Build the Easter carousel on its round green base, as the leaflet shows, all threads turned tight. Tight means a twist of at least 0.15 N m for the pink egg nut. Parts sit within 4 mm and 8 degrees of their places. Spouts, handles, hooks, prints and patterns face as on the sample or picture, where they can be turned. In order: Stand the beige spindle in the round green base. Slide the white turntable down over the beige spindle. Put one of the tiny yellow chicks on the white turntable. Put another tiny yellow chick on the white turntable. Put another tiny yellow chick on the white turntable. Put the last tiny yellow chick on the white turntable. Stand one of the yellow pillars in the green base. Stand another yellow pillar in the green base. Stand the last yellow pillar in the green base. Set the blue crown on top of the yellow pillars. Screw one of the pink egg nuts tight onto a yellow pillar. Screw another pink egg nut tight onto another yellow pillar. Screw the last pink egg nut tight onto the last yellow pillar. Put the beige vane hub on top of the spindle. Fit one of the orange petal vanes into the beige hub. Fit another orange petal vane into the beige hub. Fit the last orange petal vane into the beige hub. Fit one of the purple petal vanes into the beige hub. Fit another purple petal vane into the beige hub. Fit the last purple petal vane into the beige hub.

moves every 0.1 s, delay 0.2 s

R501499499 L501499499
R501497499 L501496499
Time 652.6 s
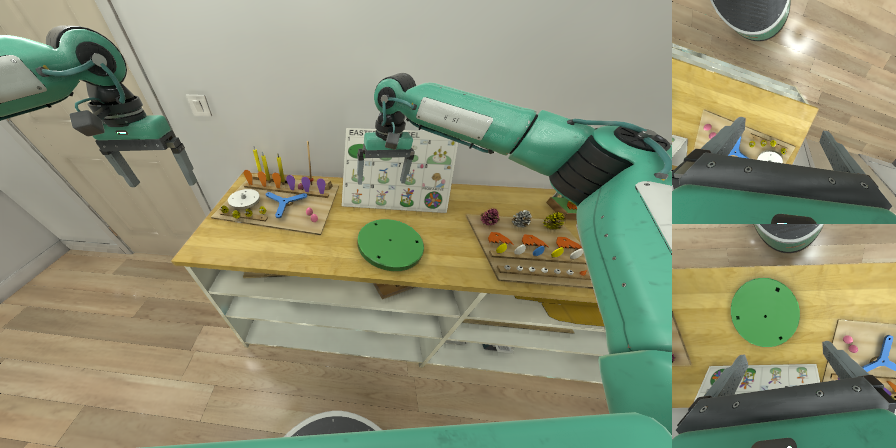C542 R530586385500600500400500495110e600542325 L406565353500600500400500495110e354523276 E497542

R501491499e498493501 L501490499e502492503
R501483498e498485501 L501483499e501484502
R501476498e498479501 L501476498e502479502
R501475498e497480501 L501474498e502479503
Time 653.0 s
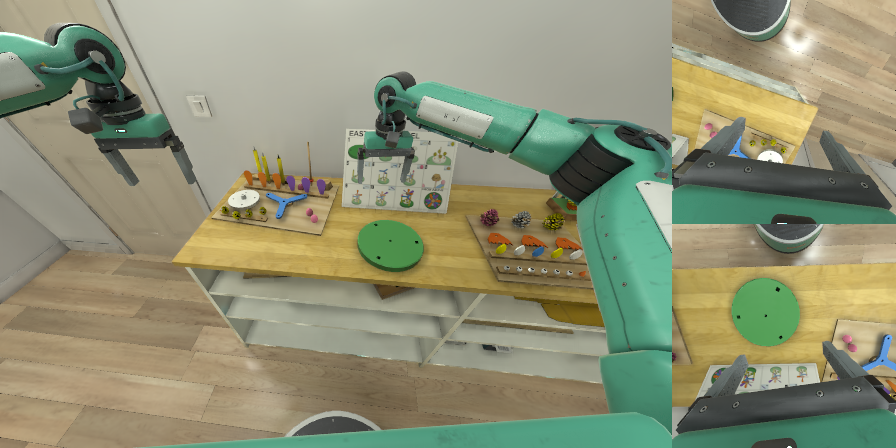C542 R530585385500600500400500495110e600542325 L406564353500600500400500495110e354524275 E497542

R500477499e497481501 L501477499e502480503
R500480500e497482501 L501481499e501481503
R501480500e498481501 L501480499e501480503
R501479499e498480501 L501478499e501479503
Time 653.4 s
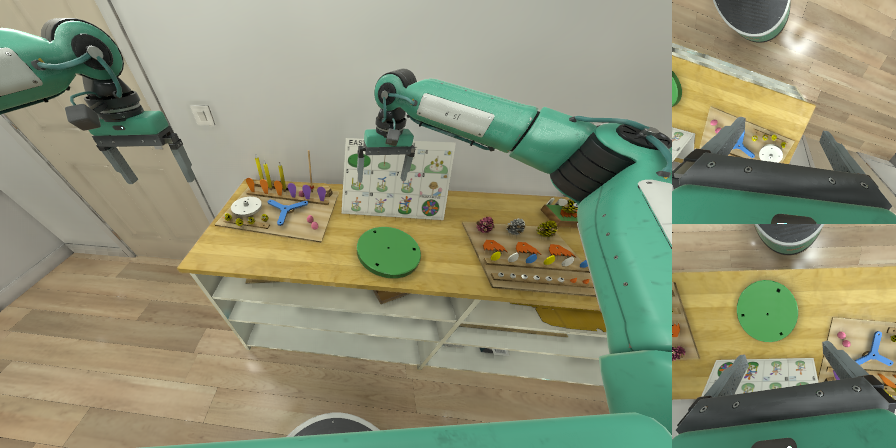C542 R530584385500600500400500495110e600541325 L406563352500600500400500495110e355523276 E497542

R501477498e498479501 L501477498e502478502
R501480498e498482501 L501479498e501480502
R501486499e499484501 L501485499e501482503
R501494499
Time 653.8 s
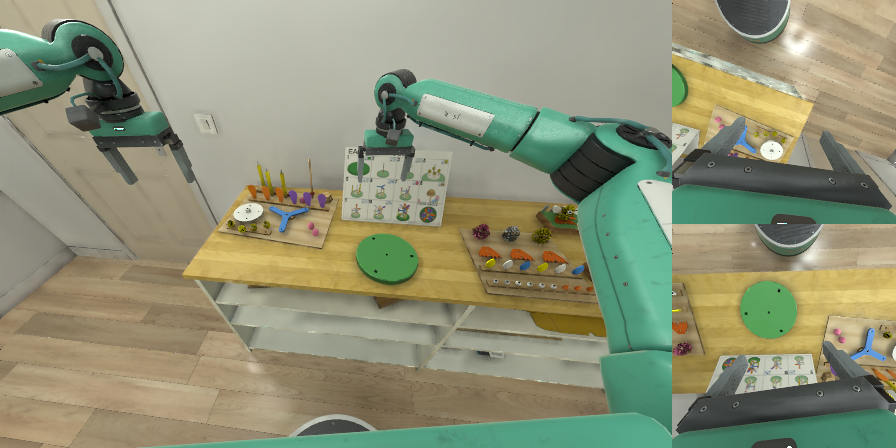C542 R530584385500600500400500495110e600542325 L406563352500600500400500495110e354524275 E497542

hold
hold
hold
hold
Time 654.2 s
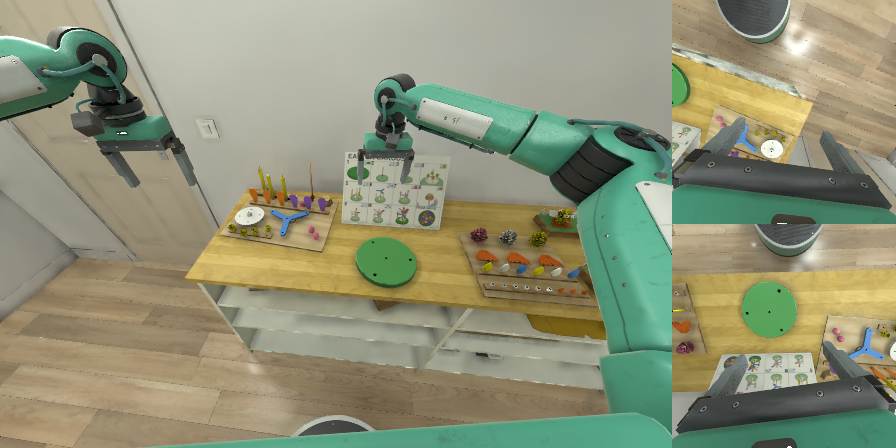C542 R530586385500600500400500495110e600541325 L406565352500600500400500495110e354523276 E497542

B501501499
B506504492
B515509481
B526514469
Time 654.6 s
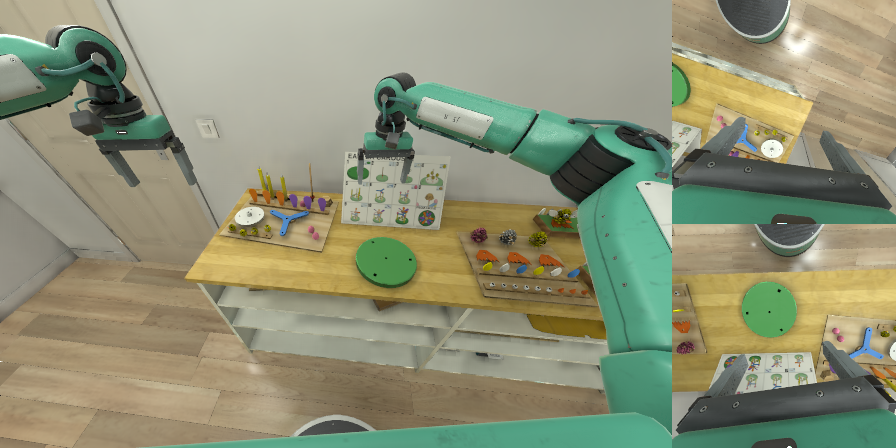C542 R530585385500600500400500495110e600541325 L406564352500600500400500495110e354523275 E497542

B535519458
B543523448
B548525442
B551526439
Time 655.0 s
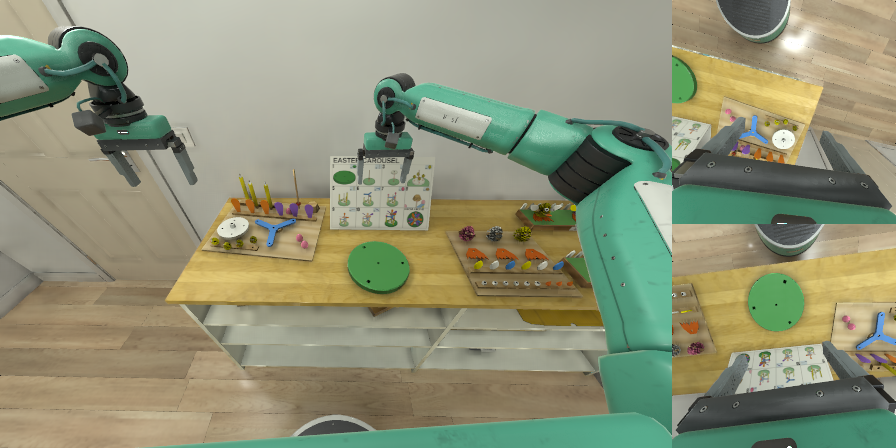C542 R530586386500600500400500495110e599541326 L406565353500600500400500495110e355523272 E497542

B551527437
B549526439
B545524445
B539521452
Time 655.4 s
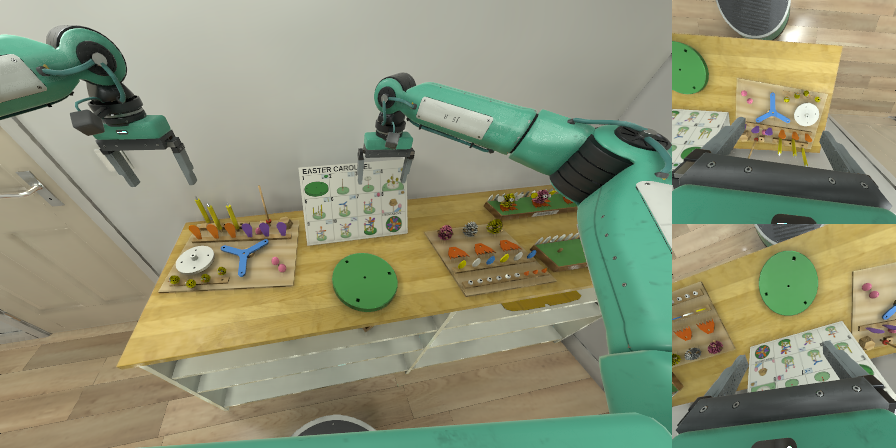C542 R530586385500600500400500495110e601541325 L406565352500600500400500495110e355523275 E497542

B531517462
B521512473
B511506486
hold
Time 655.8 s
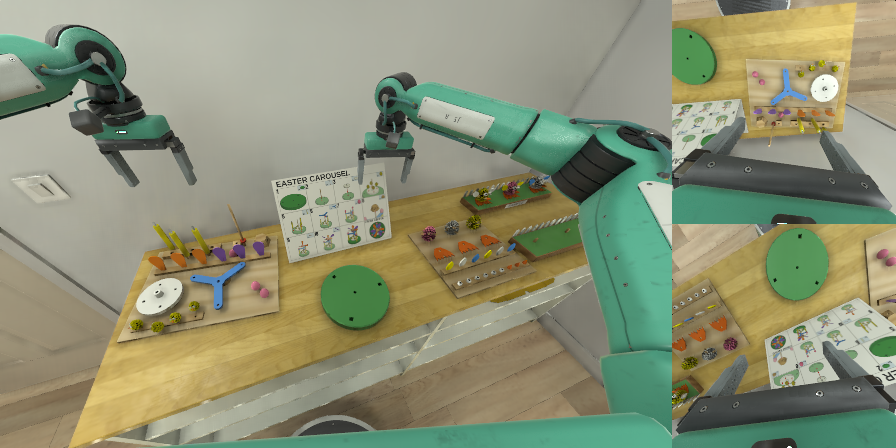C543 R530586385500600500400500495110e601541323 L406565352500600500400500495110e355523272 E497542

hold
hold
hold
hold
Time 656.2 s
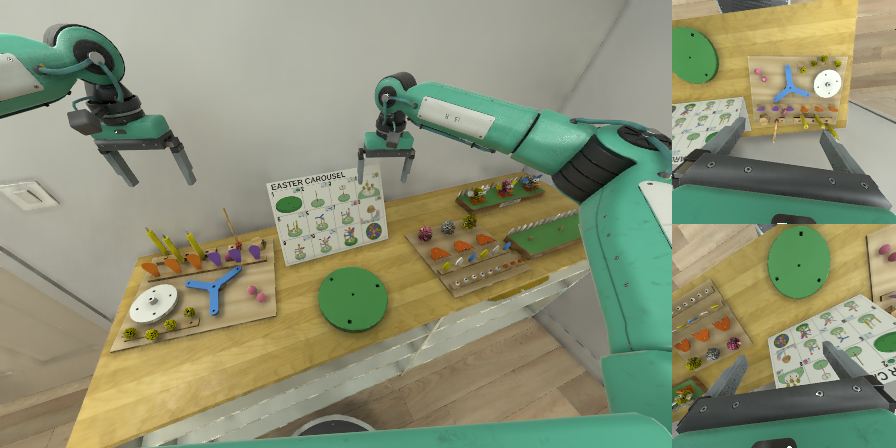C542 R530585385500600500400500495110e601541325 L406564352500600501400500495110e354523276 E497542

hold
hold
hold
hold
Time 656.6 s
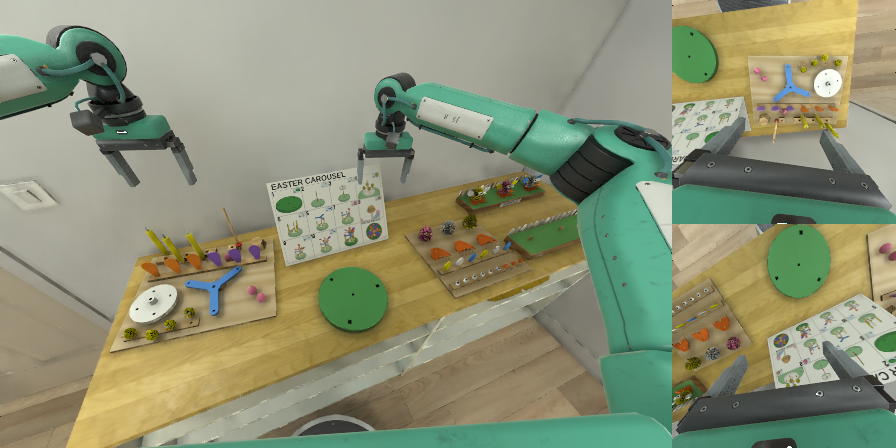C542 R530586385500600500400500495110e600541325 L406565352500600500400500495110e354523275 E497542

hold
E510507
E533523
E559541
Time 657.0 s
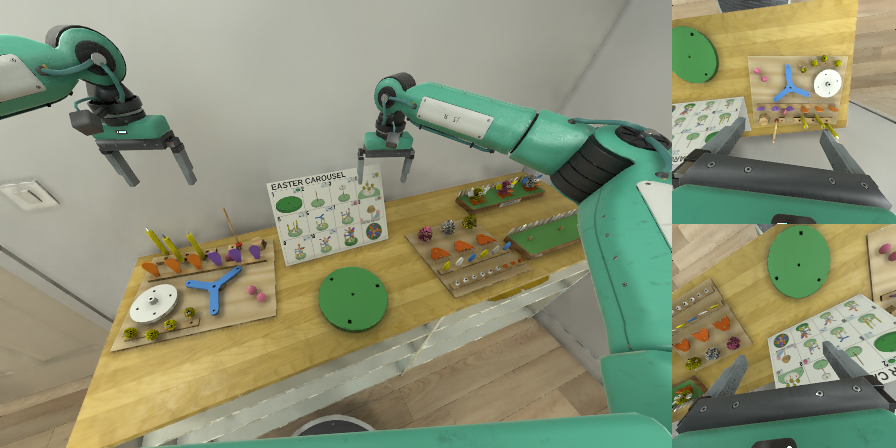C542 R530585385500600500400500495110e601541325 L406565353500600500400500495110e354523276 E497542

E571549
E561542
hold
hold
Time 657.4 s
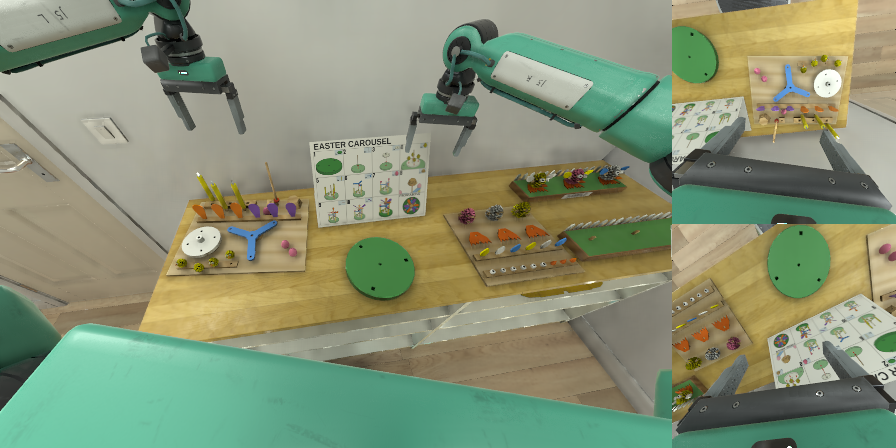C552 R565582376500600500402500518110e620538301 L437561372500600500402500518110e369520309 E510552

hold
hold
hold
hold
hold
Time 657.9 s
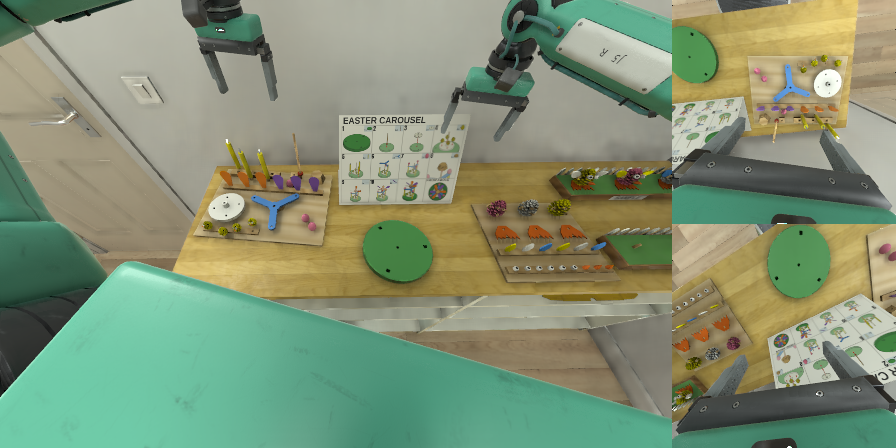C555 R578581370500600500404500527110e626537290 L450560378500600500404500527110e377519321 E515555

R502492498500501501460 L501492501500499500460
R506487497499503502460 L503487505500499500460
R515498494498507505460 L507496515500497500460
R524516492496511508500 L510511527500495500460
R529532491492517512500 L513527536500492501467
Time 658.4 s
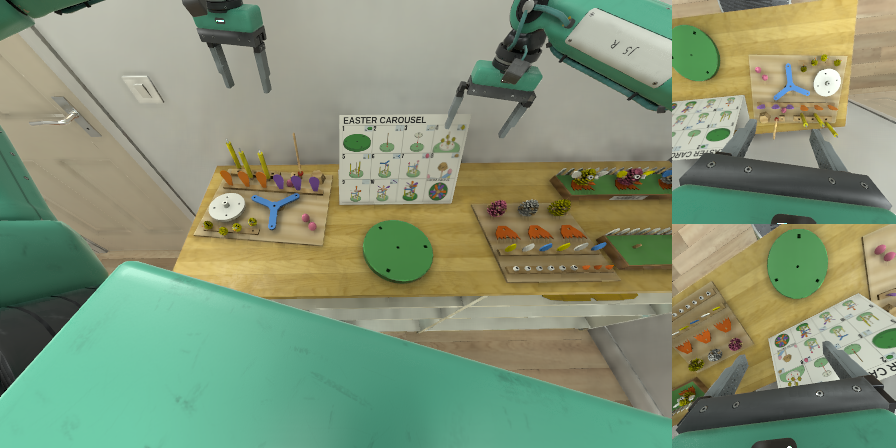C555 R580578369498600499405498530110e626536290 L451557380500600500403500525070e378518322 E515555

R529540491488524516500 L514538539500488501500e528508523
R526541490484527518460 L514544539501484500500e529511523
R522538489481528518467 L512545538501483500500e530516524
R521539490479527516500 L511547536501484500500e531519524
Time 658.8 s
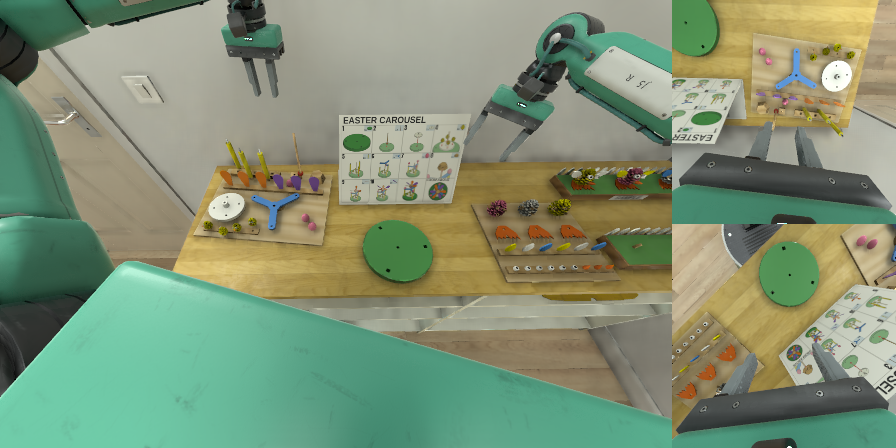C555 R591592366476596489419487558070e633545284 L456570396500600499401500511034e387520330 E515555

R522542491479524514500 L510548533501486500500
R518542492483518511500 L508544525501490500500
R512538494489512507500 L505538517501494500500
R506528496493506503500 L502528508501496500500
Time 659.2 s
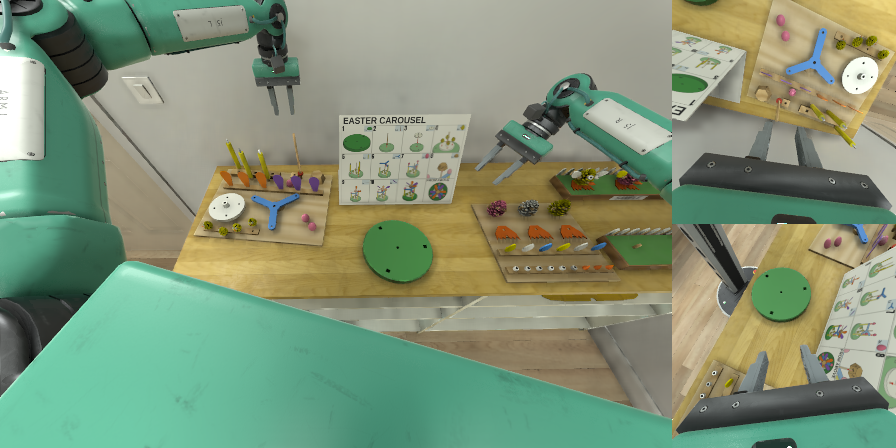C555 R601611362448582476450494586048e635559282 L461591411500600499401500489034e399527339 E516555

R502518497496503501500 L500518502
R499508498 L499508499
hold
L500500499
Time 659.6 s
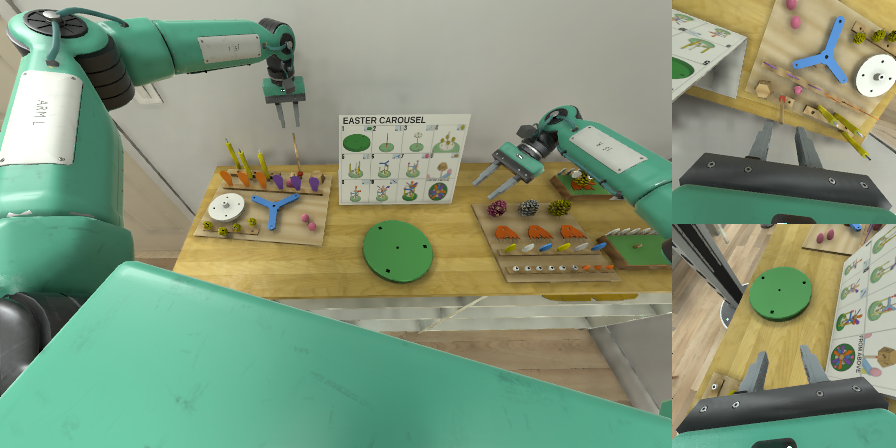C555 R603622361442576473458500591048e634567283 L462602415500600500401500484034e403534342 E516555

R500499499
L500499499
hold
hold
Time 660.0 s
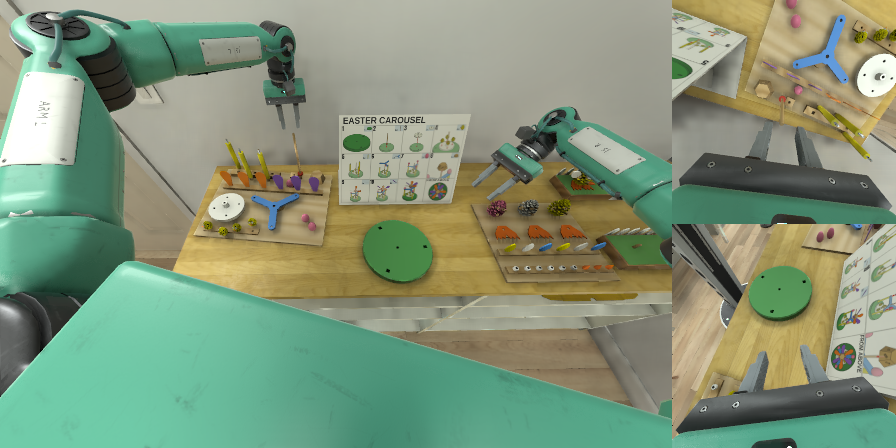C555 R603622361442577473458500591048e634568283 L462602415500600500401500484034e403534343 E515555

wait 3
R499498498 L499498498
L499498497
hold
R500499498
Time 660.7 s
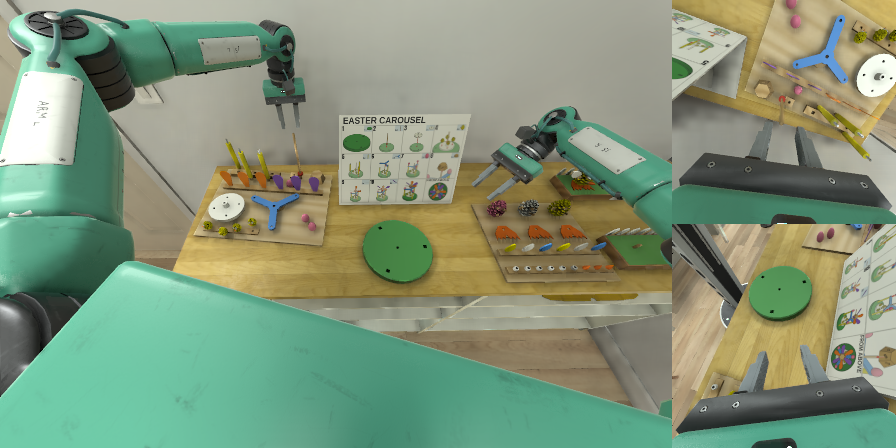C555 R603622361442577473458500591048e634567283 L462602415500600500401500484034e403534342 E515555

hold
L500500499
L501505500
L502512501500499499500
L502520501
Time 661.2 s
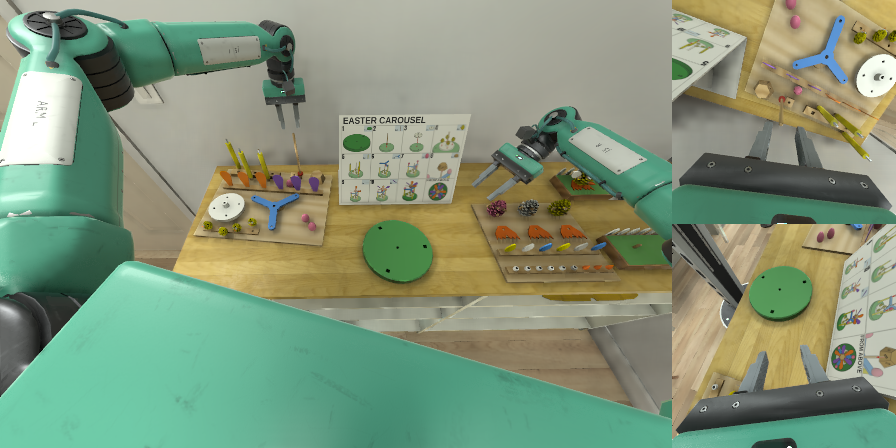C555 R603622361442577473458500591048e634567283 L462602415500600500401500484034e403534342 E515555

L501526501e508512505
L500529500e508513505
L500526499e506513504
L500521498
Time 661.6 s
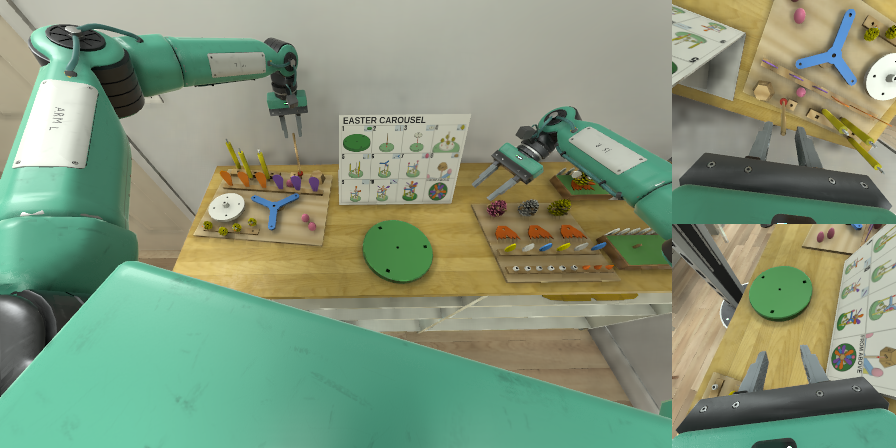C555 R603622361442577473458500591048e634567282 L463613416501600500401501483034e405539344 E516555

L500514498
L499506499
L499501499
hold
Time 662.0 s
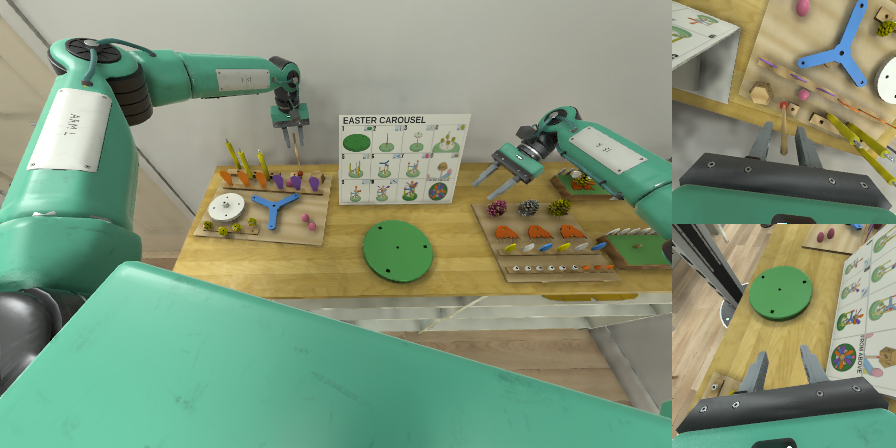C555 R603622361442577473458500591048e634567282 L463620415501600500401501483034e405542345 E515555

hold
L500499499500500500466
hold
hold
hold
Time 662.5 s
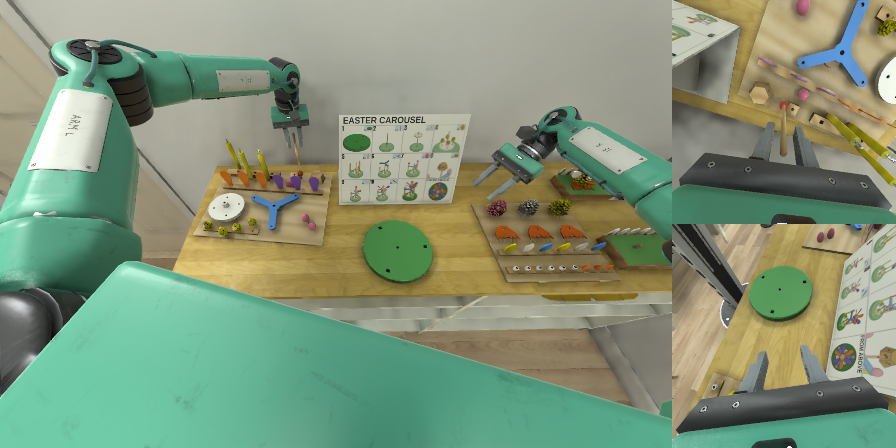C555 R603622361442577473458500591048e634567282 L463620416501600500401501483018e405542345 E515555

hold
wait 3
L499490499
L500481499
L501473497501501500500
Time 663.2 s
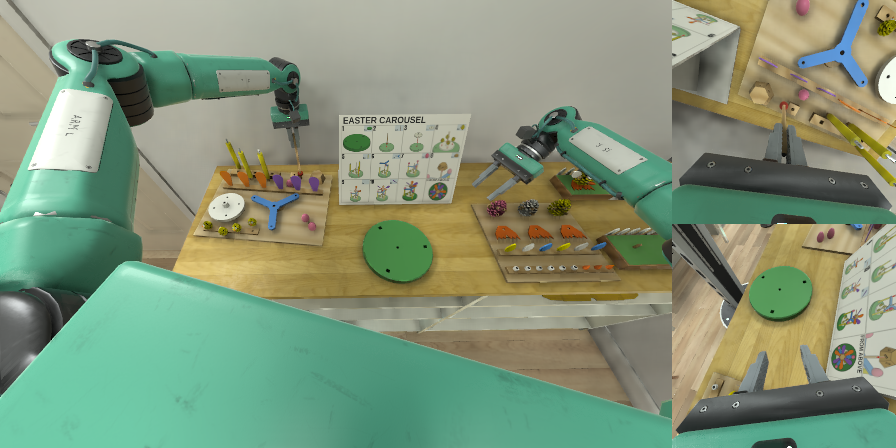C555 R603622361442577473458500591048e634567282 L463620416501600500401501483007e406542345 E515555

L504468494500502500500
L514460486500504500500
L525457476500505500500
L535461467500507500500e508477497
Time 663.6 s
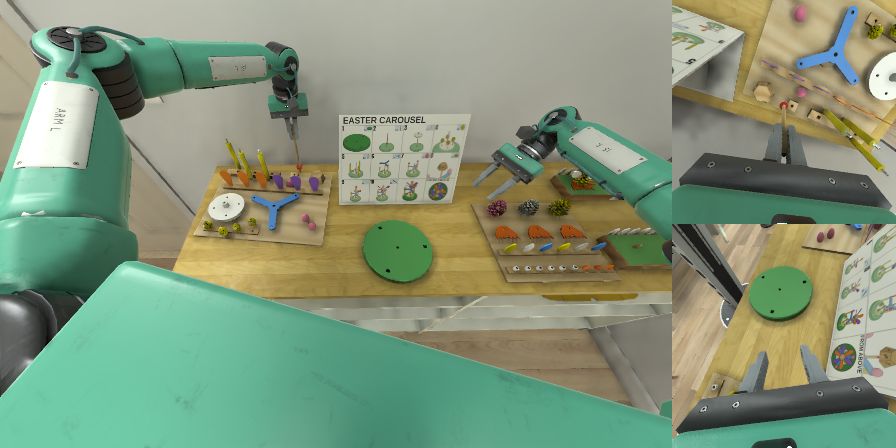C555 R603622361442577473458500591048e634567282 L464610415501600500401501485007e404537344 E515555

L542469460499510500500e513479499
L546477456499513500500e516485501
L547483454500515500500e518488502
L548489454500517500500e521491503
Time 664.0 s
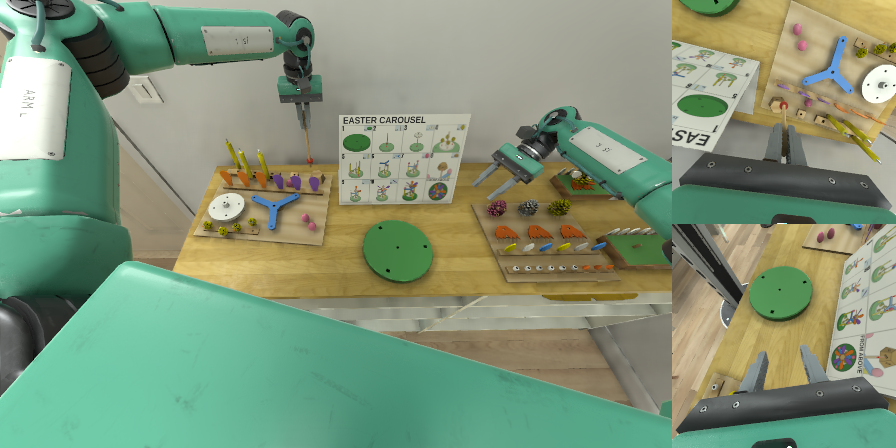C555 R603622361442577473458500591048e634567283 L478594402501600500400501496007e406528342 E516555

L548493454500518500500e526493505
L549497453499519499500e530495506
L549500453499520499500
L548505453500520500500
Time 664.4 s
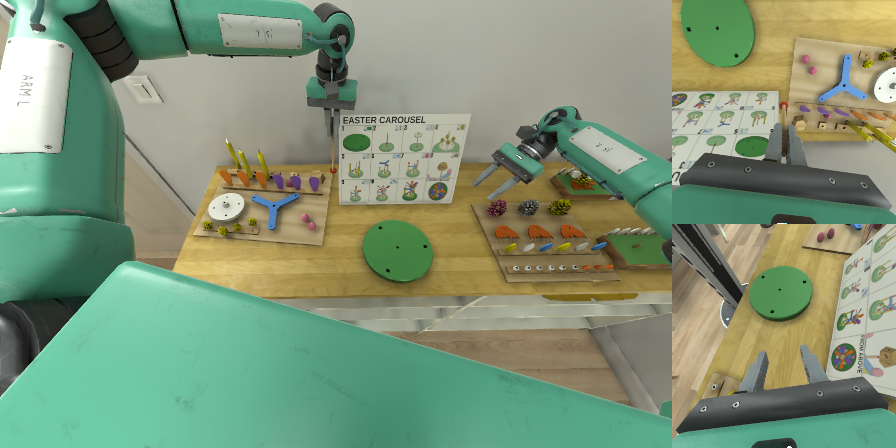C555 R603622361442577473458500591048e634567283 L498589382500600501402500520007e414522343 E516555

L548508453500519500500
L547512454500516499500e543503505
L546516455500514499500e545504503
L545520456500512500500e547508502
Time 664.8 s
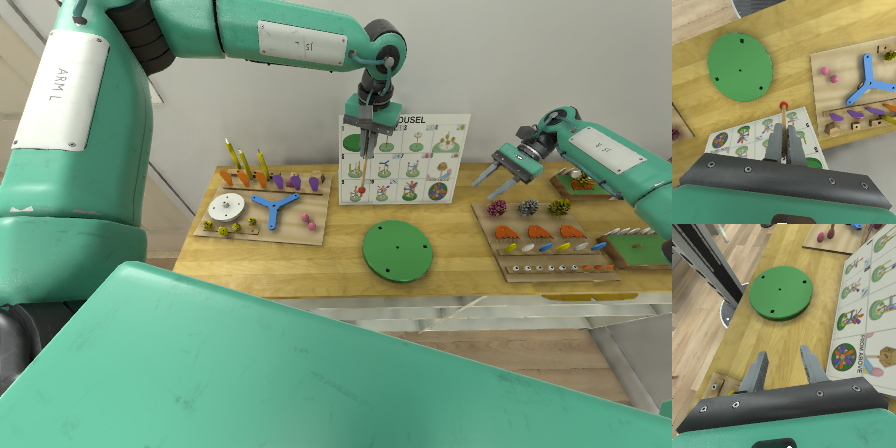C555 R603622361442577473458500591048e634567283 L520591362500600500412500548007e429522345 E515555

L543524458500510500500e547513501
L536526464500507499500e541515500
L526527472500504499500e533515499
L515523483500503499500
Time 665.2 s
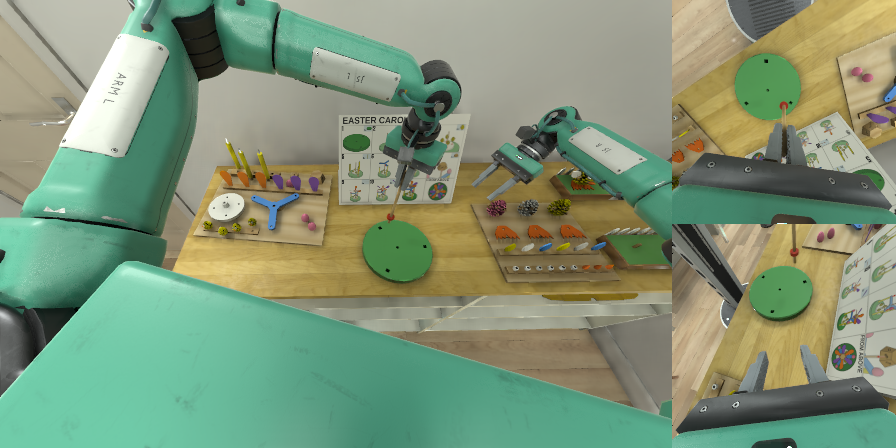C555 R603622361442577473458500591048e634567283 L539600343499600500423499563007e449524346 E516555

L506517492
L501509497
hold
hold
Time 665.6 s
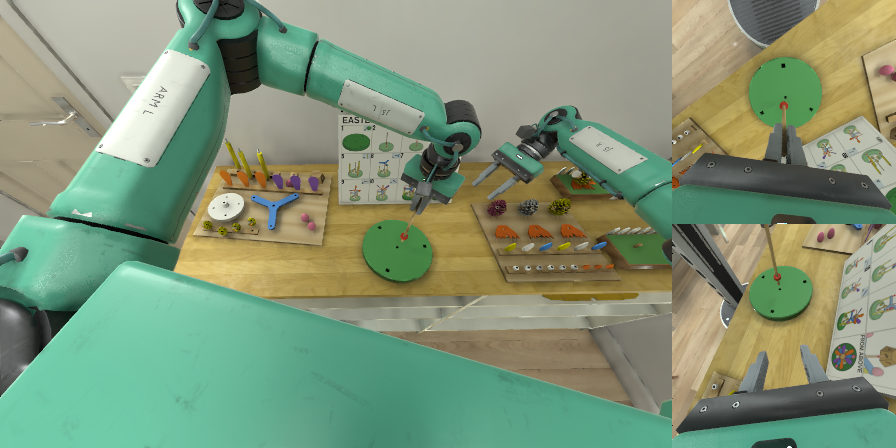C555 R603622361442577473458500591048e633567283 L548610335500600500426500567007e458529346 E515555

hold
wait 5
L498499500
hold
hold
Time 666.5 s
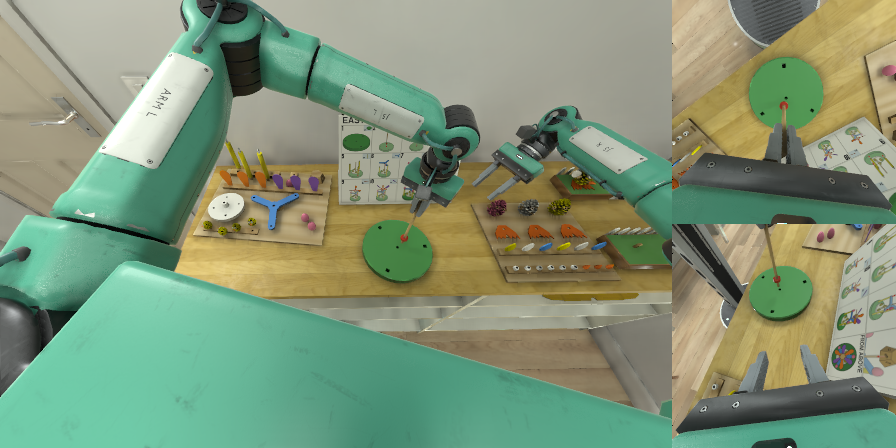C555 R603622361442577473458500591048e634567283 L548611335500600500426500567007e459529346 E515555

hold
L496503499498501501500
L493507499
L493511500498501501500
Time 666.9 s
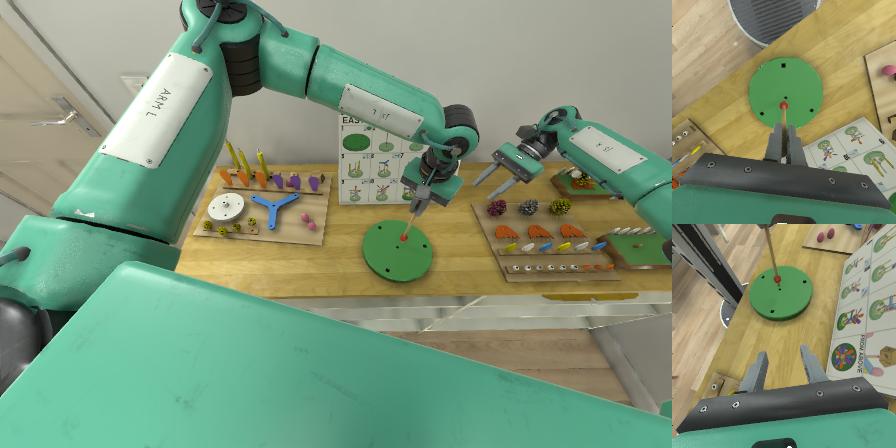C555 R603622361442577473458500591048e634567283 L548611335500600500426500567007e459529346 E516555

L495512499
L498510499
L499507499
hold
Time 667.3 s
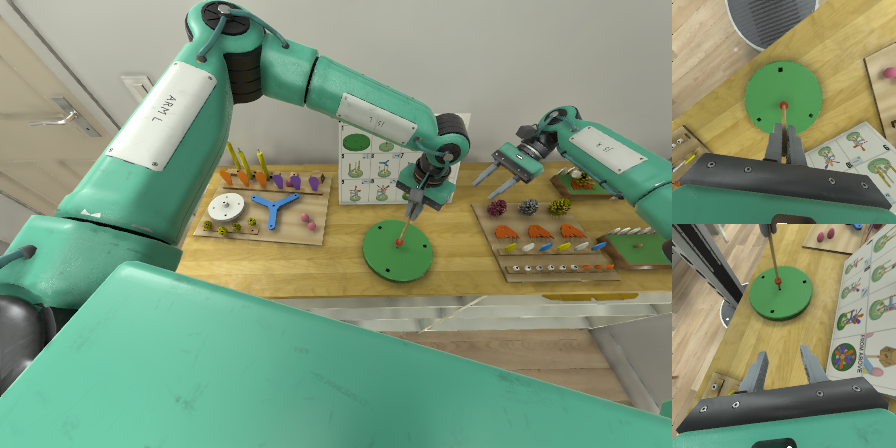C555 R603622361442577473458500591048e634567283 L546616335499600497427501568007e458532347 E516555

hold
hold
L498503499
L498507499500500501500
L499509499
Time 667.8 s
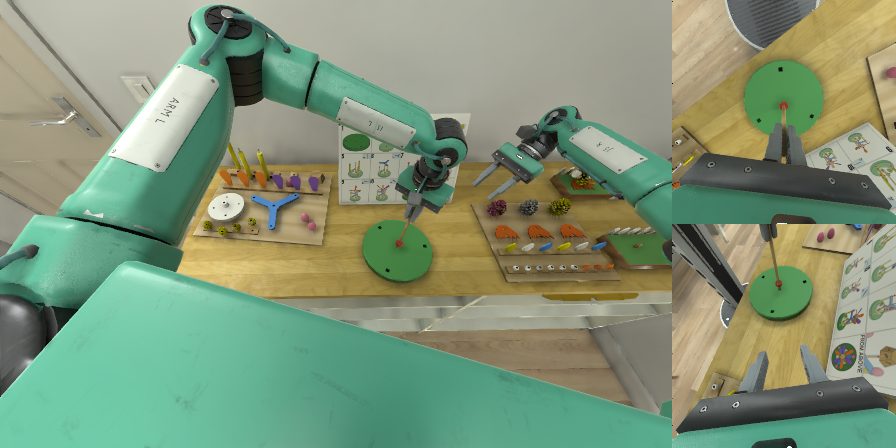C555 R603622361442577473458500591048e634567283 L546618335499600498427501568007e458534347 E515555

L499507499
L499504499
hold
hold
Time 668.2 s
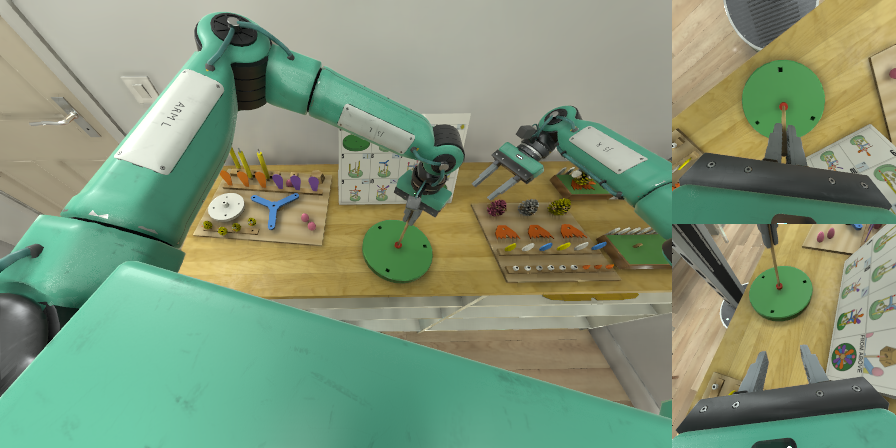C555 R603622361442577473458500591048e633567283 L546621335498600497427501568007e459536347 E515555

L498500500500500500527
hold
hold
L499498499
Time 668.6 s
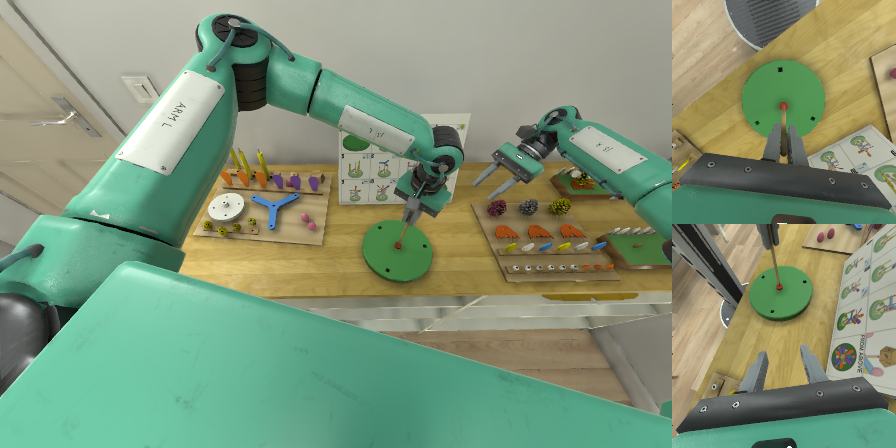C555 R603622361442577473458500591048e633567283 L546622336498600497427501568021e459536347 E515555

hold
hold
hold
hold
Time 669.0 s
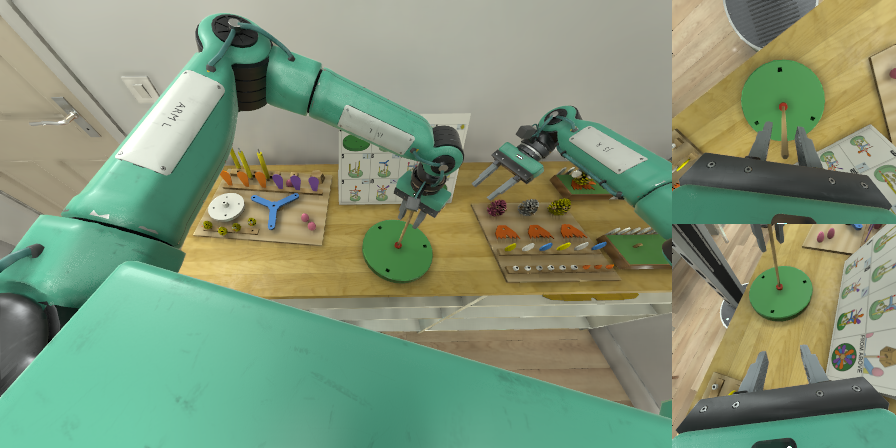C555 R603622361442577473458500591048e634567283 L546621336498600497427500568034e459536347 E515555

L499490499500500499514
L499479499
L499466500500500500500e497483497
L497458500e494478496
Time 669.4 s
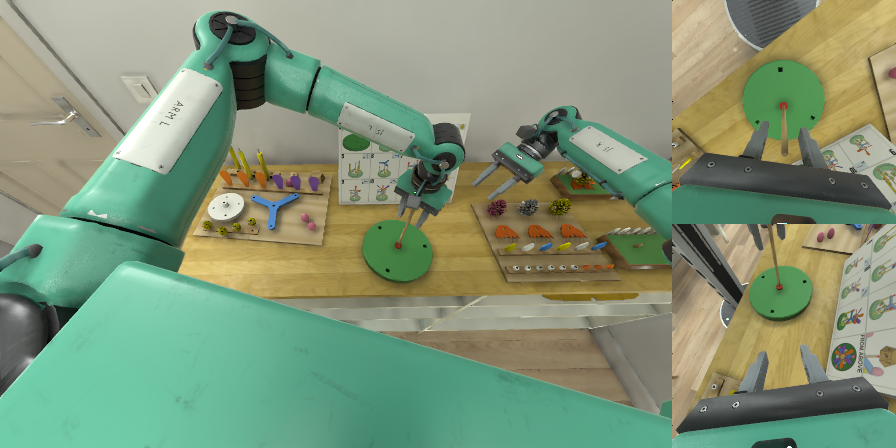C555 R603622361442577473458500591048e633567283 L546619335499600497427501568048e459535347 E515555

L492457503500498499500e487479497
L482465507501496499500e477483499
L465481515501492498500e461490502
L448495522501488497500e444497503
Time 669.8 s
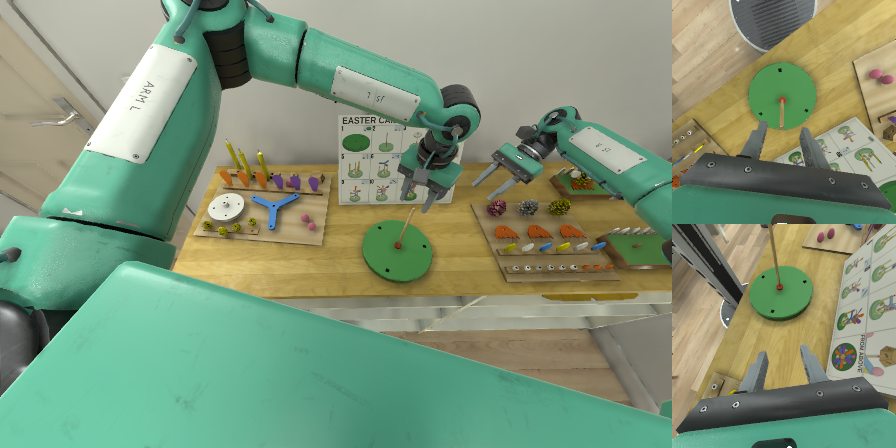C555 R603622361442577473458500591048e633567283 L544602337499600498425501567048e455526346 E515555

L440505524501484495500e435503501
L438509524501481494500e432506497
L438512523500477493500e430510493
L439513522500473491500e428514487
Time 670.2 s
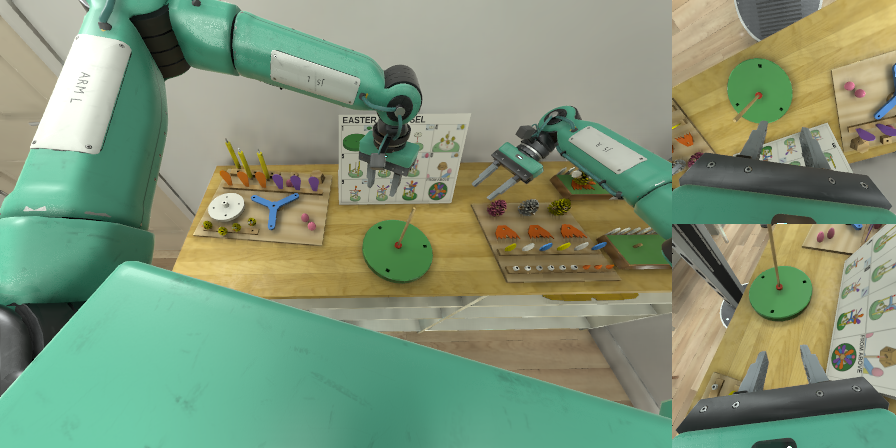C555 R603622361442577473458500591048e634567283 L522601346506600500414505551048e432523346 E515555

L440515520499468489500e428518481
L440515520497465488500e428521475
L442514518495463487500e433523470
L445514516494463486500e437526465
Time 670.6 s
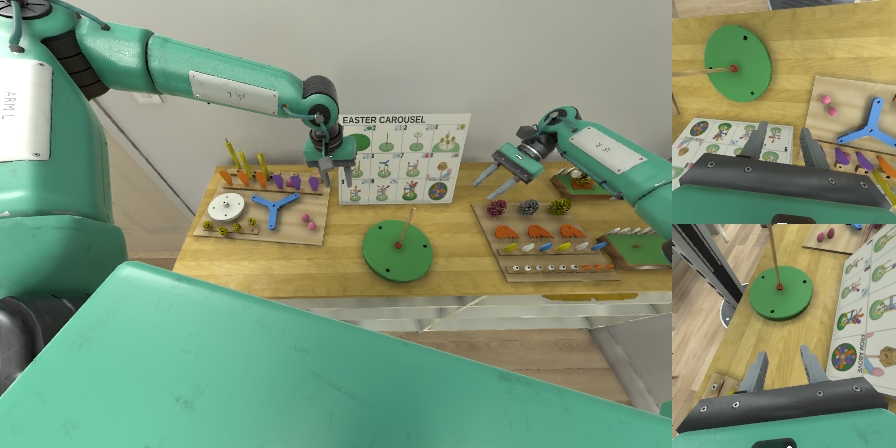C555 R603622361442577473458500591048e634567283 L496607356520598504402519510048e400528340 E515555

L448513514492463485500e442527461
L449513513491463484500e448527458
L449512512489465484500e454526456
L448513511487466483500e461524455
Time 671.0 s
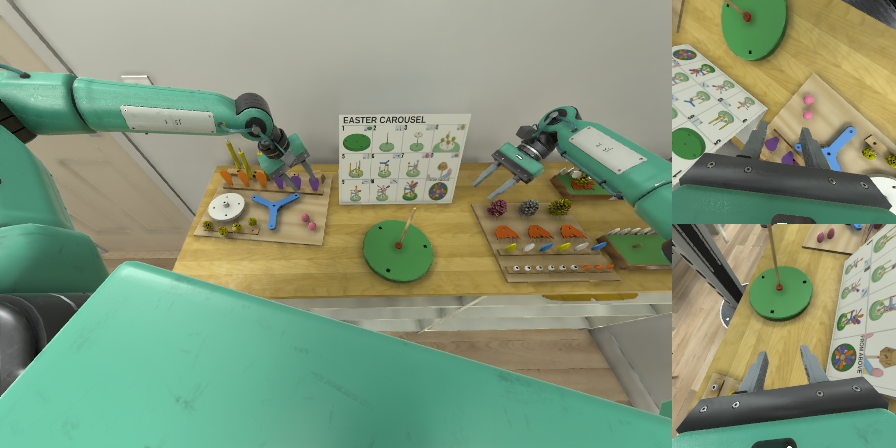C555 R603622361442577473458500591048e634567283 L473613363538592510419538455048e372539324 E515555

L446513510485466483500e466521454
L444514510484467483500e470520454
L441514509484470483500e476517456
L438516508484472483500e481513461
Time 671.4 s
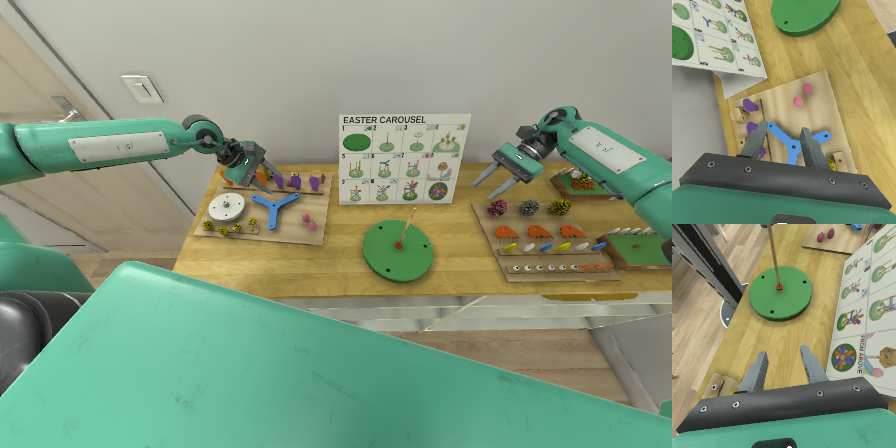C555 R603622361442577473458500591048e634567283 L450619368554583515464539415048e353550304 E515555

L437517507485476485500
L438518506486480487500
L439521504488484489500
L441522503490488491500
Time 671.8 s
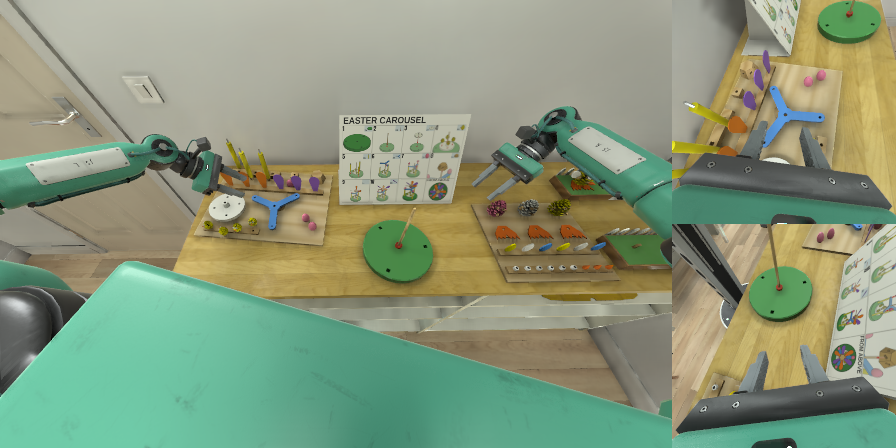C555 R604622361442577473458500591048e634567283 L423627373566572520508520402048e344556285 E516555

L449523502492491493500
L459523501494493495500
L475521500496495497500
L488516499498497498500
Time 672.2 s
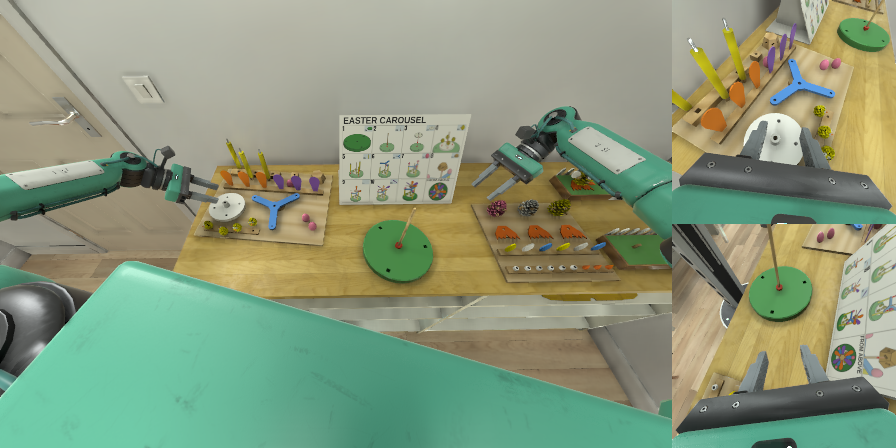C555 R604622361442577473458500591048e634568283 L400637374572566522527503404048e343557280 E515555

L497508499
L500502499
hold
hold
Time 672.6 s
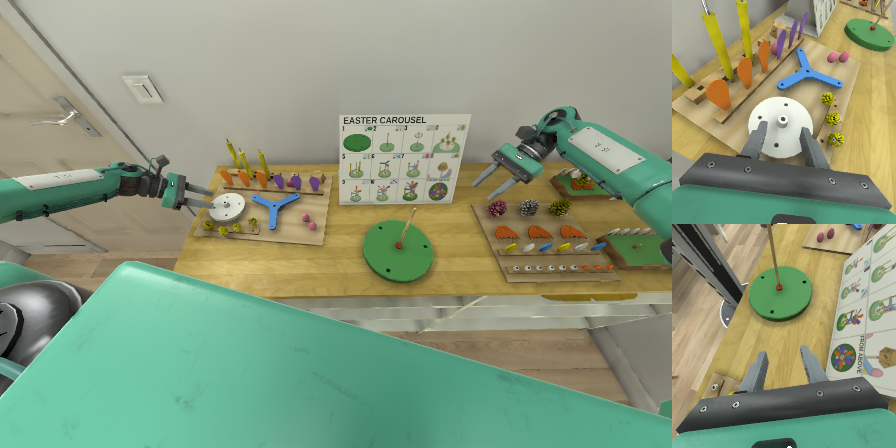C555 R604622361442577473458500591048e634568283 L394643375573564523530500405048e344558283 E515555

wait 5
L502498498
hold
hold
hold
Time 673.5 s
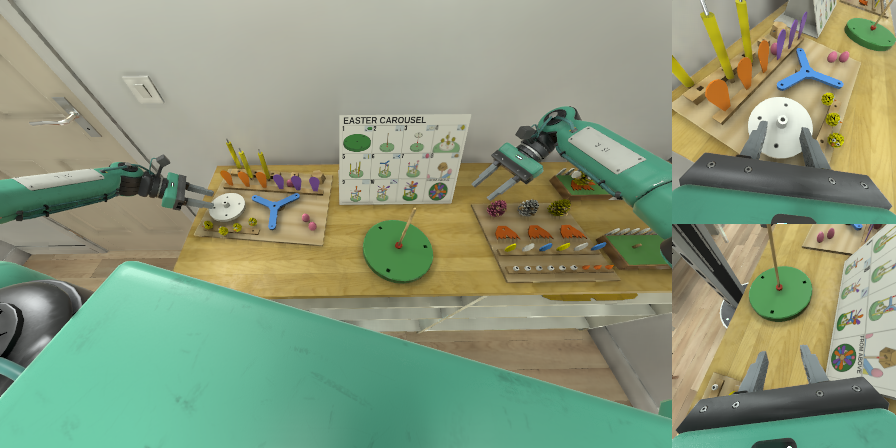C555 R604622361442577473458500591048e634567283 L395643375573565523530500405048e344558283 E515555

L506503501
L511508503500500499500
L516512504
L518514505
L516512504
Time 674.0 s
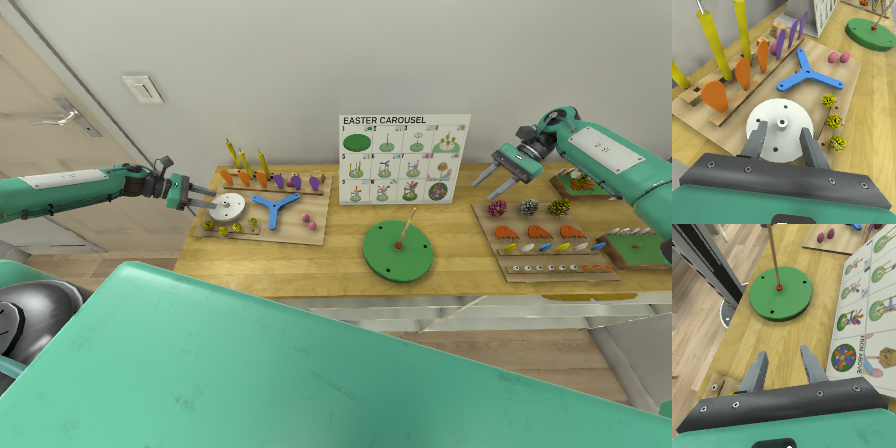C555 R604622361442577473458500591048e634568283 L397645375573564523530500405048e345558285 E516555

L512509502
L506504500
L502500499
hold
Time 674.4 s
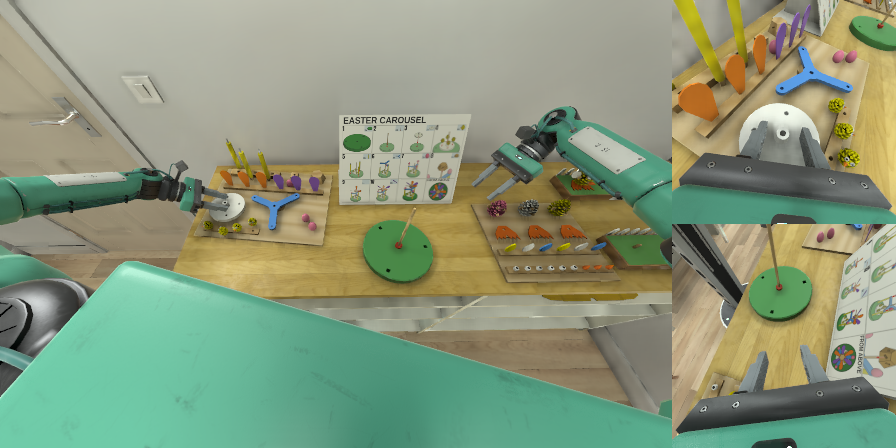C555 R603622361442577473458500591048e634567283 L403651377573564523530499405048e347559292 E515555

hold
L501498499500500500460
L501498499501500500460
L501498499501500500464
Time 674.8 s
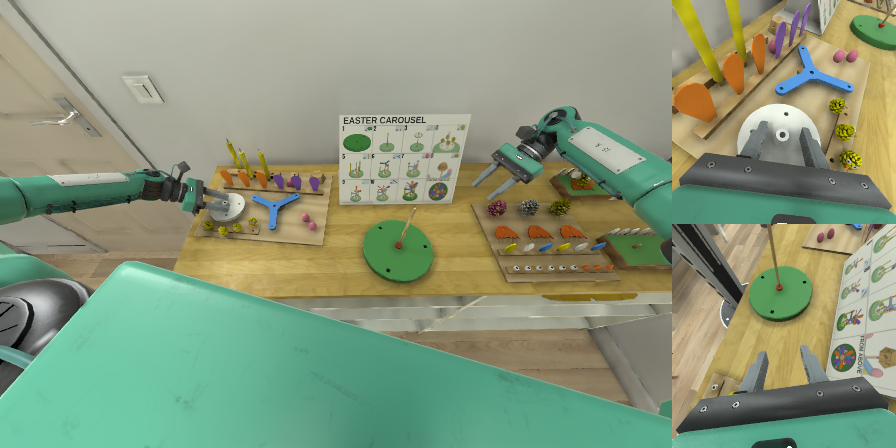C555 R604622361442577473458500591048e634567283 L404651378573564523530500405046e347559292 E515555

hold
hold
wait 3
L500491499
L502482499
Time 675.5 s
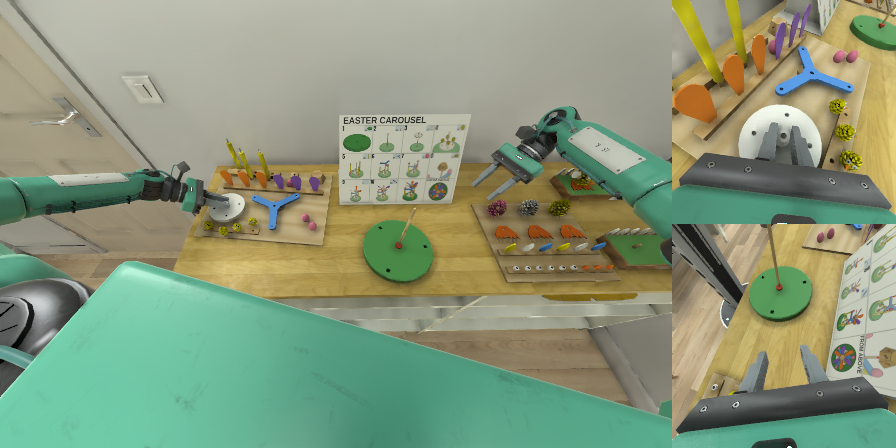C555 R603622361442577473458500591048e634567283 L404651378573564523530500405019e347559292 E515555

L510474497500503502500
L520469494501506503500
L534467490501509505500
L546467487501512506500
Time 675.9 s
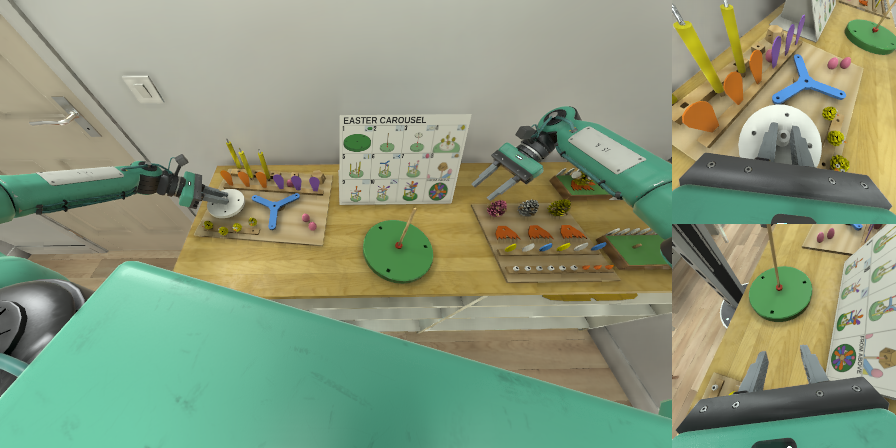C555 R604622361442577473458500591048e634567283 L406643377573565521528501404019e346558289 E516555

L553469485502515507500
L556472484502519509500
L557474483502525510500
L557475482501529510500
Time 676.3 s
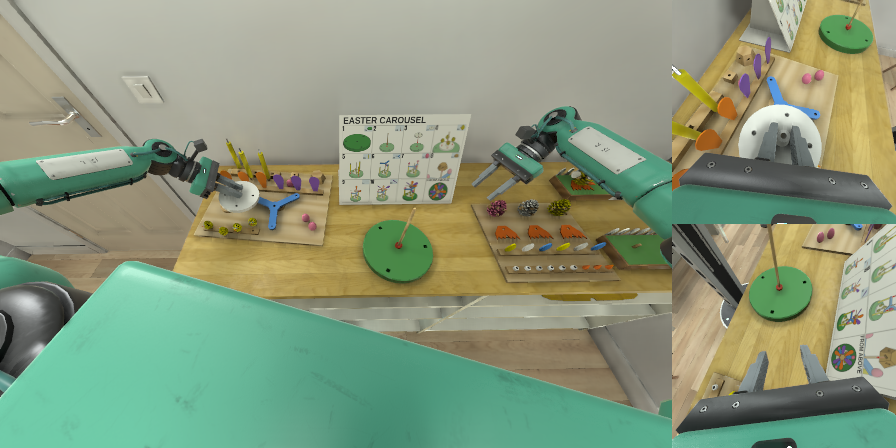C555 R604622361442577473458500591048e634567283 L426630371569572510508505400019e346556288 E515555

L555477481500533510500e531485552
L554477481500536509500
L551477482498538507500
L550478482496538504500
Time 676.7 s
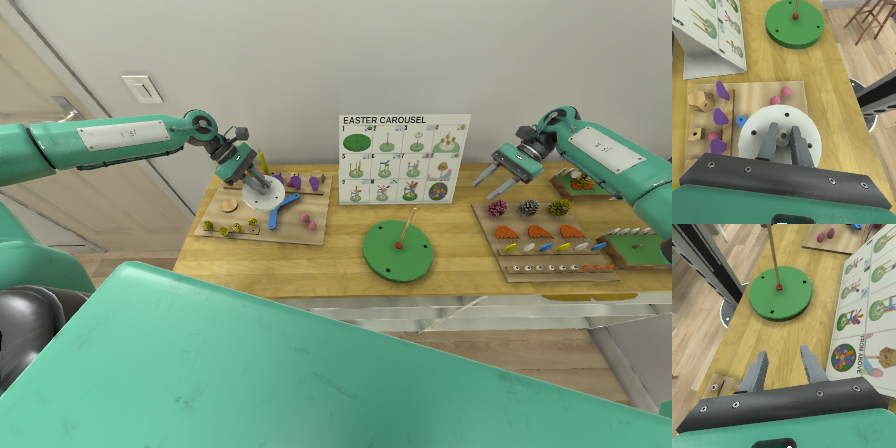C555 R603622361442577473458500591048e634567283 L450620364554582482463504407019e355552306 E516555

L550478482494538502500e559486553
L551477481493538500500
L552476481492536499500
L554477482490533497500
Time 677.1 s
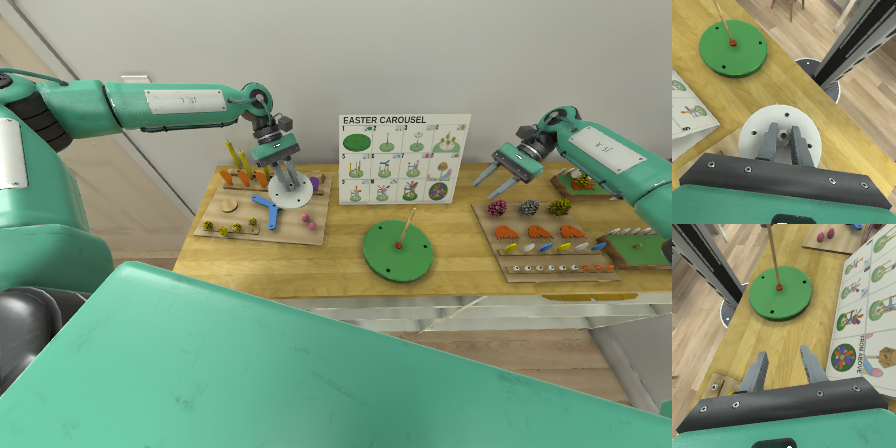C555 R603622361442577473458500591048e634567283 L471611356530582452418496443019e376546329 E516555

L555476483489529496500e574500532
L555478483490524496500e573501525
L556479483492519496500e569503518
L555483484493515497500e566504512
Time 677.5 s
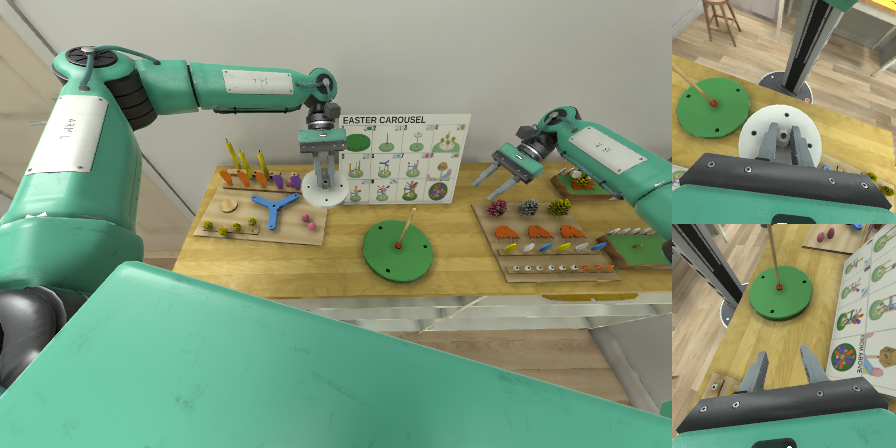C555 R603622361442577473458500591048e634567282 L494601349504573432401495488019e405544345 E516555

L549490486494511498500e559506507
L541497488495508498500e549509503
L526505492497505498500
L512510496499503499500
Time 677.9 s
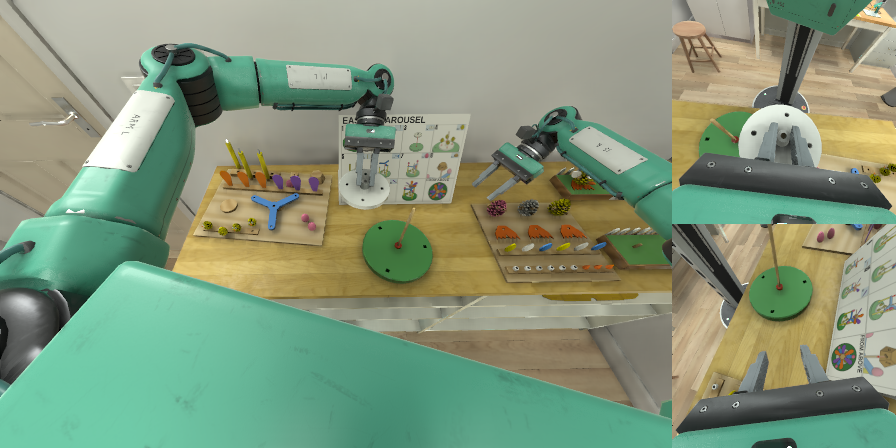C555 R603622361442577473458500591048e634567283 L517595343491566425401498510019e432545351 E515555

L502507498
hold
hold
hold
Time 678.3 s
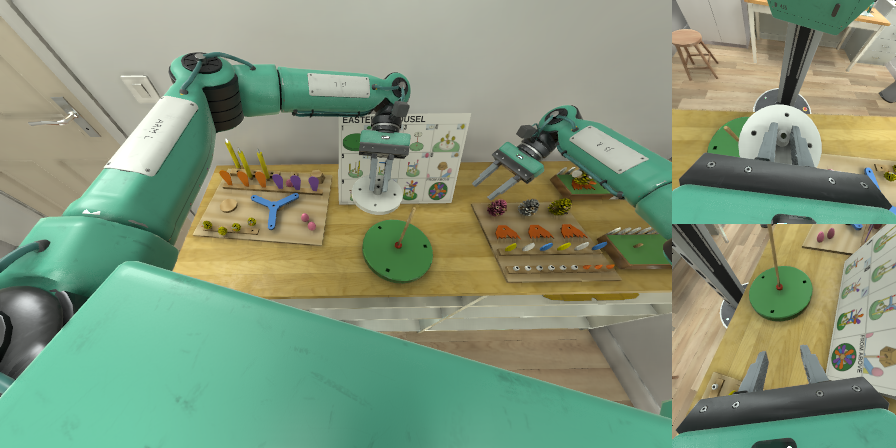C555 R603622361442577473458500591048e634567282 L523598341489564424401500514019e442548351 E515555

hold
hold
hold
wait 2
L498499499
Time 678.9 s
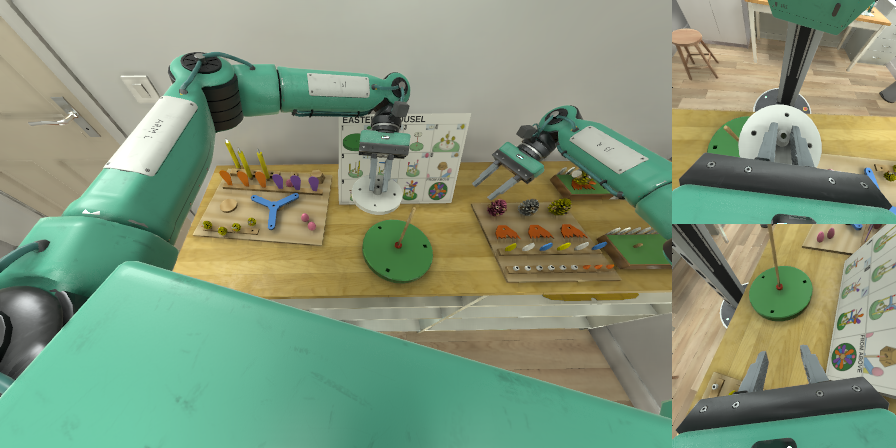C555 R603622361442577473458500591048e634567282 L523598341489564424401500514019e441548351 E515555

L497500499
hold
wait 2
L505499497
L514499495
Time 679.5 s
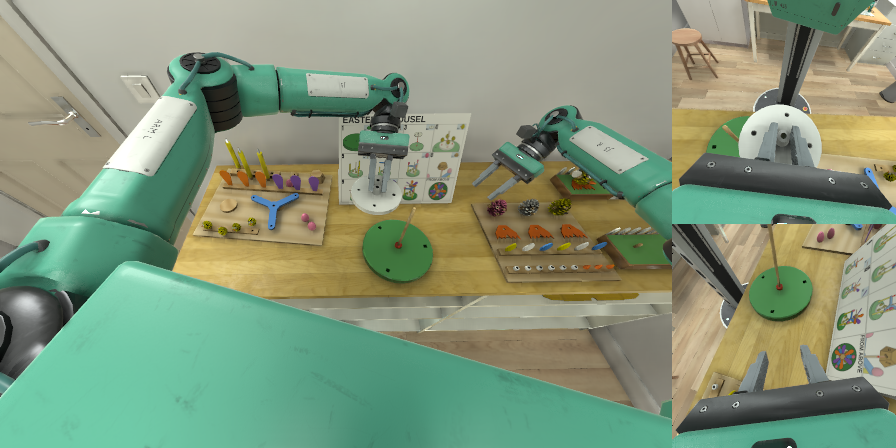C555 R603622361442577473458500591048e634567282 L522598341489564424401500514019e441548351 E516555

L524499492500501499500
L532499490e534503497
L537499488500501500500e541503495
L537499488e540504493
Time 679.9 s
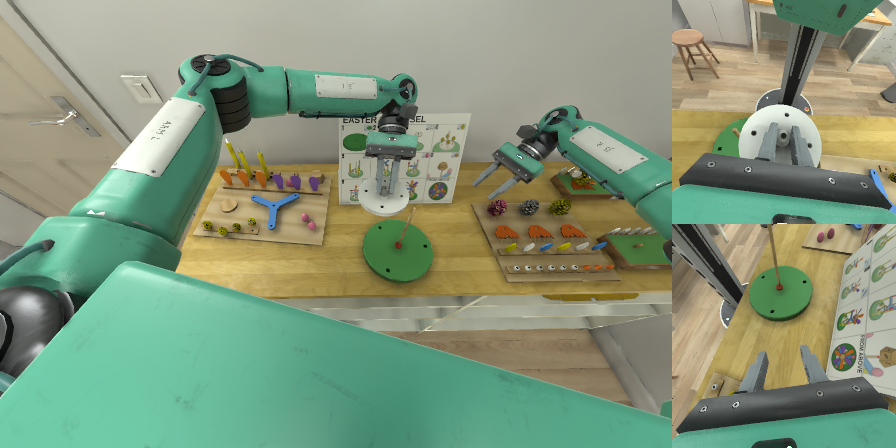C555 R603622361442577473458500591048e634567282 L528598340489564424401500514019e447549351 E516555

L529505490e531507493
Re496500506 L518511493501500499500
L507512497
L500510498
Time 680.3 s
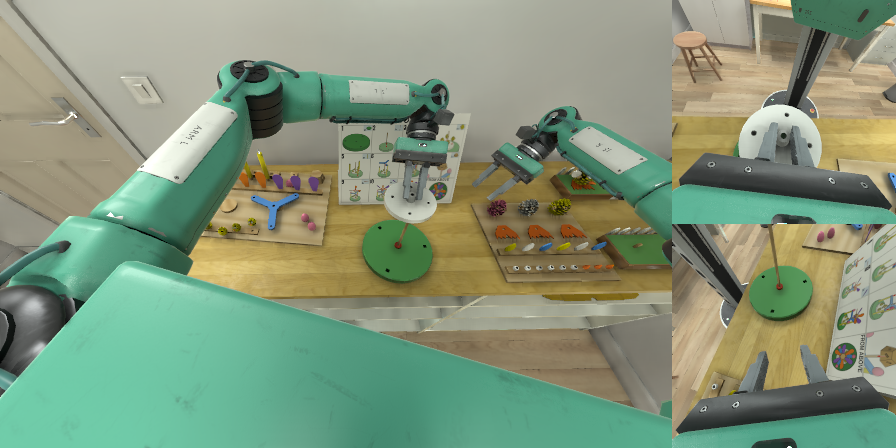C555 R603622361442577473458500591048e633567283 L543599335488564424401500516019e461550348 E515555

L498506499
R499499499
hold
hold
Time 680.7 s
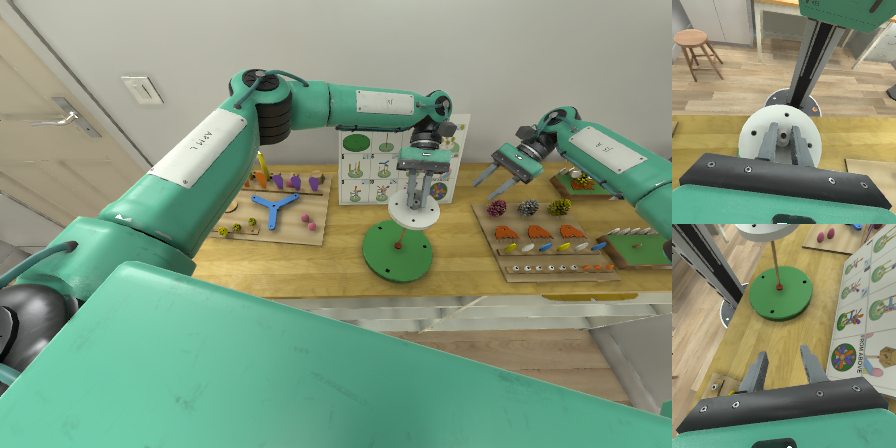C555 R603622361442577473458500591048e634567283 L546604334488565425401500516019e464553348 E516555

L498507499
L498516498
L498527497
L498536496
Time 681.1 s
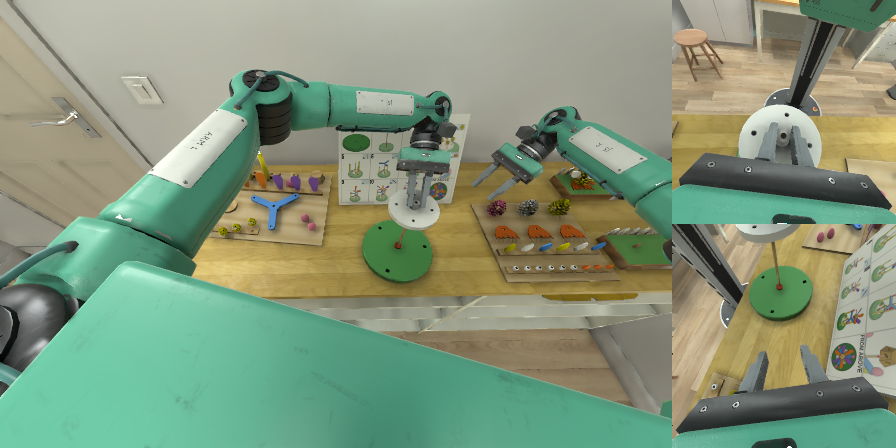C555 R603622361442577473458500591048e633567283 L546606335488565425401500516019e464553348 E515555

L498542496
L498543496e510525496
L498542496e510524495
L499540496e510524494
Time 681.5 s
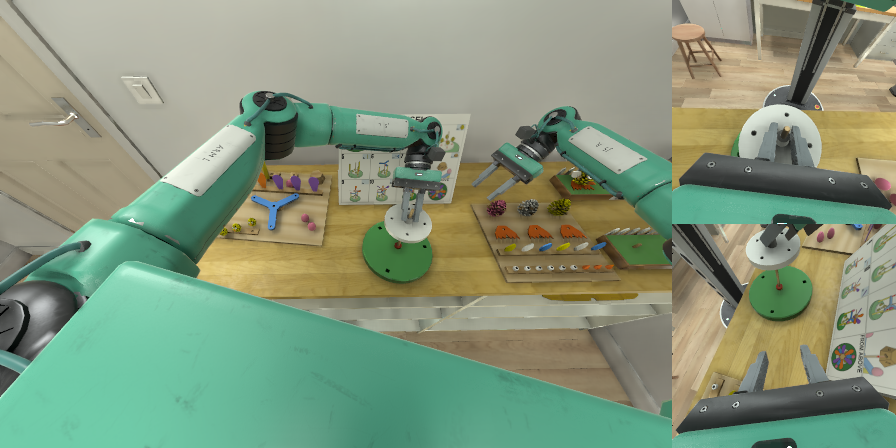C555 R603622361442577473458500591048e633567283 L545621334488565424401500516019e465563347 E515555

L498533497e508521494
L498525497e508517495
L498518498e509513496
L499514498
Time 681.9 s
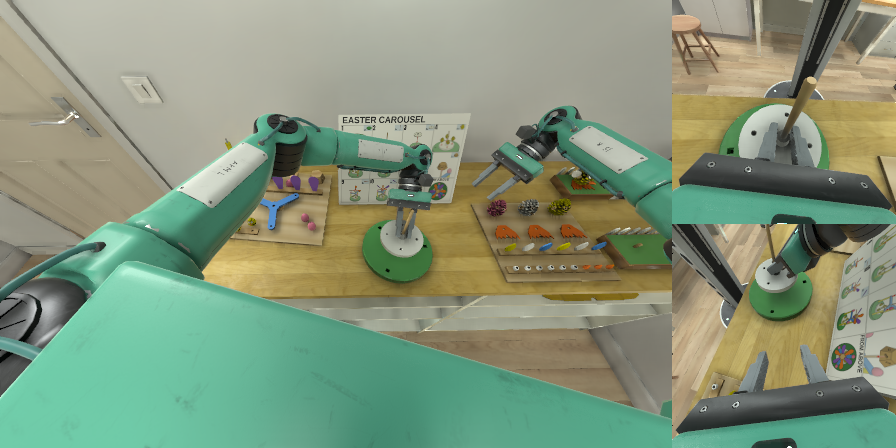C555 R603622361442577473458500591048e633567283 L545638332488564424401500516019e468572345 E515555

L499511499
L498509499
L498504500
hold
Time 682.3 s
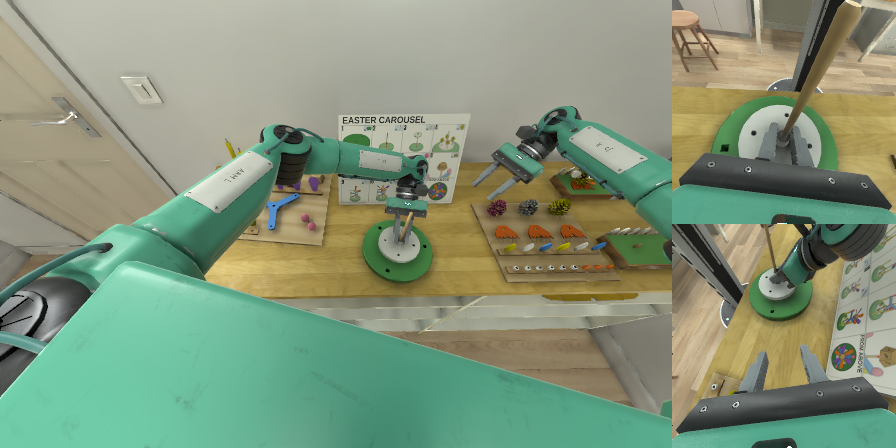C555 R603622361442577473458500591048e633567283 L545645332488565425401500515019e469576344 E515555

hold
L499500499500500500529
L499499499
hold
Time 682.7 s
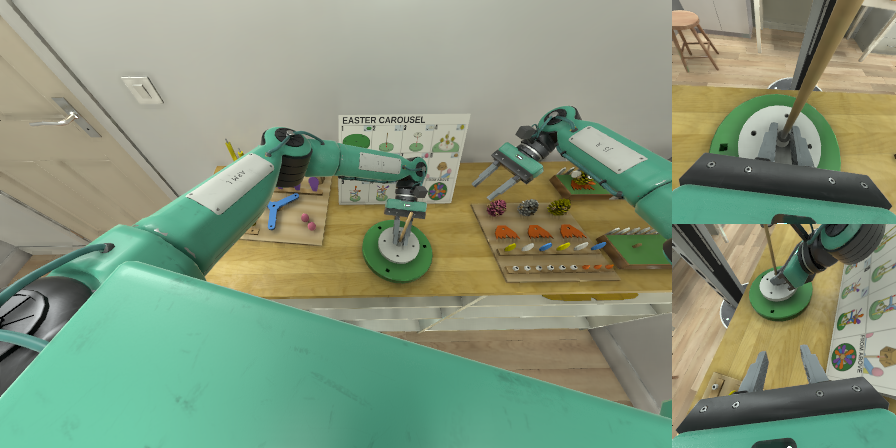C555 R603622361442577473458500591048e633567283 L545646332489564424401501515019e470577344 E515555

L499498499
hold
hold
hold
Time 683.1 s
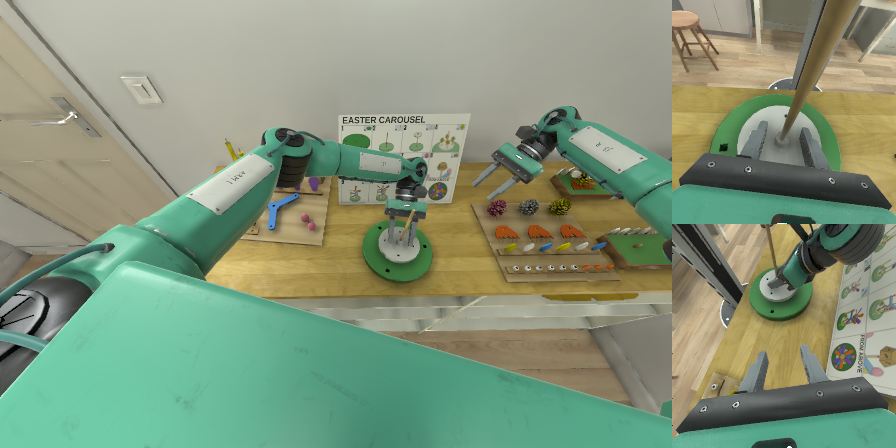C555 R603622361442577473458500591048e633567283 L546646332489564424401501515048e470577344 E515555

hold
hold
L499493506
L500486514
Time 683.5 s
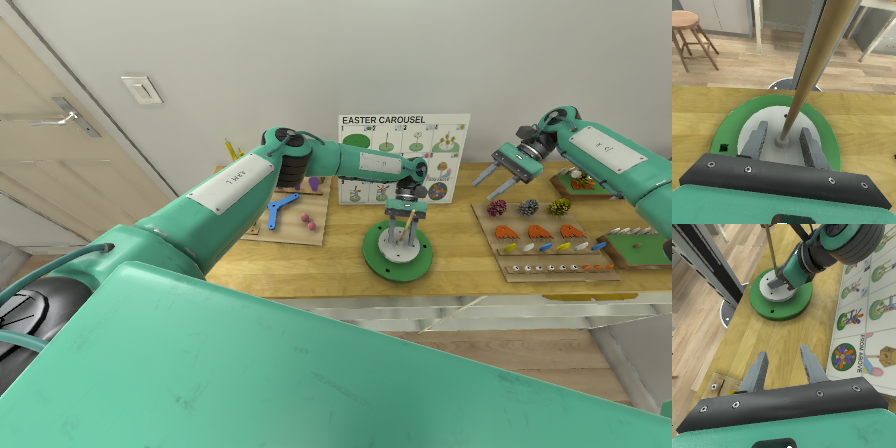C555 R603622361442577473458500591048e633567283 L546646332489564424401501515048e470577344 E515555

L501478523500499500500
L497473528500497502500
L479475525502493507500
L457481517505488512500e460477516
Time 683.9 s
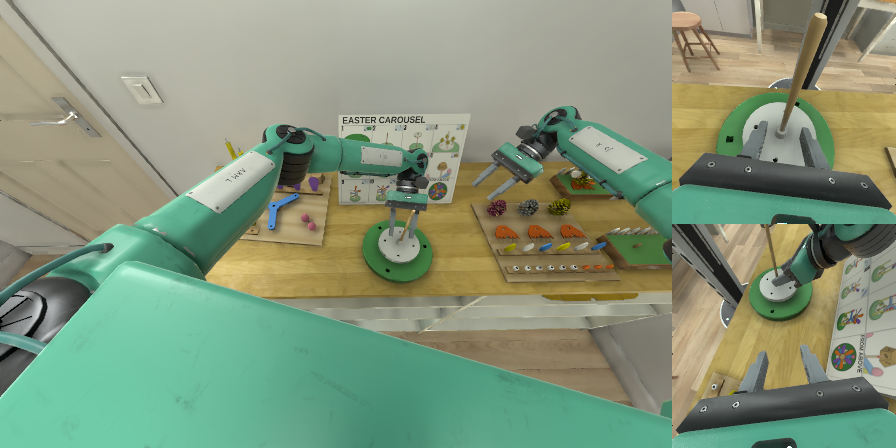C555 R603622361442577473458500591048e633567283 L546641338489564424401501515048e471574344 E516555

L441488511506481516500e439474518
L434492507507475520500e432472514
L436496503508471523500e435474508
L442498502508469525500e443474503
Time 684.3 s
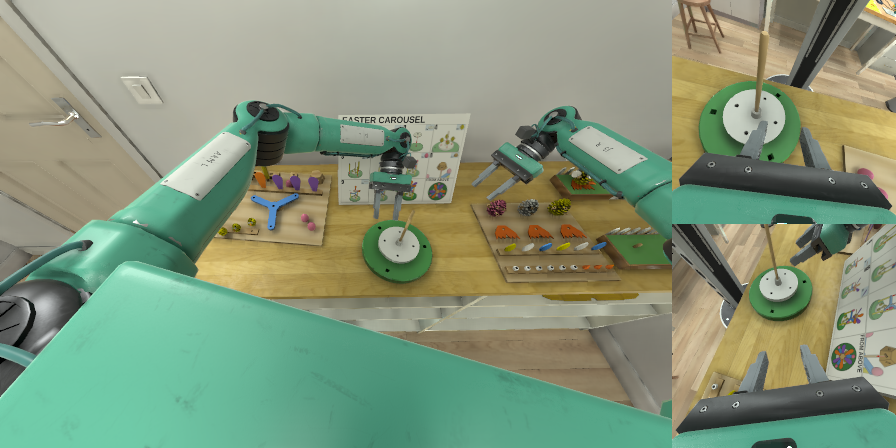C555 R603622361442577473458500591048e633567283 L531633347492567426401484496048e455564349 E515555

L449500501507468525500e453474498
L454501501506466524500e460475496
L458501500505466523500
L461501500505465523500
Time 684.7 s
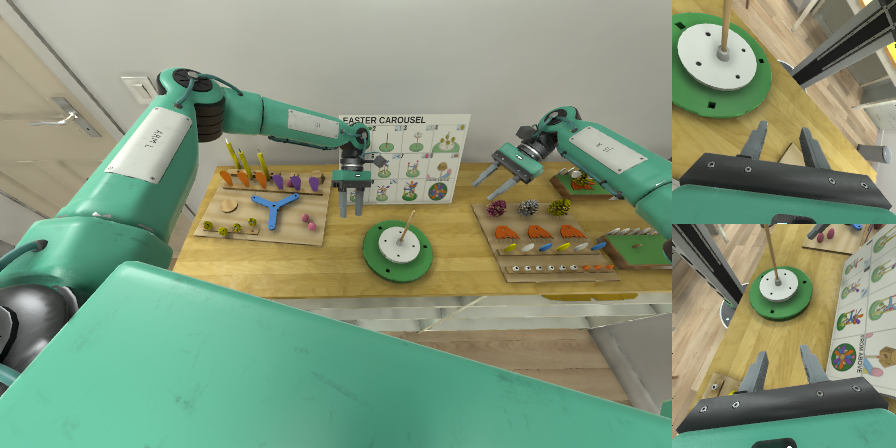C555 R603622361442577473458500591048e634567283 L506632348499574433425455452048e429552351 E516555

L464500501504465522500e465490491
L466500501503464521500e461499489
L467501500502464520500e461500487
L467501500502463520500e460504485
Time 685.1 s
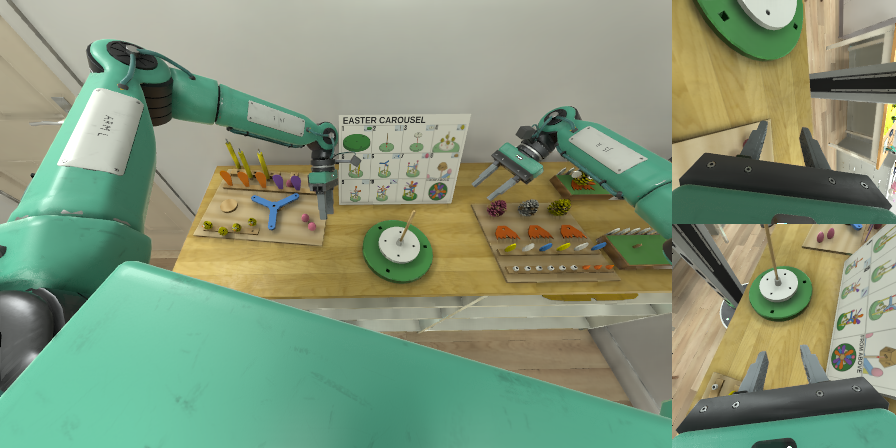C555 R603622361442577473458500591048e634567283 L488633349508580441485442420048e407543346 E515555

L468501500501463519500e462506484
L468501501500462518500e463504482
L469500501500462517500e465506481
L468500500499462516500e466504479
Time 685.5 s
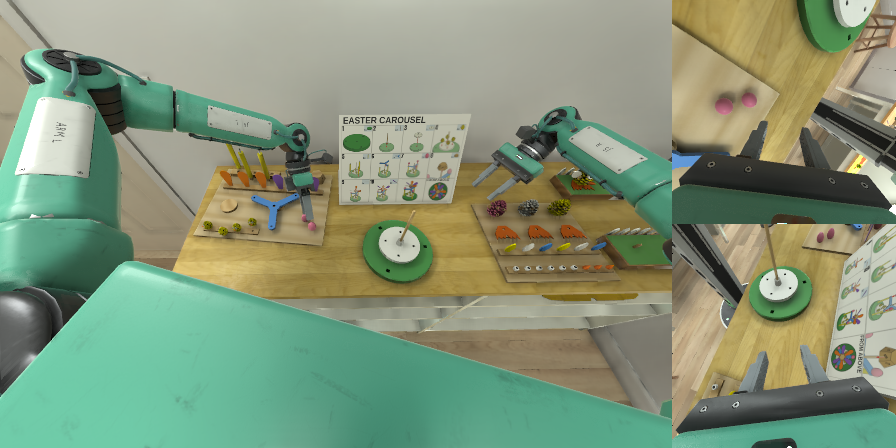C555 R603622361442577473458500591048e634567283 L476634349514584448538447424048e394544340 E515555

L467501500498461515500e465506476
L467501500497460514500e467507475
L466501500497460513500e465511471
L463501500496460512500e468510470
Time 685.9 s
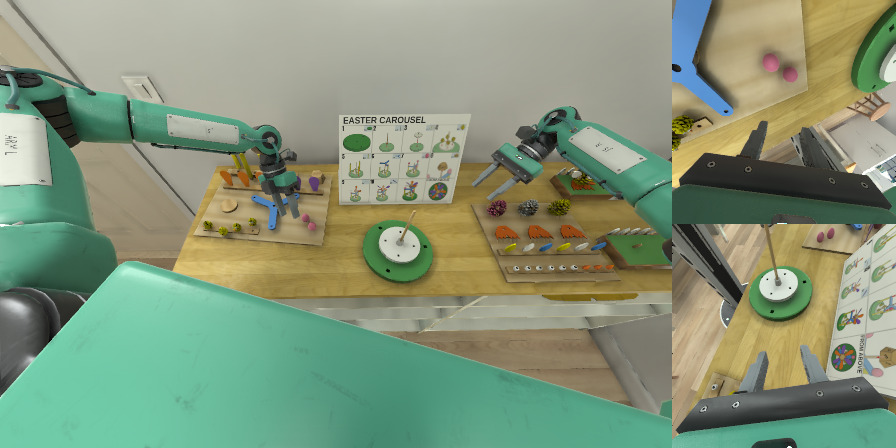C555 R603622361442577473458500591048e634567283 L462634350521588457584461462048e377546330 E516555

L460501500495460511500e470506468
L458501501495460510500e469508464
L453502500494460509500e470511460
L447504500493460508500e472511458
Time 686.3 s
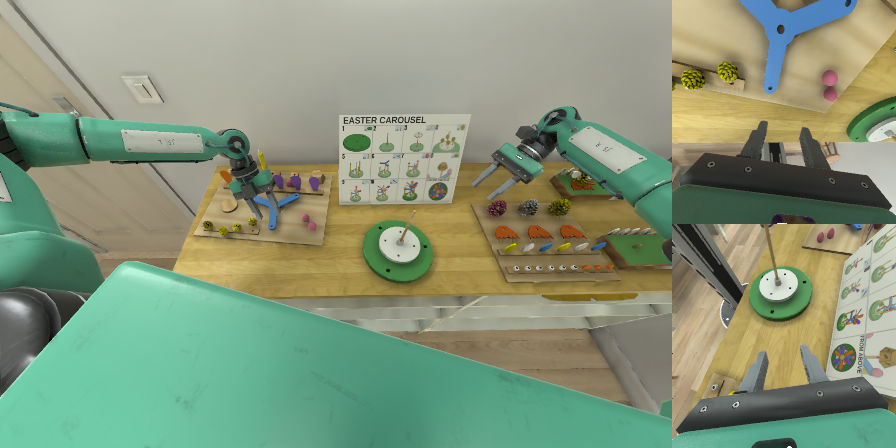C555 R603622361442577473458500591048e634567283 L446635351529590467595477520048e362549316 E516555

L441506500493463507500
L437508499493466506500
L442512499495473504500
L454515499496481503500
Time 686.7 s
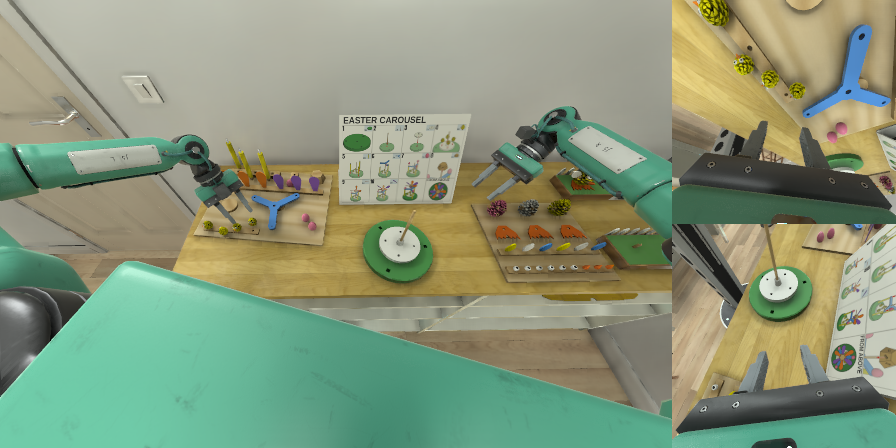C555 R603622361442577473458500591048e634567283 L420637352535591478565493576048e346555291 E515555

L471516500497487502500
L486515500498492501500
L495508499
L499502498
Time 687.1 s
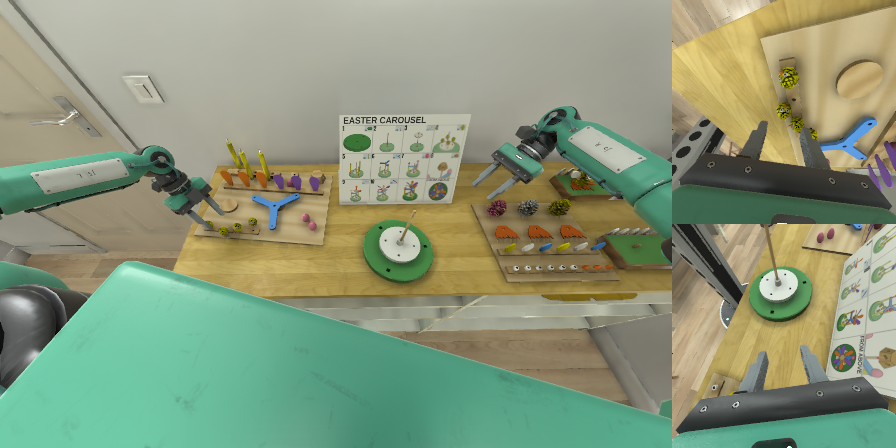C555 R604622361442577473458500591048e634567284 L403643352538591482543500590048e344557284 E516555

hold
hold
hold
hold
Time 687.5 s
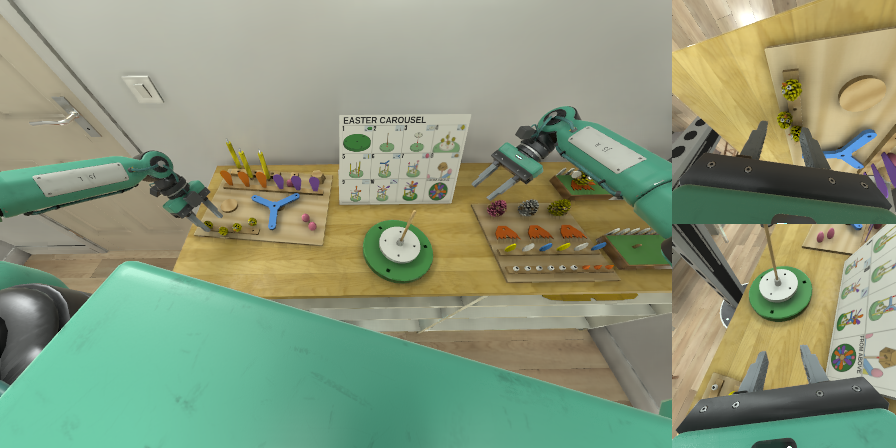C555 R603622361442577473458500591048e634567283 L402646352538591483540501592048e344557284 E515555

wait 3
L502498499
L503498499
hold
L501499499
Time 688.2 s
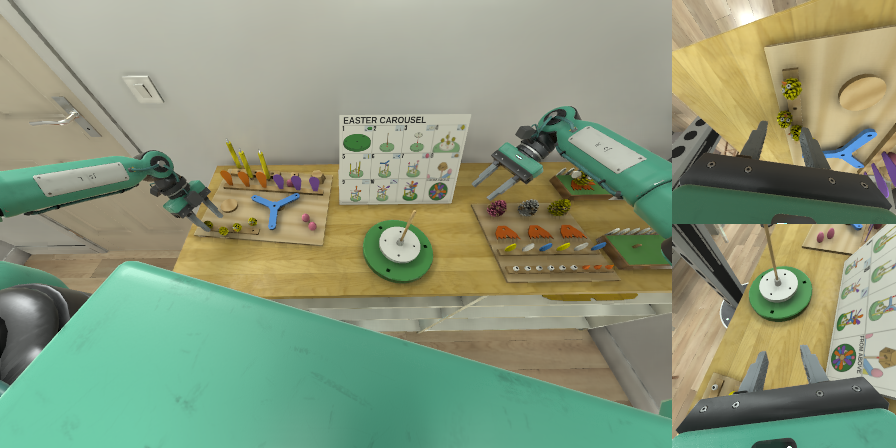C555 R603622361442577473458500591048e634567283 L402646352538591483540500591048e344557284 E515555

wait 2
L501503499501499501500
L502508499501498501500
L504513497
L506516496500499500500
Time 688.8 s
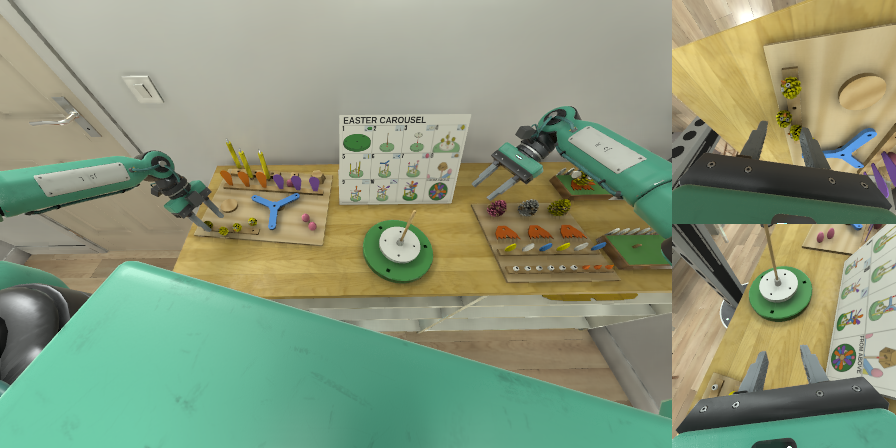C555 R603622361442577473458500591048e634567283 L402646352538591483540500592048e344557284 E515555

L507515496
L505511497
L503507497
L502502498
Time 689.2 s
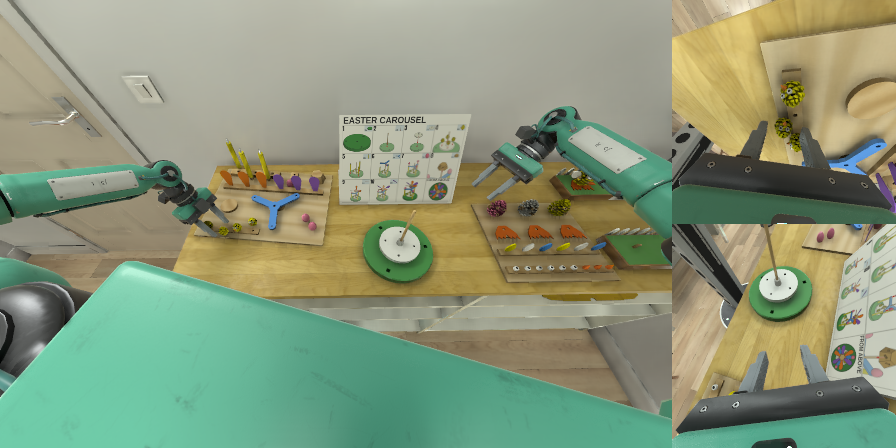C555 R603622361442577473458500591048e634567283 L405653351538591484538500592048e345557287 E515555

hold
hold
L500498499500500500460
L500498499500500500460
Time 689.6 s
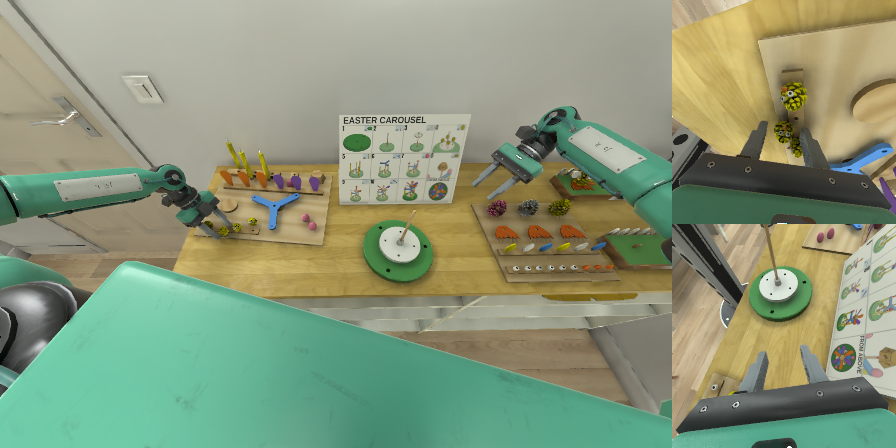C555 R603622361442577473458500591048e634567283 L405655351538591484538500592048e346557288 E515555

L500499499500500500460
L501499499
L501499499
hold
hold
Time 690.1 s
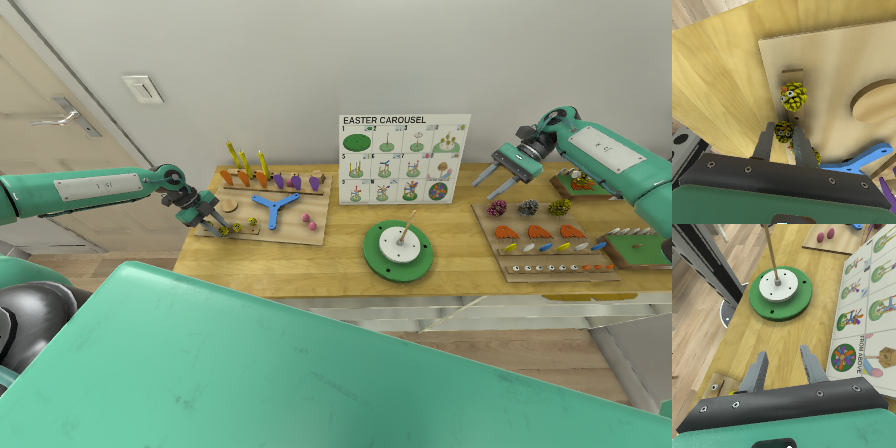C555 R603622361442577473458500591048e634567283 L405655351538591484538500592028e346557288 E515555

L501491499
L502481499
L509470499501502501500
L519465498501504501500
L537466498501507501500
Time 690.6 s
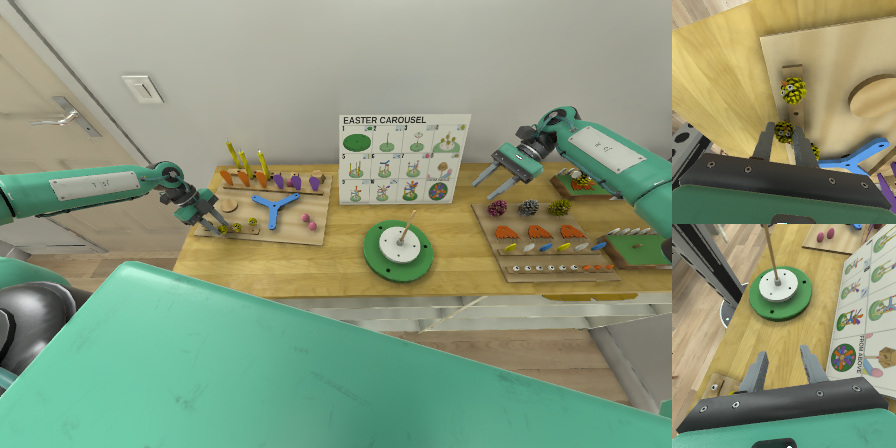C555 R603622361442577473458500591048e634567283 L406651350538591484538500592028e345557286 E515555

L554471498501509501500
L563479498501511502500
L566485498502514502500
L567490497502517501500
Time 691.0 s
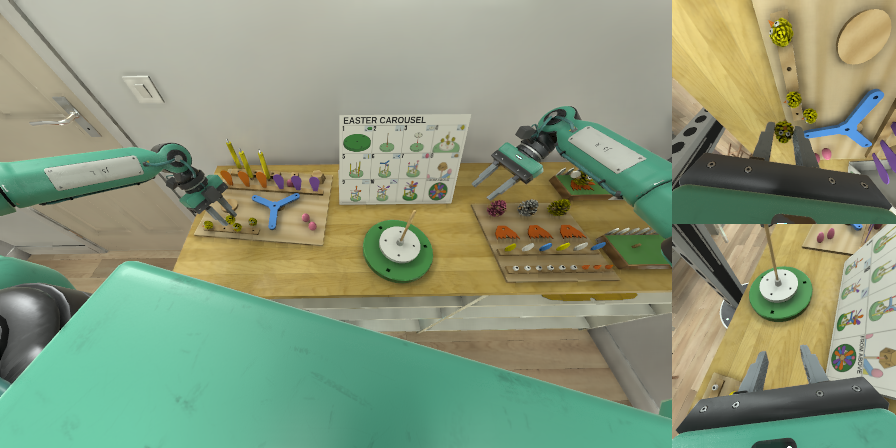C555 R604622361442577473458500591048e634567284 L420638350534592482547499588028e347556291 E516555

L566493496502519501500e541491558
L566494496502522501500
L566495496501525501500
L566497496500526501500
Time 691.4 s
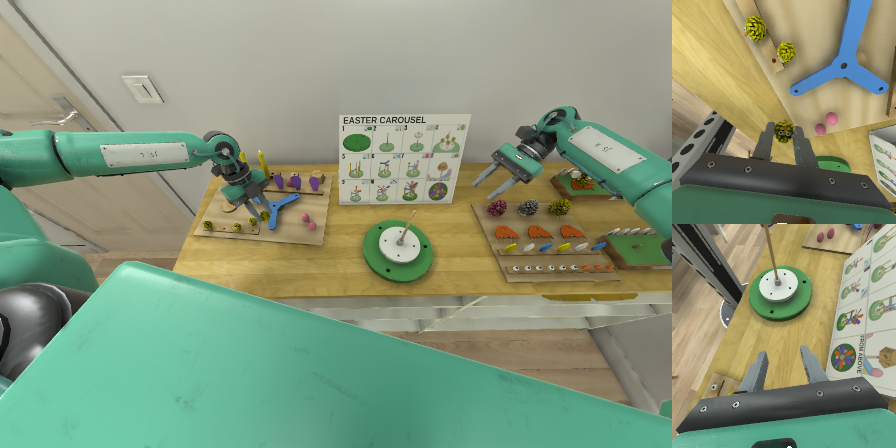C555 R603622361442577473458500591048e634567283 L449633349526594477567499574028e360553313 E515555

L566497497500527501500e568496550
L565497497500527500500
L566497496499526500500
L565499496498524500500
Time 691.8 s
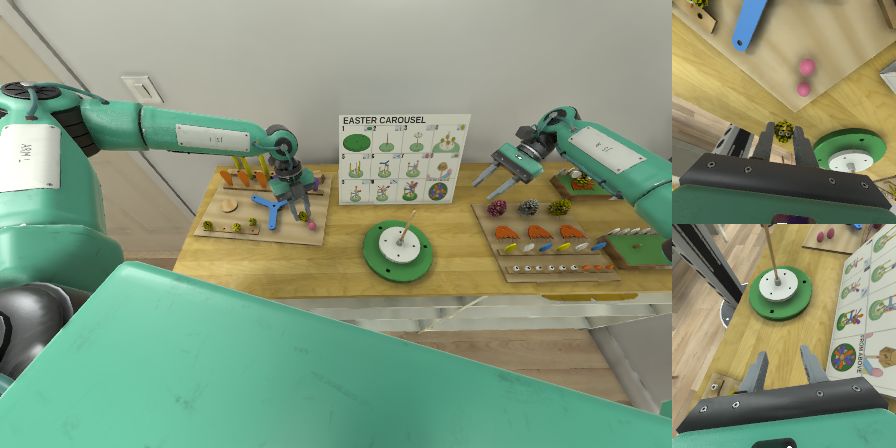C555 R603622361442577473458500591048e634567283 L477632348514594470590501543028e385551336 E515555

L565498497497522499500
L565499497497519499500
L566500497498517499500
L566502497498514499500e576509503
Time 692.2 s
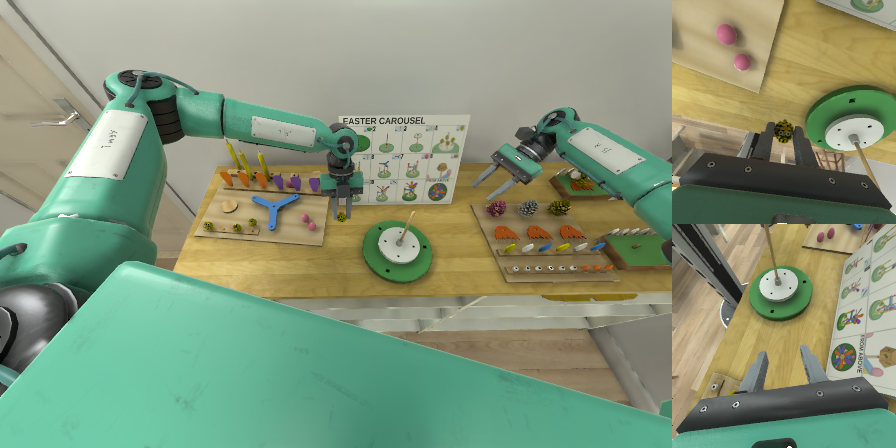C555 R603623361442577473458500591048e634567283 L509632346500593463600502503028e425555350 E515555

Re497501503 L563506497498511499500
L555509498499508499500
L545512498500506498500
L527516499500503499500
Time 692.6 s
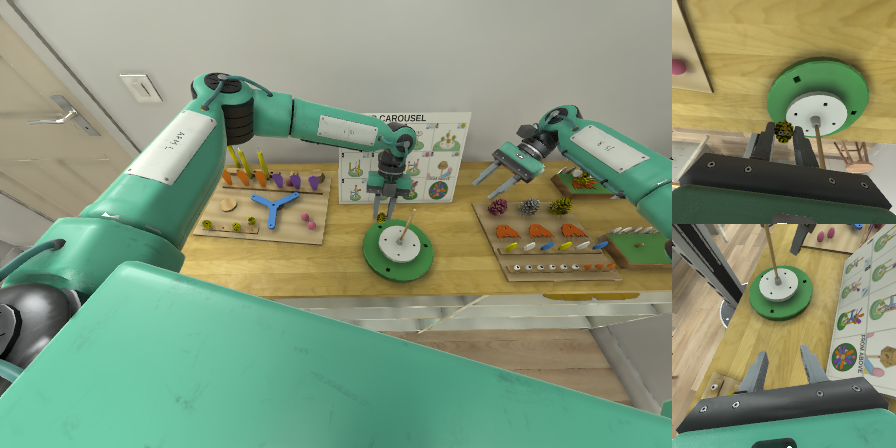C555 R603621360442577473458500591048e634566283 L534632345493591460599501485028e449556351 E516555

L512515500500501499500
L502509501
hold
L498499500500500500500
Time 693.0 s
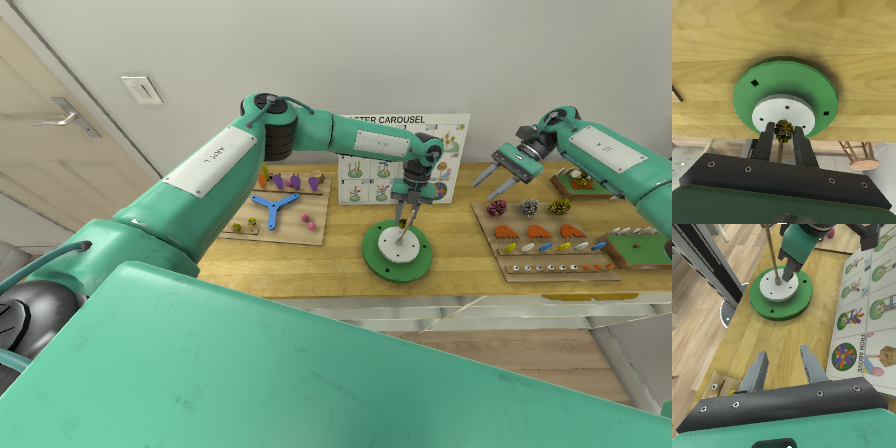C555 R603622361442577473458500591048e633566283 L548638345492591460598500479028e465563347 E515555

hold
hold
hold
hold
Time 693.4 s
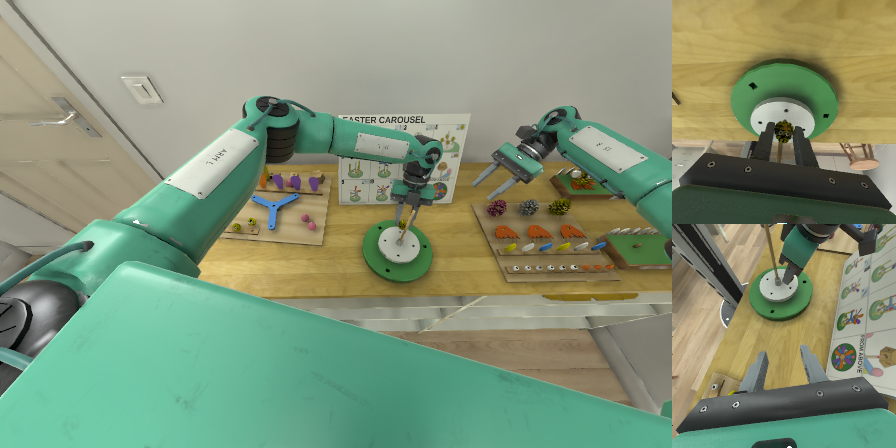C555 R603622361442577473458500591048e634566283 L548639345492591460598499479028e465563347 E516555

hold
hold
L498499499
L497499500
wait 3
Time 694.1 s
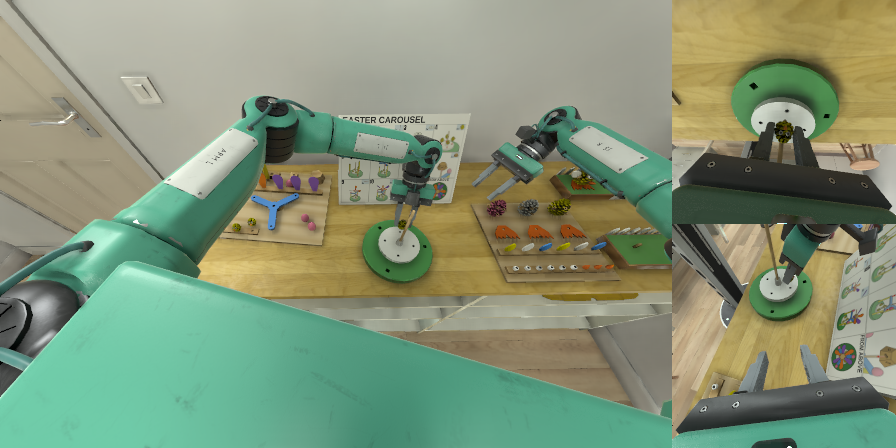C555 R603622361442577473458500591048e633566283 L548639345492591460598499479028e465563347 E515555

L499503500501501501500
L500506501
L500507501501501501500
L500506501
hold
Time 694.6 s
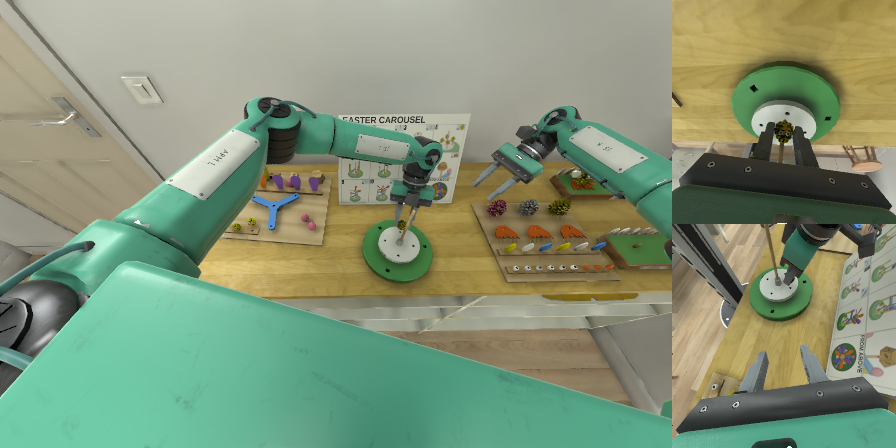C555 R603622361442577473458500591048e634566283 L548641346490591460597500478028e466564347 E516555

hold
hold
hold
hold
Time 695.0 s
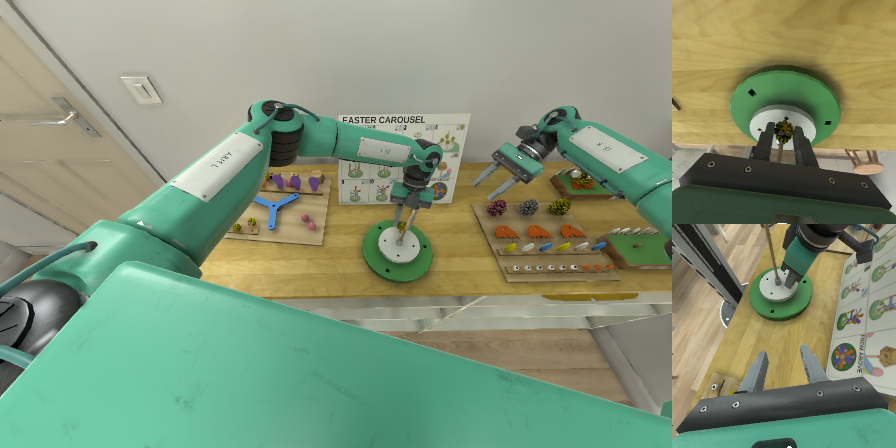C555 R603622361442577473458500591048e634566283 L548643346490592461597501477028e467565346 E515555

L499502499
L500504498
L499504497500501500500
L499503497
L499503499
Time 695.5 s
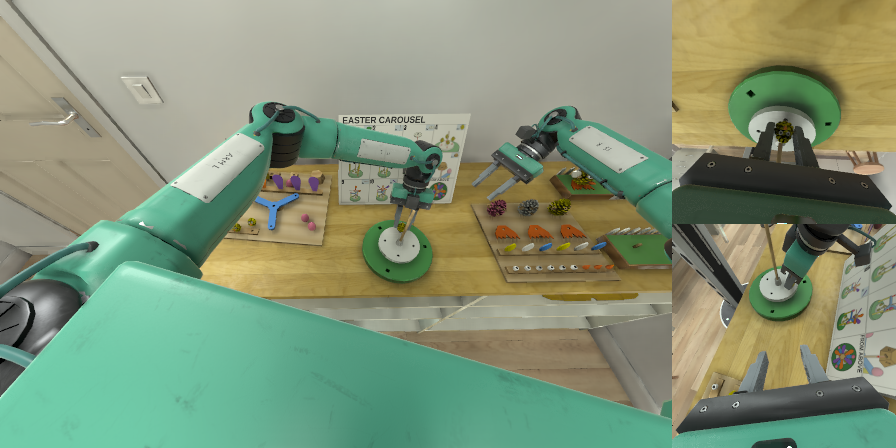C555 R603622361442577473458500591048e634566283 L549644346490591461597501477028e467565346 E516555

L499504501
L499503501
L499502501
L499501500
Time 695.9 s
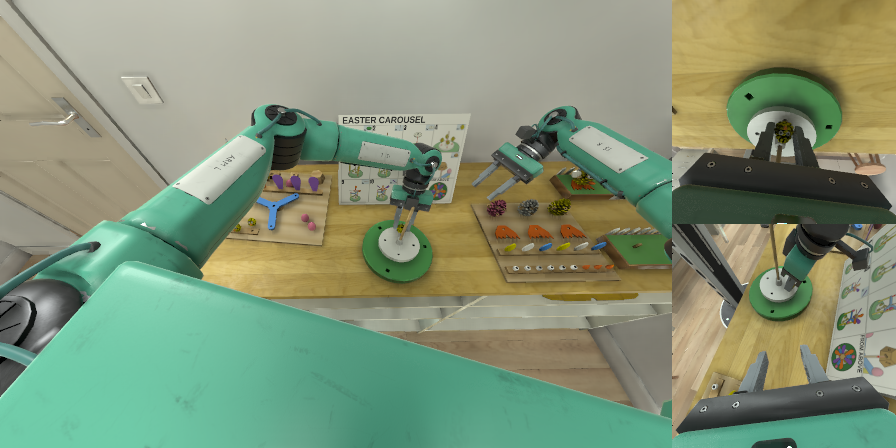C555 R603622361442577473458500591048e634566283 L549646346489591461597501476028e468566346 E515555

L499500499
L498497498
L498495497
L498496497
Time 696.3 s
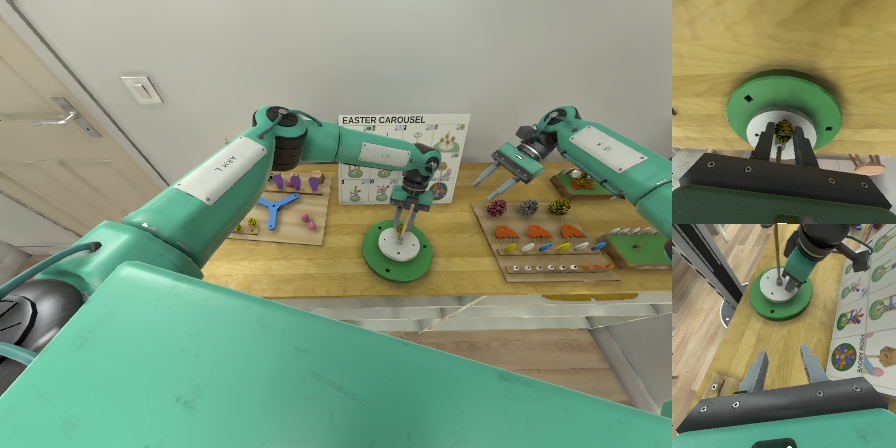C555 R603622361442577473458500591048e633566283 L549646346489591461597501476028e468567346 E516555

hold
hold
L499499499
hold
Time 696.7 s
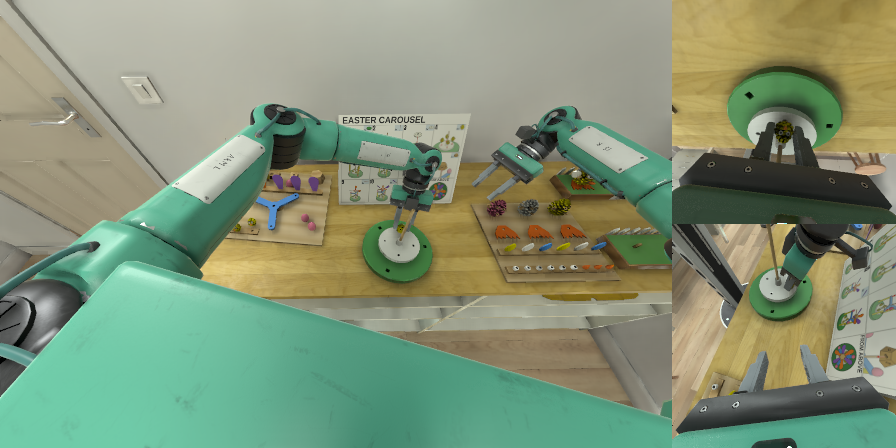C555 R603622361442577473458500591048e633566283 L549645346489592461597501476028e468566346 E515555

hold
L499499499500500500520
hold
hold
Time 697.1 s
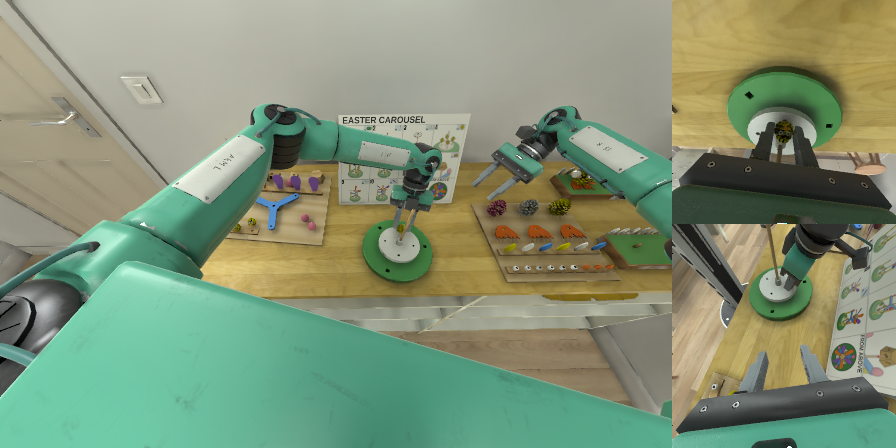C555 R603622361442577473458500591048e633566283 L549645346489591461597501476028e468566346 E515555

hold
hold
hold
R497491498500499500500 L499491503
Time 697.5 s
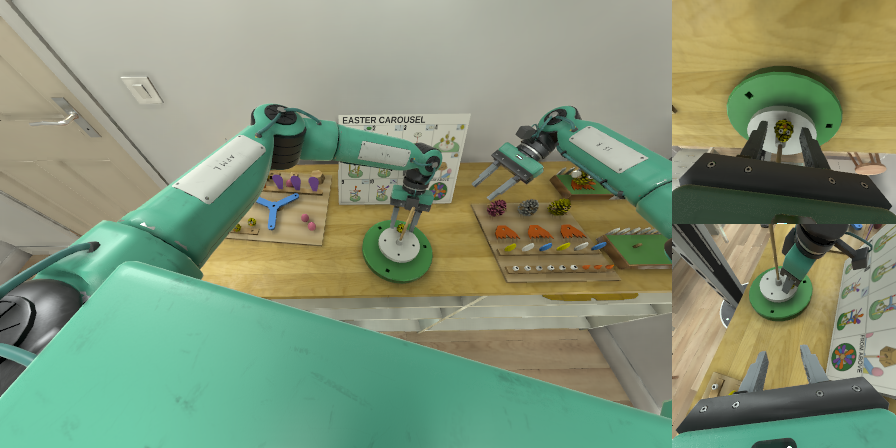C555 R603622361442577473458500591048e634566283 L549645346489591461597501476048e468566346 E515555

R493485498500498500500 L500482508500501500500
R481483496500496500500 L498472512500502499500
R467487493500494500500 L493466512501504498500
R454497491499489501500 L473470510502508496500
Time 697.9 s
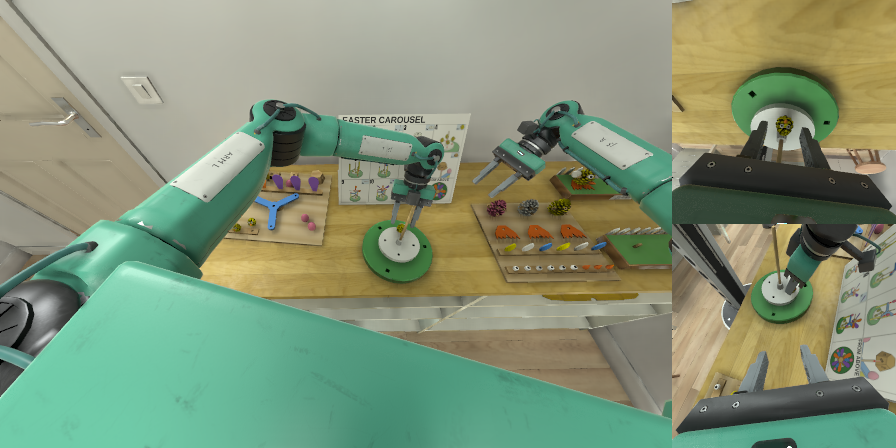C555 R601618360442577472456500590048e634565283 L549640348489591461597501475048e468564346 E516555

R446506489499484501500 L452480506502514493500
R441513489498480502500 L438489503503520491500
R442515488498478502500 L434495501504525490500
R445519488498479503500e466511528 L435499499505531489500
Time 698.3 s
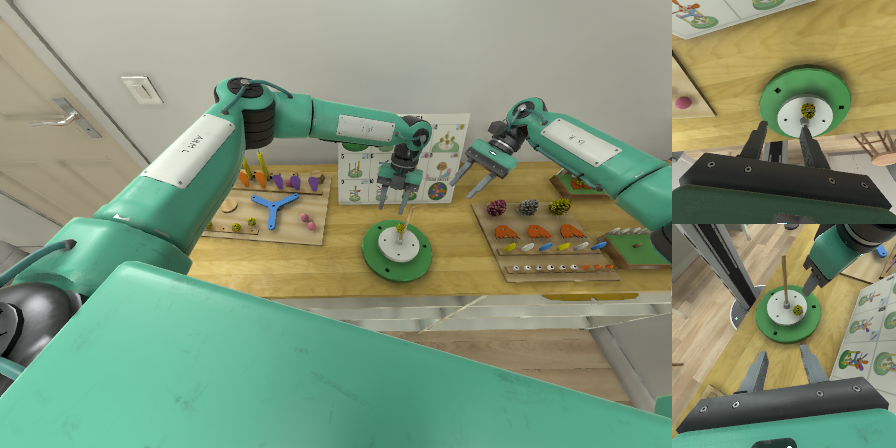C555 R581618357448576460440500580048e630566287 L535630352490593466592495460048e455557350 E515555

R450521489498483503500 L439501498506536488500
R460524492498489503500 L445502498507538489500
R472526494498493502500 L450502499508539490500
R485523496499496501500 L455502499508539492500
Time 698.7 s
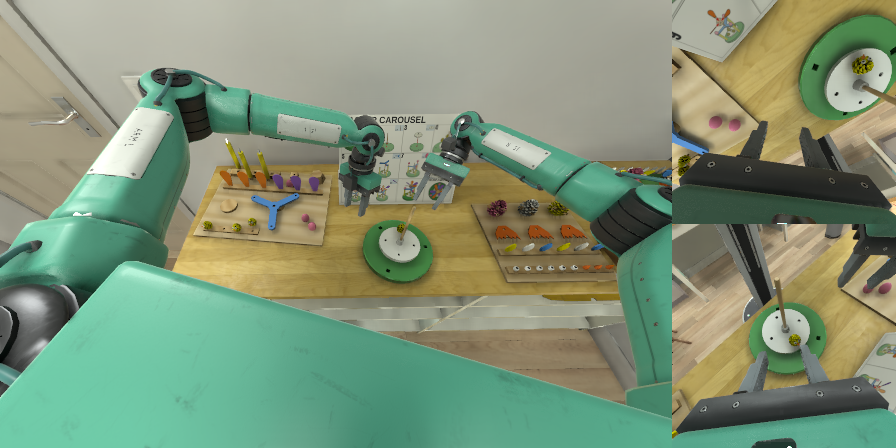C555 R559627352458572444420500560048e618571297 L508630352493597478561487421048e426553350 E515555

R494516498 L458502499508539494500
R499508499 L460502499508539495500e461497485
L460502499509540497500e461494483
L460501499509540498500
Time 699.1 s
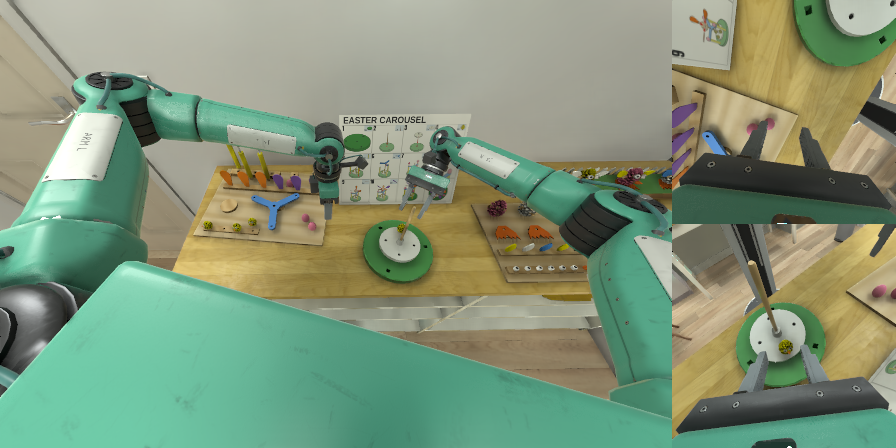C555 R553636351460570441417500556048e612577300 L489631352497600494505494400048e404553345 E516555

L461501499509539499500
R501499499500499500500 L460502499510539501500
L458502499511539503500
L455502499511539504500
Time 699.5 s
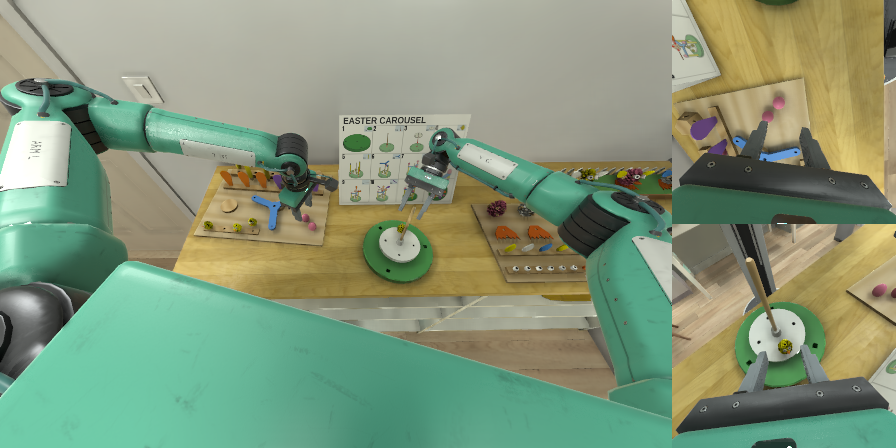C555 R553637351461570441417499555048e611577300 L469633352501599512442510419048e381551333 E515555

R500499498 L452502499511539506500e457499460
L446504498511538507500e455500451
L442505498511537508500e454507441
L438508497510533509500
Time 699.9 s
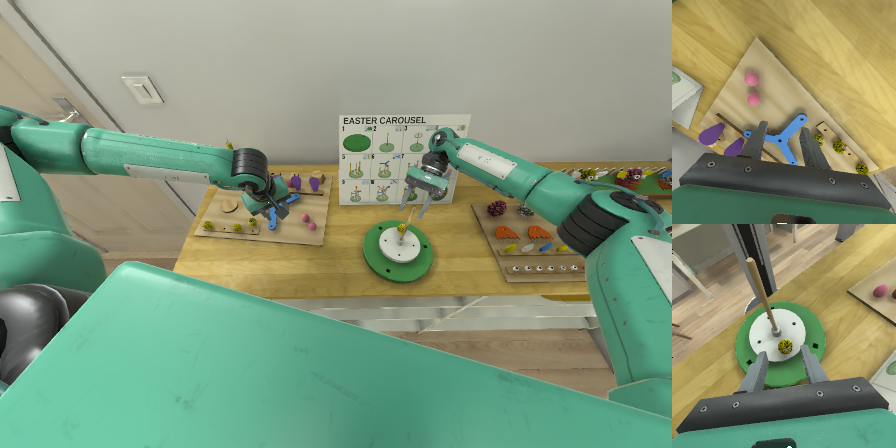C555 R553637351461570441416499555048e611577300 L452634353504597525410514460048e366551320 E516555

L438511496509527508500
L445514496507520507500
L456517497505514506500
L473517498503509504500
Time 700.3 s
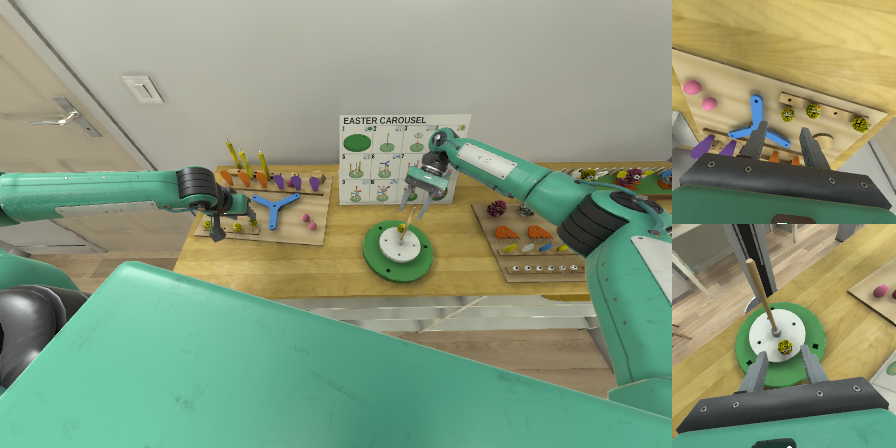C555 R553637352461571441416500555048e611577301 L425638352507593536400506504048e347556291 E515555

L487515499502505502500
L496508499501503501500
hold
hold
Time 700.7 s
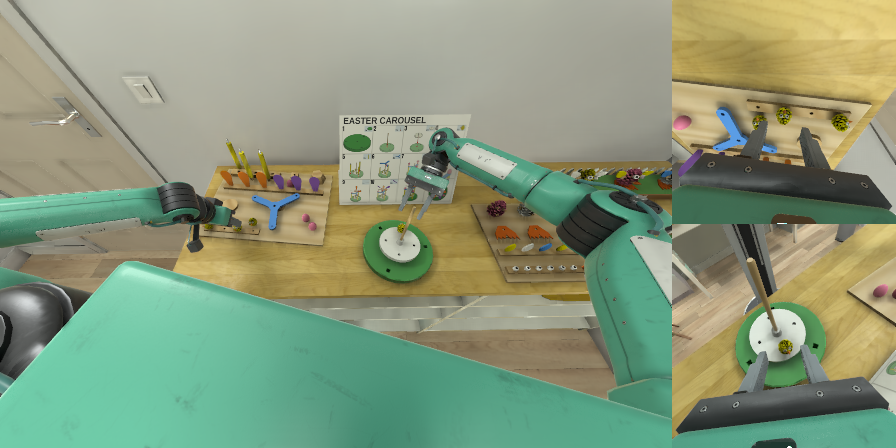C555 R553637352461570441416500555048e611577301 L415646352507592540401501517048e342558278 E515555

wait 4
L500499499
hold
R502499499 L502499499
hold
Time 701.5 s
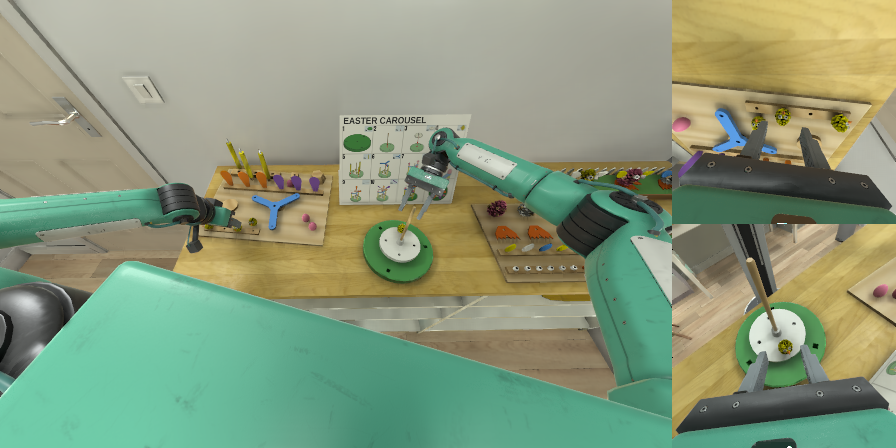C555 R553637352461570441416500555048e611577301 L415646352507592540402500518048e342558278 E515555

hold
hold
R499505497498500501500 L501501497501502500500
R497512494496500501500 L502504497501505500500
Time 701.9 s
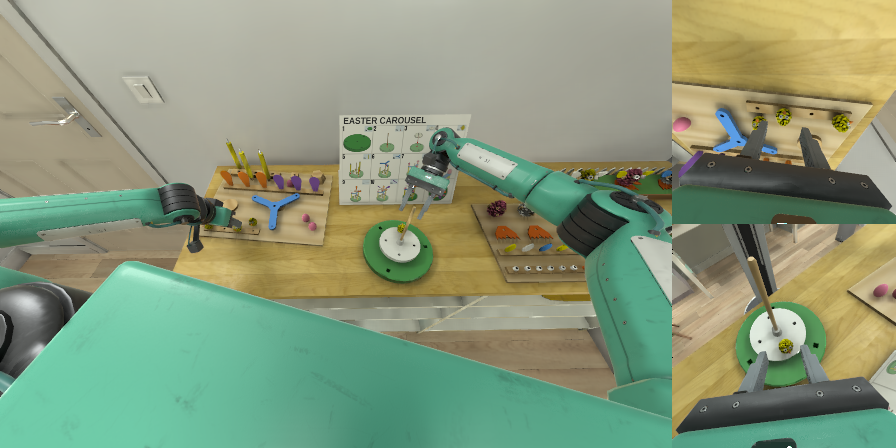C555 R554637352461570441416500555048e611577301 L415646352507592540402500517048e342558279 E515555

R494519489495499501500 L503512500501506500500
R492521486496499500500 L503518504501505500500
R492518486 L503518505500503500500
R494513488 L502515504
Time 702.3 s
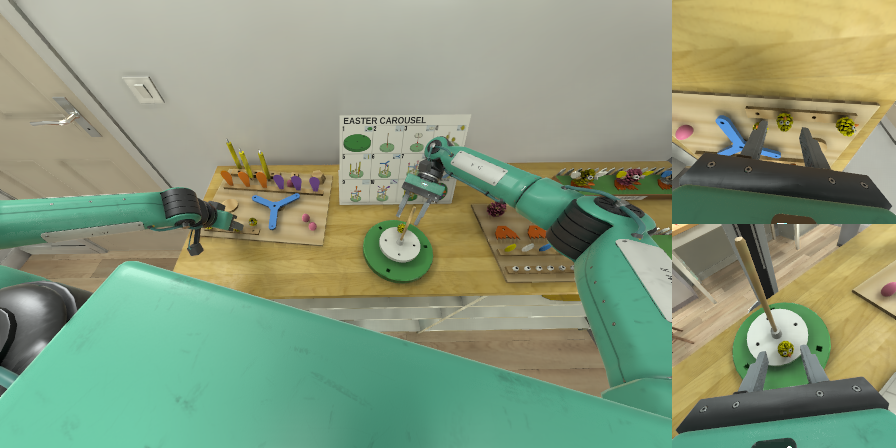C555 R552643349460566437416502554048e609581301 L416650352510591540403500524048e343558279 E515555

R497506493 L502507502
L501501500
hold
hold
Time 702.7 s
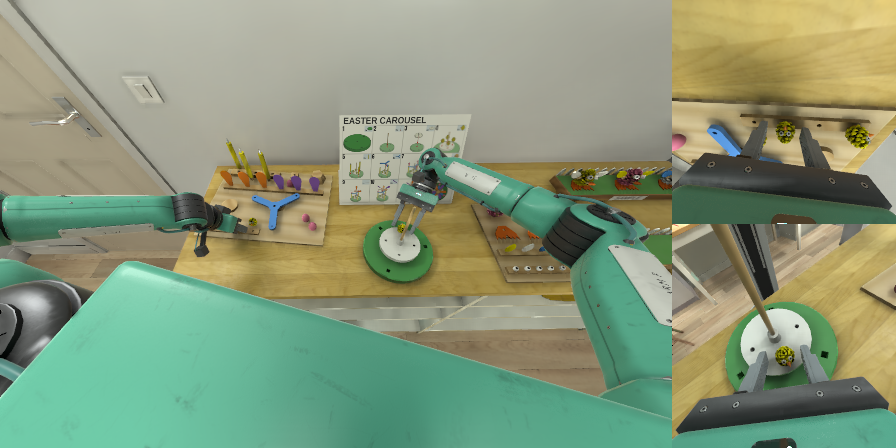C555 R549648345461566436416502554048e609584300 L416655354511591540403500526048e345558285 E515555

R500499499500500500460 L500499499500500500460
R500499499500500500460 L500499499500500500460
R501499499500500500465 L501499499500500500460
L501499499500500500472
hold
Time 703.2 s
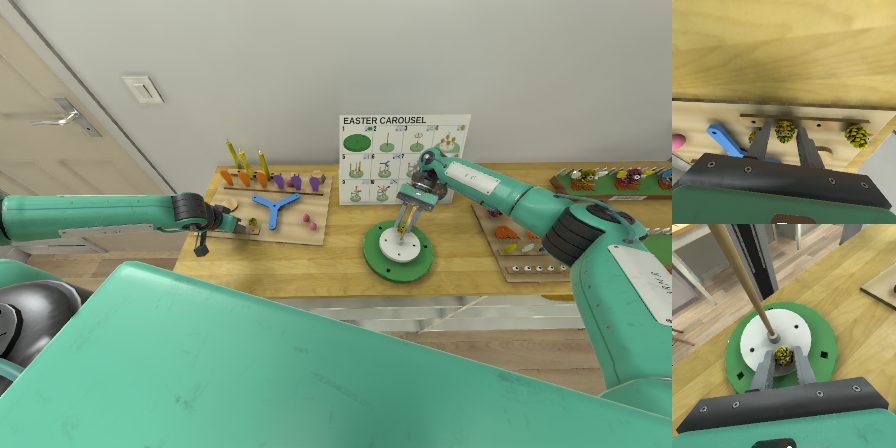C555 R549648345461566436416503554027e609584300 L416655354511591540403500526029e345558285 E515555

hold
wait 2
L501490499
L503481499
L515474499
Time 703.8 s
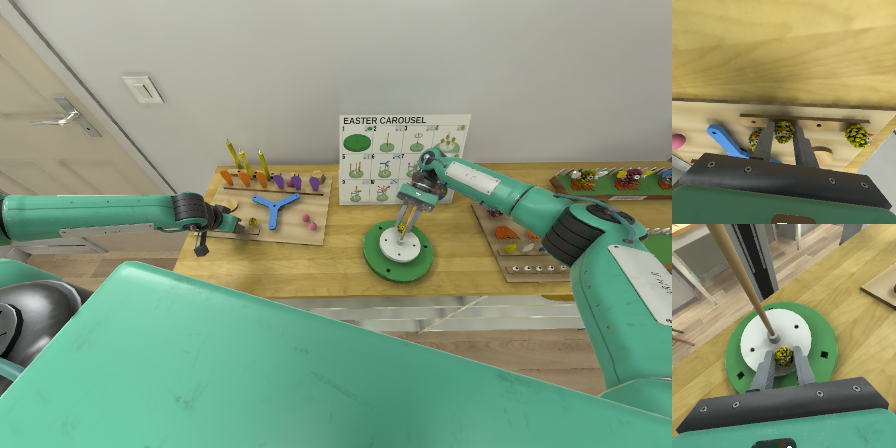C555 R549648345461566436416503554027e609584300 L416655354511591540403500526028e345558285 E515555

L529471499501501501500
L546473500
L559478500500501500500
L566482498
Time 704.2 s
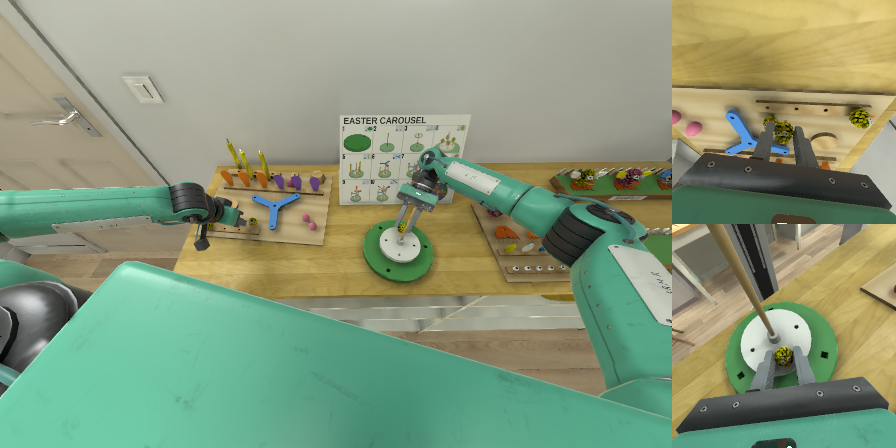C555 R550648346461566436416503554027e609584300 L422645354511591540403500526028e345557286 E516555

L568485495500502500500
L569487493500503500500
L569488492500503499500
L569488490500503499500
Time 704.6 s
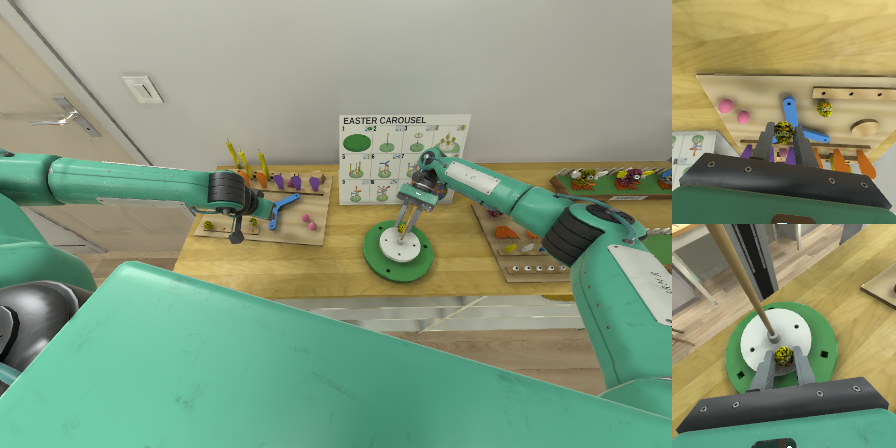C555 R549648345461566436416503554027e609584300 L449637353511591540404499528028e358556310 E515555

L568489488500503500500
Re498501501 L567490486500503500500e567499544
L567490484500503500500e571499538
L567490481500503500500e572499532
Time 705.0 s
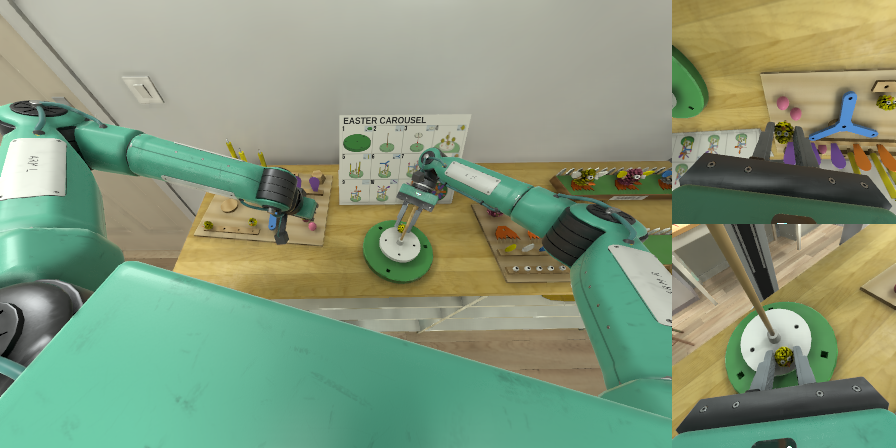C555 R549648345461566436416503554027e609584300 L478633349513591539405500532028e382557334 E515555

L566492479500503499500
R500499498 L565494477500503499500
L565495475
L563501474500502500500
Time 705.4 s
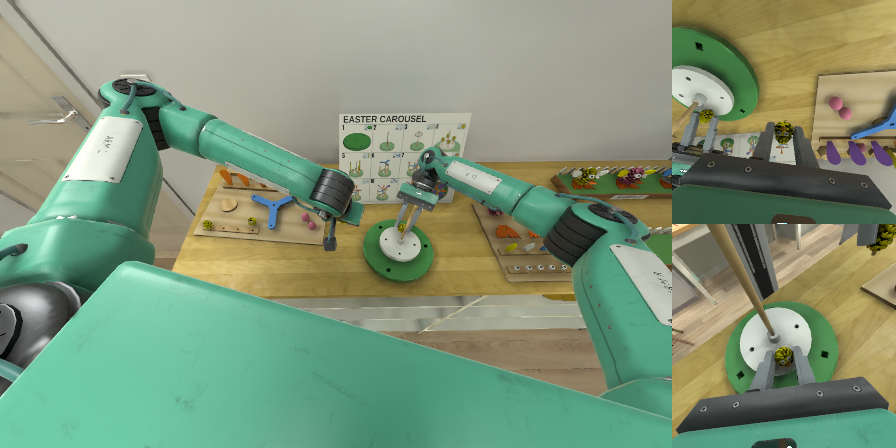C555 R549647345461566436416503554027e609584299 L507628342514591538407500536028e413556348 E516555

L561507474
L550517477
L536524482500501499500
L519524490
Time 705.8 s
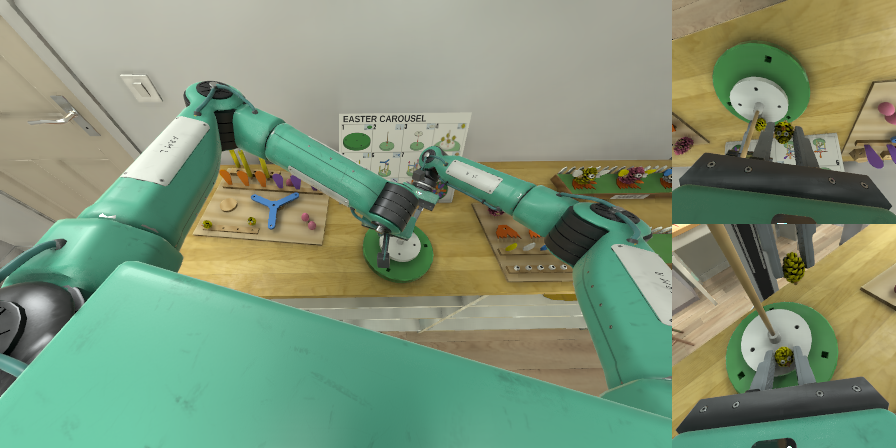C555 R549646345461566436416502554027e609584299 L534629331515591538407499538028e445559351 E515555

L506519496
L500511499
L499503499500501500500
hold
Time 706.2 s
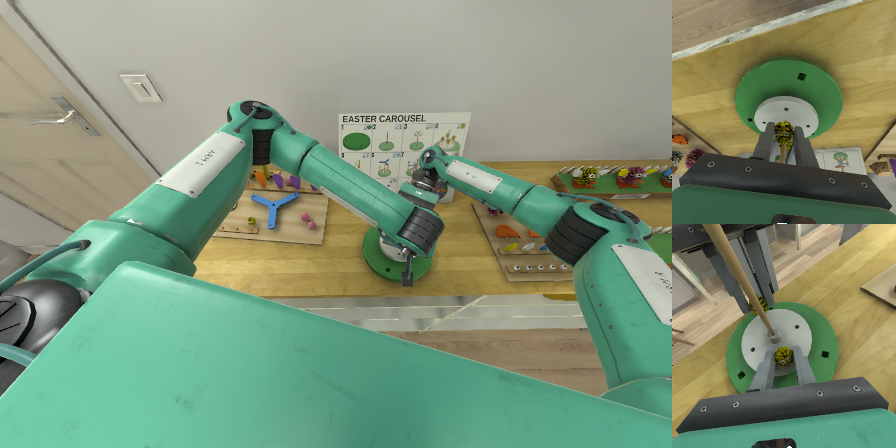C555 R549646345461566436416502554027e609584299 L545638326516591538408500539028e457567349 E515555

hold
hold
hold
hold
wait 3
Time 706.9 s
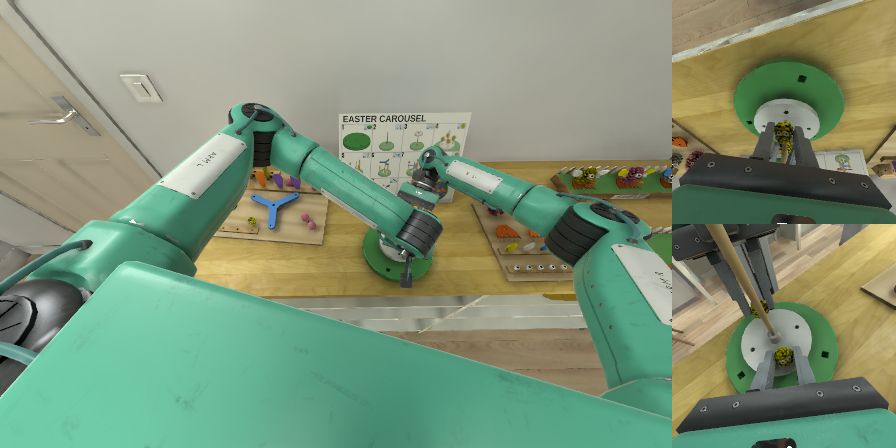C555 R549646345461566436416502554027e609584299 L545639326516591537408500539028e457567349 E515555

hold
L498501498498499499500
L497503496496499497500
L497504496495499497500
L498503496495499497500
L499502497
L499500498499500499500
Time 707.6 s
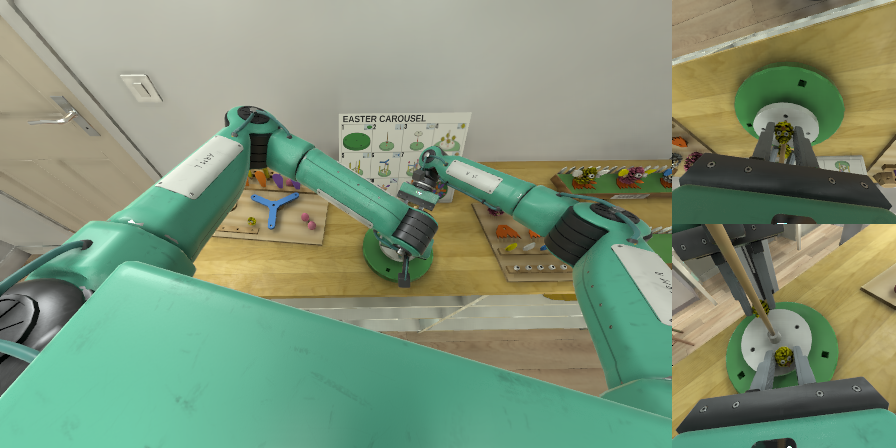C555 R549646345461566436416502554027e609584299 L544641325518593533408504538028e454569349 E515555

L500499499
hold
hold
hold
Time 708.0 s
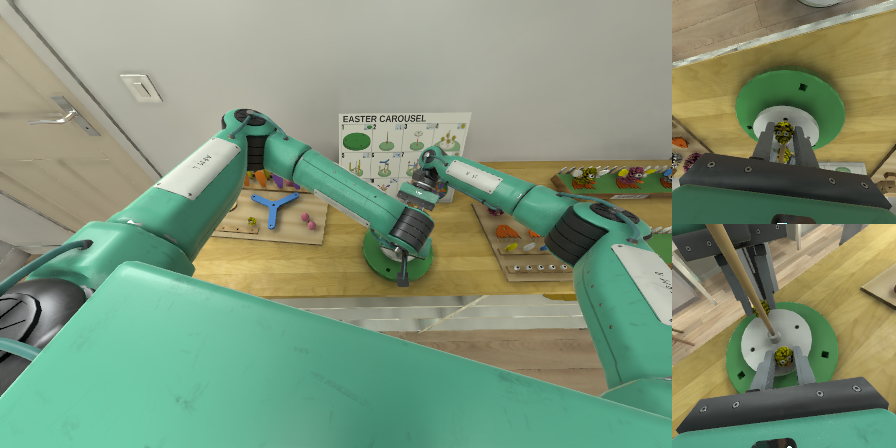C555 R549646345461566436416502554027e609584300 L544641325520593530408507538028e453570349 E515555

L500502500
L500504501500501500500
L500504501
L500503501
L500503500
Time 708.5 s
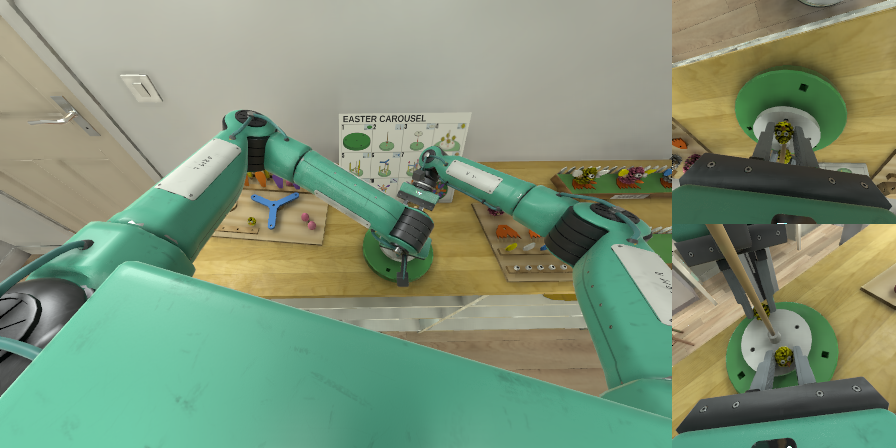C555 R549646345461566436416502554027e609584299 L544643325520593530408507538028e453570349 E515555

L499502499
L499501498
L499501499
hold
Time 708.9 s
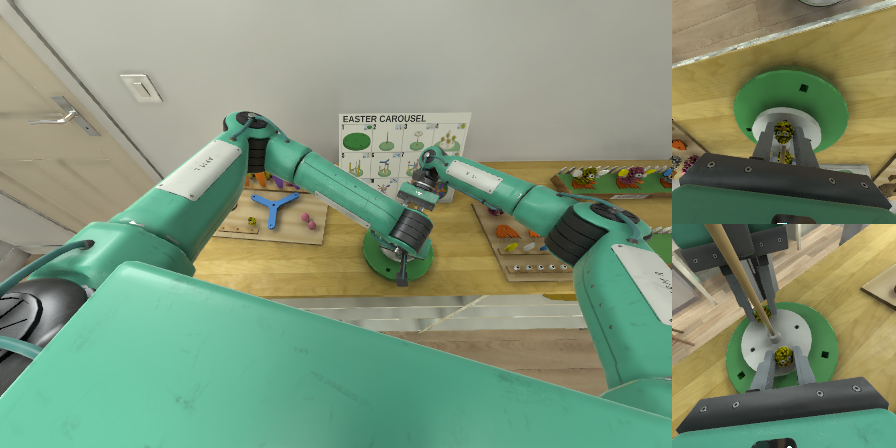C555 R549646345461566436416502554027e609584300 L545644326520593530408507538028e453571349 E515555

R500500500500500500500
hold
hold
R499502499500501500500 L499503499
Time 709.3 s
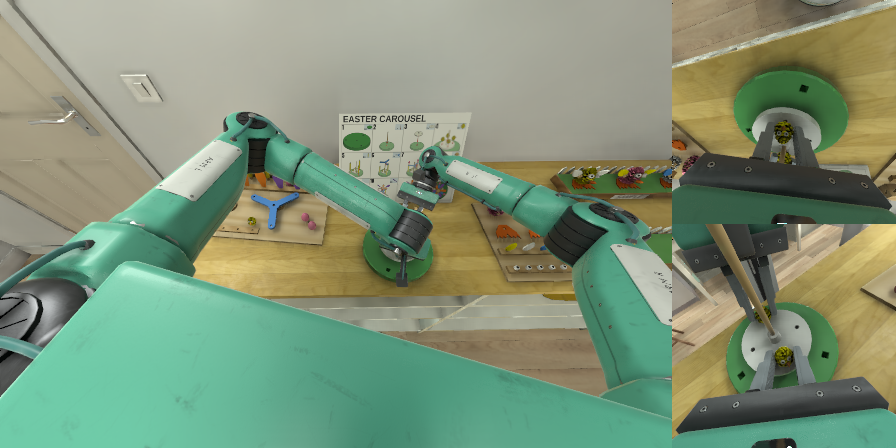C555 R549646345461566436416503554027e609584300 L545644326520593530408507538028e453571349 E515555

R499505499499501500500 L499506498501500500500
R500507500498501500500 L498508499
R500508500498501500500 L498507499501500500500
R500506499 L499505499
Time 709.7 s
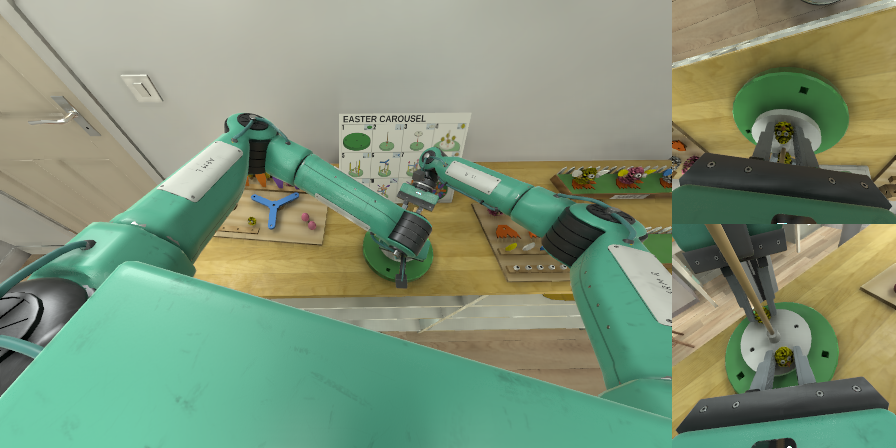C555 R549647345460565435416503555027e608584300 L545645326520593531408507539028e453572349 E516555

hold
hold
R500502499 L499502499
R499501499501500500500 L499500499
R500500499 L499499499
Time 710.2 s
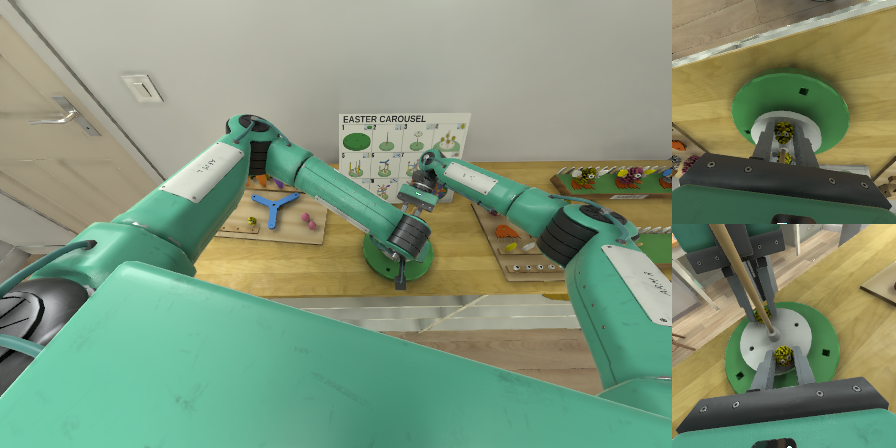C555 R549648346459563434417504555027e607586301 L545646326521592533408507538028e453573349 E515555

hold
hold
R499500499
R499500499501500500521 L499500499500500500520
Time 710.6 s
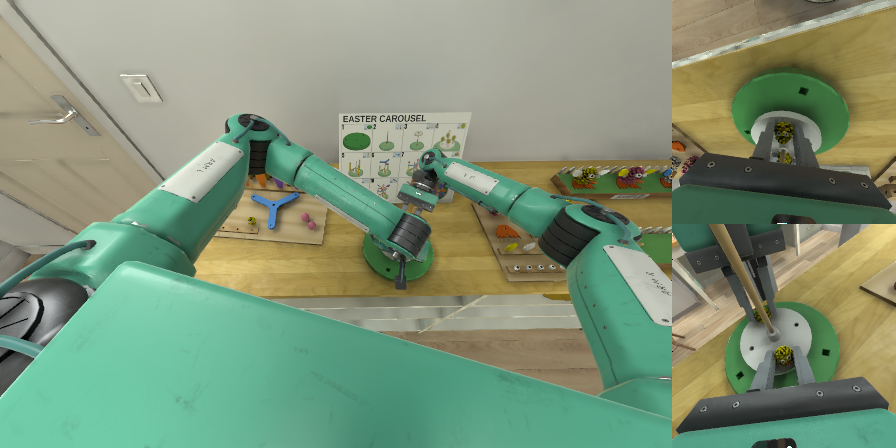C555 R549648345459563434417503555027e607585300 L544645325520593532408507539028e453572349 E515555

hold
hold
hold
hold
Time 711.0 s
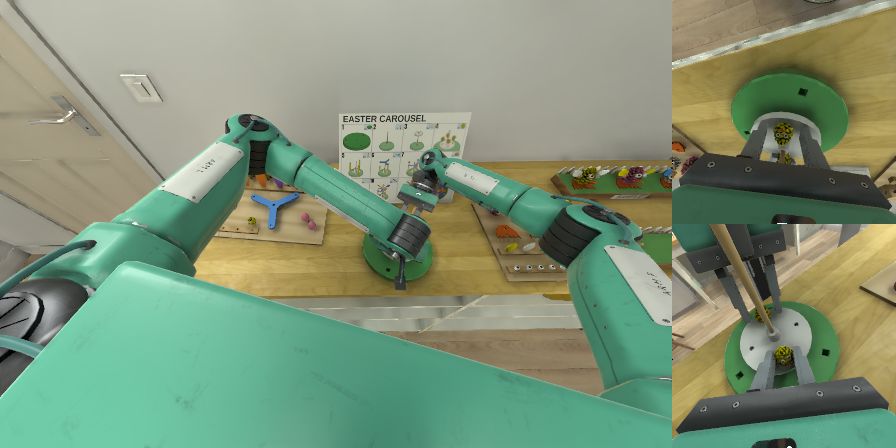C555 R549648345459563435417503555027e608585300 L544646325520593532408507539048e453572349 E515555

hold
hold
hold
hold
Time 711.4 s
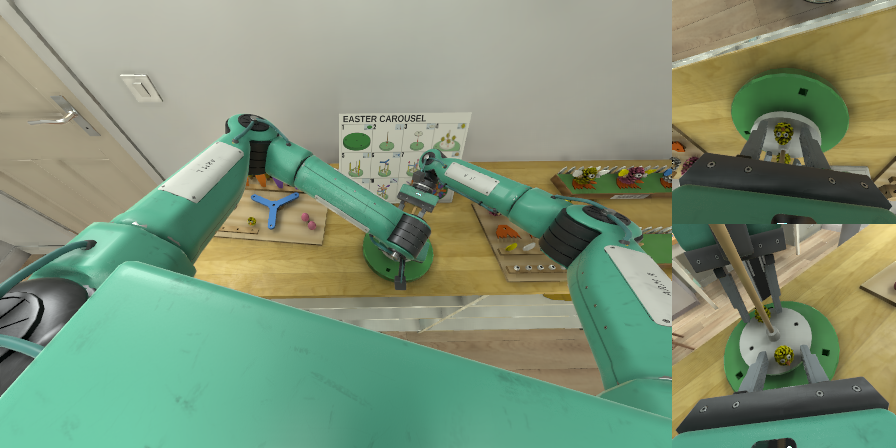C555 R549648345459564435417503555048e608585300 L544646325520593532408507539048e453572349 E515555

hold
R499499500
R498499500
hold
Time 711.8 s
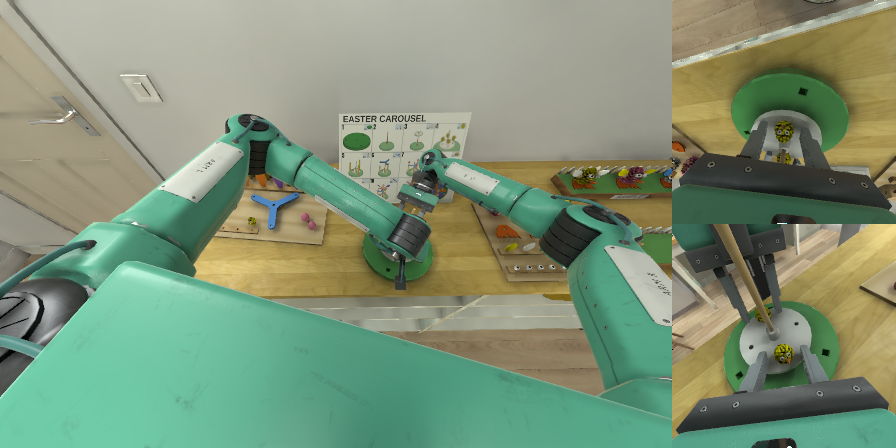C555 R549648345459564435417503555048e608585300 L544646325520593532408507539048e453572349 E515555

hold
R500498499 L499498498
R503494503 L498491496
R506488508 L497483493
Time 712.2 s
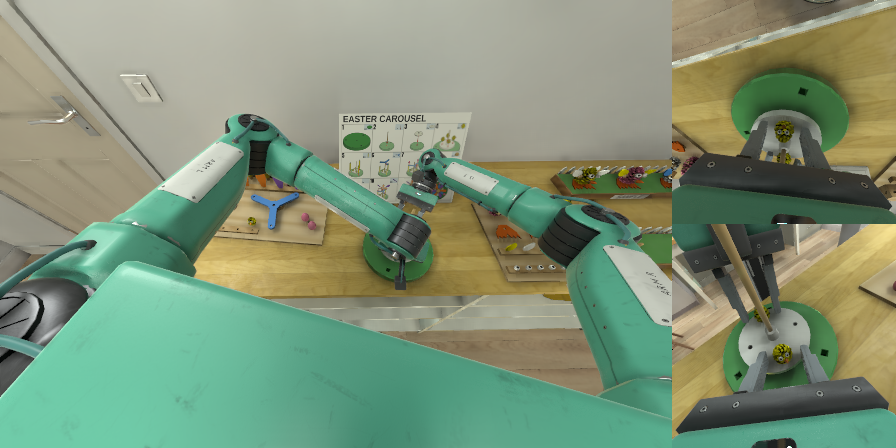C555 R549648346459564435417503555048e607585300 L544646325520593532408507539048e453572349 E515555

R510479514 L493473490
R516471517500501499500 L488467490500499500500
R527465511501504498500 L474470502500498500500
R537463500503508497500 L459479515500497501500
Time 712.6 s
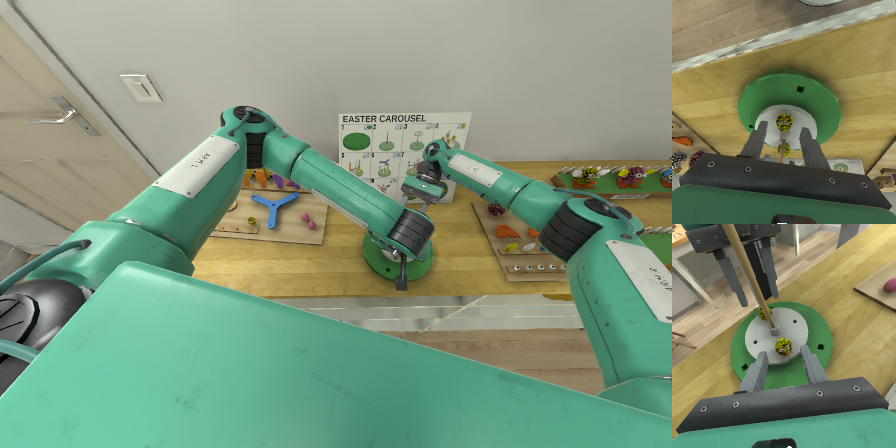C555 R552642350459564435417503556048e606583301 L542637322520593532408507539048e453569349 E515555

R545465493505513497500 L448487523500496501500
R549468491505516496500e548478466 L443493527500494501500
R551471494505519495500e543479465 L441498528500492502500
R550472501506521496500e535483469 L440501527500491502500
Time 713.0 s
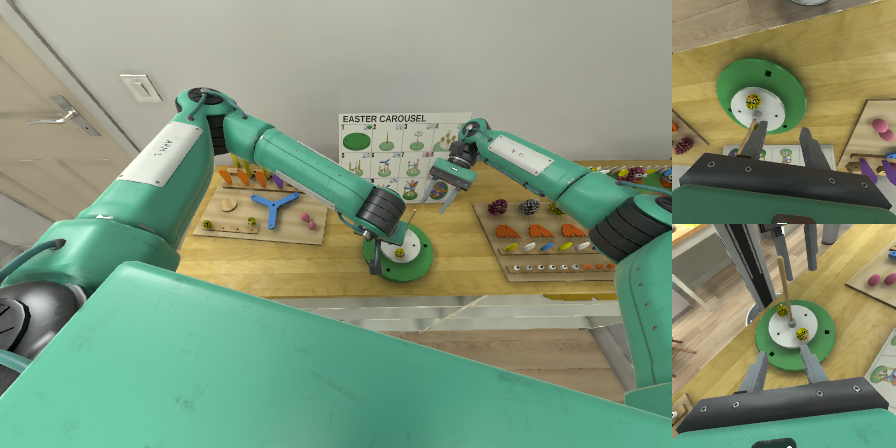C555 R570627351453569445426503568048e619574295 L524629329518593533406506534048e436561351 E516555

R549474511505520497500e523484477 L439503526500490502500
R547477519504517498500 L438503525501488502500
R539487523502511499500 L437503523501487502500
R530500521501507499500 L436504520501487502500
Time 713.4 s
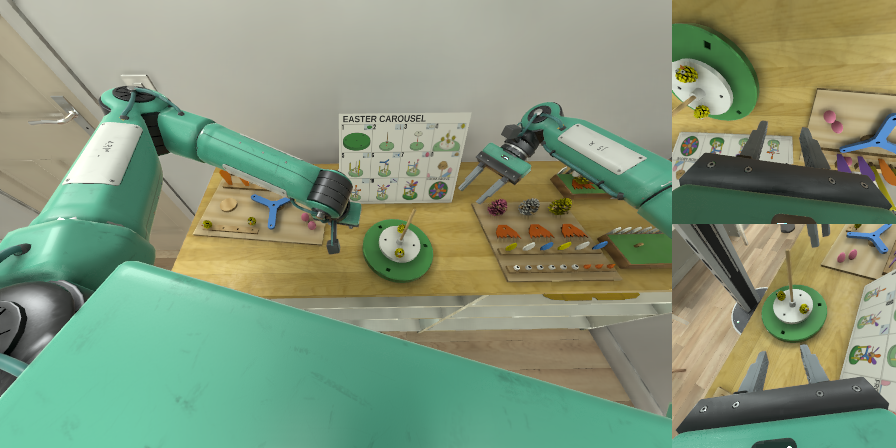C555 R592615354444575466449501586048e636565281 L498629341511593535402504520048e408558347 E515555

R516509514501504499500 L435504518501488502500
R506512506 L435504515502488502500
R501508500 L435505512502489502500
L436506510502491501500e454497457
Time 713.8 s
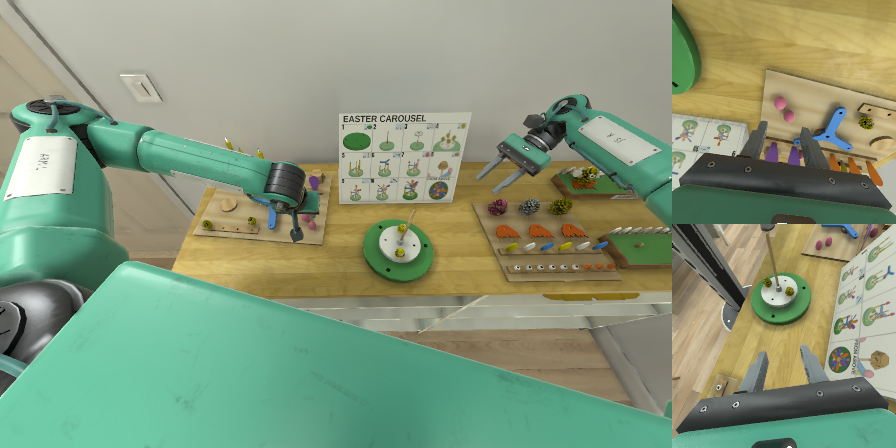C555 R603616361441576473458500591048e634564282 L471631350502593538400502502048e382558334 E515555

L437508508501493501500
R499499499 L439511507501494501500
L447515504501495501500
L459517502501497501500
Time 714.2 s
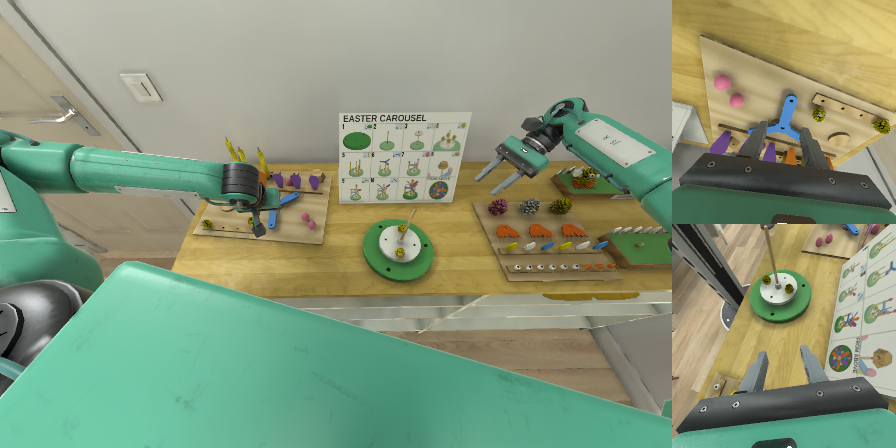C555 R603617362441576473458500591048e634565283 L440635355495592539401500488048e357557309 E515555

L475517501501498500500
L488515500
L496509499
hold
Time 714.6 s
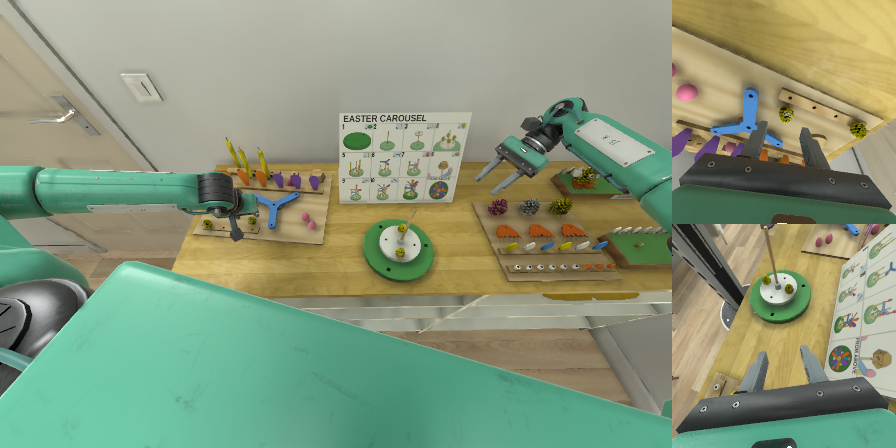C555 R603617362441577473458500591048e634565284 L428642357494591540401501484048e351558300 E516555

hold
hold
hold
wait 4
L501499499
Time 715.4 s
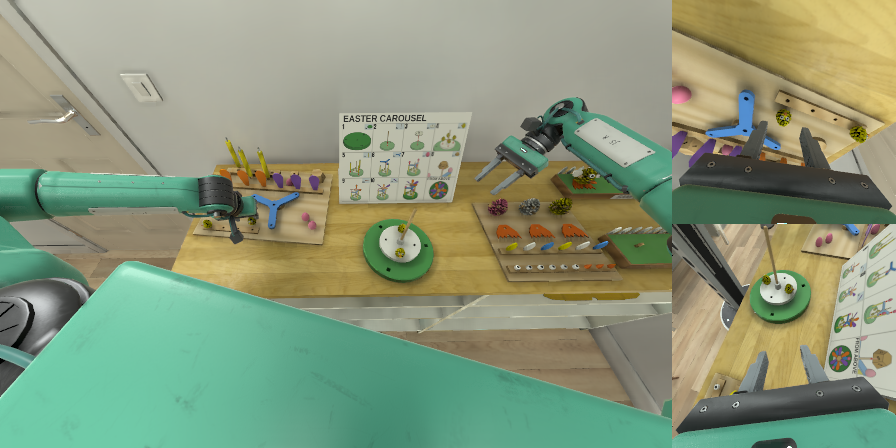C555 R603617362441576473458500591048e634565284 L427644356494591540401500484048e351559300 E515555

R501499498
L501499499
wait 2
L500500499500502500500
L500502499500504500500
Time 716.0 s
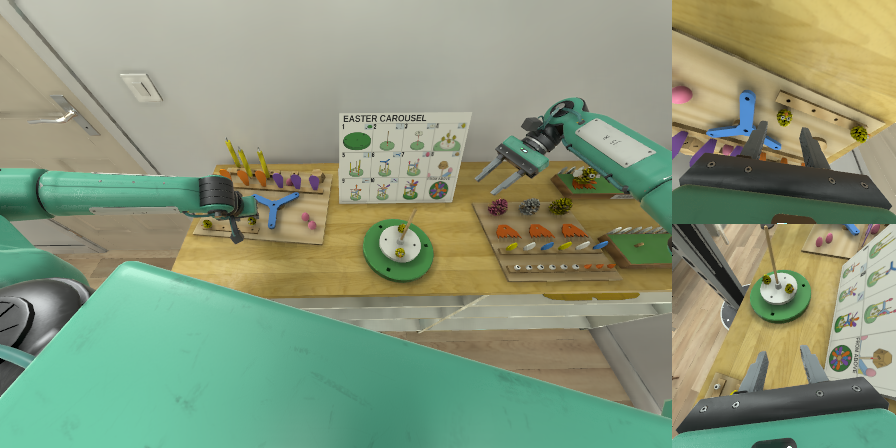C555 R603617361441576473458500591048e634565283 L428644356494591540401500484048e351559300 E515555

L500505499500506500500
L501509500500506500500
L500514504500505500500
R500500499 L499518507e505501510
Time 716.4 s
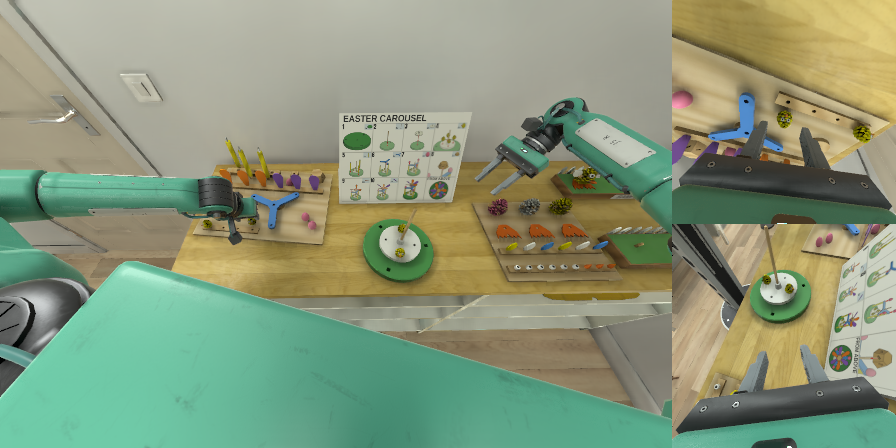C555 R603617361441576473458500591048e634565283 L428645356496591540401500490048e351559299 E515555

L499516506
L499510504
L500505501
hold
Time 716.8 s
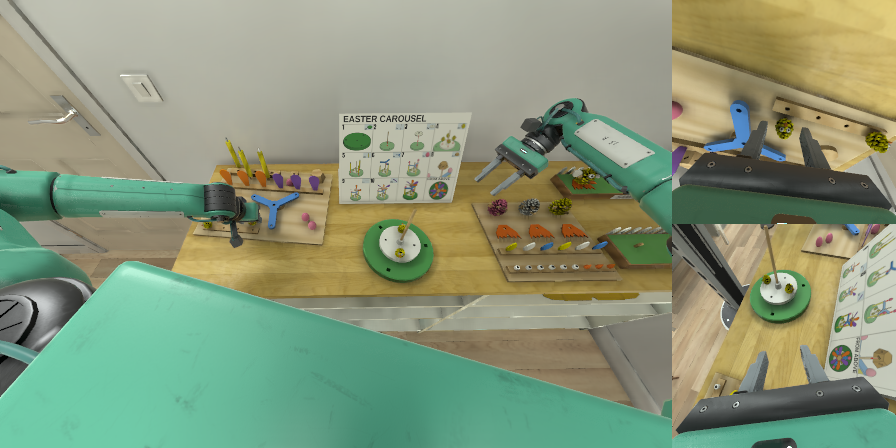C555 R603618361441576473458500591048e634565283 L428652359498591541400500494048e352560302 E515555

hold
hold
L500499499500500500460
L500499499500500500460
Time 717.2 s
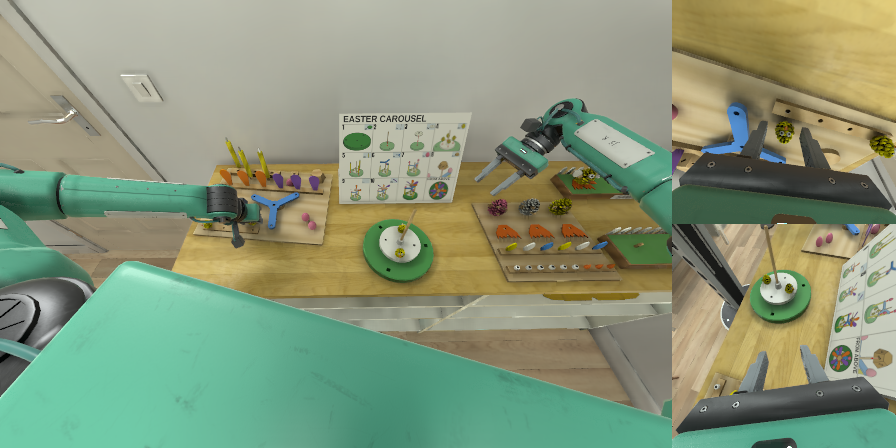C555 R603618361441576473458500591048e634565283 L428654360498591540400500494048e353561303 E515555

L500499499501500500464
hold
L500499499500500500500
hold
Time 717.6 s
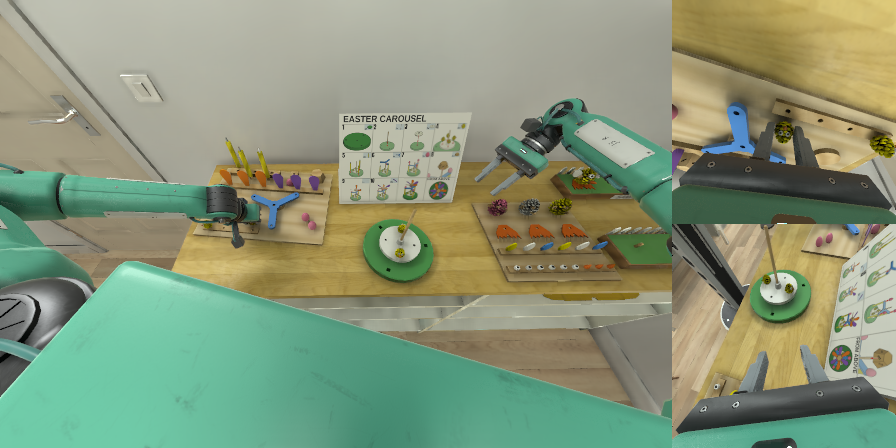C555 R603618361441576473458500591048e634565283 L427654360498591541400500494027e353561303 E515555

hold
hold
L500490499
L501481499
L503470501500499500500
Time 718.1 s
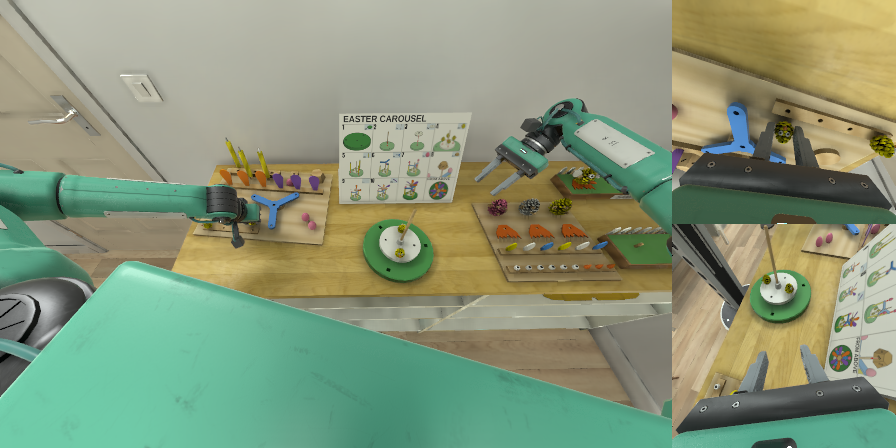C555 R603618361441576473458500591048e634565283 L427654360498591541400500494027e353561303 E515555

L508462504500497500500
L517454510499496500500
Re497501504 L528450516499495500500e516487526
L537451520499495500500e525485537
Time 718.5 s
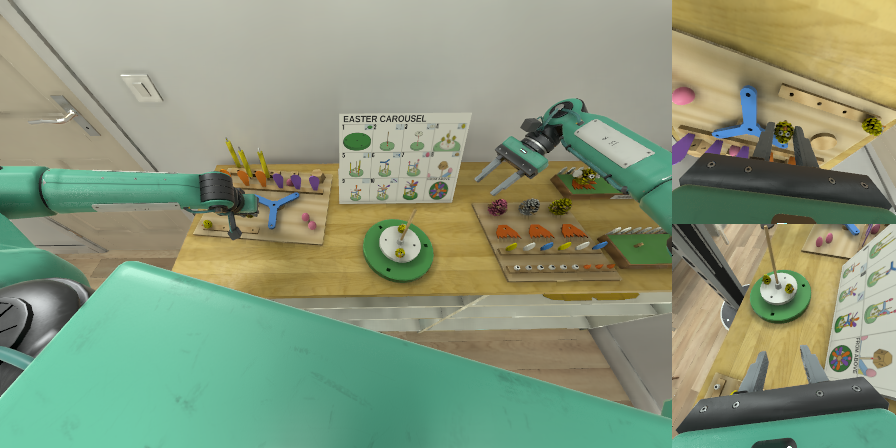C555 R603617362441577473458500591048e634565284 L429642360497591541400501492027e352558301 E515555

L543456521499494500500e533485544
L547460521499492499500e539484546
L550463521499491499500e547483547
L553466519499490499500e551483545
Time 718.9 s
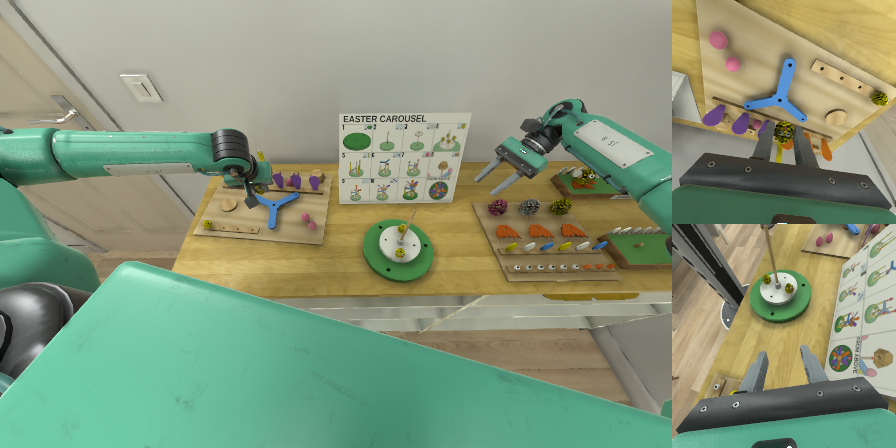C555 R603618361441576473458500591048e634566283 L443622368495592539401501484027e361553315 E515555

L555468516498489499500e554484541
L556469513498488500500e557485537
L556470510499487500500e562485533
L557470505499486500500e562482527
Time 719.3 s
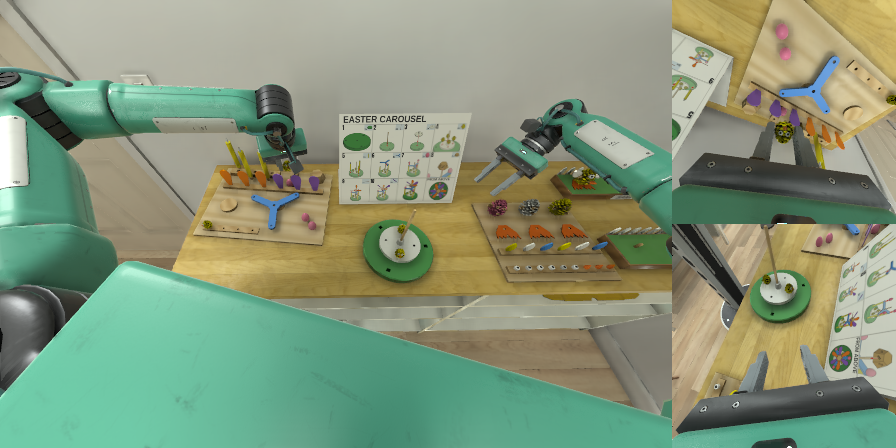C555 R603618361442576473458500591048e634566283 L466607377490593535405502469027e382545333 E515555

L558471500499485499500
L557471494500484500500
L556471489500483500500
L556472482500483500500
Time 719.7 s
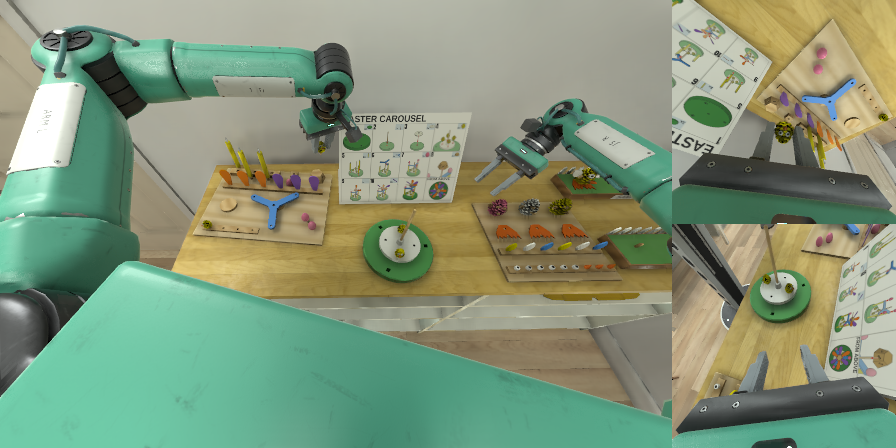C555 R603618361441576473458500591048e634565283 L491594379483594530414500450027e408538345 E516555

L554475475500483501500e565474499
L553478469500483501500e565462490
L552481465501484501500e562468486
L550490461501485501500e561476483
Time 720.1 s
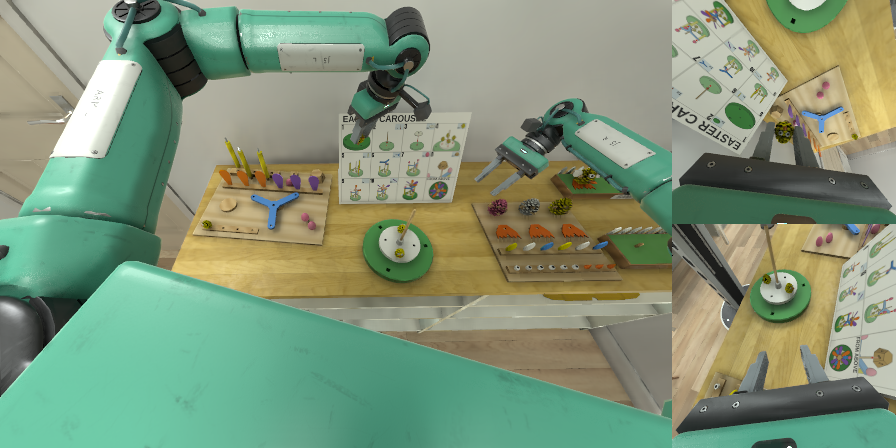C555 R603618361441576473458500591048e634565283 L518582370474594523432499427027e443524346 E516555

L547500459500485501500e558484482
L543513458501486501500
L538526459501488501500
L530540464501489501500
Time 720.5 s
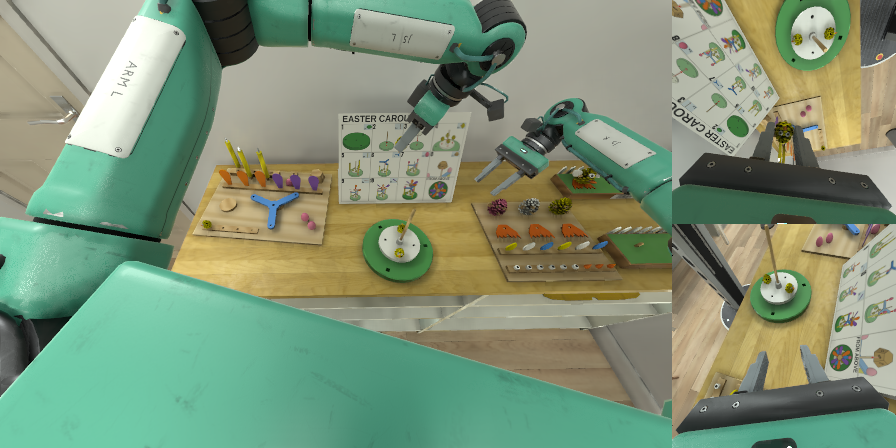C555 R603618361441576473458500591048e634565283 L537579356468593518448498415027e462517341 E515555

L523550470501490501500
L517557476501492501500
L512561481501493500500
L507562486501494500500
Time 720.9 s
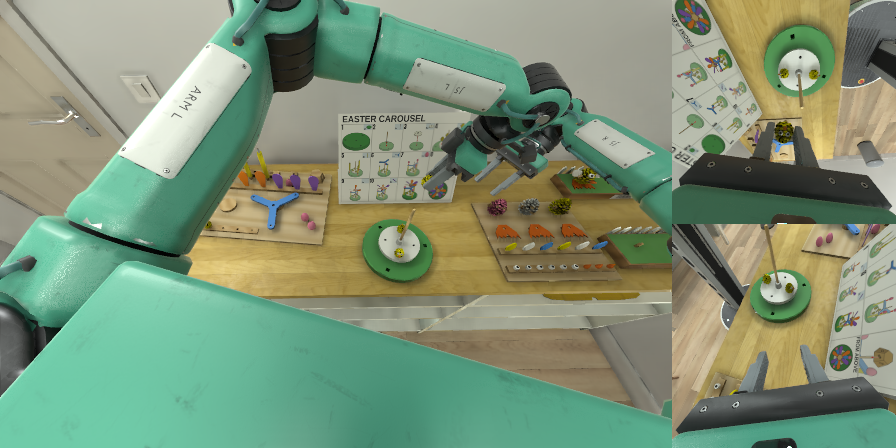C555 R603618361441576473458500591048e633565283 L551595341463592513464499407027e480525337 E515555

L503561490501495500500e516543499
L501555494500496500500e511540499
L500546496500497500500e509535498
L499532498501498500500e508524497
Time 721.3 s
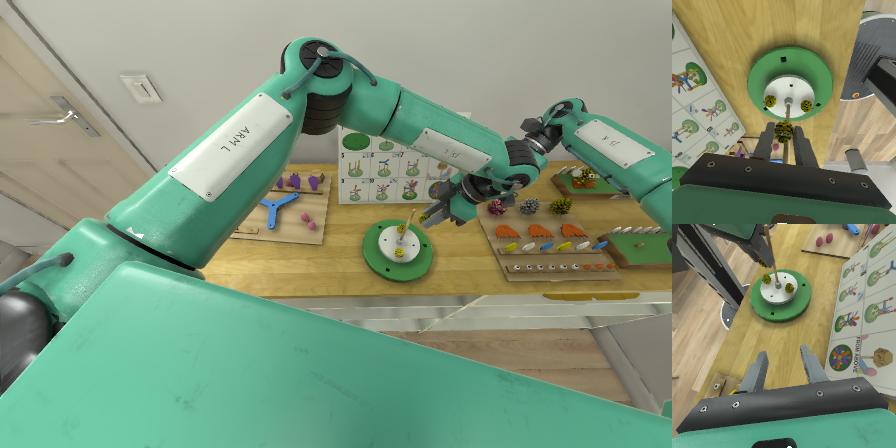C555 R603618361441576473458500591048e633565283 L556625334461591510474500403027e490546336 E515555

L498521498501499500500
L499509499
hold
hold
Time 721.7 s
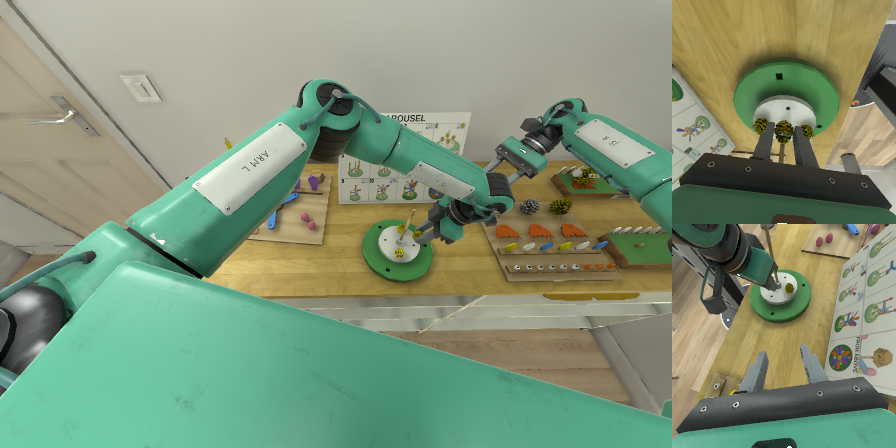C555 R603618361441576473458500591048e633565283 L556638334460591510476500403027e492552335 E515555

L498499500
hold
hold
hold
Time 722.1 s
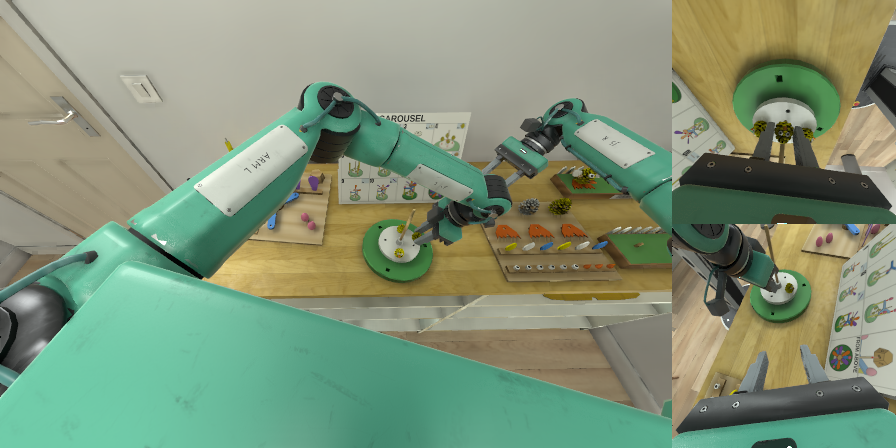C555 R603618361441576473458500591048e633565283 L556639334460591510476500403027e492553335 E515555

hold
hold
L498499499
L497499499
hold
L499499500500499500500
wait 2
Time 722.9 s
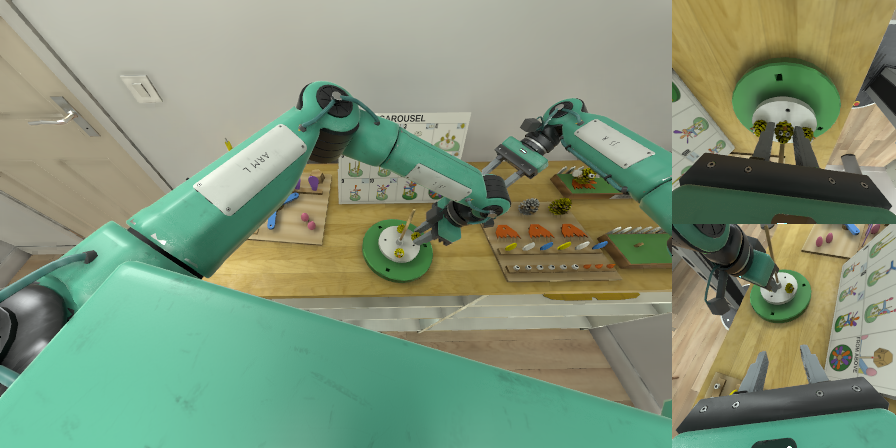C555 R603618361441576473458500591048e633565283 L556639334460591510476500403027e492553336 E515555

L500502498501500499500
L501505497503500498500
L501506496503500498500
L501505497503500498500
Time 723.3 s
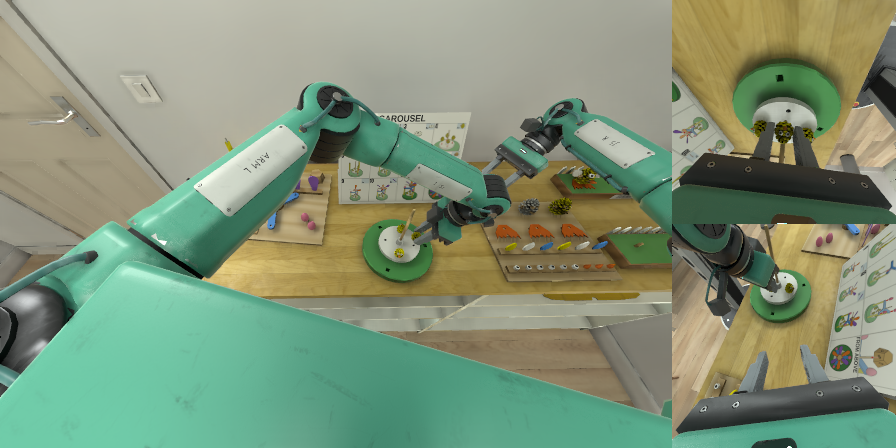C555 R603618361441576473458500591048e633565283 L556639334460591510477500403027e492553335 E515555

L501503498
hold
hold
hold
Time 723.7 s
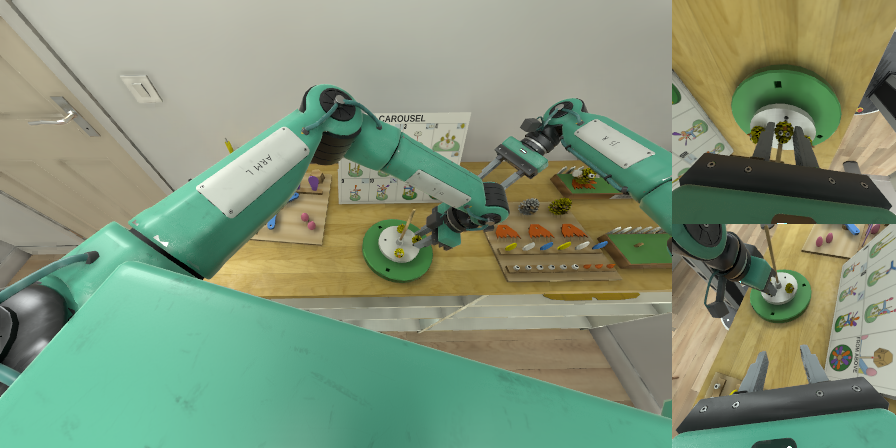C555 R603618361441576473458500591048e633565283 L557642333462592513477505403027e493554335 E515555

hold
L498503500
L498506500500501500500
L497505499
L497502499
L499503500
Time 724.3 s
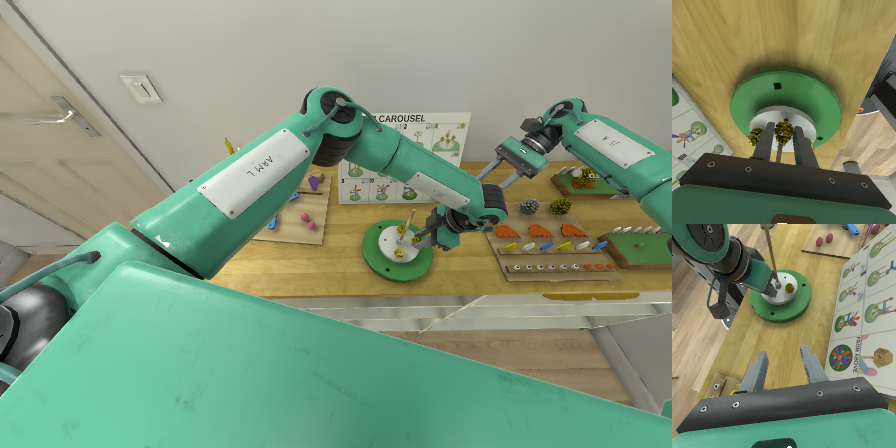C555 R603618361441576473458500591048e633565283 L557644333462592513477505403027e493555335 E516555

L501504499
L501503499
L500502499
hold
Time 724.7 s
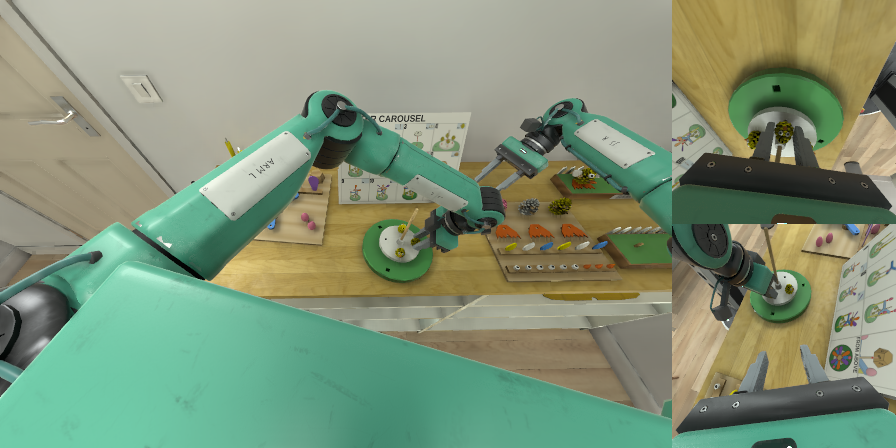C555 R603618361441576473458500591048e633565283 L557645333462592514477505403027e493556335 E516555

hold
L498497499
L496495500
hold
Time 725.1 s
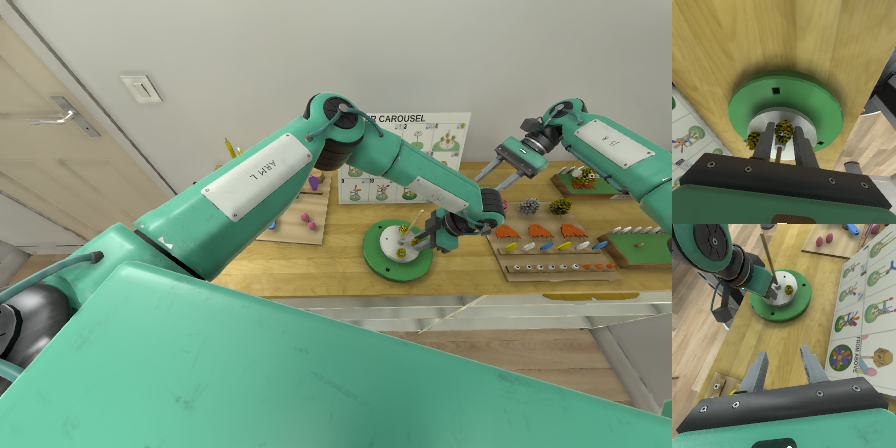C555 R603618361441576473458500591048e633565283 L557646333462592514477505403027e494556334 E515555

hold
hold
hold
hold
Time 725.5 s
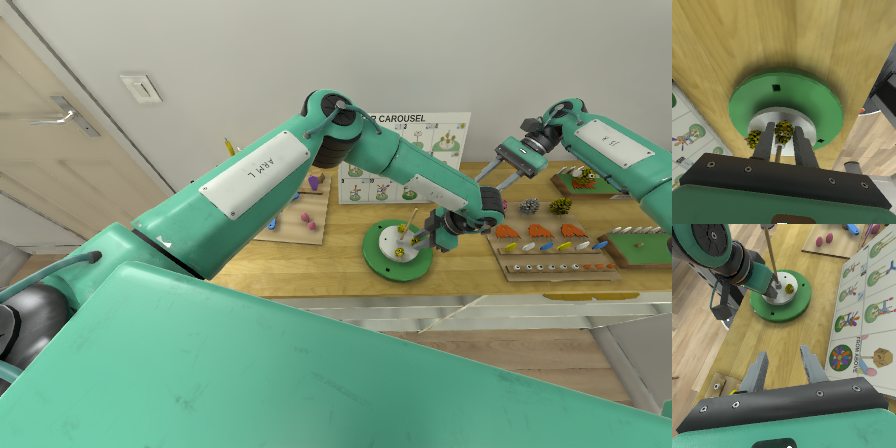C555 R603618361441576473458500591048e633565283 L557645333462592514477505403027e493556335 E516555

L499499499501500500521
hold
hold
hold
hold
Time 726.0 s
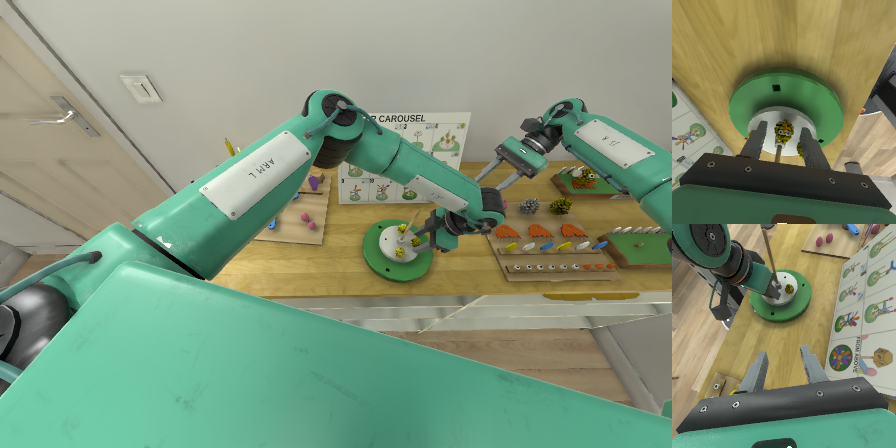C555 R603618361441576473458500591048e633565283 L557645333462592514477506403048e493555335 E515555

hold
L502491499
L506481498
L510468497500498499500
R498497499 L511458496501496498500
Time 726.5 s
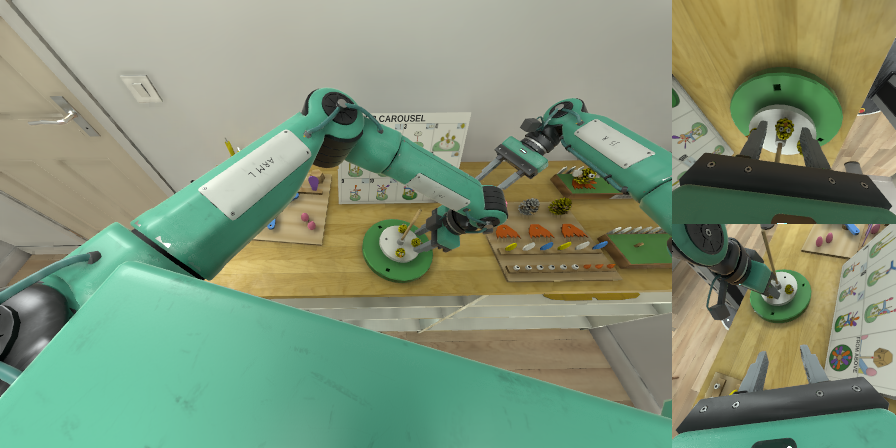C555 R603618361441576473458500591048e633565283 L558642333462592514477505403048e493555334 E515555

R497491498501501500500 L504446497503493497500
R494485495501503500500 L493440498504490496500
R485485487500505500500 L477441501505486495500
R473490479500507500500 L463449504505484494500
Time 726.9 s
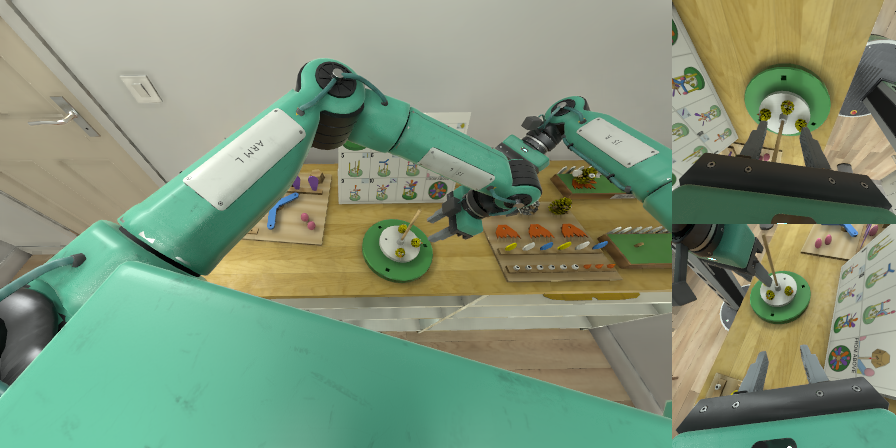C555 R602616361441577474459499591048e634565282 L561623332464592514484509402048e493545334 E515555

R463501472500513500500 L450460506506481493500
R457512467500519501500e525506460 L442470507506478492500e438470516
R455518465500525503500 L437480507507475491500
R455520466500527504500 L435488507507472490500
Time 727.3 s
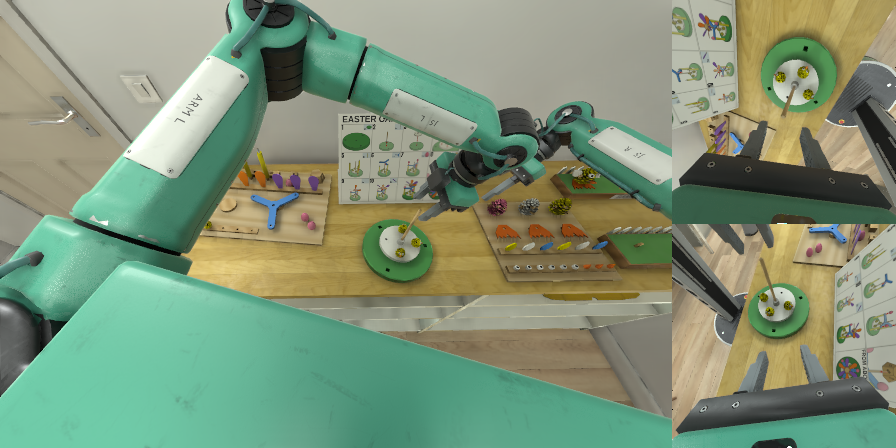C555 R590614352438577484473499596048e642564272 L544603334470595514511518402048e475528340 E516555

R456523467499525505500 L435495508506468489500
R459526470499521505500 L436498509506464488500
R468528476500515504500 L439501508506463487500
R478528483500509503500 L442503507505463487500e427501491
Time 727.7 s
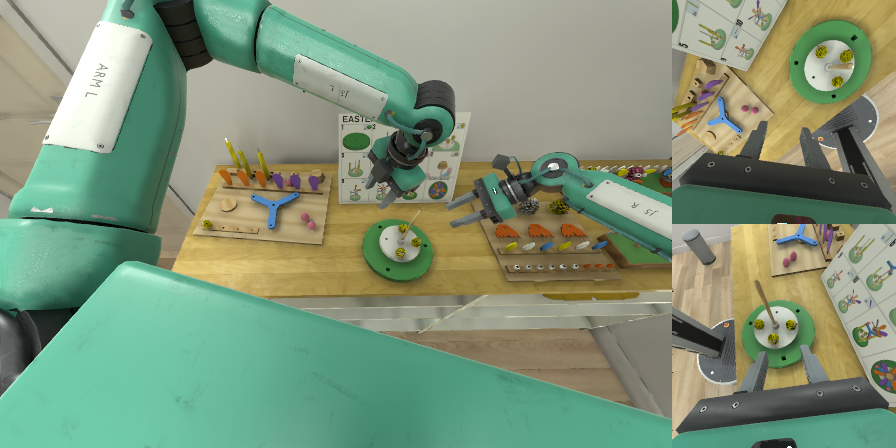C555 R572623338432573507510499599048e651568254 L517598338481597513555522419048e443519345 E515555

R488524490500505502500 L445505506503462487500e429504486
R495518496500503501500 L448506506502462488500
R498509498 L450506506501462488500
R499502499 L451507506500462488500
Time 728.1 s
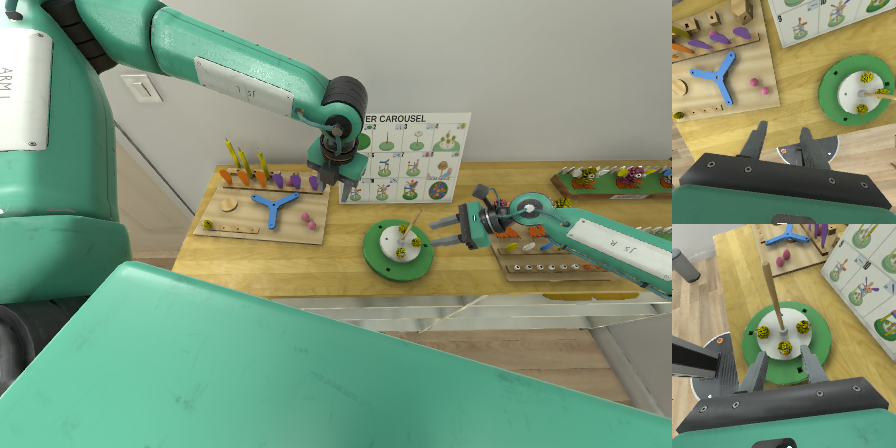C555 R564635332431570516523500597048e652573248 L493600341494599512592510463048e411519341 E515555

L450508506498462487500
L450508506497462487500e438525462
L449510506496462488500
L450510506495463489500
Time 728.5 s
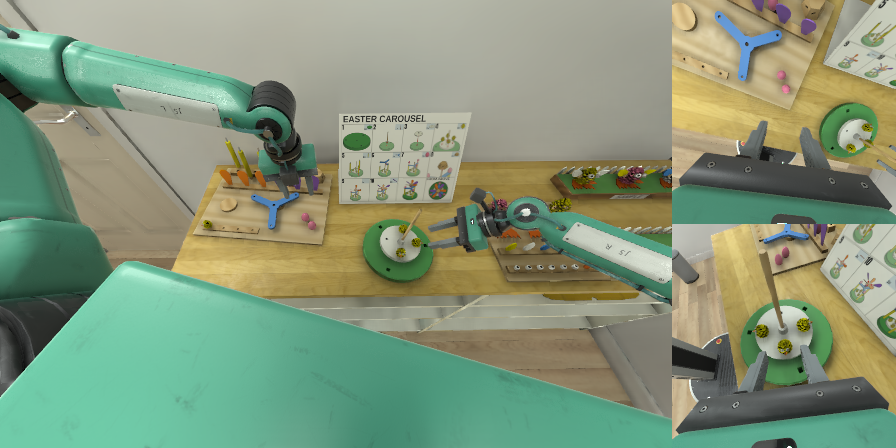C555 R564636332431570517523500597048e652574248 L472603344507599511598491519048e381528329 E515555

L447512506494463489500
L445514507493463488500
L442516507491464488500
L440517507491466489500
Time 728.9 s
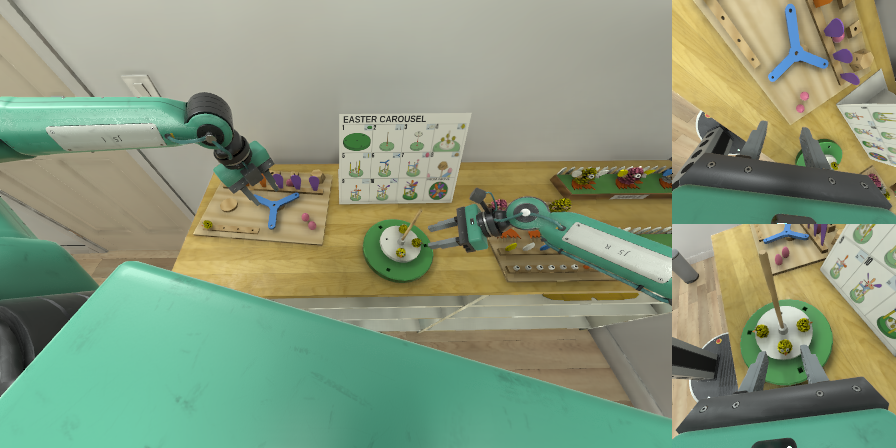C555 R564636332431570517523500597048e652574248 L450609347519598510569479569048e357542308 E515555

L440520507491469491500
L441522507491473492500e486522453
L441524507491476493500e490520460
L442527507492479494500e494516469
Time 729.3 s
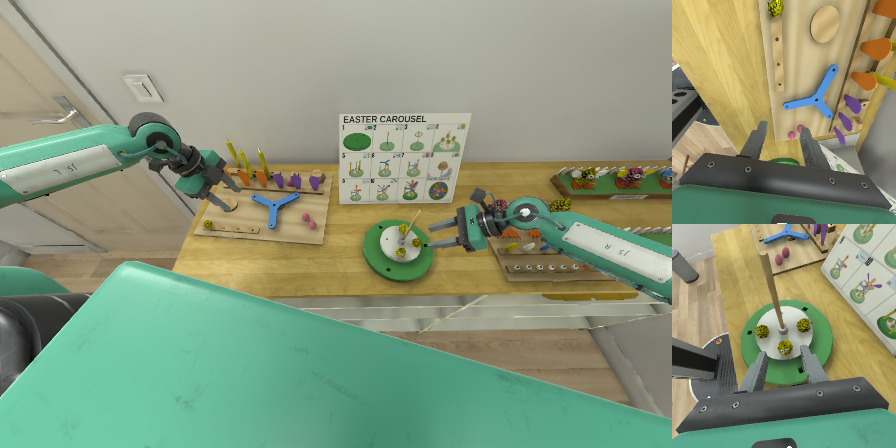C555 R564636332431570517523500597048e653574249 L424617351531595509524483596048e343556282 E516555

L445531506493483495500e496509477
L449534505494486496500e498501488
L459535504495488497500e499495497
L470534503496491498500e500491506
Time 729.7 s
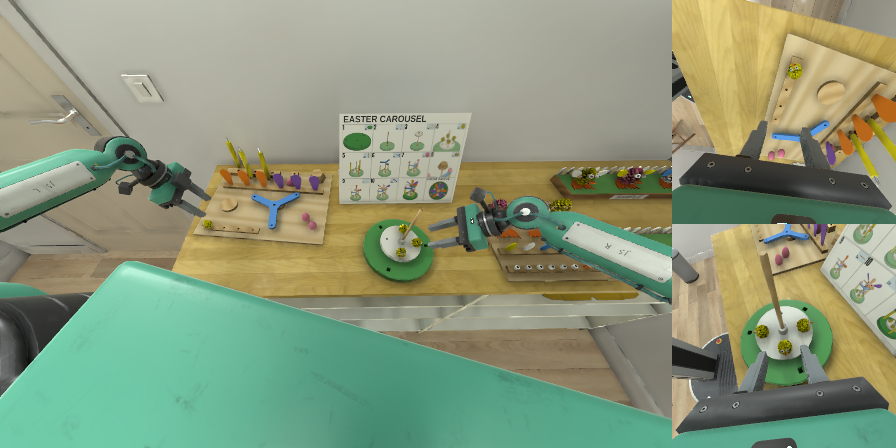C555 R564636332431570517523500597048e653574249 L400630354538592508494494600048e340563267 E515555

L484527501498494499500e501492510
L493518500499496500500
L499508499
hold
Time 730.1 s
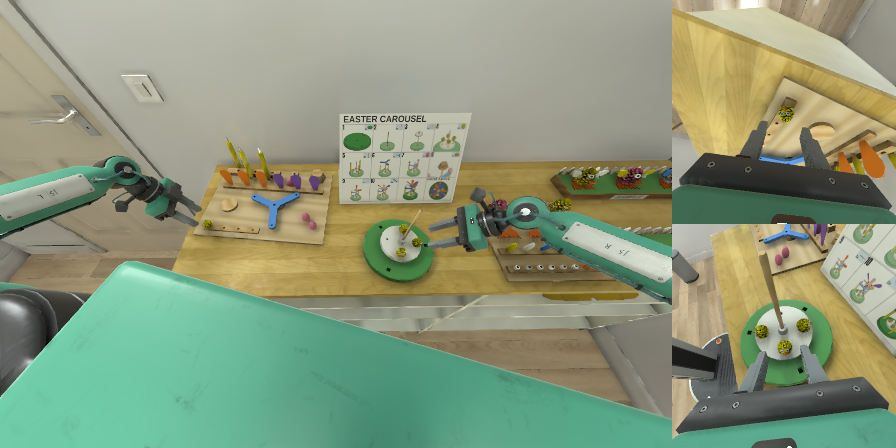C555 R564636332431571516523500597048e653574248 L389643356540591508481500598048e340560267 E516555

hold
hold
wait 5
L502499499
hold
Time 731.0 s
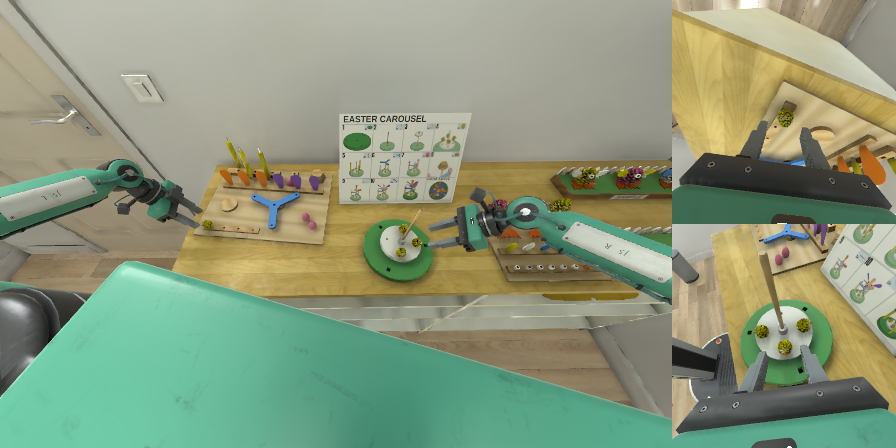C555 R564636332431570517523500597048e653574249 L388645356540591508481500598048e340560268 E515555

hold
hold
R499502499500500502500 L500504500501501500500
R498505500500500504500 L500509501
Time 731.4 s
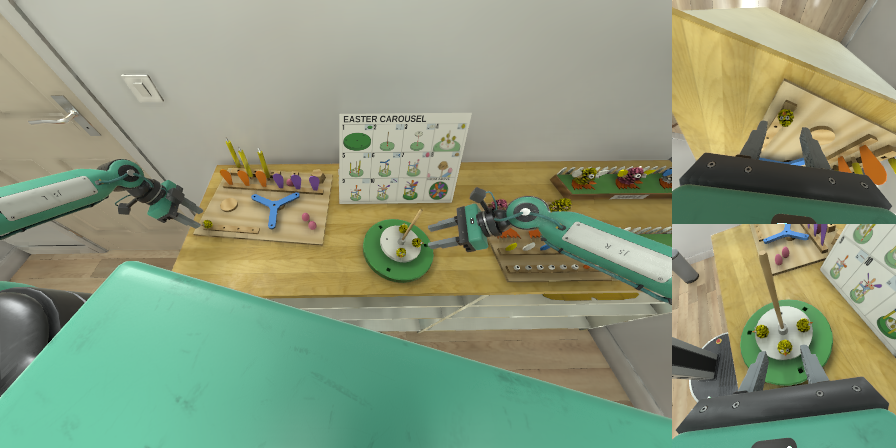C555 R564636332431570517523500597048e653574249 L389645356540591508481500598048e340560269 E515555

R496510500500501505500 L503514501501501500500
R493513501500501506500 L506516501
R489515501e495510508 L507514500
R487515502500500502500e494508511 L505510500
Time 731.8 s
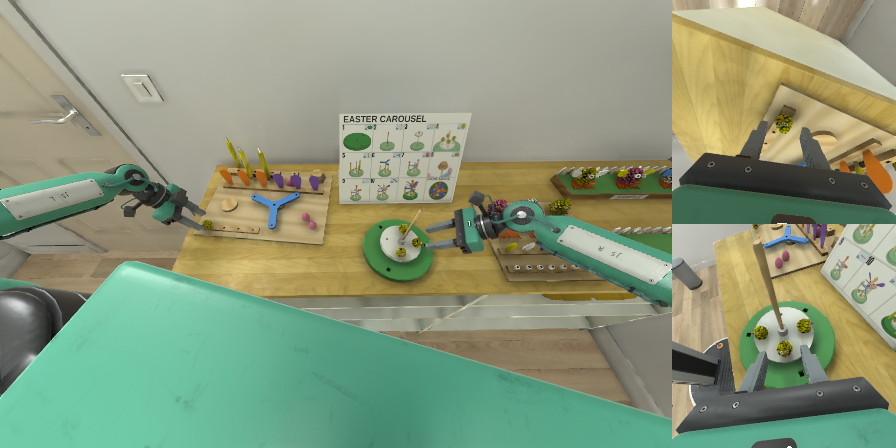C555 R563639332427566517524501597048e652576249 L389650357540591508482499598048e341559271 E515555

R489511501 L503505499
R492508500
hold
R499501499
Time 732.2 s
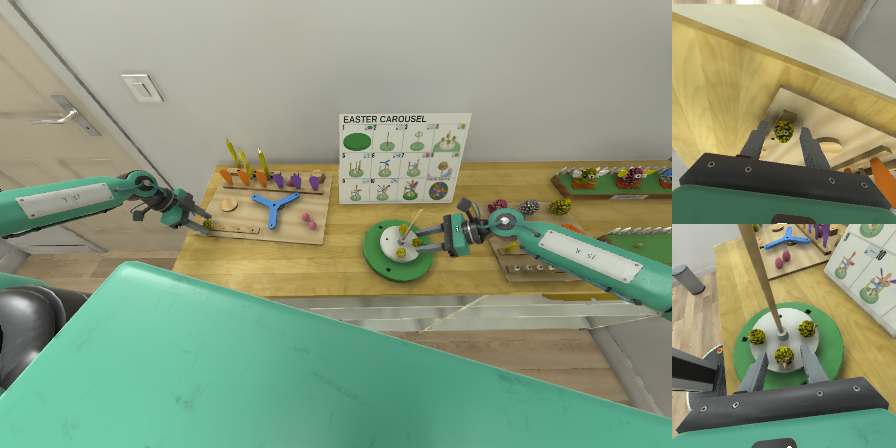C555 R558645333425564517524502597048e650581252 L391654357540591508482499598048e341559275 E515555

hold
hold
R501499499500500500460 L500499499500500500460
R501499499500500500460 L500499499500500500460
R501499499501500500460 L501499499500500500460
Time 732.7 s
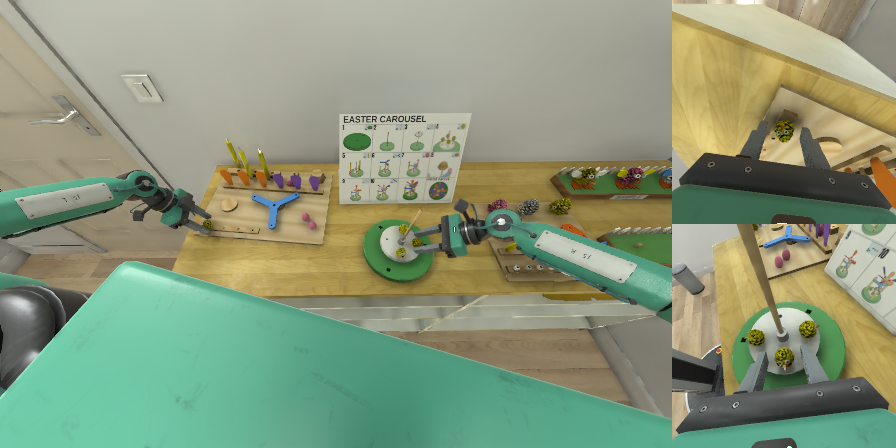C555 R557646333425564517524502597048e649581253 L391654357540591508482499598048e341559275 E515555

R500499499
R500499499500500500500
hold
hold
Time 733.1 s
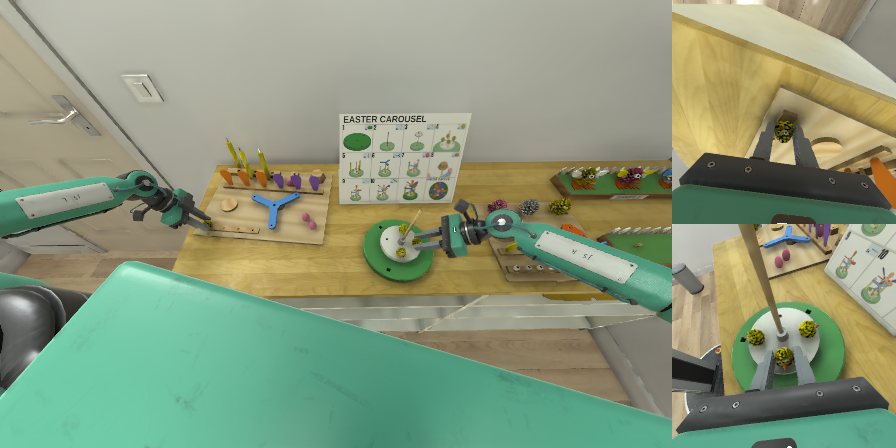C555 R557646334425564517524502597027e650581253 L391654357540591508482499598027e341559275 E515555

hold
L501490499
L503482499
L514476497500501500500
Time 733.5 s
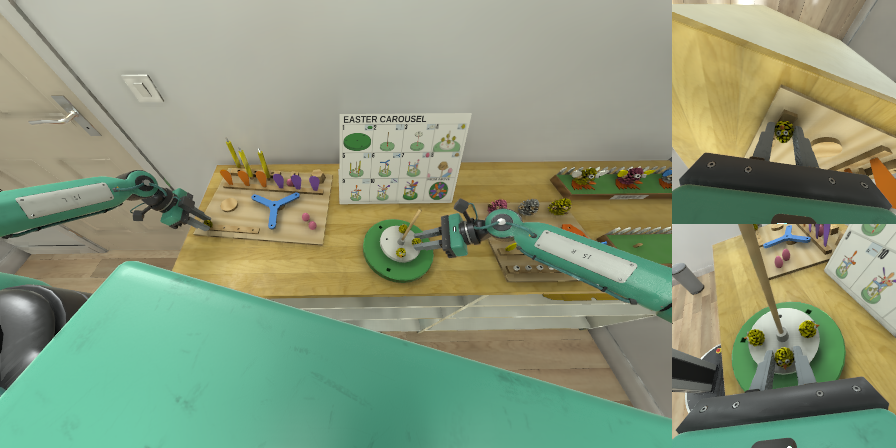C555 R557646334425564517524502597027e650581253 L391654357540591508482499598027e341559275 E515555

L528473496500502500500
L544476494500504501500
L558481492500505501500
L564486491500506500500
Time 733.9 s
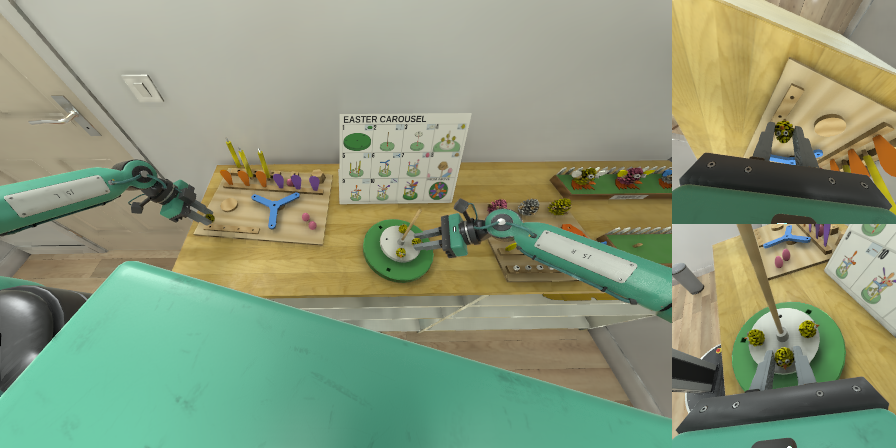C555 R557646334425564517524502597027e650581253 L402642356540592507485499599027e341558274 E515555

L566488491500507500500
L567490490500509500500
L566492490500511500500
L566493490500513500500
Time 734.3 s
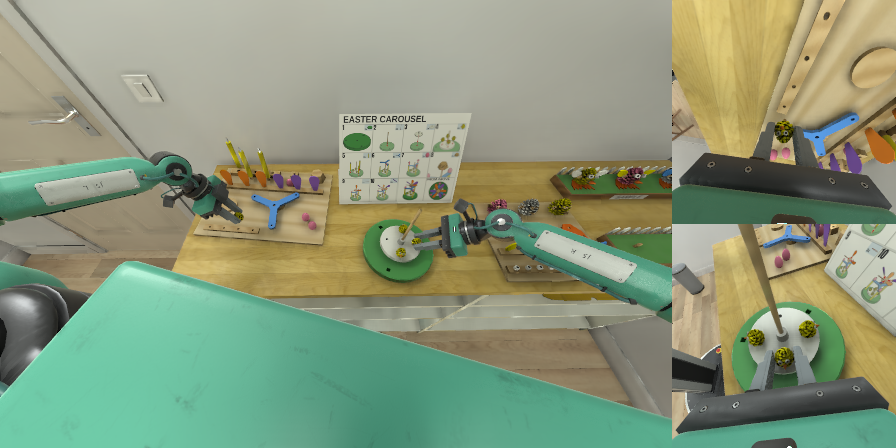C555 R557646334425564517524502597027e649581253 L427638352539592504494499600027e344557284 E515555

L566493490500513500500
L566494490500514500500e539492557
L567494490500515500500
L566494490499515500500
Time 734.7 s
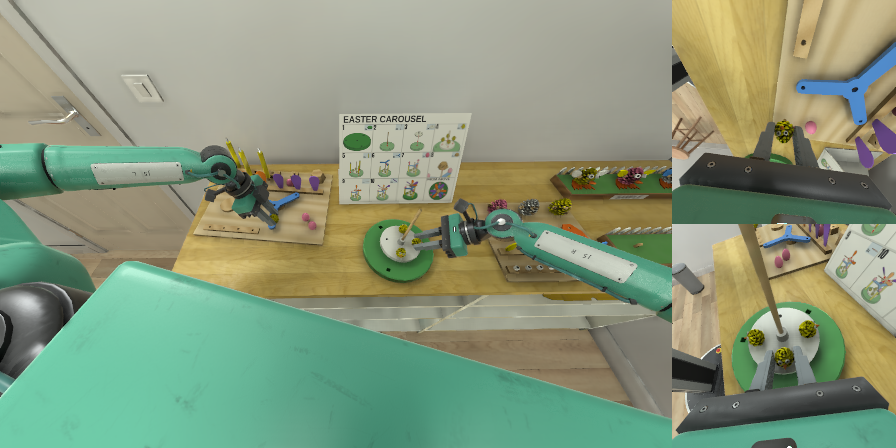C555 R557646333425564517524502597027e649581253 L459635348538592495516499599027e359554312 E515555

L566494490499514499500
L566494490500513499500e556497545
L565495490500512499500e561496541
L565496490500511499500
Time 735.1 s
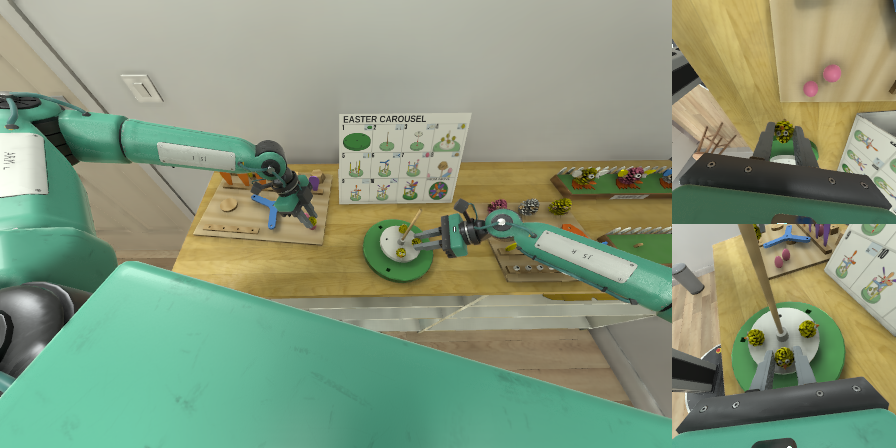C555 R557646333425564517524502597027e649581252 L488633344536592486536500593027e382552334 E515555

L566497491500509498500
L566500491500507498500
L563502491500506499500e565506519
L555507492500504499500
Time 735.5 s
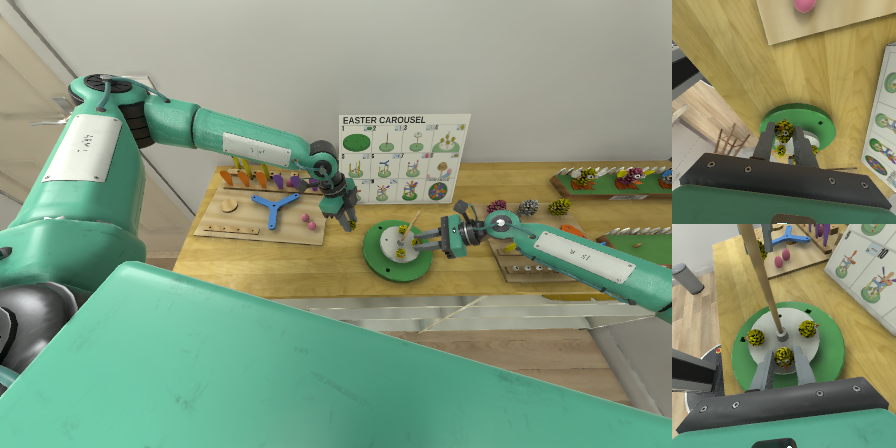C555 R557647333425564517524502597027e649582252 L513633340535592481548500588027e402553345 E515555

L545510494500503499500
L527513496
L512513498
L503508499500500499500
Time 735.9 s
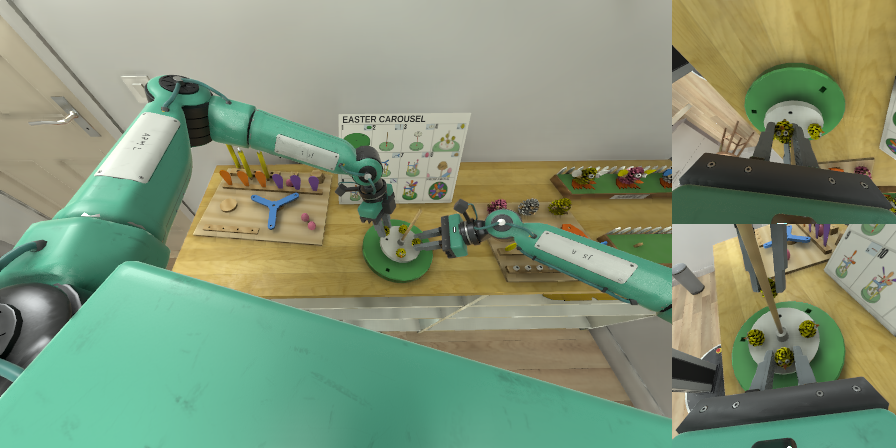C555 R557646333425564517524502597027e649581252 L535636337534591478554500584027e426556351 E515555

hold
hold
hold
hold
hold
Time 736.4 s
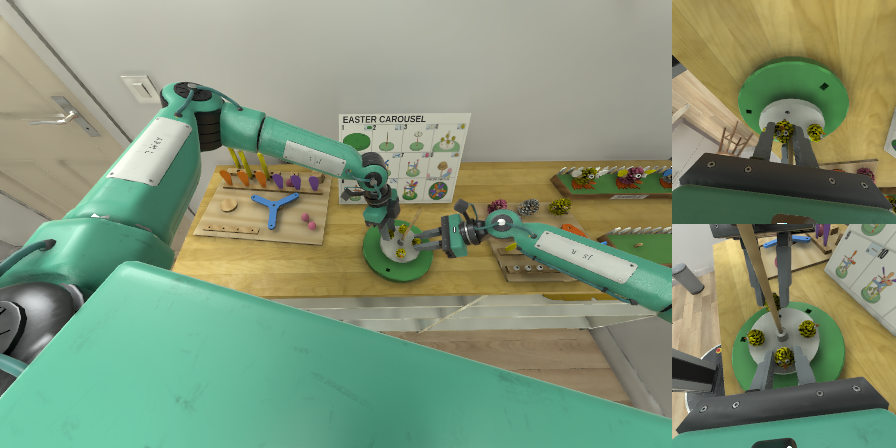C555 R557646333425564517524502597027e649581252 L537639337534591478554500584027e430559351 E516555

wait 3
L498500500
L497500500
hold
hold
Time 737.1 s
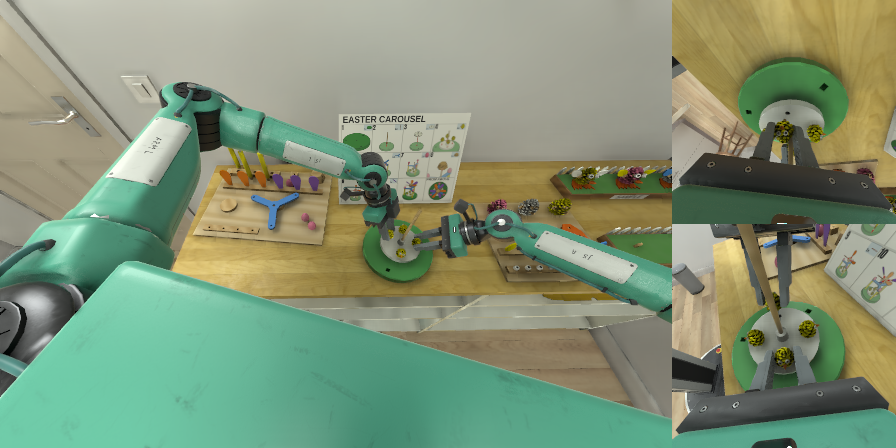C555 R557646333425564517524502597027e649581252 L537640337534591478554500584027e430559351 E515555

hold
L499501500501500501500
L499503501501500503500
L499503502501500503500
L498503502501500503500
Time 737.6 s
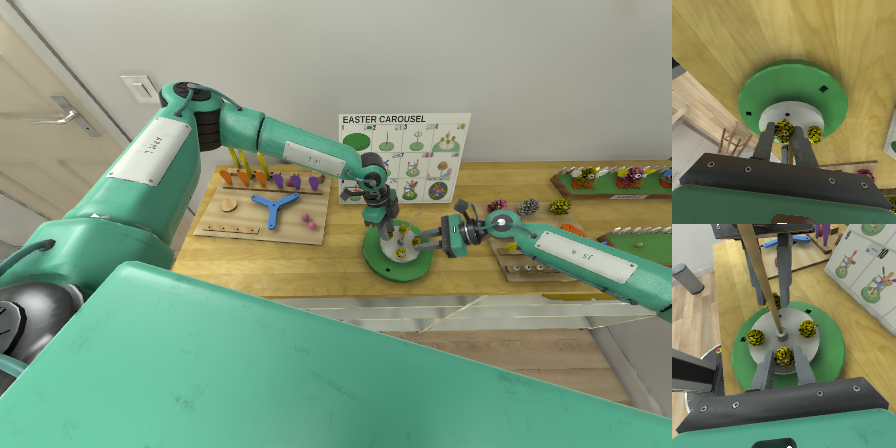C555 R557646333425564517524502597027e649581252 L537640337533592478554500584027e430559351 E515555

hold
hold
hold
hold
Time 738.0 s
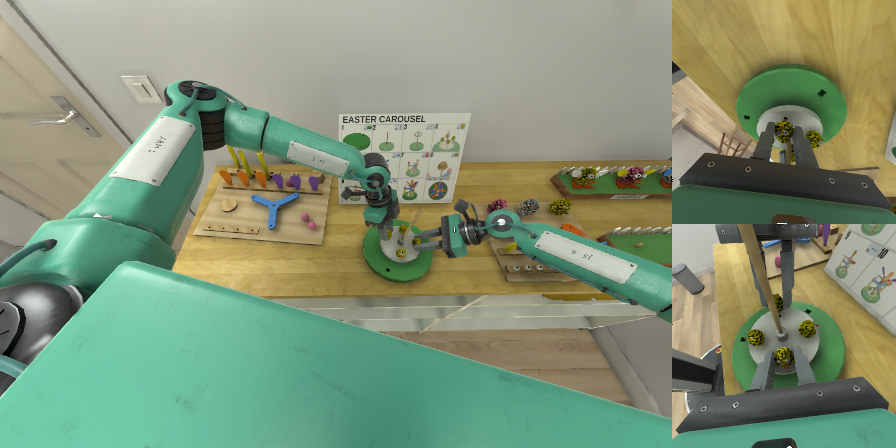C555 R557646333425564517524502597027e649581252 L536641338530593479554501584027e432558351 E515555

hold
L501502499
L502504499499500500500
L502504498
L501503498
L499503499
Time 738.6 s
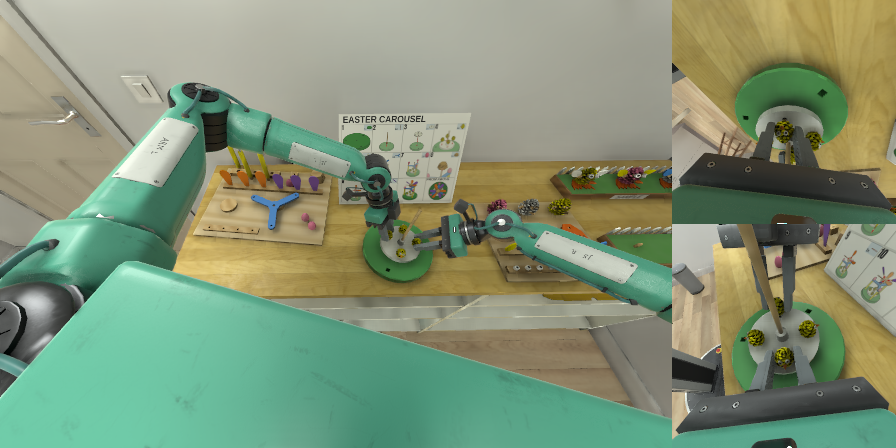C555 R557646333425564517524502597027e649581252 L537643338530593478554502584027e433559351 E515555

L498502500
L498501500
hold
hold
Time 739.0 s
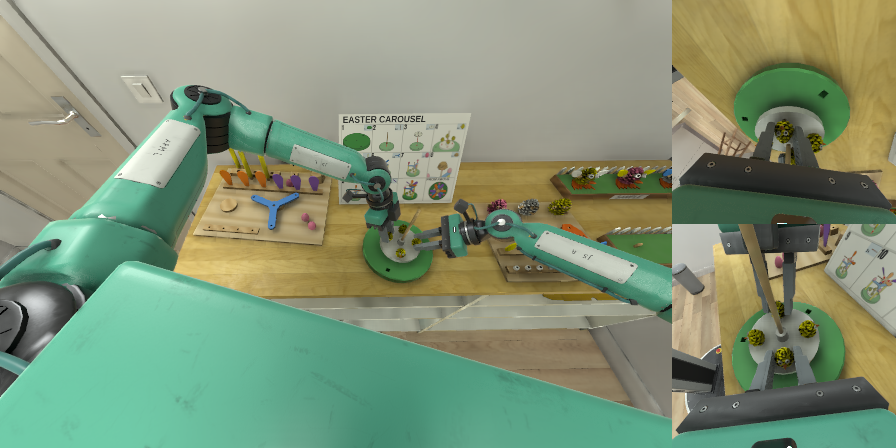C555 R557646333425564517524502597027e649581252 L537644338530593478554502584027e433560351 E515555

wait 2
R500502499500500501500 L499503500
R500503499500501502500 L498505500500501499500
R500505499500501503500 L498507500500501498500
R500506499501501503500 L498507500500501499500
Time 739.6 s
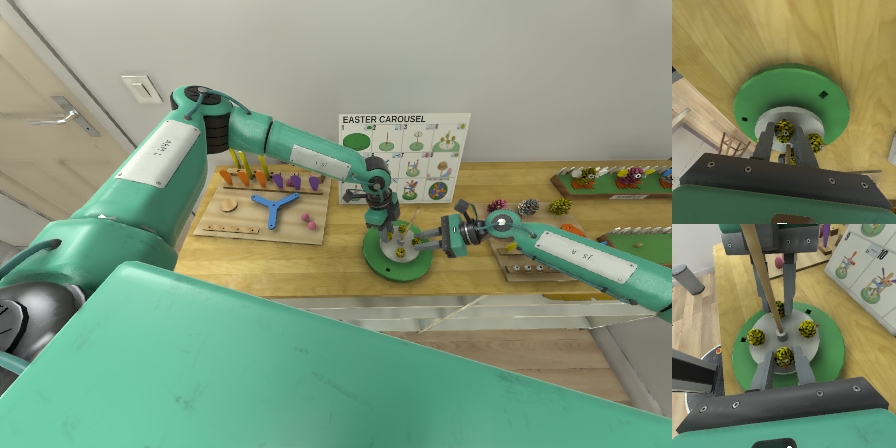C555 R557647333425564517524502597027e649582252 L537644338530593478554502584027e433561351 E515555

R500506499501501502500 L498506499500501500500
R500505499500501501500
R500505499 L498504499
hold
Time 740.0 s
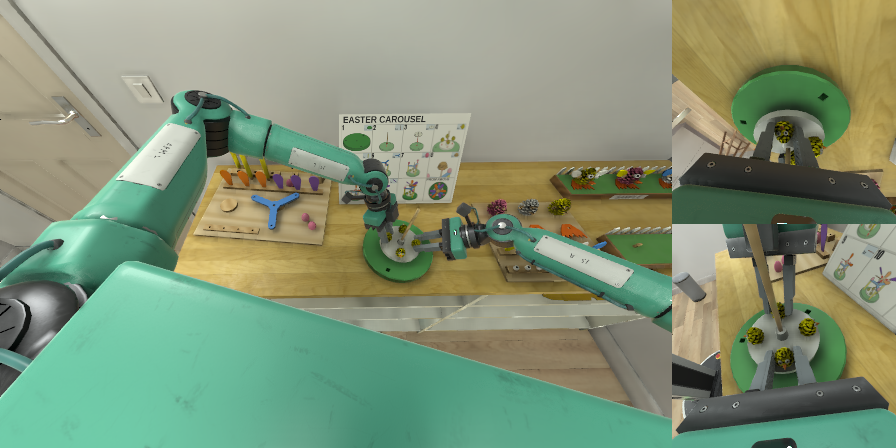C555 R557648333422560519525502597027e649584250 L537646339532592478555501583027e432562352 E516555

hold
R500502499 L498502499
R500500499 L498500499
L498499499
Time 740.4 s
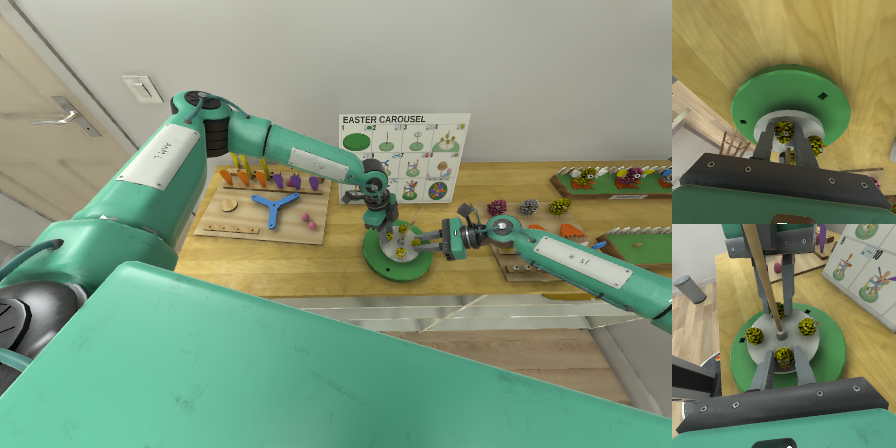C555 R557648334421559519526503597027e649585250 L537646339533592478556501583027e432563352 E515555

hold
hold
R499499499500500500500
hold
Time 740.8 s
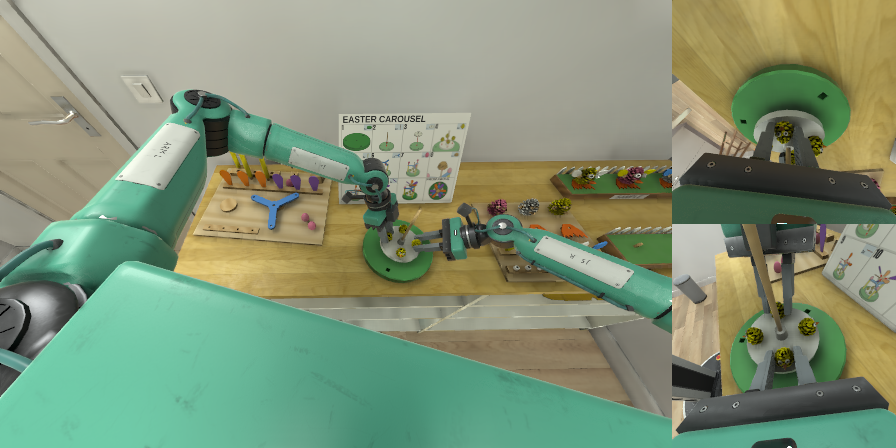C555 R557648333422559519526503597027e649585250 L537645338532592477555501583027e432562351 E515555

hold
hold
R499499499500500500520 L498500499500500500521
hold
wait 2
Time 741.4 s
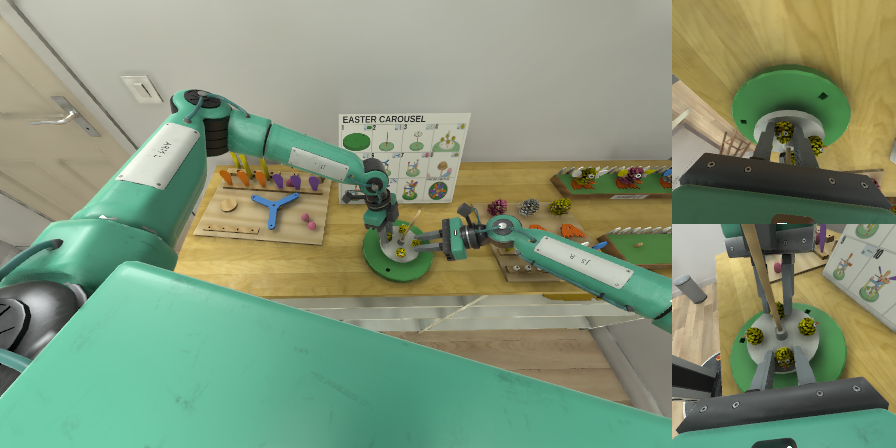C555 R557648333421559519526503597035e649585250 L537645338532592478556501583028e432562351 E515555

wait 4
R498499500
hold
R498499500
hold
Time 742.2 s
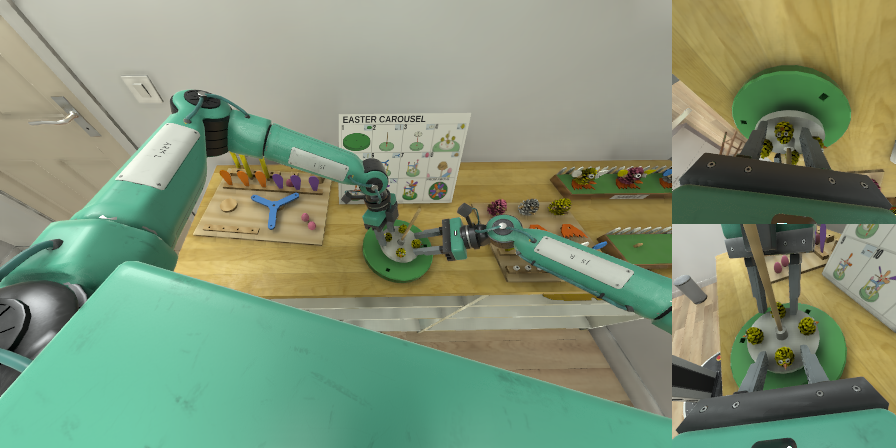C555 R557648333421559519526503597047e649585250 L537645338532592477556501583048e432562351 E515555

hold
R506495498 L496491501500500500492
R514489495500500499500 L493482504
R522480493 L488471508
R529473492500500499500 L482464511
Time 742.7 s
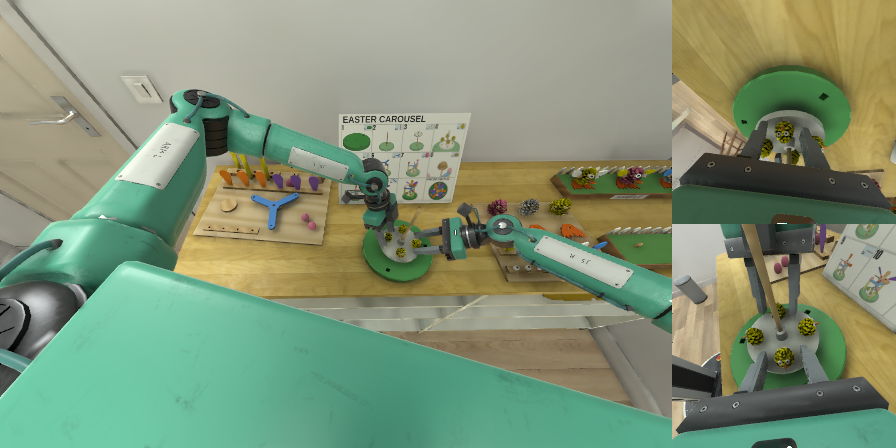C555 R558647333421559519526503597047e649584249 L536644338532592477556501583040e431561351 E515555

R538466493500498497500 L470464520501500501500
R543461495500496495500 L457469529502500502500
R546460497500494492500 L450476534502501503500
R549461499500493489500 L447482536502501504500
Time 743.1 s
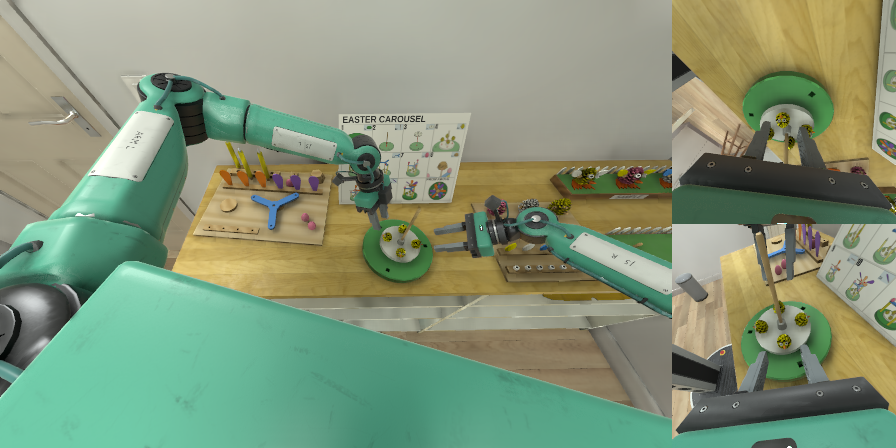C555 R571637330423561518525502597047e653577241 L528631344531593478556501583040e422554350 E515555

R550463500499492489500e504476498 L446486537503500505500
R550466500499492490500e502481502 L445487537504500505500
R544477500499494493500e501489501 L445488537504501506500
R536491500499497496500 L444489538505501507500
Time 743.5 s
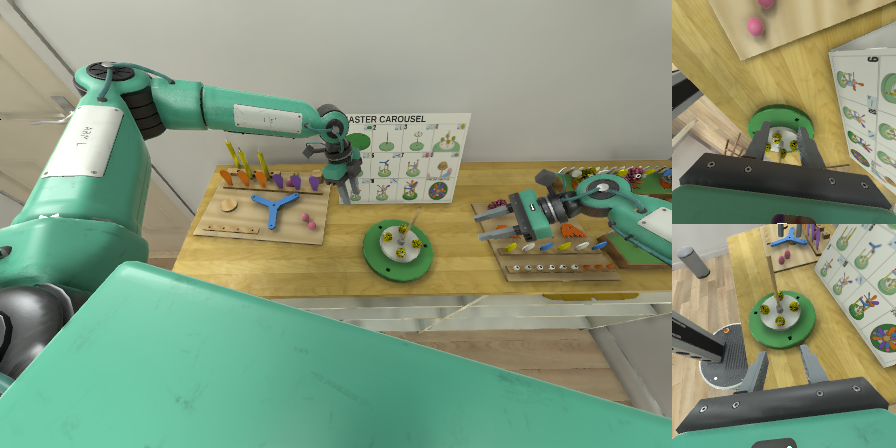C555 R592620330431571511516500599047e656567235 L507622360526595482556501583040e405549346 E516555

R522504500499498497500 L445490538505501508500e481491490
R509511500 L445490538505501508500e484492491
R502509500 L445490538505501507500e485493491
R499503500 L444491537505501507500e487495492
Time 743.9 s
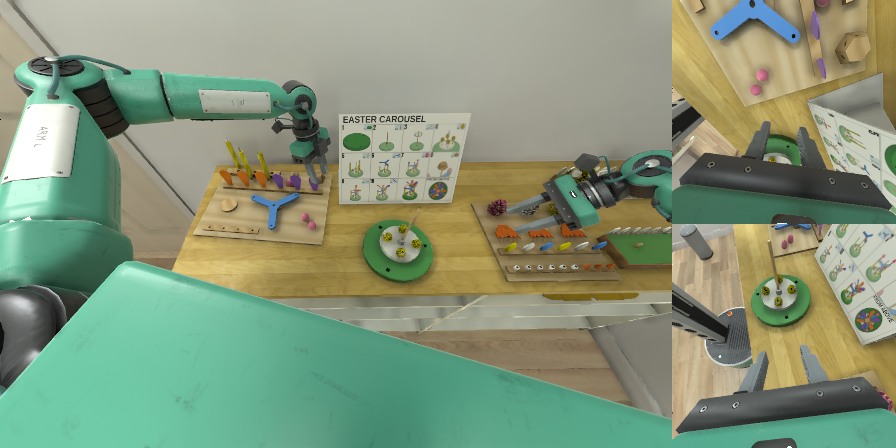C555 R608615330435576506510500600047e657564235 L483617376517598488557501582040e393545340 E515555

L444491537505501507500e489497493
L445492537504500506500e491498494
L446494538503500504500e494500496
L447497536503500504500
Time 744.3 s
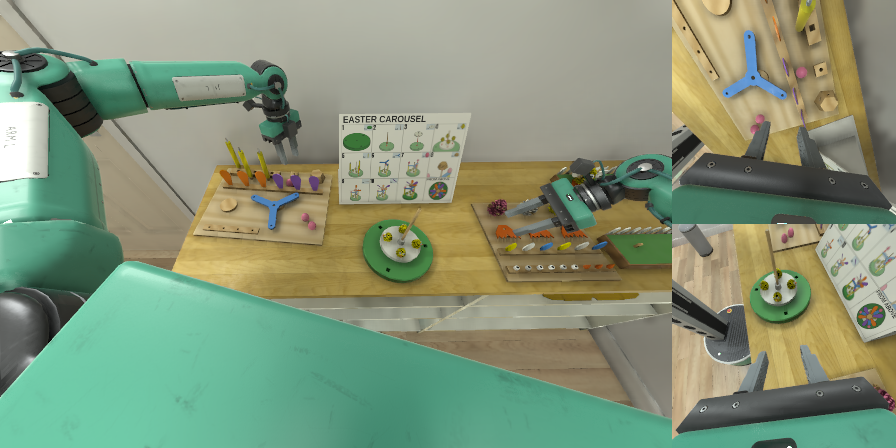C555 R609618330436577506509501600047e657565235 L459614393507600494558501581040e386542336 E515555

L454503531
L463509525502500502500
L476513515
L488513507501501501500
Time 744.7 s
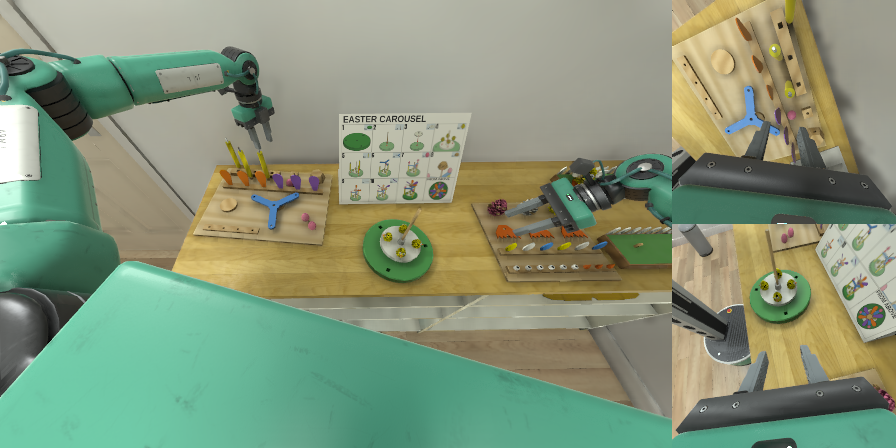C555 R609618330436577506509500600047e657565235 L437613409502600498558501581040e383543334 E515555

R500499498 L496508502
hold
hold
hold
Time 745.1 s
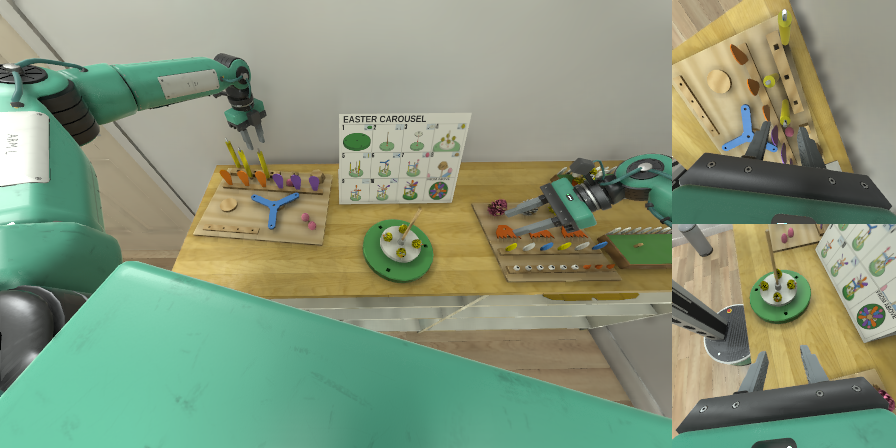C555 R609618330436577506509500600047e657565235 L431618413501600499559501581040e383546334 E516555

hold
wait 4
R500499499 L501499498
hold
hold
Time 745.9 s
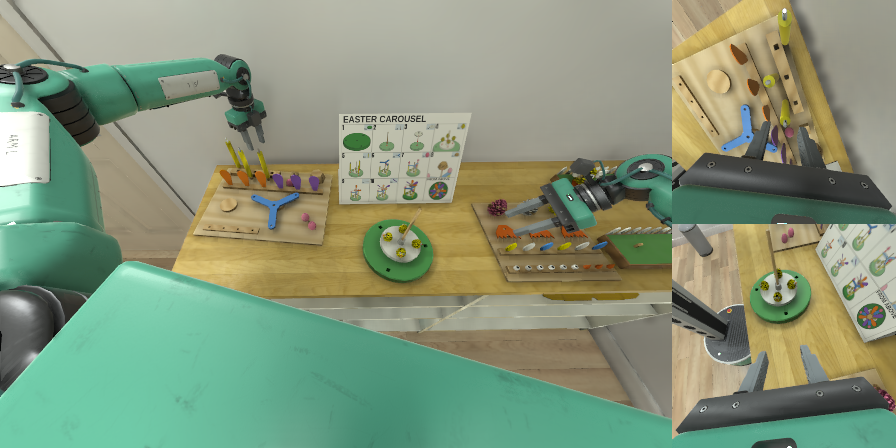C555 R609618330436577506509500600047e657565235 L431618413500600499559501581040e383546334 E515555

hold
L500506500501499501500
L500515501
L500526501502500500500
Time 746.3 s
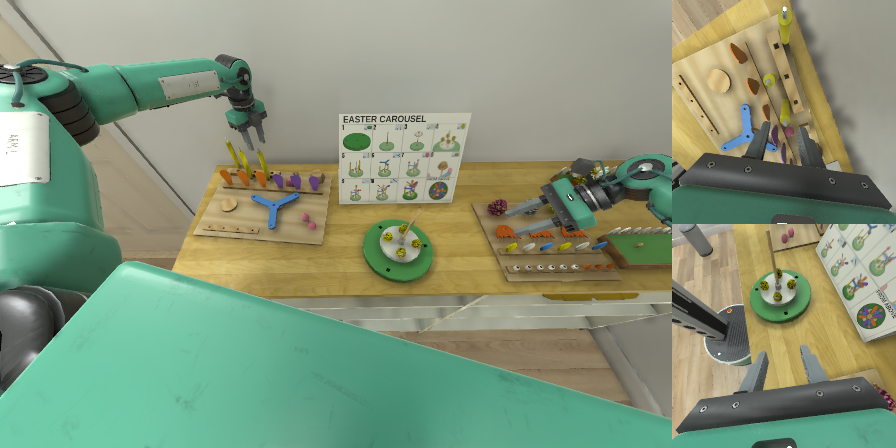C555 R609618330436577506509500600047e657565235 L431618413500600499558501581040e383546335 E515555

L500532501
L499535499
L499533498e509513507
L500526498
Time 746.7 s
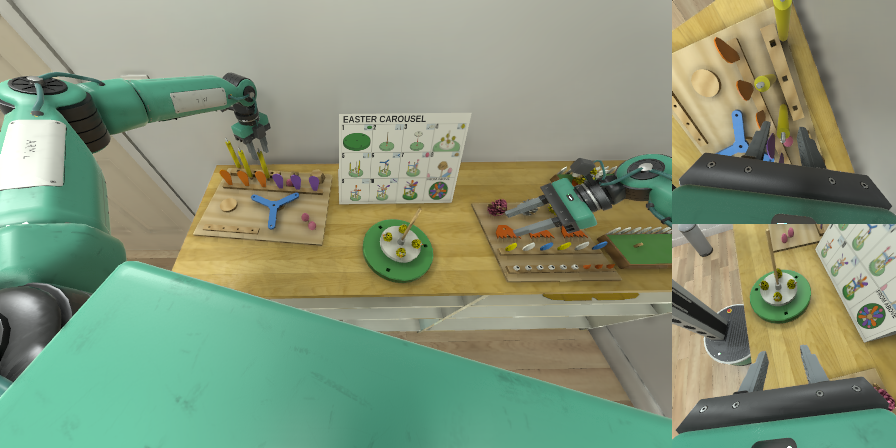C555 R609618330436577506509500600047e657565235 L431630414500600501558499581040e384550335 E515555

L500517499
L499508499
hold
L500499499
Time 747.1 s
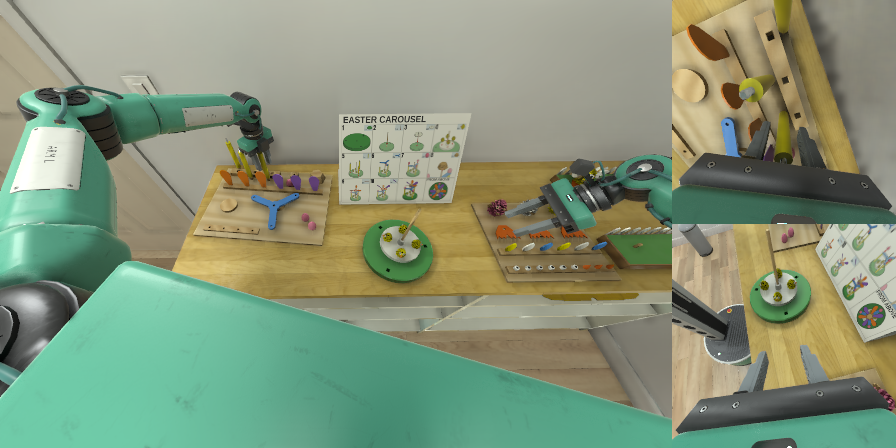C555 R609618330436577506509500600047e657565235 L431641414500600501558499581040e386555337 E515555

hold
L500499499500500501460
hold
hold
hold
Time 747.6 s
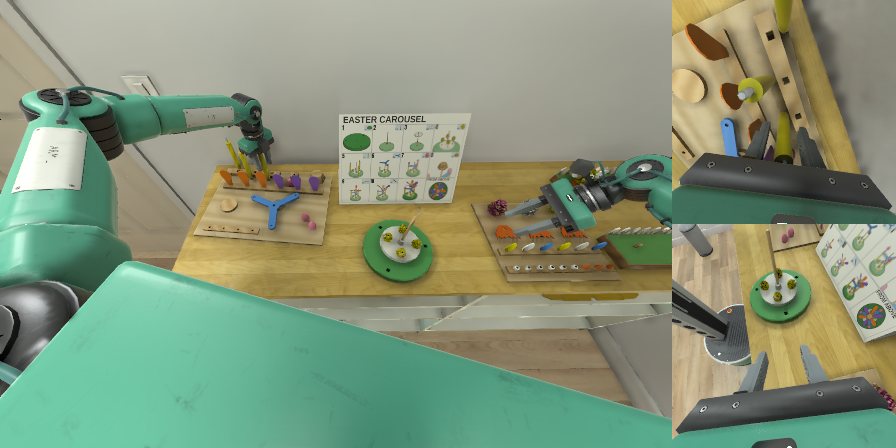C555 R609618330436577506509500600047e657565235 L431641414499600501558500581019e386555337 E516555

hold
hold
L500491499
L500482499
L501473498500501500500
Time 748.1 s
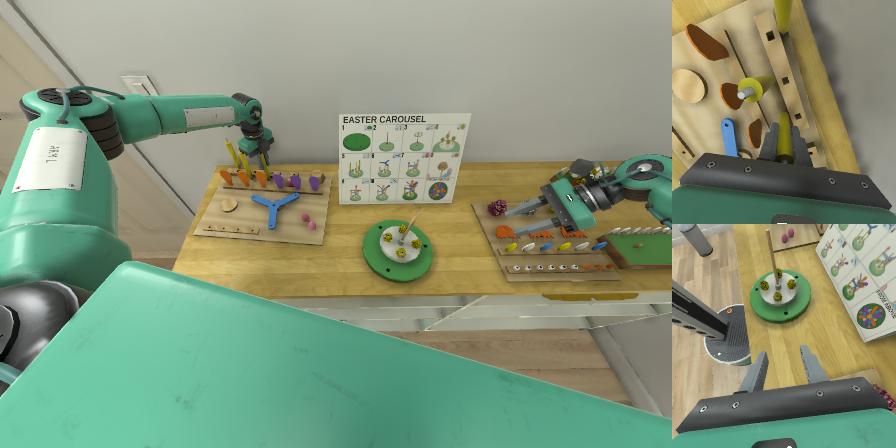C555 R609618330436577506509500600047e657565235 L431641414499600501558500581017e387555337 E515555

L505468495500502499500
L518462489500504499500
L532460482500506500500
L544463476500508501500
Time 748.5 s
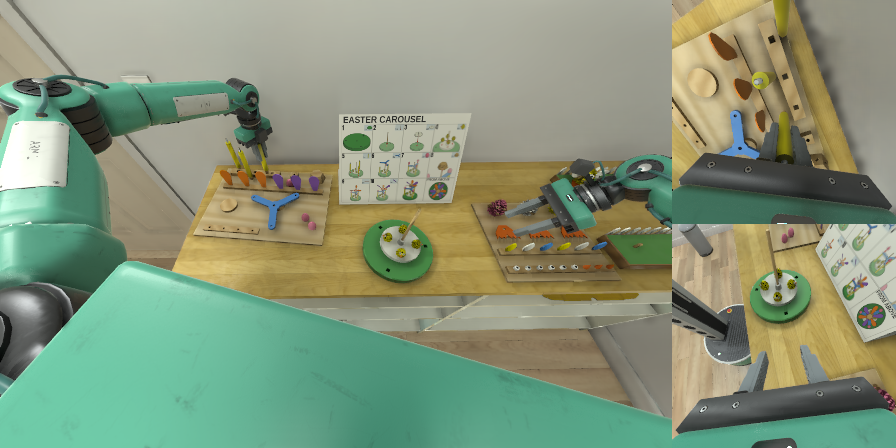C555 R609618330436577506509500600047e657565235 L433629413500600501560499580017e384551336 E515555

L551469471499509500500e513484506
L555475469499511500500e519484509
R500499499 L555480469499514500500e521488510
L557484468499516500500e524490511
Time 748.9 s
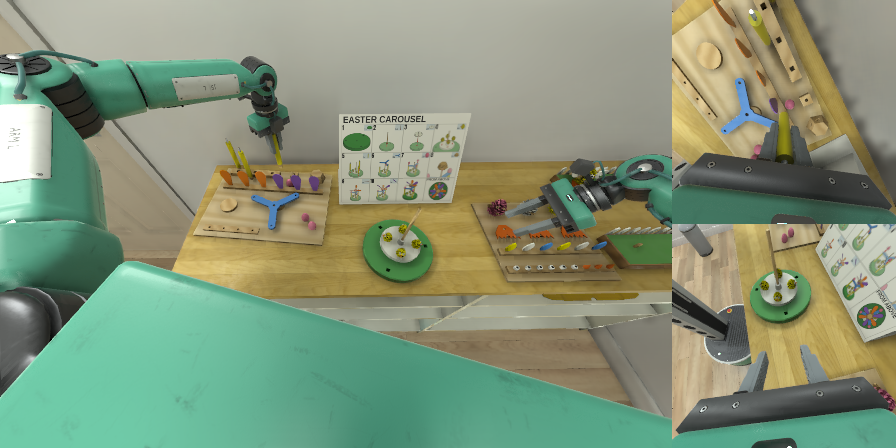C555 R609618330436577506509501600047e657565235 L455613400499600501571500570017e388541337 E515555

L557487467499518499500e527492512
L558490467500520499500e531493513
L558492466500522500500e536495514
L558494466499524500500e540497514
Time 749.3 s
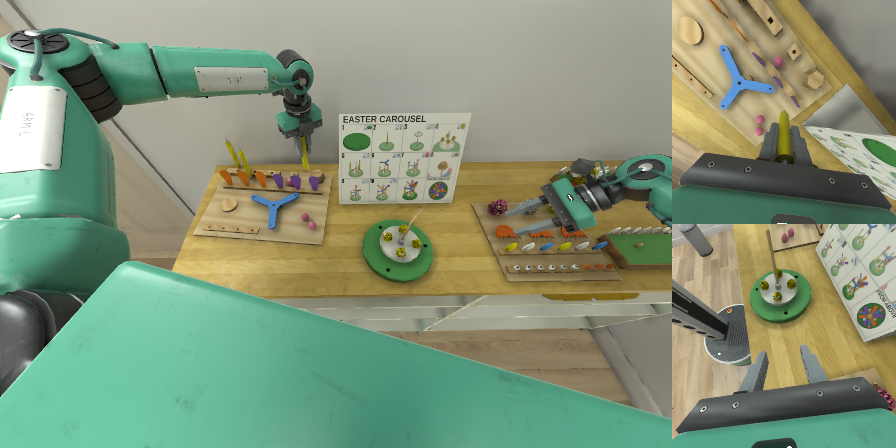C555 R609618330436577506509501600047e657565235 L477608388499600501585500552017e396538341 E515555

L557496467499524499500e542499513
L557499467500524499500e546500512
L557501467500524499500e548501510
L557503467499523499500
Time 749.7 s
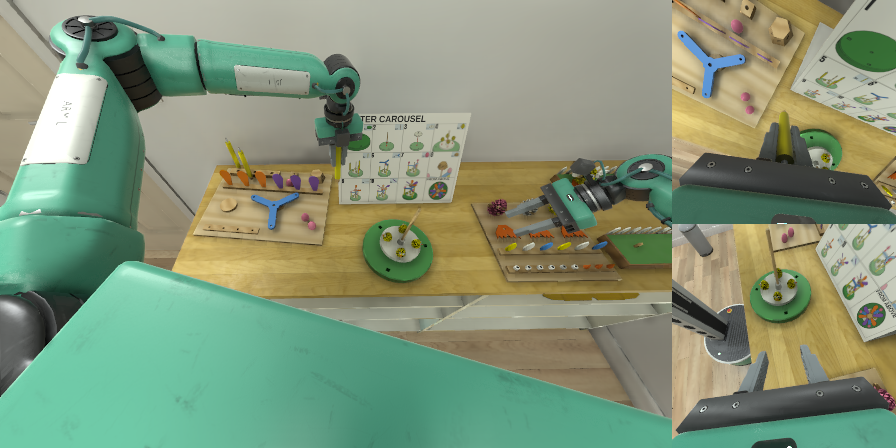C555 R609618330436577506509501600047e657565235 L502606374499600501598501519017e412536346 E515555

L557505467499522500500
L557507467500520500500
L556510467500518499500
L555514467500515499500
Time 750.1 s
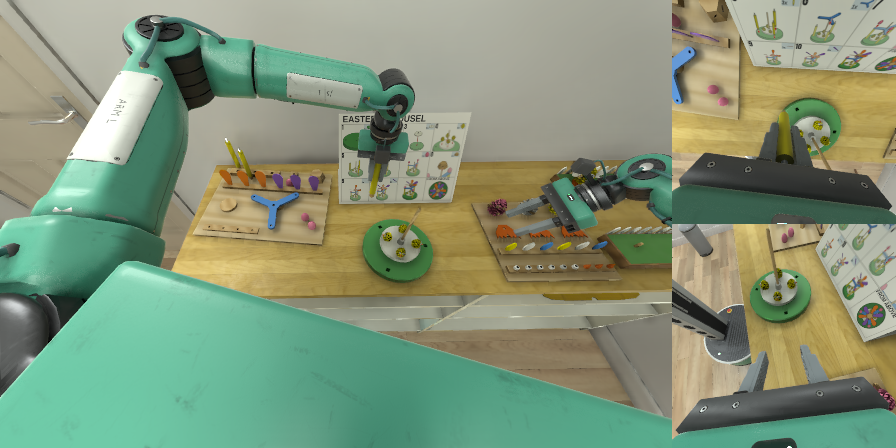C555 R609618330436577506509500600047e656565235 L531608358499600500598501482017e440537350 E516555

L554517469500513499500
L552522470500511499500
L548527471500509499500
L538532477500507499500e543521488
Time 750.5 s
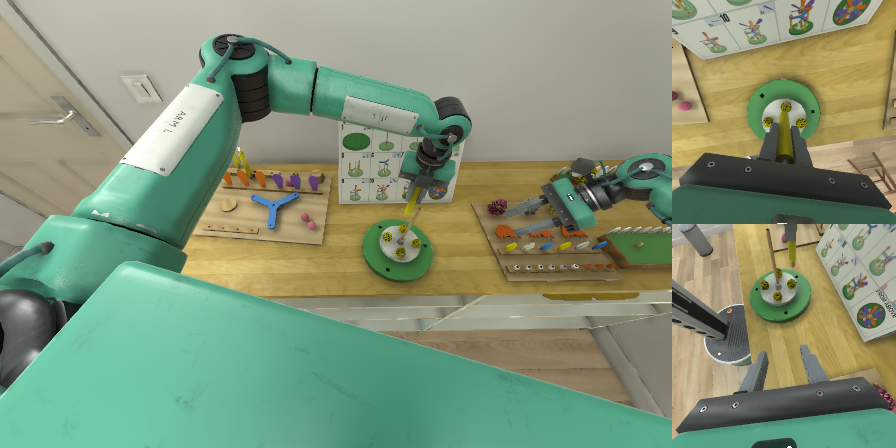C555 R608618330436577506509500600047e656565235 L552615346499600500593501463017e458541349 E516555

L527533484501505499500
L513527491501503499500
L504519496500502499500
L500509499
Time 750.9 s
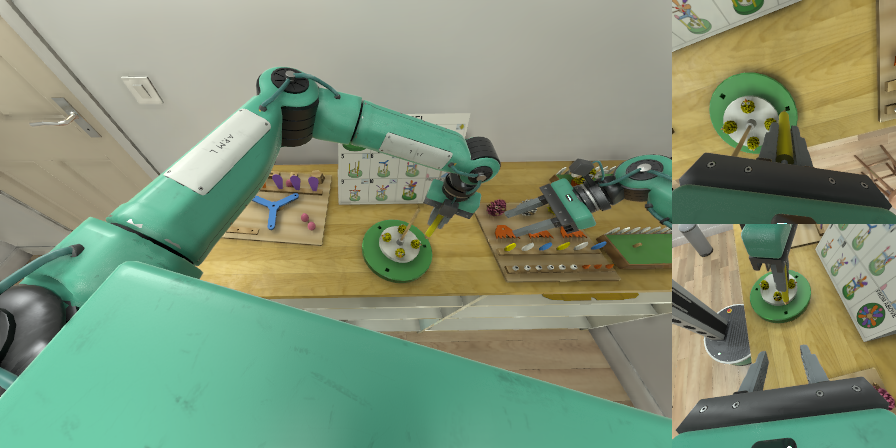C555 R608618330436576506509500600047e656565236 L567630337499600500589501455017e476551344 E515555

L499503499500500500500
hold
hold
hold
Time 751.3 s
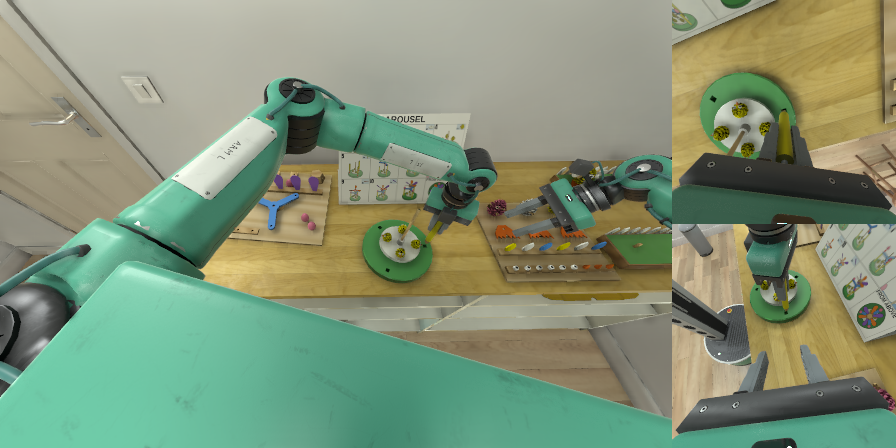C555 R608618330436577506509500600047e656565235 L568633337500600500589500453017e478554343 E516555

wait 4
L497498500
hold
L498499499
hold
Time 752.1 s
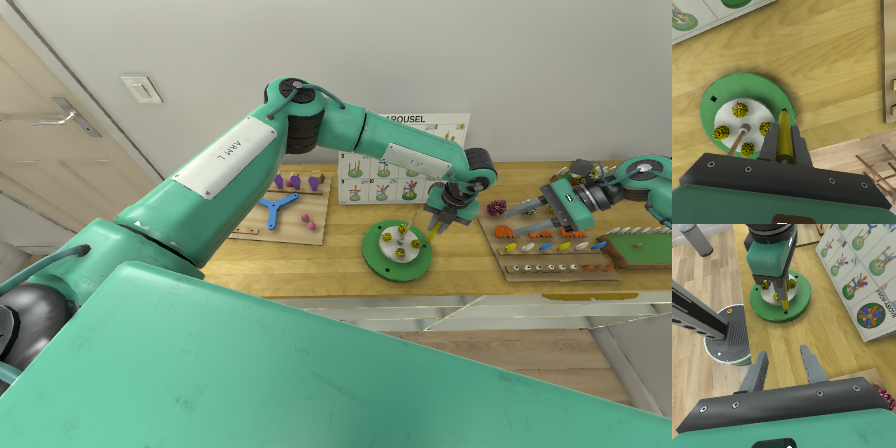C555 R608618330436577506509500600047e656565235 L568633337500600500589500454017e478554343 E515555

hold
L499500499500502500500
L499501499500504500500
L499502498501506499500
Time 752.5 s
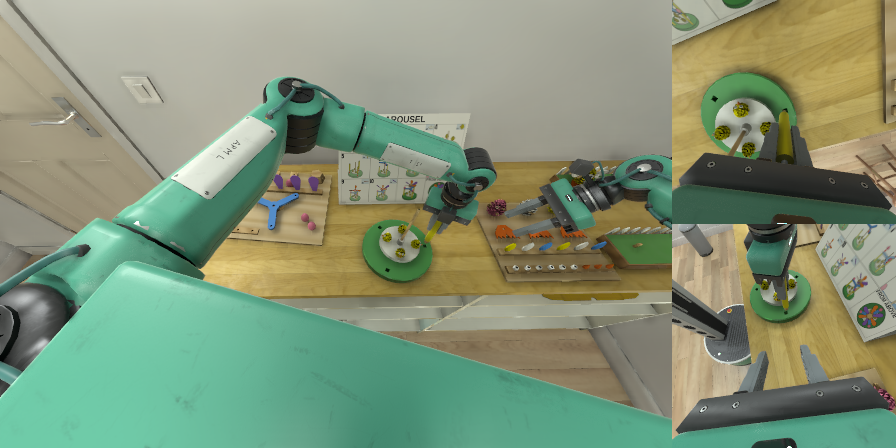C555 R608618330436577506509500600047e656565235 L568633337500600500589500454017e478554343 E515555

L499503497501508499500
L498503498500509500500
L499503498500508500500
L499503498500506499500
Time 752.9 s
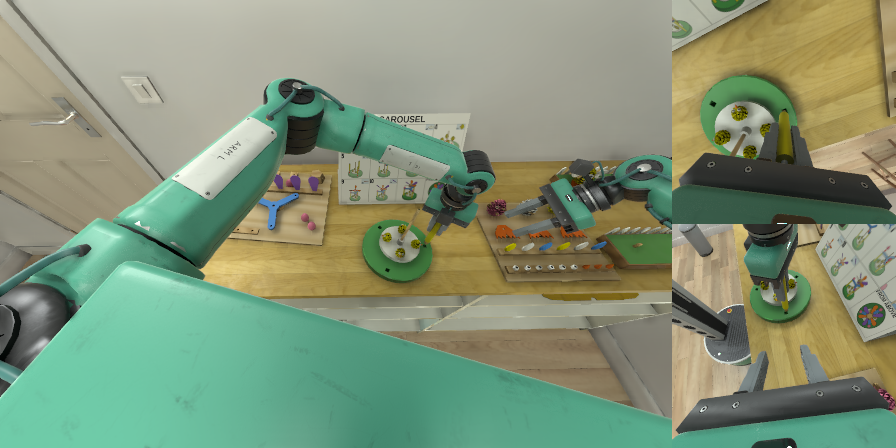C555 R608618330436577506509500600047e656565235 L568635337500600501584500446017e478555343 E515555

L499502498501504499500
hold
hold
hold
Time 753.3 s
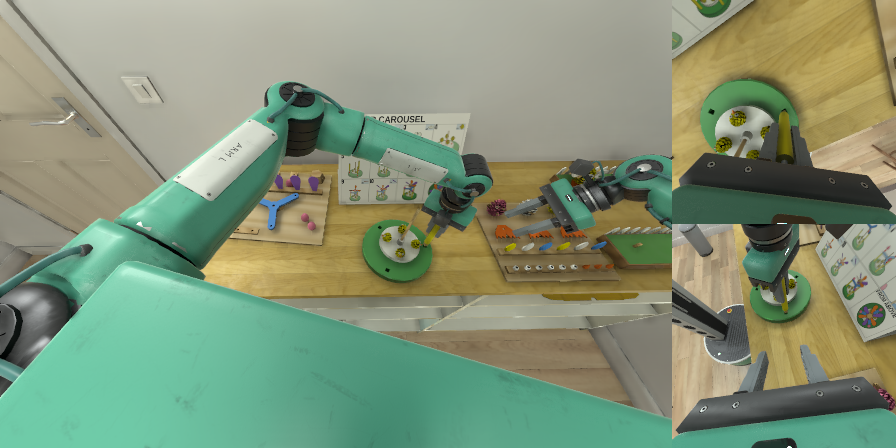C555 R608618330436577506509500600047e656565235 L568636336501600501579500438017e478556343 E515555

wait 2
L499501499499501500500
L499504499499502500500
L499507499
L499508499
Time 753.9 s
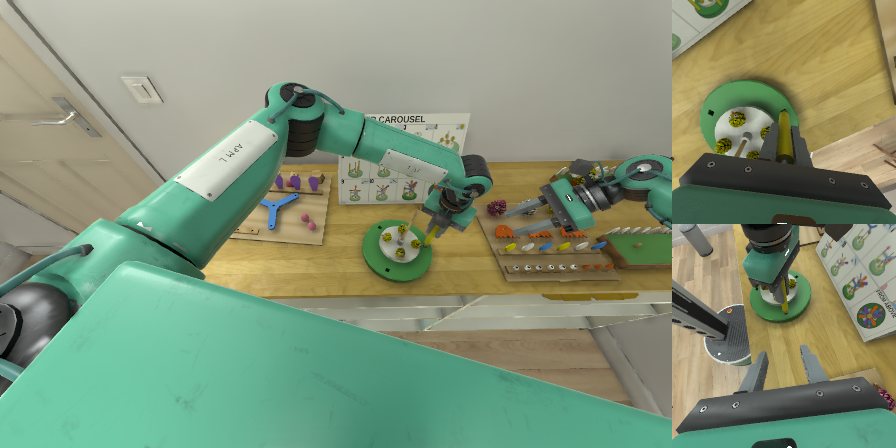C555 R608618330436577506509500600047e656565236 L568637336501600500578500437017e478556343 E515555

L498507499
L498508499
hold
L499506499
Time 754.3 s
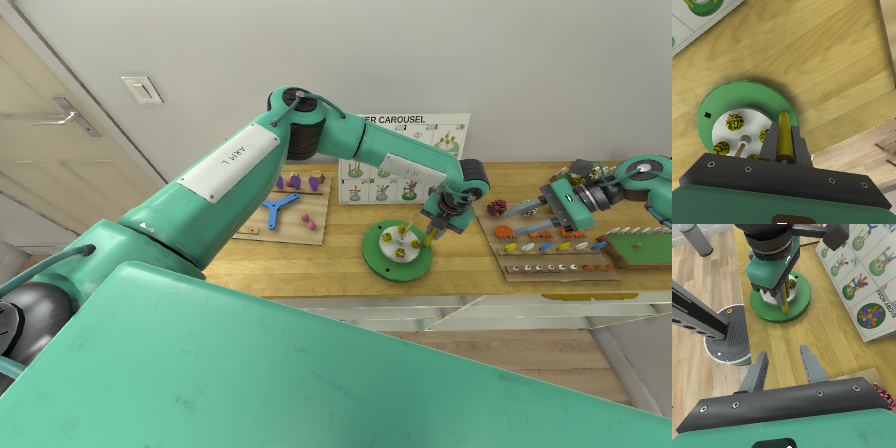C555 R608618330436577506509500600047e656565236 L568639336501600501577500437017e478558343 E515555

hold
hold
L498509499
L498513499
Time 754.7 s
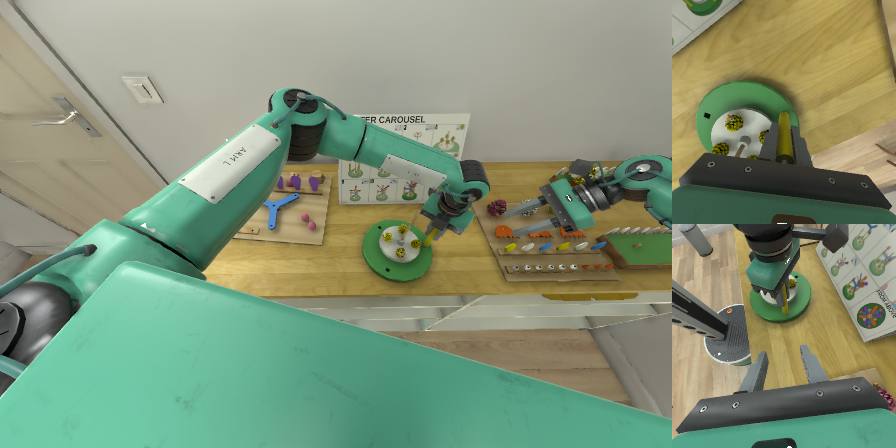C555 R608618330436577506509500600047e656565236 L568640336501600501577500437017e479558343 E515555

L498515499
L498515499
hold
L498509499
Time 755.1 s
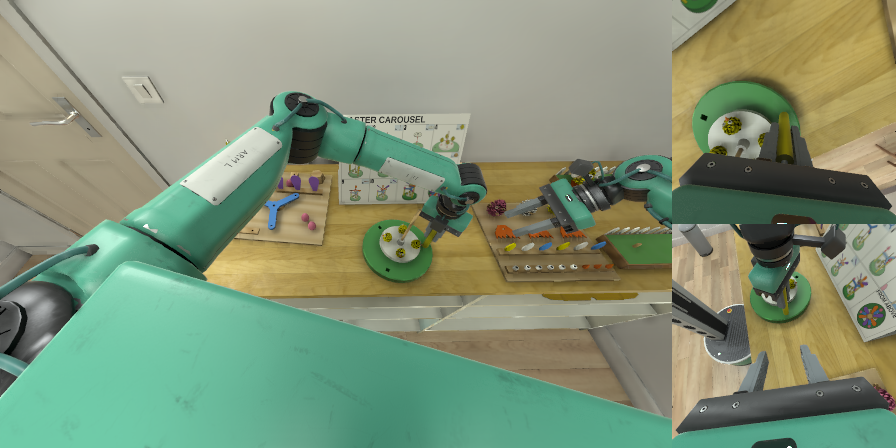C555 R609618330436577506509500600047e656565236 L568643337501600501577500437017e479560343 E515555

hold
hold
L498511499
L498514499
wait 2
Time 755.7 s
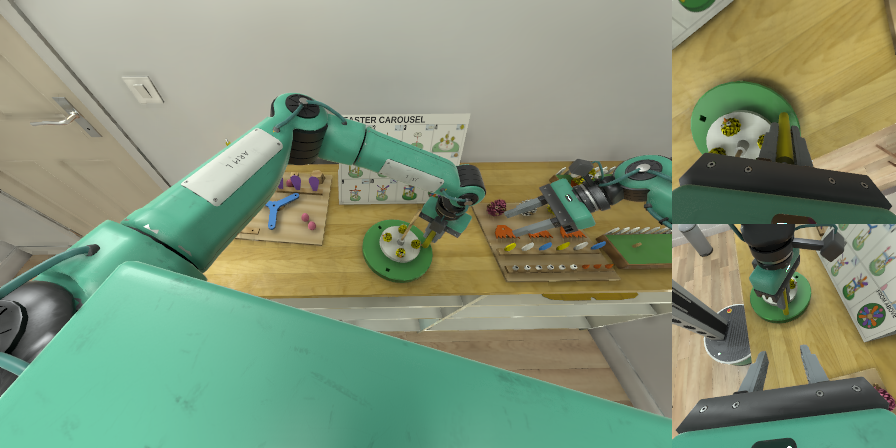C555 R609618330436577506509500600047e657565236 L568643337501600501577500437018e479560343 E515555

hold
L498514499
L498515499
L498516499
hold
L498516499499500500500
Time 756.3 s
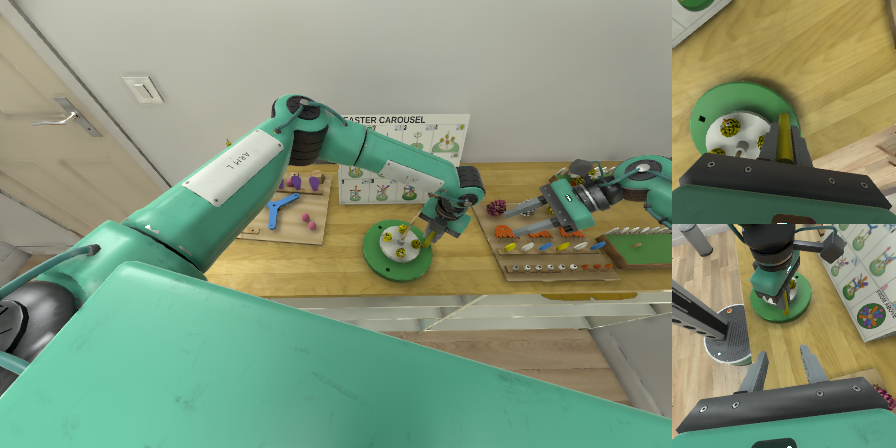C555 R609618331436577506509500600047e657565237 L569644337501600501577500437017e480561343 E515555

hold
L498515499
L498511499
L498507499
L498503499
L498500499
L498499499
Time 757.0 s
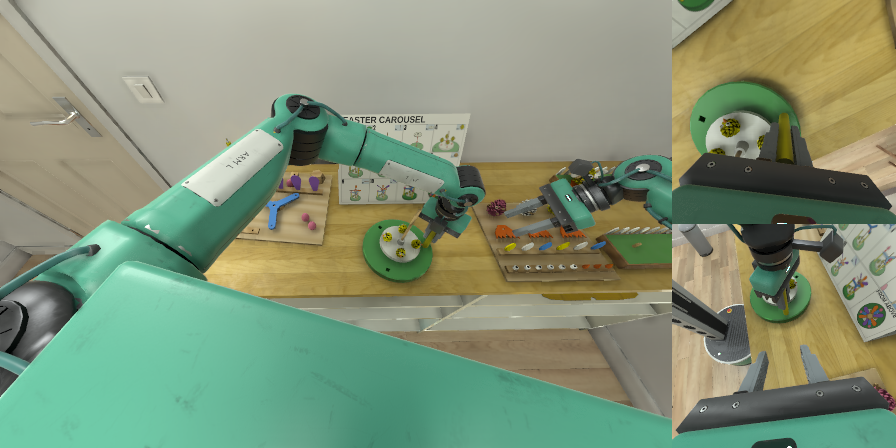C555 R609618331436577506509500600047e656565236 L568643337501600501577500437017e479560343 E516555

hold
hold
hold
L499499499500500500523
hold
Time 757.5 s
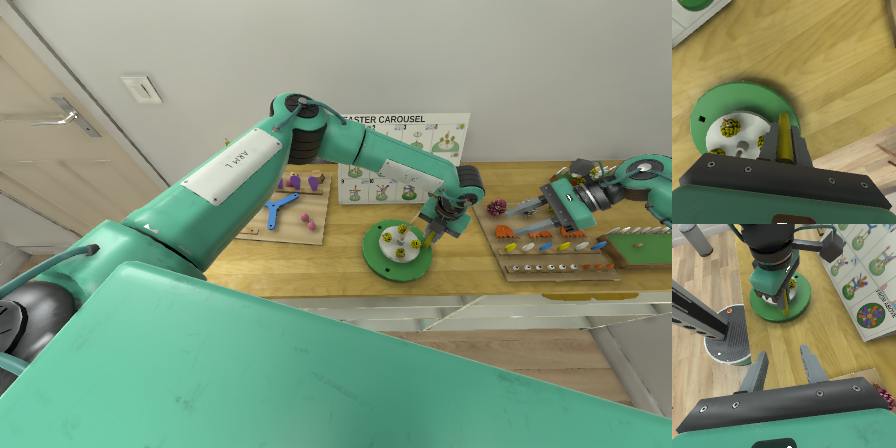C555 R608618330436577506509500600047e656565235 L568643336501600501577500437017e478560343 E515555

hold
hold
hold
hold
L498490499
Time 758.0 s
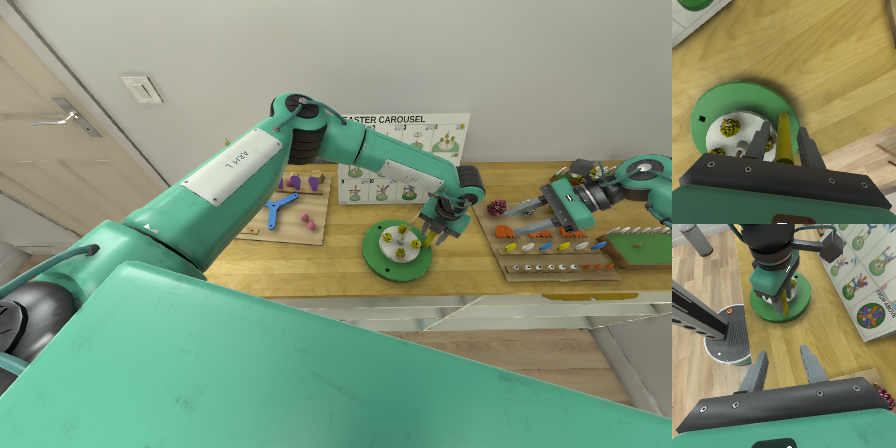C555 R608618330436577506509500600047e656565235 L568643336501600501577500436040e479560343 E515555

L498479499
L499465500
L499455500
L497451501
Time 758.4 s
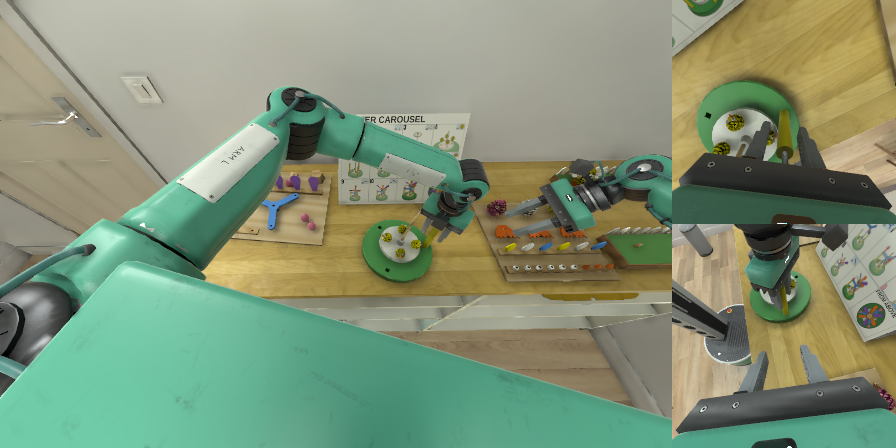C555 R608618330436577506509500600047e656565235 L568638336501600501577500437040e478558343 E515555

L492453503499499500500
L475463511499497500500
L457474521500495500500
L445483527500493500500
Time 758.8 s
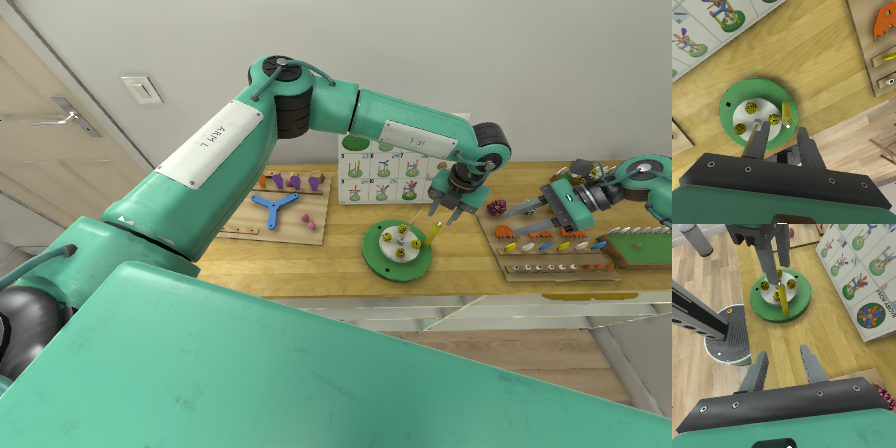C555 R608618330436576506509500600047e656565236 L563616339501600500578500438040e470545346 E516555

L440489529500491500500e444489510
L438493530500489500500
L438494530500487500500
L438496530499485501500
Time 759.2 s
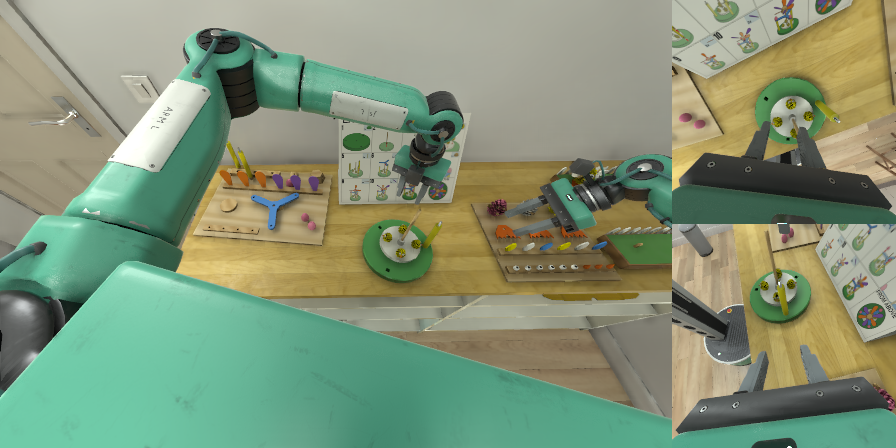C555 R608618330436577506509501600047e656564235 L542610349501600501585499447040e453540349 E516555

L438497530499483501500
L438498529500481500500
L437498530500479500500e450499491
L438499530500478501500e452498488
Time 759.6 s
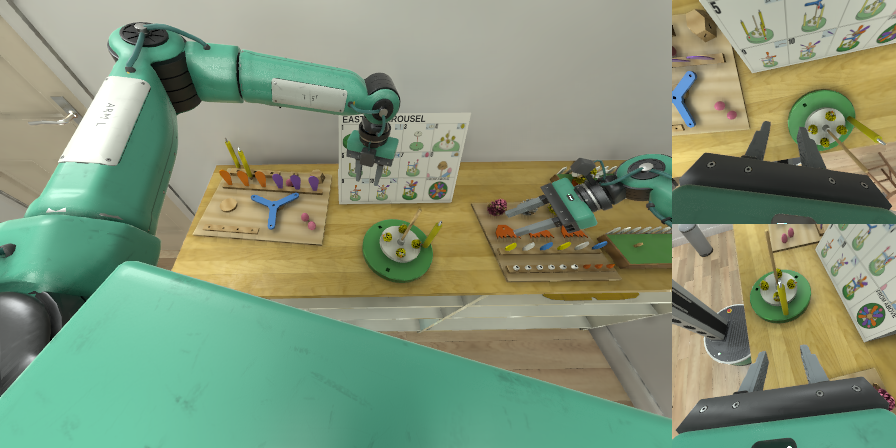C555 R609618330436576506509500600047e656565235 L512609364501600500596499472040e421538349 E515555

L438499530500477501500e456501487
L438499530500477501500e459503486
L438499530500477500500e462504485
L438499530500477500500e465504484
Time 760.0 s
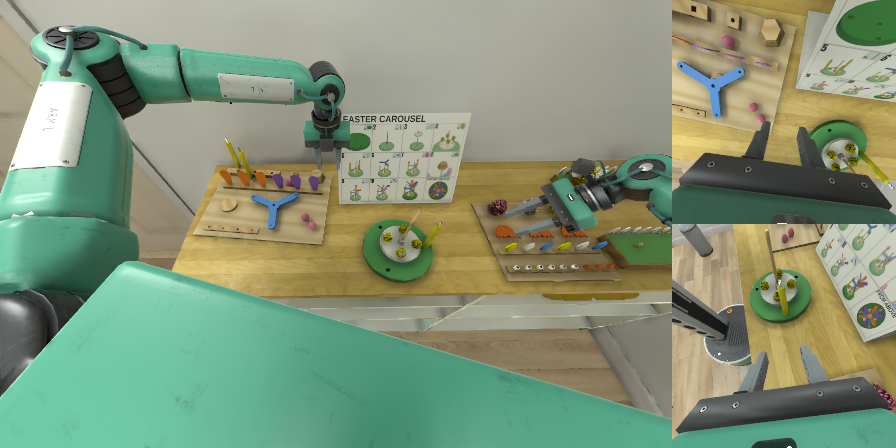C555 R609618330436576506509500600047e657565235 L486609378501600500600499506040e400538343 E515555

L438499530500478501500e469504484
L438499530500481501500e474506486
L439500530500483500500e476506486
L438501530500485500500e481505488
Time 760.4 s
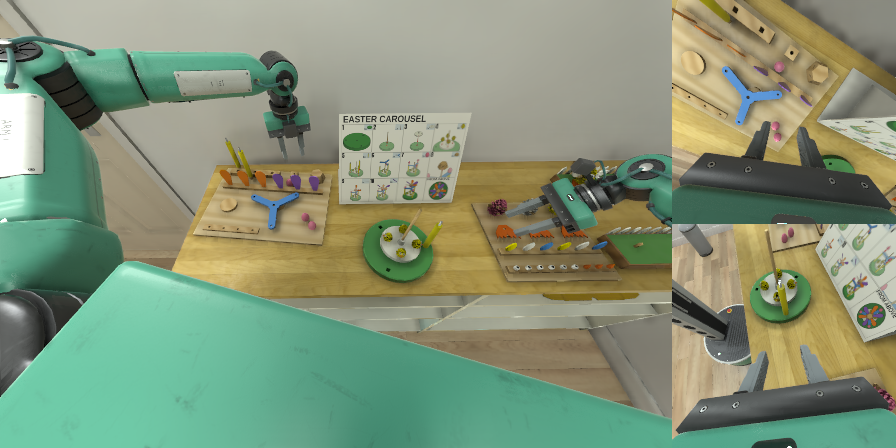C555 R609618330436577506509500600047e657565235 L463608390501600500594499535040e388539337 E516555

L438502530500487501500e485506490
L439504529501489501500e489507493
L441507528501491501500e493507496
L447511525500493500500e497507498
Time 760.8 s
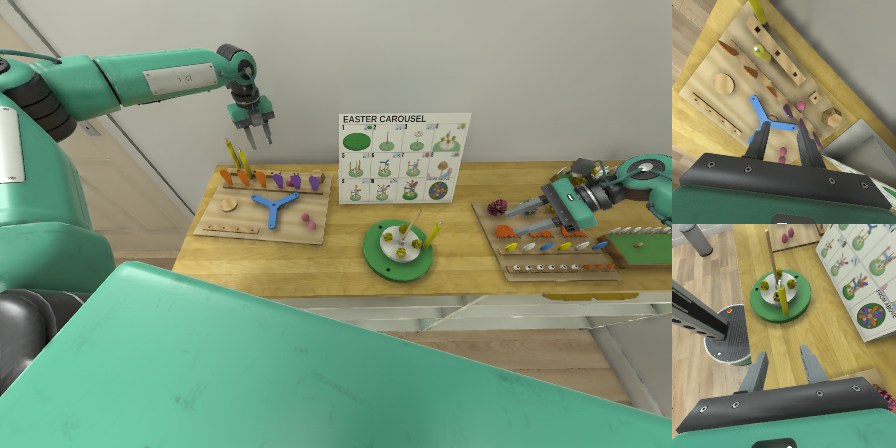C555 R609618330436577506509500600047e657565235 L437609403501600500584499554040e379542331 E515555

L458513520500495500500e501507501
L473514513501497501500e504509505
L486513506501498501500
L495508502
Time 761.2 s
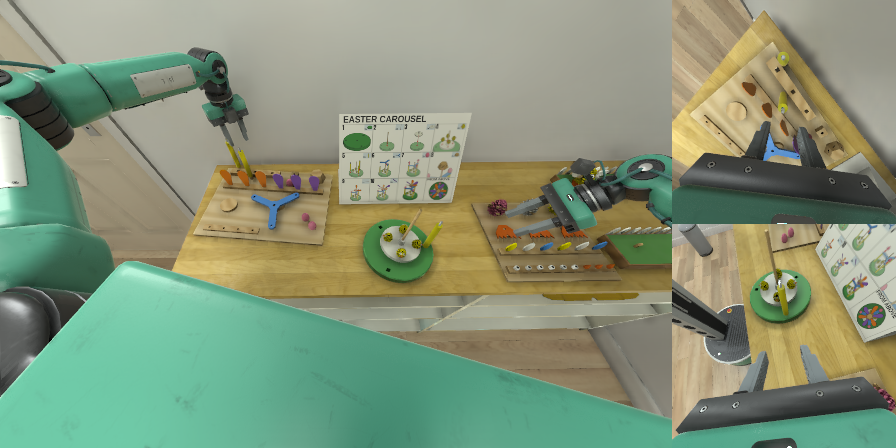C555 R609618330436577506509500600047e657565235 L416615414501600500578499562040e376545329 E515555

hold
hold
hold
hold
hold
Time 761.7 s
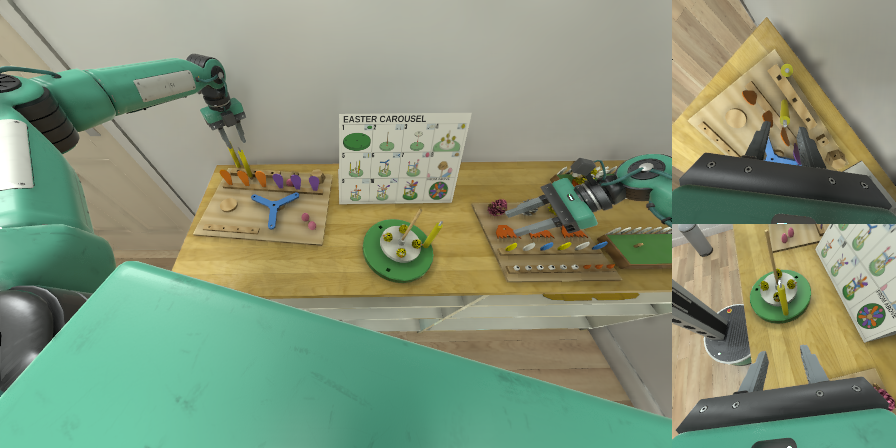C555 R609617330436577506509500600047e657565235 L413618415501600500578499563040e376547330 E515555

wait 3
L501499498
hold
hold
L500499499
hold
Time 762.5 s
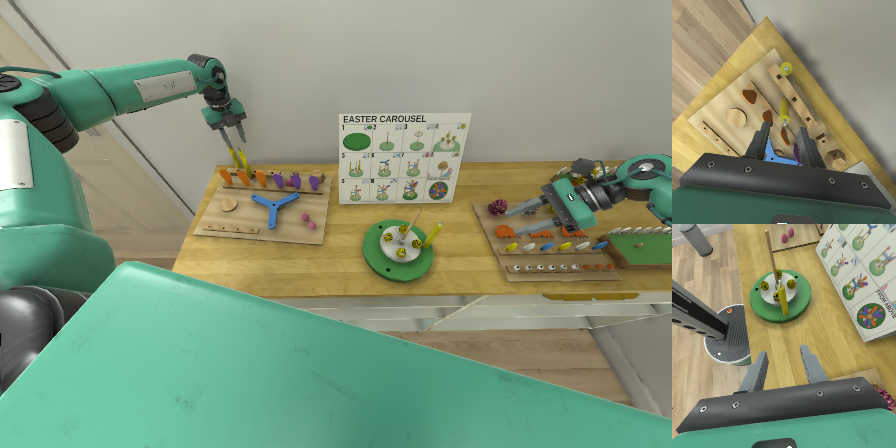C555 R609618330436577506509500600047e657565235 L414618415501600501578499563040e376547330 E515555

L500500499
L500505499
L499511500
L499518501
L499523501
L500527500
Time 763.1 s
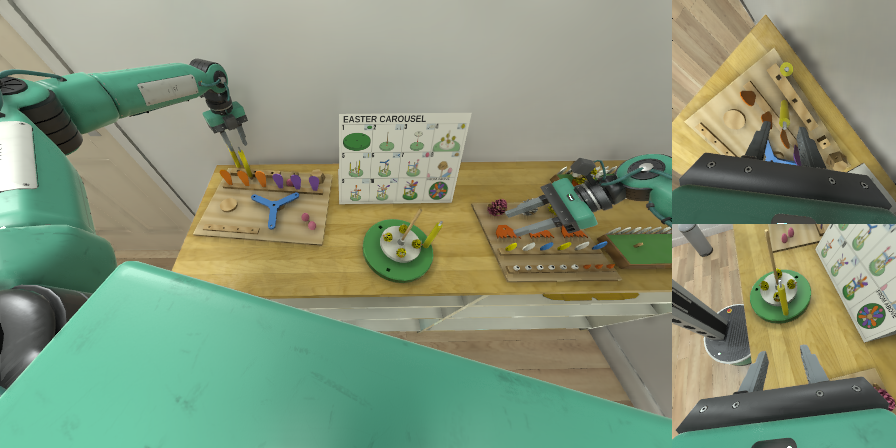C555 R609618330436577506509500600047e657565235 L414621415501600500578499563040e377548330 E515555

L500528499501499500500
L500527498
L499525498
L500518499
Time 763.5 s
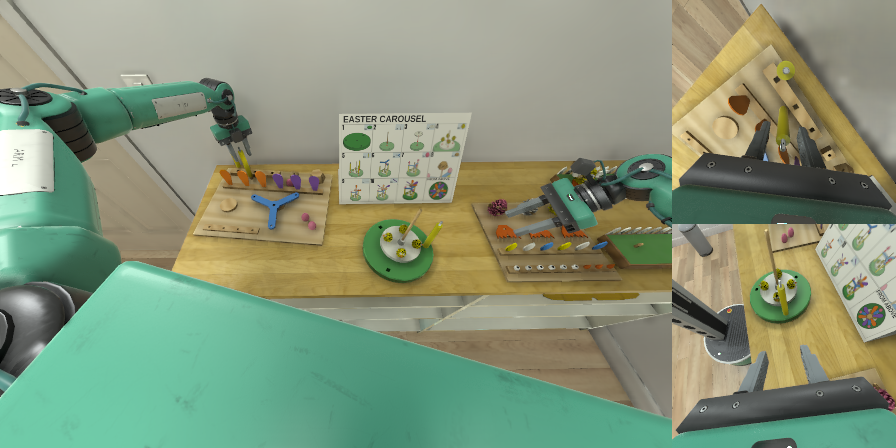C555 R609618330436577506509500600047e657565235 L414633415500600501577499564040e378553331 E515555

L500512499
L500505500
hold
hold
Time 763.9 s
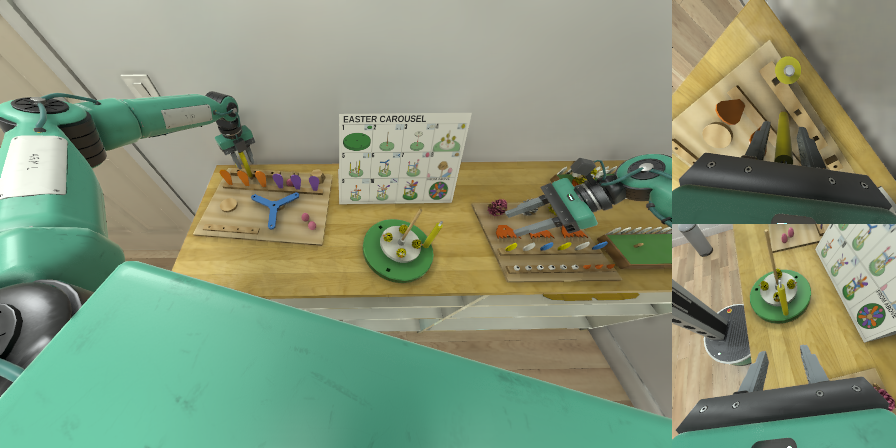C555 R609618330436577506509500600047e657565235 L414641416501600501577499564040e379556332 E515555

hold
L500499498500500500460
hold
hold
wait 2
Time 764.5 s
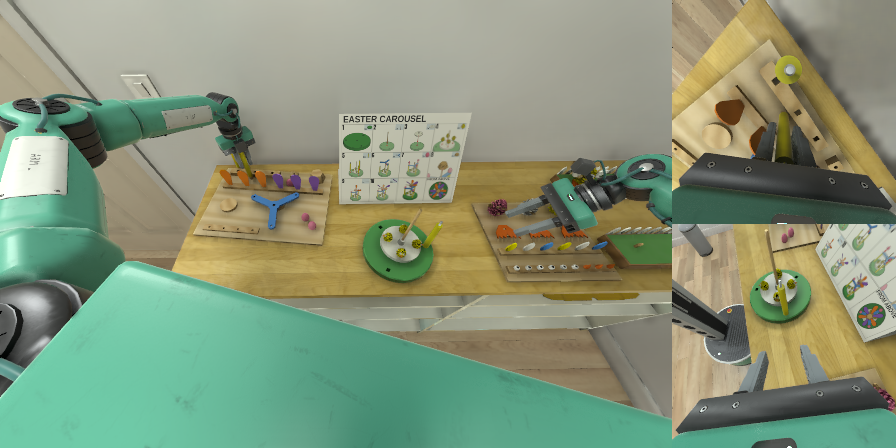C555 R609618330436577506509500600047e657565235 L414641415501600501577499564017e380557332 E515555

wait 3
L500490499
L500481499
L501473498500501500500
L504468495e498485498
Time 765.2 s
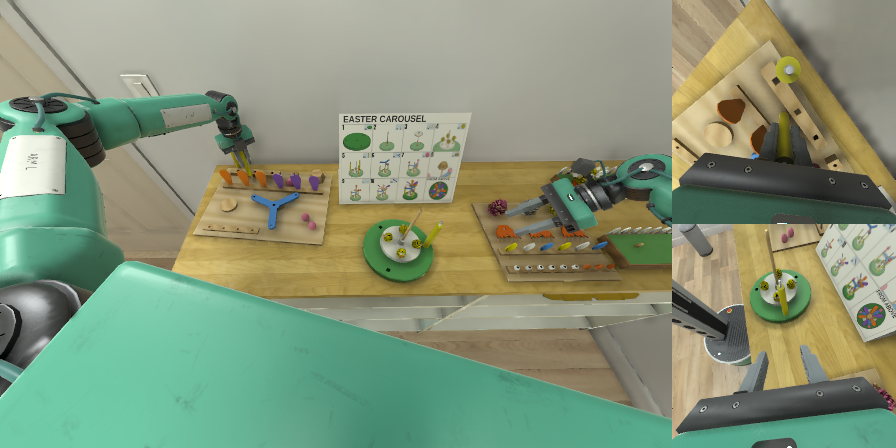C555 R609618330436577506509501600047e657565235 L414639415501600501577499564017e379556332 E515555

L513460487500502500500
L523455479500504500500
L533456471500505500500
L539460466499506500500
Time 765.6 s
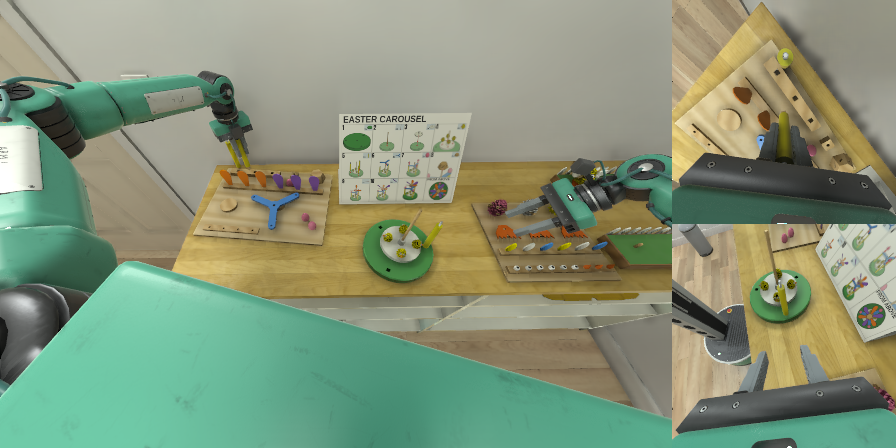C555 R609618330436577506509501600047e657565235 L419621410500600501579499561017e375548329 E516555

L545465463499508500500
L548469462499509500500e505486502
L550473462499510500500e509486505
L551476463499511500500e514487509
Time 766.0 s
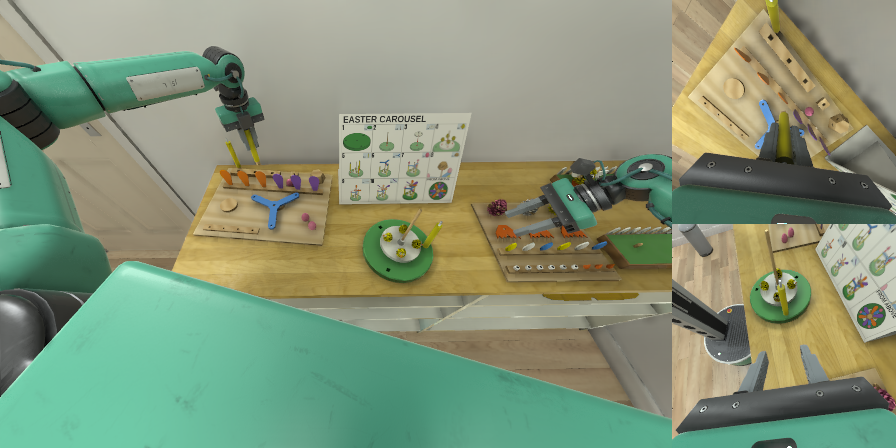C555 R609618330436577506509500600047e657565235 L435608397500600501585499553017e373543327 E515555

L554479464499513499500e519487512
L555481466499514499500e524487515
L558484467499515500500e529488518
L559486469500515500500e535488520
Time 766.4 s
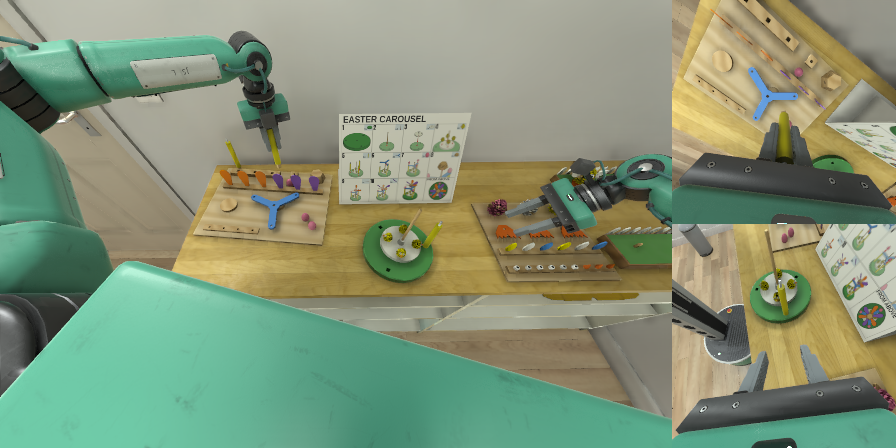C555 R609618330436577506509501600047e657565235 L457598382500600501593500537017e378537329 E515555

L560490471500515499500e541490521
L561493473500516499500e546491521
L561498476499515500500
L561502478499514500500
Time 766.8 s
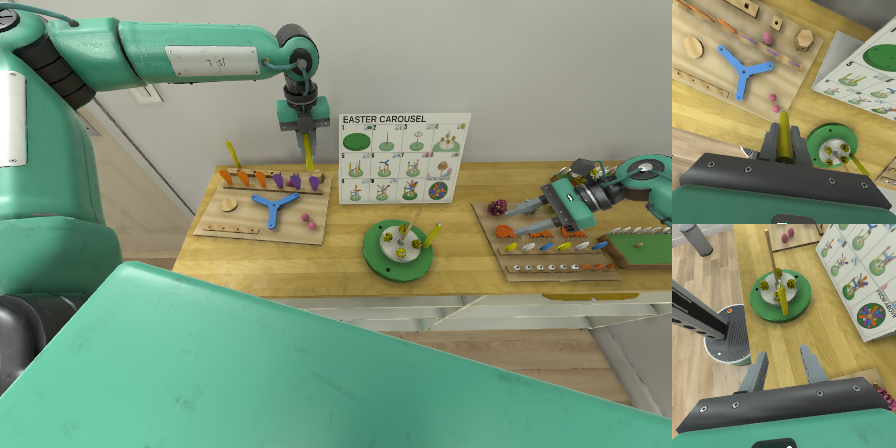C555 R609618330436577506509501600047e657565235 L483593369500600501599500515017e392531337 E515555

L561509480500512499500
L560516482500511499500
L557526485500510499500e557511512
L551536487500508499500
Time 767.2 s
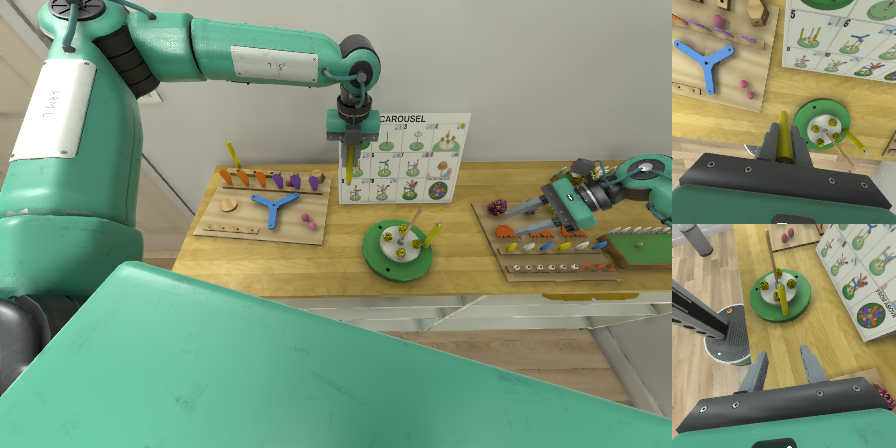C555 R609618330436577506509500600047e657565235 L510596360499600500600501495017e415530346 E515555

L541547490501507499500
L530554493501506499500
L517553496500504499500
L508546498500503499500
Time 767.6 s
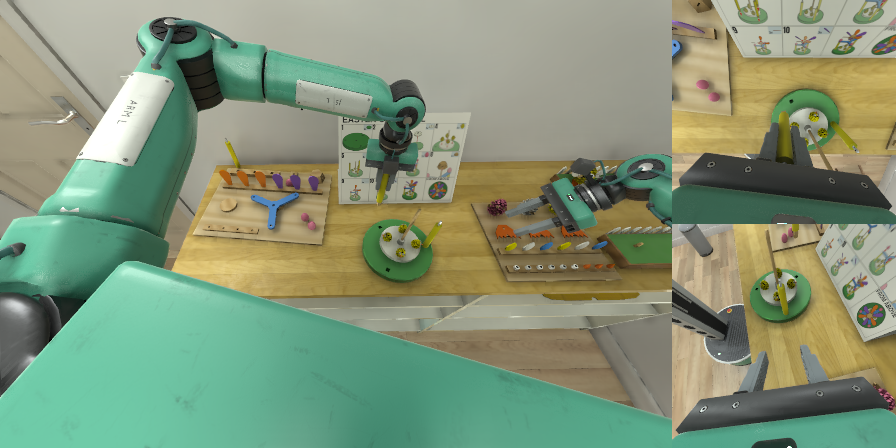C555 R608618330436577506509500600047e656565235 L531613355499600500598501483017e437537350 E515555

L501534499
L500522499501502500500
L499510500
L498503499500500500500
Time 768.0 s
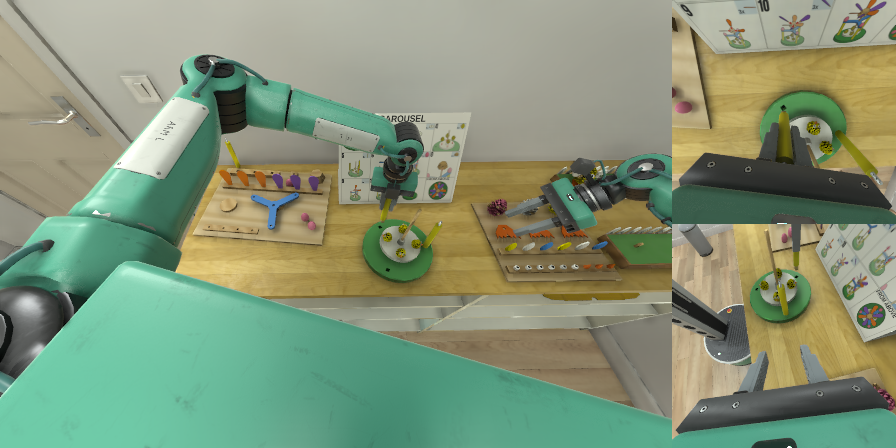C555 R608618330436577506509500600047e656565235 L535631354500600500598500479017e445549351 E515555

hold
hold
hold
hold
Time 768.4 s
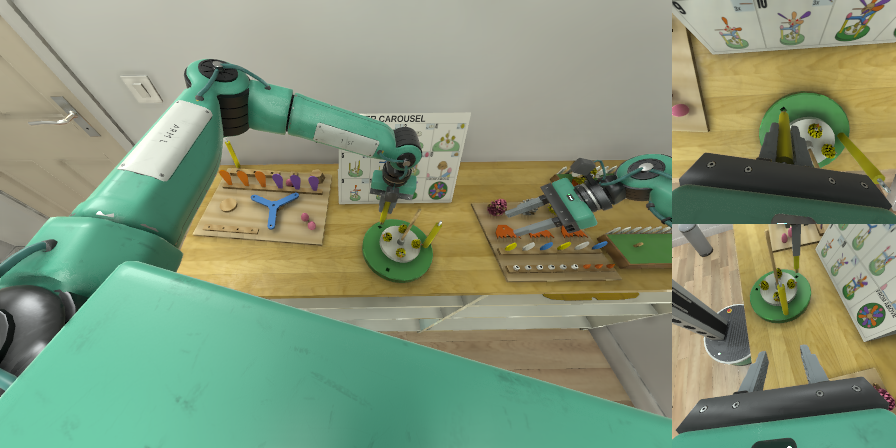C555 R608618330436577506509500600047e656565235 L535632354500600500598500478017e446550351 E515555

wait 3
L498499500
hold
L498499500
hold
hold
L499500499500498500500
L499500499500495500500
L499501499501491500500
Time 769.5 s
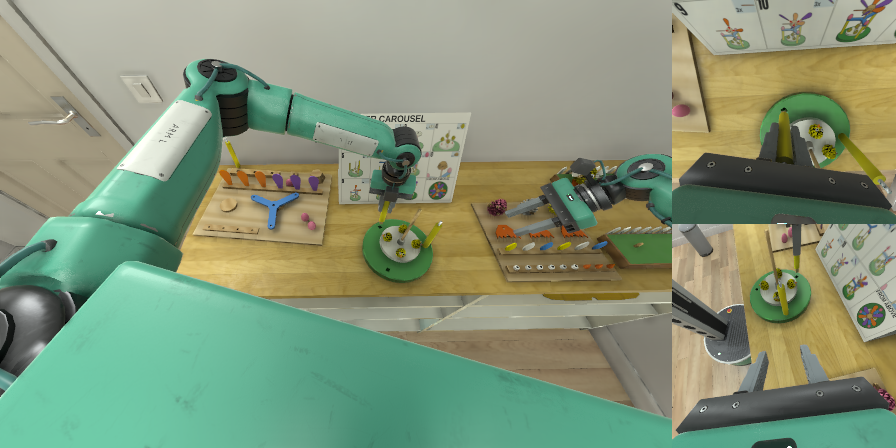C555 R608618330436577506509500600047e656565235 L535632354500600500598500478017e445550351 E515555

L499501498501488499500
L499502498501487499500
L498502499500486500500
L499502499500485500500e504499500
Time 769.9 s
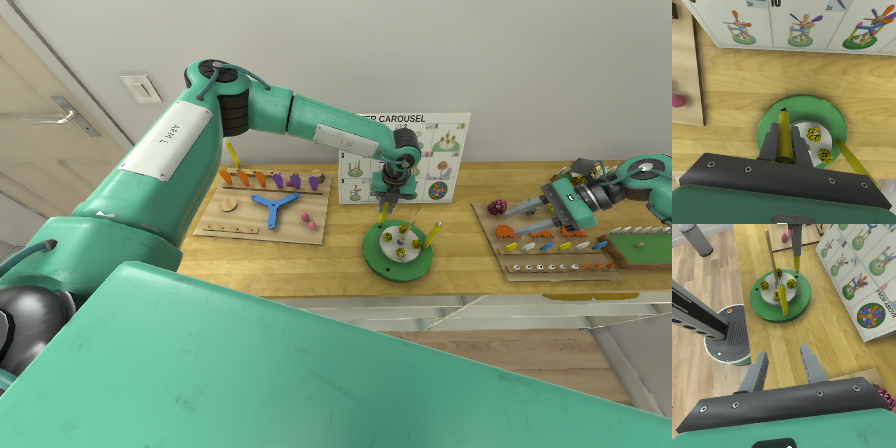C555 R608618330436577506509500600047e656565235 L535633354500600501600500490017e445550351 E516555

Re499501504 L499502499501485500500
L499502499501486500500
L498503498501488500500
L499500499501491500500
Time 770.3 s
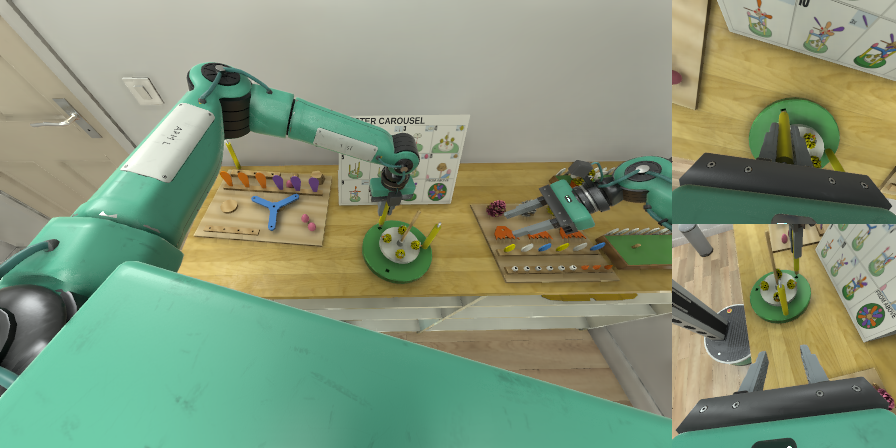C555 R609619330436577506509500600047e656565235 L535636354500600501599500512017e446551351 E515555

L499500499500494500500
hold
hold
hold
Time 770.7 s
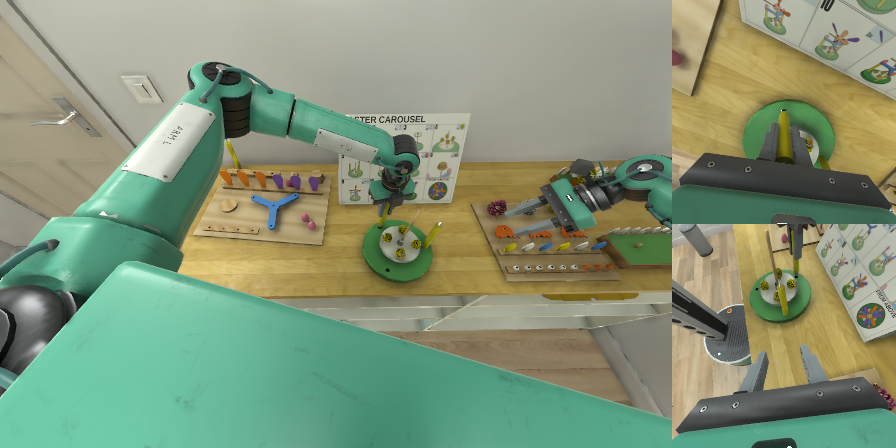C555 R608618330436577506509500600047e656565235 L535636354500600502596500526017e446551351 E515555

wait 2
L498503499
L498507499500501499500
L499509499
L499508499
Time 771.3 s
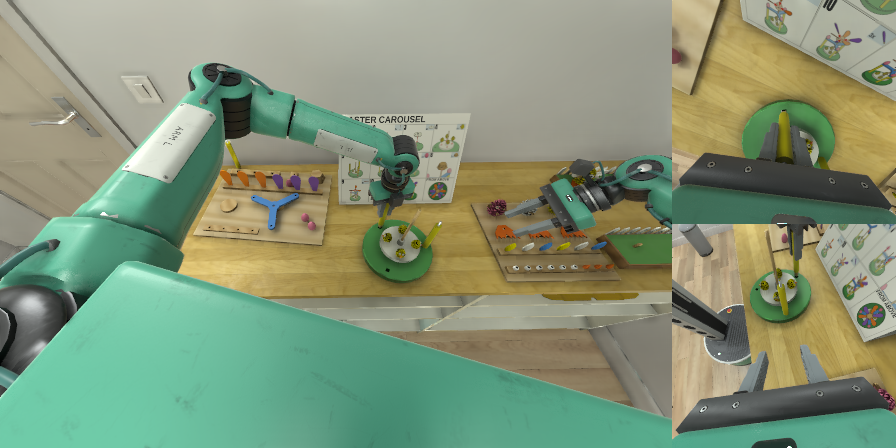C555 R608618330436577506509500600047e656565235 L534638354500600502596499526017e446552351 E515555

L499507499
L498508499
L498508499
hold
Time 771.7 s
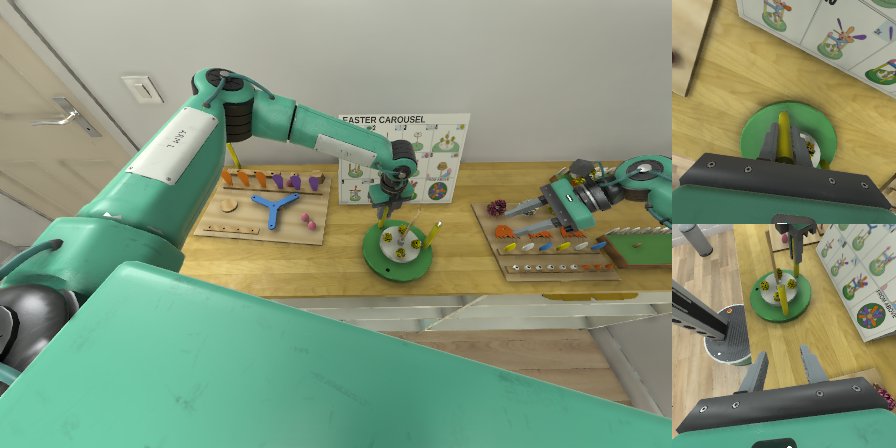C555 R609618330436577506509500600047e656565236 L535640354500600502597499526017e446554352 E516555

hold
hold
L499509499
L499514499
L498516499e506506500
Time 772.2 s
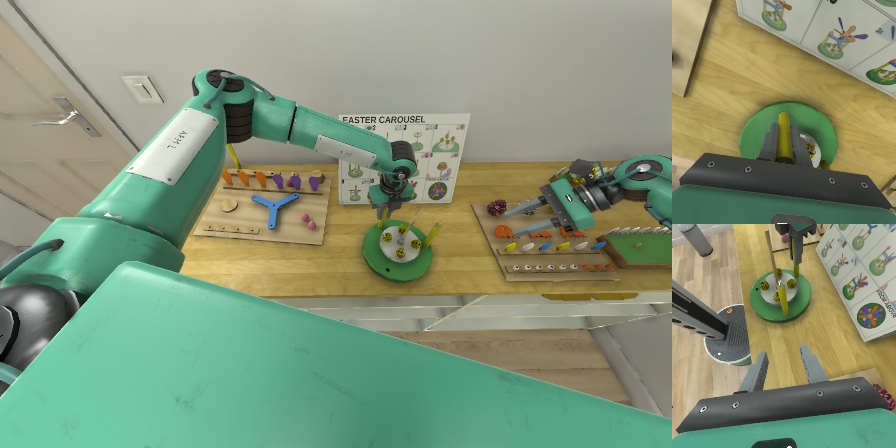C555 R609618330436577506509500600047e656565236 L535640354501600502597499526017e446554352 E515555

L498515499e506505500
Re500499501 L499511499e503508499
Le502507500
hold
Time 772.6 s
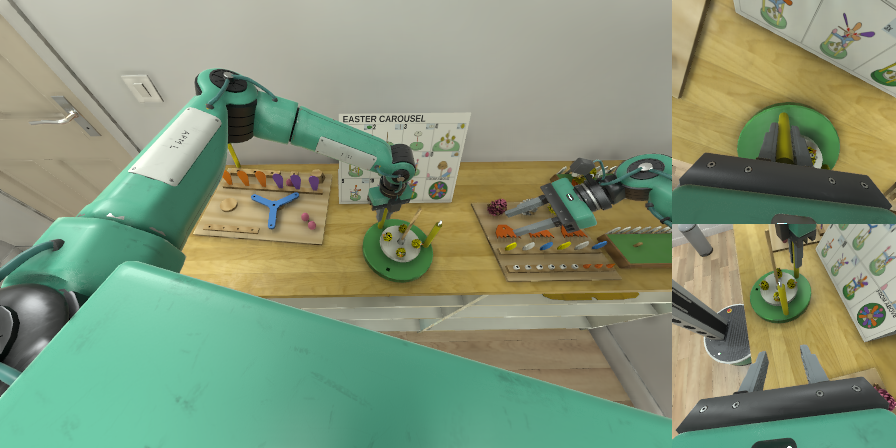C555 R609617330436577506509500600047e657565236 L535642355500600502596499526018e448554352 E516555

hold
L498511499
L498514499
hold
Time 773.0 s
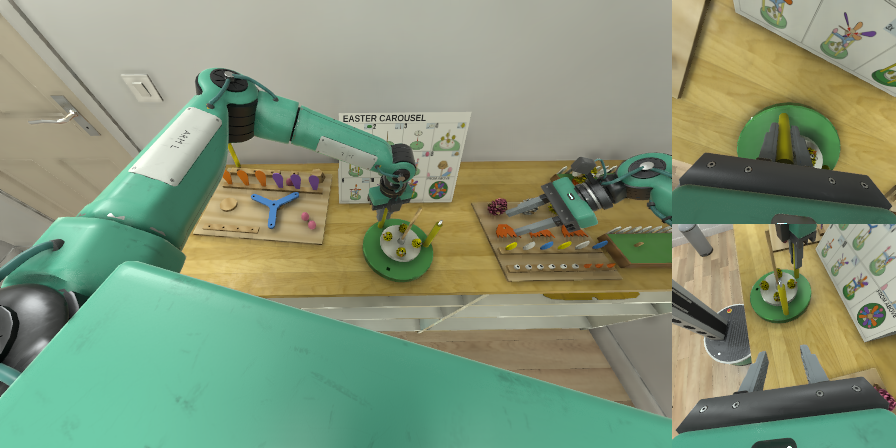C555 R609617330436577506509500600047e657565236 L535642355500600502597499526017e448554352 E515555

hold
hold
L498515499
L498516499
hold
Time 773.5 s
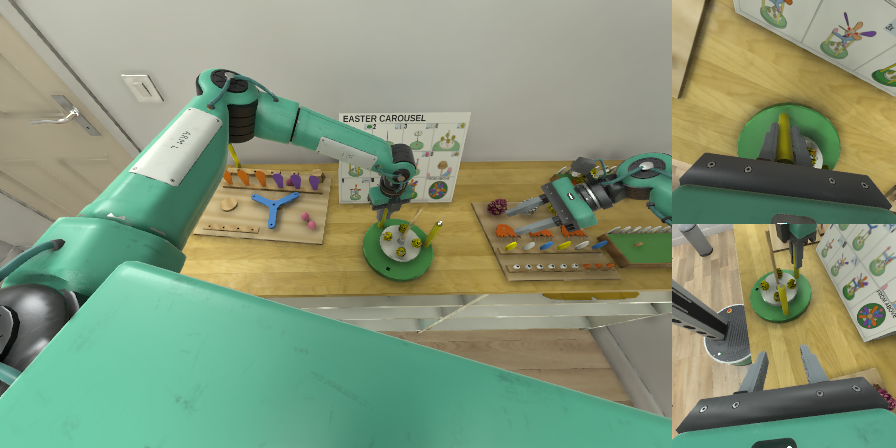C555 R609617331436577506509500600047e657565237 L535642355500600502597499526017e448554352 E515555

L498517499
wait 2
L498512499
L498508499
L498504499
L498501498
L498500498
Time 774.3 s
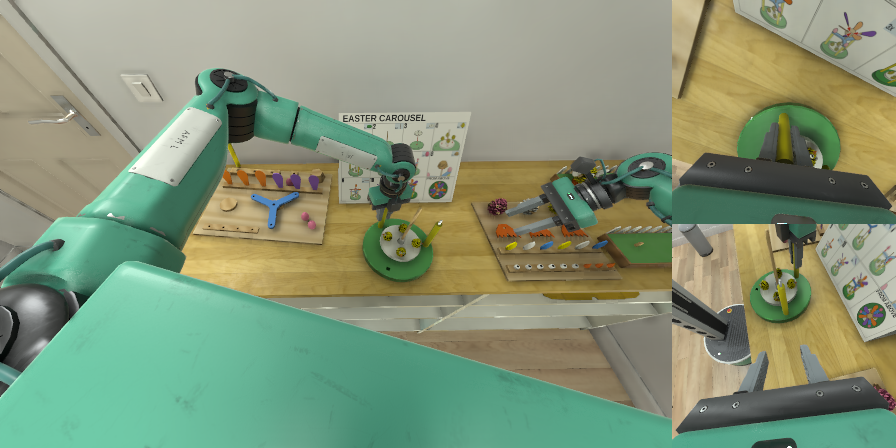C555 R609617331436577506509500600047e656565236 L535642355500600502597500526017e448554352 E515555

hold
hold
hold
L499500499500500500523
hold
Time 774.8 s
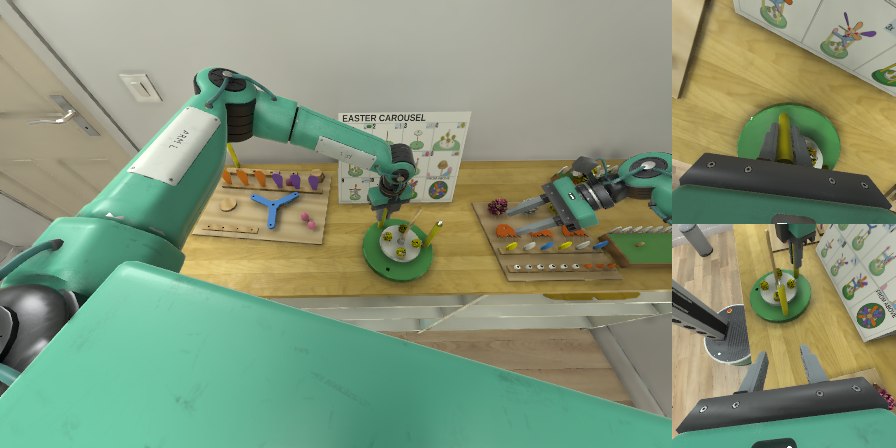C555 R608617330436577506509500600047e656564235 L534642354500600502597499526017e447553351 E515555

hold
hold
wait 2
L499491499
L499480499
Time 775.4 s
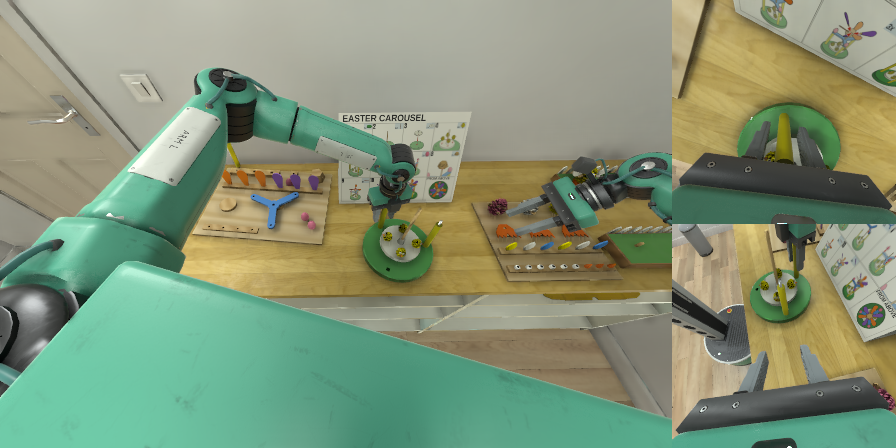C555 R609617330436577506509500600047e656564235 L535642354500600502597499526040e447554351 E515555

L499466500
L498456500
L497450500500501500500
L492452503500503500500
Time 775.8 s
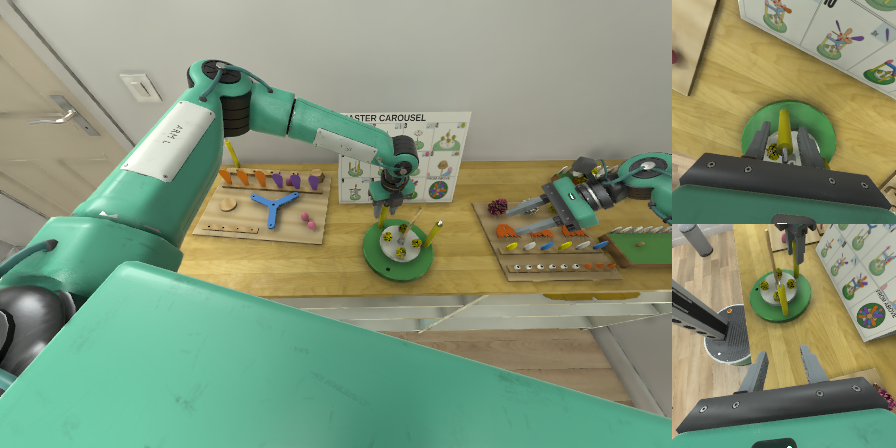C555 R608617330436576506509500600047e656564235 L535634354500600502597499526040e446549351 E515555

L476462512501508500500
L459473521501513501500
L446483526500518501500
L440489529501523501500e448495494
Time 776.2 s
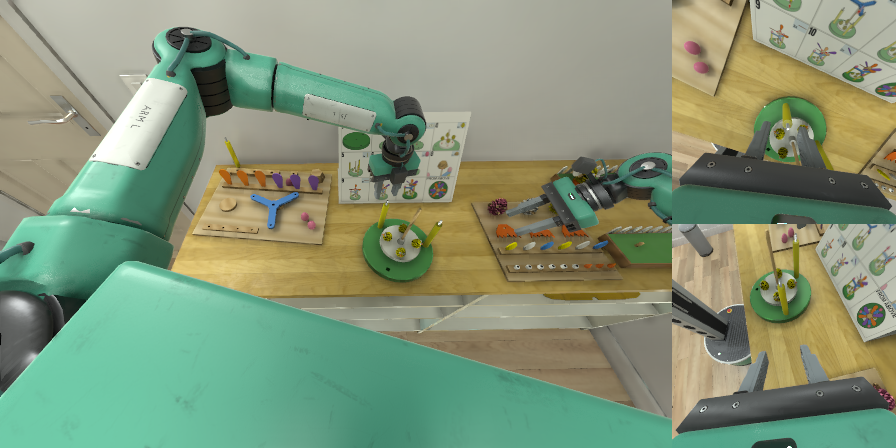C555 R608617330436576506509500600047e656564235 L530615356500600503598499520040e438539351 E516555

L438494530501528502500
L440495530502533503500
L443497529502538503500
L446498527502540504500
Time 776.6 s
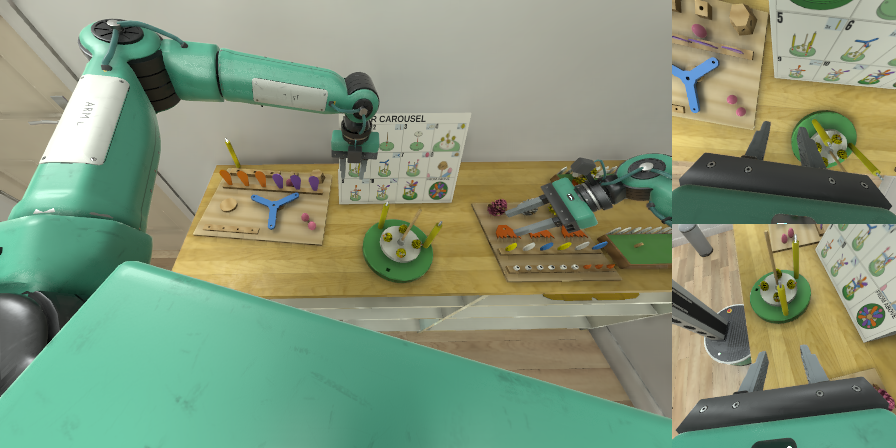C555 R609617330436577506509500600047e657565235 L506610369500600504599501487040e416537348 E516555

L449499525501541505500
L453499523501541505500e472501488
L455499522501541504500e474502488
L456499522501541505500e478502489
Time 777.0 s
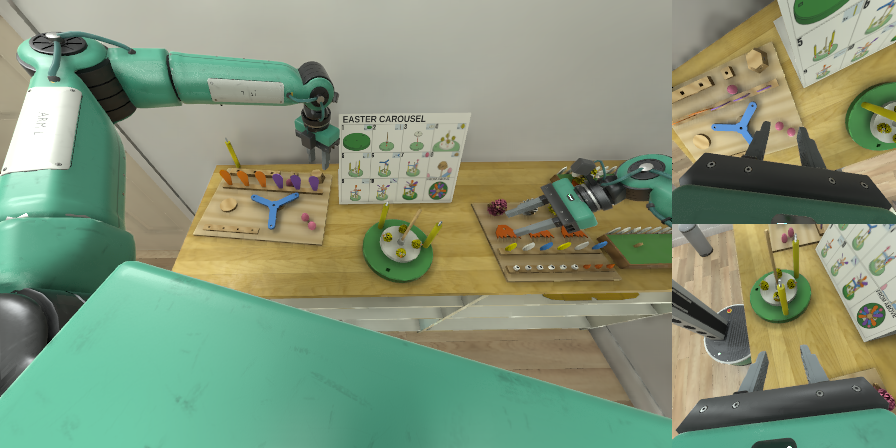C555 R609618330436577506509500600047e657565235 L480609382497600508570508429040e396539341 E515555

L456499522501541506500
L457499521501541506500
L456499522500541506500
L454499523500541506500
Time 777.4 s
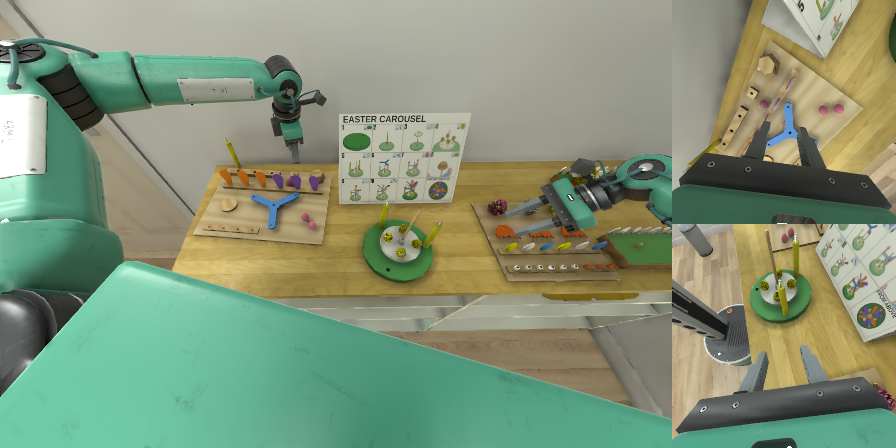C555 R609618330436577506509500600047e657565235 L464609391495599511523512403040e387540337 E516555

L451499525500541507500
L447500526500540508500e486502490
L443501528500538507500e487501490
L440502530499535507500
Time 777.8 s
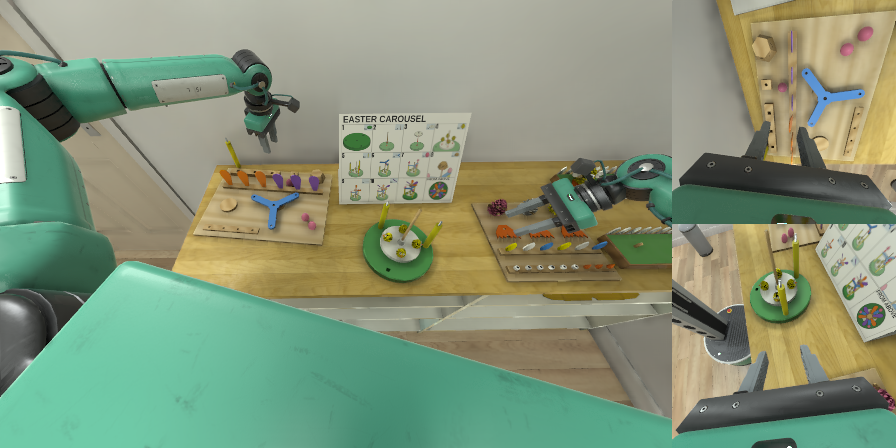C555 R609618330436577506509500600047e657565235 L444609402494599515463511408040e379542331 E515555

L440504530499530506500
L442507529500524505500
L449511525500518504500
L459513520500513504500
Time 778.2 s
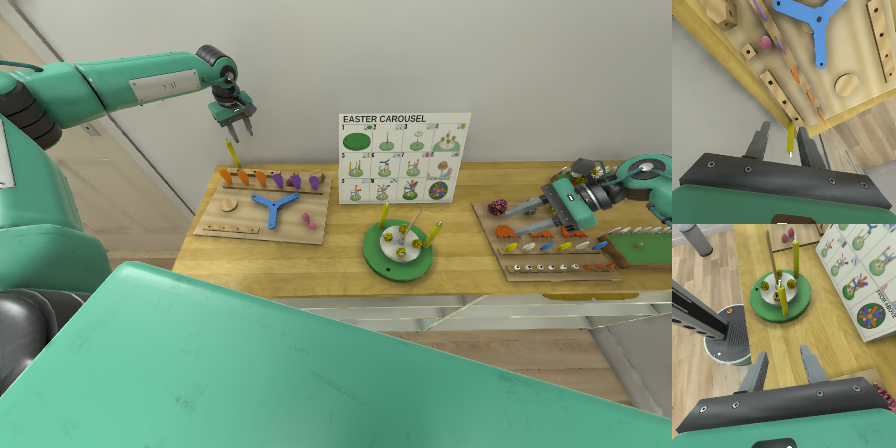C555 R609617330436577506509500600047e657565235 L419610415492598517421505438040e373544327 E515555

L474515513501509503500
L487514506501506502500
L495508501
hold
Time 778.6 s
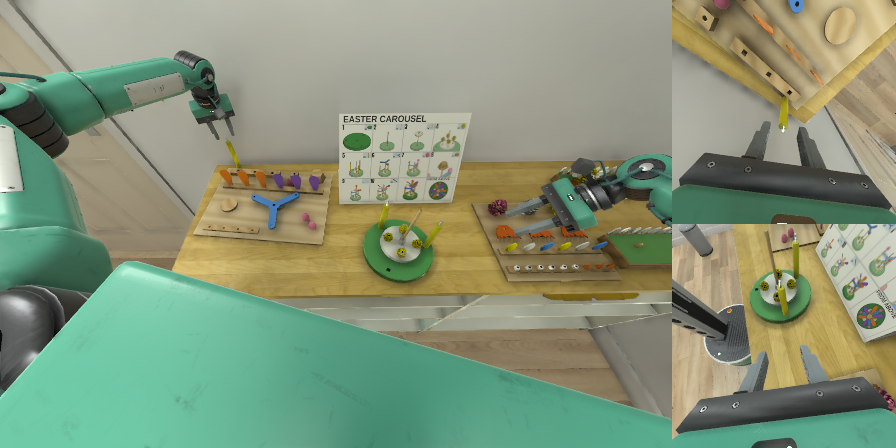C555 R609617330436577506509500600047e657565235 L401616424492598519410501456040e373548327 E516555

L501499498500500500500
hold
hold
hold
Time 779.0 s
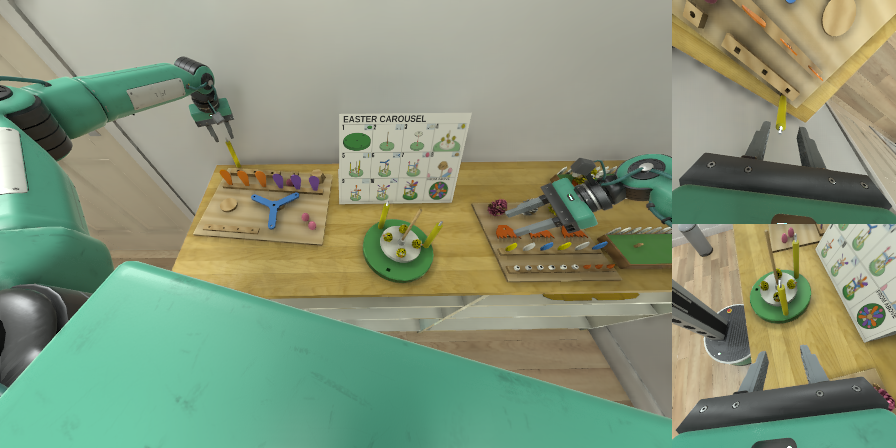C555 R609617330436577506509500600047e657565235 L400618424491598519409500459040e373549327 E515555

L500499499
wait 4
L501499499
hold
hold
L500499498
hold
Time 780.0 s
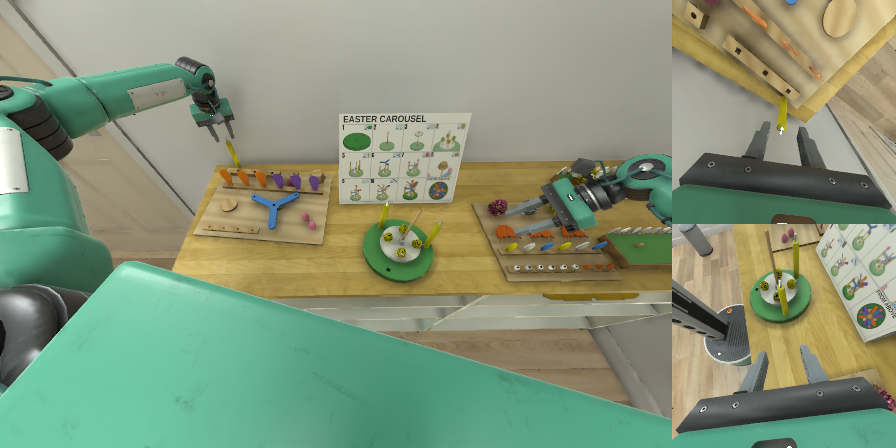C555 R609617330436577506509500600047e657565235 L400619425491598519409500459040e373549327 E515555

L500500499
L499506502
L498514505500500499500
L498523507
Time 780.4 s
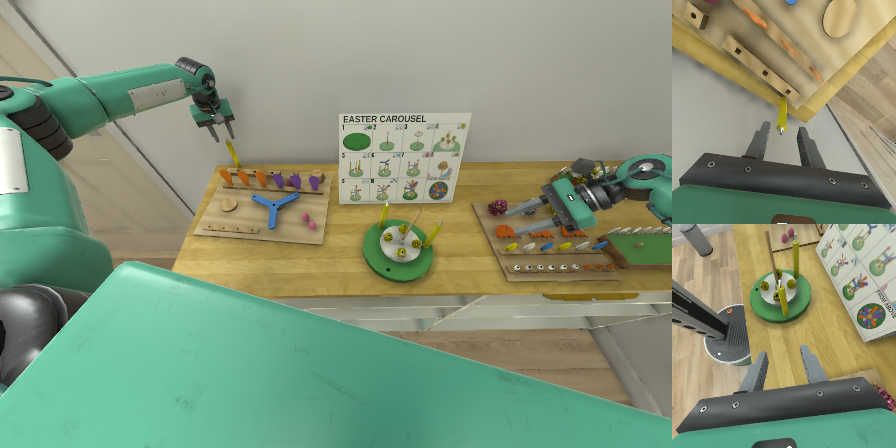C555 R609617330436577506509500600047e657565235 L400619425491598519409500459040e373549327 E515555

L497530508e514512512
L497533507e515512512
L497532505
L498525503
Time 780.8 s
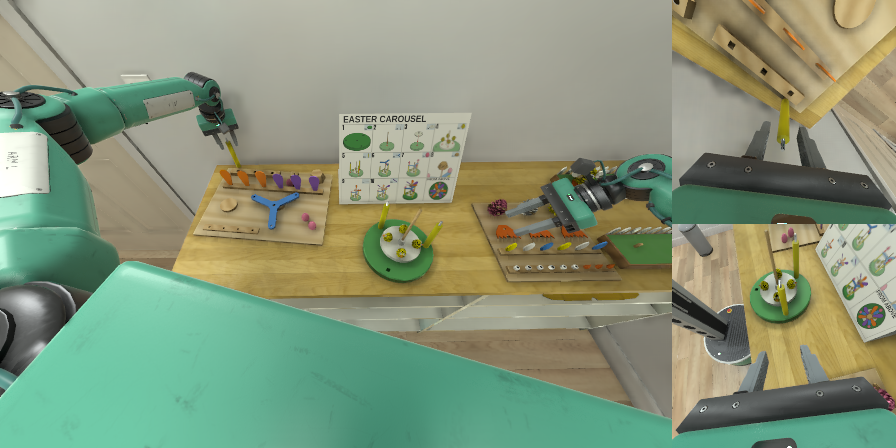C555 R609618330436577506509500600047e657565235 L399631428492598519409501459040e377553330 E516555

L498517502
L499508501
hold
hold
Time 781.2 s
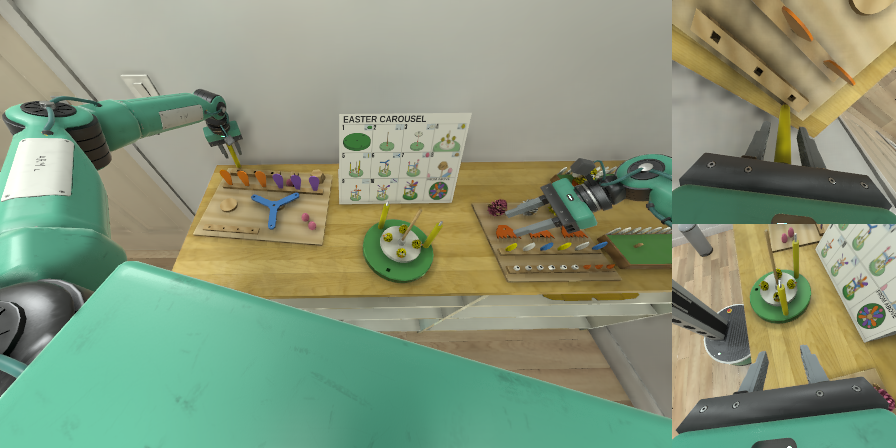C555 R609618330436577506509500600047e657565235 L398641430492598519409501459040e380558333 E516555

hold
L500498499500500500460
hold
hold
hold
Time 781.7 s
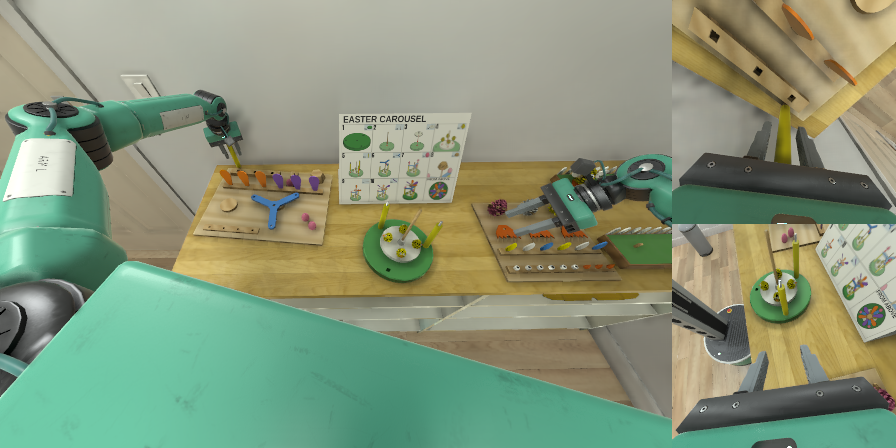C555 R609618330436577506509500600047e657565235 L398641430492598519409501459026e381558333 E515555

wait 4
L500491498
L500482498
L502473497
L506468495
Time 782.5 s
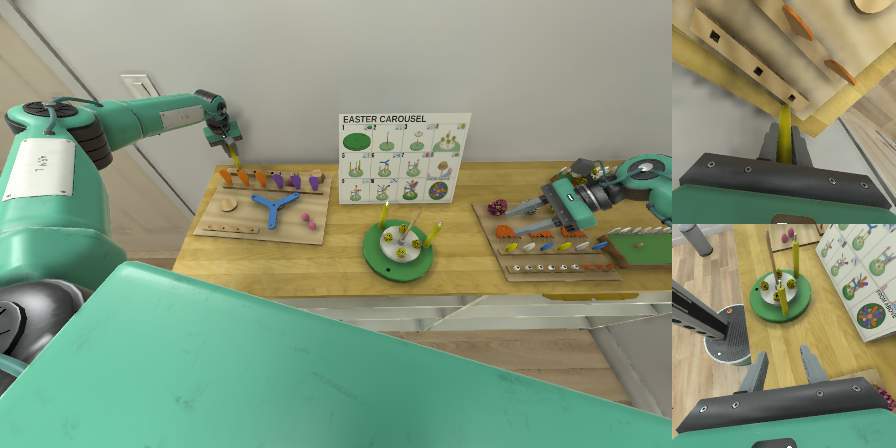C555 R609618330436577506509501600047e657565235 L398640430492598519409501459017e380558333 E515555

L518464486500501500500
L530462475500502500500
L540466466500502500500
L546473462499502499500
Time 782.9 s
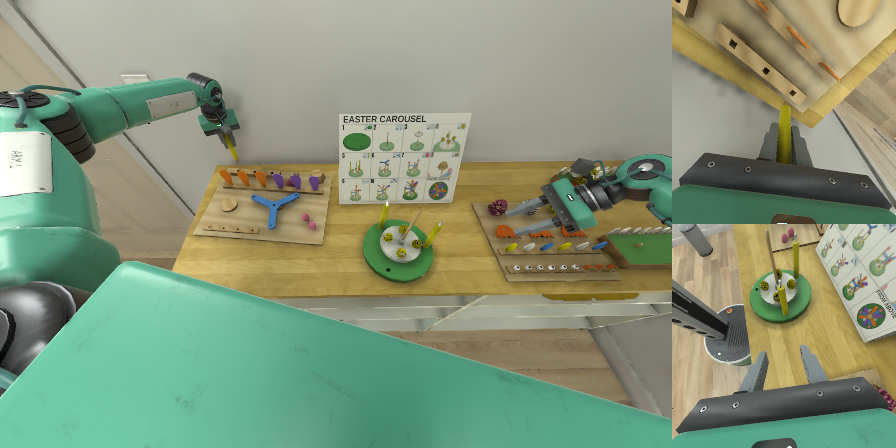C555 R609618330436577506509501600047e657565235 L402627427492598519409501459017e377552330 E515555

L550479459499503499500e496487495
L551484458499503500500
L552487457499504500500
L553490457499505499500
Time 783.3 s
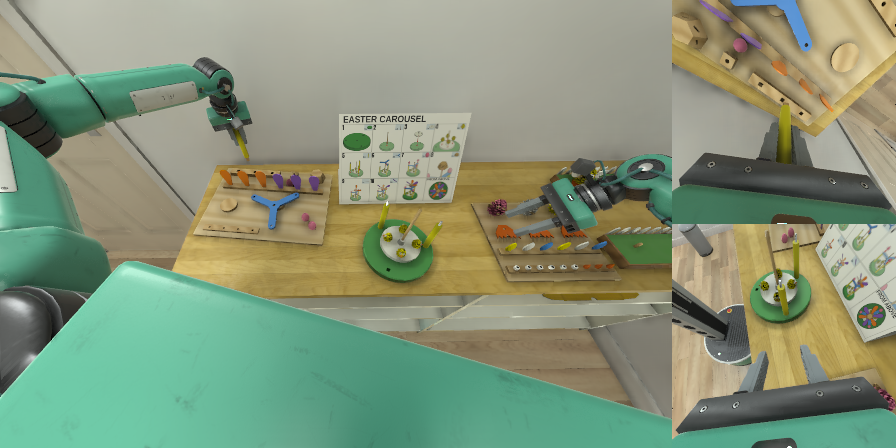C555 R609618330436577506509500600047e657565235 L421615412493598520407501463017e371546325 E515555

L553492457499505499500e510494508
L553494457499505500500e516490512
L553496456500506500500
L554498456500506500500
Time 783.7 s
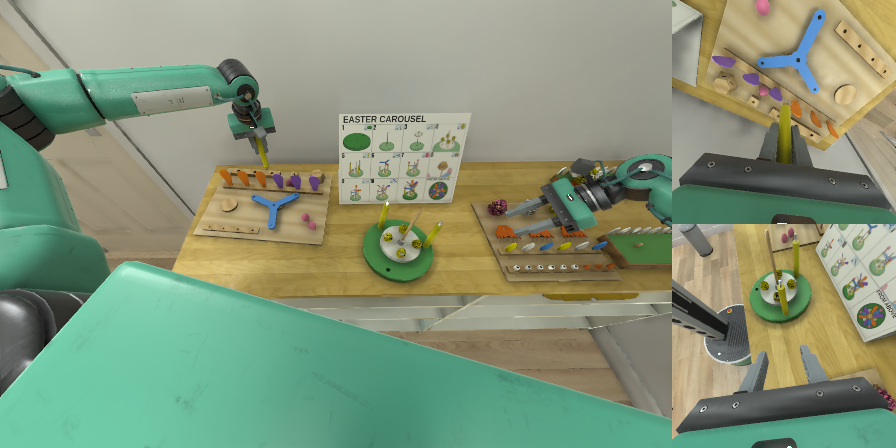C555 R609618330436577506509501600047e657565235 L443610394494598520405501469017e373543326 E515555

L553500457499506500500
L552501457499506499500e531494520
L551503457500506499500e536495521
L552504457500506500500e540495522
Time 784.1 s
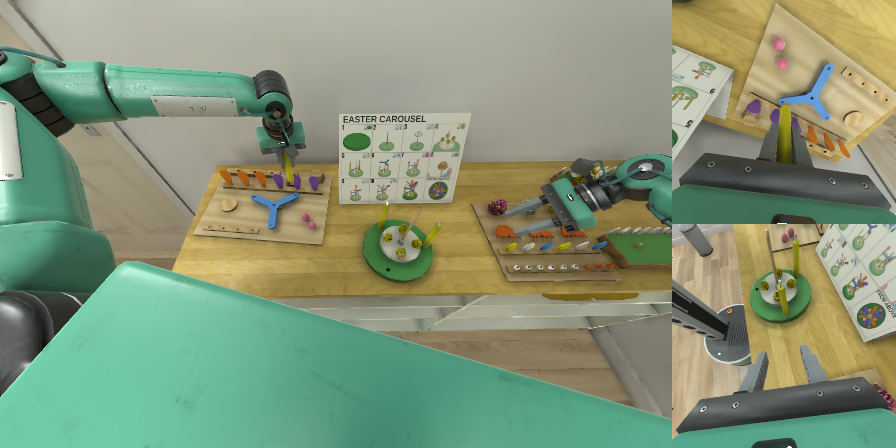C555 R609618330436577506509500600047e657565235 L466609376495598520403500477017e382540333 E516555

L552506457499506500500e546497522
L552507457500506500500
L551508458500505499500
L550510457500504499500
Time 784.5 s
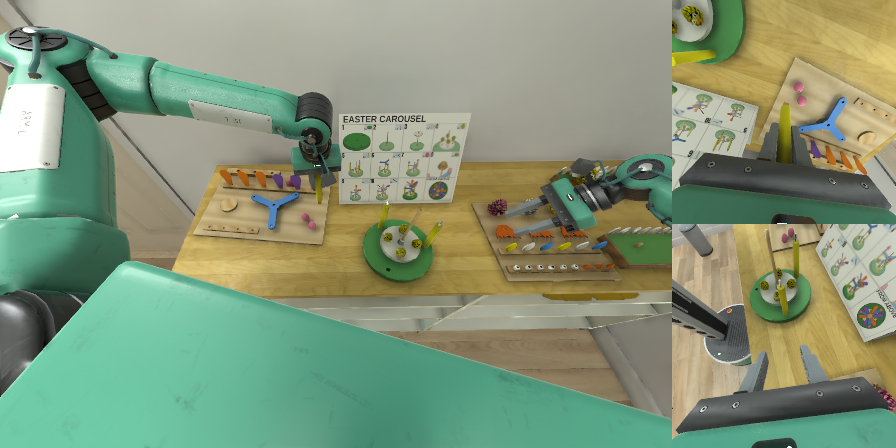C555 R609618330436577506509501600047e657565235 L488611357497598520401500486017e399537342 E516555

L549512458500504500500
L549514459500504500500e564507510
L549517459500503499500e566509505
L547520460500502499500
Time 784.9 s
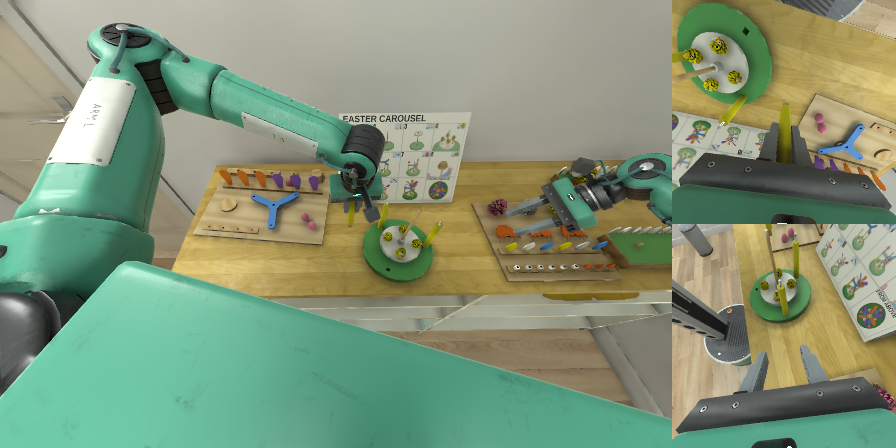C555 R609617330436577506509500600047e657565235 L510616339498598521400500492017e424539349 E516555

L540522466
L531522473500502499500
L518520483
L508516491
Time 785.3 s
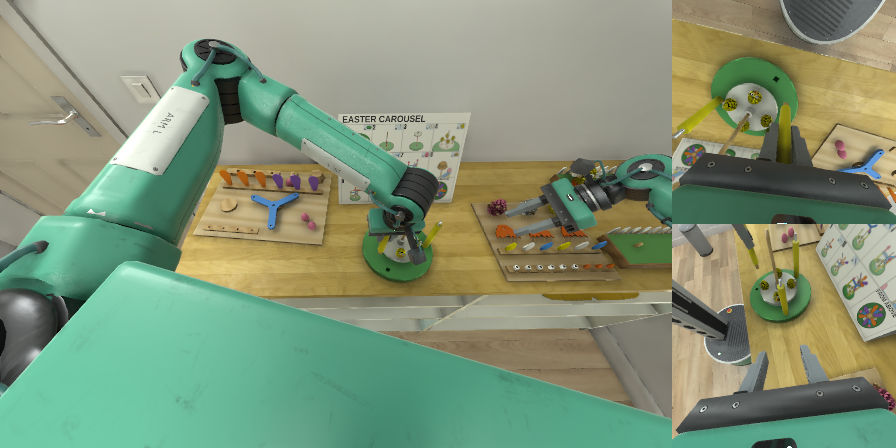C555 R608618330436576506509500600047e656565236 L530625323498598521400499495017e451544350 E516555

L502508496
hold
hold
hold
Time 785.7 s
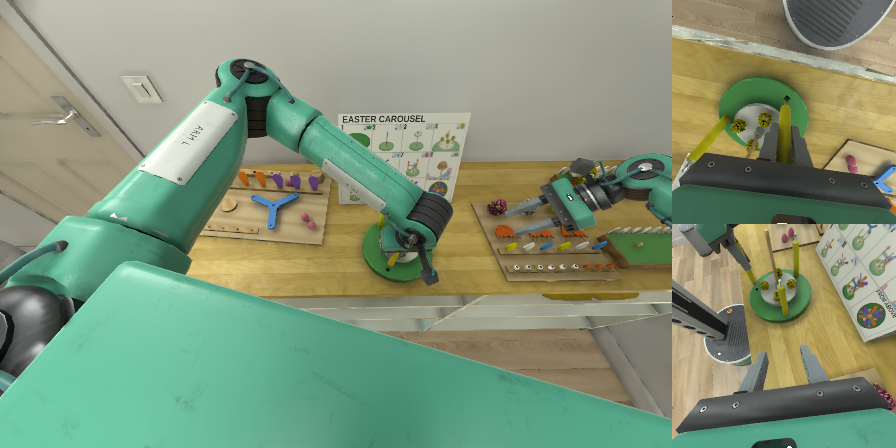C555 R608618330436577506509500600047e656565236 L536632318500598521400500497017e459550349 E515555

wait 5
L498500500
hold
hold
L498499499
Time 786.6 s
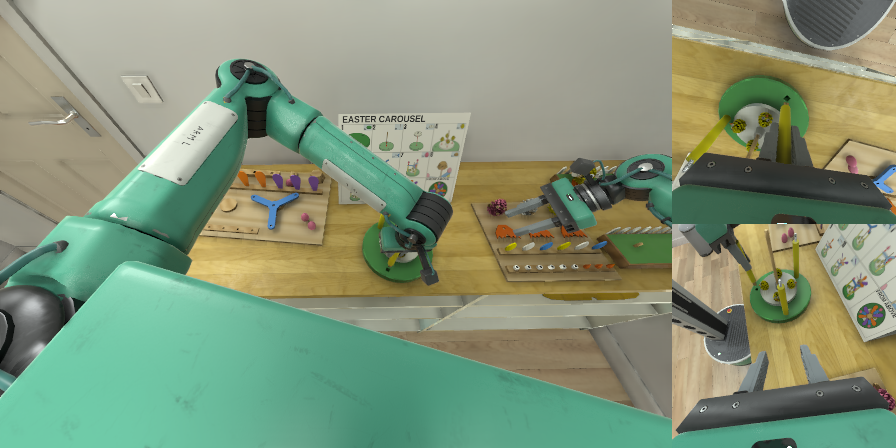C555 R608618330436577506509500600047e656565236 L536632318500598521400500497017e459550349 E516555

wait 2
L499500499500502500500
L499501499500505500500
L499502499500508500500
L499502498500511500500
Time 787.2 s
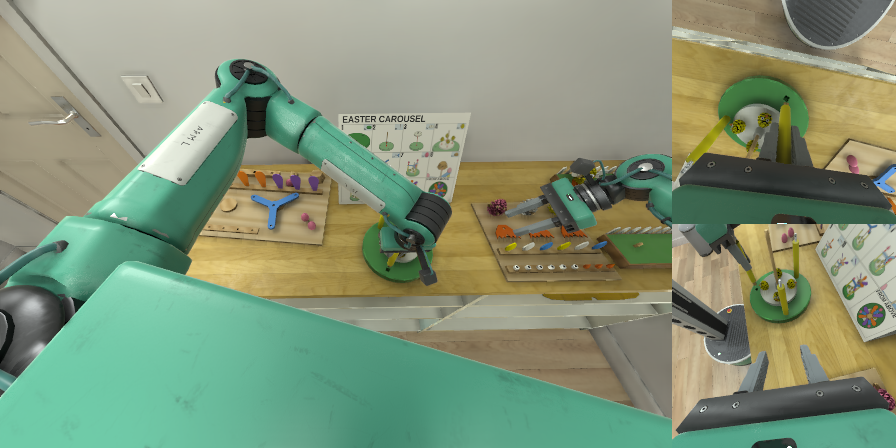C555 R608618330436577506509500600047e656565236 L536632318500598521400500499017e459550349 E515555

L499503498500513500500
L499504498500514500500
L499504498500513500500
L499503498500511500500
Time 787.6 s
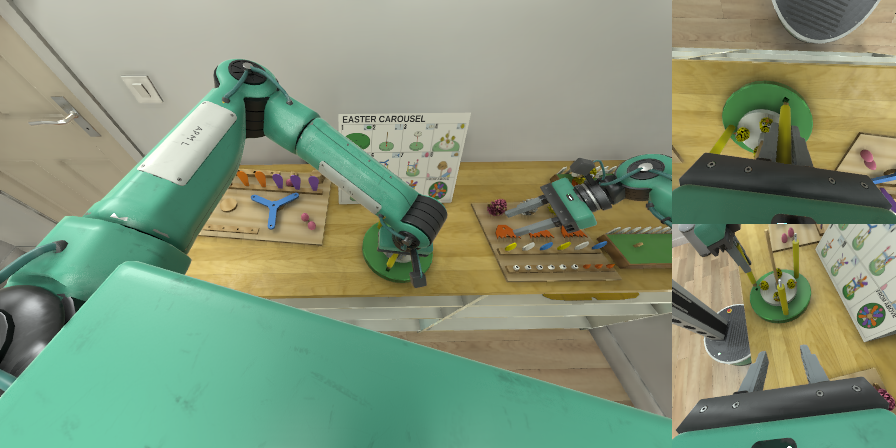C555 R608618330436577506509500600047e656565236 L536634318503598521401500516017e458550350 E515555

L499502499500508500500
L499501499500506500500
hold
hold
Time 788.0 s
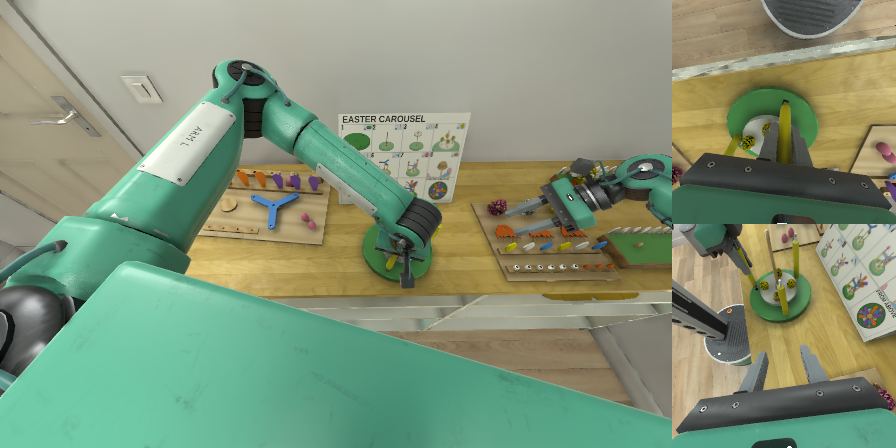C555 R608618330436577506509500600047e656565236 L536636317506598520405499531017e457550350 E515555

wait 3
L500502499501500500500
L500506499
L499508499501500499500
L499508500
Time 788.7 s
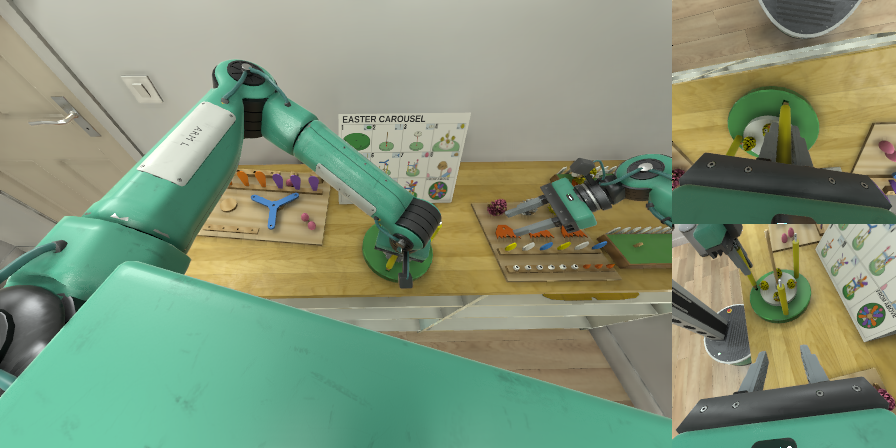C555 R608618330436577506509500600047e656565236 L536636317506598520405499532017e457550350 E515555

L499507499
L499508499500500500500
L499507500
L499506500
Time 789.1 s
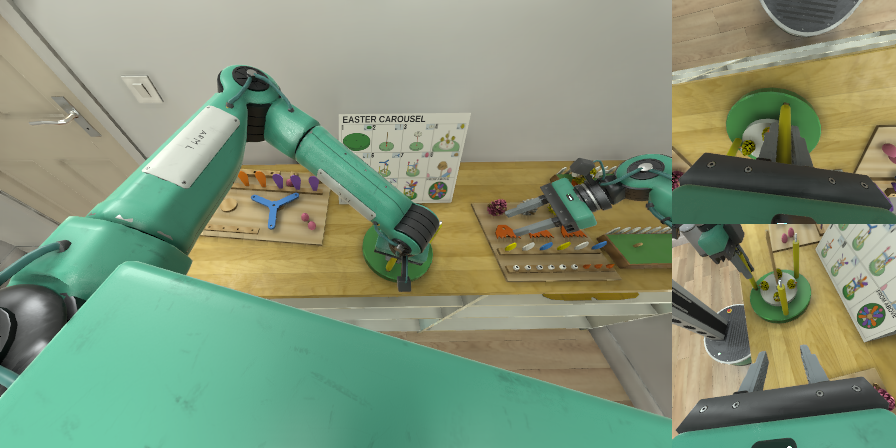C555 R609618330436577506509500600047e657565236 L537639317507597521405499532017e458552350 E515555

hold
hold
L498509499
L498513499
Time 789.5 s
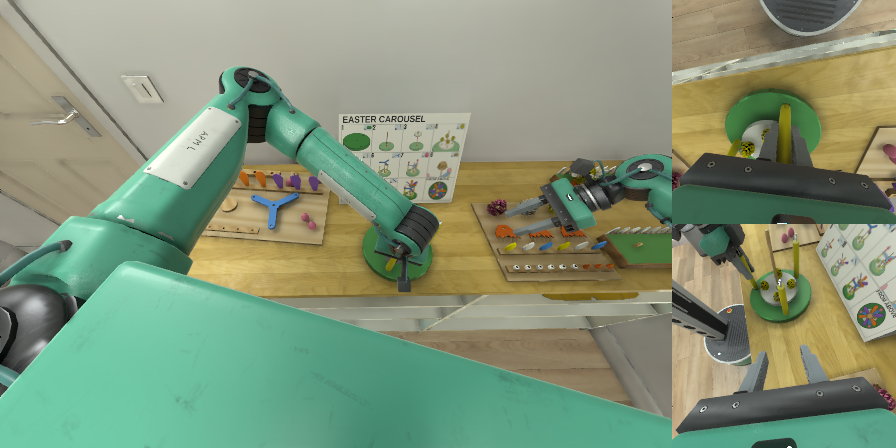C555 R609618330436577506509500600047e656565236 L537640318506598521405499532017e458553350 E515555

L499515499
L499514500
L499511499
hold
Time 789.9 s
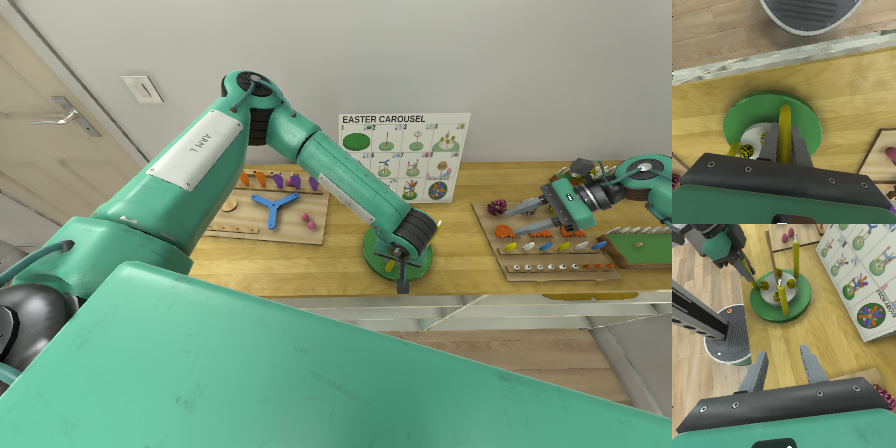C555 R609618330436577506509500600047e656565236 L537642318507597522405499532017e459554350 E515555

L499508499
hold
hold
L498510499
L498513499
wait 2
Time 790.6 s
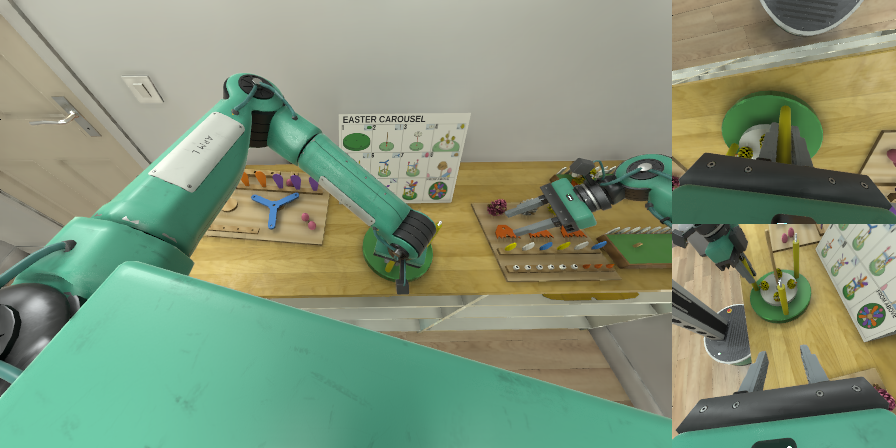C555 R609618330436577506509500600047e657565236 L537643318507597522405499532017e459555350 E515555

L499515499
hold
L498516499
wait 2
L498512499
L499507499
L499503499
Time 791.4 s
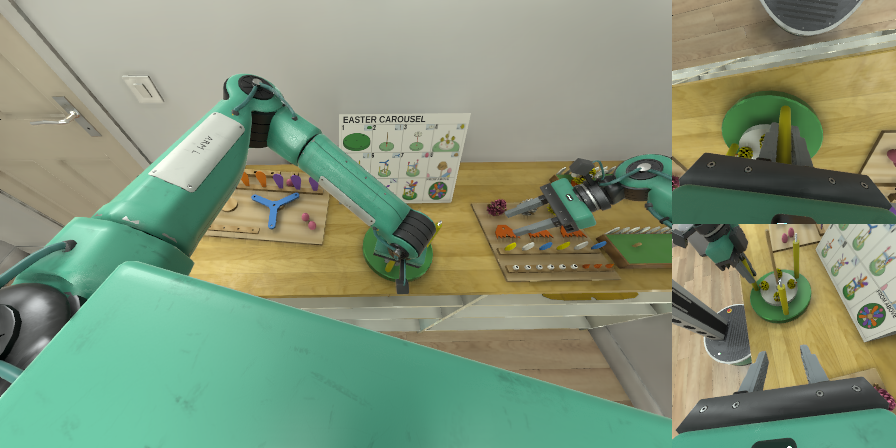C555 R609618331436577506509500600047e657565237 L537643318507597522405499532017e459555350 E515555

L499500499
L499499498
hold
hold
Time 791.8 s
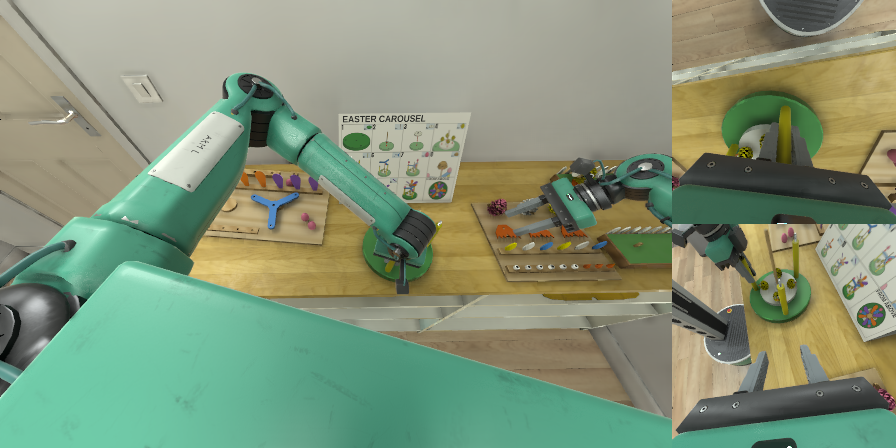C555 R609618330436576506509501600047e656565236 L536643317506598521405499532017e459555350 E515555

hold
L499499498500500500523
hold
hold
hold
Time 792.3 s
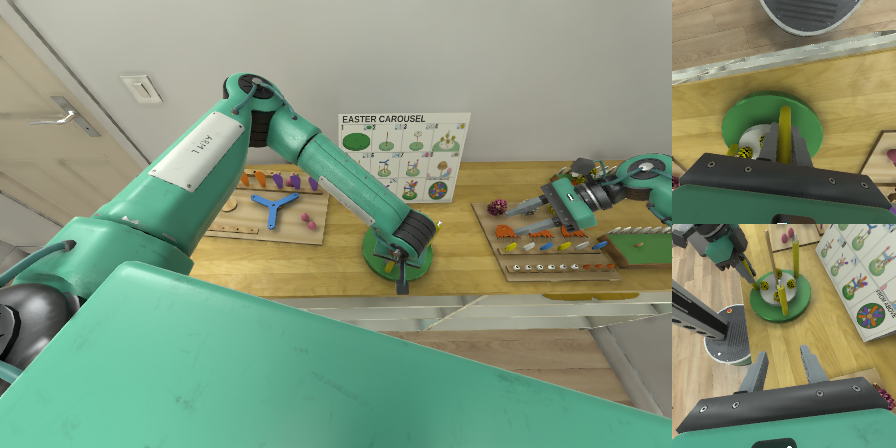C555 R608618330436577506509500600047e656565235 L536643317506597521405499532027e459555349 E515555

L498500500
hold
hold
hold
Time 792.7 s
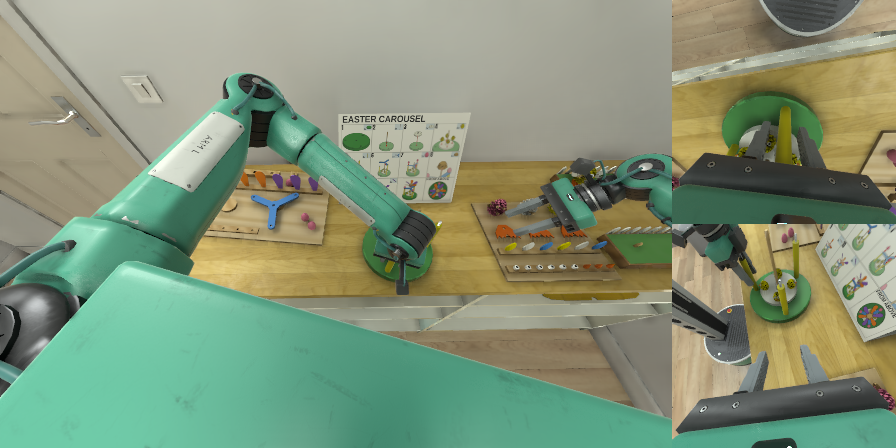C555 R608618330436577506509500600047e656565236 L536643317506598521405499532040e459555350 E515555

L499490497500500500506
L499479495
L500466493
L499457491e498472499
L498452491e495469499
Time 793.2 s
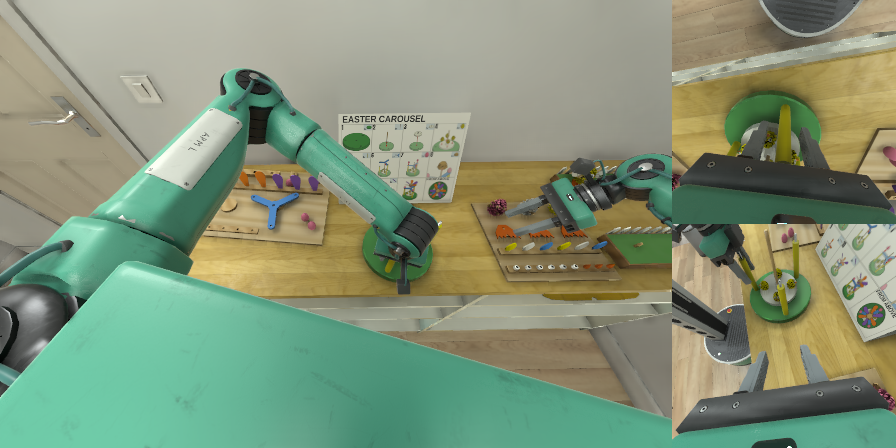C555 R608618330436577506509500600047e656565235 L536639316506598521405499532046e458552349 E515555

L493454495500498499500e489473499
L477468508499495499500e468482503
L459483522498493498500e447490504
L448496532497489497500
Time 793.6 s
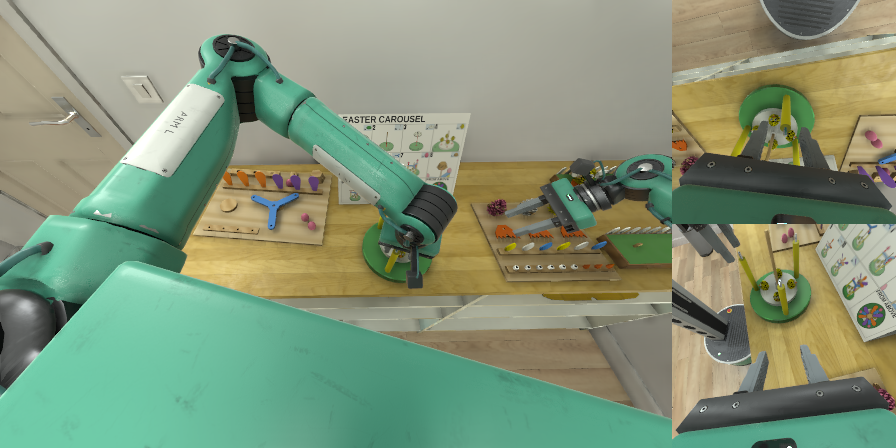C555 R608618330436576506509500600047e656565236 L535620313507597521405500531046e456540349 E515555

L444504536496486497500
L443509537495482497500
L443511537494478496500
L444512536493474495500e428514481
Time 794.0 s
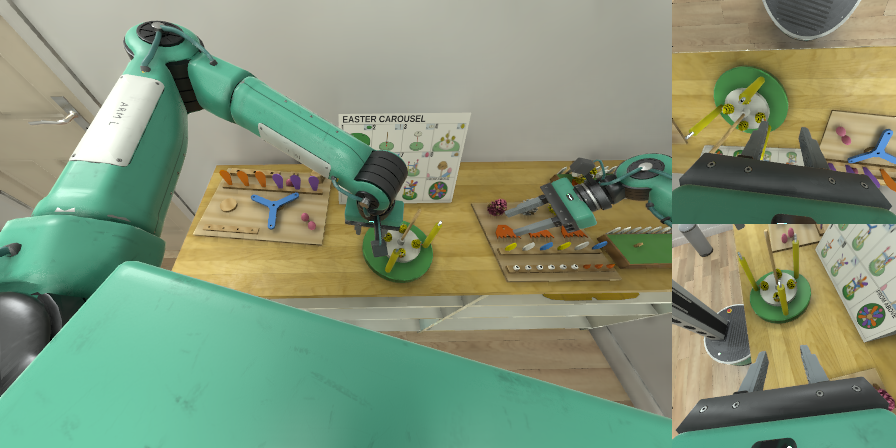C555 R608618330436577506509500600047e657565236 L516616326508598518401505516046e428539350 E516555

L444513536492471496500e434513477
L444513537492469496500e441513474
L444514537491468496500
L444514537491468497500
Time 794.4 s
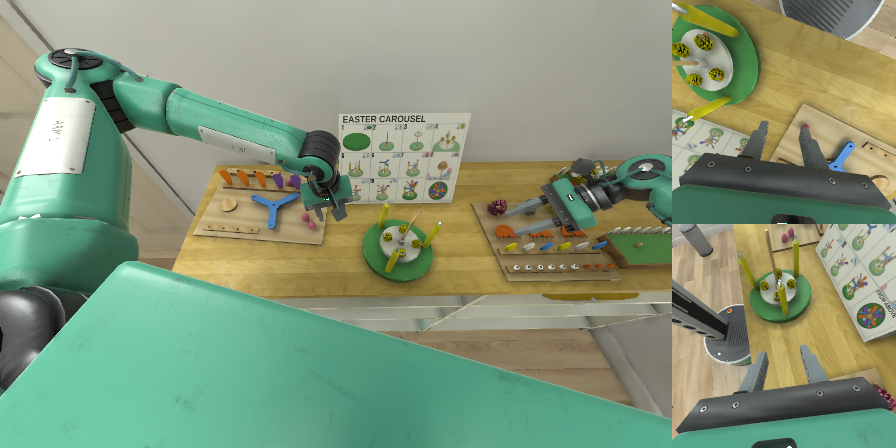C555 R609618330436577506509500600047e657565235 L492622342509599510403511478046e397545342 E515555

L445514536492470498500
L445514536493473499500
L445515536493476500500e478507481
L446518536494481500500e485506486
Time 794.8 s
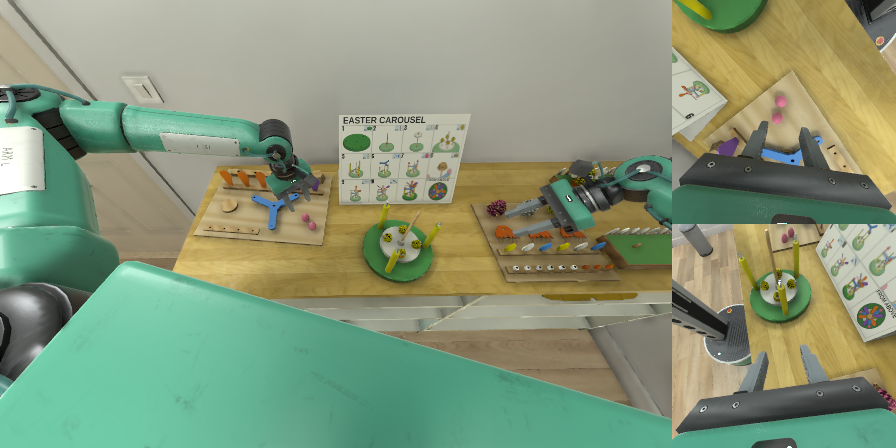C555 R609618330436577506509500600047e657565235 L468629358511599502425510435046e376552330 E516555

L448520535496485500500e490507490
L455523530497489501500e494507495
L465523524498492501500
L478521515499495500500
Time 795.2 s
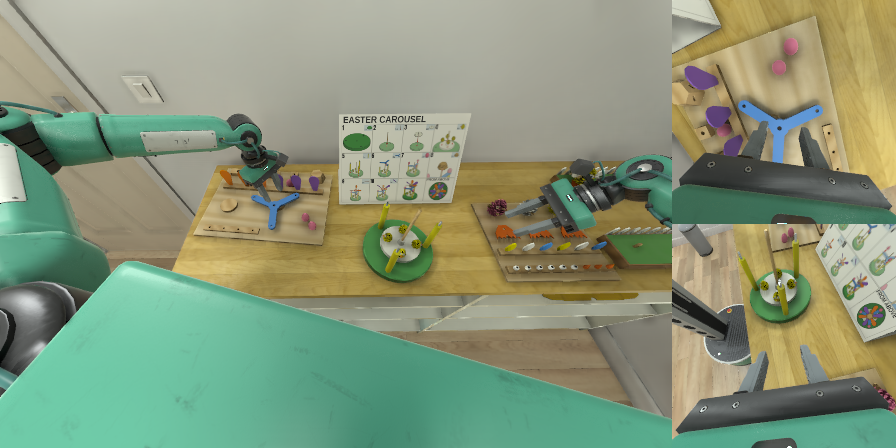C555 R609618330436577506509500600047e657565236 L445636374513599496448503415046e367554322 E515555

L489518506500497500500
L496509501
hold
hold
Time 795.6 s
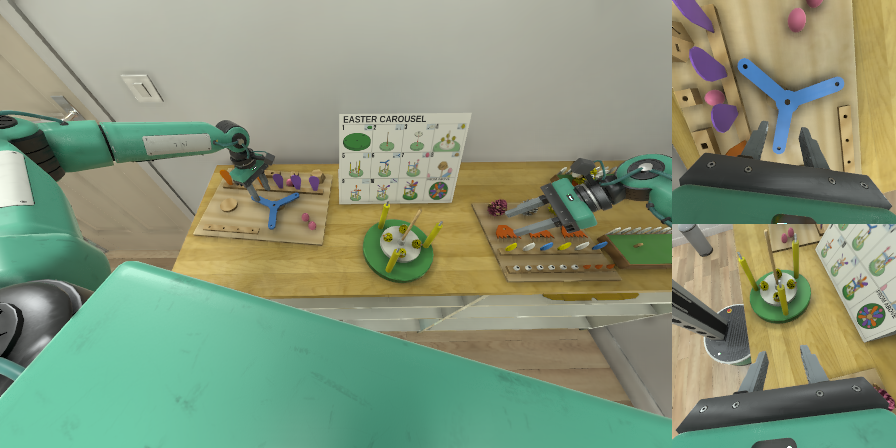C555 R609618330436577506509500600047e657565235 L434645382513599494456500410046e367557322 E515555

hold
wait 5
L501499499
hold
hold
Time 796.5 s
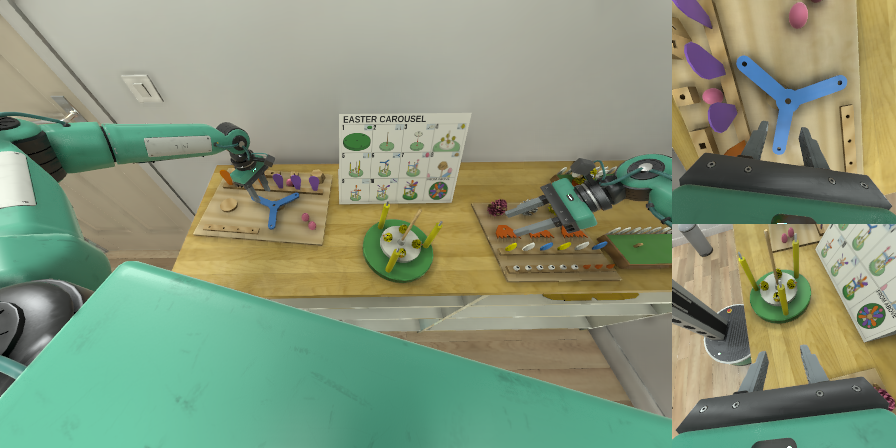C555 R609618330436577506509500600047e657565235 L434646382513599495456501410046e367557322 E515555

hold
L500505499
L500511498
L501517498499500500500
L502520498
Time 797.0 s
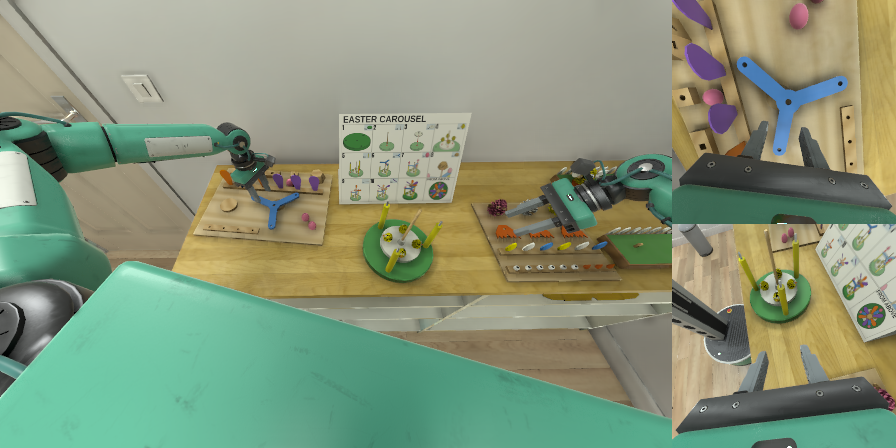C555 R609618330436577506509500600047e657565235 L435647382513599495456501410046e367558322 E515555

L502517498
L501512498
L501506498
hold
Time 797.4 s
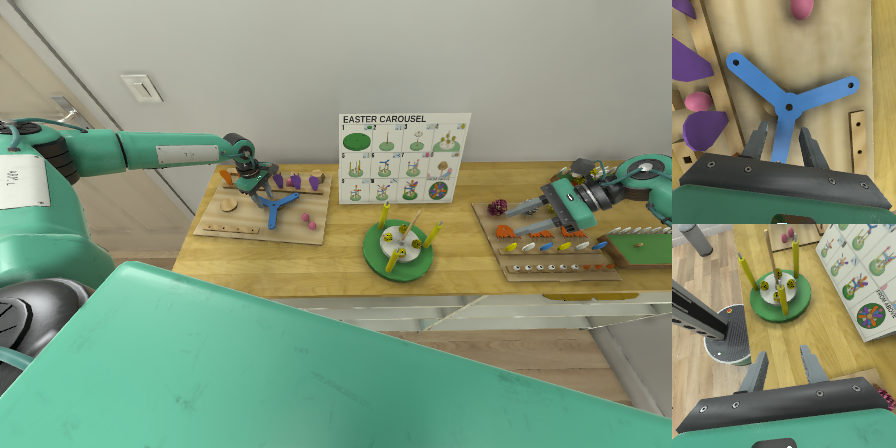C555 R609618330436577506509501600047e657565235 L435655381513599493456500410046e369561324 E515555

hold
hold
L499499499500501500460
L499499499500501500460
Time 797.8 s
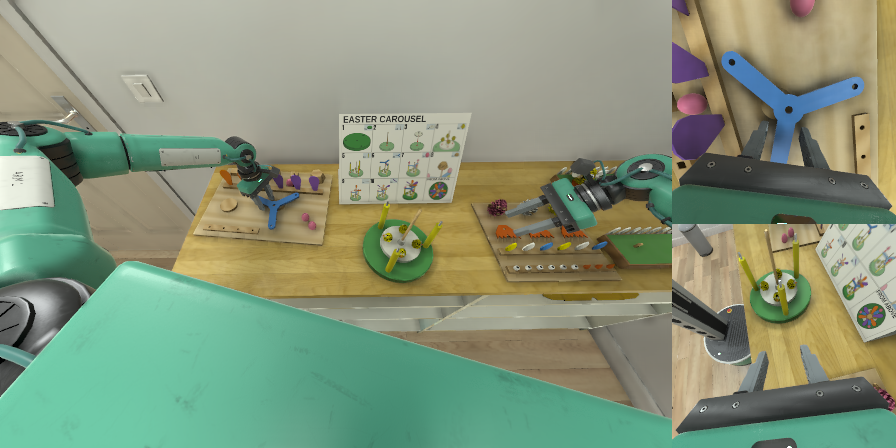C555 R609618330436577506509500600047e657565235 L436656381513599494456500410046e370561324 E515555

L500499500500500500466
hold
L500499499
hold
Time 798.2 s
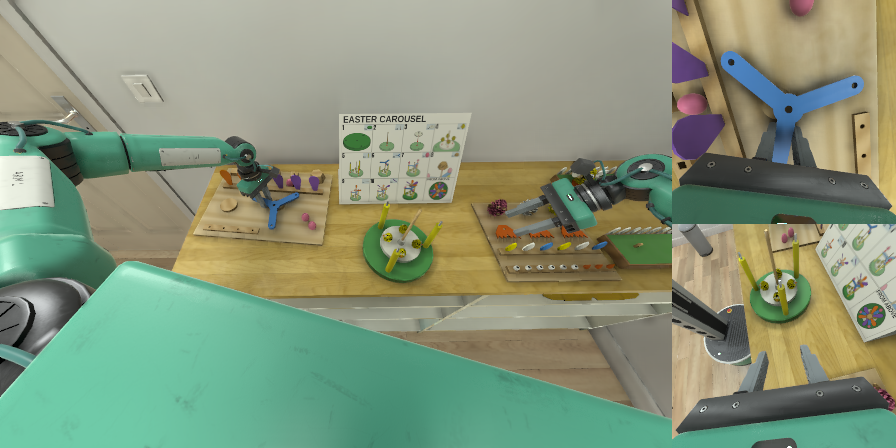C555 R609618330436577506509500600047e657565235 L436656381513599493455500411023e370562324 E515555

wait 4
L500491499
L501481499
L509472495501501499500
L519466491500502500500e501486502
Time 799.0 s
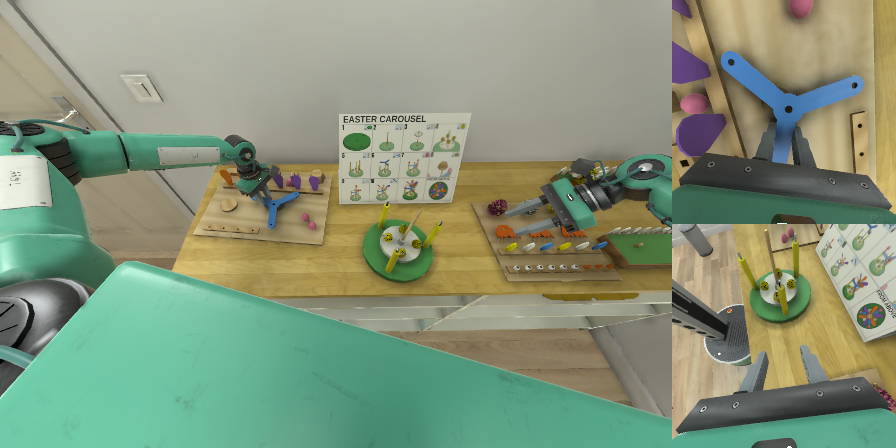C555 R609618330436577506509501600047e657565235 L436654381513599494455500411023e369561324 E515555

L533463485500503500500e508486508
L544463480500505500500e512488512
Re499499504 L550466476500507500500e518488516
L553467475500508500500e524487520
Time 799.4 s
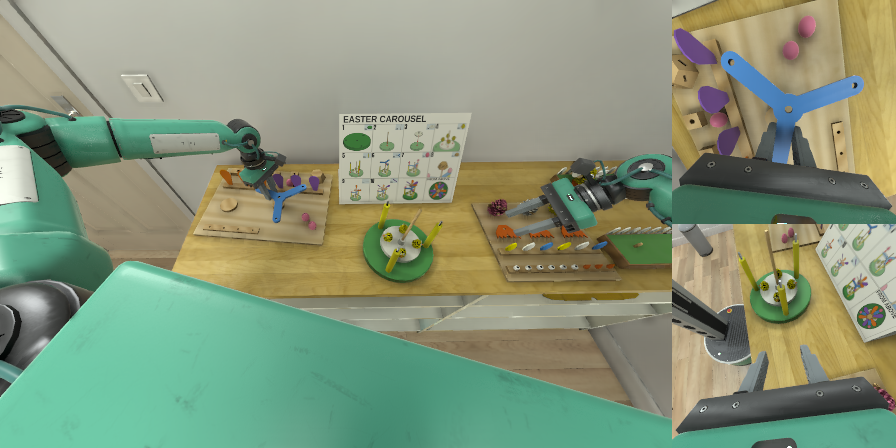C555 R609618330436577506509500600047e657565235 L446640377513599494452501412023e369556324 E516555

L555469474499509500500e528488522
L555471474499511500500e532488523
L555471473500512500500e538488524
L554472473500513500500e540488523
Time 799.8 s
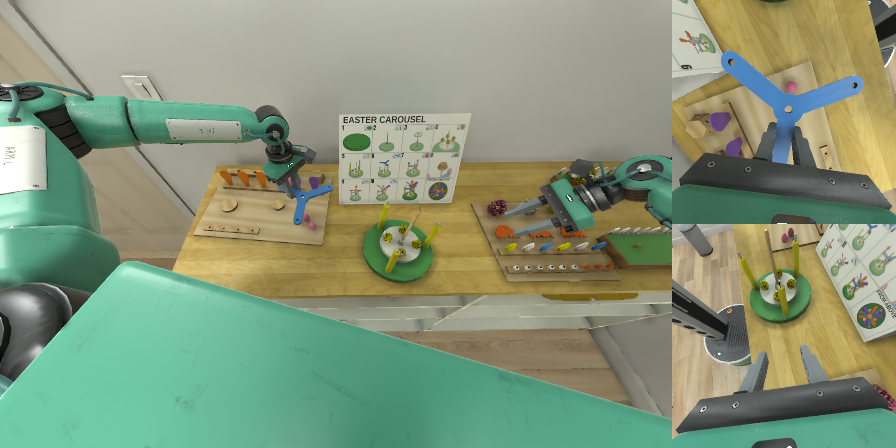C555 R609618330436577506509501600047e657565235 L472625364511599492439500421023e382549334 E516555

L555473473500513499500e544488522
L555473474499512499500e546486520
L555472474499511499500
L555473473500510500500
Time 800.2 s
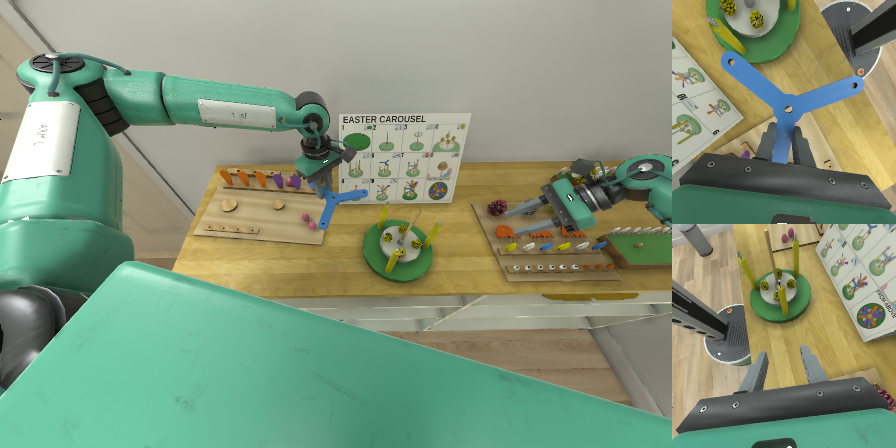C555 R609618330436577506509500600047e657565235 L496613353509599490425500434023e400543343 E515555

L555476473500508500500
L555479474500506499500e556488509
L549487476500505499500
L540494479500503499500
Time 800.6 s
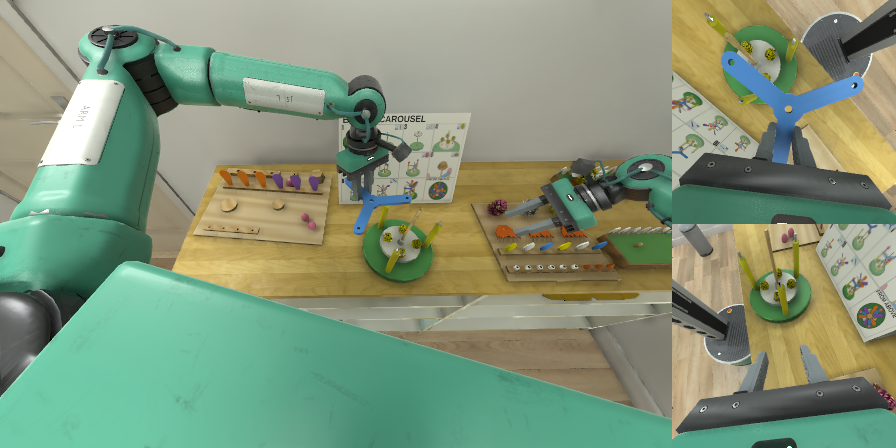C555 R609618330436577506509500600047e657565235 L517604343507599489418499443023e417539348 E516555

L526503487500502499500
L512510493
L503508497
hold
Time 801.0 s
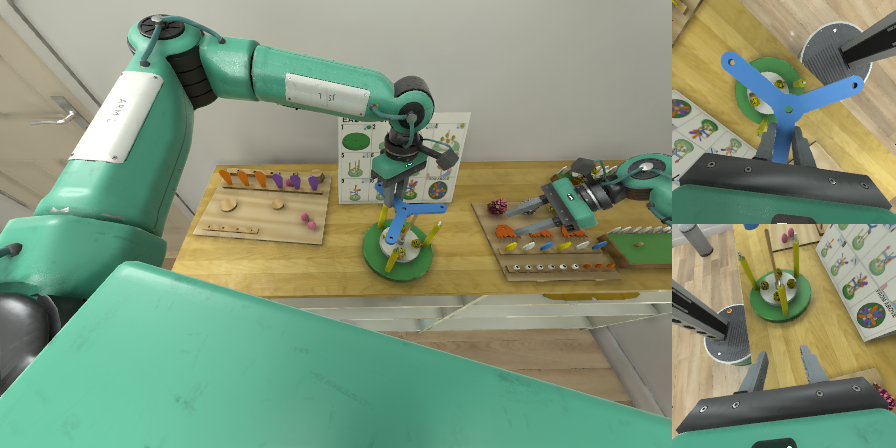C555 R608617330436576506509500600047e656565235 L532603336507599488415500447023e435536350 E515555

hold
L499499499
hold
hold
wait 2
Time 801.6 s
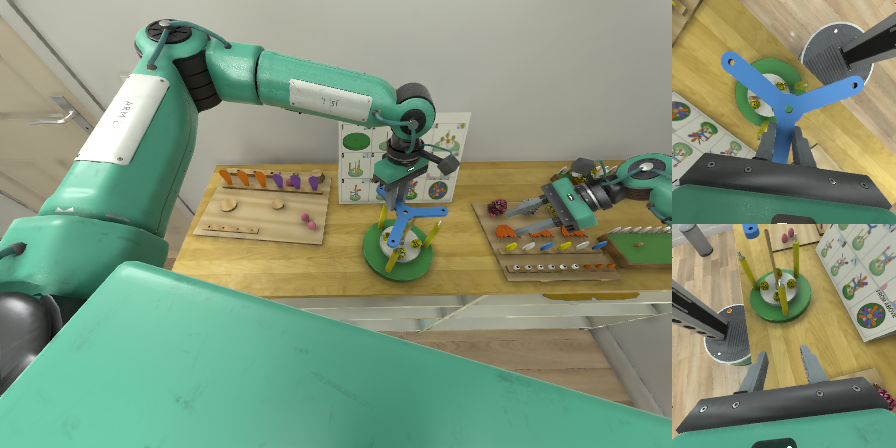C555 R609617330436577506509500600047e656565235 L533604335507599488416500446023e437538350 E515555

hold
L497499499
hold
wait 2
L505500503
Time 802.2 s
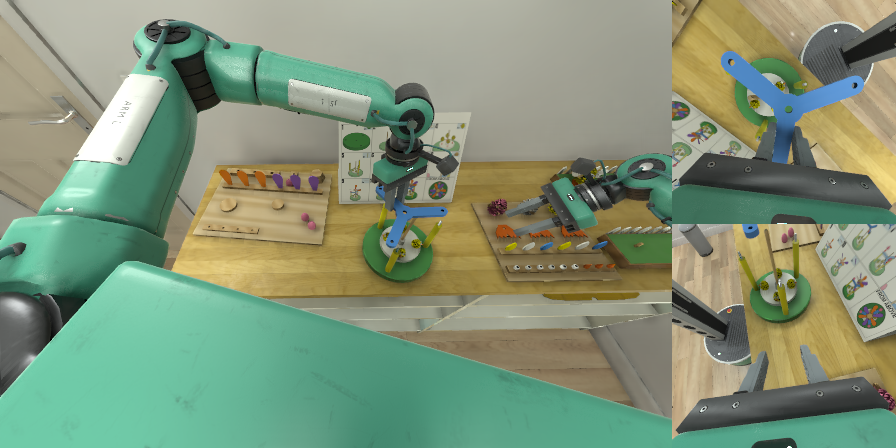C555 R609617330436577506509500600047e656565235 L533604335507599488416500446023e436538350 E515555

L512500508
L520500512
L525501514
L520506511501500501500
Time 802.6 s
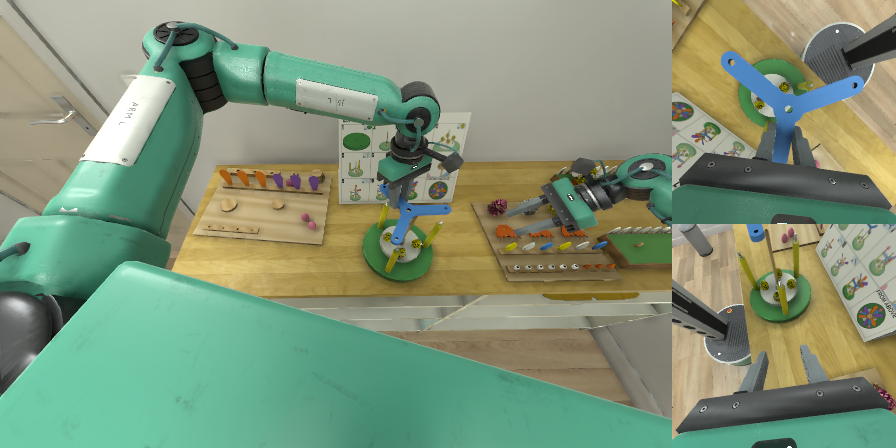C555 R609617330436577506509500600047e657565235 L537605338507599488416500446023e439538350 E516555

L511512507
L504513503
L500509500
L498504499
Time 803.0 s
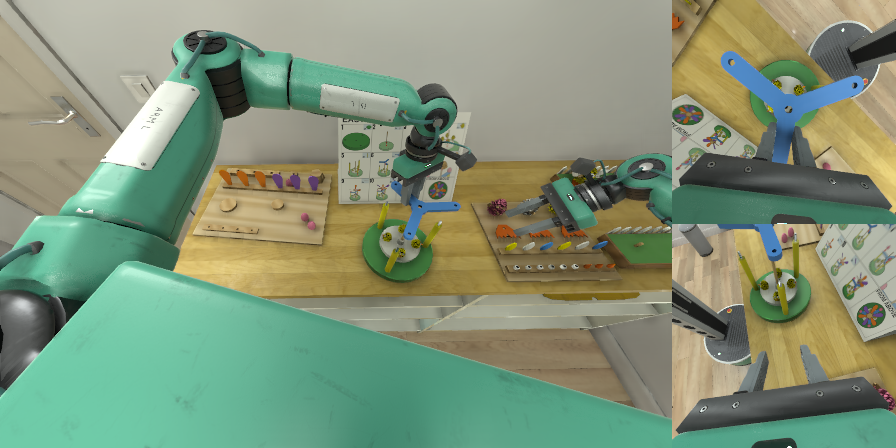C555 R608617330436577506509500600047e656565235 L544609342506599489416499446023e448542350 E515555

hold
hold
L499499499
L499500499
L497506499
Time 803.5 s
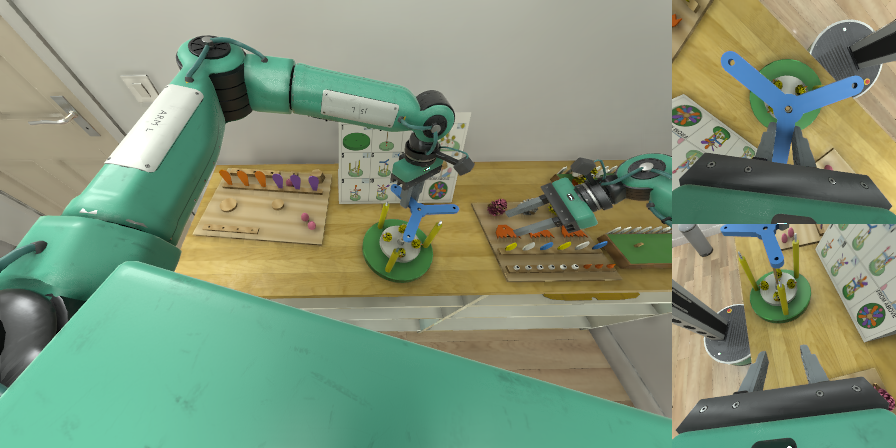C555 R608617330436577506509500600047e656565235 L544610342506599489416499446023e448542350 E515555

L494512499
L492518499499500499500e497507501
L492520499e497508501
L493517499e499510501
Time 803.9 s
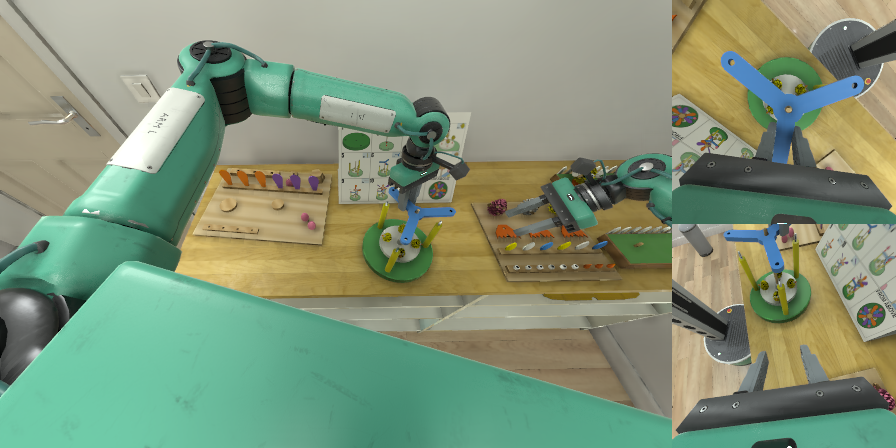C555 R608617330436577506509500600047e656565235 L543614342507599489416499446023e448544351 E515555

Re499498504 L495514499e498512501
L497511499e501510501
L498509499
L499508499
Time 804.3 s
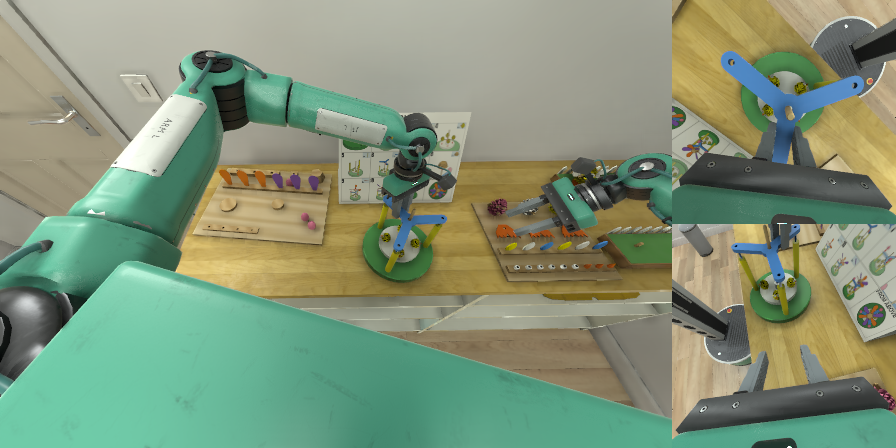C555 R608618330436577506509501600047e656565235 L541622342507599488416499446023e446548351 E515555

L498508499
L498507499
L498506499
hold
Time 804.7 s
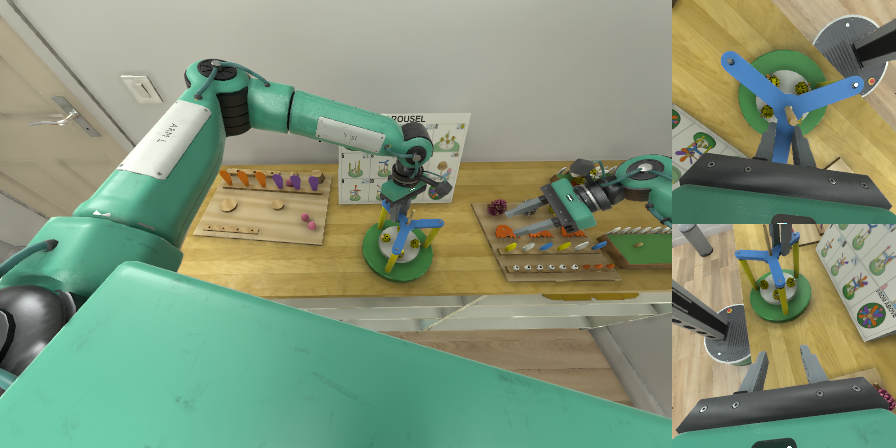C555 R608618330436577506509501600047e656565235 L541626342507599488416500446023e446550351 E515555

hold
hold
L499500499500501500523
hold
L499499500
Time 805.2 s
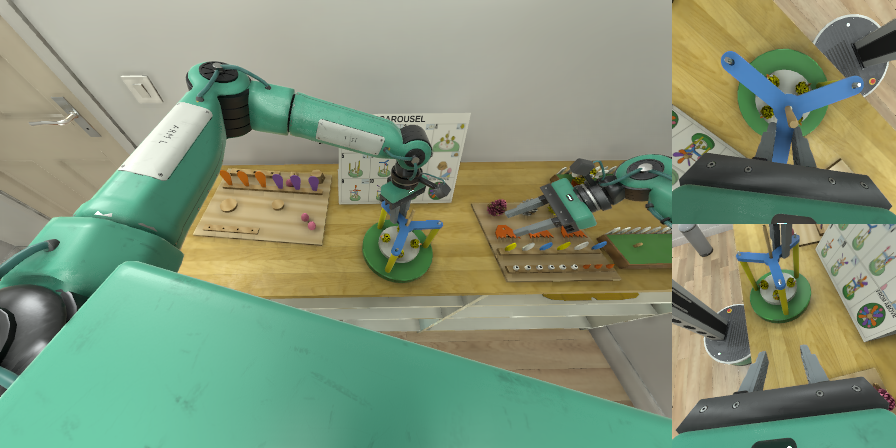C555 R608618330436577506509500600047e656565235 L541627342507599488415500447024e446551351 E515555

L499498500
hold
hold
hold
hold
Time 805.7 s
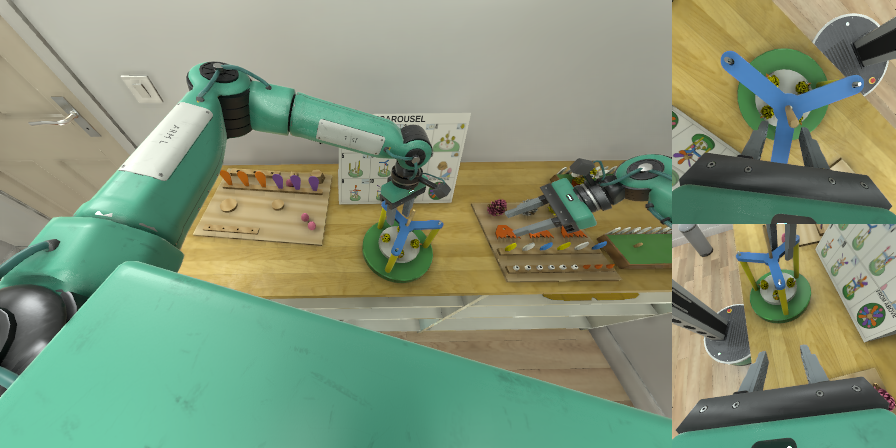C555 R608618330436577506509500600047e656565235 L541627342507599488415499447046e446551351 E515555

L498491500
L497482501500499500500
L495470503500497500500
L491465505499494500500
L476473507499486502500
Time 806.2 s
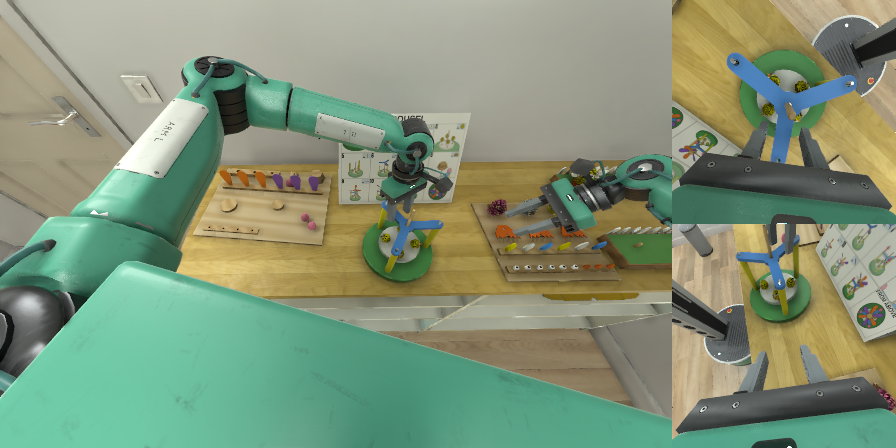C555 R608618330436577506509500600047e656565235 L541622343507599488416499446046e446549351 E515555

L460488508500477504500
L455500509500469505500e463491498
L458509507499464505500e467493497
L464511506499462505500
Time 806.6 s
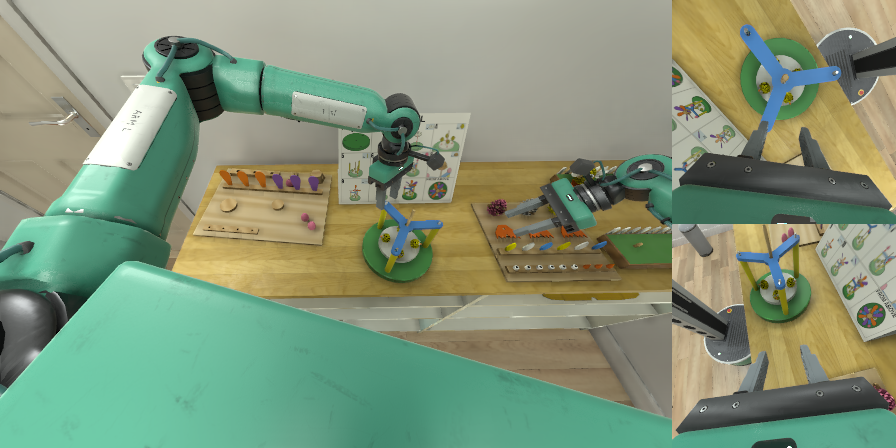C555 R608618330436576506509500600047e656565235 L529613346507599489433496426046e435543351 E515555

L469511504500462505500
L472511504500462505500
L473510504500462504500
L474509504500462504500e484496496
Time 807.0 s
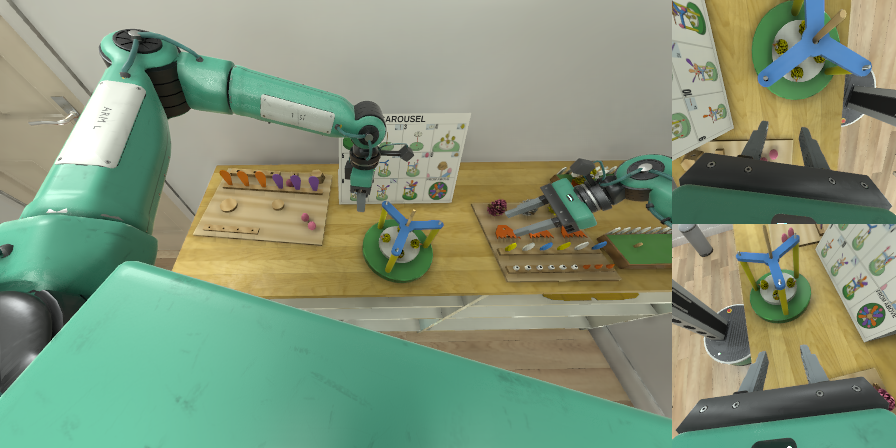C555 R609618330436576506509500600047e656565235 L514618349505600492483493402046e422540349 E515555

L475509504500462504500
L475510504501461504500
L474510504501461504500
L472511504501462503500
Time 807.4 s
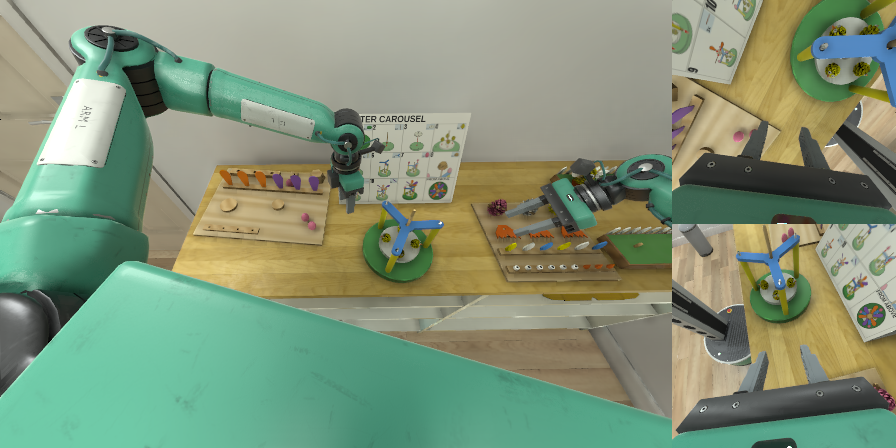C555 R609618330436577506509500600047e657565235 L504623351503600494540493409046e414539347 E516555

L471513504501462503500e480500494
L467517504501462503500e481504494
L465521505502463502500e478508493
L466527505502469501500e478510493
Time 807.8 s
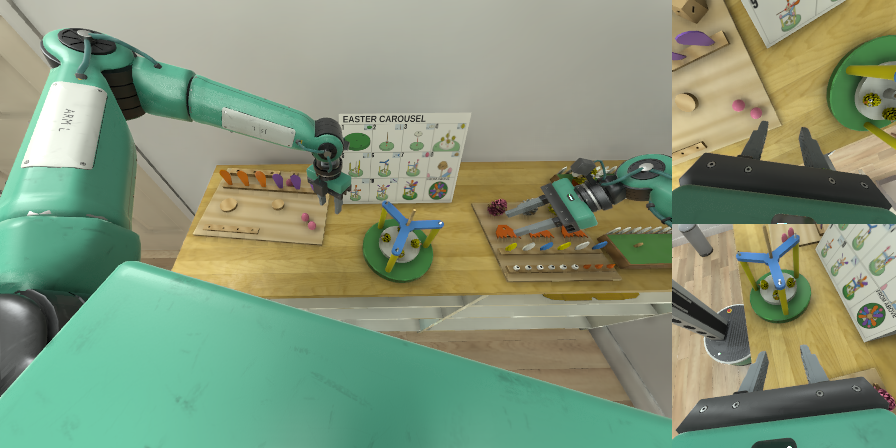C555 R609617330436577506509500600047e657564235 L492628353502600497584497445046e406539345 E516555

L471529504501476501500e484514495
L482524502500485501500e494513499
L492518500500492501500
L497509499501496501500
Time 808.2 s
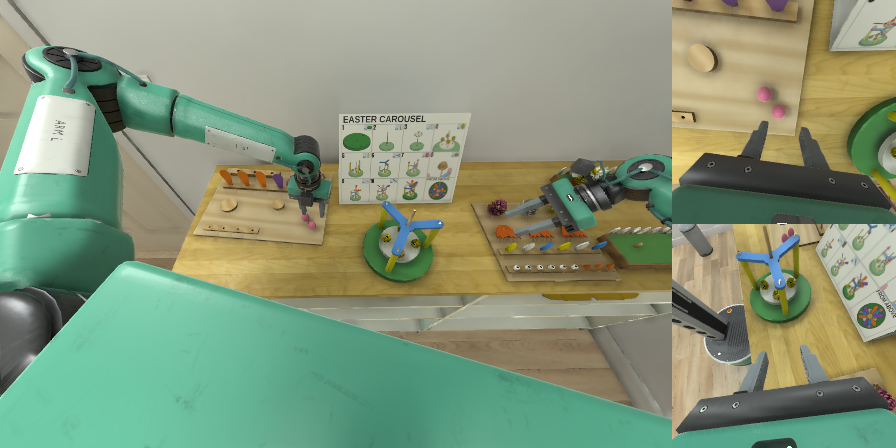C555 R609618330436577506509500600047e657565235 L479640356501600499599499485046e397543342 E515555

hold
hold
L500499500
hold
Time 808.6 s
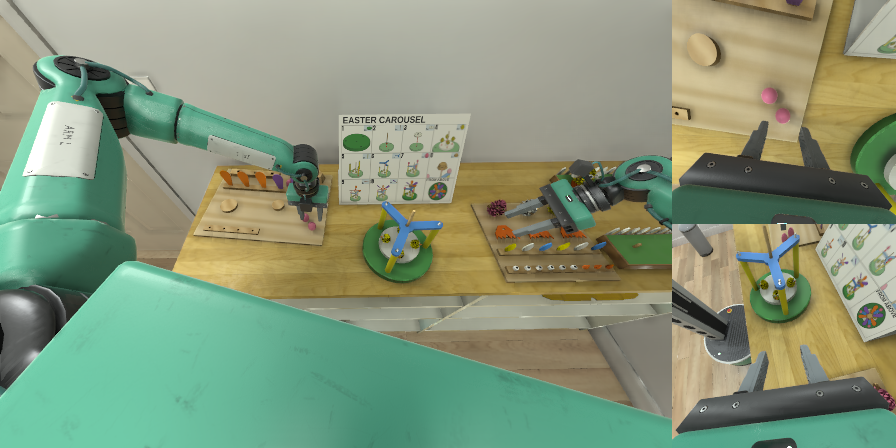C555 R609618330436577506509500600047e657565235 L478644356500600500600500490046e397546342 E515555

hold
L499499499
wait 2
L498506500500500499500
L498515500
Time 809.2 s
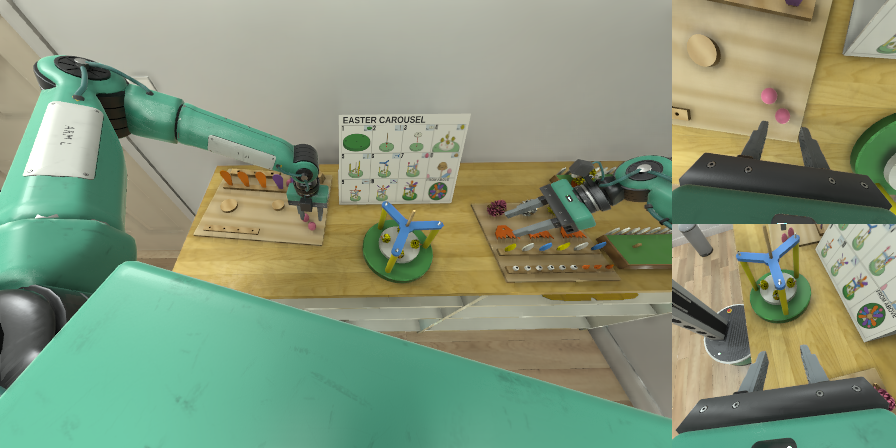C555 R609618330436577506509500600047e657565235 L478644356500600500599500490046e397546342 E515555

L498523500
L498526500
L498523500
L499517499
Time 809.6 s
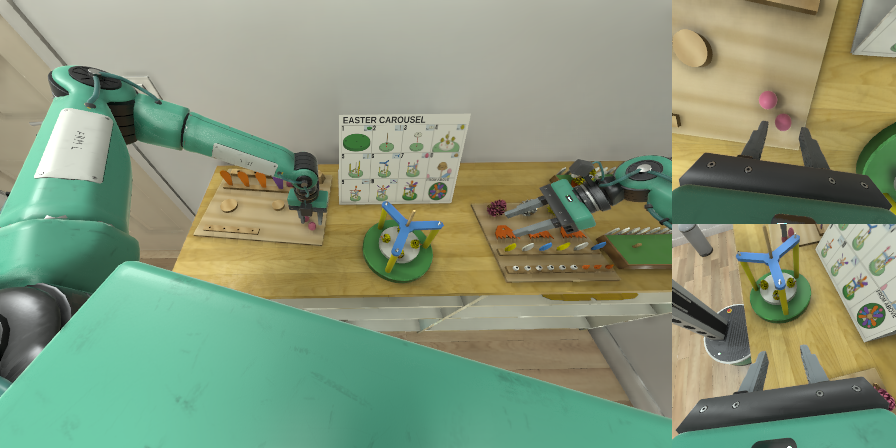C555 R609618330436577506509500600047e657565235 L478653356500600499599500490046e398551343 E516555

L499508499
hold
R499499499 L499499499
hold
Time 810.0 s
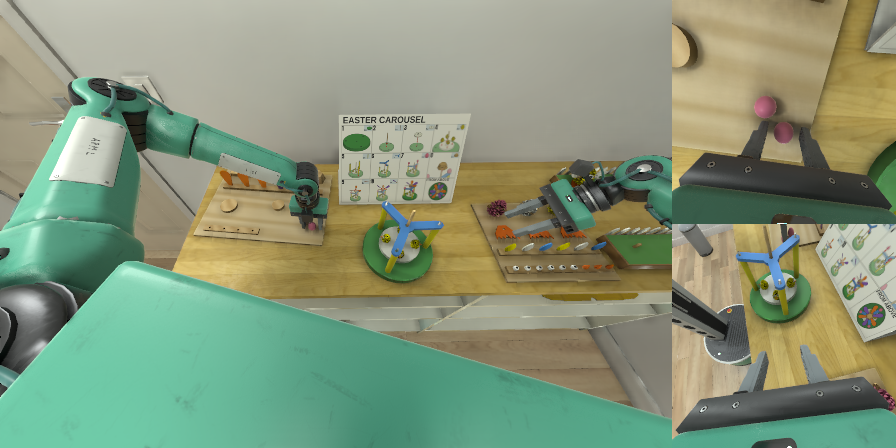C555 R609618330436577506509500600047e657565235 L478658356500600500599500490046e399554344 E515555

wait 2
L499500499500499500460
L499500499500499500460
L499499499500500500468
hold
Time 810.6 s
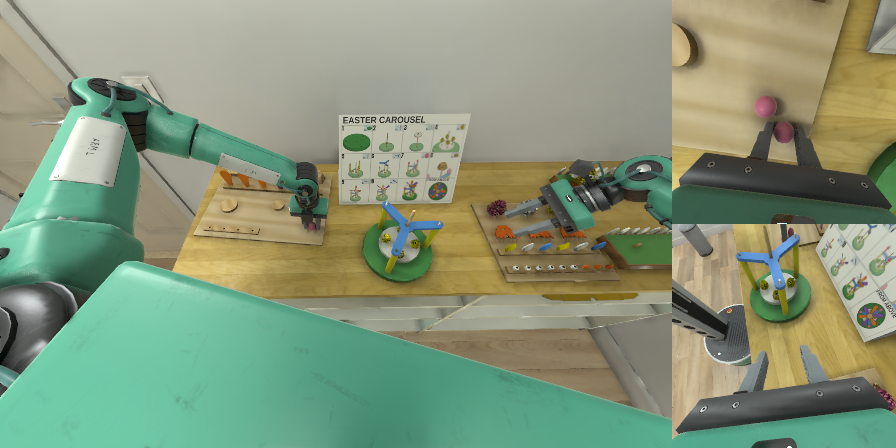C555 R609618330436577506509500600047e657565235 L478658356500600500600500491027e399554344 E515555

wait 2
L499492500
L500483500e498490499
L505473499500497500500e502484500
L512465498500494500500
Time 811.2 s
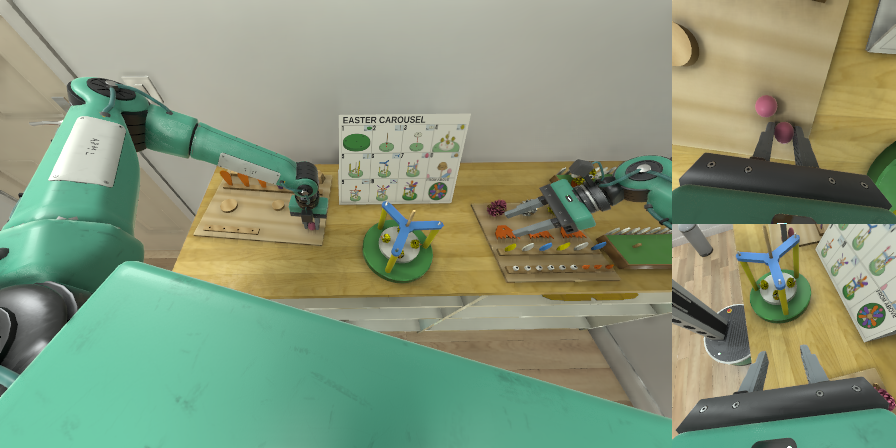C555 R609618330436577506509500600047e657565235 L478657356500600499600500490027e398554343 E515555

L525459497500489500500
L537458495500484500500
L545459495500477500500e535480510
L549461495500471500500e542480510
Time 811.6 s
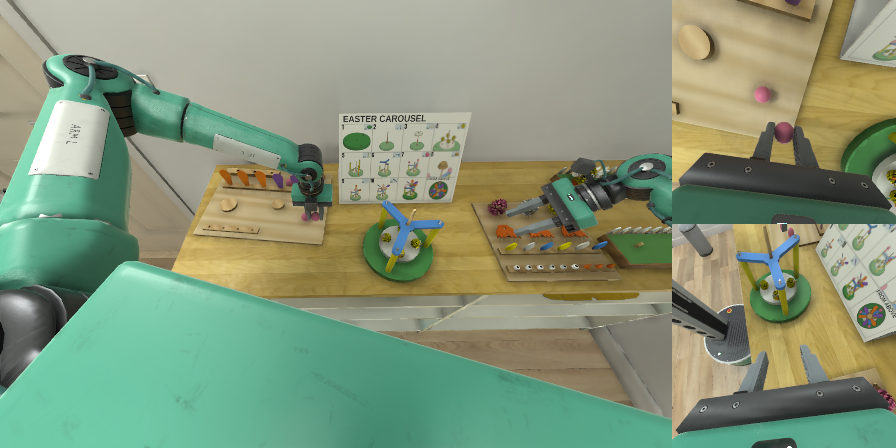C555 R609617330436577506509500600047e657565235 L486640356501600500600499503027e404543345 E515555

L551462494500468500500e546482509
L552463493500467500500e547481506
L552465493500471500500
L551468494500476500500
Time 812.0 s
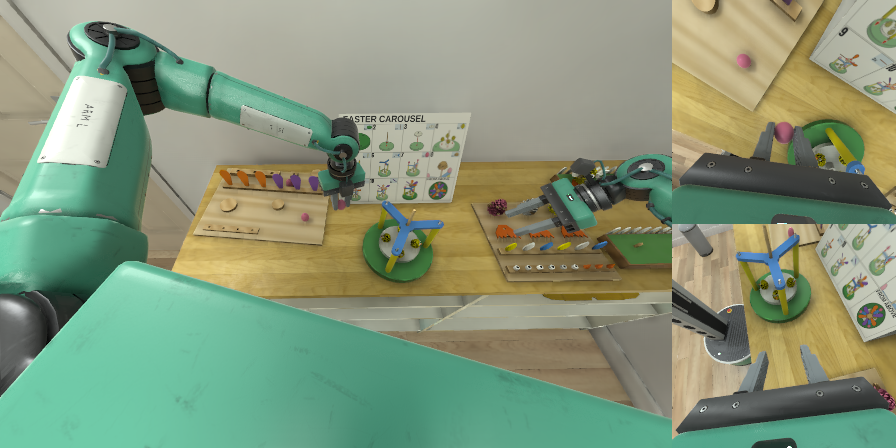C555 R609618330436577506509501600047e657565235 L504625354500600500592500539027e417537348 E515555

L546479495500483500500
L538491495500489499500
L523503497500494499500
L510510499500497499500
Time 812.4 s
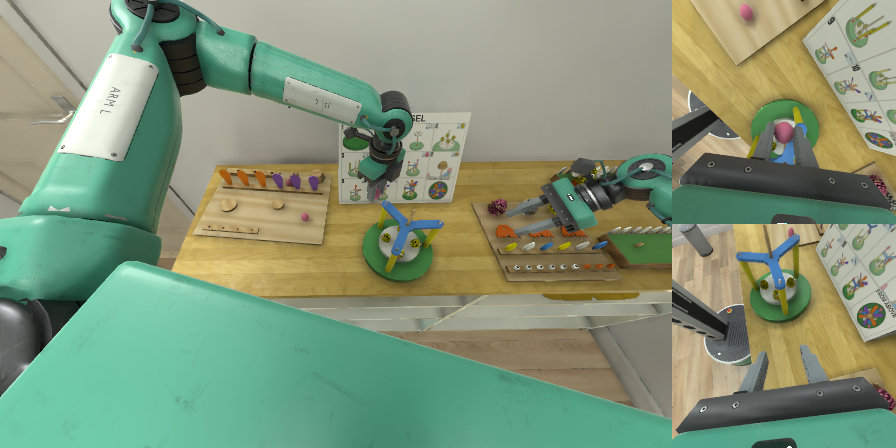C555 R609618330436577506509500600047e656565235 L526612351500600500572500569027e437530349 E515555

L501508499
hold
L499499499
hold
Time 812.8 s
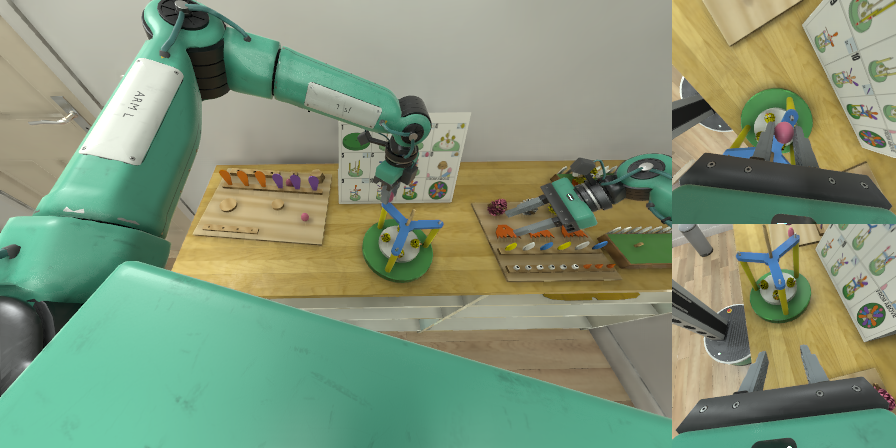C555 R608618330436577506509500600047e656565235 L533615350500600499567500574027e443532349 E515555

hold
hold
hold
L500503504
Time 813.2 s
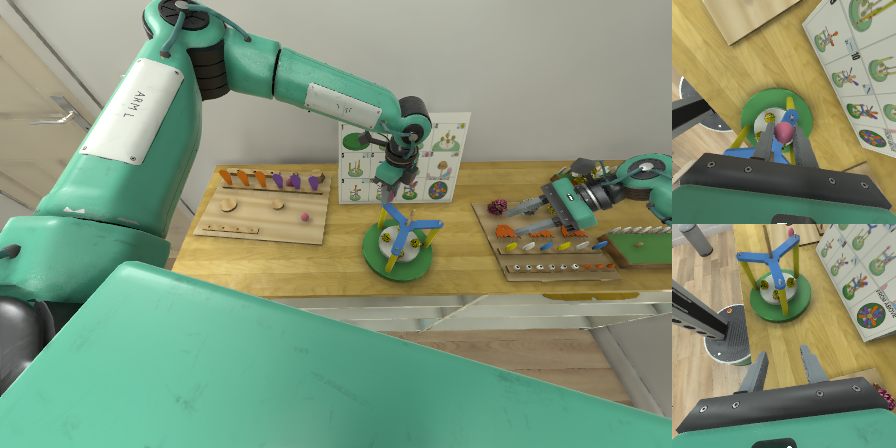C555 R608618330436577506509500600047e656565235 L533615350501600500568500574027e444532349 E515555

L502507508501500500500
L502511508
L501513505
L499512502
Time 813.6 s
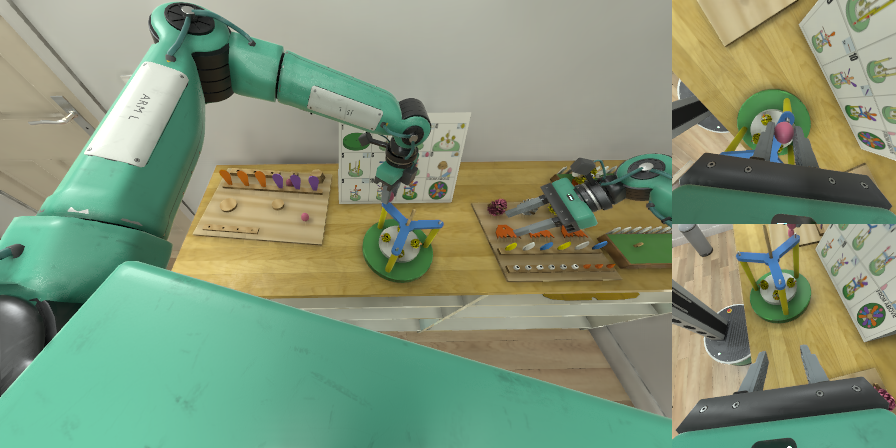C555 R609617330436577506509500600047e656565235 L534617353500600500568500574027e445533349 E516555

L499509500
L499504499
hold
hold
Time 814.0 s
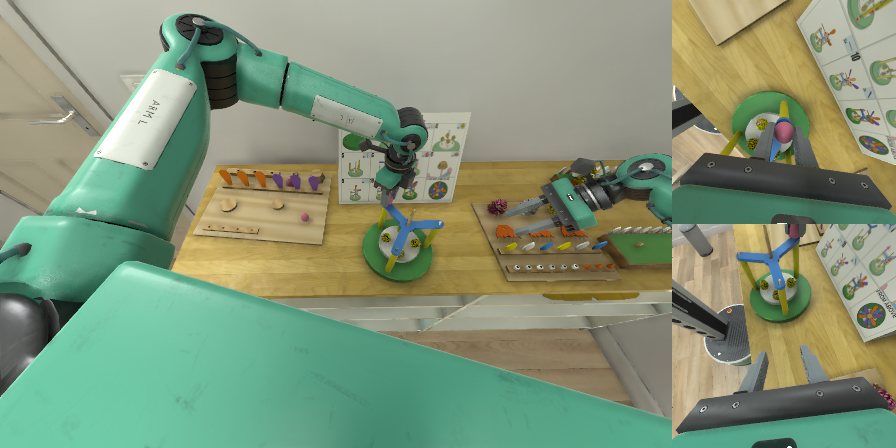C555 R608617330436577506509500600047e656565235 L535621354501600500568499574027e446536350 E515555

L499502499500523500500
L498502499500547500500
L498502499500556500500
L498502500500557500500e500507501
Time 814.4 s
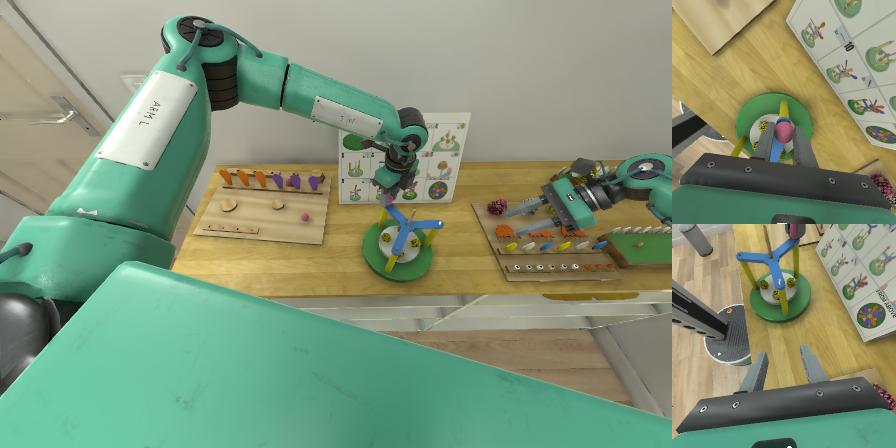C555 R609618330436577506509500600047e656565236 L535621354500600500583499556027e446537350 E515555

L499502500500558500500
L499502499500558500500
L499502499500558500500
L498502499500557499500
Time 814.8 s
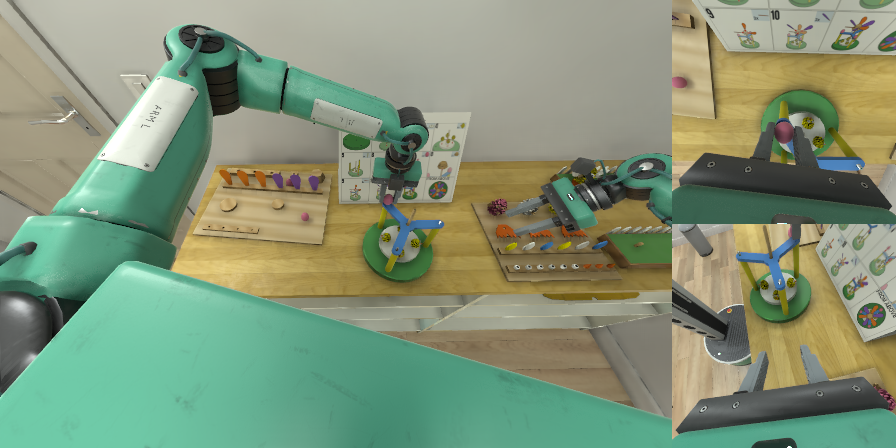C555 R609617330436577506509500600047e656565236 L535621354500600500597500475027e445539350 E515555

L498502499500557499500
L498502499500558499500e500506501
L499502499500558500500
L499502499500558500500
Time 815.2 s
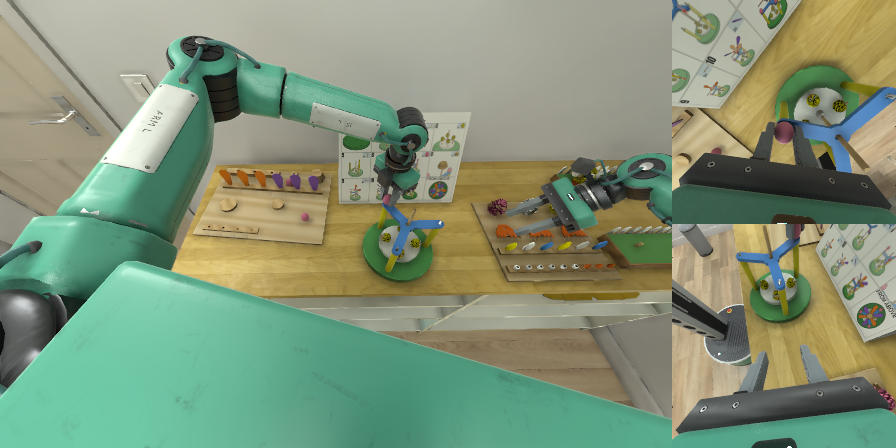C555 R609617330436577506509500600047e656565236 L534621354500600501546500411027e444543351 E515555

L499502499500558500500
L499502499500557500500
L498502499500558500500
L498502499500558500500
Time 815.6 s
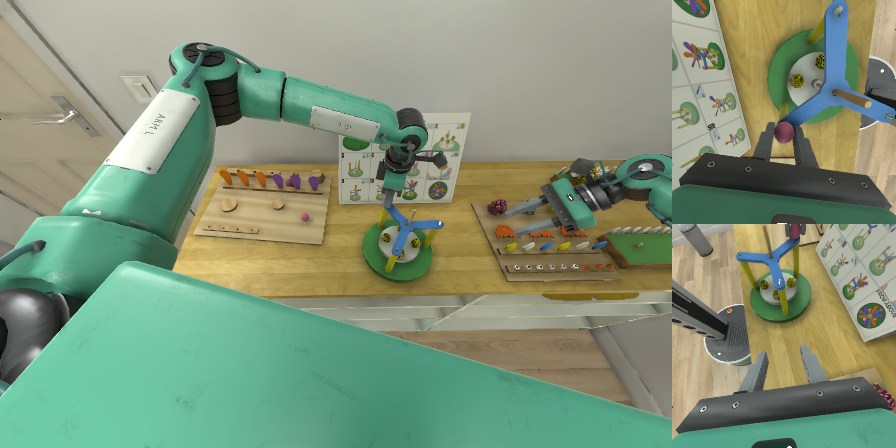C555 R609618330436577506509500600047e656565236 L535622354500600501463501407027e444545351 E515555

L499502499500558500500e502503500
L499502499500558500500
L499502499500557500500
L498502499500557500500
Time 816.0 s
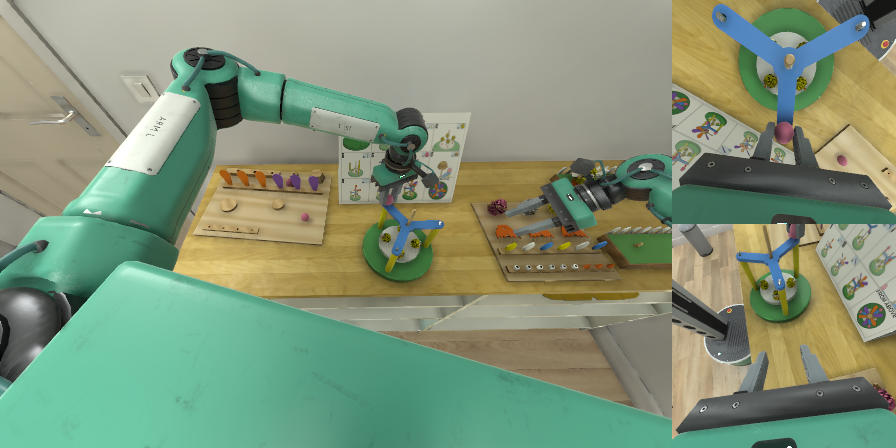C555 R609618330436577506509500600047e657565236 L535622354500600501405500467027e443546351 E516555

L498502499500558500500
L498502499500558500500
L499502499500557500500
L499502499500554500500e502502500
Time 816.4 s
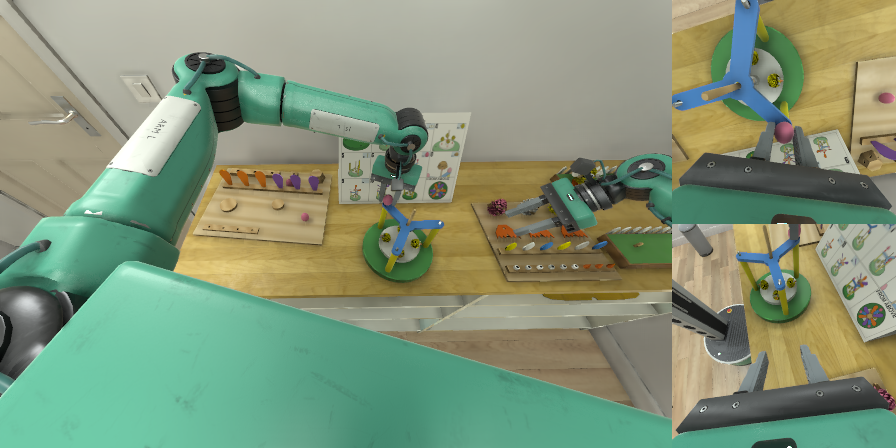C555 R609617330436577506509500600047e656565236 L535622354500600501419500558027e443548351 E515555

L499502499500534500500
L498502499499513500500
hold
hold
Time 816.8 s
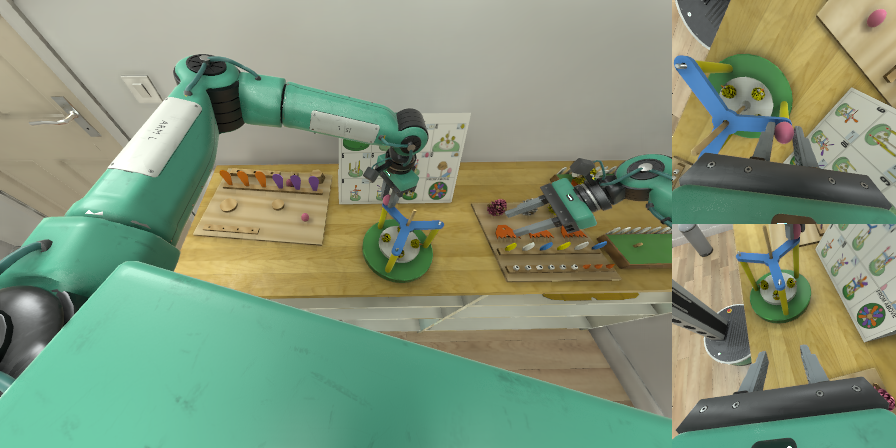C555 R609618330436577506509500600047e656565236 L535622354500600501457499590027e443549351 E516555

L499499499500500500500
hold
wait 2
L498499499500500500511
hold
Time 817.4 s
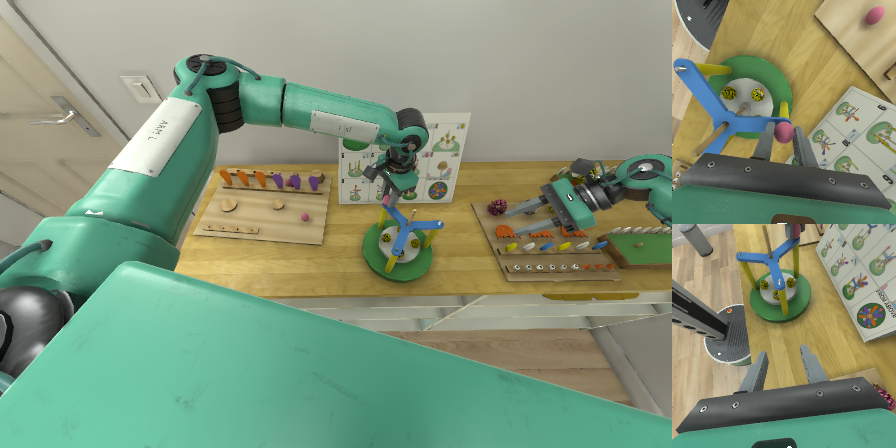C555 R608618330436577506509500600047e656565235 L535622354500600500458499591027e443549351 E515555

L499499500500498499500
L499500499500480499500
L499502499500457500500
L499501499500444500500
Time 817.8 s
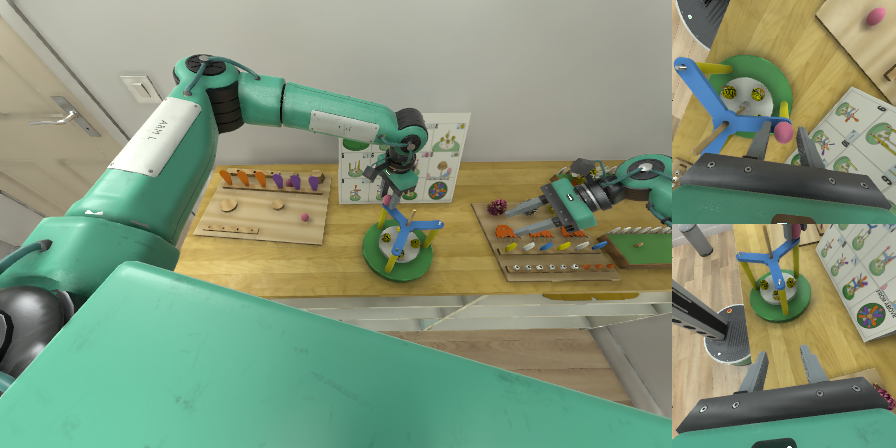C555 R608618330436577506509500600047e656565235 L535622354500600500454500589038e443549351 E515555

L499500499500441500500e503497500
L498499499500440500500
L498499499500440500500
L499500499500441500500
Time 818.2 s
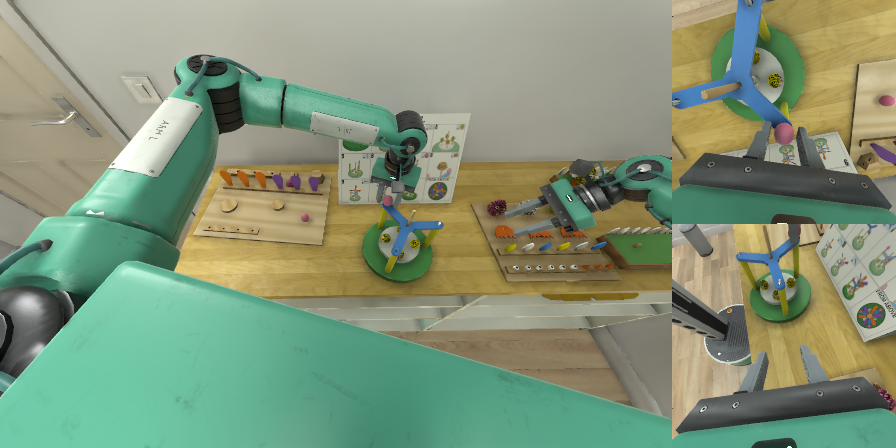C555 R608619330436576506509500600047e656565235 L535624354500600500404500527038e443549351 E515555

L499499499500440500500e502495499
L499499499500441500500
L499498499500441500500
L499498499500441500500
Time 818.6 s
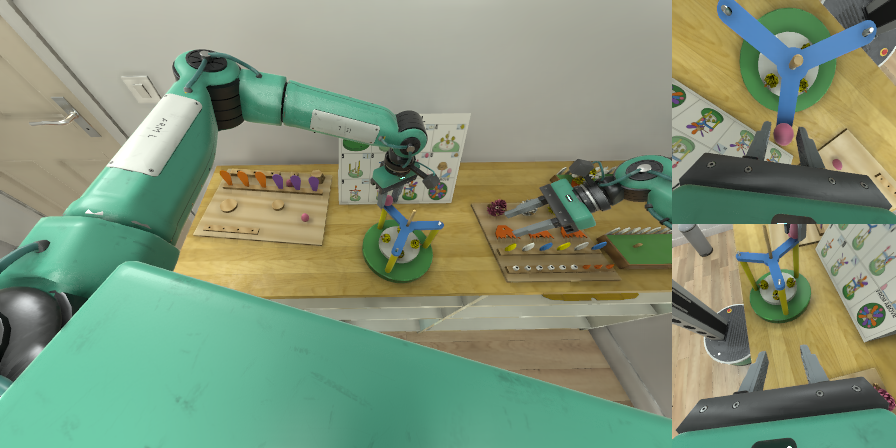C555 R608618330436577506509501600047e656564235 L534623354500600500419500442038e444546351 E516555

L498499500500440500500
L499499500501441500500
L499499499501441500500e504493499
L499499499500440500500
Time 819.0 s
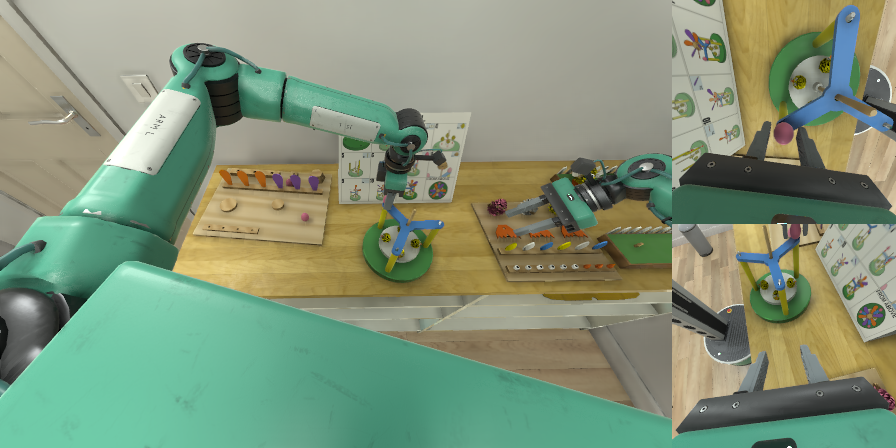C555 R608617330436577506509500600047e656565235 L534622354500600500504500400038e444544351 E515555

L499499499500440500500
L498500499500441500500
L499499499500441500500
L499499500500441500500e504494499
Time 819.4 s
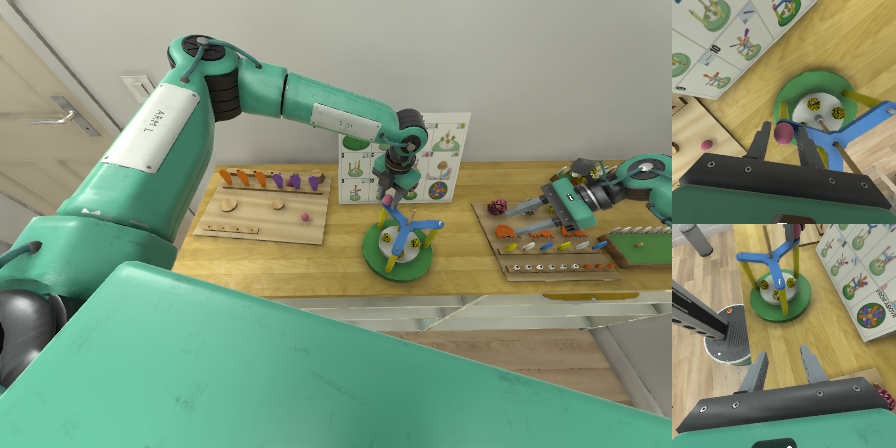C555 R608618330436577506509500600047e656565235 L534622354500600500574500432038e444542351 E515555

L499499499500440500500
L498499499500441500500
L498499499500441500500
L499499500500440500500e506492498
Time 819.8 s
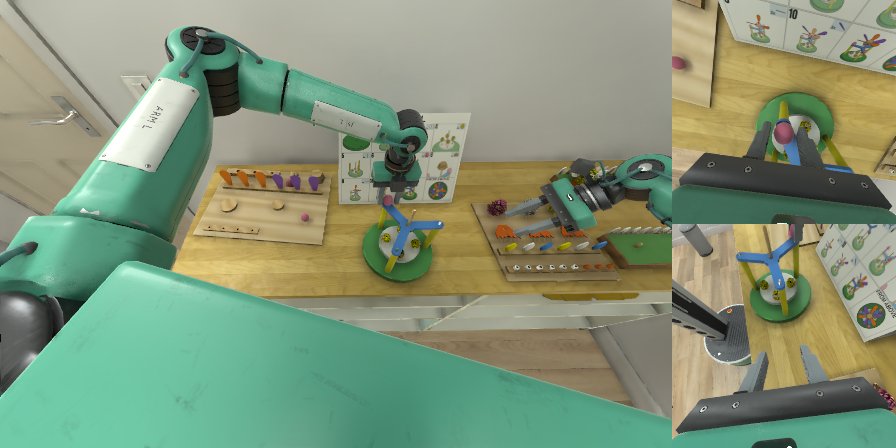C555 R608618330436577506509500600047e656565235 L534623354500600500599500514038e445540350 E515555

L499499500500442500500
L499499499500461500500
L499499499500484500500
hold
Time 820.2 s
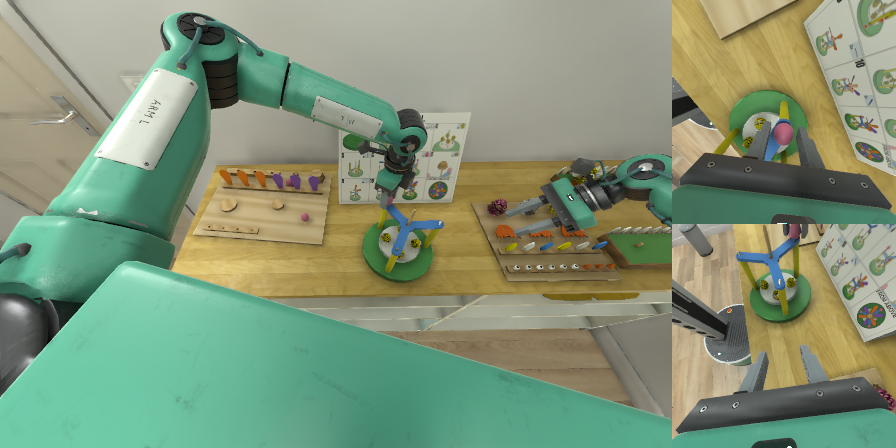C555 R608618330436577506509500600047e656565235 L534622354501600500555500583038e446536349 E515555

hold
L499500499500503500476
L499500499500510500500
L499499499500529500500
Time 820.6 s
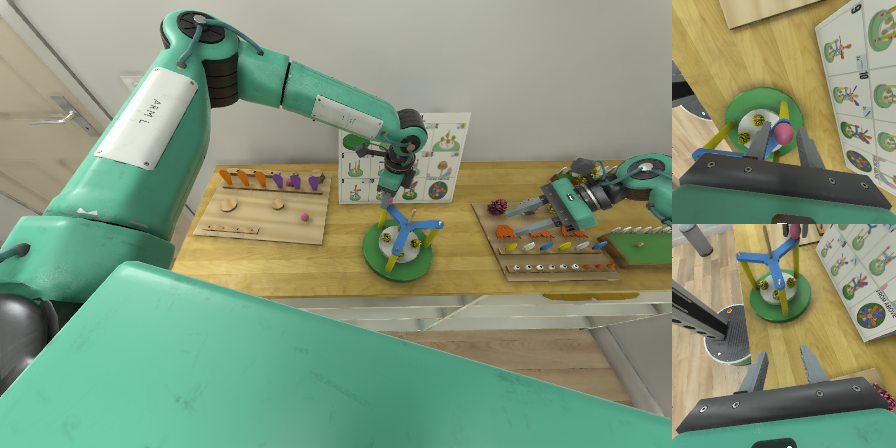C555 R608618330436577506509500600047e656565235 L534622354500600500550500587038e446535349 E515555

L498499499500548500500
L498499499500557500500
L499499499500558499500
L499499499500559499500e499506501
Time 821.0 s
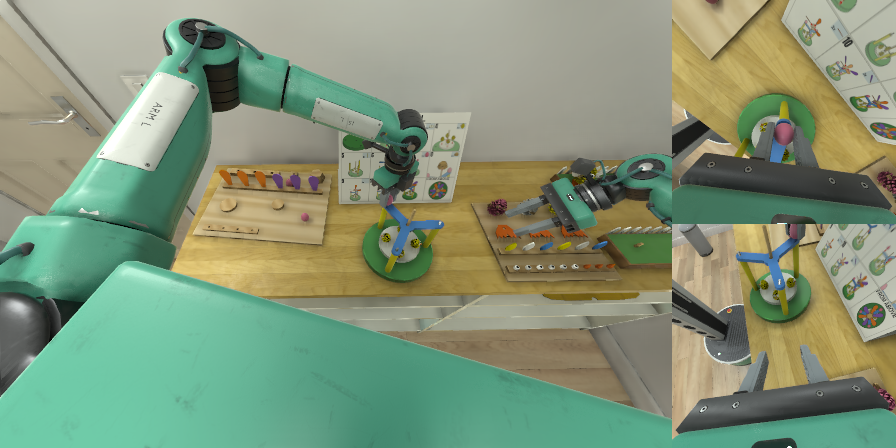C555 R608618330436577506509500600047e656565235 L534623354500600500586500551027e446538350 E515555

L499499499500559499500
L499499499501559499500
L499499499500559499500
L499499499500558499500
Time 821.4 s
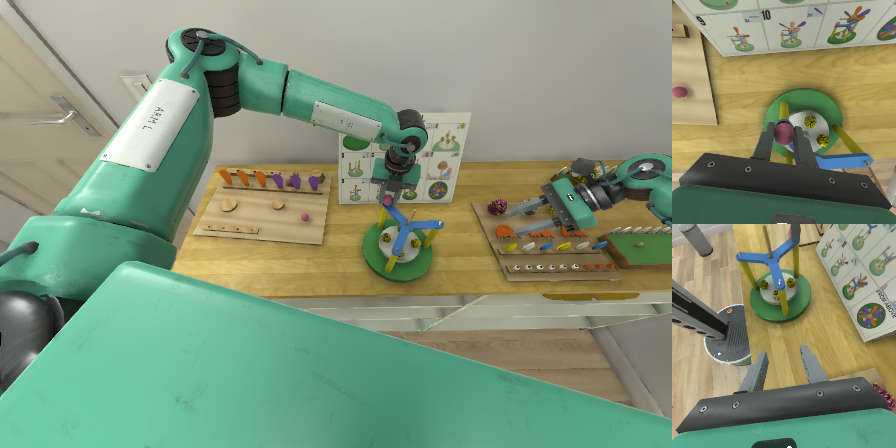C555 R608618330436577506509500600047e656565235 L534623354500600500594500466027e445540350 E516555

L499499499500559499500
L499499499500559500500e500507501
L499499499499559500500
L499499499499559500500
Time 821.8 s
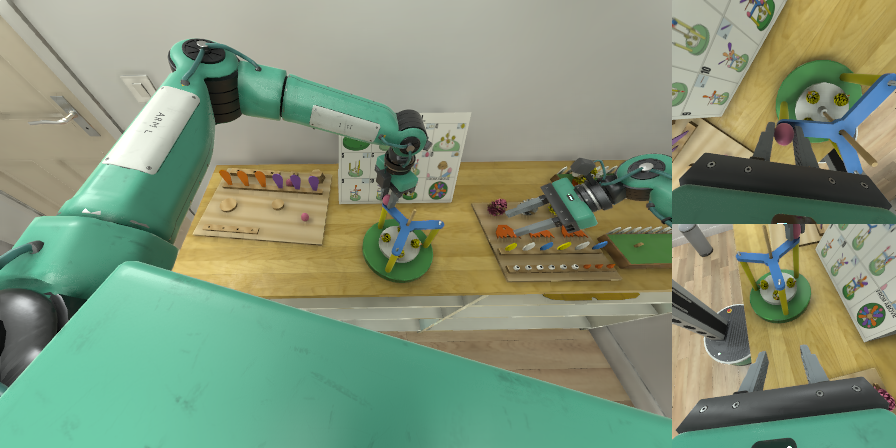C555 R608618330436577506509500600047e656565235 L534623354500600501524501403027e444544351 E515555

L499499498500559500500e501503500
L499499498500559500500
L499499499499559500500
L499499499499559500500
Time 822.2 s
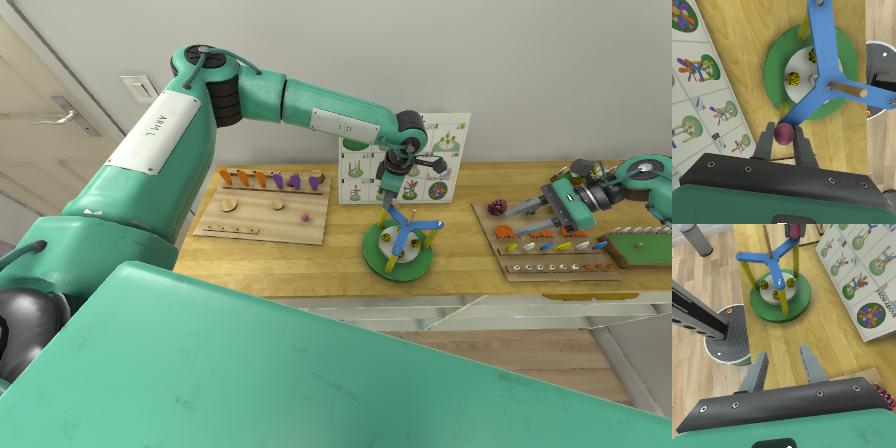C555 R608618330436577506509501600047e656564235 L535623354500600501449501414027e444545351 E516555

L498499499500559500500
L498499499500558500500
L499499499500558500500e501501500
L499499499500559500500
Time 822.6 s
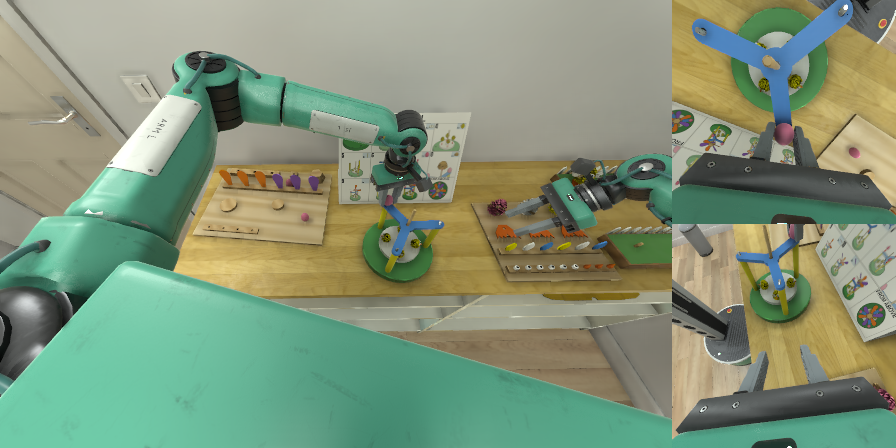C555 R608618330436577506509500600047e656565235 L534623354500600501401500484027e443547351 E515555

L499499499500559500500
L499499499500559500500
L499499499500555500500
L499499499500534499500
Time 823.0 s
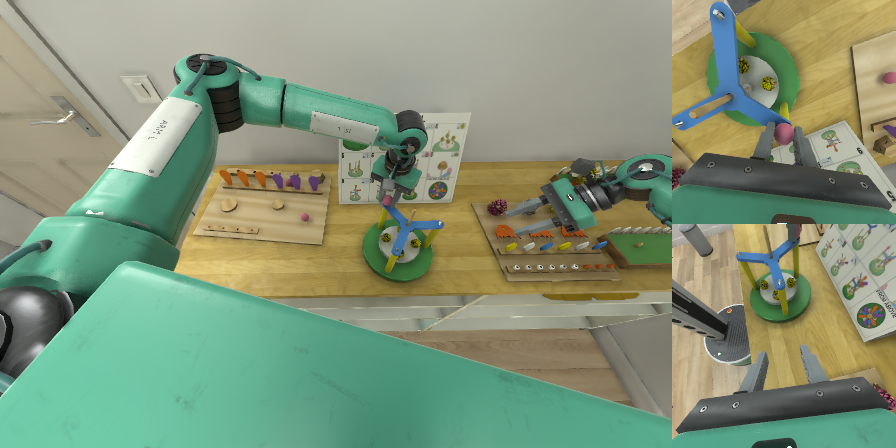C555 R608618330436577506509500600047e656565235 L534623354500600501425499566027e443548351 E515555

L499499499499513499500
hold
hold
L499499499500500500511
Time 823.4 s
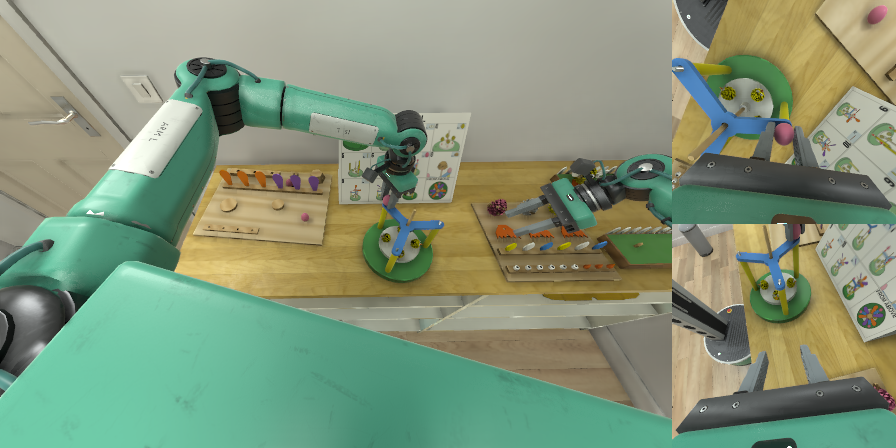C555 R608618330436577506509500600047e656565235 L535623354500600501458500591027e443550351 E515555

hold
hold
hold
L498500500500495500500
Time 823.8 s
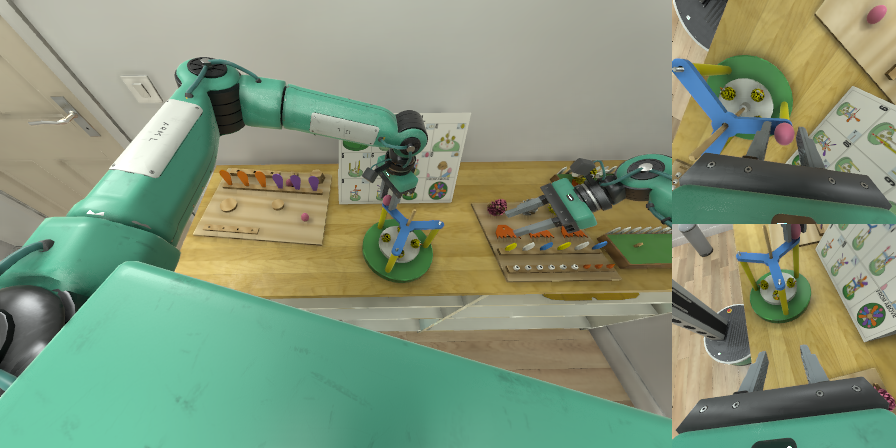C555 R608618330436577506509500600047e656565235 L535623354500600501458499591038e443550351 E515555

L498500499500475500500
L499499499500453500500e503498500
L499499499500443500500
L499499499500441499500e501497500
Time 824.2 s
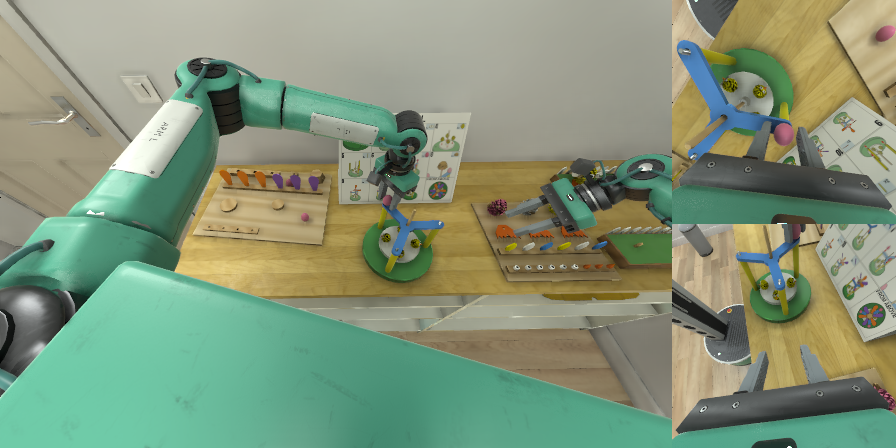C555 R608618330436577506509500600047e656565235 L534623354500600500437500578038e443550351 E515555

L499500499500441499500
L499498500500440500500
L499499499500440500500e503496499
L499499499500440500500
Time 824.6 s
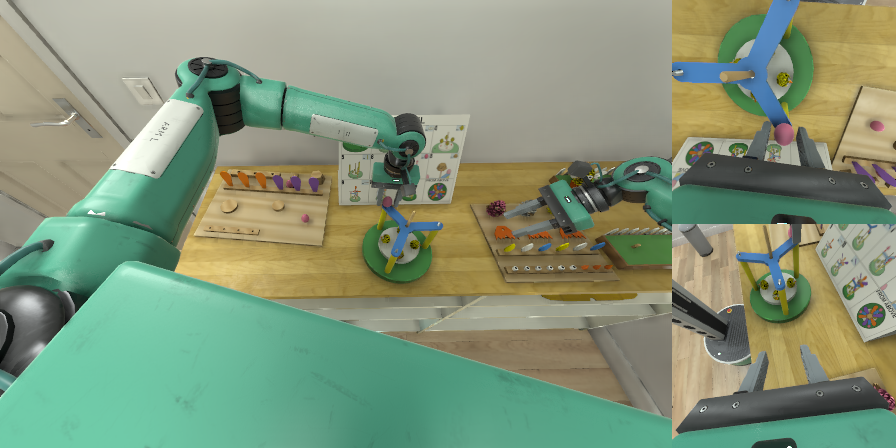C555 R609619330436577506509500600047e656565235 L535624354500600500400500501038e443550351 E515555

L499498499500441500500
L499498500500441500500
L498500499500441500500
L498499499500441500500e502496500
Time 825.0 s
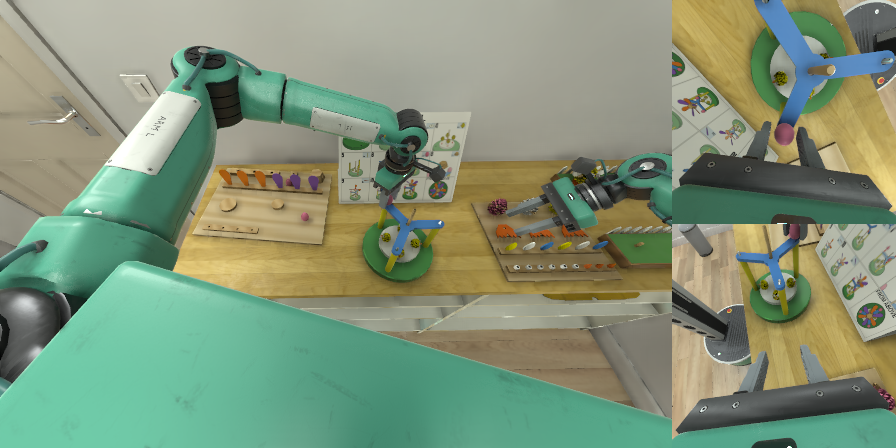C555 R608617330436576506509500600047e656565235 L535622354500600500437500423038e443546351 E515555

L499499499500441500500
L499499499500440500500
L499500499500440500500e503496499
L499499499501440500500
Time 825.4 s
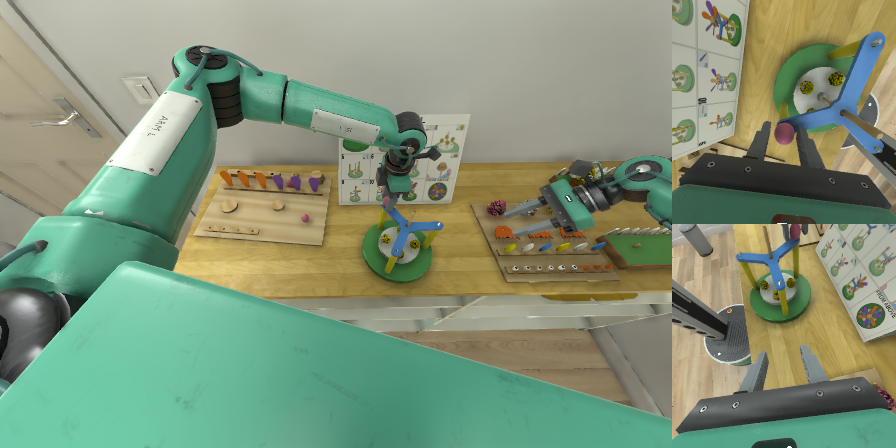C555 R609619330436577506509500600047e656565235 L534624354500600500531500405038e444546351 E516555

L499498499501441500500
L498499499500441500500e503494499
L498499500500441500500
L499499500500440500500
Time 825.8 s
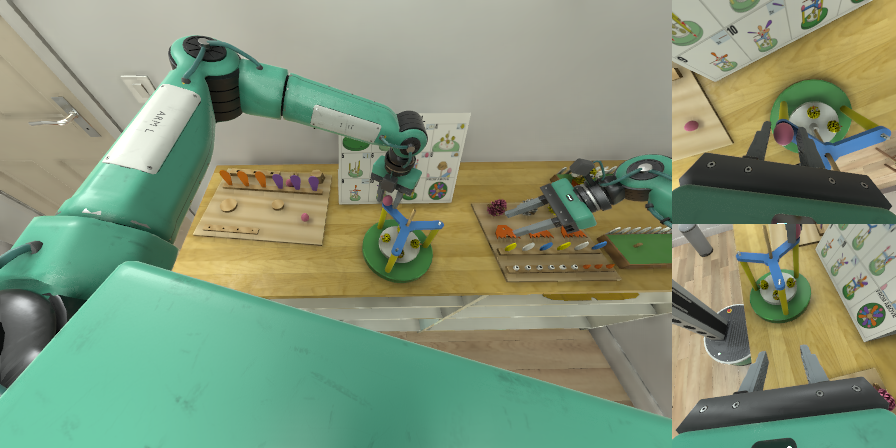C555 R608618330436577506509500600047e656565235 L534623354500600500593500464038e445542350 E515555

L499499499500440500500
L499499499500441500500
L499499499500441500500e505492498
L499499499500445500500
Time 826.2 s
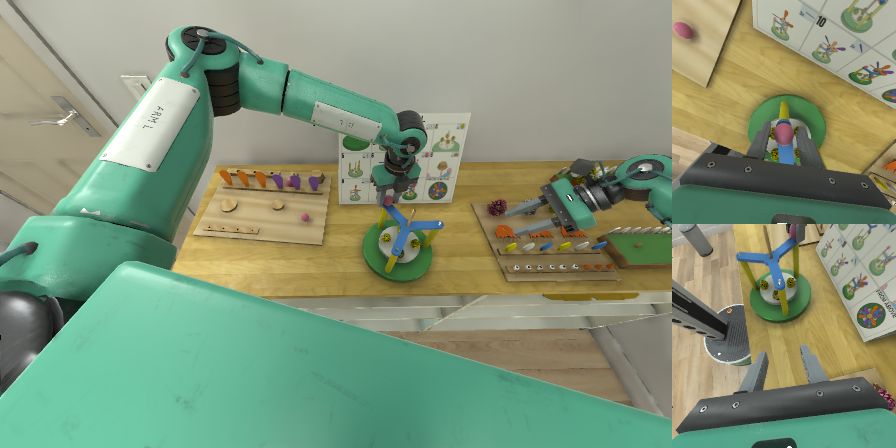C555 R608618330436577506509500600047e656565235 L534623354500600500592500540038e445540350 E515555

L499499499500465500500
L499499499500487500500
L498499500
hold
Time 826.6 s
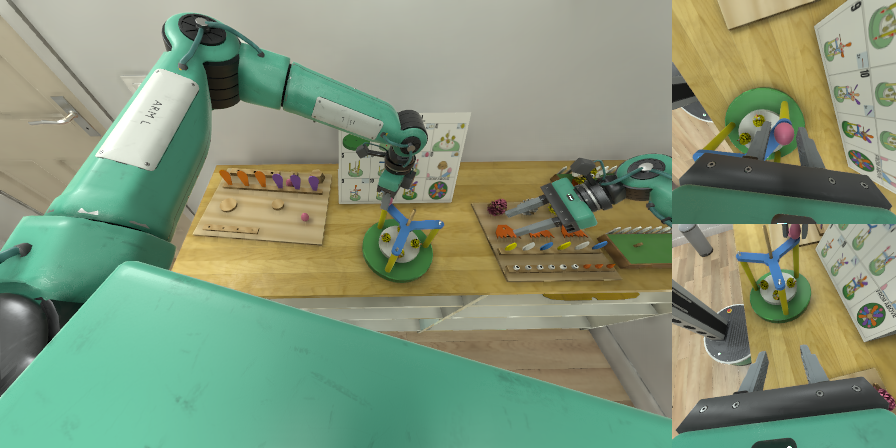C555 R608618330436577506509500600047e656565235 L535623354500600500549500587038e447536349 E515555

L499499499500501500476
L499499499500503500500
L499499499500509500500
L499499499500528499500
L499499499500548499500
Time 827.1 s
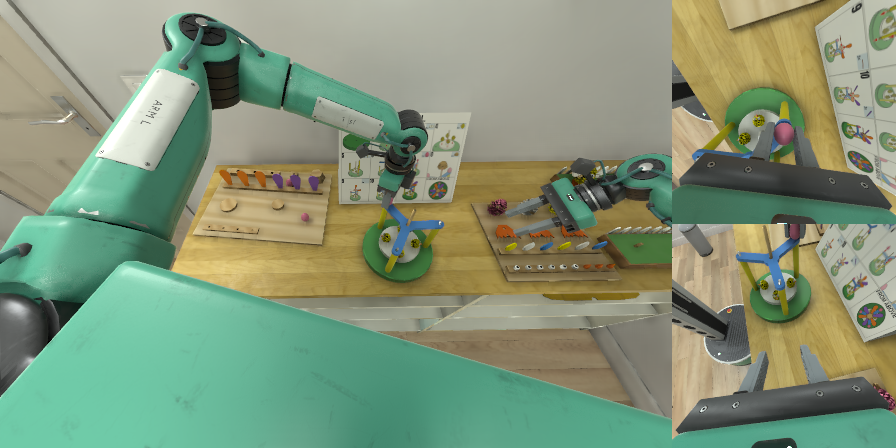C555 R608618330436577506509500600047e656565235 L535623354500600500551500586027e447536349 E516555

L499499499500557500500
L499499500501559500500
L499499500501559499500e499506501
L499499499500559499500
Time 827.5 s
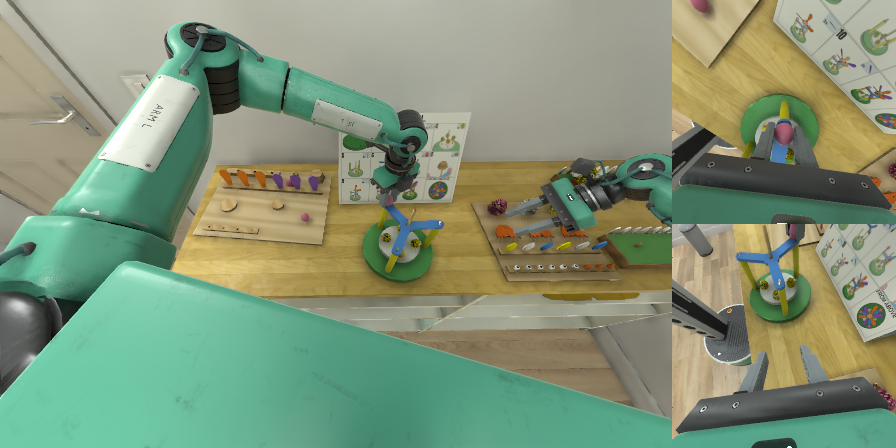C555 R608618330436577506509500600047e656565235 L535623353500600500591500542027e446539350 E516555

L499499499500559499500
L499499499500559499500
L499499499500559499500
L499499499499559499500e499507501
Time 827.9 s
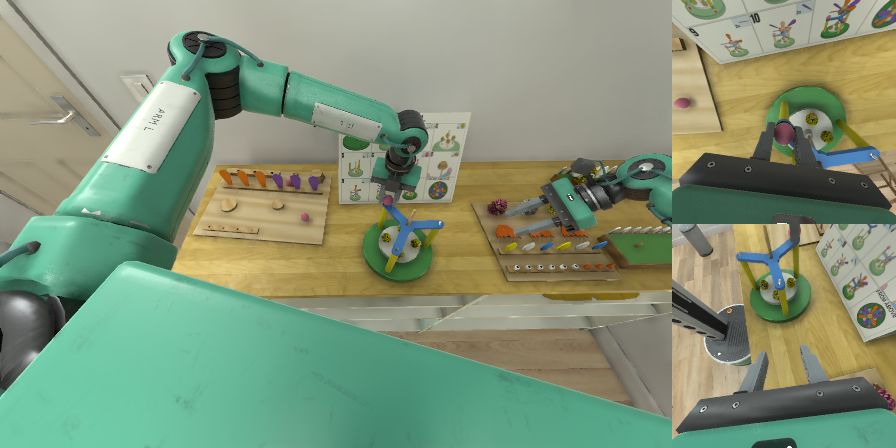C555 R608618330436577506509500600047e656565235 L534623354499600500590501456027e445541350 E515555

L499499499499559499500
L499499499499559499500
L499499498499559499500
L499499498500559500500e501503500
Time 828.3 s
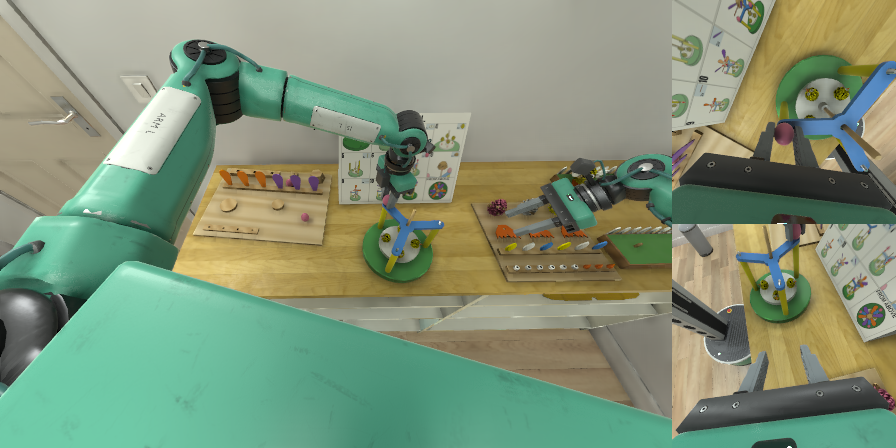C555 R608618330436577506509500600047e656565235 L534623354500600501524501403027e444544351 E515555

L499499498500559500500
L499499499499559500500
L499499499499559500500
L498499499500559500500
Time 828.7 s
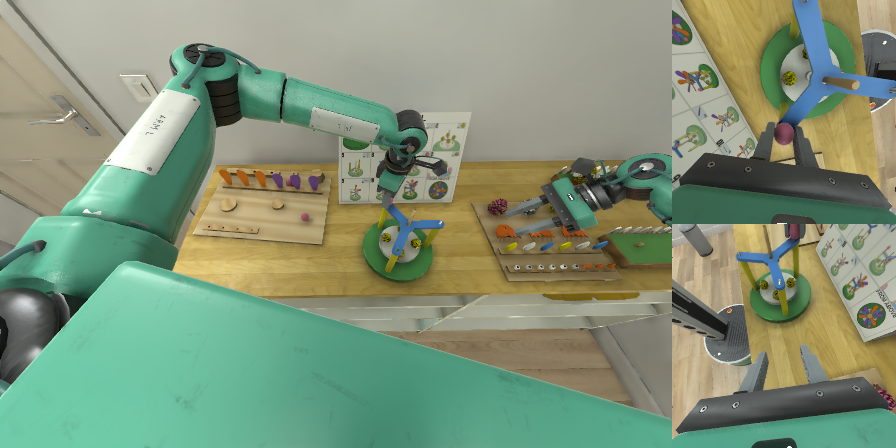C555 R608617330436577506509500600047e656564235 L535622354500600501440501420027e443545351 E516555

L498499499500559500500e501502500
L499499499500559500500
L499499500500559500500
L499499500500559500500
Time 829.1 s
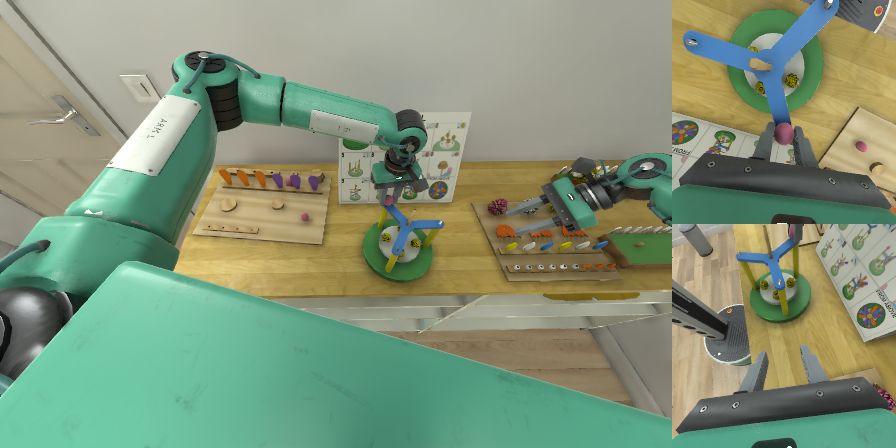C555 R608617330436577506509500600047e656564235 L534622353500600500400500495027e443547351 E515555

L499499499500559499500
L499499499500555499500e500501500
L499499499500535499500
hold
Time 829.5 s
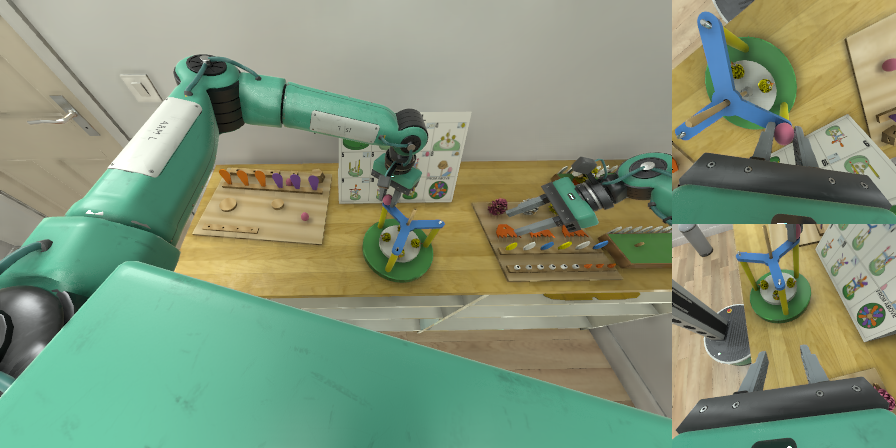C555 R608617330436577506509500600047e656564235 L534622354500600500433500574027e443549351 E515555

L499499499500502500500
hold
L499499499500500500511
hold
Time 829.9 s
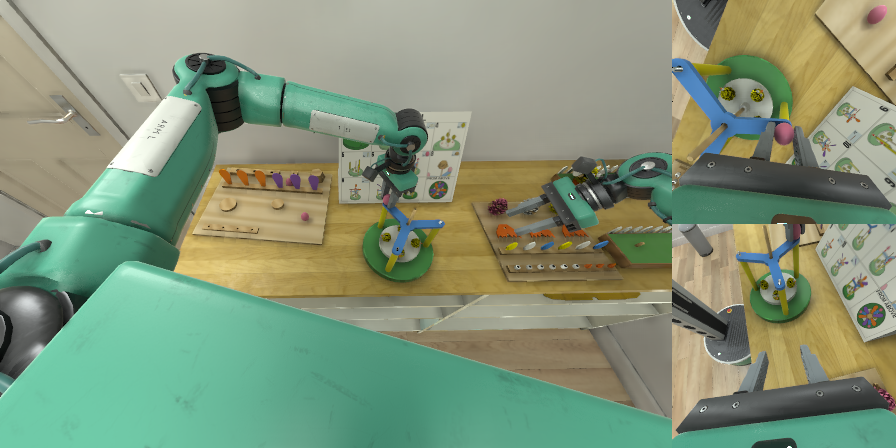C555 R608617330436577506509500600047e656564235 L535622354500600501458499591027e443548351 E515555

hold
hold
L498499499500496499500
L498499499500475499500
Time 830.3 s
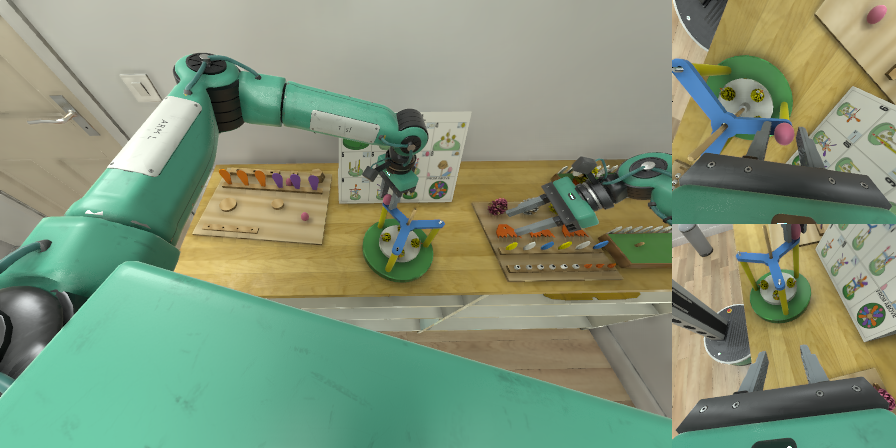C555 R608617330436577506509500600047e656564235 L535622354500600501459499591038e443548351 E515555

L499499499500453500500
L499499499500443500500
L499500500500441500500
L499499500500441500500
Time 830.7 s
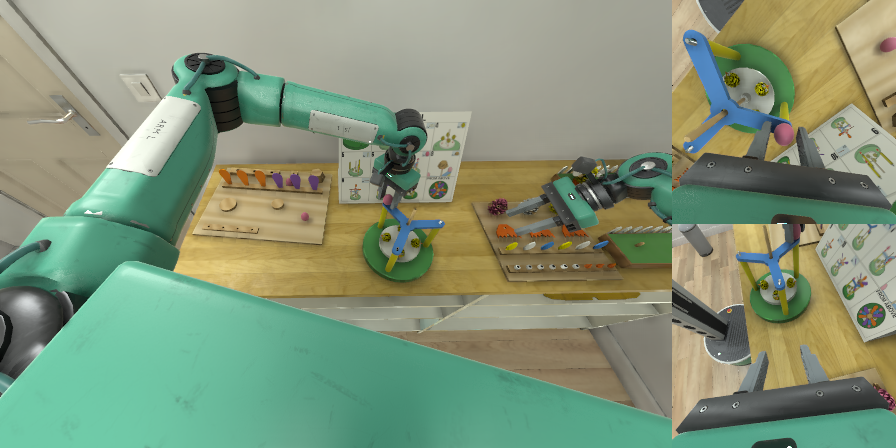C555 R609617330436577506509500600047e657564235 L535622354500600500429500570038e443548351 E515555

L499499499500441500500e503497500
L499499499500441500500
L498499499500441500500
L498500499500440499500e502496499
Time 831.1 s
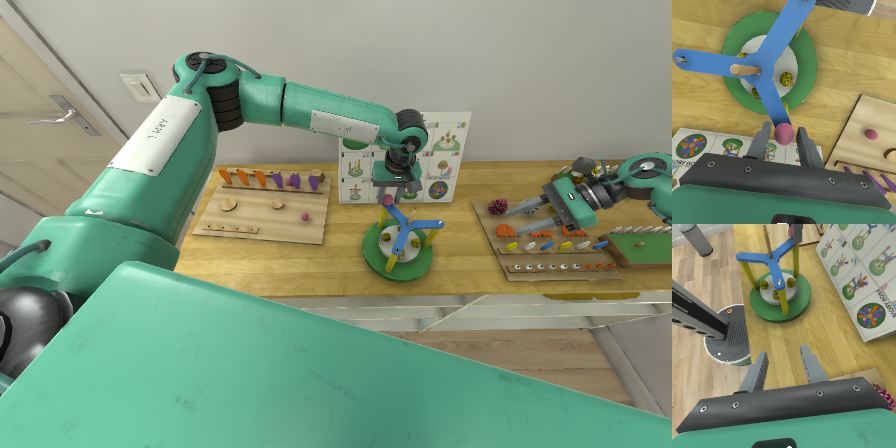C555 R608618330436576506509501600047e656565235 L535623354500600500401500490038e443548351 E516555

L499499499500440499500
L499499499500441500500
L499498499500441500500
L499499499500441500500
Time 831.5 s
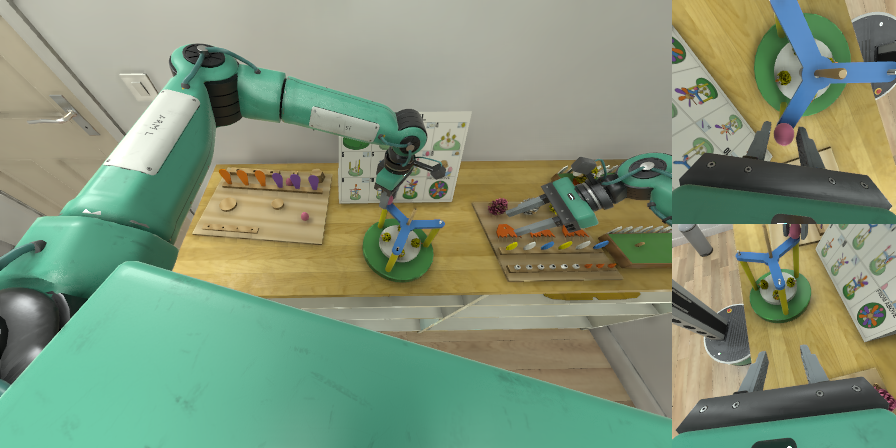C555 R608617330436577506509501600047e656564235 L534622354500600500445500416038e443545351 E516555

L499499499500440500500
L499499500500440500500e504496500
L499499500500440500500
L499500499500441500500
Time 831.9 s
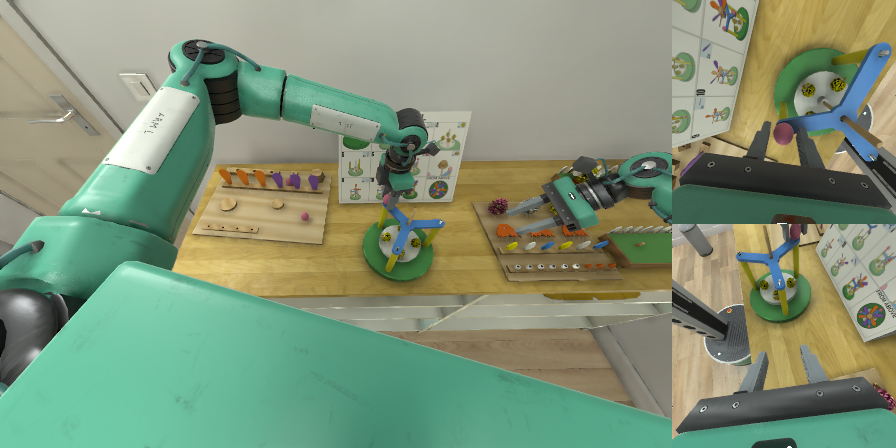C555 R608617330436577506509500600047e656564235 L534622354500600500530500405038e444544351 E516555

L498500499500441500500e504495499
L498499499500440500500
L499498499500441500500
L499499499500441500500
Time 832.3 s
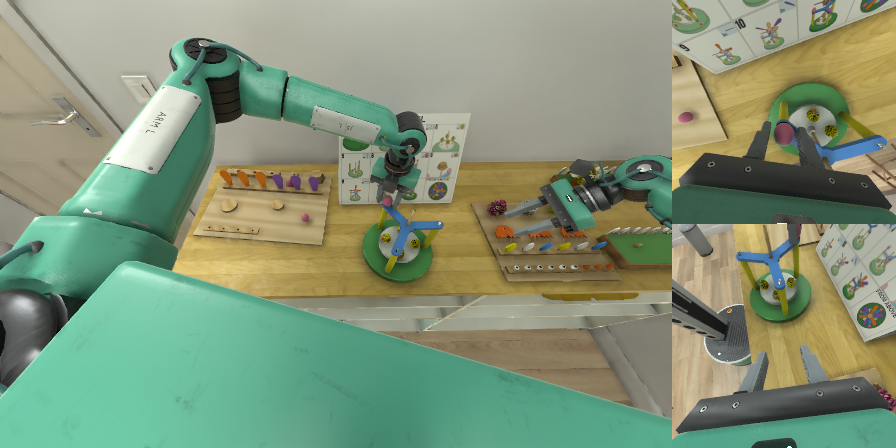C555 R609618330436577506509501600047e656565235 L534624354500600500593500463038e445542351 E516555

L499499500500441500500e505492498
L499499499500440500500
L499498499500444500500
L498499499500466500500
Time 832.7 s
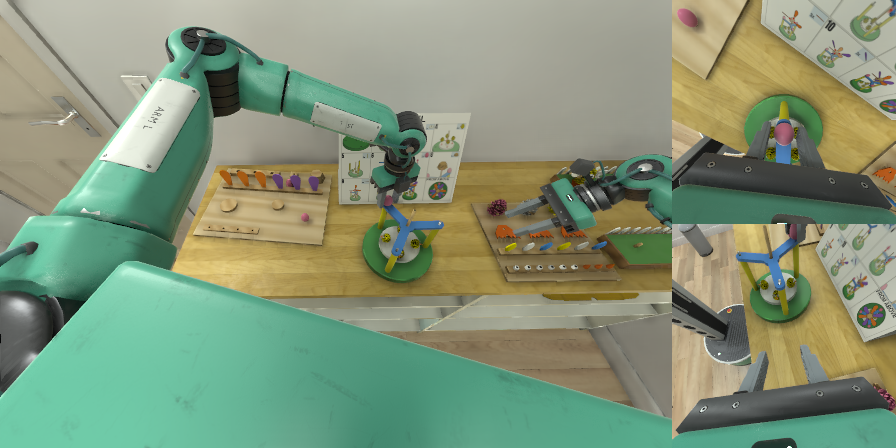C555 R608618330436577506509500600047e656565235 L535623354500600500587500549038e446539350 E515555

L498499499500488500500
hold
hold
L499499500500503500476
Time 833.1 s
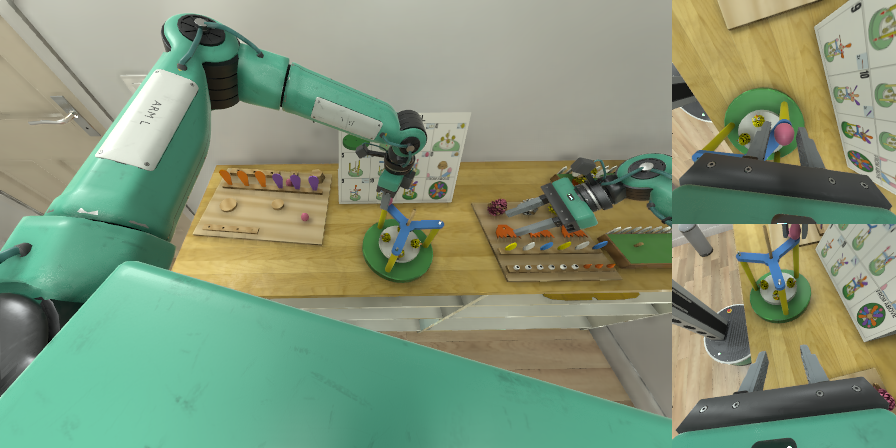C555 R608617330436577506509500600047e656565235 L534623354500600500550499587038e446536350 E515555

L499499500500509500500
L499499499500529500500
L499500499500548500500
L499500499500557500500
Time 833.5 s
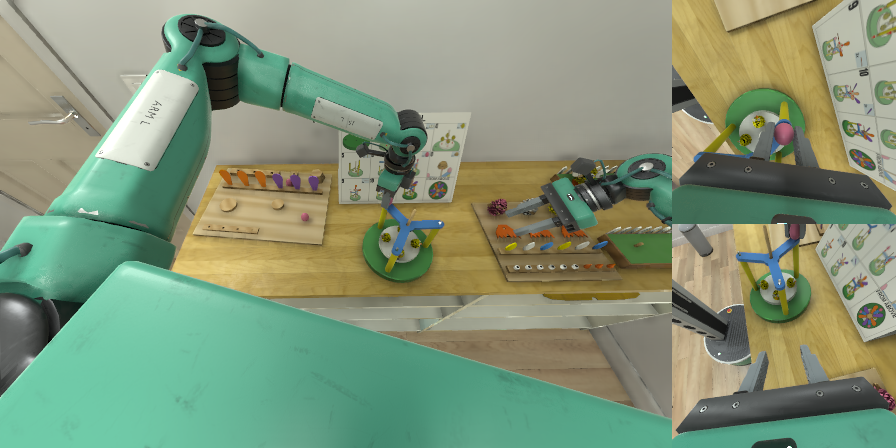C555 R608617330436577506509500600047e656565235 L534623354500600500555500584027e446537350 E515555

L499500499500559499500
L499500499500559499500e499506501
L499500499500559499500
L499500499500559499500
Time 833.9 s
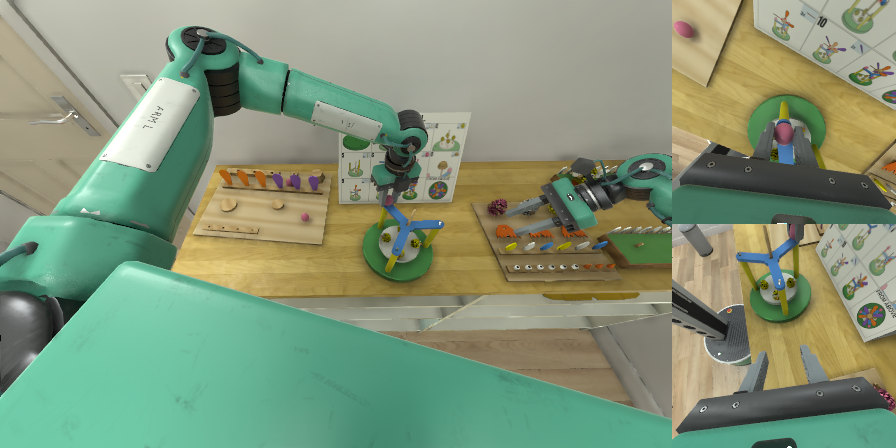C555 R608617330436577506509500600047e656565235 L534623354500600500598500520027e445540350 E515555

L499500499500558499500
L499500499500559499500
L499500499500559499500
L499500499499559499500
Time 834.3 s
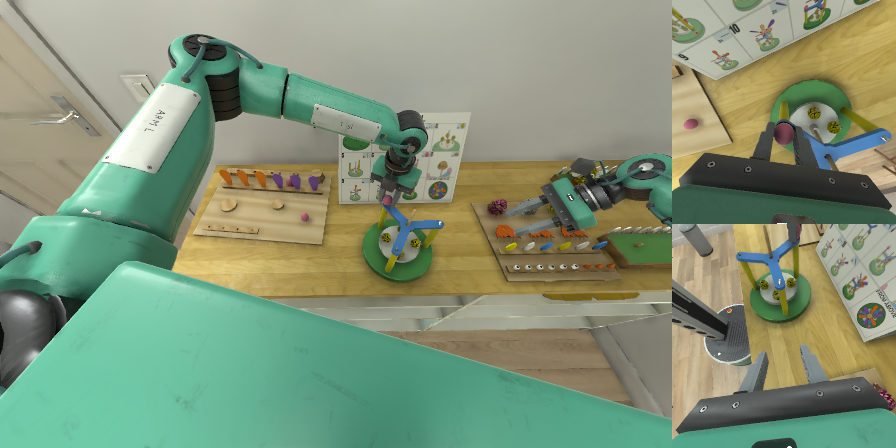C555 R609618330436577506509500600047e656565235 L534623354500600501578501437027e445542351 E515555

L499500499499559500500e500506501
L499500499500559500500
L499500499500559500500
L499500499499559500500
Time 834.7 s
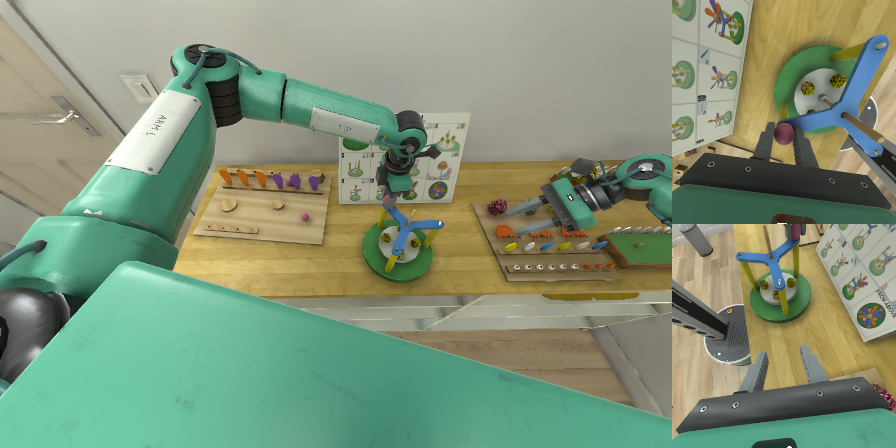C555 R608618330436577506509500600047e656565235 L534624354500600501501501400027e444546351 E515555

L499500499499559500500
L498500499500559500500e501504500
L498500499500559500500
L499500499500559500500
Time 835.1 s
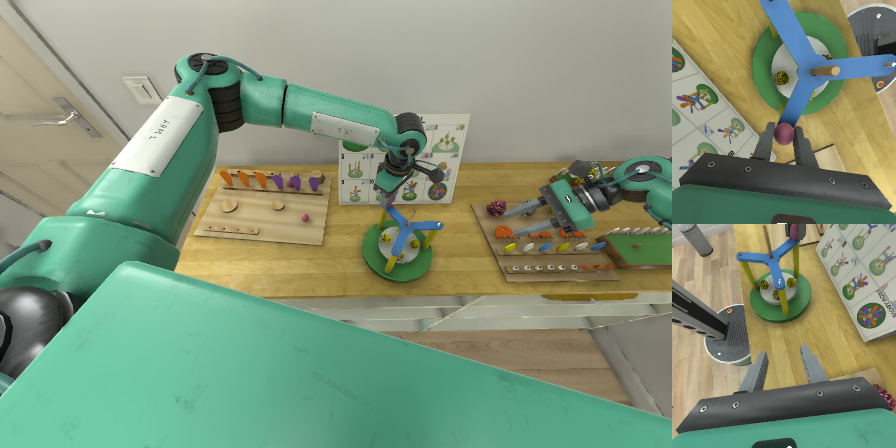C555 R609619330436577506509500600047e656565235 L535624354500600500424500435027e443548351 E515555

L499500499500558500500
L499500499500559500500
L499500499500559500500e501502500
L499500499499559500500
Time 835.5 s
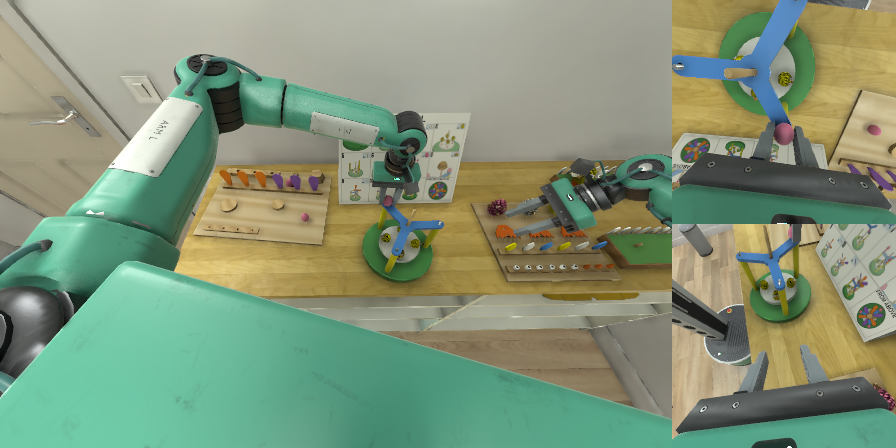C555 R608618330436577506509500600047e656565235 L535623354500600501401500517027e443549351 E515555

L499500499499555500500
L499500499500535499500
hold
hold
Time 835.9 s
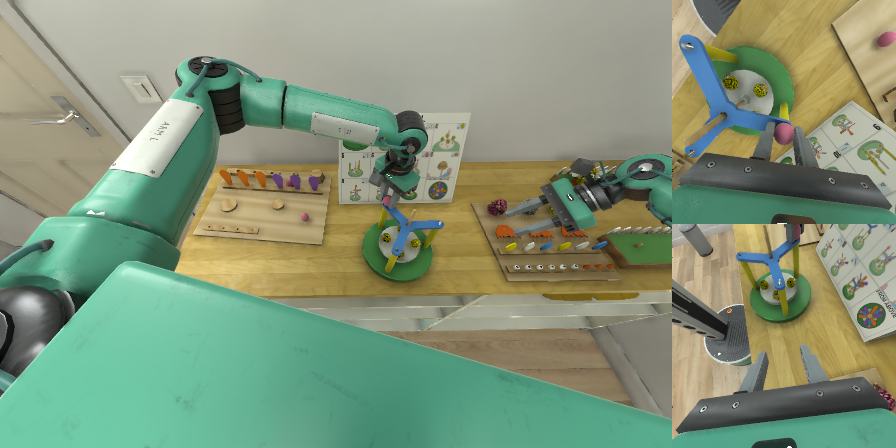C555 R608618330436577506509500600047e656565235 L535623354499600500449499586027e443549351 E515555

L499500499499500500500
hold
hold
L498500499500500500511
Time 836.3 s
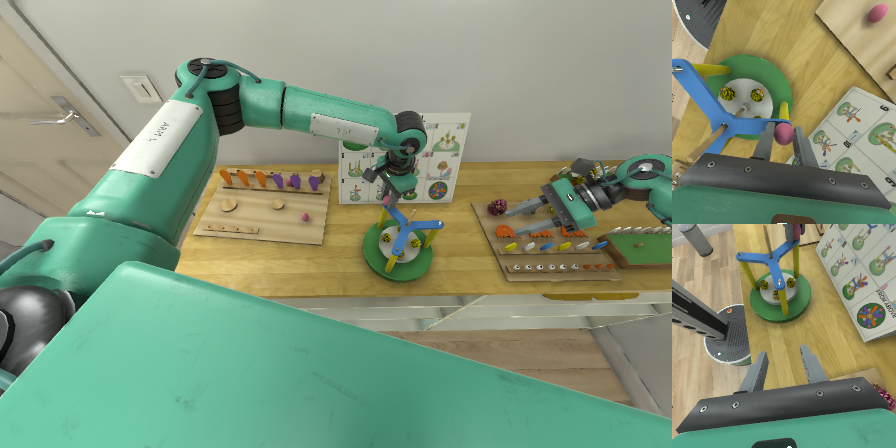C555 R609618330436577506509500600047e656565235 L535623354500600501459499591027e443550351 E515555

hold
hold
hold
L499498499500495499500
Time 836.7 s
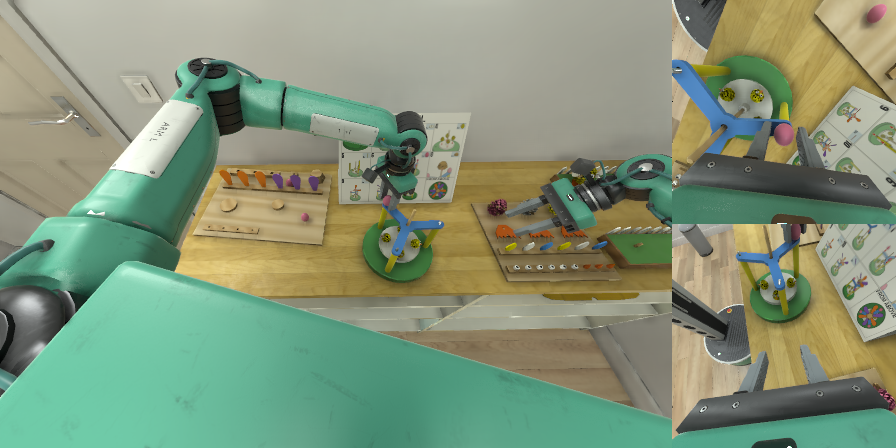C555 R608618330436577506509500600047e656565235 L534623354500600501459499591038e443550351 E515555

L499498499500475499500
L499499499500453500500e503498500
L499499500500443500500
L499499500500441500500
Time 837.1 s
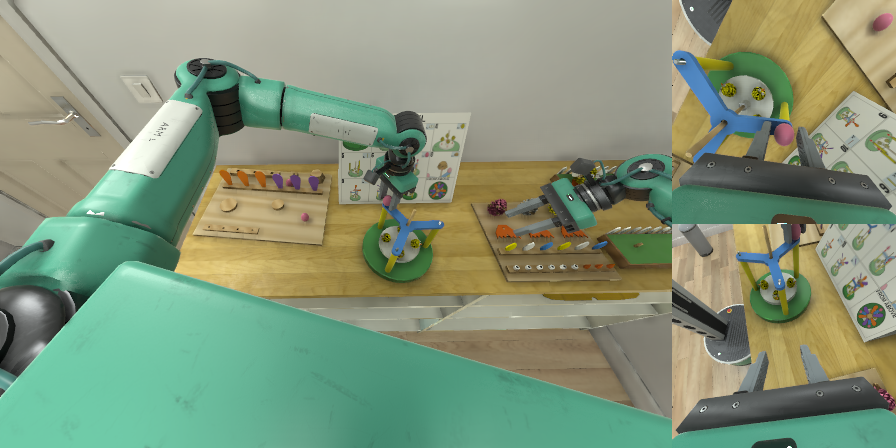C555 R608618330436577506509500600047e656565235 L534623354501600500445500584038e442550351 E515555

L498500499500441500500e502499500
L499499499500441500500
L499499499500441500500e503495499
L499499499500441500500
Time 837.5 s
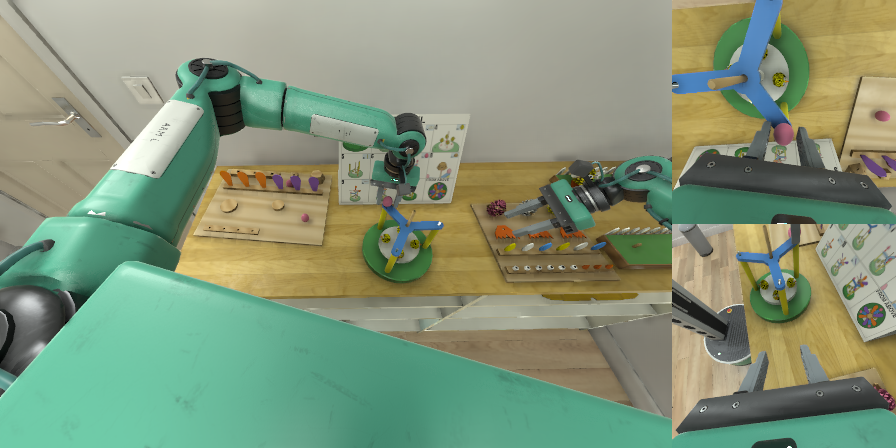C555 R608619330436577506509500600047e656565235 L534625354500600501401500512038e443550351 E515555

L499498499500440499500
L499498499500440499500
L498500499500440500500
L499499499500441500500
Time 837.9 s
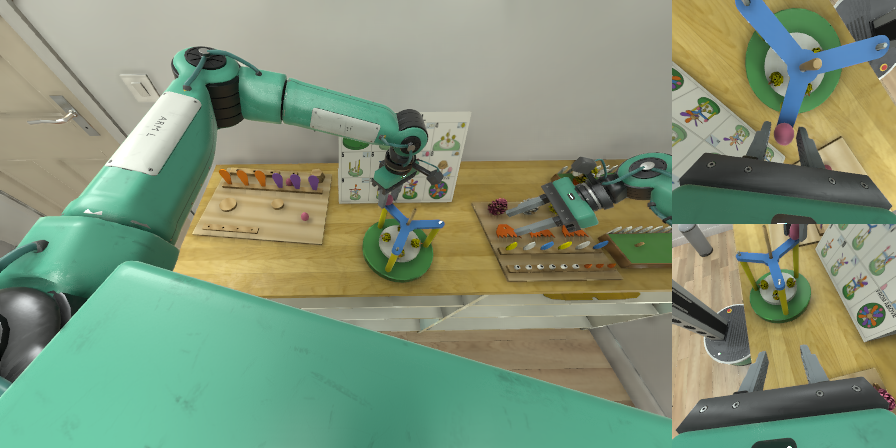C555 R608617330436576506509500600047e656564235 L534622354500600500428500431038e443546351 E515555

L499499499500441500500e503496500
L499499499500441500500
L499499500500441500500e504494499
L499500499500440500500
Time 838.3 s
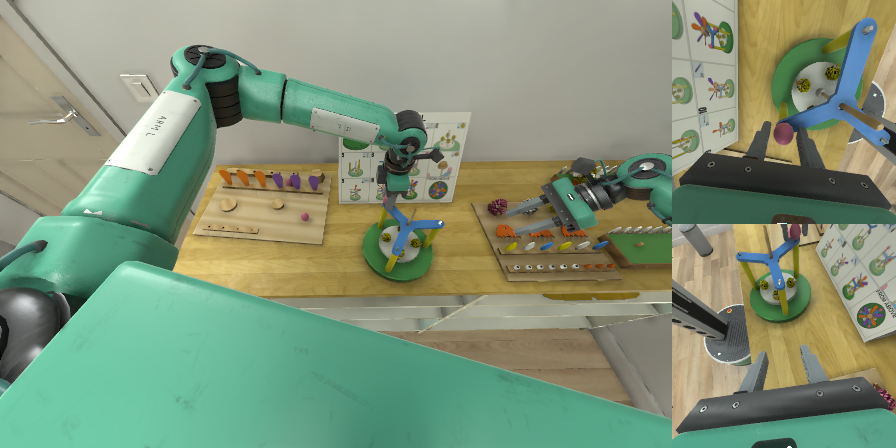C555 R608618330436576506509501600047e656565235 L534623354500600500508500400038e444545351 E516555

L499498499500441500500
L498499499500441500500
L498499499500440500500
L499499499500441500500e504494499
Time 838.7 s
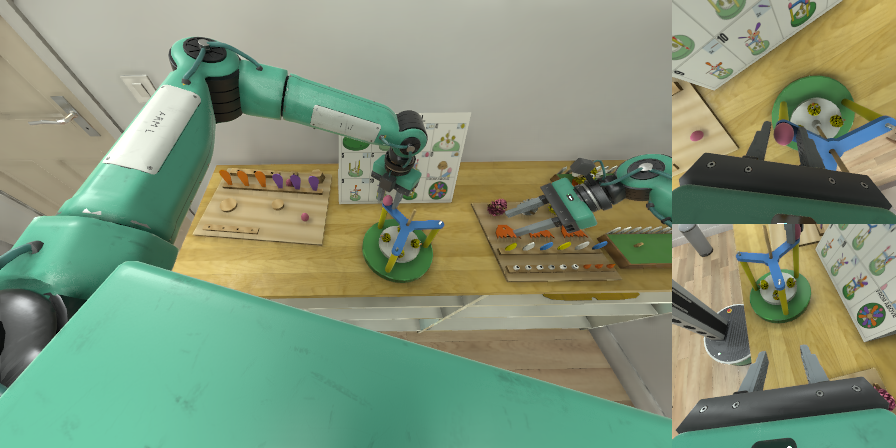C555 R608618330436577506509500600047e656565235 L535623354500600500582500443038e444543351 E515555

L499499500500441500500
L499499500500441500500
L499499499500441500500
L499499499500444500500e505491498
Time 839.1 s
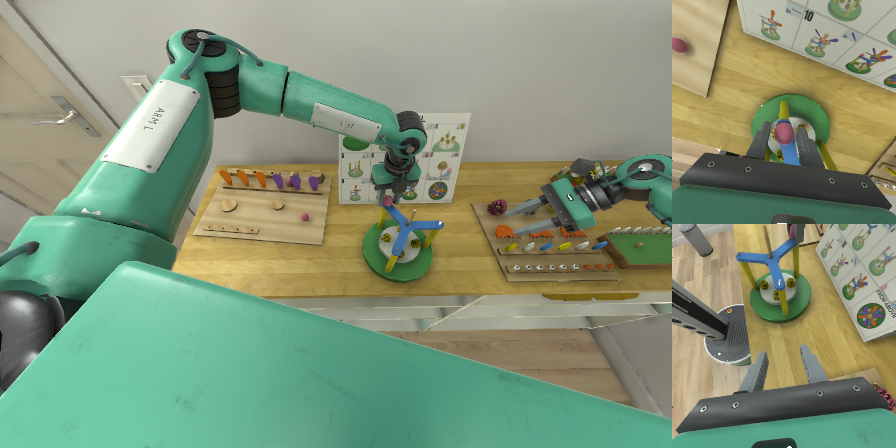C555 R608618330436577506509500600047e656565235 L535623354500600500596500528038e445540350 E516555

L498499499500465500500
L499499499500488500500
L499499499500498500500
hold
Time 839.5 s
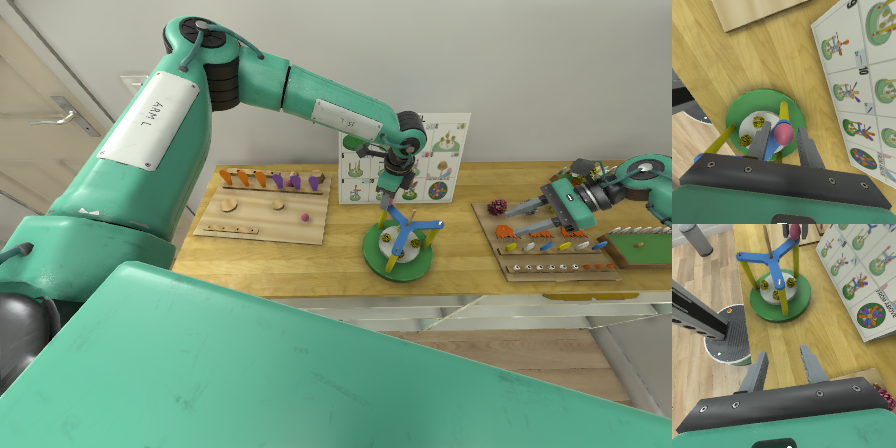C555 R608618330436577506509500600047e656565235 L534623354500600500552499586038e446537350 E516555

hold
L499499499500503500476
L499499499500509500500
L499500499500527500500
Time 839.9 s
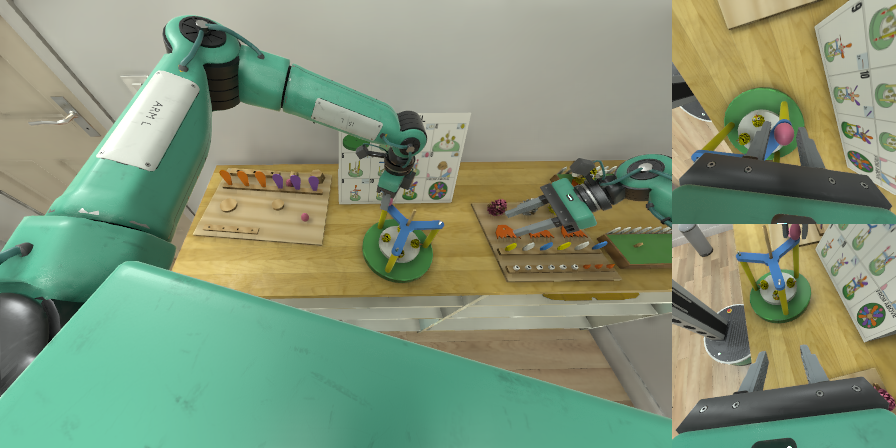C555 R608618330436577506509500600047e656565235 L535623354500600500550500587038e446537350 E515555

L498500499500545500500
L498500500500554500500
L499500500500555500500
L499500499500555499500
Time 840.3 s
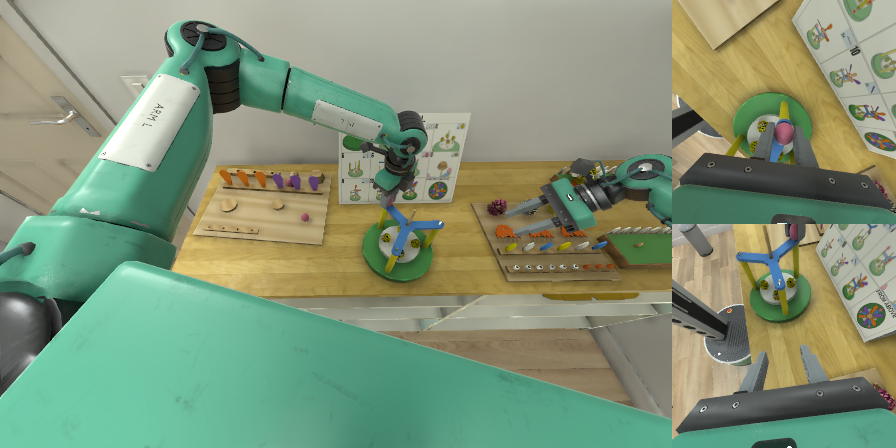C555 R608618330436577506509500600047e656565235 L535623354500600500579500562027e446539350 E515555

L499500499500555499500
L499500499500555499500
L499500499500555499500e500506501
L499500499500555499500
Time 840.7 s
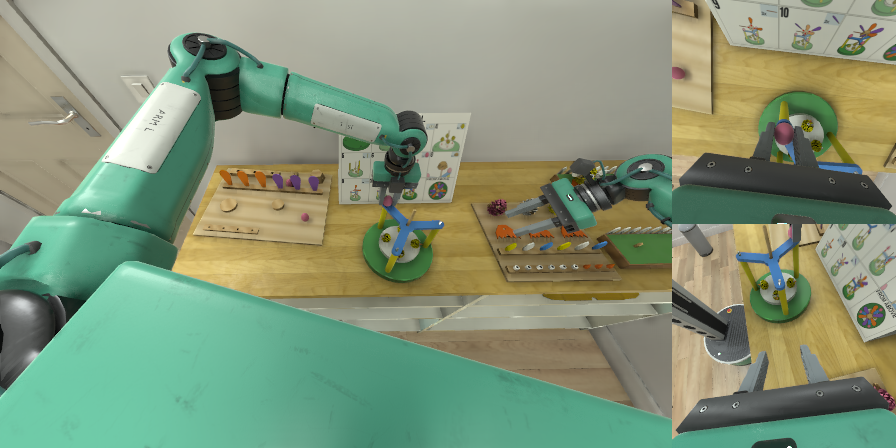C555 R609618330436577506509500600047e656565235 L534623354500600500597500474027e445543351 E515555

L499500499500555499500
L499500499500555499500
L499500499499555499500
L499500499499555500500
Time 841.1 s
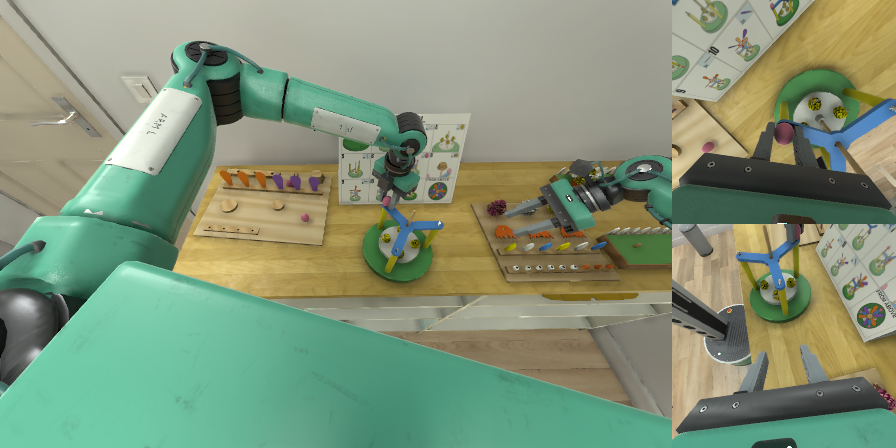C555 R609618330436577506509500600047e656565235 L534624354500600501555501417027e444545351 E515555

L499500499500555500500e501503500
L499500499500555500500
L499500499499556500500
L499500499499555500500
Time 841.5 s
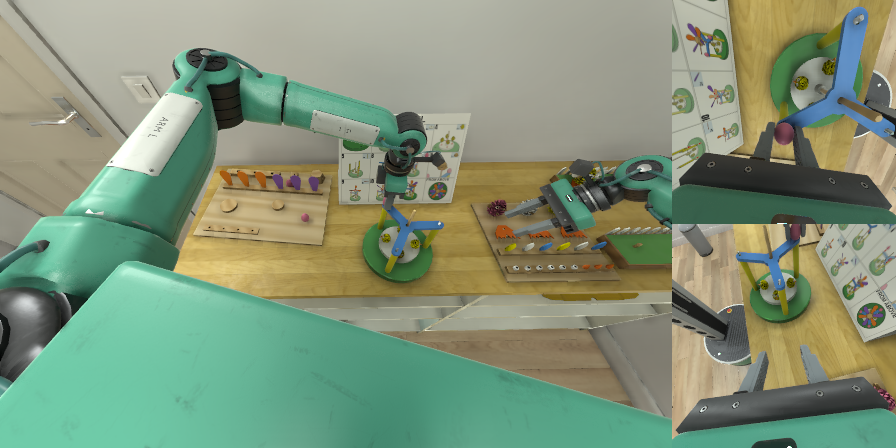C555 R608618330436577506509500600047e656565235 L535624354500600501477501403027e444546351 E515555

L499500499500551499500
L498500499500532500500
L499500499500512500500
hold
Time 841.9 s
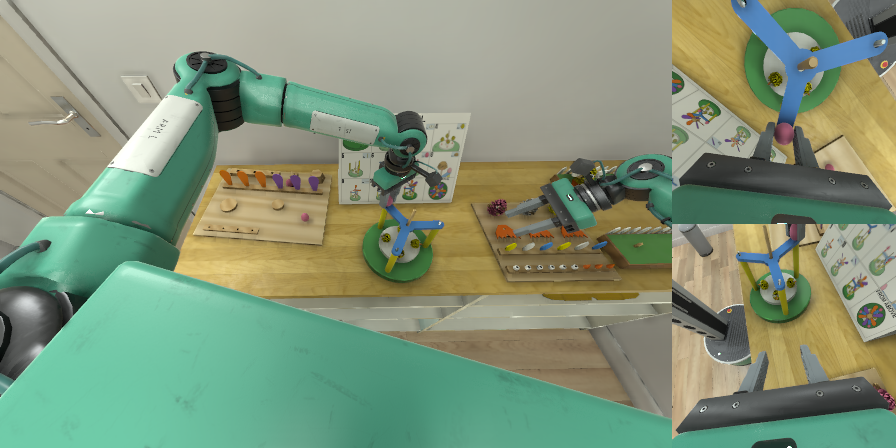C555 R608618330436577506509500600047e656565235 L535623354500600500414500449027e443548351 E515555

hold
L499500499500508500500
L499500499500517500500
L499500499500520500500
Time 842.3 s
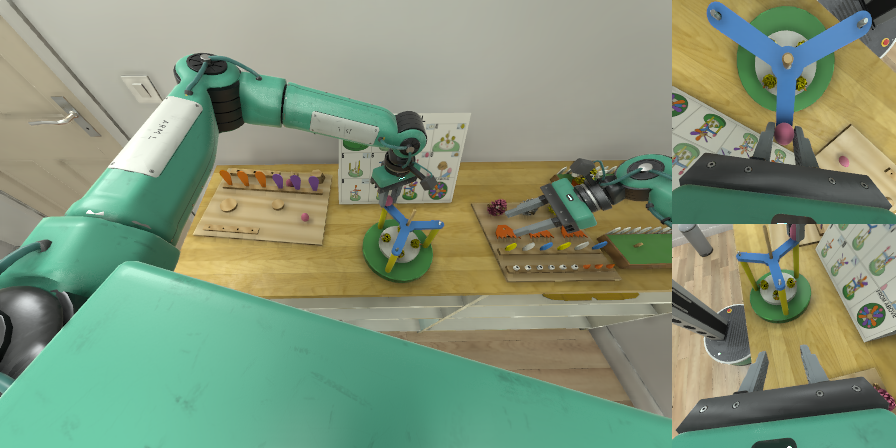C555 R609618330436577506509500600047e656565235 L535623354500600501408500460027e443548351 E515555

L499500498500520500500
L499500498500520500500e501501500
L499500498500519500500
L499500499500512500500
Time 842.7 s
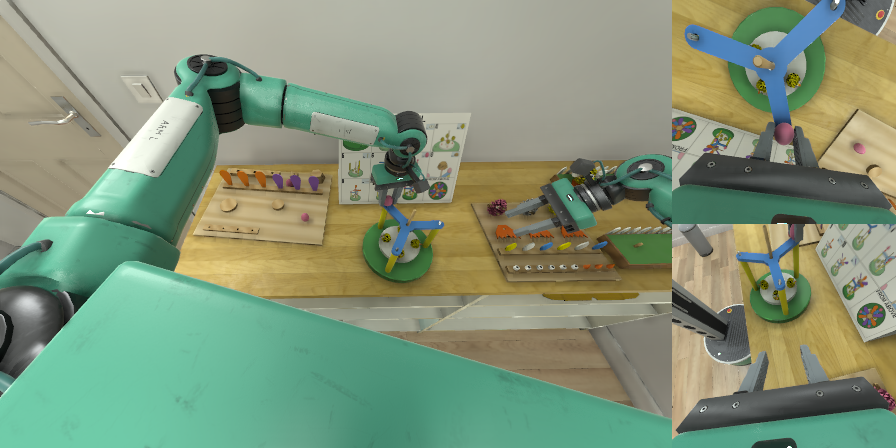C555 R609618330436577506509500600047e656565235 L535623354500600501401500488027e443549351 E515555

hold
hold
L499500499500507499500
L499500499500513499500
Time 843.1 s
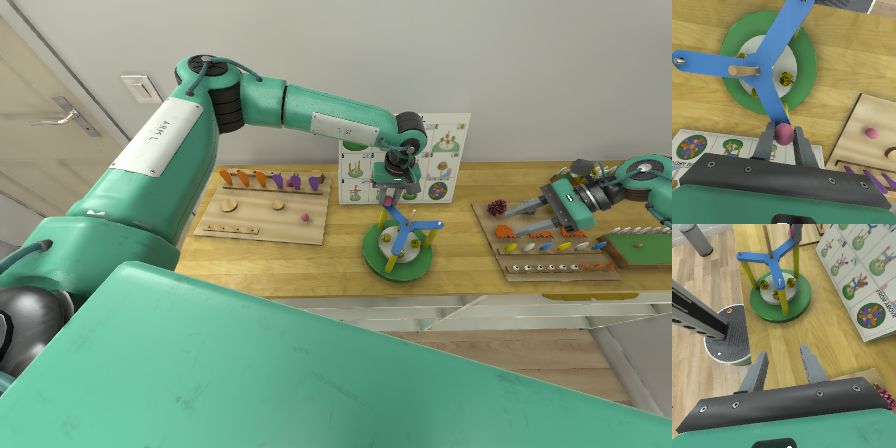C555 R609618330436577506509500600047e656565235 L535624354500600501400500502027e443549351 E515555

L499500499500515500500
L499500499500515500500
L499500499500510500500
hold
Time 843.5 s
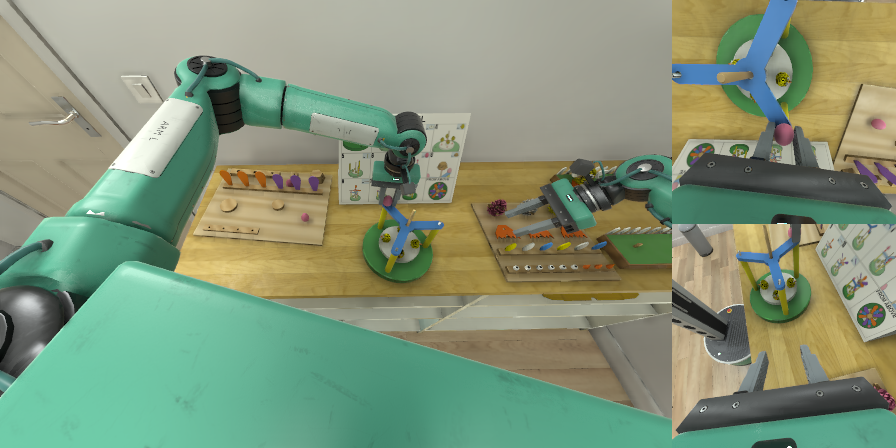C555 R609618330436577506509500600047e656565235 L535624354500600501401500517027e443549351 E515555

hold
L499500499500500500519
hold
hold
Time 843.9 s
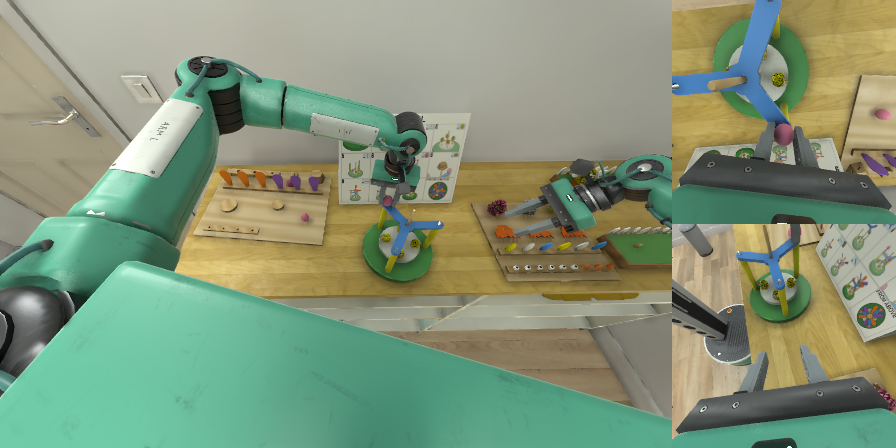C555 R609618330436577506509500600047e656565235 L535624354500600501403500525027e443549351 E515555

L498498500
hold
hold
hold
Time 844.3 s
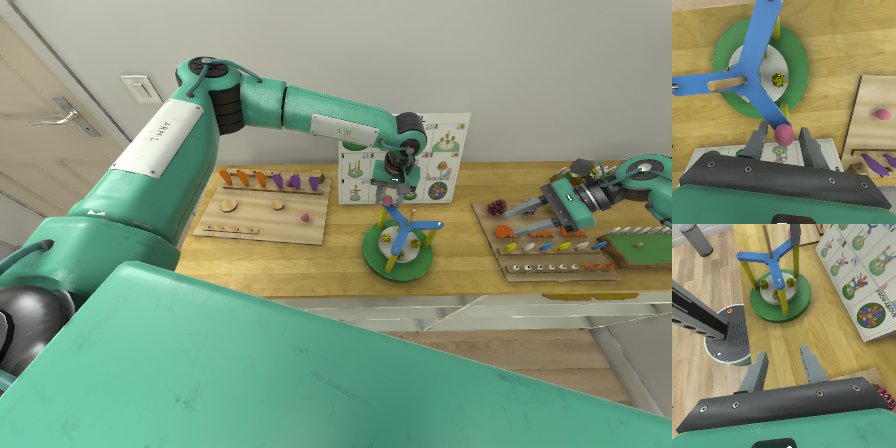C555 R608618330436576506509500600047e656565235 L534624354500600500403500525046e443549351 E515555

hold
L499491499
L499482499
L497471500501498500500
L492466501501495500500e492479498
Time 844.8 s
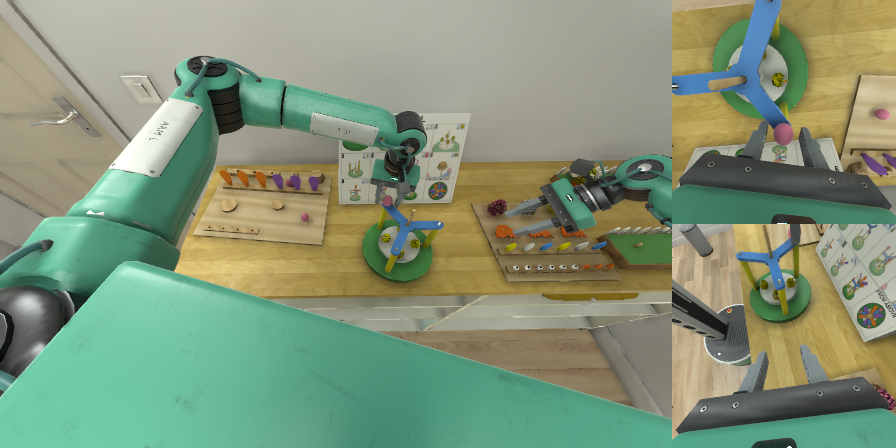C555 R608618330436577506509500600047e656565235 L534622354500600500403500525046e443549351 E515555

L476475503500490500500
L460491505499484499500
L450506508500475499500
L448515508500467500500
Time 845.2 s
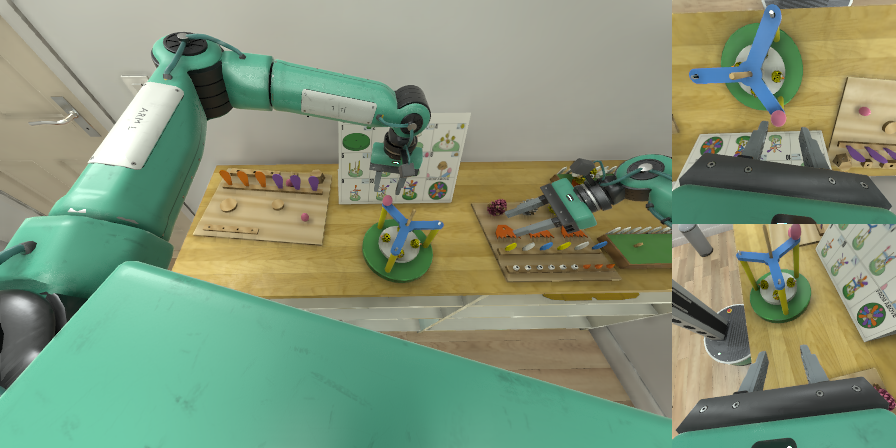C555 R608618330436576506509500600047e656565235 L530611354500600501401499517046e437541351 E516555

L453518507499463500500
L459517506499462500500e467506494
L463517505500461500500e469504493
L464516504500461500500e471505492
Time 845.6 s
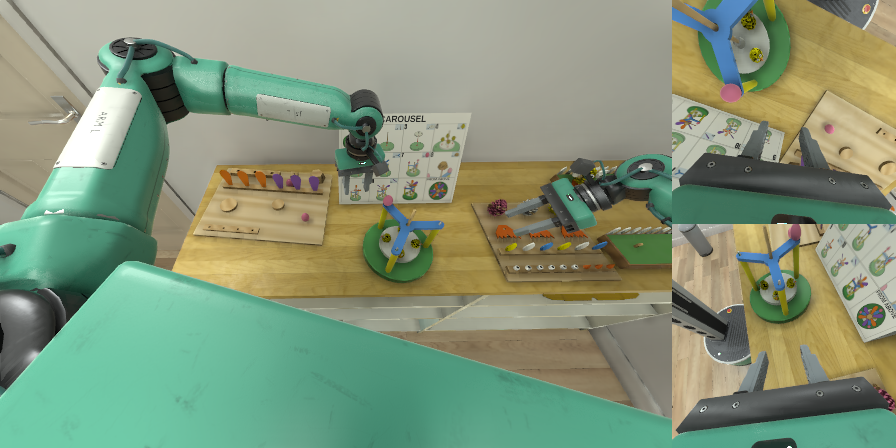C555 R609618330436577506509500600047e657565235 L510616358501600501404501472046e418543349 E516555

L462517505500461500500
L461518506500462501500
L457523506500463500500
L455528506500466500500
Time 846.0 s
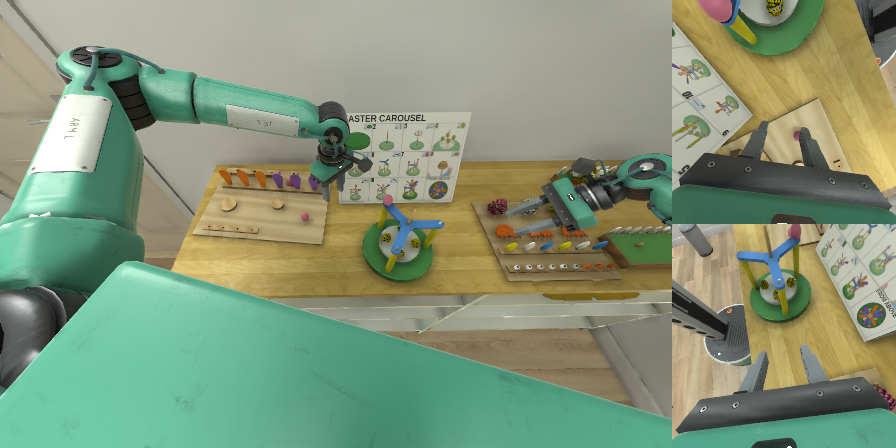C555 R609617330436576506509500600047e657564235 L494623361501600501436501424046e404545345 E515555

L460531505500474500500
L470530504500482500500
L482525502500489500500e494509497
L493518501500494500500
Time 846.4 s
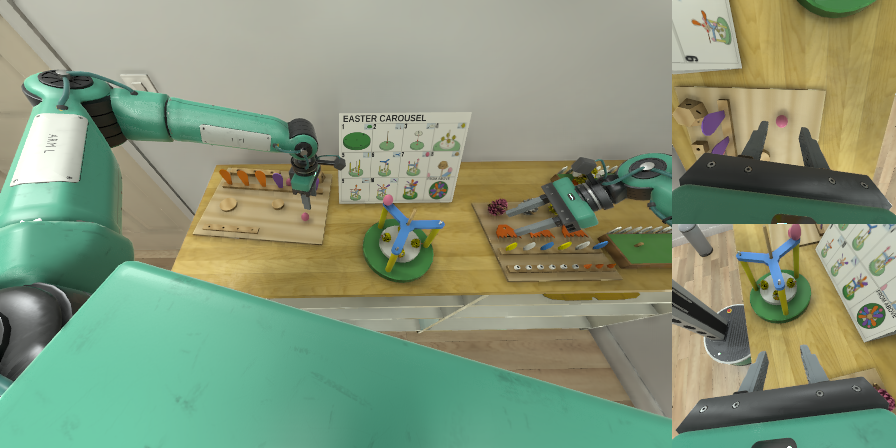C555 R609617330436577506509500600047e657564235 L476634364500600500479501402046e391551339 E515555

L498509500
hold
hold
hold
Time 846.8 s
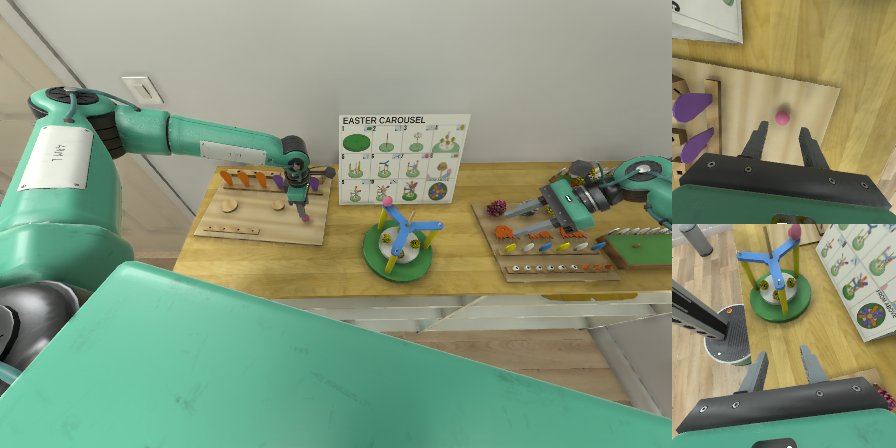C555 R609619330436577506509501600047e657565235 L472644365500600500491500400046e388555338 E515555

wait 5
L500499499
hold
L500500499
hold
hold
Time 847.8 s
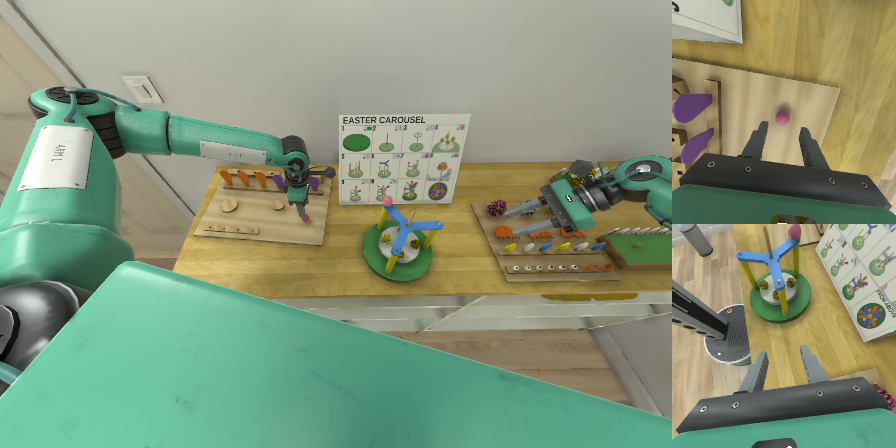C555 R609619330436577506509500600047e657565235 L472644365500600500490500400046e388555338 E515555

L499506500
L498514500
L498523500500500501500
L499527500
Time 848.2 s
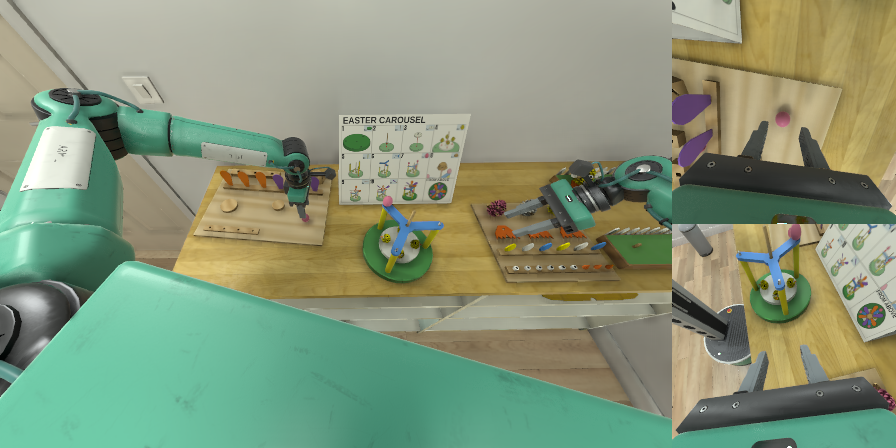C555 R609618330436577506509500600047e657565236 L472646365500600500490500400046e389556339 E515555

L499523500
L499516499
L499508499
hold
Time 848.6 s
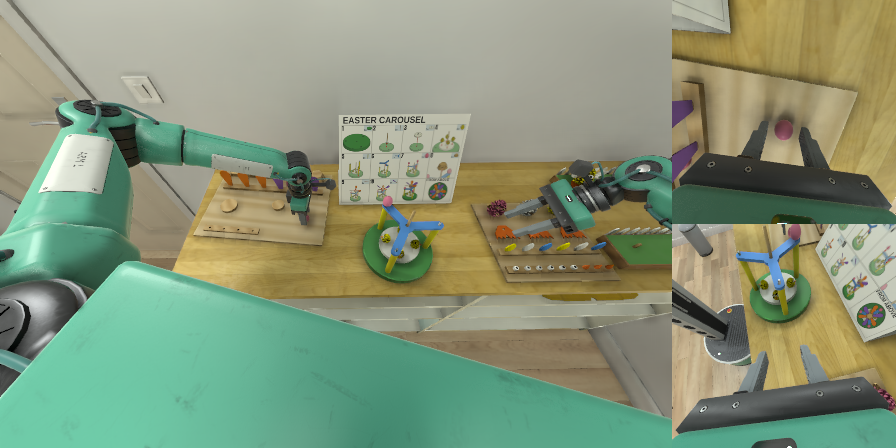C555 R609619330436577506509501600047e657565235 L471657365499600500490500400046e391561340 E515555

hold
hold
L500499499500500500460
L500499499500500500460
L499499500500500500466
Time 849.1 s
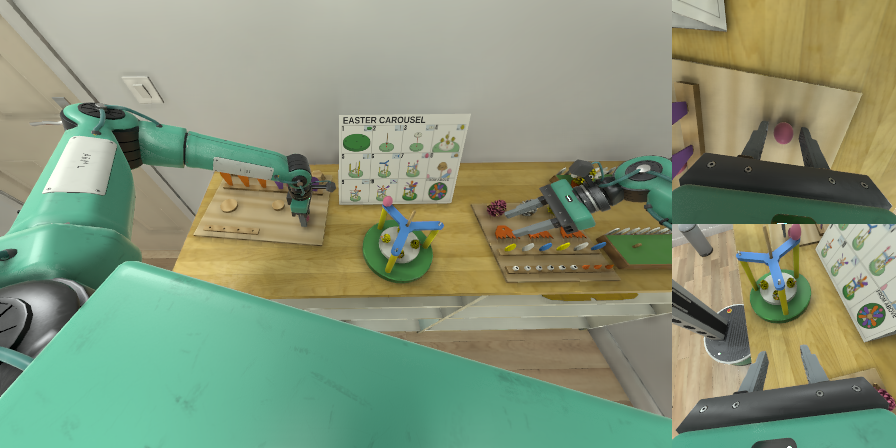C555 R609619330436577506509500600047e657565235 L471658365499600500490500400046e392562340 E515555

hold
hold
hold
L500492499
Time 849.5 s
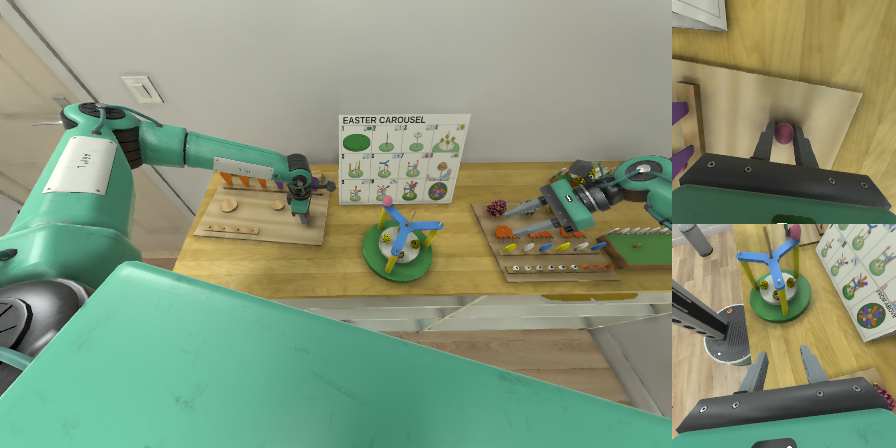C555 R609619330436577506509500600047e657565235 L471658365499600500490500400027e392562340 E515555

L501483498
L505473495500496500500
Re500501503 L512467489500492500500e503484502
L523464480500486500500e510483506
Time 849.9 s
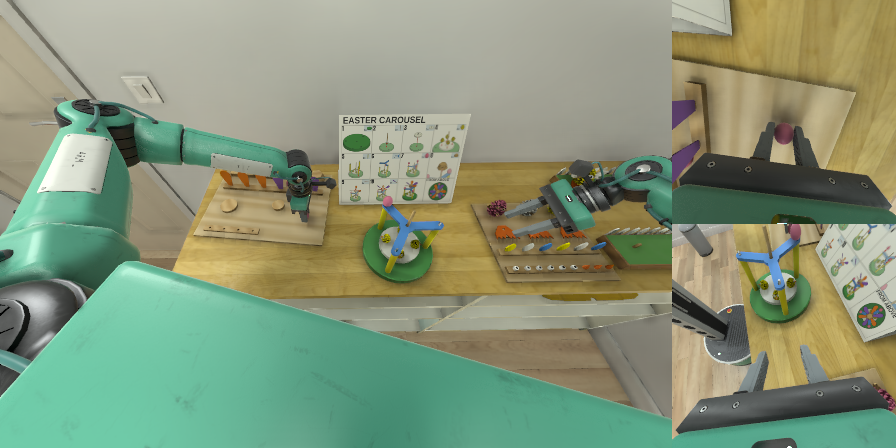C555 R609619330436577506509500600047e657565235 L472653365499600500491500400027e391561340 E515555

Re499503502 L533463472500479500500e519486508
L538465468500472500500e527487512
L539470466500466500500e531488513
L538473468500463500500
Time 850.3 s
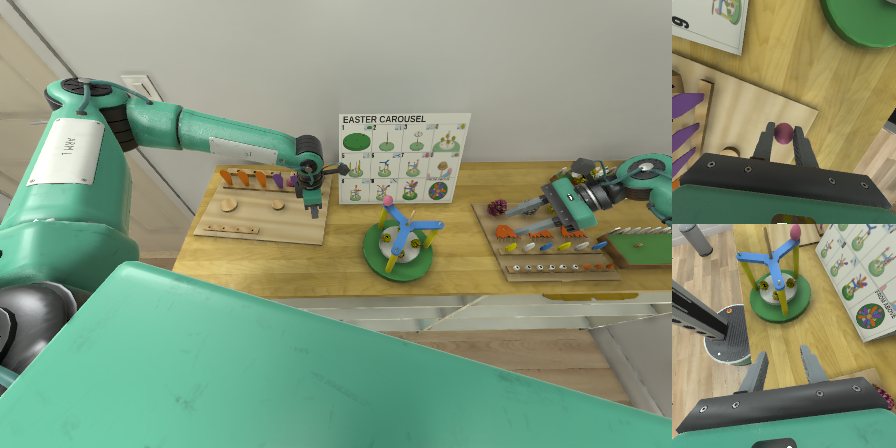C555 R609618330436577506509500600047e657564235 L483637356500600500517501401027e395553342 E516555

L535476470500461499500
L533479471500461499500
L532479471500461500500e536489508
L535477470500460500500
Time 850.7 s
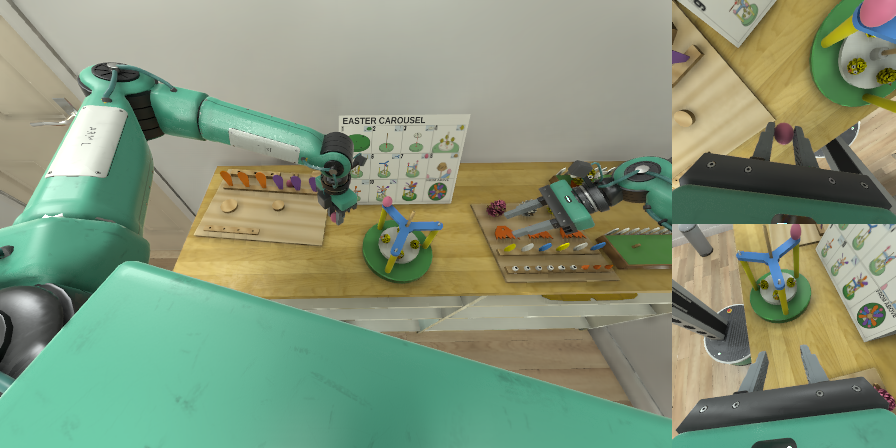C555 R609619330436577506509501600047e656565235 L499627342500600501566500425027e407550347 E515555

L538476467500461500500
L541476465500466500500
L542479464499471500500
L539487467499479499500
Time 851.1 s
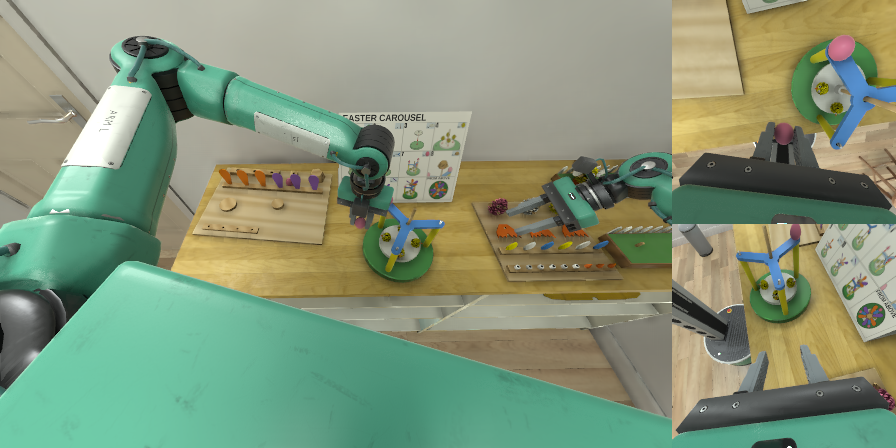C555 R609617330436577506509500600047e657564235 L515616329499600501596501473027e424542350 E515555

L531496472500486499500
L519506482500491500500
L508511491500495500500
L501508497
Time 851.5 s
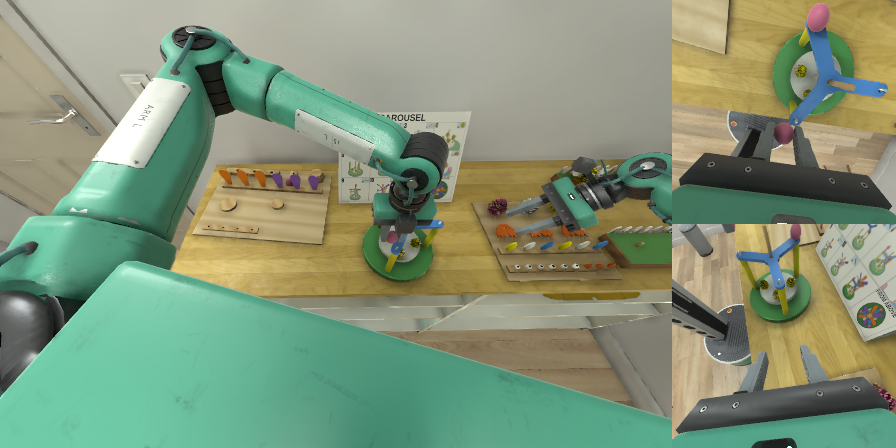C555 R608617330436576506509500600047e656564235 L531612316500600500600500501027e444539350 E515555

hold
hold
hold
hold
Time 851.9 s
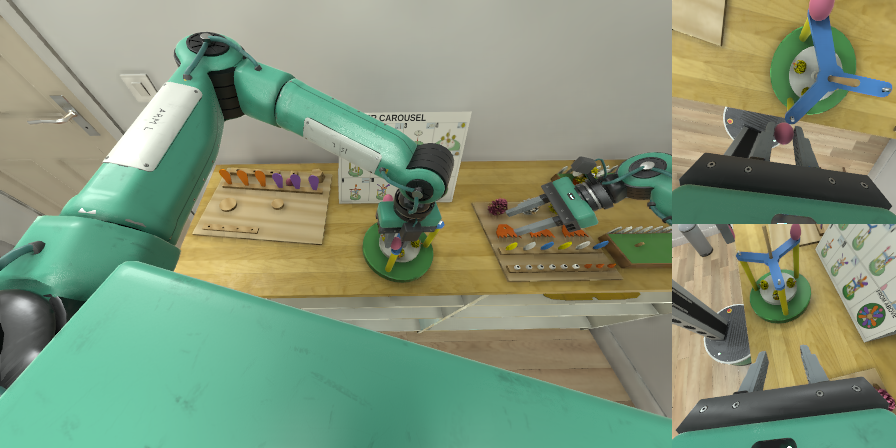C555 R608617330436577506509500600047e656564235 L532615315499600500600501504027e448541350 E516555

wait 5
L498500499
hold
hold
hold
L504502502
L508505505500500499500
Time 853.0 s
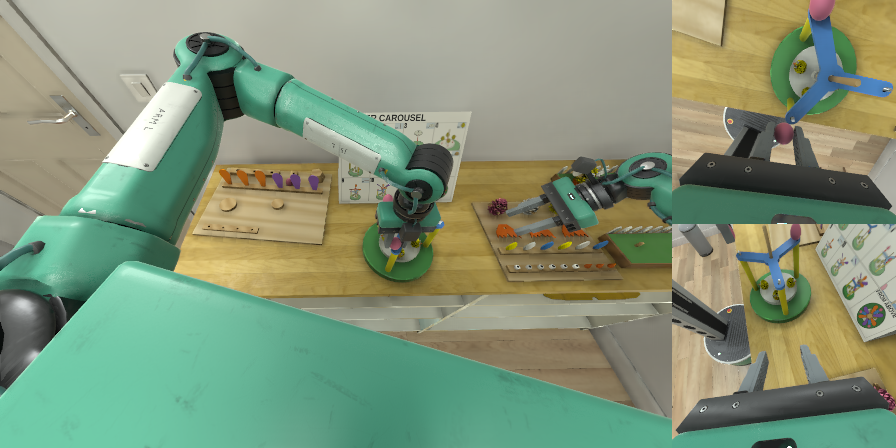C555 R608617330436577506509500600047e656564235 L532615315499600500600501504027e448541350 E515555

L507510504
L504513502
L501512500
L499509499e504504500
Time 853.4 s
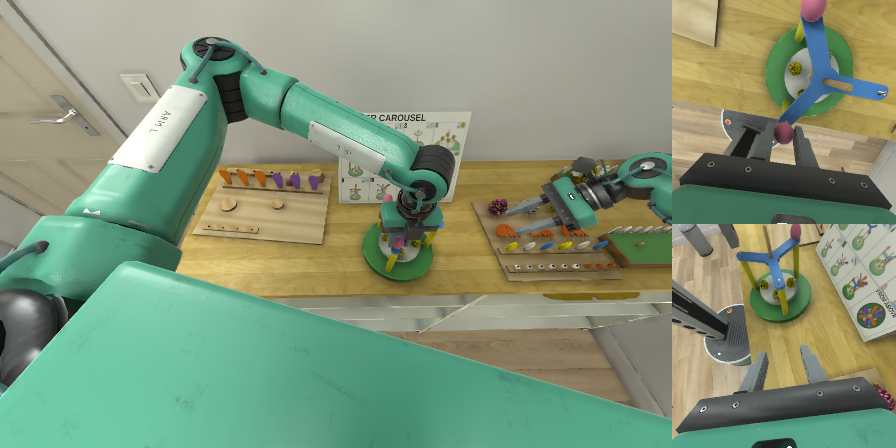C555 R608617330436577506509500600047e656564235 L535617316500600500600500504027e450543350 E515555

Le502500500
hold
hold
hold
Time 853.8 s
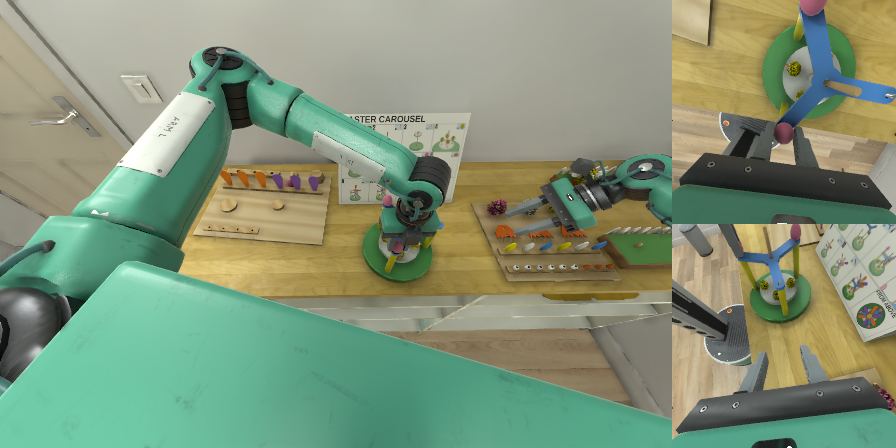C555 R608618330436577506509500600047e656565236 L535622316500600500600500504027e451546350 E515555

L499501500500524500500
L498501499500548500500
L498501499500557499500
L498501499500558499500
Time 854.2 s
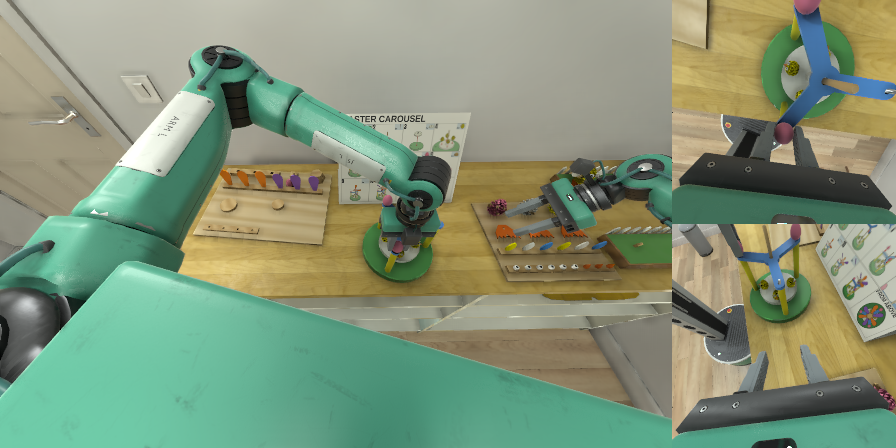C555 R608618330436577506509500600047e656565236 L535622317500600500600500490027e451546350 E515555

L498501499501558500500e501500500
L499501499501559500500
L499501499500559500500
L498501499500558500500
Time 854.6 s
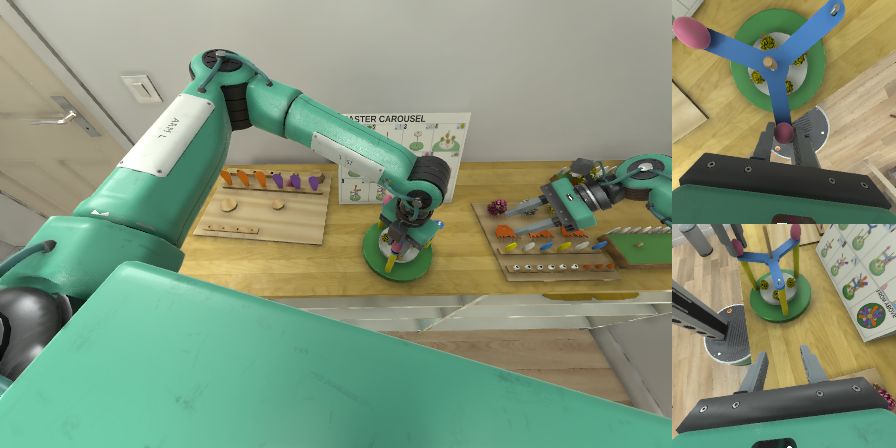C555 R608618330436577506509500600047e656565236 L535622316501600500558500419027e451546351 E516555

L498501499500558500500
L498501499500559500500e501501500
L498501499500558500500
L498501499500558500500
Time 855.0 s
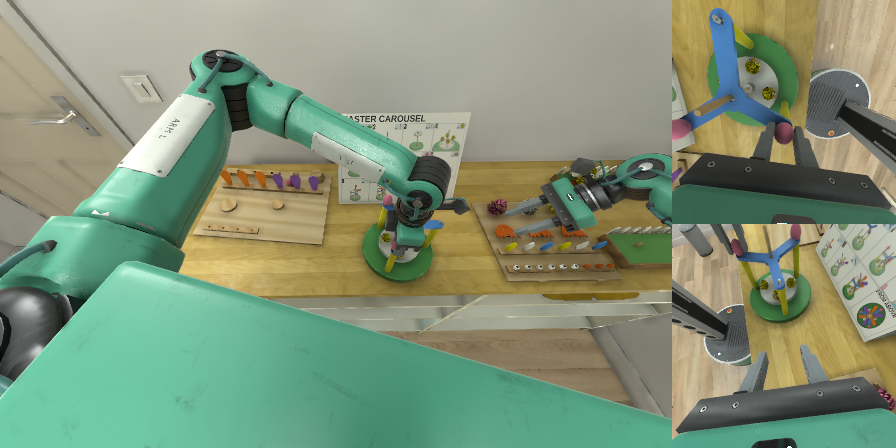C555 R608618330436577506509500600047e656565236 L535622316501600500476501403027e451547351 E515555

L498501499500558500500
L498501499500558500500
L498501499500559501500
L498501500500559501500e501499500
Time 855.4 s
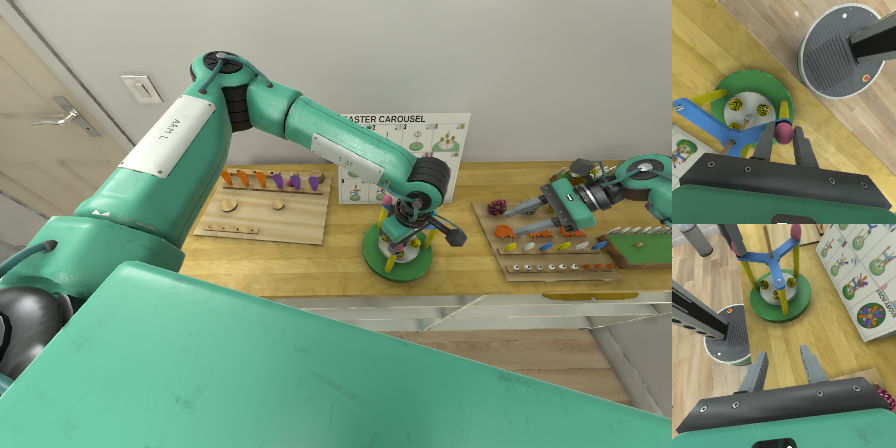C555 R608618330436577506509500600047e656565236 L535622316501600501411501455027e450547351 E515555

L498501500500559501500
L498501500501558500500
L498501500501558500500
L498501499501558500500
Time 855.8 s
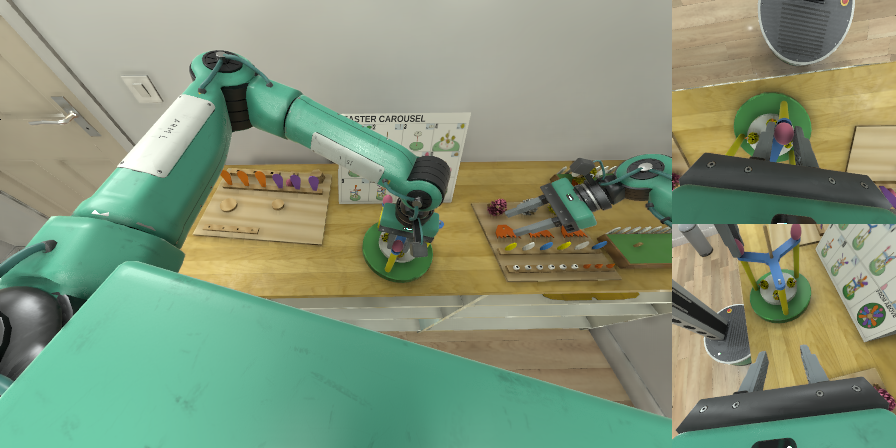C555 R608618330436577506509500600047e656565236 L535622317501600500408501539027e450547351 E515555

L498501499501558501500
L498501499501555501500e502498500
L498501500500535500500
L498501500500513500500
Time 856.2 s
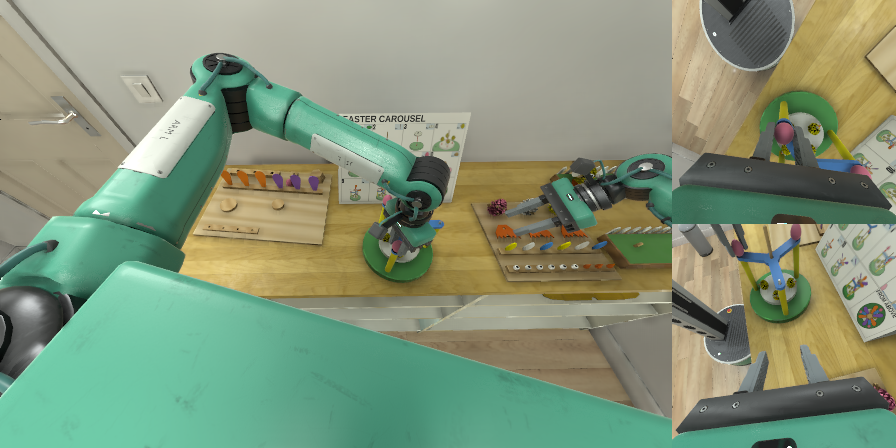C555 R608618330436577506509500600047e656565236 L535622316501600500469500595027e450548351 E515555

hold
hold
L499499499500500500500
hold
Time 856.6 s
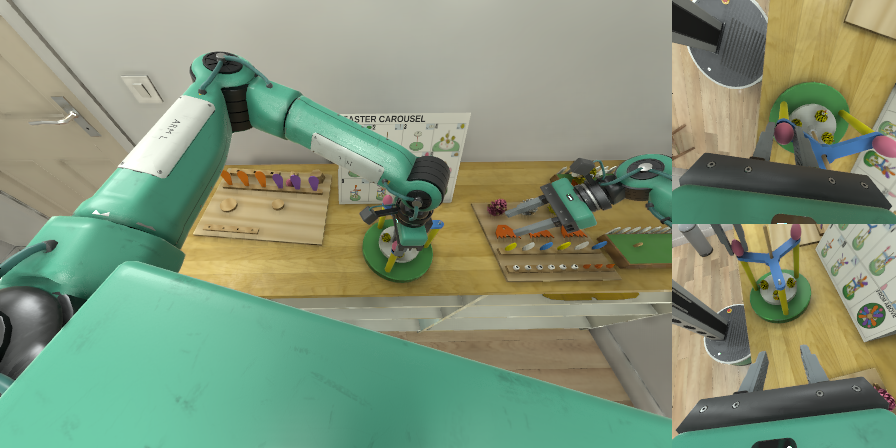C555 R608618330436577506509500600047e656565236 L535622316501600500500500600027e450547351 E515555

hold
hold
L499499499500500500511
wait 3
L498500500500499500500
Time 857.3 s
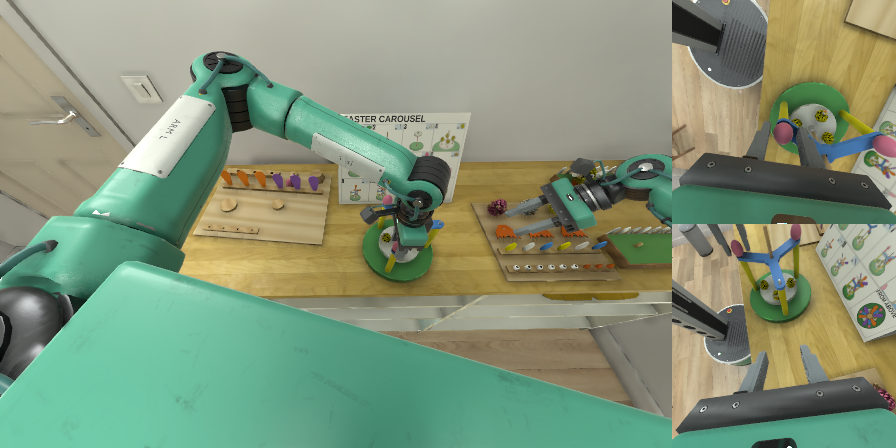C555 R608618330436577506509500600047e656565236 L535622316501600500500500600038e450547351 E515555

L498500500500481500500
L498501499500459500500
L499501499500448501500
L499500499500445501500
L499499499500444500500e500497500
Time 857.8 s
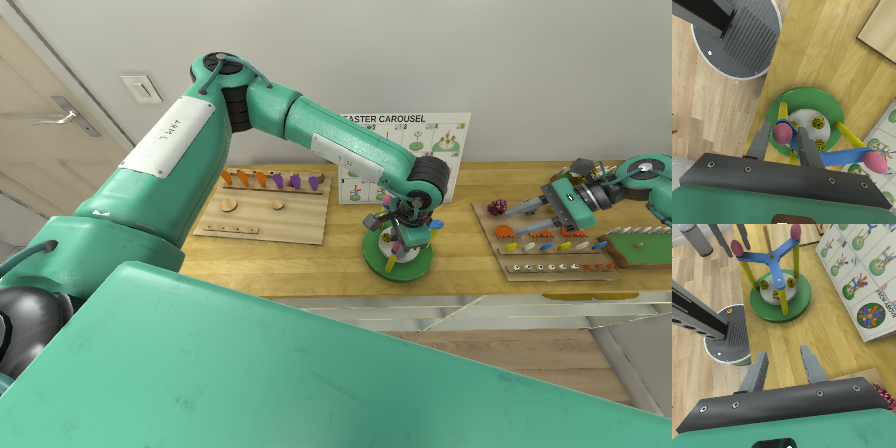C555 R608618330436577506509500600047e656565235 L535622316501600500470501596038e450548351 E515555

L498499499500445500500
L498499499500445500500
L499499499500445500500
L499499500500445500500
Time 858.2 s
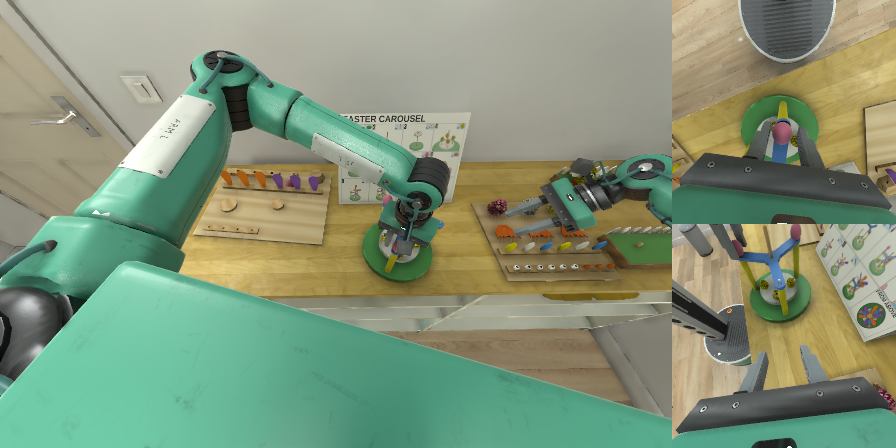C555 R608618330436577506509500600047e656565235 L535623316500600500410500543038e451547351 E515555

L499499499500444500500e501500500
L499499499500444500500
L499499499499445500500
L499500499499445500500e500499500
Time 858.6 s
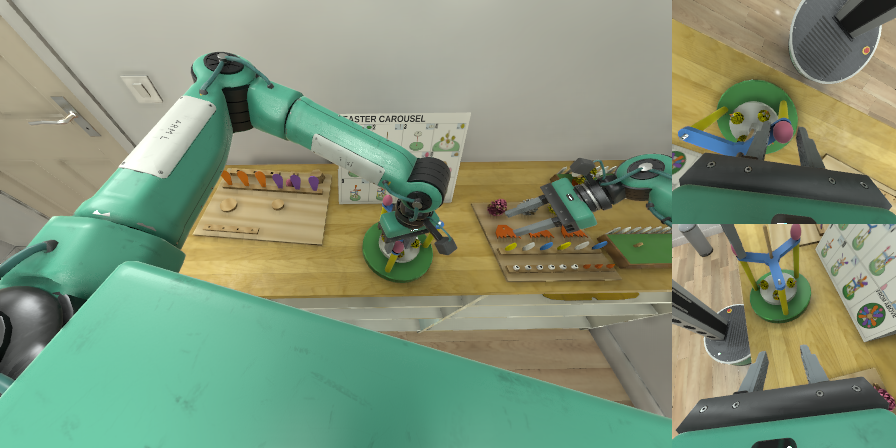C555 R608618330436577506509500600047e656565235 L535623316500600500407500463038e451547351 E515555

L498500500500444500500
L499499500500444500500
L499499499500445500500
L499499499500445500500
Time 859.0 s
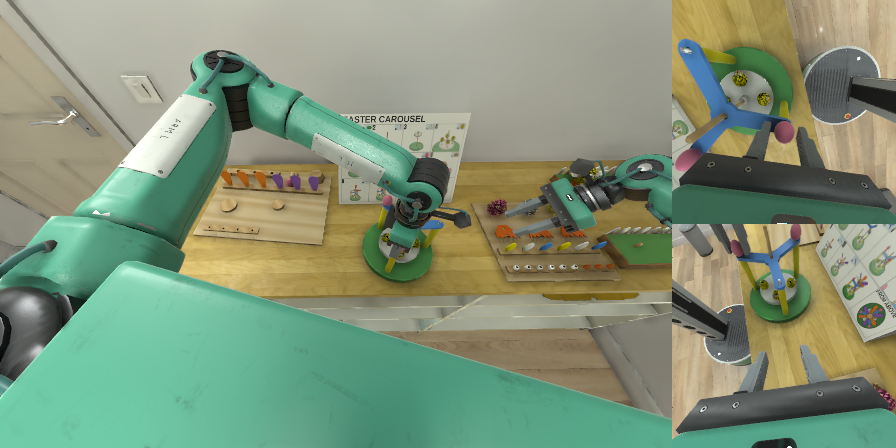C555 R608618330436577506509500600047e656565235 L535623316500600500465500406038e451547350 E516555

L499499499500444500500e503498499
L499499499500444501500
L499499499500445501500
L499499499500445500500
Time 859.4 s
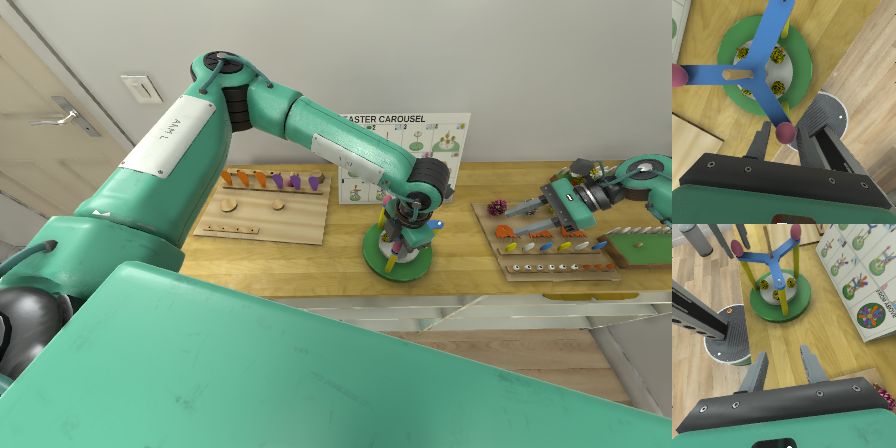C555 R608618330436577506509500600047e656565235 L535623316501600500545500411038e451547350 E515555

L498499500500444500500
L498500499500444500500e500498500
L499500499500445500500
L499499499500445500500
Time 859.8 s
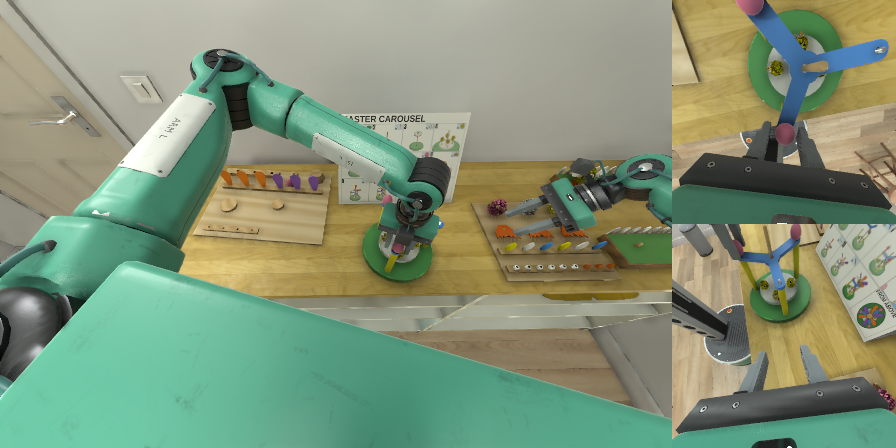C555 R608618330436577506509500600047e656565235 L535623316500600500596500473038e451547351 E515555

L499499499500446500500
L499499499500463500500
L499499499500485500500
hold
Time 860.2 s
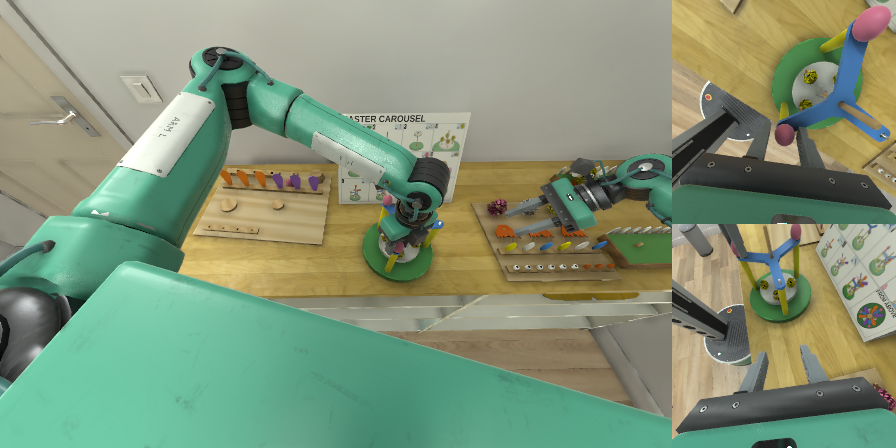C555 R608618330436577506509500600047e656565236 L535623316501600500585499552038e451546350 E515555

hold
L499500499500503500476
L500500499500509500500
L500500499500527500500
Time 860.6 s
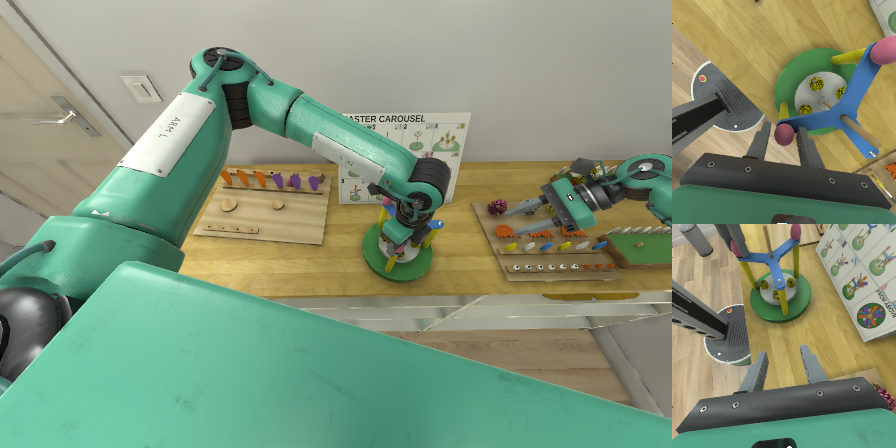C555 R608618330436577506509500600047e656565235 L535623316501600500577499563038e451546350 E515555

L499499500500545500500e500498500
L499499500500554499500
L499499499500555499500
L499499499500555499500
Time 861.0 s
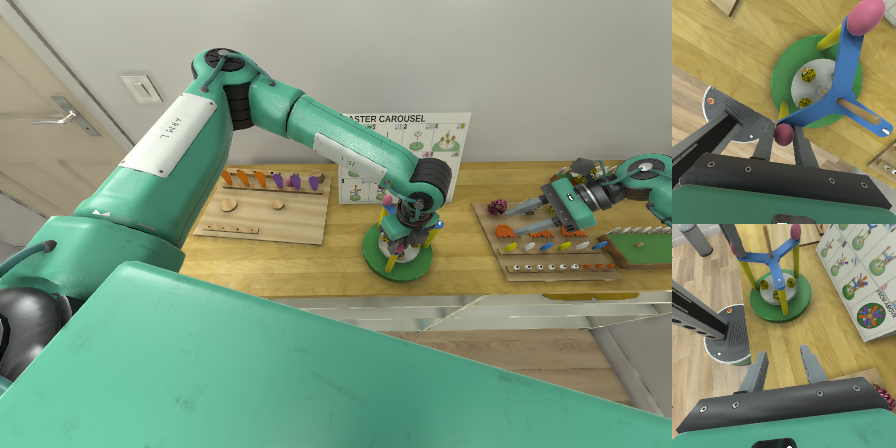C555 R608618330436577506509500600047e656565235 L535623316500600500596500529027e452546350 E516555

L499500499500555499500
L499500499500555499500
L498500499500555499500e500500500
L498500499500555500500
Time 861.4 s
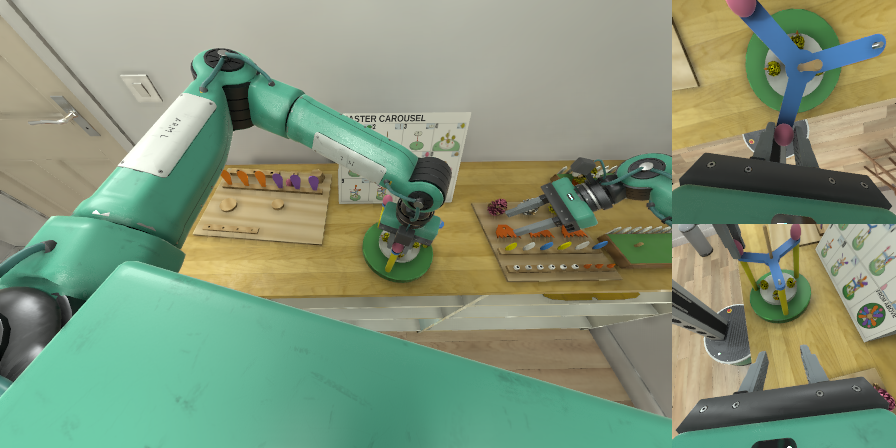C555 R608617330436577506509500600047e656565235 L536622316500600500587500450027e451547350 E515555

L499500499500555500500
L499500499500555500500
L499500499500555499500
L498500499500555499500
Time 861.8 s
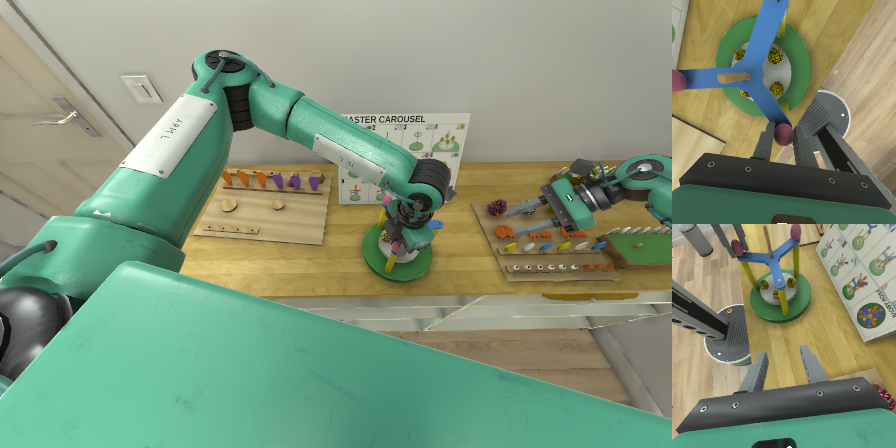C555 R608618330436577506509500600047e656565236 L536623316500600500522500403027e451547351 E515555

L498500499500555500500
L499500499500555500500e501500500
L499500499500555500500
L498500500500555500500
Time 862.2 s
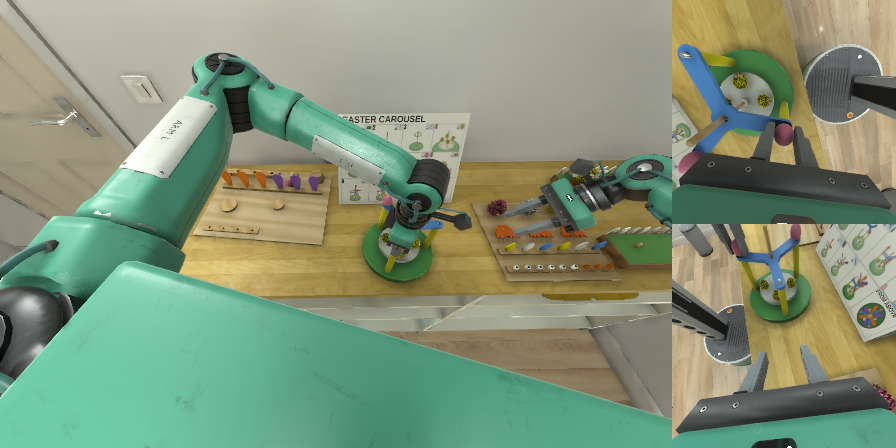C555 R608618330436577506509500600047e656565236 L536623316501600501436501423027e451548351 E515555

L498500500500555500500
L498500500500555500500
L498500500500555501500
L499500500501555501500
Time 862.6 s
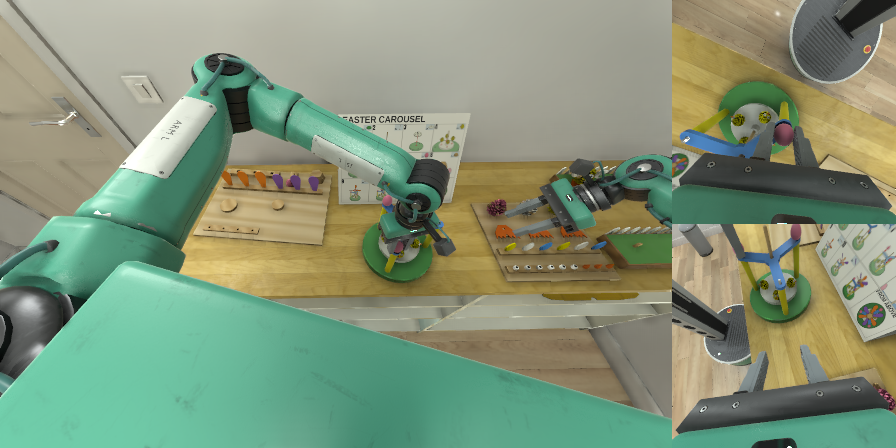C555 R608618330436577506509500600047e656565236 L535623316501600500401501485027e450548351 E515555

L499500499501555500500e504497499
L498500499501555500500
L498500500501555500500
L499500500501555500500
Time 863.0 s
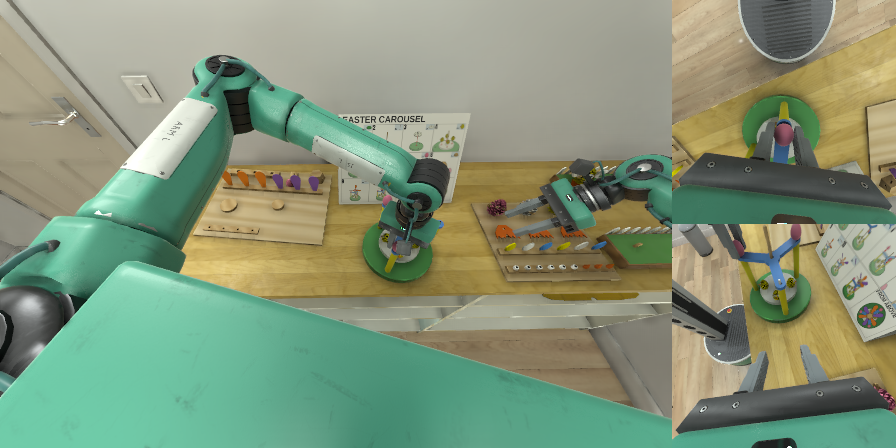C555 R608618330436577506509500600047e656565236 L536623316501600500422501562027e451548351 E515555

L499500500501552500500
L499500500501533500500
hold
hold
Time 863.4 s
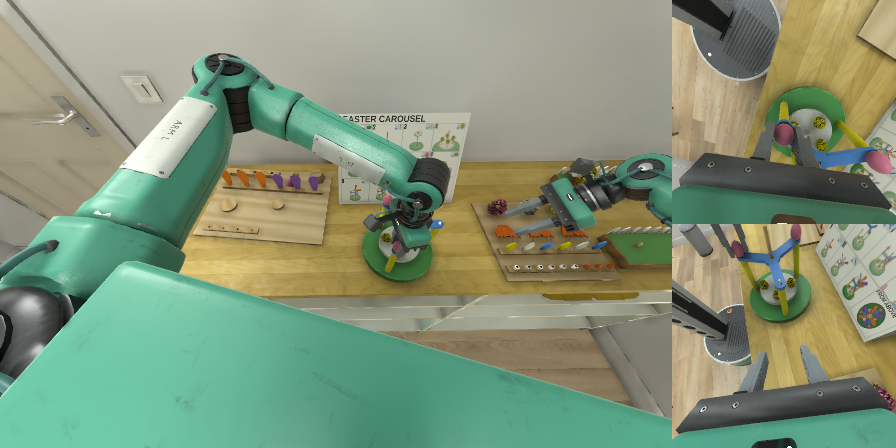C555 R608618330436577506509500600047e656565236 L536623316501600500491501600027e451548351 E516555

hold
L498499499501500500511
hold
hold
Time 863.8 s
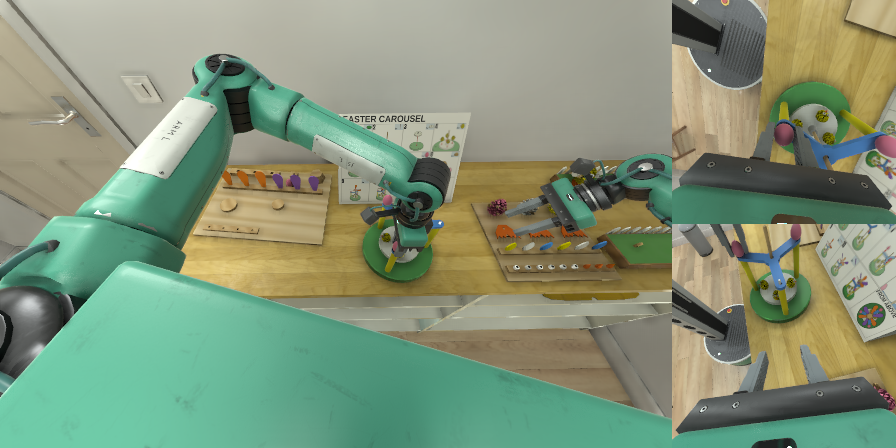C555 R608618330436577506509500600047e656565236 L536623316500600499501501600027e451548351 E515555

hold
L499499499500488500500
L499500500500466500500
L499500500500450500500e501499500
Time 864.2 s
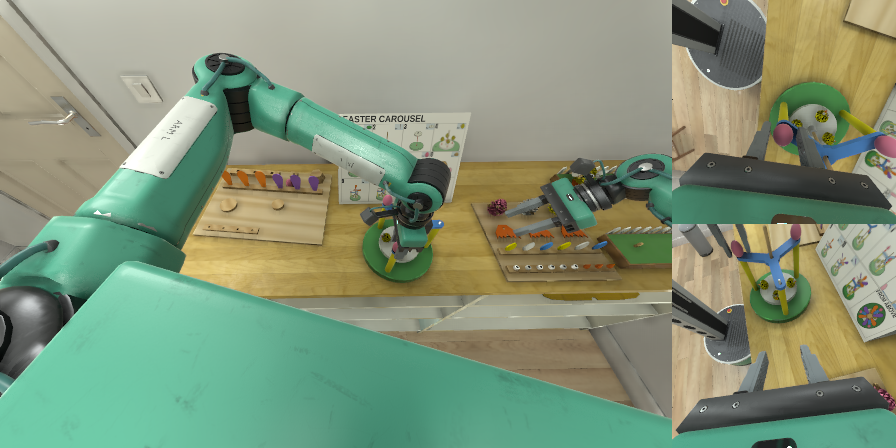C555 R608618330436577506509500600047e656565235 L535623316500600500501500600038e451548351 E515555

L499499499500445500500
L499499499500444500500
L499499499499444500500
L499499500500444500500e500499500
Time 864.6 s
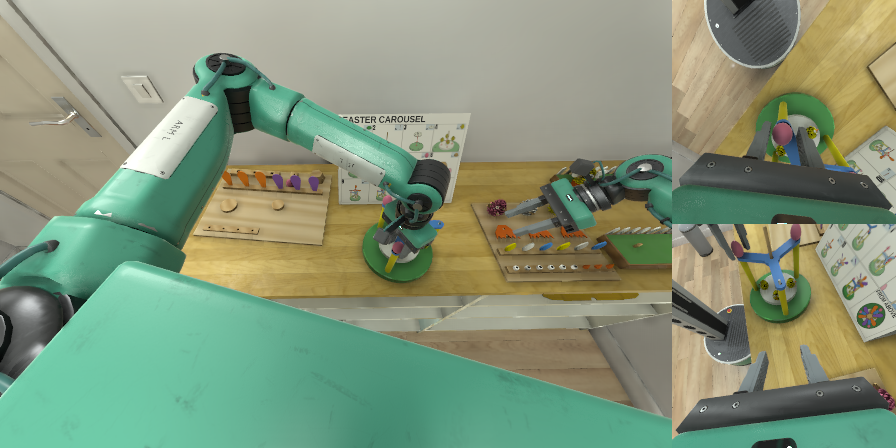C555 R608618330436577506509500600047e656565235 L535624316500600500441500581038e451548351 E515555

L499499500500444500500
L499499499500445500500
L499499499500445500500
L498500499500445500500e500499500
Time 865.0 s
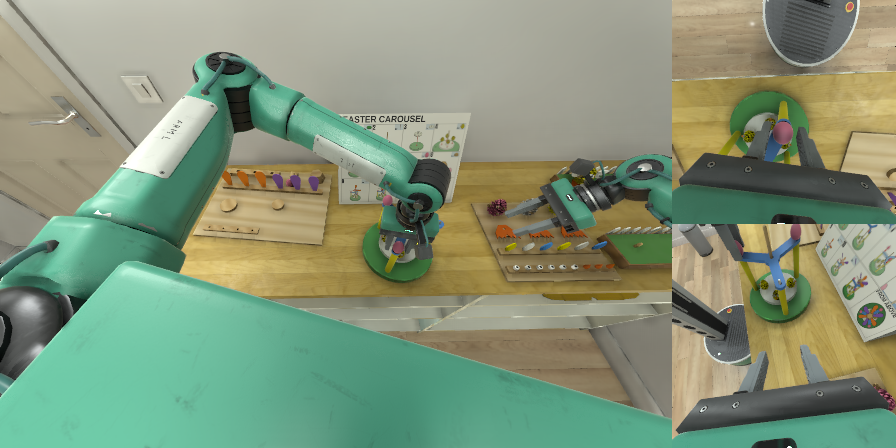C555 R608618330436577506509500600047e656565235 L536623316500600500400500510038e451548350 E516555

L498499499500445500500
L499499499500445500500
L499499499500444500500
L499499499500444500500e500498500
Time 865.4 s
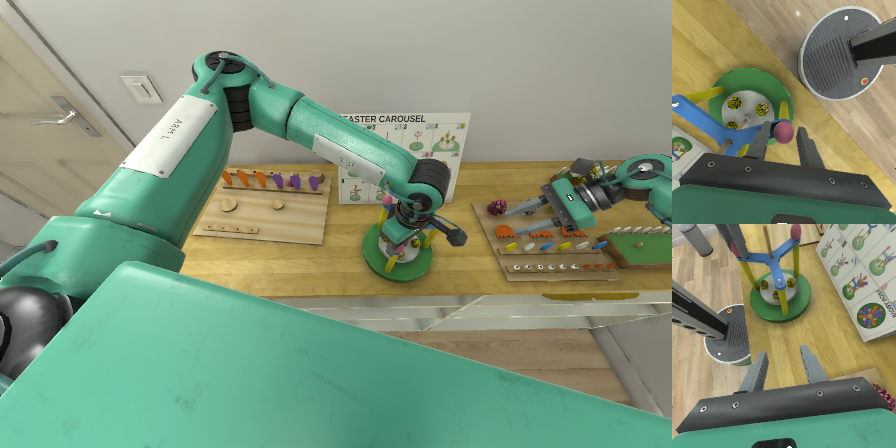C555 R608618330436577506509500600047e656565235 L535623316500600500425500434038e451547350 E515555

L499499499500444500500
L499499499500444500500
L499499499500444500500
L499499500500445500500
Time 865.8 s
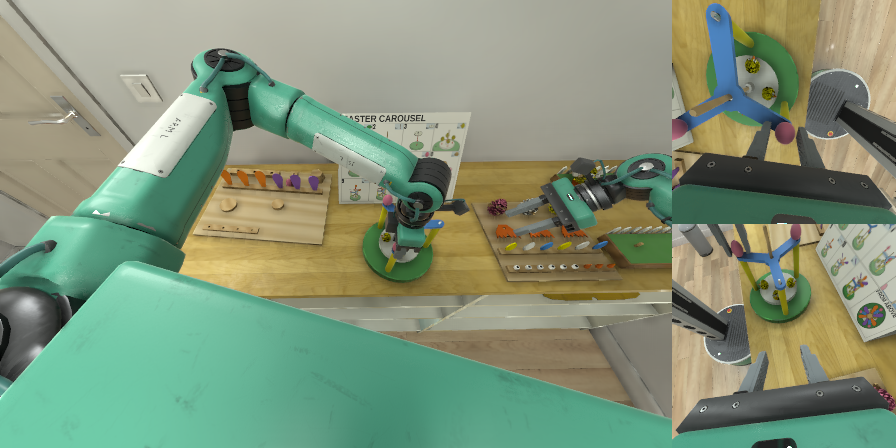C555 R608617330436577506509500600047e656565235 L535623316500600500499500400038e451546350 E516555

L499500500500445500500e501500500
L498500499500445500500
L499499499500444500500
L499499499500444500500e501500500
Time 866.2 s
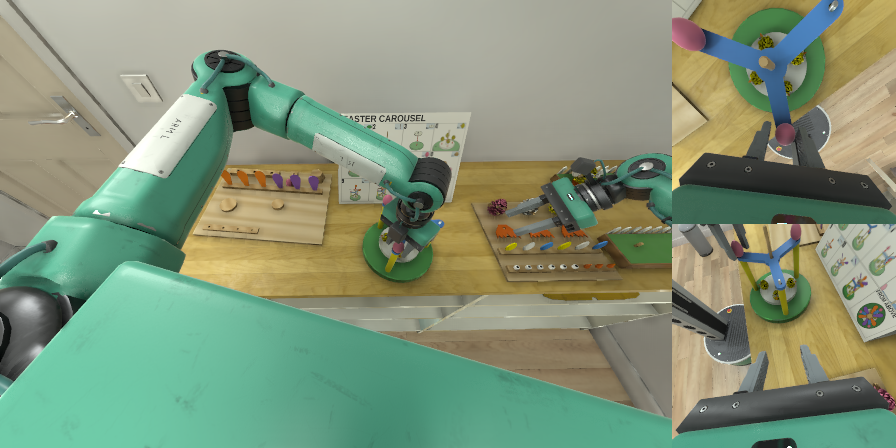C555 R608618330436577506509500600047e656565235 L536623316500600500580500440038e451547350 E516555

L499499499500444500500
L499499499500444500500
L498499499499445500500e502499499
L498499500499457500500
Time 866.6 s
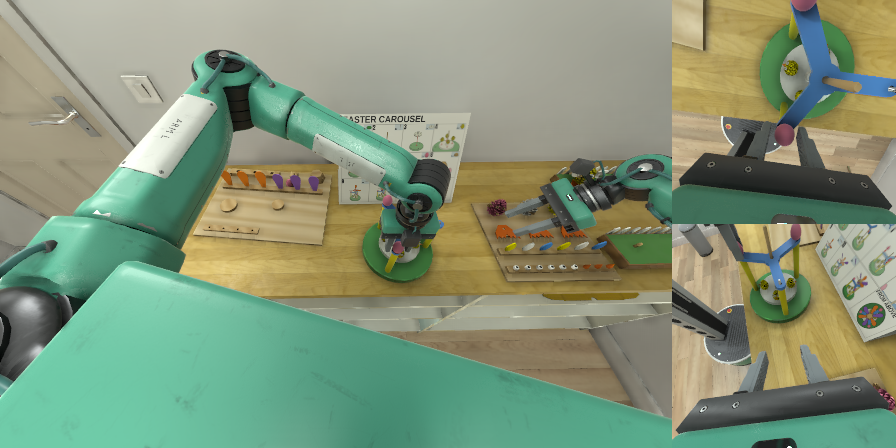C555 R608618330436577506509500600047e656565235 L536623316501600500600499508038e451547350 E515555

L499499500500479500500
hold
hold
hold
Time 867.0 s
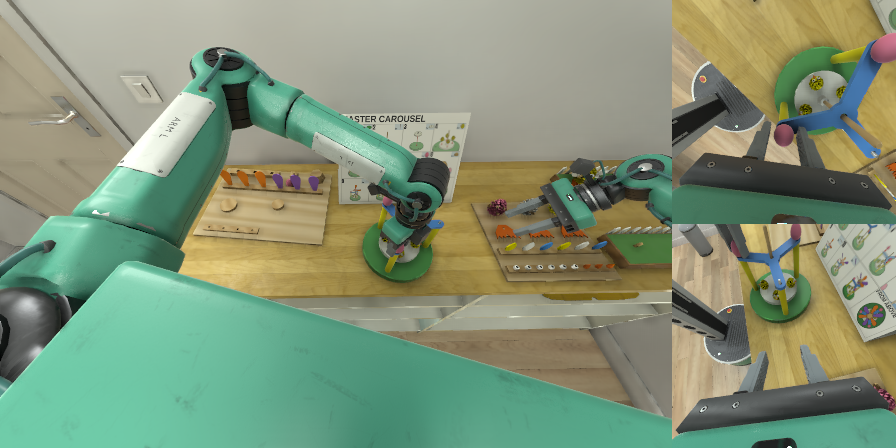C555 R608618330436577506509500600047e656565235 L535623316501600500578500563038e451546350 E515555

L499499499500503500476
L499499498500509500500
L499500498500527500500
L499500499500545500500
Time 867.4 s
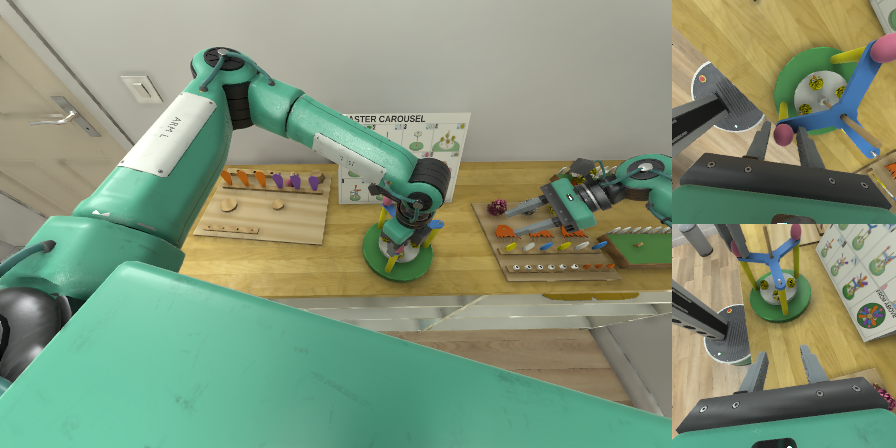C555 R608618330436577506509500600047e656565236 L536623316501600500579500562030e451546350 E515555

L499500499500553500500
L499500499500555499500
L499500499500555499500e500500500
L499500499500555500500
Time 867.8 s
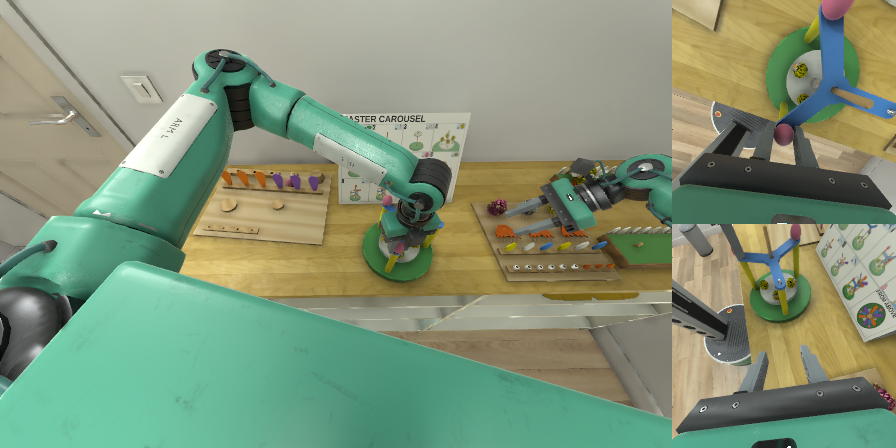C555 R608618330436577506509500600047e656565235 L536623316500600500600500510027e452547350 E515555

L499500499500555500500
L498500499500555499500
L498500500500555499500
L499500500500555499500
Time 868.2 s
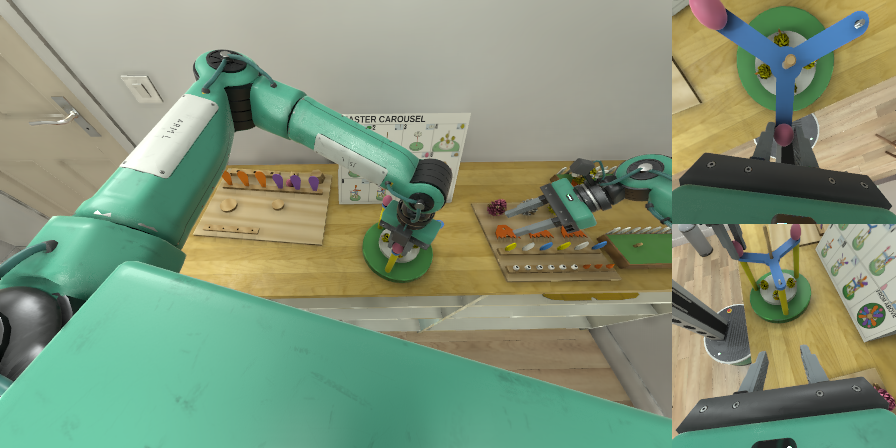C555 R608618330436577506509500600047e656565236 L536623316500600500575500434027e452547350 E516555

L499500499500555499500
L499500499501555499500e500498500
L499500499501555499500
L499500500500555500500
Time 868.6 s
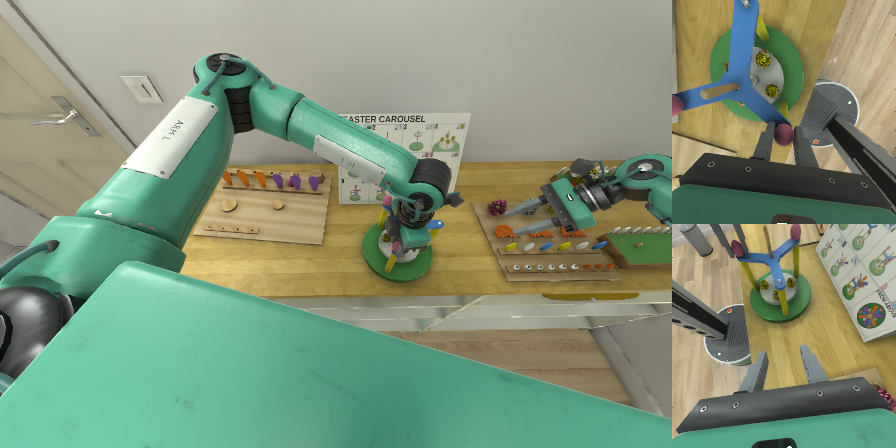C555 R608618330436577506509500600047e656565236 L536623316500600500502500400027e451548351 E516555

L499500500500555500500
L498500500500554499500
L498500500501555499500
L499500500501555499500
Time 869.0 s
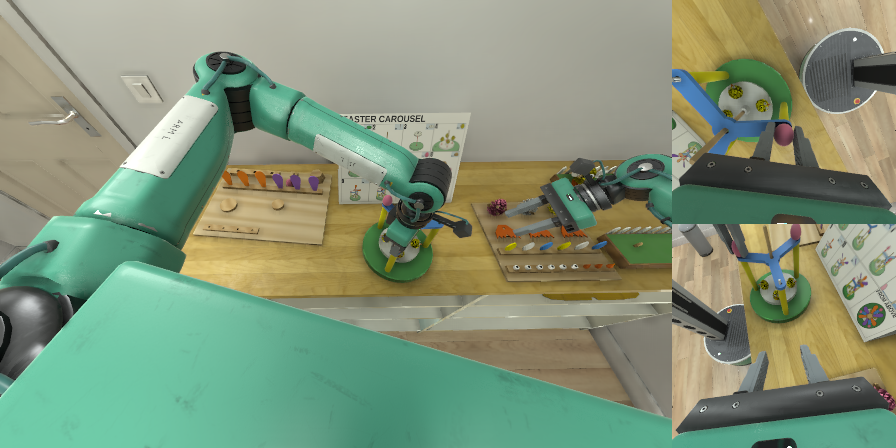C555 R608618330436577506509500600047e656565236 L536623316500600500428500430027e451548351 E515555

L499500500501555500500e501498500
L499500500500555500500
L499500499500555499500
L499500499500555499500
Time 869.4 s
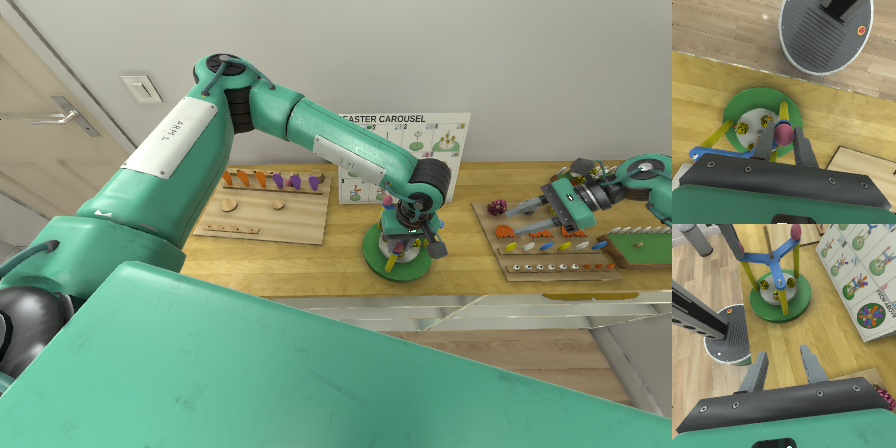C555 R608618330436577506509500600047e656565236 L536623316500600500401500516027e451547351 E516555

L499500499500555499500
L499500499500555499500e500500500
L499500499500555499500
L500500499500551499500
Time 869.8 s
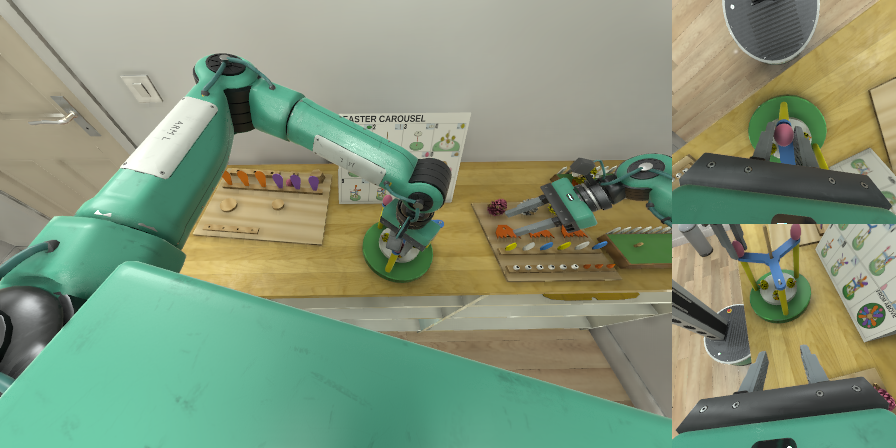C555 R608618330436577506509500600047e656565236 L536623316500600500436500577027e451548351 E515555

L500500499500532500500
L499500499500512500500
hold
hold
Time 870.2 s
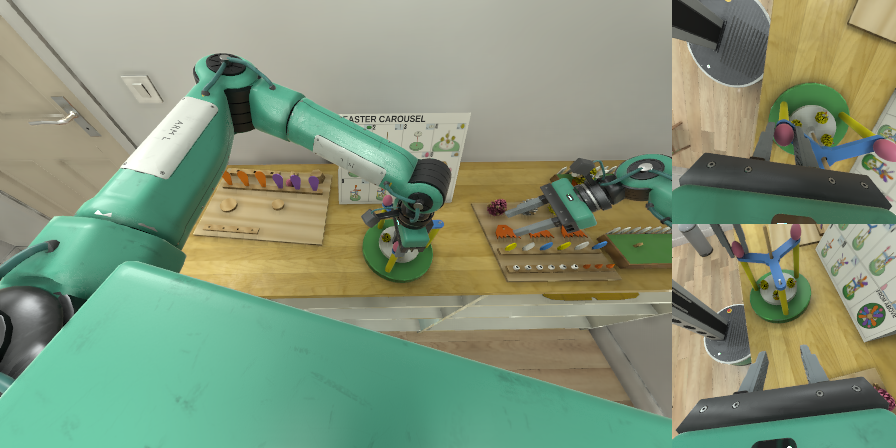C555 R609618330436577506509500600047e656565236 L536623316500600500499500600027e452548351 E515555

L499500499500499500511
hold
hold
hold
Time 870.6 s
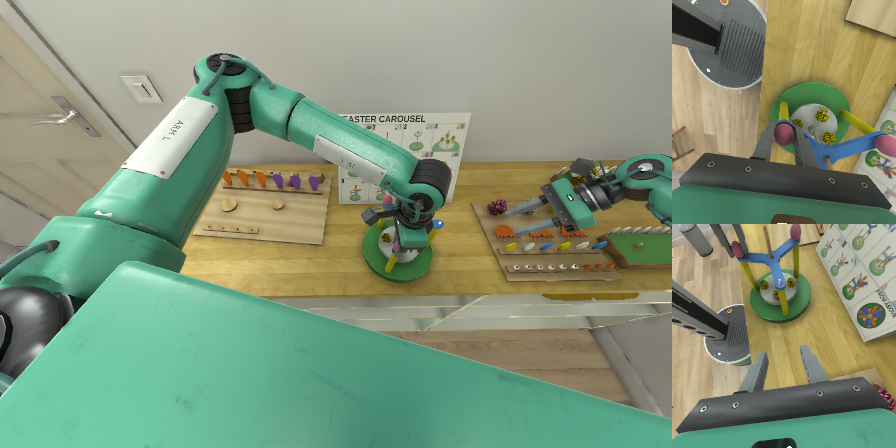C555 R608618330436577506509500600047e656565236 L536623316500600500500500600030e452548351 E515555

L498499499500496499500
L498499499500477500500
L499499500500457500500
L500499499500447500500e501499500
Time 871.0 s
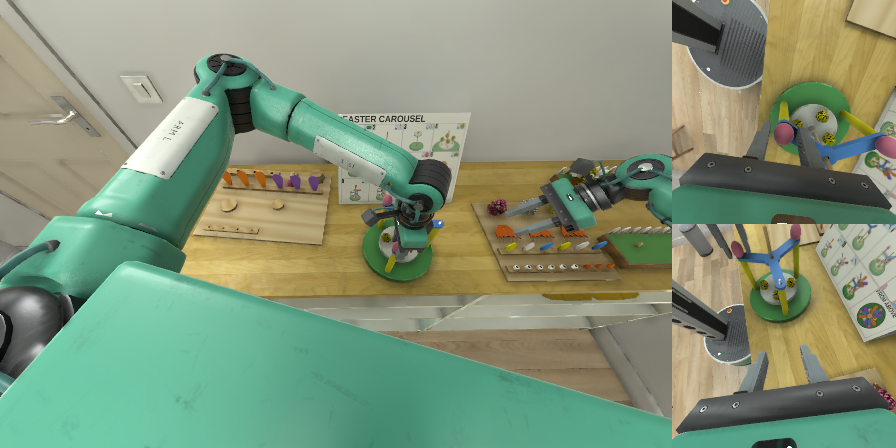C555 R608618330436577506509500600047e656565235 L536623316501600500494500600038e451548351 E515555

L499499499500445500500
L499499499500444500500
L498499500499444500500
L498499500499444500500e499499500
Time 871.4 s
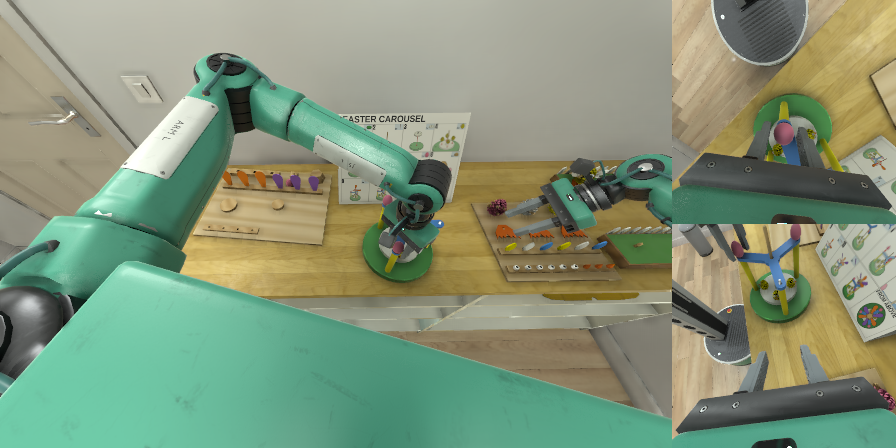C555 R608618330436577506509500600047e656565235 L536623316500600500432500574038e451548350 E515555

L499499499500445500500
L499499498500445500500
L499499499500445500500
L499500500500444500500
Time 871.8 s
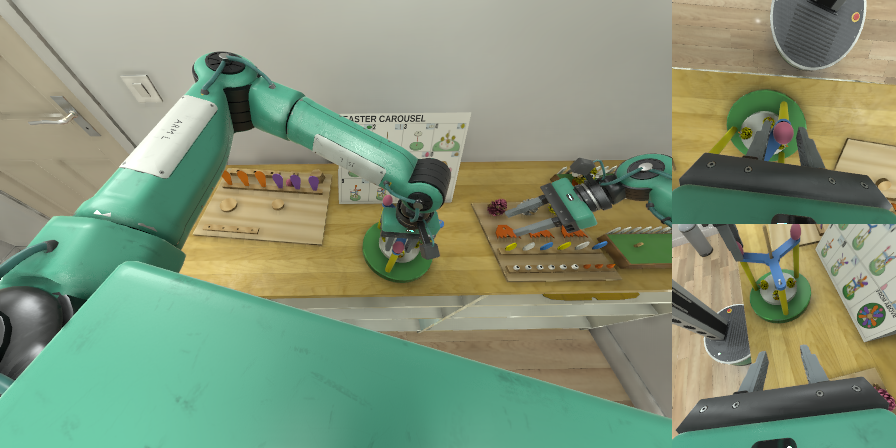C555 R608618330436577506509500600047e656565235 L536623316500600500400500499038e451547350 E516555

L499500500500445500500e501500500
L499499499500445500500
L499499499500444500500
L499499499499444500500e500500500
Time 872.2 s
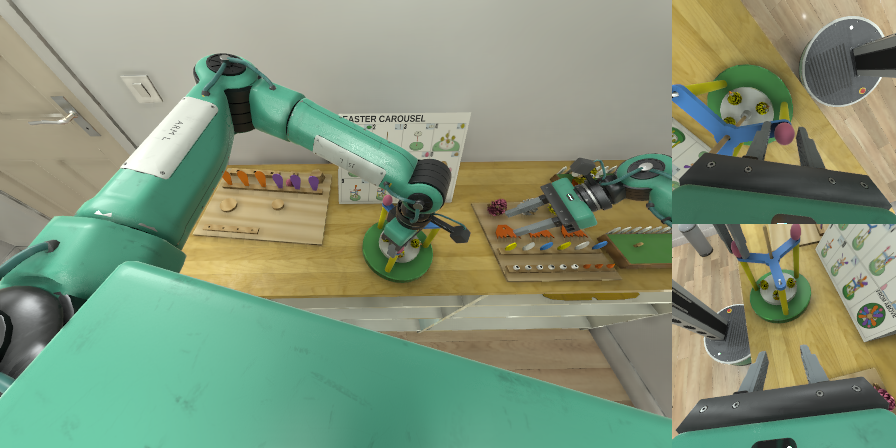C555 R608618330436577506509500600047e656565235 L536623316500600500433500426038e451548350 E515555

L498499500499444500500
L498499499500445500500
L499499499500445500500
L499499499500445500500e503499499
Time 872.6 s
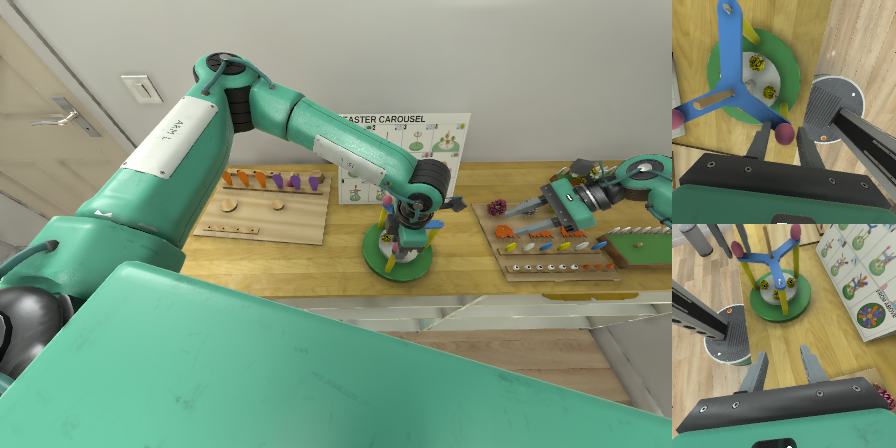C555 R608618330436577506509500600047e656565236 L536624316501600500510500400038e451548351 E515555

L499499499500444501500
L499499499500444501500
L499499499500445500500
L499500500500445500500e500498500
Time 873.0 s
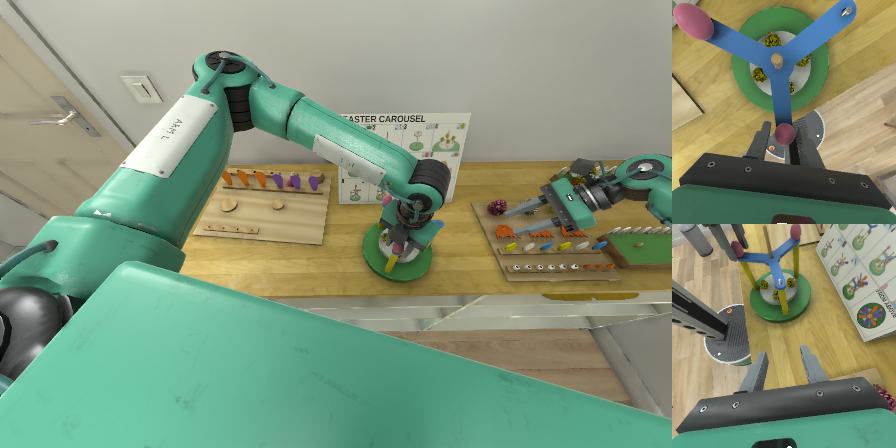C555 R608618330436577506509500600047e656565235 L536623316500600500580500440038e452547350 E516555

L499499500500444500500
L499499499500444500500
L498499499500449500500
L498499499500468500500
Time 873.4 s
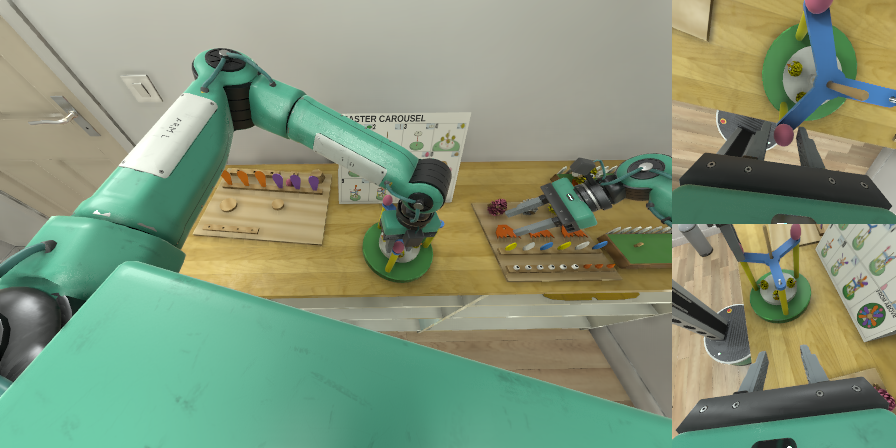C555 R608617330436577506509500600047e656565235 L536623316501600500596499529038e452546350 E516555

L499499499500488500500
hold
hold
L499500499500504500476
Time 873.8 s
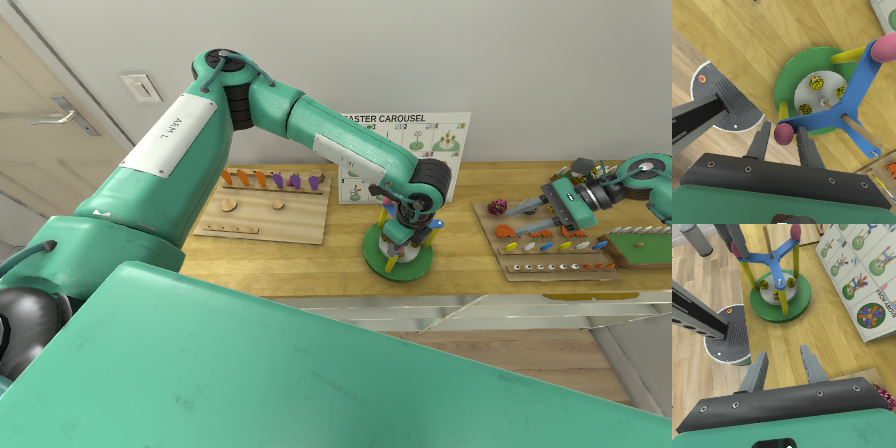C555 R608617330436577506509500600047e656565235 L536623316501600500577499563038e452546350 E515555

L498500499500510500500
L498499500500527500500
L499499500500544500500e501499500
L499499499500553500500
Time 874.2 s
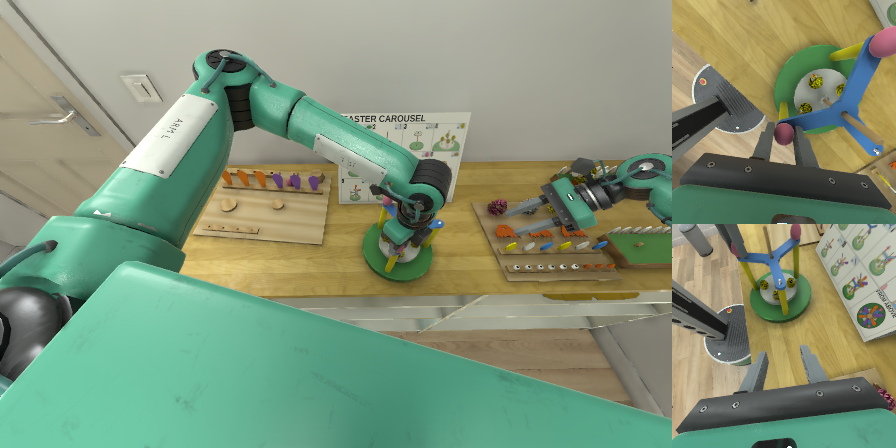C555 R608617330436577506509500600047e656565235 L536623316500600500581499558027e452547350 E516555

L499499499500555500500
L498499499500555499500
L498499499500555499500
L499499499500555500500
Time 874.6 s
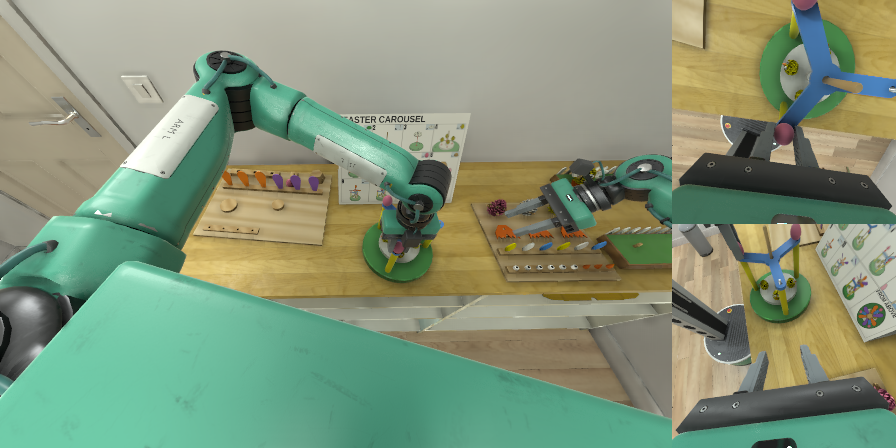C555 R608618330436577506509500600047e656565236 L536624316500600500598500479027e451548351 E516555

L499499499501556500500e501499500
L499499499501555499500
L499499500500555499500
L499499500500555500500
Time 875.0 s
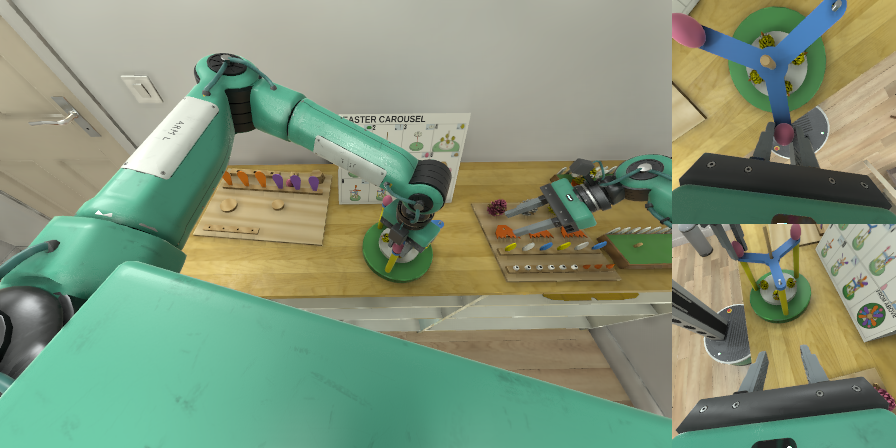C555 R608618330436577506509500600047e656565235 L536623316500600500551500414027e451547350 E516555

L499499499500555500500
L499499499501555499500e500498500
L498499499501555499500
L498499500500555500500
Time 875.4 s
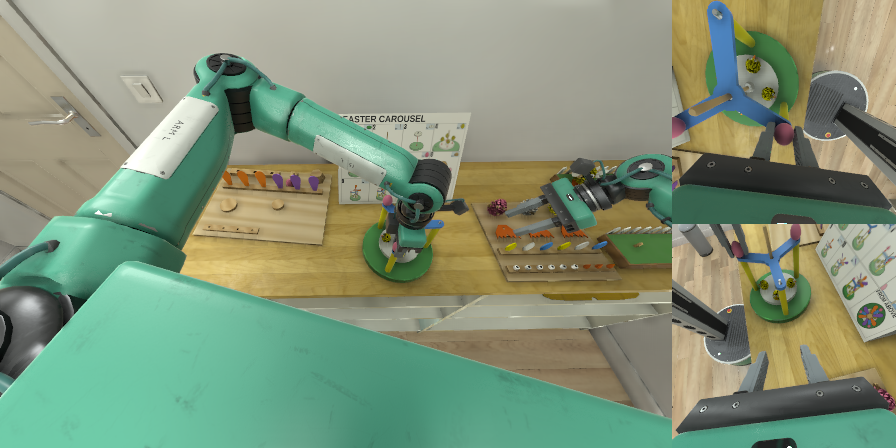C555 R608618330436577506509500600047e656565235 L536623316500600500481500402027e452548350 E516555

L499499500500555500500
L499499500500555499500
L499499499501555499500
L499499499501556499500e500498500
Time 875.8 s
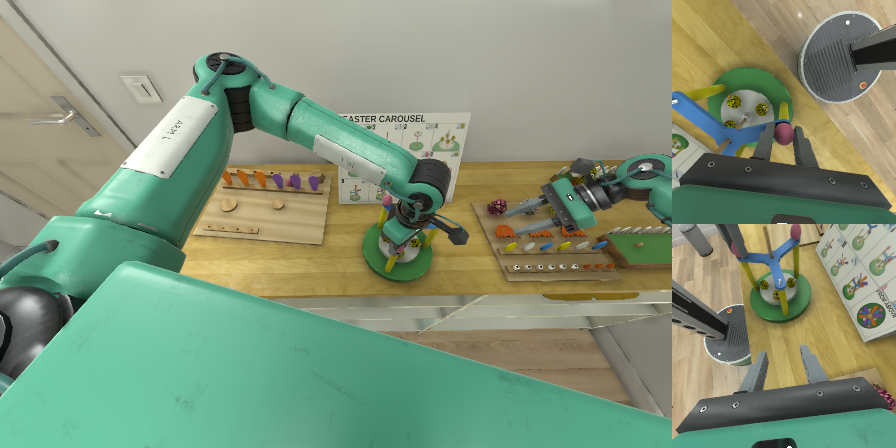C555 R608618330436577506509500600047e656565235 L536623316500600500415500447027e451548351 E515555

L499499499501555499500
L499499499500555500500
L499499499500555500500
L499499499500555499500
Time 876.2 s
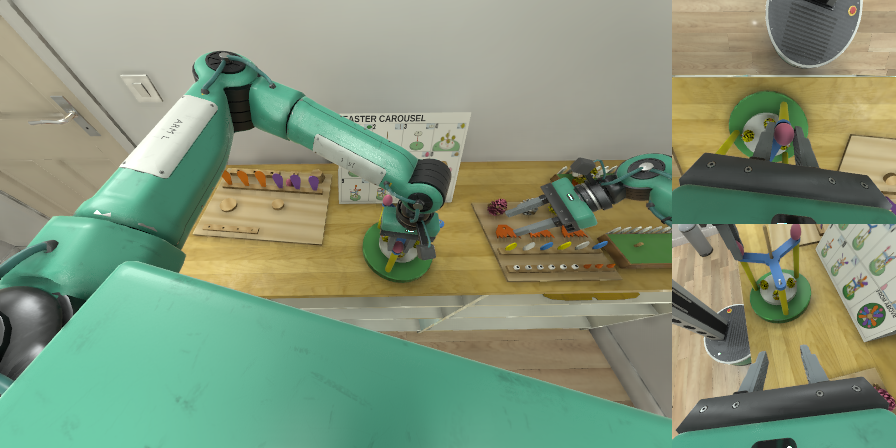C555 R608617330436577506509500600047e656565236 L536623316500600500403500526027e451547351 E516555

L499499499500555499500
L499499499500555499500e500498500
L499499499500551499500
L499499499500532500500
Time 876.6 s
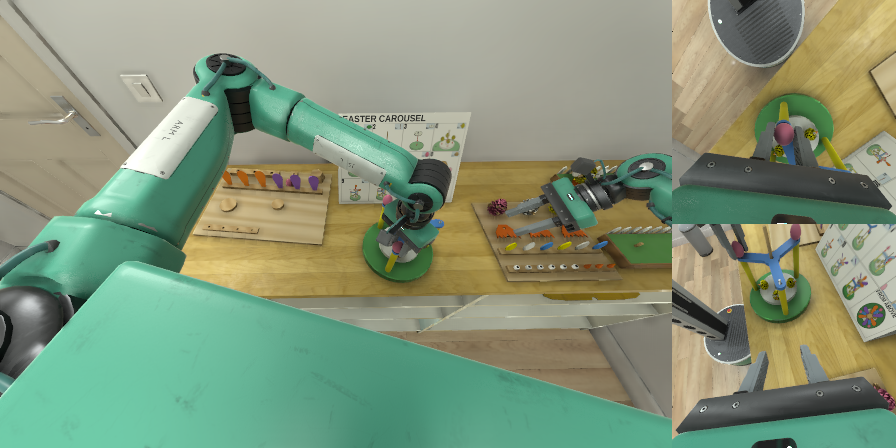C555 R608617330436577506509500600047e656565235 L536623316500600500454500589027e451548350 E515555

L499499499500512500500
hold
hold
L499499499500500500511
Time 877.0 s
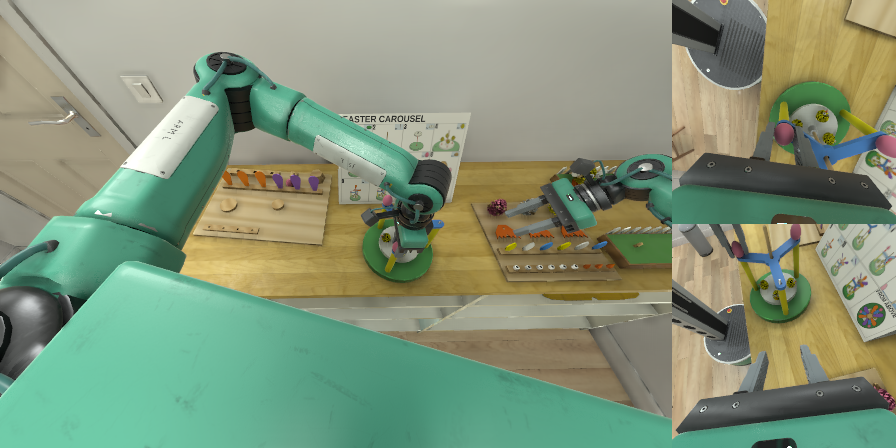C555 R608618330436577506509500600047e656565235 L536623316500600500501500600027e452548350 E515555

hold
hold
hold
L499500500500496499500
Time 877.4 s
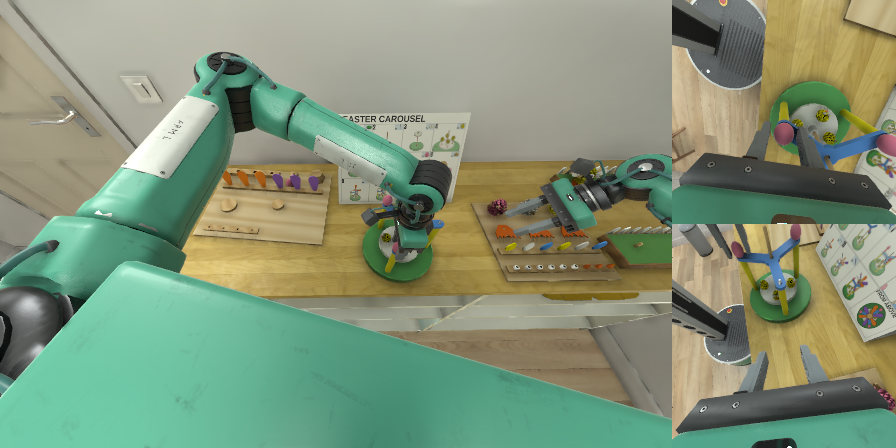C555 R608618330436577506509500600047e656565235 L536623316500600500502500600038e452548350 E515555

L499500500500477500500
L498499499499456500500
L499499499500446500500
L499499499500445500500
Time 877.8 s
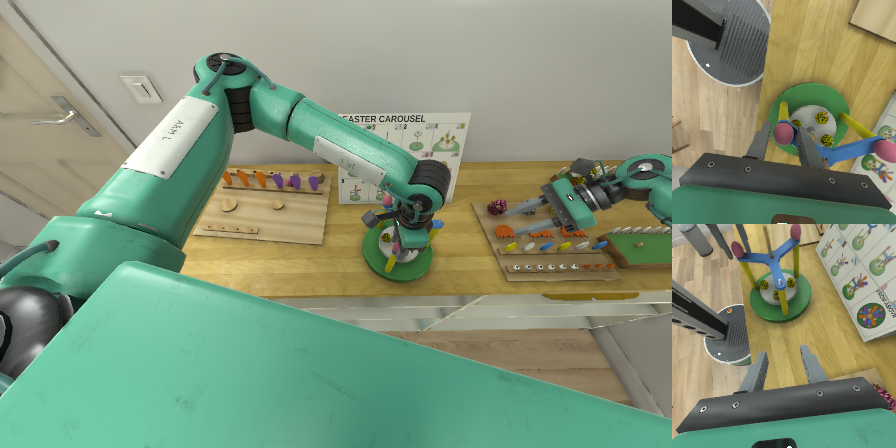C555 R608618330436577506509500600047e656565235 L536624316500600500487500599038e452548350 E515555

L499499499500445500500e501500500
L498499499500444500500
L498500499500444500500e500499500
L499500499499445500500
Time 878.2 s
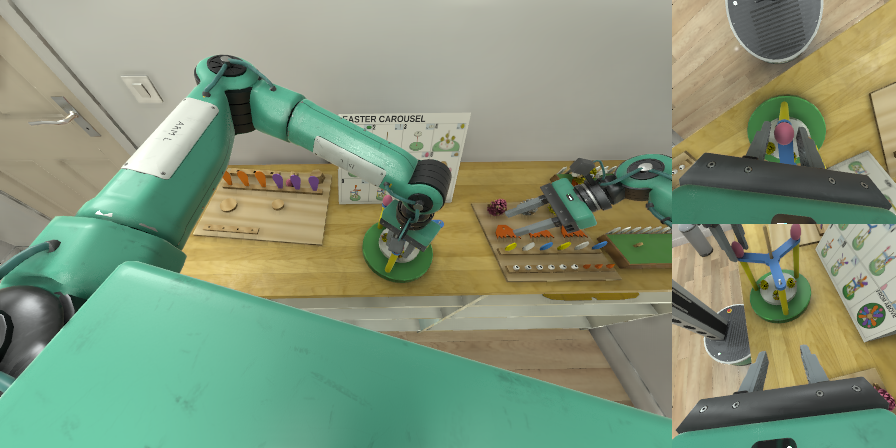C555 R608618330436577506509500600047e656565235 L536624316501600500419500559038e451548351 E515555

L499499500499445500500
L499498500500444500500
L499499499500444500500e500497500
L499499499500445500500
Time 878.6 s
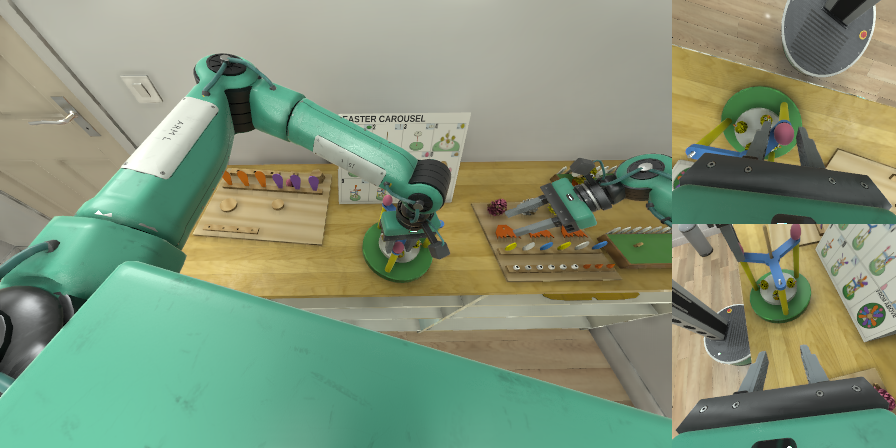C555 R608618330436577506509500600047e656565236 L536623316500600500402500480038e451548351 E515555

L499499499500445500500
L499499499500445500500
L498500499500444500500
L498499499499444500500e500501500
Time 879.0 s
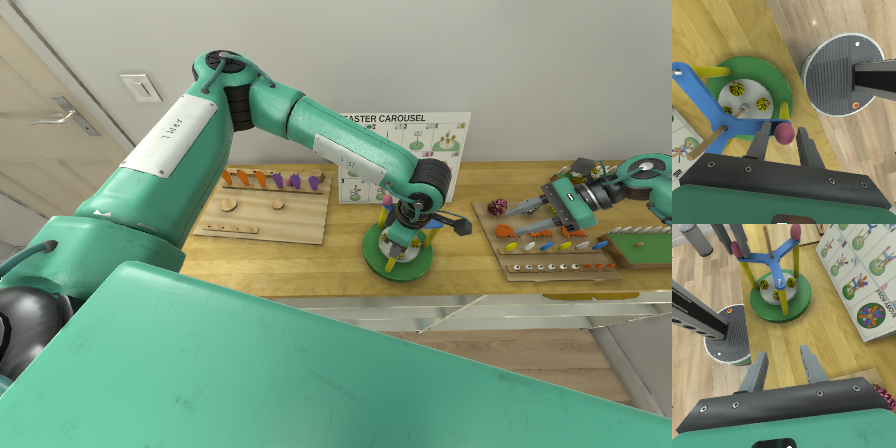C555 R608617330436577506509500600047e656565235 L536623316501600500449500414038e451547350 E515555

L499499499499444500500
L499499500500444500500
L499500499500445501500e501498500
L499499499500445501500
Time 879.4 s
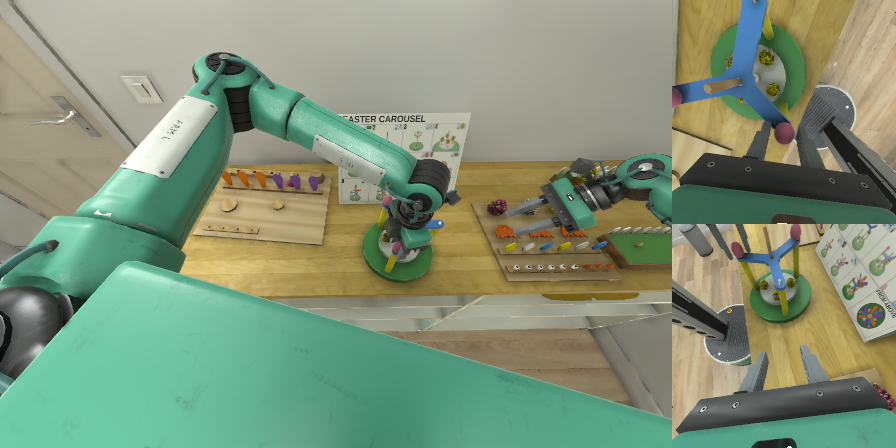C555 R608618330436577506509500600047e656565235 L536624316501600500529499404038e451548351 E515555

L499499499500445500500
L499499500500445500500
L498499500500444500500
L499499499500444500500
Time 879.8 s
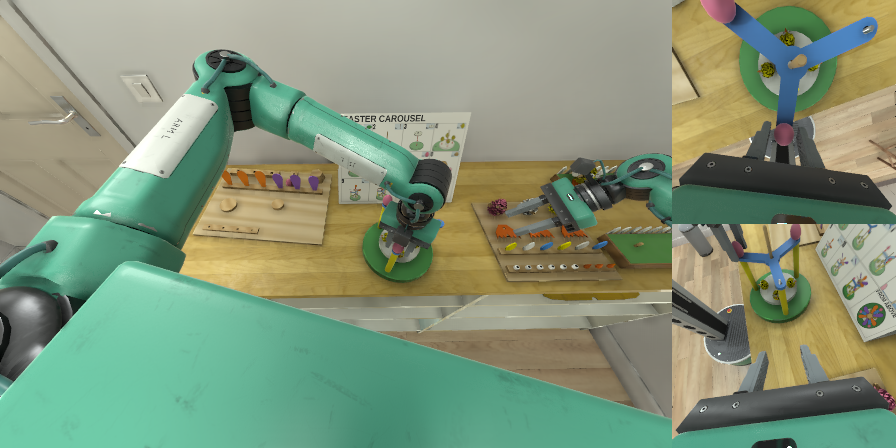C555 R608618330436576506509500600047e656565235 L536623316501600500590500457038e451547350 E515555

L499499499500445500500e501499500
L499499499499448500500
L499499499500467500500
hold
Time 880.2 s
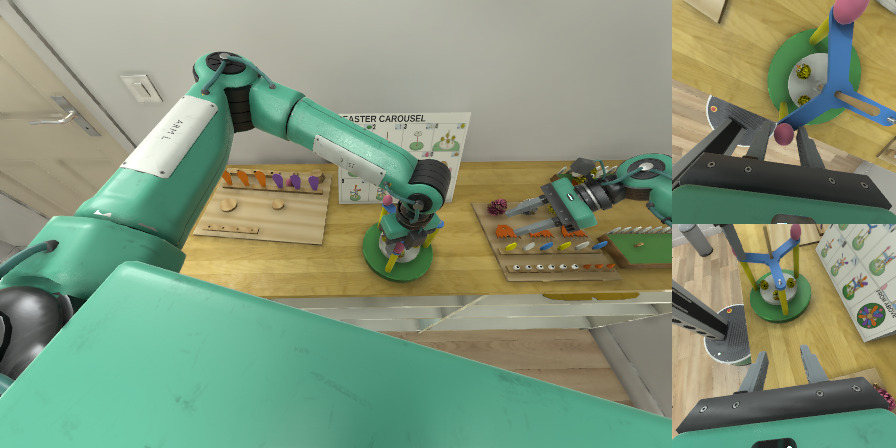C555 R608618330436577506509500600047e656565235 L536624316501600500593499537038e451547350 E516555

L499499499500499500500
hold
L498499500500500500476
L498499500500503500500
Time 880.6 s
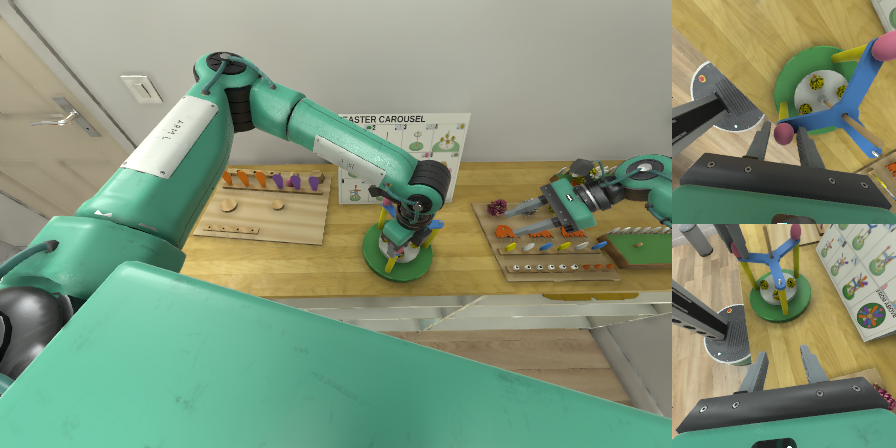C555 R608618330436577506509500600047e656565236 L536624316501600500578499563038e451547350 E515555

L499500499500509500500
L499500499500528500500
L499500499500547500500e501500500
L499500499500555500500
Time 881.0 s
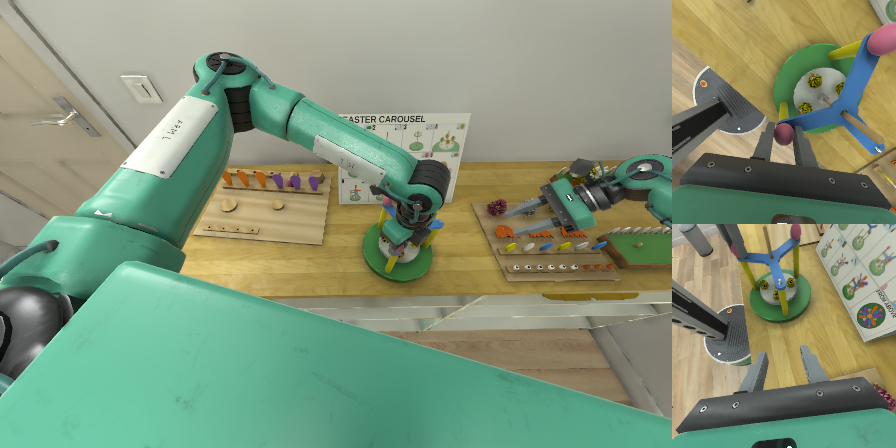C555 R608618330436577506509500600047e656565236 L536624316501600500589500546027e451548351 E516555

L499500499500557500500
L498500499500557499500
L498500499500557499500
L499500499500558499500e500499500
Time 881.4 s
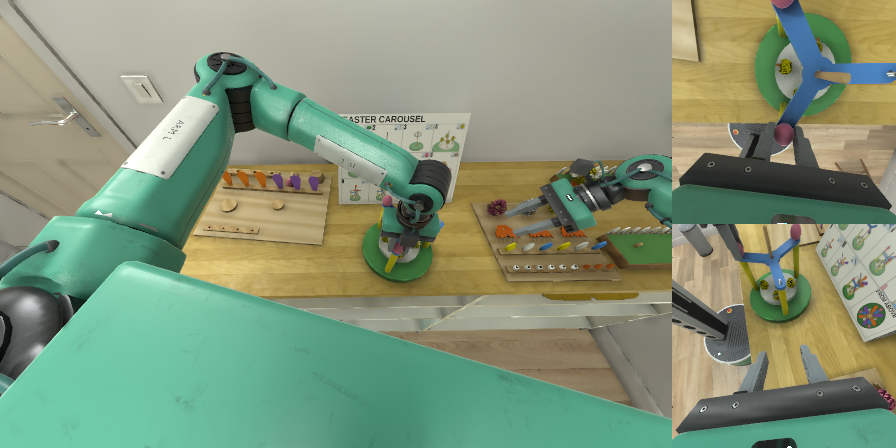C555 R608618330436577506509500600047e656565236 L536624316500600500597500475027e452548350 E516555

L499500499501558500500
L499500499501557500500
L499500500500557499500
L499500500500557499500
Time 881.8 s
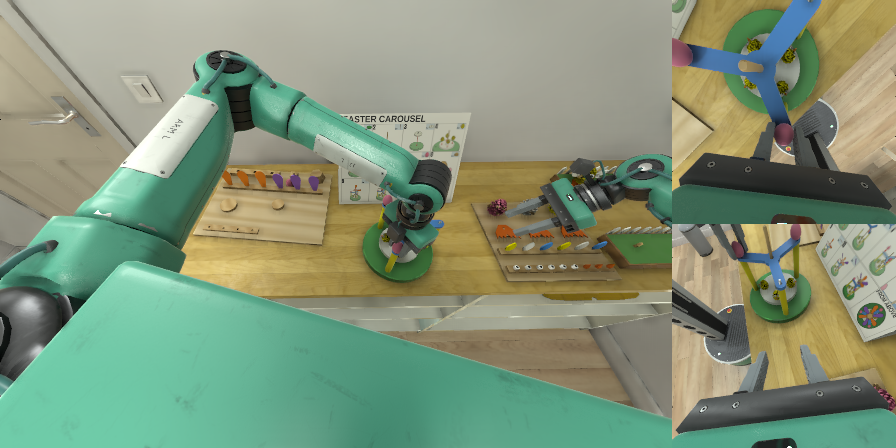C555 R608618330436577506509500600047e656565236 L536623316500600500534500406027e452547351 E515555

L498500500500557499500
L499500499500557499500
L499500499501557499500e500498500
L499500499501558500500
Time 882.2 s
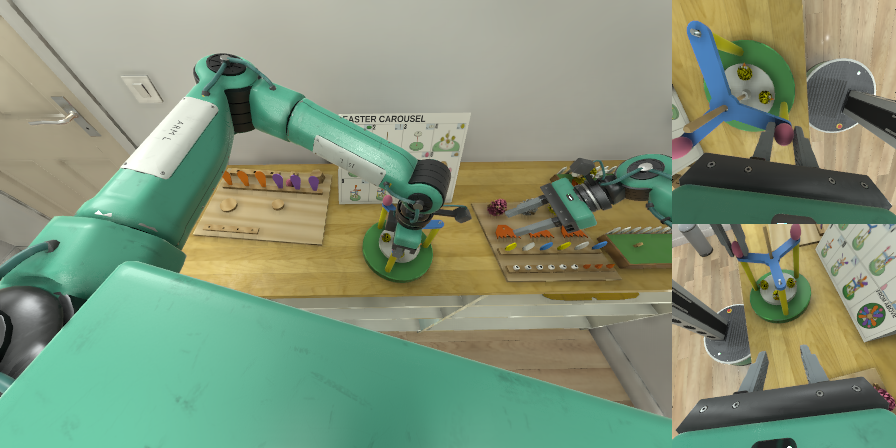C555 R608618330436577506509500600047e656565236 L536624316501600500461500408027e451548351 E516555

L499500500500558500500
L499500500500557499500
L499500500500553499500
L499500500500534499500
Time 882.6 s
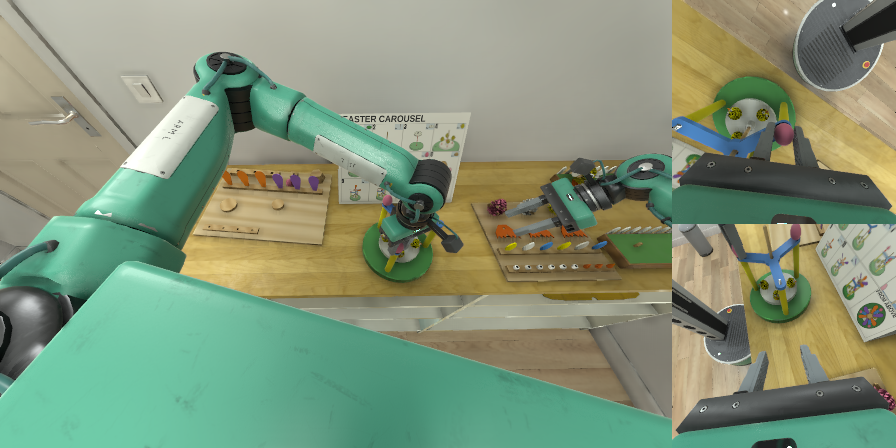C555 R608618330436577506509500600047e656565236 L536623316500600500402500479027e451548351 E515555

hold
hold
hold
L499500500501511499500
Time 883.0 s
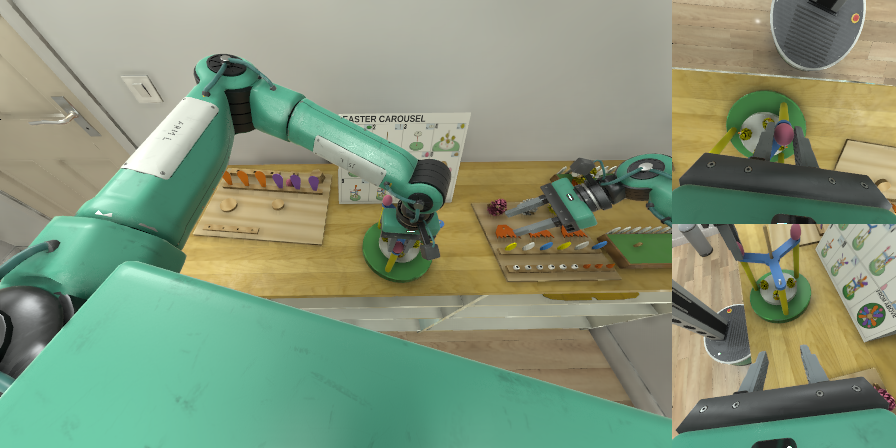C555 R608618330436577506509500600047e656565236 L536623316500600500400500509027e451548351 E515555

L499500500501522499500
L499500500500527499500
L499500500500525499500
L499500500500516499500
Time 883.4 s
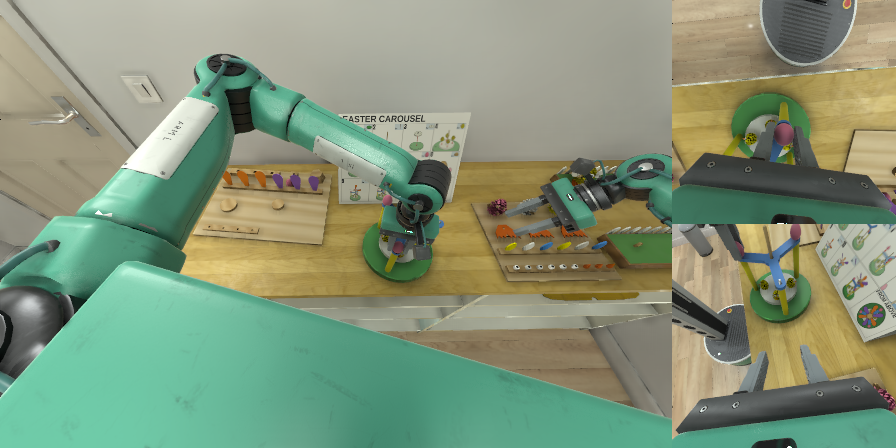C555 R608618330436577506509500600047e656565236 L536623316500600500404500530027e451548351 E515555

hold
hold
hold
L499500500500511500500e501499500
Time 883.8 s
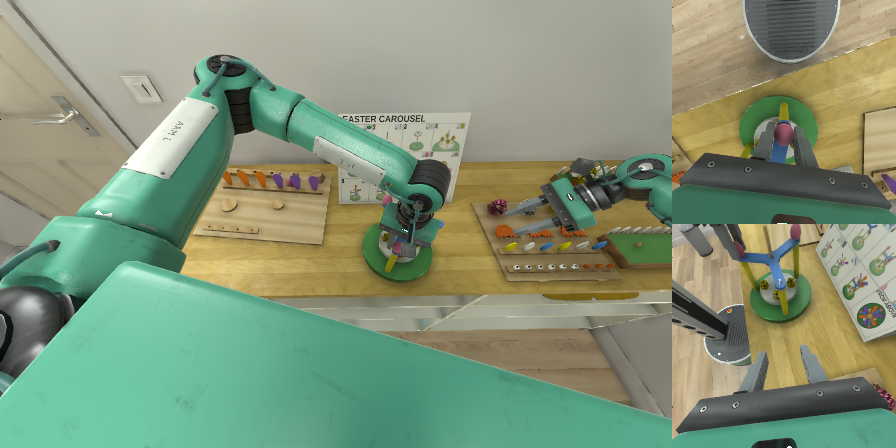C555 R608618330436577506509500600047e656565236 L536623316500600500412500547027e451548351 E515555

L499500500500521500500
L499500500500516499500
hold
hold
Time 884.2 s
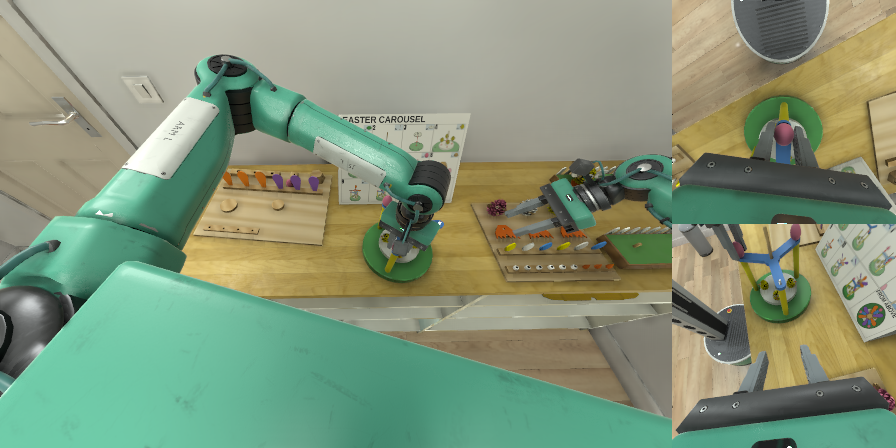C555 R608618330436577506509500600047e656565236 L536624316500600500422500562027e452548351 E515555

L499499500500500500519
hold
hold
hold
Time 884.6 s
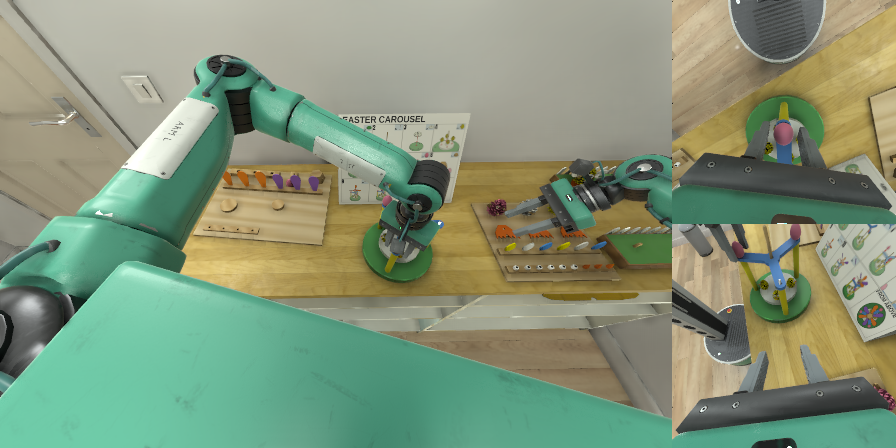C555 R608618330436577506509500600047e656565236 L536624316500600500423500564046e451549351 E515555

hold
hold
L499491499
L498481500
L496471502500499499500
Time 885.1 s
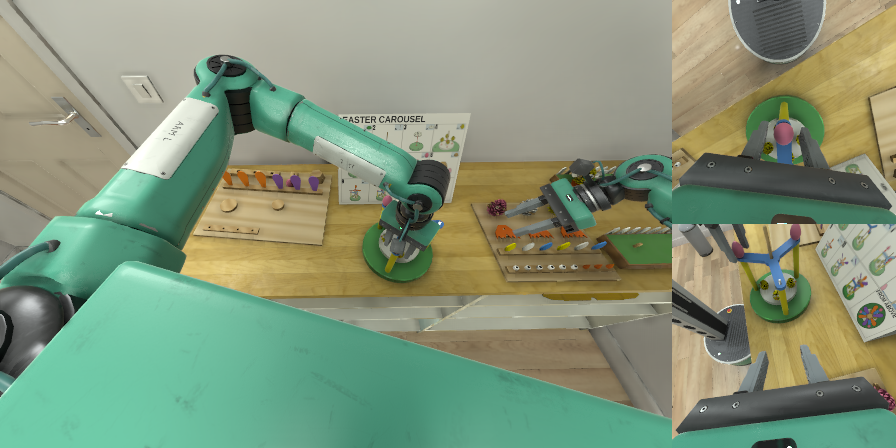C555 R608618330436577506509500600047e656565236 L536624316500600500423501564046e451548351 E515555

L492465506
L480471519500498500500
L467482534500497501500
L458492544499496500500e449497499
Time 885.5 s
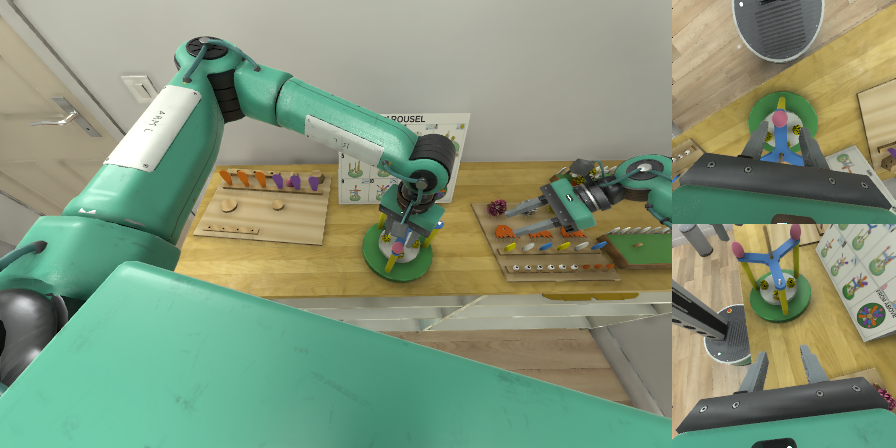C555 R608618330436576506509500600047e656565236 L533611319501600500422501563046e447543351 E516555

L455498547499495500500e447502497
L455503547499493501500e450505495
L456506546499492501500e454506493
L455507546498491501500
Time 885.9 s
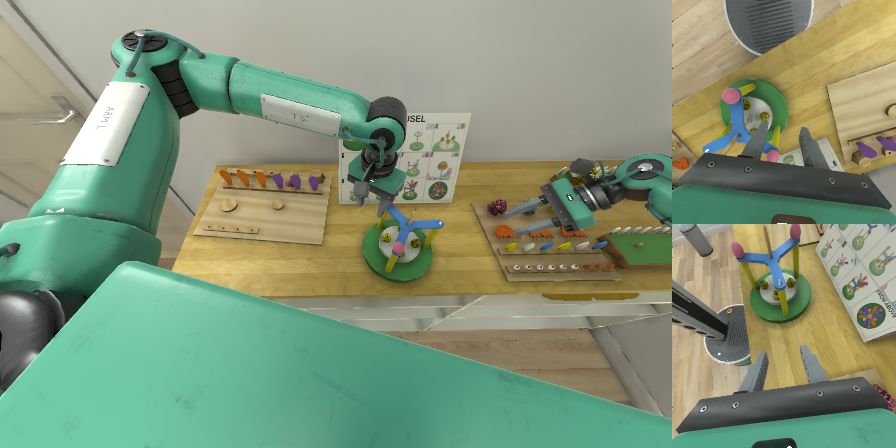C555 R609618330436577506509500600047e657565235 L516608337501600498418502558046e427540350 E515555

L455507547498489501500
L455508546498489501500
L455508546498488501500
L455508546499488501500e476505491
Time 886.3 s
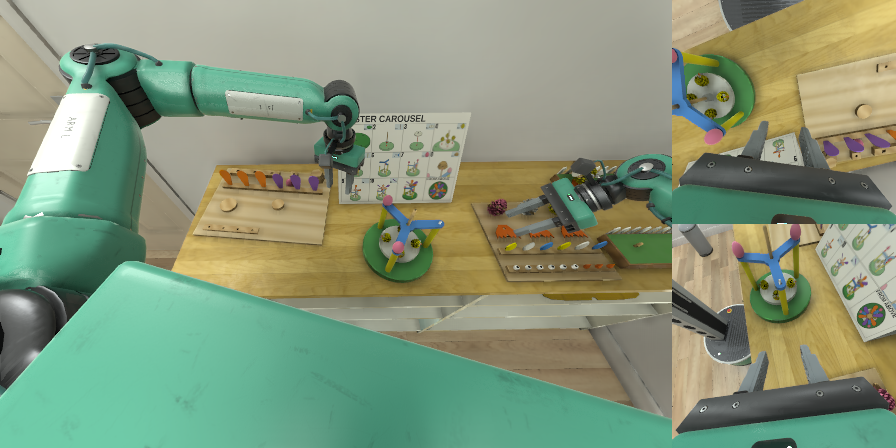C555 R609618330436577506509500600047e657565235 L497611358500600495411503545046e407544346 E515555

L456509546499488502500e483503493
L456511546499489502500
L456515545498490502500
L458519544499491501500
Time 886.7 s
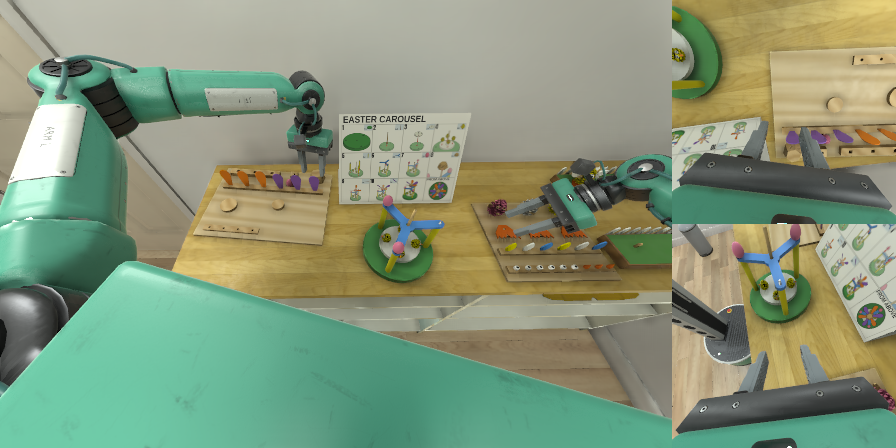C555 R609618330436577506509500600047e657565235 L479615379500600492404502528046e396546342 E516555

L460525542500492501500
L464534538500494501500
L470541532500495501500
L480543521500496501500e513521506
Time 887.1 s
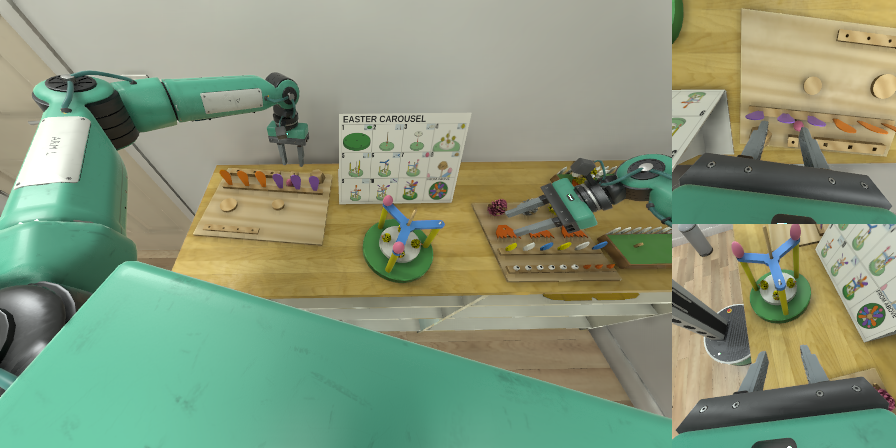C555 R609618330436577506509500600047e657565235 L461625398500599490401501515046e393552341 E515555

L488541511e512519505
L495532504501499500500e510516504
L499520501501499500500e508512503
L500509500e506506502
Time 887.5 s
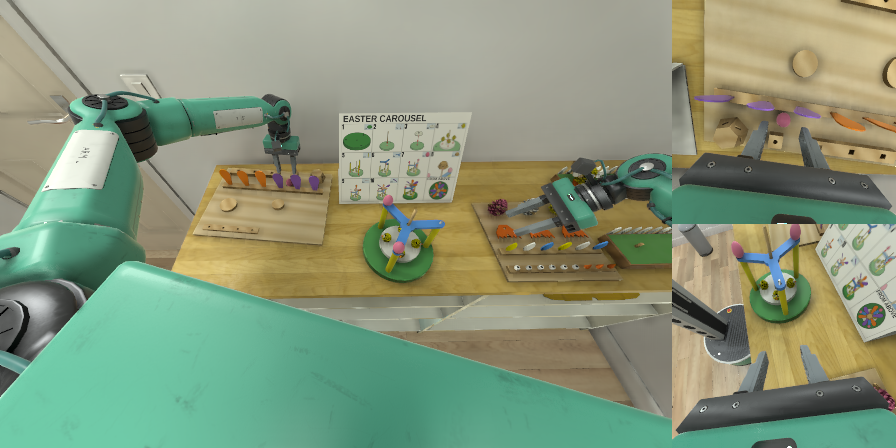C555 R609617330436577506509501600047e657564235 L453644406500599488401501510046e397561342 E515555

Le505502502
hold
hold
hold
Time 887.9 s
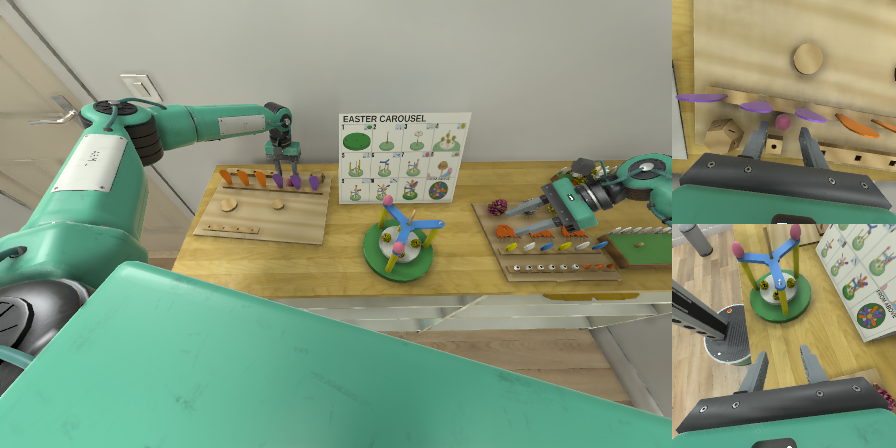C555 R609618330436577506509500600047e657565235 L453647407499599489400501510046e398563343 E515555

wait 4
L500499498
hold
L500499499
hold
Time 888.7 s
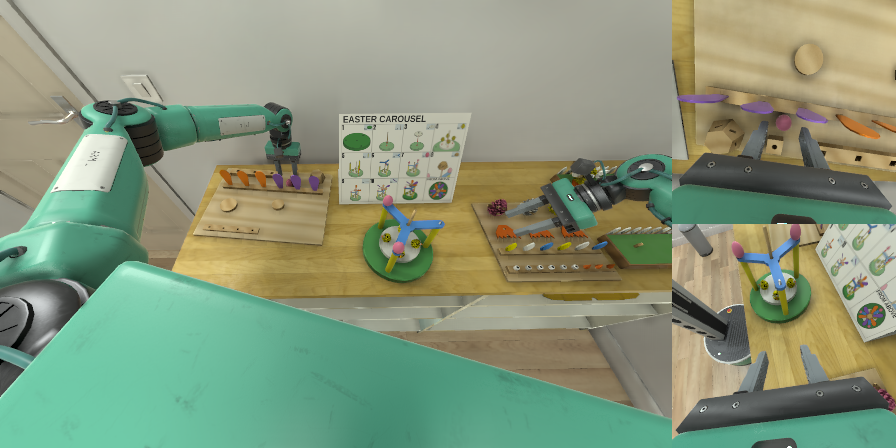C555 R609618330436577506509500600047e657565235 L453647406499599489400501510046e398563343 E515555

hold
L499504500
L499510501500500501500
L499516500
L499519498
L499517498
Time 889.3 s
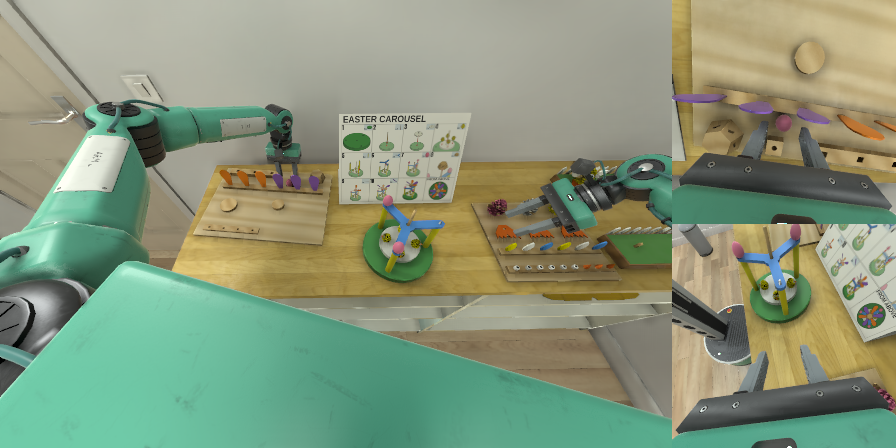C555 R609618330436577506509500600047e657565235 L453649407499599489400500510046e399564343 E515555

L499512498
L499505498
hold
L500499499
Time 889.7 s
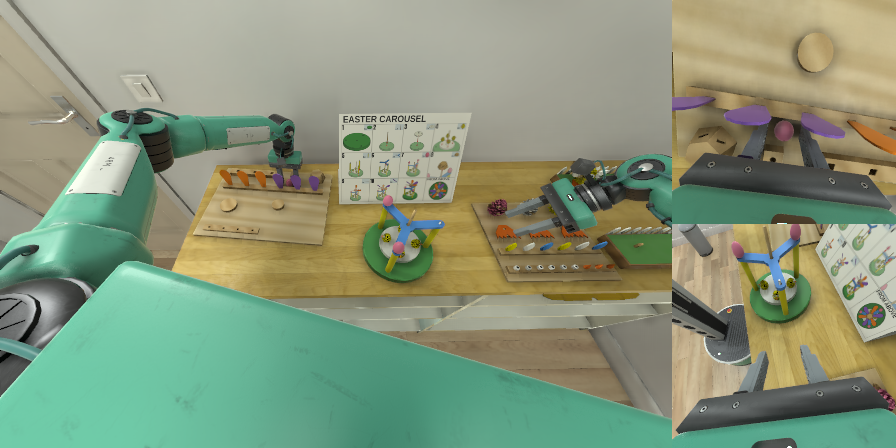C555 R609618330436577506509500600047e657565235 L453656407499599489400500510046e401567343 E515555

hold
L500499499500500500460
L499499499500500500460
L499499499500500500460
L499499499500500500490
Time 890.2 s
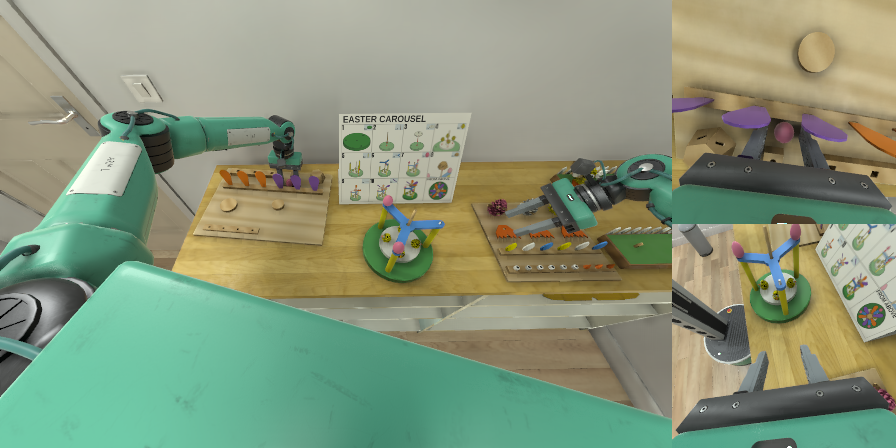C555 R609618330436577506509500600047e657565235 L453657406498599489400500510043e401568343 E515555

L500499499500500500490
L500499499500500500490
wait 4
L499491499
L500481499500499500500
L501470499500495500500
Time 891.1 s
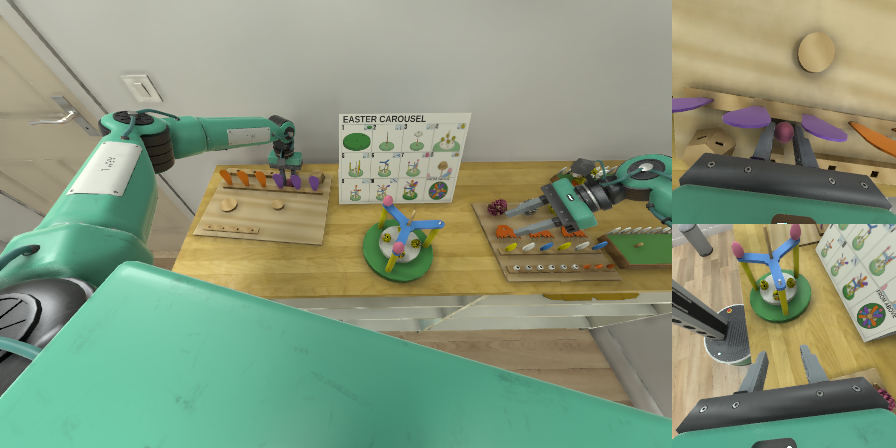C555 R609618330436577506509500600047e657565235 L453657406498599489400499510027e401568343 E515555

L503461499501490501500
L511451499501485502500
L520444498501480502500
Re499501504 L531445496501475503500e514473506
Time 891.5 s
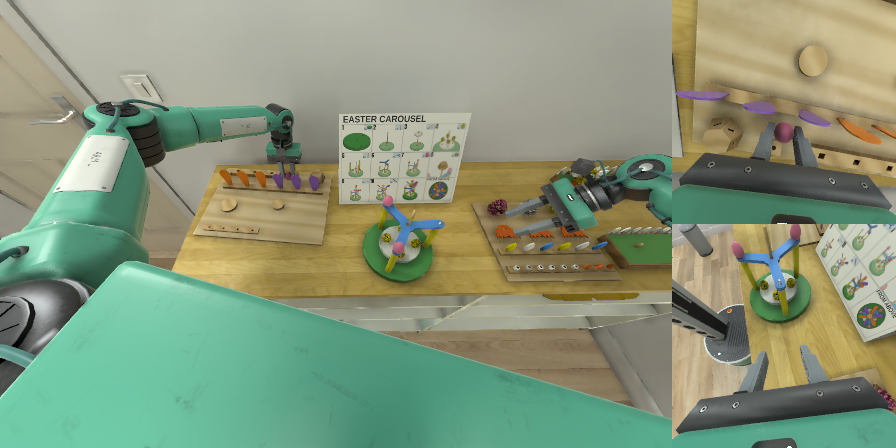C555 R609618330436577506509500600047e657565235 L454645406499599489400499502027e398562343 E515555

L540451493502470504500e523474509
L546460491502465504500e527479509
L548468489503462504500e530484509
L547476489503461503500e532486509
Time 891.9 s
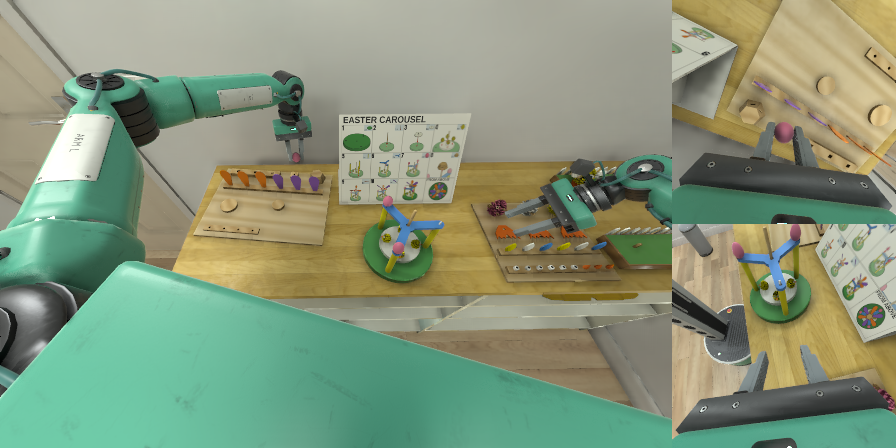C555 R609618330436577506509500600047e657565235 L467623405498600491406495466027e402551345 E516555

L544482487503461503500
L540487487503460503500
L538489487504460503500
L536491486504460502500
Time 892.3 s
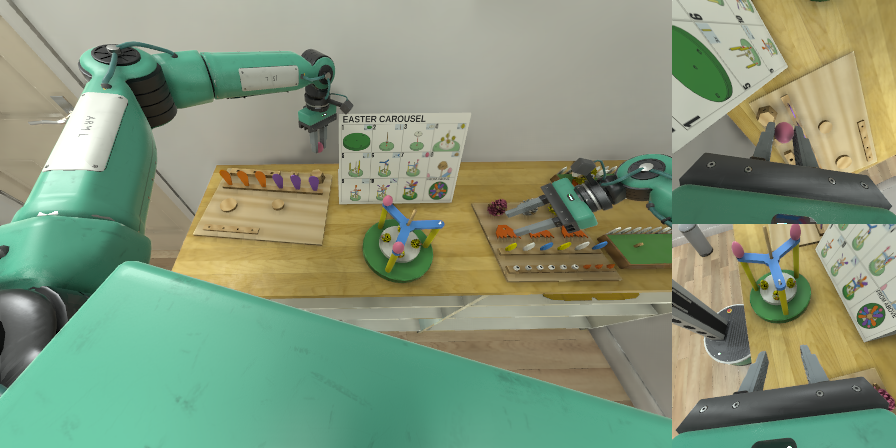C555 R609618330436577506509500600047e657565235 L487612400497600493440493420027e414544348 E515555

L534493485504461502500
L533494485503460502500
L532493485504460501500e527490501
L531494483504461501500e527489500
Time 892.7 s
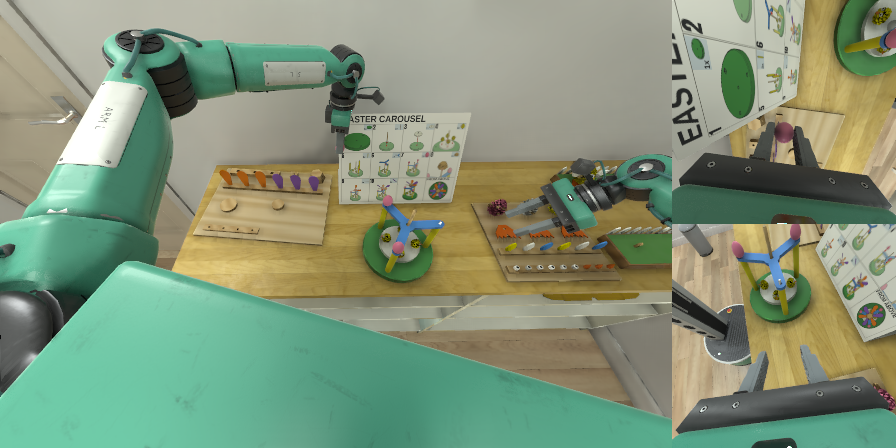C555 R609618330436577506509500600047e657565235 L503608394496600496495496400027e425540350 E515555

L531494482504461501500
L530495480504460501500
L530495479504460501500
L530495477504460500500
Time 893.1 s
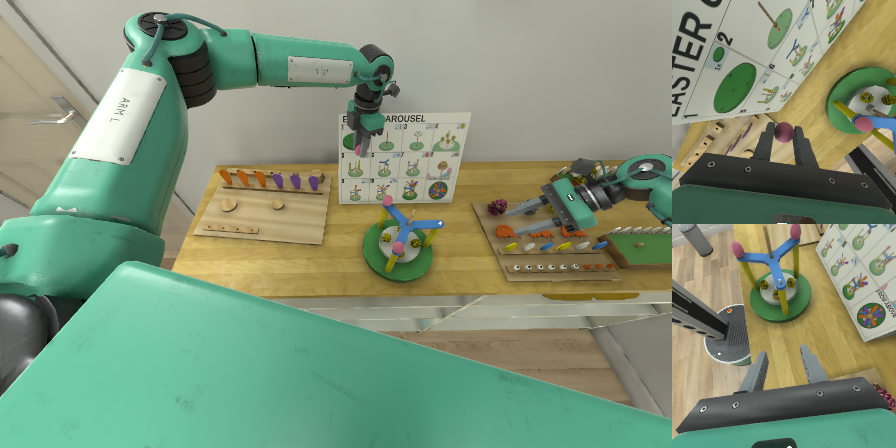C555 R609618330436577506509500600047e656565235 L517606387495600499552502415027e436535350 E515555

L530494475505460500500
L530494472505460500500
L532495469504460499500e531486492
L534495465504461499500e534486490
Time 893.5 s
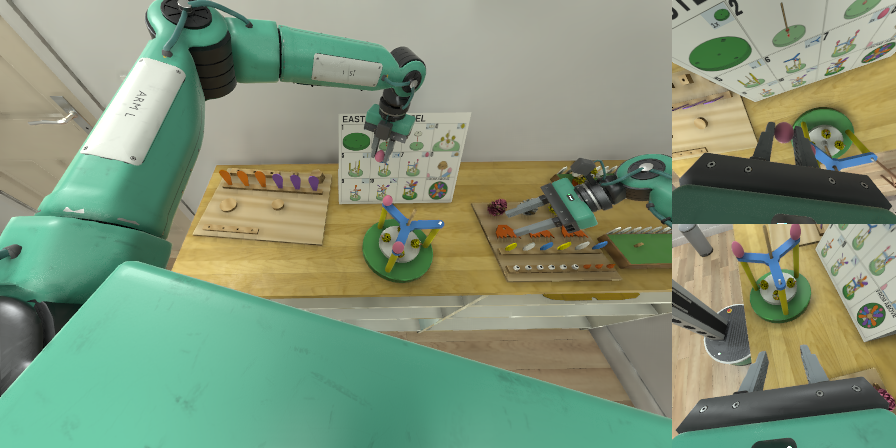C555 R608618330436577506509500600047e656565235 L532604376493600503594507466027e449530348 E515555

L535495461504461499500
L537497455505462499500
L538499450504464498500
L536504448504469498500
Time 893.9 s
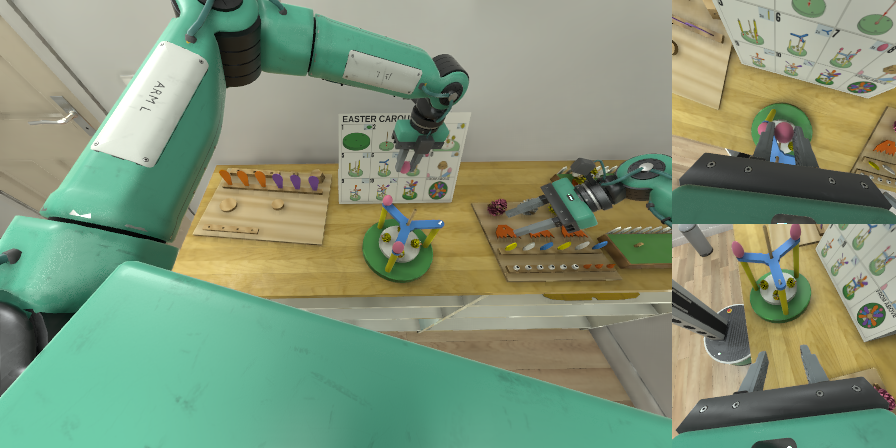C555 R608618330436577506509500600047e656565235 L546602363493600505598506517027e460525344 E516555

L533510449503474499500
L526518458502480499500
L518524469502485499500
L509523482501490499500
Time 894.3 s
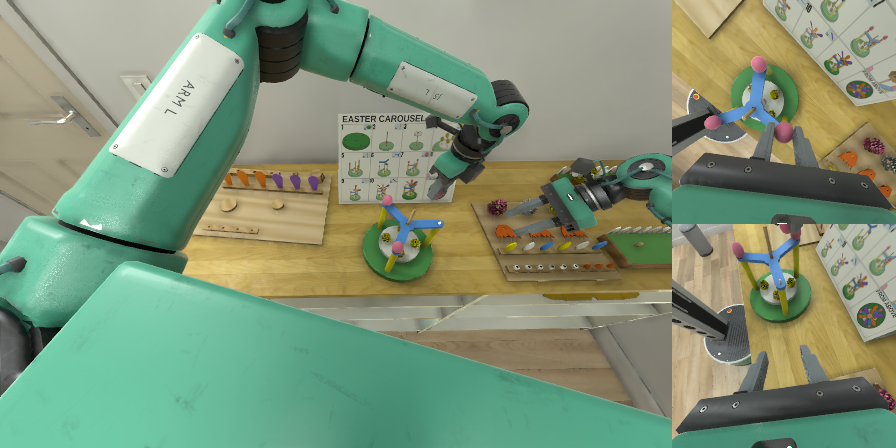C555 R608617330436577506509500600047e656565235 L561605341492599507580503560027e477521337 E515555

L502517492500494499500
L499509498
hold
L499499499
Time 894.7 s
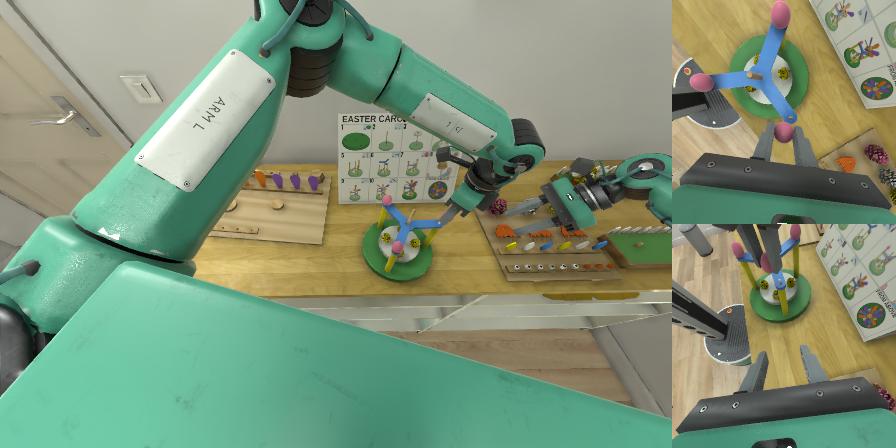C555 R608618330436577506509500600047e656565236 L567614333491599507569501572027e485524334 E515555

hold
hold
hold
hold
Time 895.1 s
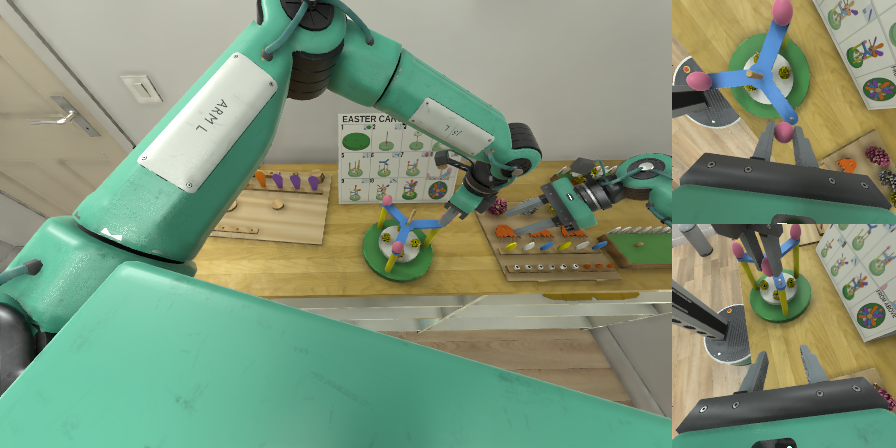C555 R608617330436577506509500600047e656565235 L567615333491599507569501572027e485525334 E515555

hold
hold
L498499499
hold
L498499500
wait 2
L499502504501499500500
L500506509
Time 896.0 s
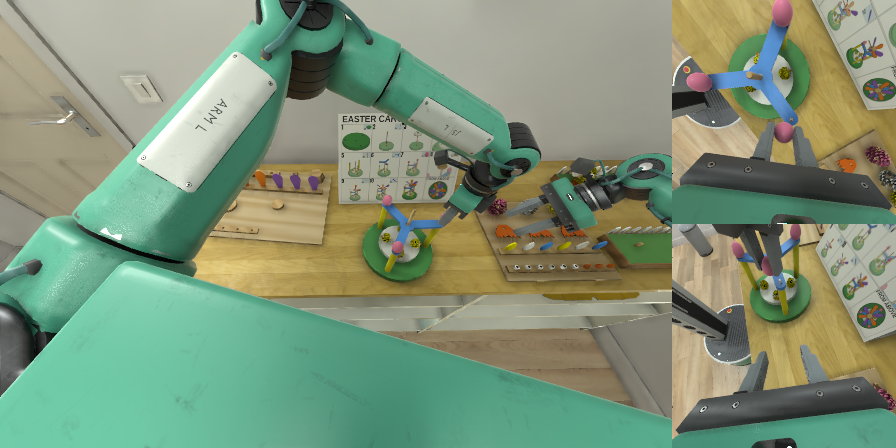C555 R608617330436577506509500600047e656565235 L567615333491599507569501572027e485525334 E515555

L500510508501500499500
L500513505
L499512502
L499508500
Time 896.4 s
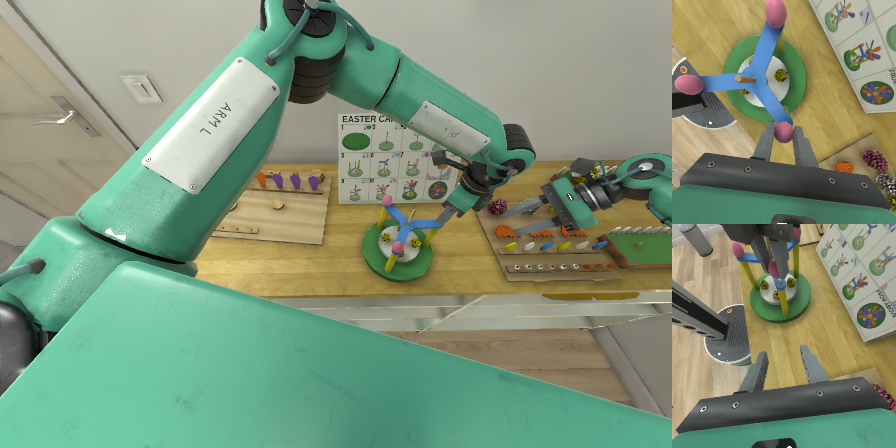C555 R608618330436577506509500600047e656565235 L567618336492599508568499573027e486528335 E515555

L499504499
hold
hold
hold
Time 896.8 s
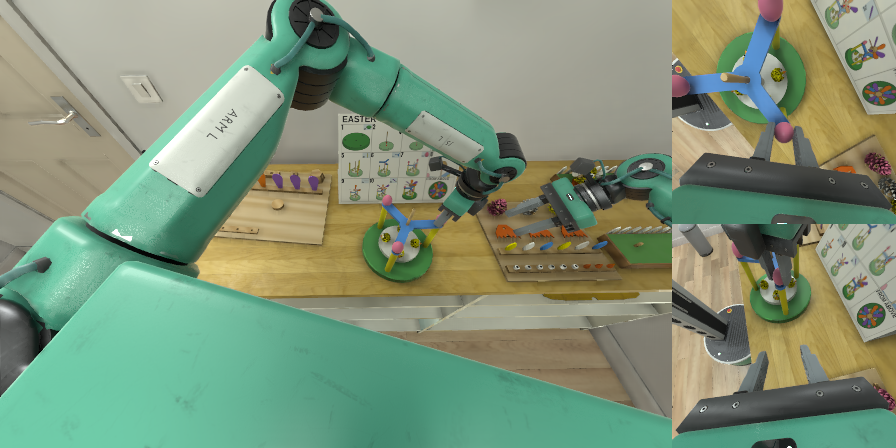C555 R608617330436577506509500600047e656565236 L567622336492599509568499573027e486529335 E515555

L499499500
hold
hold
hold
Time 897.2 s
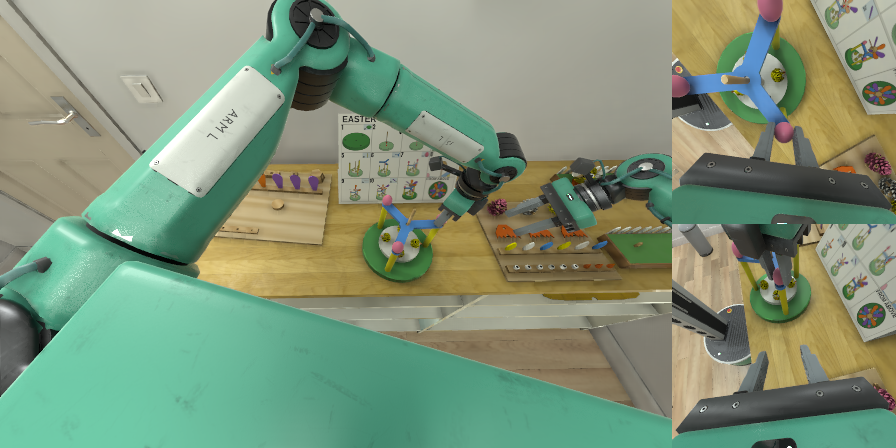C555 R608618330436577506509500600047e656565236 L568621337492599508569499573027e486529335 E515555

L498499499501500500511
hold
L499499499
L499499499499500499500
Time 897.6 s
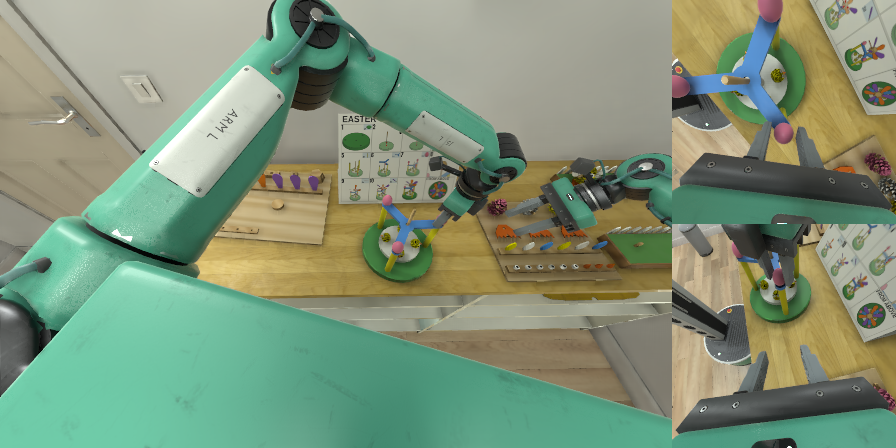C555 R608617330436577506509500600047e656565235 L567622337492599509568499573038e486529335 E515555

L499500498497500497500
L498500499496500496500
L498498499496500496500
L499498499496500496500
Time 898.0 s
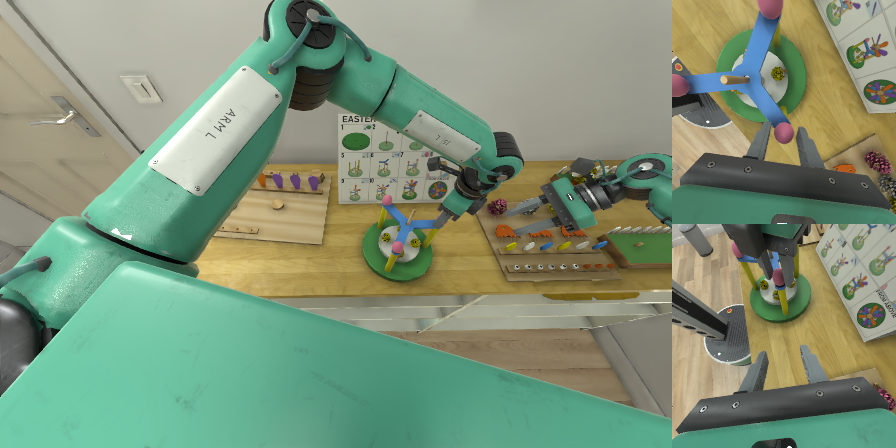C555 R608617330436576506509500600047e656565236 L567622336495600506569499573038e485530336 E515555

L499498499497500496500
hold
L499499499499500499500
hold
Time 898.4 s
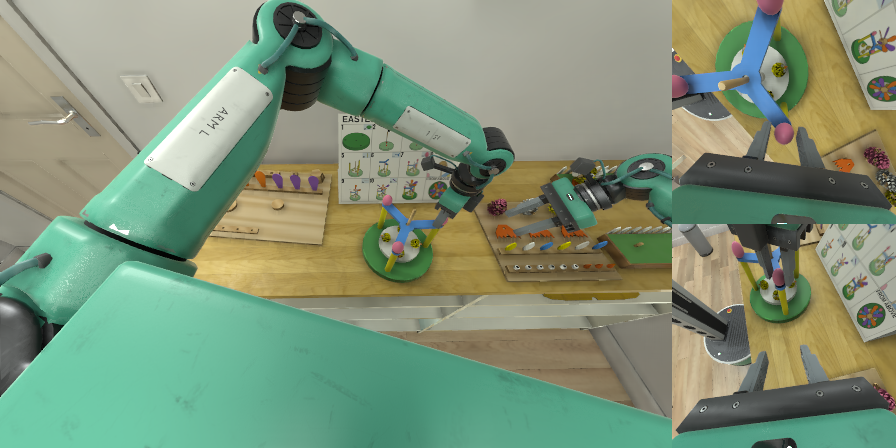C555 R608617330436577506509500600047e656565235 L567621336500600501568499573038e481531338 E515555

hold
L499499499500503500476
L499499499500509500500
L499499499500528500500
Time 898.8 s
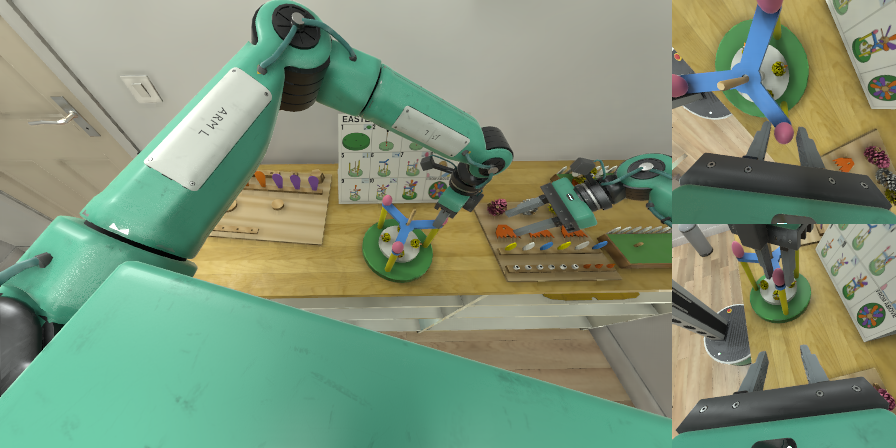C555 R608617330436577506509500600047e656565235 L568621336500600500570500572030e481531339 E515555

L498499500500547500500
L498499500500555500500
L499499499501556500500
L499499498501557500500
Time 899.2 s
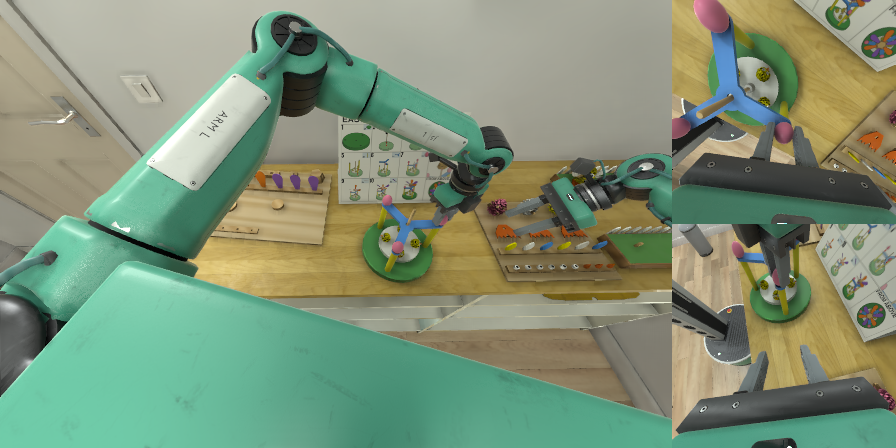C555 R608618330436577506509500600047e656565235 L568621336500600500595500531027e480534340 E515555

L498499499500557500500
L498499499500557500500
L498500499500557500500
L499500499500557500500
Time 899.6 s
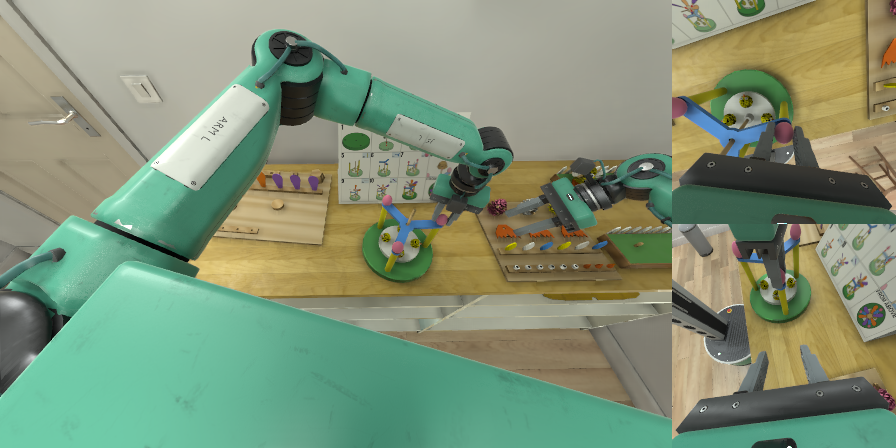C555 R608617330436576506509500600047e656565235 L568621336500600500586500449027e478539342 E515555

L499500499500557500500
L499499499501558500500e502505500
L498499499501557500500
L498500499500557500500
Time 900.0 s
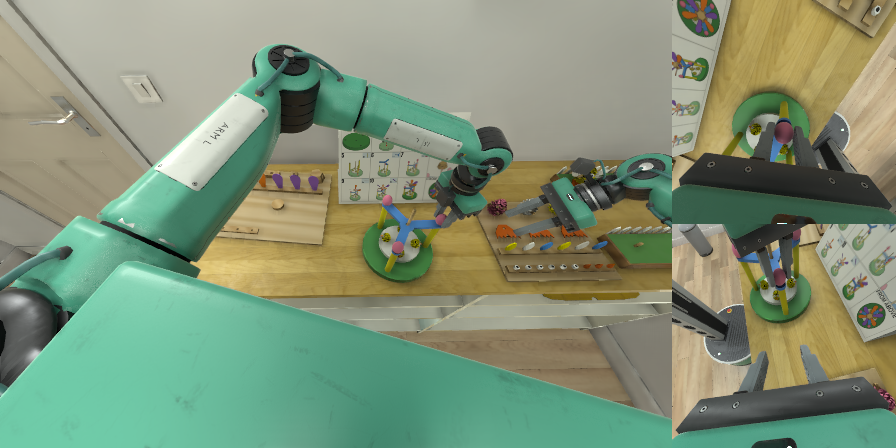C555 R608617330436577506509500600047e656565235 L568621336501600500518500402027e477543343 E515555

L499500500500557500500
L499500500500557500500
L499500499500558500500
L498500499501557500500
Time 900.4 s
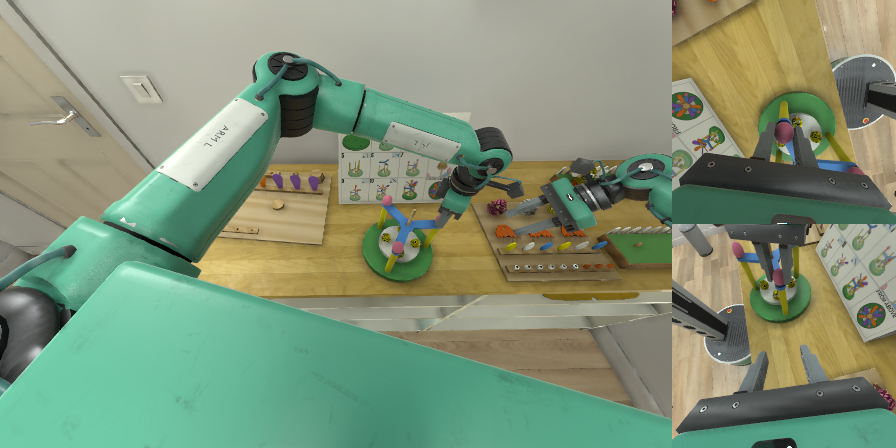C555 R608618330436577506509500600047e656565235 L568622336501600500438501422027e477545343 E516555

L498500499501557500500
L499500500500557500500
L499500500500557501500
L498500500500557500500
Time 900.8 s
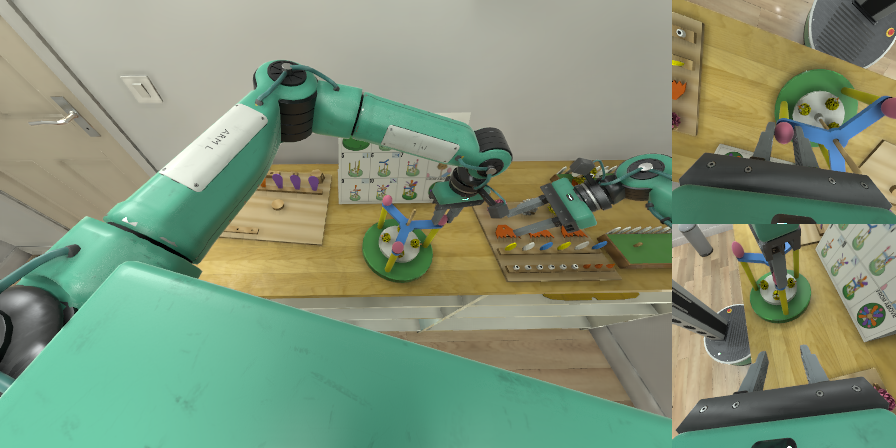C555 R608618330436577506509500600047e656565236 L568622336501600501400501496027e476548344 E515555

L498500499501558500500
L498500499501557500500
L499500499501553500500
L499500500500533501500
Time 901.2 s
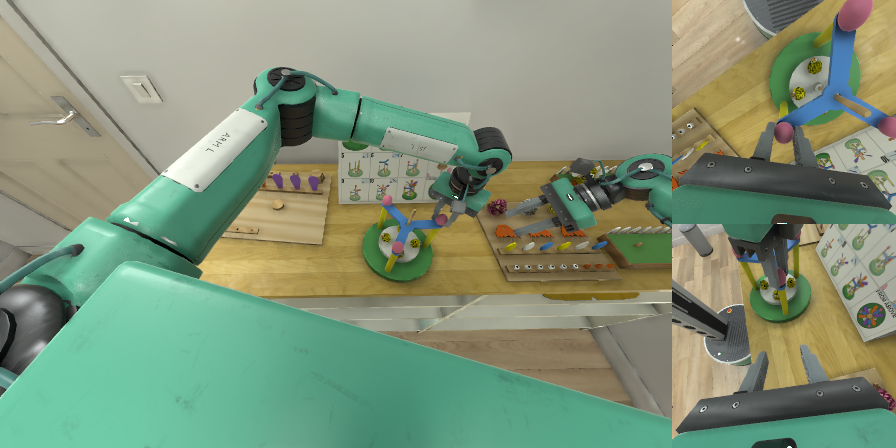C555 R608618330436577506509500600047e656565235 L568622336501600500431500573027e475551344 E515555

L499500500500512501500
hold
hold
L498499499501500500511
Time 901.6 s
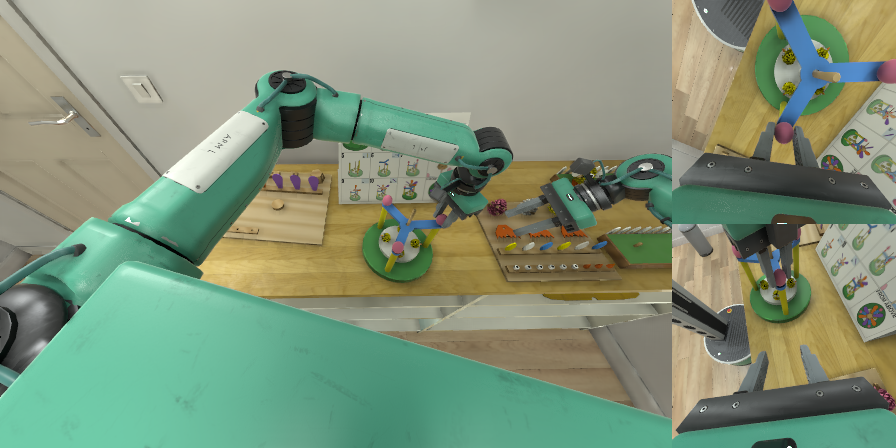C555 R608618330436577506509500600047e656565236 L568622336500600500465500594027e476552344 E515555

hold
hold
L499499499
L499499499500496499500
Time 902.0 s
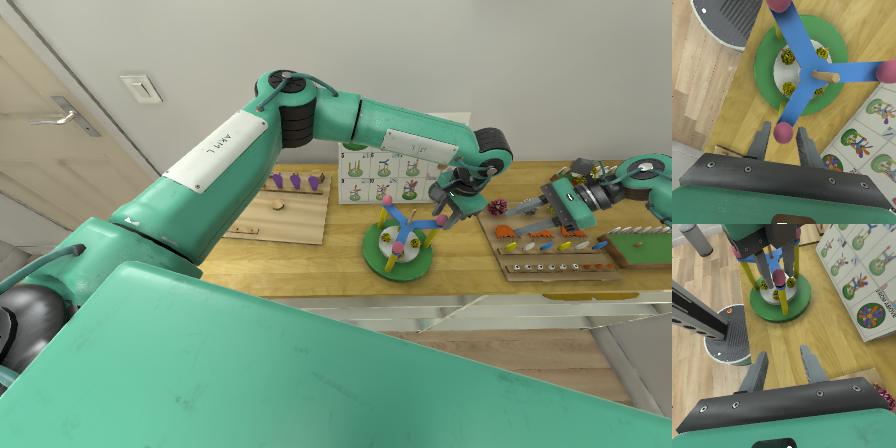C555 R608618330436577506509500600047e656565235 L568622336500600501466499594038e476551344 E515555

L499499499500475499500e502496499
L499499499500453500500
L499499500500443500500
L499499499500441500500
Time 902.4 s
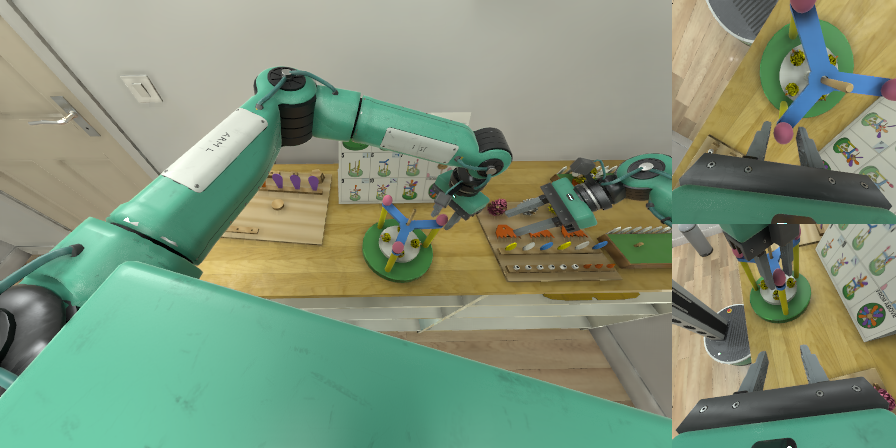C555 R608617330436577506509500600047e656565235 L568621336500600501443500582038e476550344 E515555

L498499499500441499500
L498499499500441499500
L498499500500440500500
L499499500500441500500e504496498
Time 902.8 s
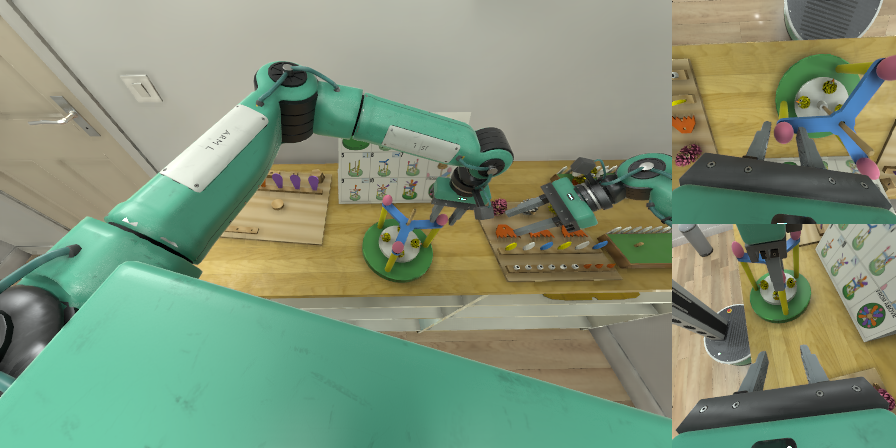C555 R608617330436577506509500600047e656565235 L568621336500600501400500498038e476548344 E515555

L499499499500441499500
L499498499500441499500
L499499499500441500500
L499499499500441500500e505493497
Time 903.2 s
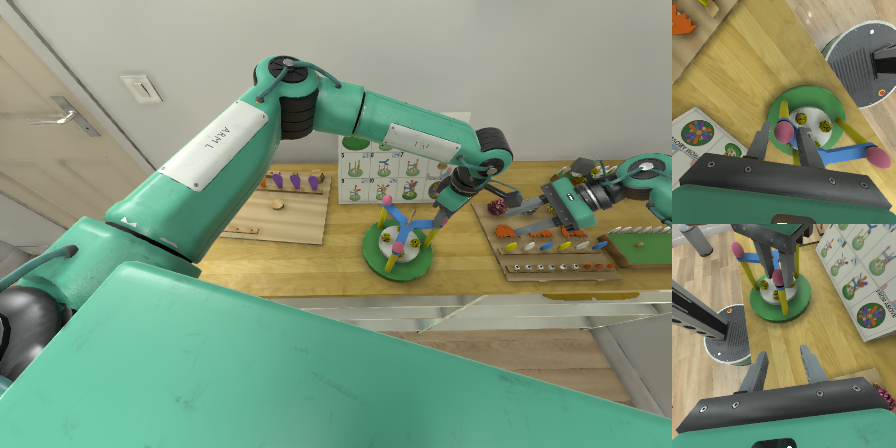C555 R608617330436576506509500600047e656565235 L568622336500600501430501428038e476547343 E515555

L499499499500441499500
L499498499500440499500
L498499499500441500500
L498499499500441500500
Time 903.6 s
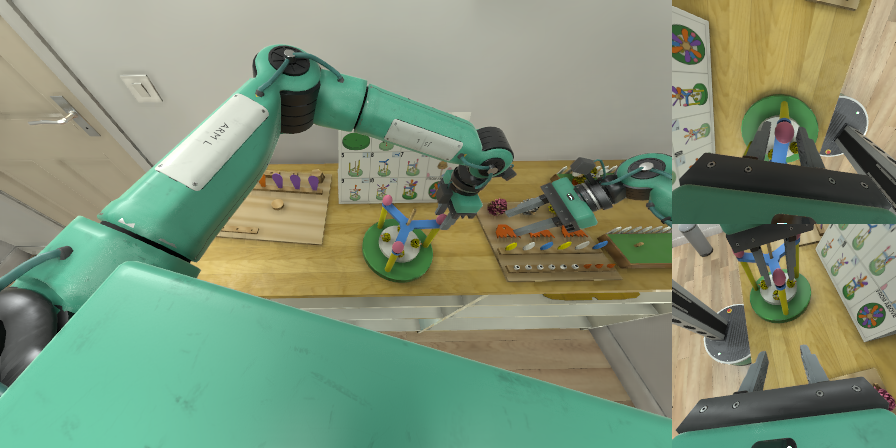C555 R608617330436576506509500600047e656565235 L568621336500600501523500403038e477543343 E515555

L499499499500441500500
L499499499500441500500e506491496
L499499499500441499500
L498498500500441499500
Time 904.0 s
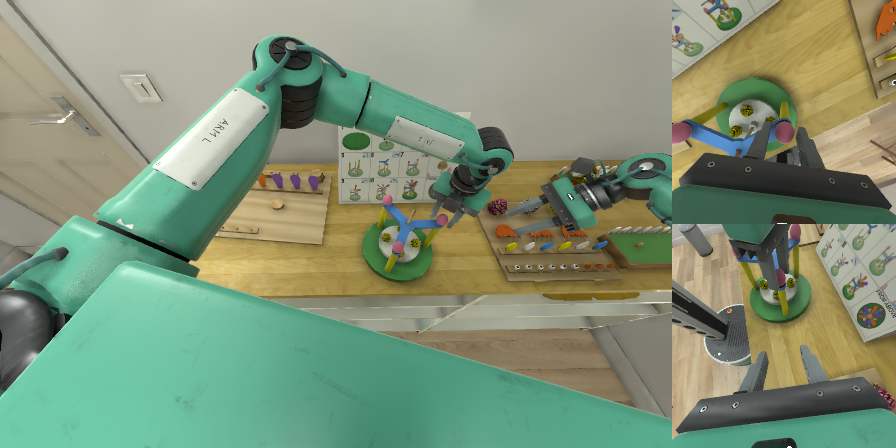C555 R608617330436577506509500600047e656565235 L568622336500600500584500446038e478540342 E515555

L498499500500440500500
L499499500500441500500
L499499499500441500500
L499499499500445500500
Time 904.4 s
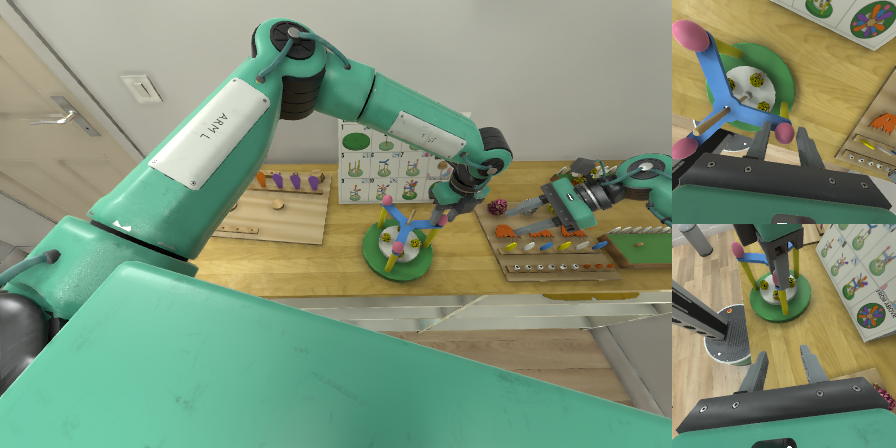C555 R608618330436577506509500600047e656565235 L568622336500600501591499541038e480535340 E516555

L499499499500465500500
L499498499500487500500
L498499499
hold
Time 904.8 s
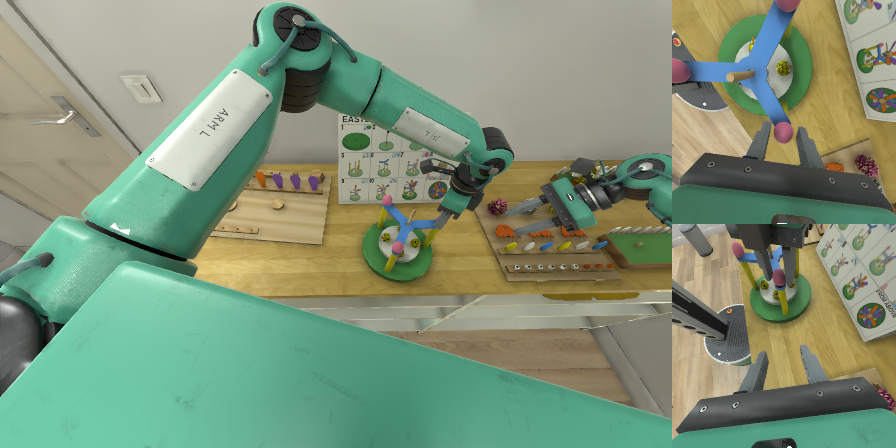C555 R608618330436577506509500600047e656565236 L568622336500600501558499582038e481532339 E515555

L498499500500501500476
L499499499500503500500
L499500499500509500500
L499500499500528500500
L498500499500548500500
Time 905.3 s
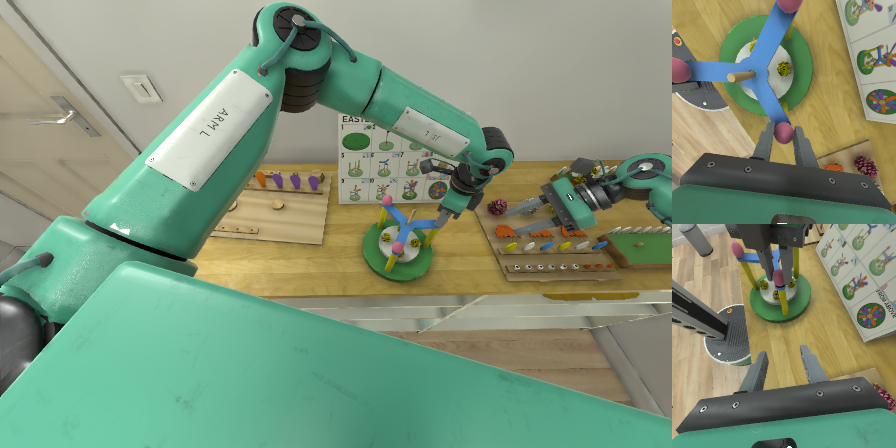C555 R608617330436577506509500600047e656565235 L568622336500600501559500581027e481532339 E515555

L498500499500557500500
L498500499500559500500
L499500499500559500500e498512503
L499500499500559500500
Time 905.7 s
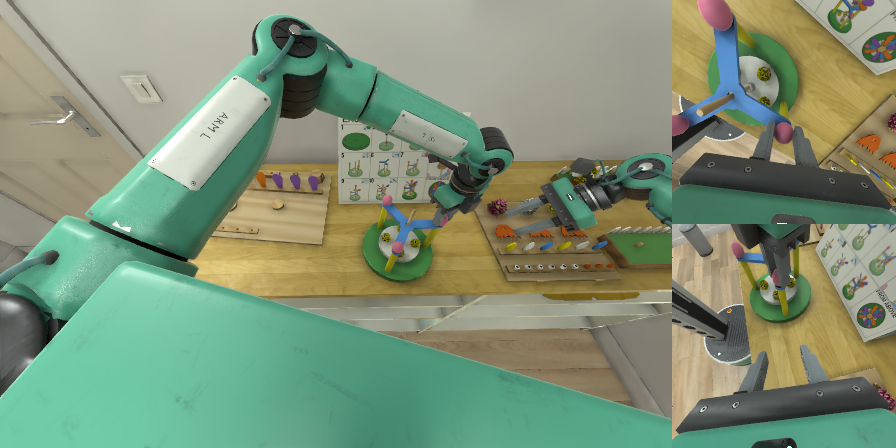C555 R608618330436577506509500600047e656565235 L568622336500600501594499533027e479536340 E515555

L498500499500559501500
L498500499500559501500
L498500499500559500500
L498500499500558500500
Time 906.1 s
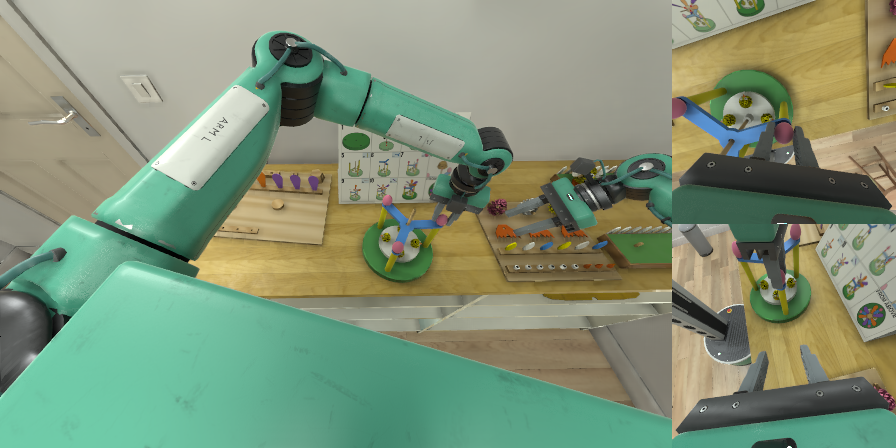C555 R608617330436577506509500600047e656565235 L568621336500600501586500448027e478540342 E515555

L498500499500559500500
L498500499500559500500e502506500
L499500500501559500500
L499500499501559500500
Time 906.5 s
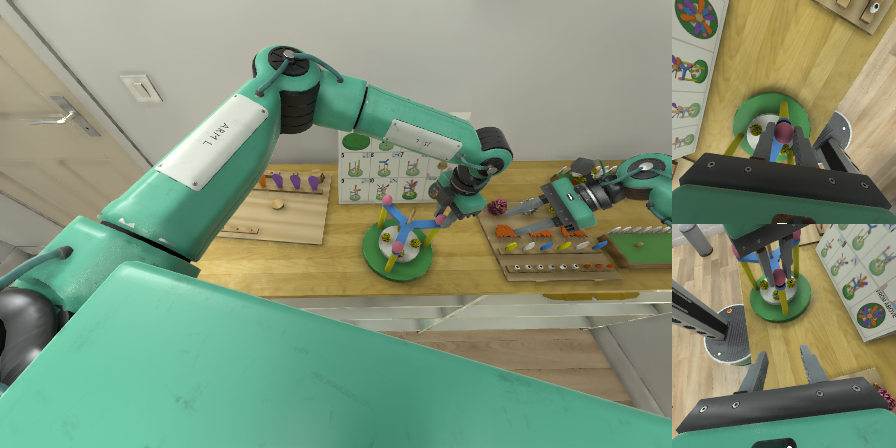C555 R608617330436577506509500600047e656565235 L568621336500600500515500401027e477544343 E516555

L499500500500559500500
L498500500500559500500
L498500500500558500500
L499500499501558500500
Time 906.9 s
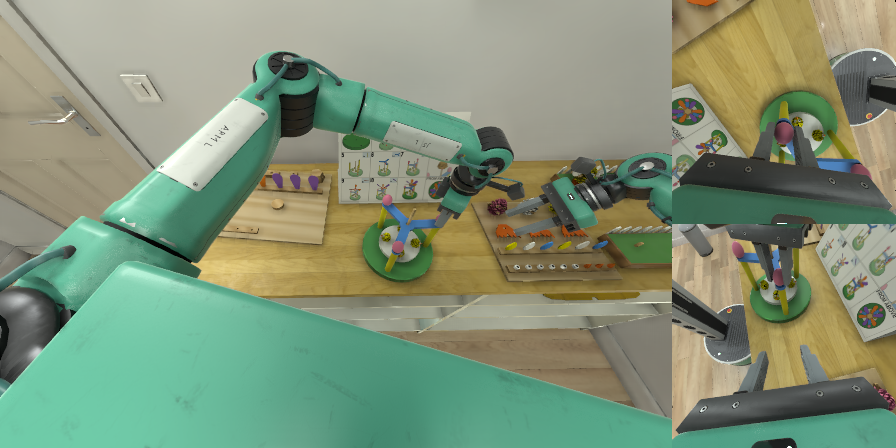C555 R608617330436577506509500600047e656565236 L568621336500600500433500426027e477546343 E515555

L499501499500559500500
L499501499500559500500
L498500500500559500500
L498501500500559500500
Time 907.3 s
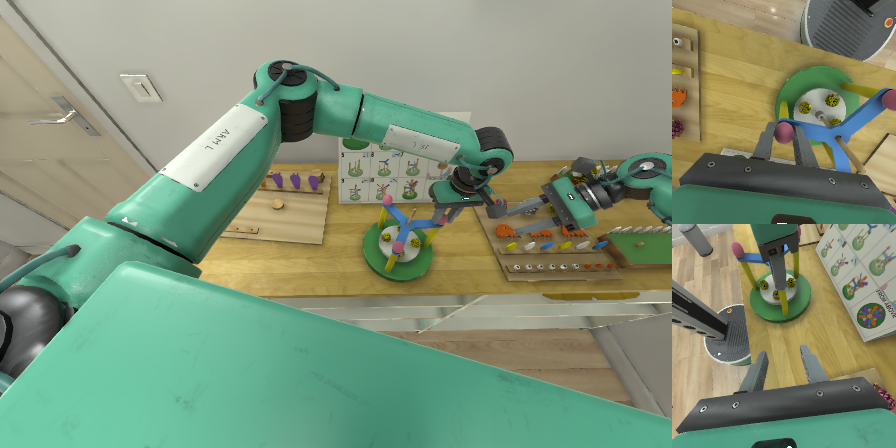C555 R608617330436577506509500600047e656565236 L568621336500600500401500514027e476549344 E515555

L499501499500559500500e503502499
L499500499501555500500
L499500499501534500500
L498500500500512500500
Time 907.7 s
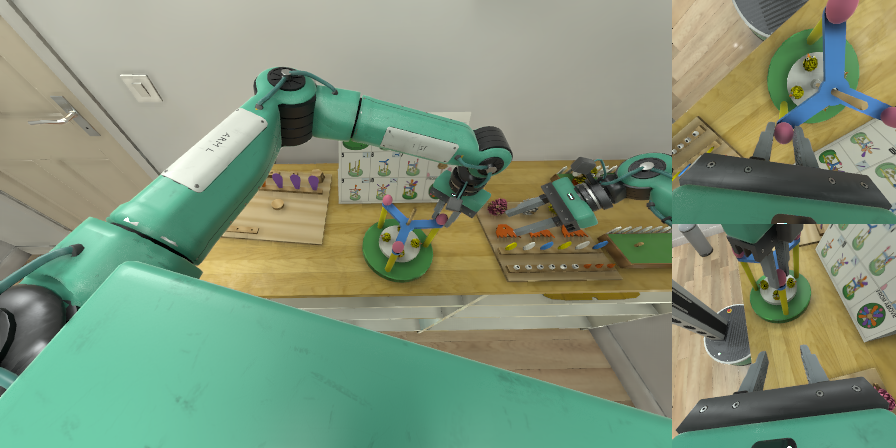C555 R608617330436577506509500600047e656565235 L568621336501600500439500579027e476550344 E515555

L498500500500502500500
hold
L499500499500500500511
hold
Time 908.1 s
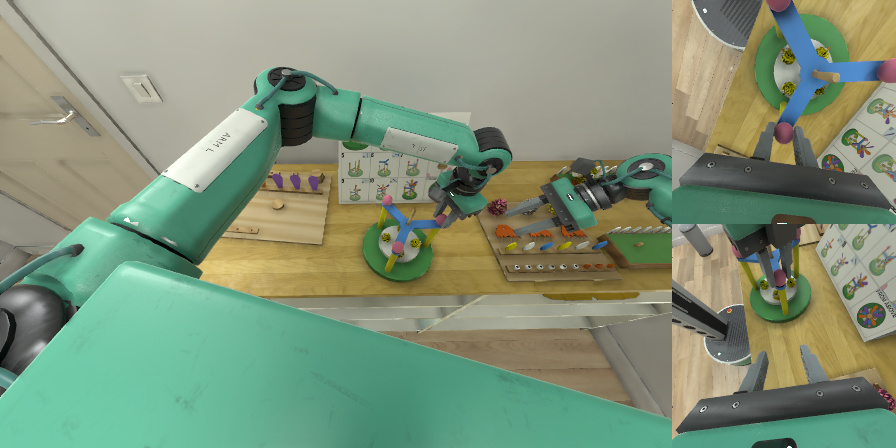C555 R608617330436577506509500600047e656565236 L568622336501600500466500594027e476550344 E515555

hold
hold
L498499500501495500500
L498499499501475500500
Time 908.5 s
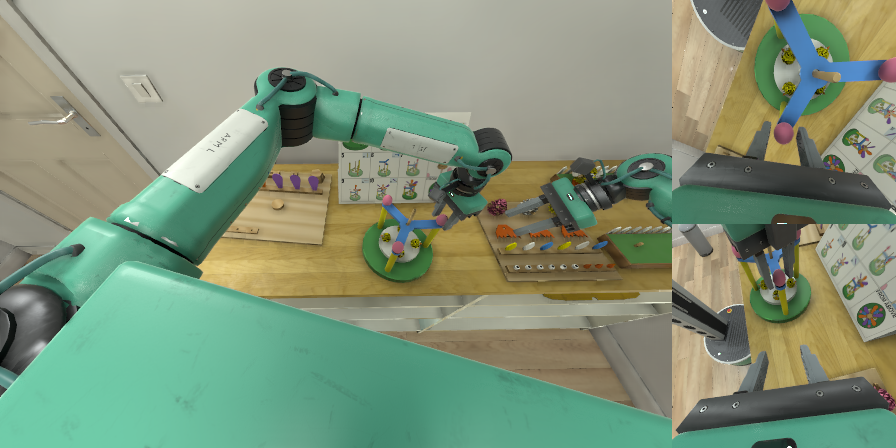C555 R608617330436577506509500600047e656565235 L568622336500600500466500594038e476551344 E515555

L499499499500453500500
L499499499500443500500
L499499500500441500500
L499498499500441499500
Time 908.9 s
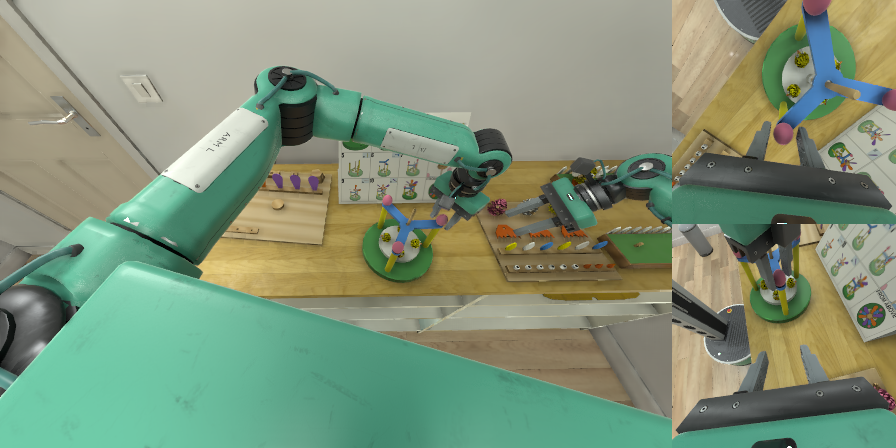C555 R608617330436577506509500600047e656565235 L568622336500600501435499576038e476550344 E515555

L499499499500441499500
L498499499500441499500
L499499499500440500500e503495498
L499499500500440500500
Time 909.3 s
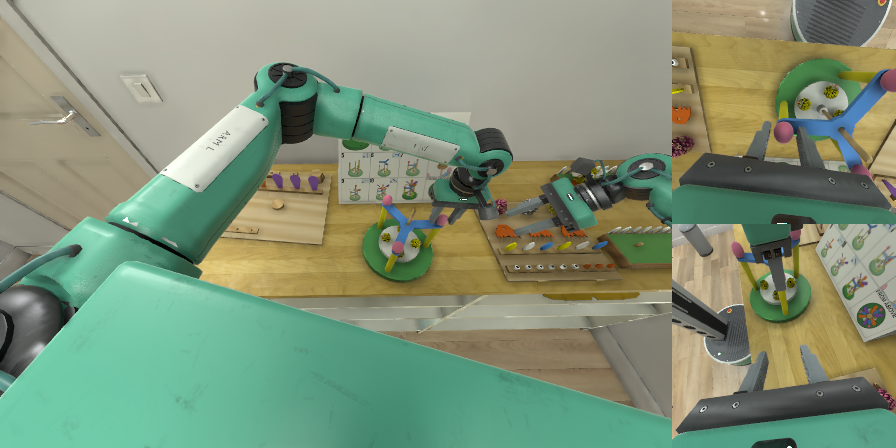C555 R608617330436577506509500600047e656565235 L568622336500600501400500499038e476549344 E515555

L499499499500441499500
L499499499500441499500
L498499499500441500500e503494498
L498499499500440500500
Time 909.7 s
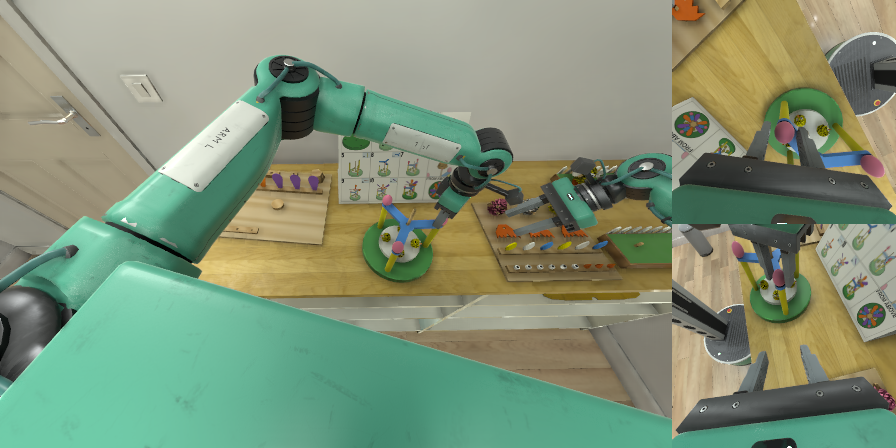C555 R608617330436576506509500600047e656565235 L568622336500600501438501421038e476546343 E515555

L499499499500441500500
L499499499500441499500
L499499500500441499500
L499499499500440500500e506491496
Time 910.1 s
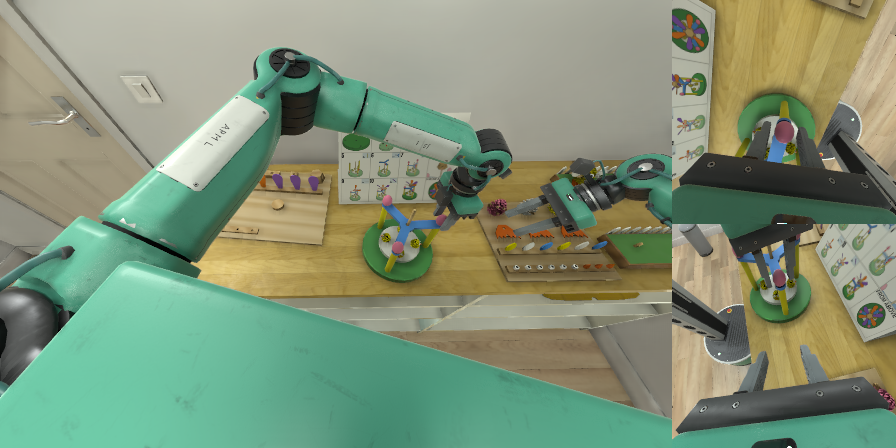C555 R608618330436577506509500600047e656565235 L568622336500600501522501402038e477544343 E515555

L499498499500441500500
L499498499500441500500
L498499499500441500500
L498499500500441500500
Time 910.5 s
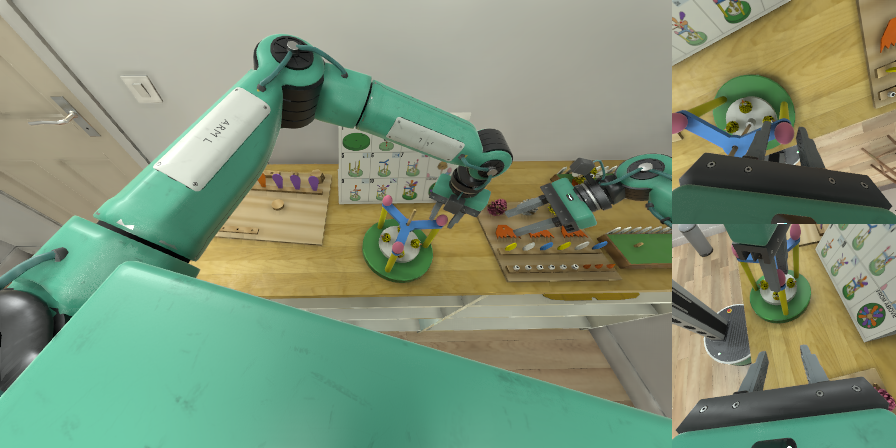C555 R608618330436577506509500600047e656565235 L568622336500600501589500455038e478540342 E516555

L499499500500441500500
L499499499500441500500
L499498499500445499500
L498499499500465500500
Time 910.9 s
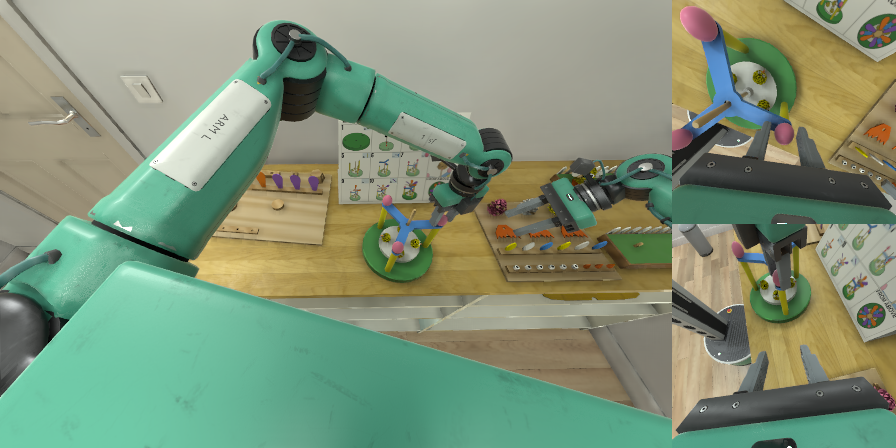C555 R608618330436577506509500600047e656565235 L568622336500600500591500541038e480536340 E515555

hold
L499499499500498500500
hold
hold
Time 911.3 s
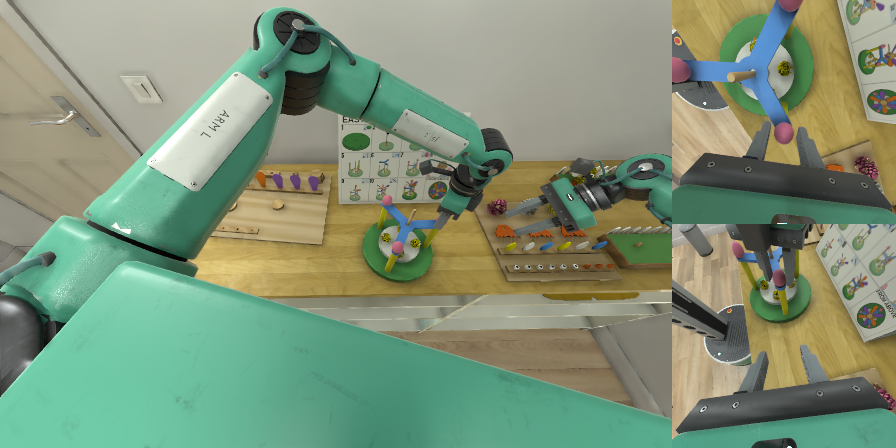C555 R608618330436577506509500600047e656565235 L568622336500600500558500582038e481533339 E516555

L498499500500503500476
L498499500500510500500
L499499499500529500500
L499499499500548500500
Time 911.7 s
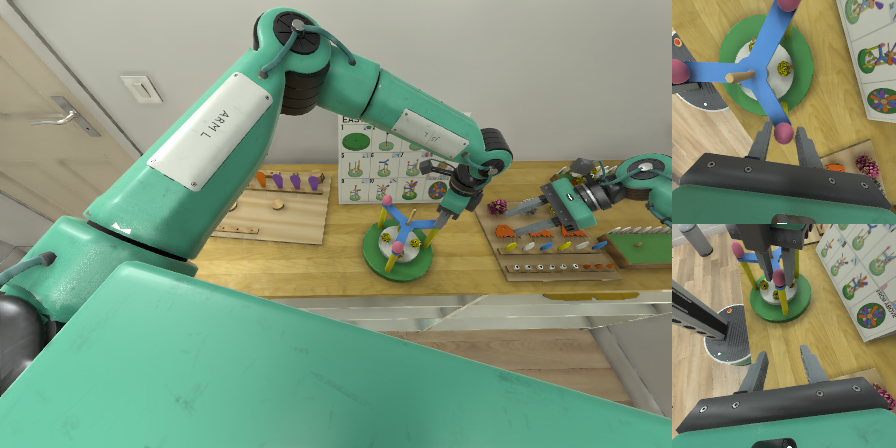C555 R608618330436577506509500600047e656565235 L568622336500600500560500580027e481533339 E515555

L499499499500557500500e498511503
L498499499500558500500
L498499499500559500500
L498499499500559500500
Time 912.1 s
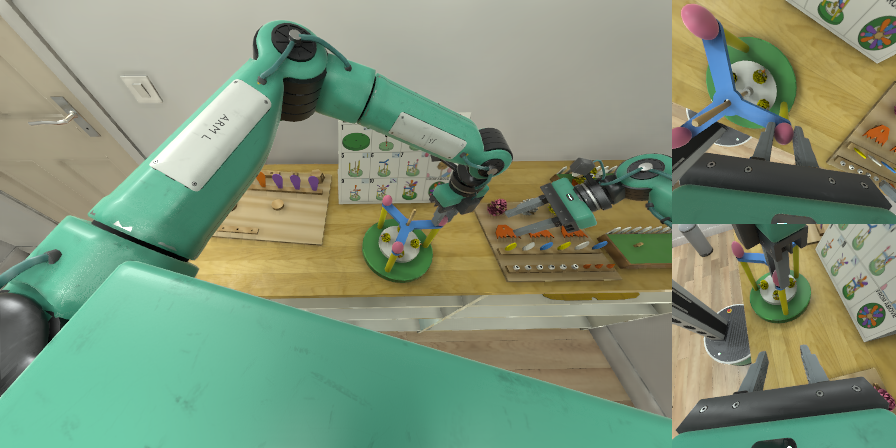C555 R608618330436577506509500600047e656565235 L568622336500600500598500522027e479536341 E515555

L498499499500559500500
L498499499500558500500
L498499499500558500500
L499499499501559500500
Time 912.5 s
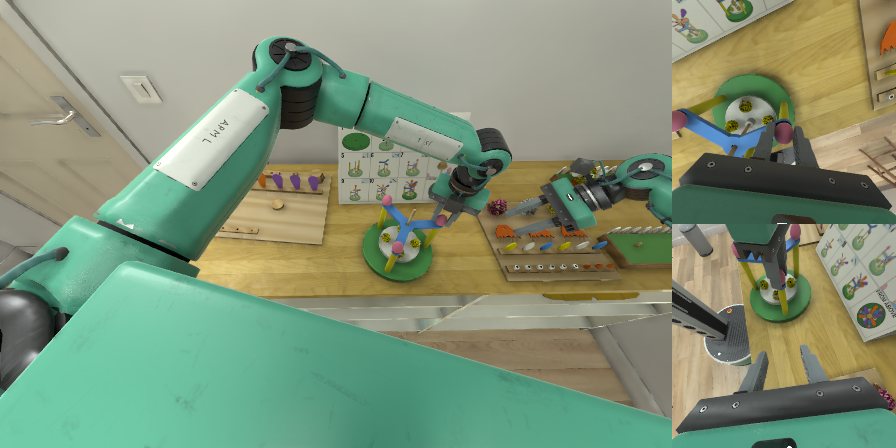C555 R608618330436577506509500600047e656565235 L568622336501600500579500439027e478541342 E515555

L499499499501559500500
L499499499501559500500e502506500
L498500500500559500500
L498500500500559500500
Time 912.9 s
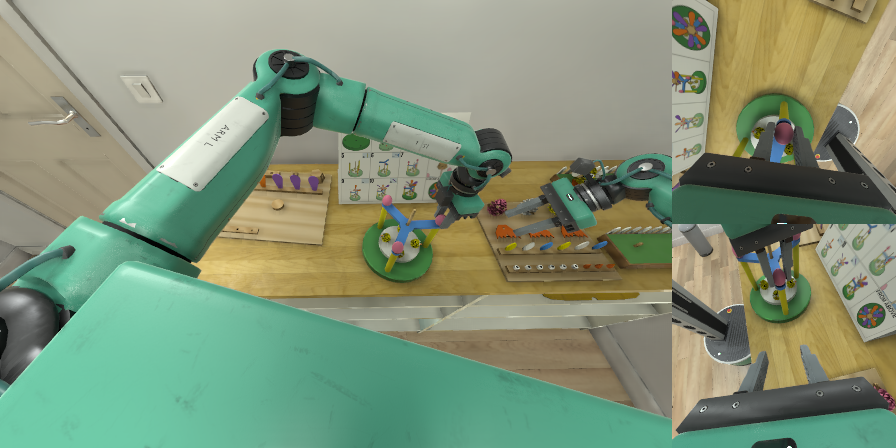C555 R608618330436577506509500600047e656565235 L568622336501600500504500400027e477545343 E515555

L498500499501559500500
L499500499501559500500
L499499500500558501500
L499499500500558501500
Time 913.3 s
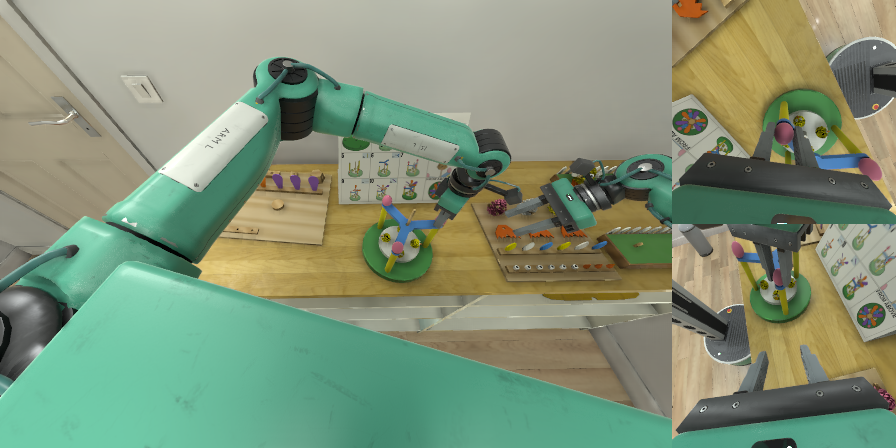C555 R608618330436577506509500600047e656565235 L568622336501600501425501434027e476547344 E515555

L498499499500559500500
L498499499500559500500
L498499499500559500500
L499499499500559500500
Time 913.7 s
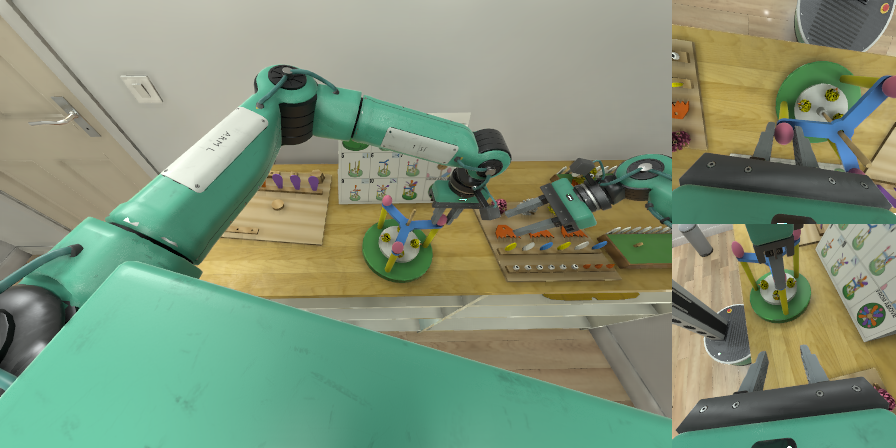C555 R608618330436576506509500600047e656565235 L568622336501600500401501515027e476550344 E515555

L499499499501559500500e503502499
L499499499501554500500
L499499499501534500500
L499499500500513500500
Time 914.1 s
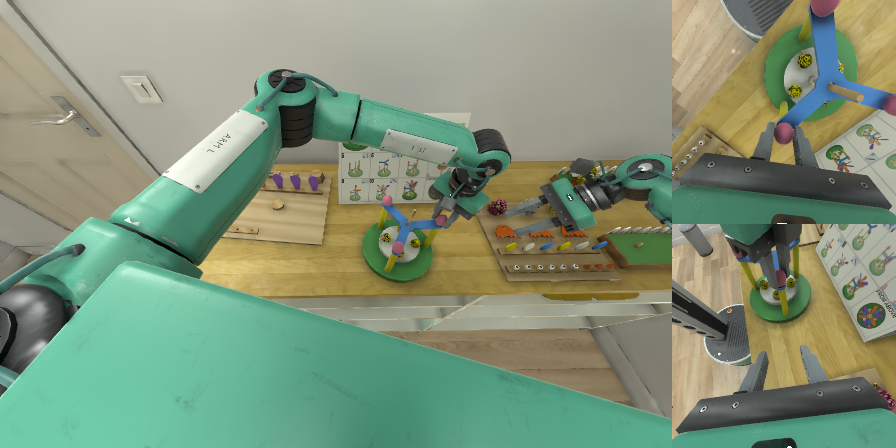C555 R608618330436577506509500600047e656565235 L568622336501600500456500590027e475551344 E516555

hold
hold
L498499499501499500511
hold
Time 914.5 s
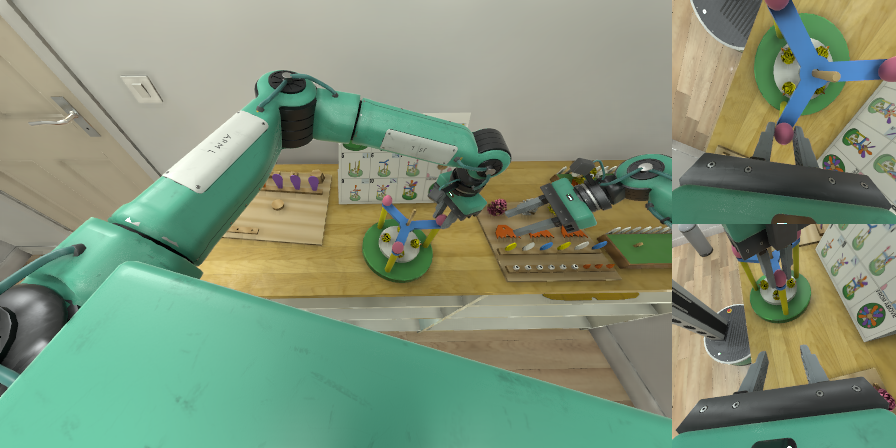C555 R608618330436577506509500600047e656565235 L568622336500600500467500594027e476552344 E515555

L499499499500500500500
hold
L499499499500496500500
L498499499500475500500
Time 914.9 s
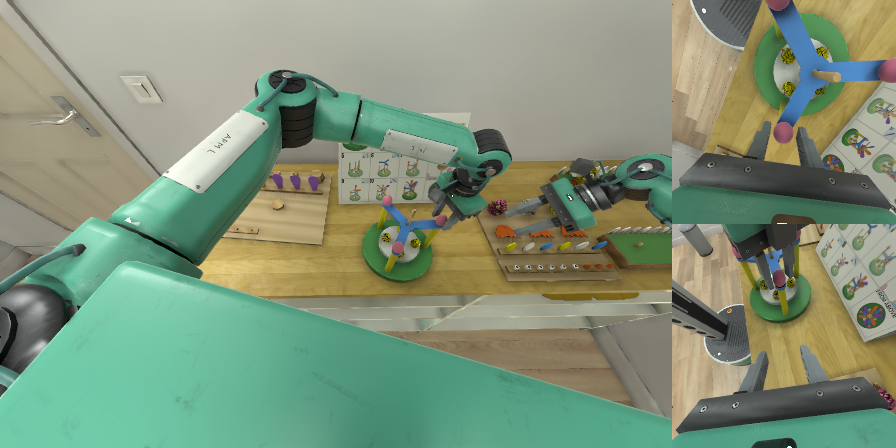C555 R608618330436577506509500600047e656565235 L568622336500600500466500594038e476551344 E515555

L498499499500454500500
L499499500500443500500
L499499500500441500500
L499499499500441500500e504495498
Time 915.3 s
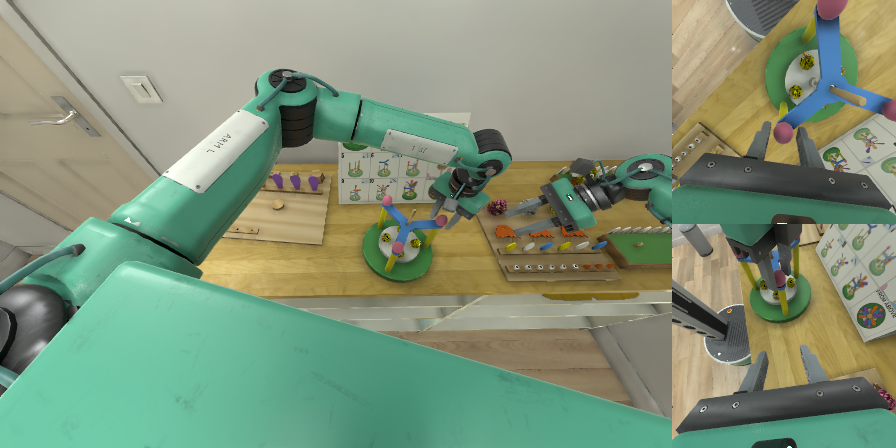C555 R608618330436577506509500600047e656565235 L568622336500600500428500569038e476551344 E515555

L499499499500441499500
L499498499500441499500
L498499499500440500500
L498499499500441500500
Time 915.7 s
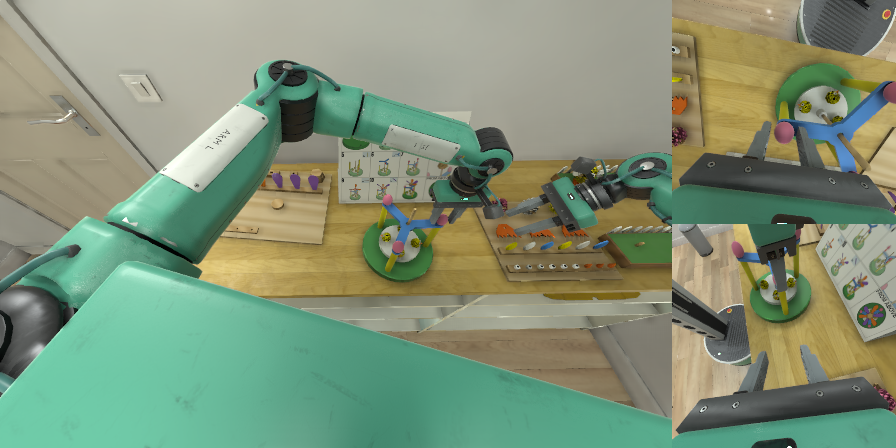C555 R608617330436577506509500600047e656565235 L568622336500600500401501488038e476548344 E515555

L499499499500441500500
L499499499500441500500
L499499499500441500500
L499499500500441499500e504492498
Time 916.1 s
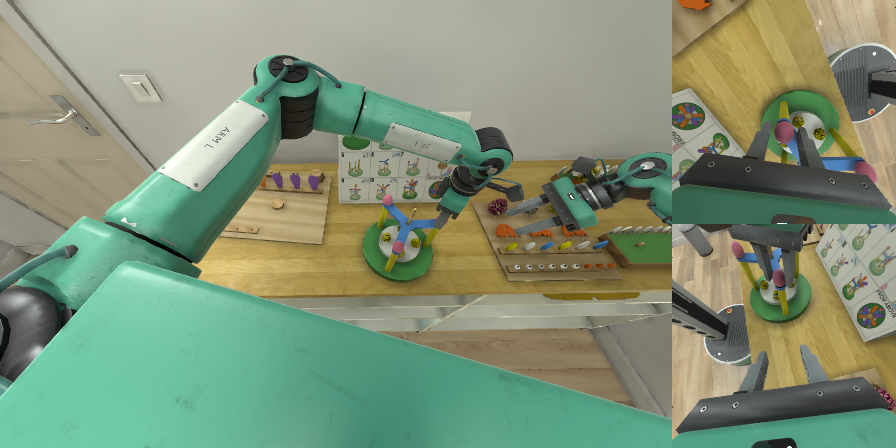C555 R608617330436577506509500600047e656565235 L568622336500600500447500415038e477546343 E515555

L499499500500441499500
L498498499500440500500
L498499498500441500500
L499499499500441500500
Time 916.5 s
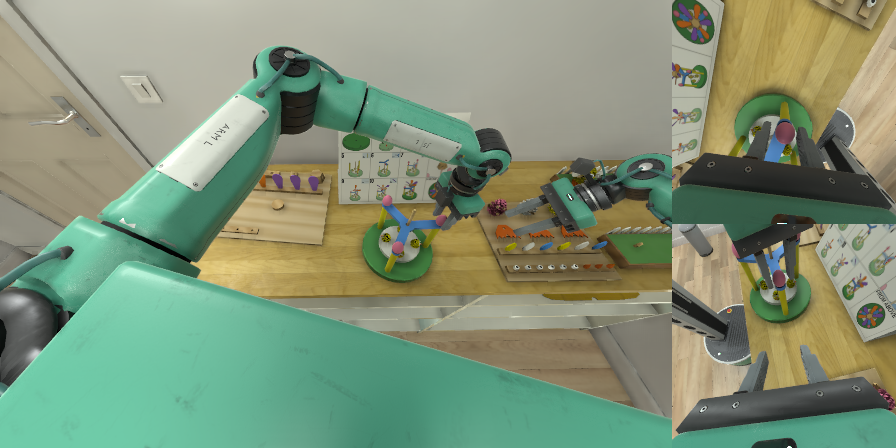C555 R608618330436577506509500600047e656565235 L568622336501600500532500405038e477544343 E515555

L499499500500441500500
L499499500500441500500
L499499499500441500500
L498499499500440500500
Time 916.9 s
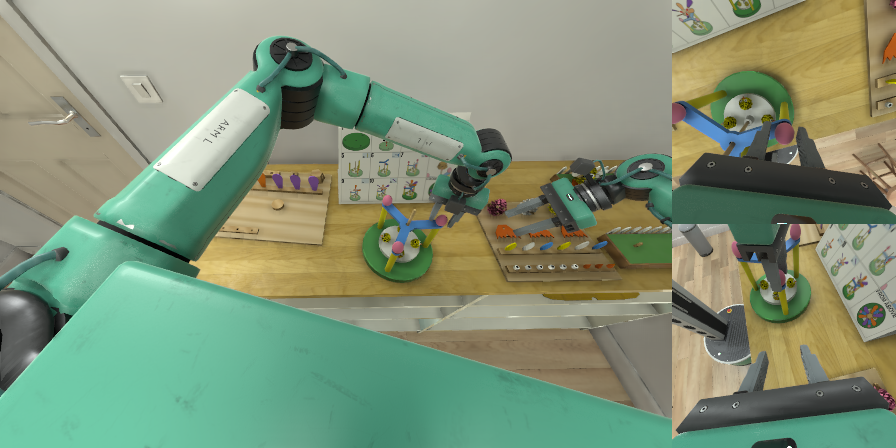C555 R608618330436577506509500600047e656565235 L568622336500600500593500464038e478541342 E515555

L498498499500441500500e506489495
L499498499500441500500
L499499499500445500500
L499499499500466500500
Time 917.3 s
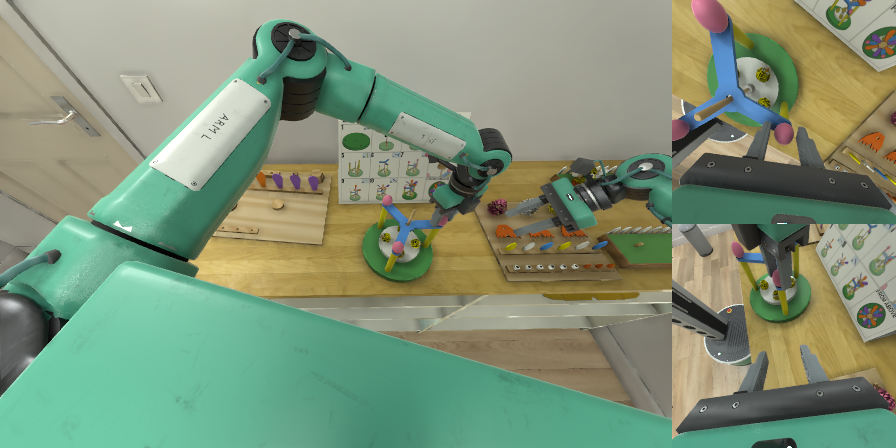C555 R608617330436577506509500600047e656565235 L568622336500600500587500550038e479536341 E516555

L499499500500487500500
hold
L498499499
L498499499500501499476
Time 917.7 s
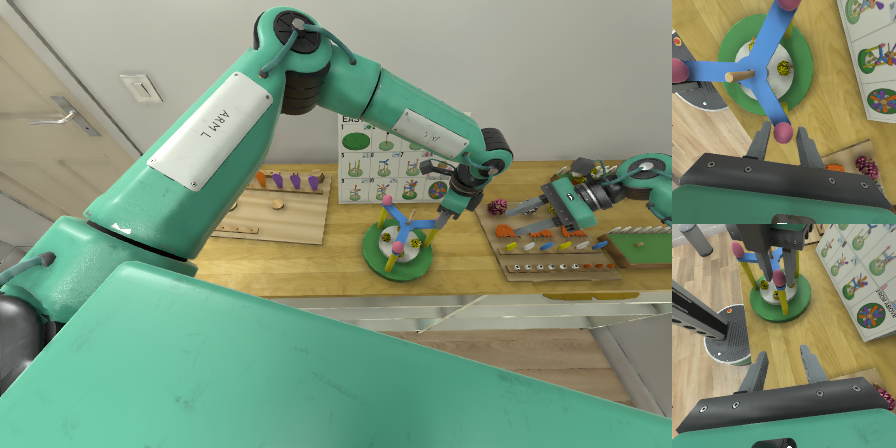C555 R608617330436577506509500600047e656565235 L568622336500600500558500581038e481533339 E515555

L499499499500503499500
L499499499500509500500
L499499499500528500500
L499499499500548500500
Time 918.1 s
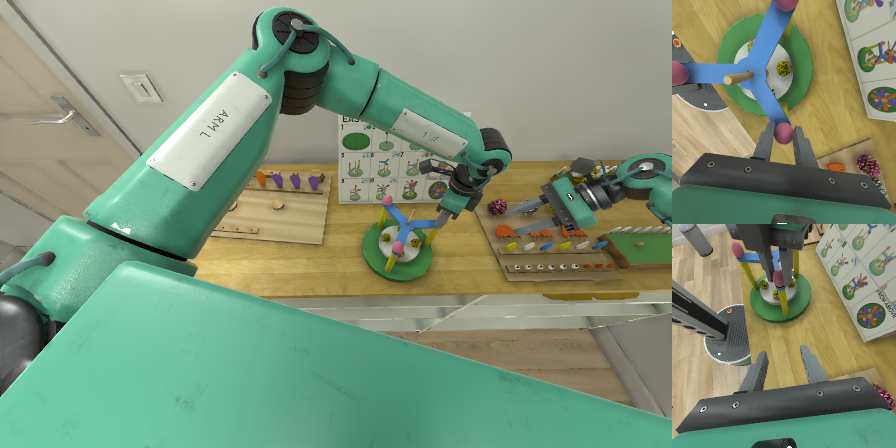C555 R608617330436577506509500600047e656565235 L568622336500600500561500579027e480533339 E515555

L498499499501557500500
L498499499501559500500
L499499499500559500500
L499499499500558500500
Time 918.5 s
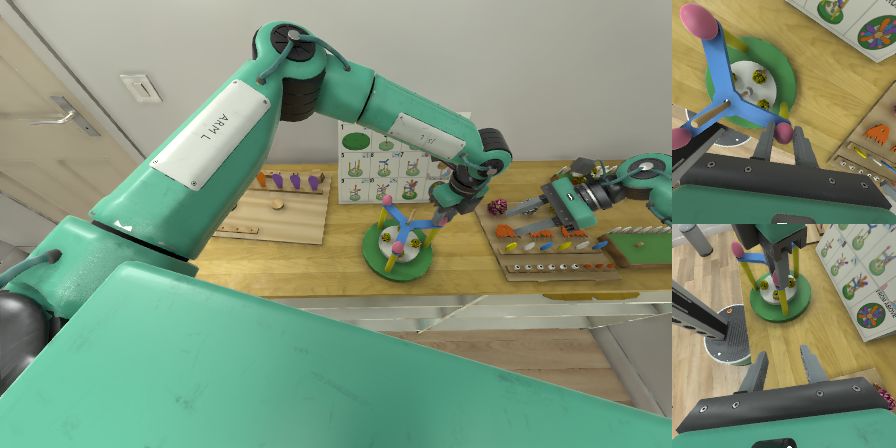C555 R608617330436577506509500600047e656565235 L568622336501600501599499510027e479538341 E515555

L498499499500558500500
L498499499500559500500
L498499499500559500500
L499499499501559500500
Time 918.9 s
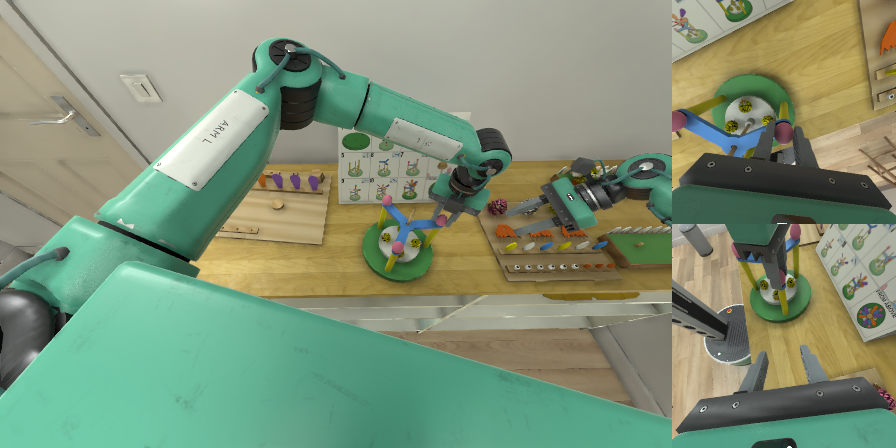C555 R608617330436577506509500600047e656565235 L568622336501600500579500439027e478541342 E515555

L499499499501558500500e502506500
L499499500501558500500
L498499500500559500500
L498499500500559500500
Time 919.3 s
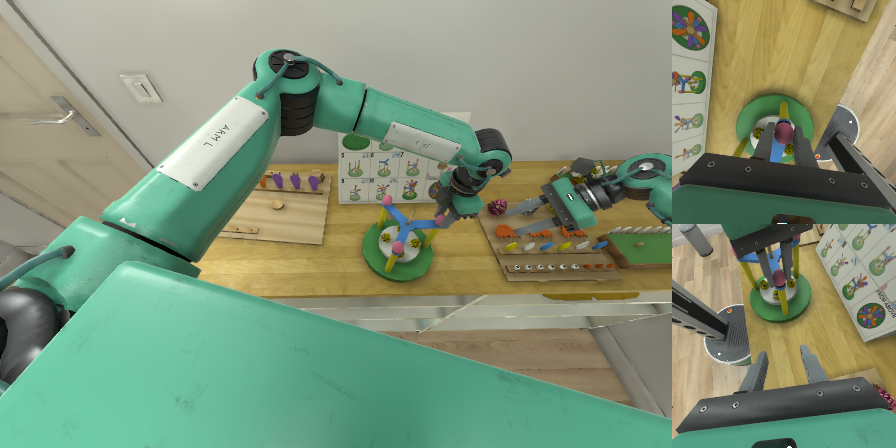C555 R608617330436577506509500600047e656565235 L568622336501600500504500400027e477545343 E515555

L498500499501559500500
L499500499501559500500
L499499499501558500500
L499499500500558500500
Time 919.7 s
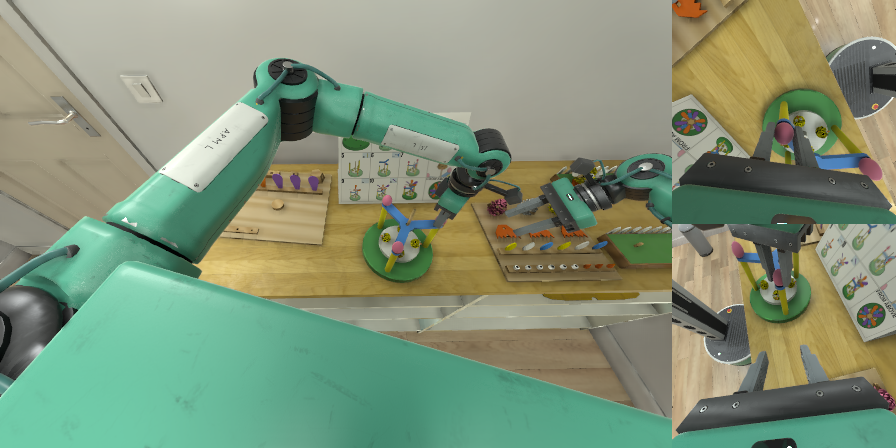C555 R608618330436577506509500600047e656565235 L568622336501600500425501434027e476547344 E515555

L499499500500558500500
L499499499500559500500
L499499499501559500500e503502499
L499499499500559500500
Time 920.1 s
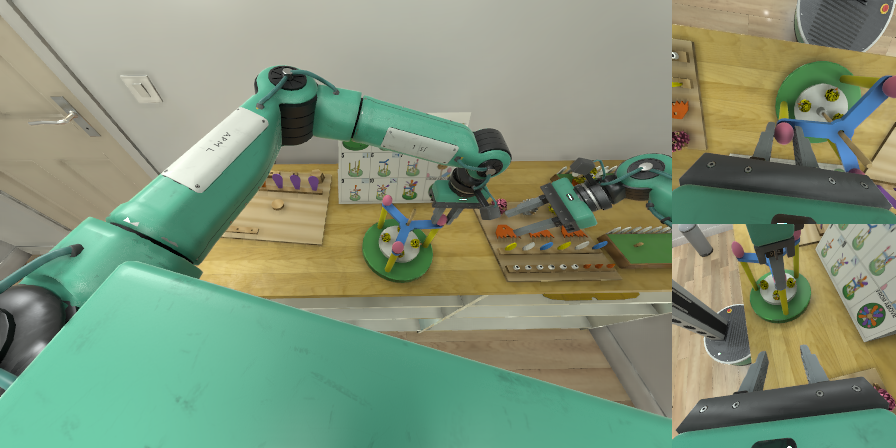C555 R608618330436577506509500600047e656565235 L568622336500600500401500515027e476550344 E515555

L498499499500559500500
L498499499500555500500
L498499499500534500500
L499499499500512500500
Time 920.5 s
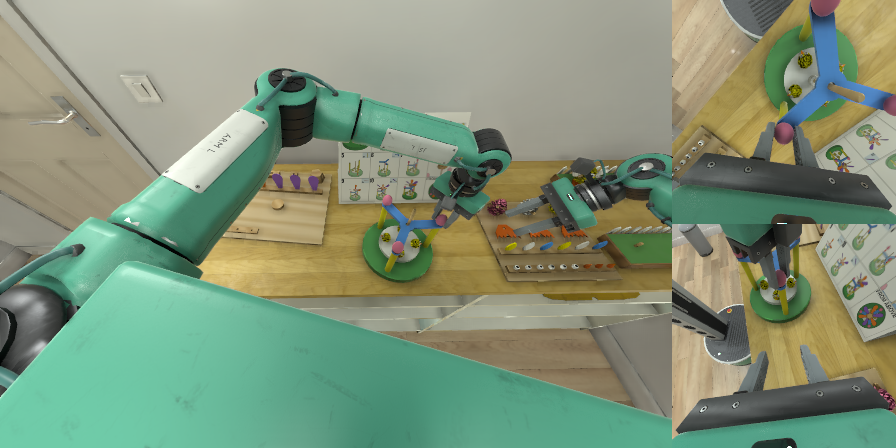C555 R608617330436576506509500600047e656565235 L568622336501600500448500585027e476551344 E515555

hold
hold
L499499499500500500511
hold
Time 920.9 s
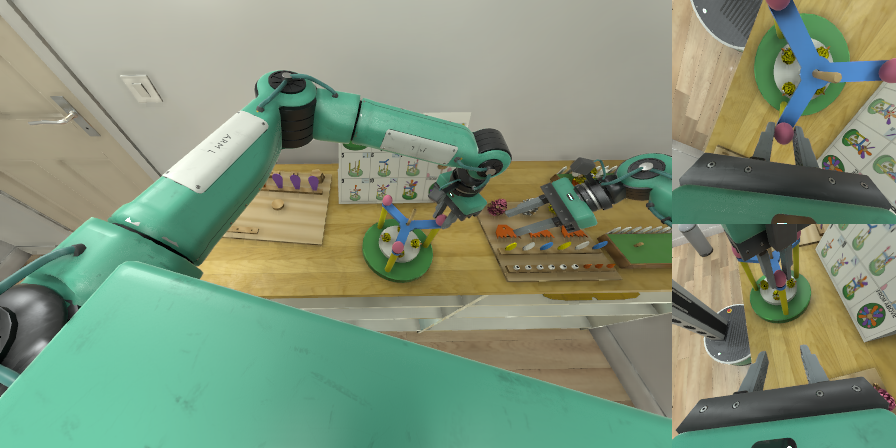C555 R608617330436577506509500600047e656565235 L568622336500600500466500594027e476552344 E515555

hold
hold
L498499500500496500500
L498499500500475500500
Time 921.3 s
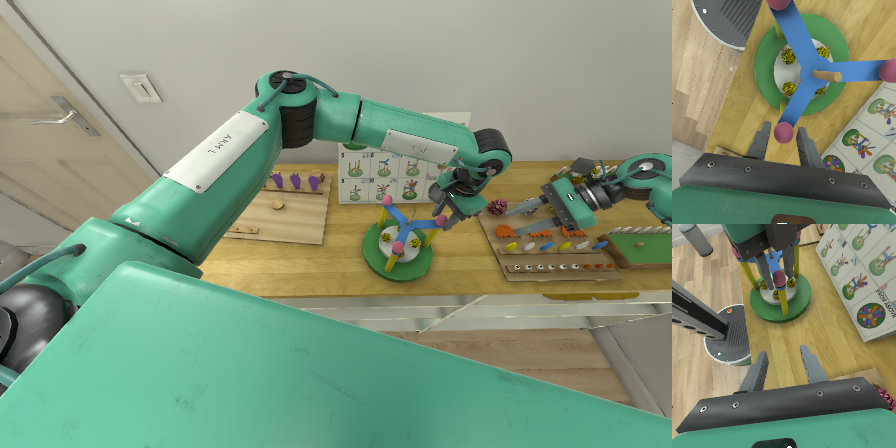C555 R608617330436577506509500600047e656565235 L568622336500600500466500594038e476552344 E515555

L499499499500453500500
L499499499500443500500
L499499499500441500500e504495498
L498499500500441500500
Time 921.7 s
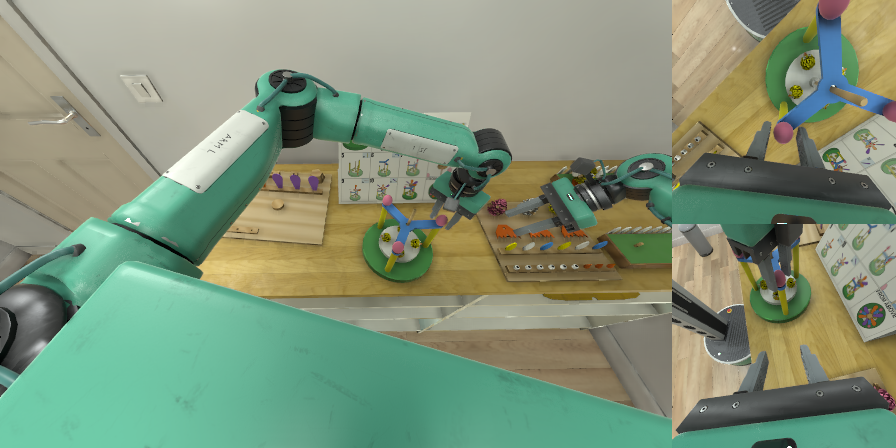C555 R608617330436577506509500600047e656565235 L568622336500600500427500569038e476551344 E516555

L499498499500441500500
L499498499500441500500
L498499499500441500500
L498499499501441499500
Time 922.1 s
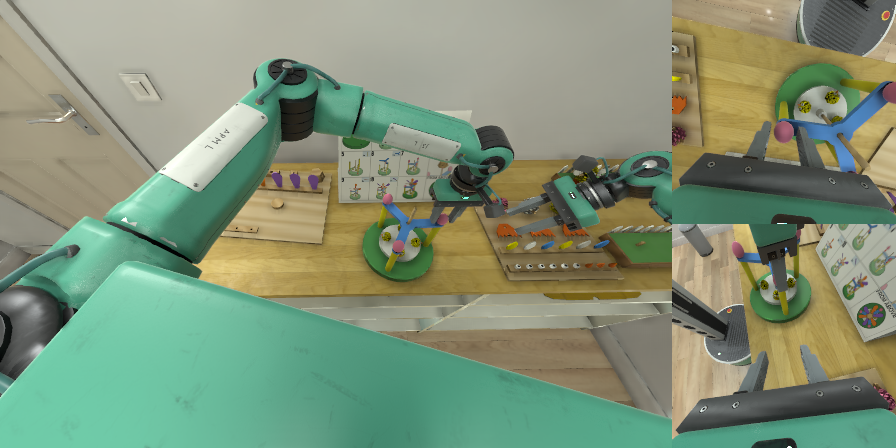C555 R608616330436577506509500600047e656565235 L568621336500600500403500477038e476547343 E515555

L499499499501440499500
L499499499500440500500
L499499500499441500500
L499499500500441500500
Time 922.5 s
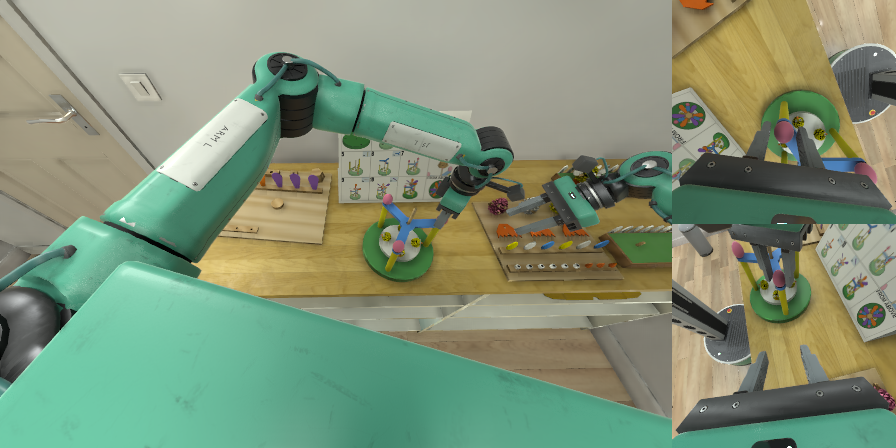C555 R608616330436577506509500600047e656565235 L568621336500600501448501415038e476546343 E515555

L499499499500441500500
L499499499500441499500e504491498
L498499499500441499500
L498499499500441500500
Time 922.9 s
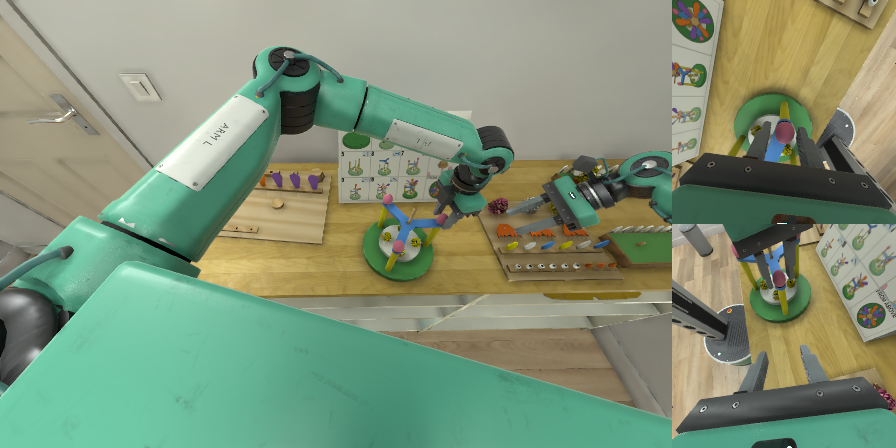C555 R608616330436576506509500600047e656565235 L568621336500600500532500405038e477544343 E516555

L499500499500441500500
L499498499500441500500
L499498499500440500500
L499499499500440500500
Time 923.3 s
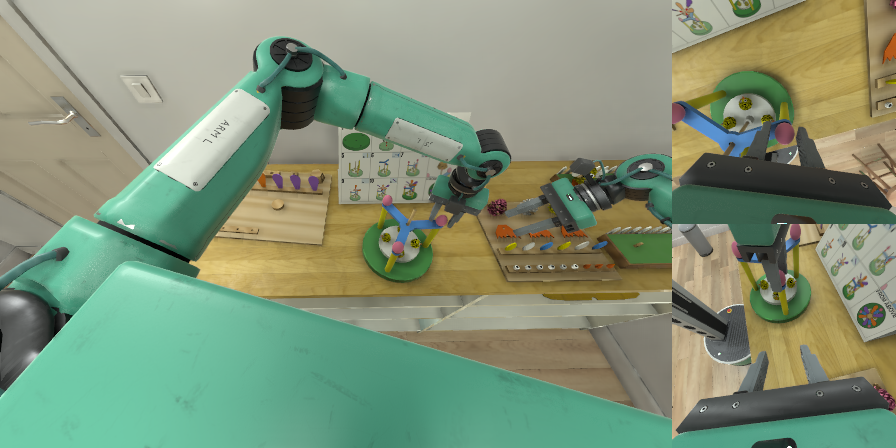C555 R608618330436577506509500600047e656565235 L568623336501600501594500465038e478541342 E516555

L499499499500441500500
L498499499500441500500
L498499500500444500500
L499498500500465500500
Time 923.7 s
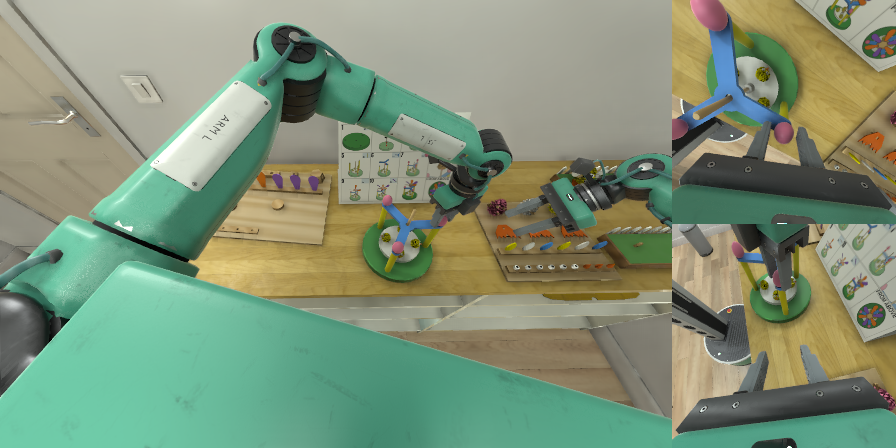C555 R608618330436577506509500600047e656565235 L568623336500600501586500550038e479537341 E516555

L499499499
hold
hold
L498499499500503499476
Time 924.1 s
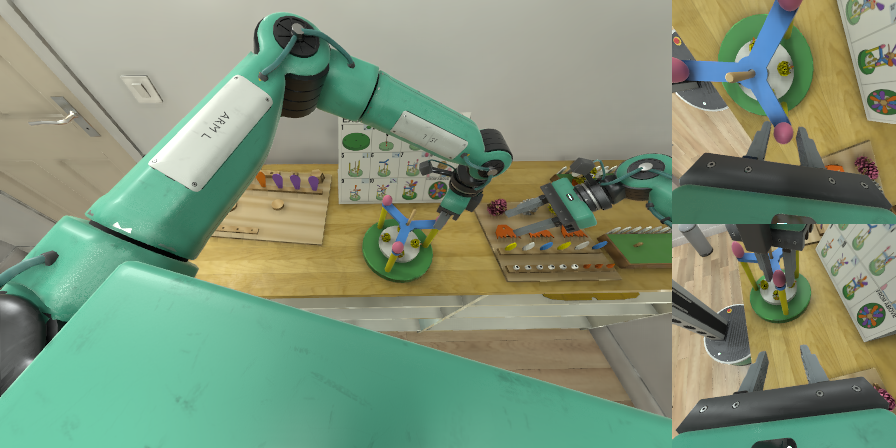C555 R608618330436577506509500600047e656565235 L568623336500600501558500581038e480534340 E515555

L498499499500509499500
L499499499500527500500
L499499499500545500500
L499499499500553500500
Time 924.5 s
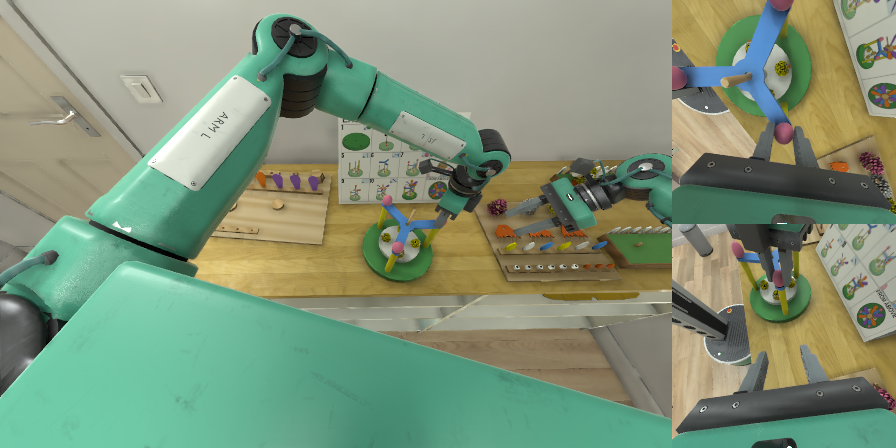C555 R608618330436577506509500600047e656565235 L568623336501600501567499575027e480535340 E515555

L499499499500555500500
L498499499501555500500e501507501
L498499499501555500500
L498499500500554500500
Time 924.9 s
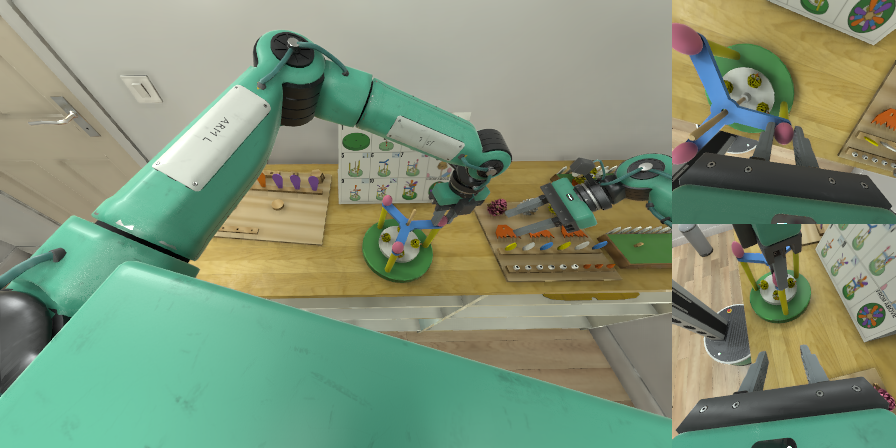C555 R608618330436577506509500600047e656565235 L568622336501600501600499495027e478539341 E515555

L498499500500555501500
L498499499500555500500
L499499499501555500500
L499499499501555500500
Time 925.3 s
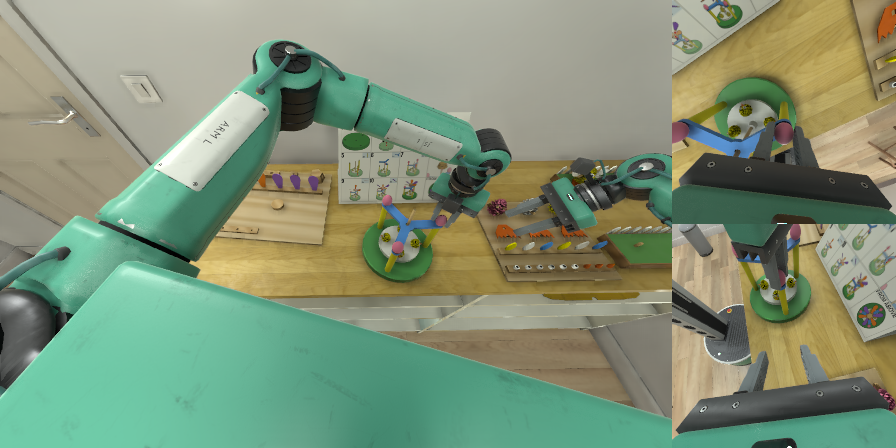C555 R608617330436577506509500600047e656565235 L568622336500600500572500431027e478542342 E516555

L499499499501555500500
L498499500500555500500
L498499500500555500500
L499499500500555500500
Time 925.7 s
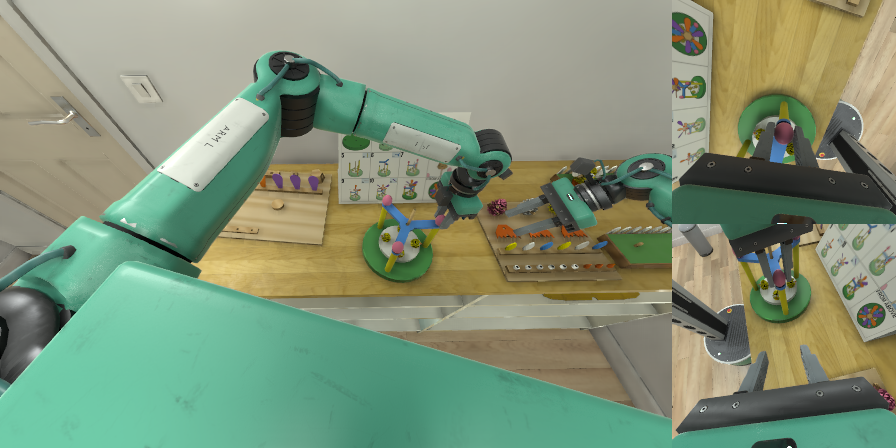C555 R608617330436577506509500600047e656565235 L568622336500600501498501400027e477545343 E515555

L499499499501554500500
L499499499500555500500
L499499500500552500500
L499499500500532500500
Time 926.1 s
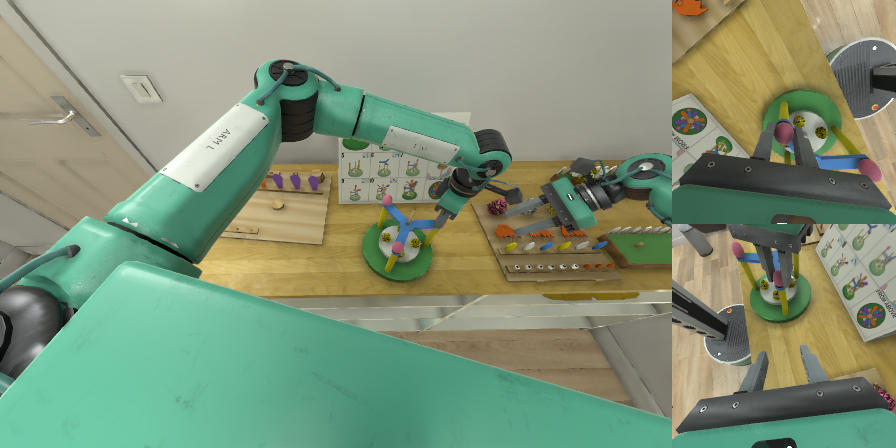C555 R608617330436577506509500600047e656565235 L568622336500600501426501433027e476548344 E516555

L499499500500512500500
hold
hold
L499499500500508500500e501498499
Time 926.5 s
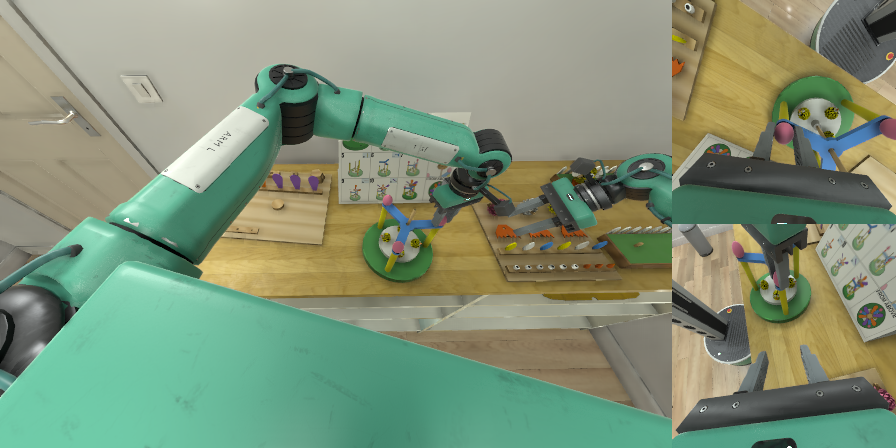C555 R608617330436577506509500600047e656565236 L568622336500600500406500466027e476549344 E515555

L498499500500517500500
L498499500501521500500
L499499500501520500500
L499499500500513500500
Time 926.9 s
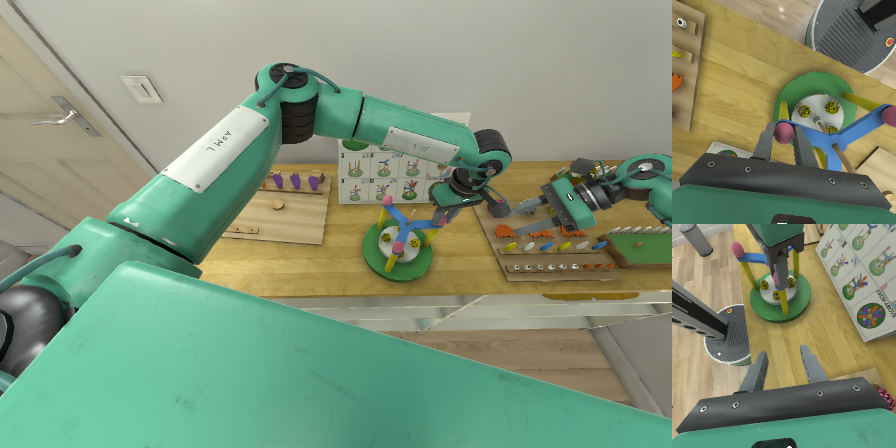C555 R608618330436576506509500600047e656565236 L568623336500600500401500485027e476549344 E515555

hold
hold
L498499499501500500519
hold
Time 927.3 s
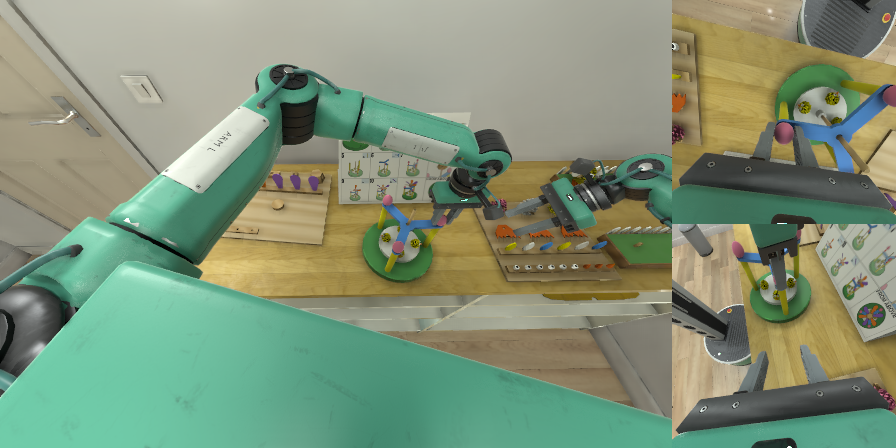C555 R608618330436577506509500600047e656565236 L568623336500600500400500496027e476549344 E515555

hold
hold
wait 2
L500490498500499500532
L501480498
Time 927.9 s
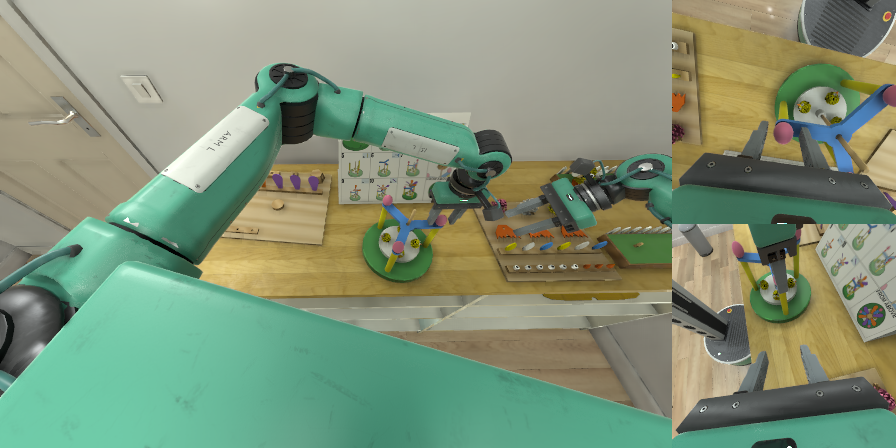C555 R608618330436577506509500600047e656565235 L568623336500600501400500496046e476549344 E515555

L500467497500497499500
L497456497500492499500
L483449498500485500500
L468449500500478500500
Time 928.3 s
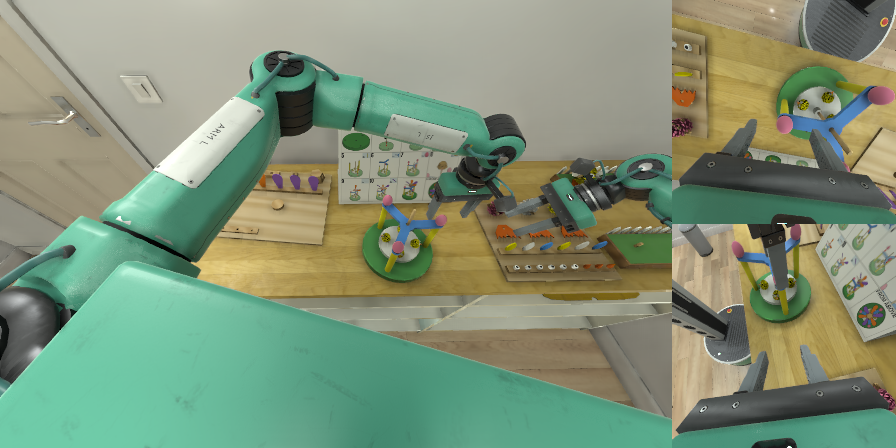C555 R608618330436576506509500600047e656565235 L568612335500600501400500492078e476545343 E515555

L452461504500471500500
L442475508499465500500e447477508
L441488511499462500500e447483506
L446495512500460500500
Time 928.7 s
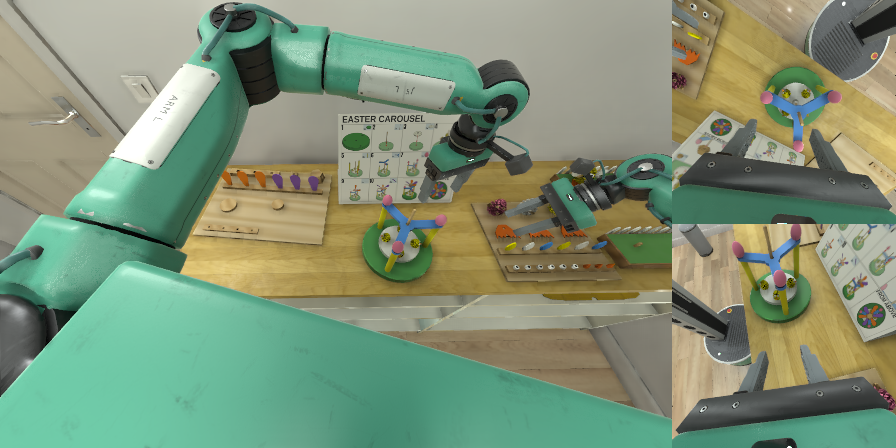C555 R608618330436576506509500600047e656565236 L553594337500600501409501458078e463533346 E515555

L452500513500460500500
L457503513499460500500
L461504514499460500500
L464504515500460500500
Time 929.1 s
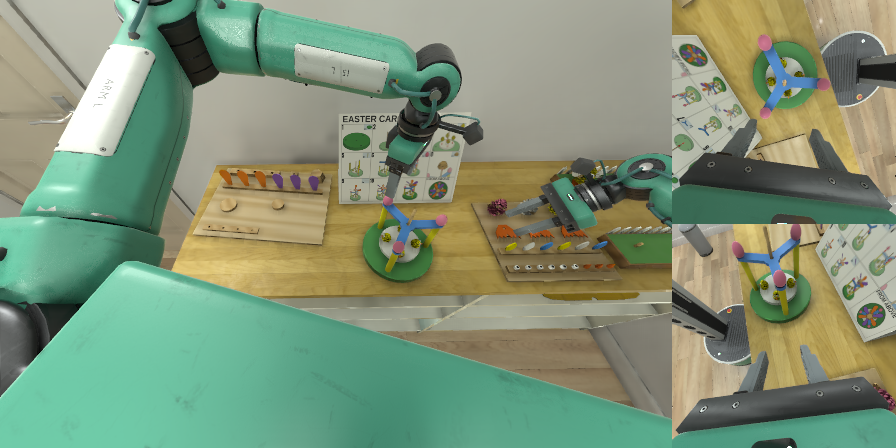C555 R609617330436576506509500600047e656565235 L531592342500600501449501414078e441526347 E516555

L467504516500460500500e473496496
L470504516500460500500e476494495
L472504517500459500500
L473504517500460500500
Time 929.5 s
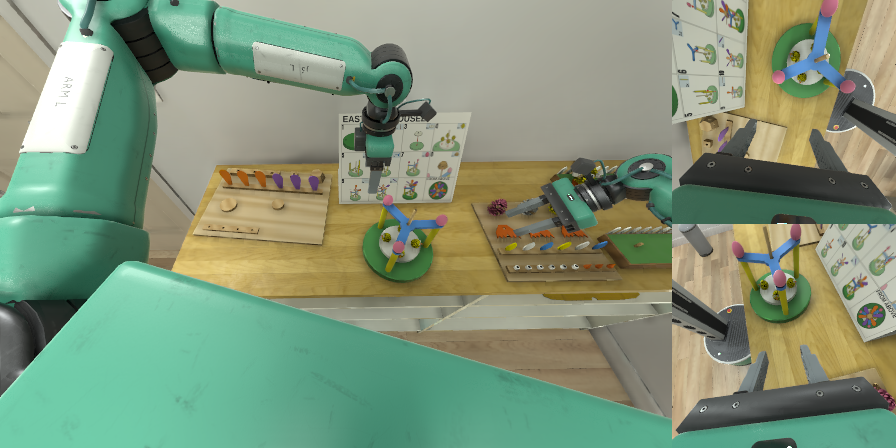C555 R609617330436577506509500600047e657565235 L515595350501600501514501401078e423524346 E516555

L475505519500460500500
L476505520500460500500
L478505521500460500500
L479504522500460500500e491499497
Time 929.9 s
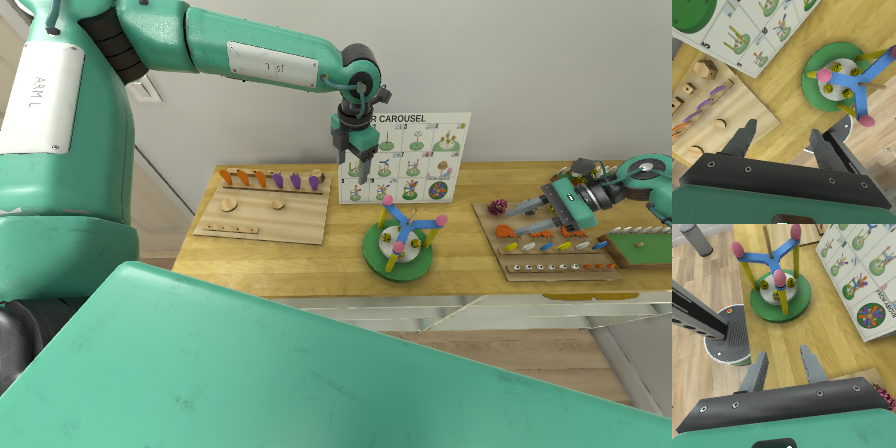C555 R609617330436577506509500600047e657565235 L506597357501600501563500422078e416524344 E516555

L480505523500460500500e492498497
L481505524500460500500e493500498
L482506525500460500500e495502499
L482507526500460500500e497503500
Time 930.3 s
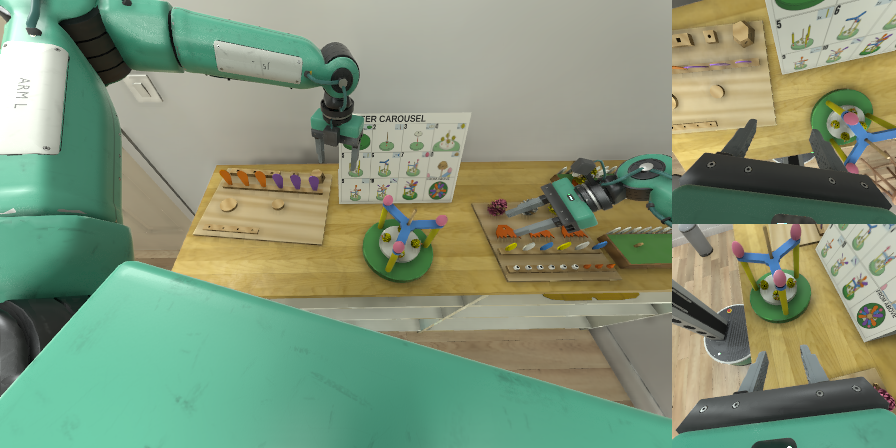C555 R609618330436577506509500600047e657565235 L498599367501600501596500471078e410524342 E515555

L483508527500460500500e499503501
L483509528500460500500
L484511530500460500500
L484514532501460500500
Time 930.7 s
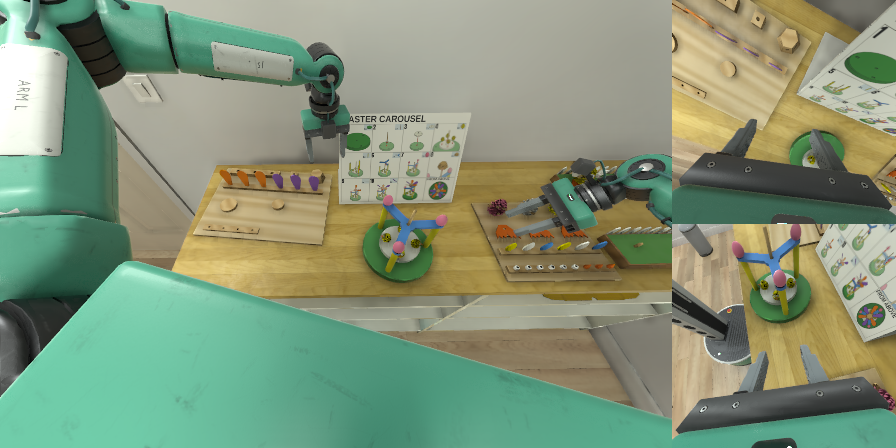C555 R609618330436577506509500600047e657565235 L491603379501600500595499531078e408525342 E516555

L485517534501460501500
L486521536500460500500
L487529538500460500500
L487537538501461500500e521522511
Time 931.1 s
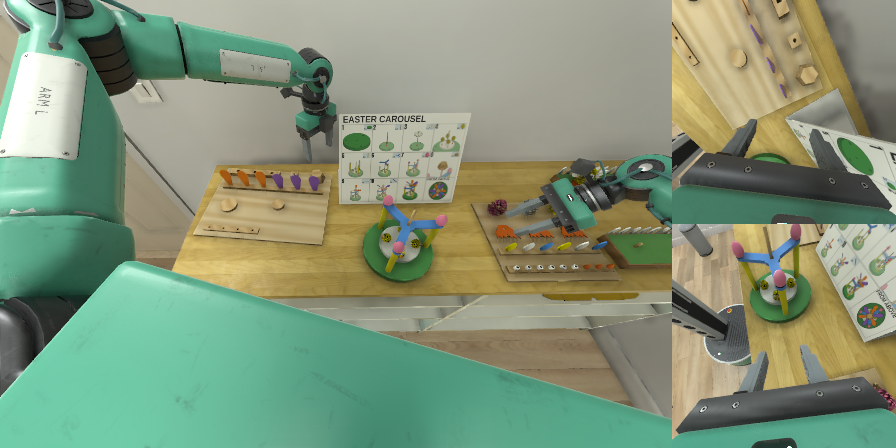C555 R609618330436577506509500600047e657565235 L485609394500600500560500580078e409528343 E516555

L489547535501465500500e524527511
L491553528501469500500
L494552518501475500500
L497545510501482500500
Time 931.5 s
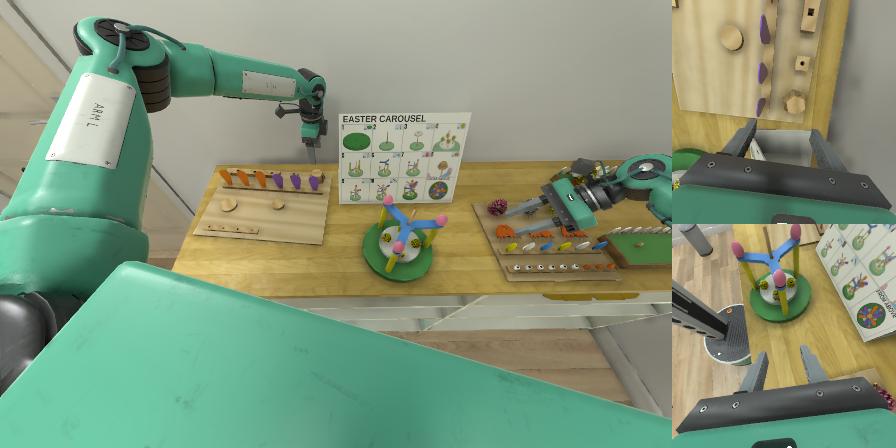C555 R609618330436577506509500600047e657565235 L480627410500600500509500600078e416537347 E516555

L499533504500488500500
L500521500500493500500
L499510499501497500500
hold
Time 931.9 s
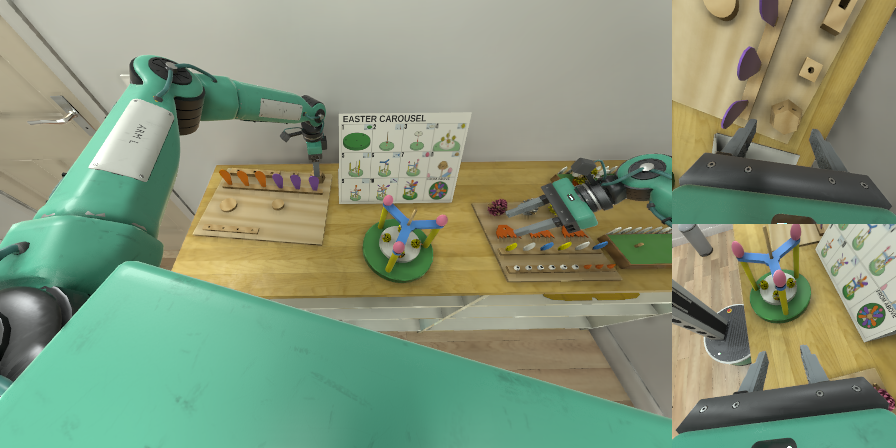C555 R609617330436577506509500600047e657565235 L479645414500600500483500599078e423549350 E516555

hold
hold
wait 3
L500504501
L500510502500499499500
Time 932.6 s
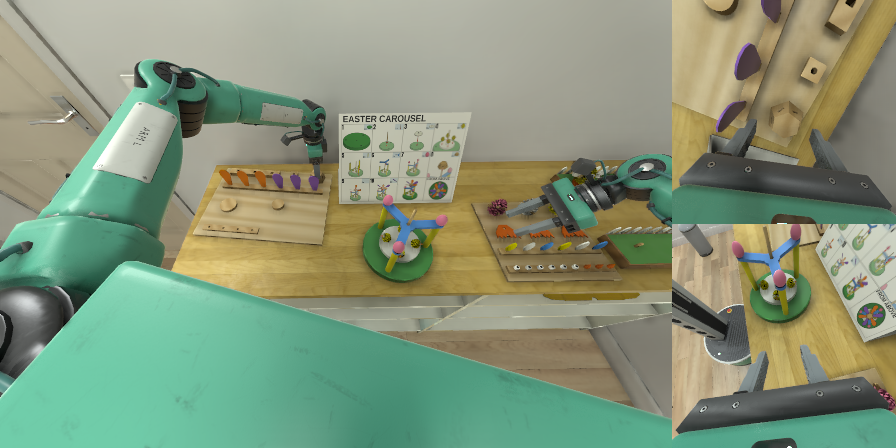C555 R609617330436577506509500600047e657565235 L479646414500600501482499598078e423551350 E515555

L500517501
L499519500
L499517499
L499512499
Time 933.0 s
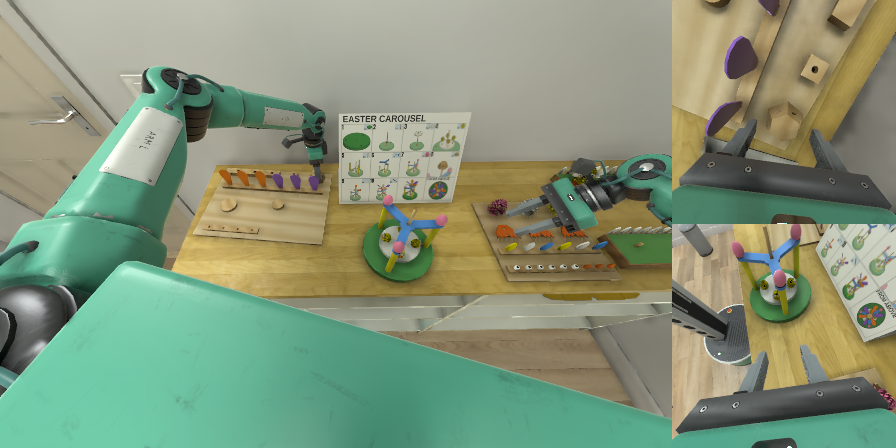C555 R609617330436577506509500600047e657565235 L479651415501600500481500598078e425554351 E515555

L499506499500500500500
hold
hold
hold
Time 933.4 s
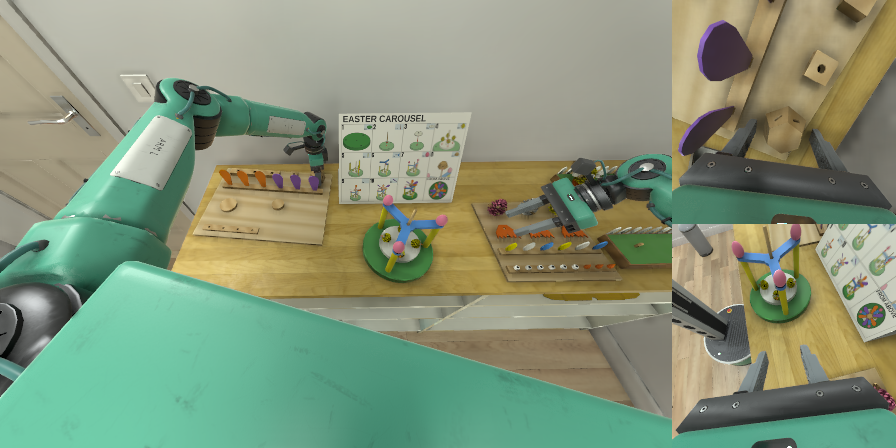C555 R609617330436577506509500600047e657565235 L479657415501600500481500598078e427558351 E515555

L499499499500500500494
hold
L499499499500500500494
L499499499500500500494
L499499499500500500494
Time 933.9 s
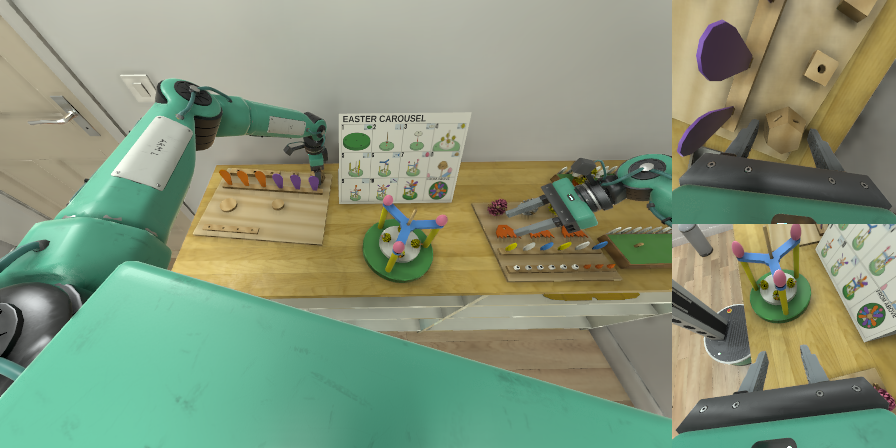C555 R609617330436577506509500600047e657565235 L479657415501600500481500598069e427558351 E515555

L499499499500500500494
L499499499500500500494
L499499499500500500494
L499499499500500500494
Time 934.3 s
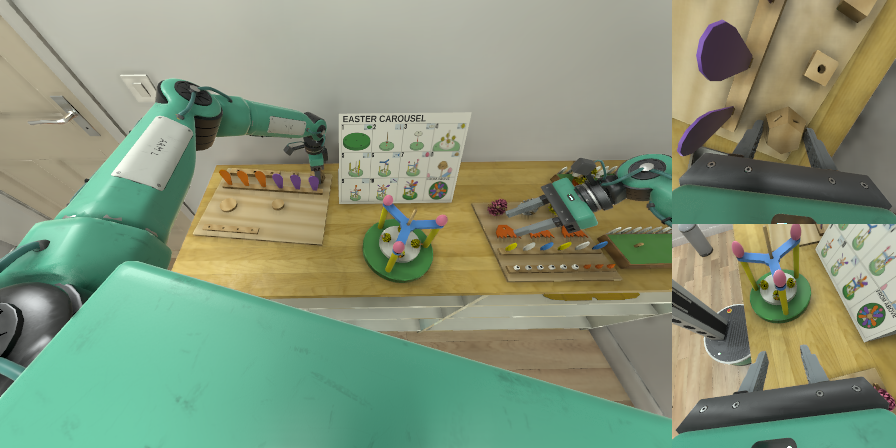C555 R609617330436577506509500600047e657565235 L479657415500600500481500598060e427558351 E515555

hold
hold
L499499499500500500494
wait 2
L499491499
L499481499
L499470498500502500500
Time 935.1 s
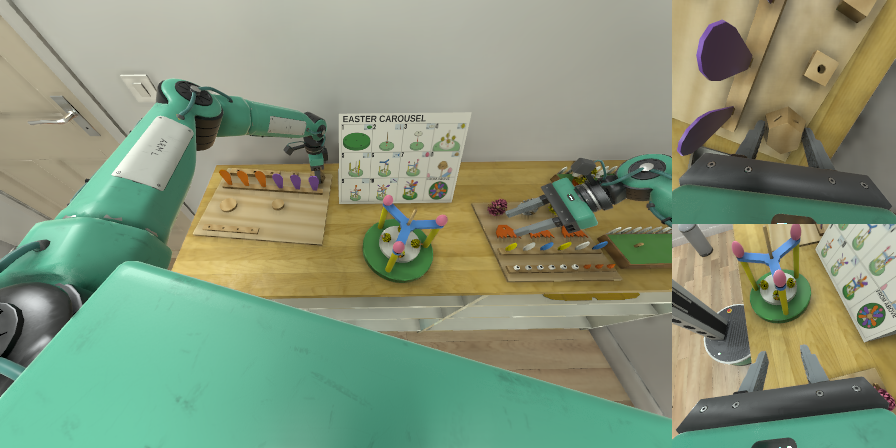C555 R609617330436577506509500600047e657565235 L479657415500600500481500598055e427558351 E515555

L500461496500503500500
L503450491500505499500
L505443485500507499500
L509442476500510500500e488463493
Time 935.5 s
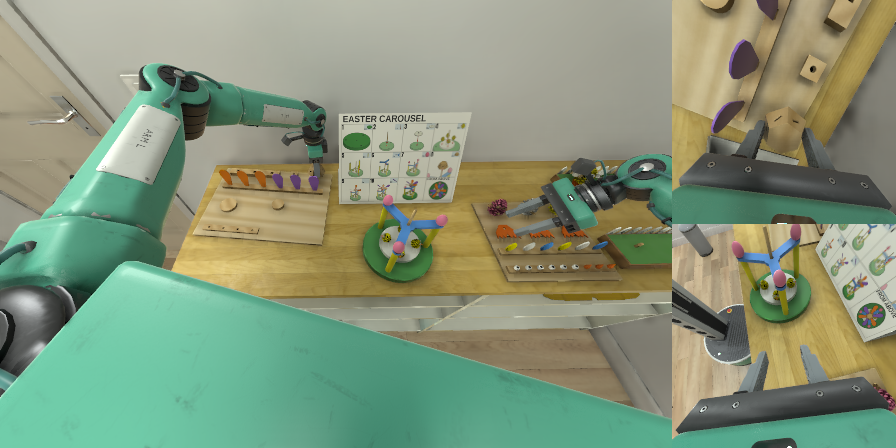C555 R609617330436577506509500600047e657565235 L479645415500600500484500599055e424551350 E515555

L513445467500512500500e491462492
L519453458499515500500e492468491
L523461453499517500500
L526469449499519500500
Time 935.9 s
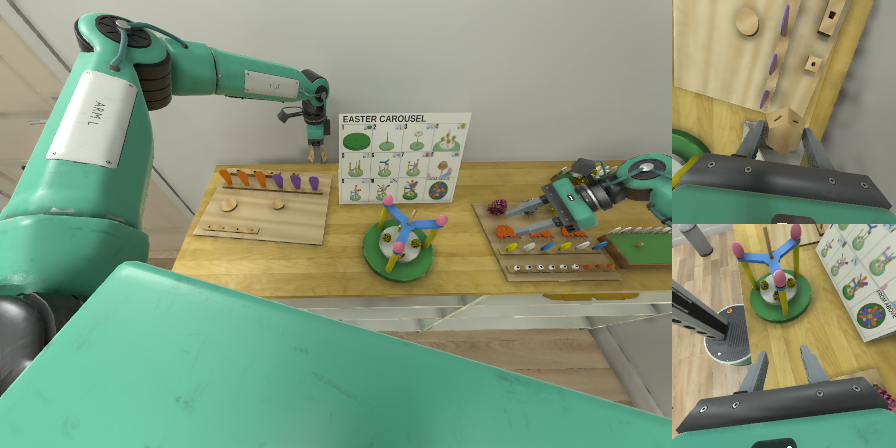C555 R609617330436577506509500600047e657565235 L483621405501600501498499600055e417534347 E516555

L529475447499521500500
L533481446500523500500
L536484447500524500500
L538486448499524500500
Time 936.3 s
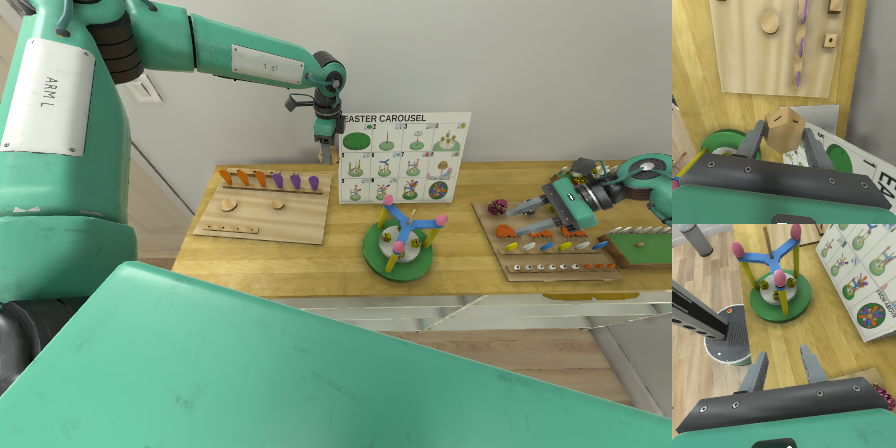C555 R609617330436577506509500600047e657565235 L494607384500600500525500597055e415523343 E515555

L541487450499523499500e530490502
L544487452499521499500
L545488454500519500500
L547489457500517500500
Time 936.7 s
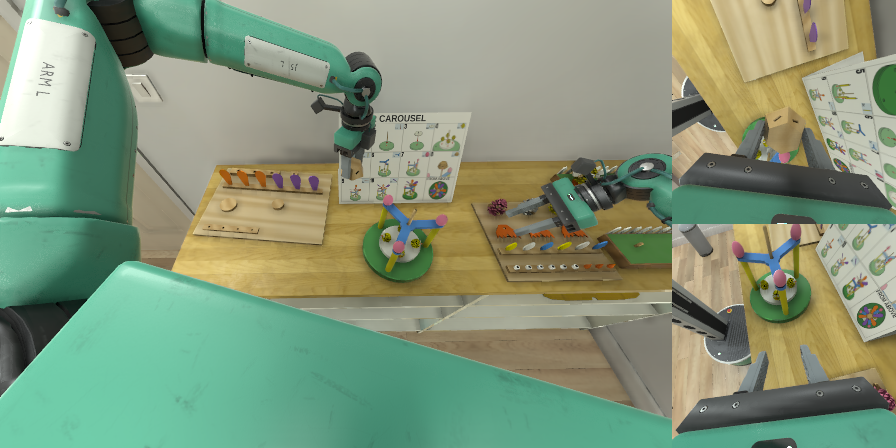C555 R609617330436577506509500600047e657565235 L511601362500600500558500582055e424518343 E515555

L549490459500514499500
L551493461499512499500
L550496464500510499500
L544501469500507499500
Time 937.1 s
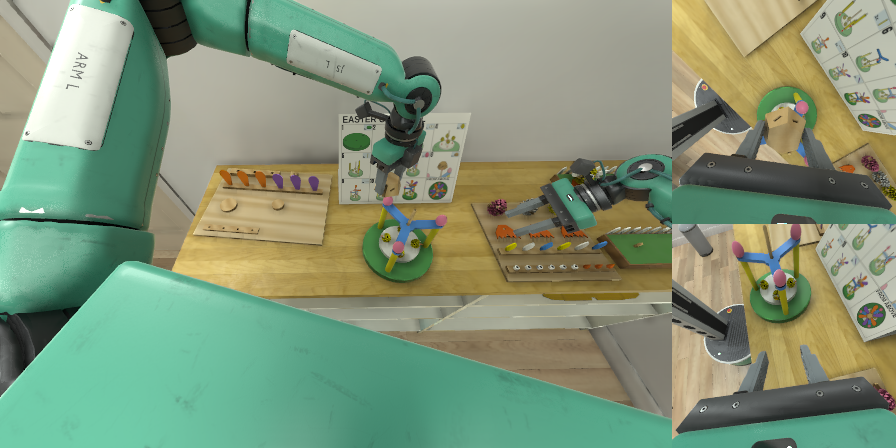C555 R609618330436577506509500600047e656565235 L532597343500600500576500564055e442515343 E516555

L536507476500505499500
L522511486500503499500
L510512493500502500500
L502508497
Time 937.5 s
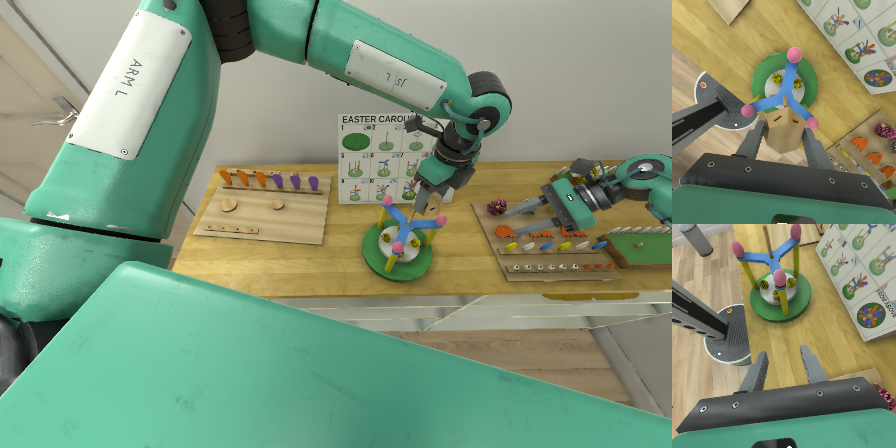C555 R608618330436576506509500600047e656565236 L551598330500600500584500555055e462516341 E515555

hold
L499499499
hold
hold
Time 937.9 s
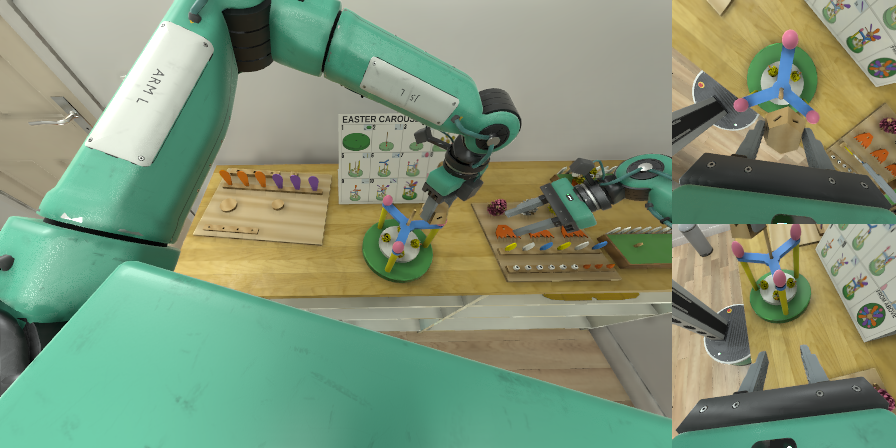C555 R608618330436577506509500600047e656565235 L554602328500600500585500553055e466519340 E516555

hold
hold
L493500504
L487501509
L481503514500500499500
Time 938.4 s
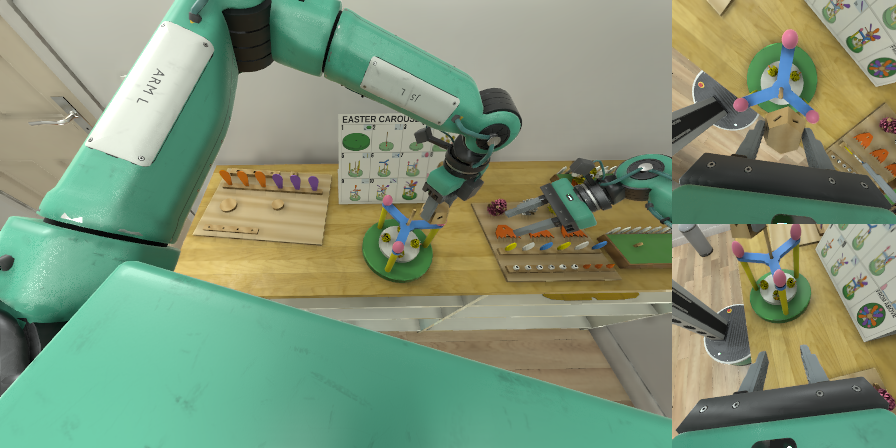C555 R608618330436577506509500600047e656565235 L554602328500600500585500553055e466519340 E516555

L479506516
L484510512
L493513504e500506502
L499512500
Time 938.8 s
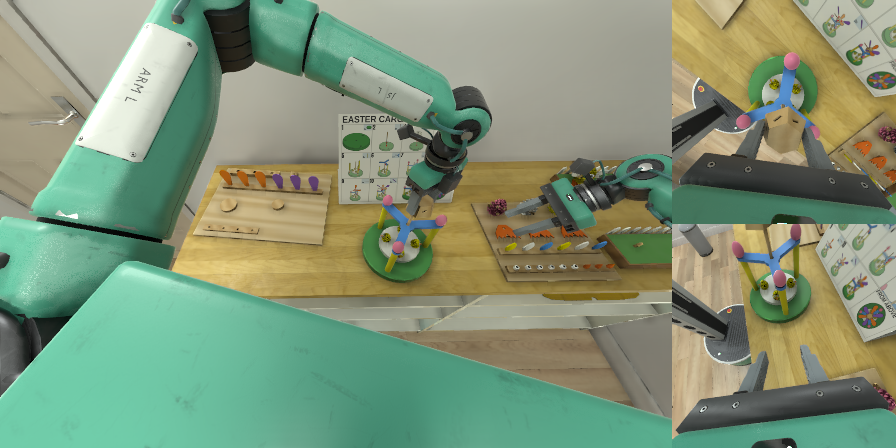C555 R608618330436577506509500600047e656565235 L547604335501600500585499553055e459520343 E515555

L500509499
L498504499
hold
hold
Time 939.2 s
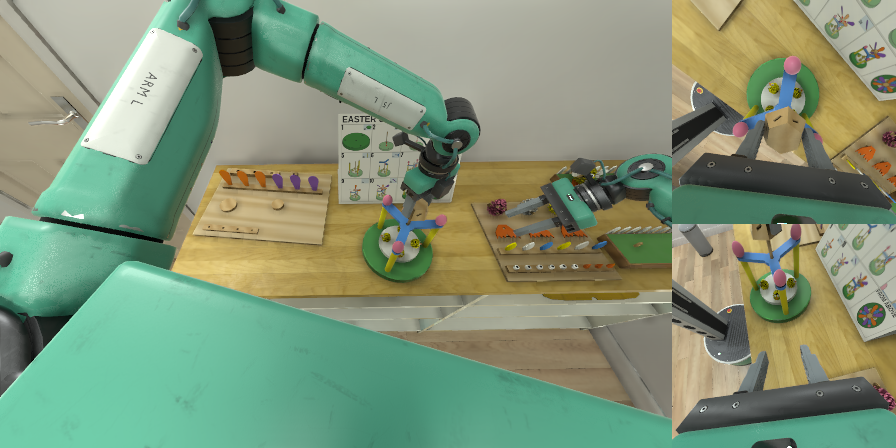C555 R608618330436576506509500600047e656565236 L547608336501600500585500553055e459521344 E515555

L499501499
hold
L499504499
L499507499
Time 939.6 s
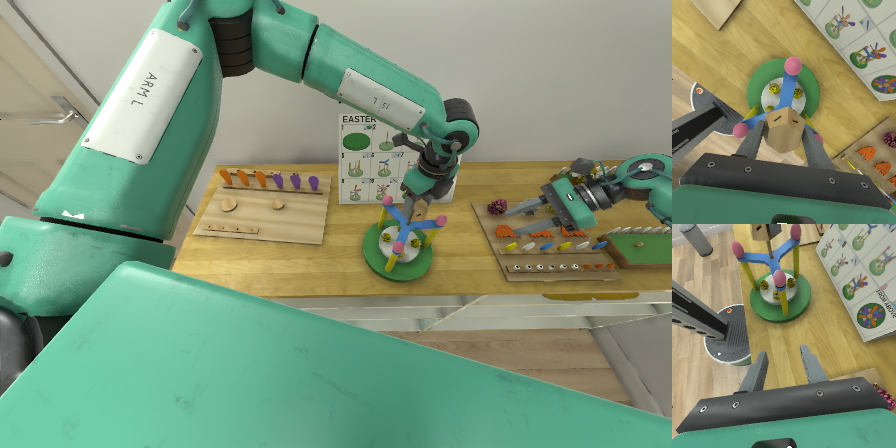C555 R608618330436577506509500600047e656565236 L547609335501600500585499553055e459521344 E516555

L499509499
L498509499
L498506499
hold
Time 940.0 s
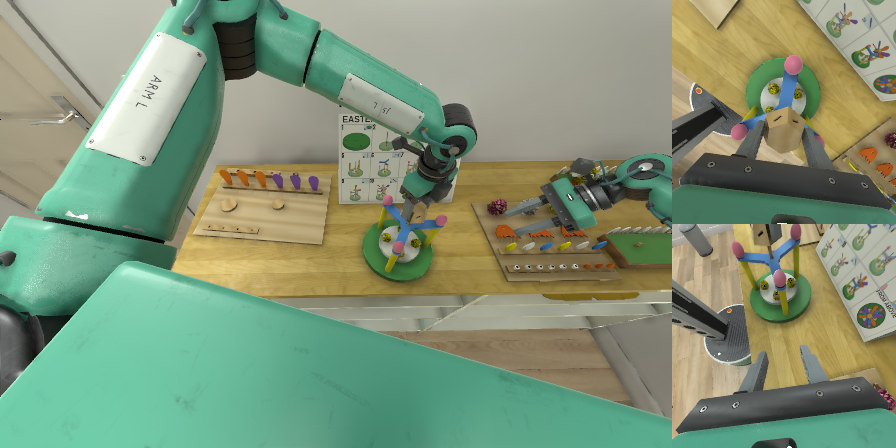C555 R608618330436577506509500600047e656565236 L547611335501600500585499553055e459522344 E516555

hold
L498502500500500500523
L498500499500500499500
L499498499
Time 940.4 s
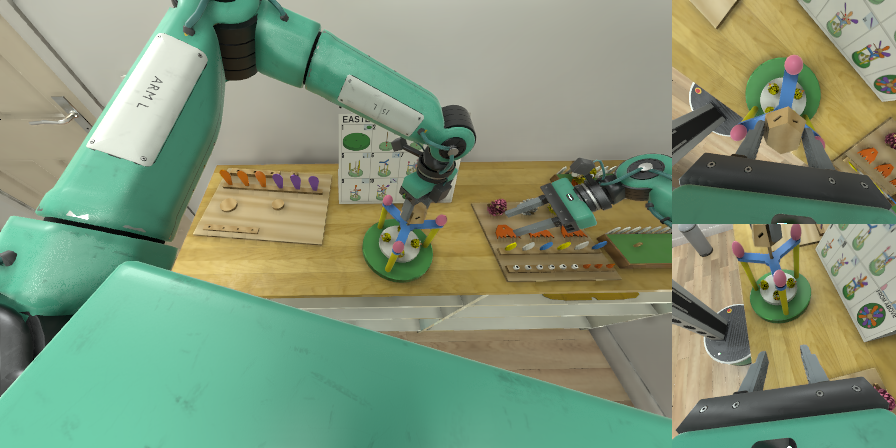C555 R608618330436577506509500600047e656565236 L547611335501600500585499553057e460523344 E516555

hold
hold
hold
hold
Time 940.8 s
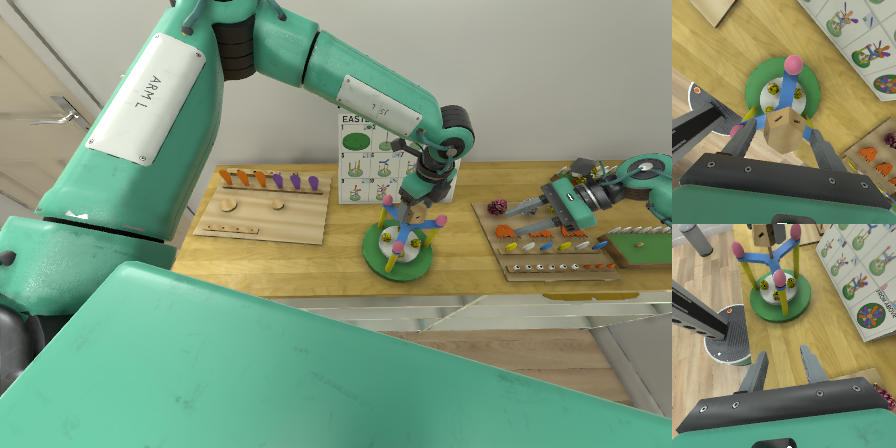C555 R608617330436577506509500600047e656565235 L547611335502600500585499553078e459523344 E515555

hold
R497491499499502499475 L498490499
R493482499496505498500 L498480500
R482474500492510496500 L496470501
R471471501488515494500 L491465504500501500500
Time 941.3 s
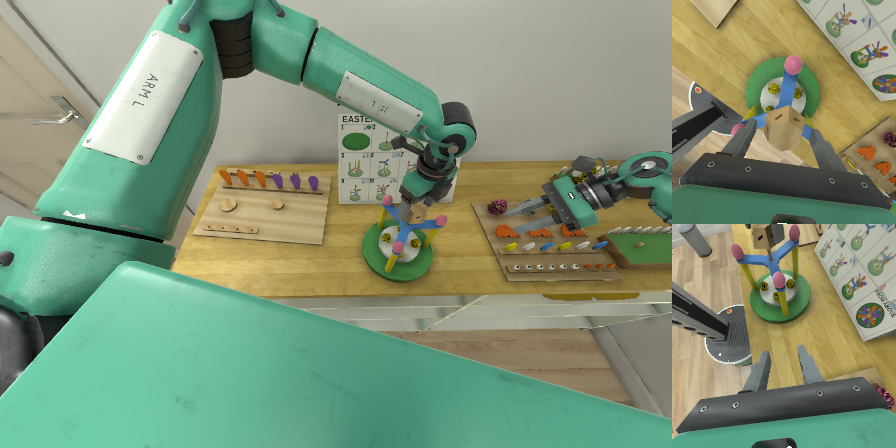C555 R607614330437577506513503599022e656564235 L546607335502600500585499553078e458521343 E515555

R463473502484522492500 L474473514500502500500
R459478503481528491500 L457486523499503500500
R461484503480532490500 L445498529498505500500
R467487502481534489500e493483529 L442505532498506500500
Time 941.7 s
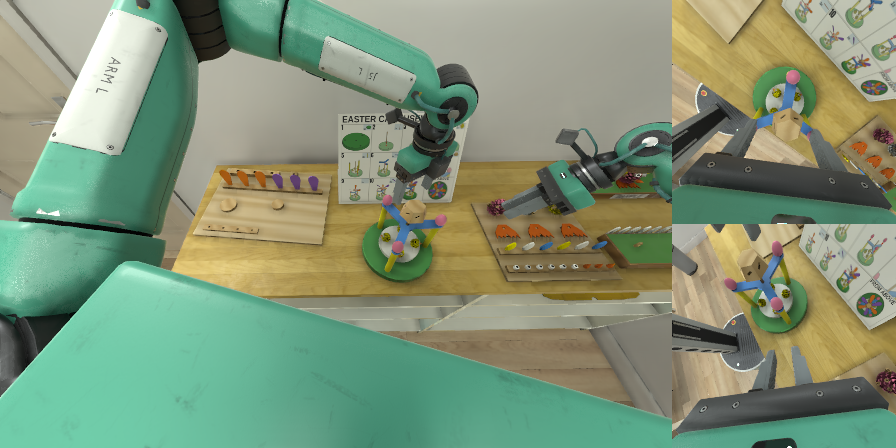C555 R595604331446584505538519591022e655560240 L539597340502600500586499552078e451516343 E515555

R471489501482535489500e491481528 L442509532498507500500
R473490501484535489500e489480530 L443511530498508501500
R473491501486536489500 L443512530498510501500
R472490501488537489500 L442512531498512500500e455517495
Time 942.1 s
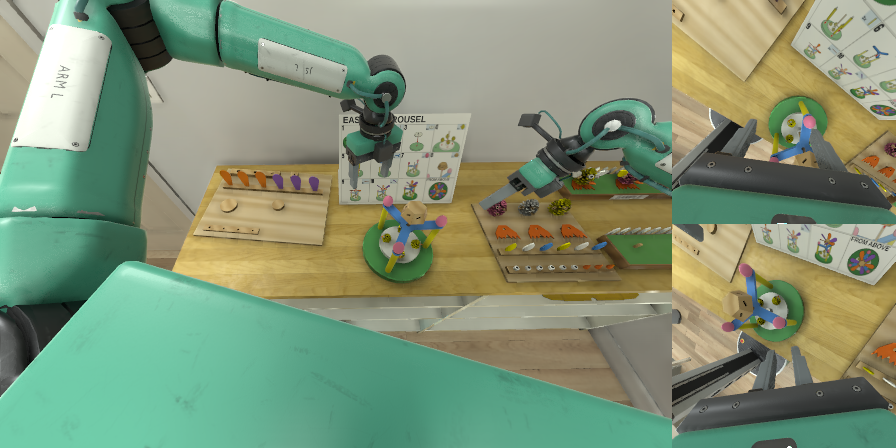C555 R581599332465593504583530547022e652551253 L512600355501600496591500542078e422521344 E516555

R471489501489537488500 L442513531497513500500e458515493
R468489501491537488500 L442514531497513500500
R462489502493537488500 L443514531497513500500
R457490502495537489500 L443514531497513499500
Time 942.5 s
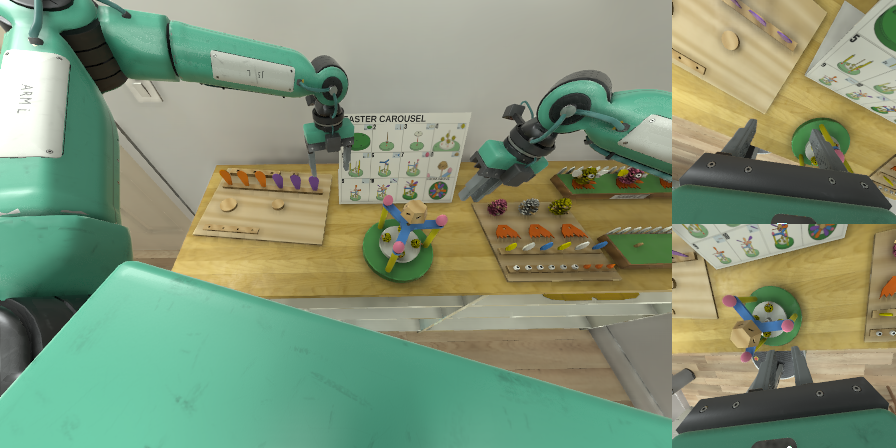C555 R570595333481598502598519499022e647544264 L491605367501600492596501526078e407526342 E515555

R456496503497531491500 L443514531497513499500
R461504502498522493500 L443514530497512500500e479514492
R475511500499514496500 L445515530498511500500e483512493
R490513499500508498500 L446516530498509499500e486515495
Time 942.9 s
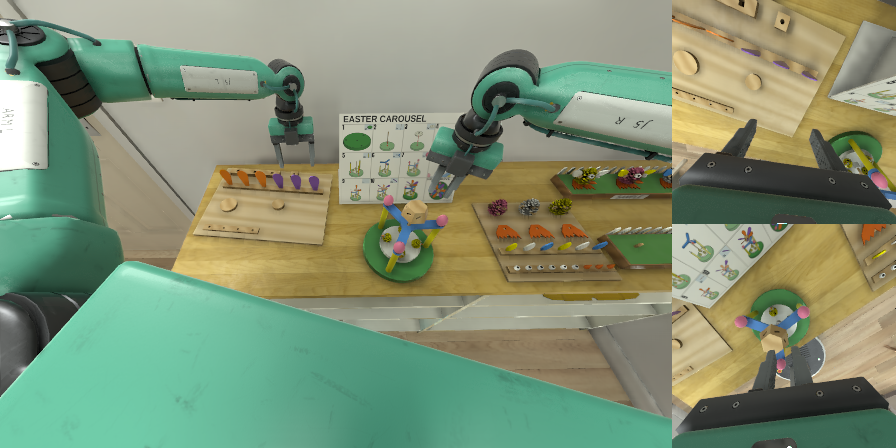C555 R552593334497600501588503452022e634534281 L466612381500599487600501507078e392535338 E515555

R499509499 L447518529498507500500e491514497
R500503498500501500500 L449519528499506500500
L456522524500504500500
R500499499 L465523519500503500500
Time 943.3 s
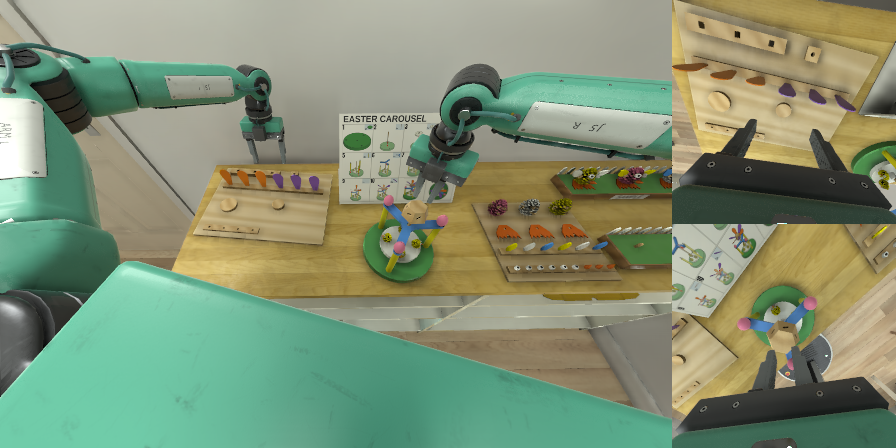C555 R547597335500600500582500443022e627533288 L440620396499599483600500494078e384542334 E516555

L479520511
L490516505500501500500
L498508501
hold
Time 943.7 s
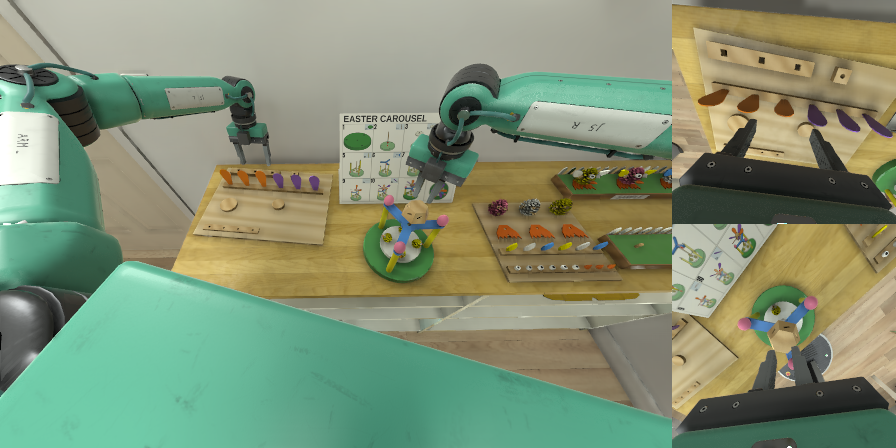C555 R547597335500600500582500443022e627533288 L430629402499598482600499491078e384546334 E516555

hold
hold
hold
hold
hold
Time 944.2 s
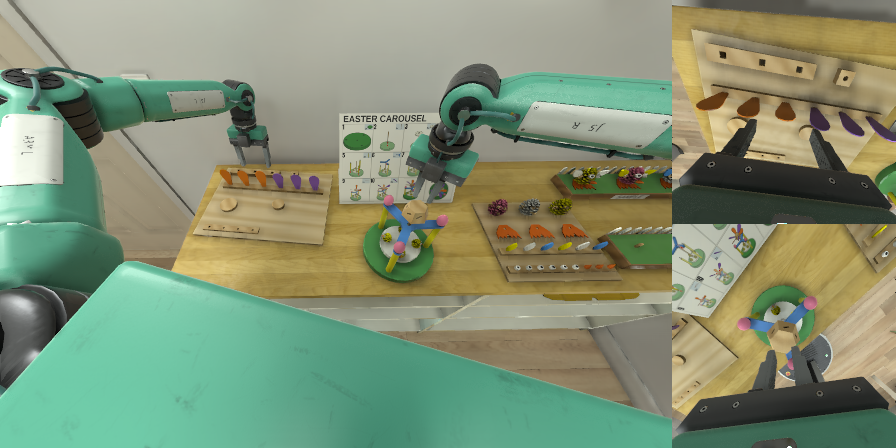C555 R547597335500600500582500443022e627533288 L429631402499598482600499491078e384548335 E515555

hold
hold
R502499498 L502498498
L503498498
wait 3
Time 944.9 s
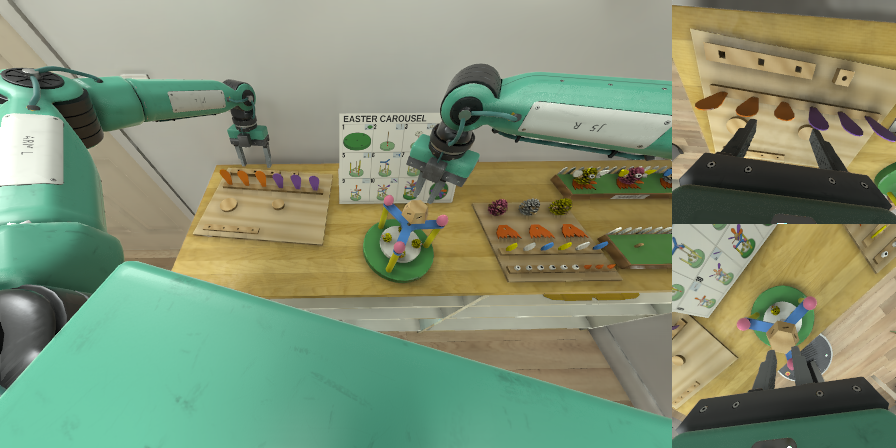C555 R548597335500600500582500443022e627533288 L430630402499598482600499491078e384547335 E516555

R501506500 L501504499500501501476
R501514501 L501510498
R501519501 L501517498501500501500
R501518501e500509503 L501521498
R500515500e499506503 L501522497
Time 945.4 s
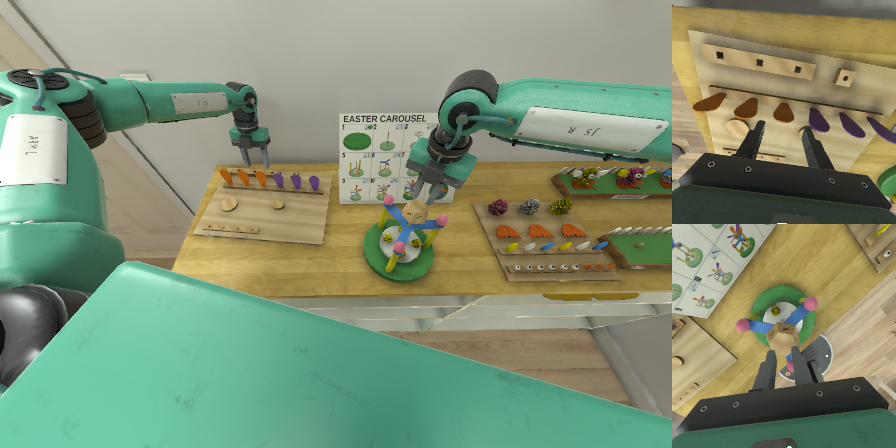C555 R548600335500600500582500443022e627535288 L430633402498598482599500490054e385548336 E516555

R500510499e499503502 L500521496
R501505498e500503501 L499517497
L500511498
L501505499
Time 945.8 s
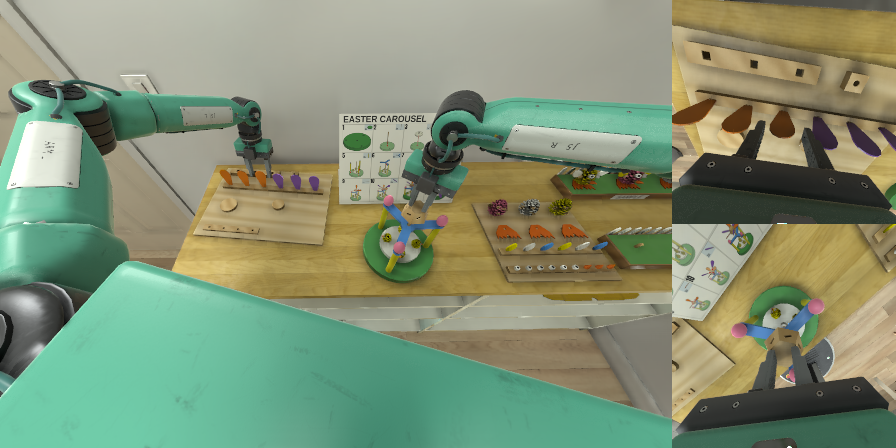C555 R547607336500600500582500443023e627537289 L430643402498599483599500490054e386553337 E515555

hold
hold
hold
L501498499500500500460
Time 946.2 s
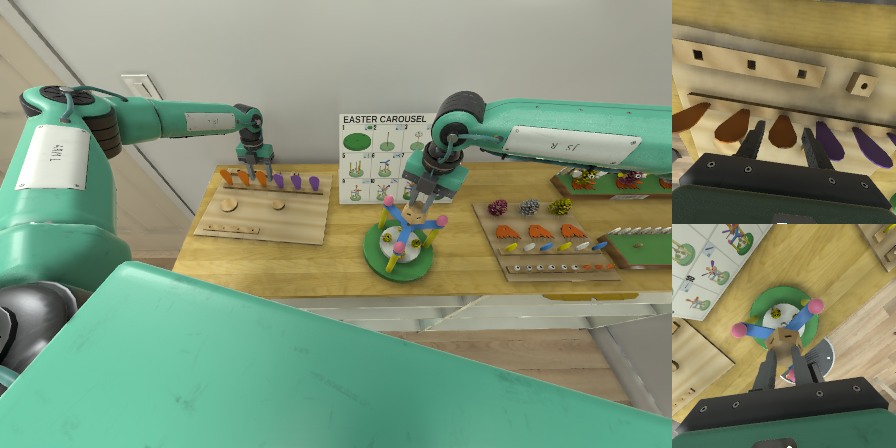C555 R548607336500600501582500443023e627538290 L430646402498599483600500490054e387554337 E515555

L501498499500500500460
L501498499500500500460
L501499499500500501490
L500499499500500501490
L500499499500500500490
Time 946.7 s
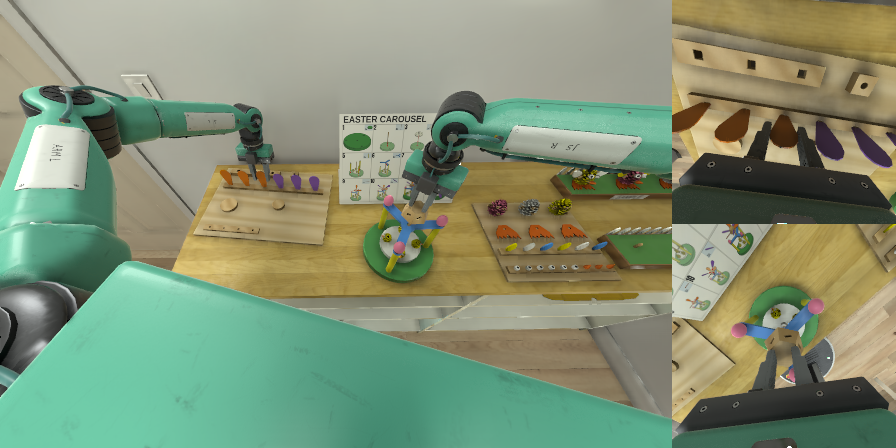C555 R548607336500600501582500443023e627538290 L430646402498599483600500490037e387554337 E515555

hold
hold
hold
hold
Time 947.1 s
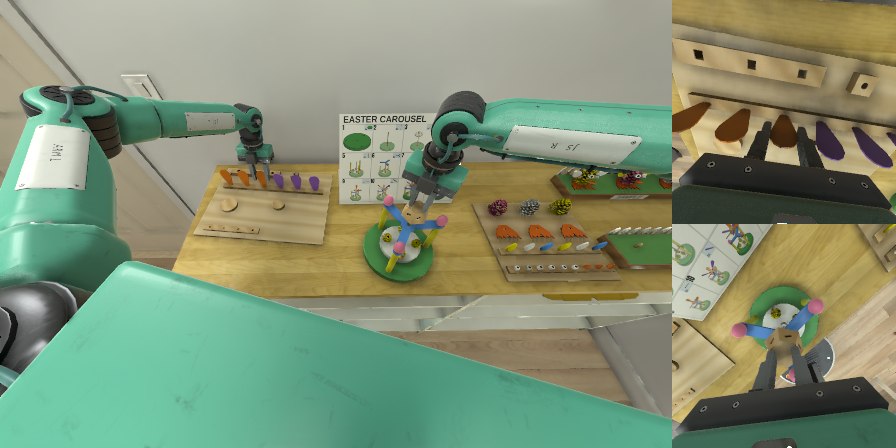C555 R548607336500600501582500443023e627538290 L430646402498599483600500490037e387554337 E515555

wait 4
R499504499 L500491499
R498504499 L502481498500501500500
R499504498 L507472493499502498500
L514468484498505496500
R501504498500496501500 L526466471497508492500
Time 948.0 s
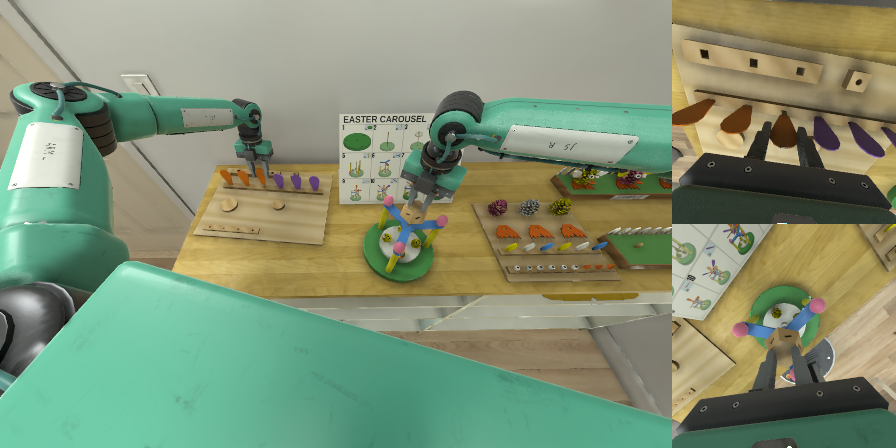C555 R547607336500600501582500443023e627538290 L431641401498599483599500489037e386553337 E515555

R501504498500491501500 L537467460496512489500e487489490
R501504498500488500500 L545470455496516484500e488493491
R501504498499489500500 L549473453495520479500e489500492
R501504499499493500500 L551476455496524475500e492505494
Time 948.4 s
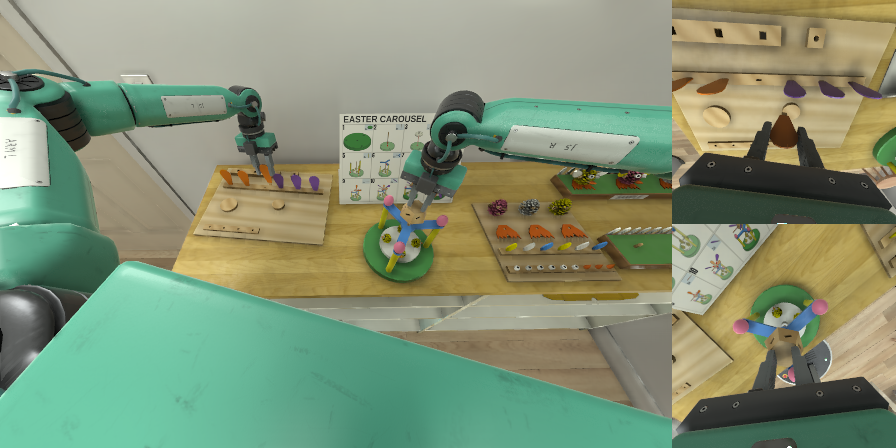C555 R547607336500600501586501450022e627538290 L443627388508597479596486475037e380547332 E516555

R501504499500497500500 L553477458497526471500
L554477462500526468500
L553478466502525466500
L554478469505524465500
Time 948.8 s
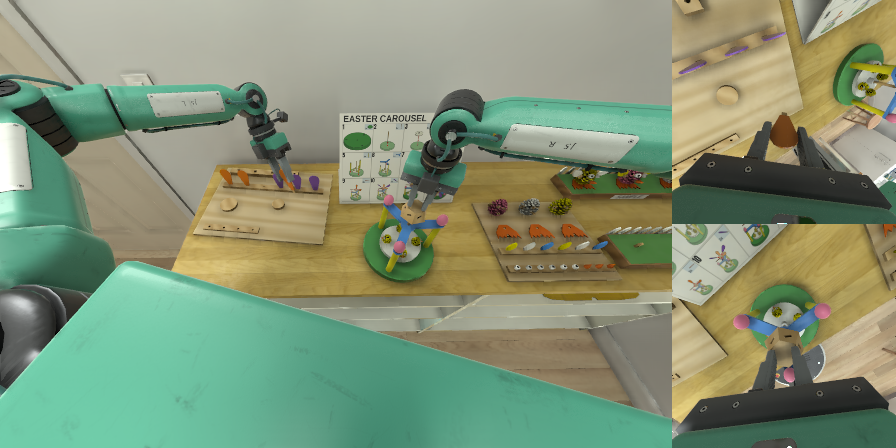C555 R547606336500600500590500457022e627538290 L464617369534588467569453445037e376548329 E516555

L557478472507522465500e507518506
L561477473508519466500
L565477475509516468500
R502505499 L567480478509512472500
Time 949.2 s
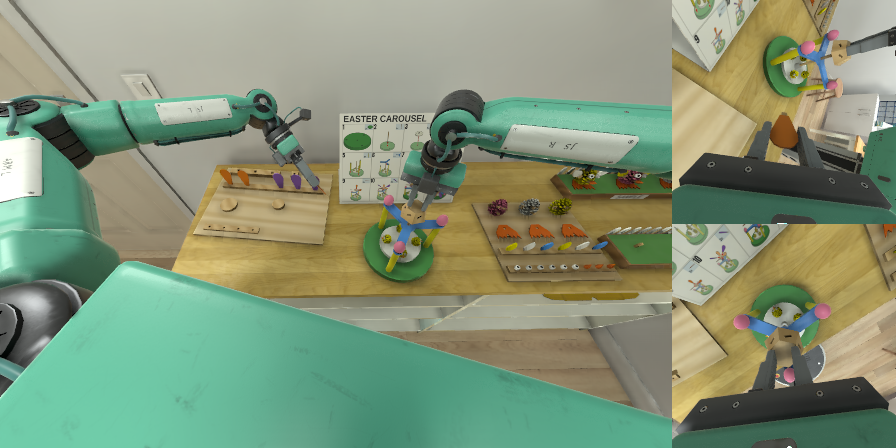C555 R547606336500600500590500457022e627538290 L487607356560567457517436425037e376556330 E516555

R501507499 L566484481508508477500
R501508498 L560491485506505483500e536520519
R501510498 L551500489505503488500e533516516
R501511498 L534508493503502492500e524515510
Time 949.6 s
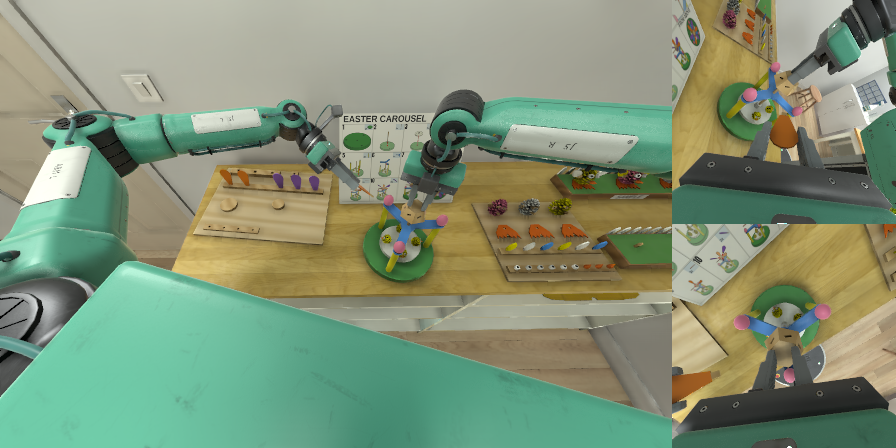C555 R547606336500600501590501457022e627538290 L514600347574548452481447417037e386565336 E515555

R501512498 L518512497502501495500
L506508500
R501513499
L501500500
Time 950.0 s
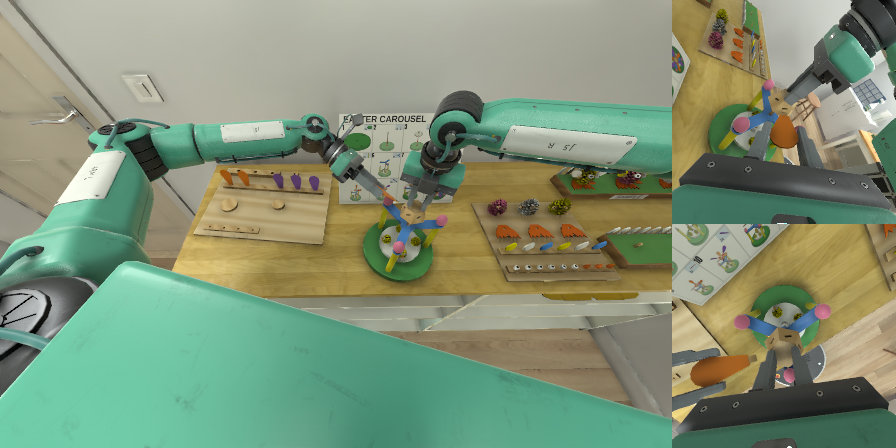C555 R547607336500600501590501457022e627539291 L527603345577542452473453416037e397572341 E515555

hold
L501500500
hold
hold
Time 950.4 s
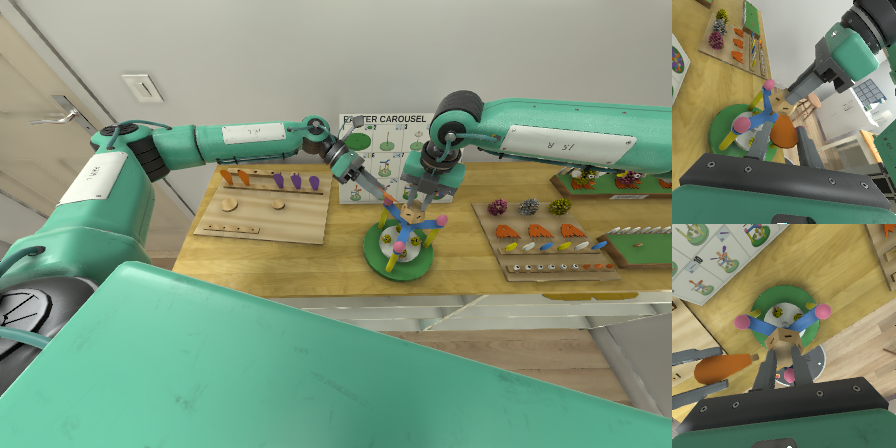C555 R547607337499600501590501457022e627539291 L527603345577542452473453416037e397572341 E515555

hold
hold
L501500500
L501500501
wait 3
L500500498499497499500
L501501496499494499500
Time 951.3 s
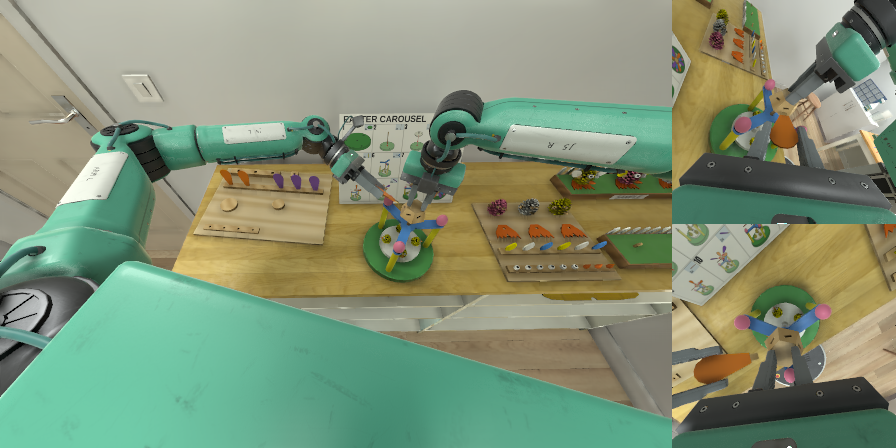C555 R547607337500600501590501457022e627539291 L527604346577542452473453416037e397572341 E515555

L501501493499492498500
L502502492499490498500
L507503492499492499500
L513504493
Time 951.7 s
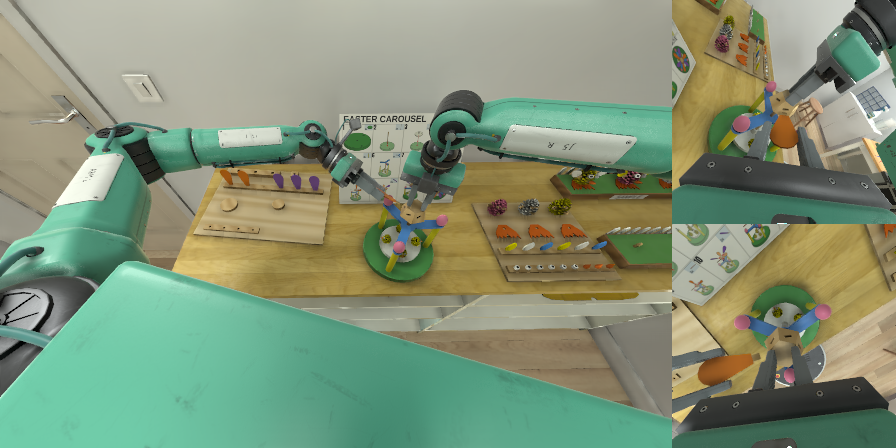C555 R547607337500600501590501457022e627539291 L527604344582539459480452414037e392573339 E515555

L514504495500499500500
L510503497
L506502498
L504502498
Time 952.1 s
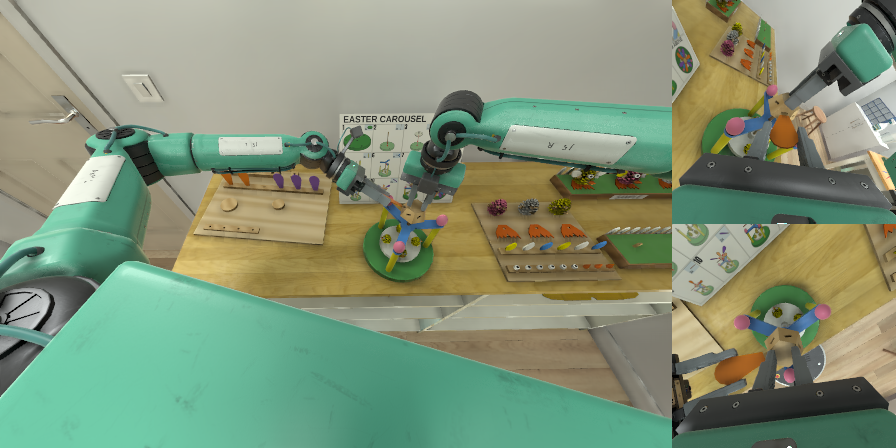C555 R547607337500600501590500457023e627539291 L531605341585538463485452414037e394573340 E516555

hold
hold
L505502498
L507502498
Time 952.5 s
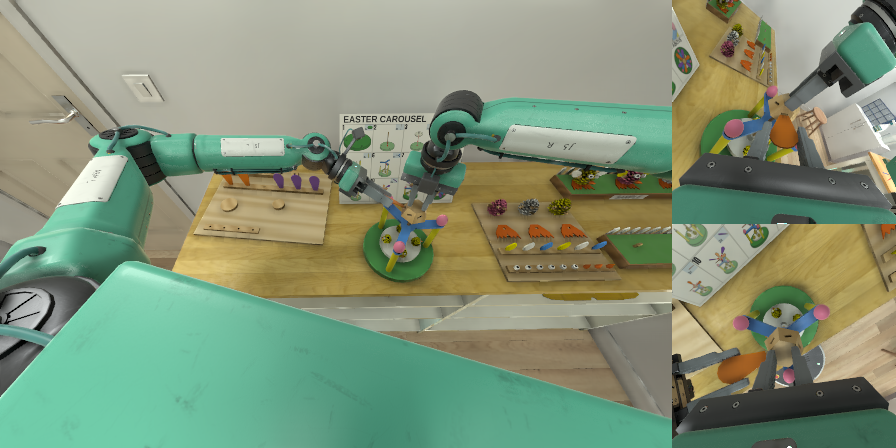C555 R547607337501600501590500457023e627538291 L532606341585538464485452414037e395574340 E516555

L508503498
L507503498
L506502498
L505502498
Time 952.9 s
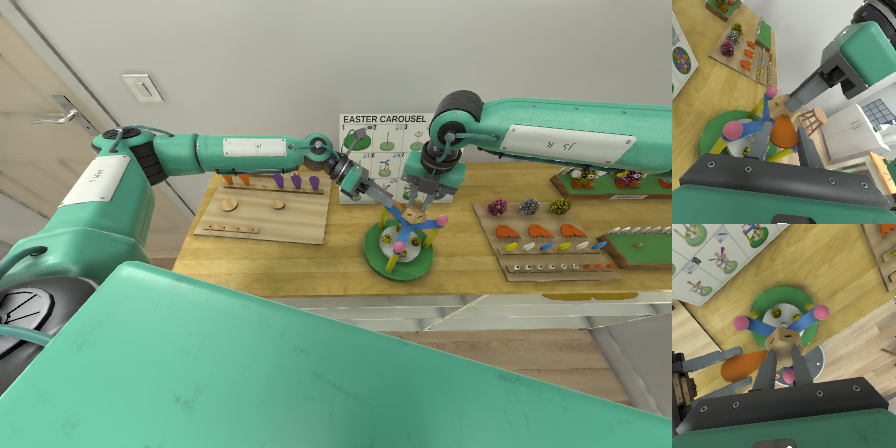C555 R547607337501600501590500457023e627538291 L533606341585538463485452414037e396574341 E515555

hold
hold
L502501499500500500517
L501500499
L500499500
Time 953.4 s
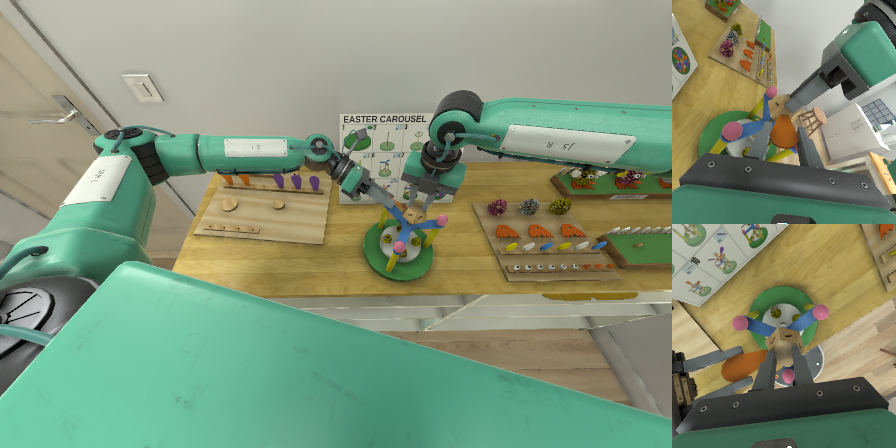C555 R548607337501600500590499457023e627538291 L534606341585538463485452414037e397574341 E515555

hold
hold
hold
hold
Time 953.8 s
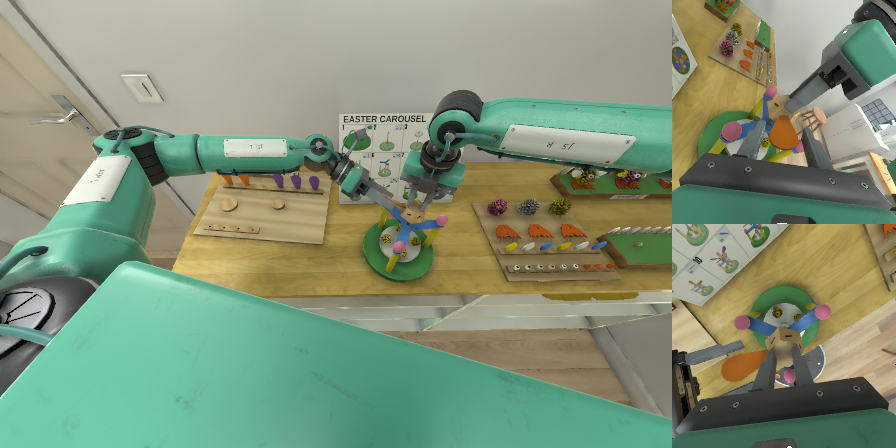C555 R547607337500600501590500457023e627539291 L533606340585538463484452414054e396574341 E515555

hold
R502508498 L494497504
R502505498 L487493508
R501504498 L477487514500500501500
R500504498500499500500 L467483518499499502500e478488490
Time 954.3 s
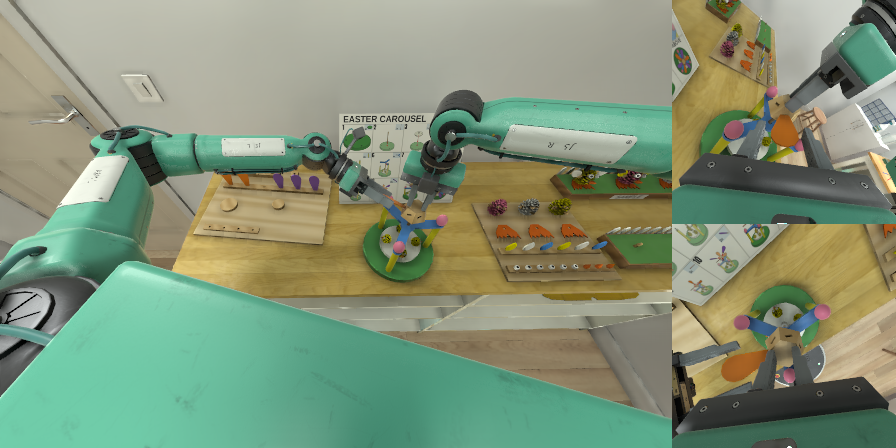C555 R547606336500600500590501457023e626538291 L531605342585538463485452414054e395574340 E515555

R500504498500493500500 L456486523498498505500e471483486
R500504498500487500500 L448493527496497509500e472481485
R500504498500483500500 L444500529494495513500
R501504498500481500500 L443506529493493517500
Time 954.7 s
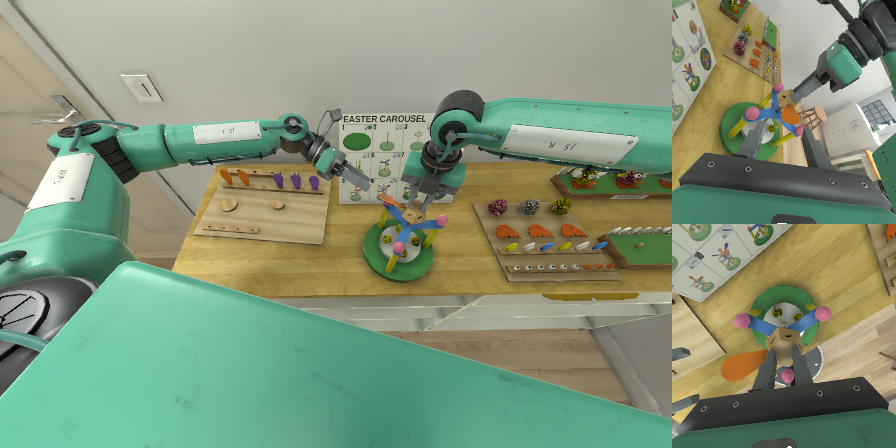C555 R547607336500600500594501466022e627539290 L512600352583543465491448415054e382567333 E515555

R501504498500479500500 L443511529492491521500
R501504499500477500500 L442513529492488525500
R502504499499473500500 L441515529492484529500e490476493
R502504498499470500500 L441515529492480531500e495475495
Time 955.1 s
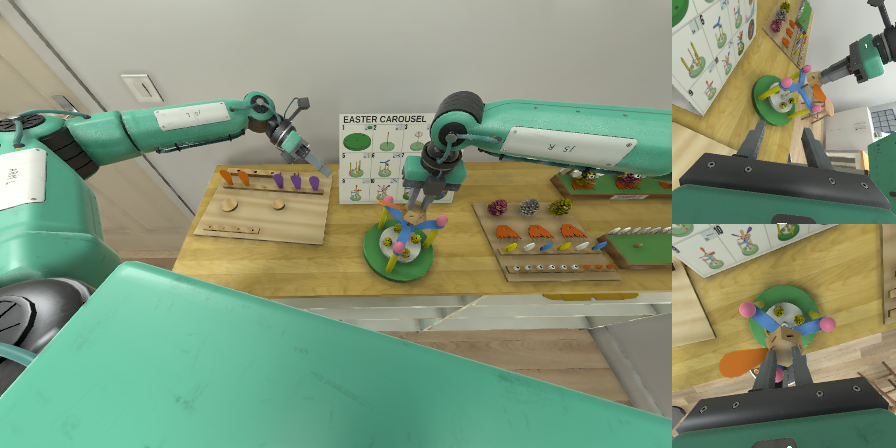C555 R547607336500600501600500492022e627540290 L490603363574559468514440421054e375561328 E516555

R501504498500468500500e500504501 L442515529493478531500e498478496
R501504499500466500500e500504501 L442515529495476531500
R501504499500465500500e500504501 L442514529498475530500
R502504499500464500500e500506501 L441515530500475529500
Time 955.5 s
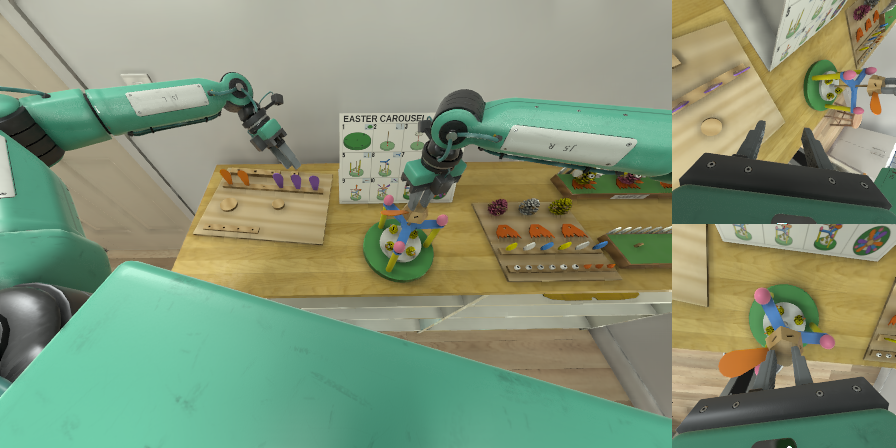C555 R547606336500600500593500536022e627540290 L465609376550584479561449440054e370551324 E515555

R502504499500464500500e500506501 L440515530502476525500
R502504499500465500500e500506501 L441515530503479521500
R501504498500467500500e501505500 L442517529504482517500
R501504498500469500500e499503501 L445520527504486514500
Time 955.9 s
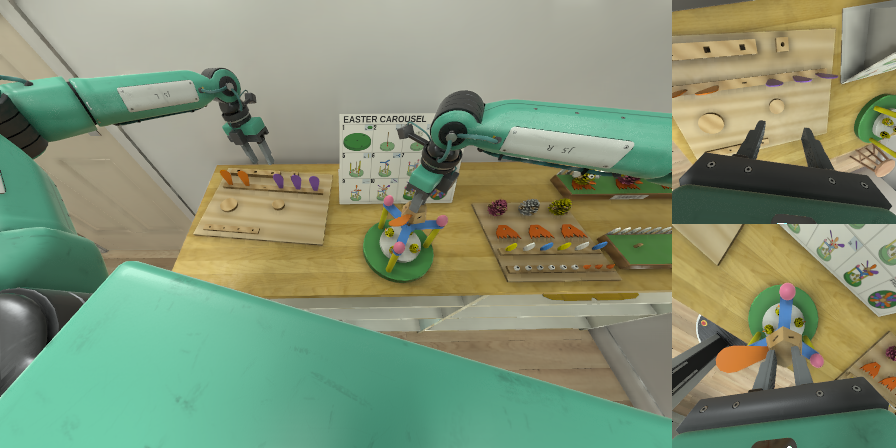C555 R547607336500600500563500578022e627541290 L439616389520598492592478468054e369545323 E515555

R501504499500472500500e498503502 L454522522503490511500
R501504499499474500500e499505502 L465523517503493508500
R502504498499477500500 L480521511502496505500
R502504498500480500500 L491517505502497503500
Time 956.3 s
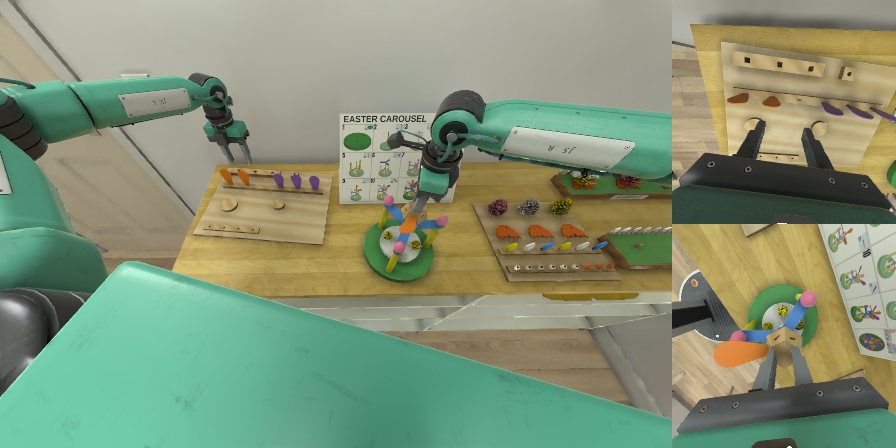C555 R547607336499600501524500597022e628542290 L417624400504600498599496487054e369546323 E516555

R502504499500482500500 L498509501
R502504499500484499500
R502504499500490499500
hold
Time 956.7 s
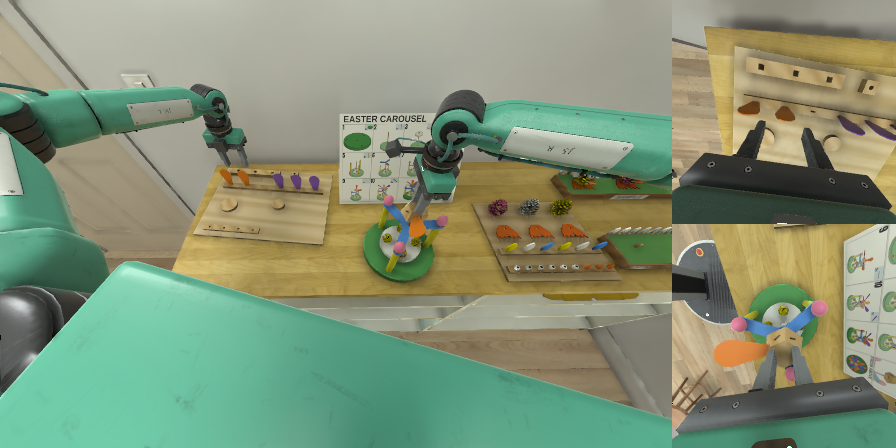C555 R547606336500600500493500600022e628543290 L413630403500600500600500490054e370548324 E515555

hold
hold
R501504498
hold
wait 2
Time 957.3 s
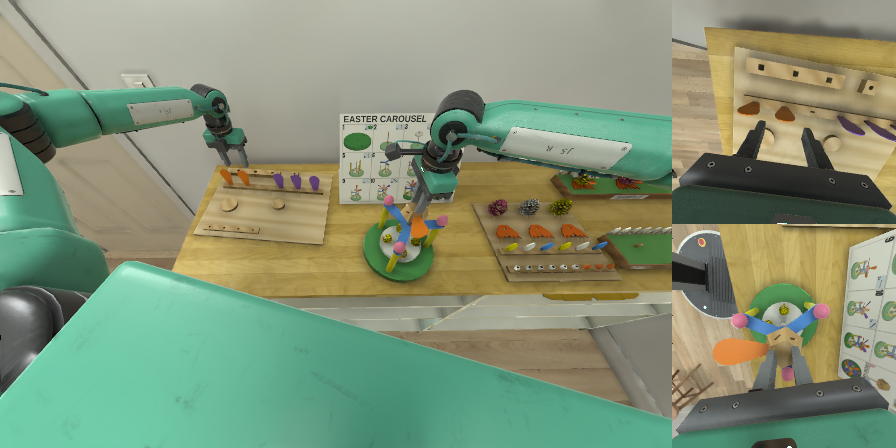C555 R547606336500600500490500599022e628543290 L413630403500600500600500490054e370548324 E515555

hold
hold
L501498498
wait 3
L501504500
R502504499500499500500 L501510500
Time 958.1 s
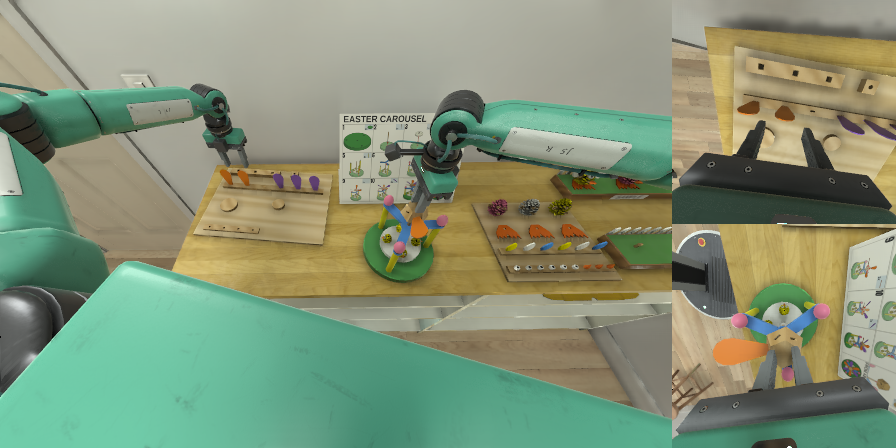C555 R547606336500600500490500599022e628543290 L413630402500600500600500490054e370548324 E515555

R502504499500494500500 L502517500
R501504499500488500500 L502521500
R501504499500483500500 L502523500
R501504499500479500500 L501522499
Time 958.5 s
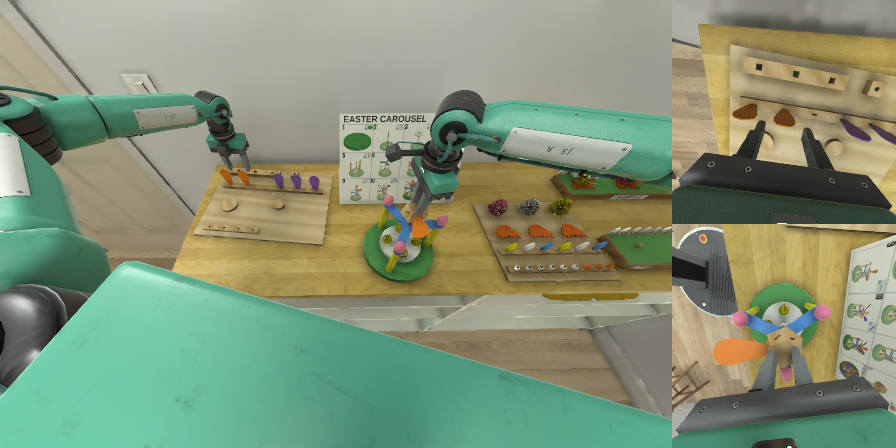C555 R547606336500600500484500599022e628543290 L413636403500600500600500490054e371550325 E515555

R501504499500480500500 L500517499
R502504499500485500500 L501511499500500500500
R502504499500491500500 L501505499
hold
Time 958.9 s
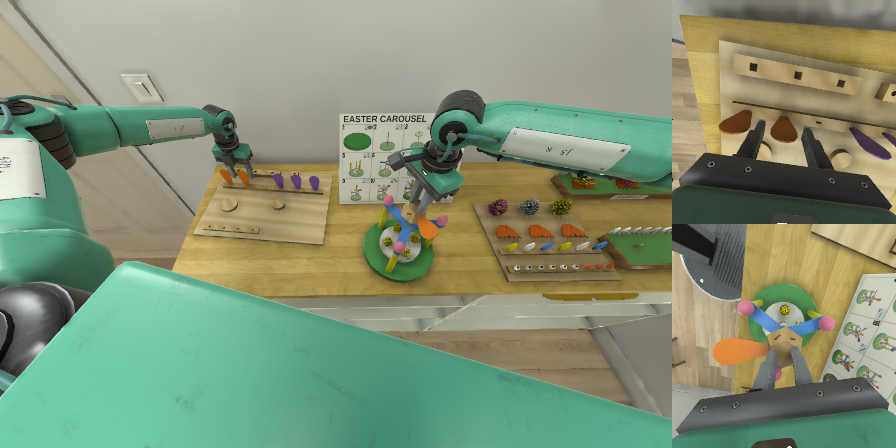C555 R547606336500600500458499591022e628544290 L413645403500600500600500490054e373554327 E515555

hold
L501499499500500500460
L501499499500500500460
L501499499500500500460
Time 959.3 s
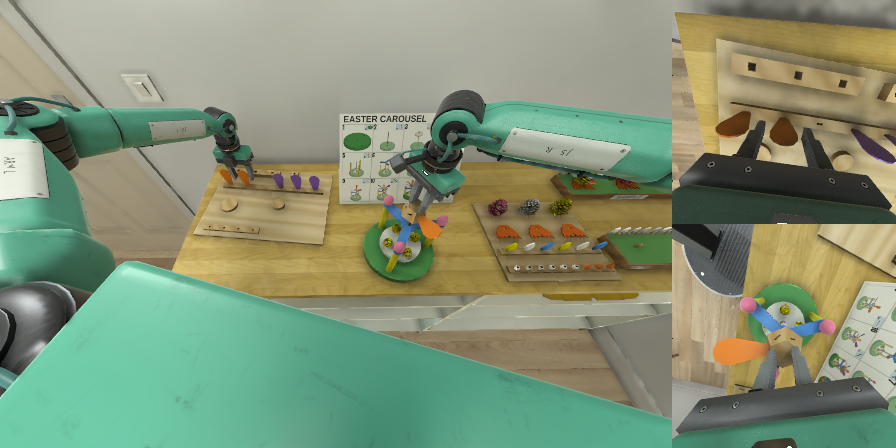C555 R547606336500600500453499588022e628544290 L413646403500600500600500490054e373554327 E515555

L500498499500500500490
L500498499500500501490
L501499499500500501490
L501499499500500500500
hold
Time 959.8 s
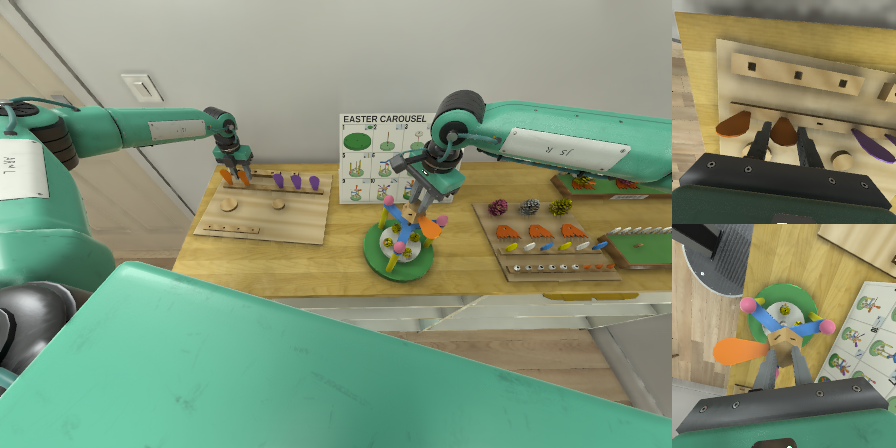C555 R547606336500600500453499588022e628544290 L413646403500600500600500490037e373554327 E515555

hold
hold
hold
R500504497 L501491499
R498505496 L502482499
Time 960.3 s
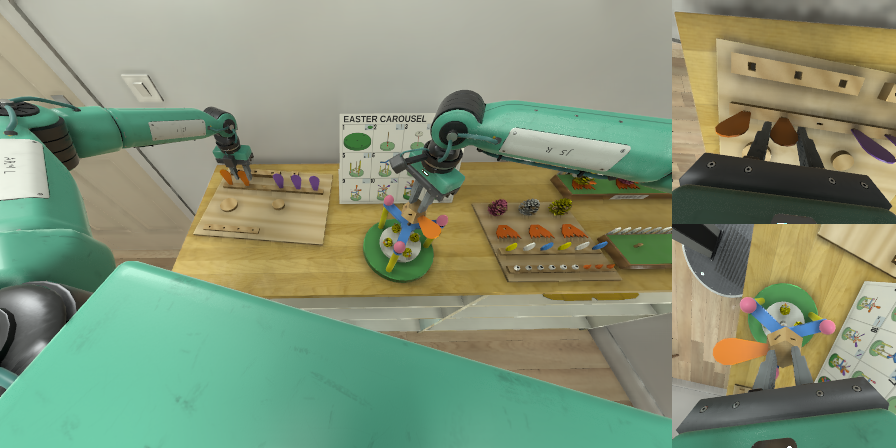C555 R547606336500600500453499588022e628544290 L413646403500600500600500490037e373554327 E515555

L508475496500502499500
L516471491499504497500
L530469484498506494500e497488496
L544470477497508492500e499489498
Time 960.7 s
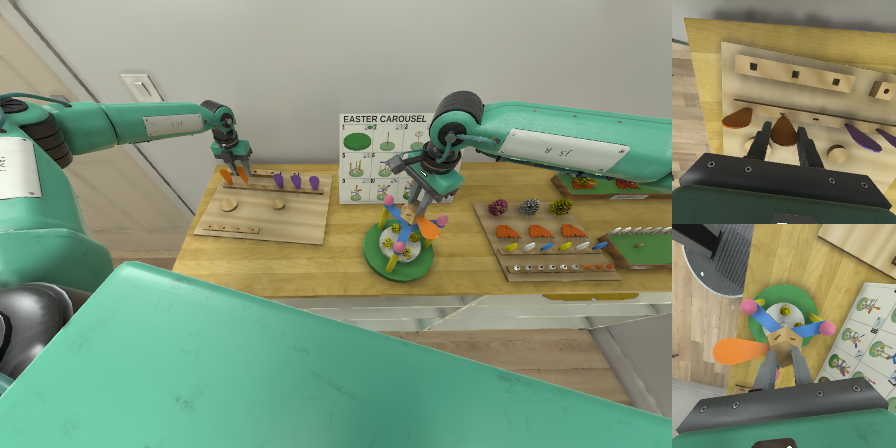C555 R546607336500600501453499588022e628544290 L415640402501600500599499489037e372552326 E515555

L553472472497511489500e499493498
Re499500501 L556475470497514485500e499498499
L558477469498517481500e499502499
L560478468499520477500
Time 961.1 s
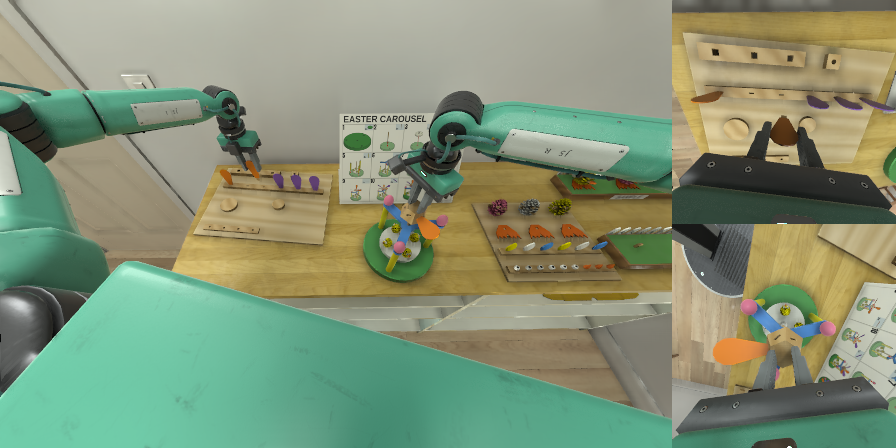C555 R546606336500600501453499588022e628544291 L431627394512599496597487477037e370548324 E516555

L561478468501522474500
L562478468503523471500
L561479468505523469500
L560478468507522468500e504516503
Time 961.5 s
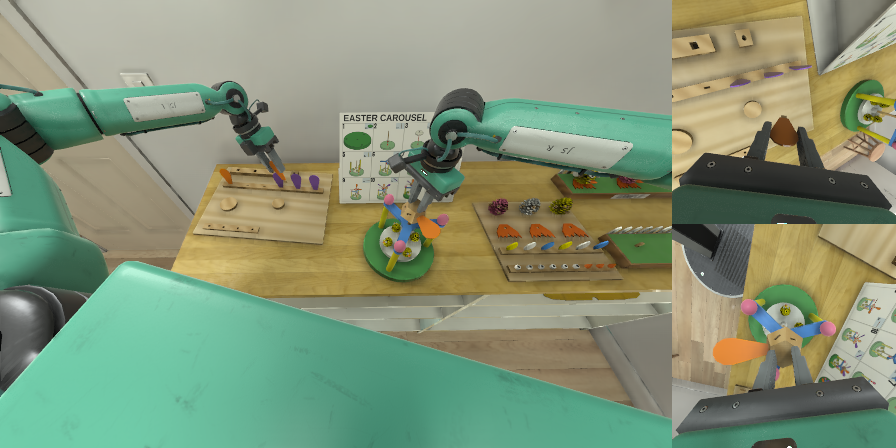C555 R546606336500600501453499588022e627543291 L456617380540591487578459452037e369549323 E516555

L561477468509520468500
L561478469511517470500
L559480469511513473500
L559480469510510475500
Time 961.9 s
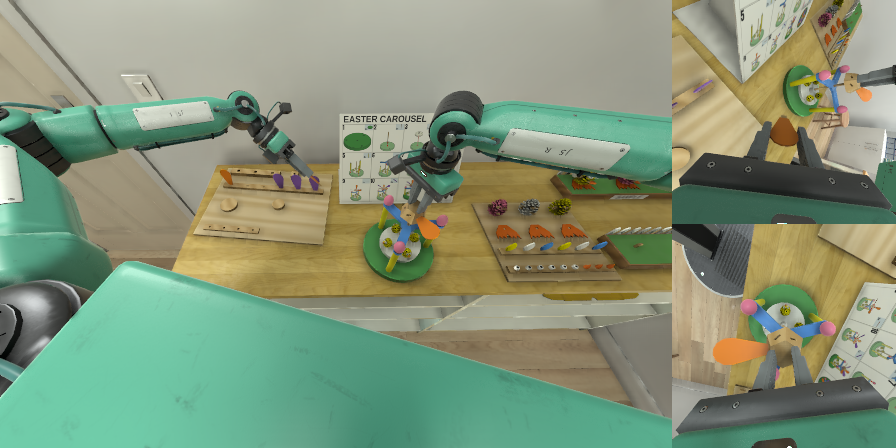C555 R546607336500600501453499588022e627543291 L482608366570567477533440427037e370557324 E516555

R501506498 L559483469508507479500e520520515
R501507498 L557487469506505484500
R501509498 L550495472505503488500
R501510499 L541502478504502491500
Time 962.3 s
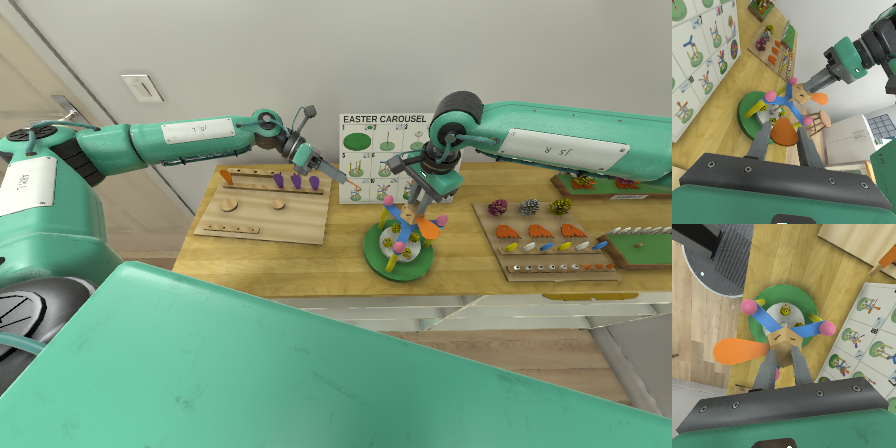C555 R546607336500600501453499588022e627543291 L507600353586543472500446416037e376566329 E515555

R501512499 L526508487503501495500
R501513499 L513512493502501497500
L505508497
hold
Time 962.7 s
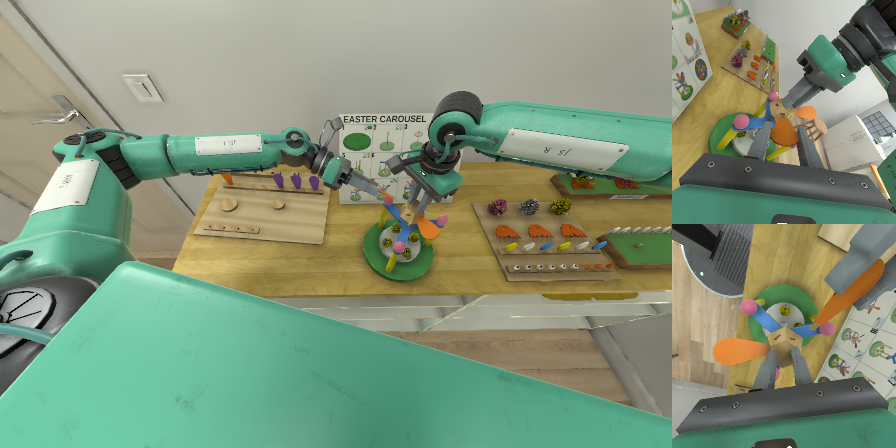C555 R546607336500600501453499588022e627543291 L524600344590533471489452413037e385573335 E515555

hold
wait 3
L501500500
hold
hold
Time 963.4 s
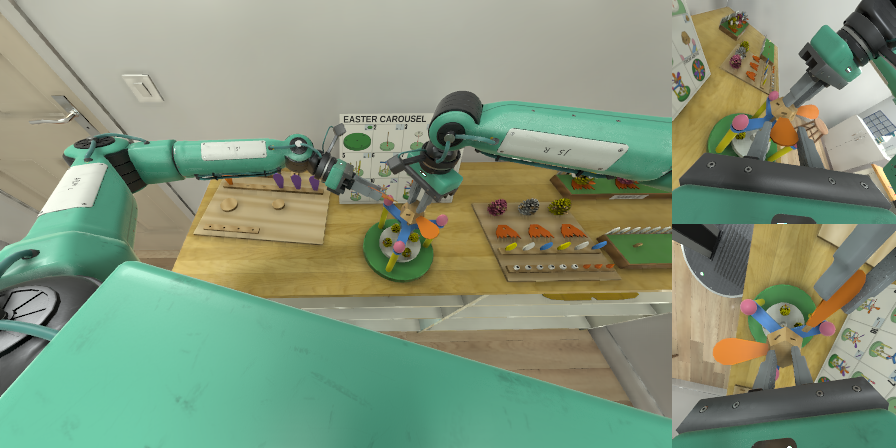C555 R546607336500600501453499588022e627544291 L525602343590532471488452413037e386575335 E515555

hold
hold
L501500501
hold
L500500500
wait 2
L505503497499501498500
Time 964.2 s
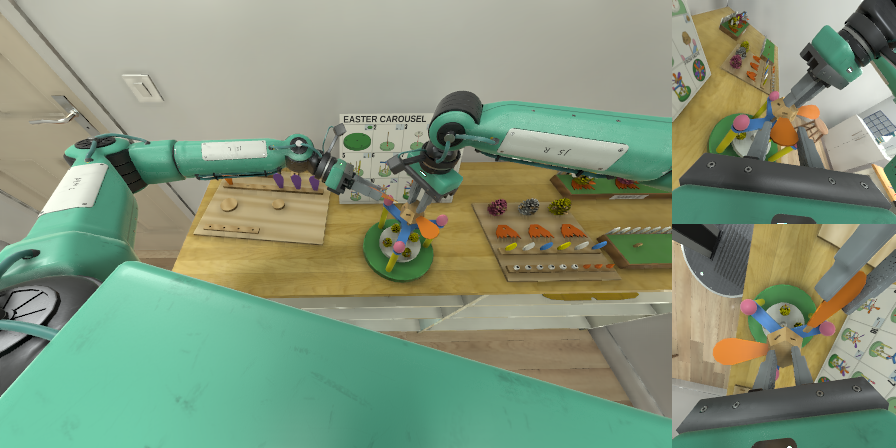C555 R546607336500600501453499588022e627544291 L525602344590532471488452413037e386575335 E515555

L510507494499502497500
L513507494
L513505495500500499500
L512503496
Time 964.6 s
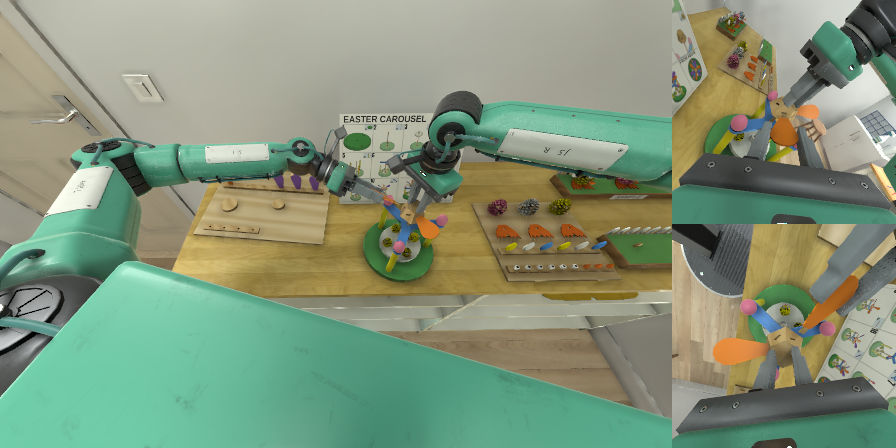C555 R546607336500600501453499588022e627544291 L527604343590529469486452413037e388578335 E515555

L509502496
R500513498 L506501498
L504501498
hold
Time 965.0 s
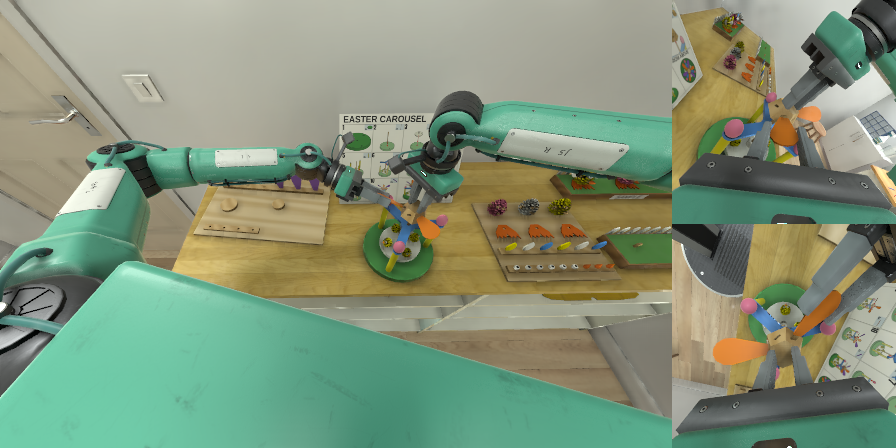C555 R547607336500600501453499588022e627543291 L531605341591529469485452413037e391580337 E515555

hold
L505501498
L507502498
L508502497
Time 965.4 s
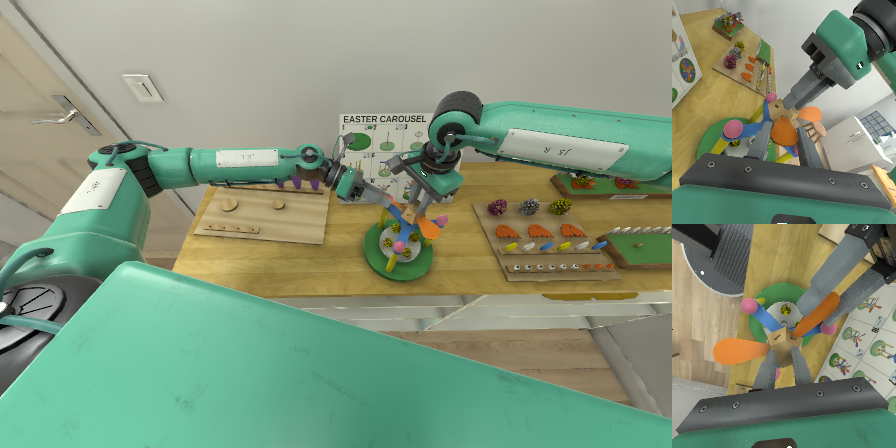C555 R547607336501600501453500588022e627543291 L532606341591528469485452413037e392580337 E515555

L508502497
hold
hold
hold
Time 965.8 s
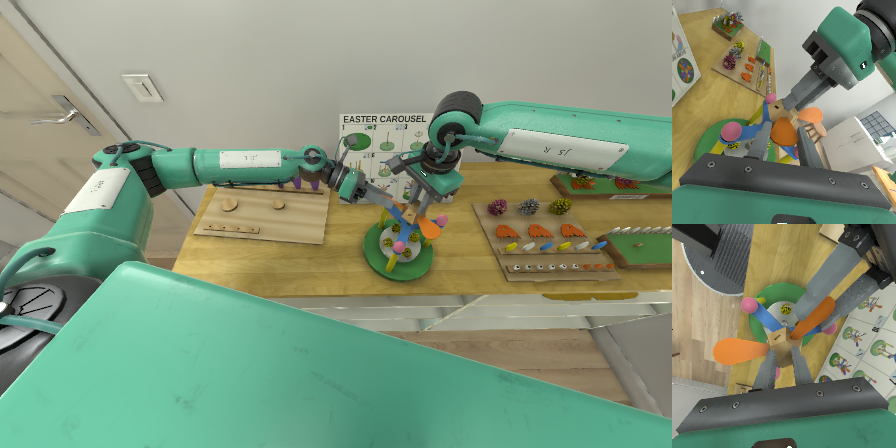C555 R547607336501600501453500588023e627543291 L533606340591528469485452413037e393580337 E515555

L503501499500500500517
L501500500
hold
hold
hold
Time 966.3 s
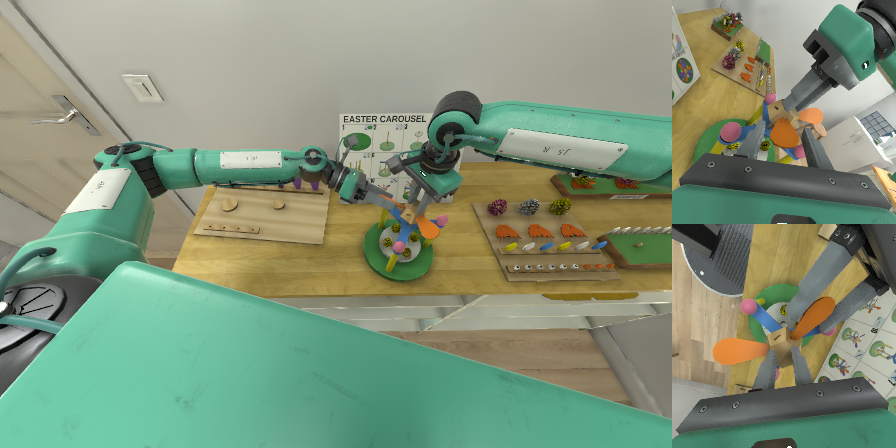C555 R546607336500600501453499588023e627543291 L533606340591528469485452413054e393581337 E515555

hold
hold
R501509498 L492497502
R501505498 L482493505
L470488510499499501500
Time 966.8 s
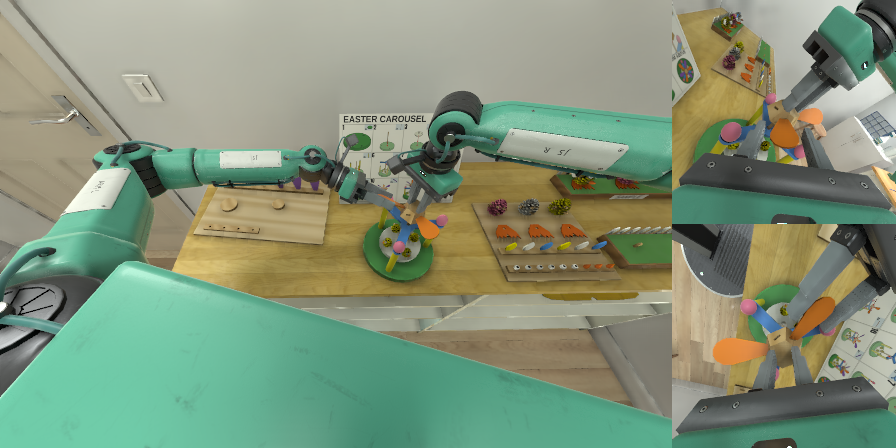C555 R546607336500600501453499588023e627543291 L533606340591528469485452413054e393580337 E516555

R500505498500499500500 L458486514498499503500e469485484
R500505498500494500500 L447489520497499506500e465478481
R501505498500488500500 L441496524496498510500
R501505499499485500500 L439502528494496514500
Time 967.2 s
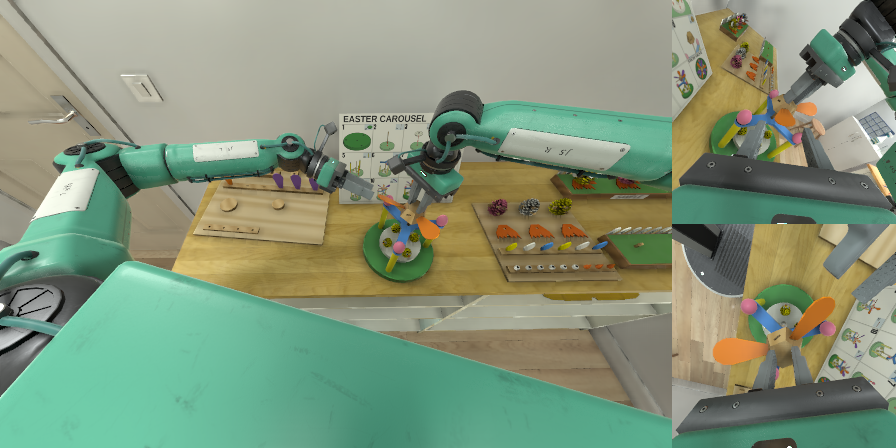C555 R546606336500600501452499588023e627543291 L517601345590531470488450414054e382576332 E515555

R501505499499483500500 L438507529492495517500
R501505498500480500500 L437511530491492522500
R501505498500478500500 L436513530490489526500
R502505498500476500500 L436514530489486529500e489475491
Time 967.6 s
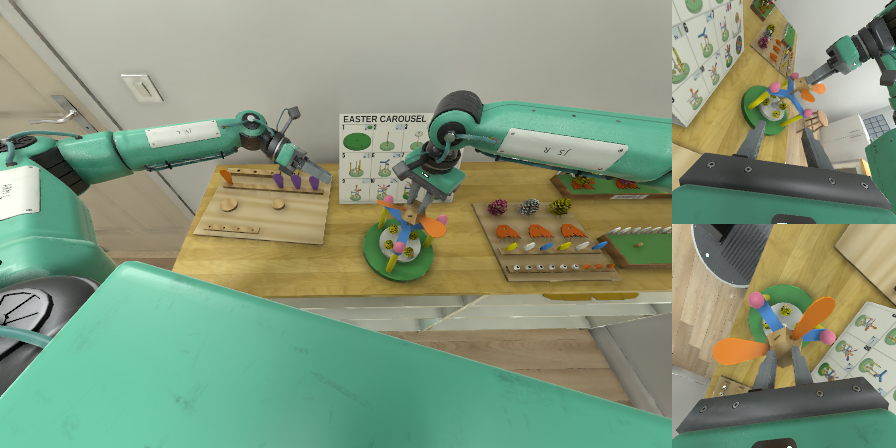C555 R546607336500600500433500574023e627544291 L491603358584547472506441419054e369567322 E515555

R502505498500473500500e499504501 L435515531489483532500
R502505498499471500500e501502500 L435514533491480534500
R501505499499469500500 L434514533493477534500
R501505498500468500500 L433515532496476533500
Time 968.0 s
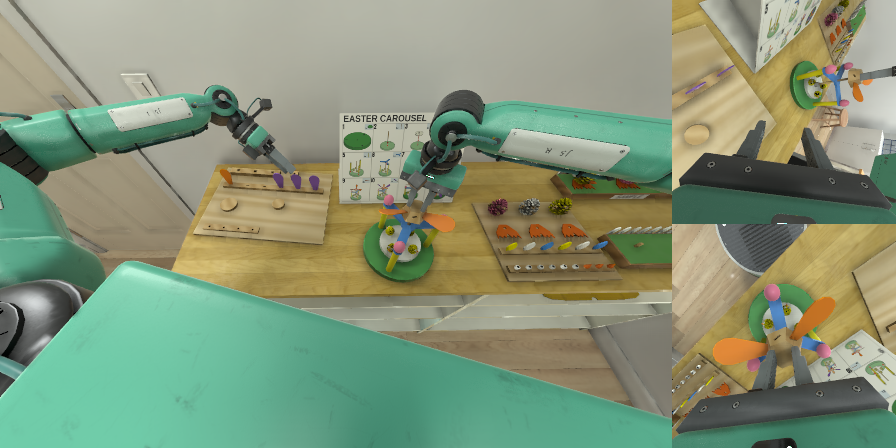C555 R546607336500600501411499545023e628545291 L463608371563575479549441435054e363556317 E516555

R501505498500467500500 L433514532498476530500
R501505498500467500500 L434513532500478527500
R501505499499468500500 L434514532502480523500
R501505499499470500500 L436516531503484519500
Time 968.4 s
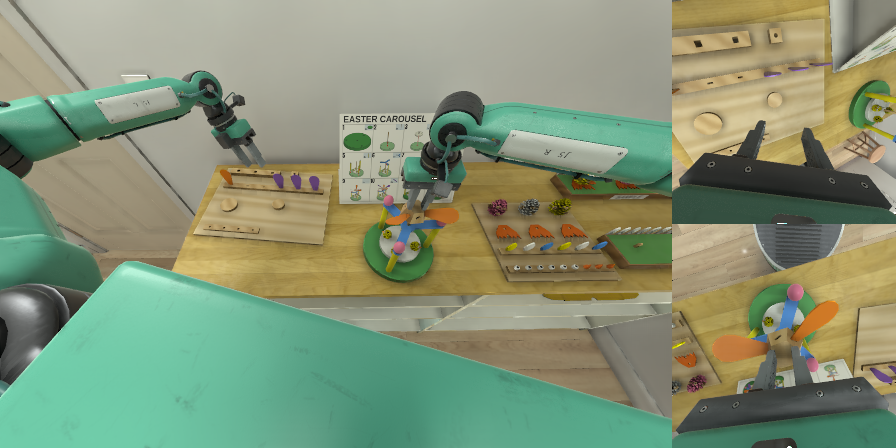C555 R547607336500600501400500500023e628545291 L434614385530595490588469463054e362551316 E515555

R501505499500472500500e499502501 L439518530503487515500
R501505499500475500500 L448521526502490511500
R501505498500477500500 L459523520502493508500
R501505498500479500500 L474521513502496506500
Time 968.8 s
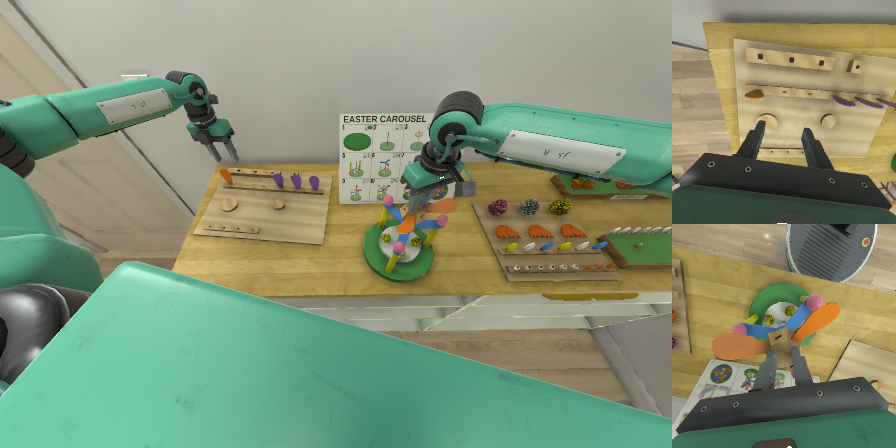C555 R547607336500600501409500458022e628546291 L407622398507600497598492484054e363551317 E515555

R501505499500481500500 L488517507502498504500
R501505499499483500500 L497510502
R501505498499485500500 L500503500501499501500
R501505498500491501500
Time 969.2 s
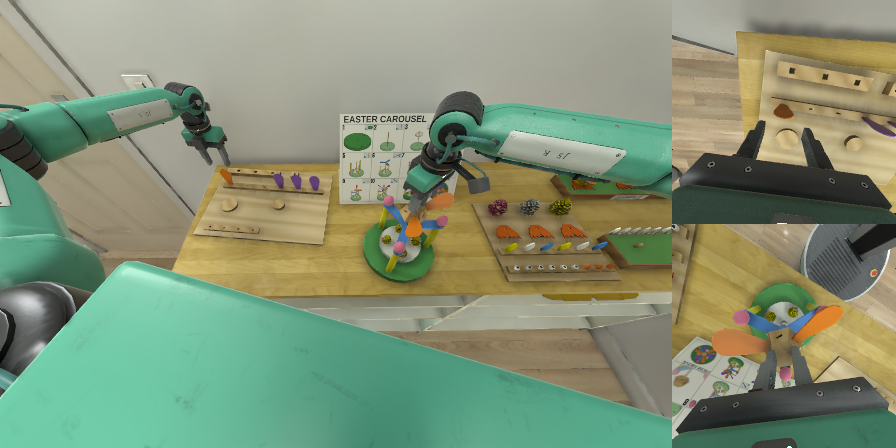C555 R547607336500600501425501434022e628546291 L397630403501600499599499490054e364554318 E516555

hold
hold
hold
hold
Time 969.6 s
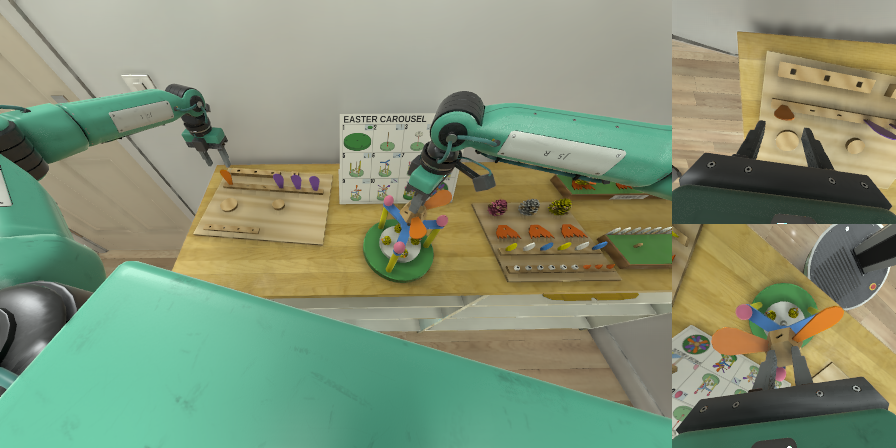C555 R547607336499600501432500426022e628547290 L397631404500600500600500491054e364554318 E515555

L501504500
R501504498e499503501 L501510501e506500506
R501502499e499500501 L501517502
R501499499 L501520502
R501496498 L501523500
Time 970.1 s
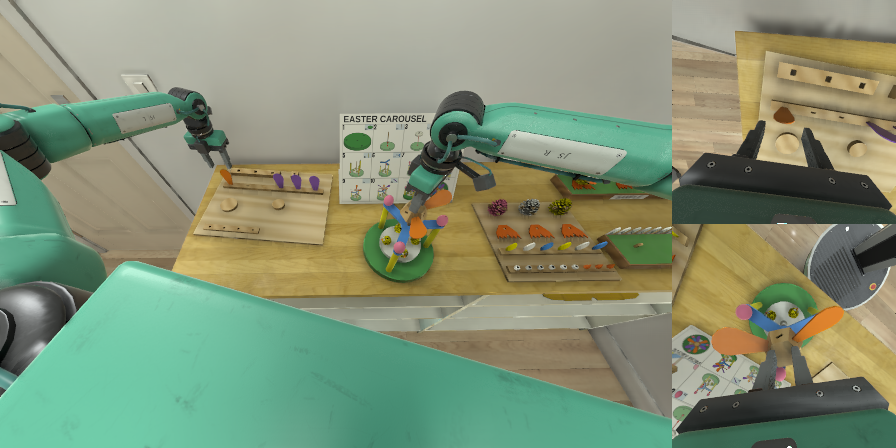C555 R547606336500600501432500426022e628547290 L397634404500600500600500491054e365554319 E516555

R501494498500501500500 L500522499
R501495499500508500500 L500516498
R501497500500517500500 L501511498
R501498499500526500500 L501505499
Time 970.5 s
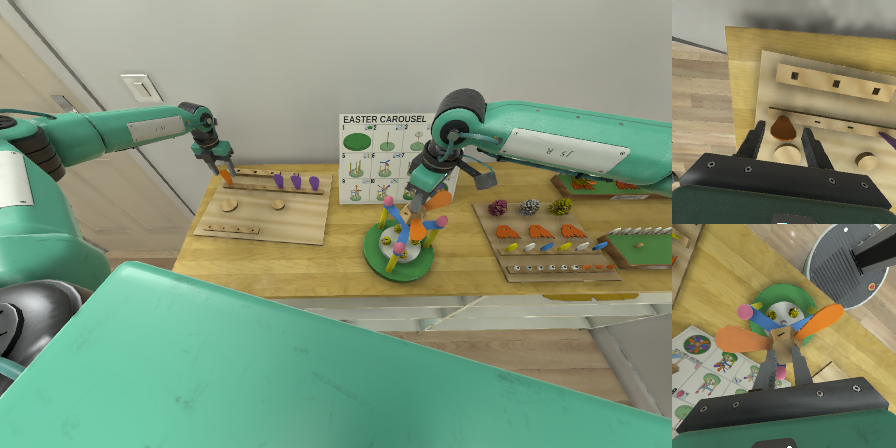C555 R547605335499600500429500430022e628546290 L397645404500600500600500491054e367558321 E515555

R501499499500532500500
R501500499500534500500
R501500499501533500500e498497501
R500499499501529500500
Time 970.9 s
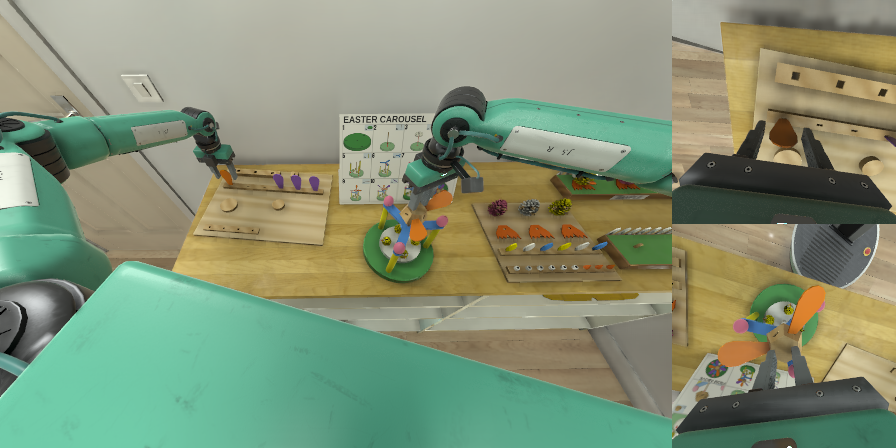C555 R547605336500600500408500461022e628546290 L397646405500600500600500491054e368558322 E515555

R500499498500522500500
R501502498500512500500
R501506499500504500500
R501507499
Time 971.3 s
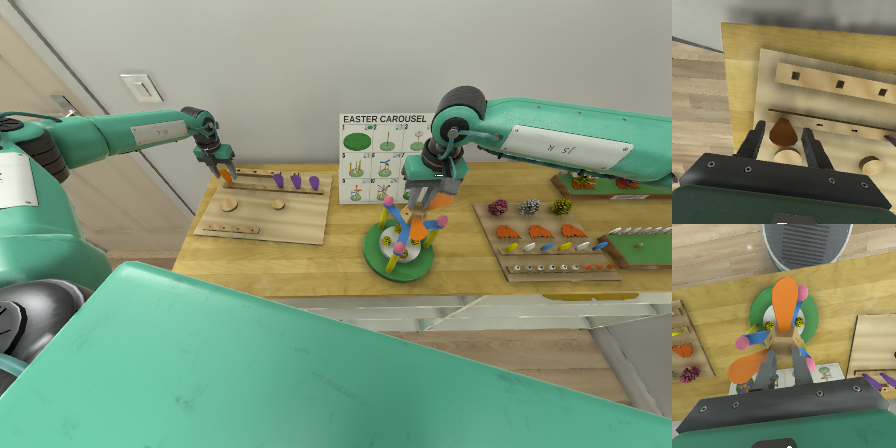C555 R547605336500600500400500498022e628544290 L397646405500600500600500491054e368558322 E515555

R500506499
hold
R501505498500499500500
R501505498500494500500
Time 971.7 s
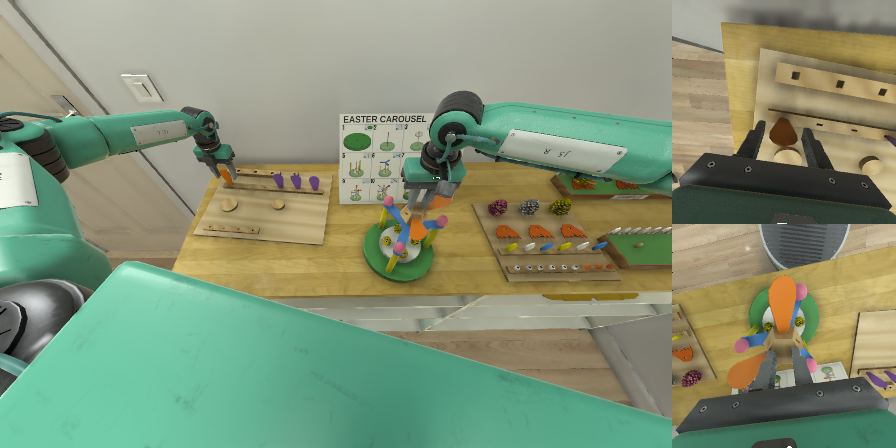C555 R547607336500600501400500500022e628545291 L397646405500600500600500491054e368558322 E515555

R501505498499487500500
R501505498499481500500
R501505498500479500500
R501505498500480500500
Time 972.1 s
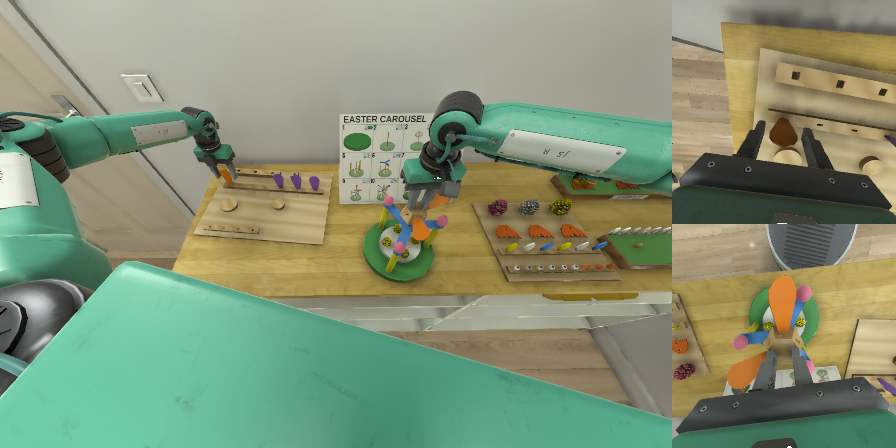C555 R547607336500600500401500487022e628545291 L397646405500600500600500491054e368558322 E515555

R501505498499484500500
R502505499499490500500
Re499501501
R501505498
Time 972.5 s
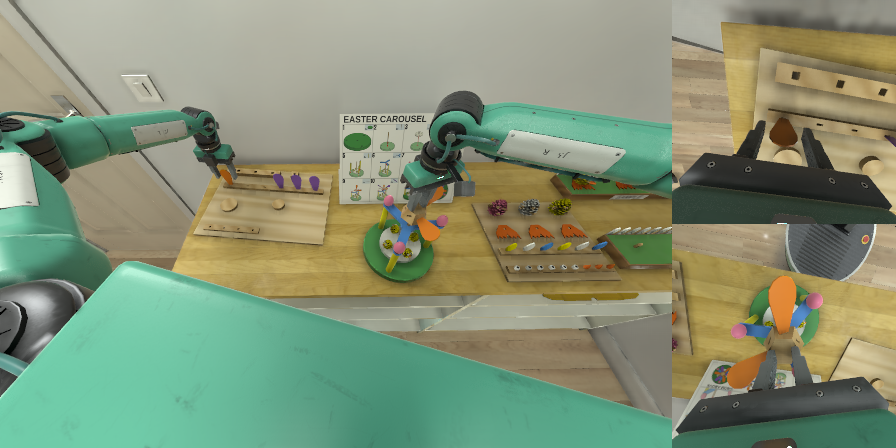C555 R547607336500600500407500463022e628546291 L397646405500600500600500491054e368558322 E515555

hold
hold
hold
L501498499
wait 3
L501498499500501500460
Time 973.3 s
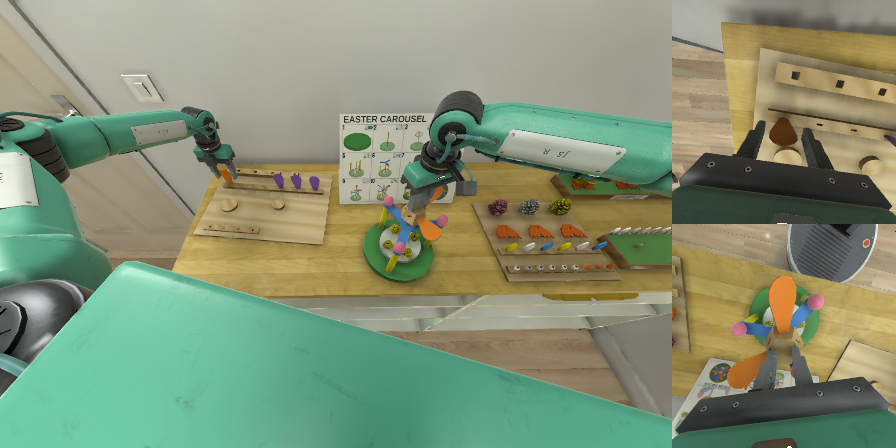C555 R547607336500600500408500461022e628546291 L397646405500600500600500491054e368558322 E515555

L501498499500501500460
L501499499500500501460
L500499499500500501490
L501499499500500500490
L500499499500500500490
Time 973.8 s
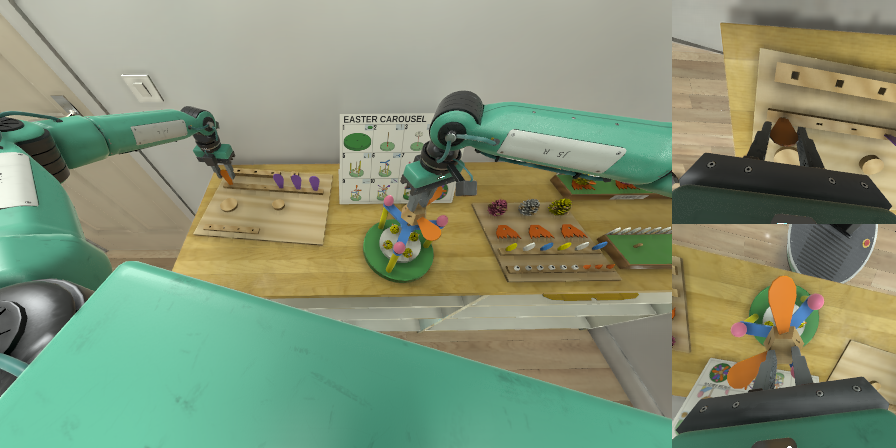C555 R547607336500600500408500461022e628546291 L397646405500600500600500490037e368558322 E515555

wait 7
L500499499
hold
hold
R501504499 L500491499
L501483498500500500500
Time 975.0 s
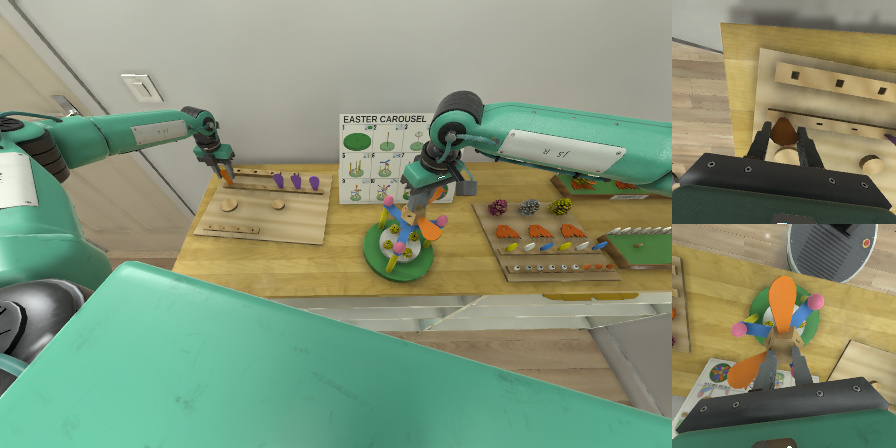C555 R547607336500600500408500461022e628546291 L397646405500600500599500490037e368558322 E515555

L508475496500501499500
L518470491499503497500
L532469484498505495500
L545471478498507493500
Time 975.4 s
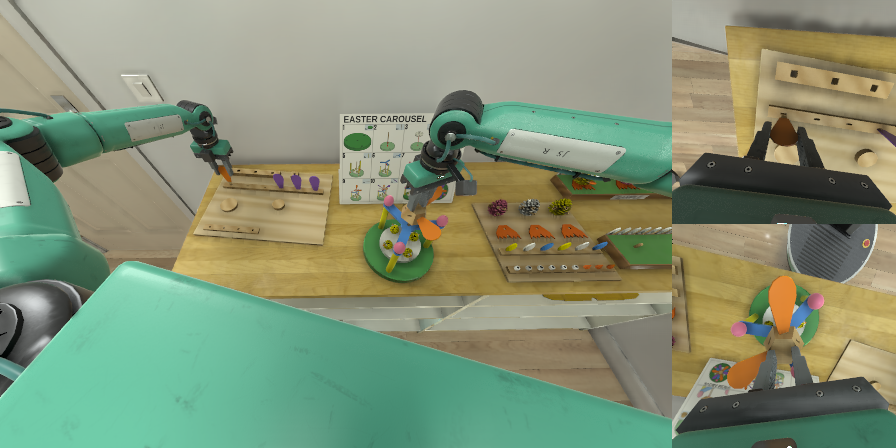C555 R547607336500600500408500461022e628546291 L399638404501600500599499489037e366555320 E516555

L554474474498510490500
L558477472497512488500e500495499
L560479470497514485500e501497501
L561480470498517482500e501500501
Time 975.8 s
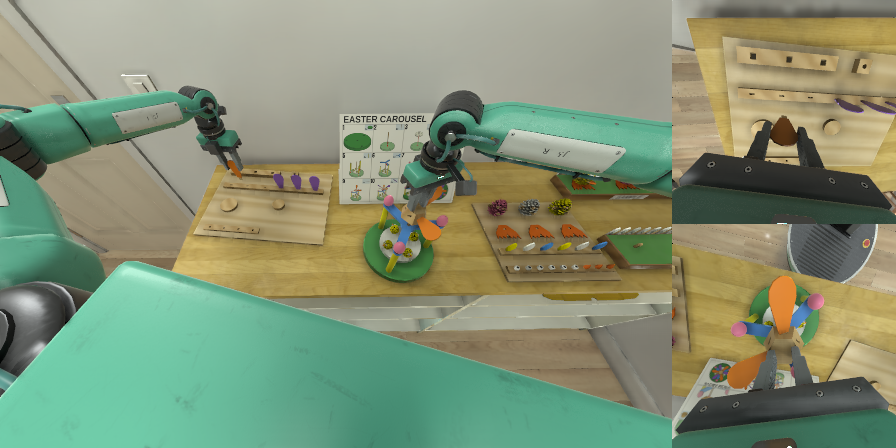C555 R547607336500600500408500461022e628546291 L418626394513599496596487477037e364553318 E515555

L562481470500519478500e500504500
L563480470501521475500e502507503
L563480470502522473500e502509503
L563480469504521471500e504511504
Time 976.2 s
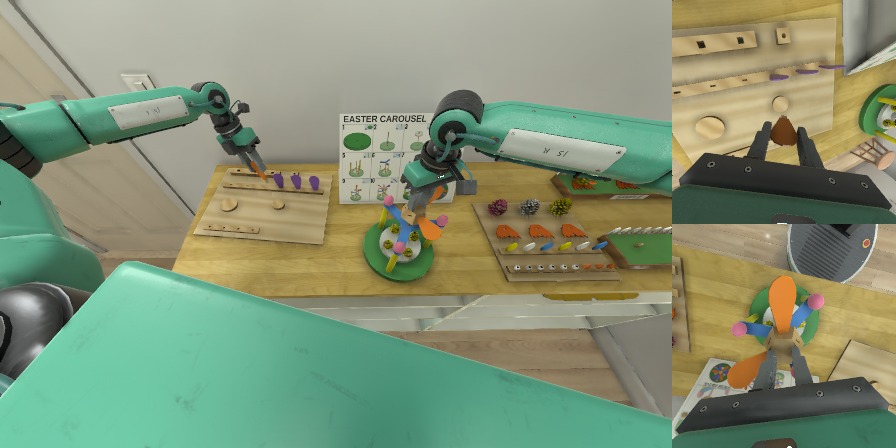C555 R547606336500600500408500461022e628546291 L441619383533594490583466457037e364553318 E515555

L563480469507520471500e505514505
L562480470509518471500e506516506
L562480470509515472500e509516509
L561480471509513474500
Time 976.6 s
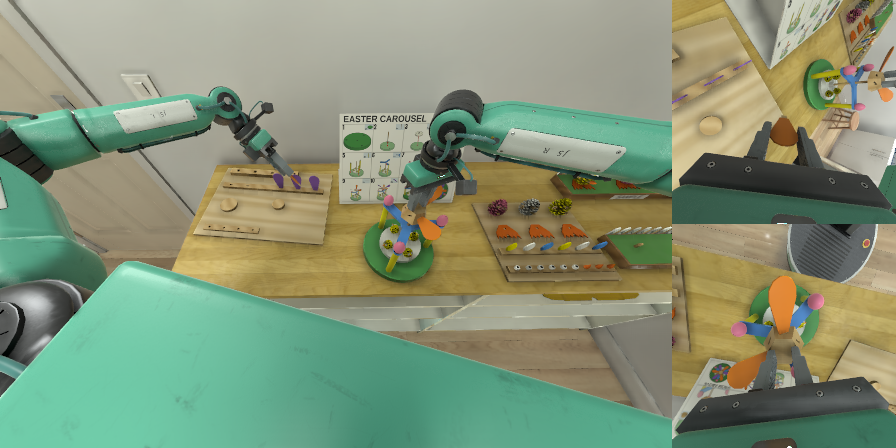C555 R547606336500600500408500461022e628546291 L467611370563575479546443432037e364557319 E515555

L561482471509511477500
L560483471508508479500
R501506499 L560486471507505483500
R501507499 L558489471506504486500
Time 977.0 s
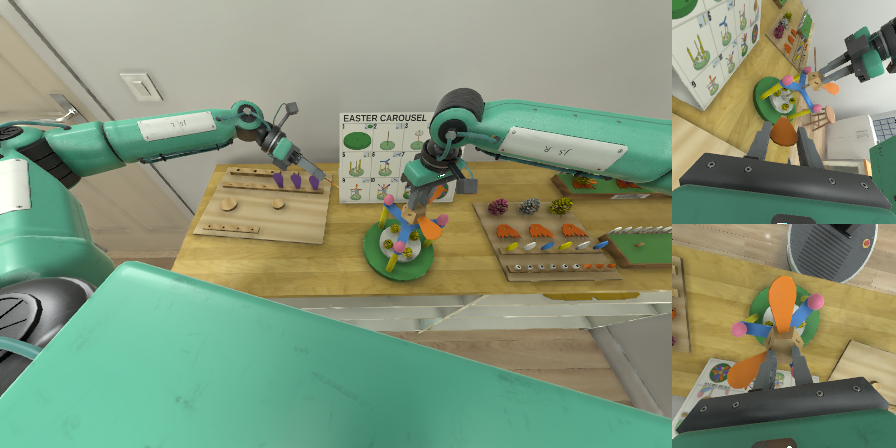C555 R547606336500600500408500461022e628545291 L493602357582551473509443419037e369563323 E515555

R501508498 L551496474504503490500e528514519
R501510498 L541503480503502493500
R501511498 L526509487502501495500
R501512498 L514512493501500497500
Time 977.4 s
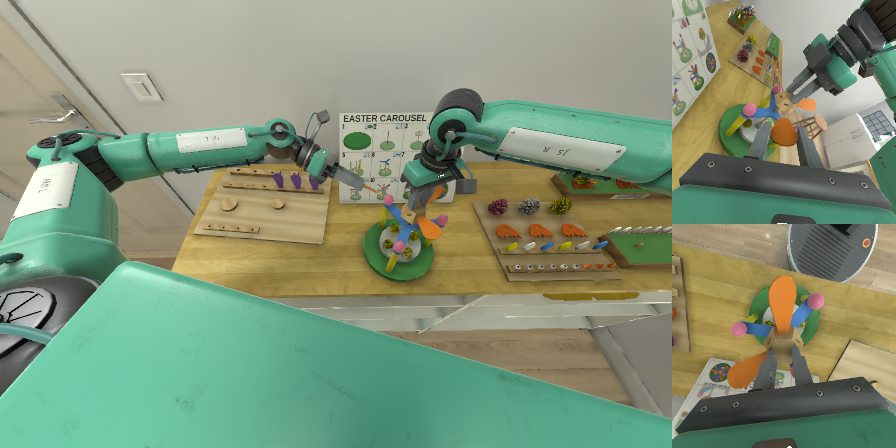C555 R547606336500600500408500461022e627546291 L517598346589536470491450414037e380571331 E516555

L505507498
R501513499
L501500500
L501500500
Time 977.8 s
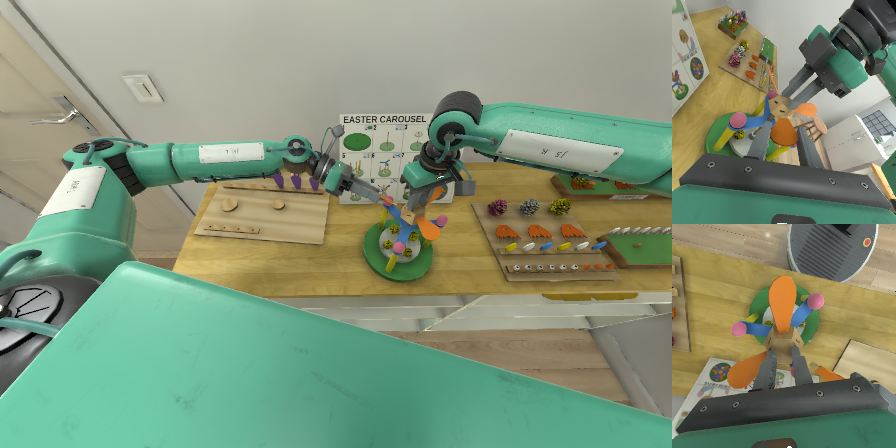C555 R547607337500600501408500461022e627546291 L524602342590532470488452413037e385576334 E516555

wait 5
L501500500
hold
hold
hold
L507502499501500499500
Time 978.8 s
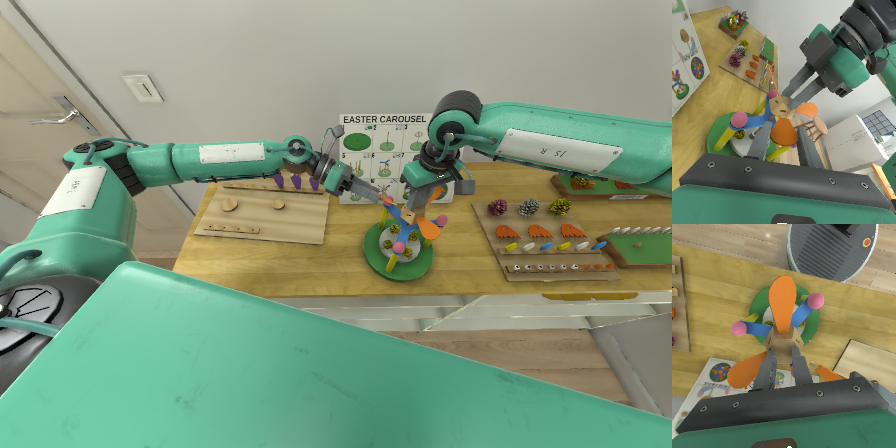C555 R547607337500600500408500461022e627546292 L524602342590532470488452413037e385576334 E515555

L513505499501501498500
L515506498
L515505496
L512503496
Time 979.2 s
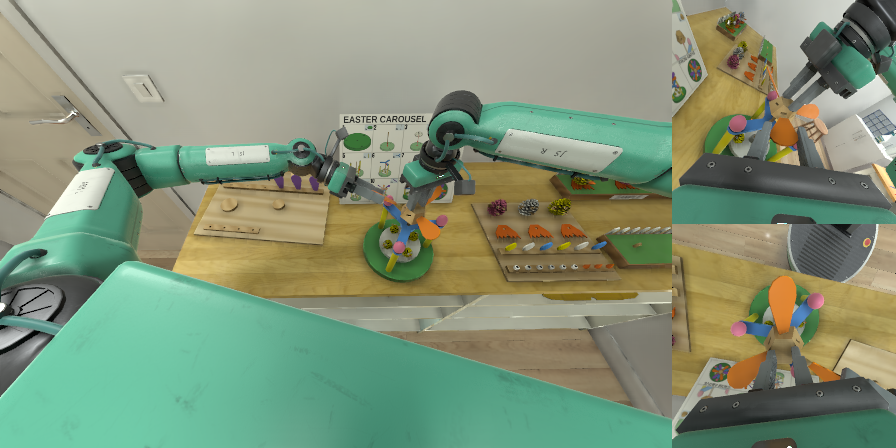C555 R547607337500600500408500461022e627546292 L527604342590530470487453413037e388578335 E516555

L509502497
L506502498
hold
hold
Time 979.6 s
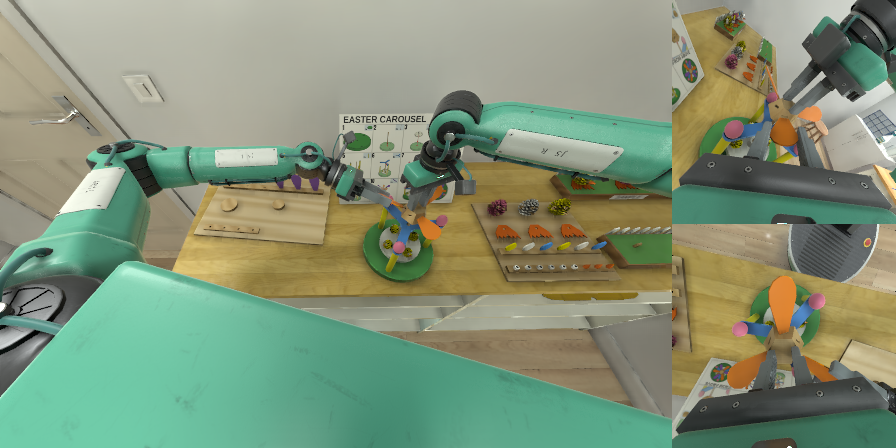C555 R547607337500600500408501462022e627546292 L531605341590530470487453413037e391579337 E515555

hold
L505501498
L507502497
L508502497
L508502497
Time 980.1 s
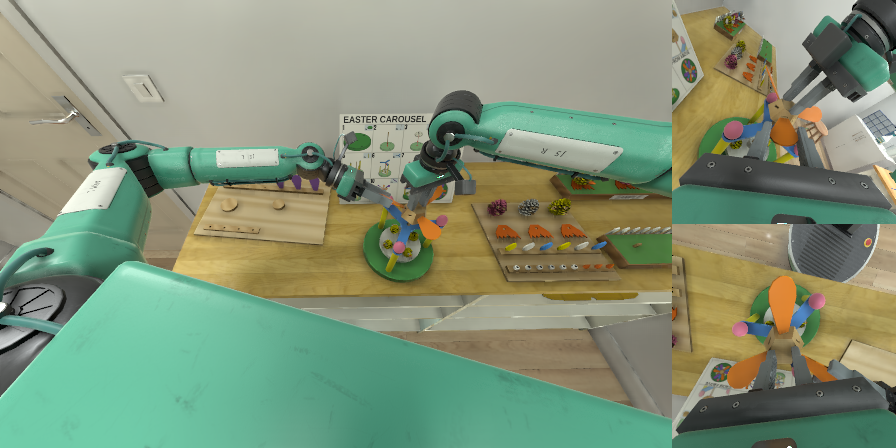C555 R547607337501600500408501462022e627546292 L532605341590530470487453413037e392580337 E515555

L506502498
hold
hold
L503501499500500500517
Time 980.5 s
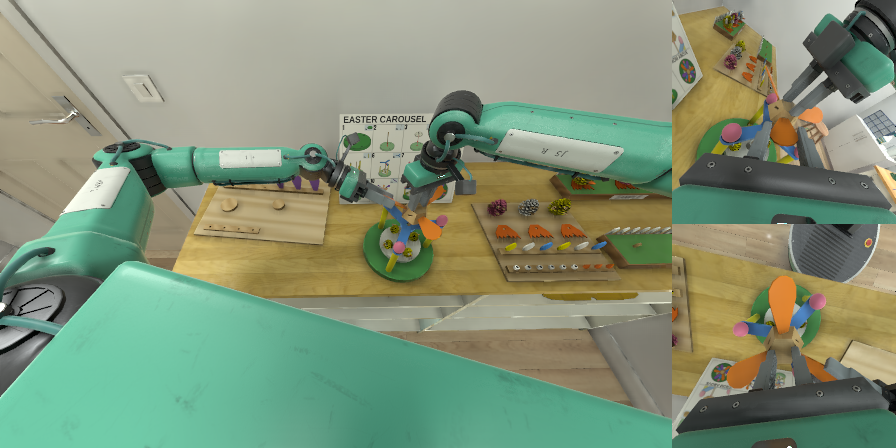C555 R547607337501600500408501462022e628546292 L533606341590530470486453413037e393580338 E515555

L501500500
L501499500
hold
hold
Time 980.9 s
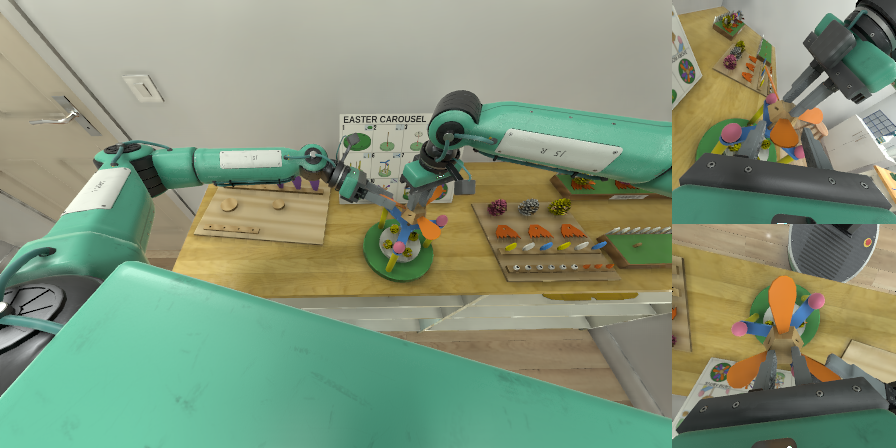C555 R547607337500600500408500461022e627546292 L533606340590530470486453413054e393580338 E515555

hold
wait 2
R501508498 L493497502
R501505498 L483494505501500500500
R501504498 L471489510503500501500
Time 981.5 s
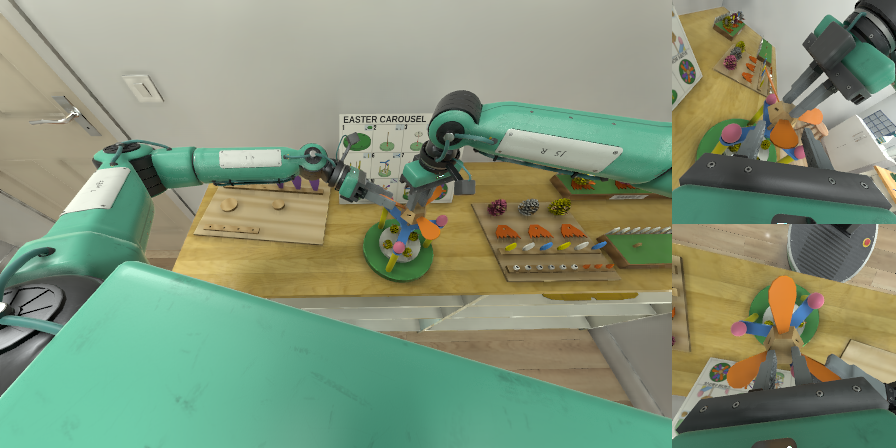C555 R546607337500600501408500461022e627546292 L533605340590530470486453413054e393580338 E515555

R500504497500500500500 L462486514507501502500
R500504497500503500500 L457491524517505505500e474479488
R501504498500507500500 L458500533528508508500e483477493
R502504499500509500500 L466507536534511511500e491478498
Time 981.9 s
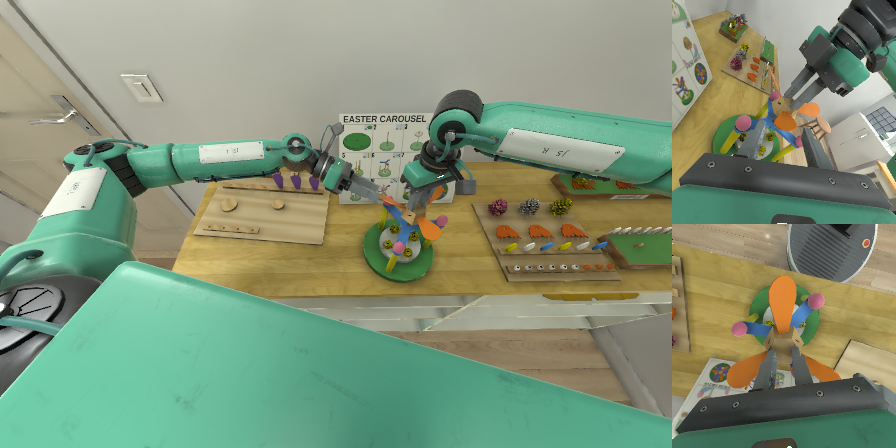C555 R546607336500600500407500462022e627546291 L519601346589535471486460409054e381574331 E515555

R502504499500511500500 L474512532535514513500
R501504499500512500500 L479514528534517514500
R501504499500513500500 L482513525533518515500
R501504499500515500500 L483512522531520515500
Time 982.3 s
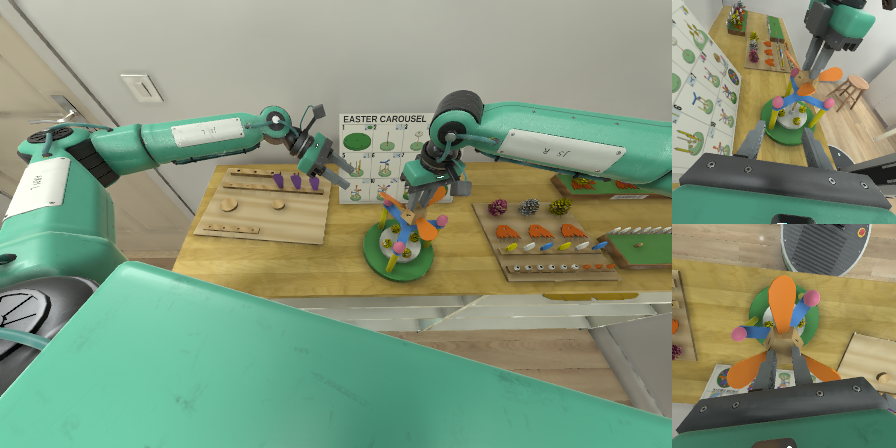C555 R547607336500600500404500474022e628546291 L506604359579557479475499403054e378567331 E516555

R501504498500517500500 L483511522530522516500
R502504498500518500500e500500500 L483512522527523518500
R502504499500519500500e500499500 L483512522525525519500
R502504499500519500500e500501500 L483511523523526520500e518484511
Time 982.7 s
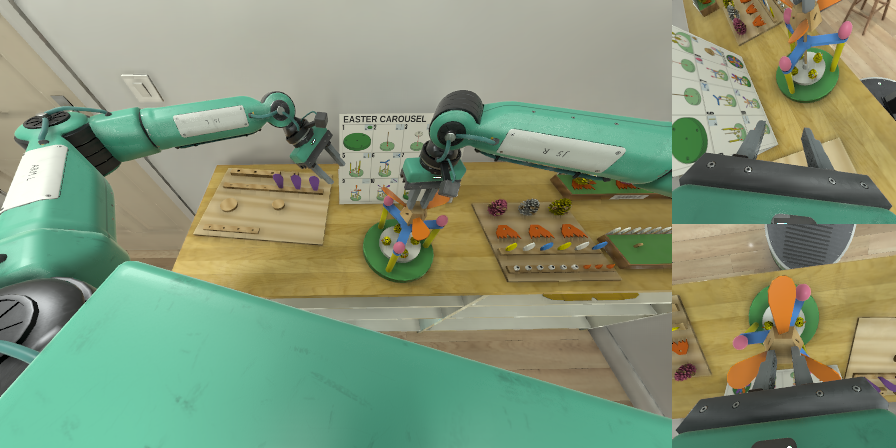C555 R547607336500600501400500496022e627546291 L498609370559580491444533424054e382562334 E515555

R501504498500519500500e499502501 L481512524521527521500
R501504498500519500500e499502501 L479514527518528522500
R501504499500518500500e499502501 L478518529515528522500
R501504499500516500500e499502501 L478524528512524520500
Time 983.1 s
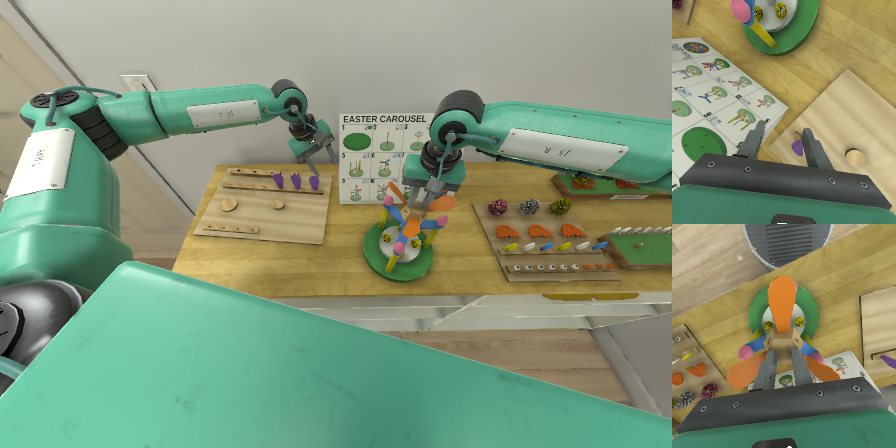C555 R547607336500600501403500524022e627545291 L490615380532595505412532465054e388555338 E516555

R501504498500514500500e499502501 L481528524509519517500
R501504498500512500500e502502499 L488526515505513512500
R501504498500511500500 L495519507503508507500
R501504498500510500500 L499510501
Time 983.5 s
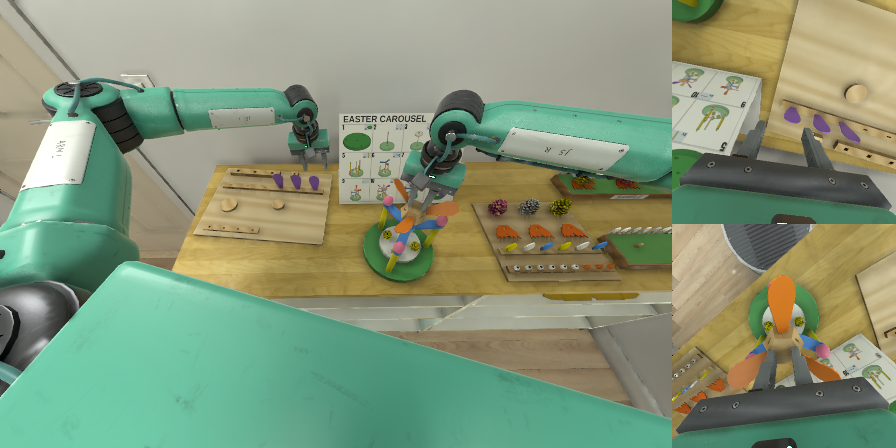C555 R547607336500600500411500546022e627544290 L481625392507599515400507503054e395554342 E515555

R501504498500509500500
hold
R501504499500502500500
hold
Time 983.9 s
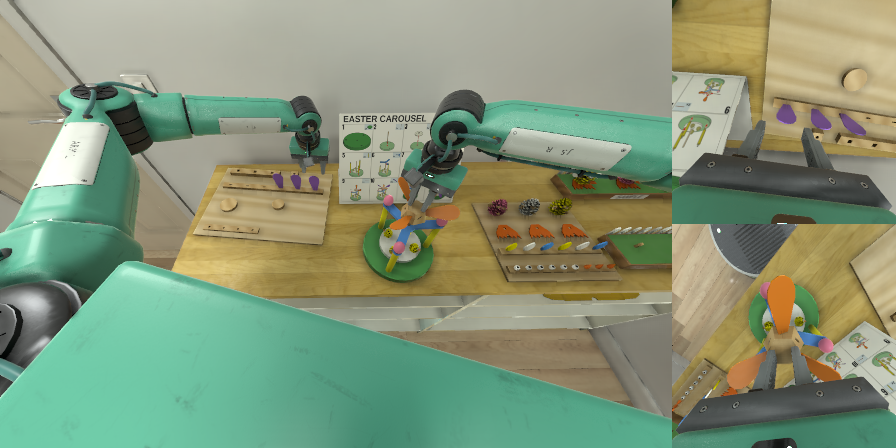C555 R547606336500600501419500559022e628544290 L479630394502598518401500510054e397556343 E515555

hold
hold
L499504500
L499510501
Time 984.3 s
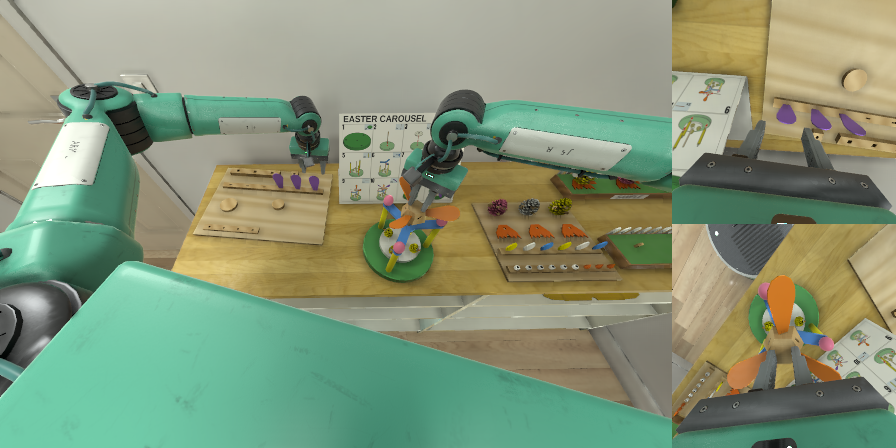C555 R547606336500600501420500561022e628544290 L479630394502598518400500510054e397556343 E515555

L498517502500500501500
L498522502
L499524502
L500522503
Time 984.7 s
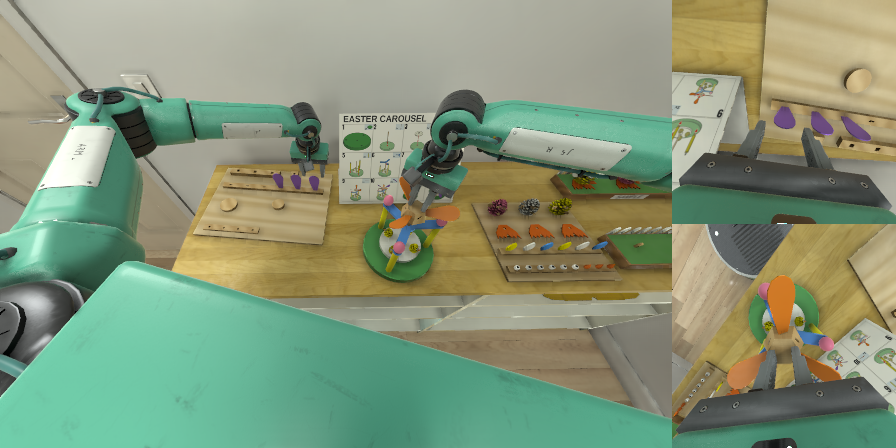C555 R547606336500600501420500561022e628544290 L479635395501598518400500510054e398558343 E516555

L501517502
L501512501
L500505500
L500501499
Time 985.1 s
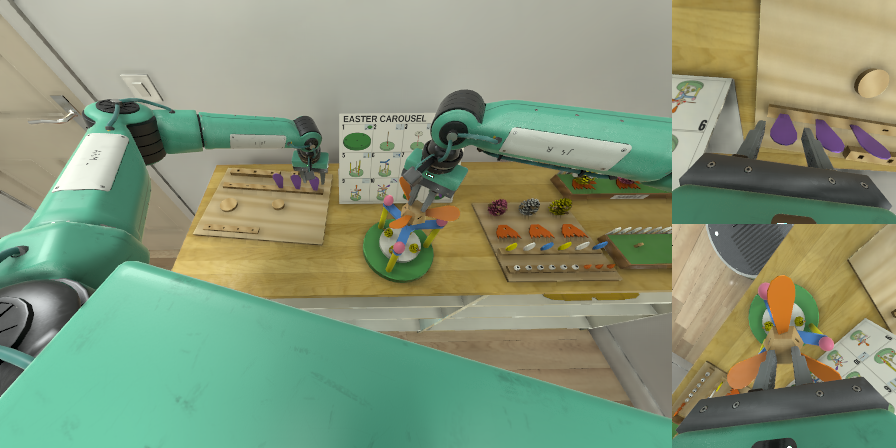C555 R547606336500600501420500561022e628544290 L479644397501598517400500510054e400562343 E515555

hold
hold
L500499499500499500460
L500499499500499500460
L501499499500500500460
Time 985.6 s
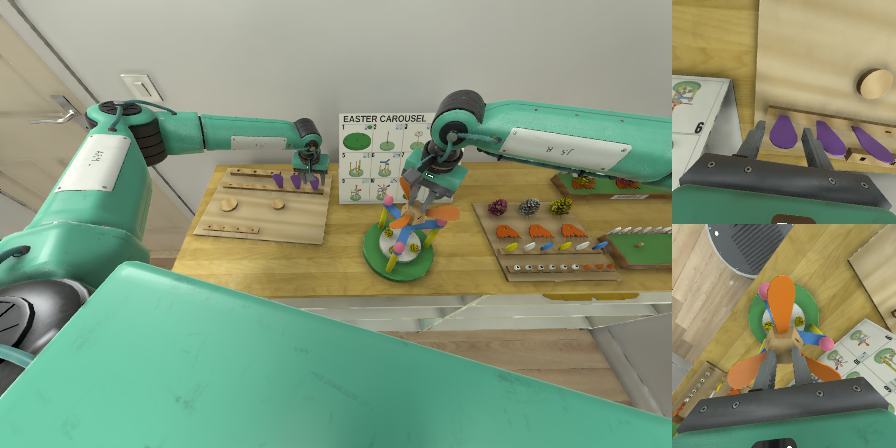C555 R547606336500600501420500561022e628544290 L478645397501598518400500510054e400563344 E515555

L501499499500500500490
L500499499500500500490
L500499499500500500490
hold
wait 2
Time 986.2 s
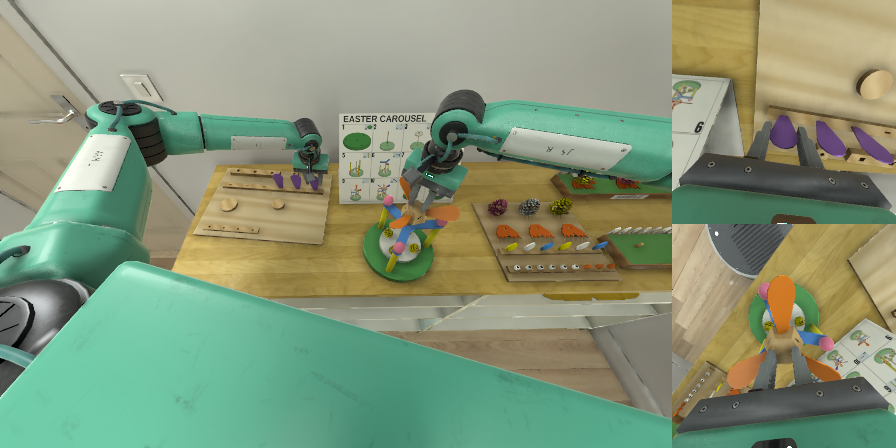C555 R547606336500600501420500561022e628544290 L478645397501598517400500509037e400563343 E515555

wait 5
R500504498 L500491499
R499505498 L501482498
L504473495499496497500
L509468490497491493500
L518464479493484488500
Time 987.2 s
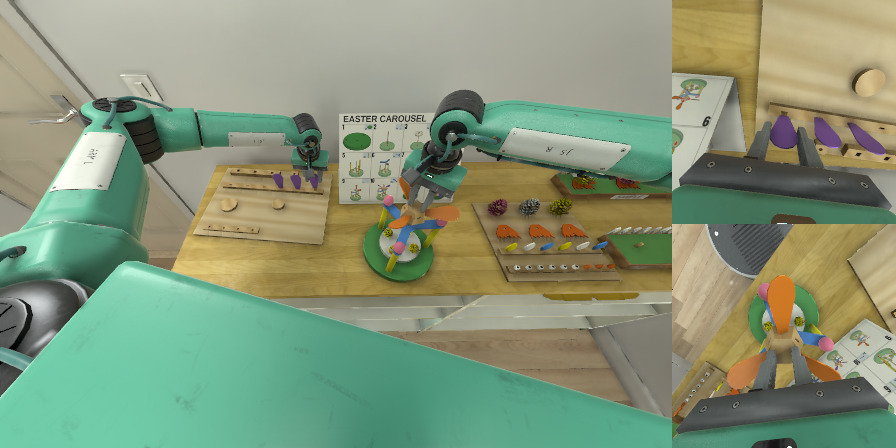C555 R547606336500600501420500561022e627544290 L479641396502598517400500509037e399562343 E515555

L526463470490478484500
L529468467487474481500e489496495
L527474468484472480500
L525479472481471481500
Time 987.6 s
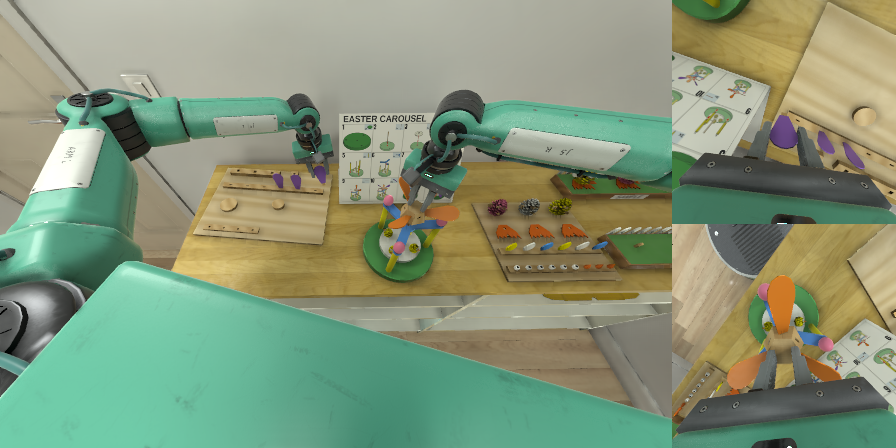C555 R547606336500600501420500561022e627544290 L487625387518598509404519481037e395558342 E516555

L523481474479472481500
L522483475477473483500
L521483475476474484500
L521483475474475485500
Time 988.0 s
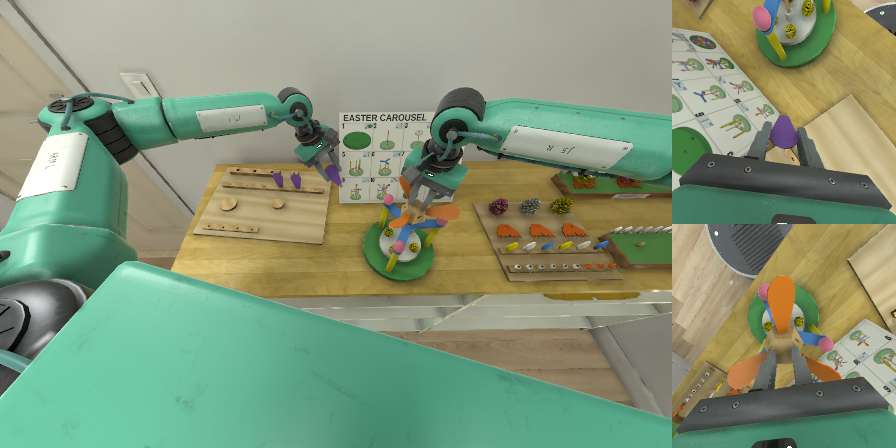C555 R547606336500600501420500561022e627543290 L497616375544590495429531437037e389559339 E515555

L521482475472477486500
L522481474470479488500
L523480472468480489500e498509497
R501506498 L527478468467482490500e501508499
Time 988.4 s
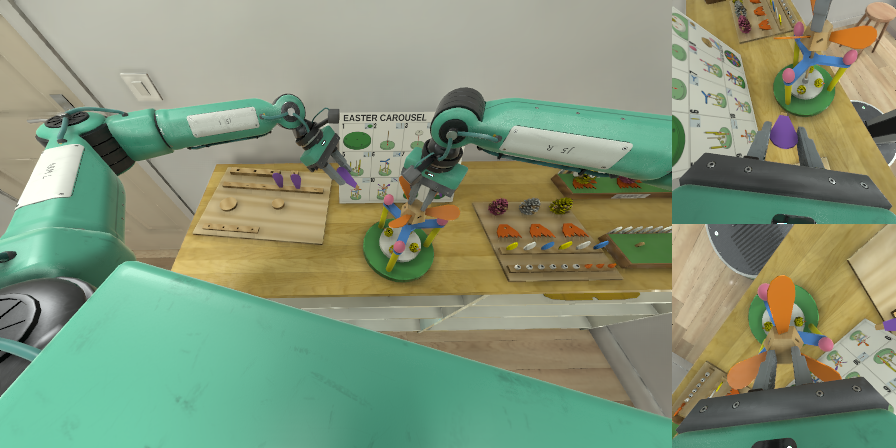C555 R547606336500600501420500561022e627543290 L506608364566573481463510408037e385564336 E515555

R500508498 L530478463468485491500e502510500
R501509498 L530485462473489493500e507511503
R501510499 L526493467480492495500
R501512499 L517504478487495497500
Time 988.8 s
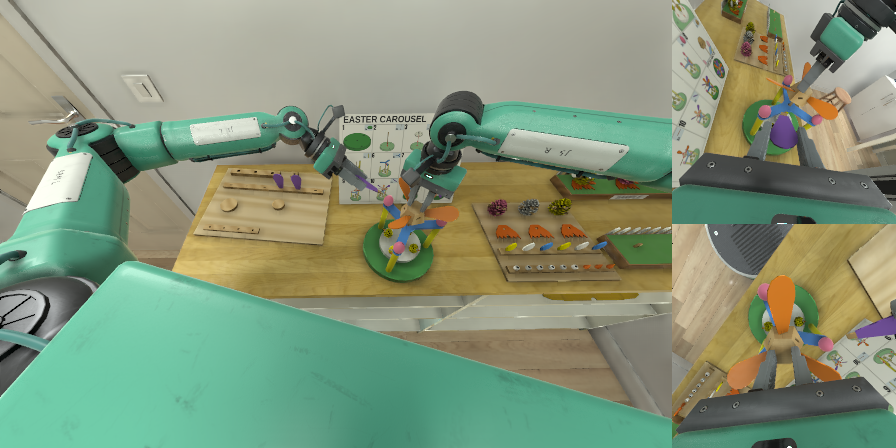C555 R547607336500600501420500561022e627544291 L518601350581551470485468406037e385569335 E515555

R500513499 L508511489493498498500
L503509497
L501503500499500500500
R501513498
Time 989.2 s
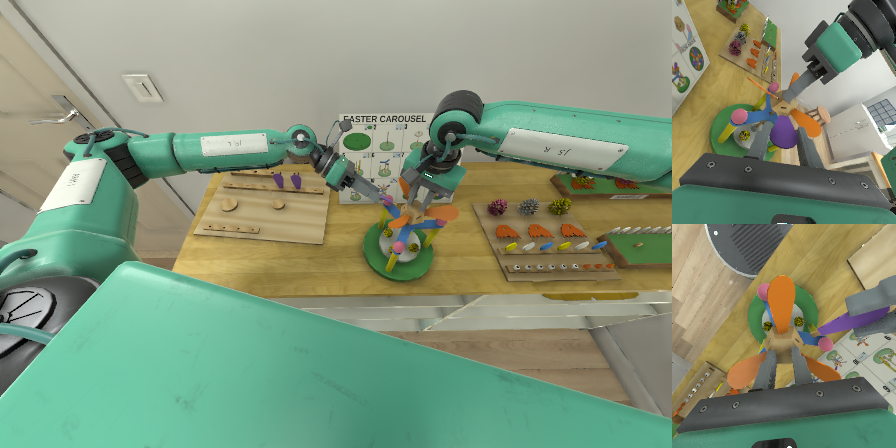C555 R547607337500600501420499561022e627544291 L524603342585542467489452413037e388573336 E515555

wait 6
L501500500
hold
L501500500
hold
hold
L506502499500500498500
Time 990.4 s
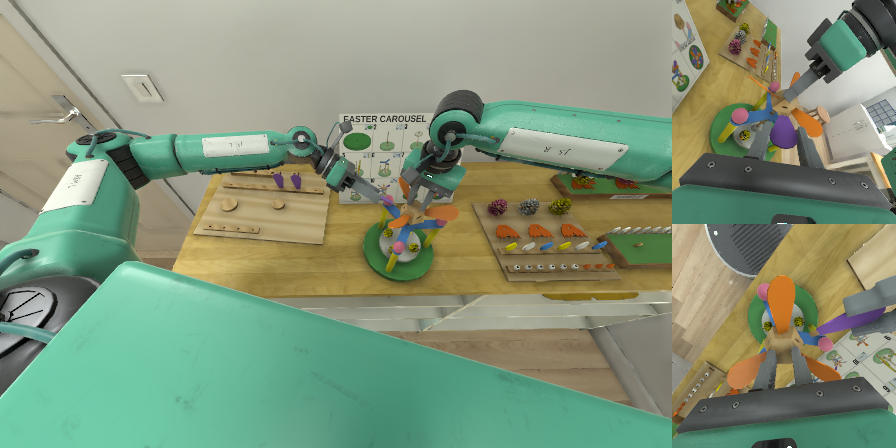C555 R547606337500600501420499561022e627544291 L524603342585542467489452413037e388574336 E515555

L511504498500501496500
L514505496499501497500
L514503496
L512503496
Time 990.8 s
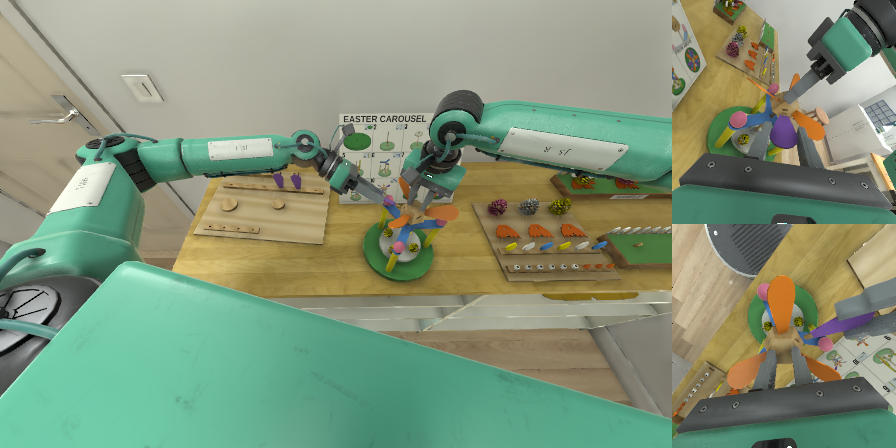C555 R547606337500600501420499561022e627544291 L527604342586539466487452413037e390576337 E515555

L509502497
hold
L504501499
hold
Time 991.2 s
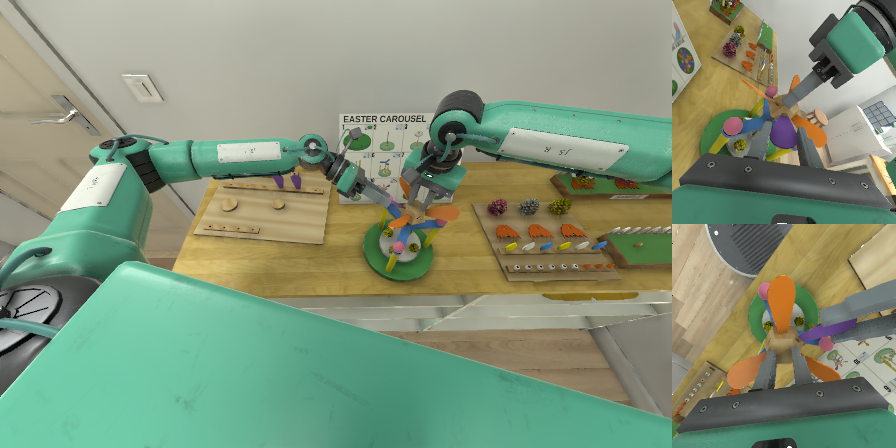C555 R547606337500600501420500561023e628544291 L531605340586538465486452413037e393578338 E515555

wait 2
L506502498
L509502498
L507502498
hold
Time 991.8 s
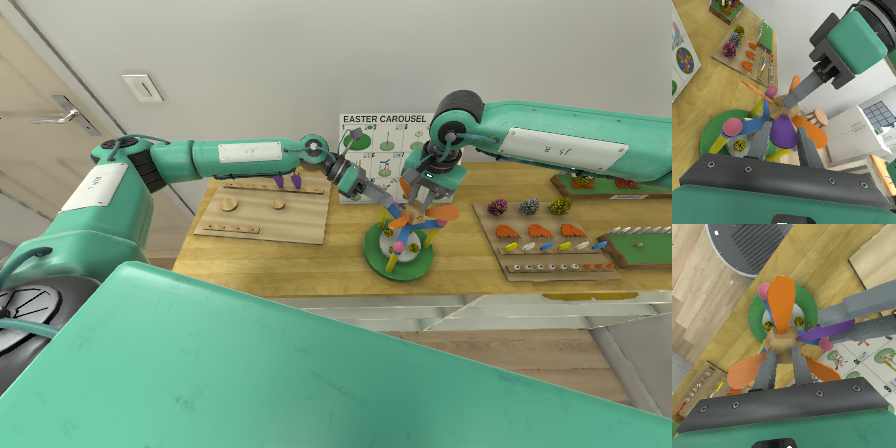C555 R547606337500600501421500561023e628544291 L532605340586538465486452413037e394578339 E515555

hold
L503501499500500500517
L502500500
L501499500
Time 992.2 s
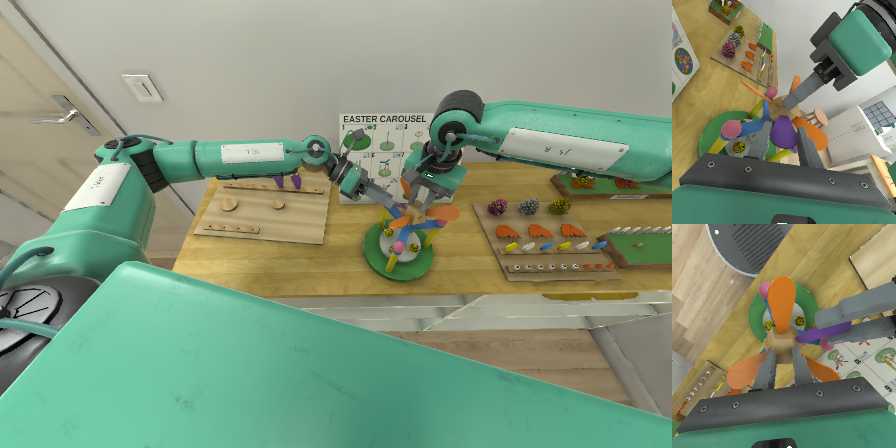C555 R548606337501600501420500561023e628544291 L533605340586538465486452413037e395578339 E515555

hold
hold
hold
hold
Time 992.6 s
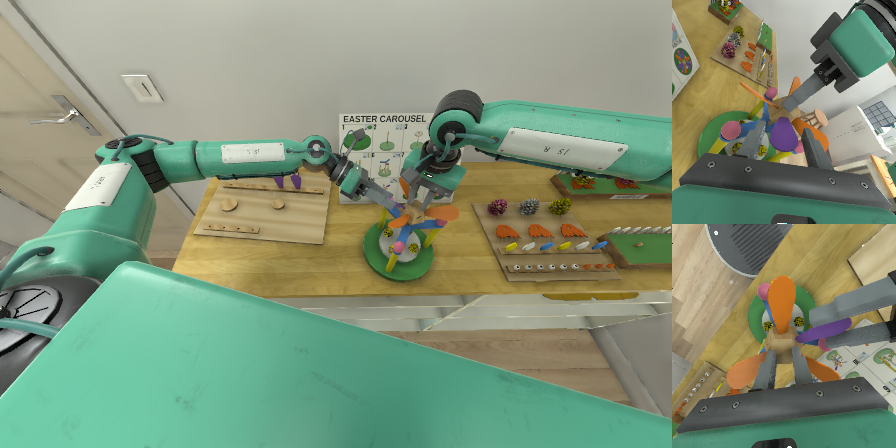C555 R547606337500600501420500561023e627544291 L533605340586538465486452413054e395578339 E515555

hold
R501509498 L493496503
R501506498 L484492507
R501505498 L473486511500500501500
R500505498500501500500 L464483515498499503500
R500505498500508500500 L455488525495497510500
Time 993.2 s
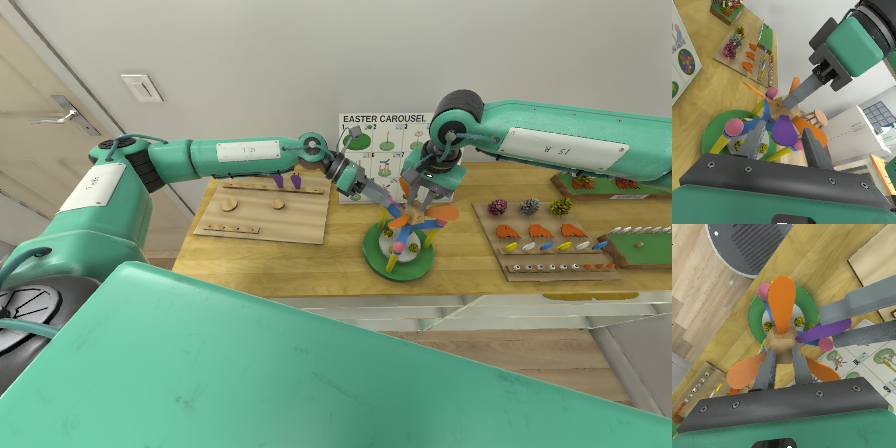C555 R547606336500600501420500561023e627544291 L529604341586538465486452413054e392577337 E515555

R501505498500516500500 L451497535491495517500e482473493
R502505498500521500500 L453507540487492525500e493470500
R502505498500524501500 L457515541485489531500e503470506
R502505498500528501500 L462518538486485534500e509469509
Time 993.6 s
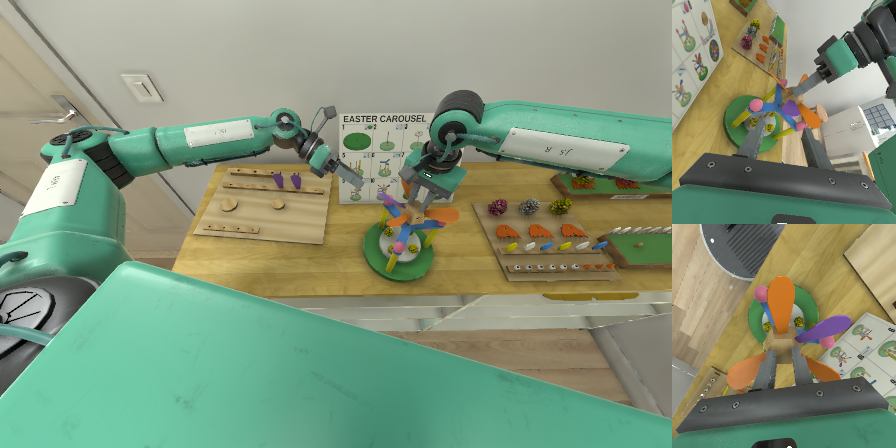C555 R547607336500600501428500570023e628544291 L511600352581547466497444417054e382569333 E516555

R501505498500532500500 L466517534488483535500
R501505497500536500500 L468516531490481535500
R501505497500540500500e500499500 L469516531492479534500
R501505497500542501500e499497500 L468517532495477533500
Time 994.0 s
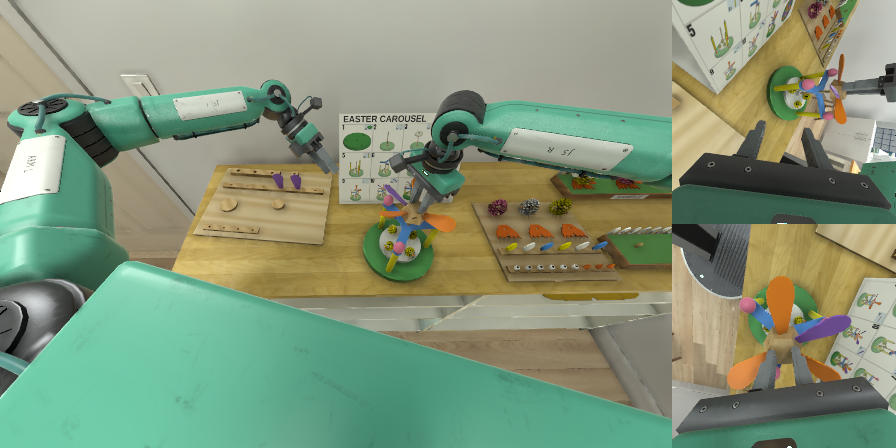C555 R547606336500600501462499592023e628543290 L494606368559574468542438434054e383556335 E515555

R501505496500543500500 L465518534497476533500
R500505496500542500500 L462521538500475532500
R500505497500541500500 L461524540502477529500
R500505497499538501500 L466528535503482522500e525497511
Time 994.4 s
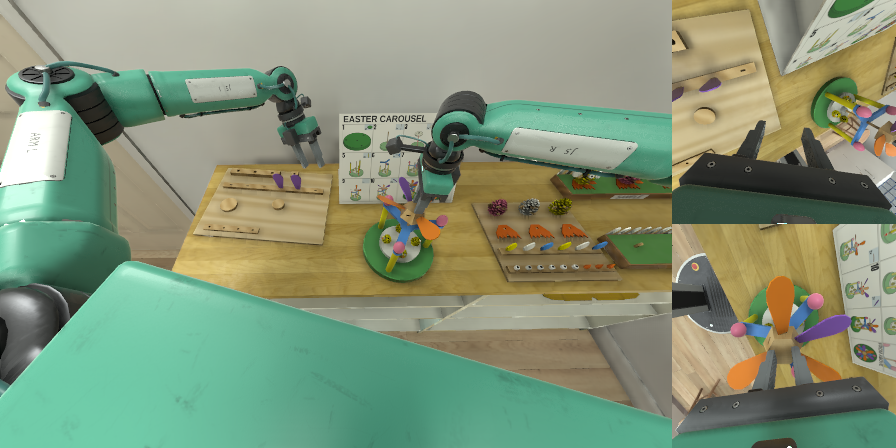C555 R547606335500600501522499598023e628541290 L479613382528592474584463461054e391547340 E515555

R500505497499535501500 L473530527503488515500
R500505497500530500500 L484526516503493509500
R499505497500526500500 L493519507502496506500
R499505497500524500500 L498510502
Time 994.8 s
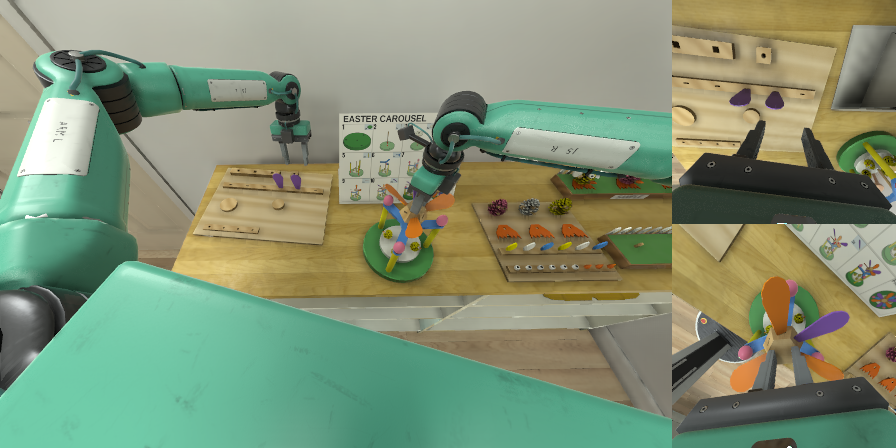C555 R547606335499600500571500571023e628541289 L465625397503598481599494486054e400545343 E515555

R500505498500520500500
R500505498499512500500e498499502
hold
hold
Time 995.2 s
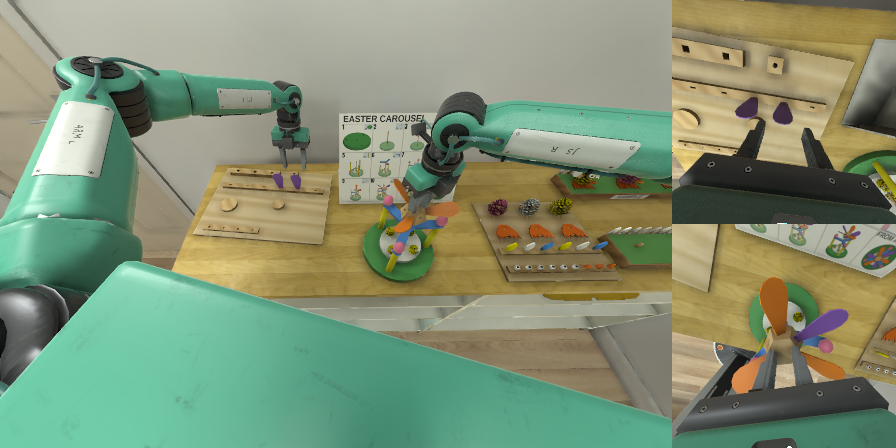C555 R547606334500600501591500542023e628540289 L463630400499598482599499490054e402547344 E515555

hold
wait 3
L501499498
hold
L500499499
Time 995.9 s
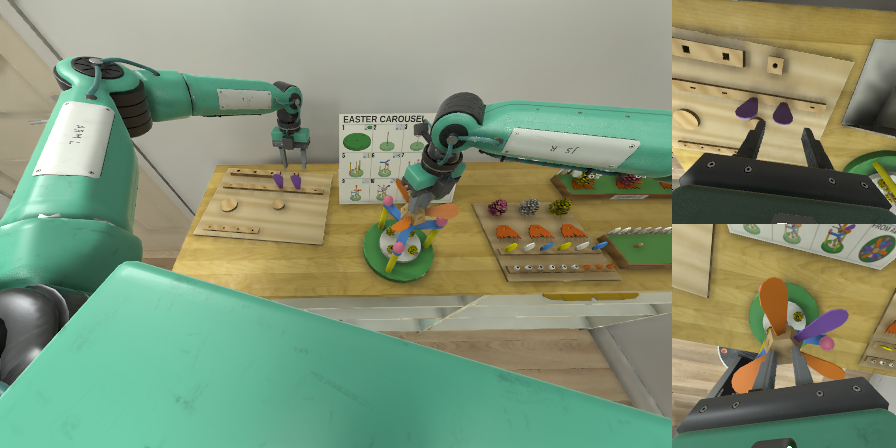C555 R547607334500600500592500538023e627540290 L463630400499598483599499490054e402547344 E515555

hold
hold
L500504498
L499510497
L499517497500499501500
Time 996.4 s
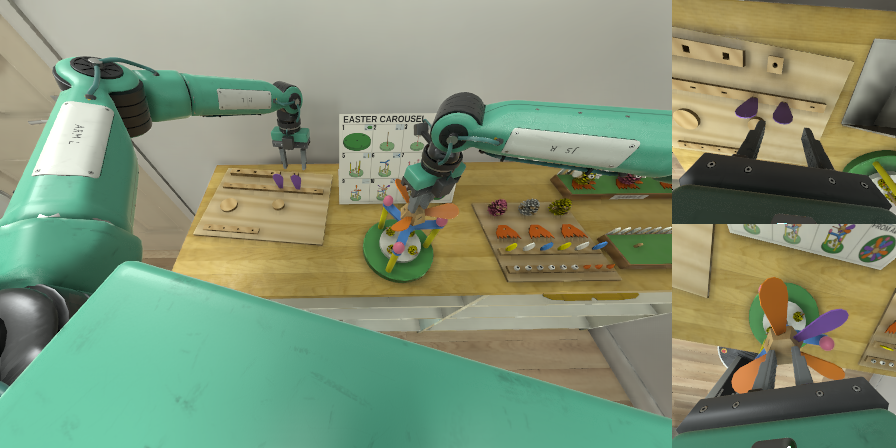C555 R547607334500600500592500538023e627540290 L463631399499598483599499490054e402547344 E515555

L499522496
L499524495
L499522495
L499517496
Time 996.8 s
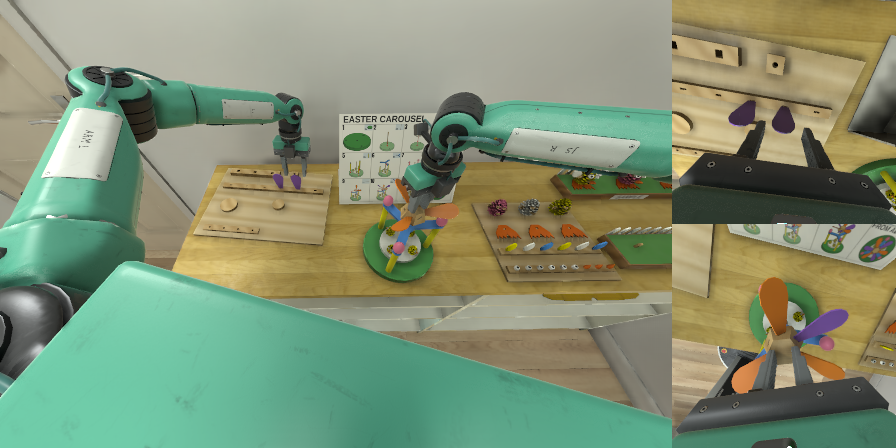C555 R547607334500600500592500538023e627540290 L462639398498598482600500491054e403550345 E515555

L500511497
L500505498
hold
hold
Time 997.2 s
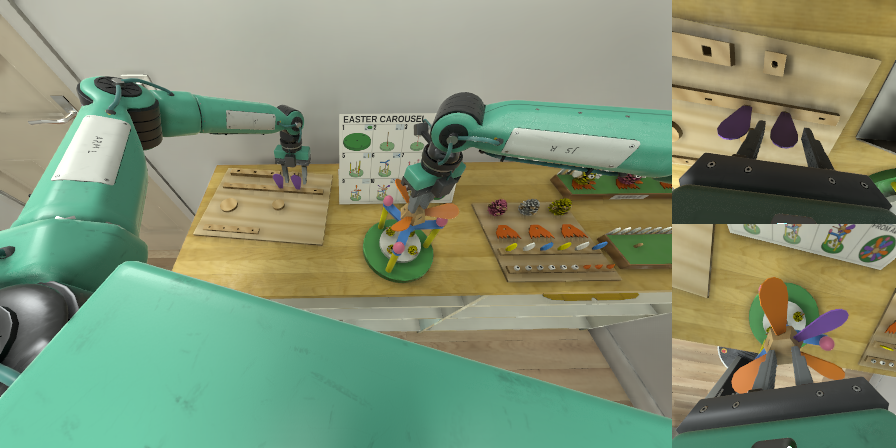C555 R547607334500600500592500538023e627539290 L462646397498598483600500491054e403554345 E515555

L501499499
L501499499501500500460
L501499499501500500460
L500499499500500500460
L500499499500500500490
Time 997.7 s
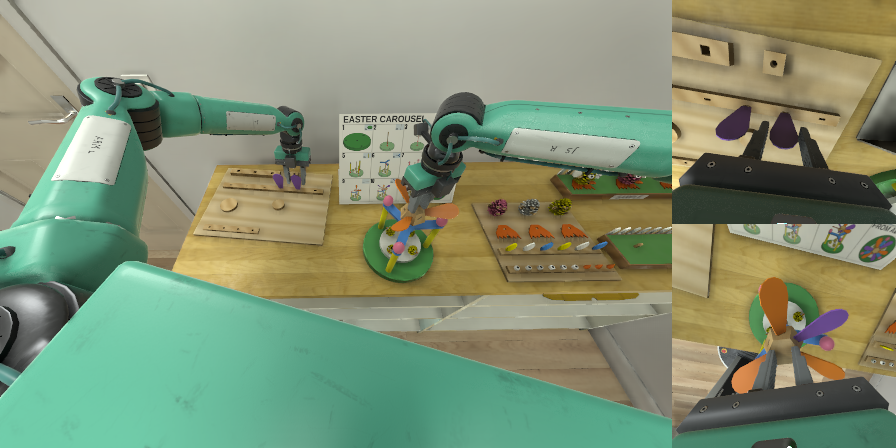C555 R547607334500600500592500538023e627540290 L462646397498599483600500491037e403554345 E515555

L500499499500500500490
L500499499500500500490
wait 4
R500505499 L500492499
R500505500 L501483499
L505474495499502498500
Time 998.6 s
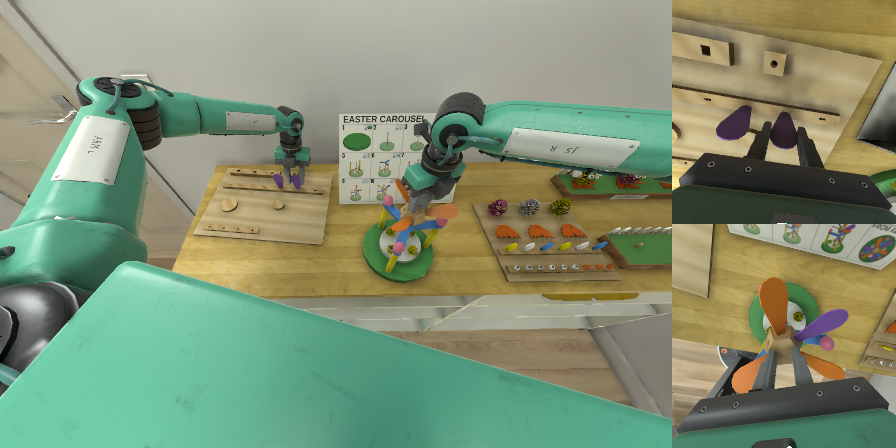C555 R547607334500600500592500538023e627540290 L462646397498599483600500491037e403554345 E515555

L511468490499505495500
L522465480499508491500
L532464470499512486500e488488494
L540466462499517480500
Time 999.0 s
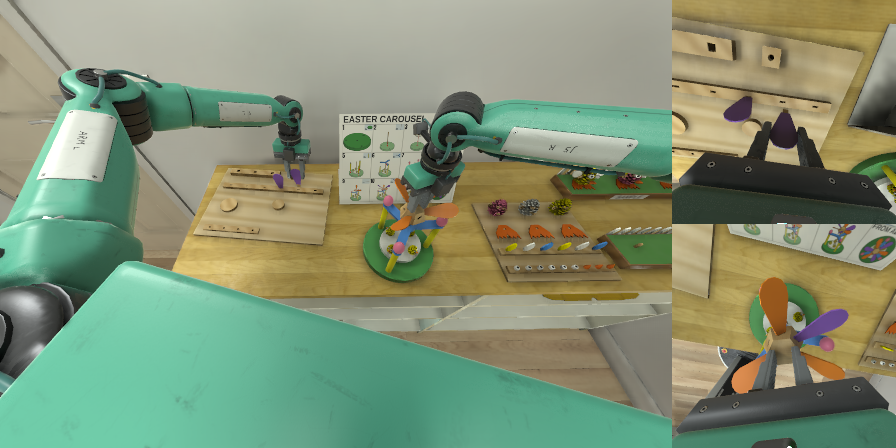C555 R547607335500600500592500538023e627540290 L464636395501598483599496487037e400550344 E515555

L543468460500521475500
L542473462502523471500
L540476464505524469500
L538477466507523468500
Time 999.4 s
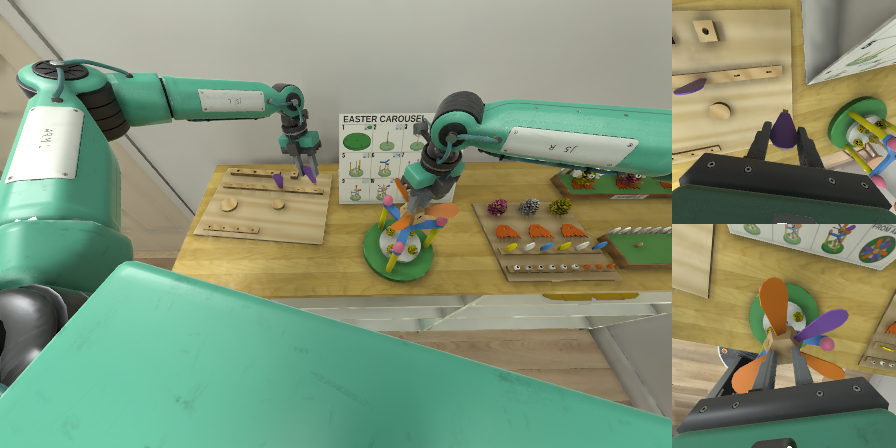C555 R547606335500600500592500538023e627540290 L480621380523595479589471464037e392547340 E515555

L538476467510521468500
L540475465512519468500
L541475462514518469500e492521494
R501506498 L543476460514515472500
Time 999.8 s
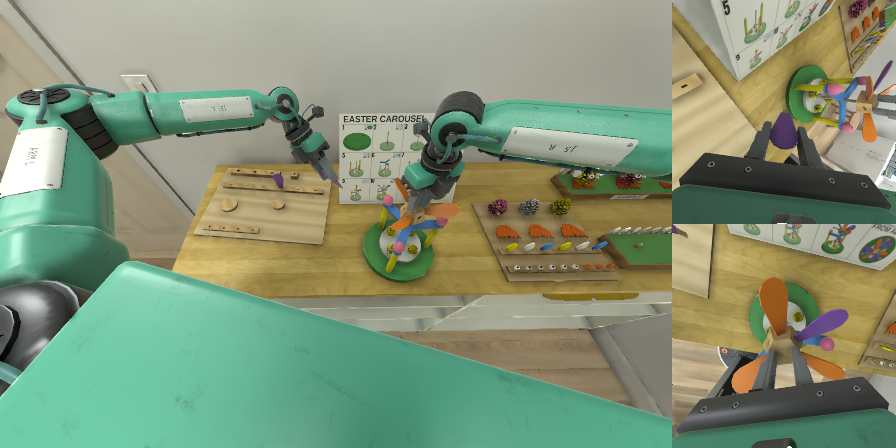C555 R547607335500600500592500538023e627540290 L496611366556579475551444435037e384555335 E515555

R501507498 L544478458513511476500
R501509498 L540486461510507482500
R501510498 L533496468507504488500
R501512499 L521506480504503493500
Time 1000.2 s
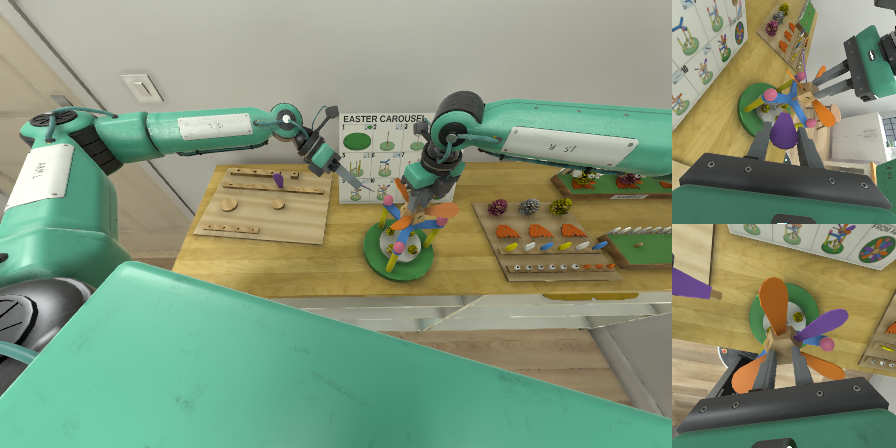C555 R547606335500600500592500538023e627540290 L514601349578557474511447416037e383563334 E516555

R501513499 L510512491502502496500
L503509498
hold
hold
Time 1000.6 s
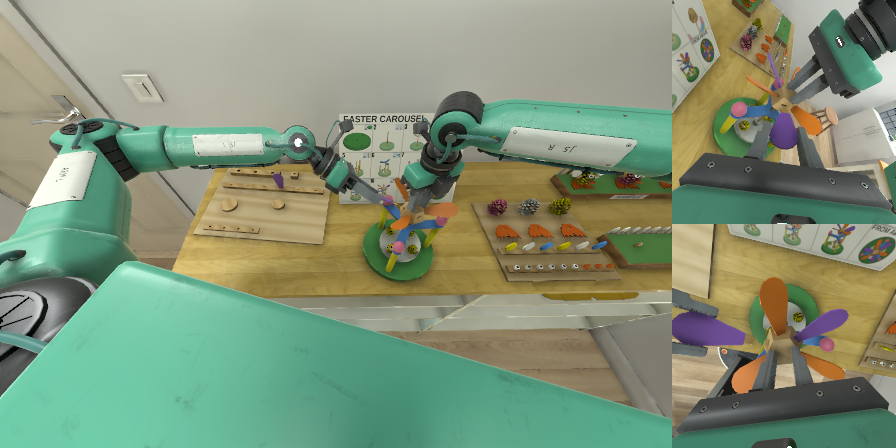C555 R547607336500600501592500538023e627540291 L523602340583549474500453412037e387569337 E515555

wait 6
L501500500
hold
hold
hold
L506503499501500498500
L511506498501500497500
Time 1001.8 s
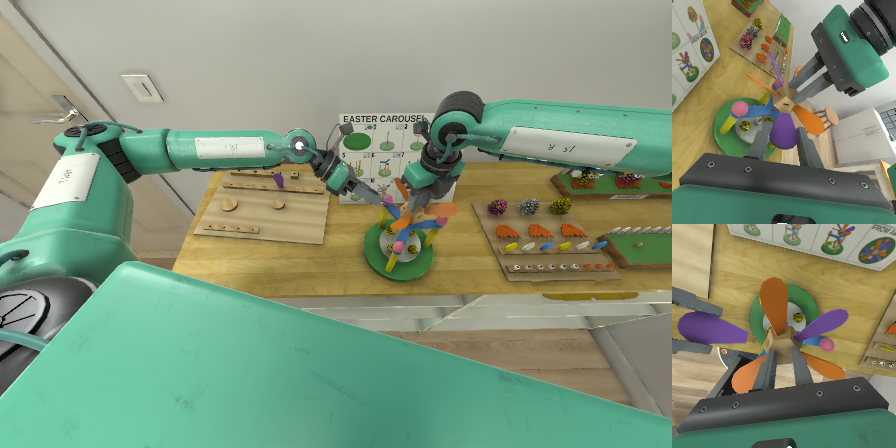C555 R547606336500600501592500538023e627540291 L524603340583549474500453412037e387569337 E515555

L513505498
L513503498500499499500
L511503498
L509503498e509498505
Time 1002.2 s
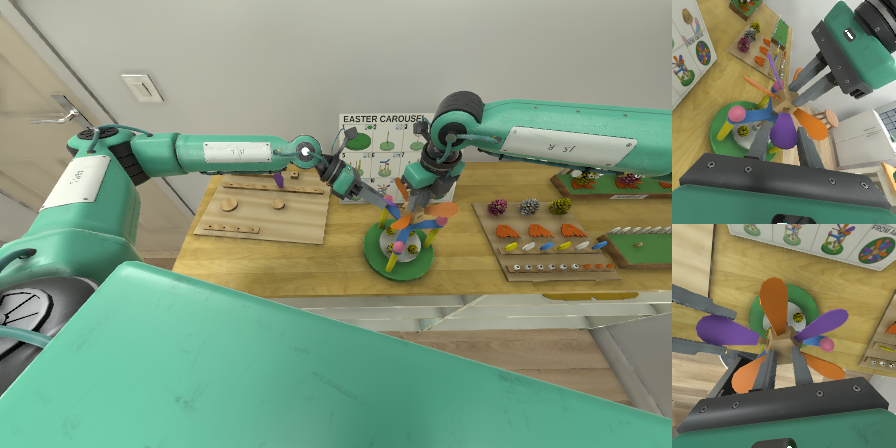C555 R547606336500600501592500538023e627540291 L528605339585546474499453412037e389572338 E516555

L506502499500500500500
hold
hold
L505501499
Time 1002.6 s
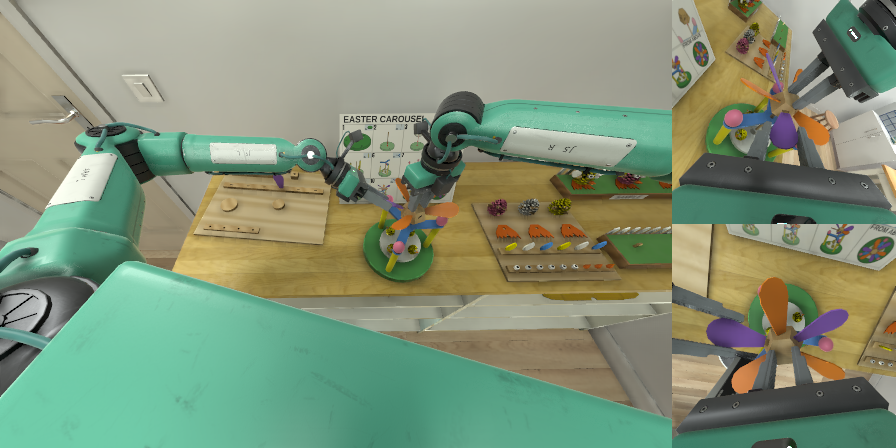C555 R547607336500600501592500538023e627540291 L530606339585546474498453412037e392571339 E515555

L508502499
L509502499
L508502499
L506502499
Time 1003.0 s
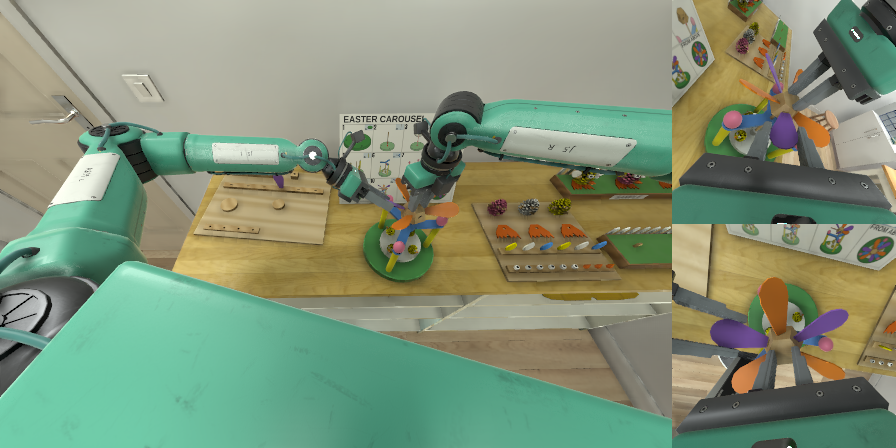C555 R547607336500600500592499538023e627540291 L532606339585546474498453412037e393572340 E516555

hold
hold
L503501500500500500517
L501500500
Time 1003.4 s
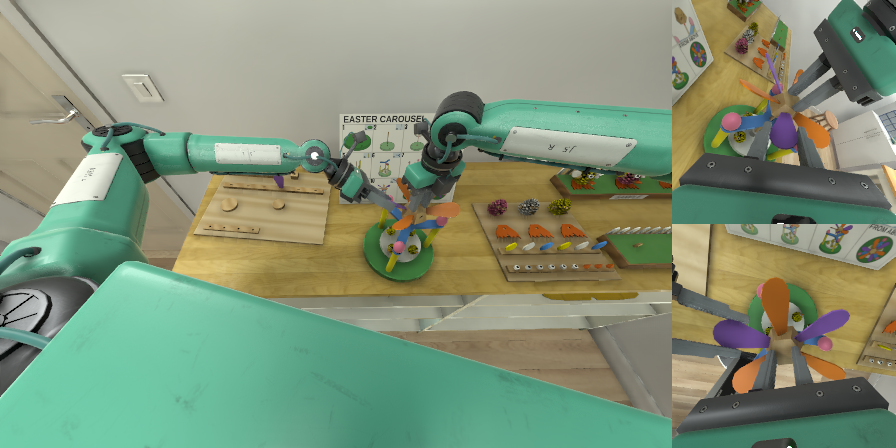C555 R548607336501600500592499538023e627540291 L532606339585546474498453412037e394572340 E516555

L500499500
hold
hold
hold
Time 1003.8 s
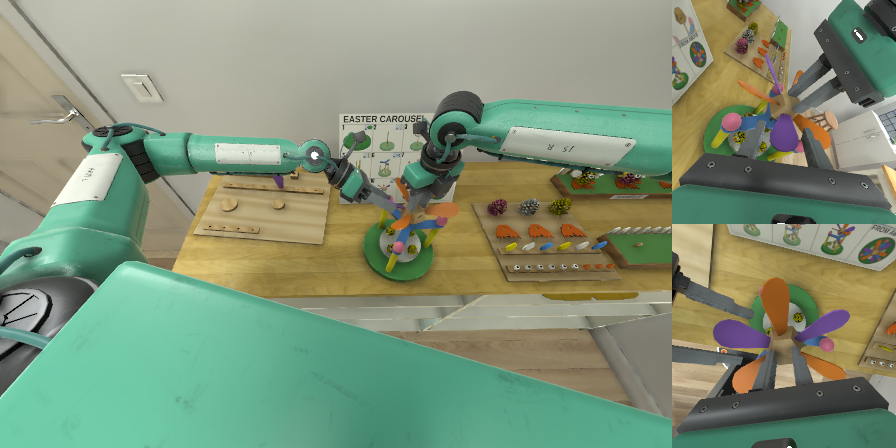C555 R547607336500600501592500538023e627540291 L532606338585545474498453412054e394572340 E515555

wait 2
R502509498 L493496502
R502506497 L484490505
R501505497 L472483509500499501500
R500505498500501500500 L462480514498498503500
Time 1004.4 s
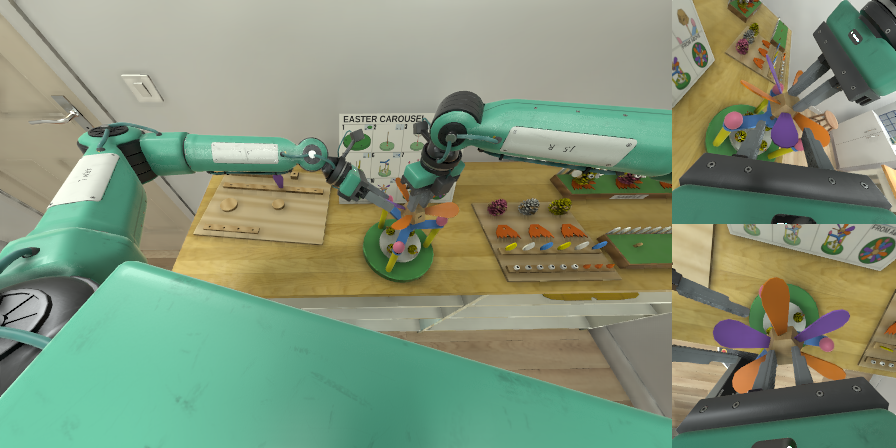C555 R547606336500600500592500538023e627540290 L530605339585546474498453412054e392572339 E515555

R500505498500508500500 L453486523495497508500
R500505498500516500500 L447497533491496513500
R500505498500521500500 L445507540488493520500e483479490
R500505499500524500500 L446514542485489526500
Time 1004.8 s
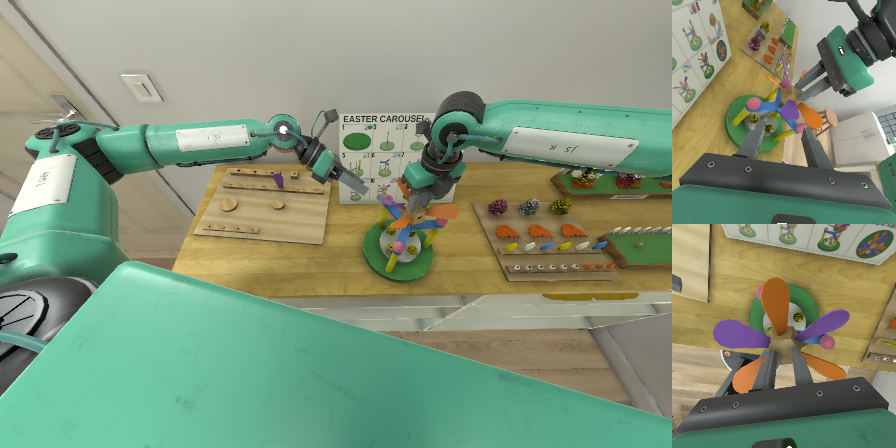C555 R547606335500600501595500531023e627540290 L512599347582551475506449414054e380567332 E516555

R500505498500528500500 L450517541485485530500
R500505498499533500500 L452519539485482533500
R500505498499537500500e498498502 L455519536487479534500
R500505499500539500500e497496502 L455518536489477535500
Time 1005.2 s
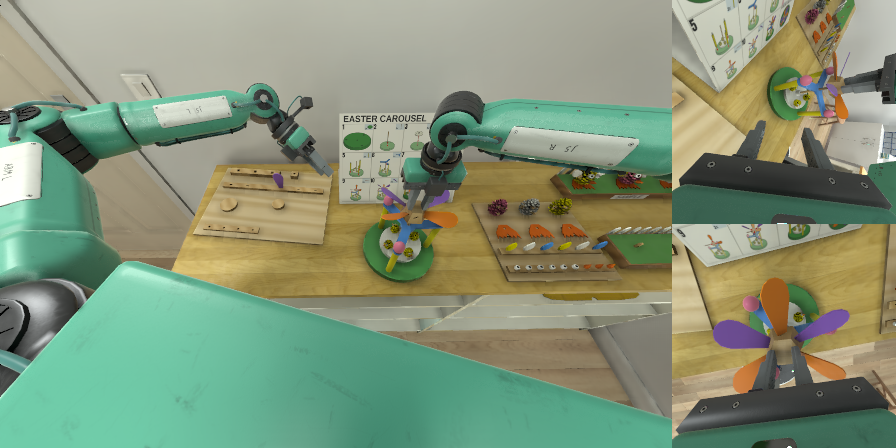C555 R546606335500600501600500492023e627539290 L490605365563574475541441431054e376558329 E515555

R500505499500542500500 L453518537492476534500
R500505499500543501500 L451520540495475533500e522483514
R500505499500543501500 L450522542499477530500e522486513
R500505499500542500500 L450524542501480526500
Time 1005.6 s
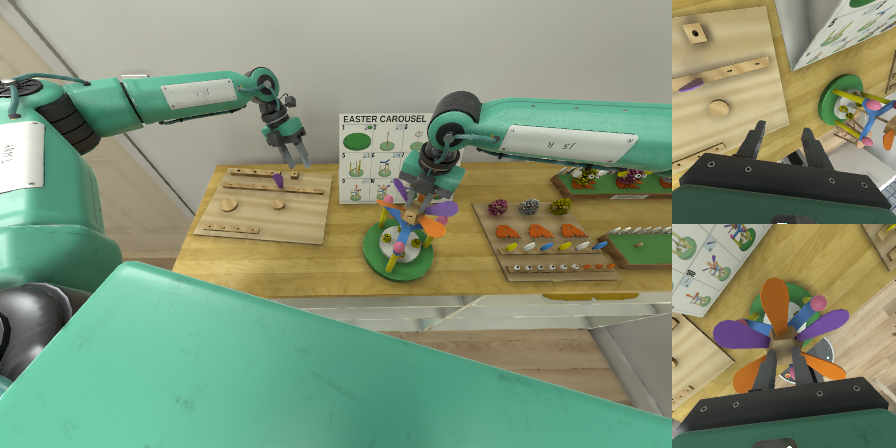C555 R546606335500600500578500438023e626537291 L469613381530593478585463461054e381550333 E515555

R500505500500538500500 L457527535501486519500
R500505500500535500500 L467529527501490513500
R500505499500531501500 L481526517502494508500
R500505499500527501500e498499502 L491520508502497505500
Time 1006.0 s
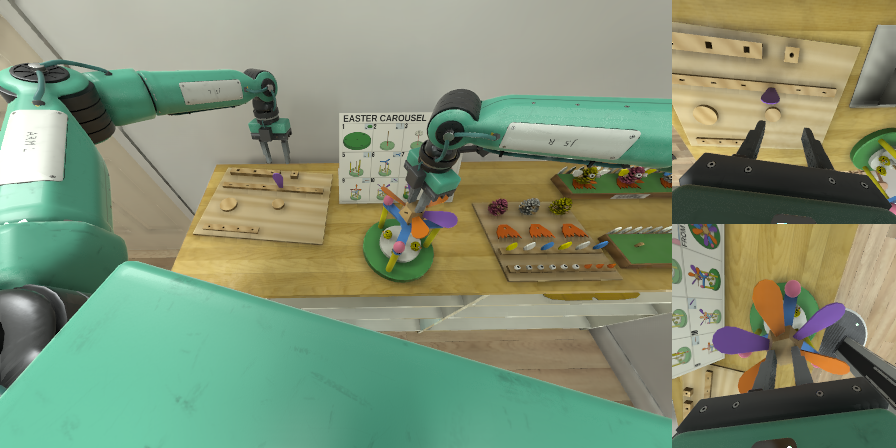C555 R546606336500600501530501405023e625535291 L450623397504598481599493486054e388547338 E515555

R501505499500523500500e498498502 L498510502
R501505499500520500500e498500502
R501505499500512501500
hold
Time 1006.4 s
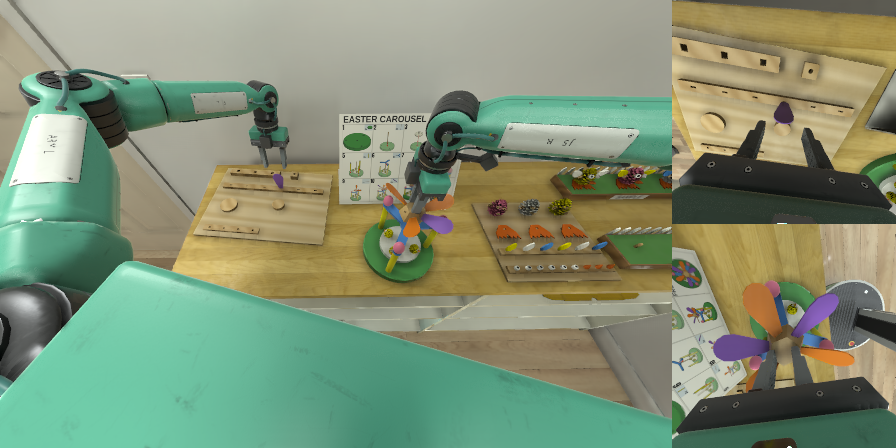C555 R545607336500600501492501400023e625534291 L446630401499598483599499490054e391550339 E515555

hold
hold
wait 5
L501504498
R500504498 L501510497
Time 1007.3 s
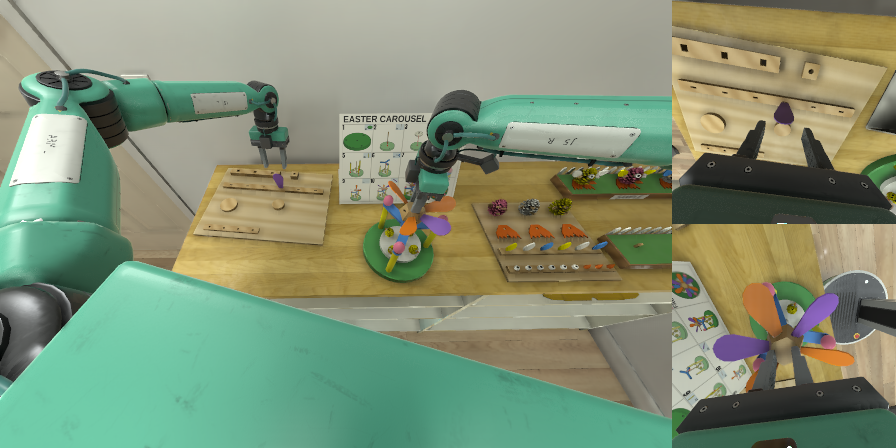C555 R546606336500600501485501401023e625534291 L446630401499599483599499490054e391550340 E515555

R500502498 L500517497500500501500
R500499498 L500521497
R501497498 L500523495
R501494498500499500500 L500521494
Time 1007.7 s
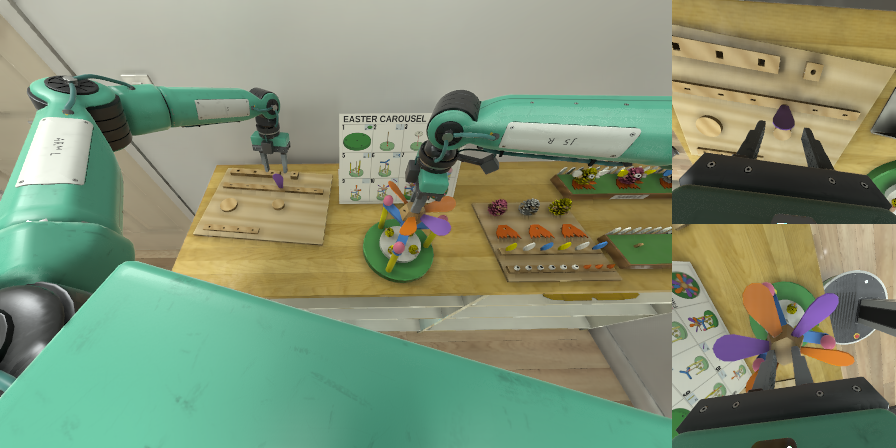C555 R545606336500600501485501401023e625534290 L446636400498598483599500490054e392552340 E516555

R502494498500492500500 L500516495
R503497497500483500500 L500510496
R503499498500474500500 L501505498
R502500498500468500500
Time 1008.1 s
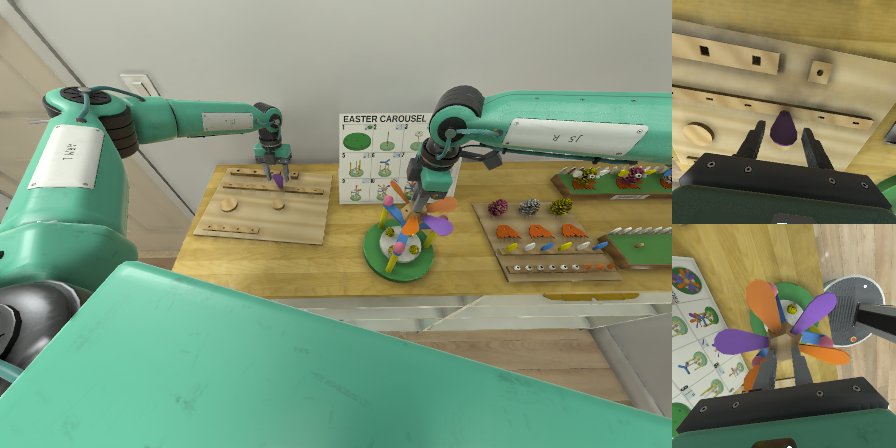C555 R546605336500600500494500400022e625533290 L446645398498598483599500490054e392556340 E516555

R501500499500466500500
R500499499500467500500
R500499499500472500500e498502502
R500500498500478500500
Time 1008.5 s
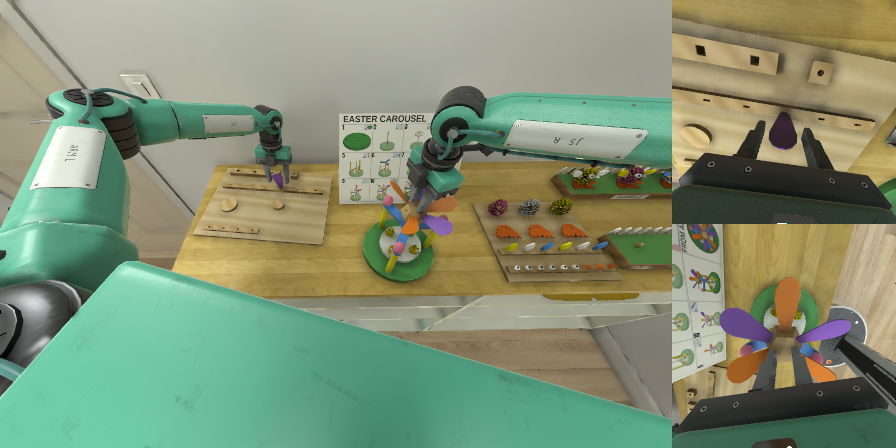C555 R546605335500600500540500408022e626535289 L446646398498598483599500490054e392557340 E515555

R500503498500488500500
R501505499500496500500
R501507499
R501506499
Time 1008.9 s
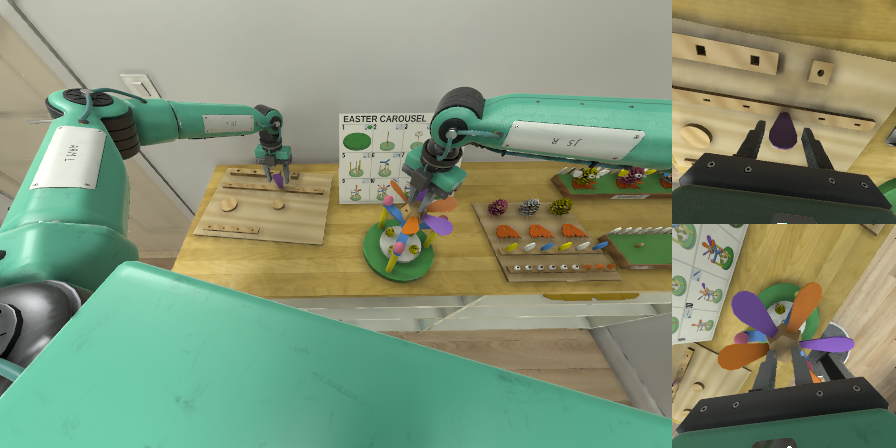C555 R546606335500600500562500422022e626536290 L446646398498598483599500490054e392557340 E516555

hold
R501505499500501500500
R501505499500507500500
R501505499500513500500
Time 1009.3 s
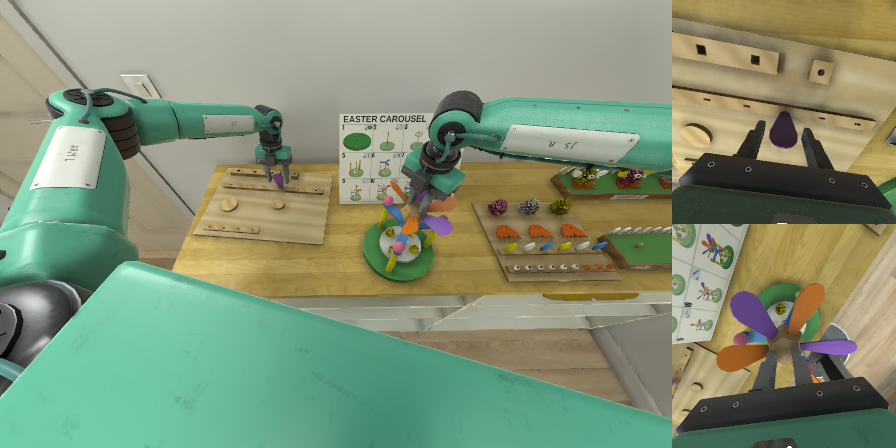C555 R546607336500600500563500422023e626537290 L446646399498599483600500490054e392557340 E516555

R501505498500518500500
R501505498500521500500
R501505498500520500500
R501505499500517500500
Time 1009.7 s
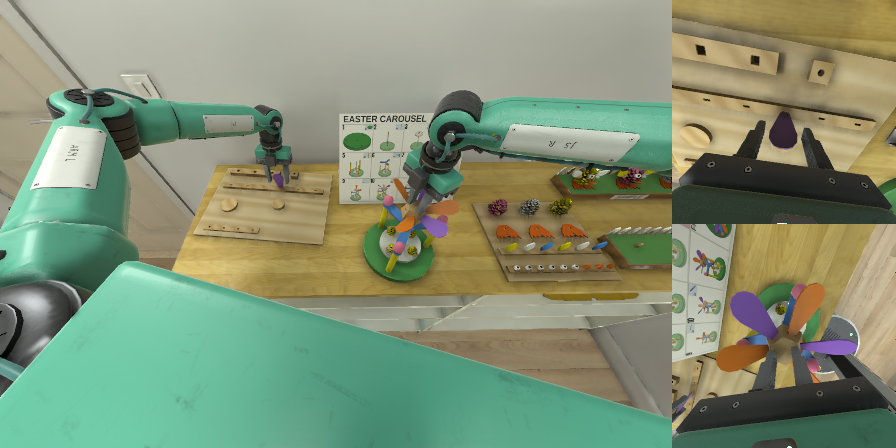C555 R546606336500600501542501409023e626537290 L446646399498599483599500490054e393557340 E515555

R501505499500510500500
hold
hold
L500499499500500500460
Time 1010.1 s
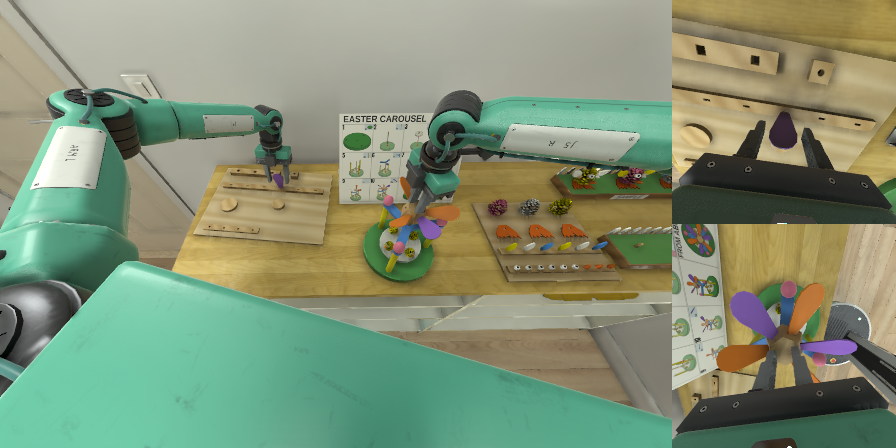C555 R546606336500600501528501404023e626536290 L446646399498599483599500490054e393557340 E515555

L500499499500500500460
L501499499500500500460
L501499499500500500490
L501499499500500500490
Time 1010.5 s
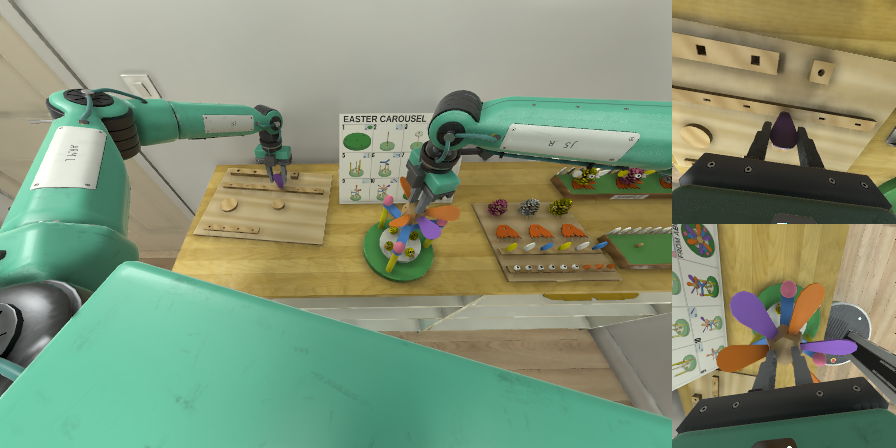C555 R546606336500600501528501404023e626536290 L446646399498598483599500490037e392557340 E515555

L500499499500500501490
hold
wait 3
R501505498 L501490499
L502481498500500499500
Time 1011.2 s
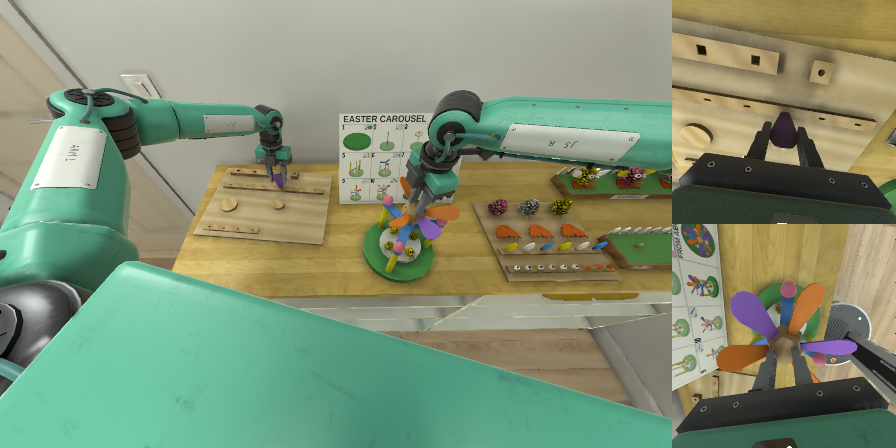C555 R546606336500600501528501404023e626536290 L446646399498598483599501490037e393557340 E515555

R501504497 L508472495499502497500
L516467489498505495500
L530464479498509491500e495488497
L542464470498513486500e495490497
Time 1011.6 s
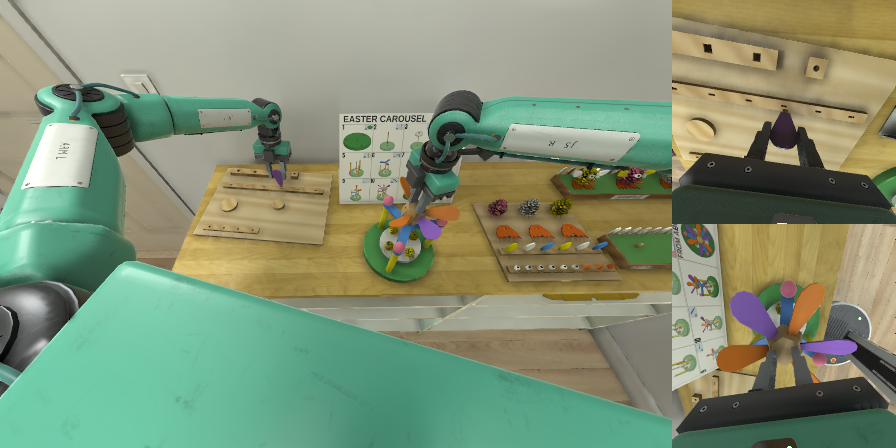C555 R546606336500600501528501404023e626536290 L447639398500598482599498489037e391554339 E515555

L550467464498519480500e495496497
Re499502501 L553470461498523475500
L553472463500525471500
L550475465502526468500
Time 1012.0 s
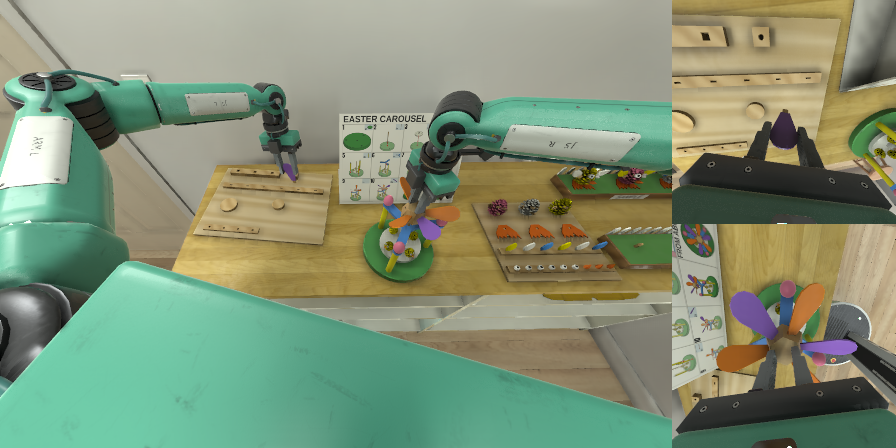C555 R546606336500600501528501404023e626536290 L463624386515597478593479470037e387549337 E515555

L548477467505525467500
L548477467508524467500
L550476466510522466500
L553475464512519466500
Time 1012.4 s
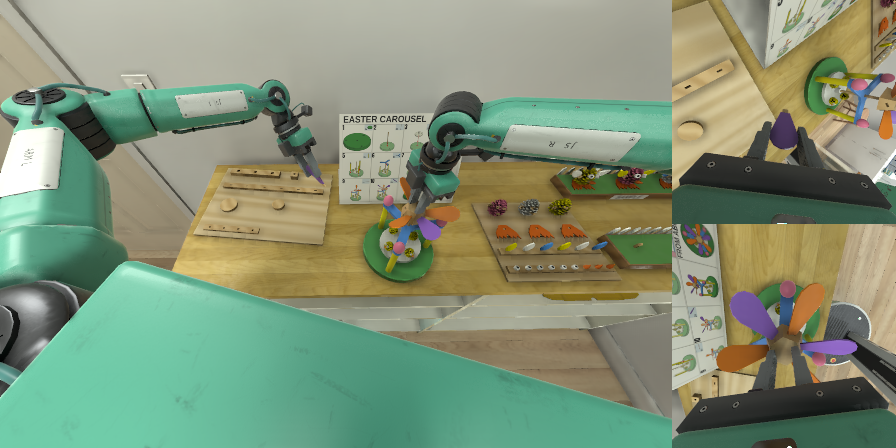C555 R546607336500600501528501404023e626536290 L485613371545584470558447438037e383555335 E515555

R501506499 L554475462512515470500
R501507499 L554478461511512475500e514519507
R501508498 L550487464509508481500e517514509
R501510498 L542497470506505487500e519515509
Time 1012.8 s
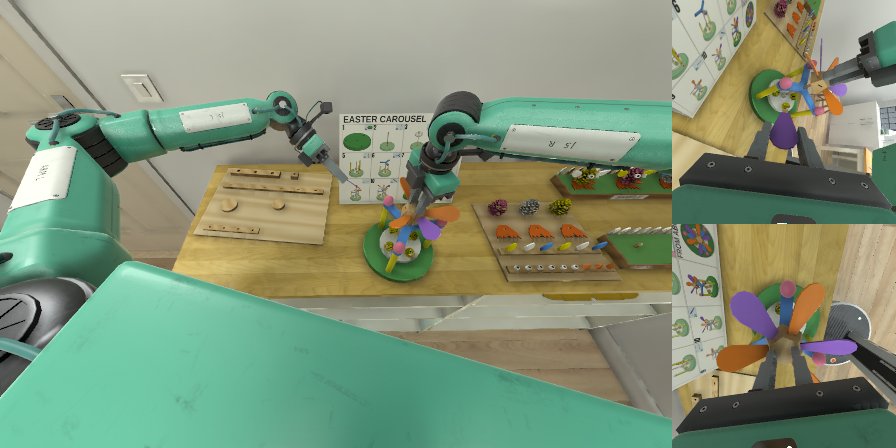C555 R546607336500600501528501404023e626536290 L506603356570562465510443418037e384565335 E515555

R501511499 L527506481504503492500
R501512499 L513511490502502495500
R501513498 L504509497
R501513498
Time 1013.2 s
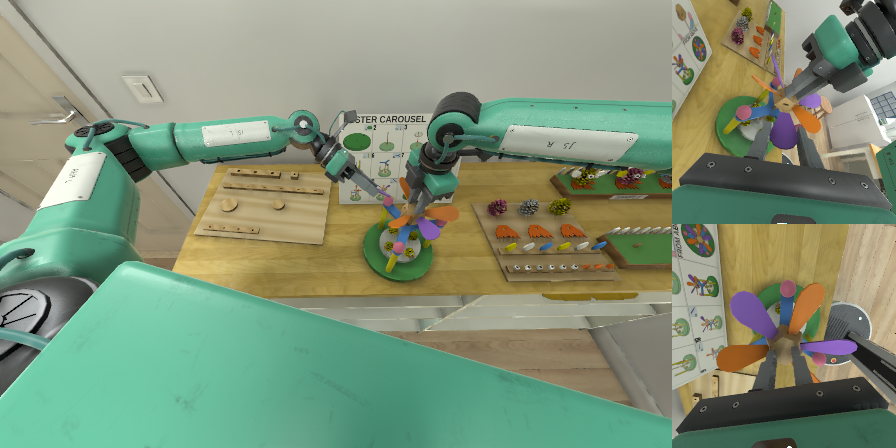C555 R546607336500600501528501404023e626536291 L523601344579550464491452413037e390571338 E515555

L501500500
hold
hold
hold
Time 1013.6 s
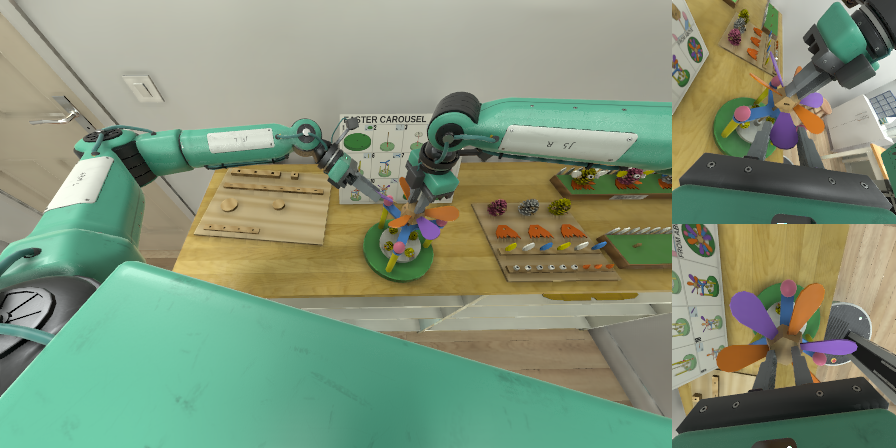C555 R546607336500600501528501404023e626536291 L524603343580548463489452413037e391573338 E516555

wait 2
L506503497501500498500
L512506494502500497500
L514506494
L514505495501500499500
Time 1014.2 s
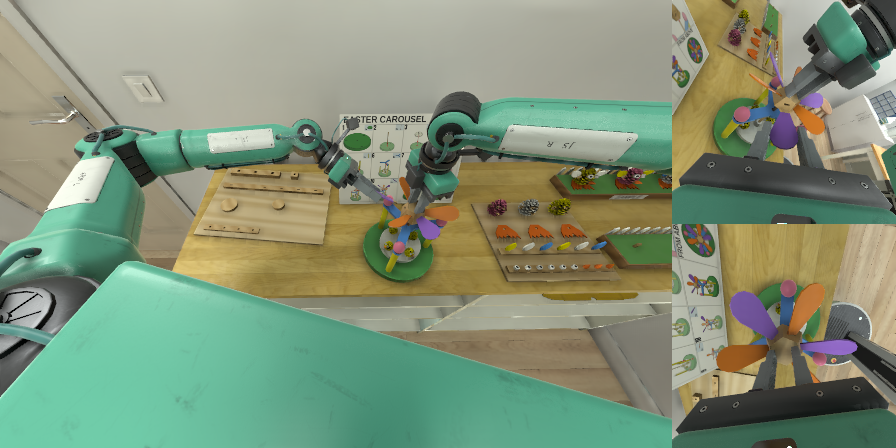C555 R546607336500600501528501404023e626536291 L525604343580548464489453413037e391574338 E515555

L513504496
L510502497
L506501498
L504501499
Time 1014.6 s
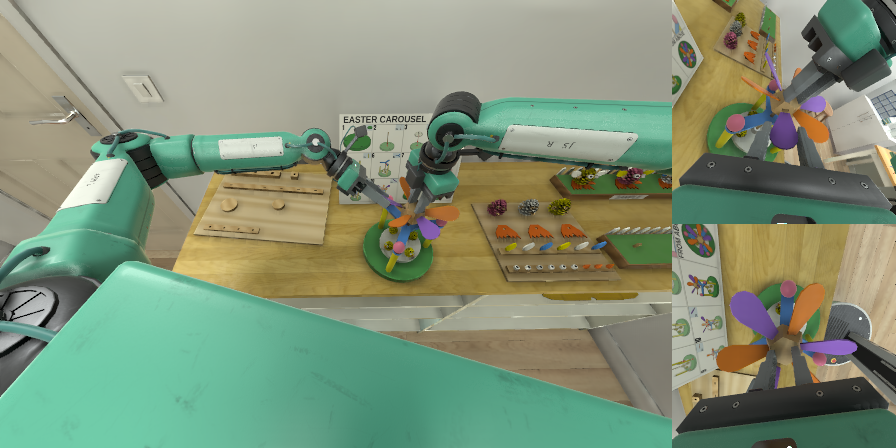C555 R546607336500600501528501404023e626536291 L530606341581546464487454412037e395576340 E515555

hold
hold
L505501498
L507502498
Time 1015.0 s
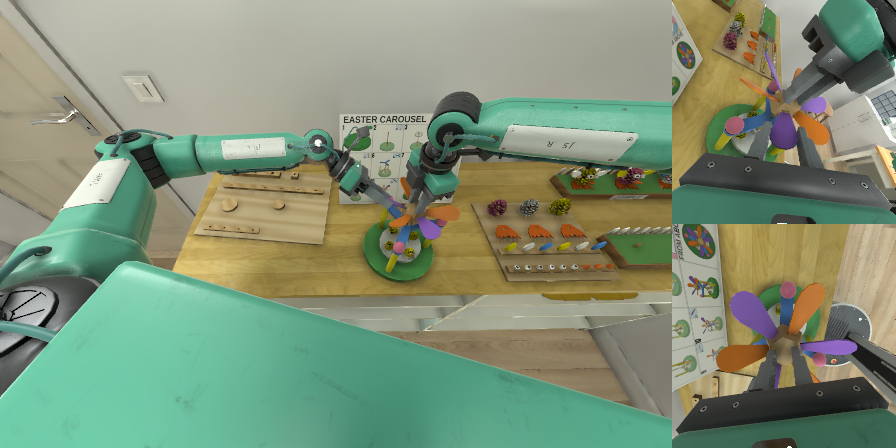C555 R546607336501600501528501404023e626536291 L531606340581546464487455412037e396576340 E515555

L507502498
L507502498
hold
hold
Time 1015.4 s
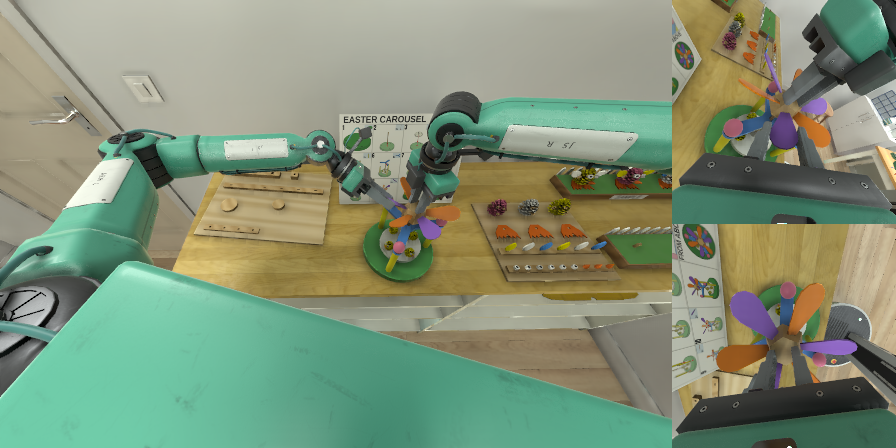C555 R547607336501600501528501404023e626536291 L533607340581546464487455412037e397576341 E515555

hold
L503500499500500500517
L501500500
L501500500501499500500
hold
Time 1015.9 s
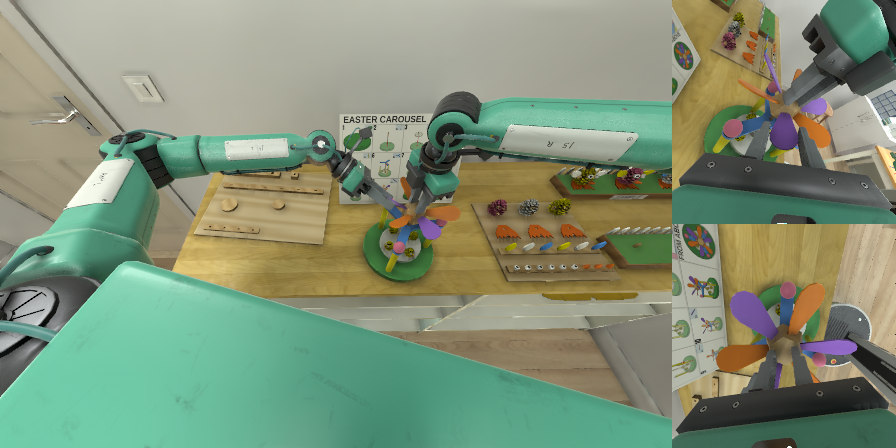C555 R546607336501600501528501404023e626536291 L533607340581546464487454412051e397576341 E515555

hold
hold
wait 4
L500500501
hold
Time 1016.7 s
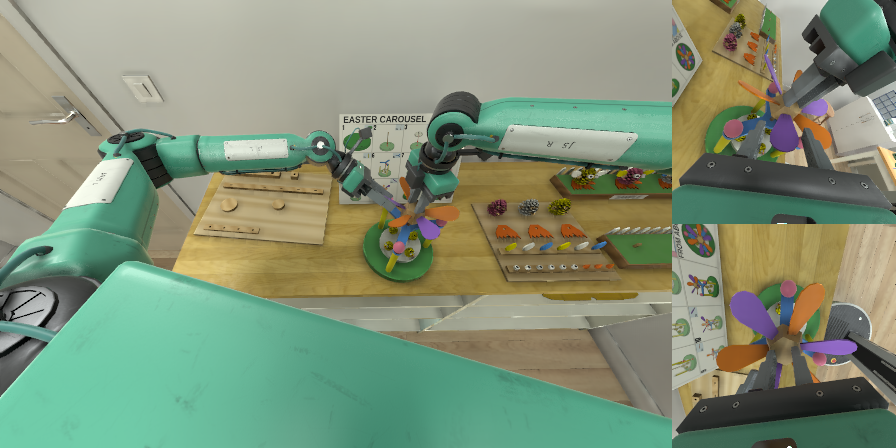C555 R546607336500600501528501404023e626536291 L533607340581546465487455411054e397576341 E515555

hold
hold
R501509498 L494496502
R501505498 L486491506
L477485511
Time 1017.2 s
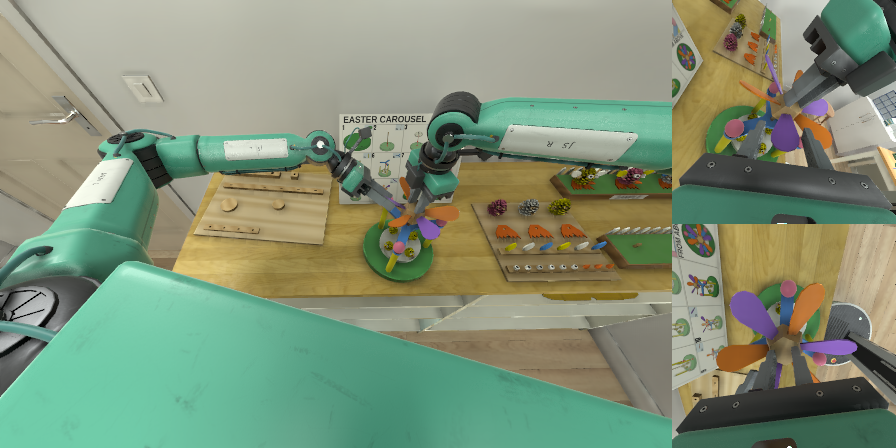C555 R546607336500600501528501404023e626536291 L533607340581546465487455411054e397576341 E515555

R501504498 L470482512
R501504498500497500500 L468487509501499500500
R500504498500494500500 L472498503503497500500e475493486
R500504498499491500500 L484520494507495501500
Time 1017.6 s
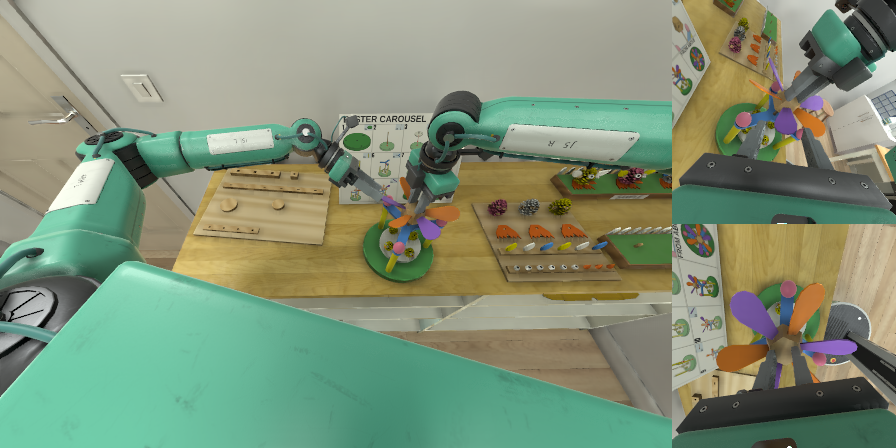C555 R546607336500600501528501404023e626536290 L523601344581546465488455411054e389574336 E515555

R501504498499491500500 L497538487510493501500
R502504498500492500500 L505536486510492501500
R502504498500494500500 L507525490508493501500
R501504498500495500500 L508519492508493501500e507487507
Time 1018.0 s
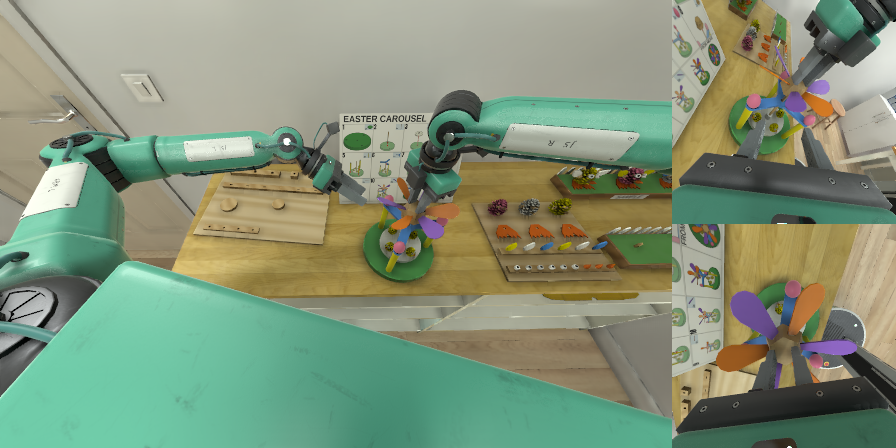C555 R546606336500600500539500408023e626536291 L516608343583550476494464407054e381573331 E516555

R501504499500496500500 L509520492508493502500e511483511
R501504499500496500500 L508519491508494502500e511492509
R501504498500495500500 L509520490508495501500e509515503
R500504498500493500500 L511522490508494501500e508537497
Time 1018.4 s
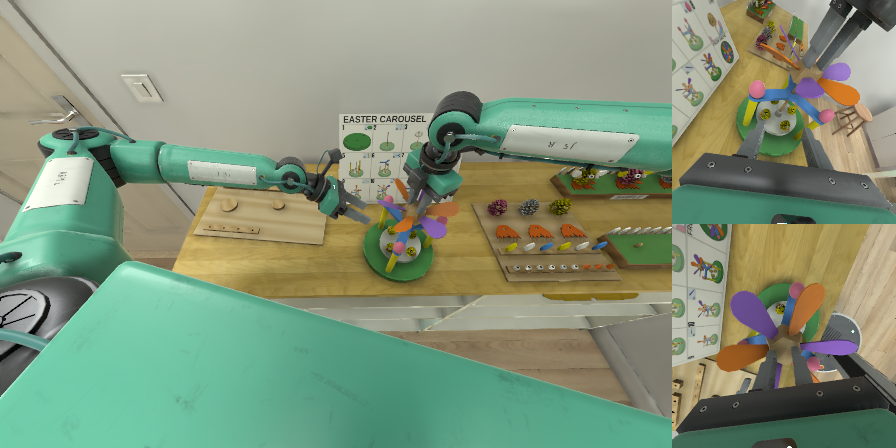C555 R546607336500600501546501411023e626537290 L519619339584553491506475403054e383568334 E515555

R500504498500492500500 L512524490509493502500
R501504498499492500500 L513525491509492502500
R501504498499491500500 L513527492509493502500
R501504498500487500500 L513531491508494502500
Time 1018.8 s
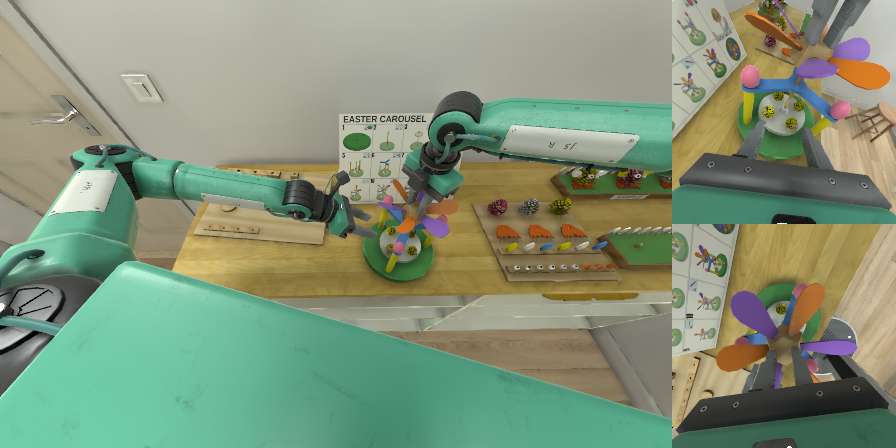C555 R546607336500600501554501416023e626537290 L523628335583555505514487402054e386581333 E515555

R501504498500483500500 L511532492506495501500
R501504498500482500500 L507526495504497500500e508537482
R501504498500483500500 L503517498503498500500e503526484
R500504498500483500500 L500508499e502513491
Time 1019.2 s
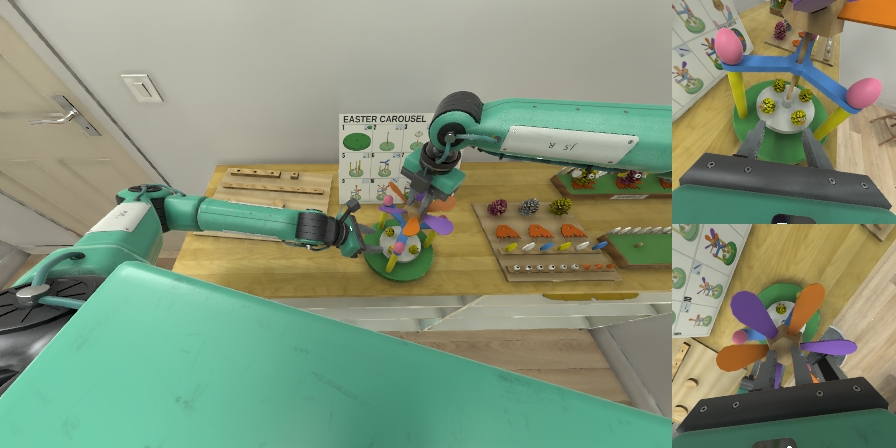C555 R546607335500600500569501428023e626538290 L529641332581556519524498403054e392602327 E516555

R500504498500484500500 Le501503498
R501504499500486500500 L500500499
R501504499500487500500
R501504498499488500500e499500501
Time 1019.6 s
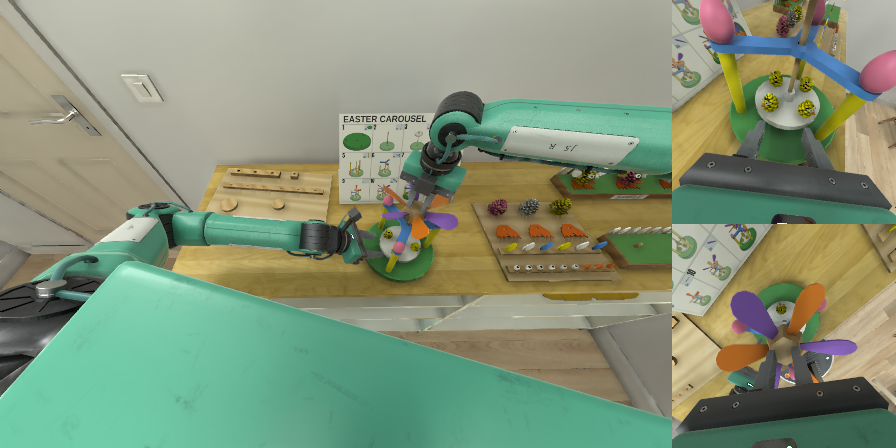C555 R546606335499600501585501447023e627538290 L529646332580555522525501403054e392609322 E515555

R500504498499489500500
R500504498500491500500
R500504498500493500500
hold
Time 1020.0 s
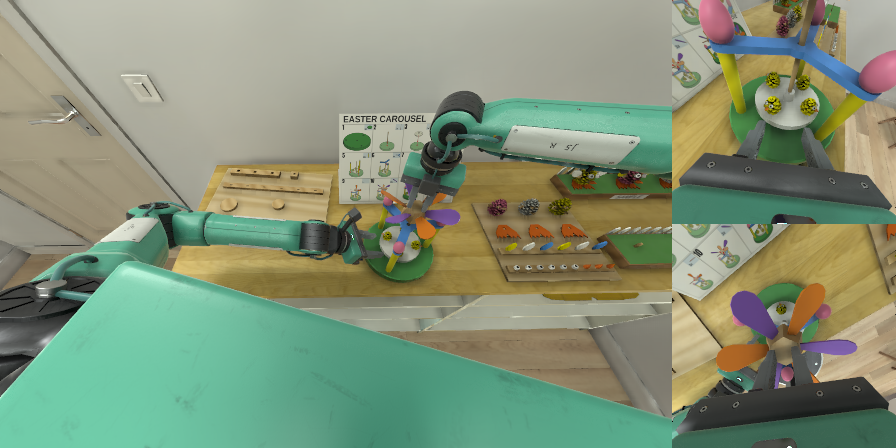C555 R546607335499600500593501463023e627538290 L529646332581555522525501403054e392609322 E515555

hold
L500499500500500501461
hold
hold
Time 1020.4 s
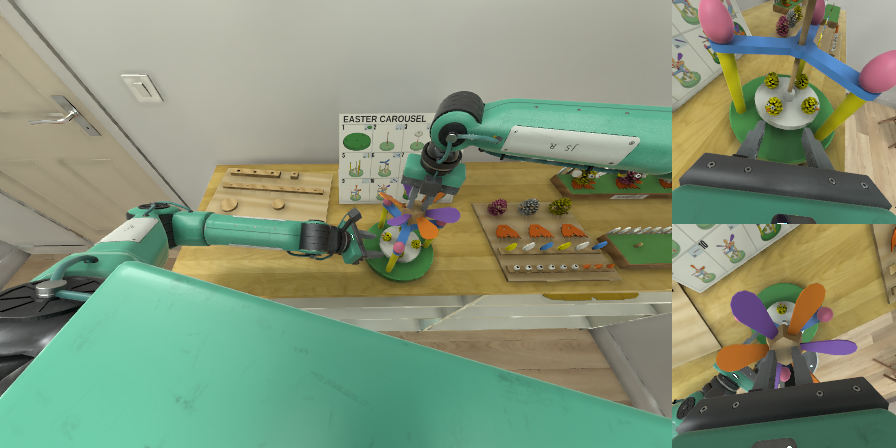C555 R546607335499600500595501469023e627538290 L529646332580555522525501403054e392609322 E515555

hold
R500504498500500500500 L501500499
R500504498500498500500 L503503499
R501504499500495500500 L506506499499500500500
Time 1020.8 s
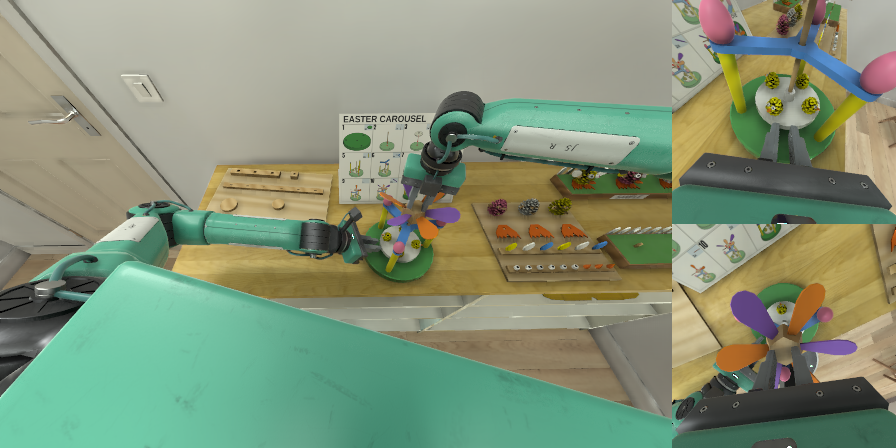C555 R546607335499600500595501469023e627538290 L529646332580556522525501403015e392609323 E515555

R501504499500493500500 L507506500
R500504498500493500500 L507505500
R500504498500495500500 L505503500
L504502500
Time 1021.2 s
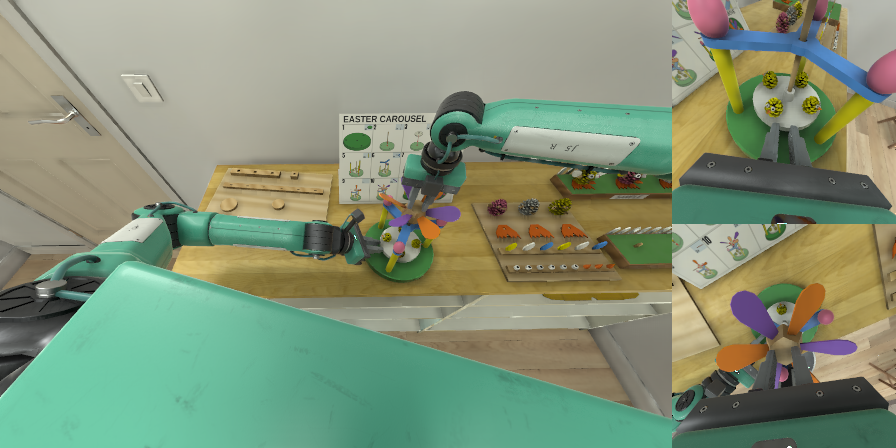C555 R547607335499600501597501475023e627539290 L531648332580556521525500403015e395610323 E516555

L503501500500501500500
hold
hold
L503500500
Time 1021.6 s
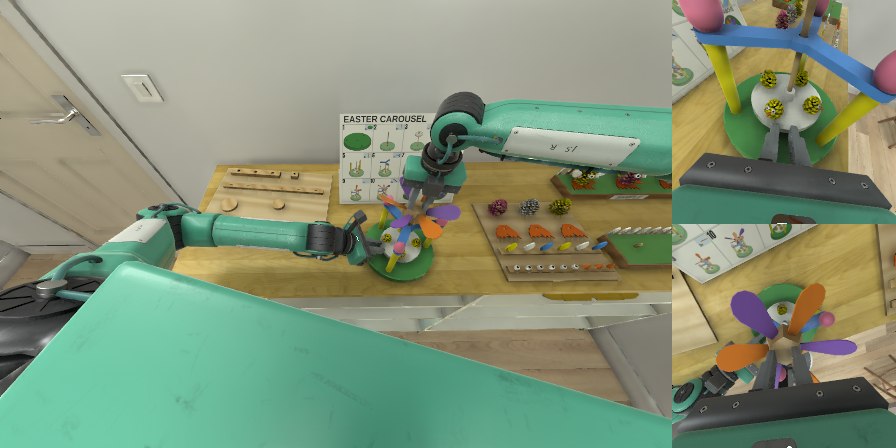C555 R547607335500600501598500480023e627539290 L533649332580556520525500403015e396611323 E516555

hold
hold
hold
hold
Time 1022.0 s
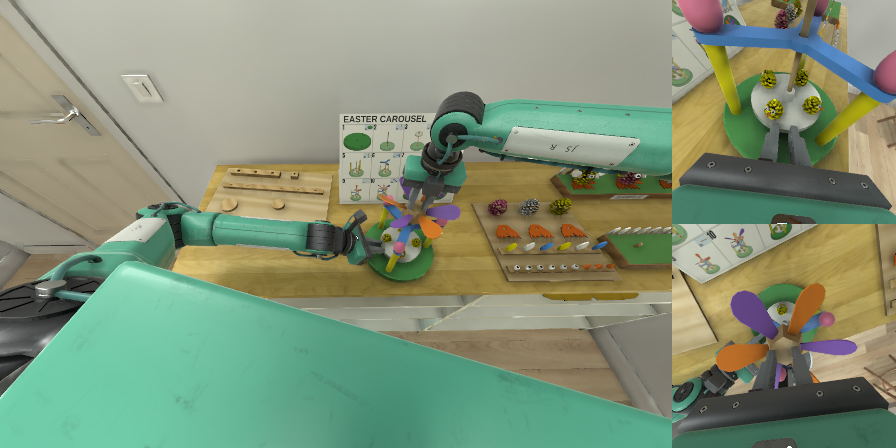C555 R547607335500600501598500480023e627539290 L533649332580556520525500403015e396611323 E515555

R500504498499503500500
R500504498499507500500
R500504499500510500500
R501504499500511500500
R501504498500510500500
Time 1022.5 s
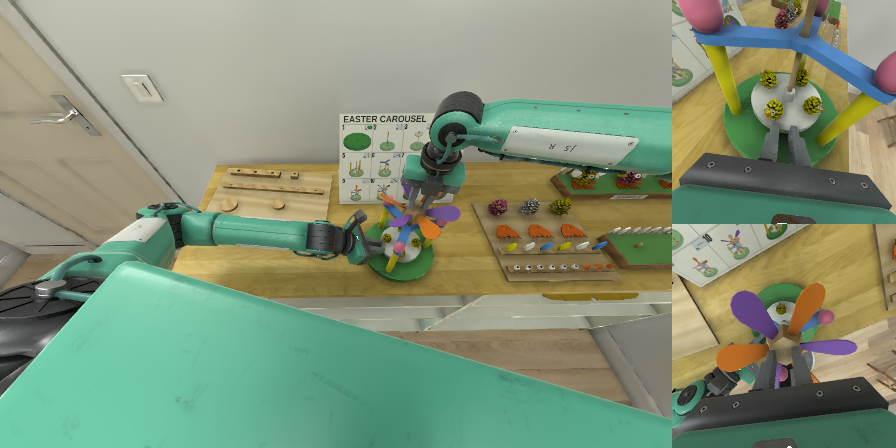C555 R547607335500600501596500472023e627539290 L533649333580556520525500403015e396611323 E515555

R500504498500509500500
hold
R501504499
hold
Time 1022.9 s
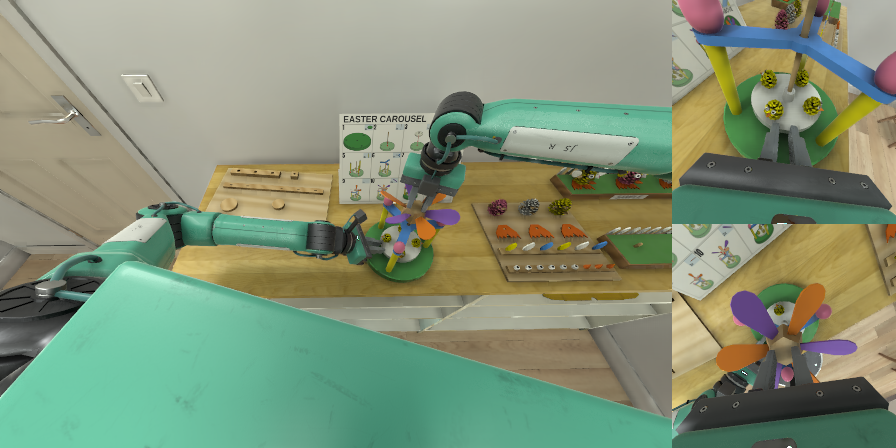C555 R546607335500600501592500461023e627538290 L533649333580556520525500403015e396611323 E515555

hold
hold
L497496498
R500503499 L490491496
R500498499 L480485494
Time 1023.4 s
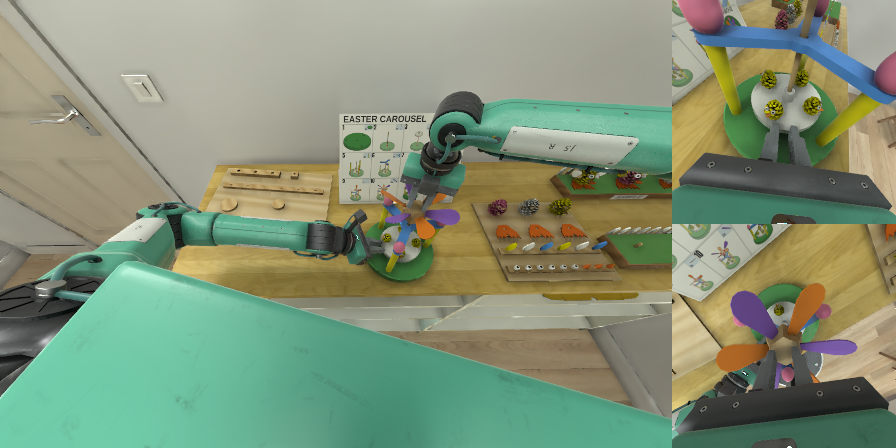C555 R547607335500600501592500461023e627538290 L533649332580556520525500403015e396611323 E516555

R499491498 L472480492
R499479498 L468476491
R500470498 L467475490e468474492
R500463498 L468477491e469472492
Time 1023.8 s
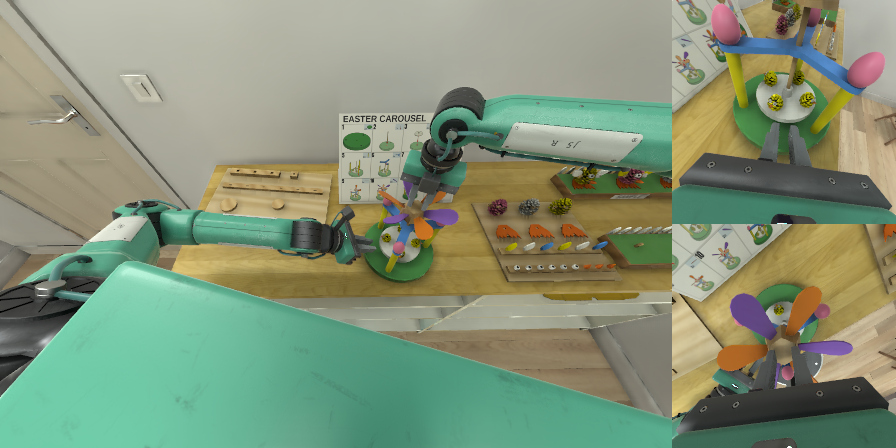C555 R546604335500600500592500461022e626538290 L523642330580556520525500403015e388606321 E515555

R500459499 L471479492e472475490
R500462499 L479484494e480481492
R500468499 L486489496e487487494
R501477499 L494495497e494493498
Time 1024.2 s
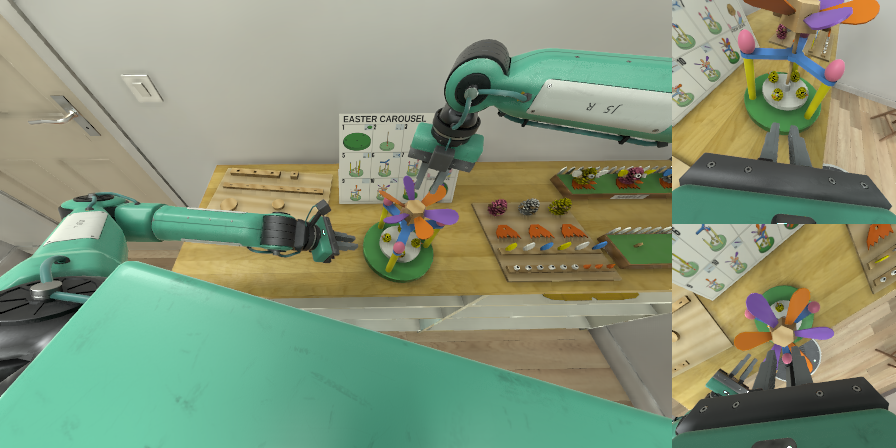C555 R546588335500600501592500461022e626530288 L510632326580556520525500403015e374596316 E515555

R501484499
R501492499
hold
R500500498 L500499499
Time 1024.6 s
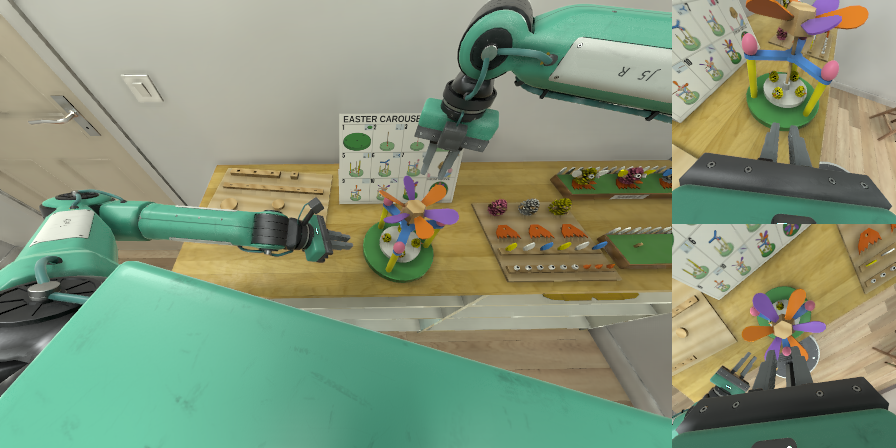C555 R546579335500600501592500461022e626526287 L507631326580556520524500403015e370592315 E515555

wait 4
L500499498
hold
hold
hold
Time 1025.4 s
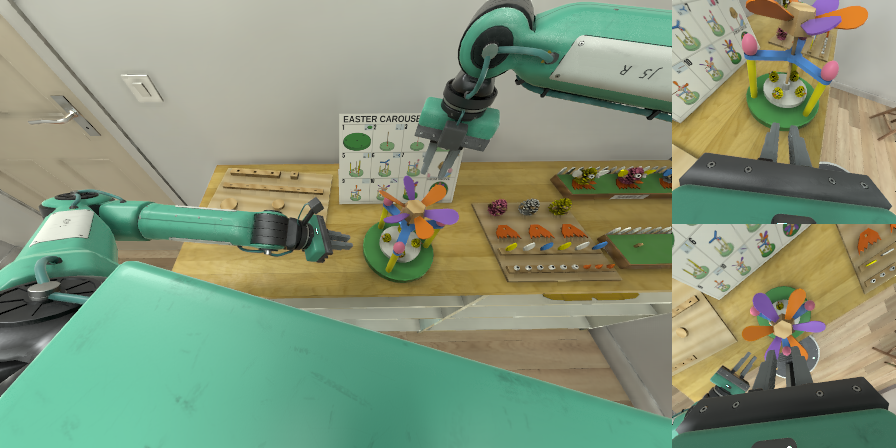C555 R546579335500600500592500461022e626525287 L507631325580556520524500403015e370592315 E515555

L500500499500500500535
hold
hold
hold
hold
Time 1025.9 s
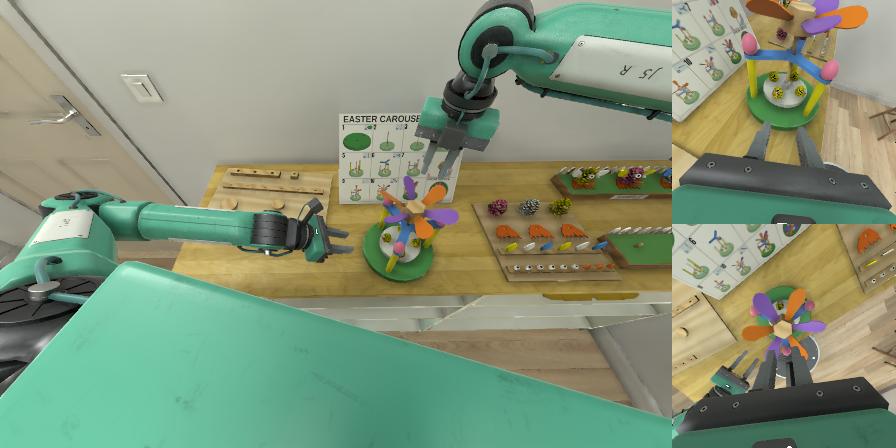C555 R546579335500600500592500461022e626525287 L507631326580556520524500403048e370592315 E515555

hold
hold
hold
hold
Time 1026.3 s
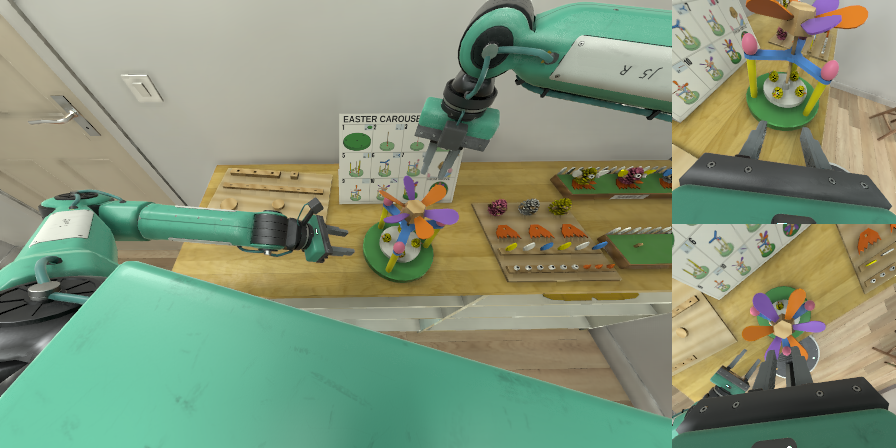C555 R546579335500600500592500461022e626525287 L507631326580556520524500403050e370592315 E515555

hold
hold
hold
hold
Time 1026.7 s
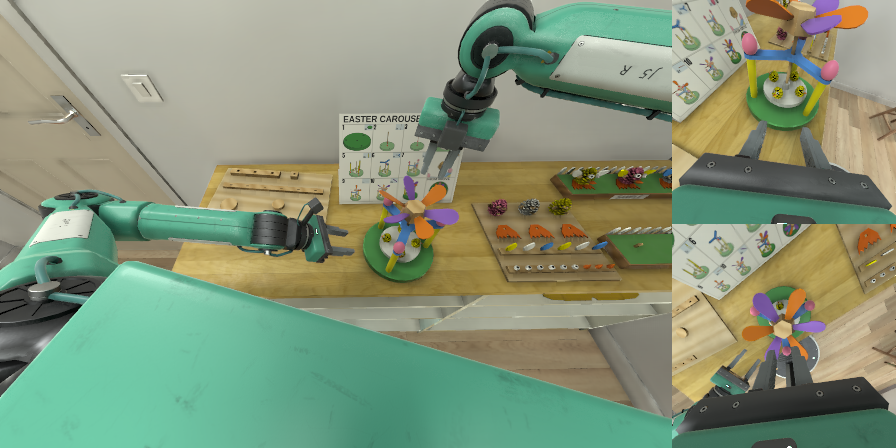C555 R546579335500600500592500461022e626525287 L507631326580556520524500403050e370592315 E515555

done
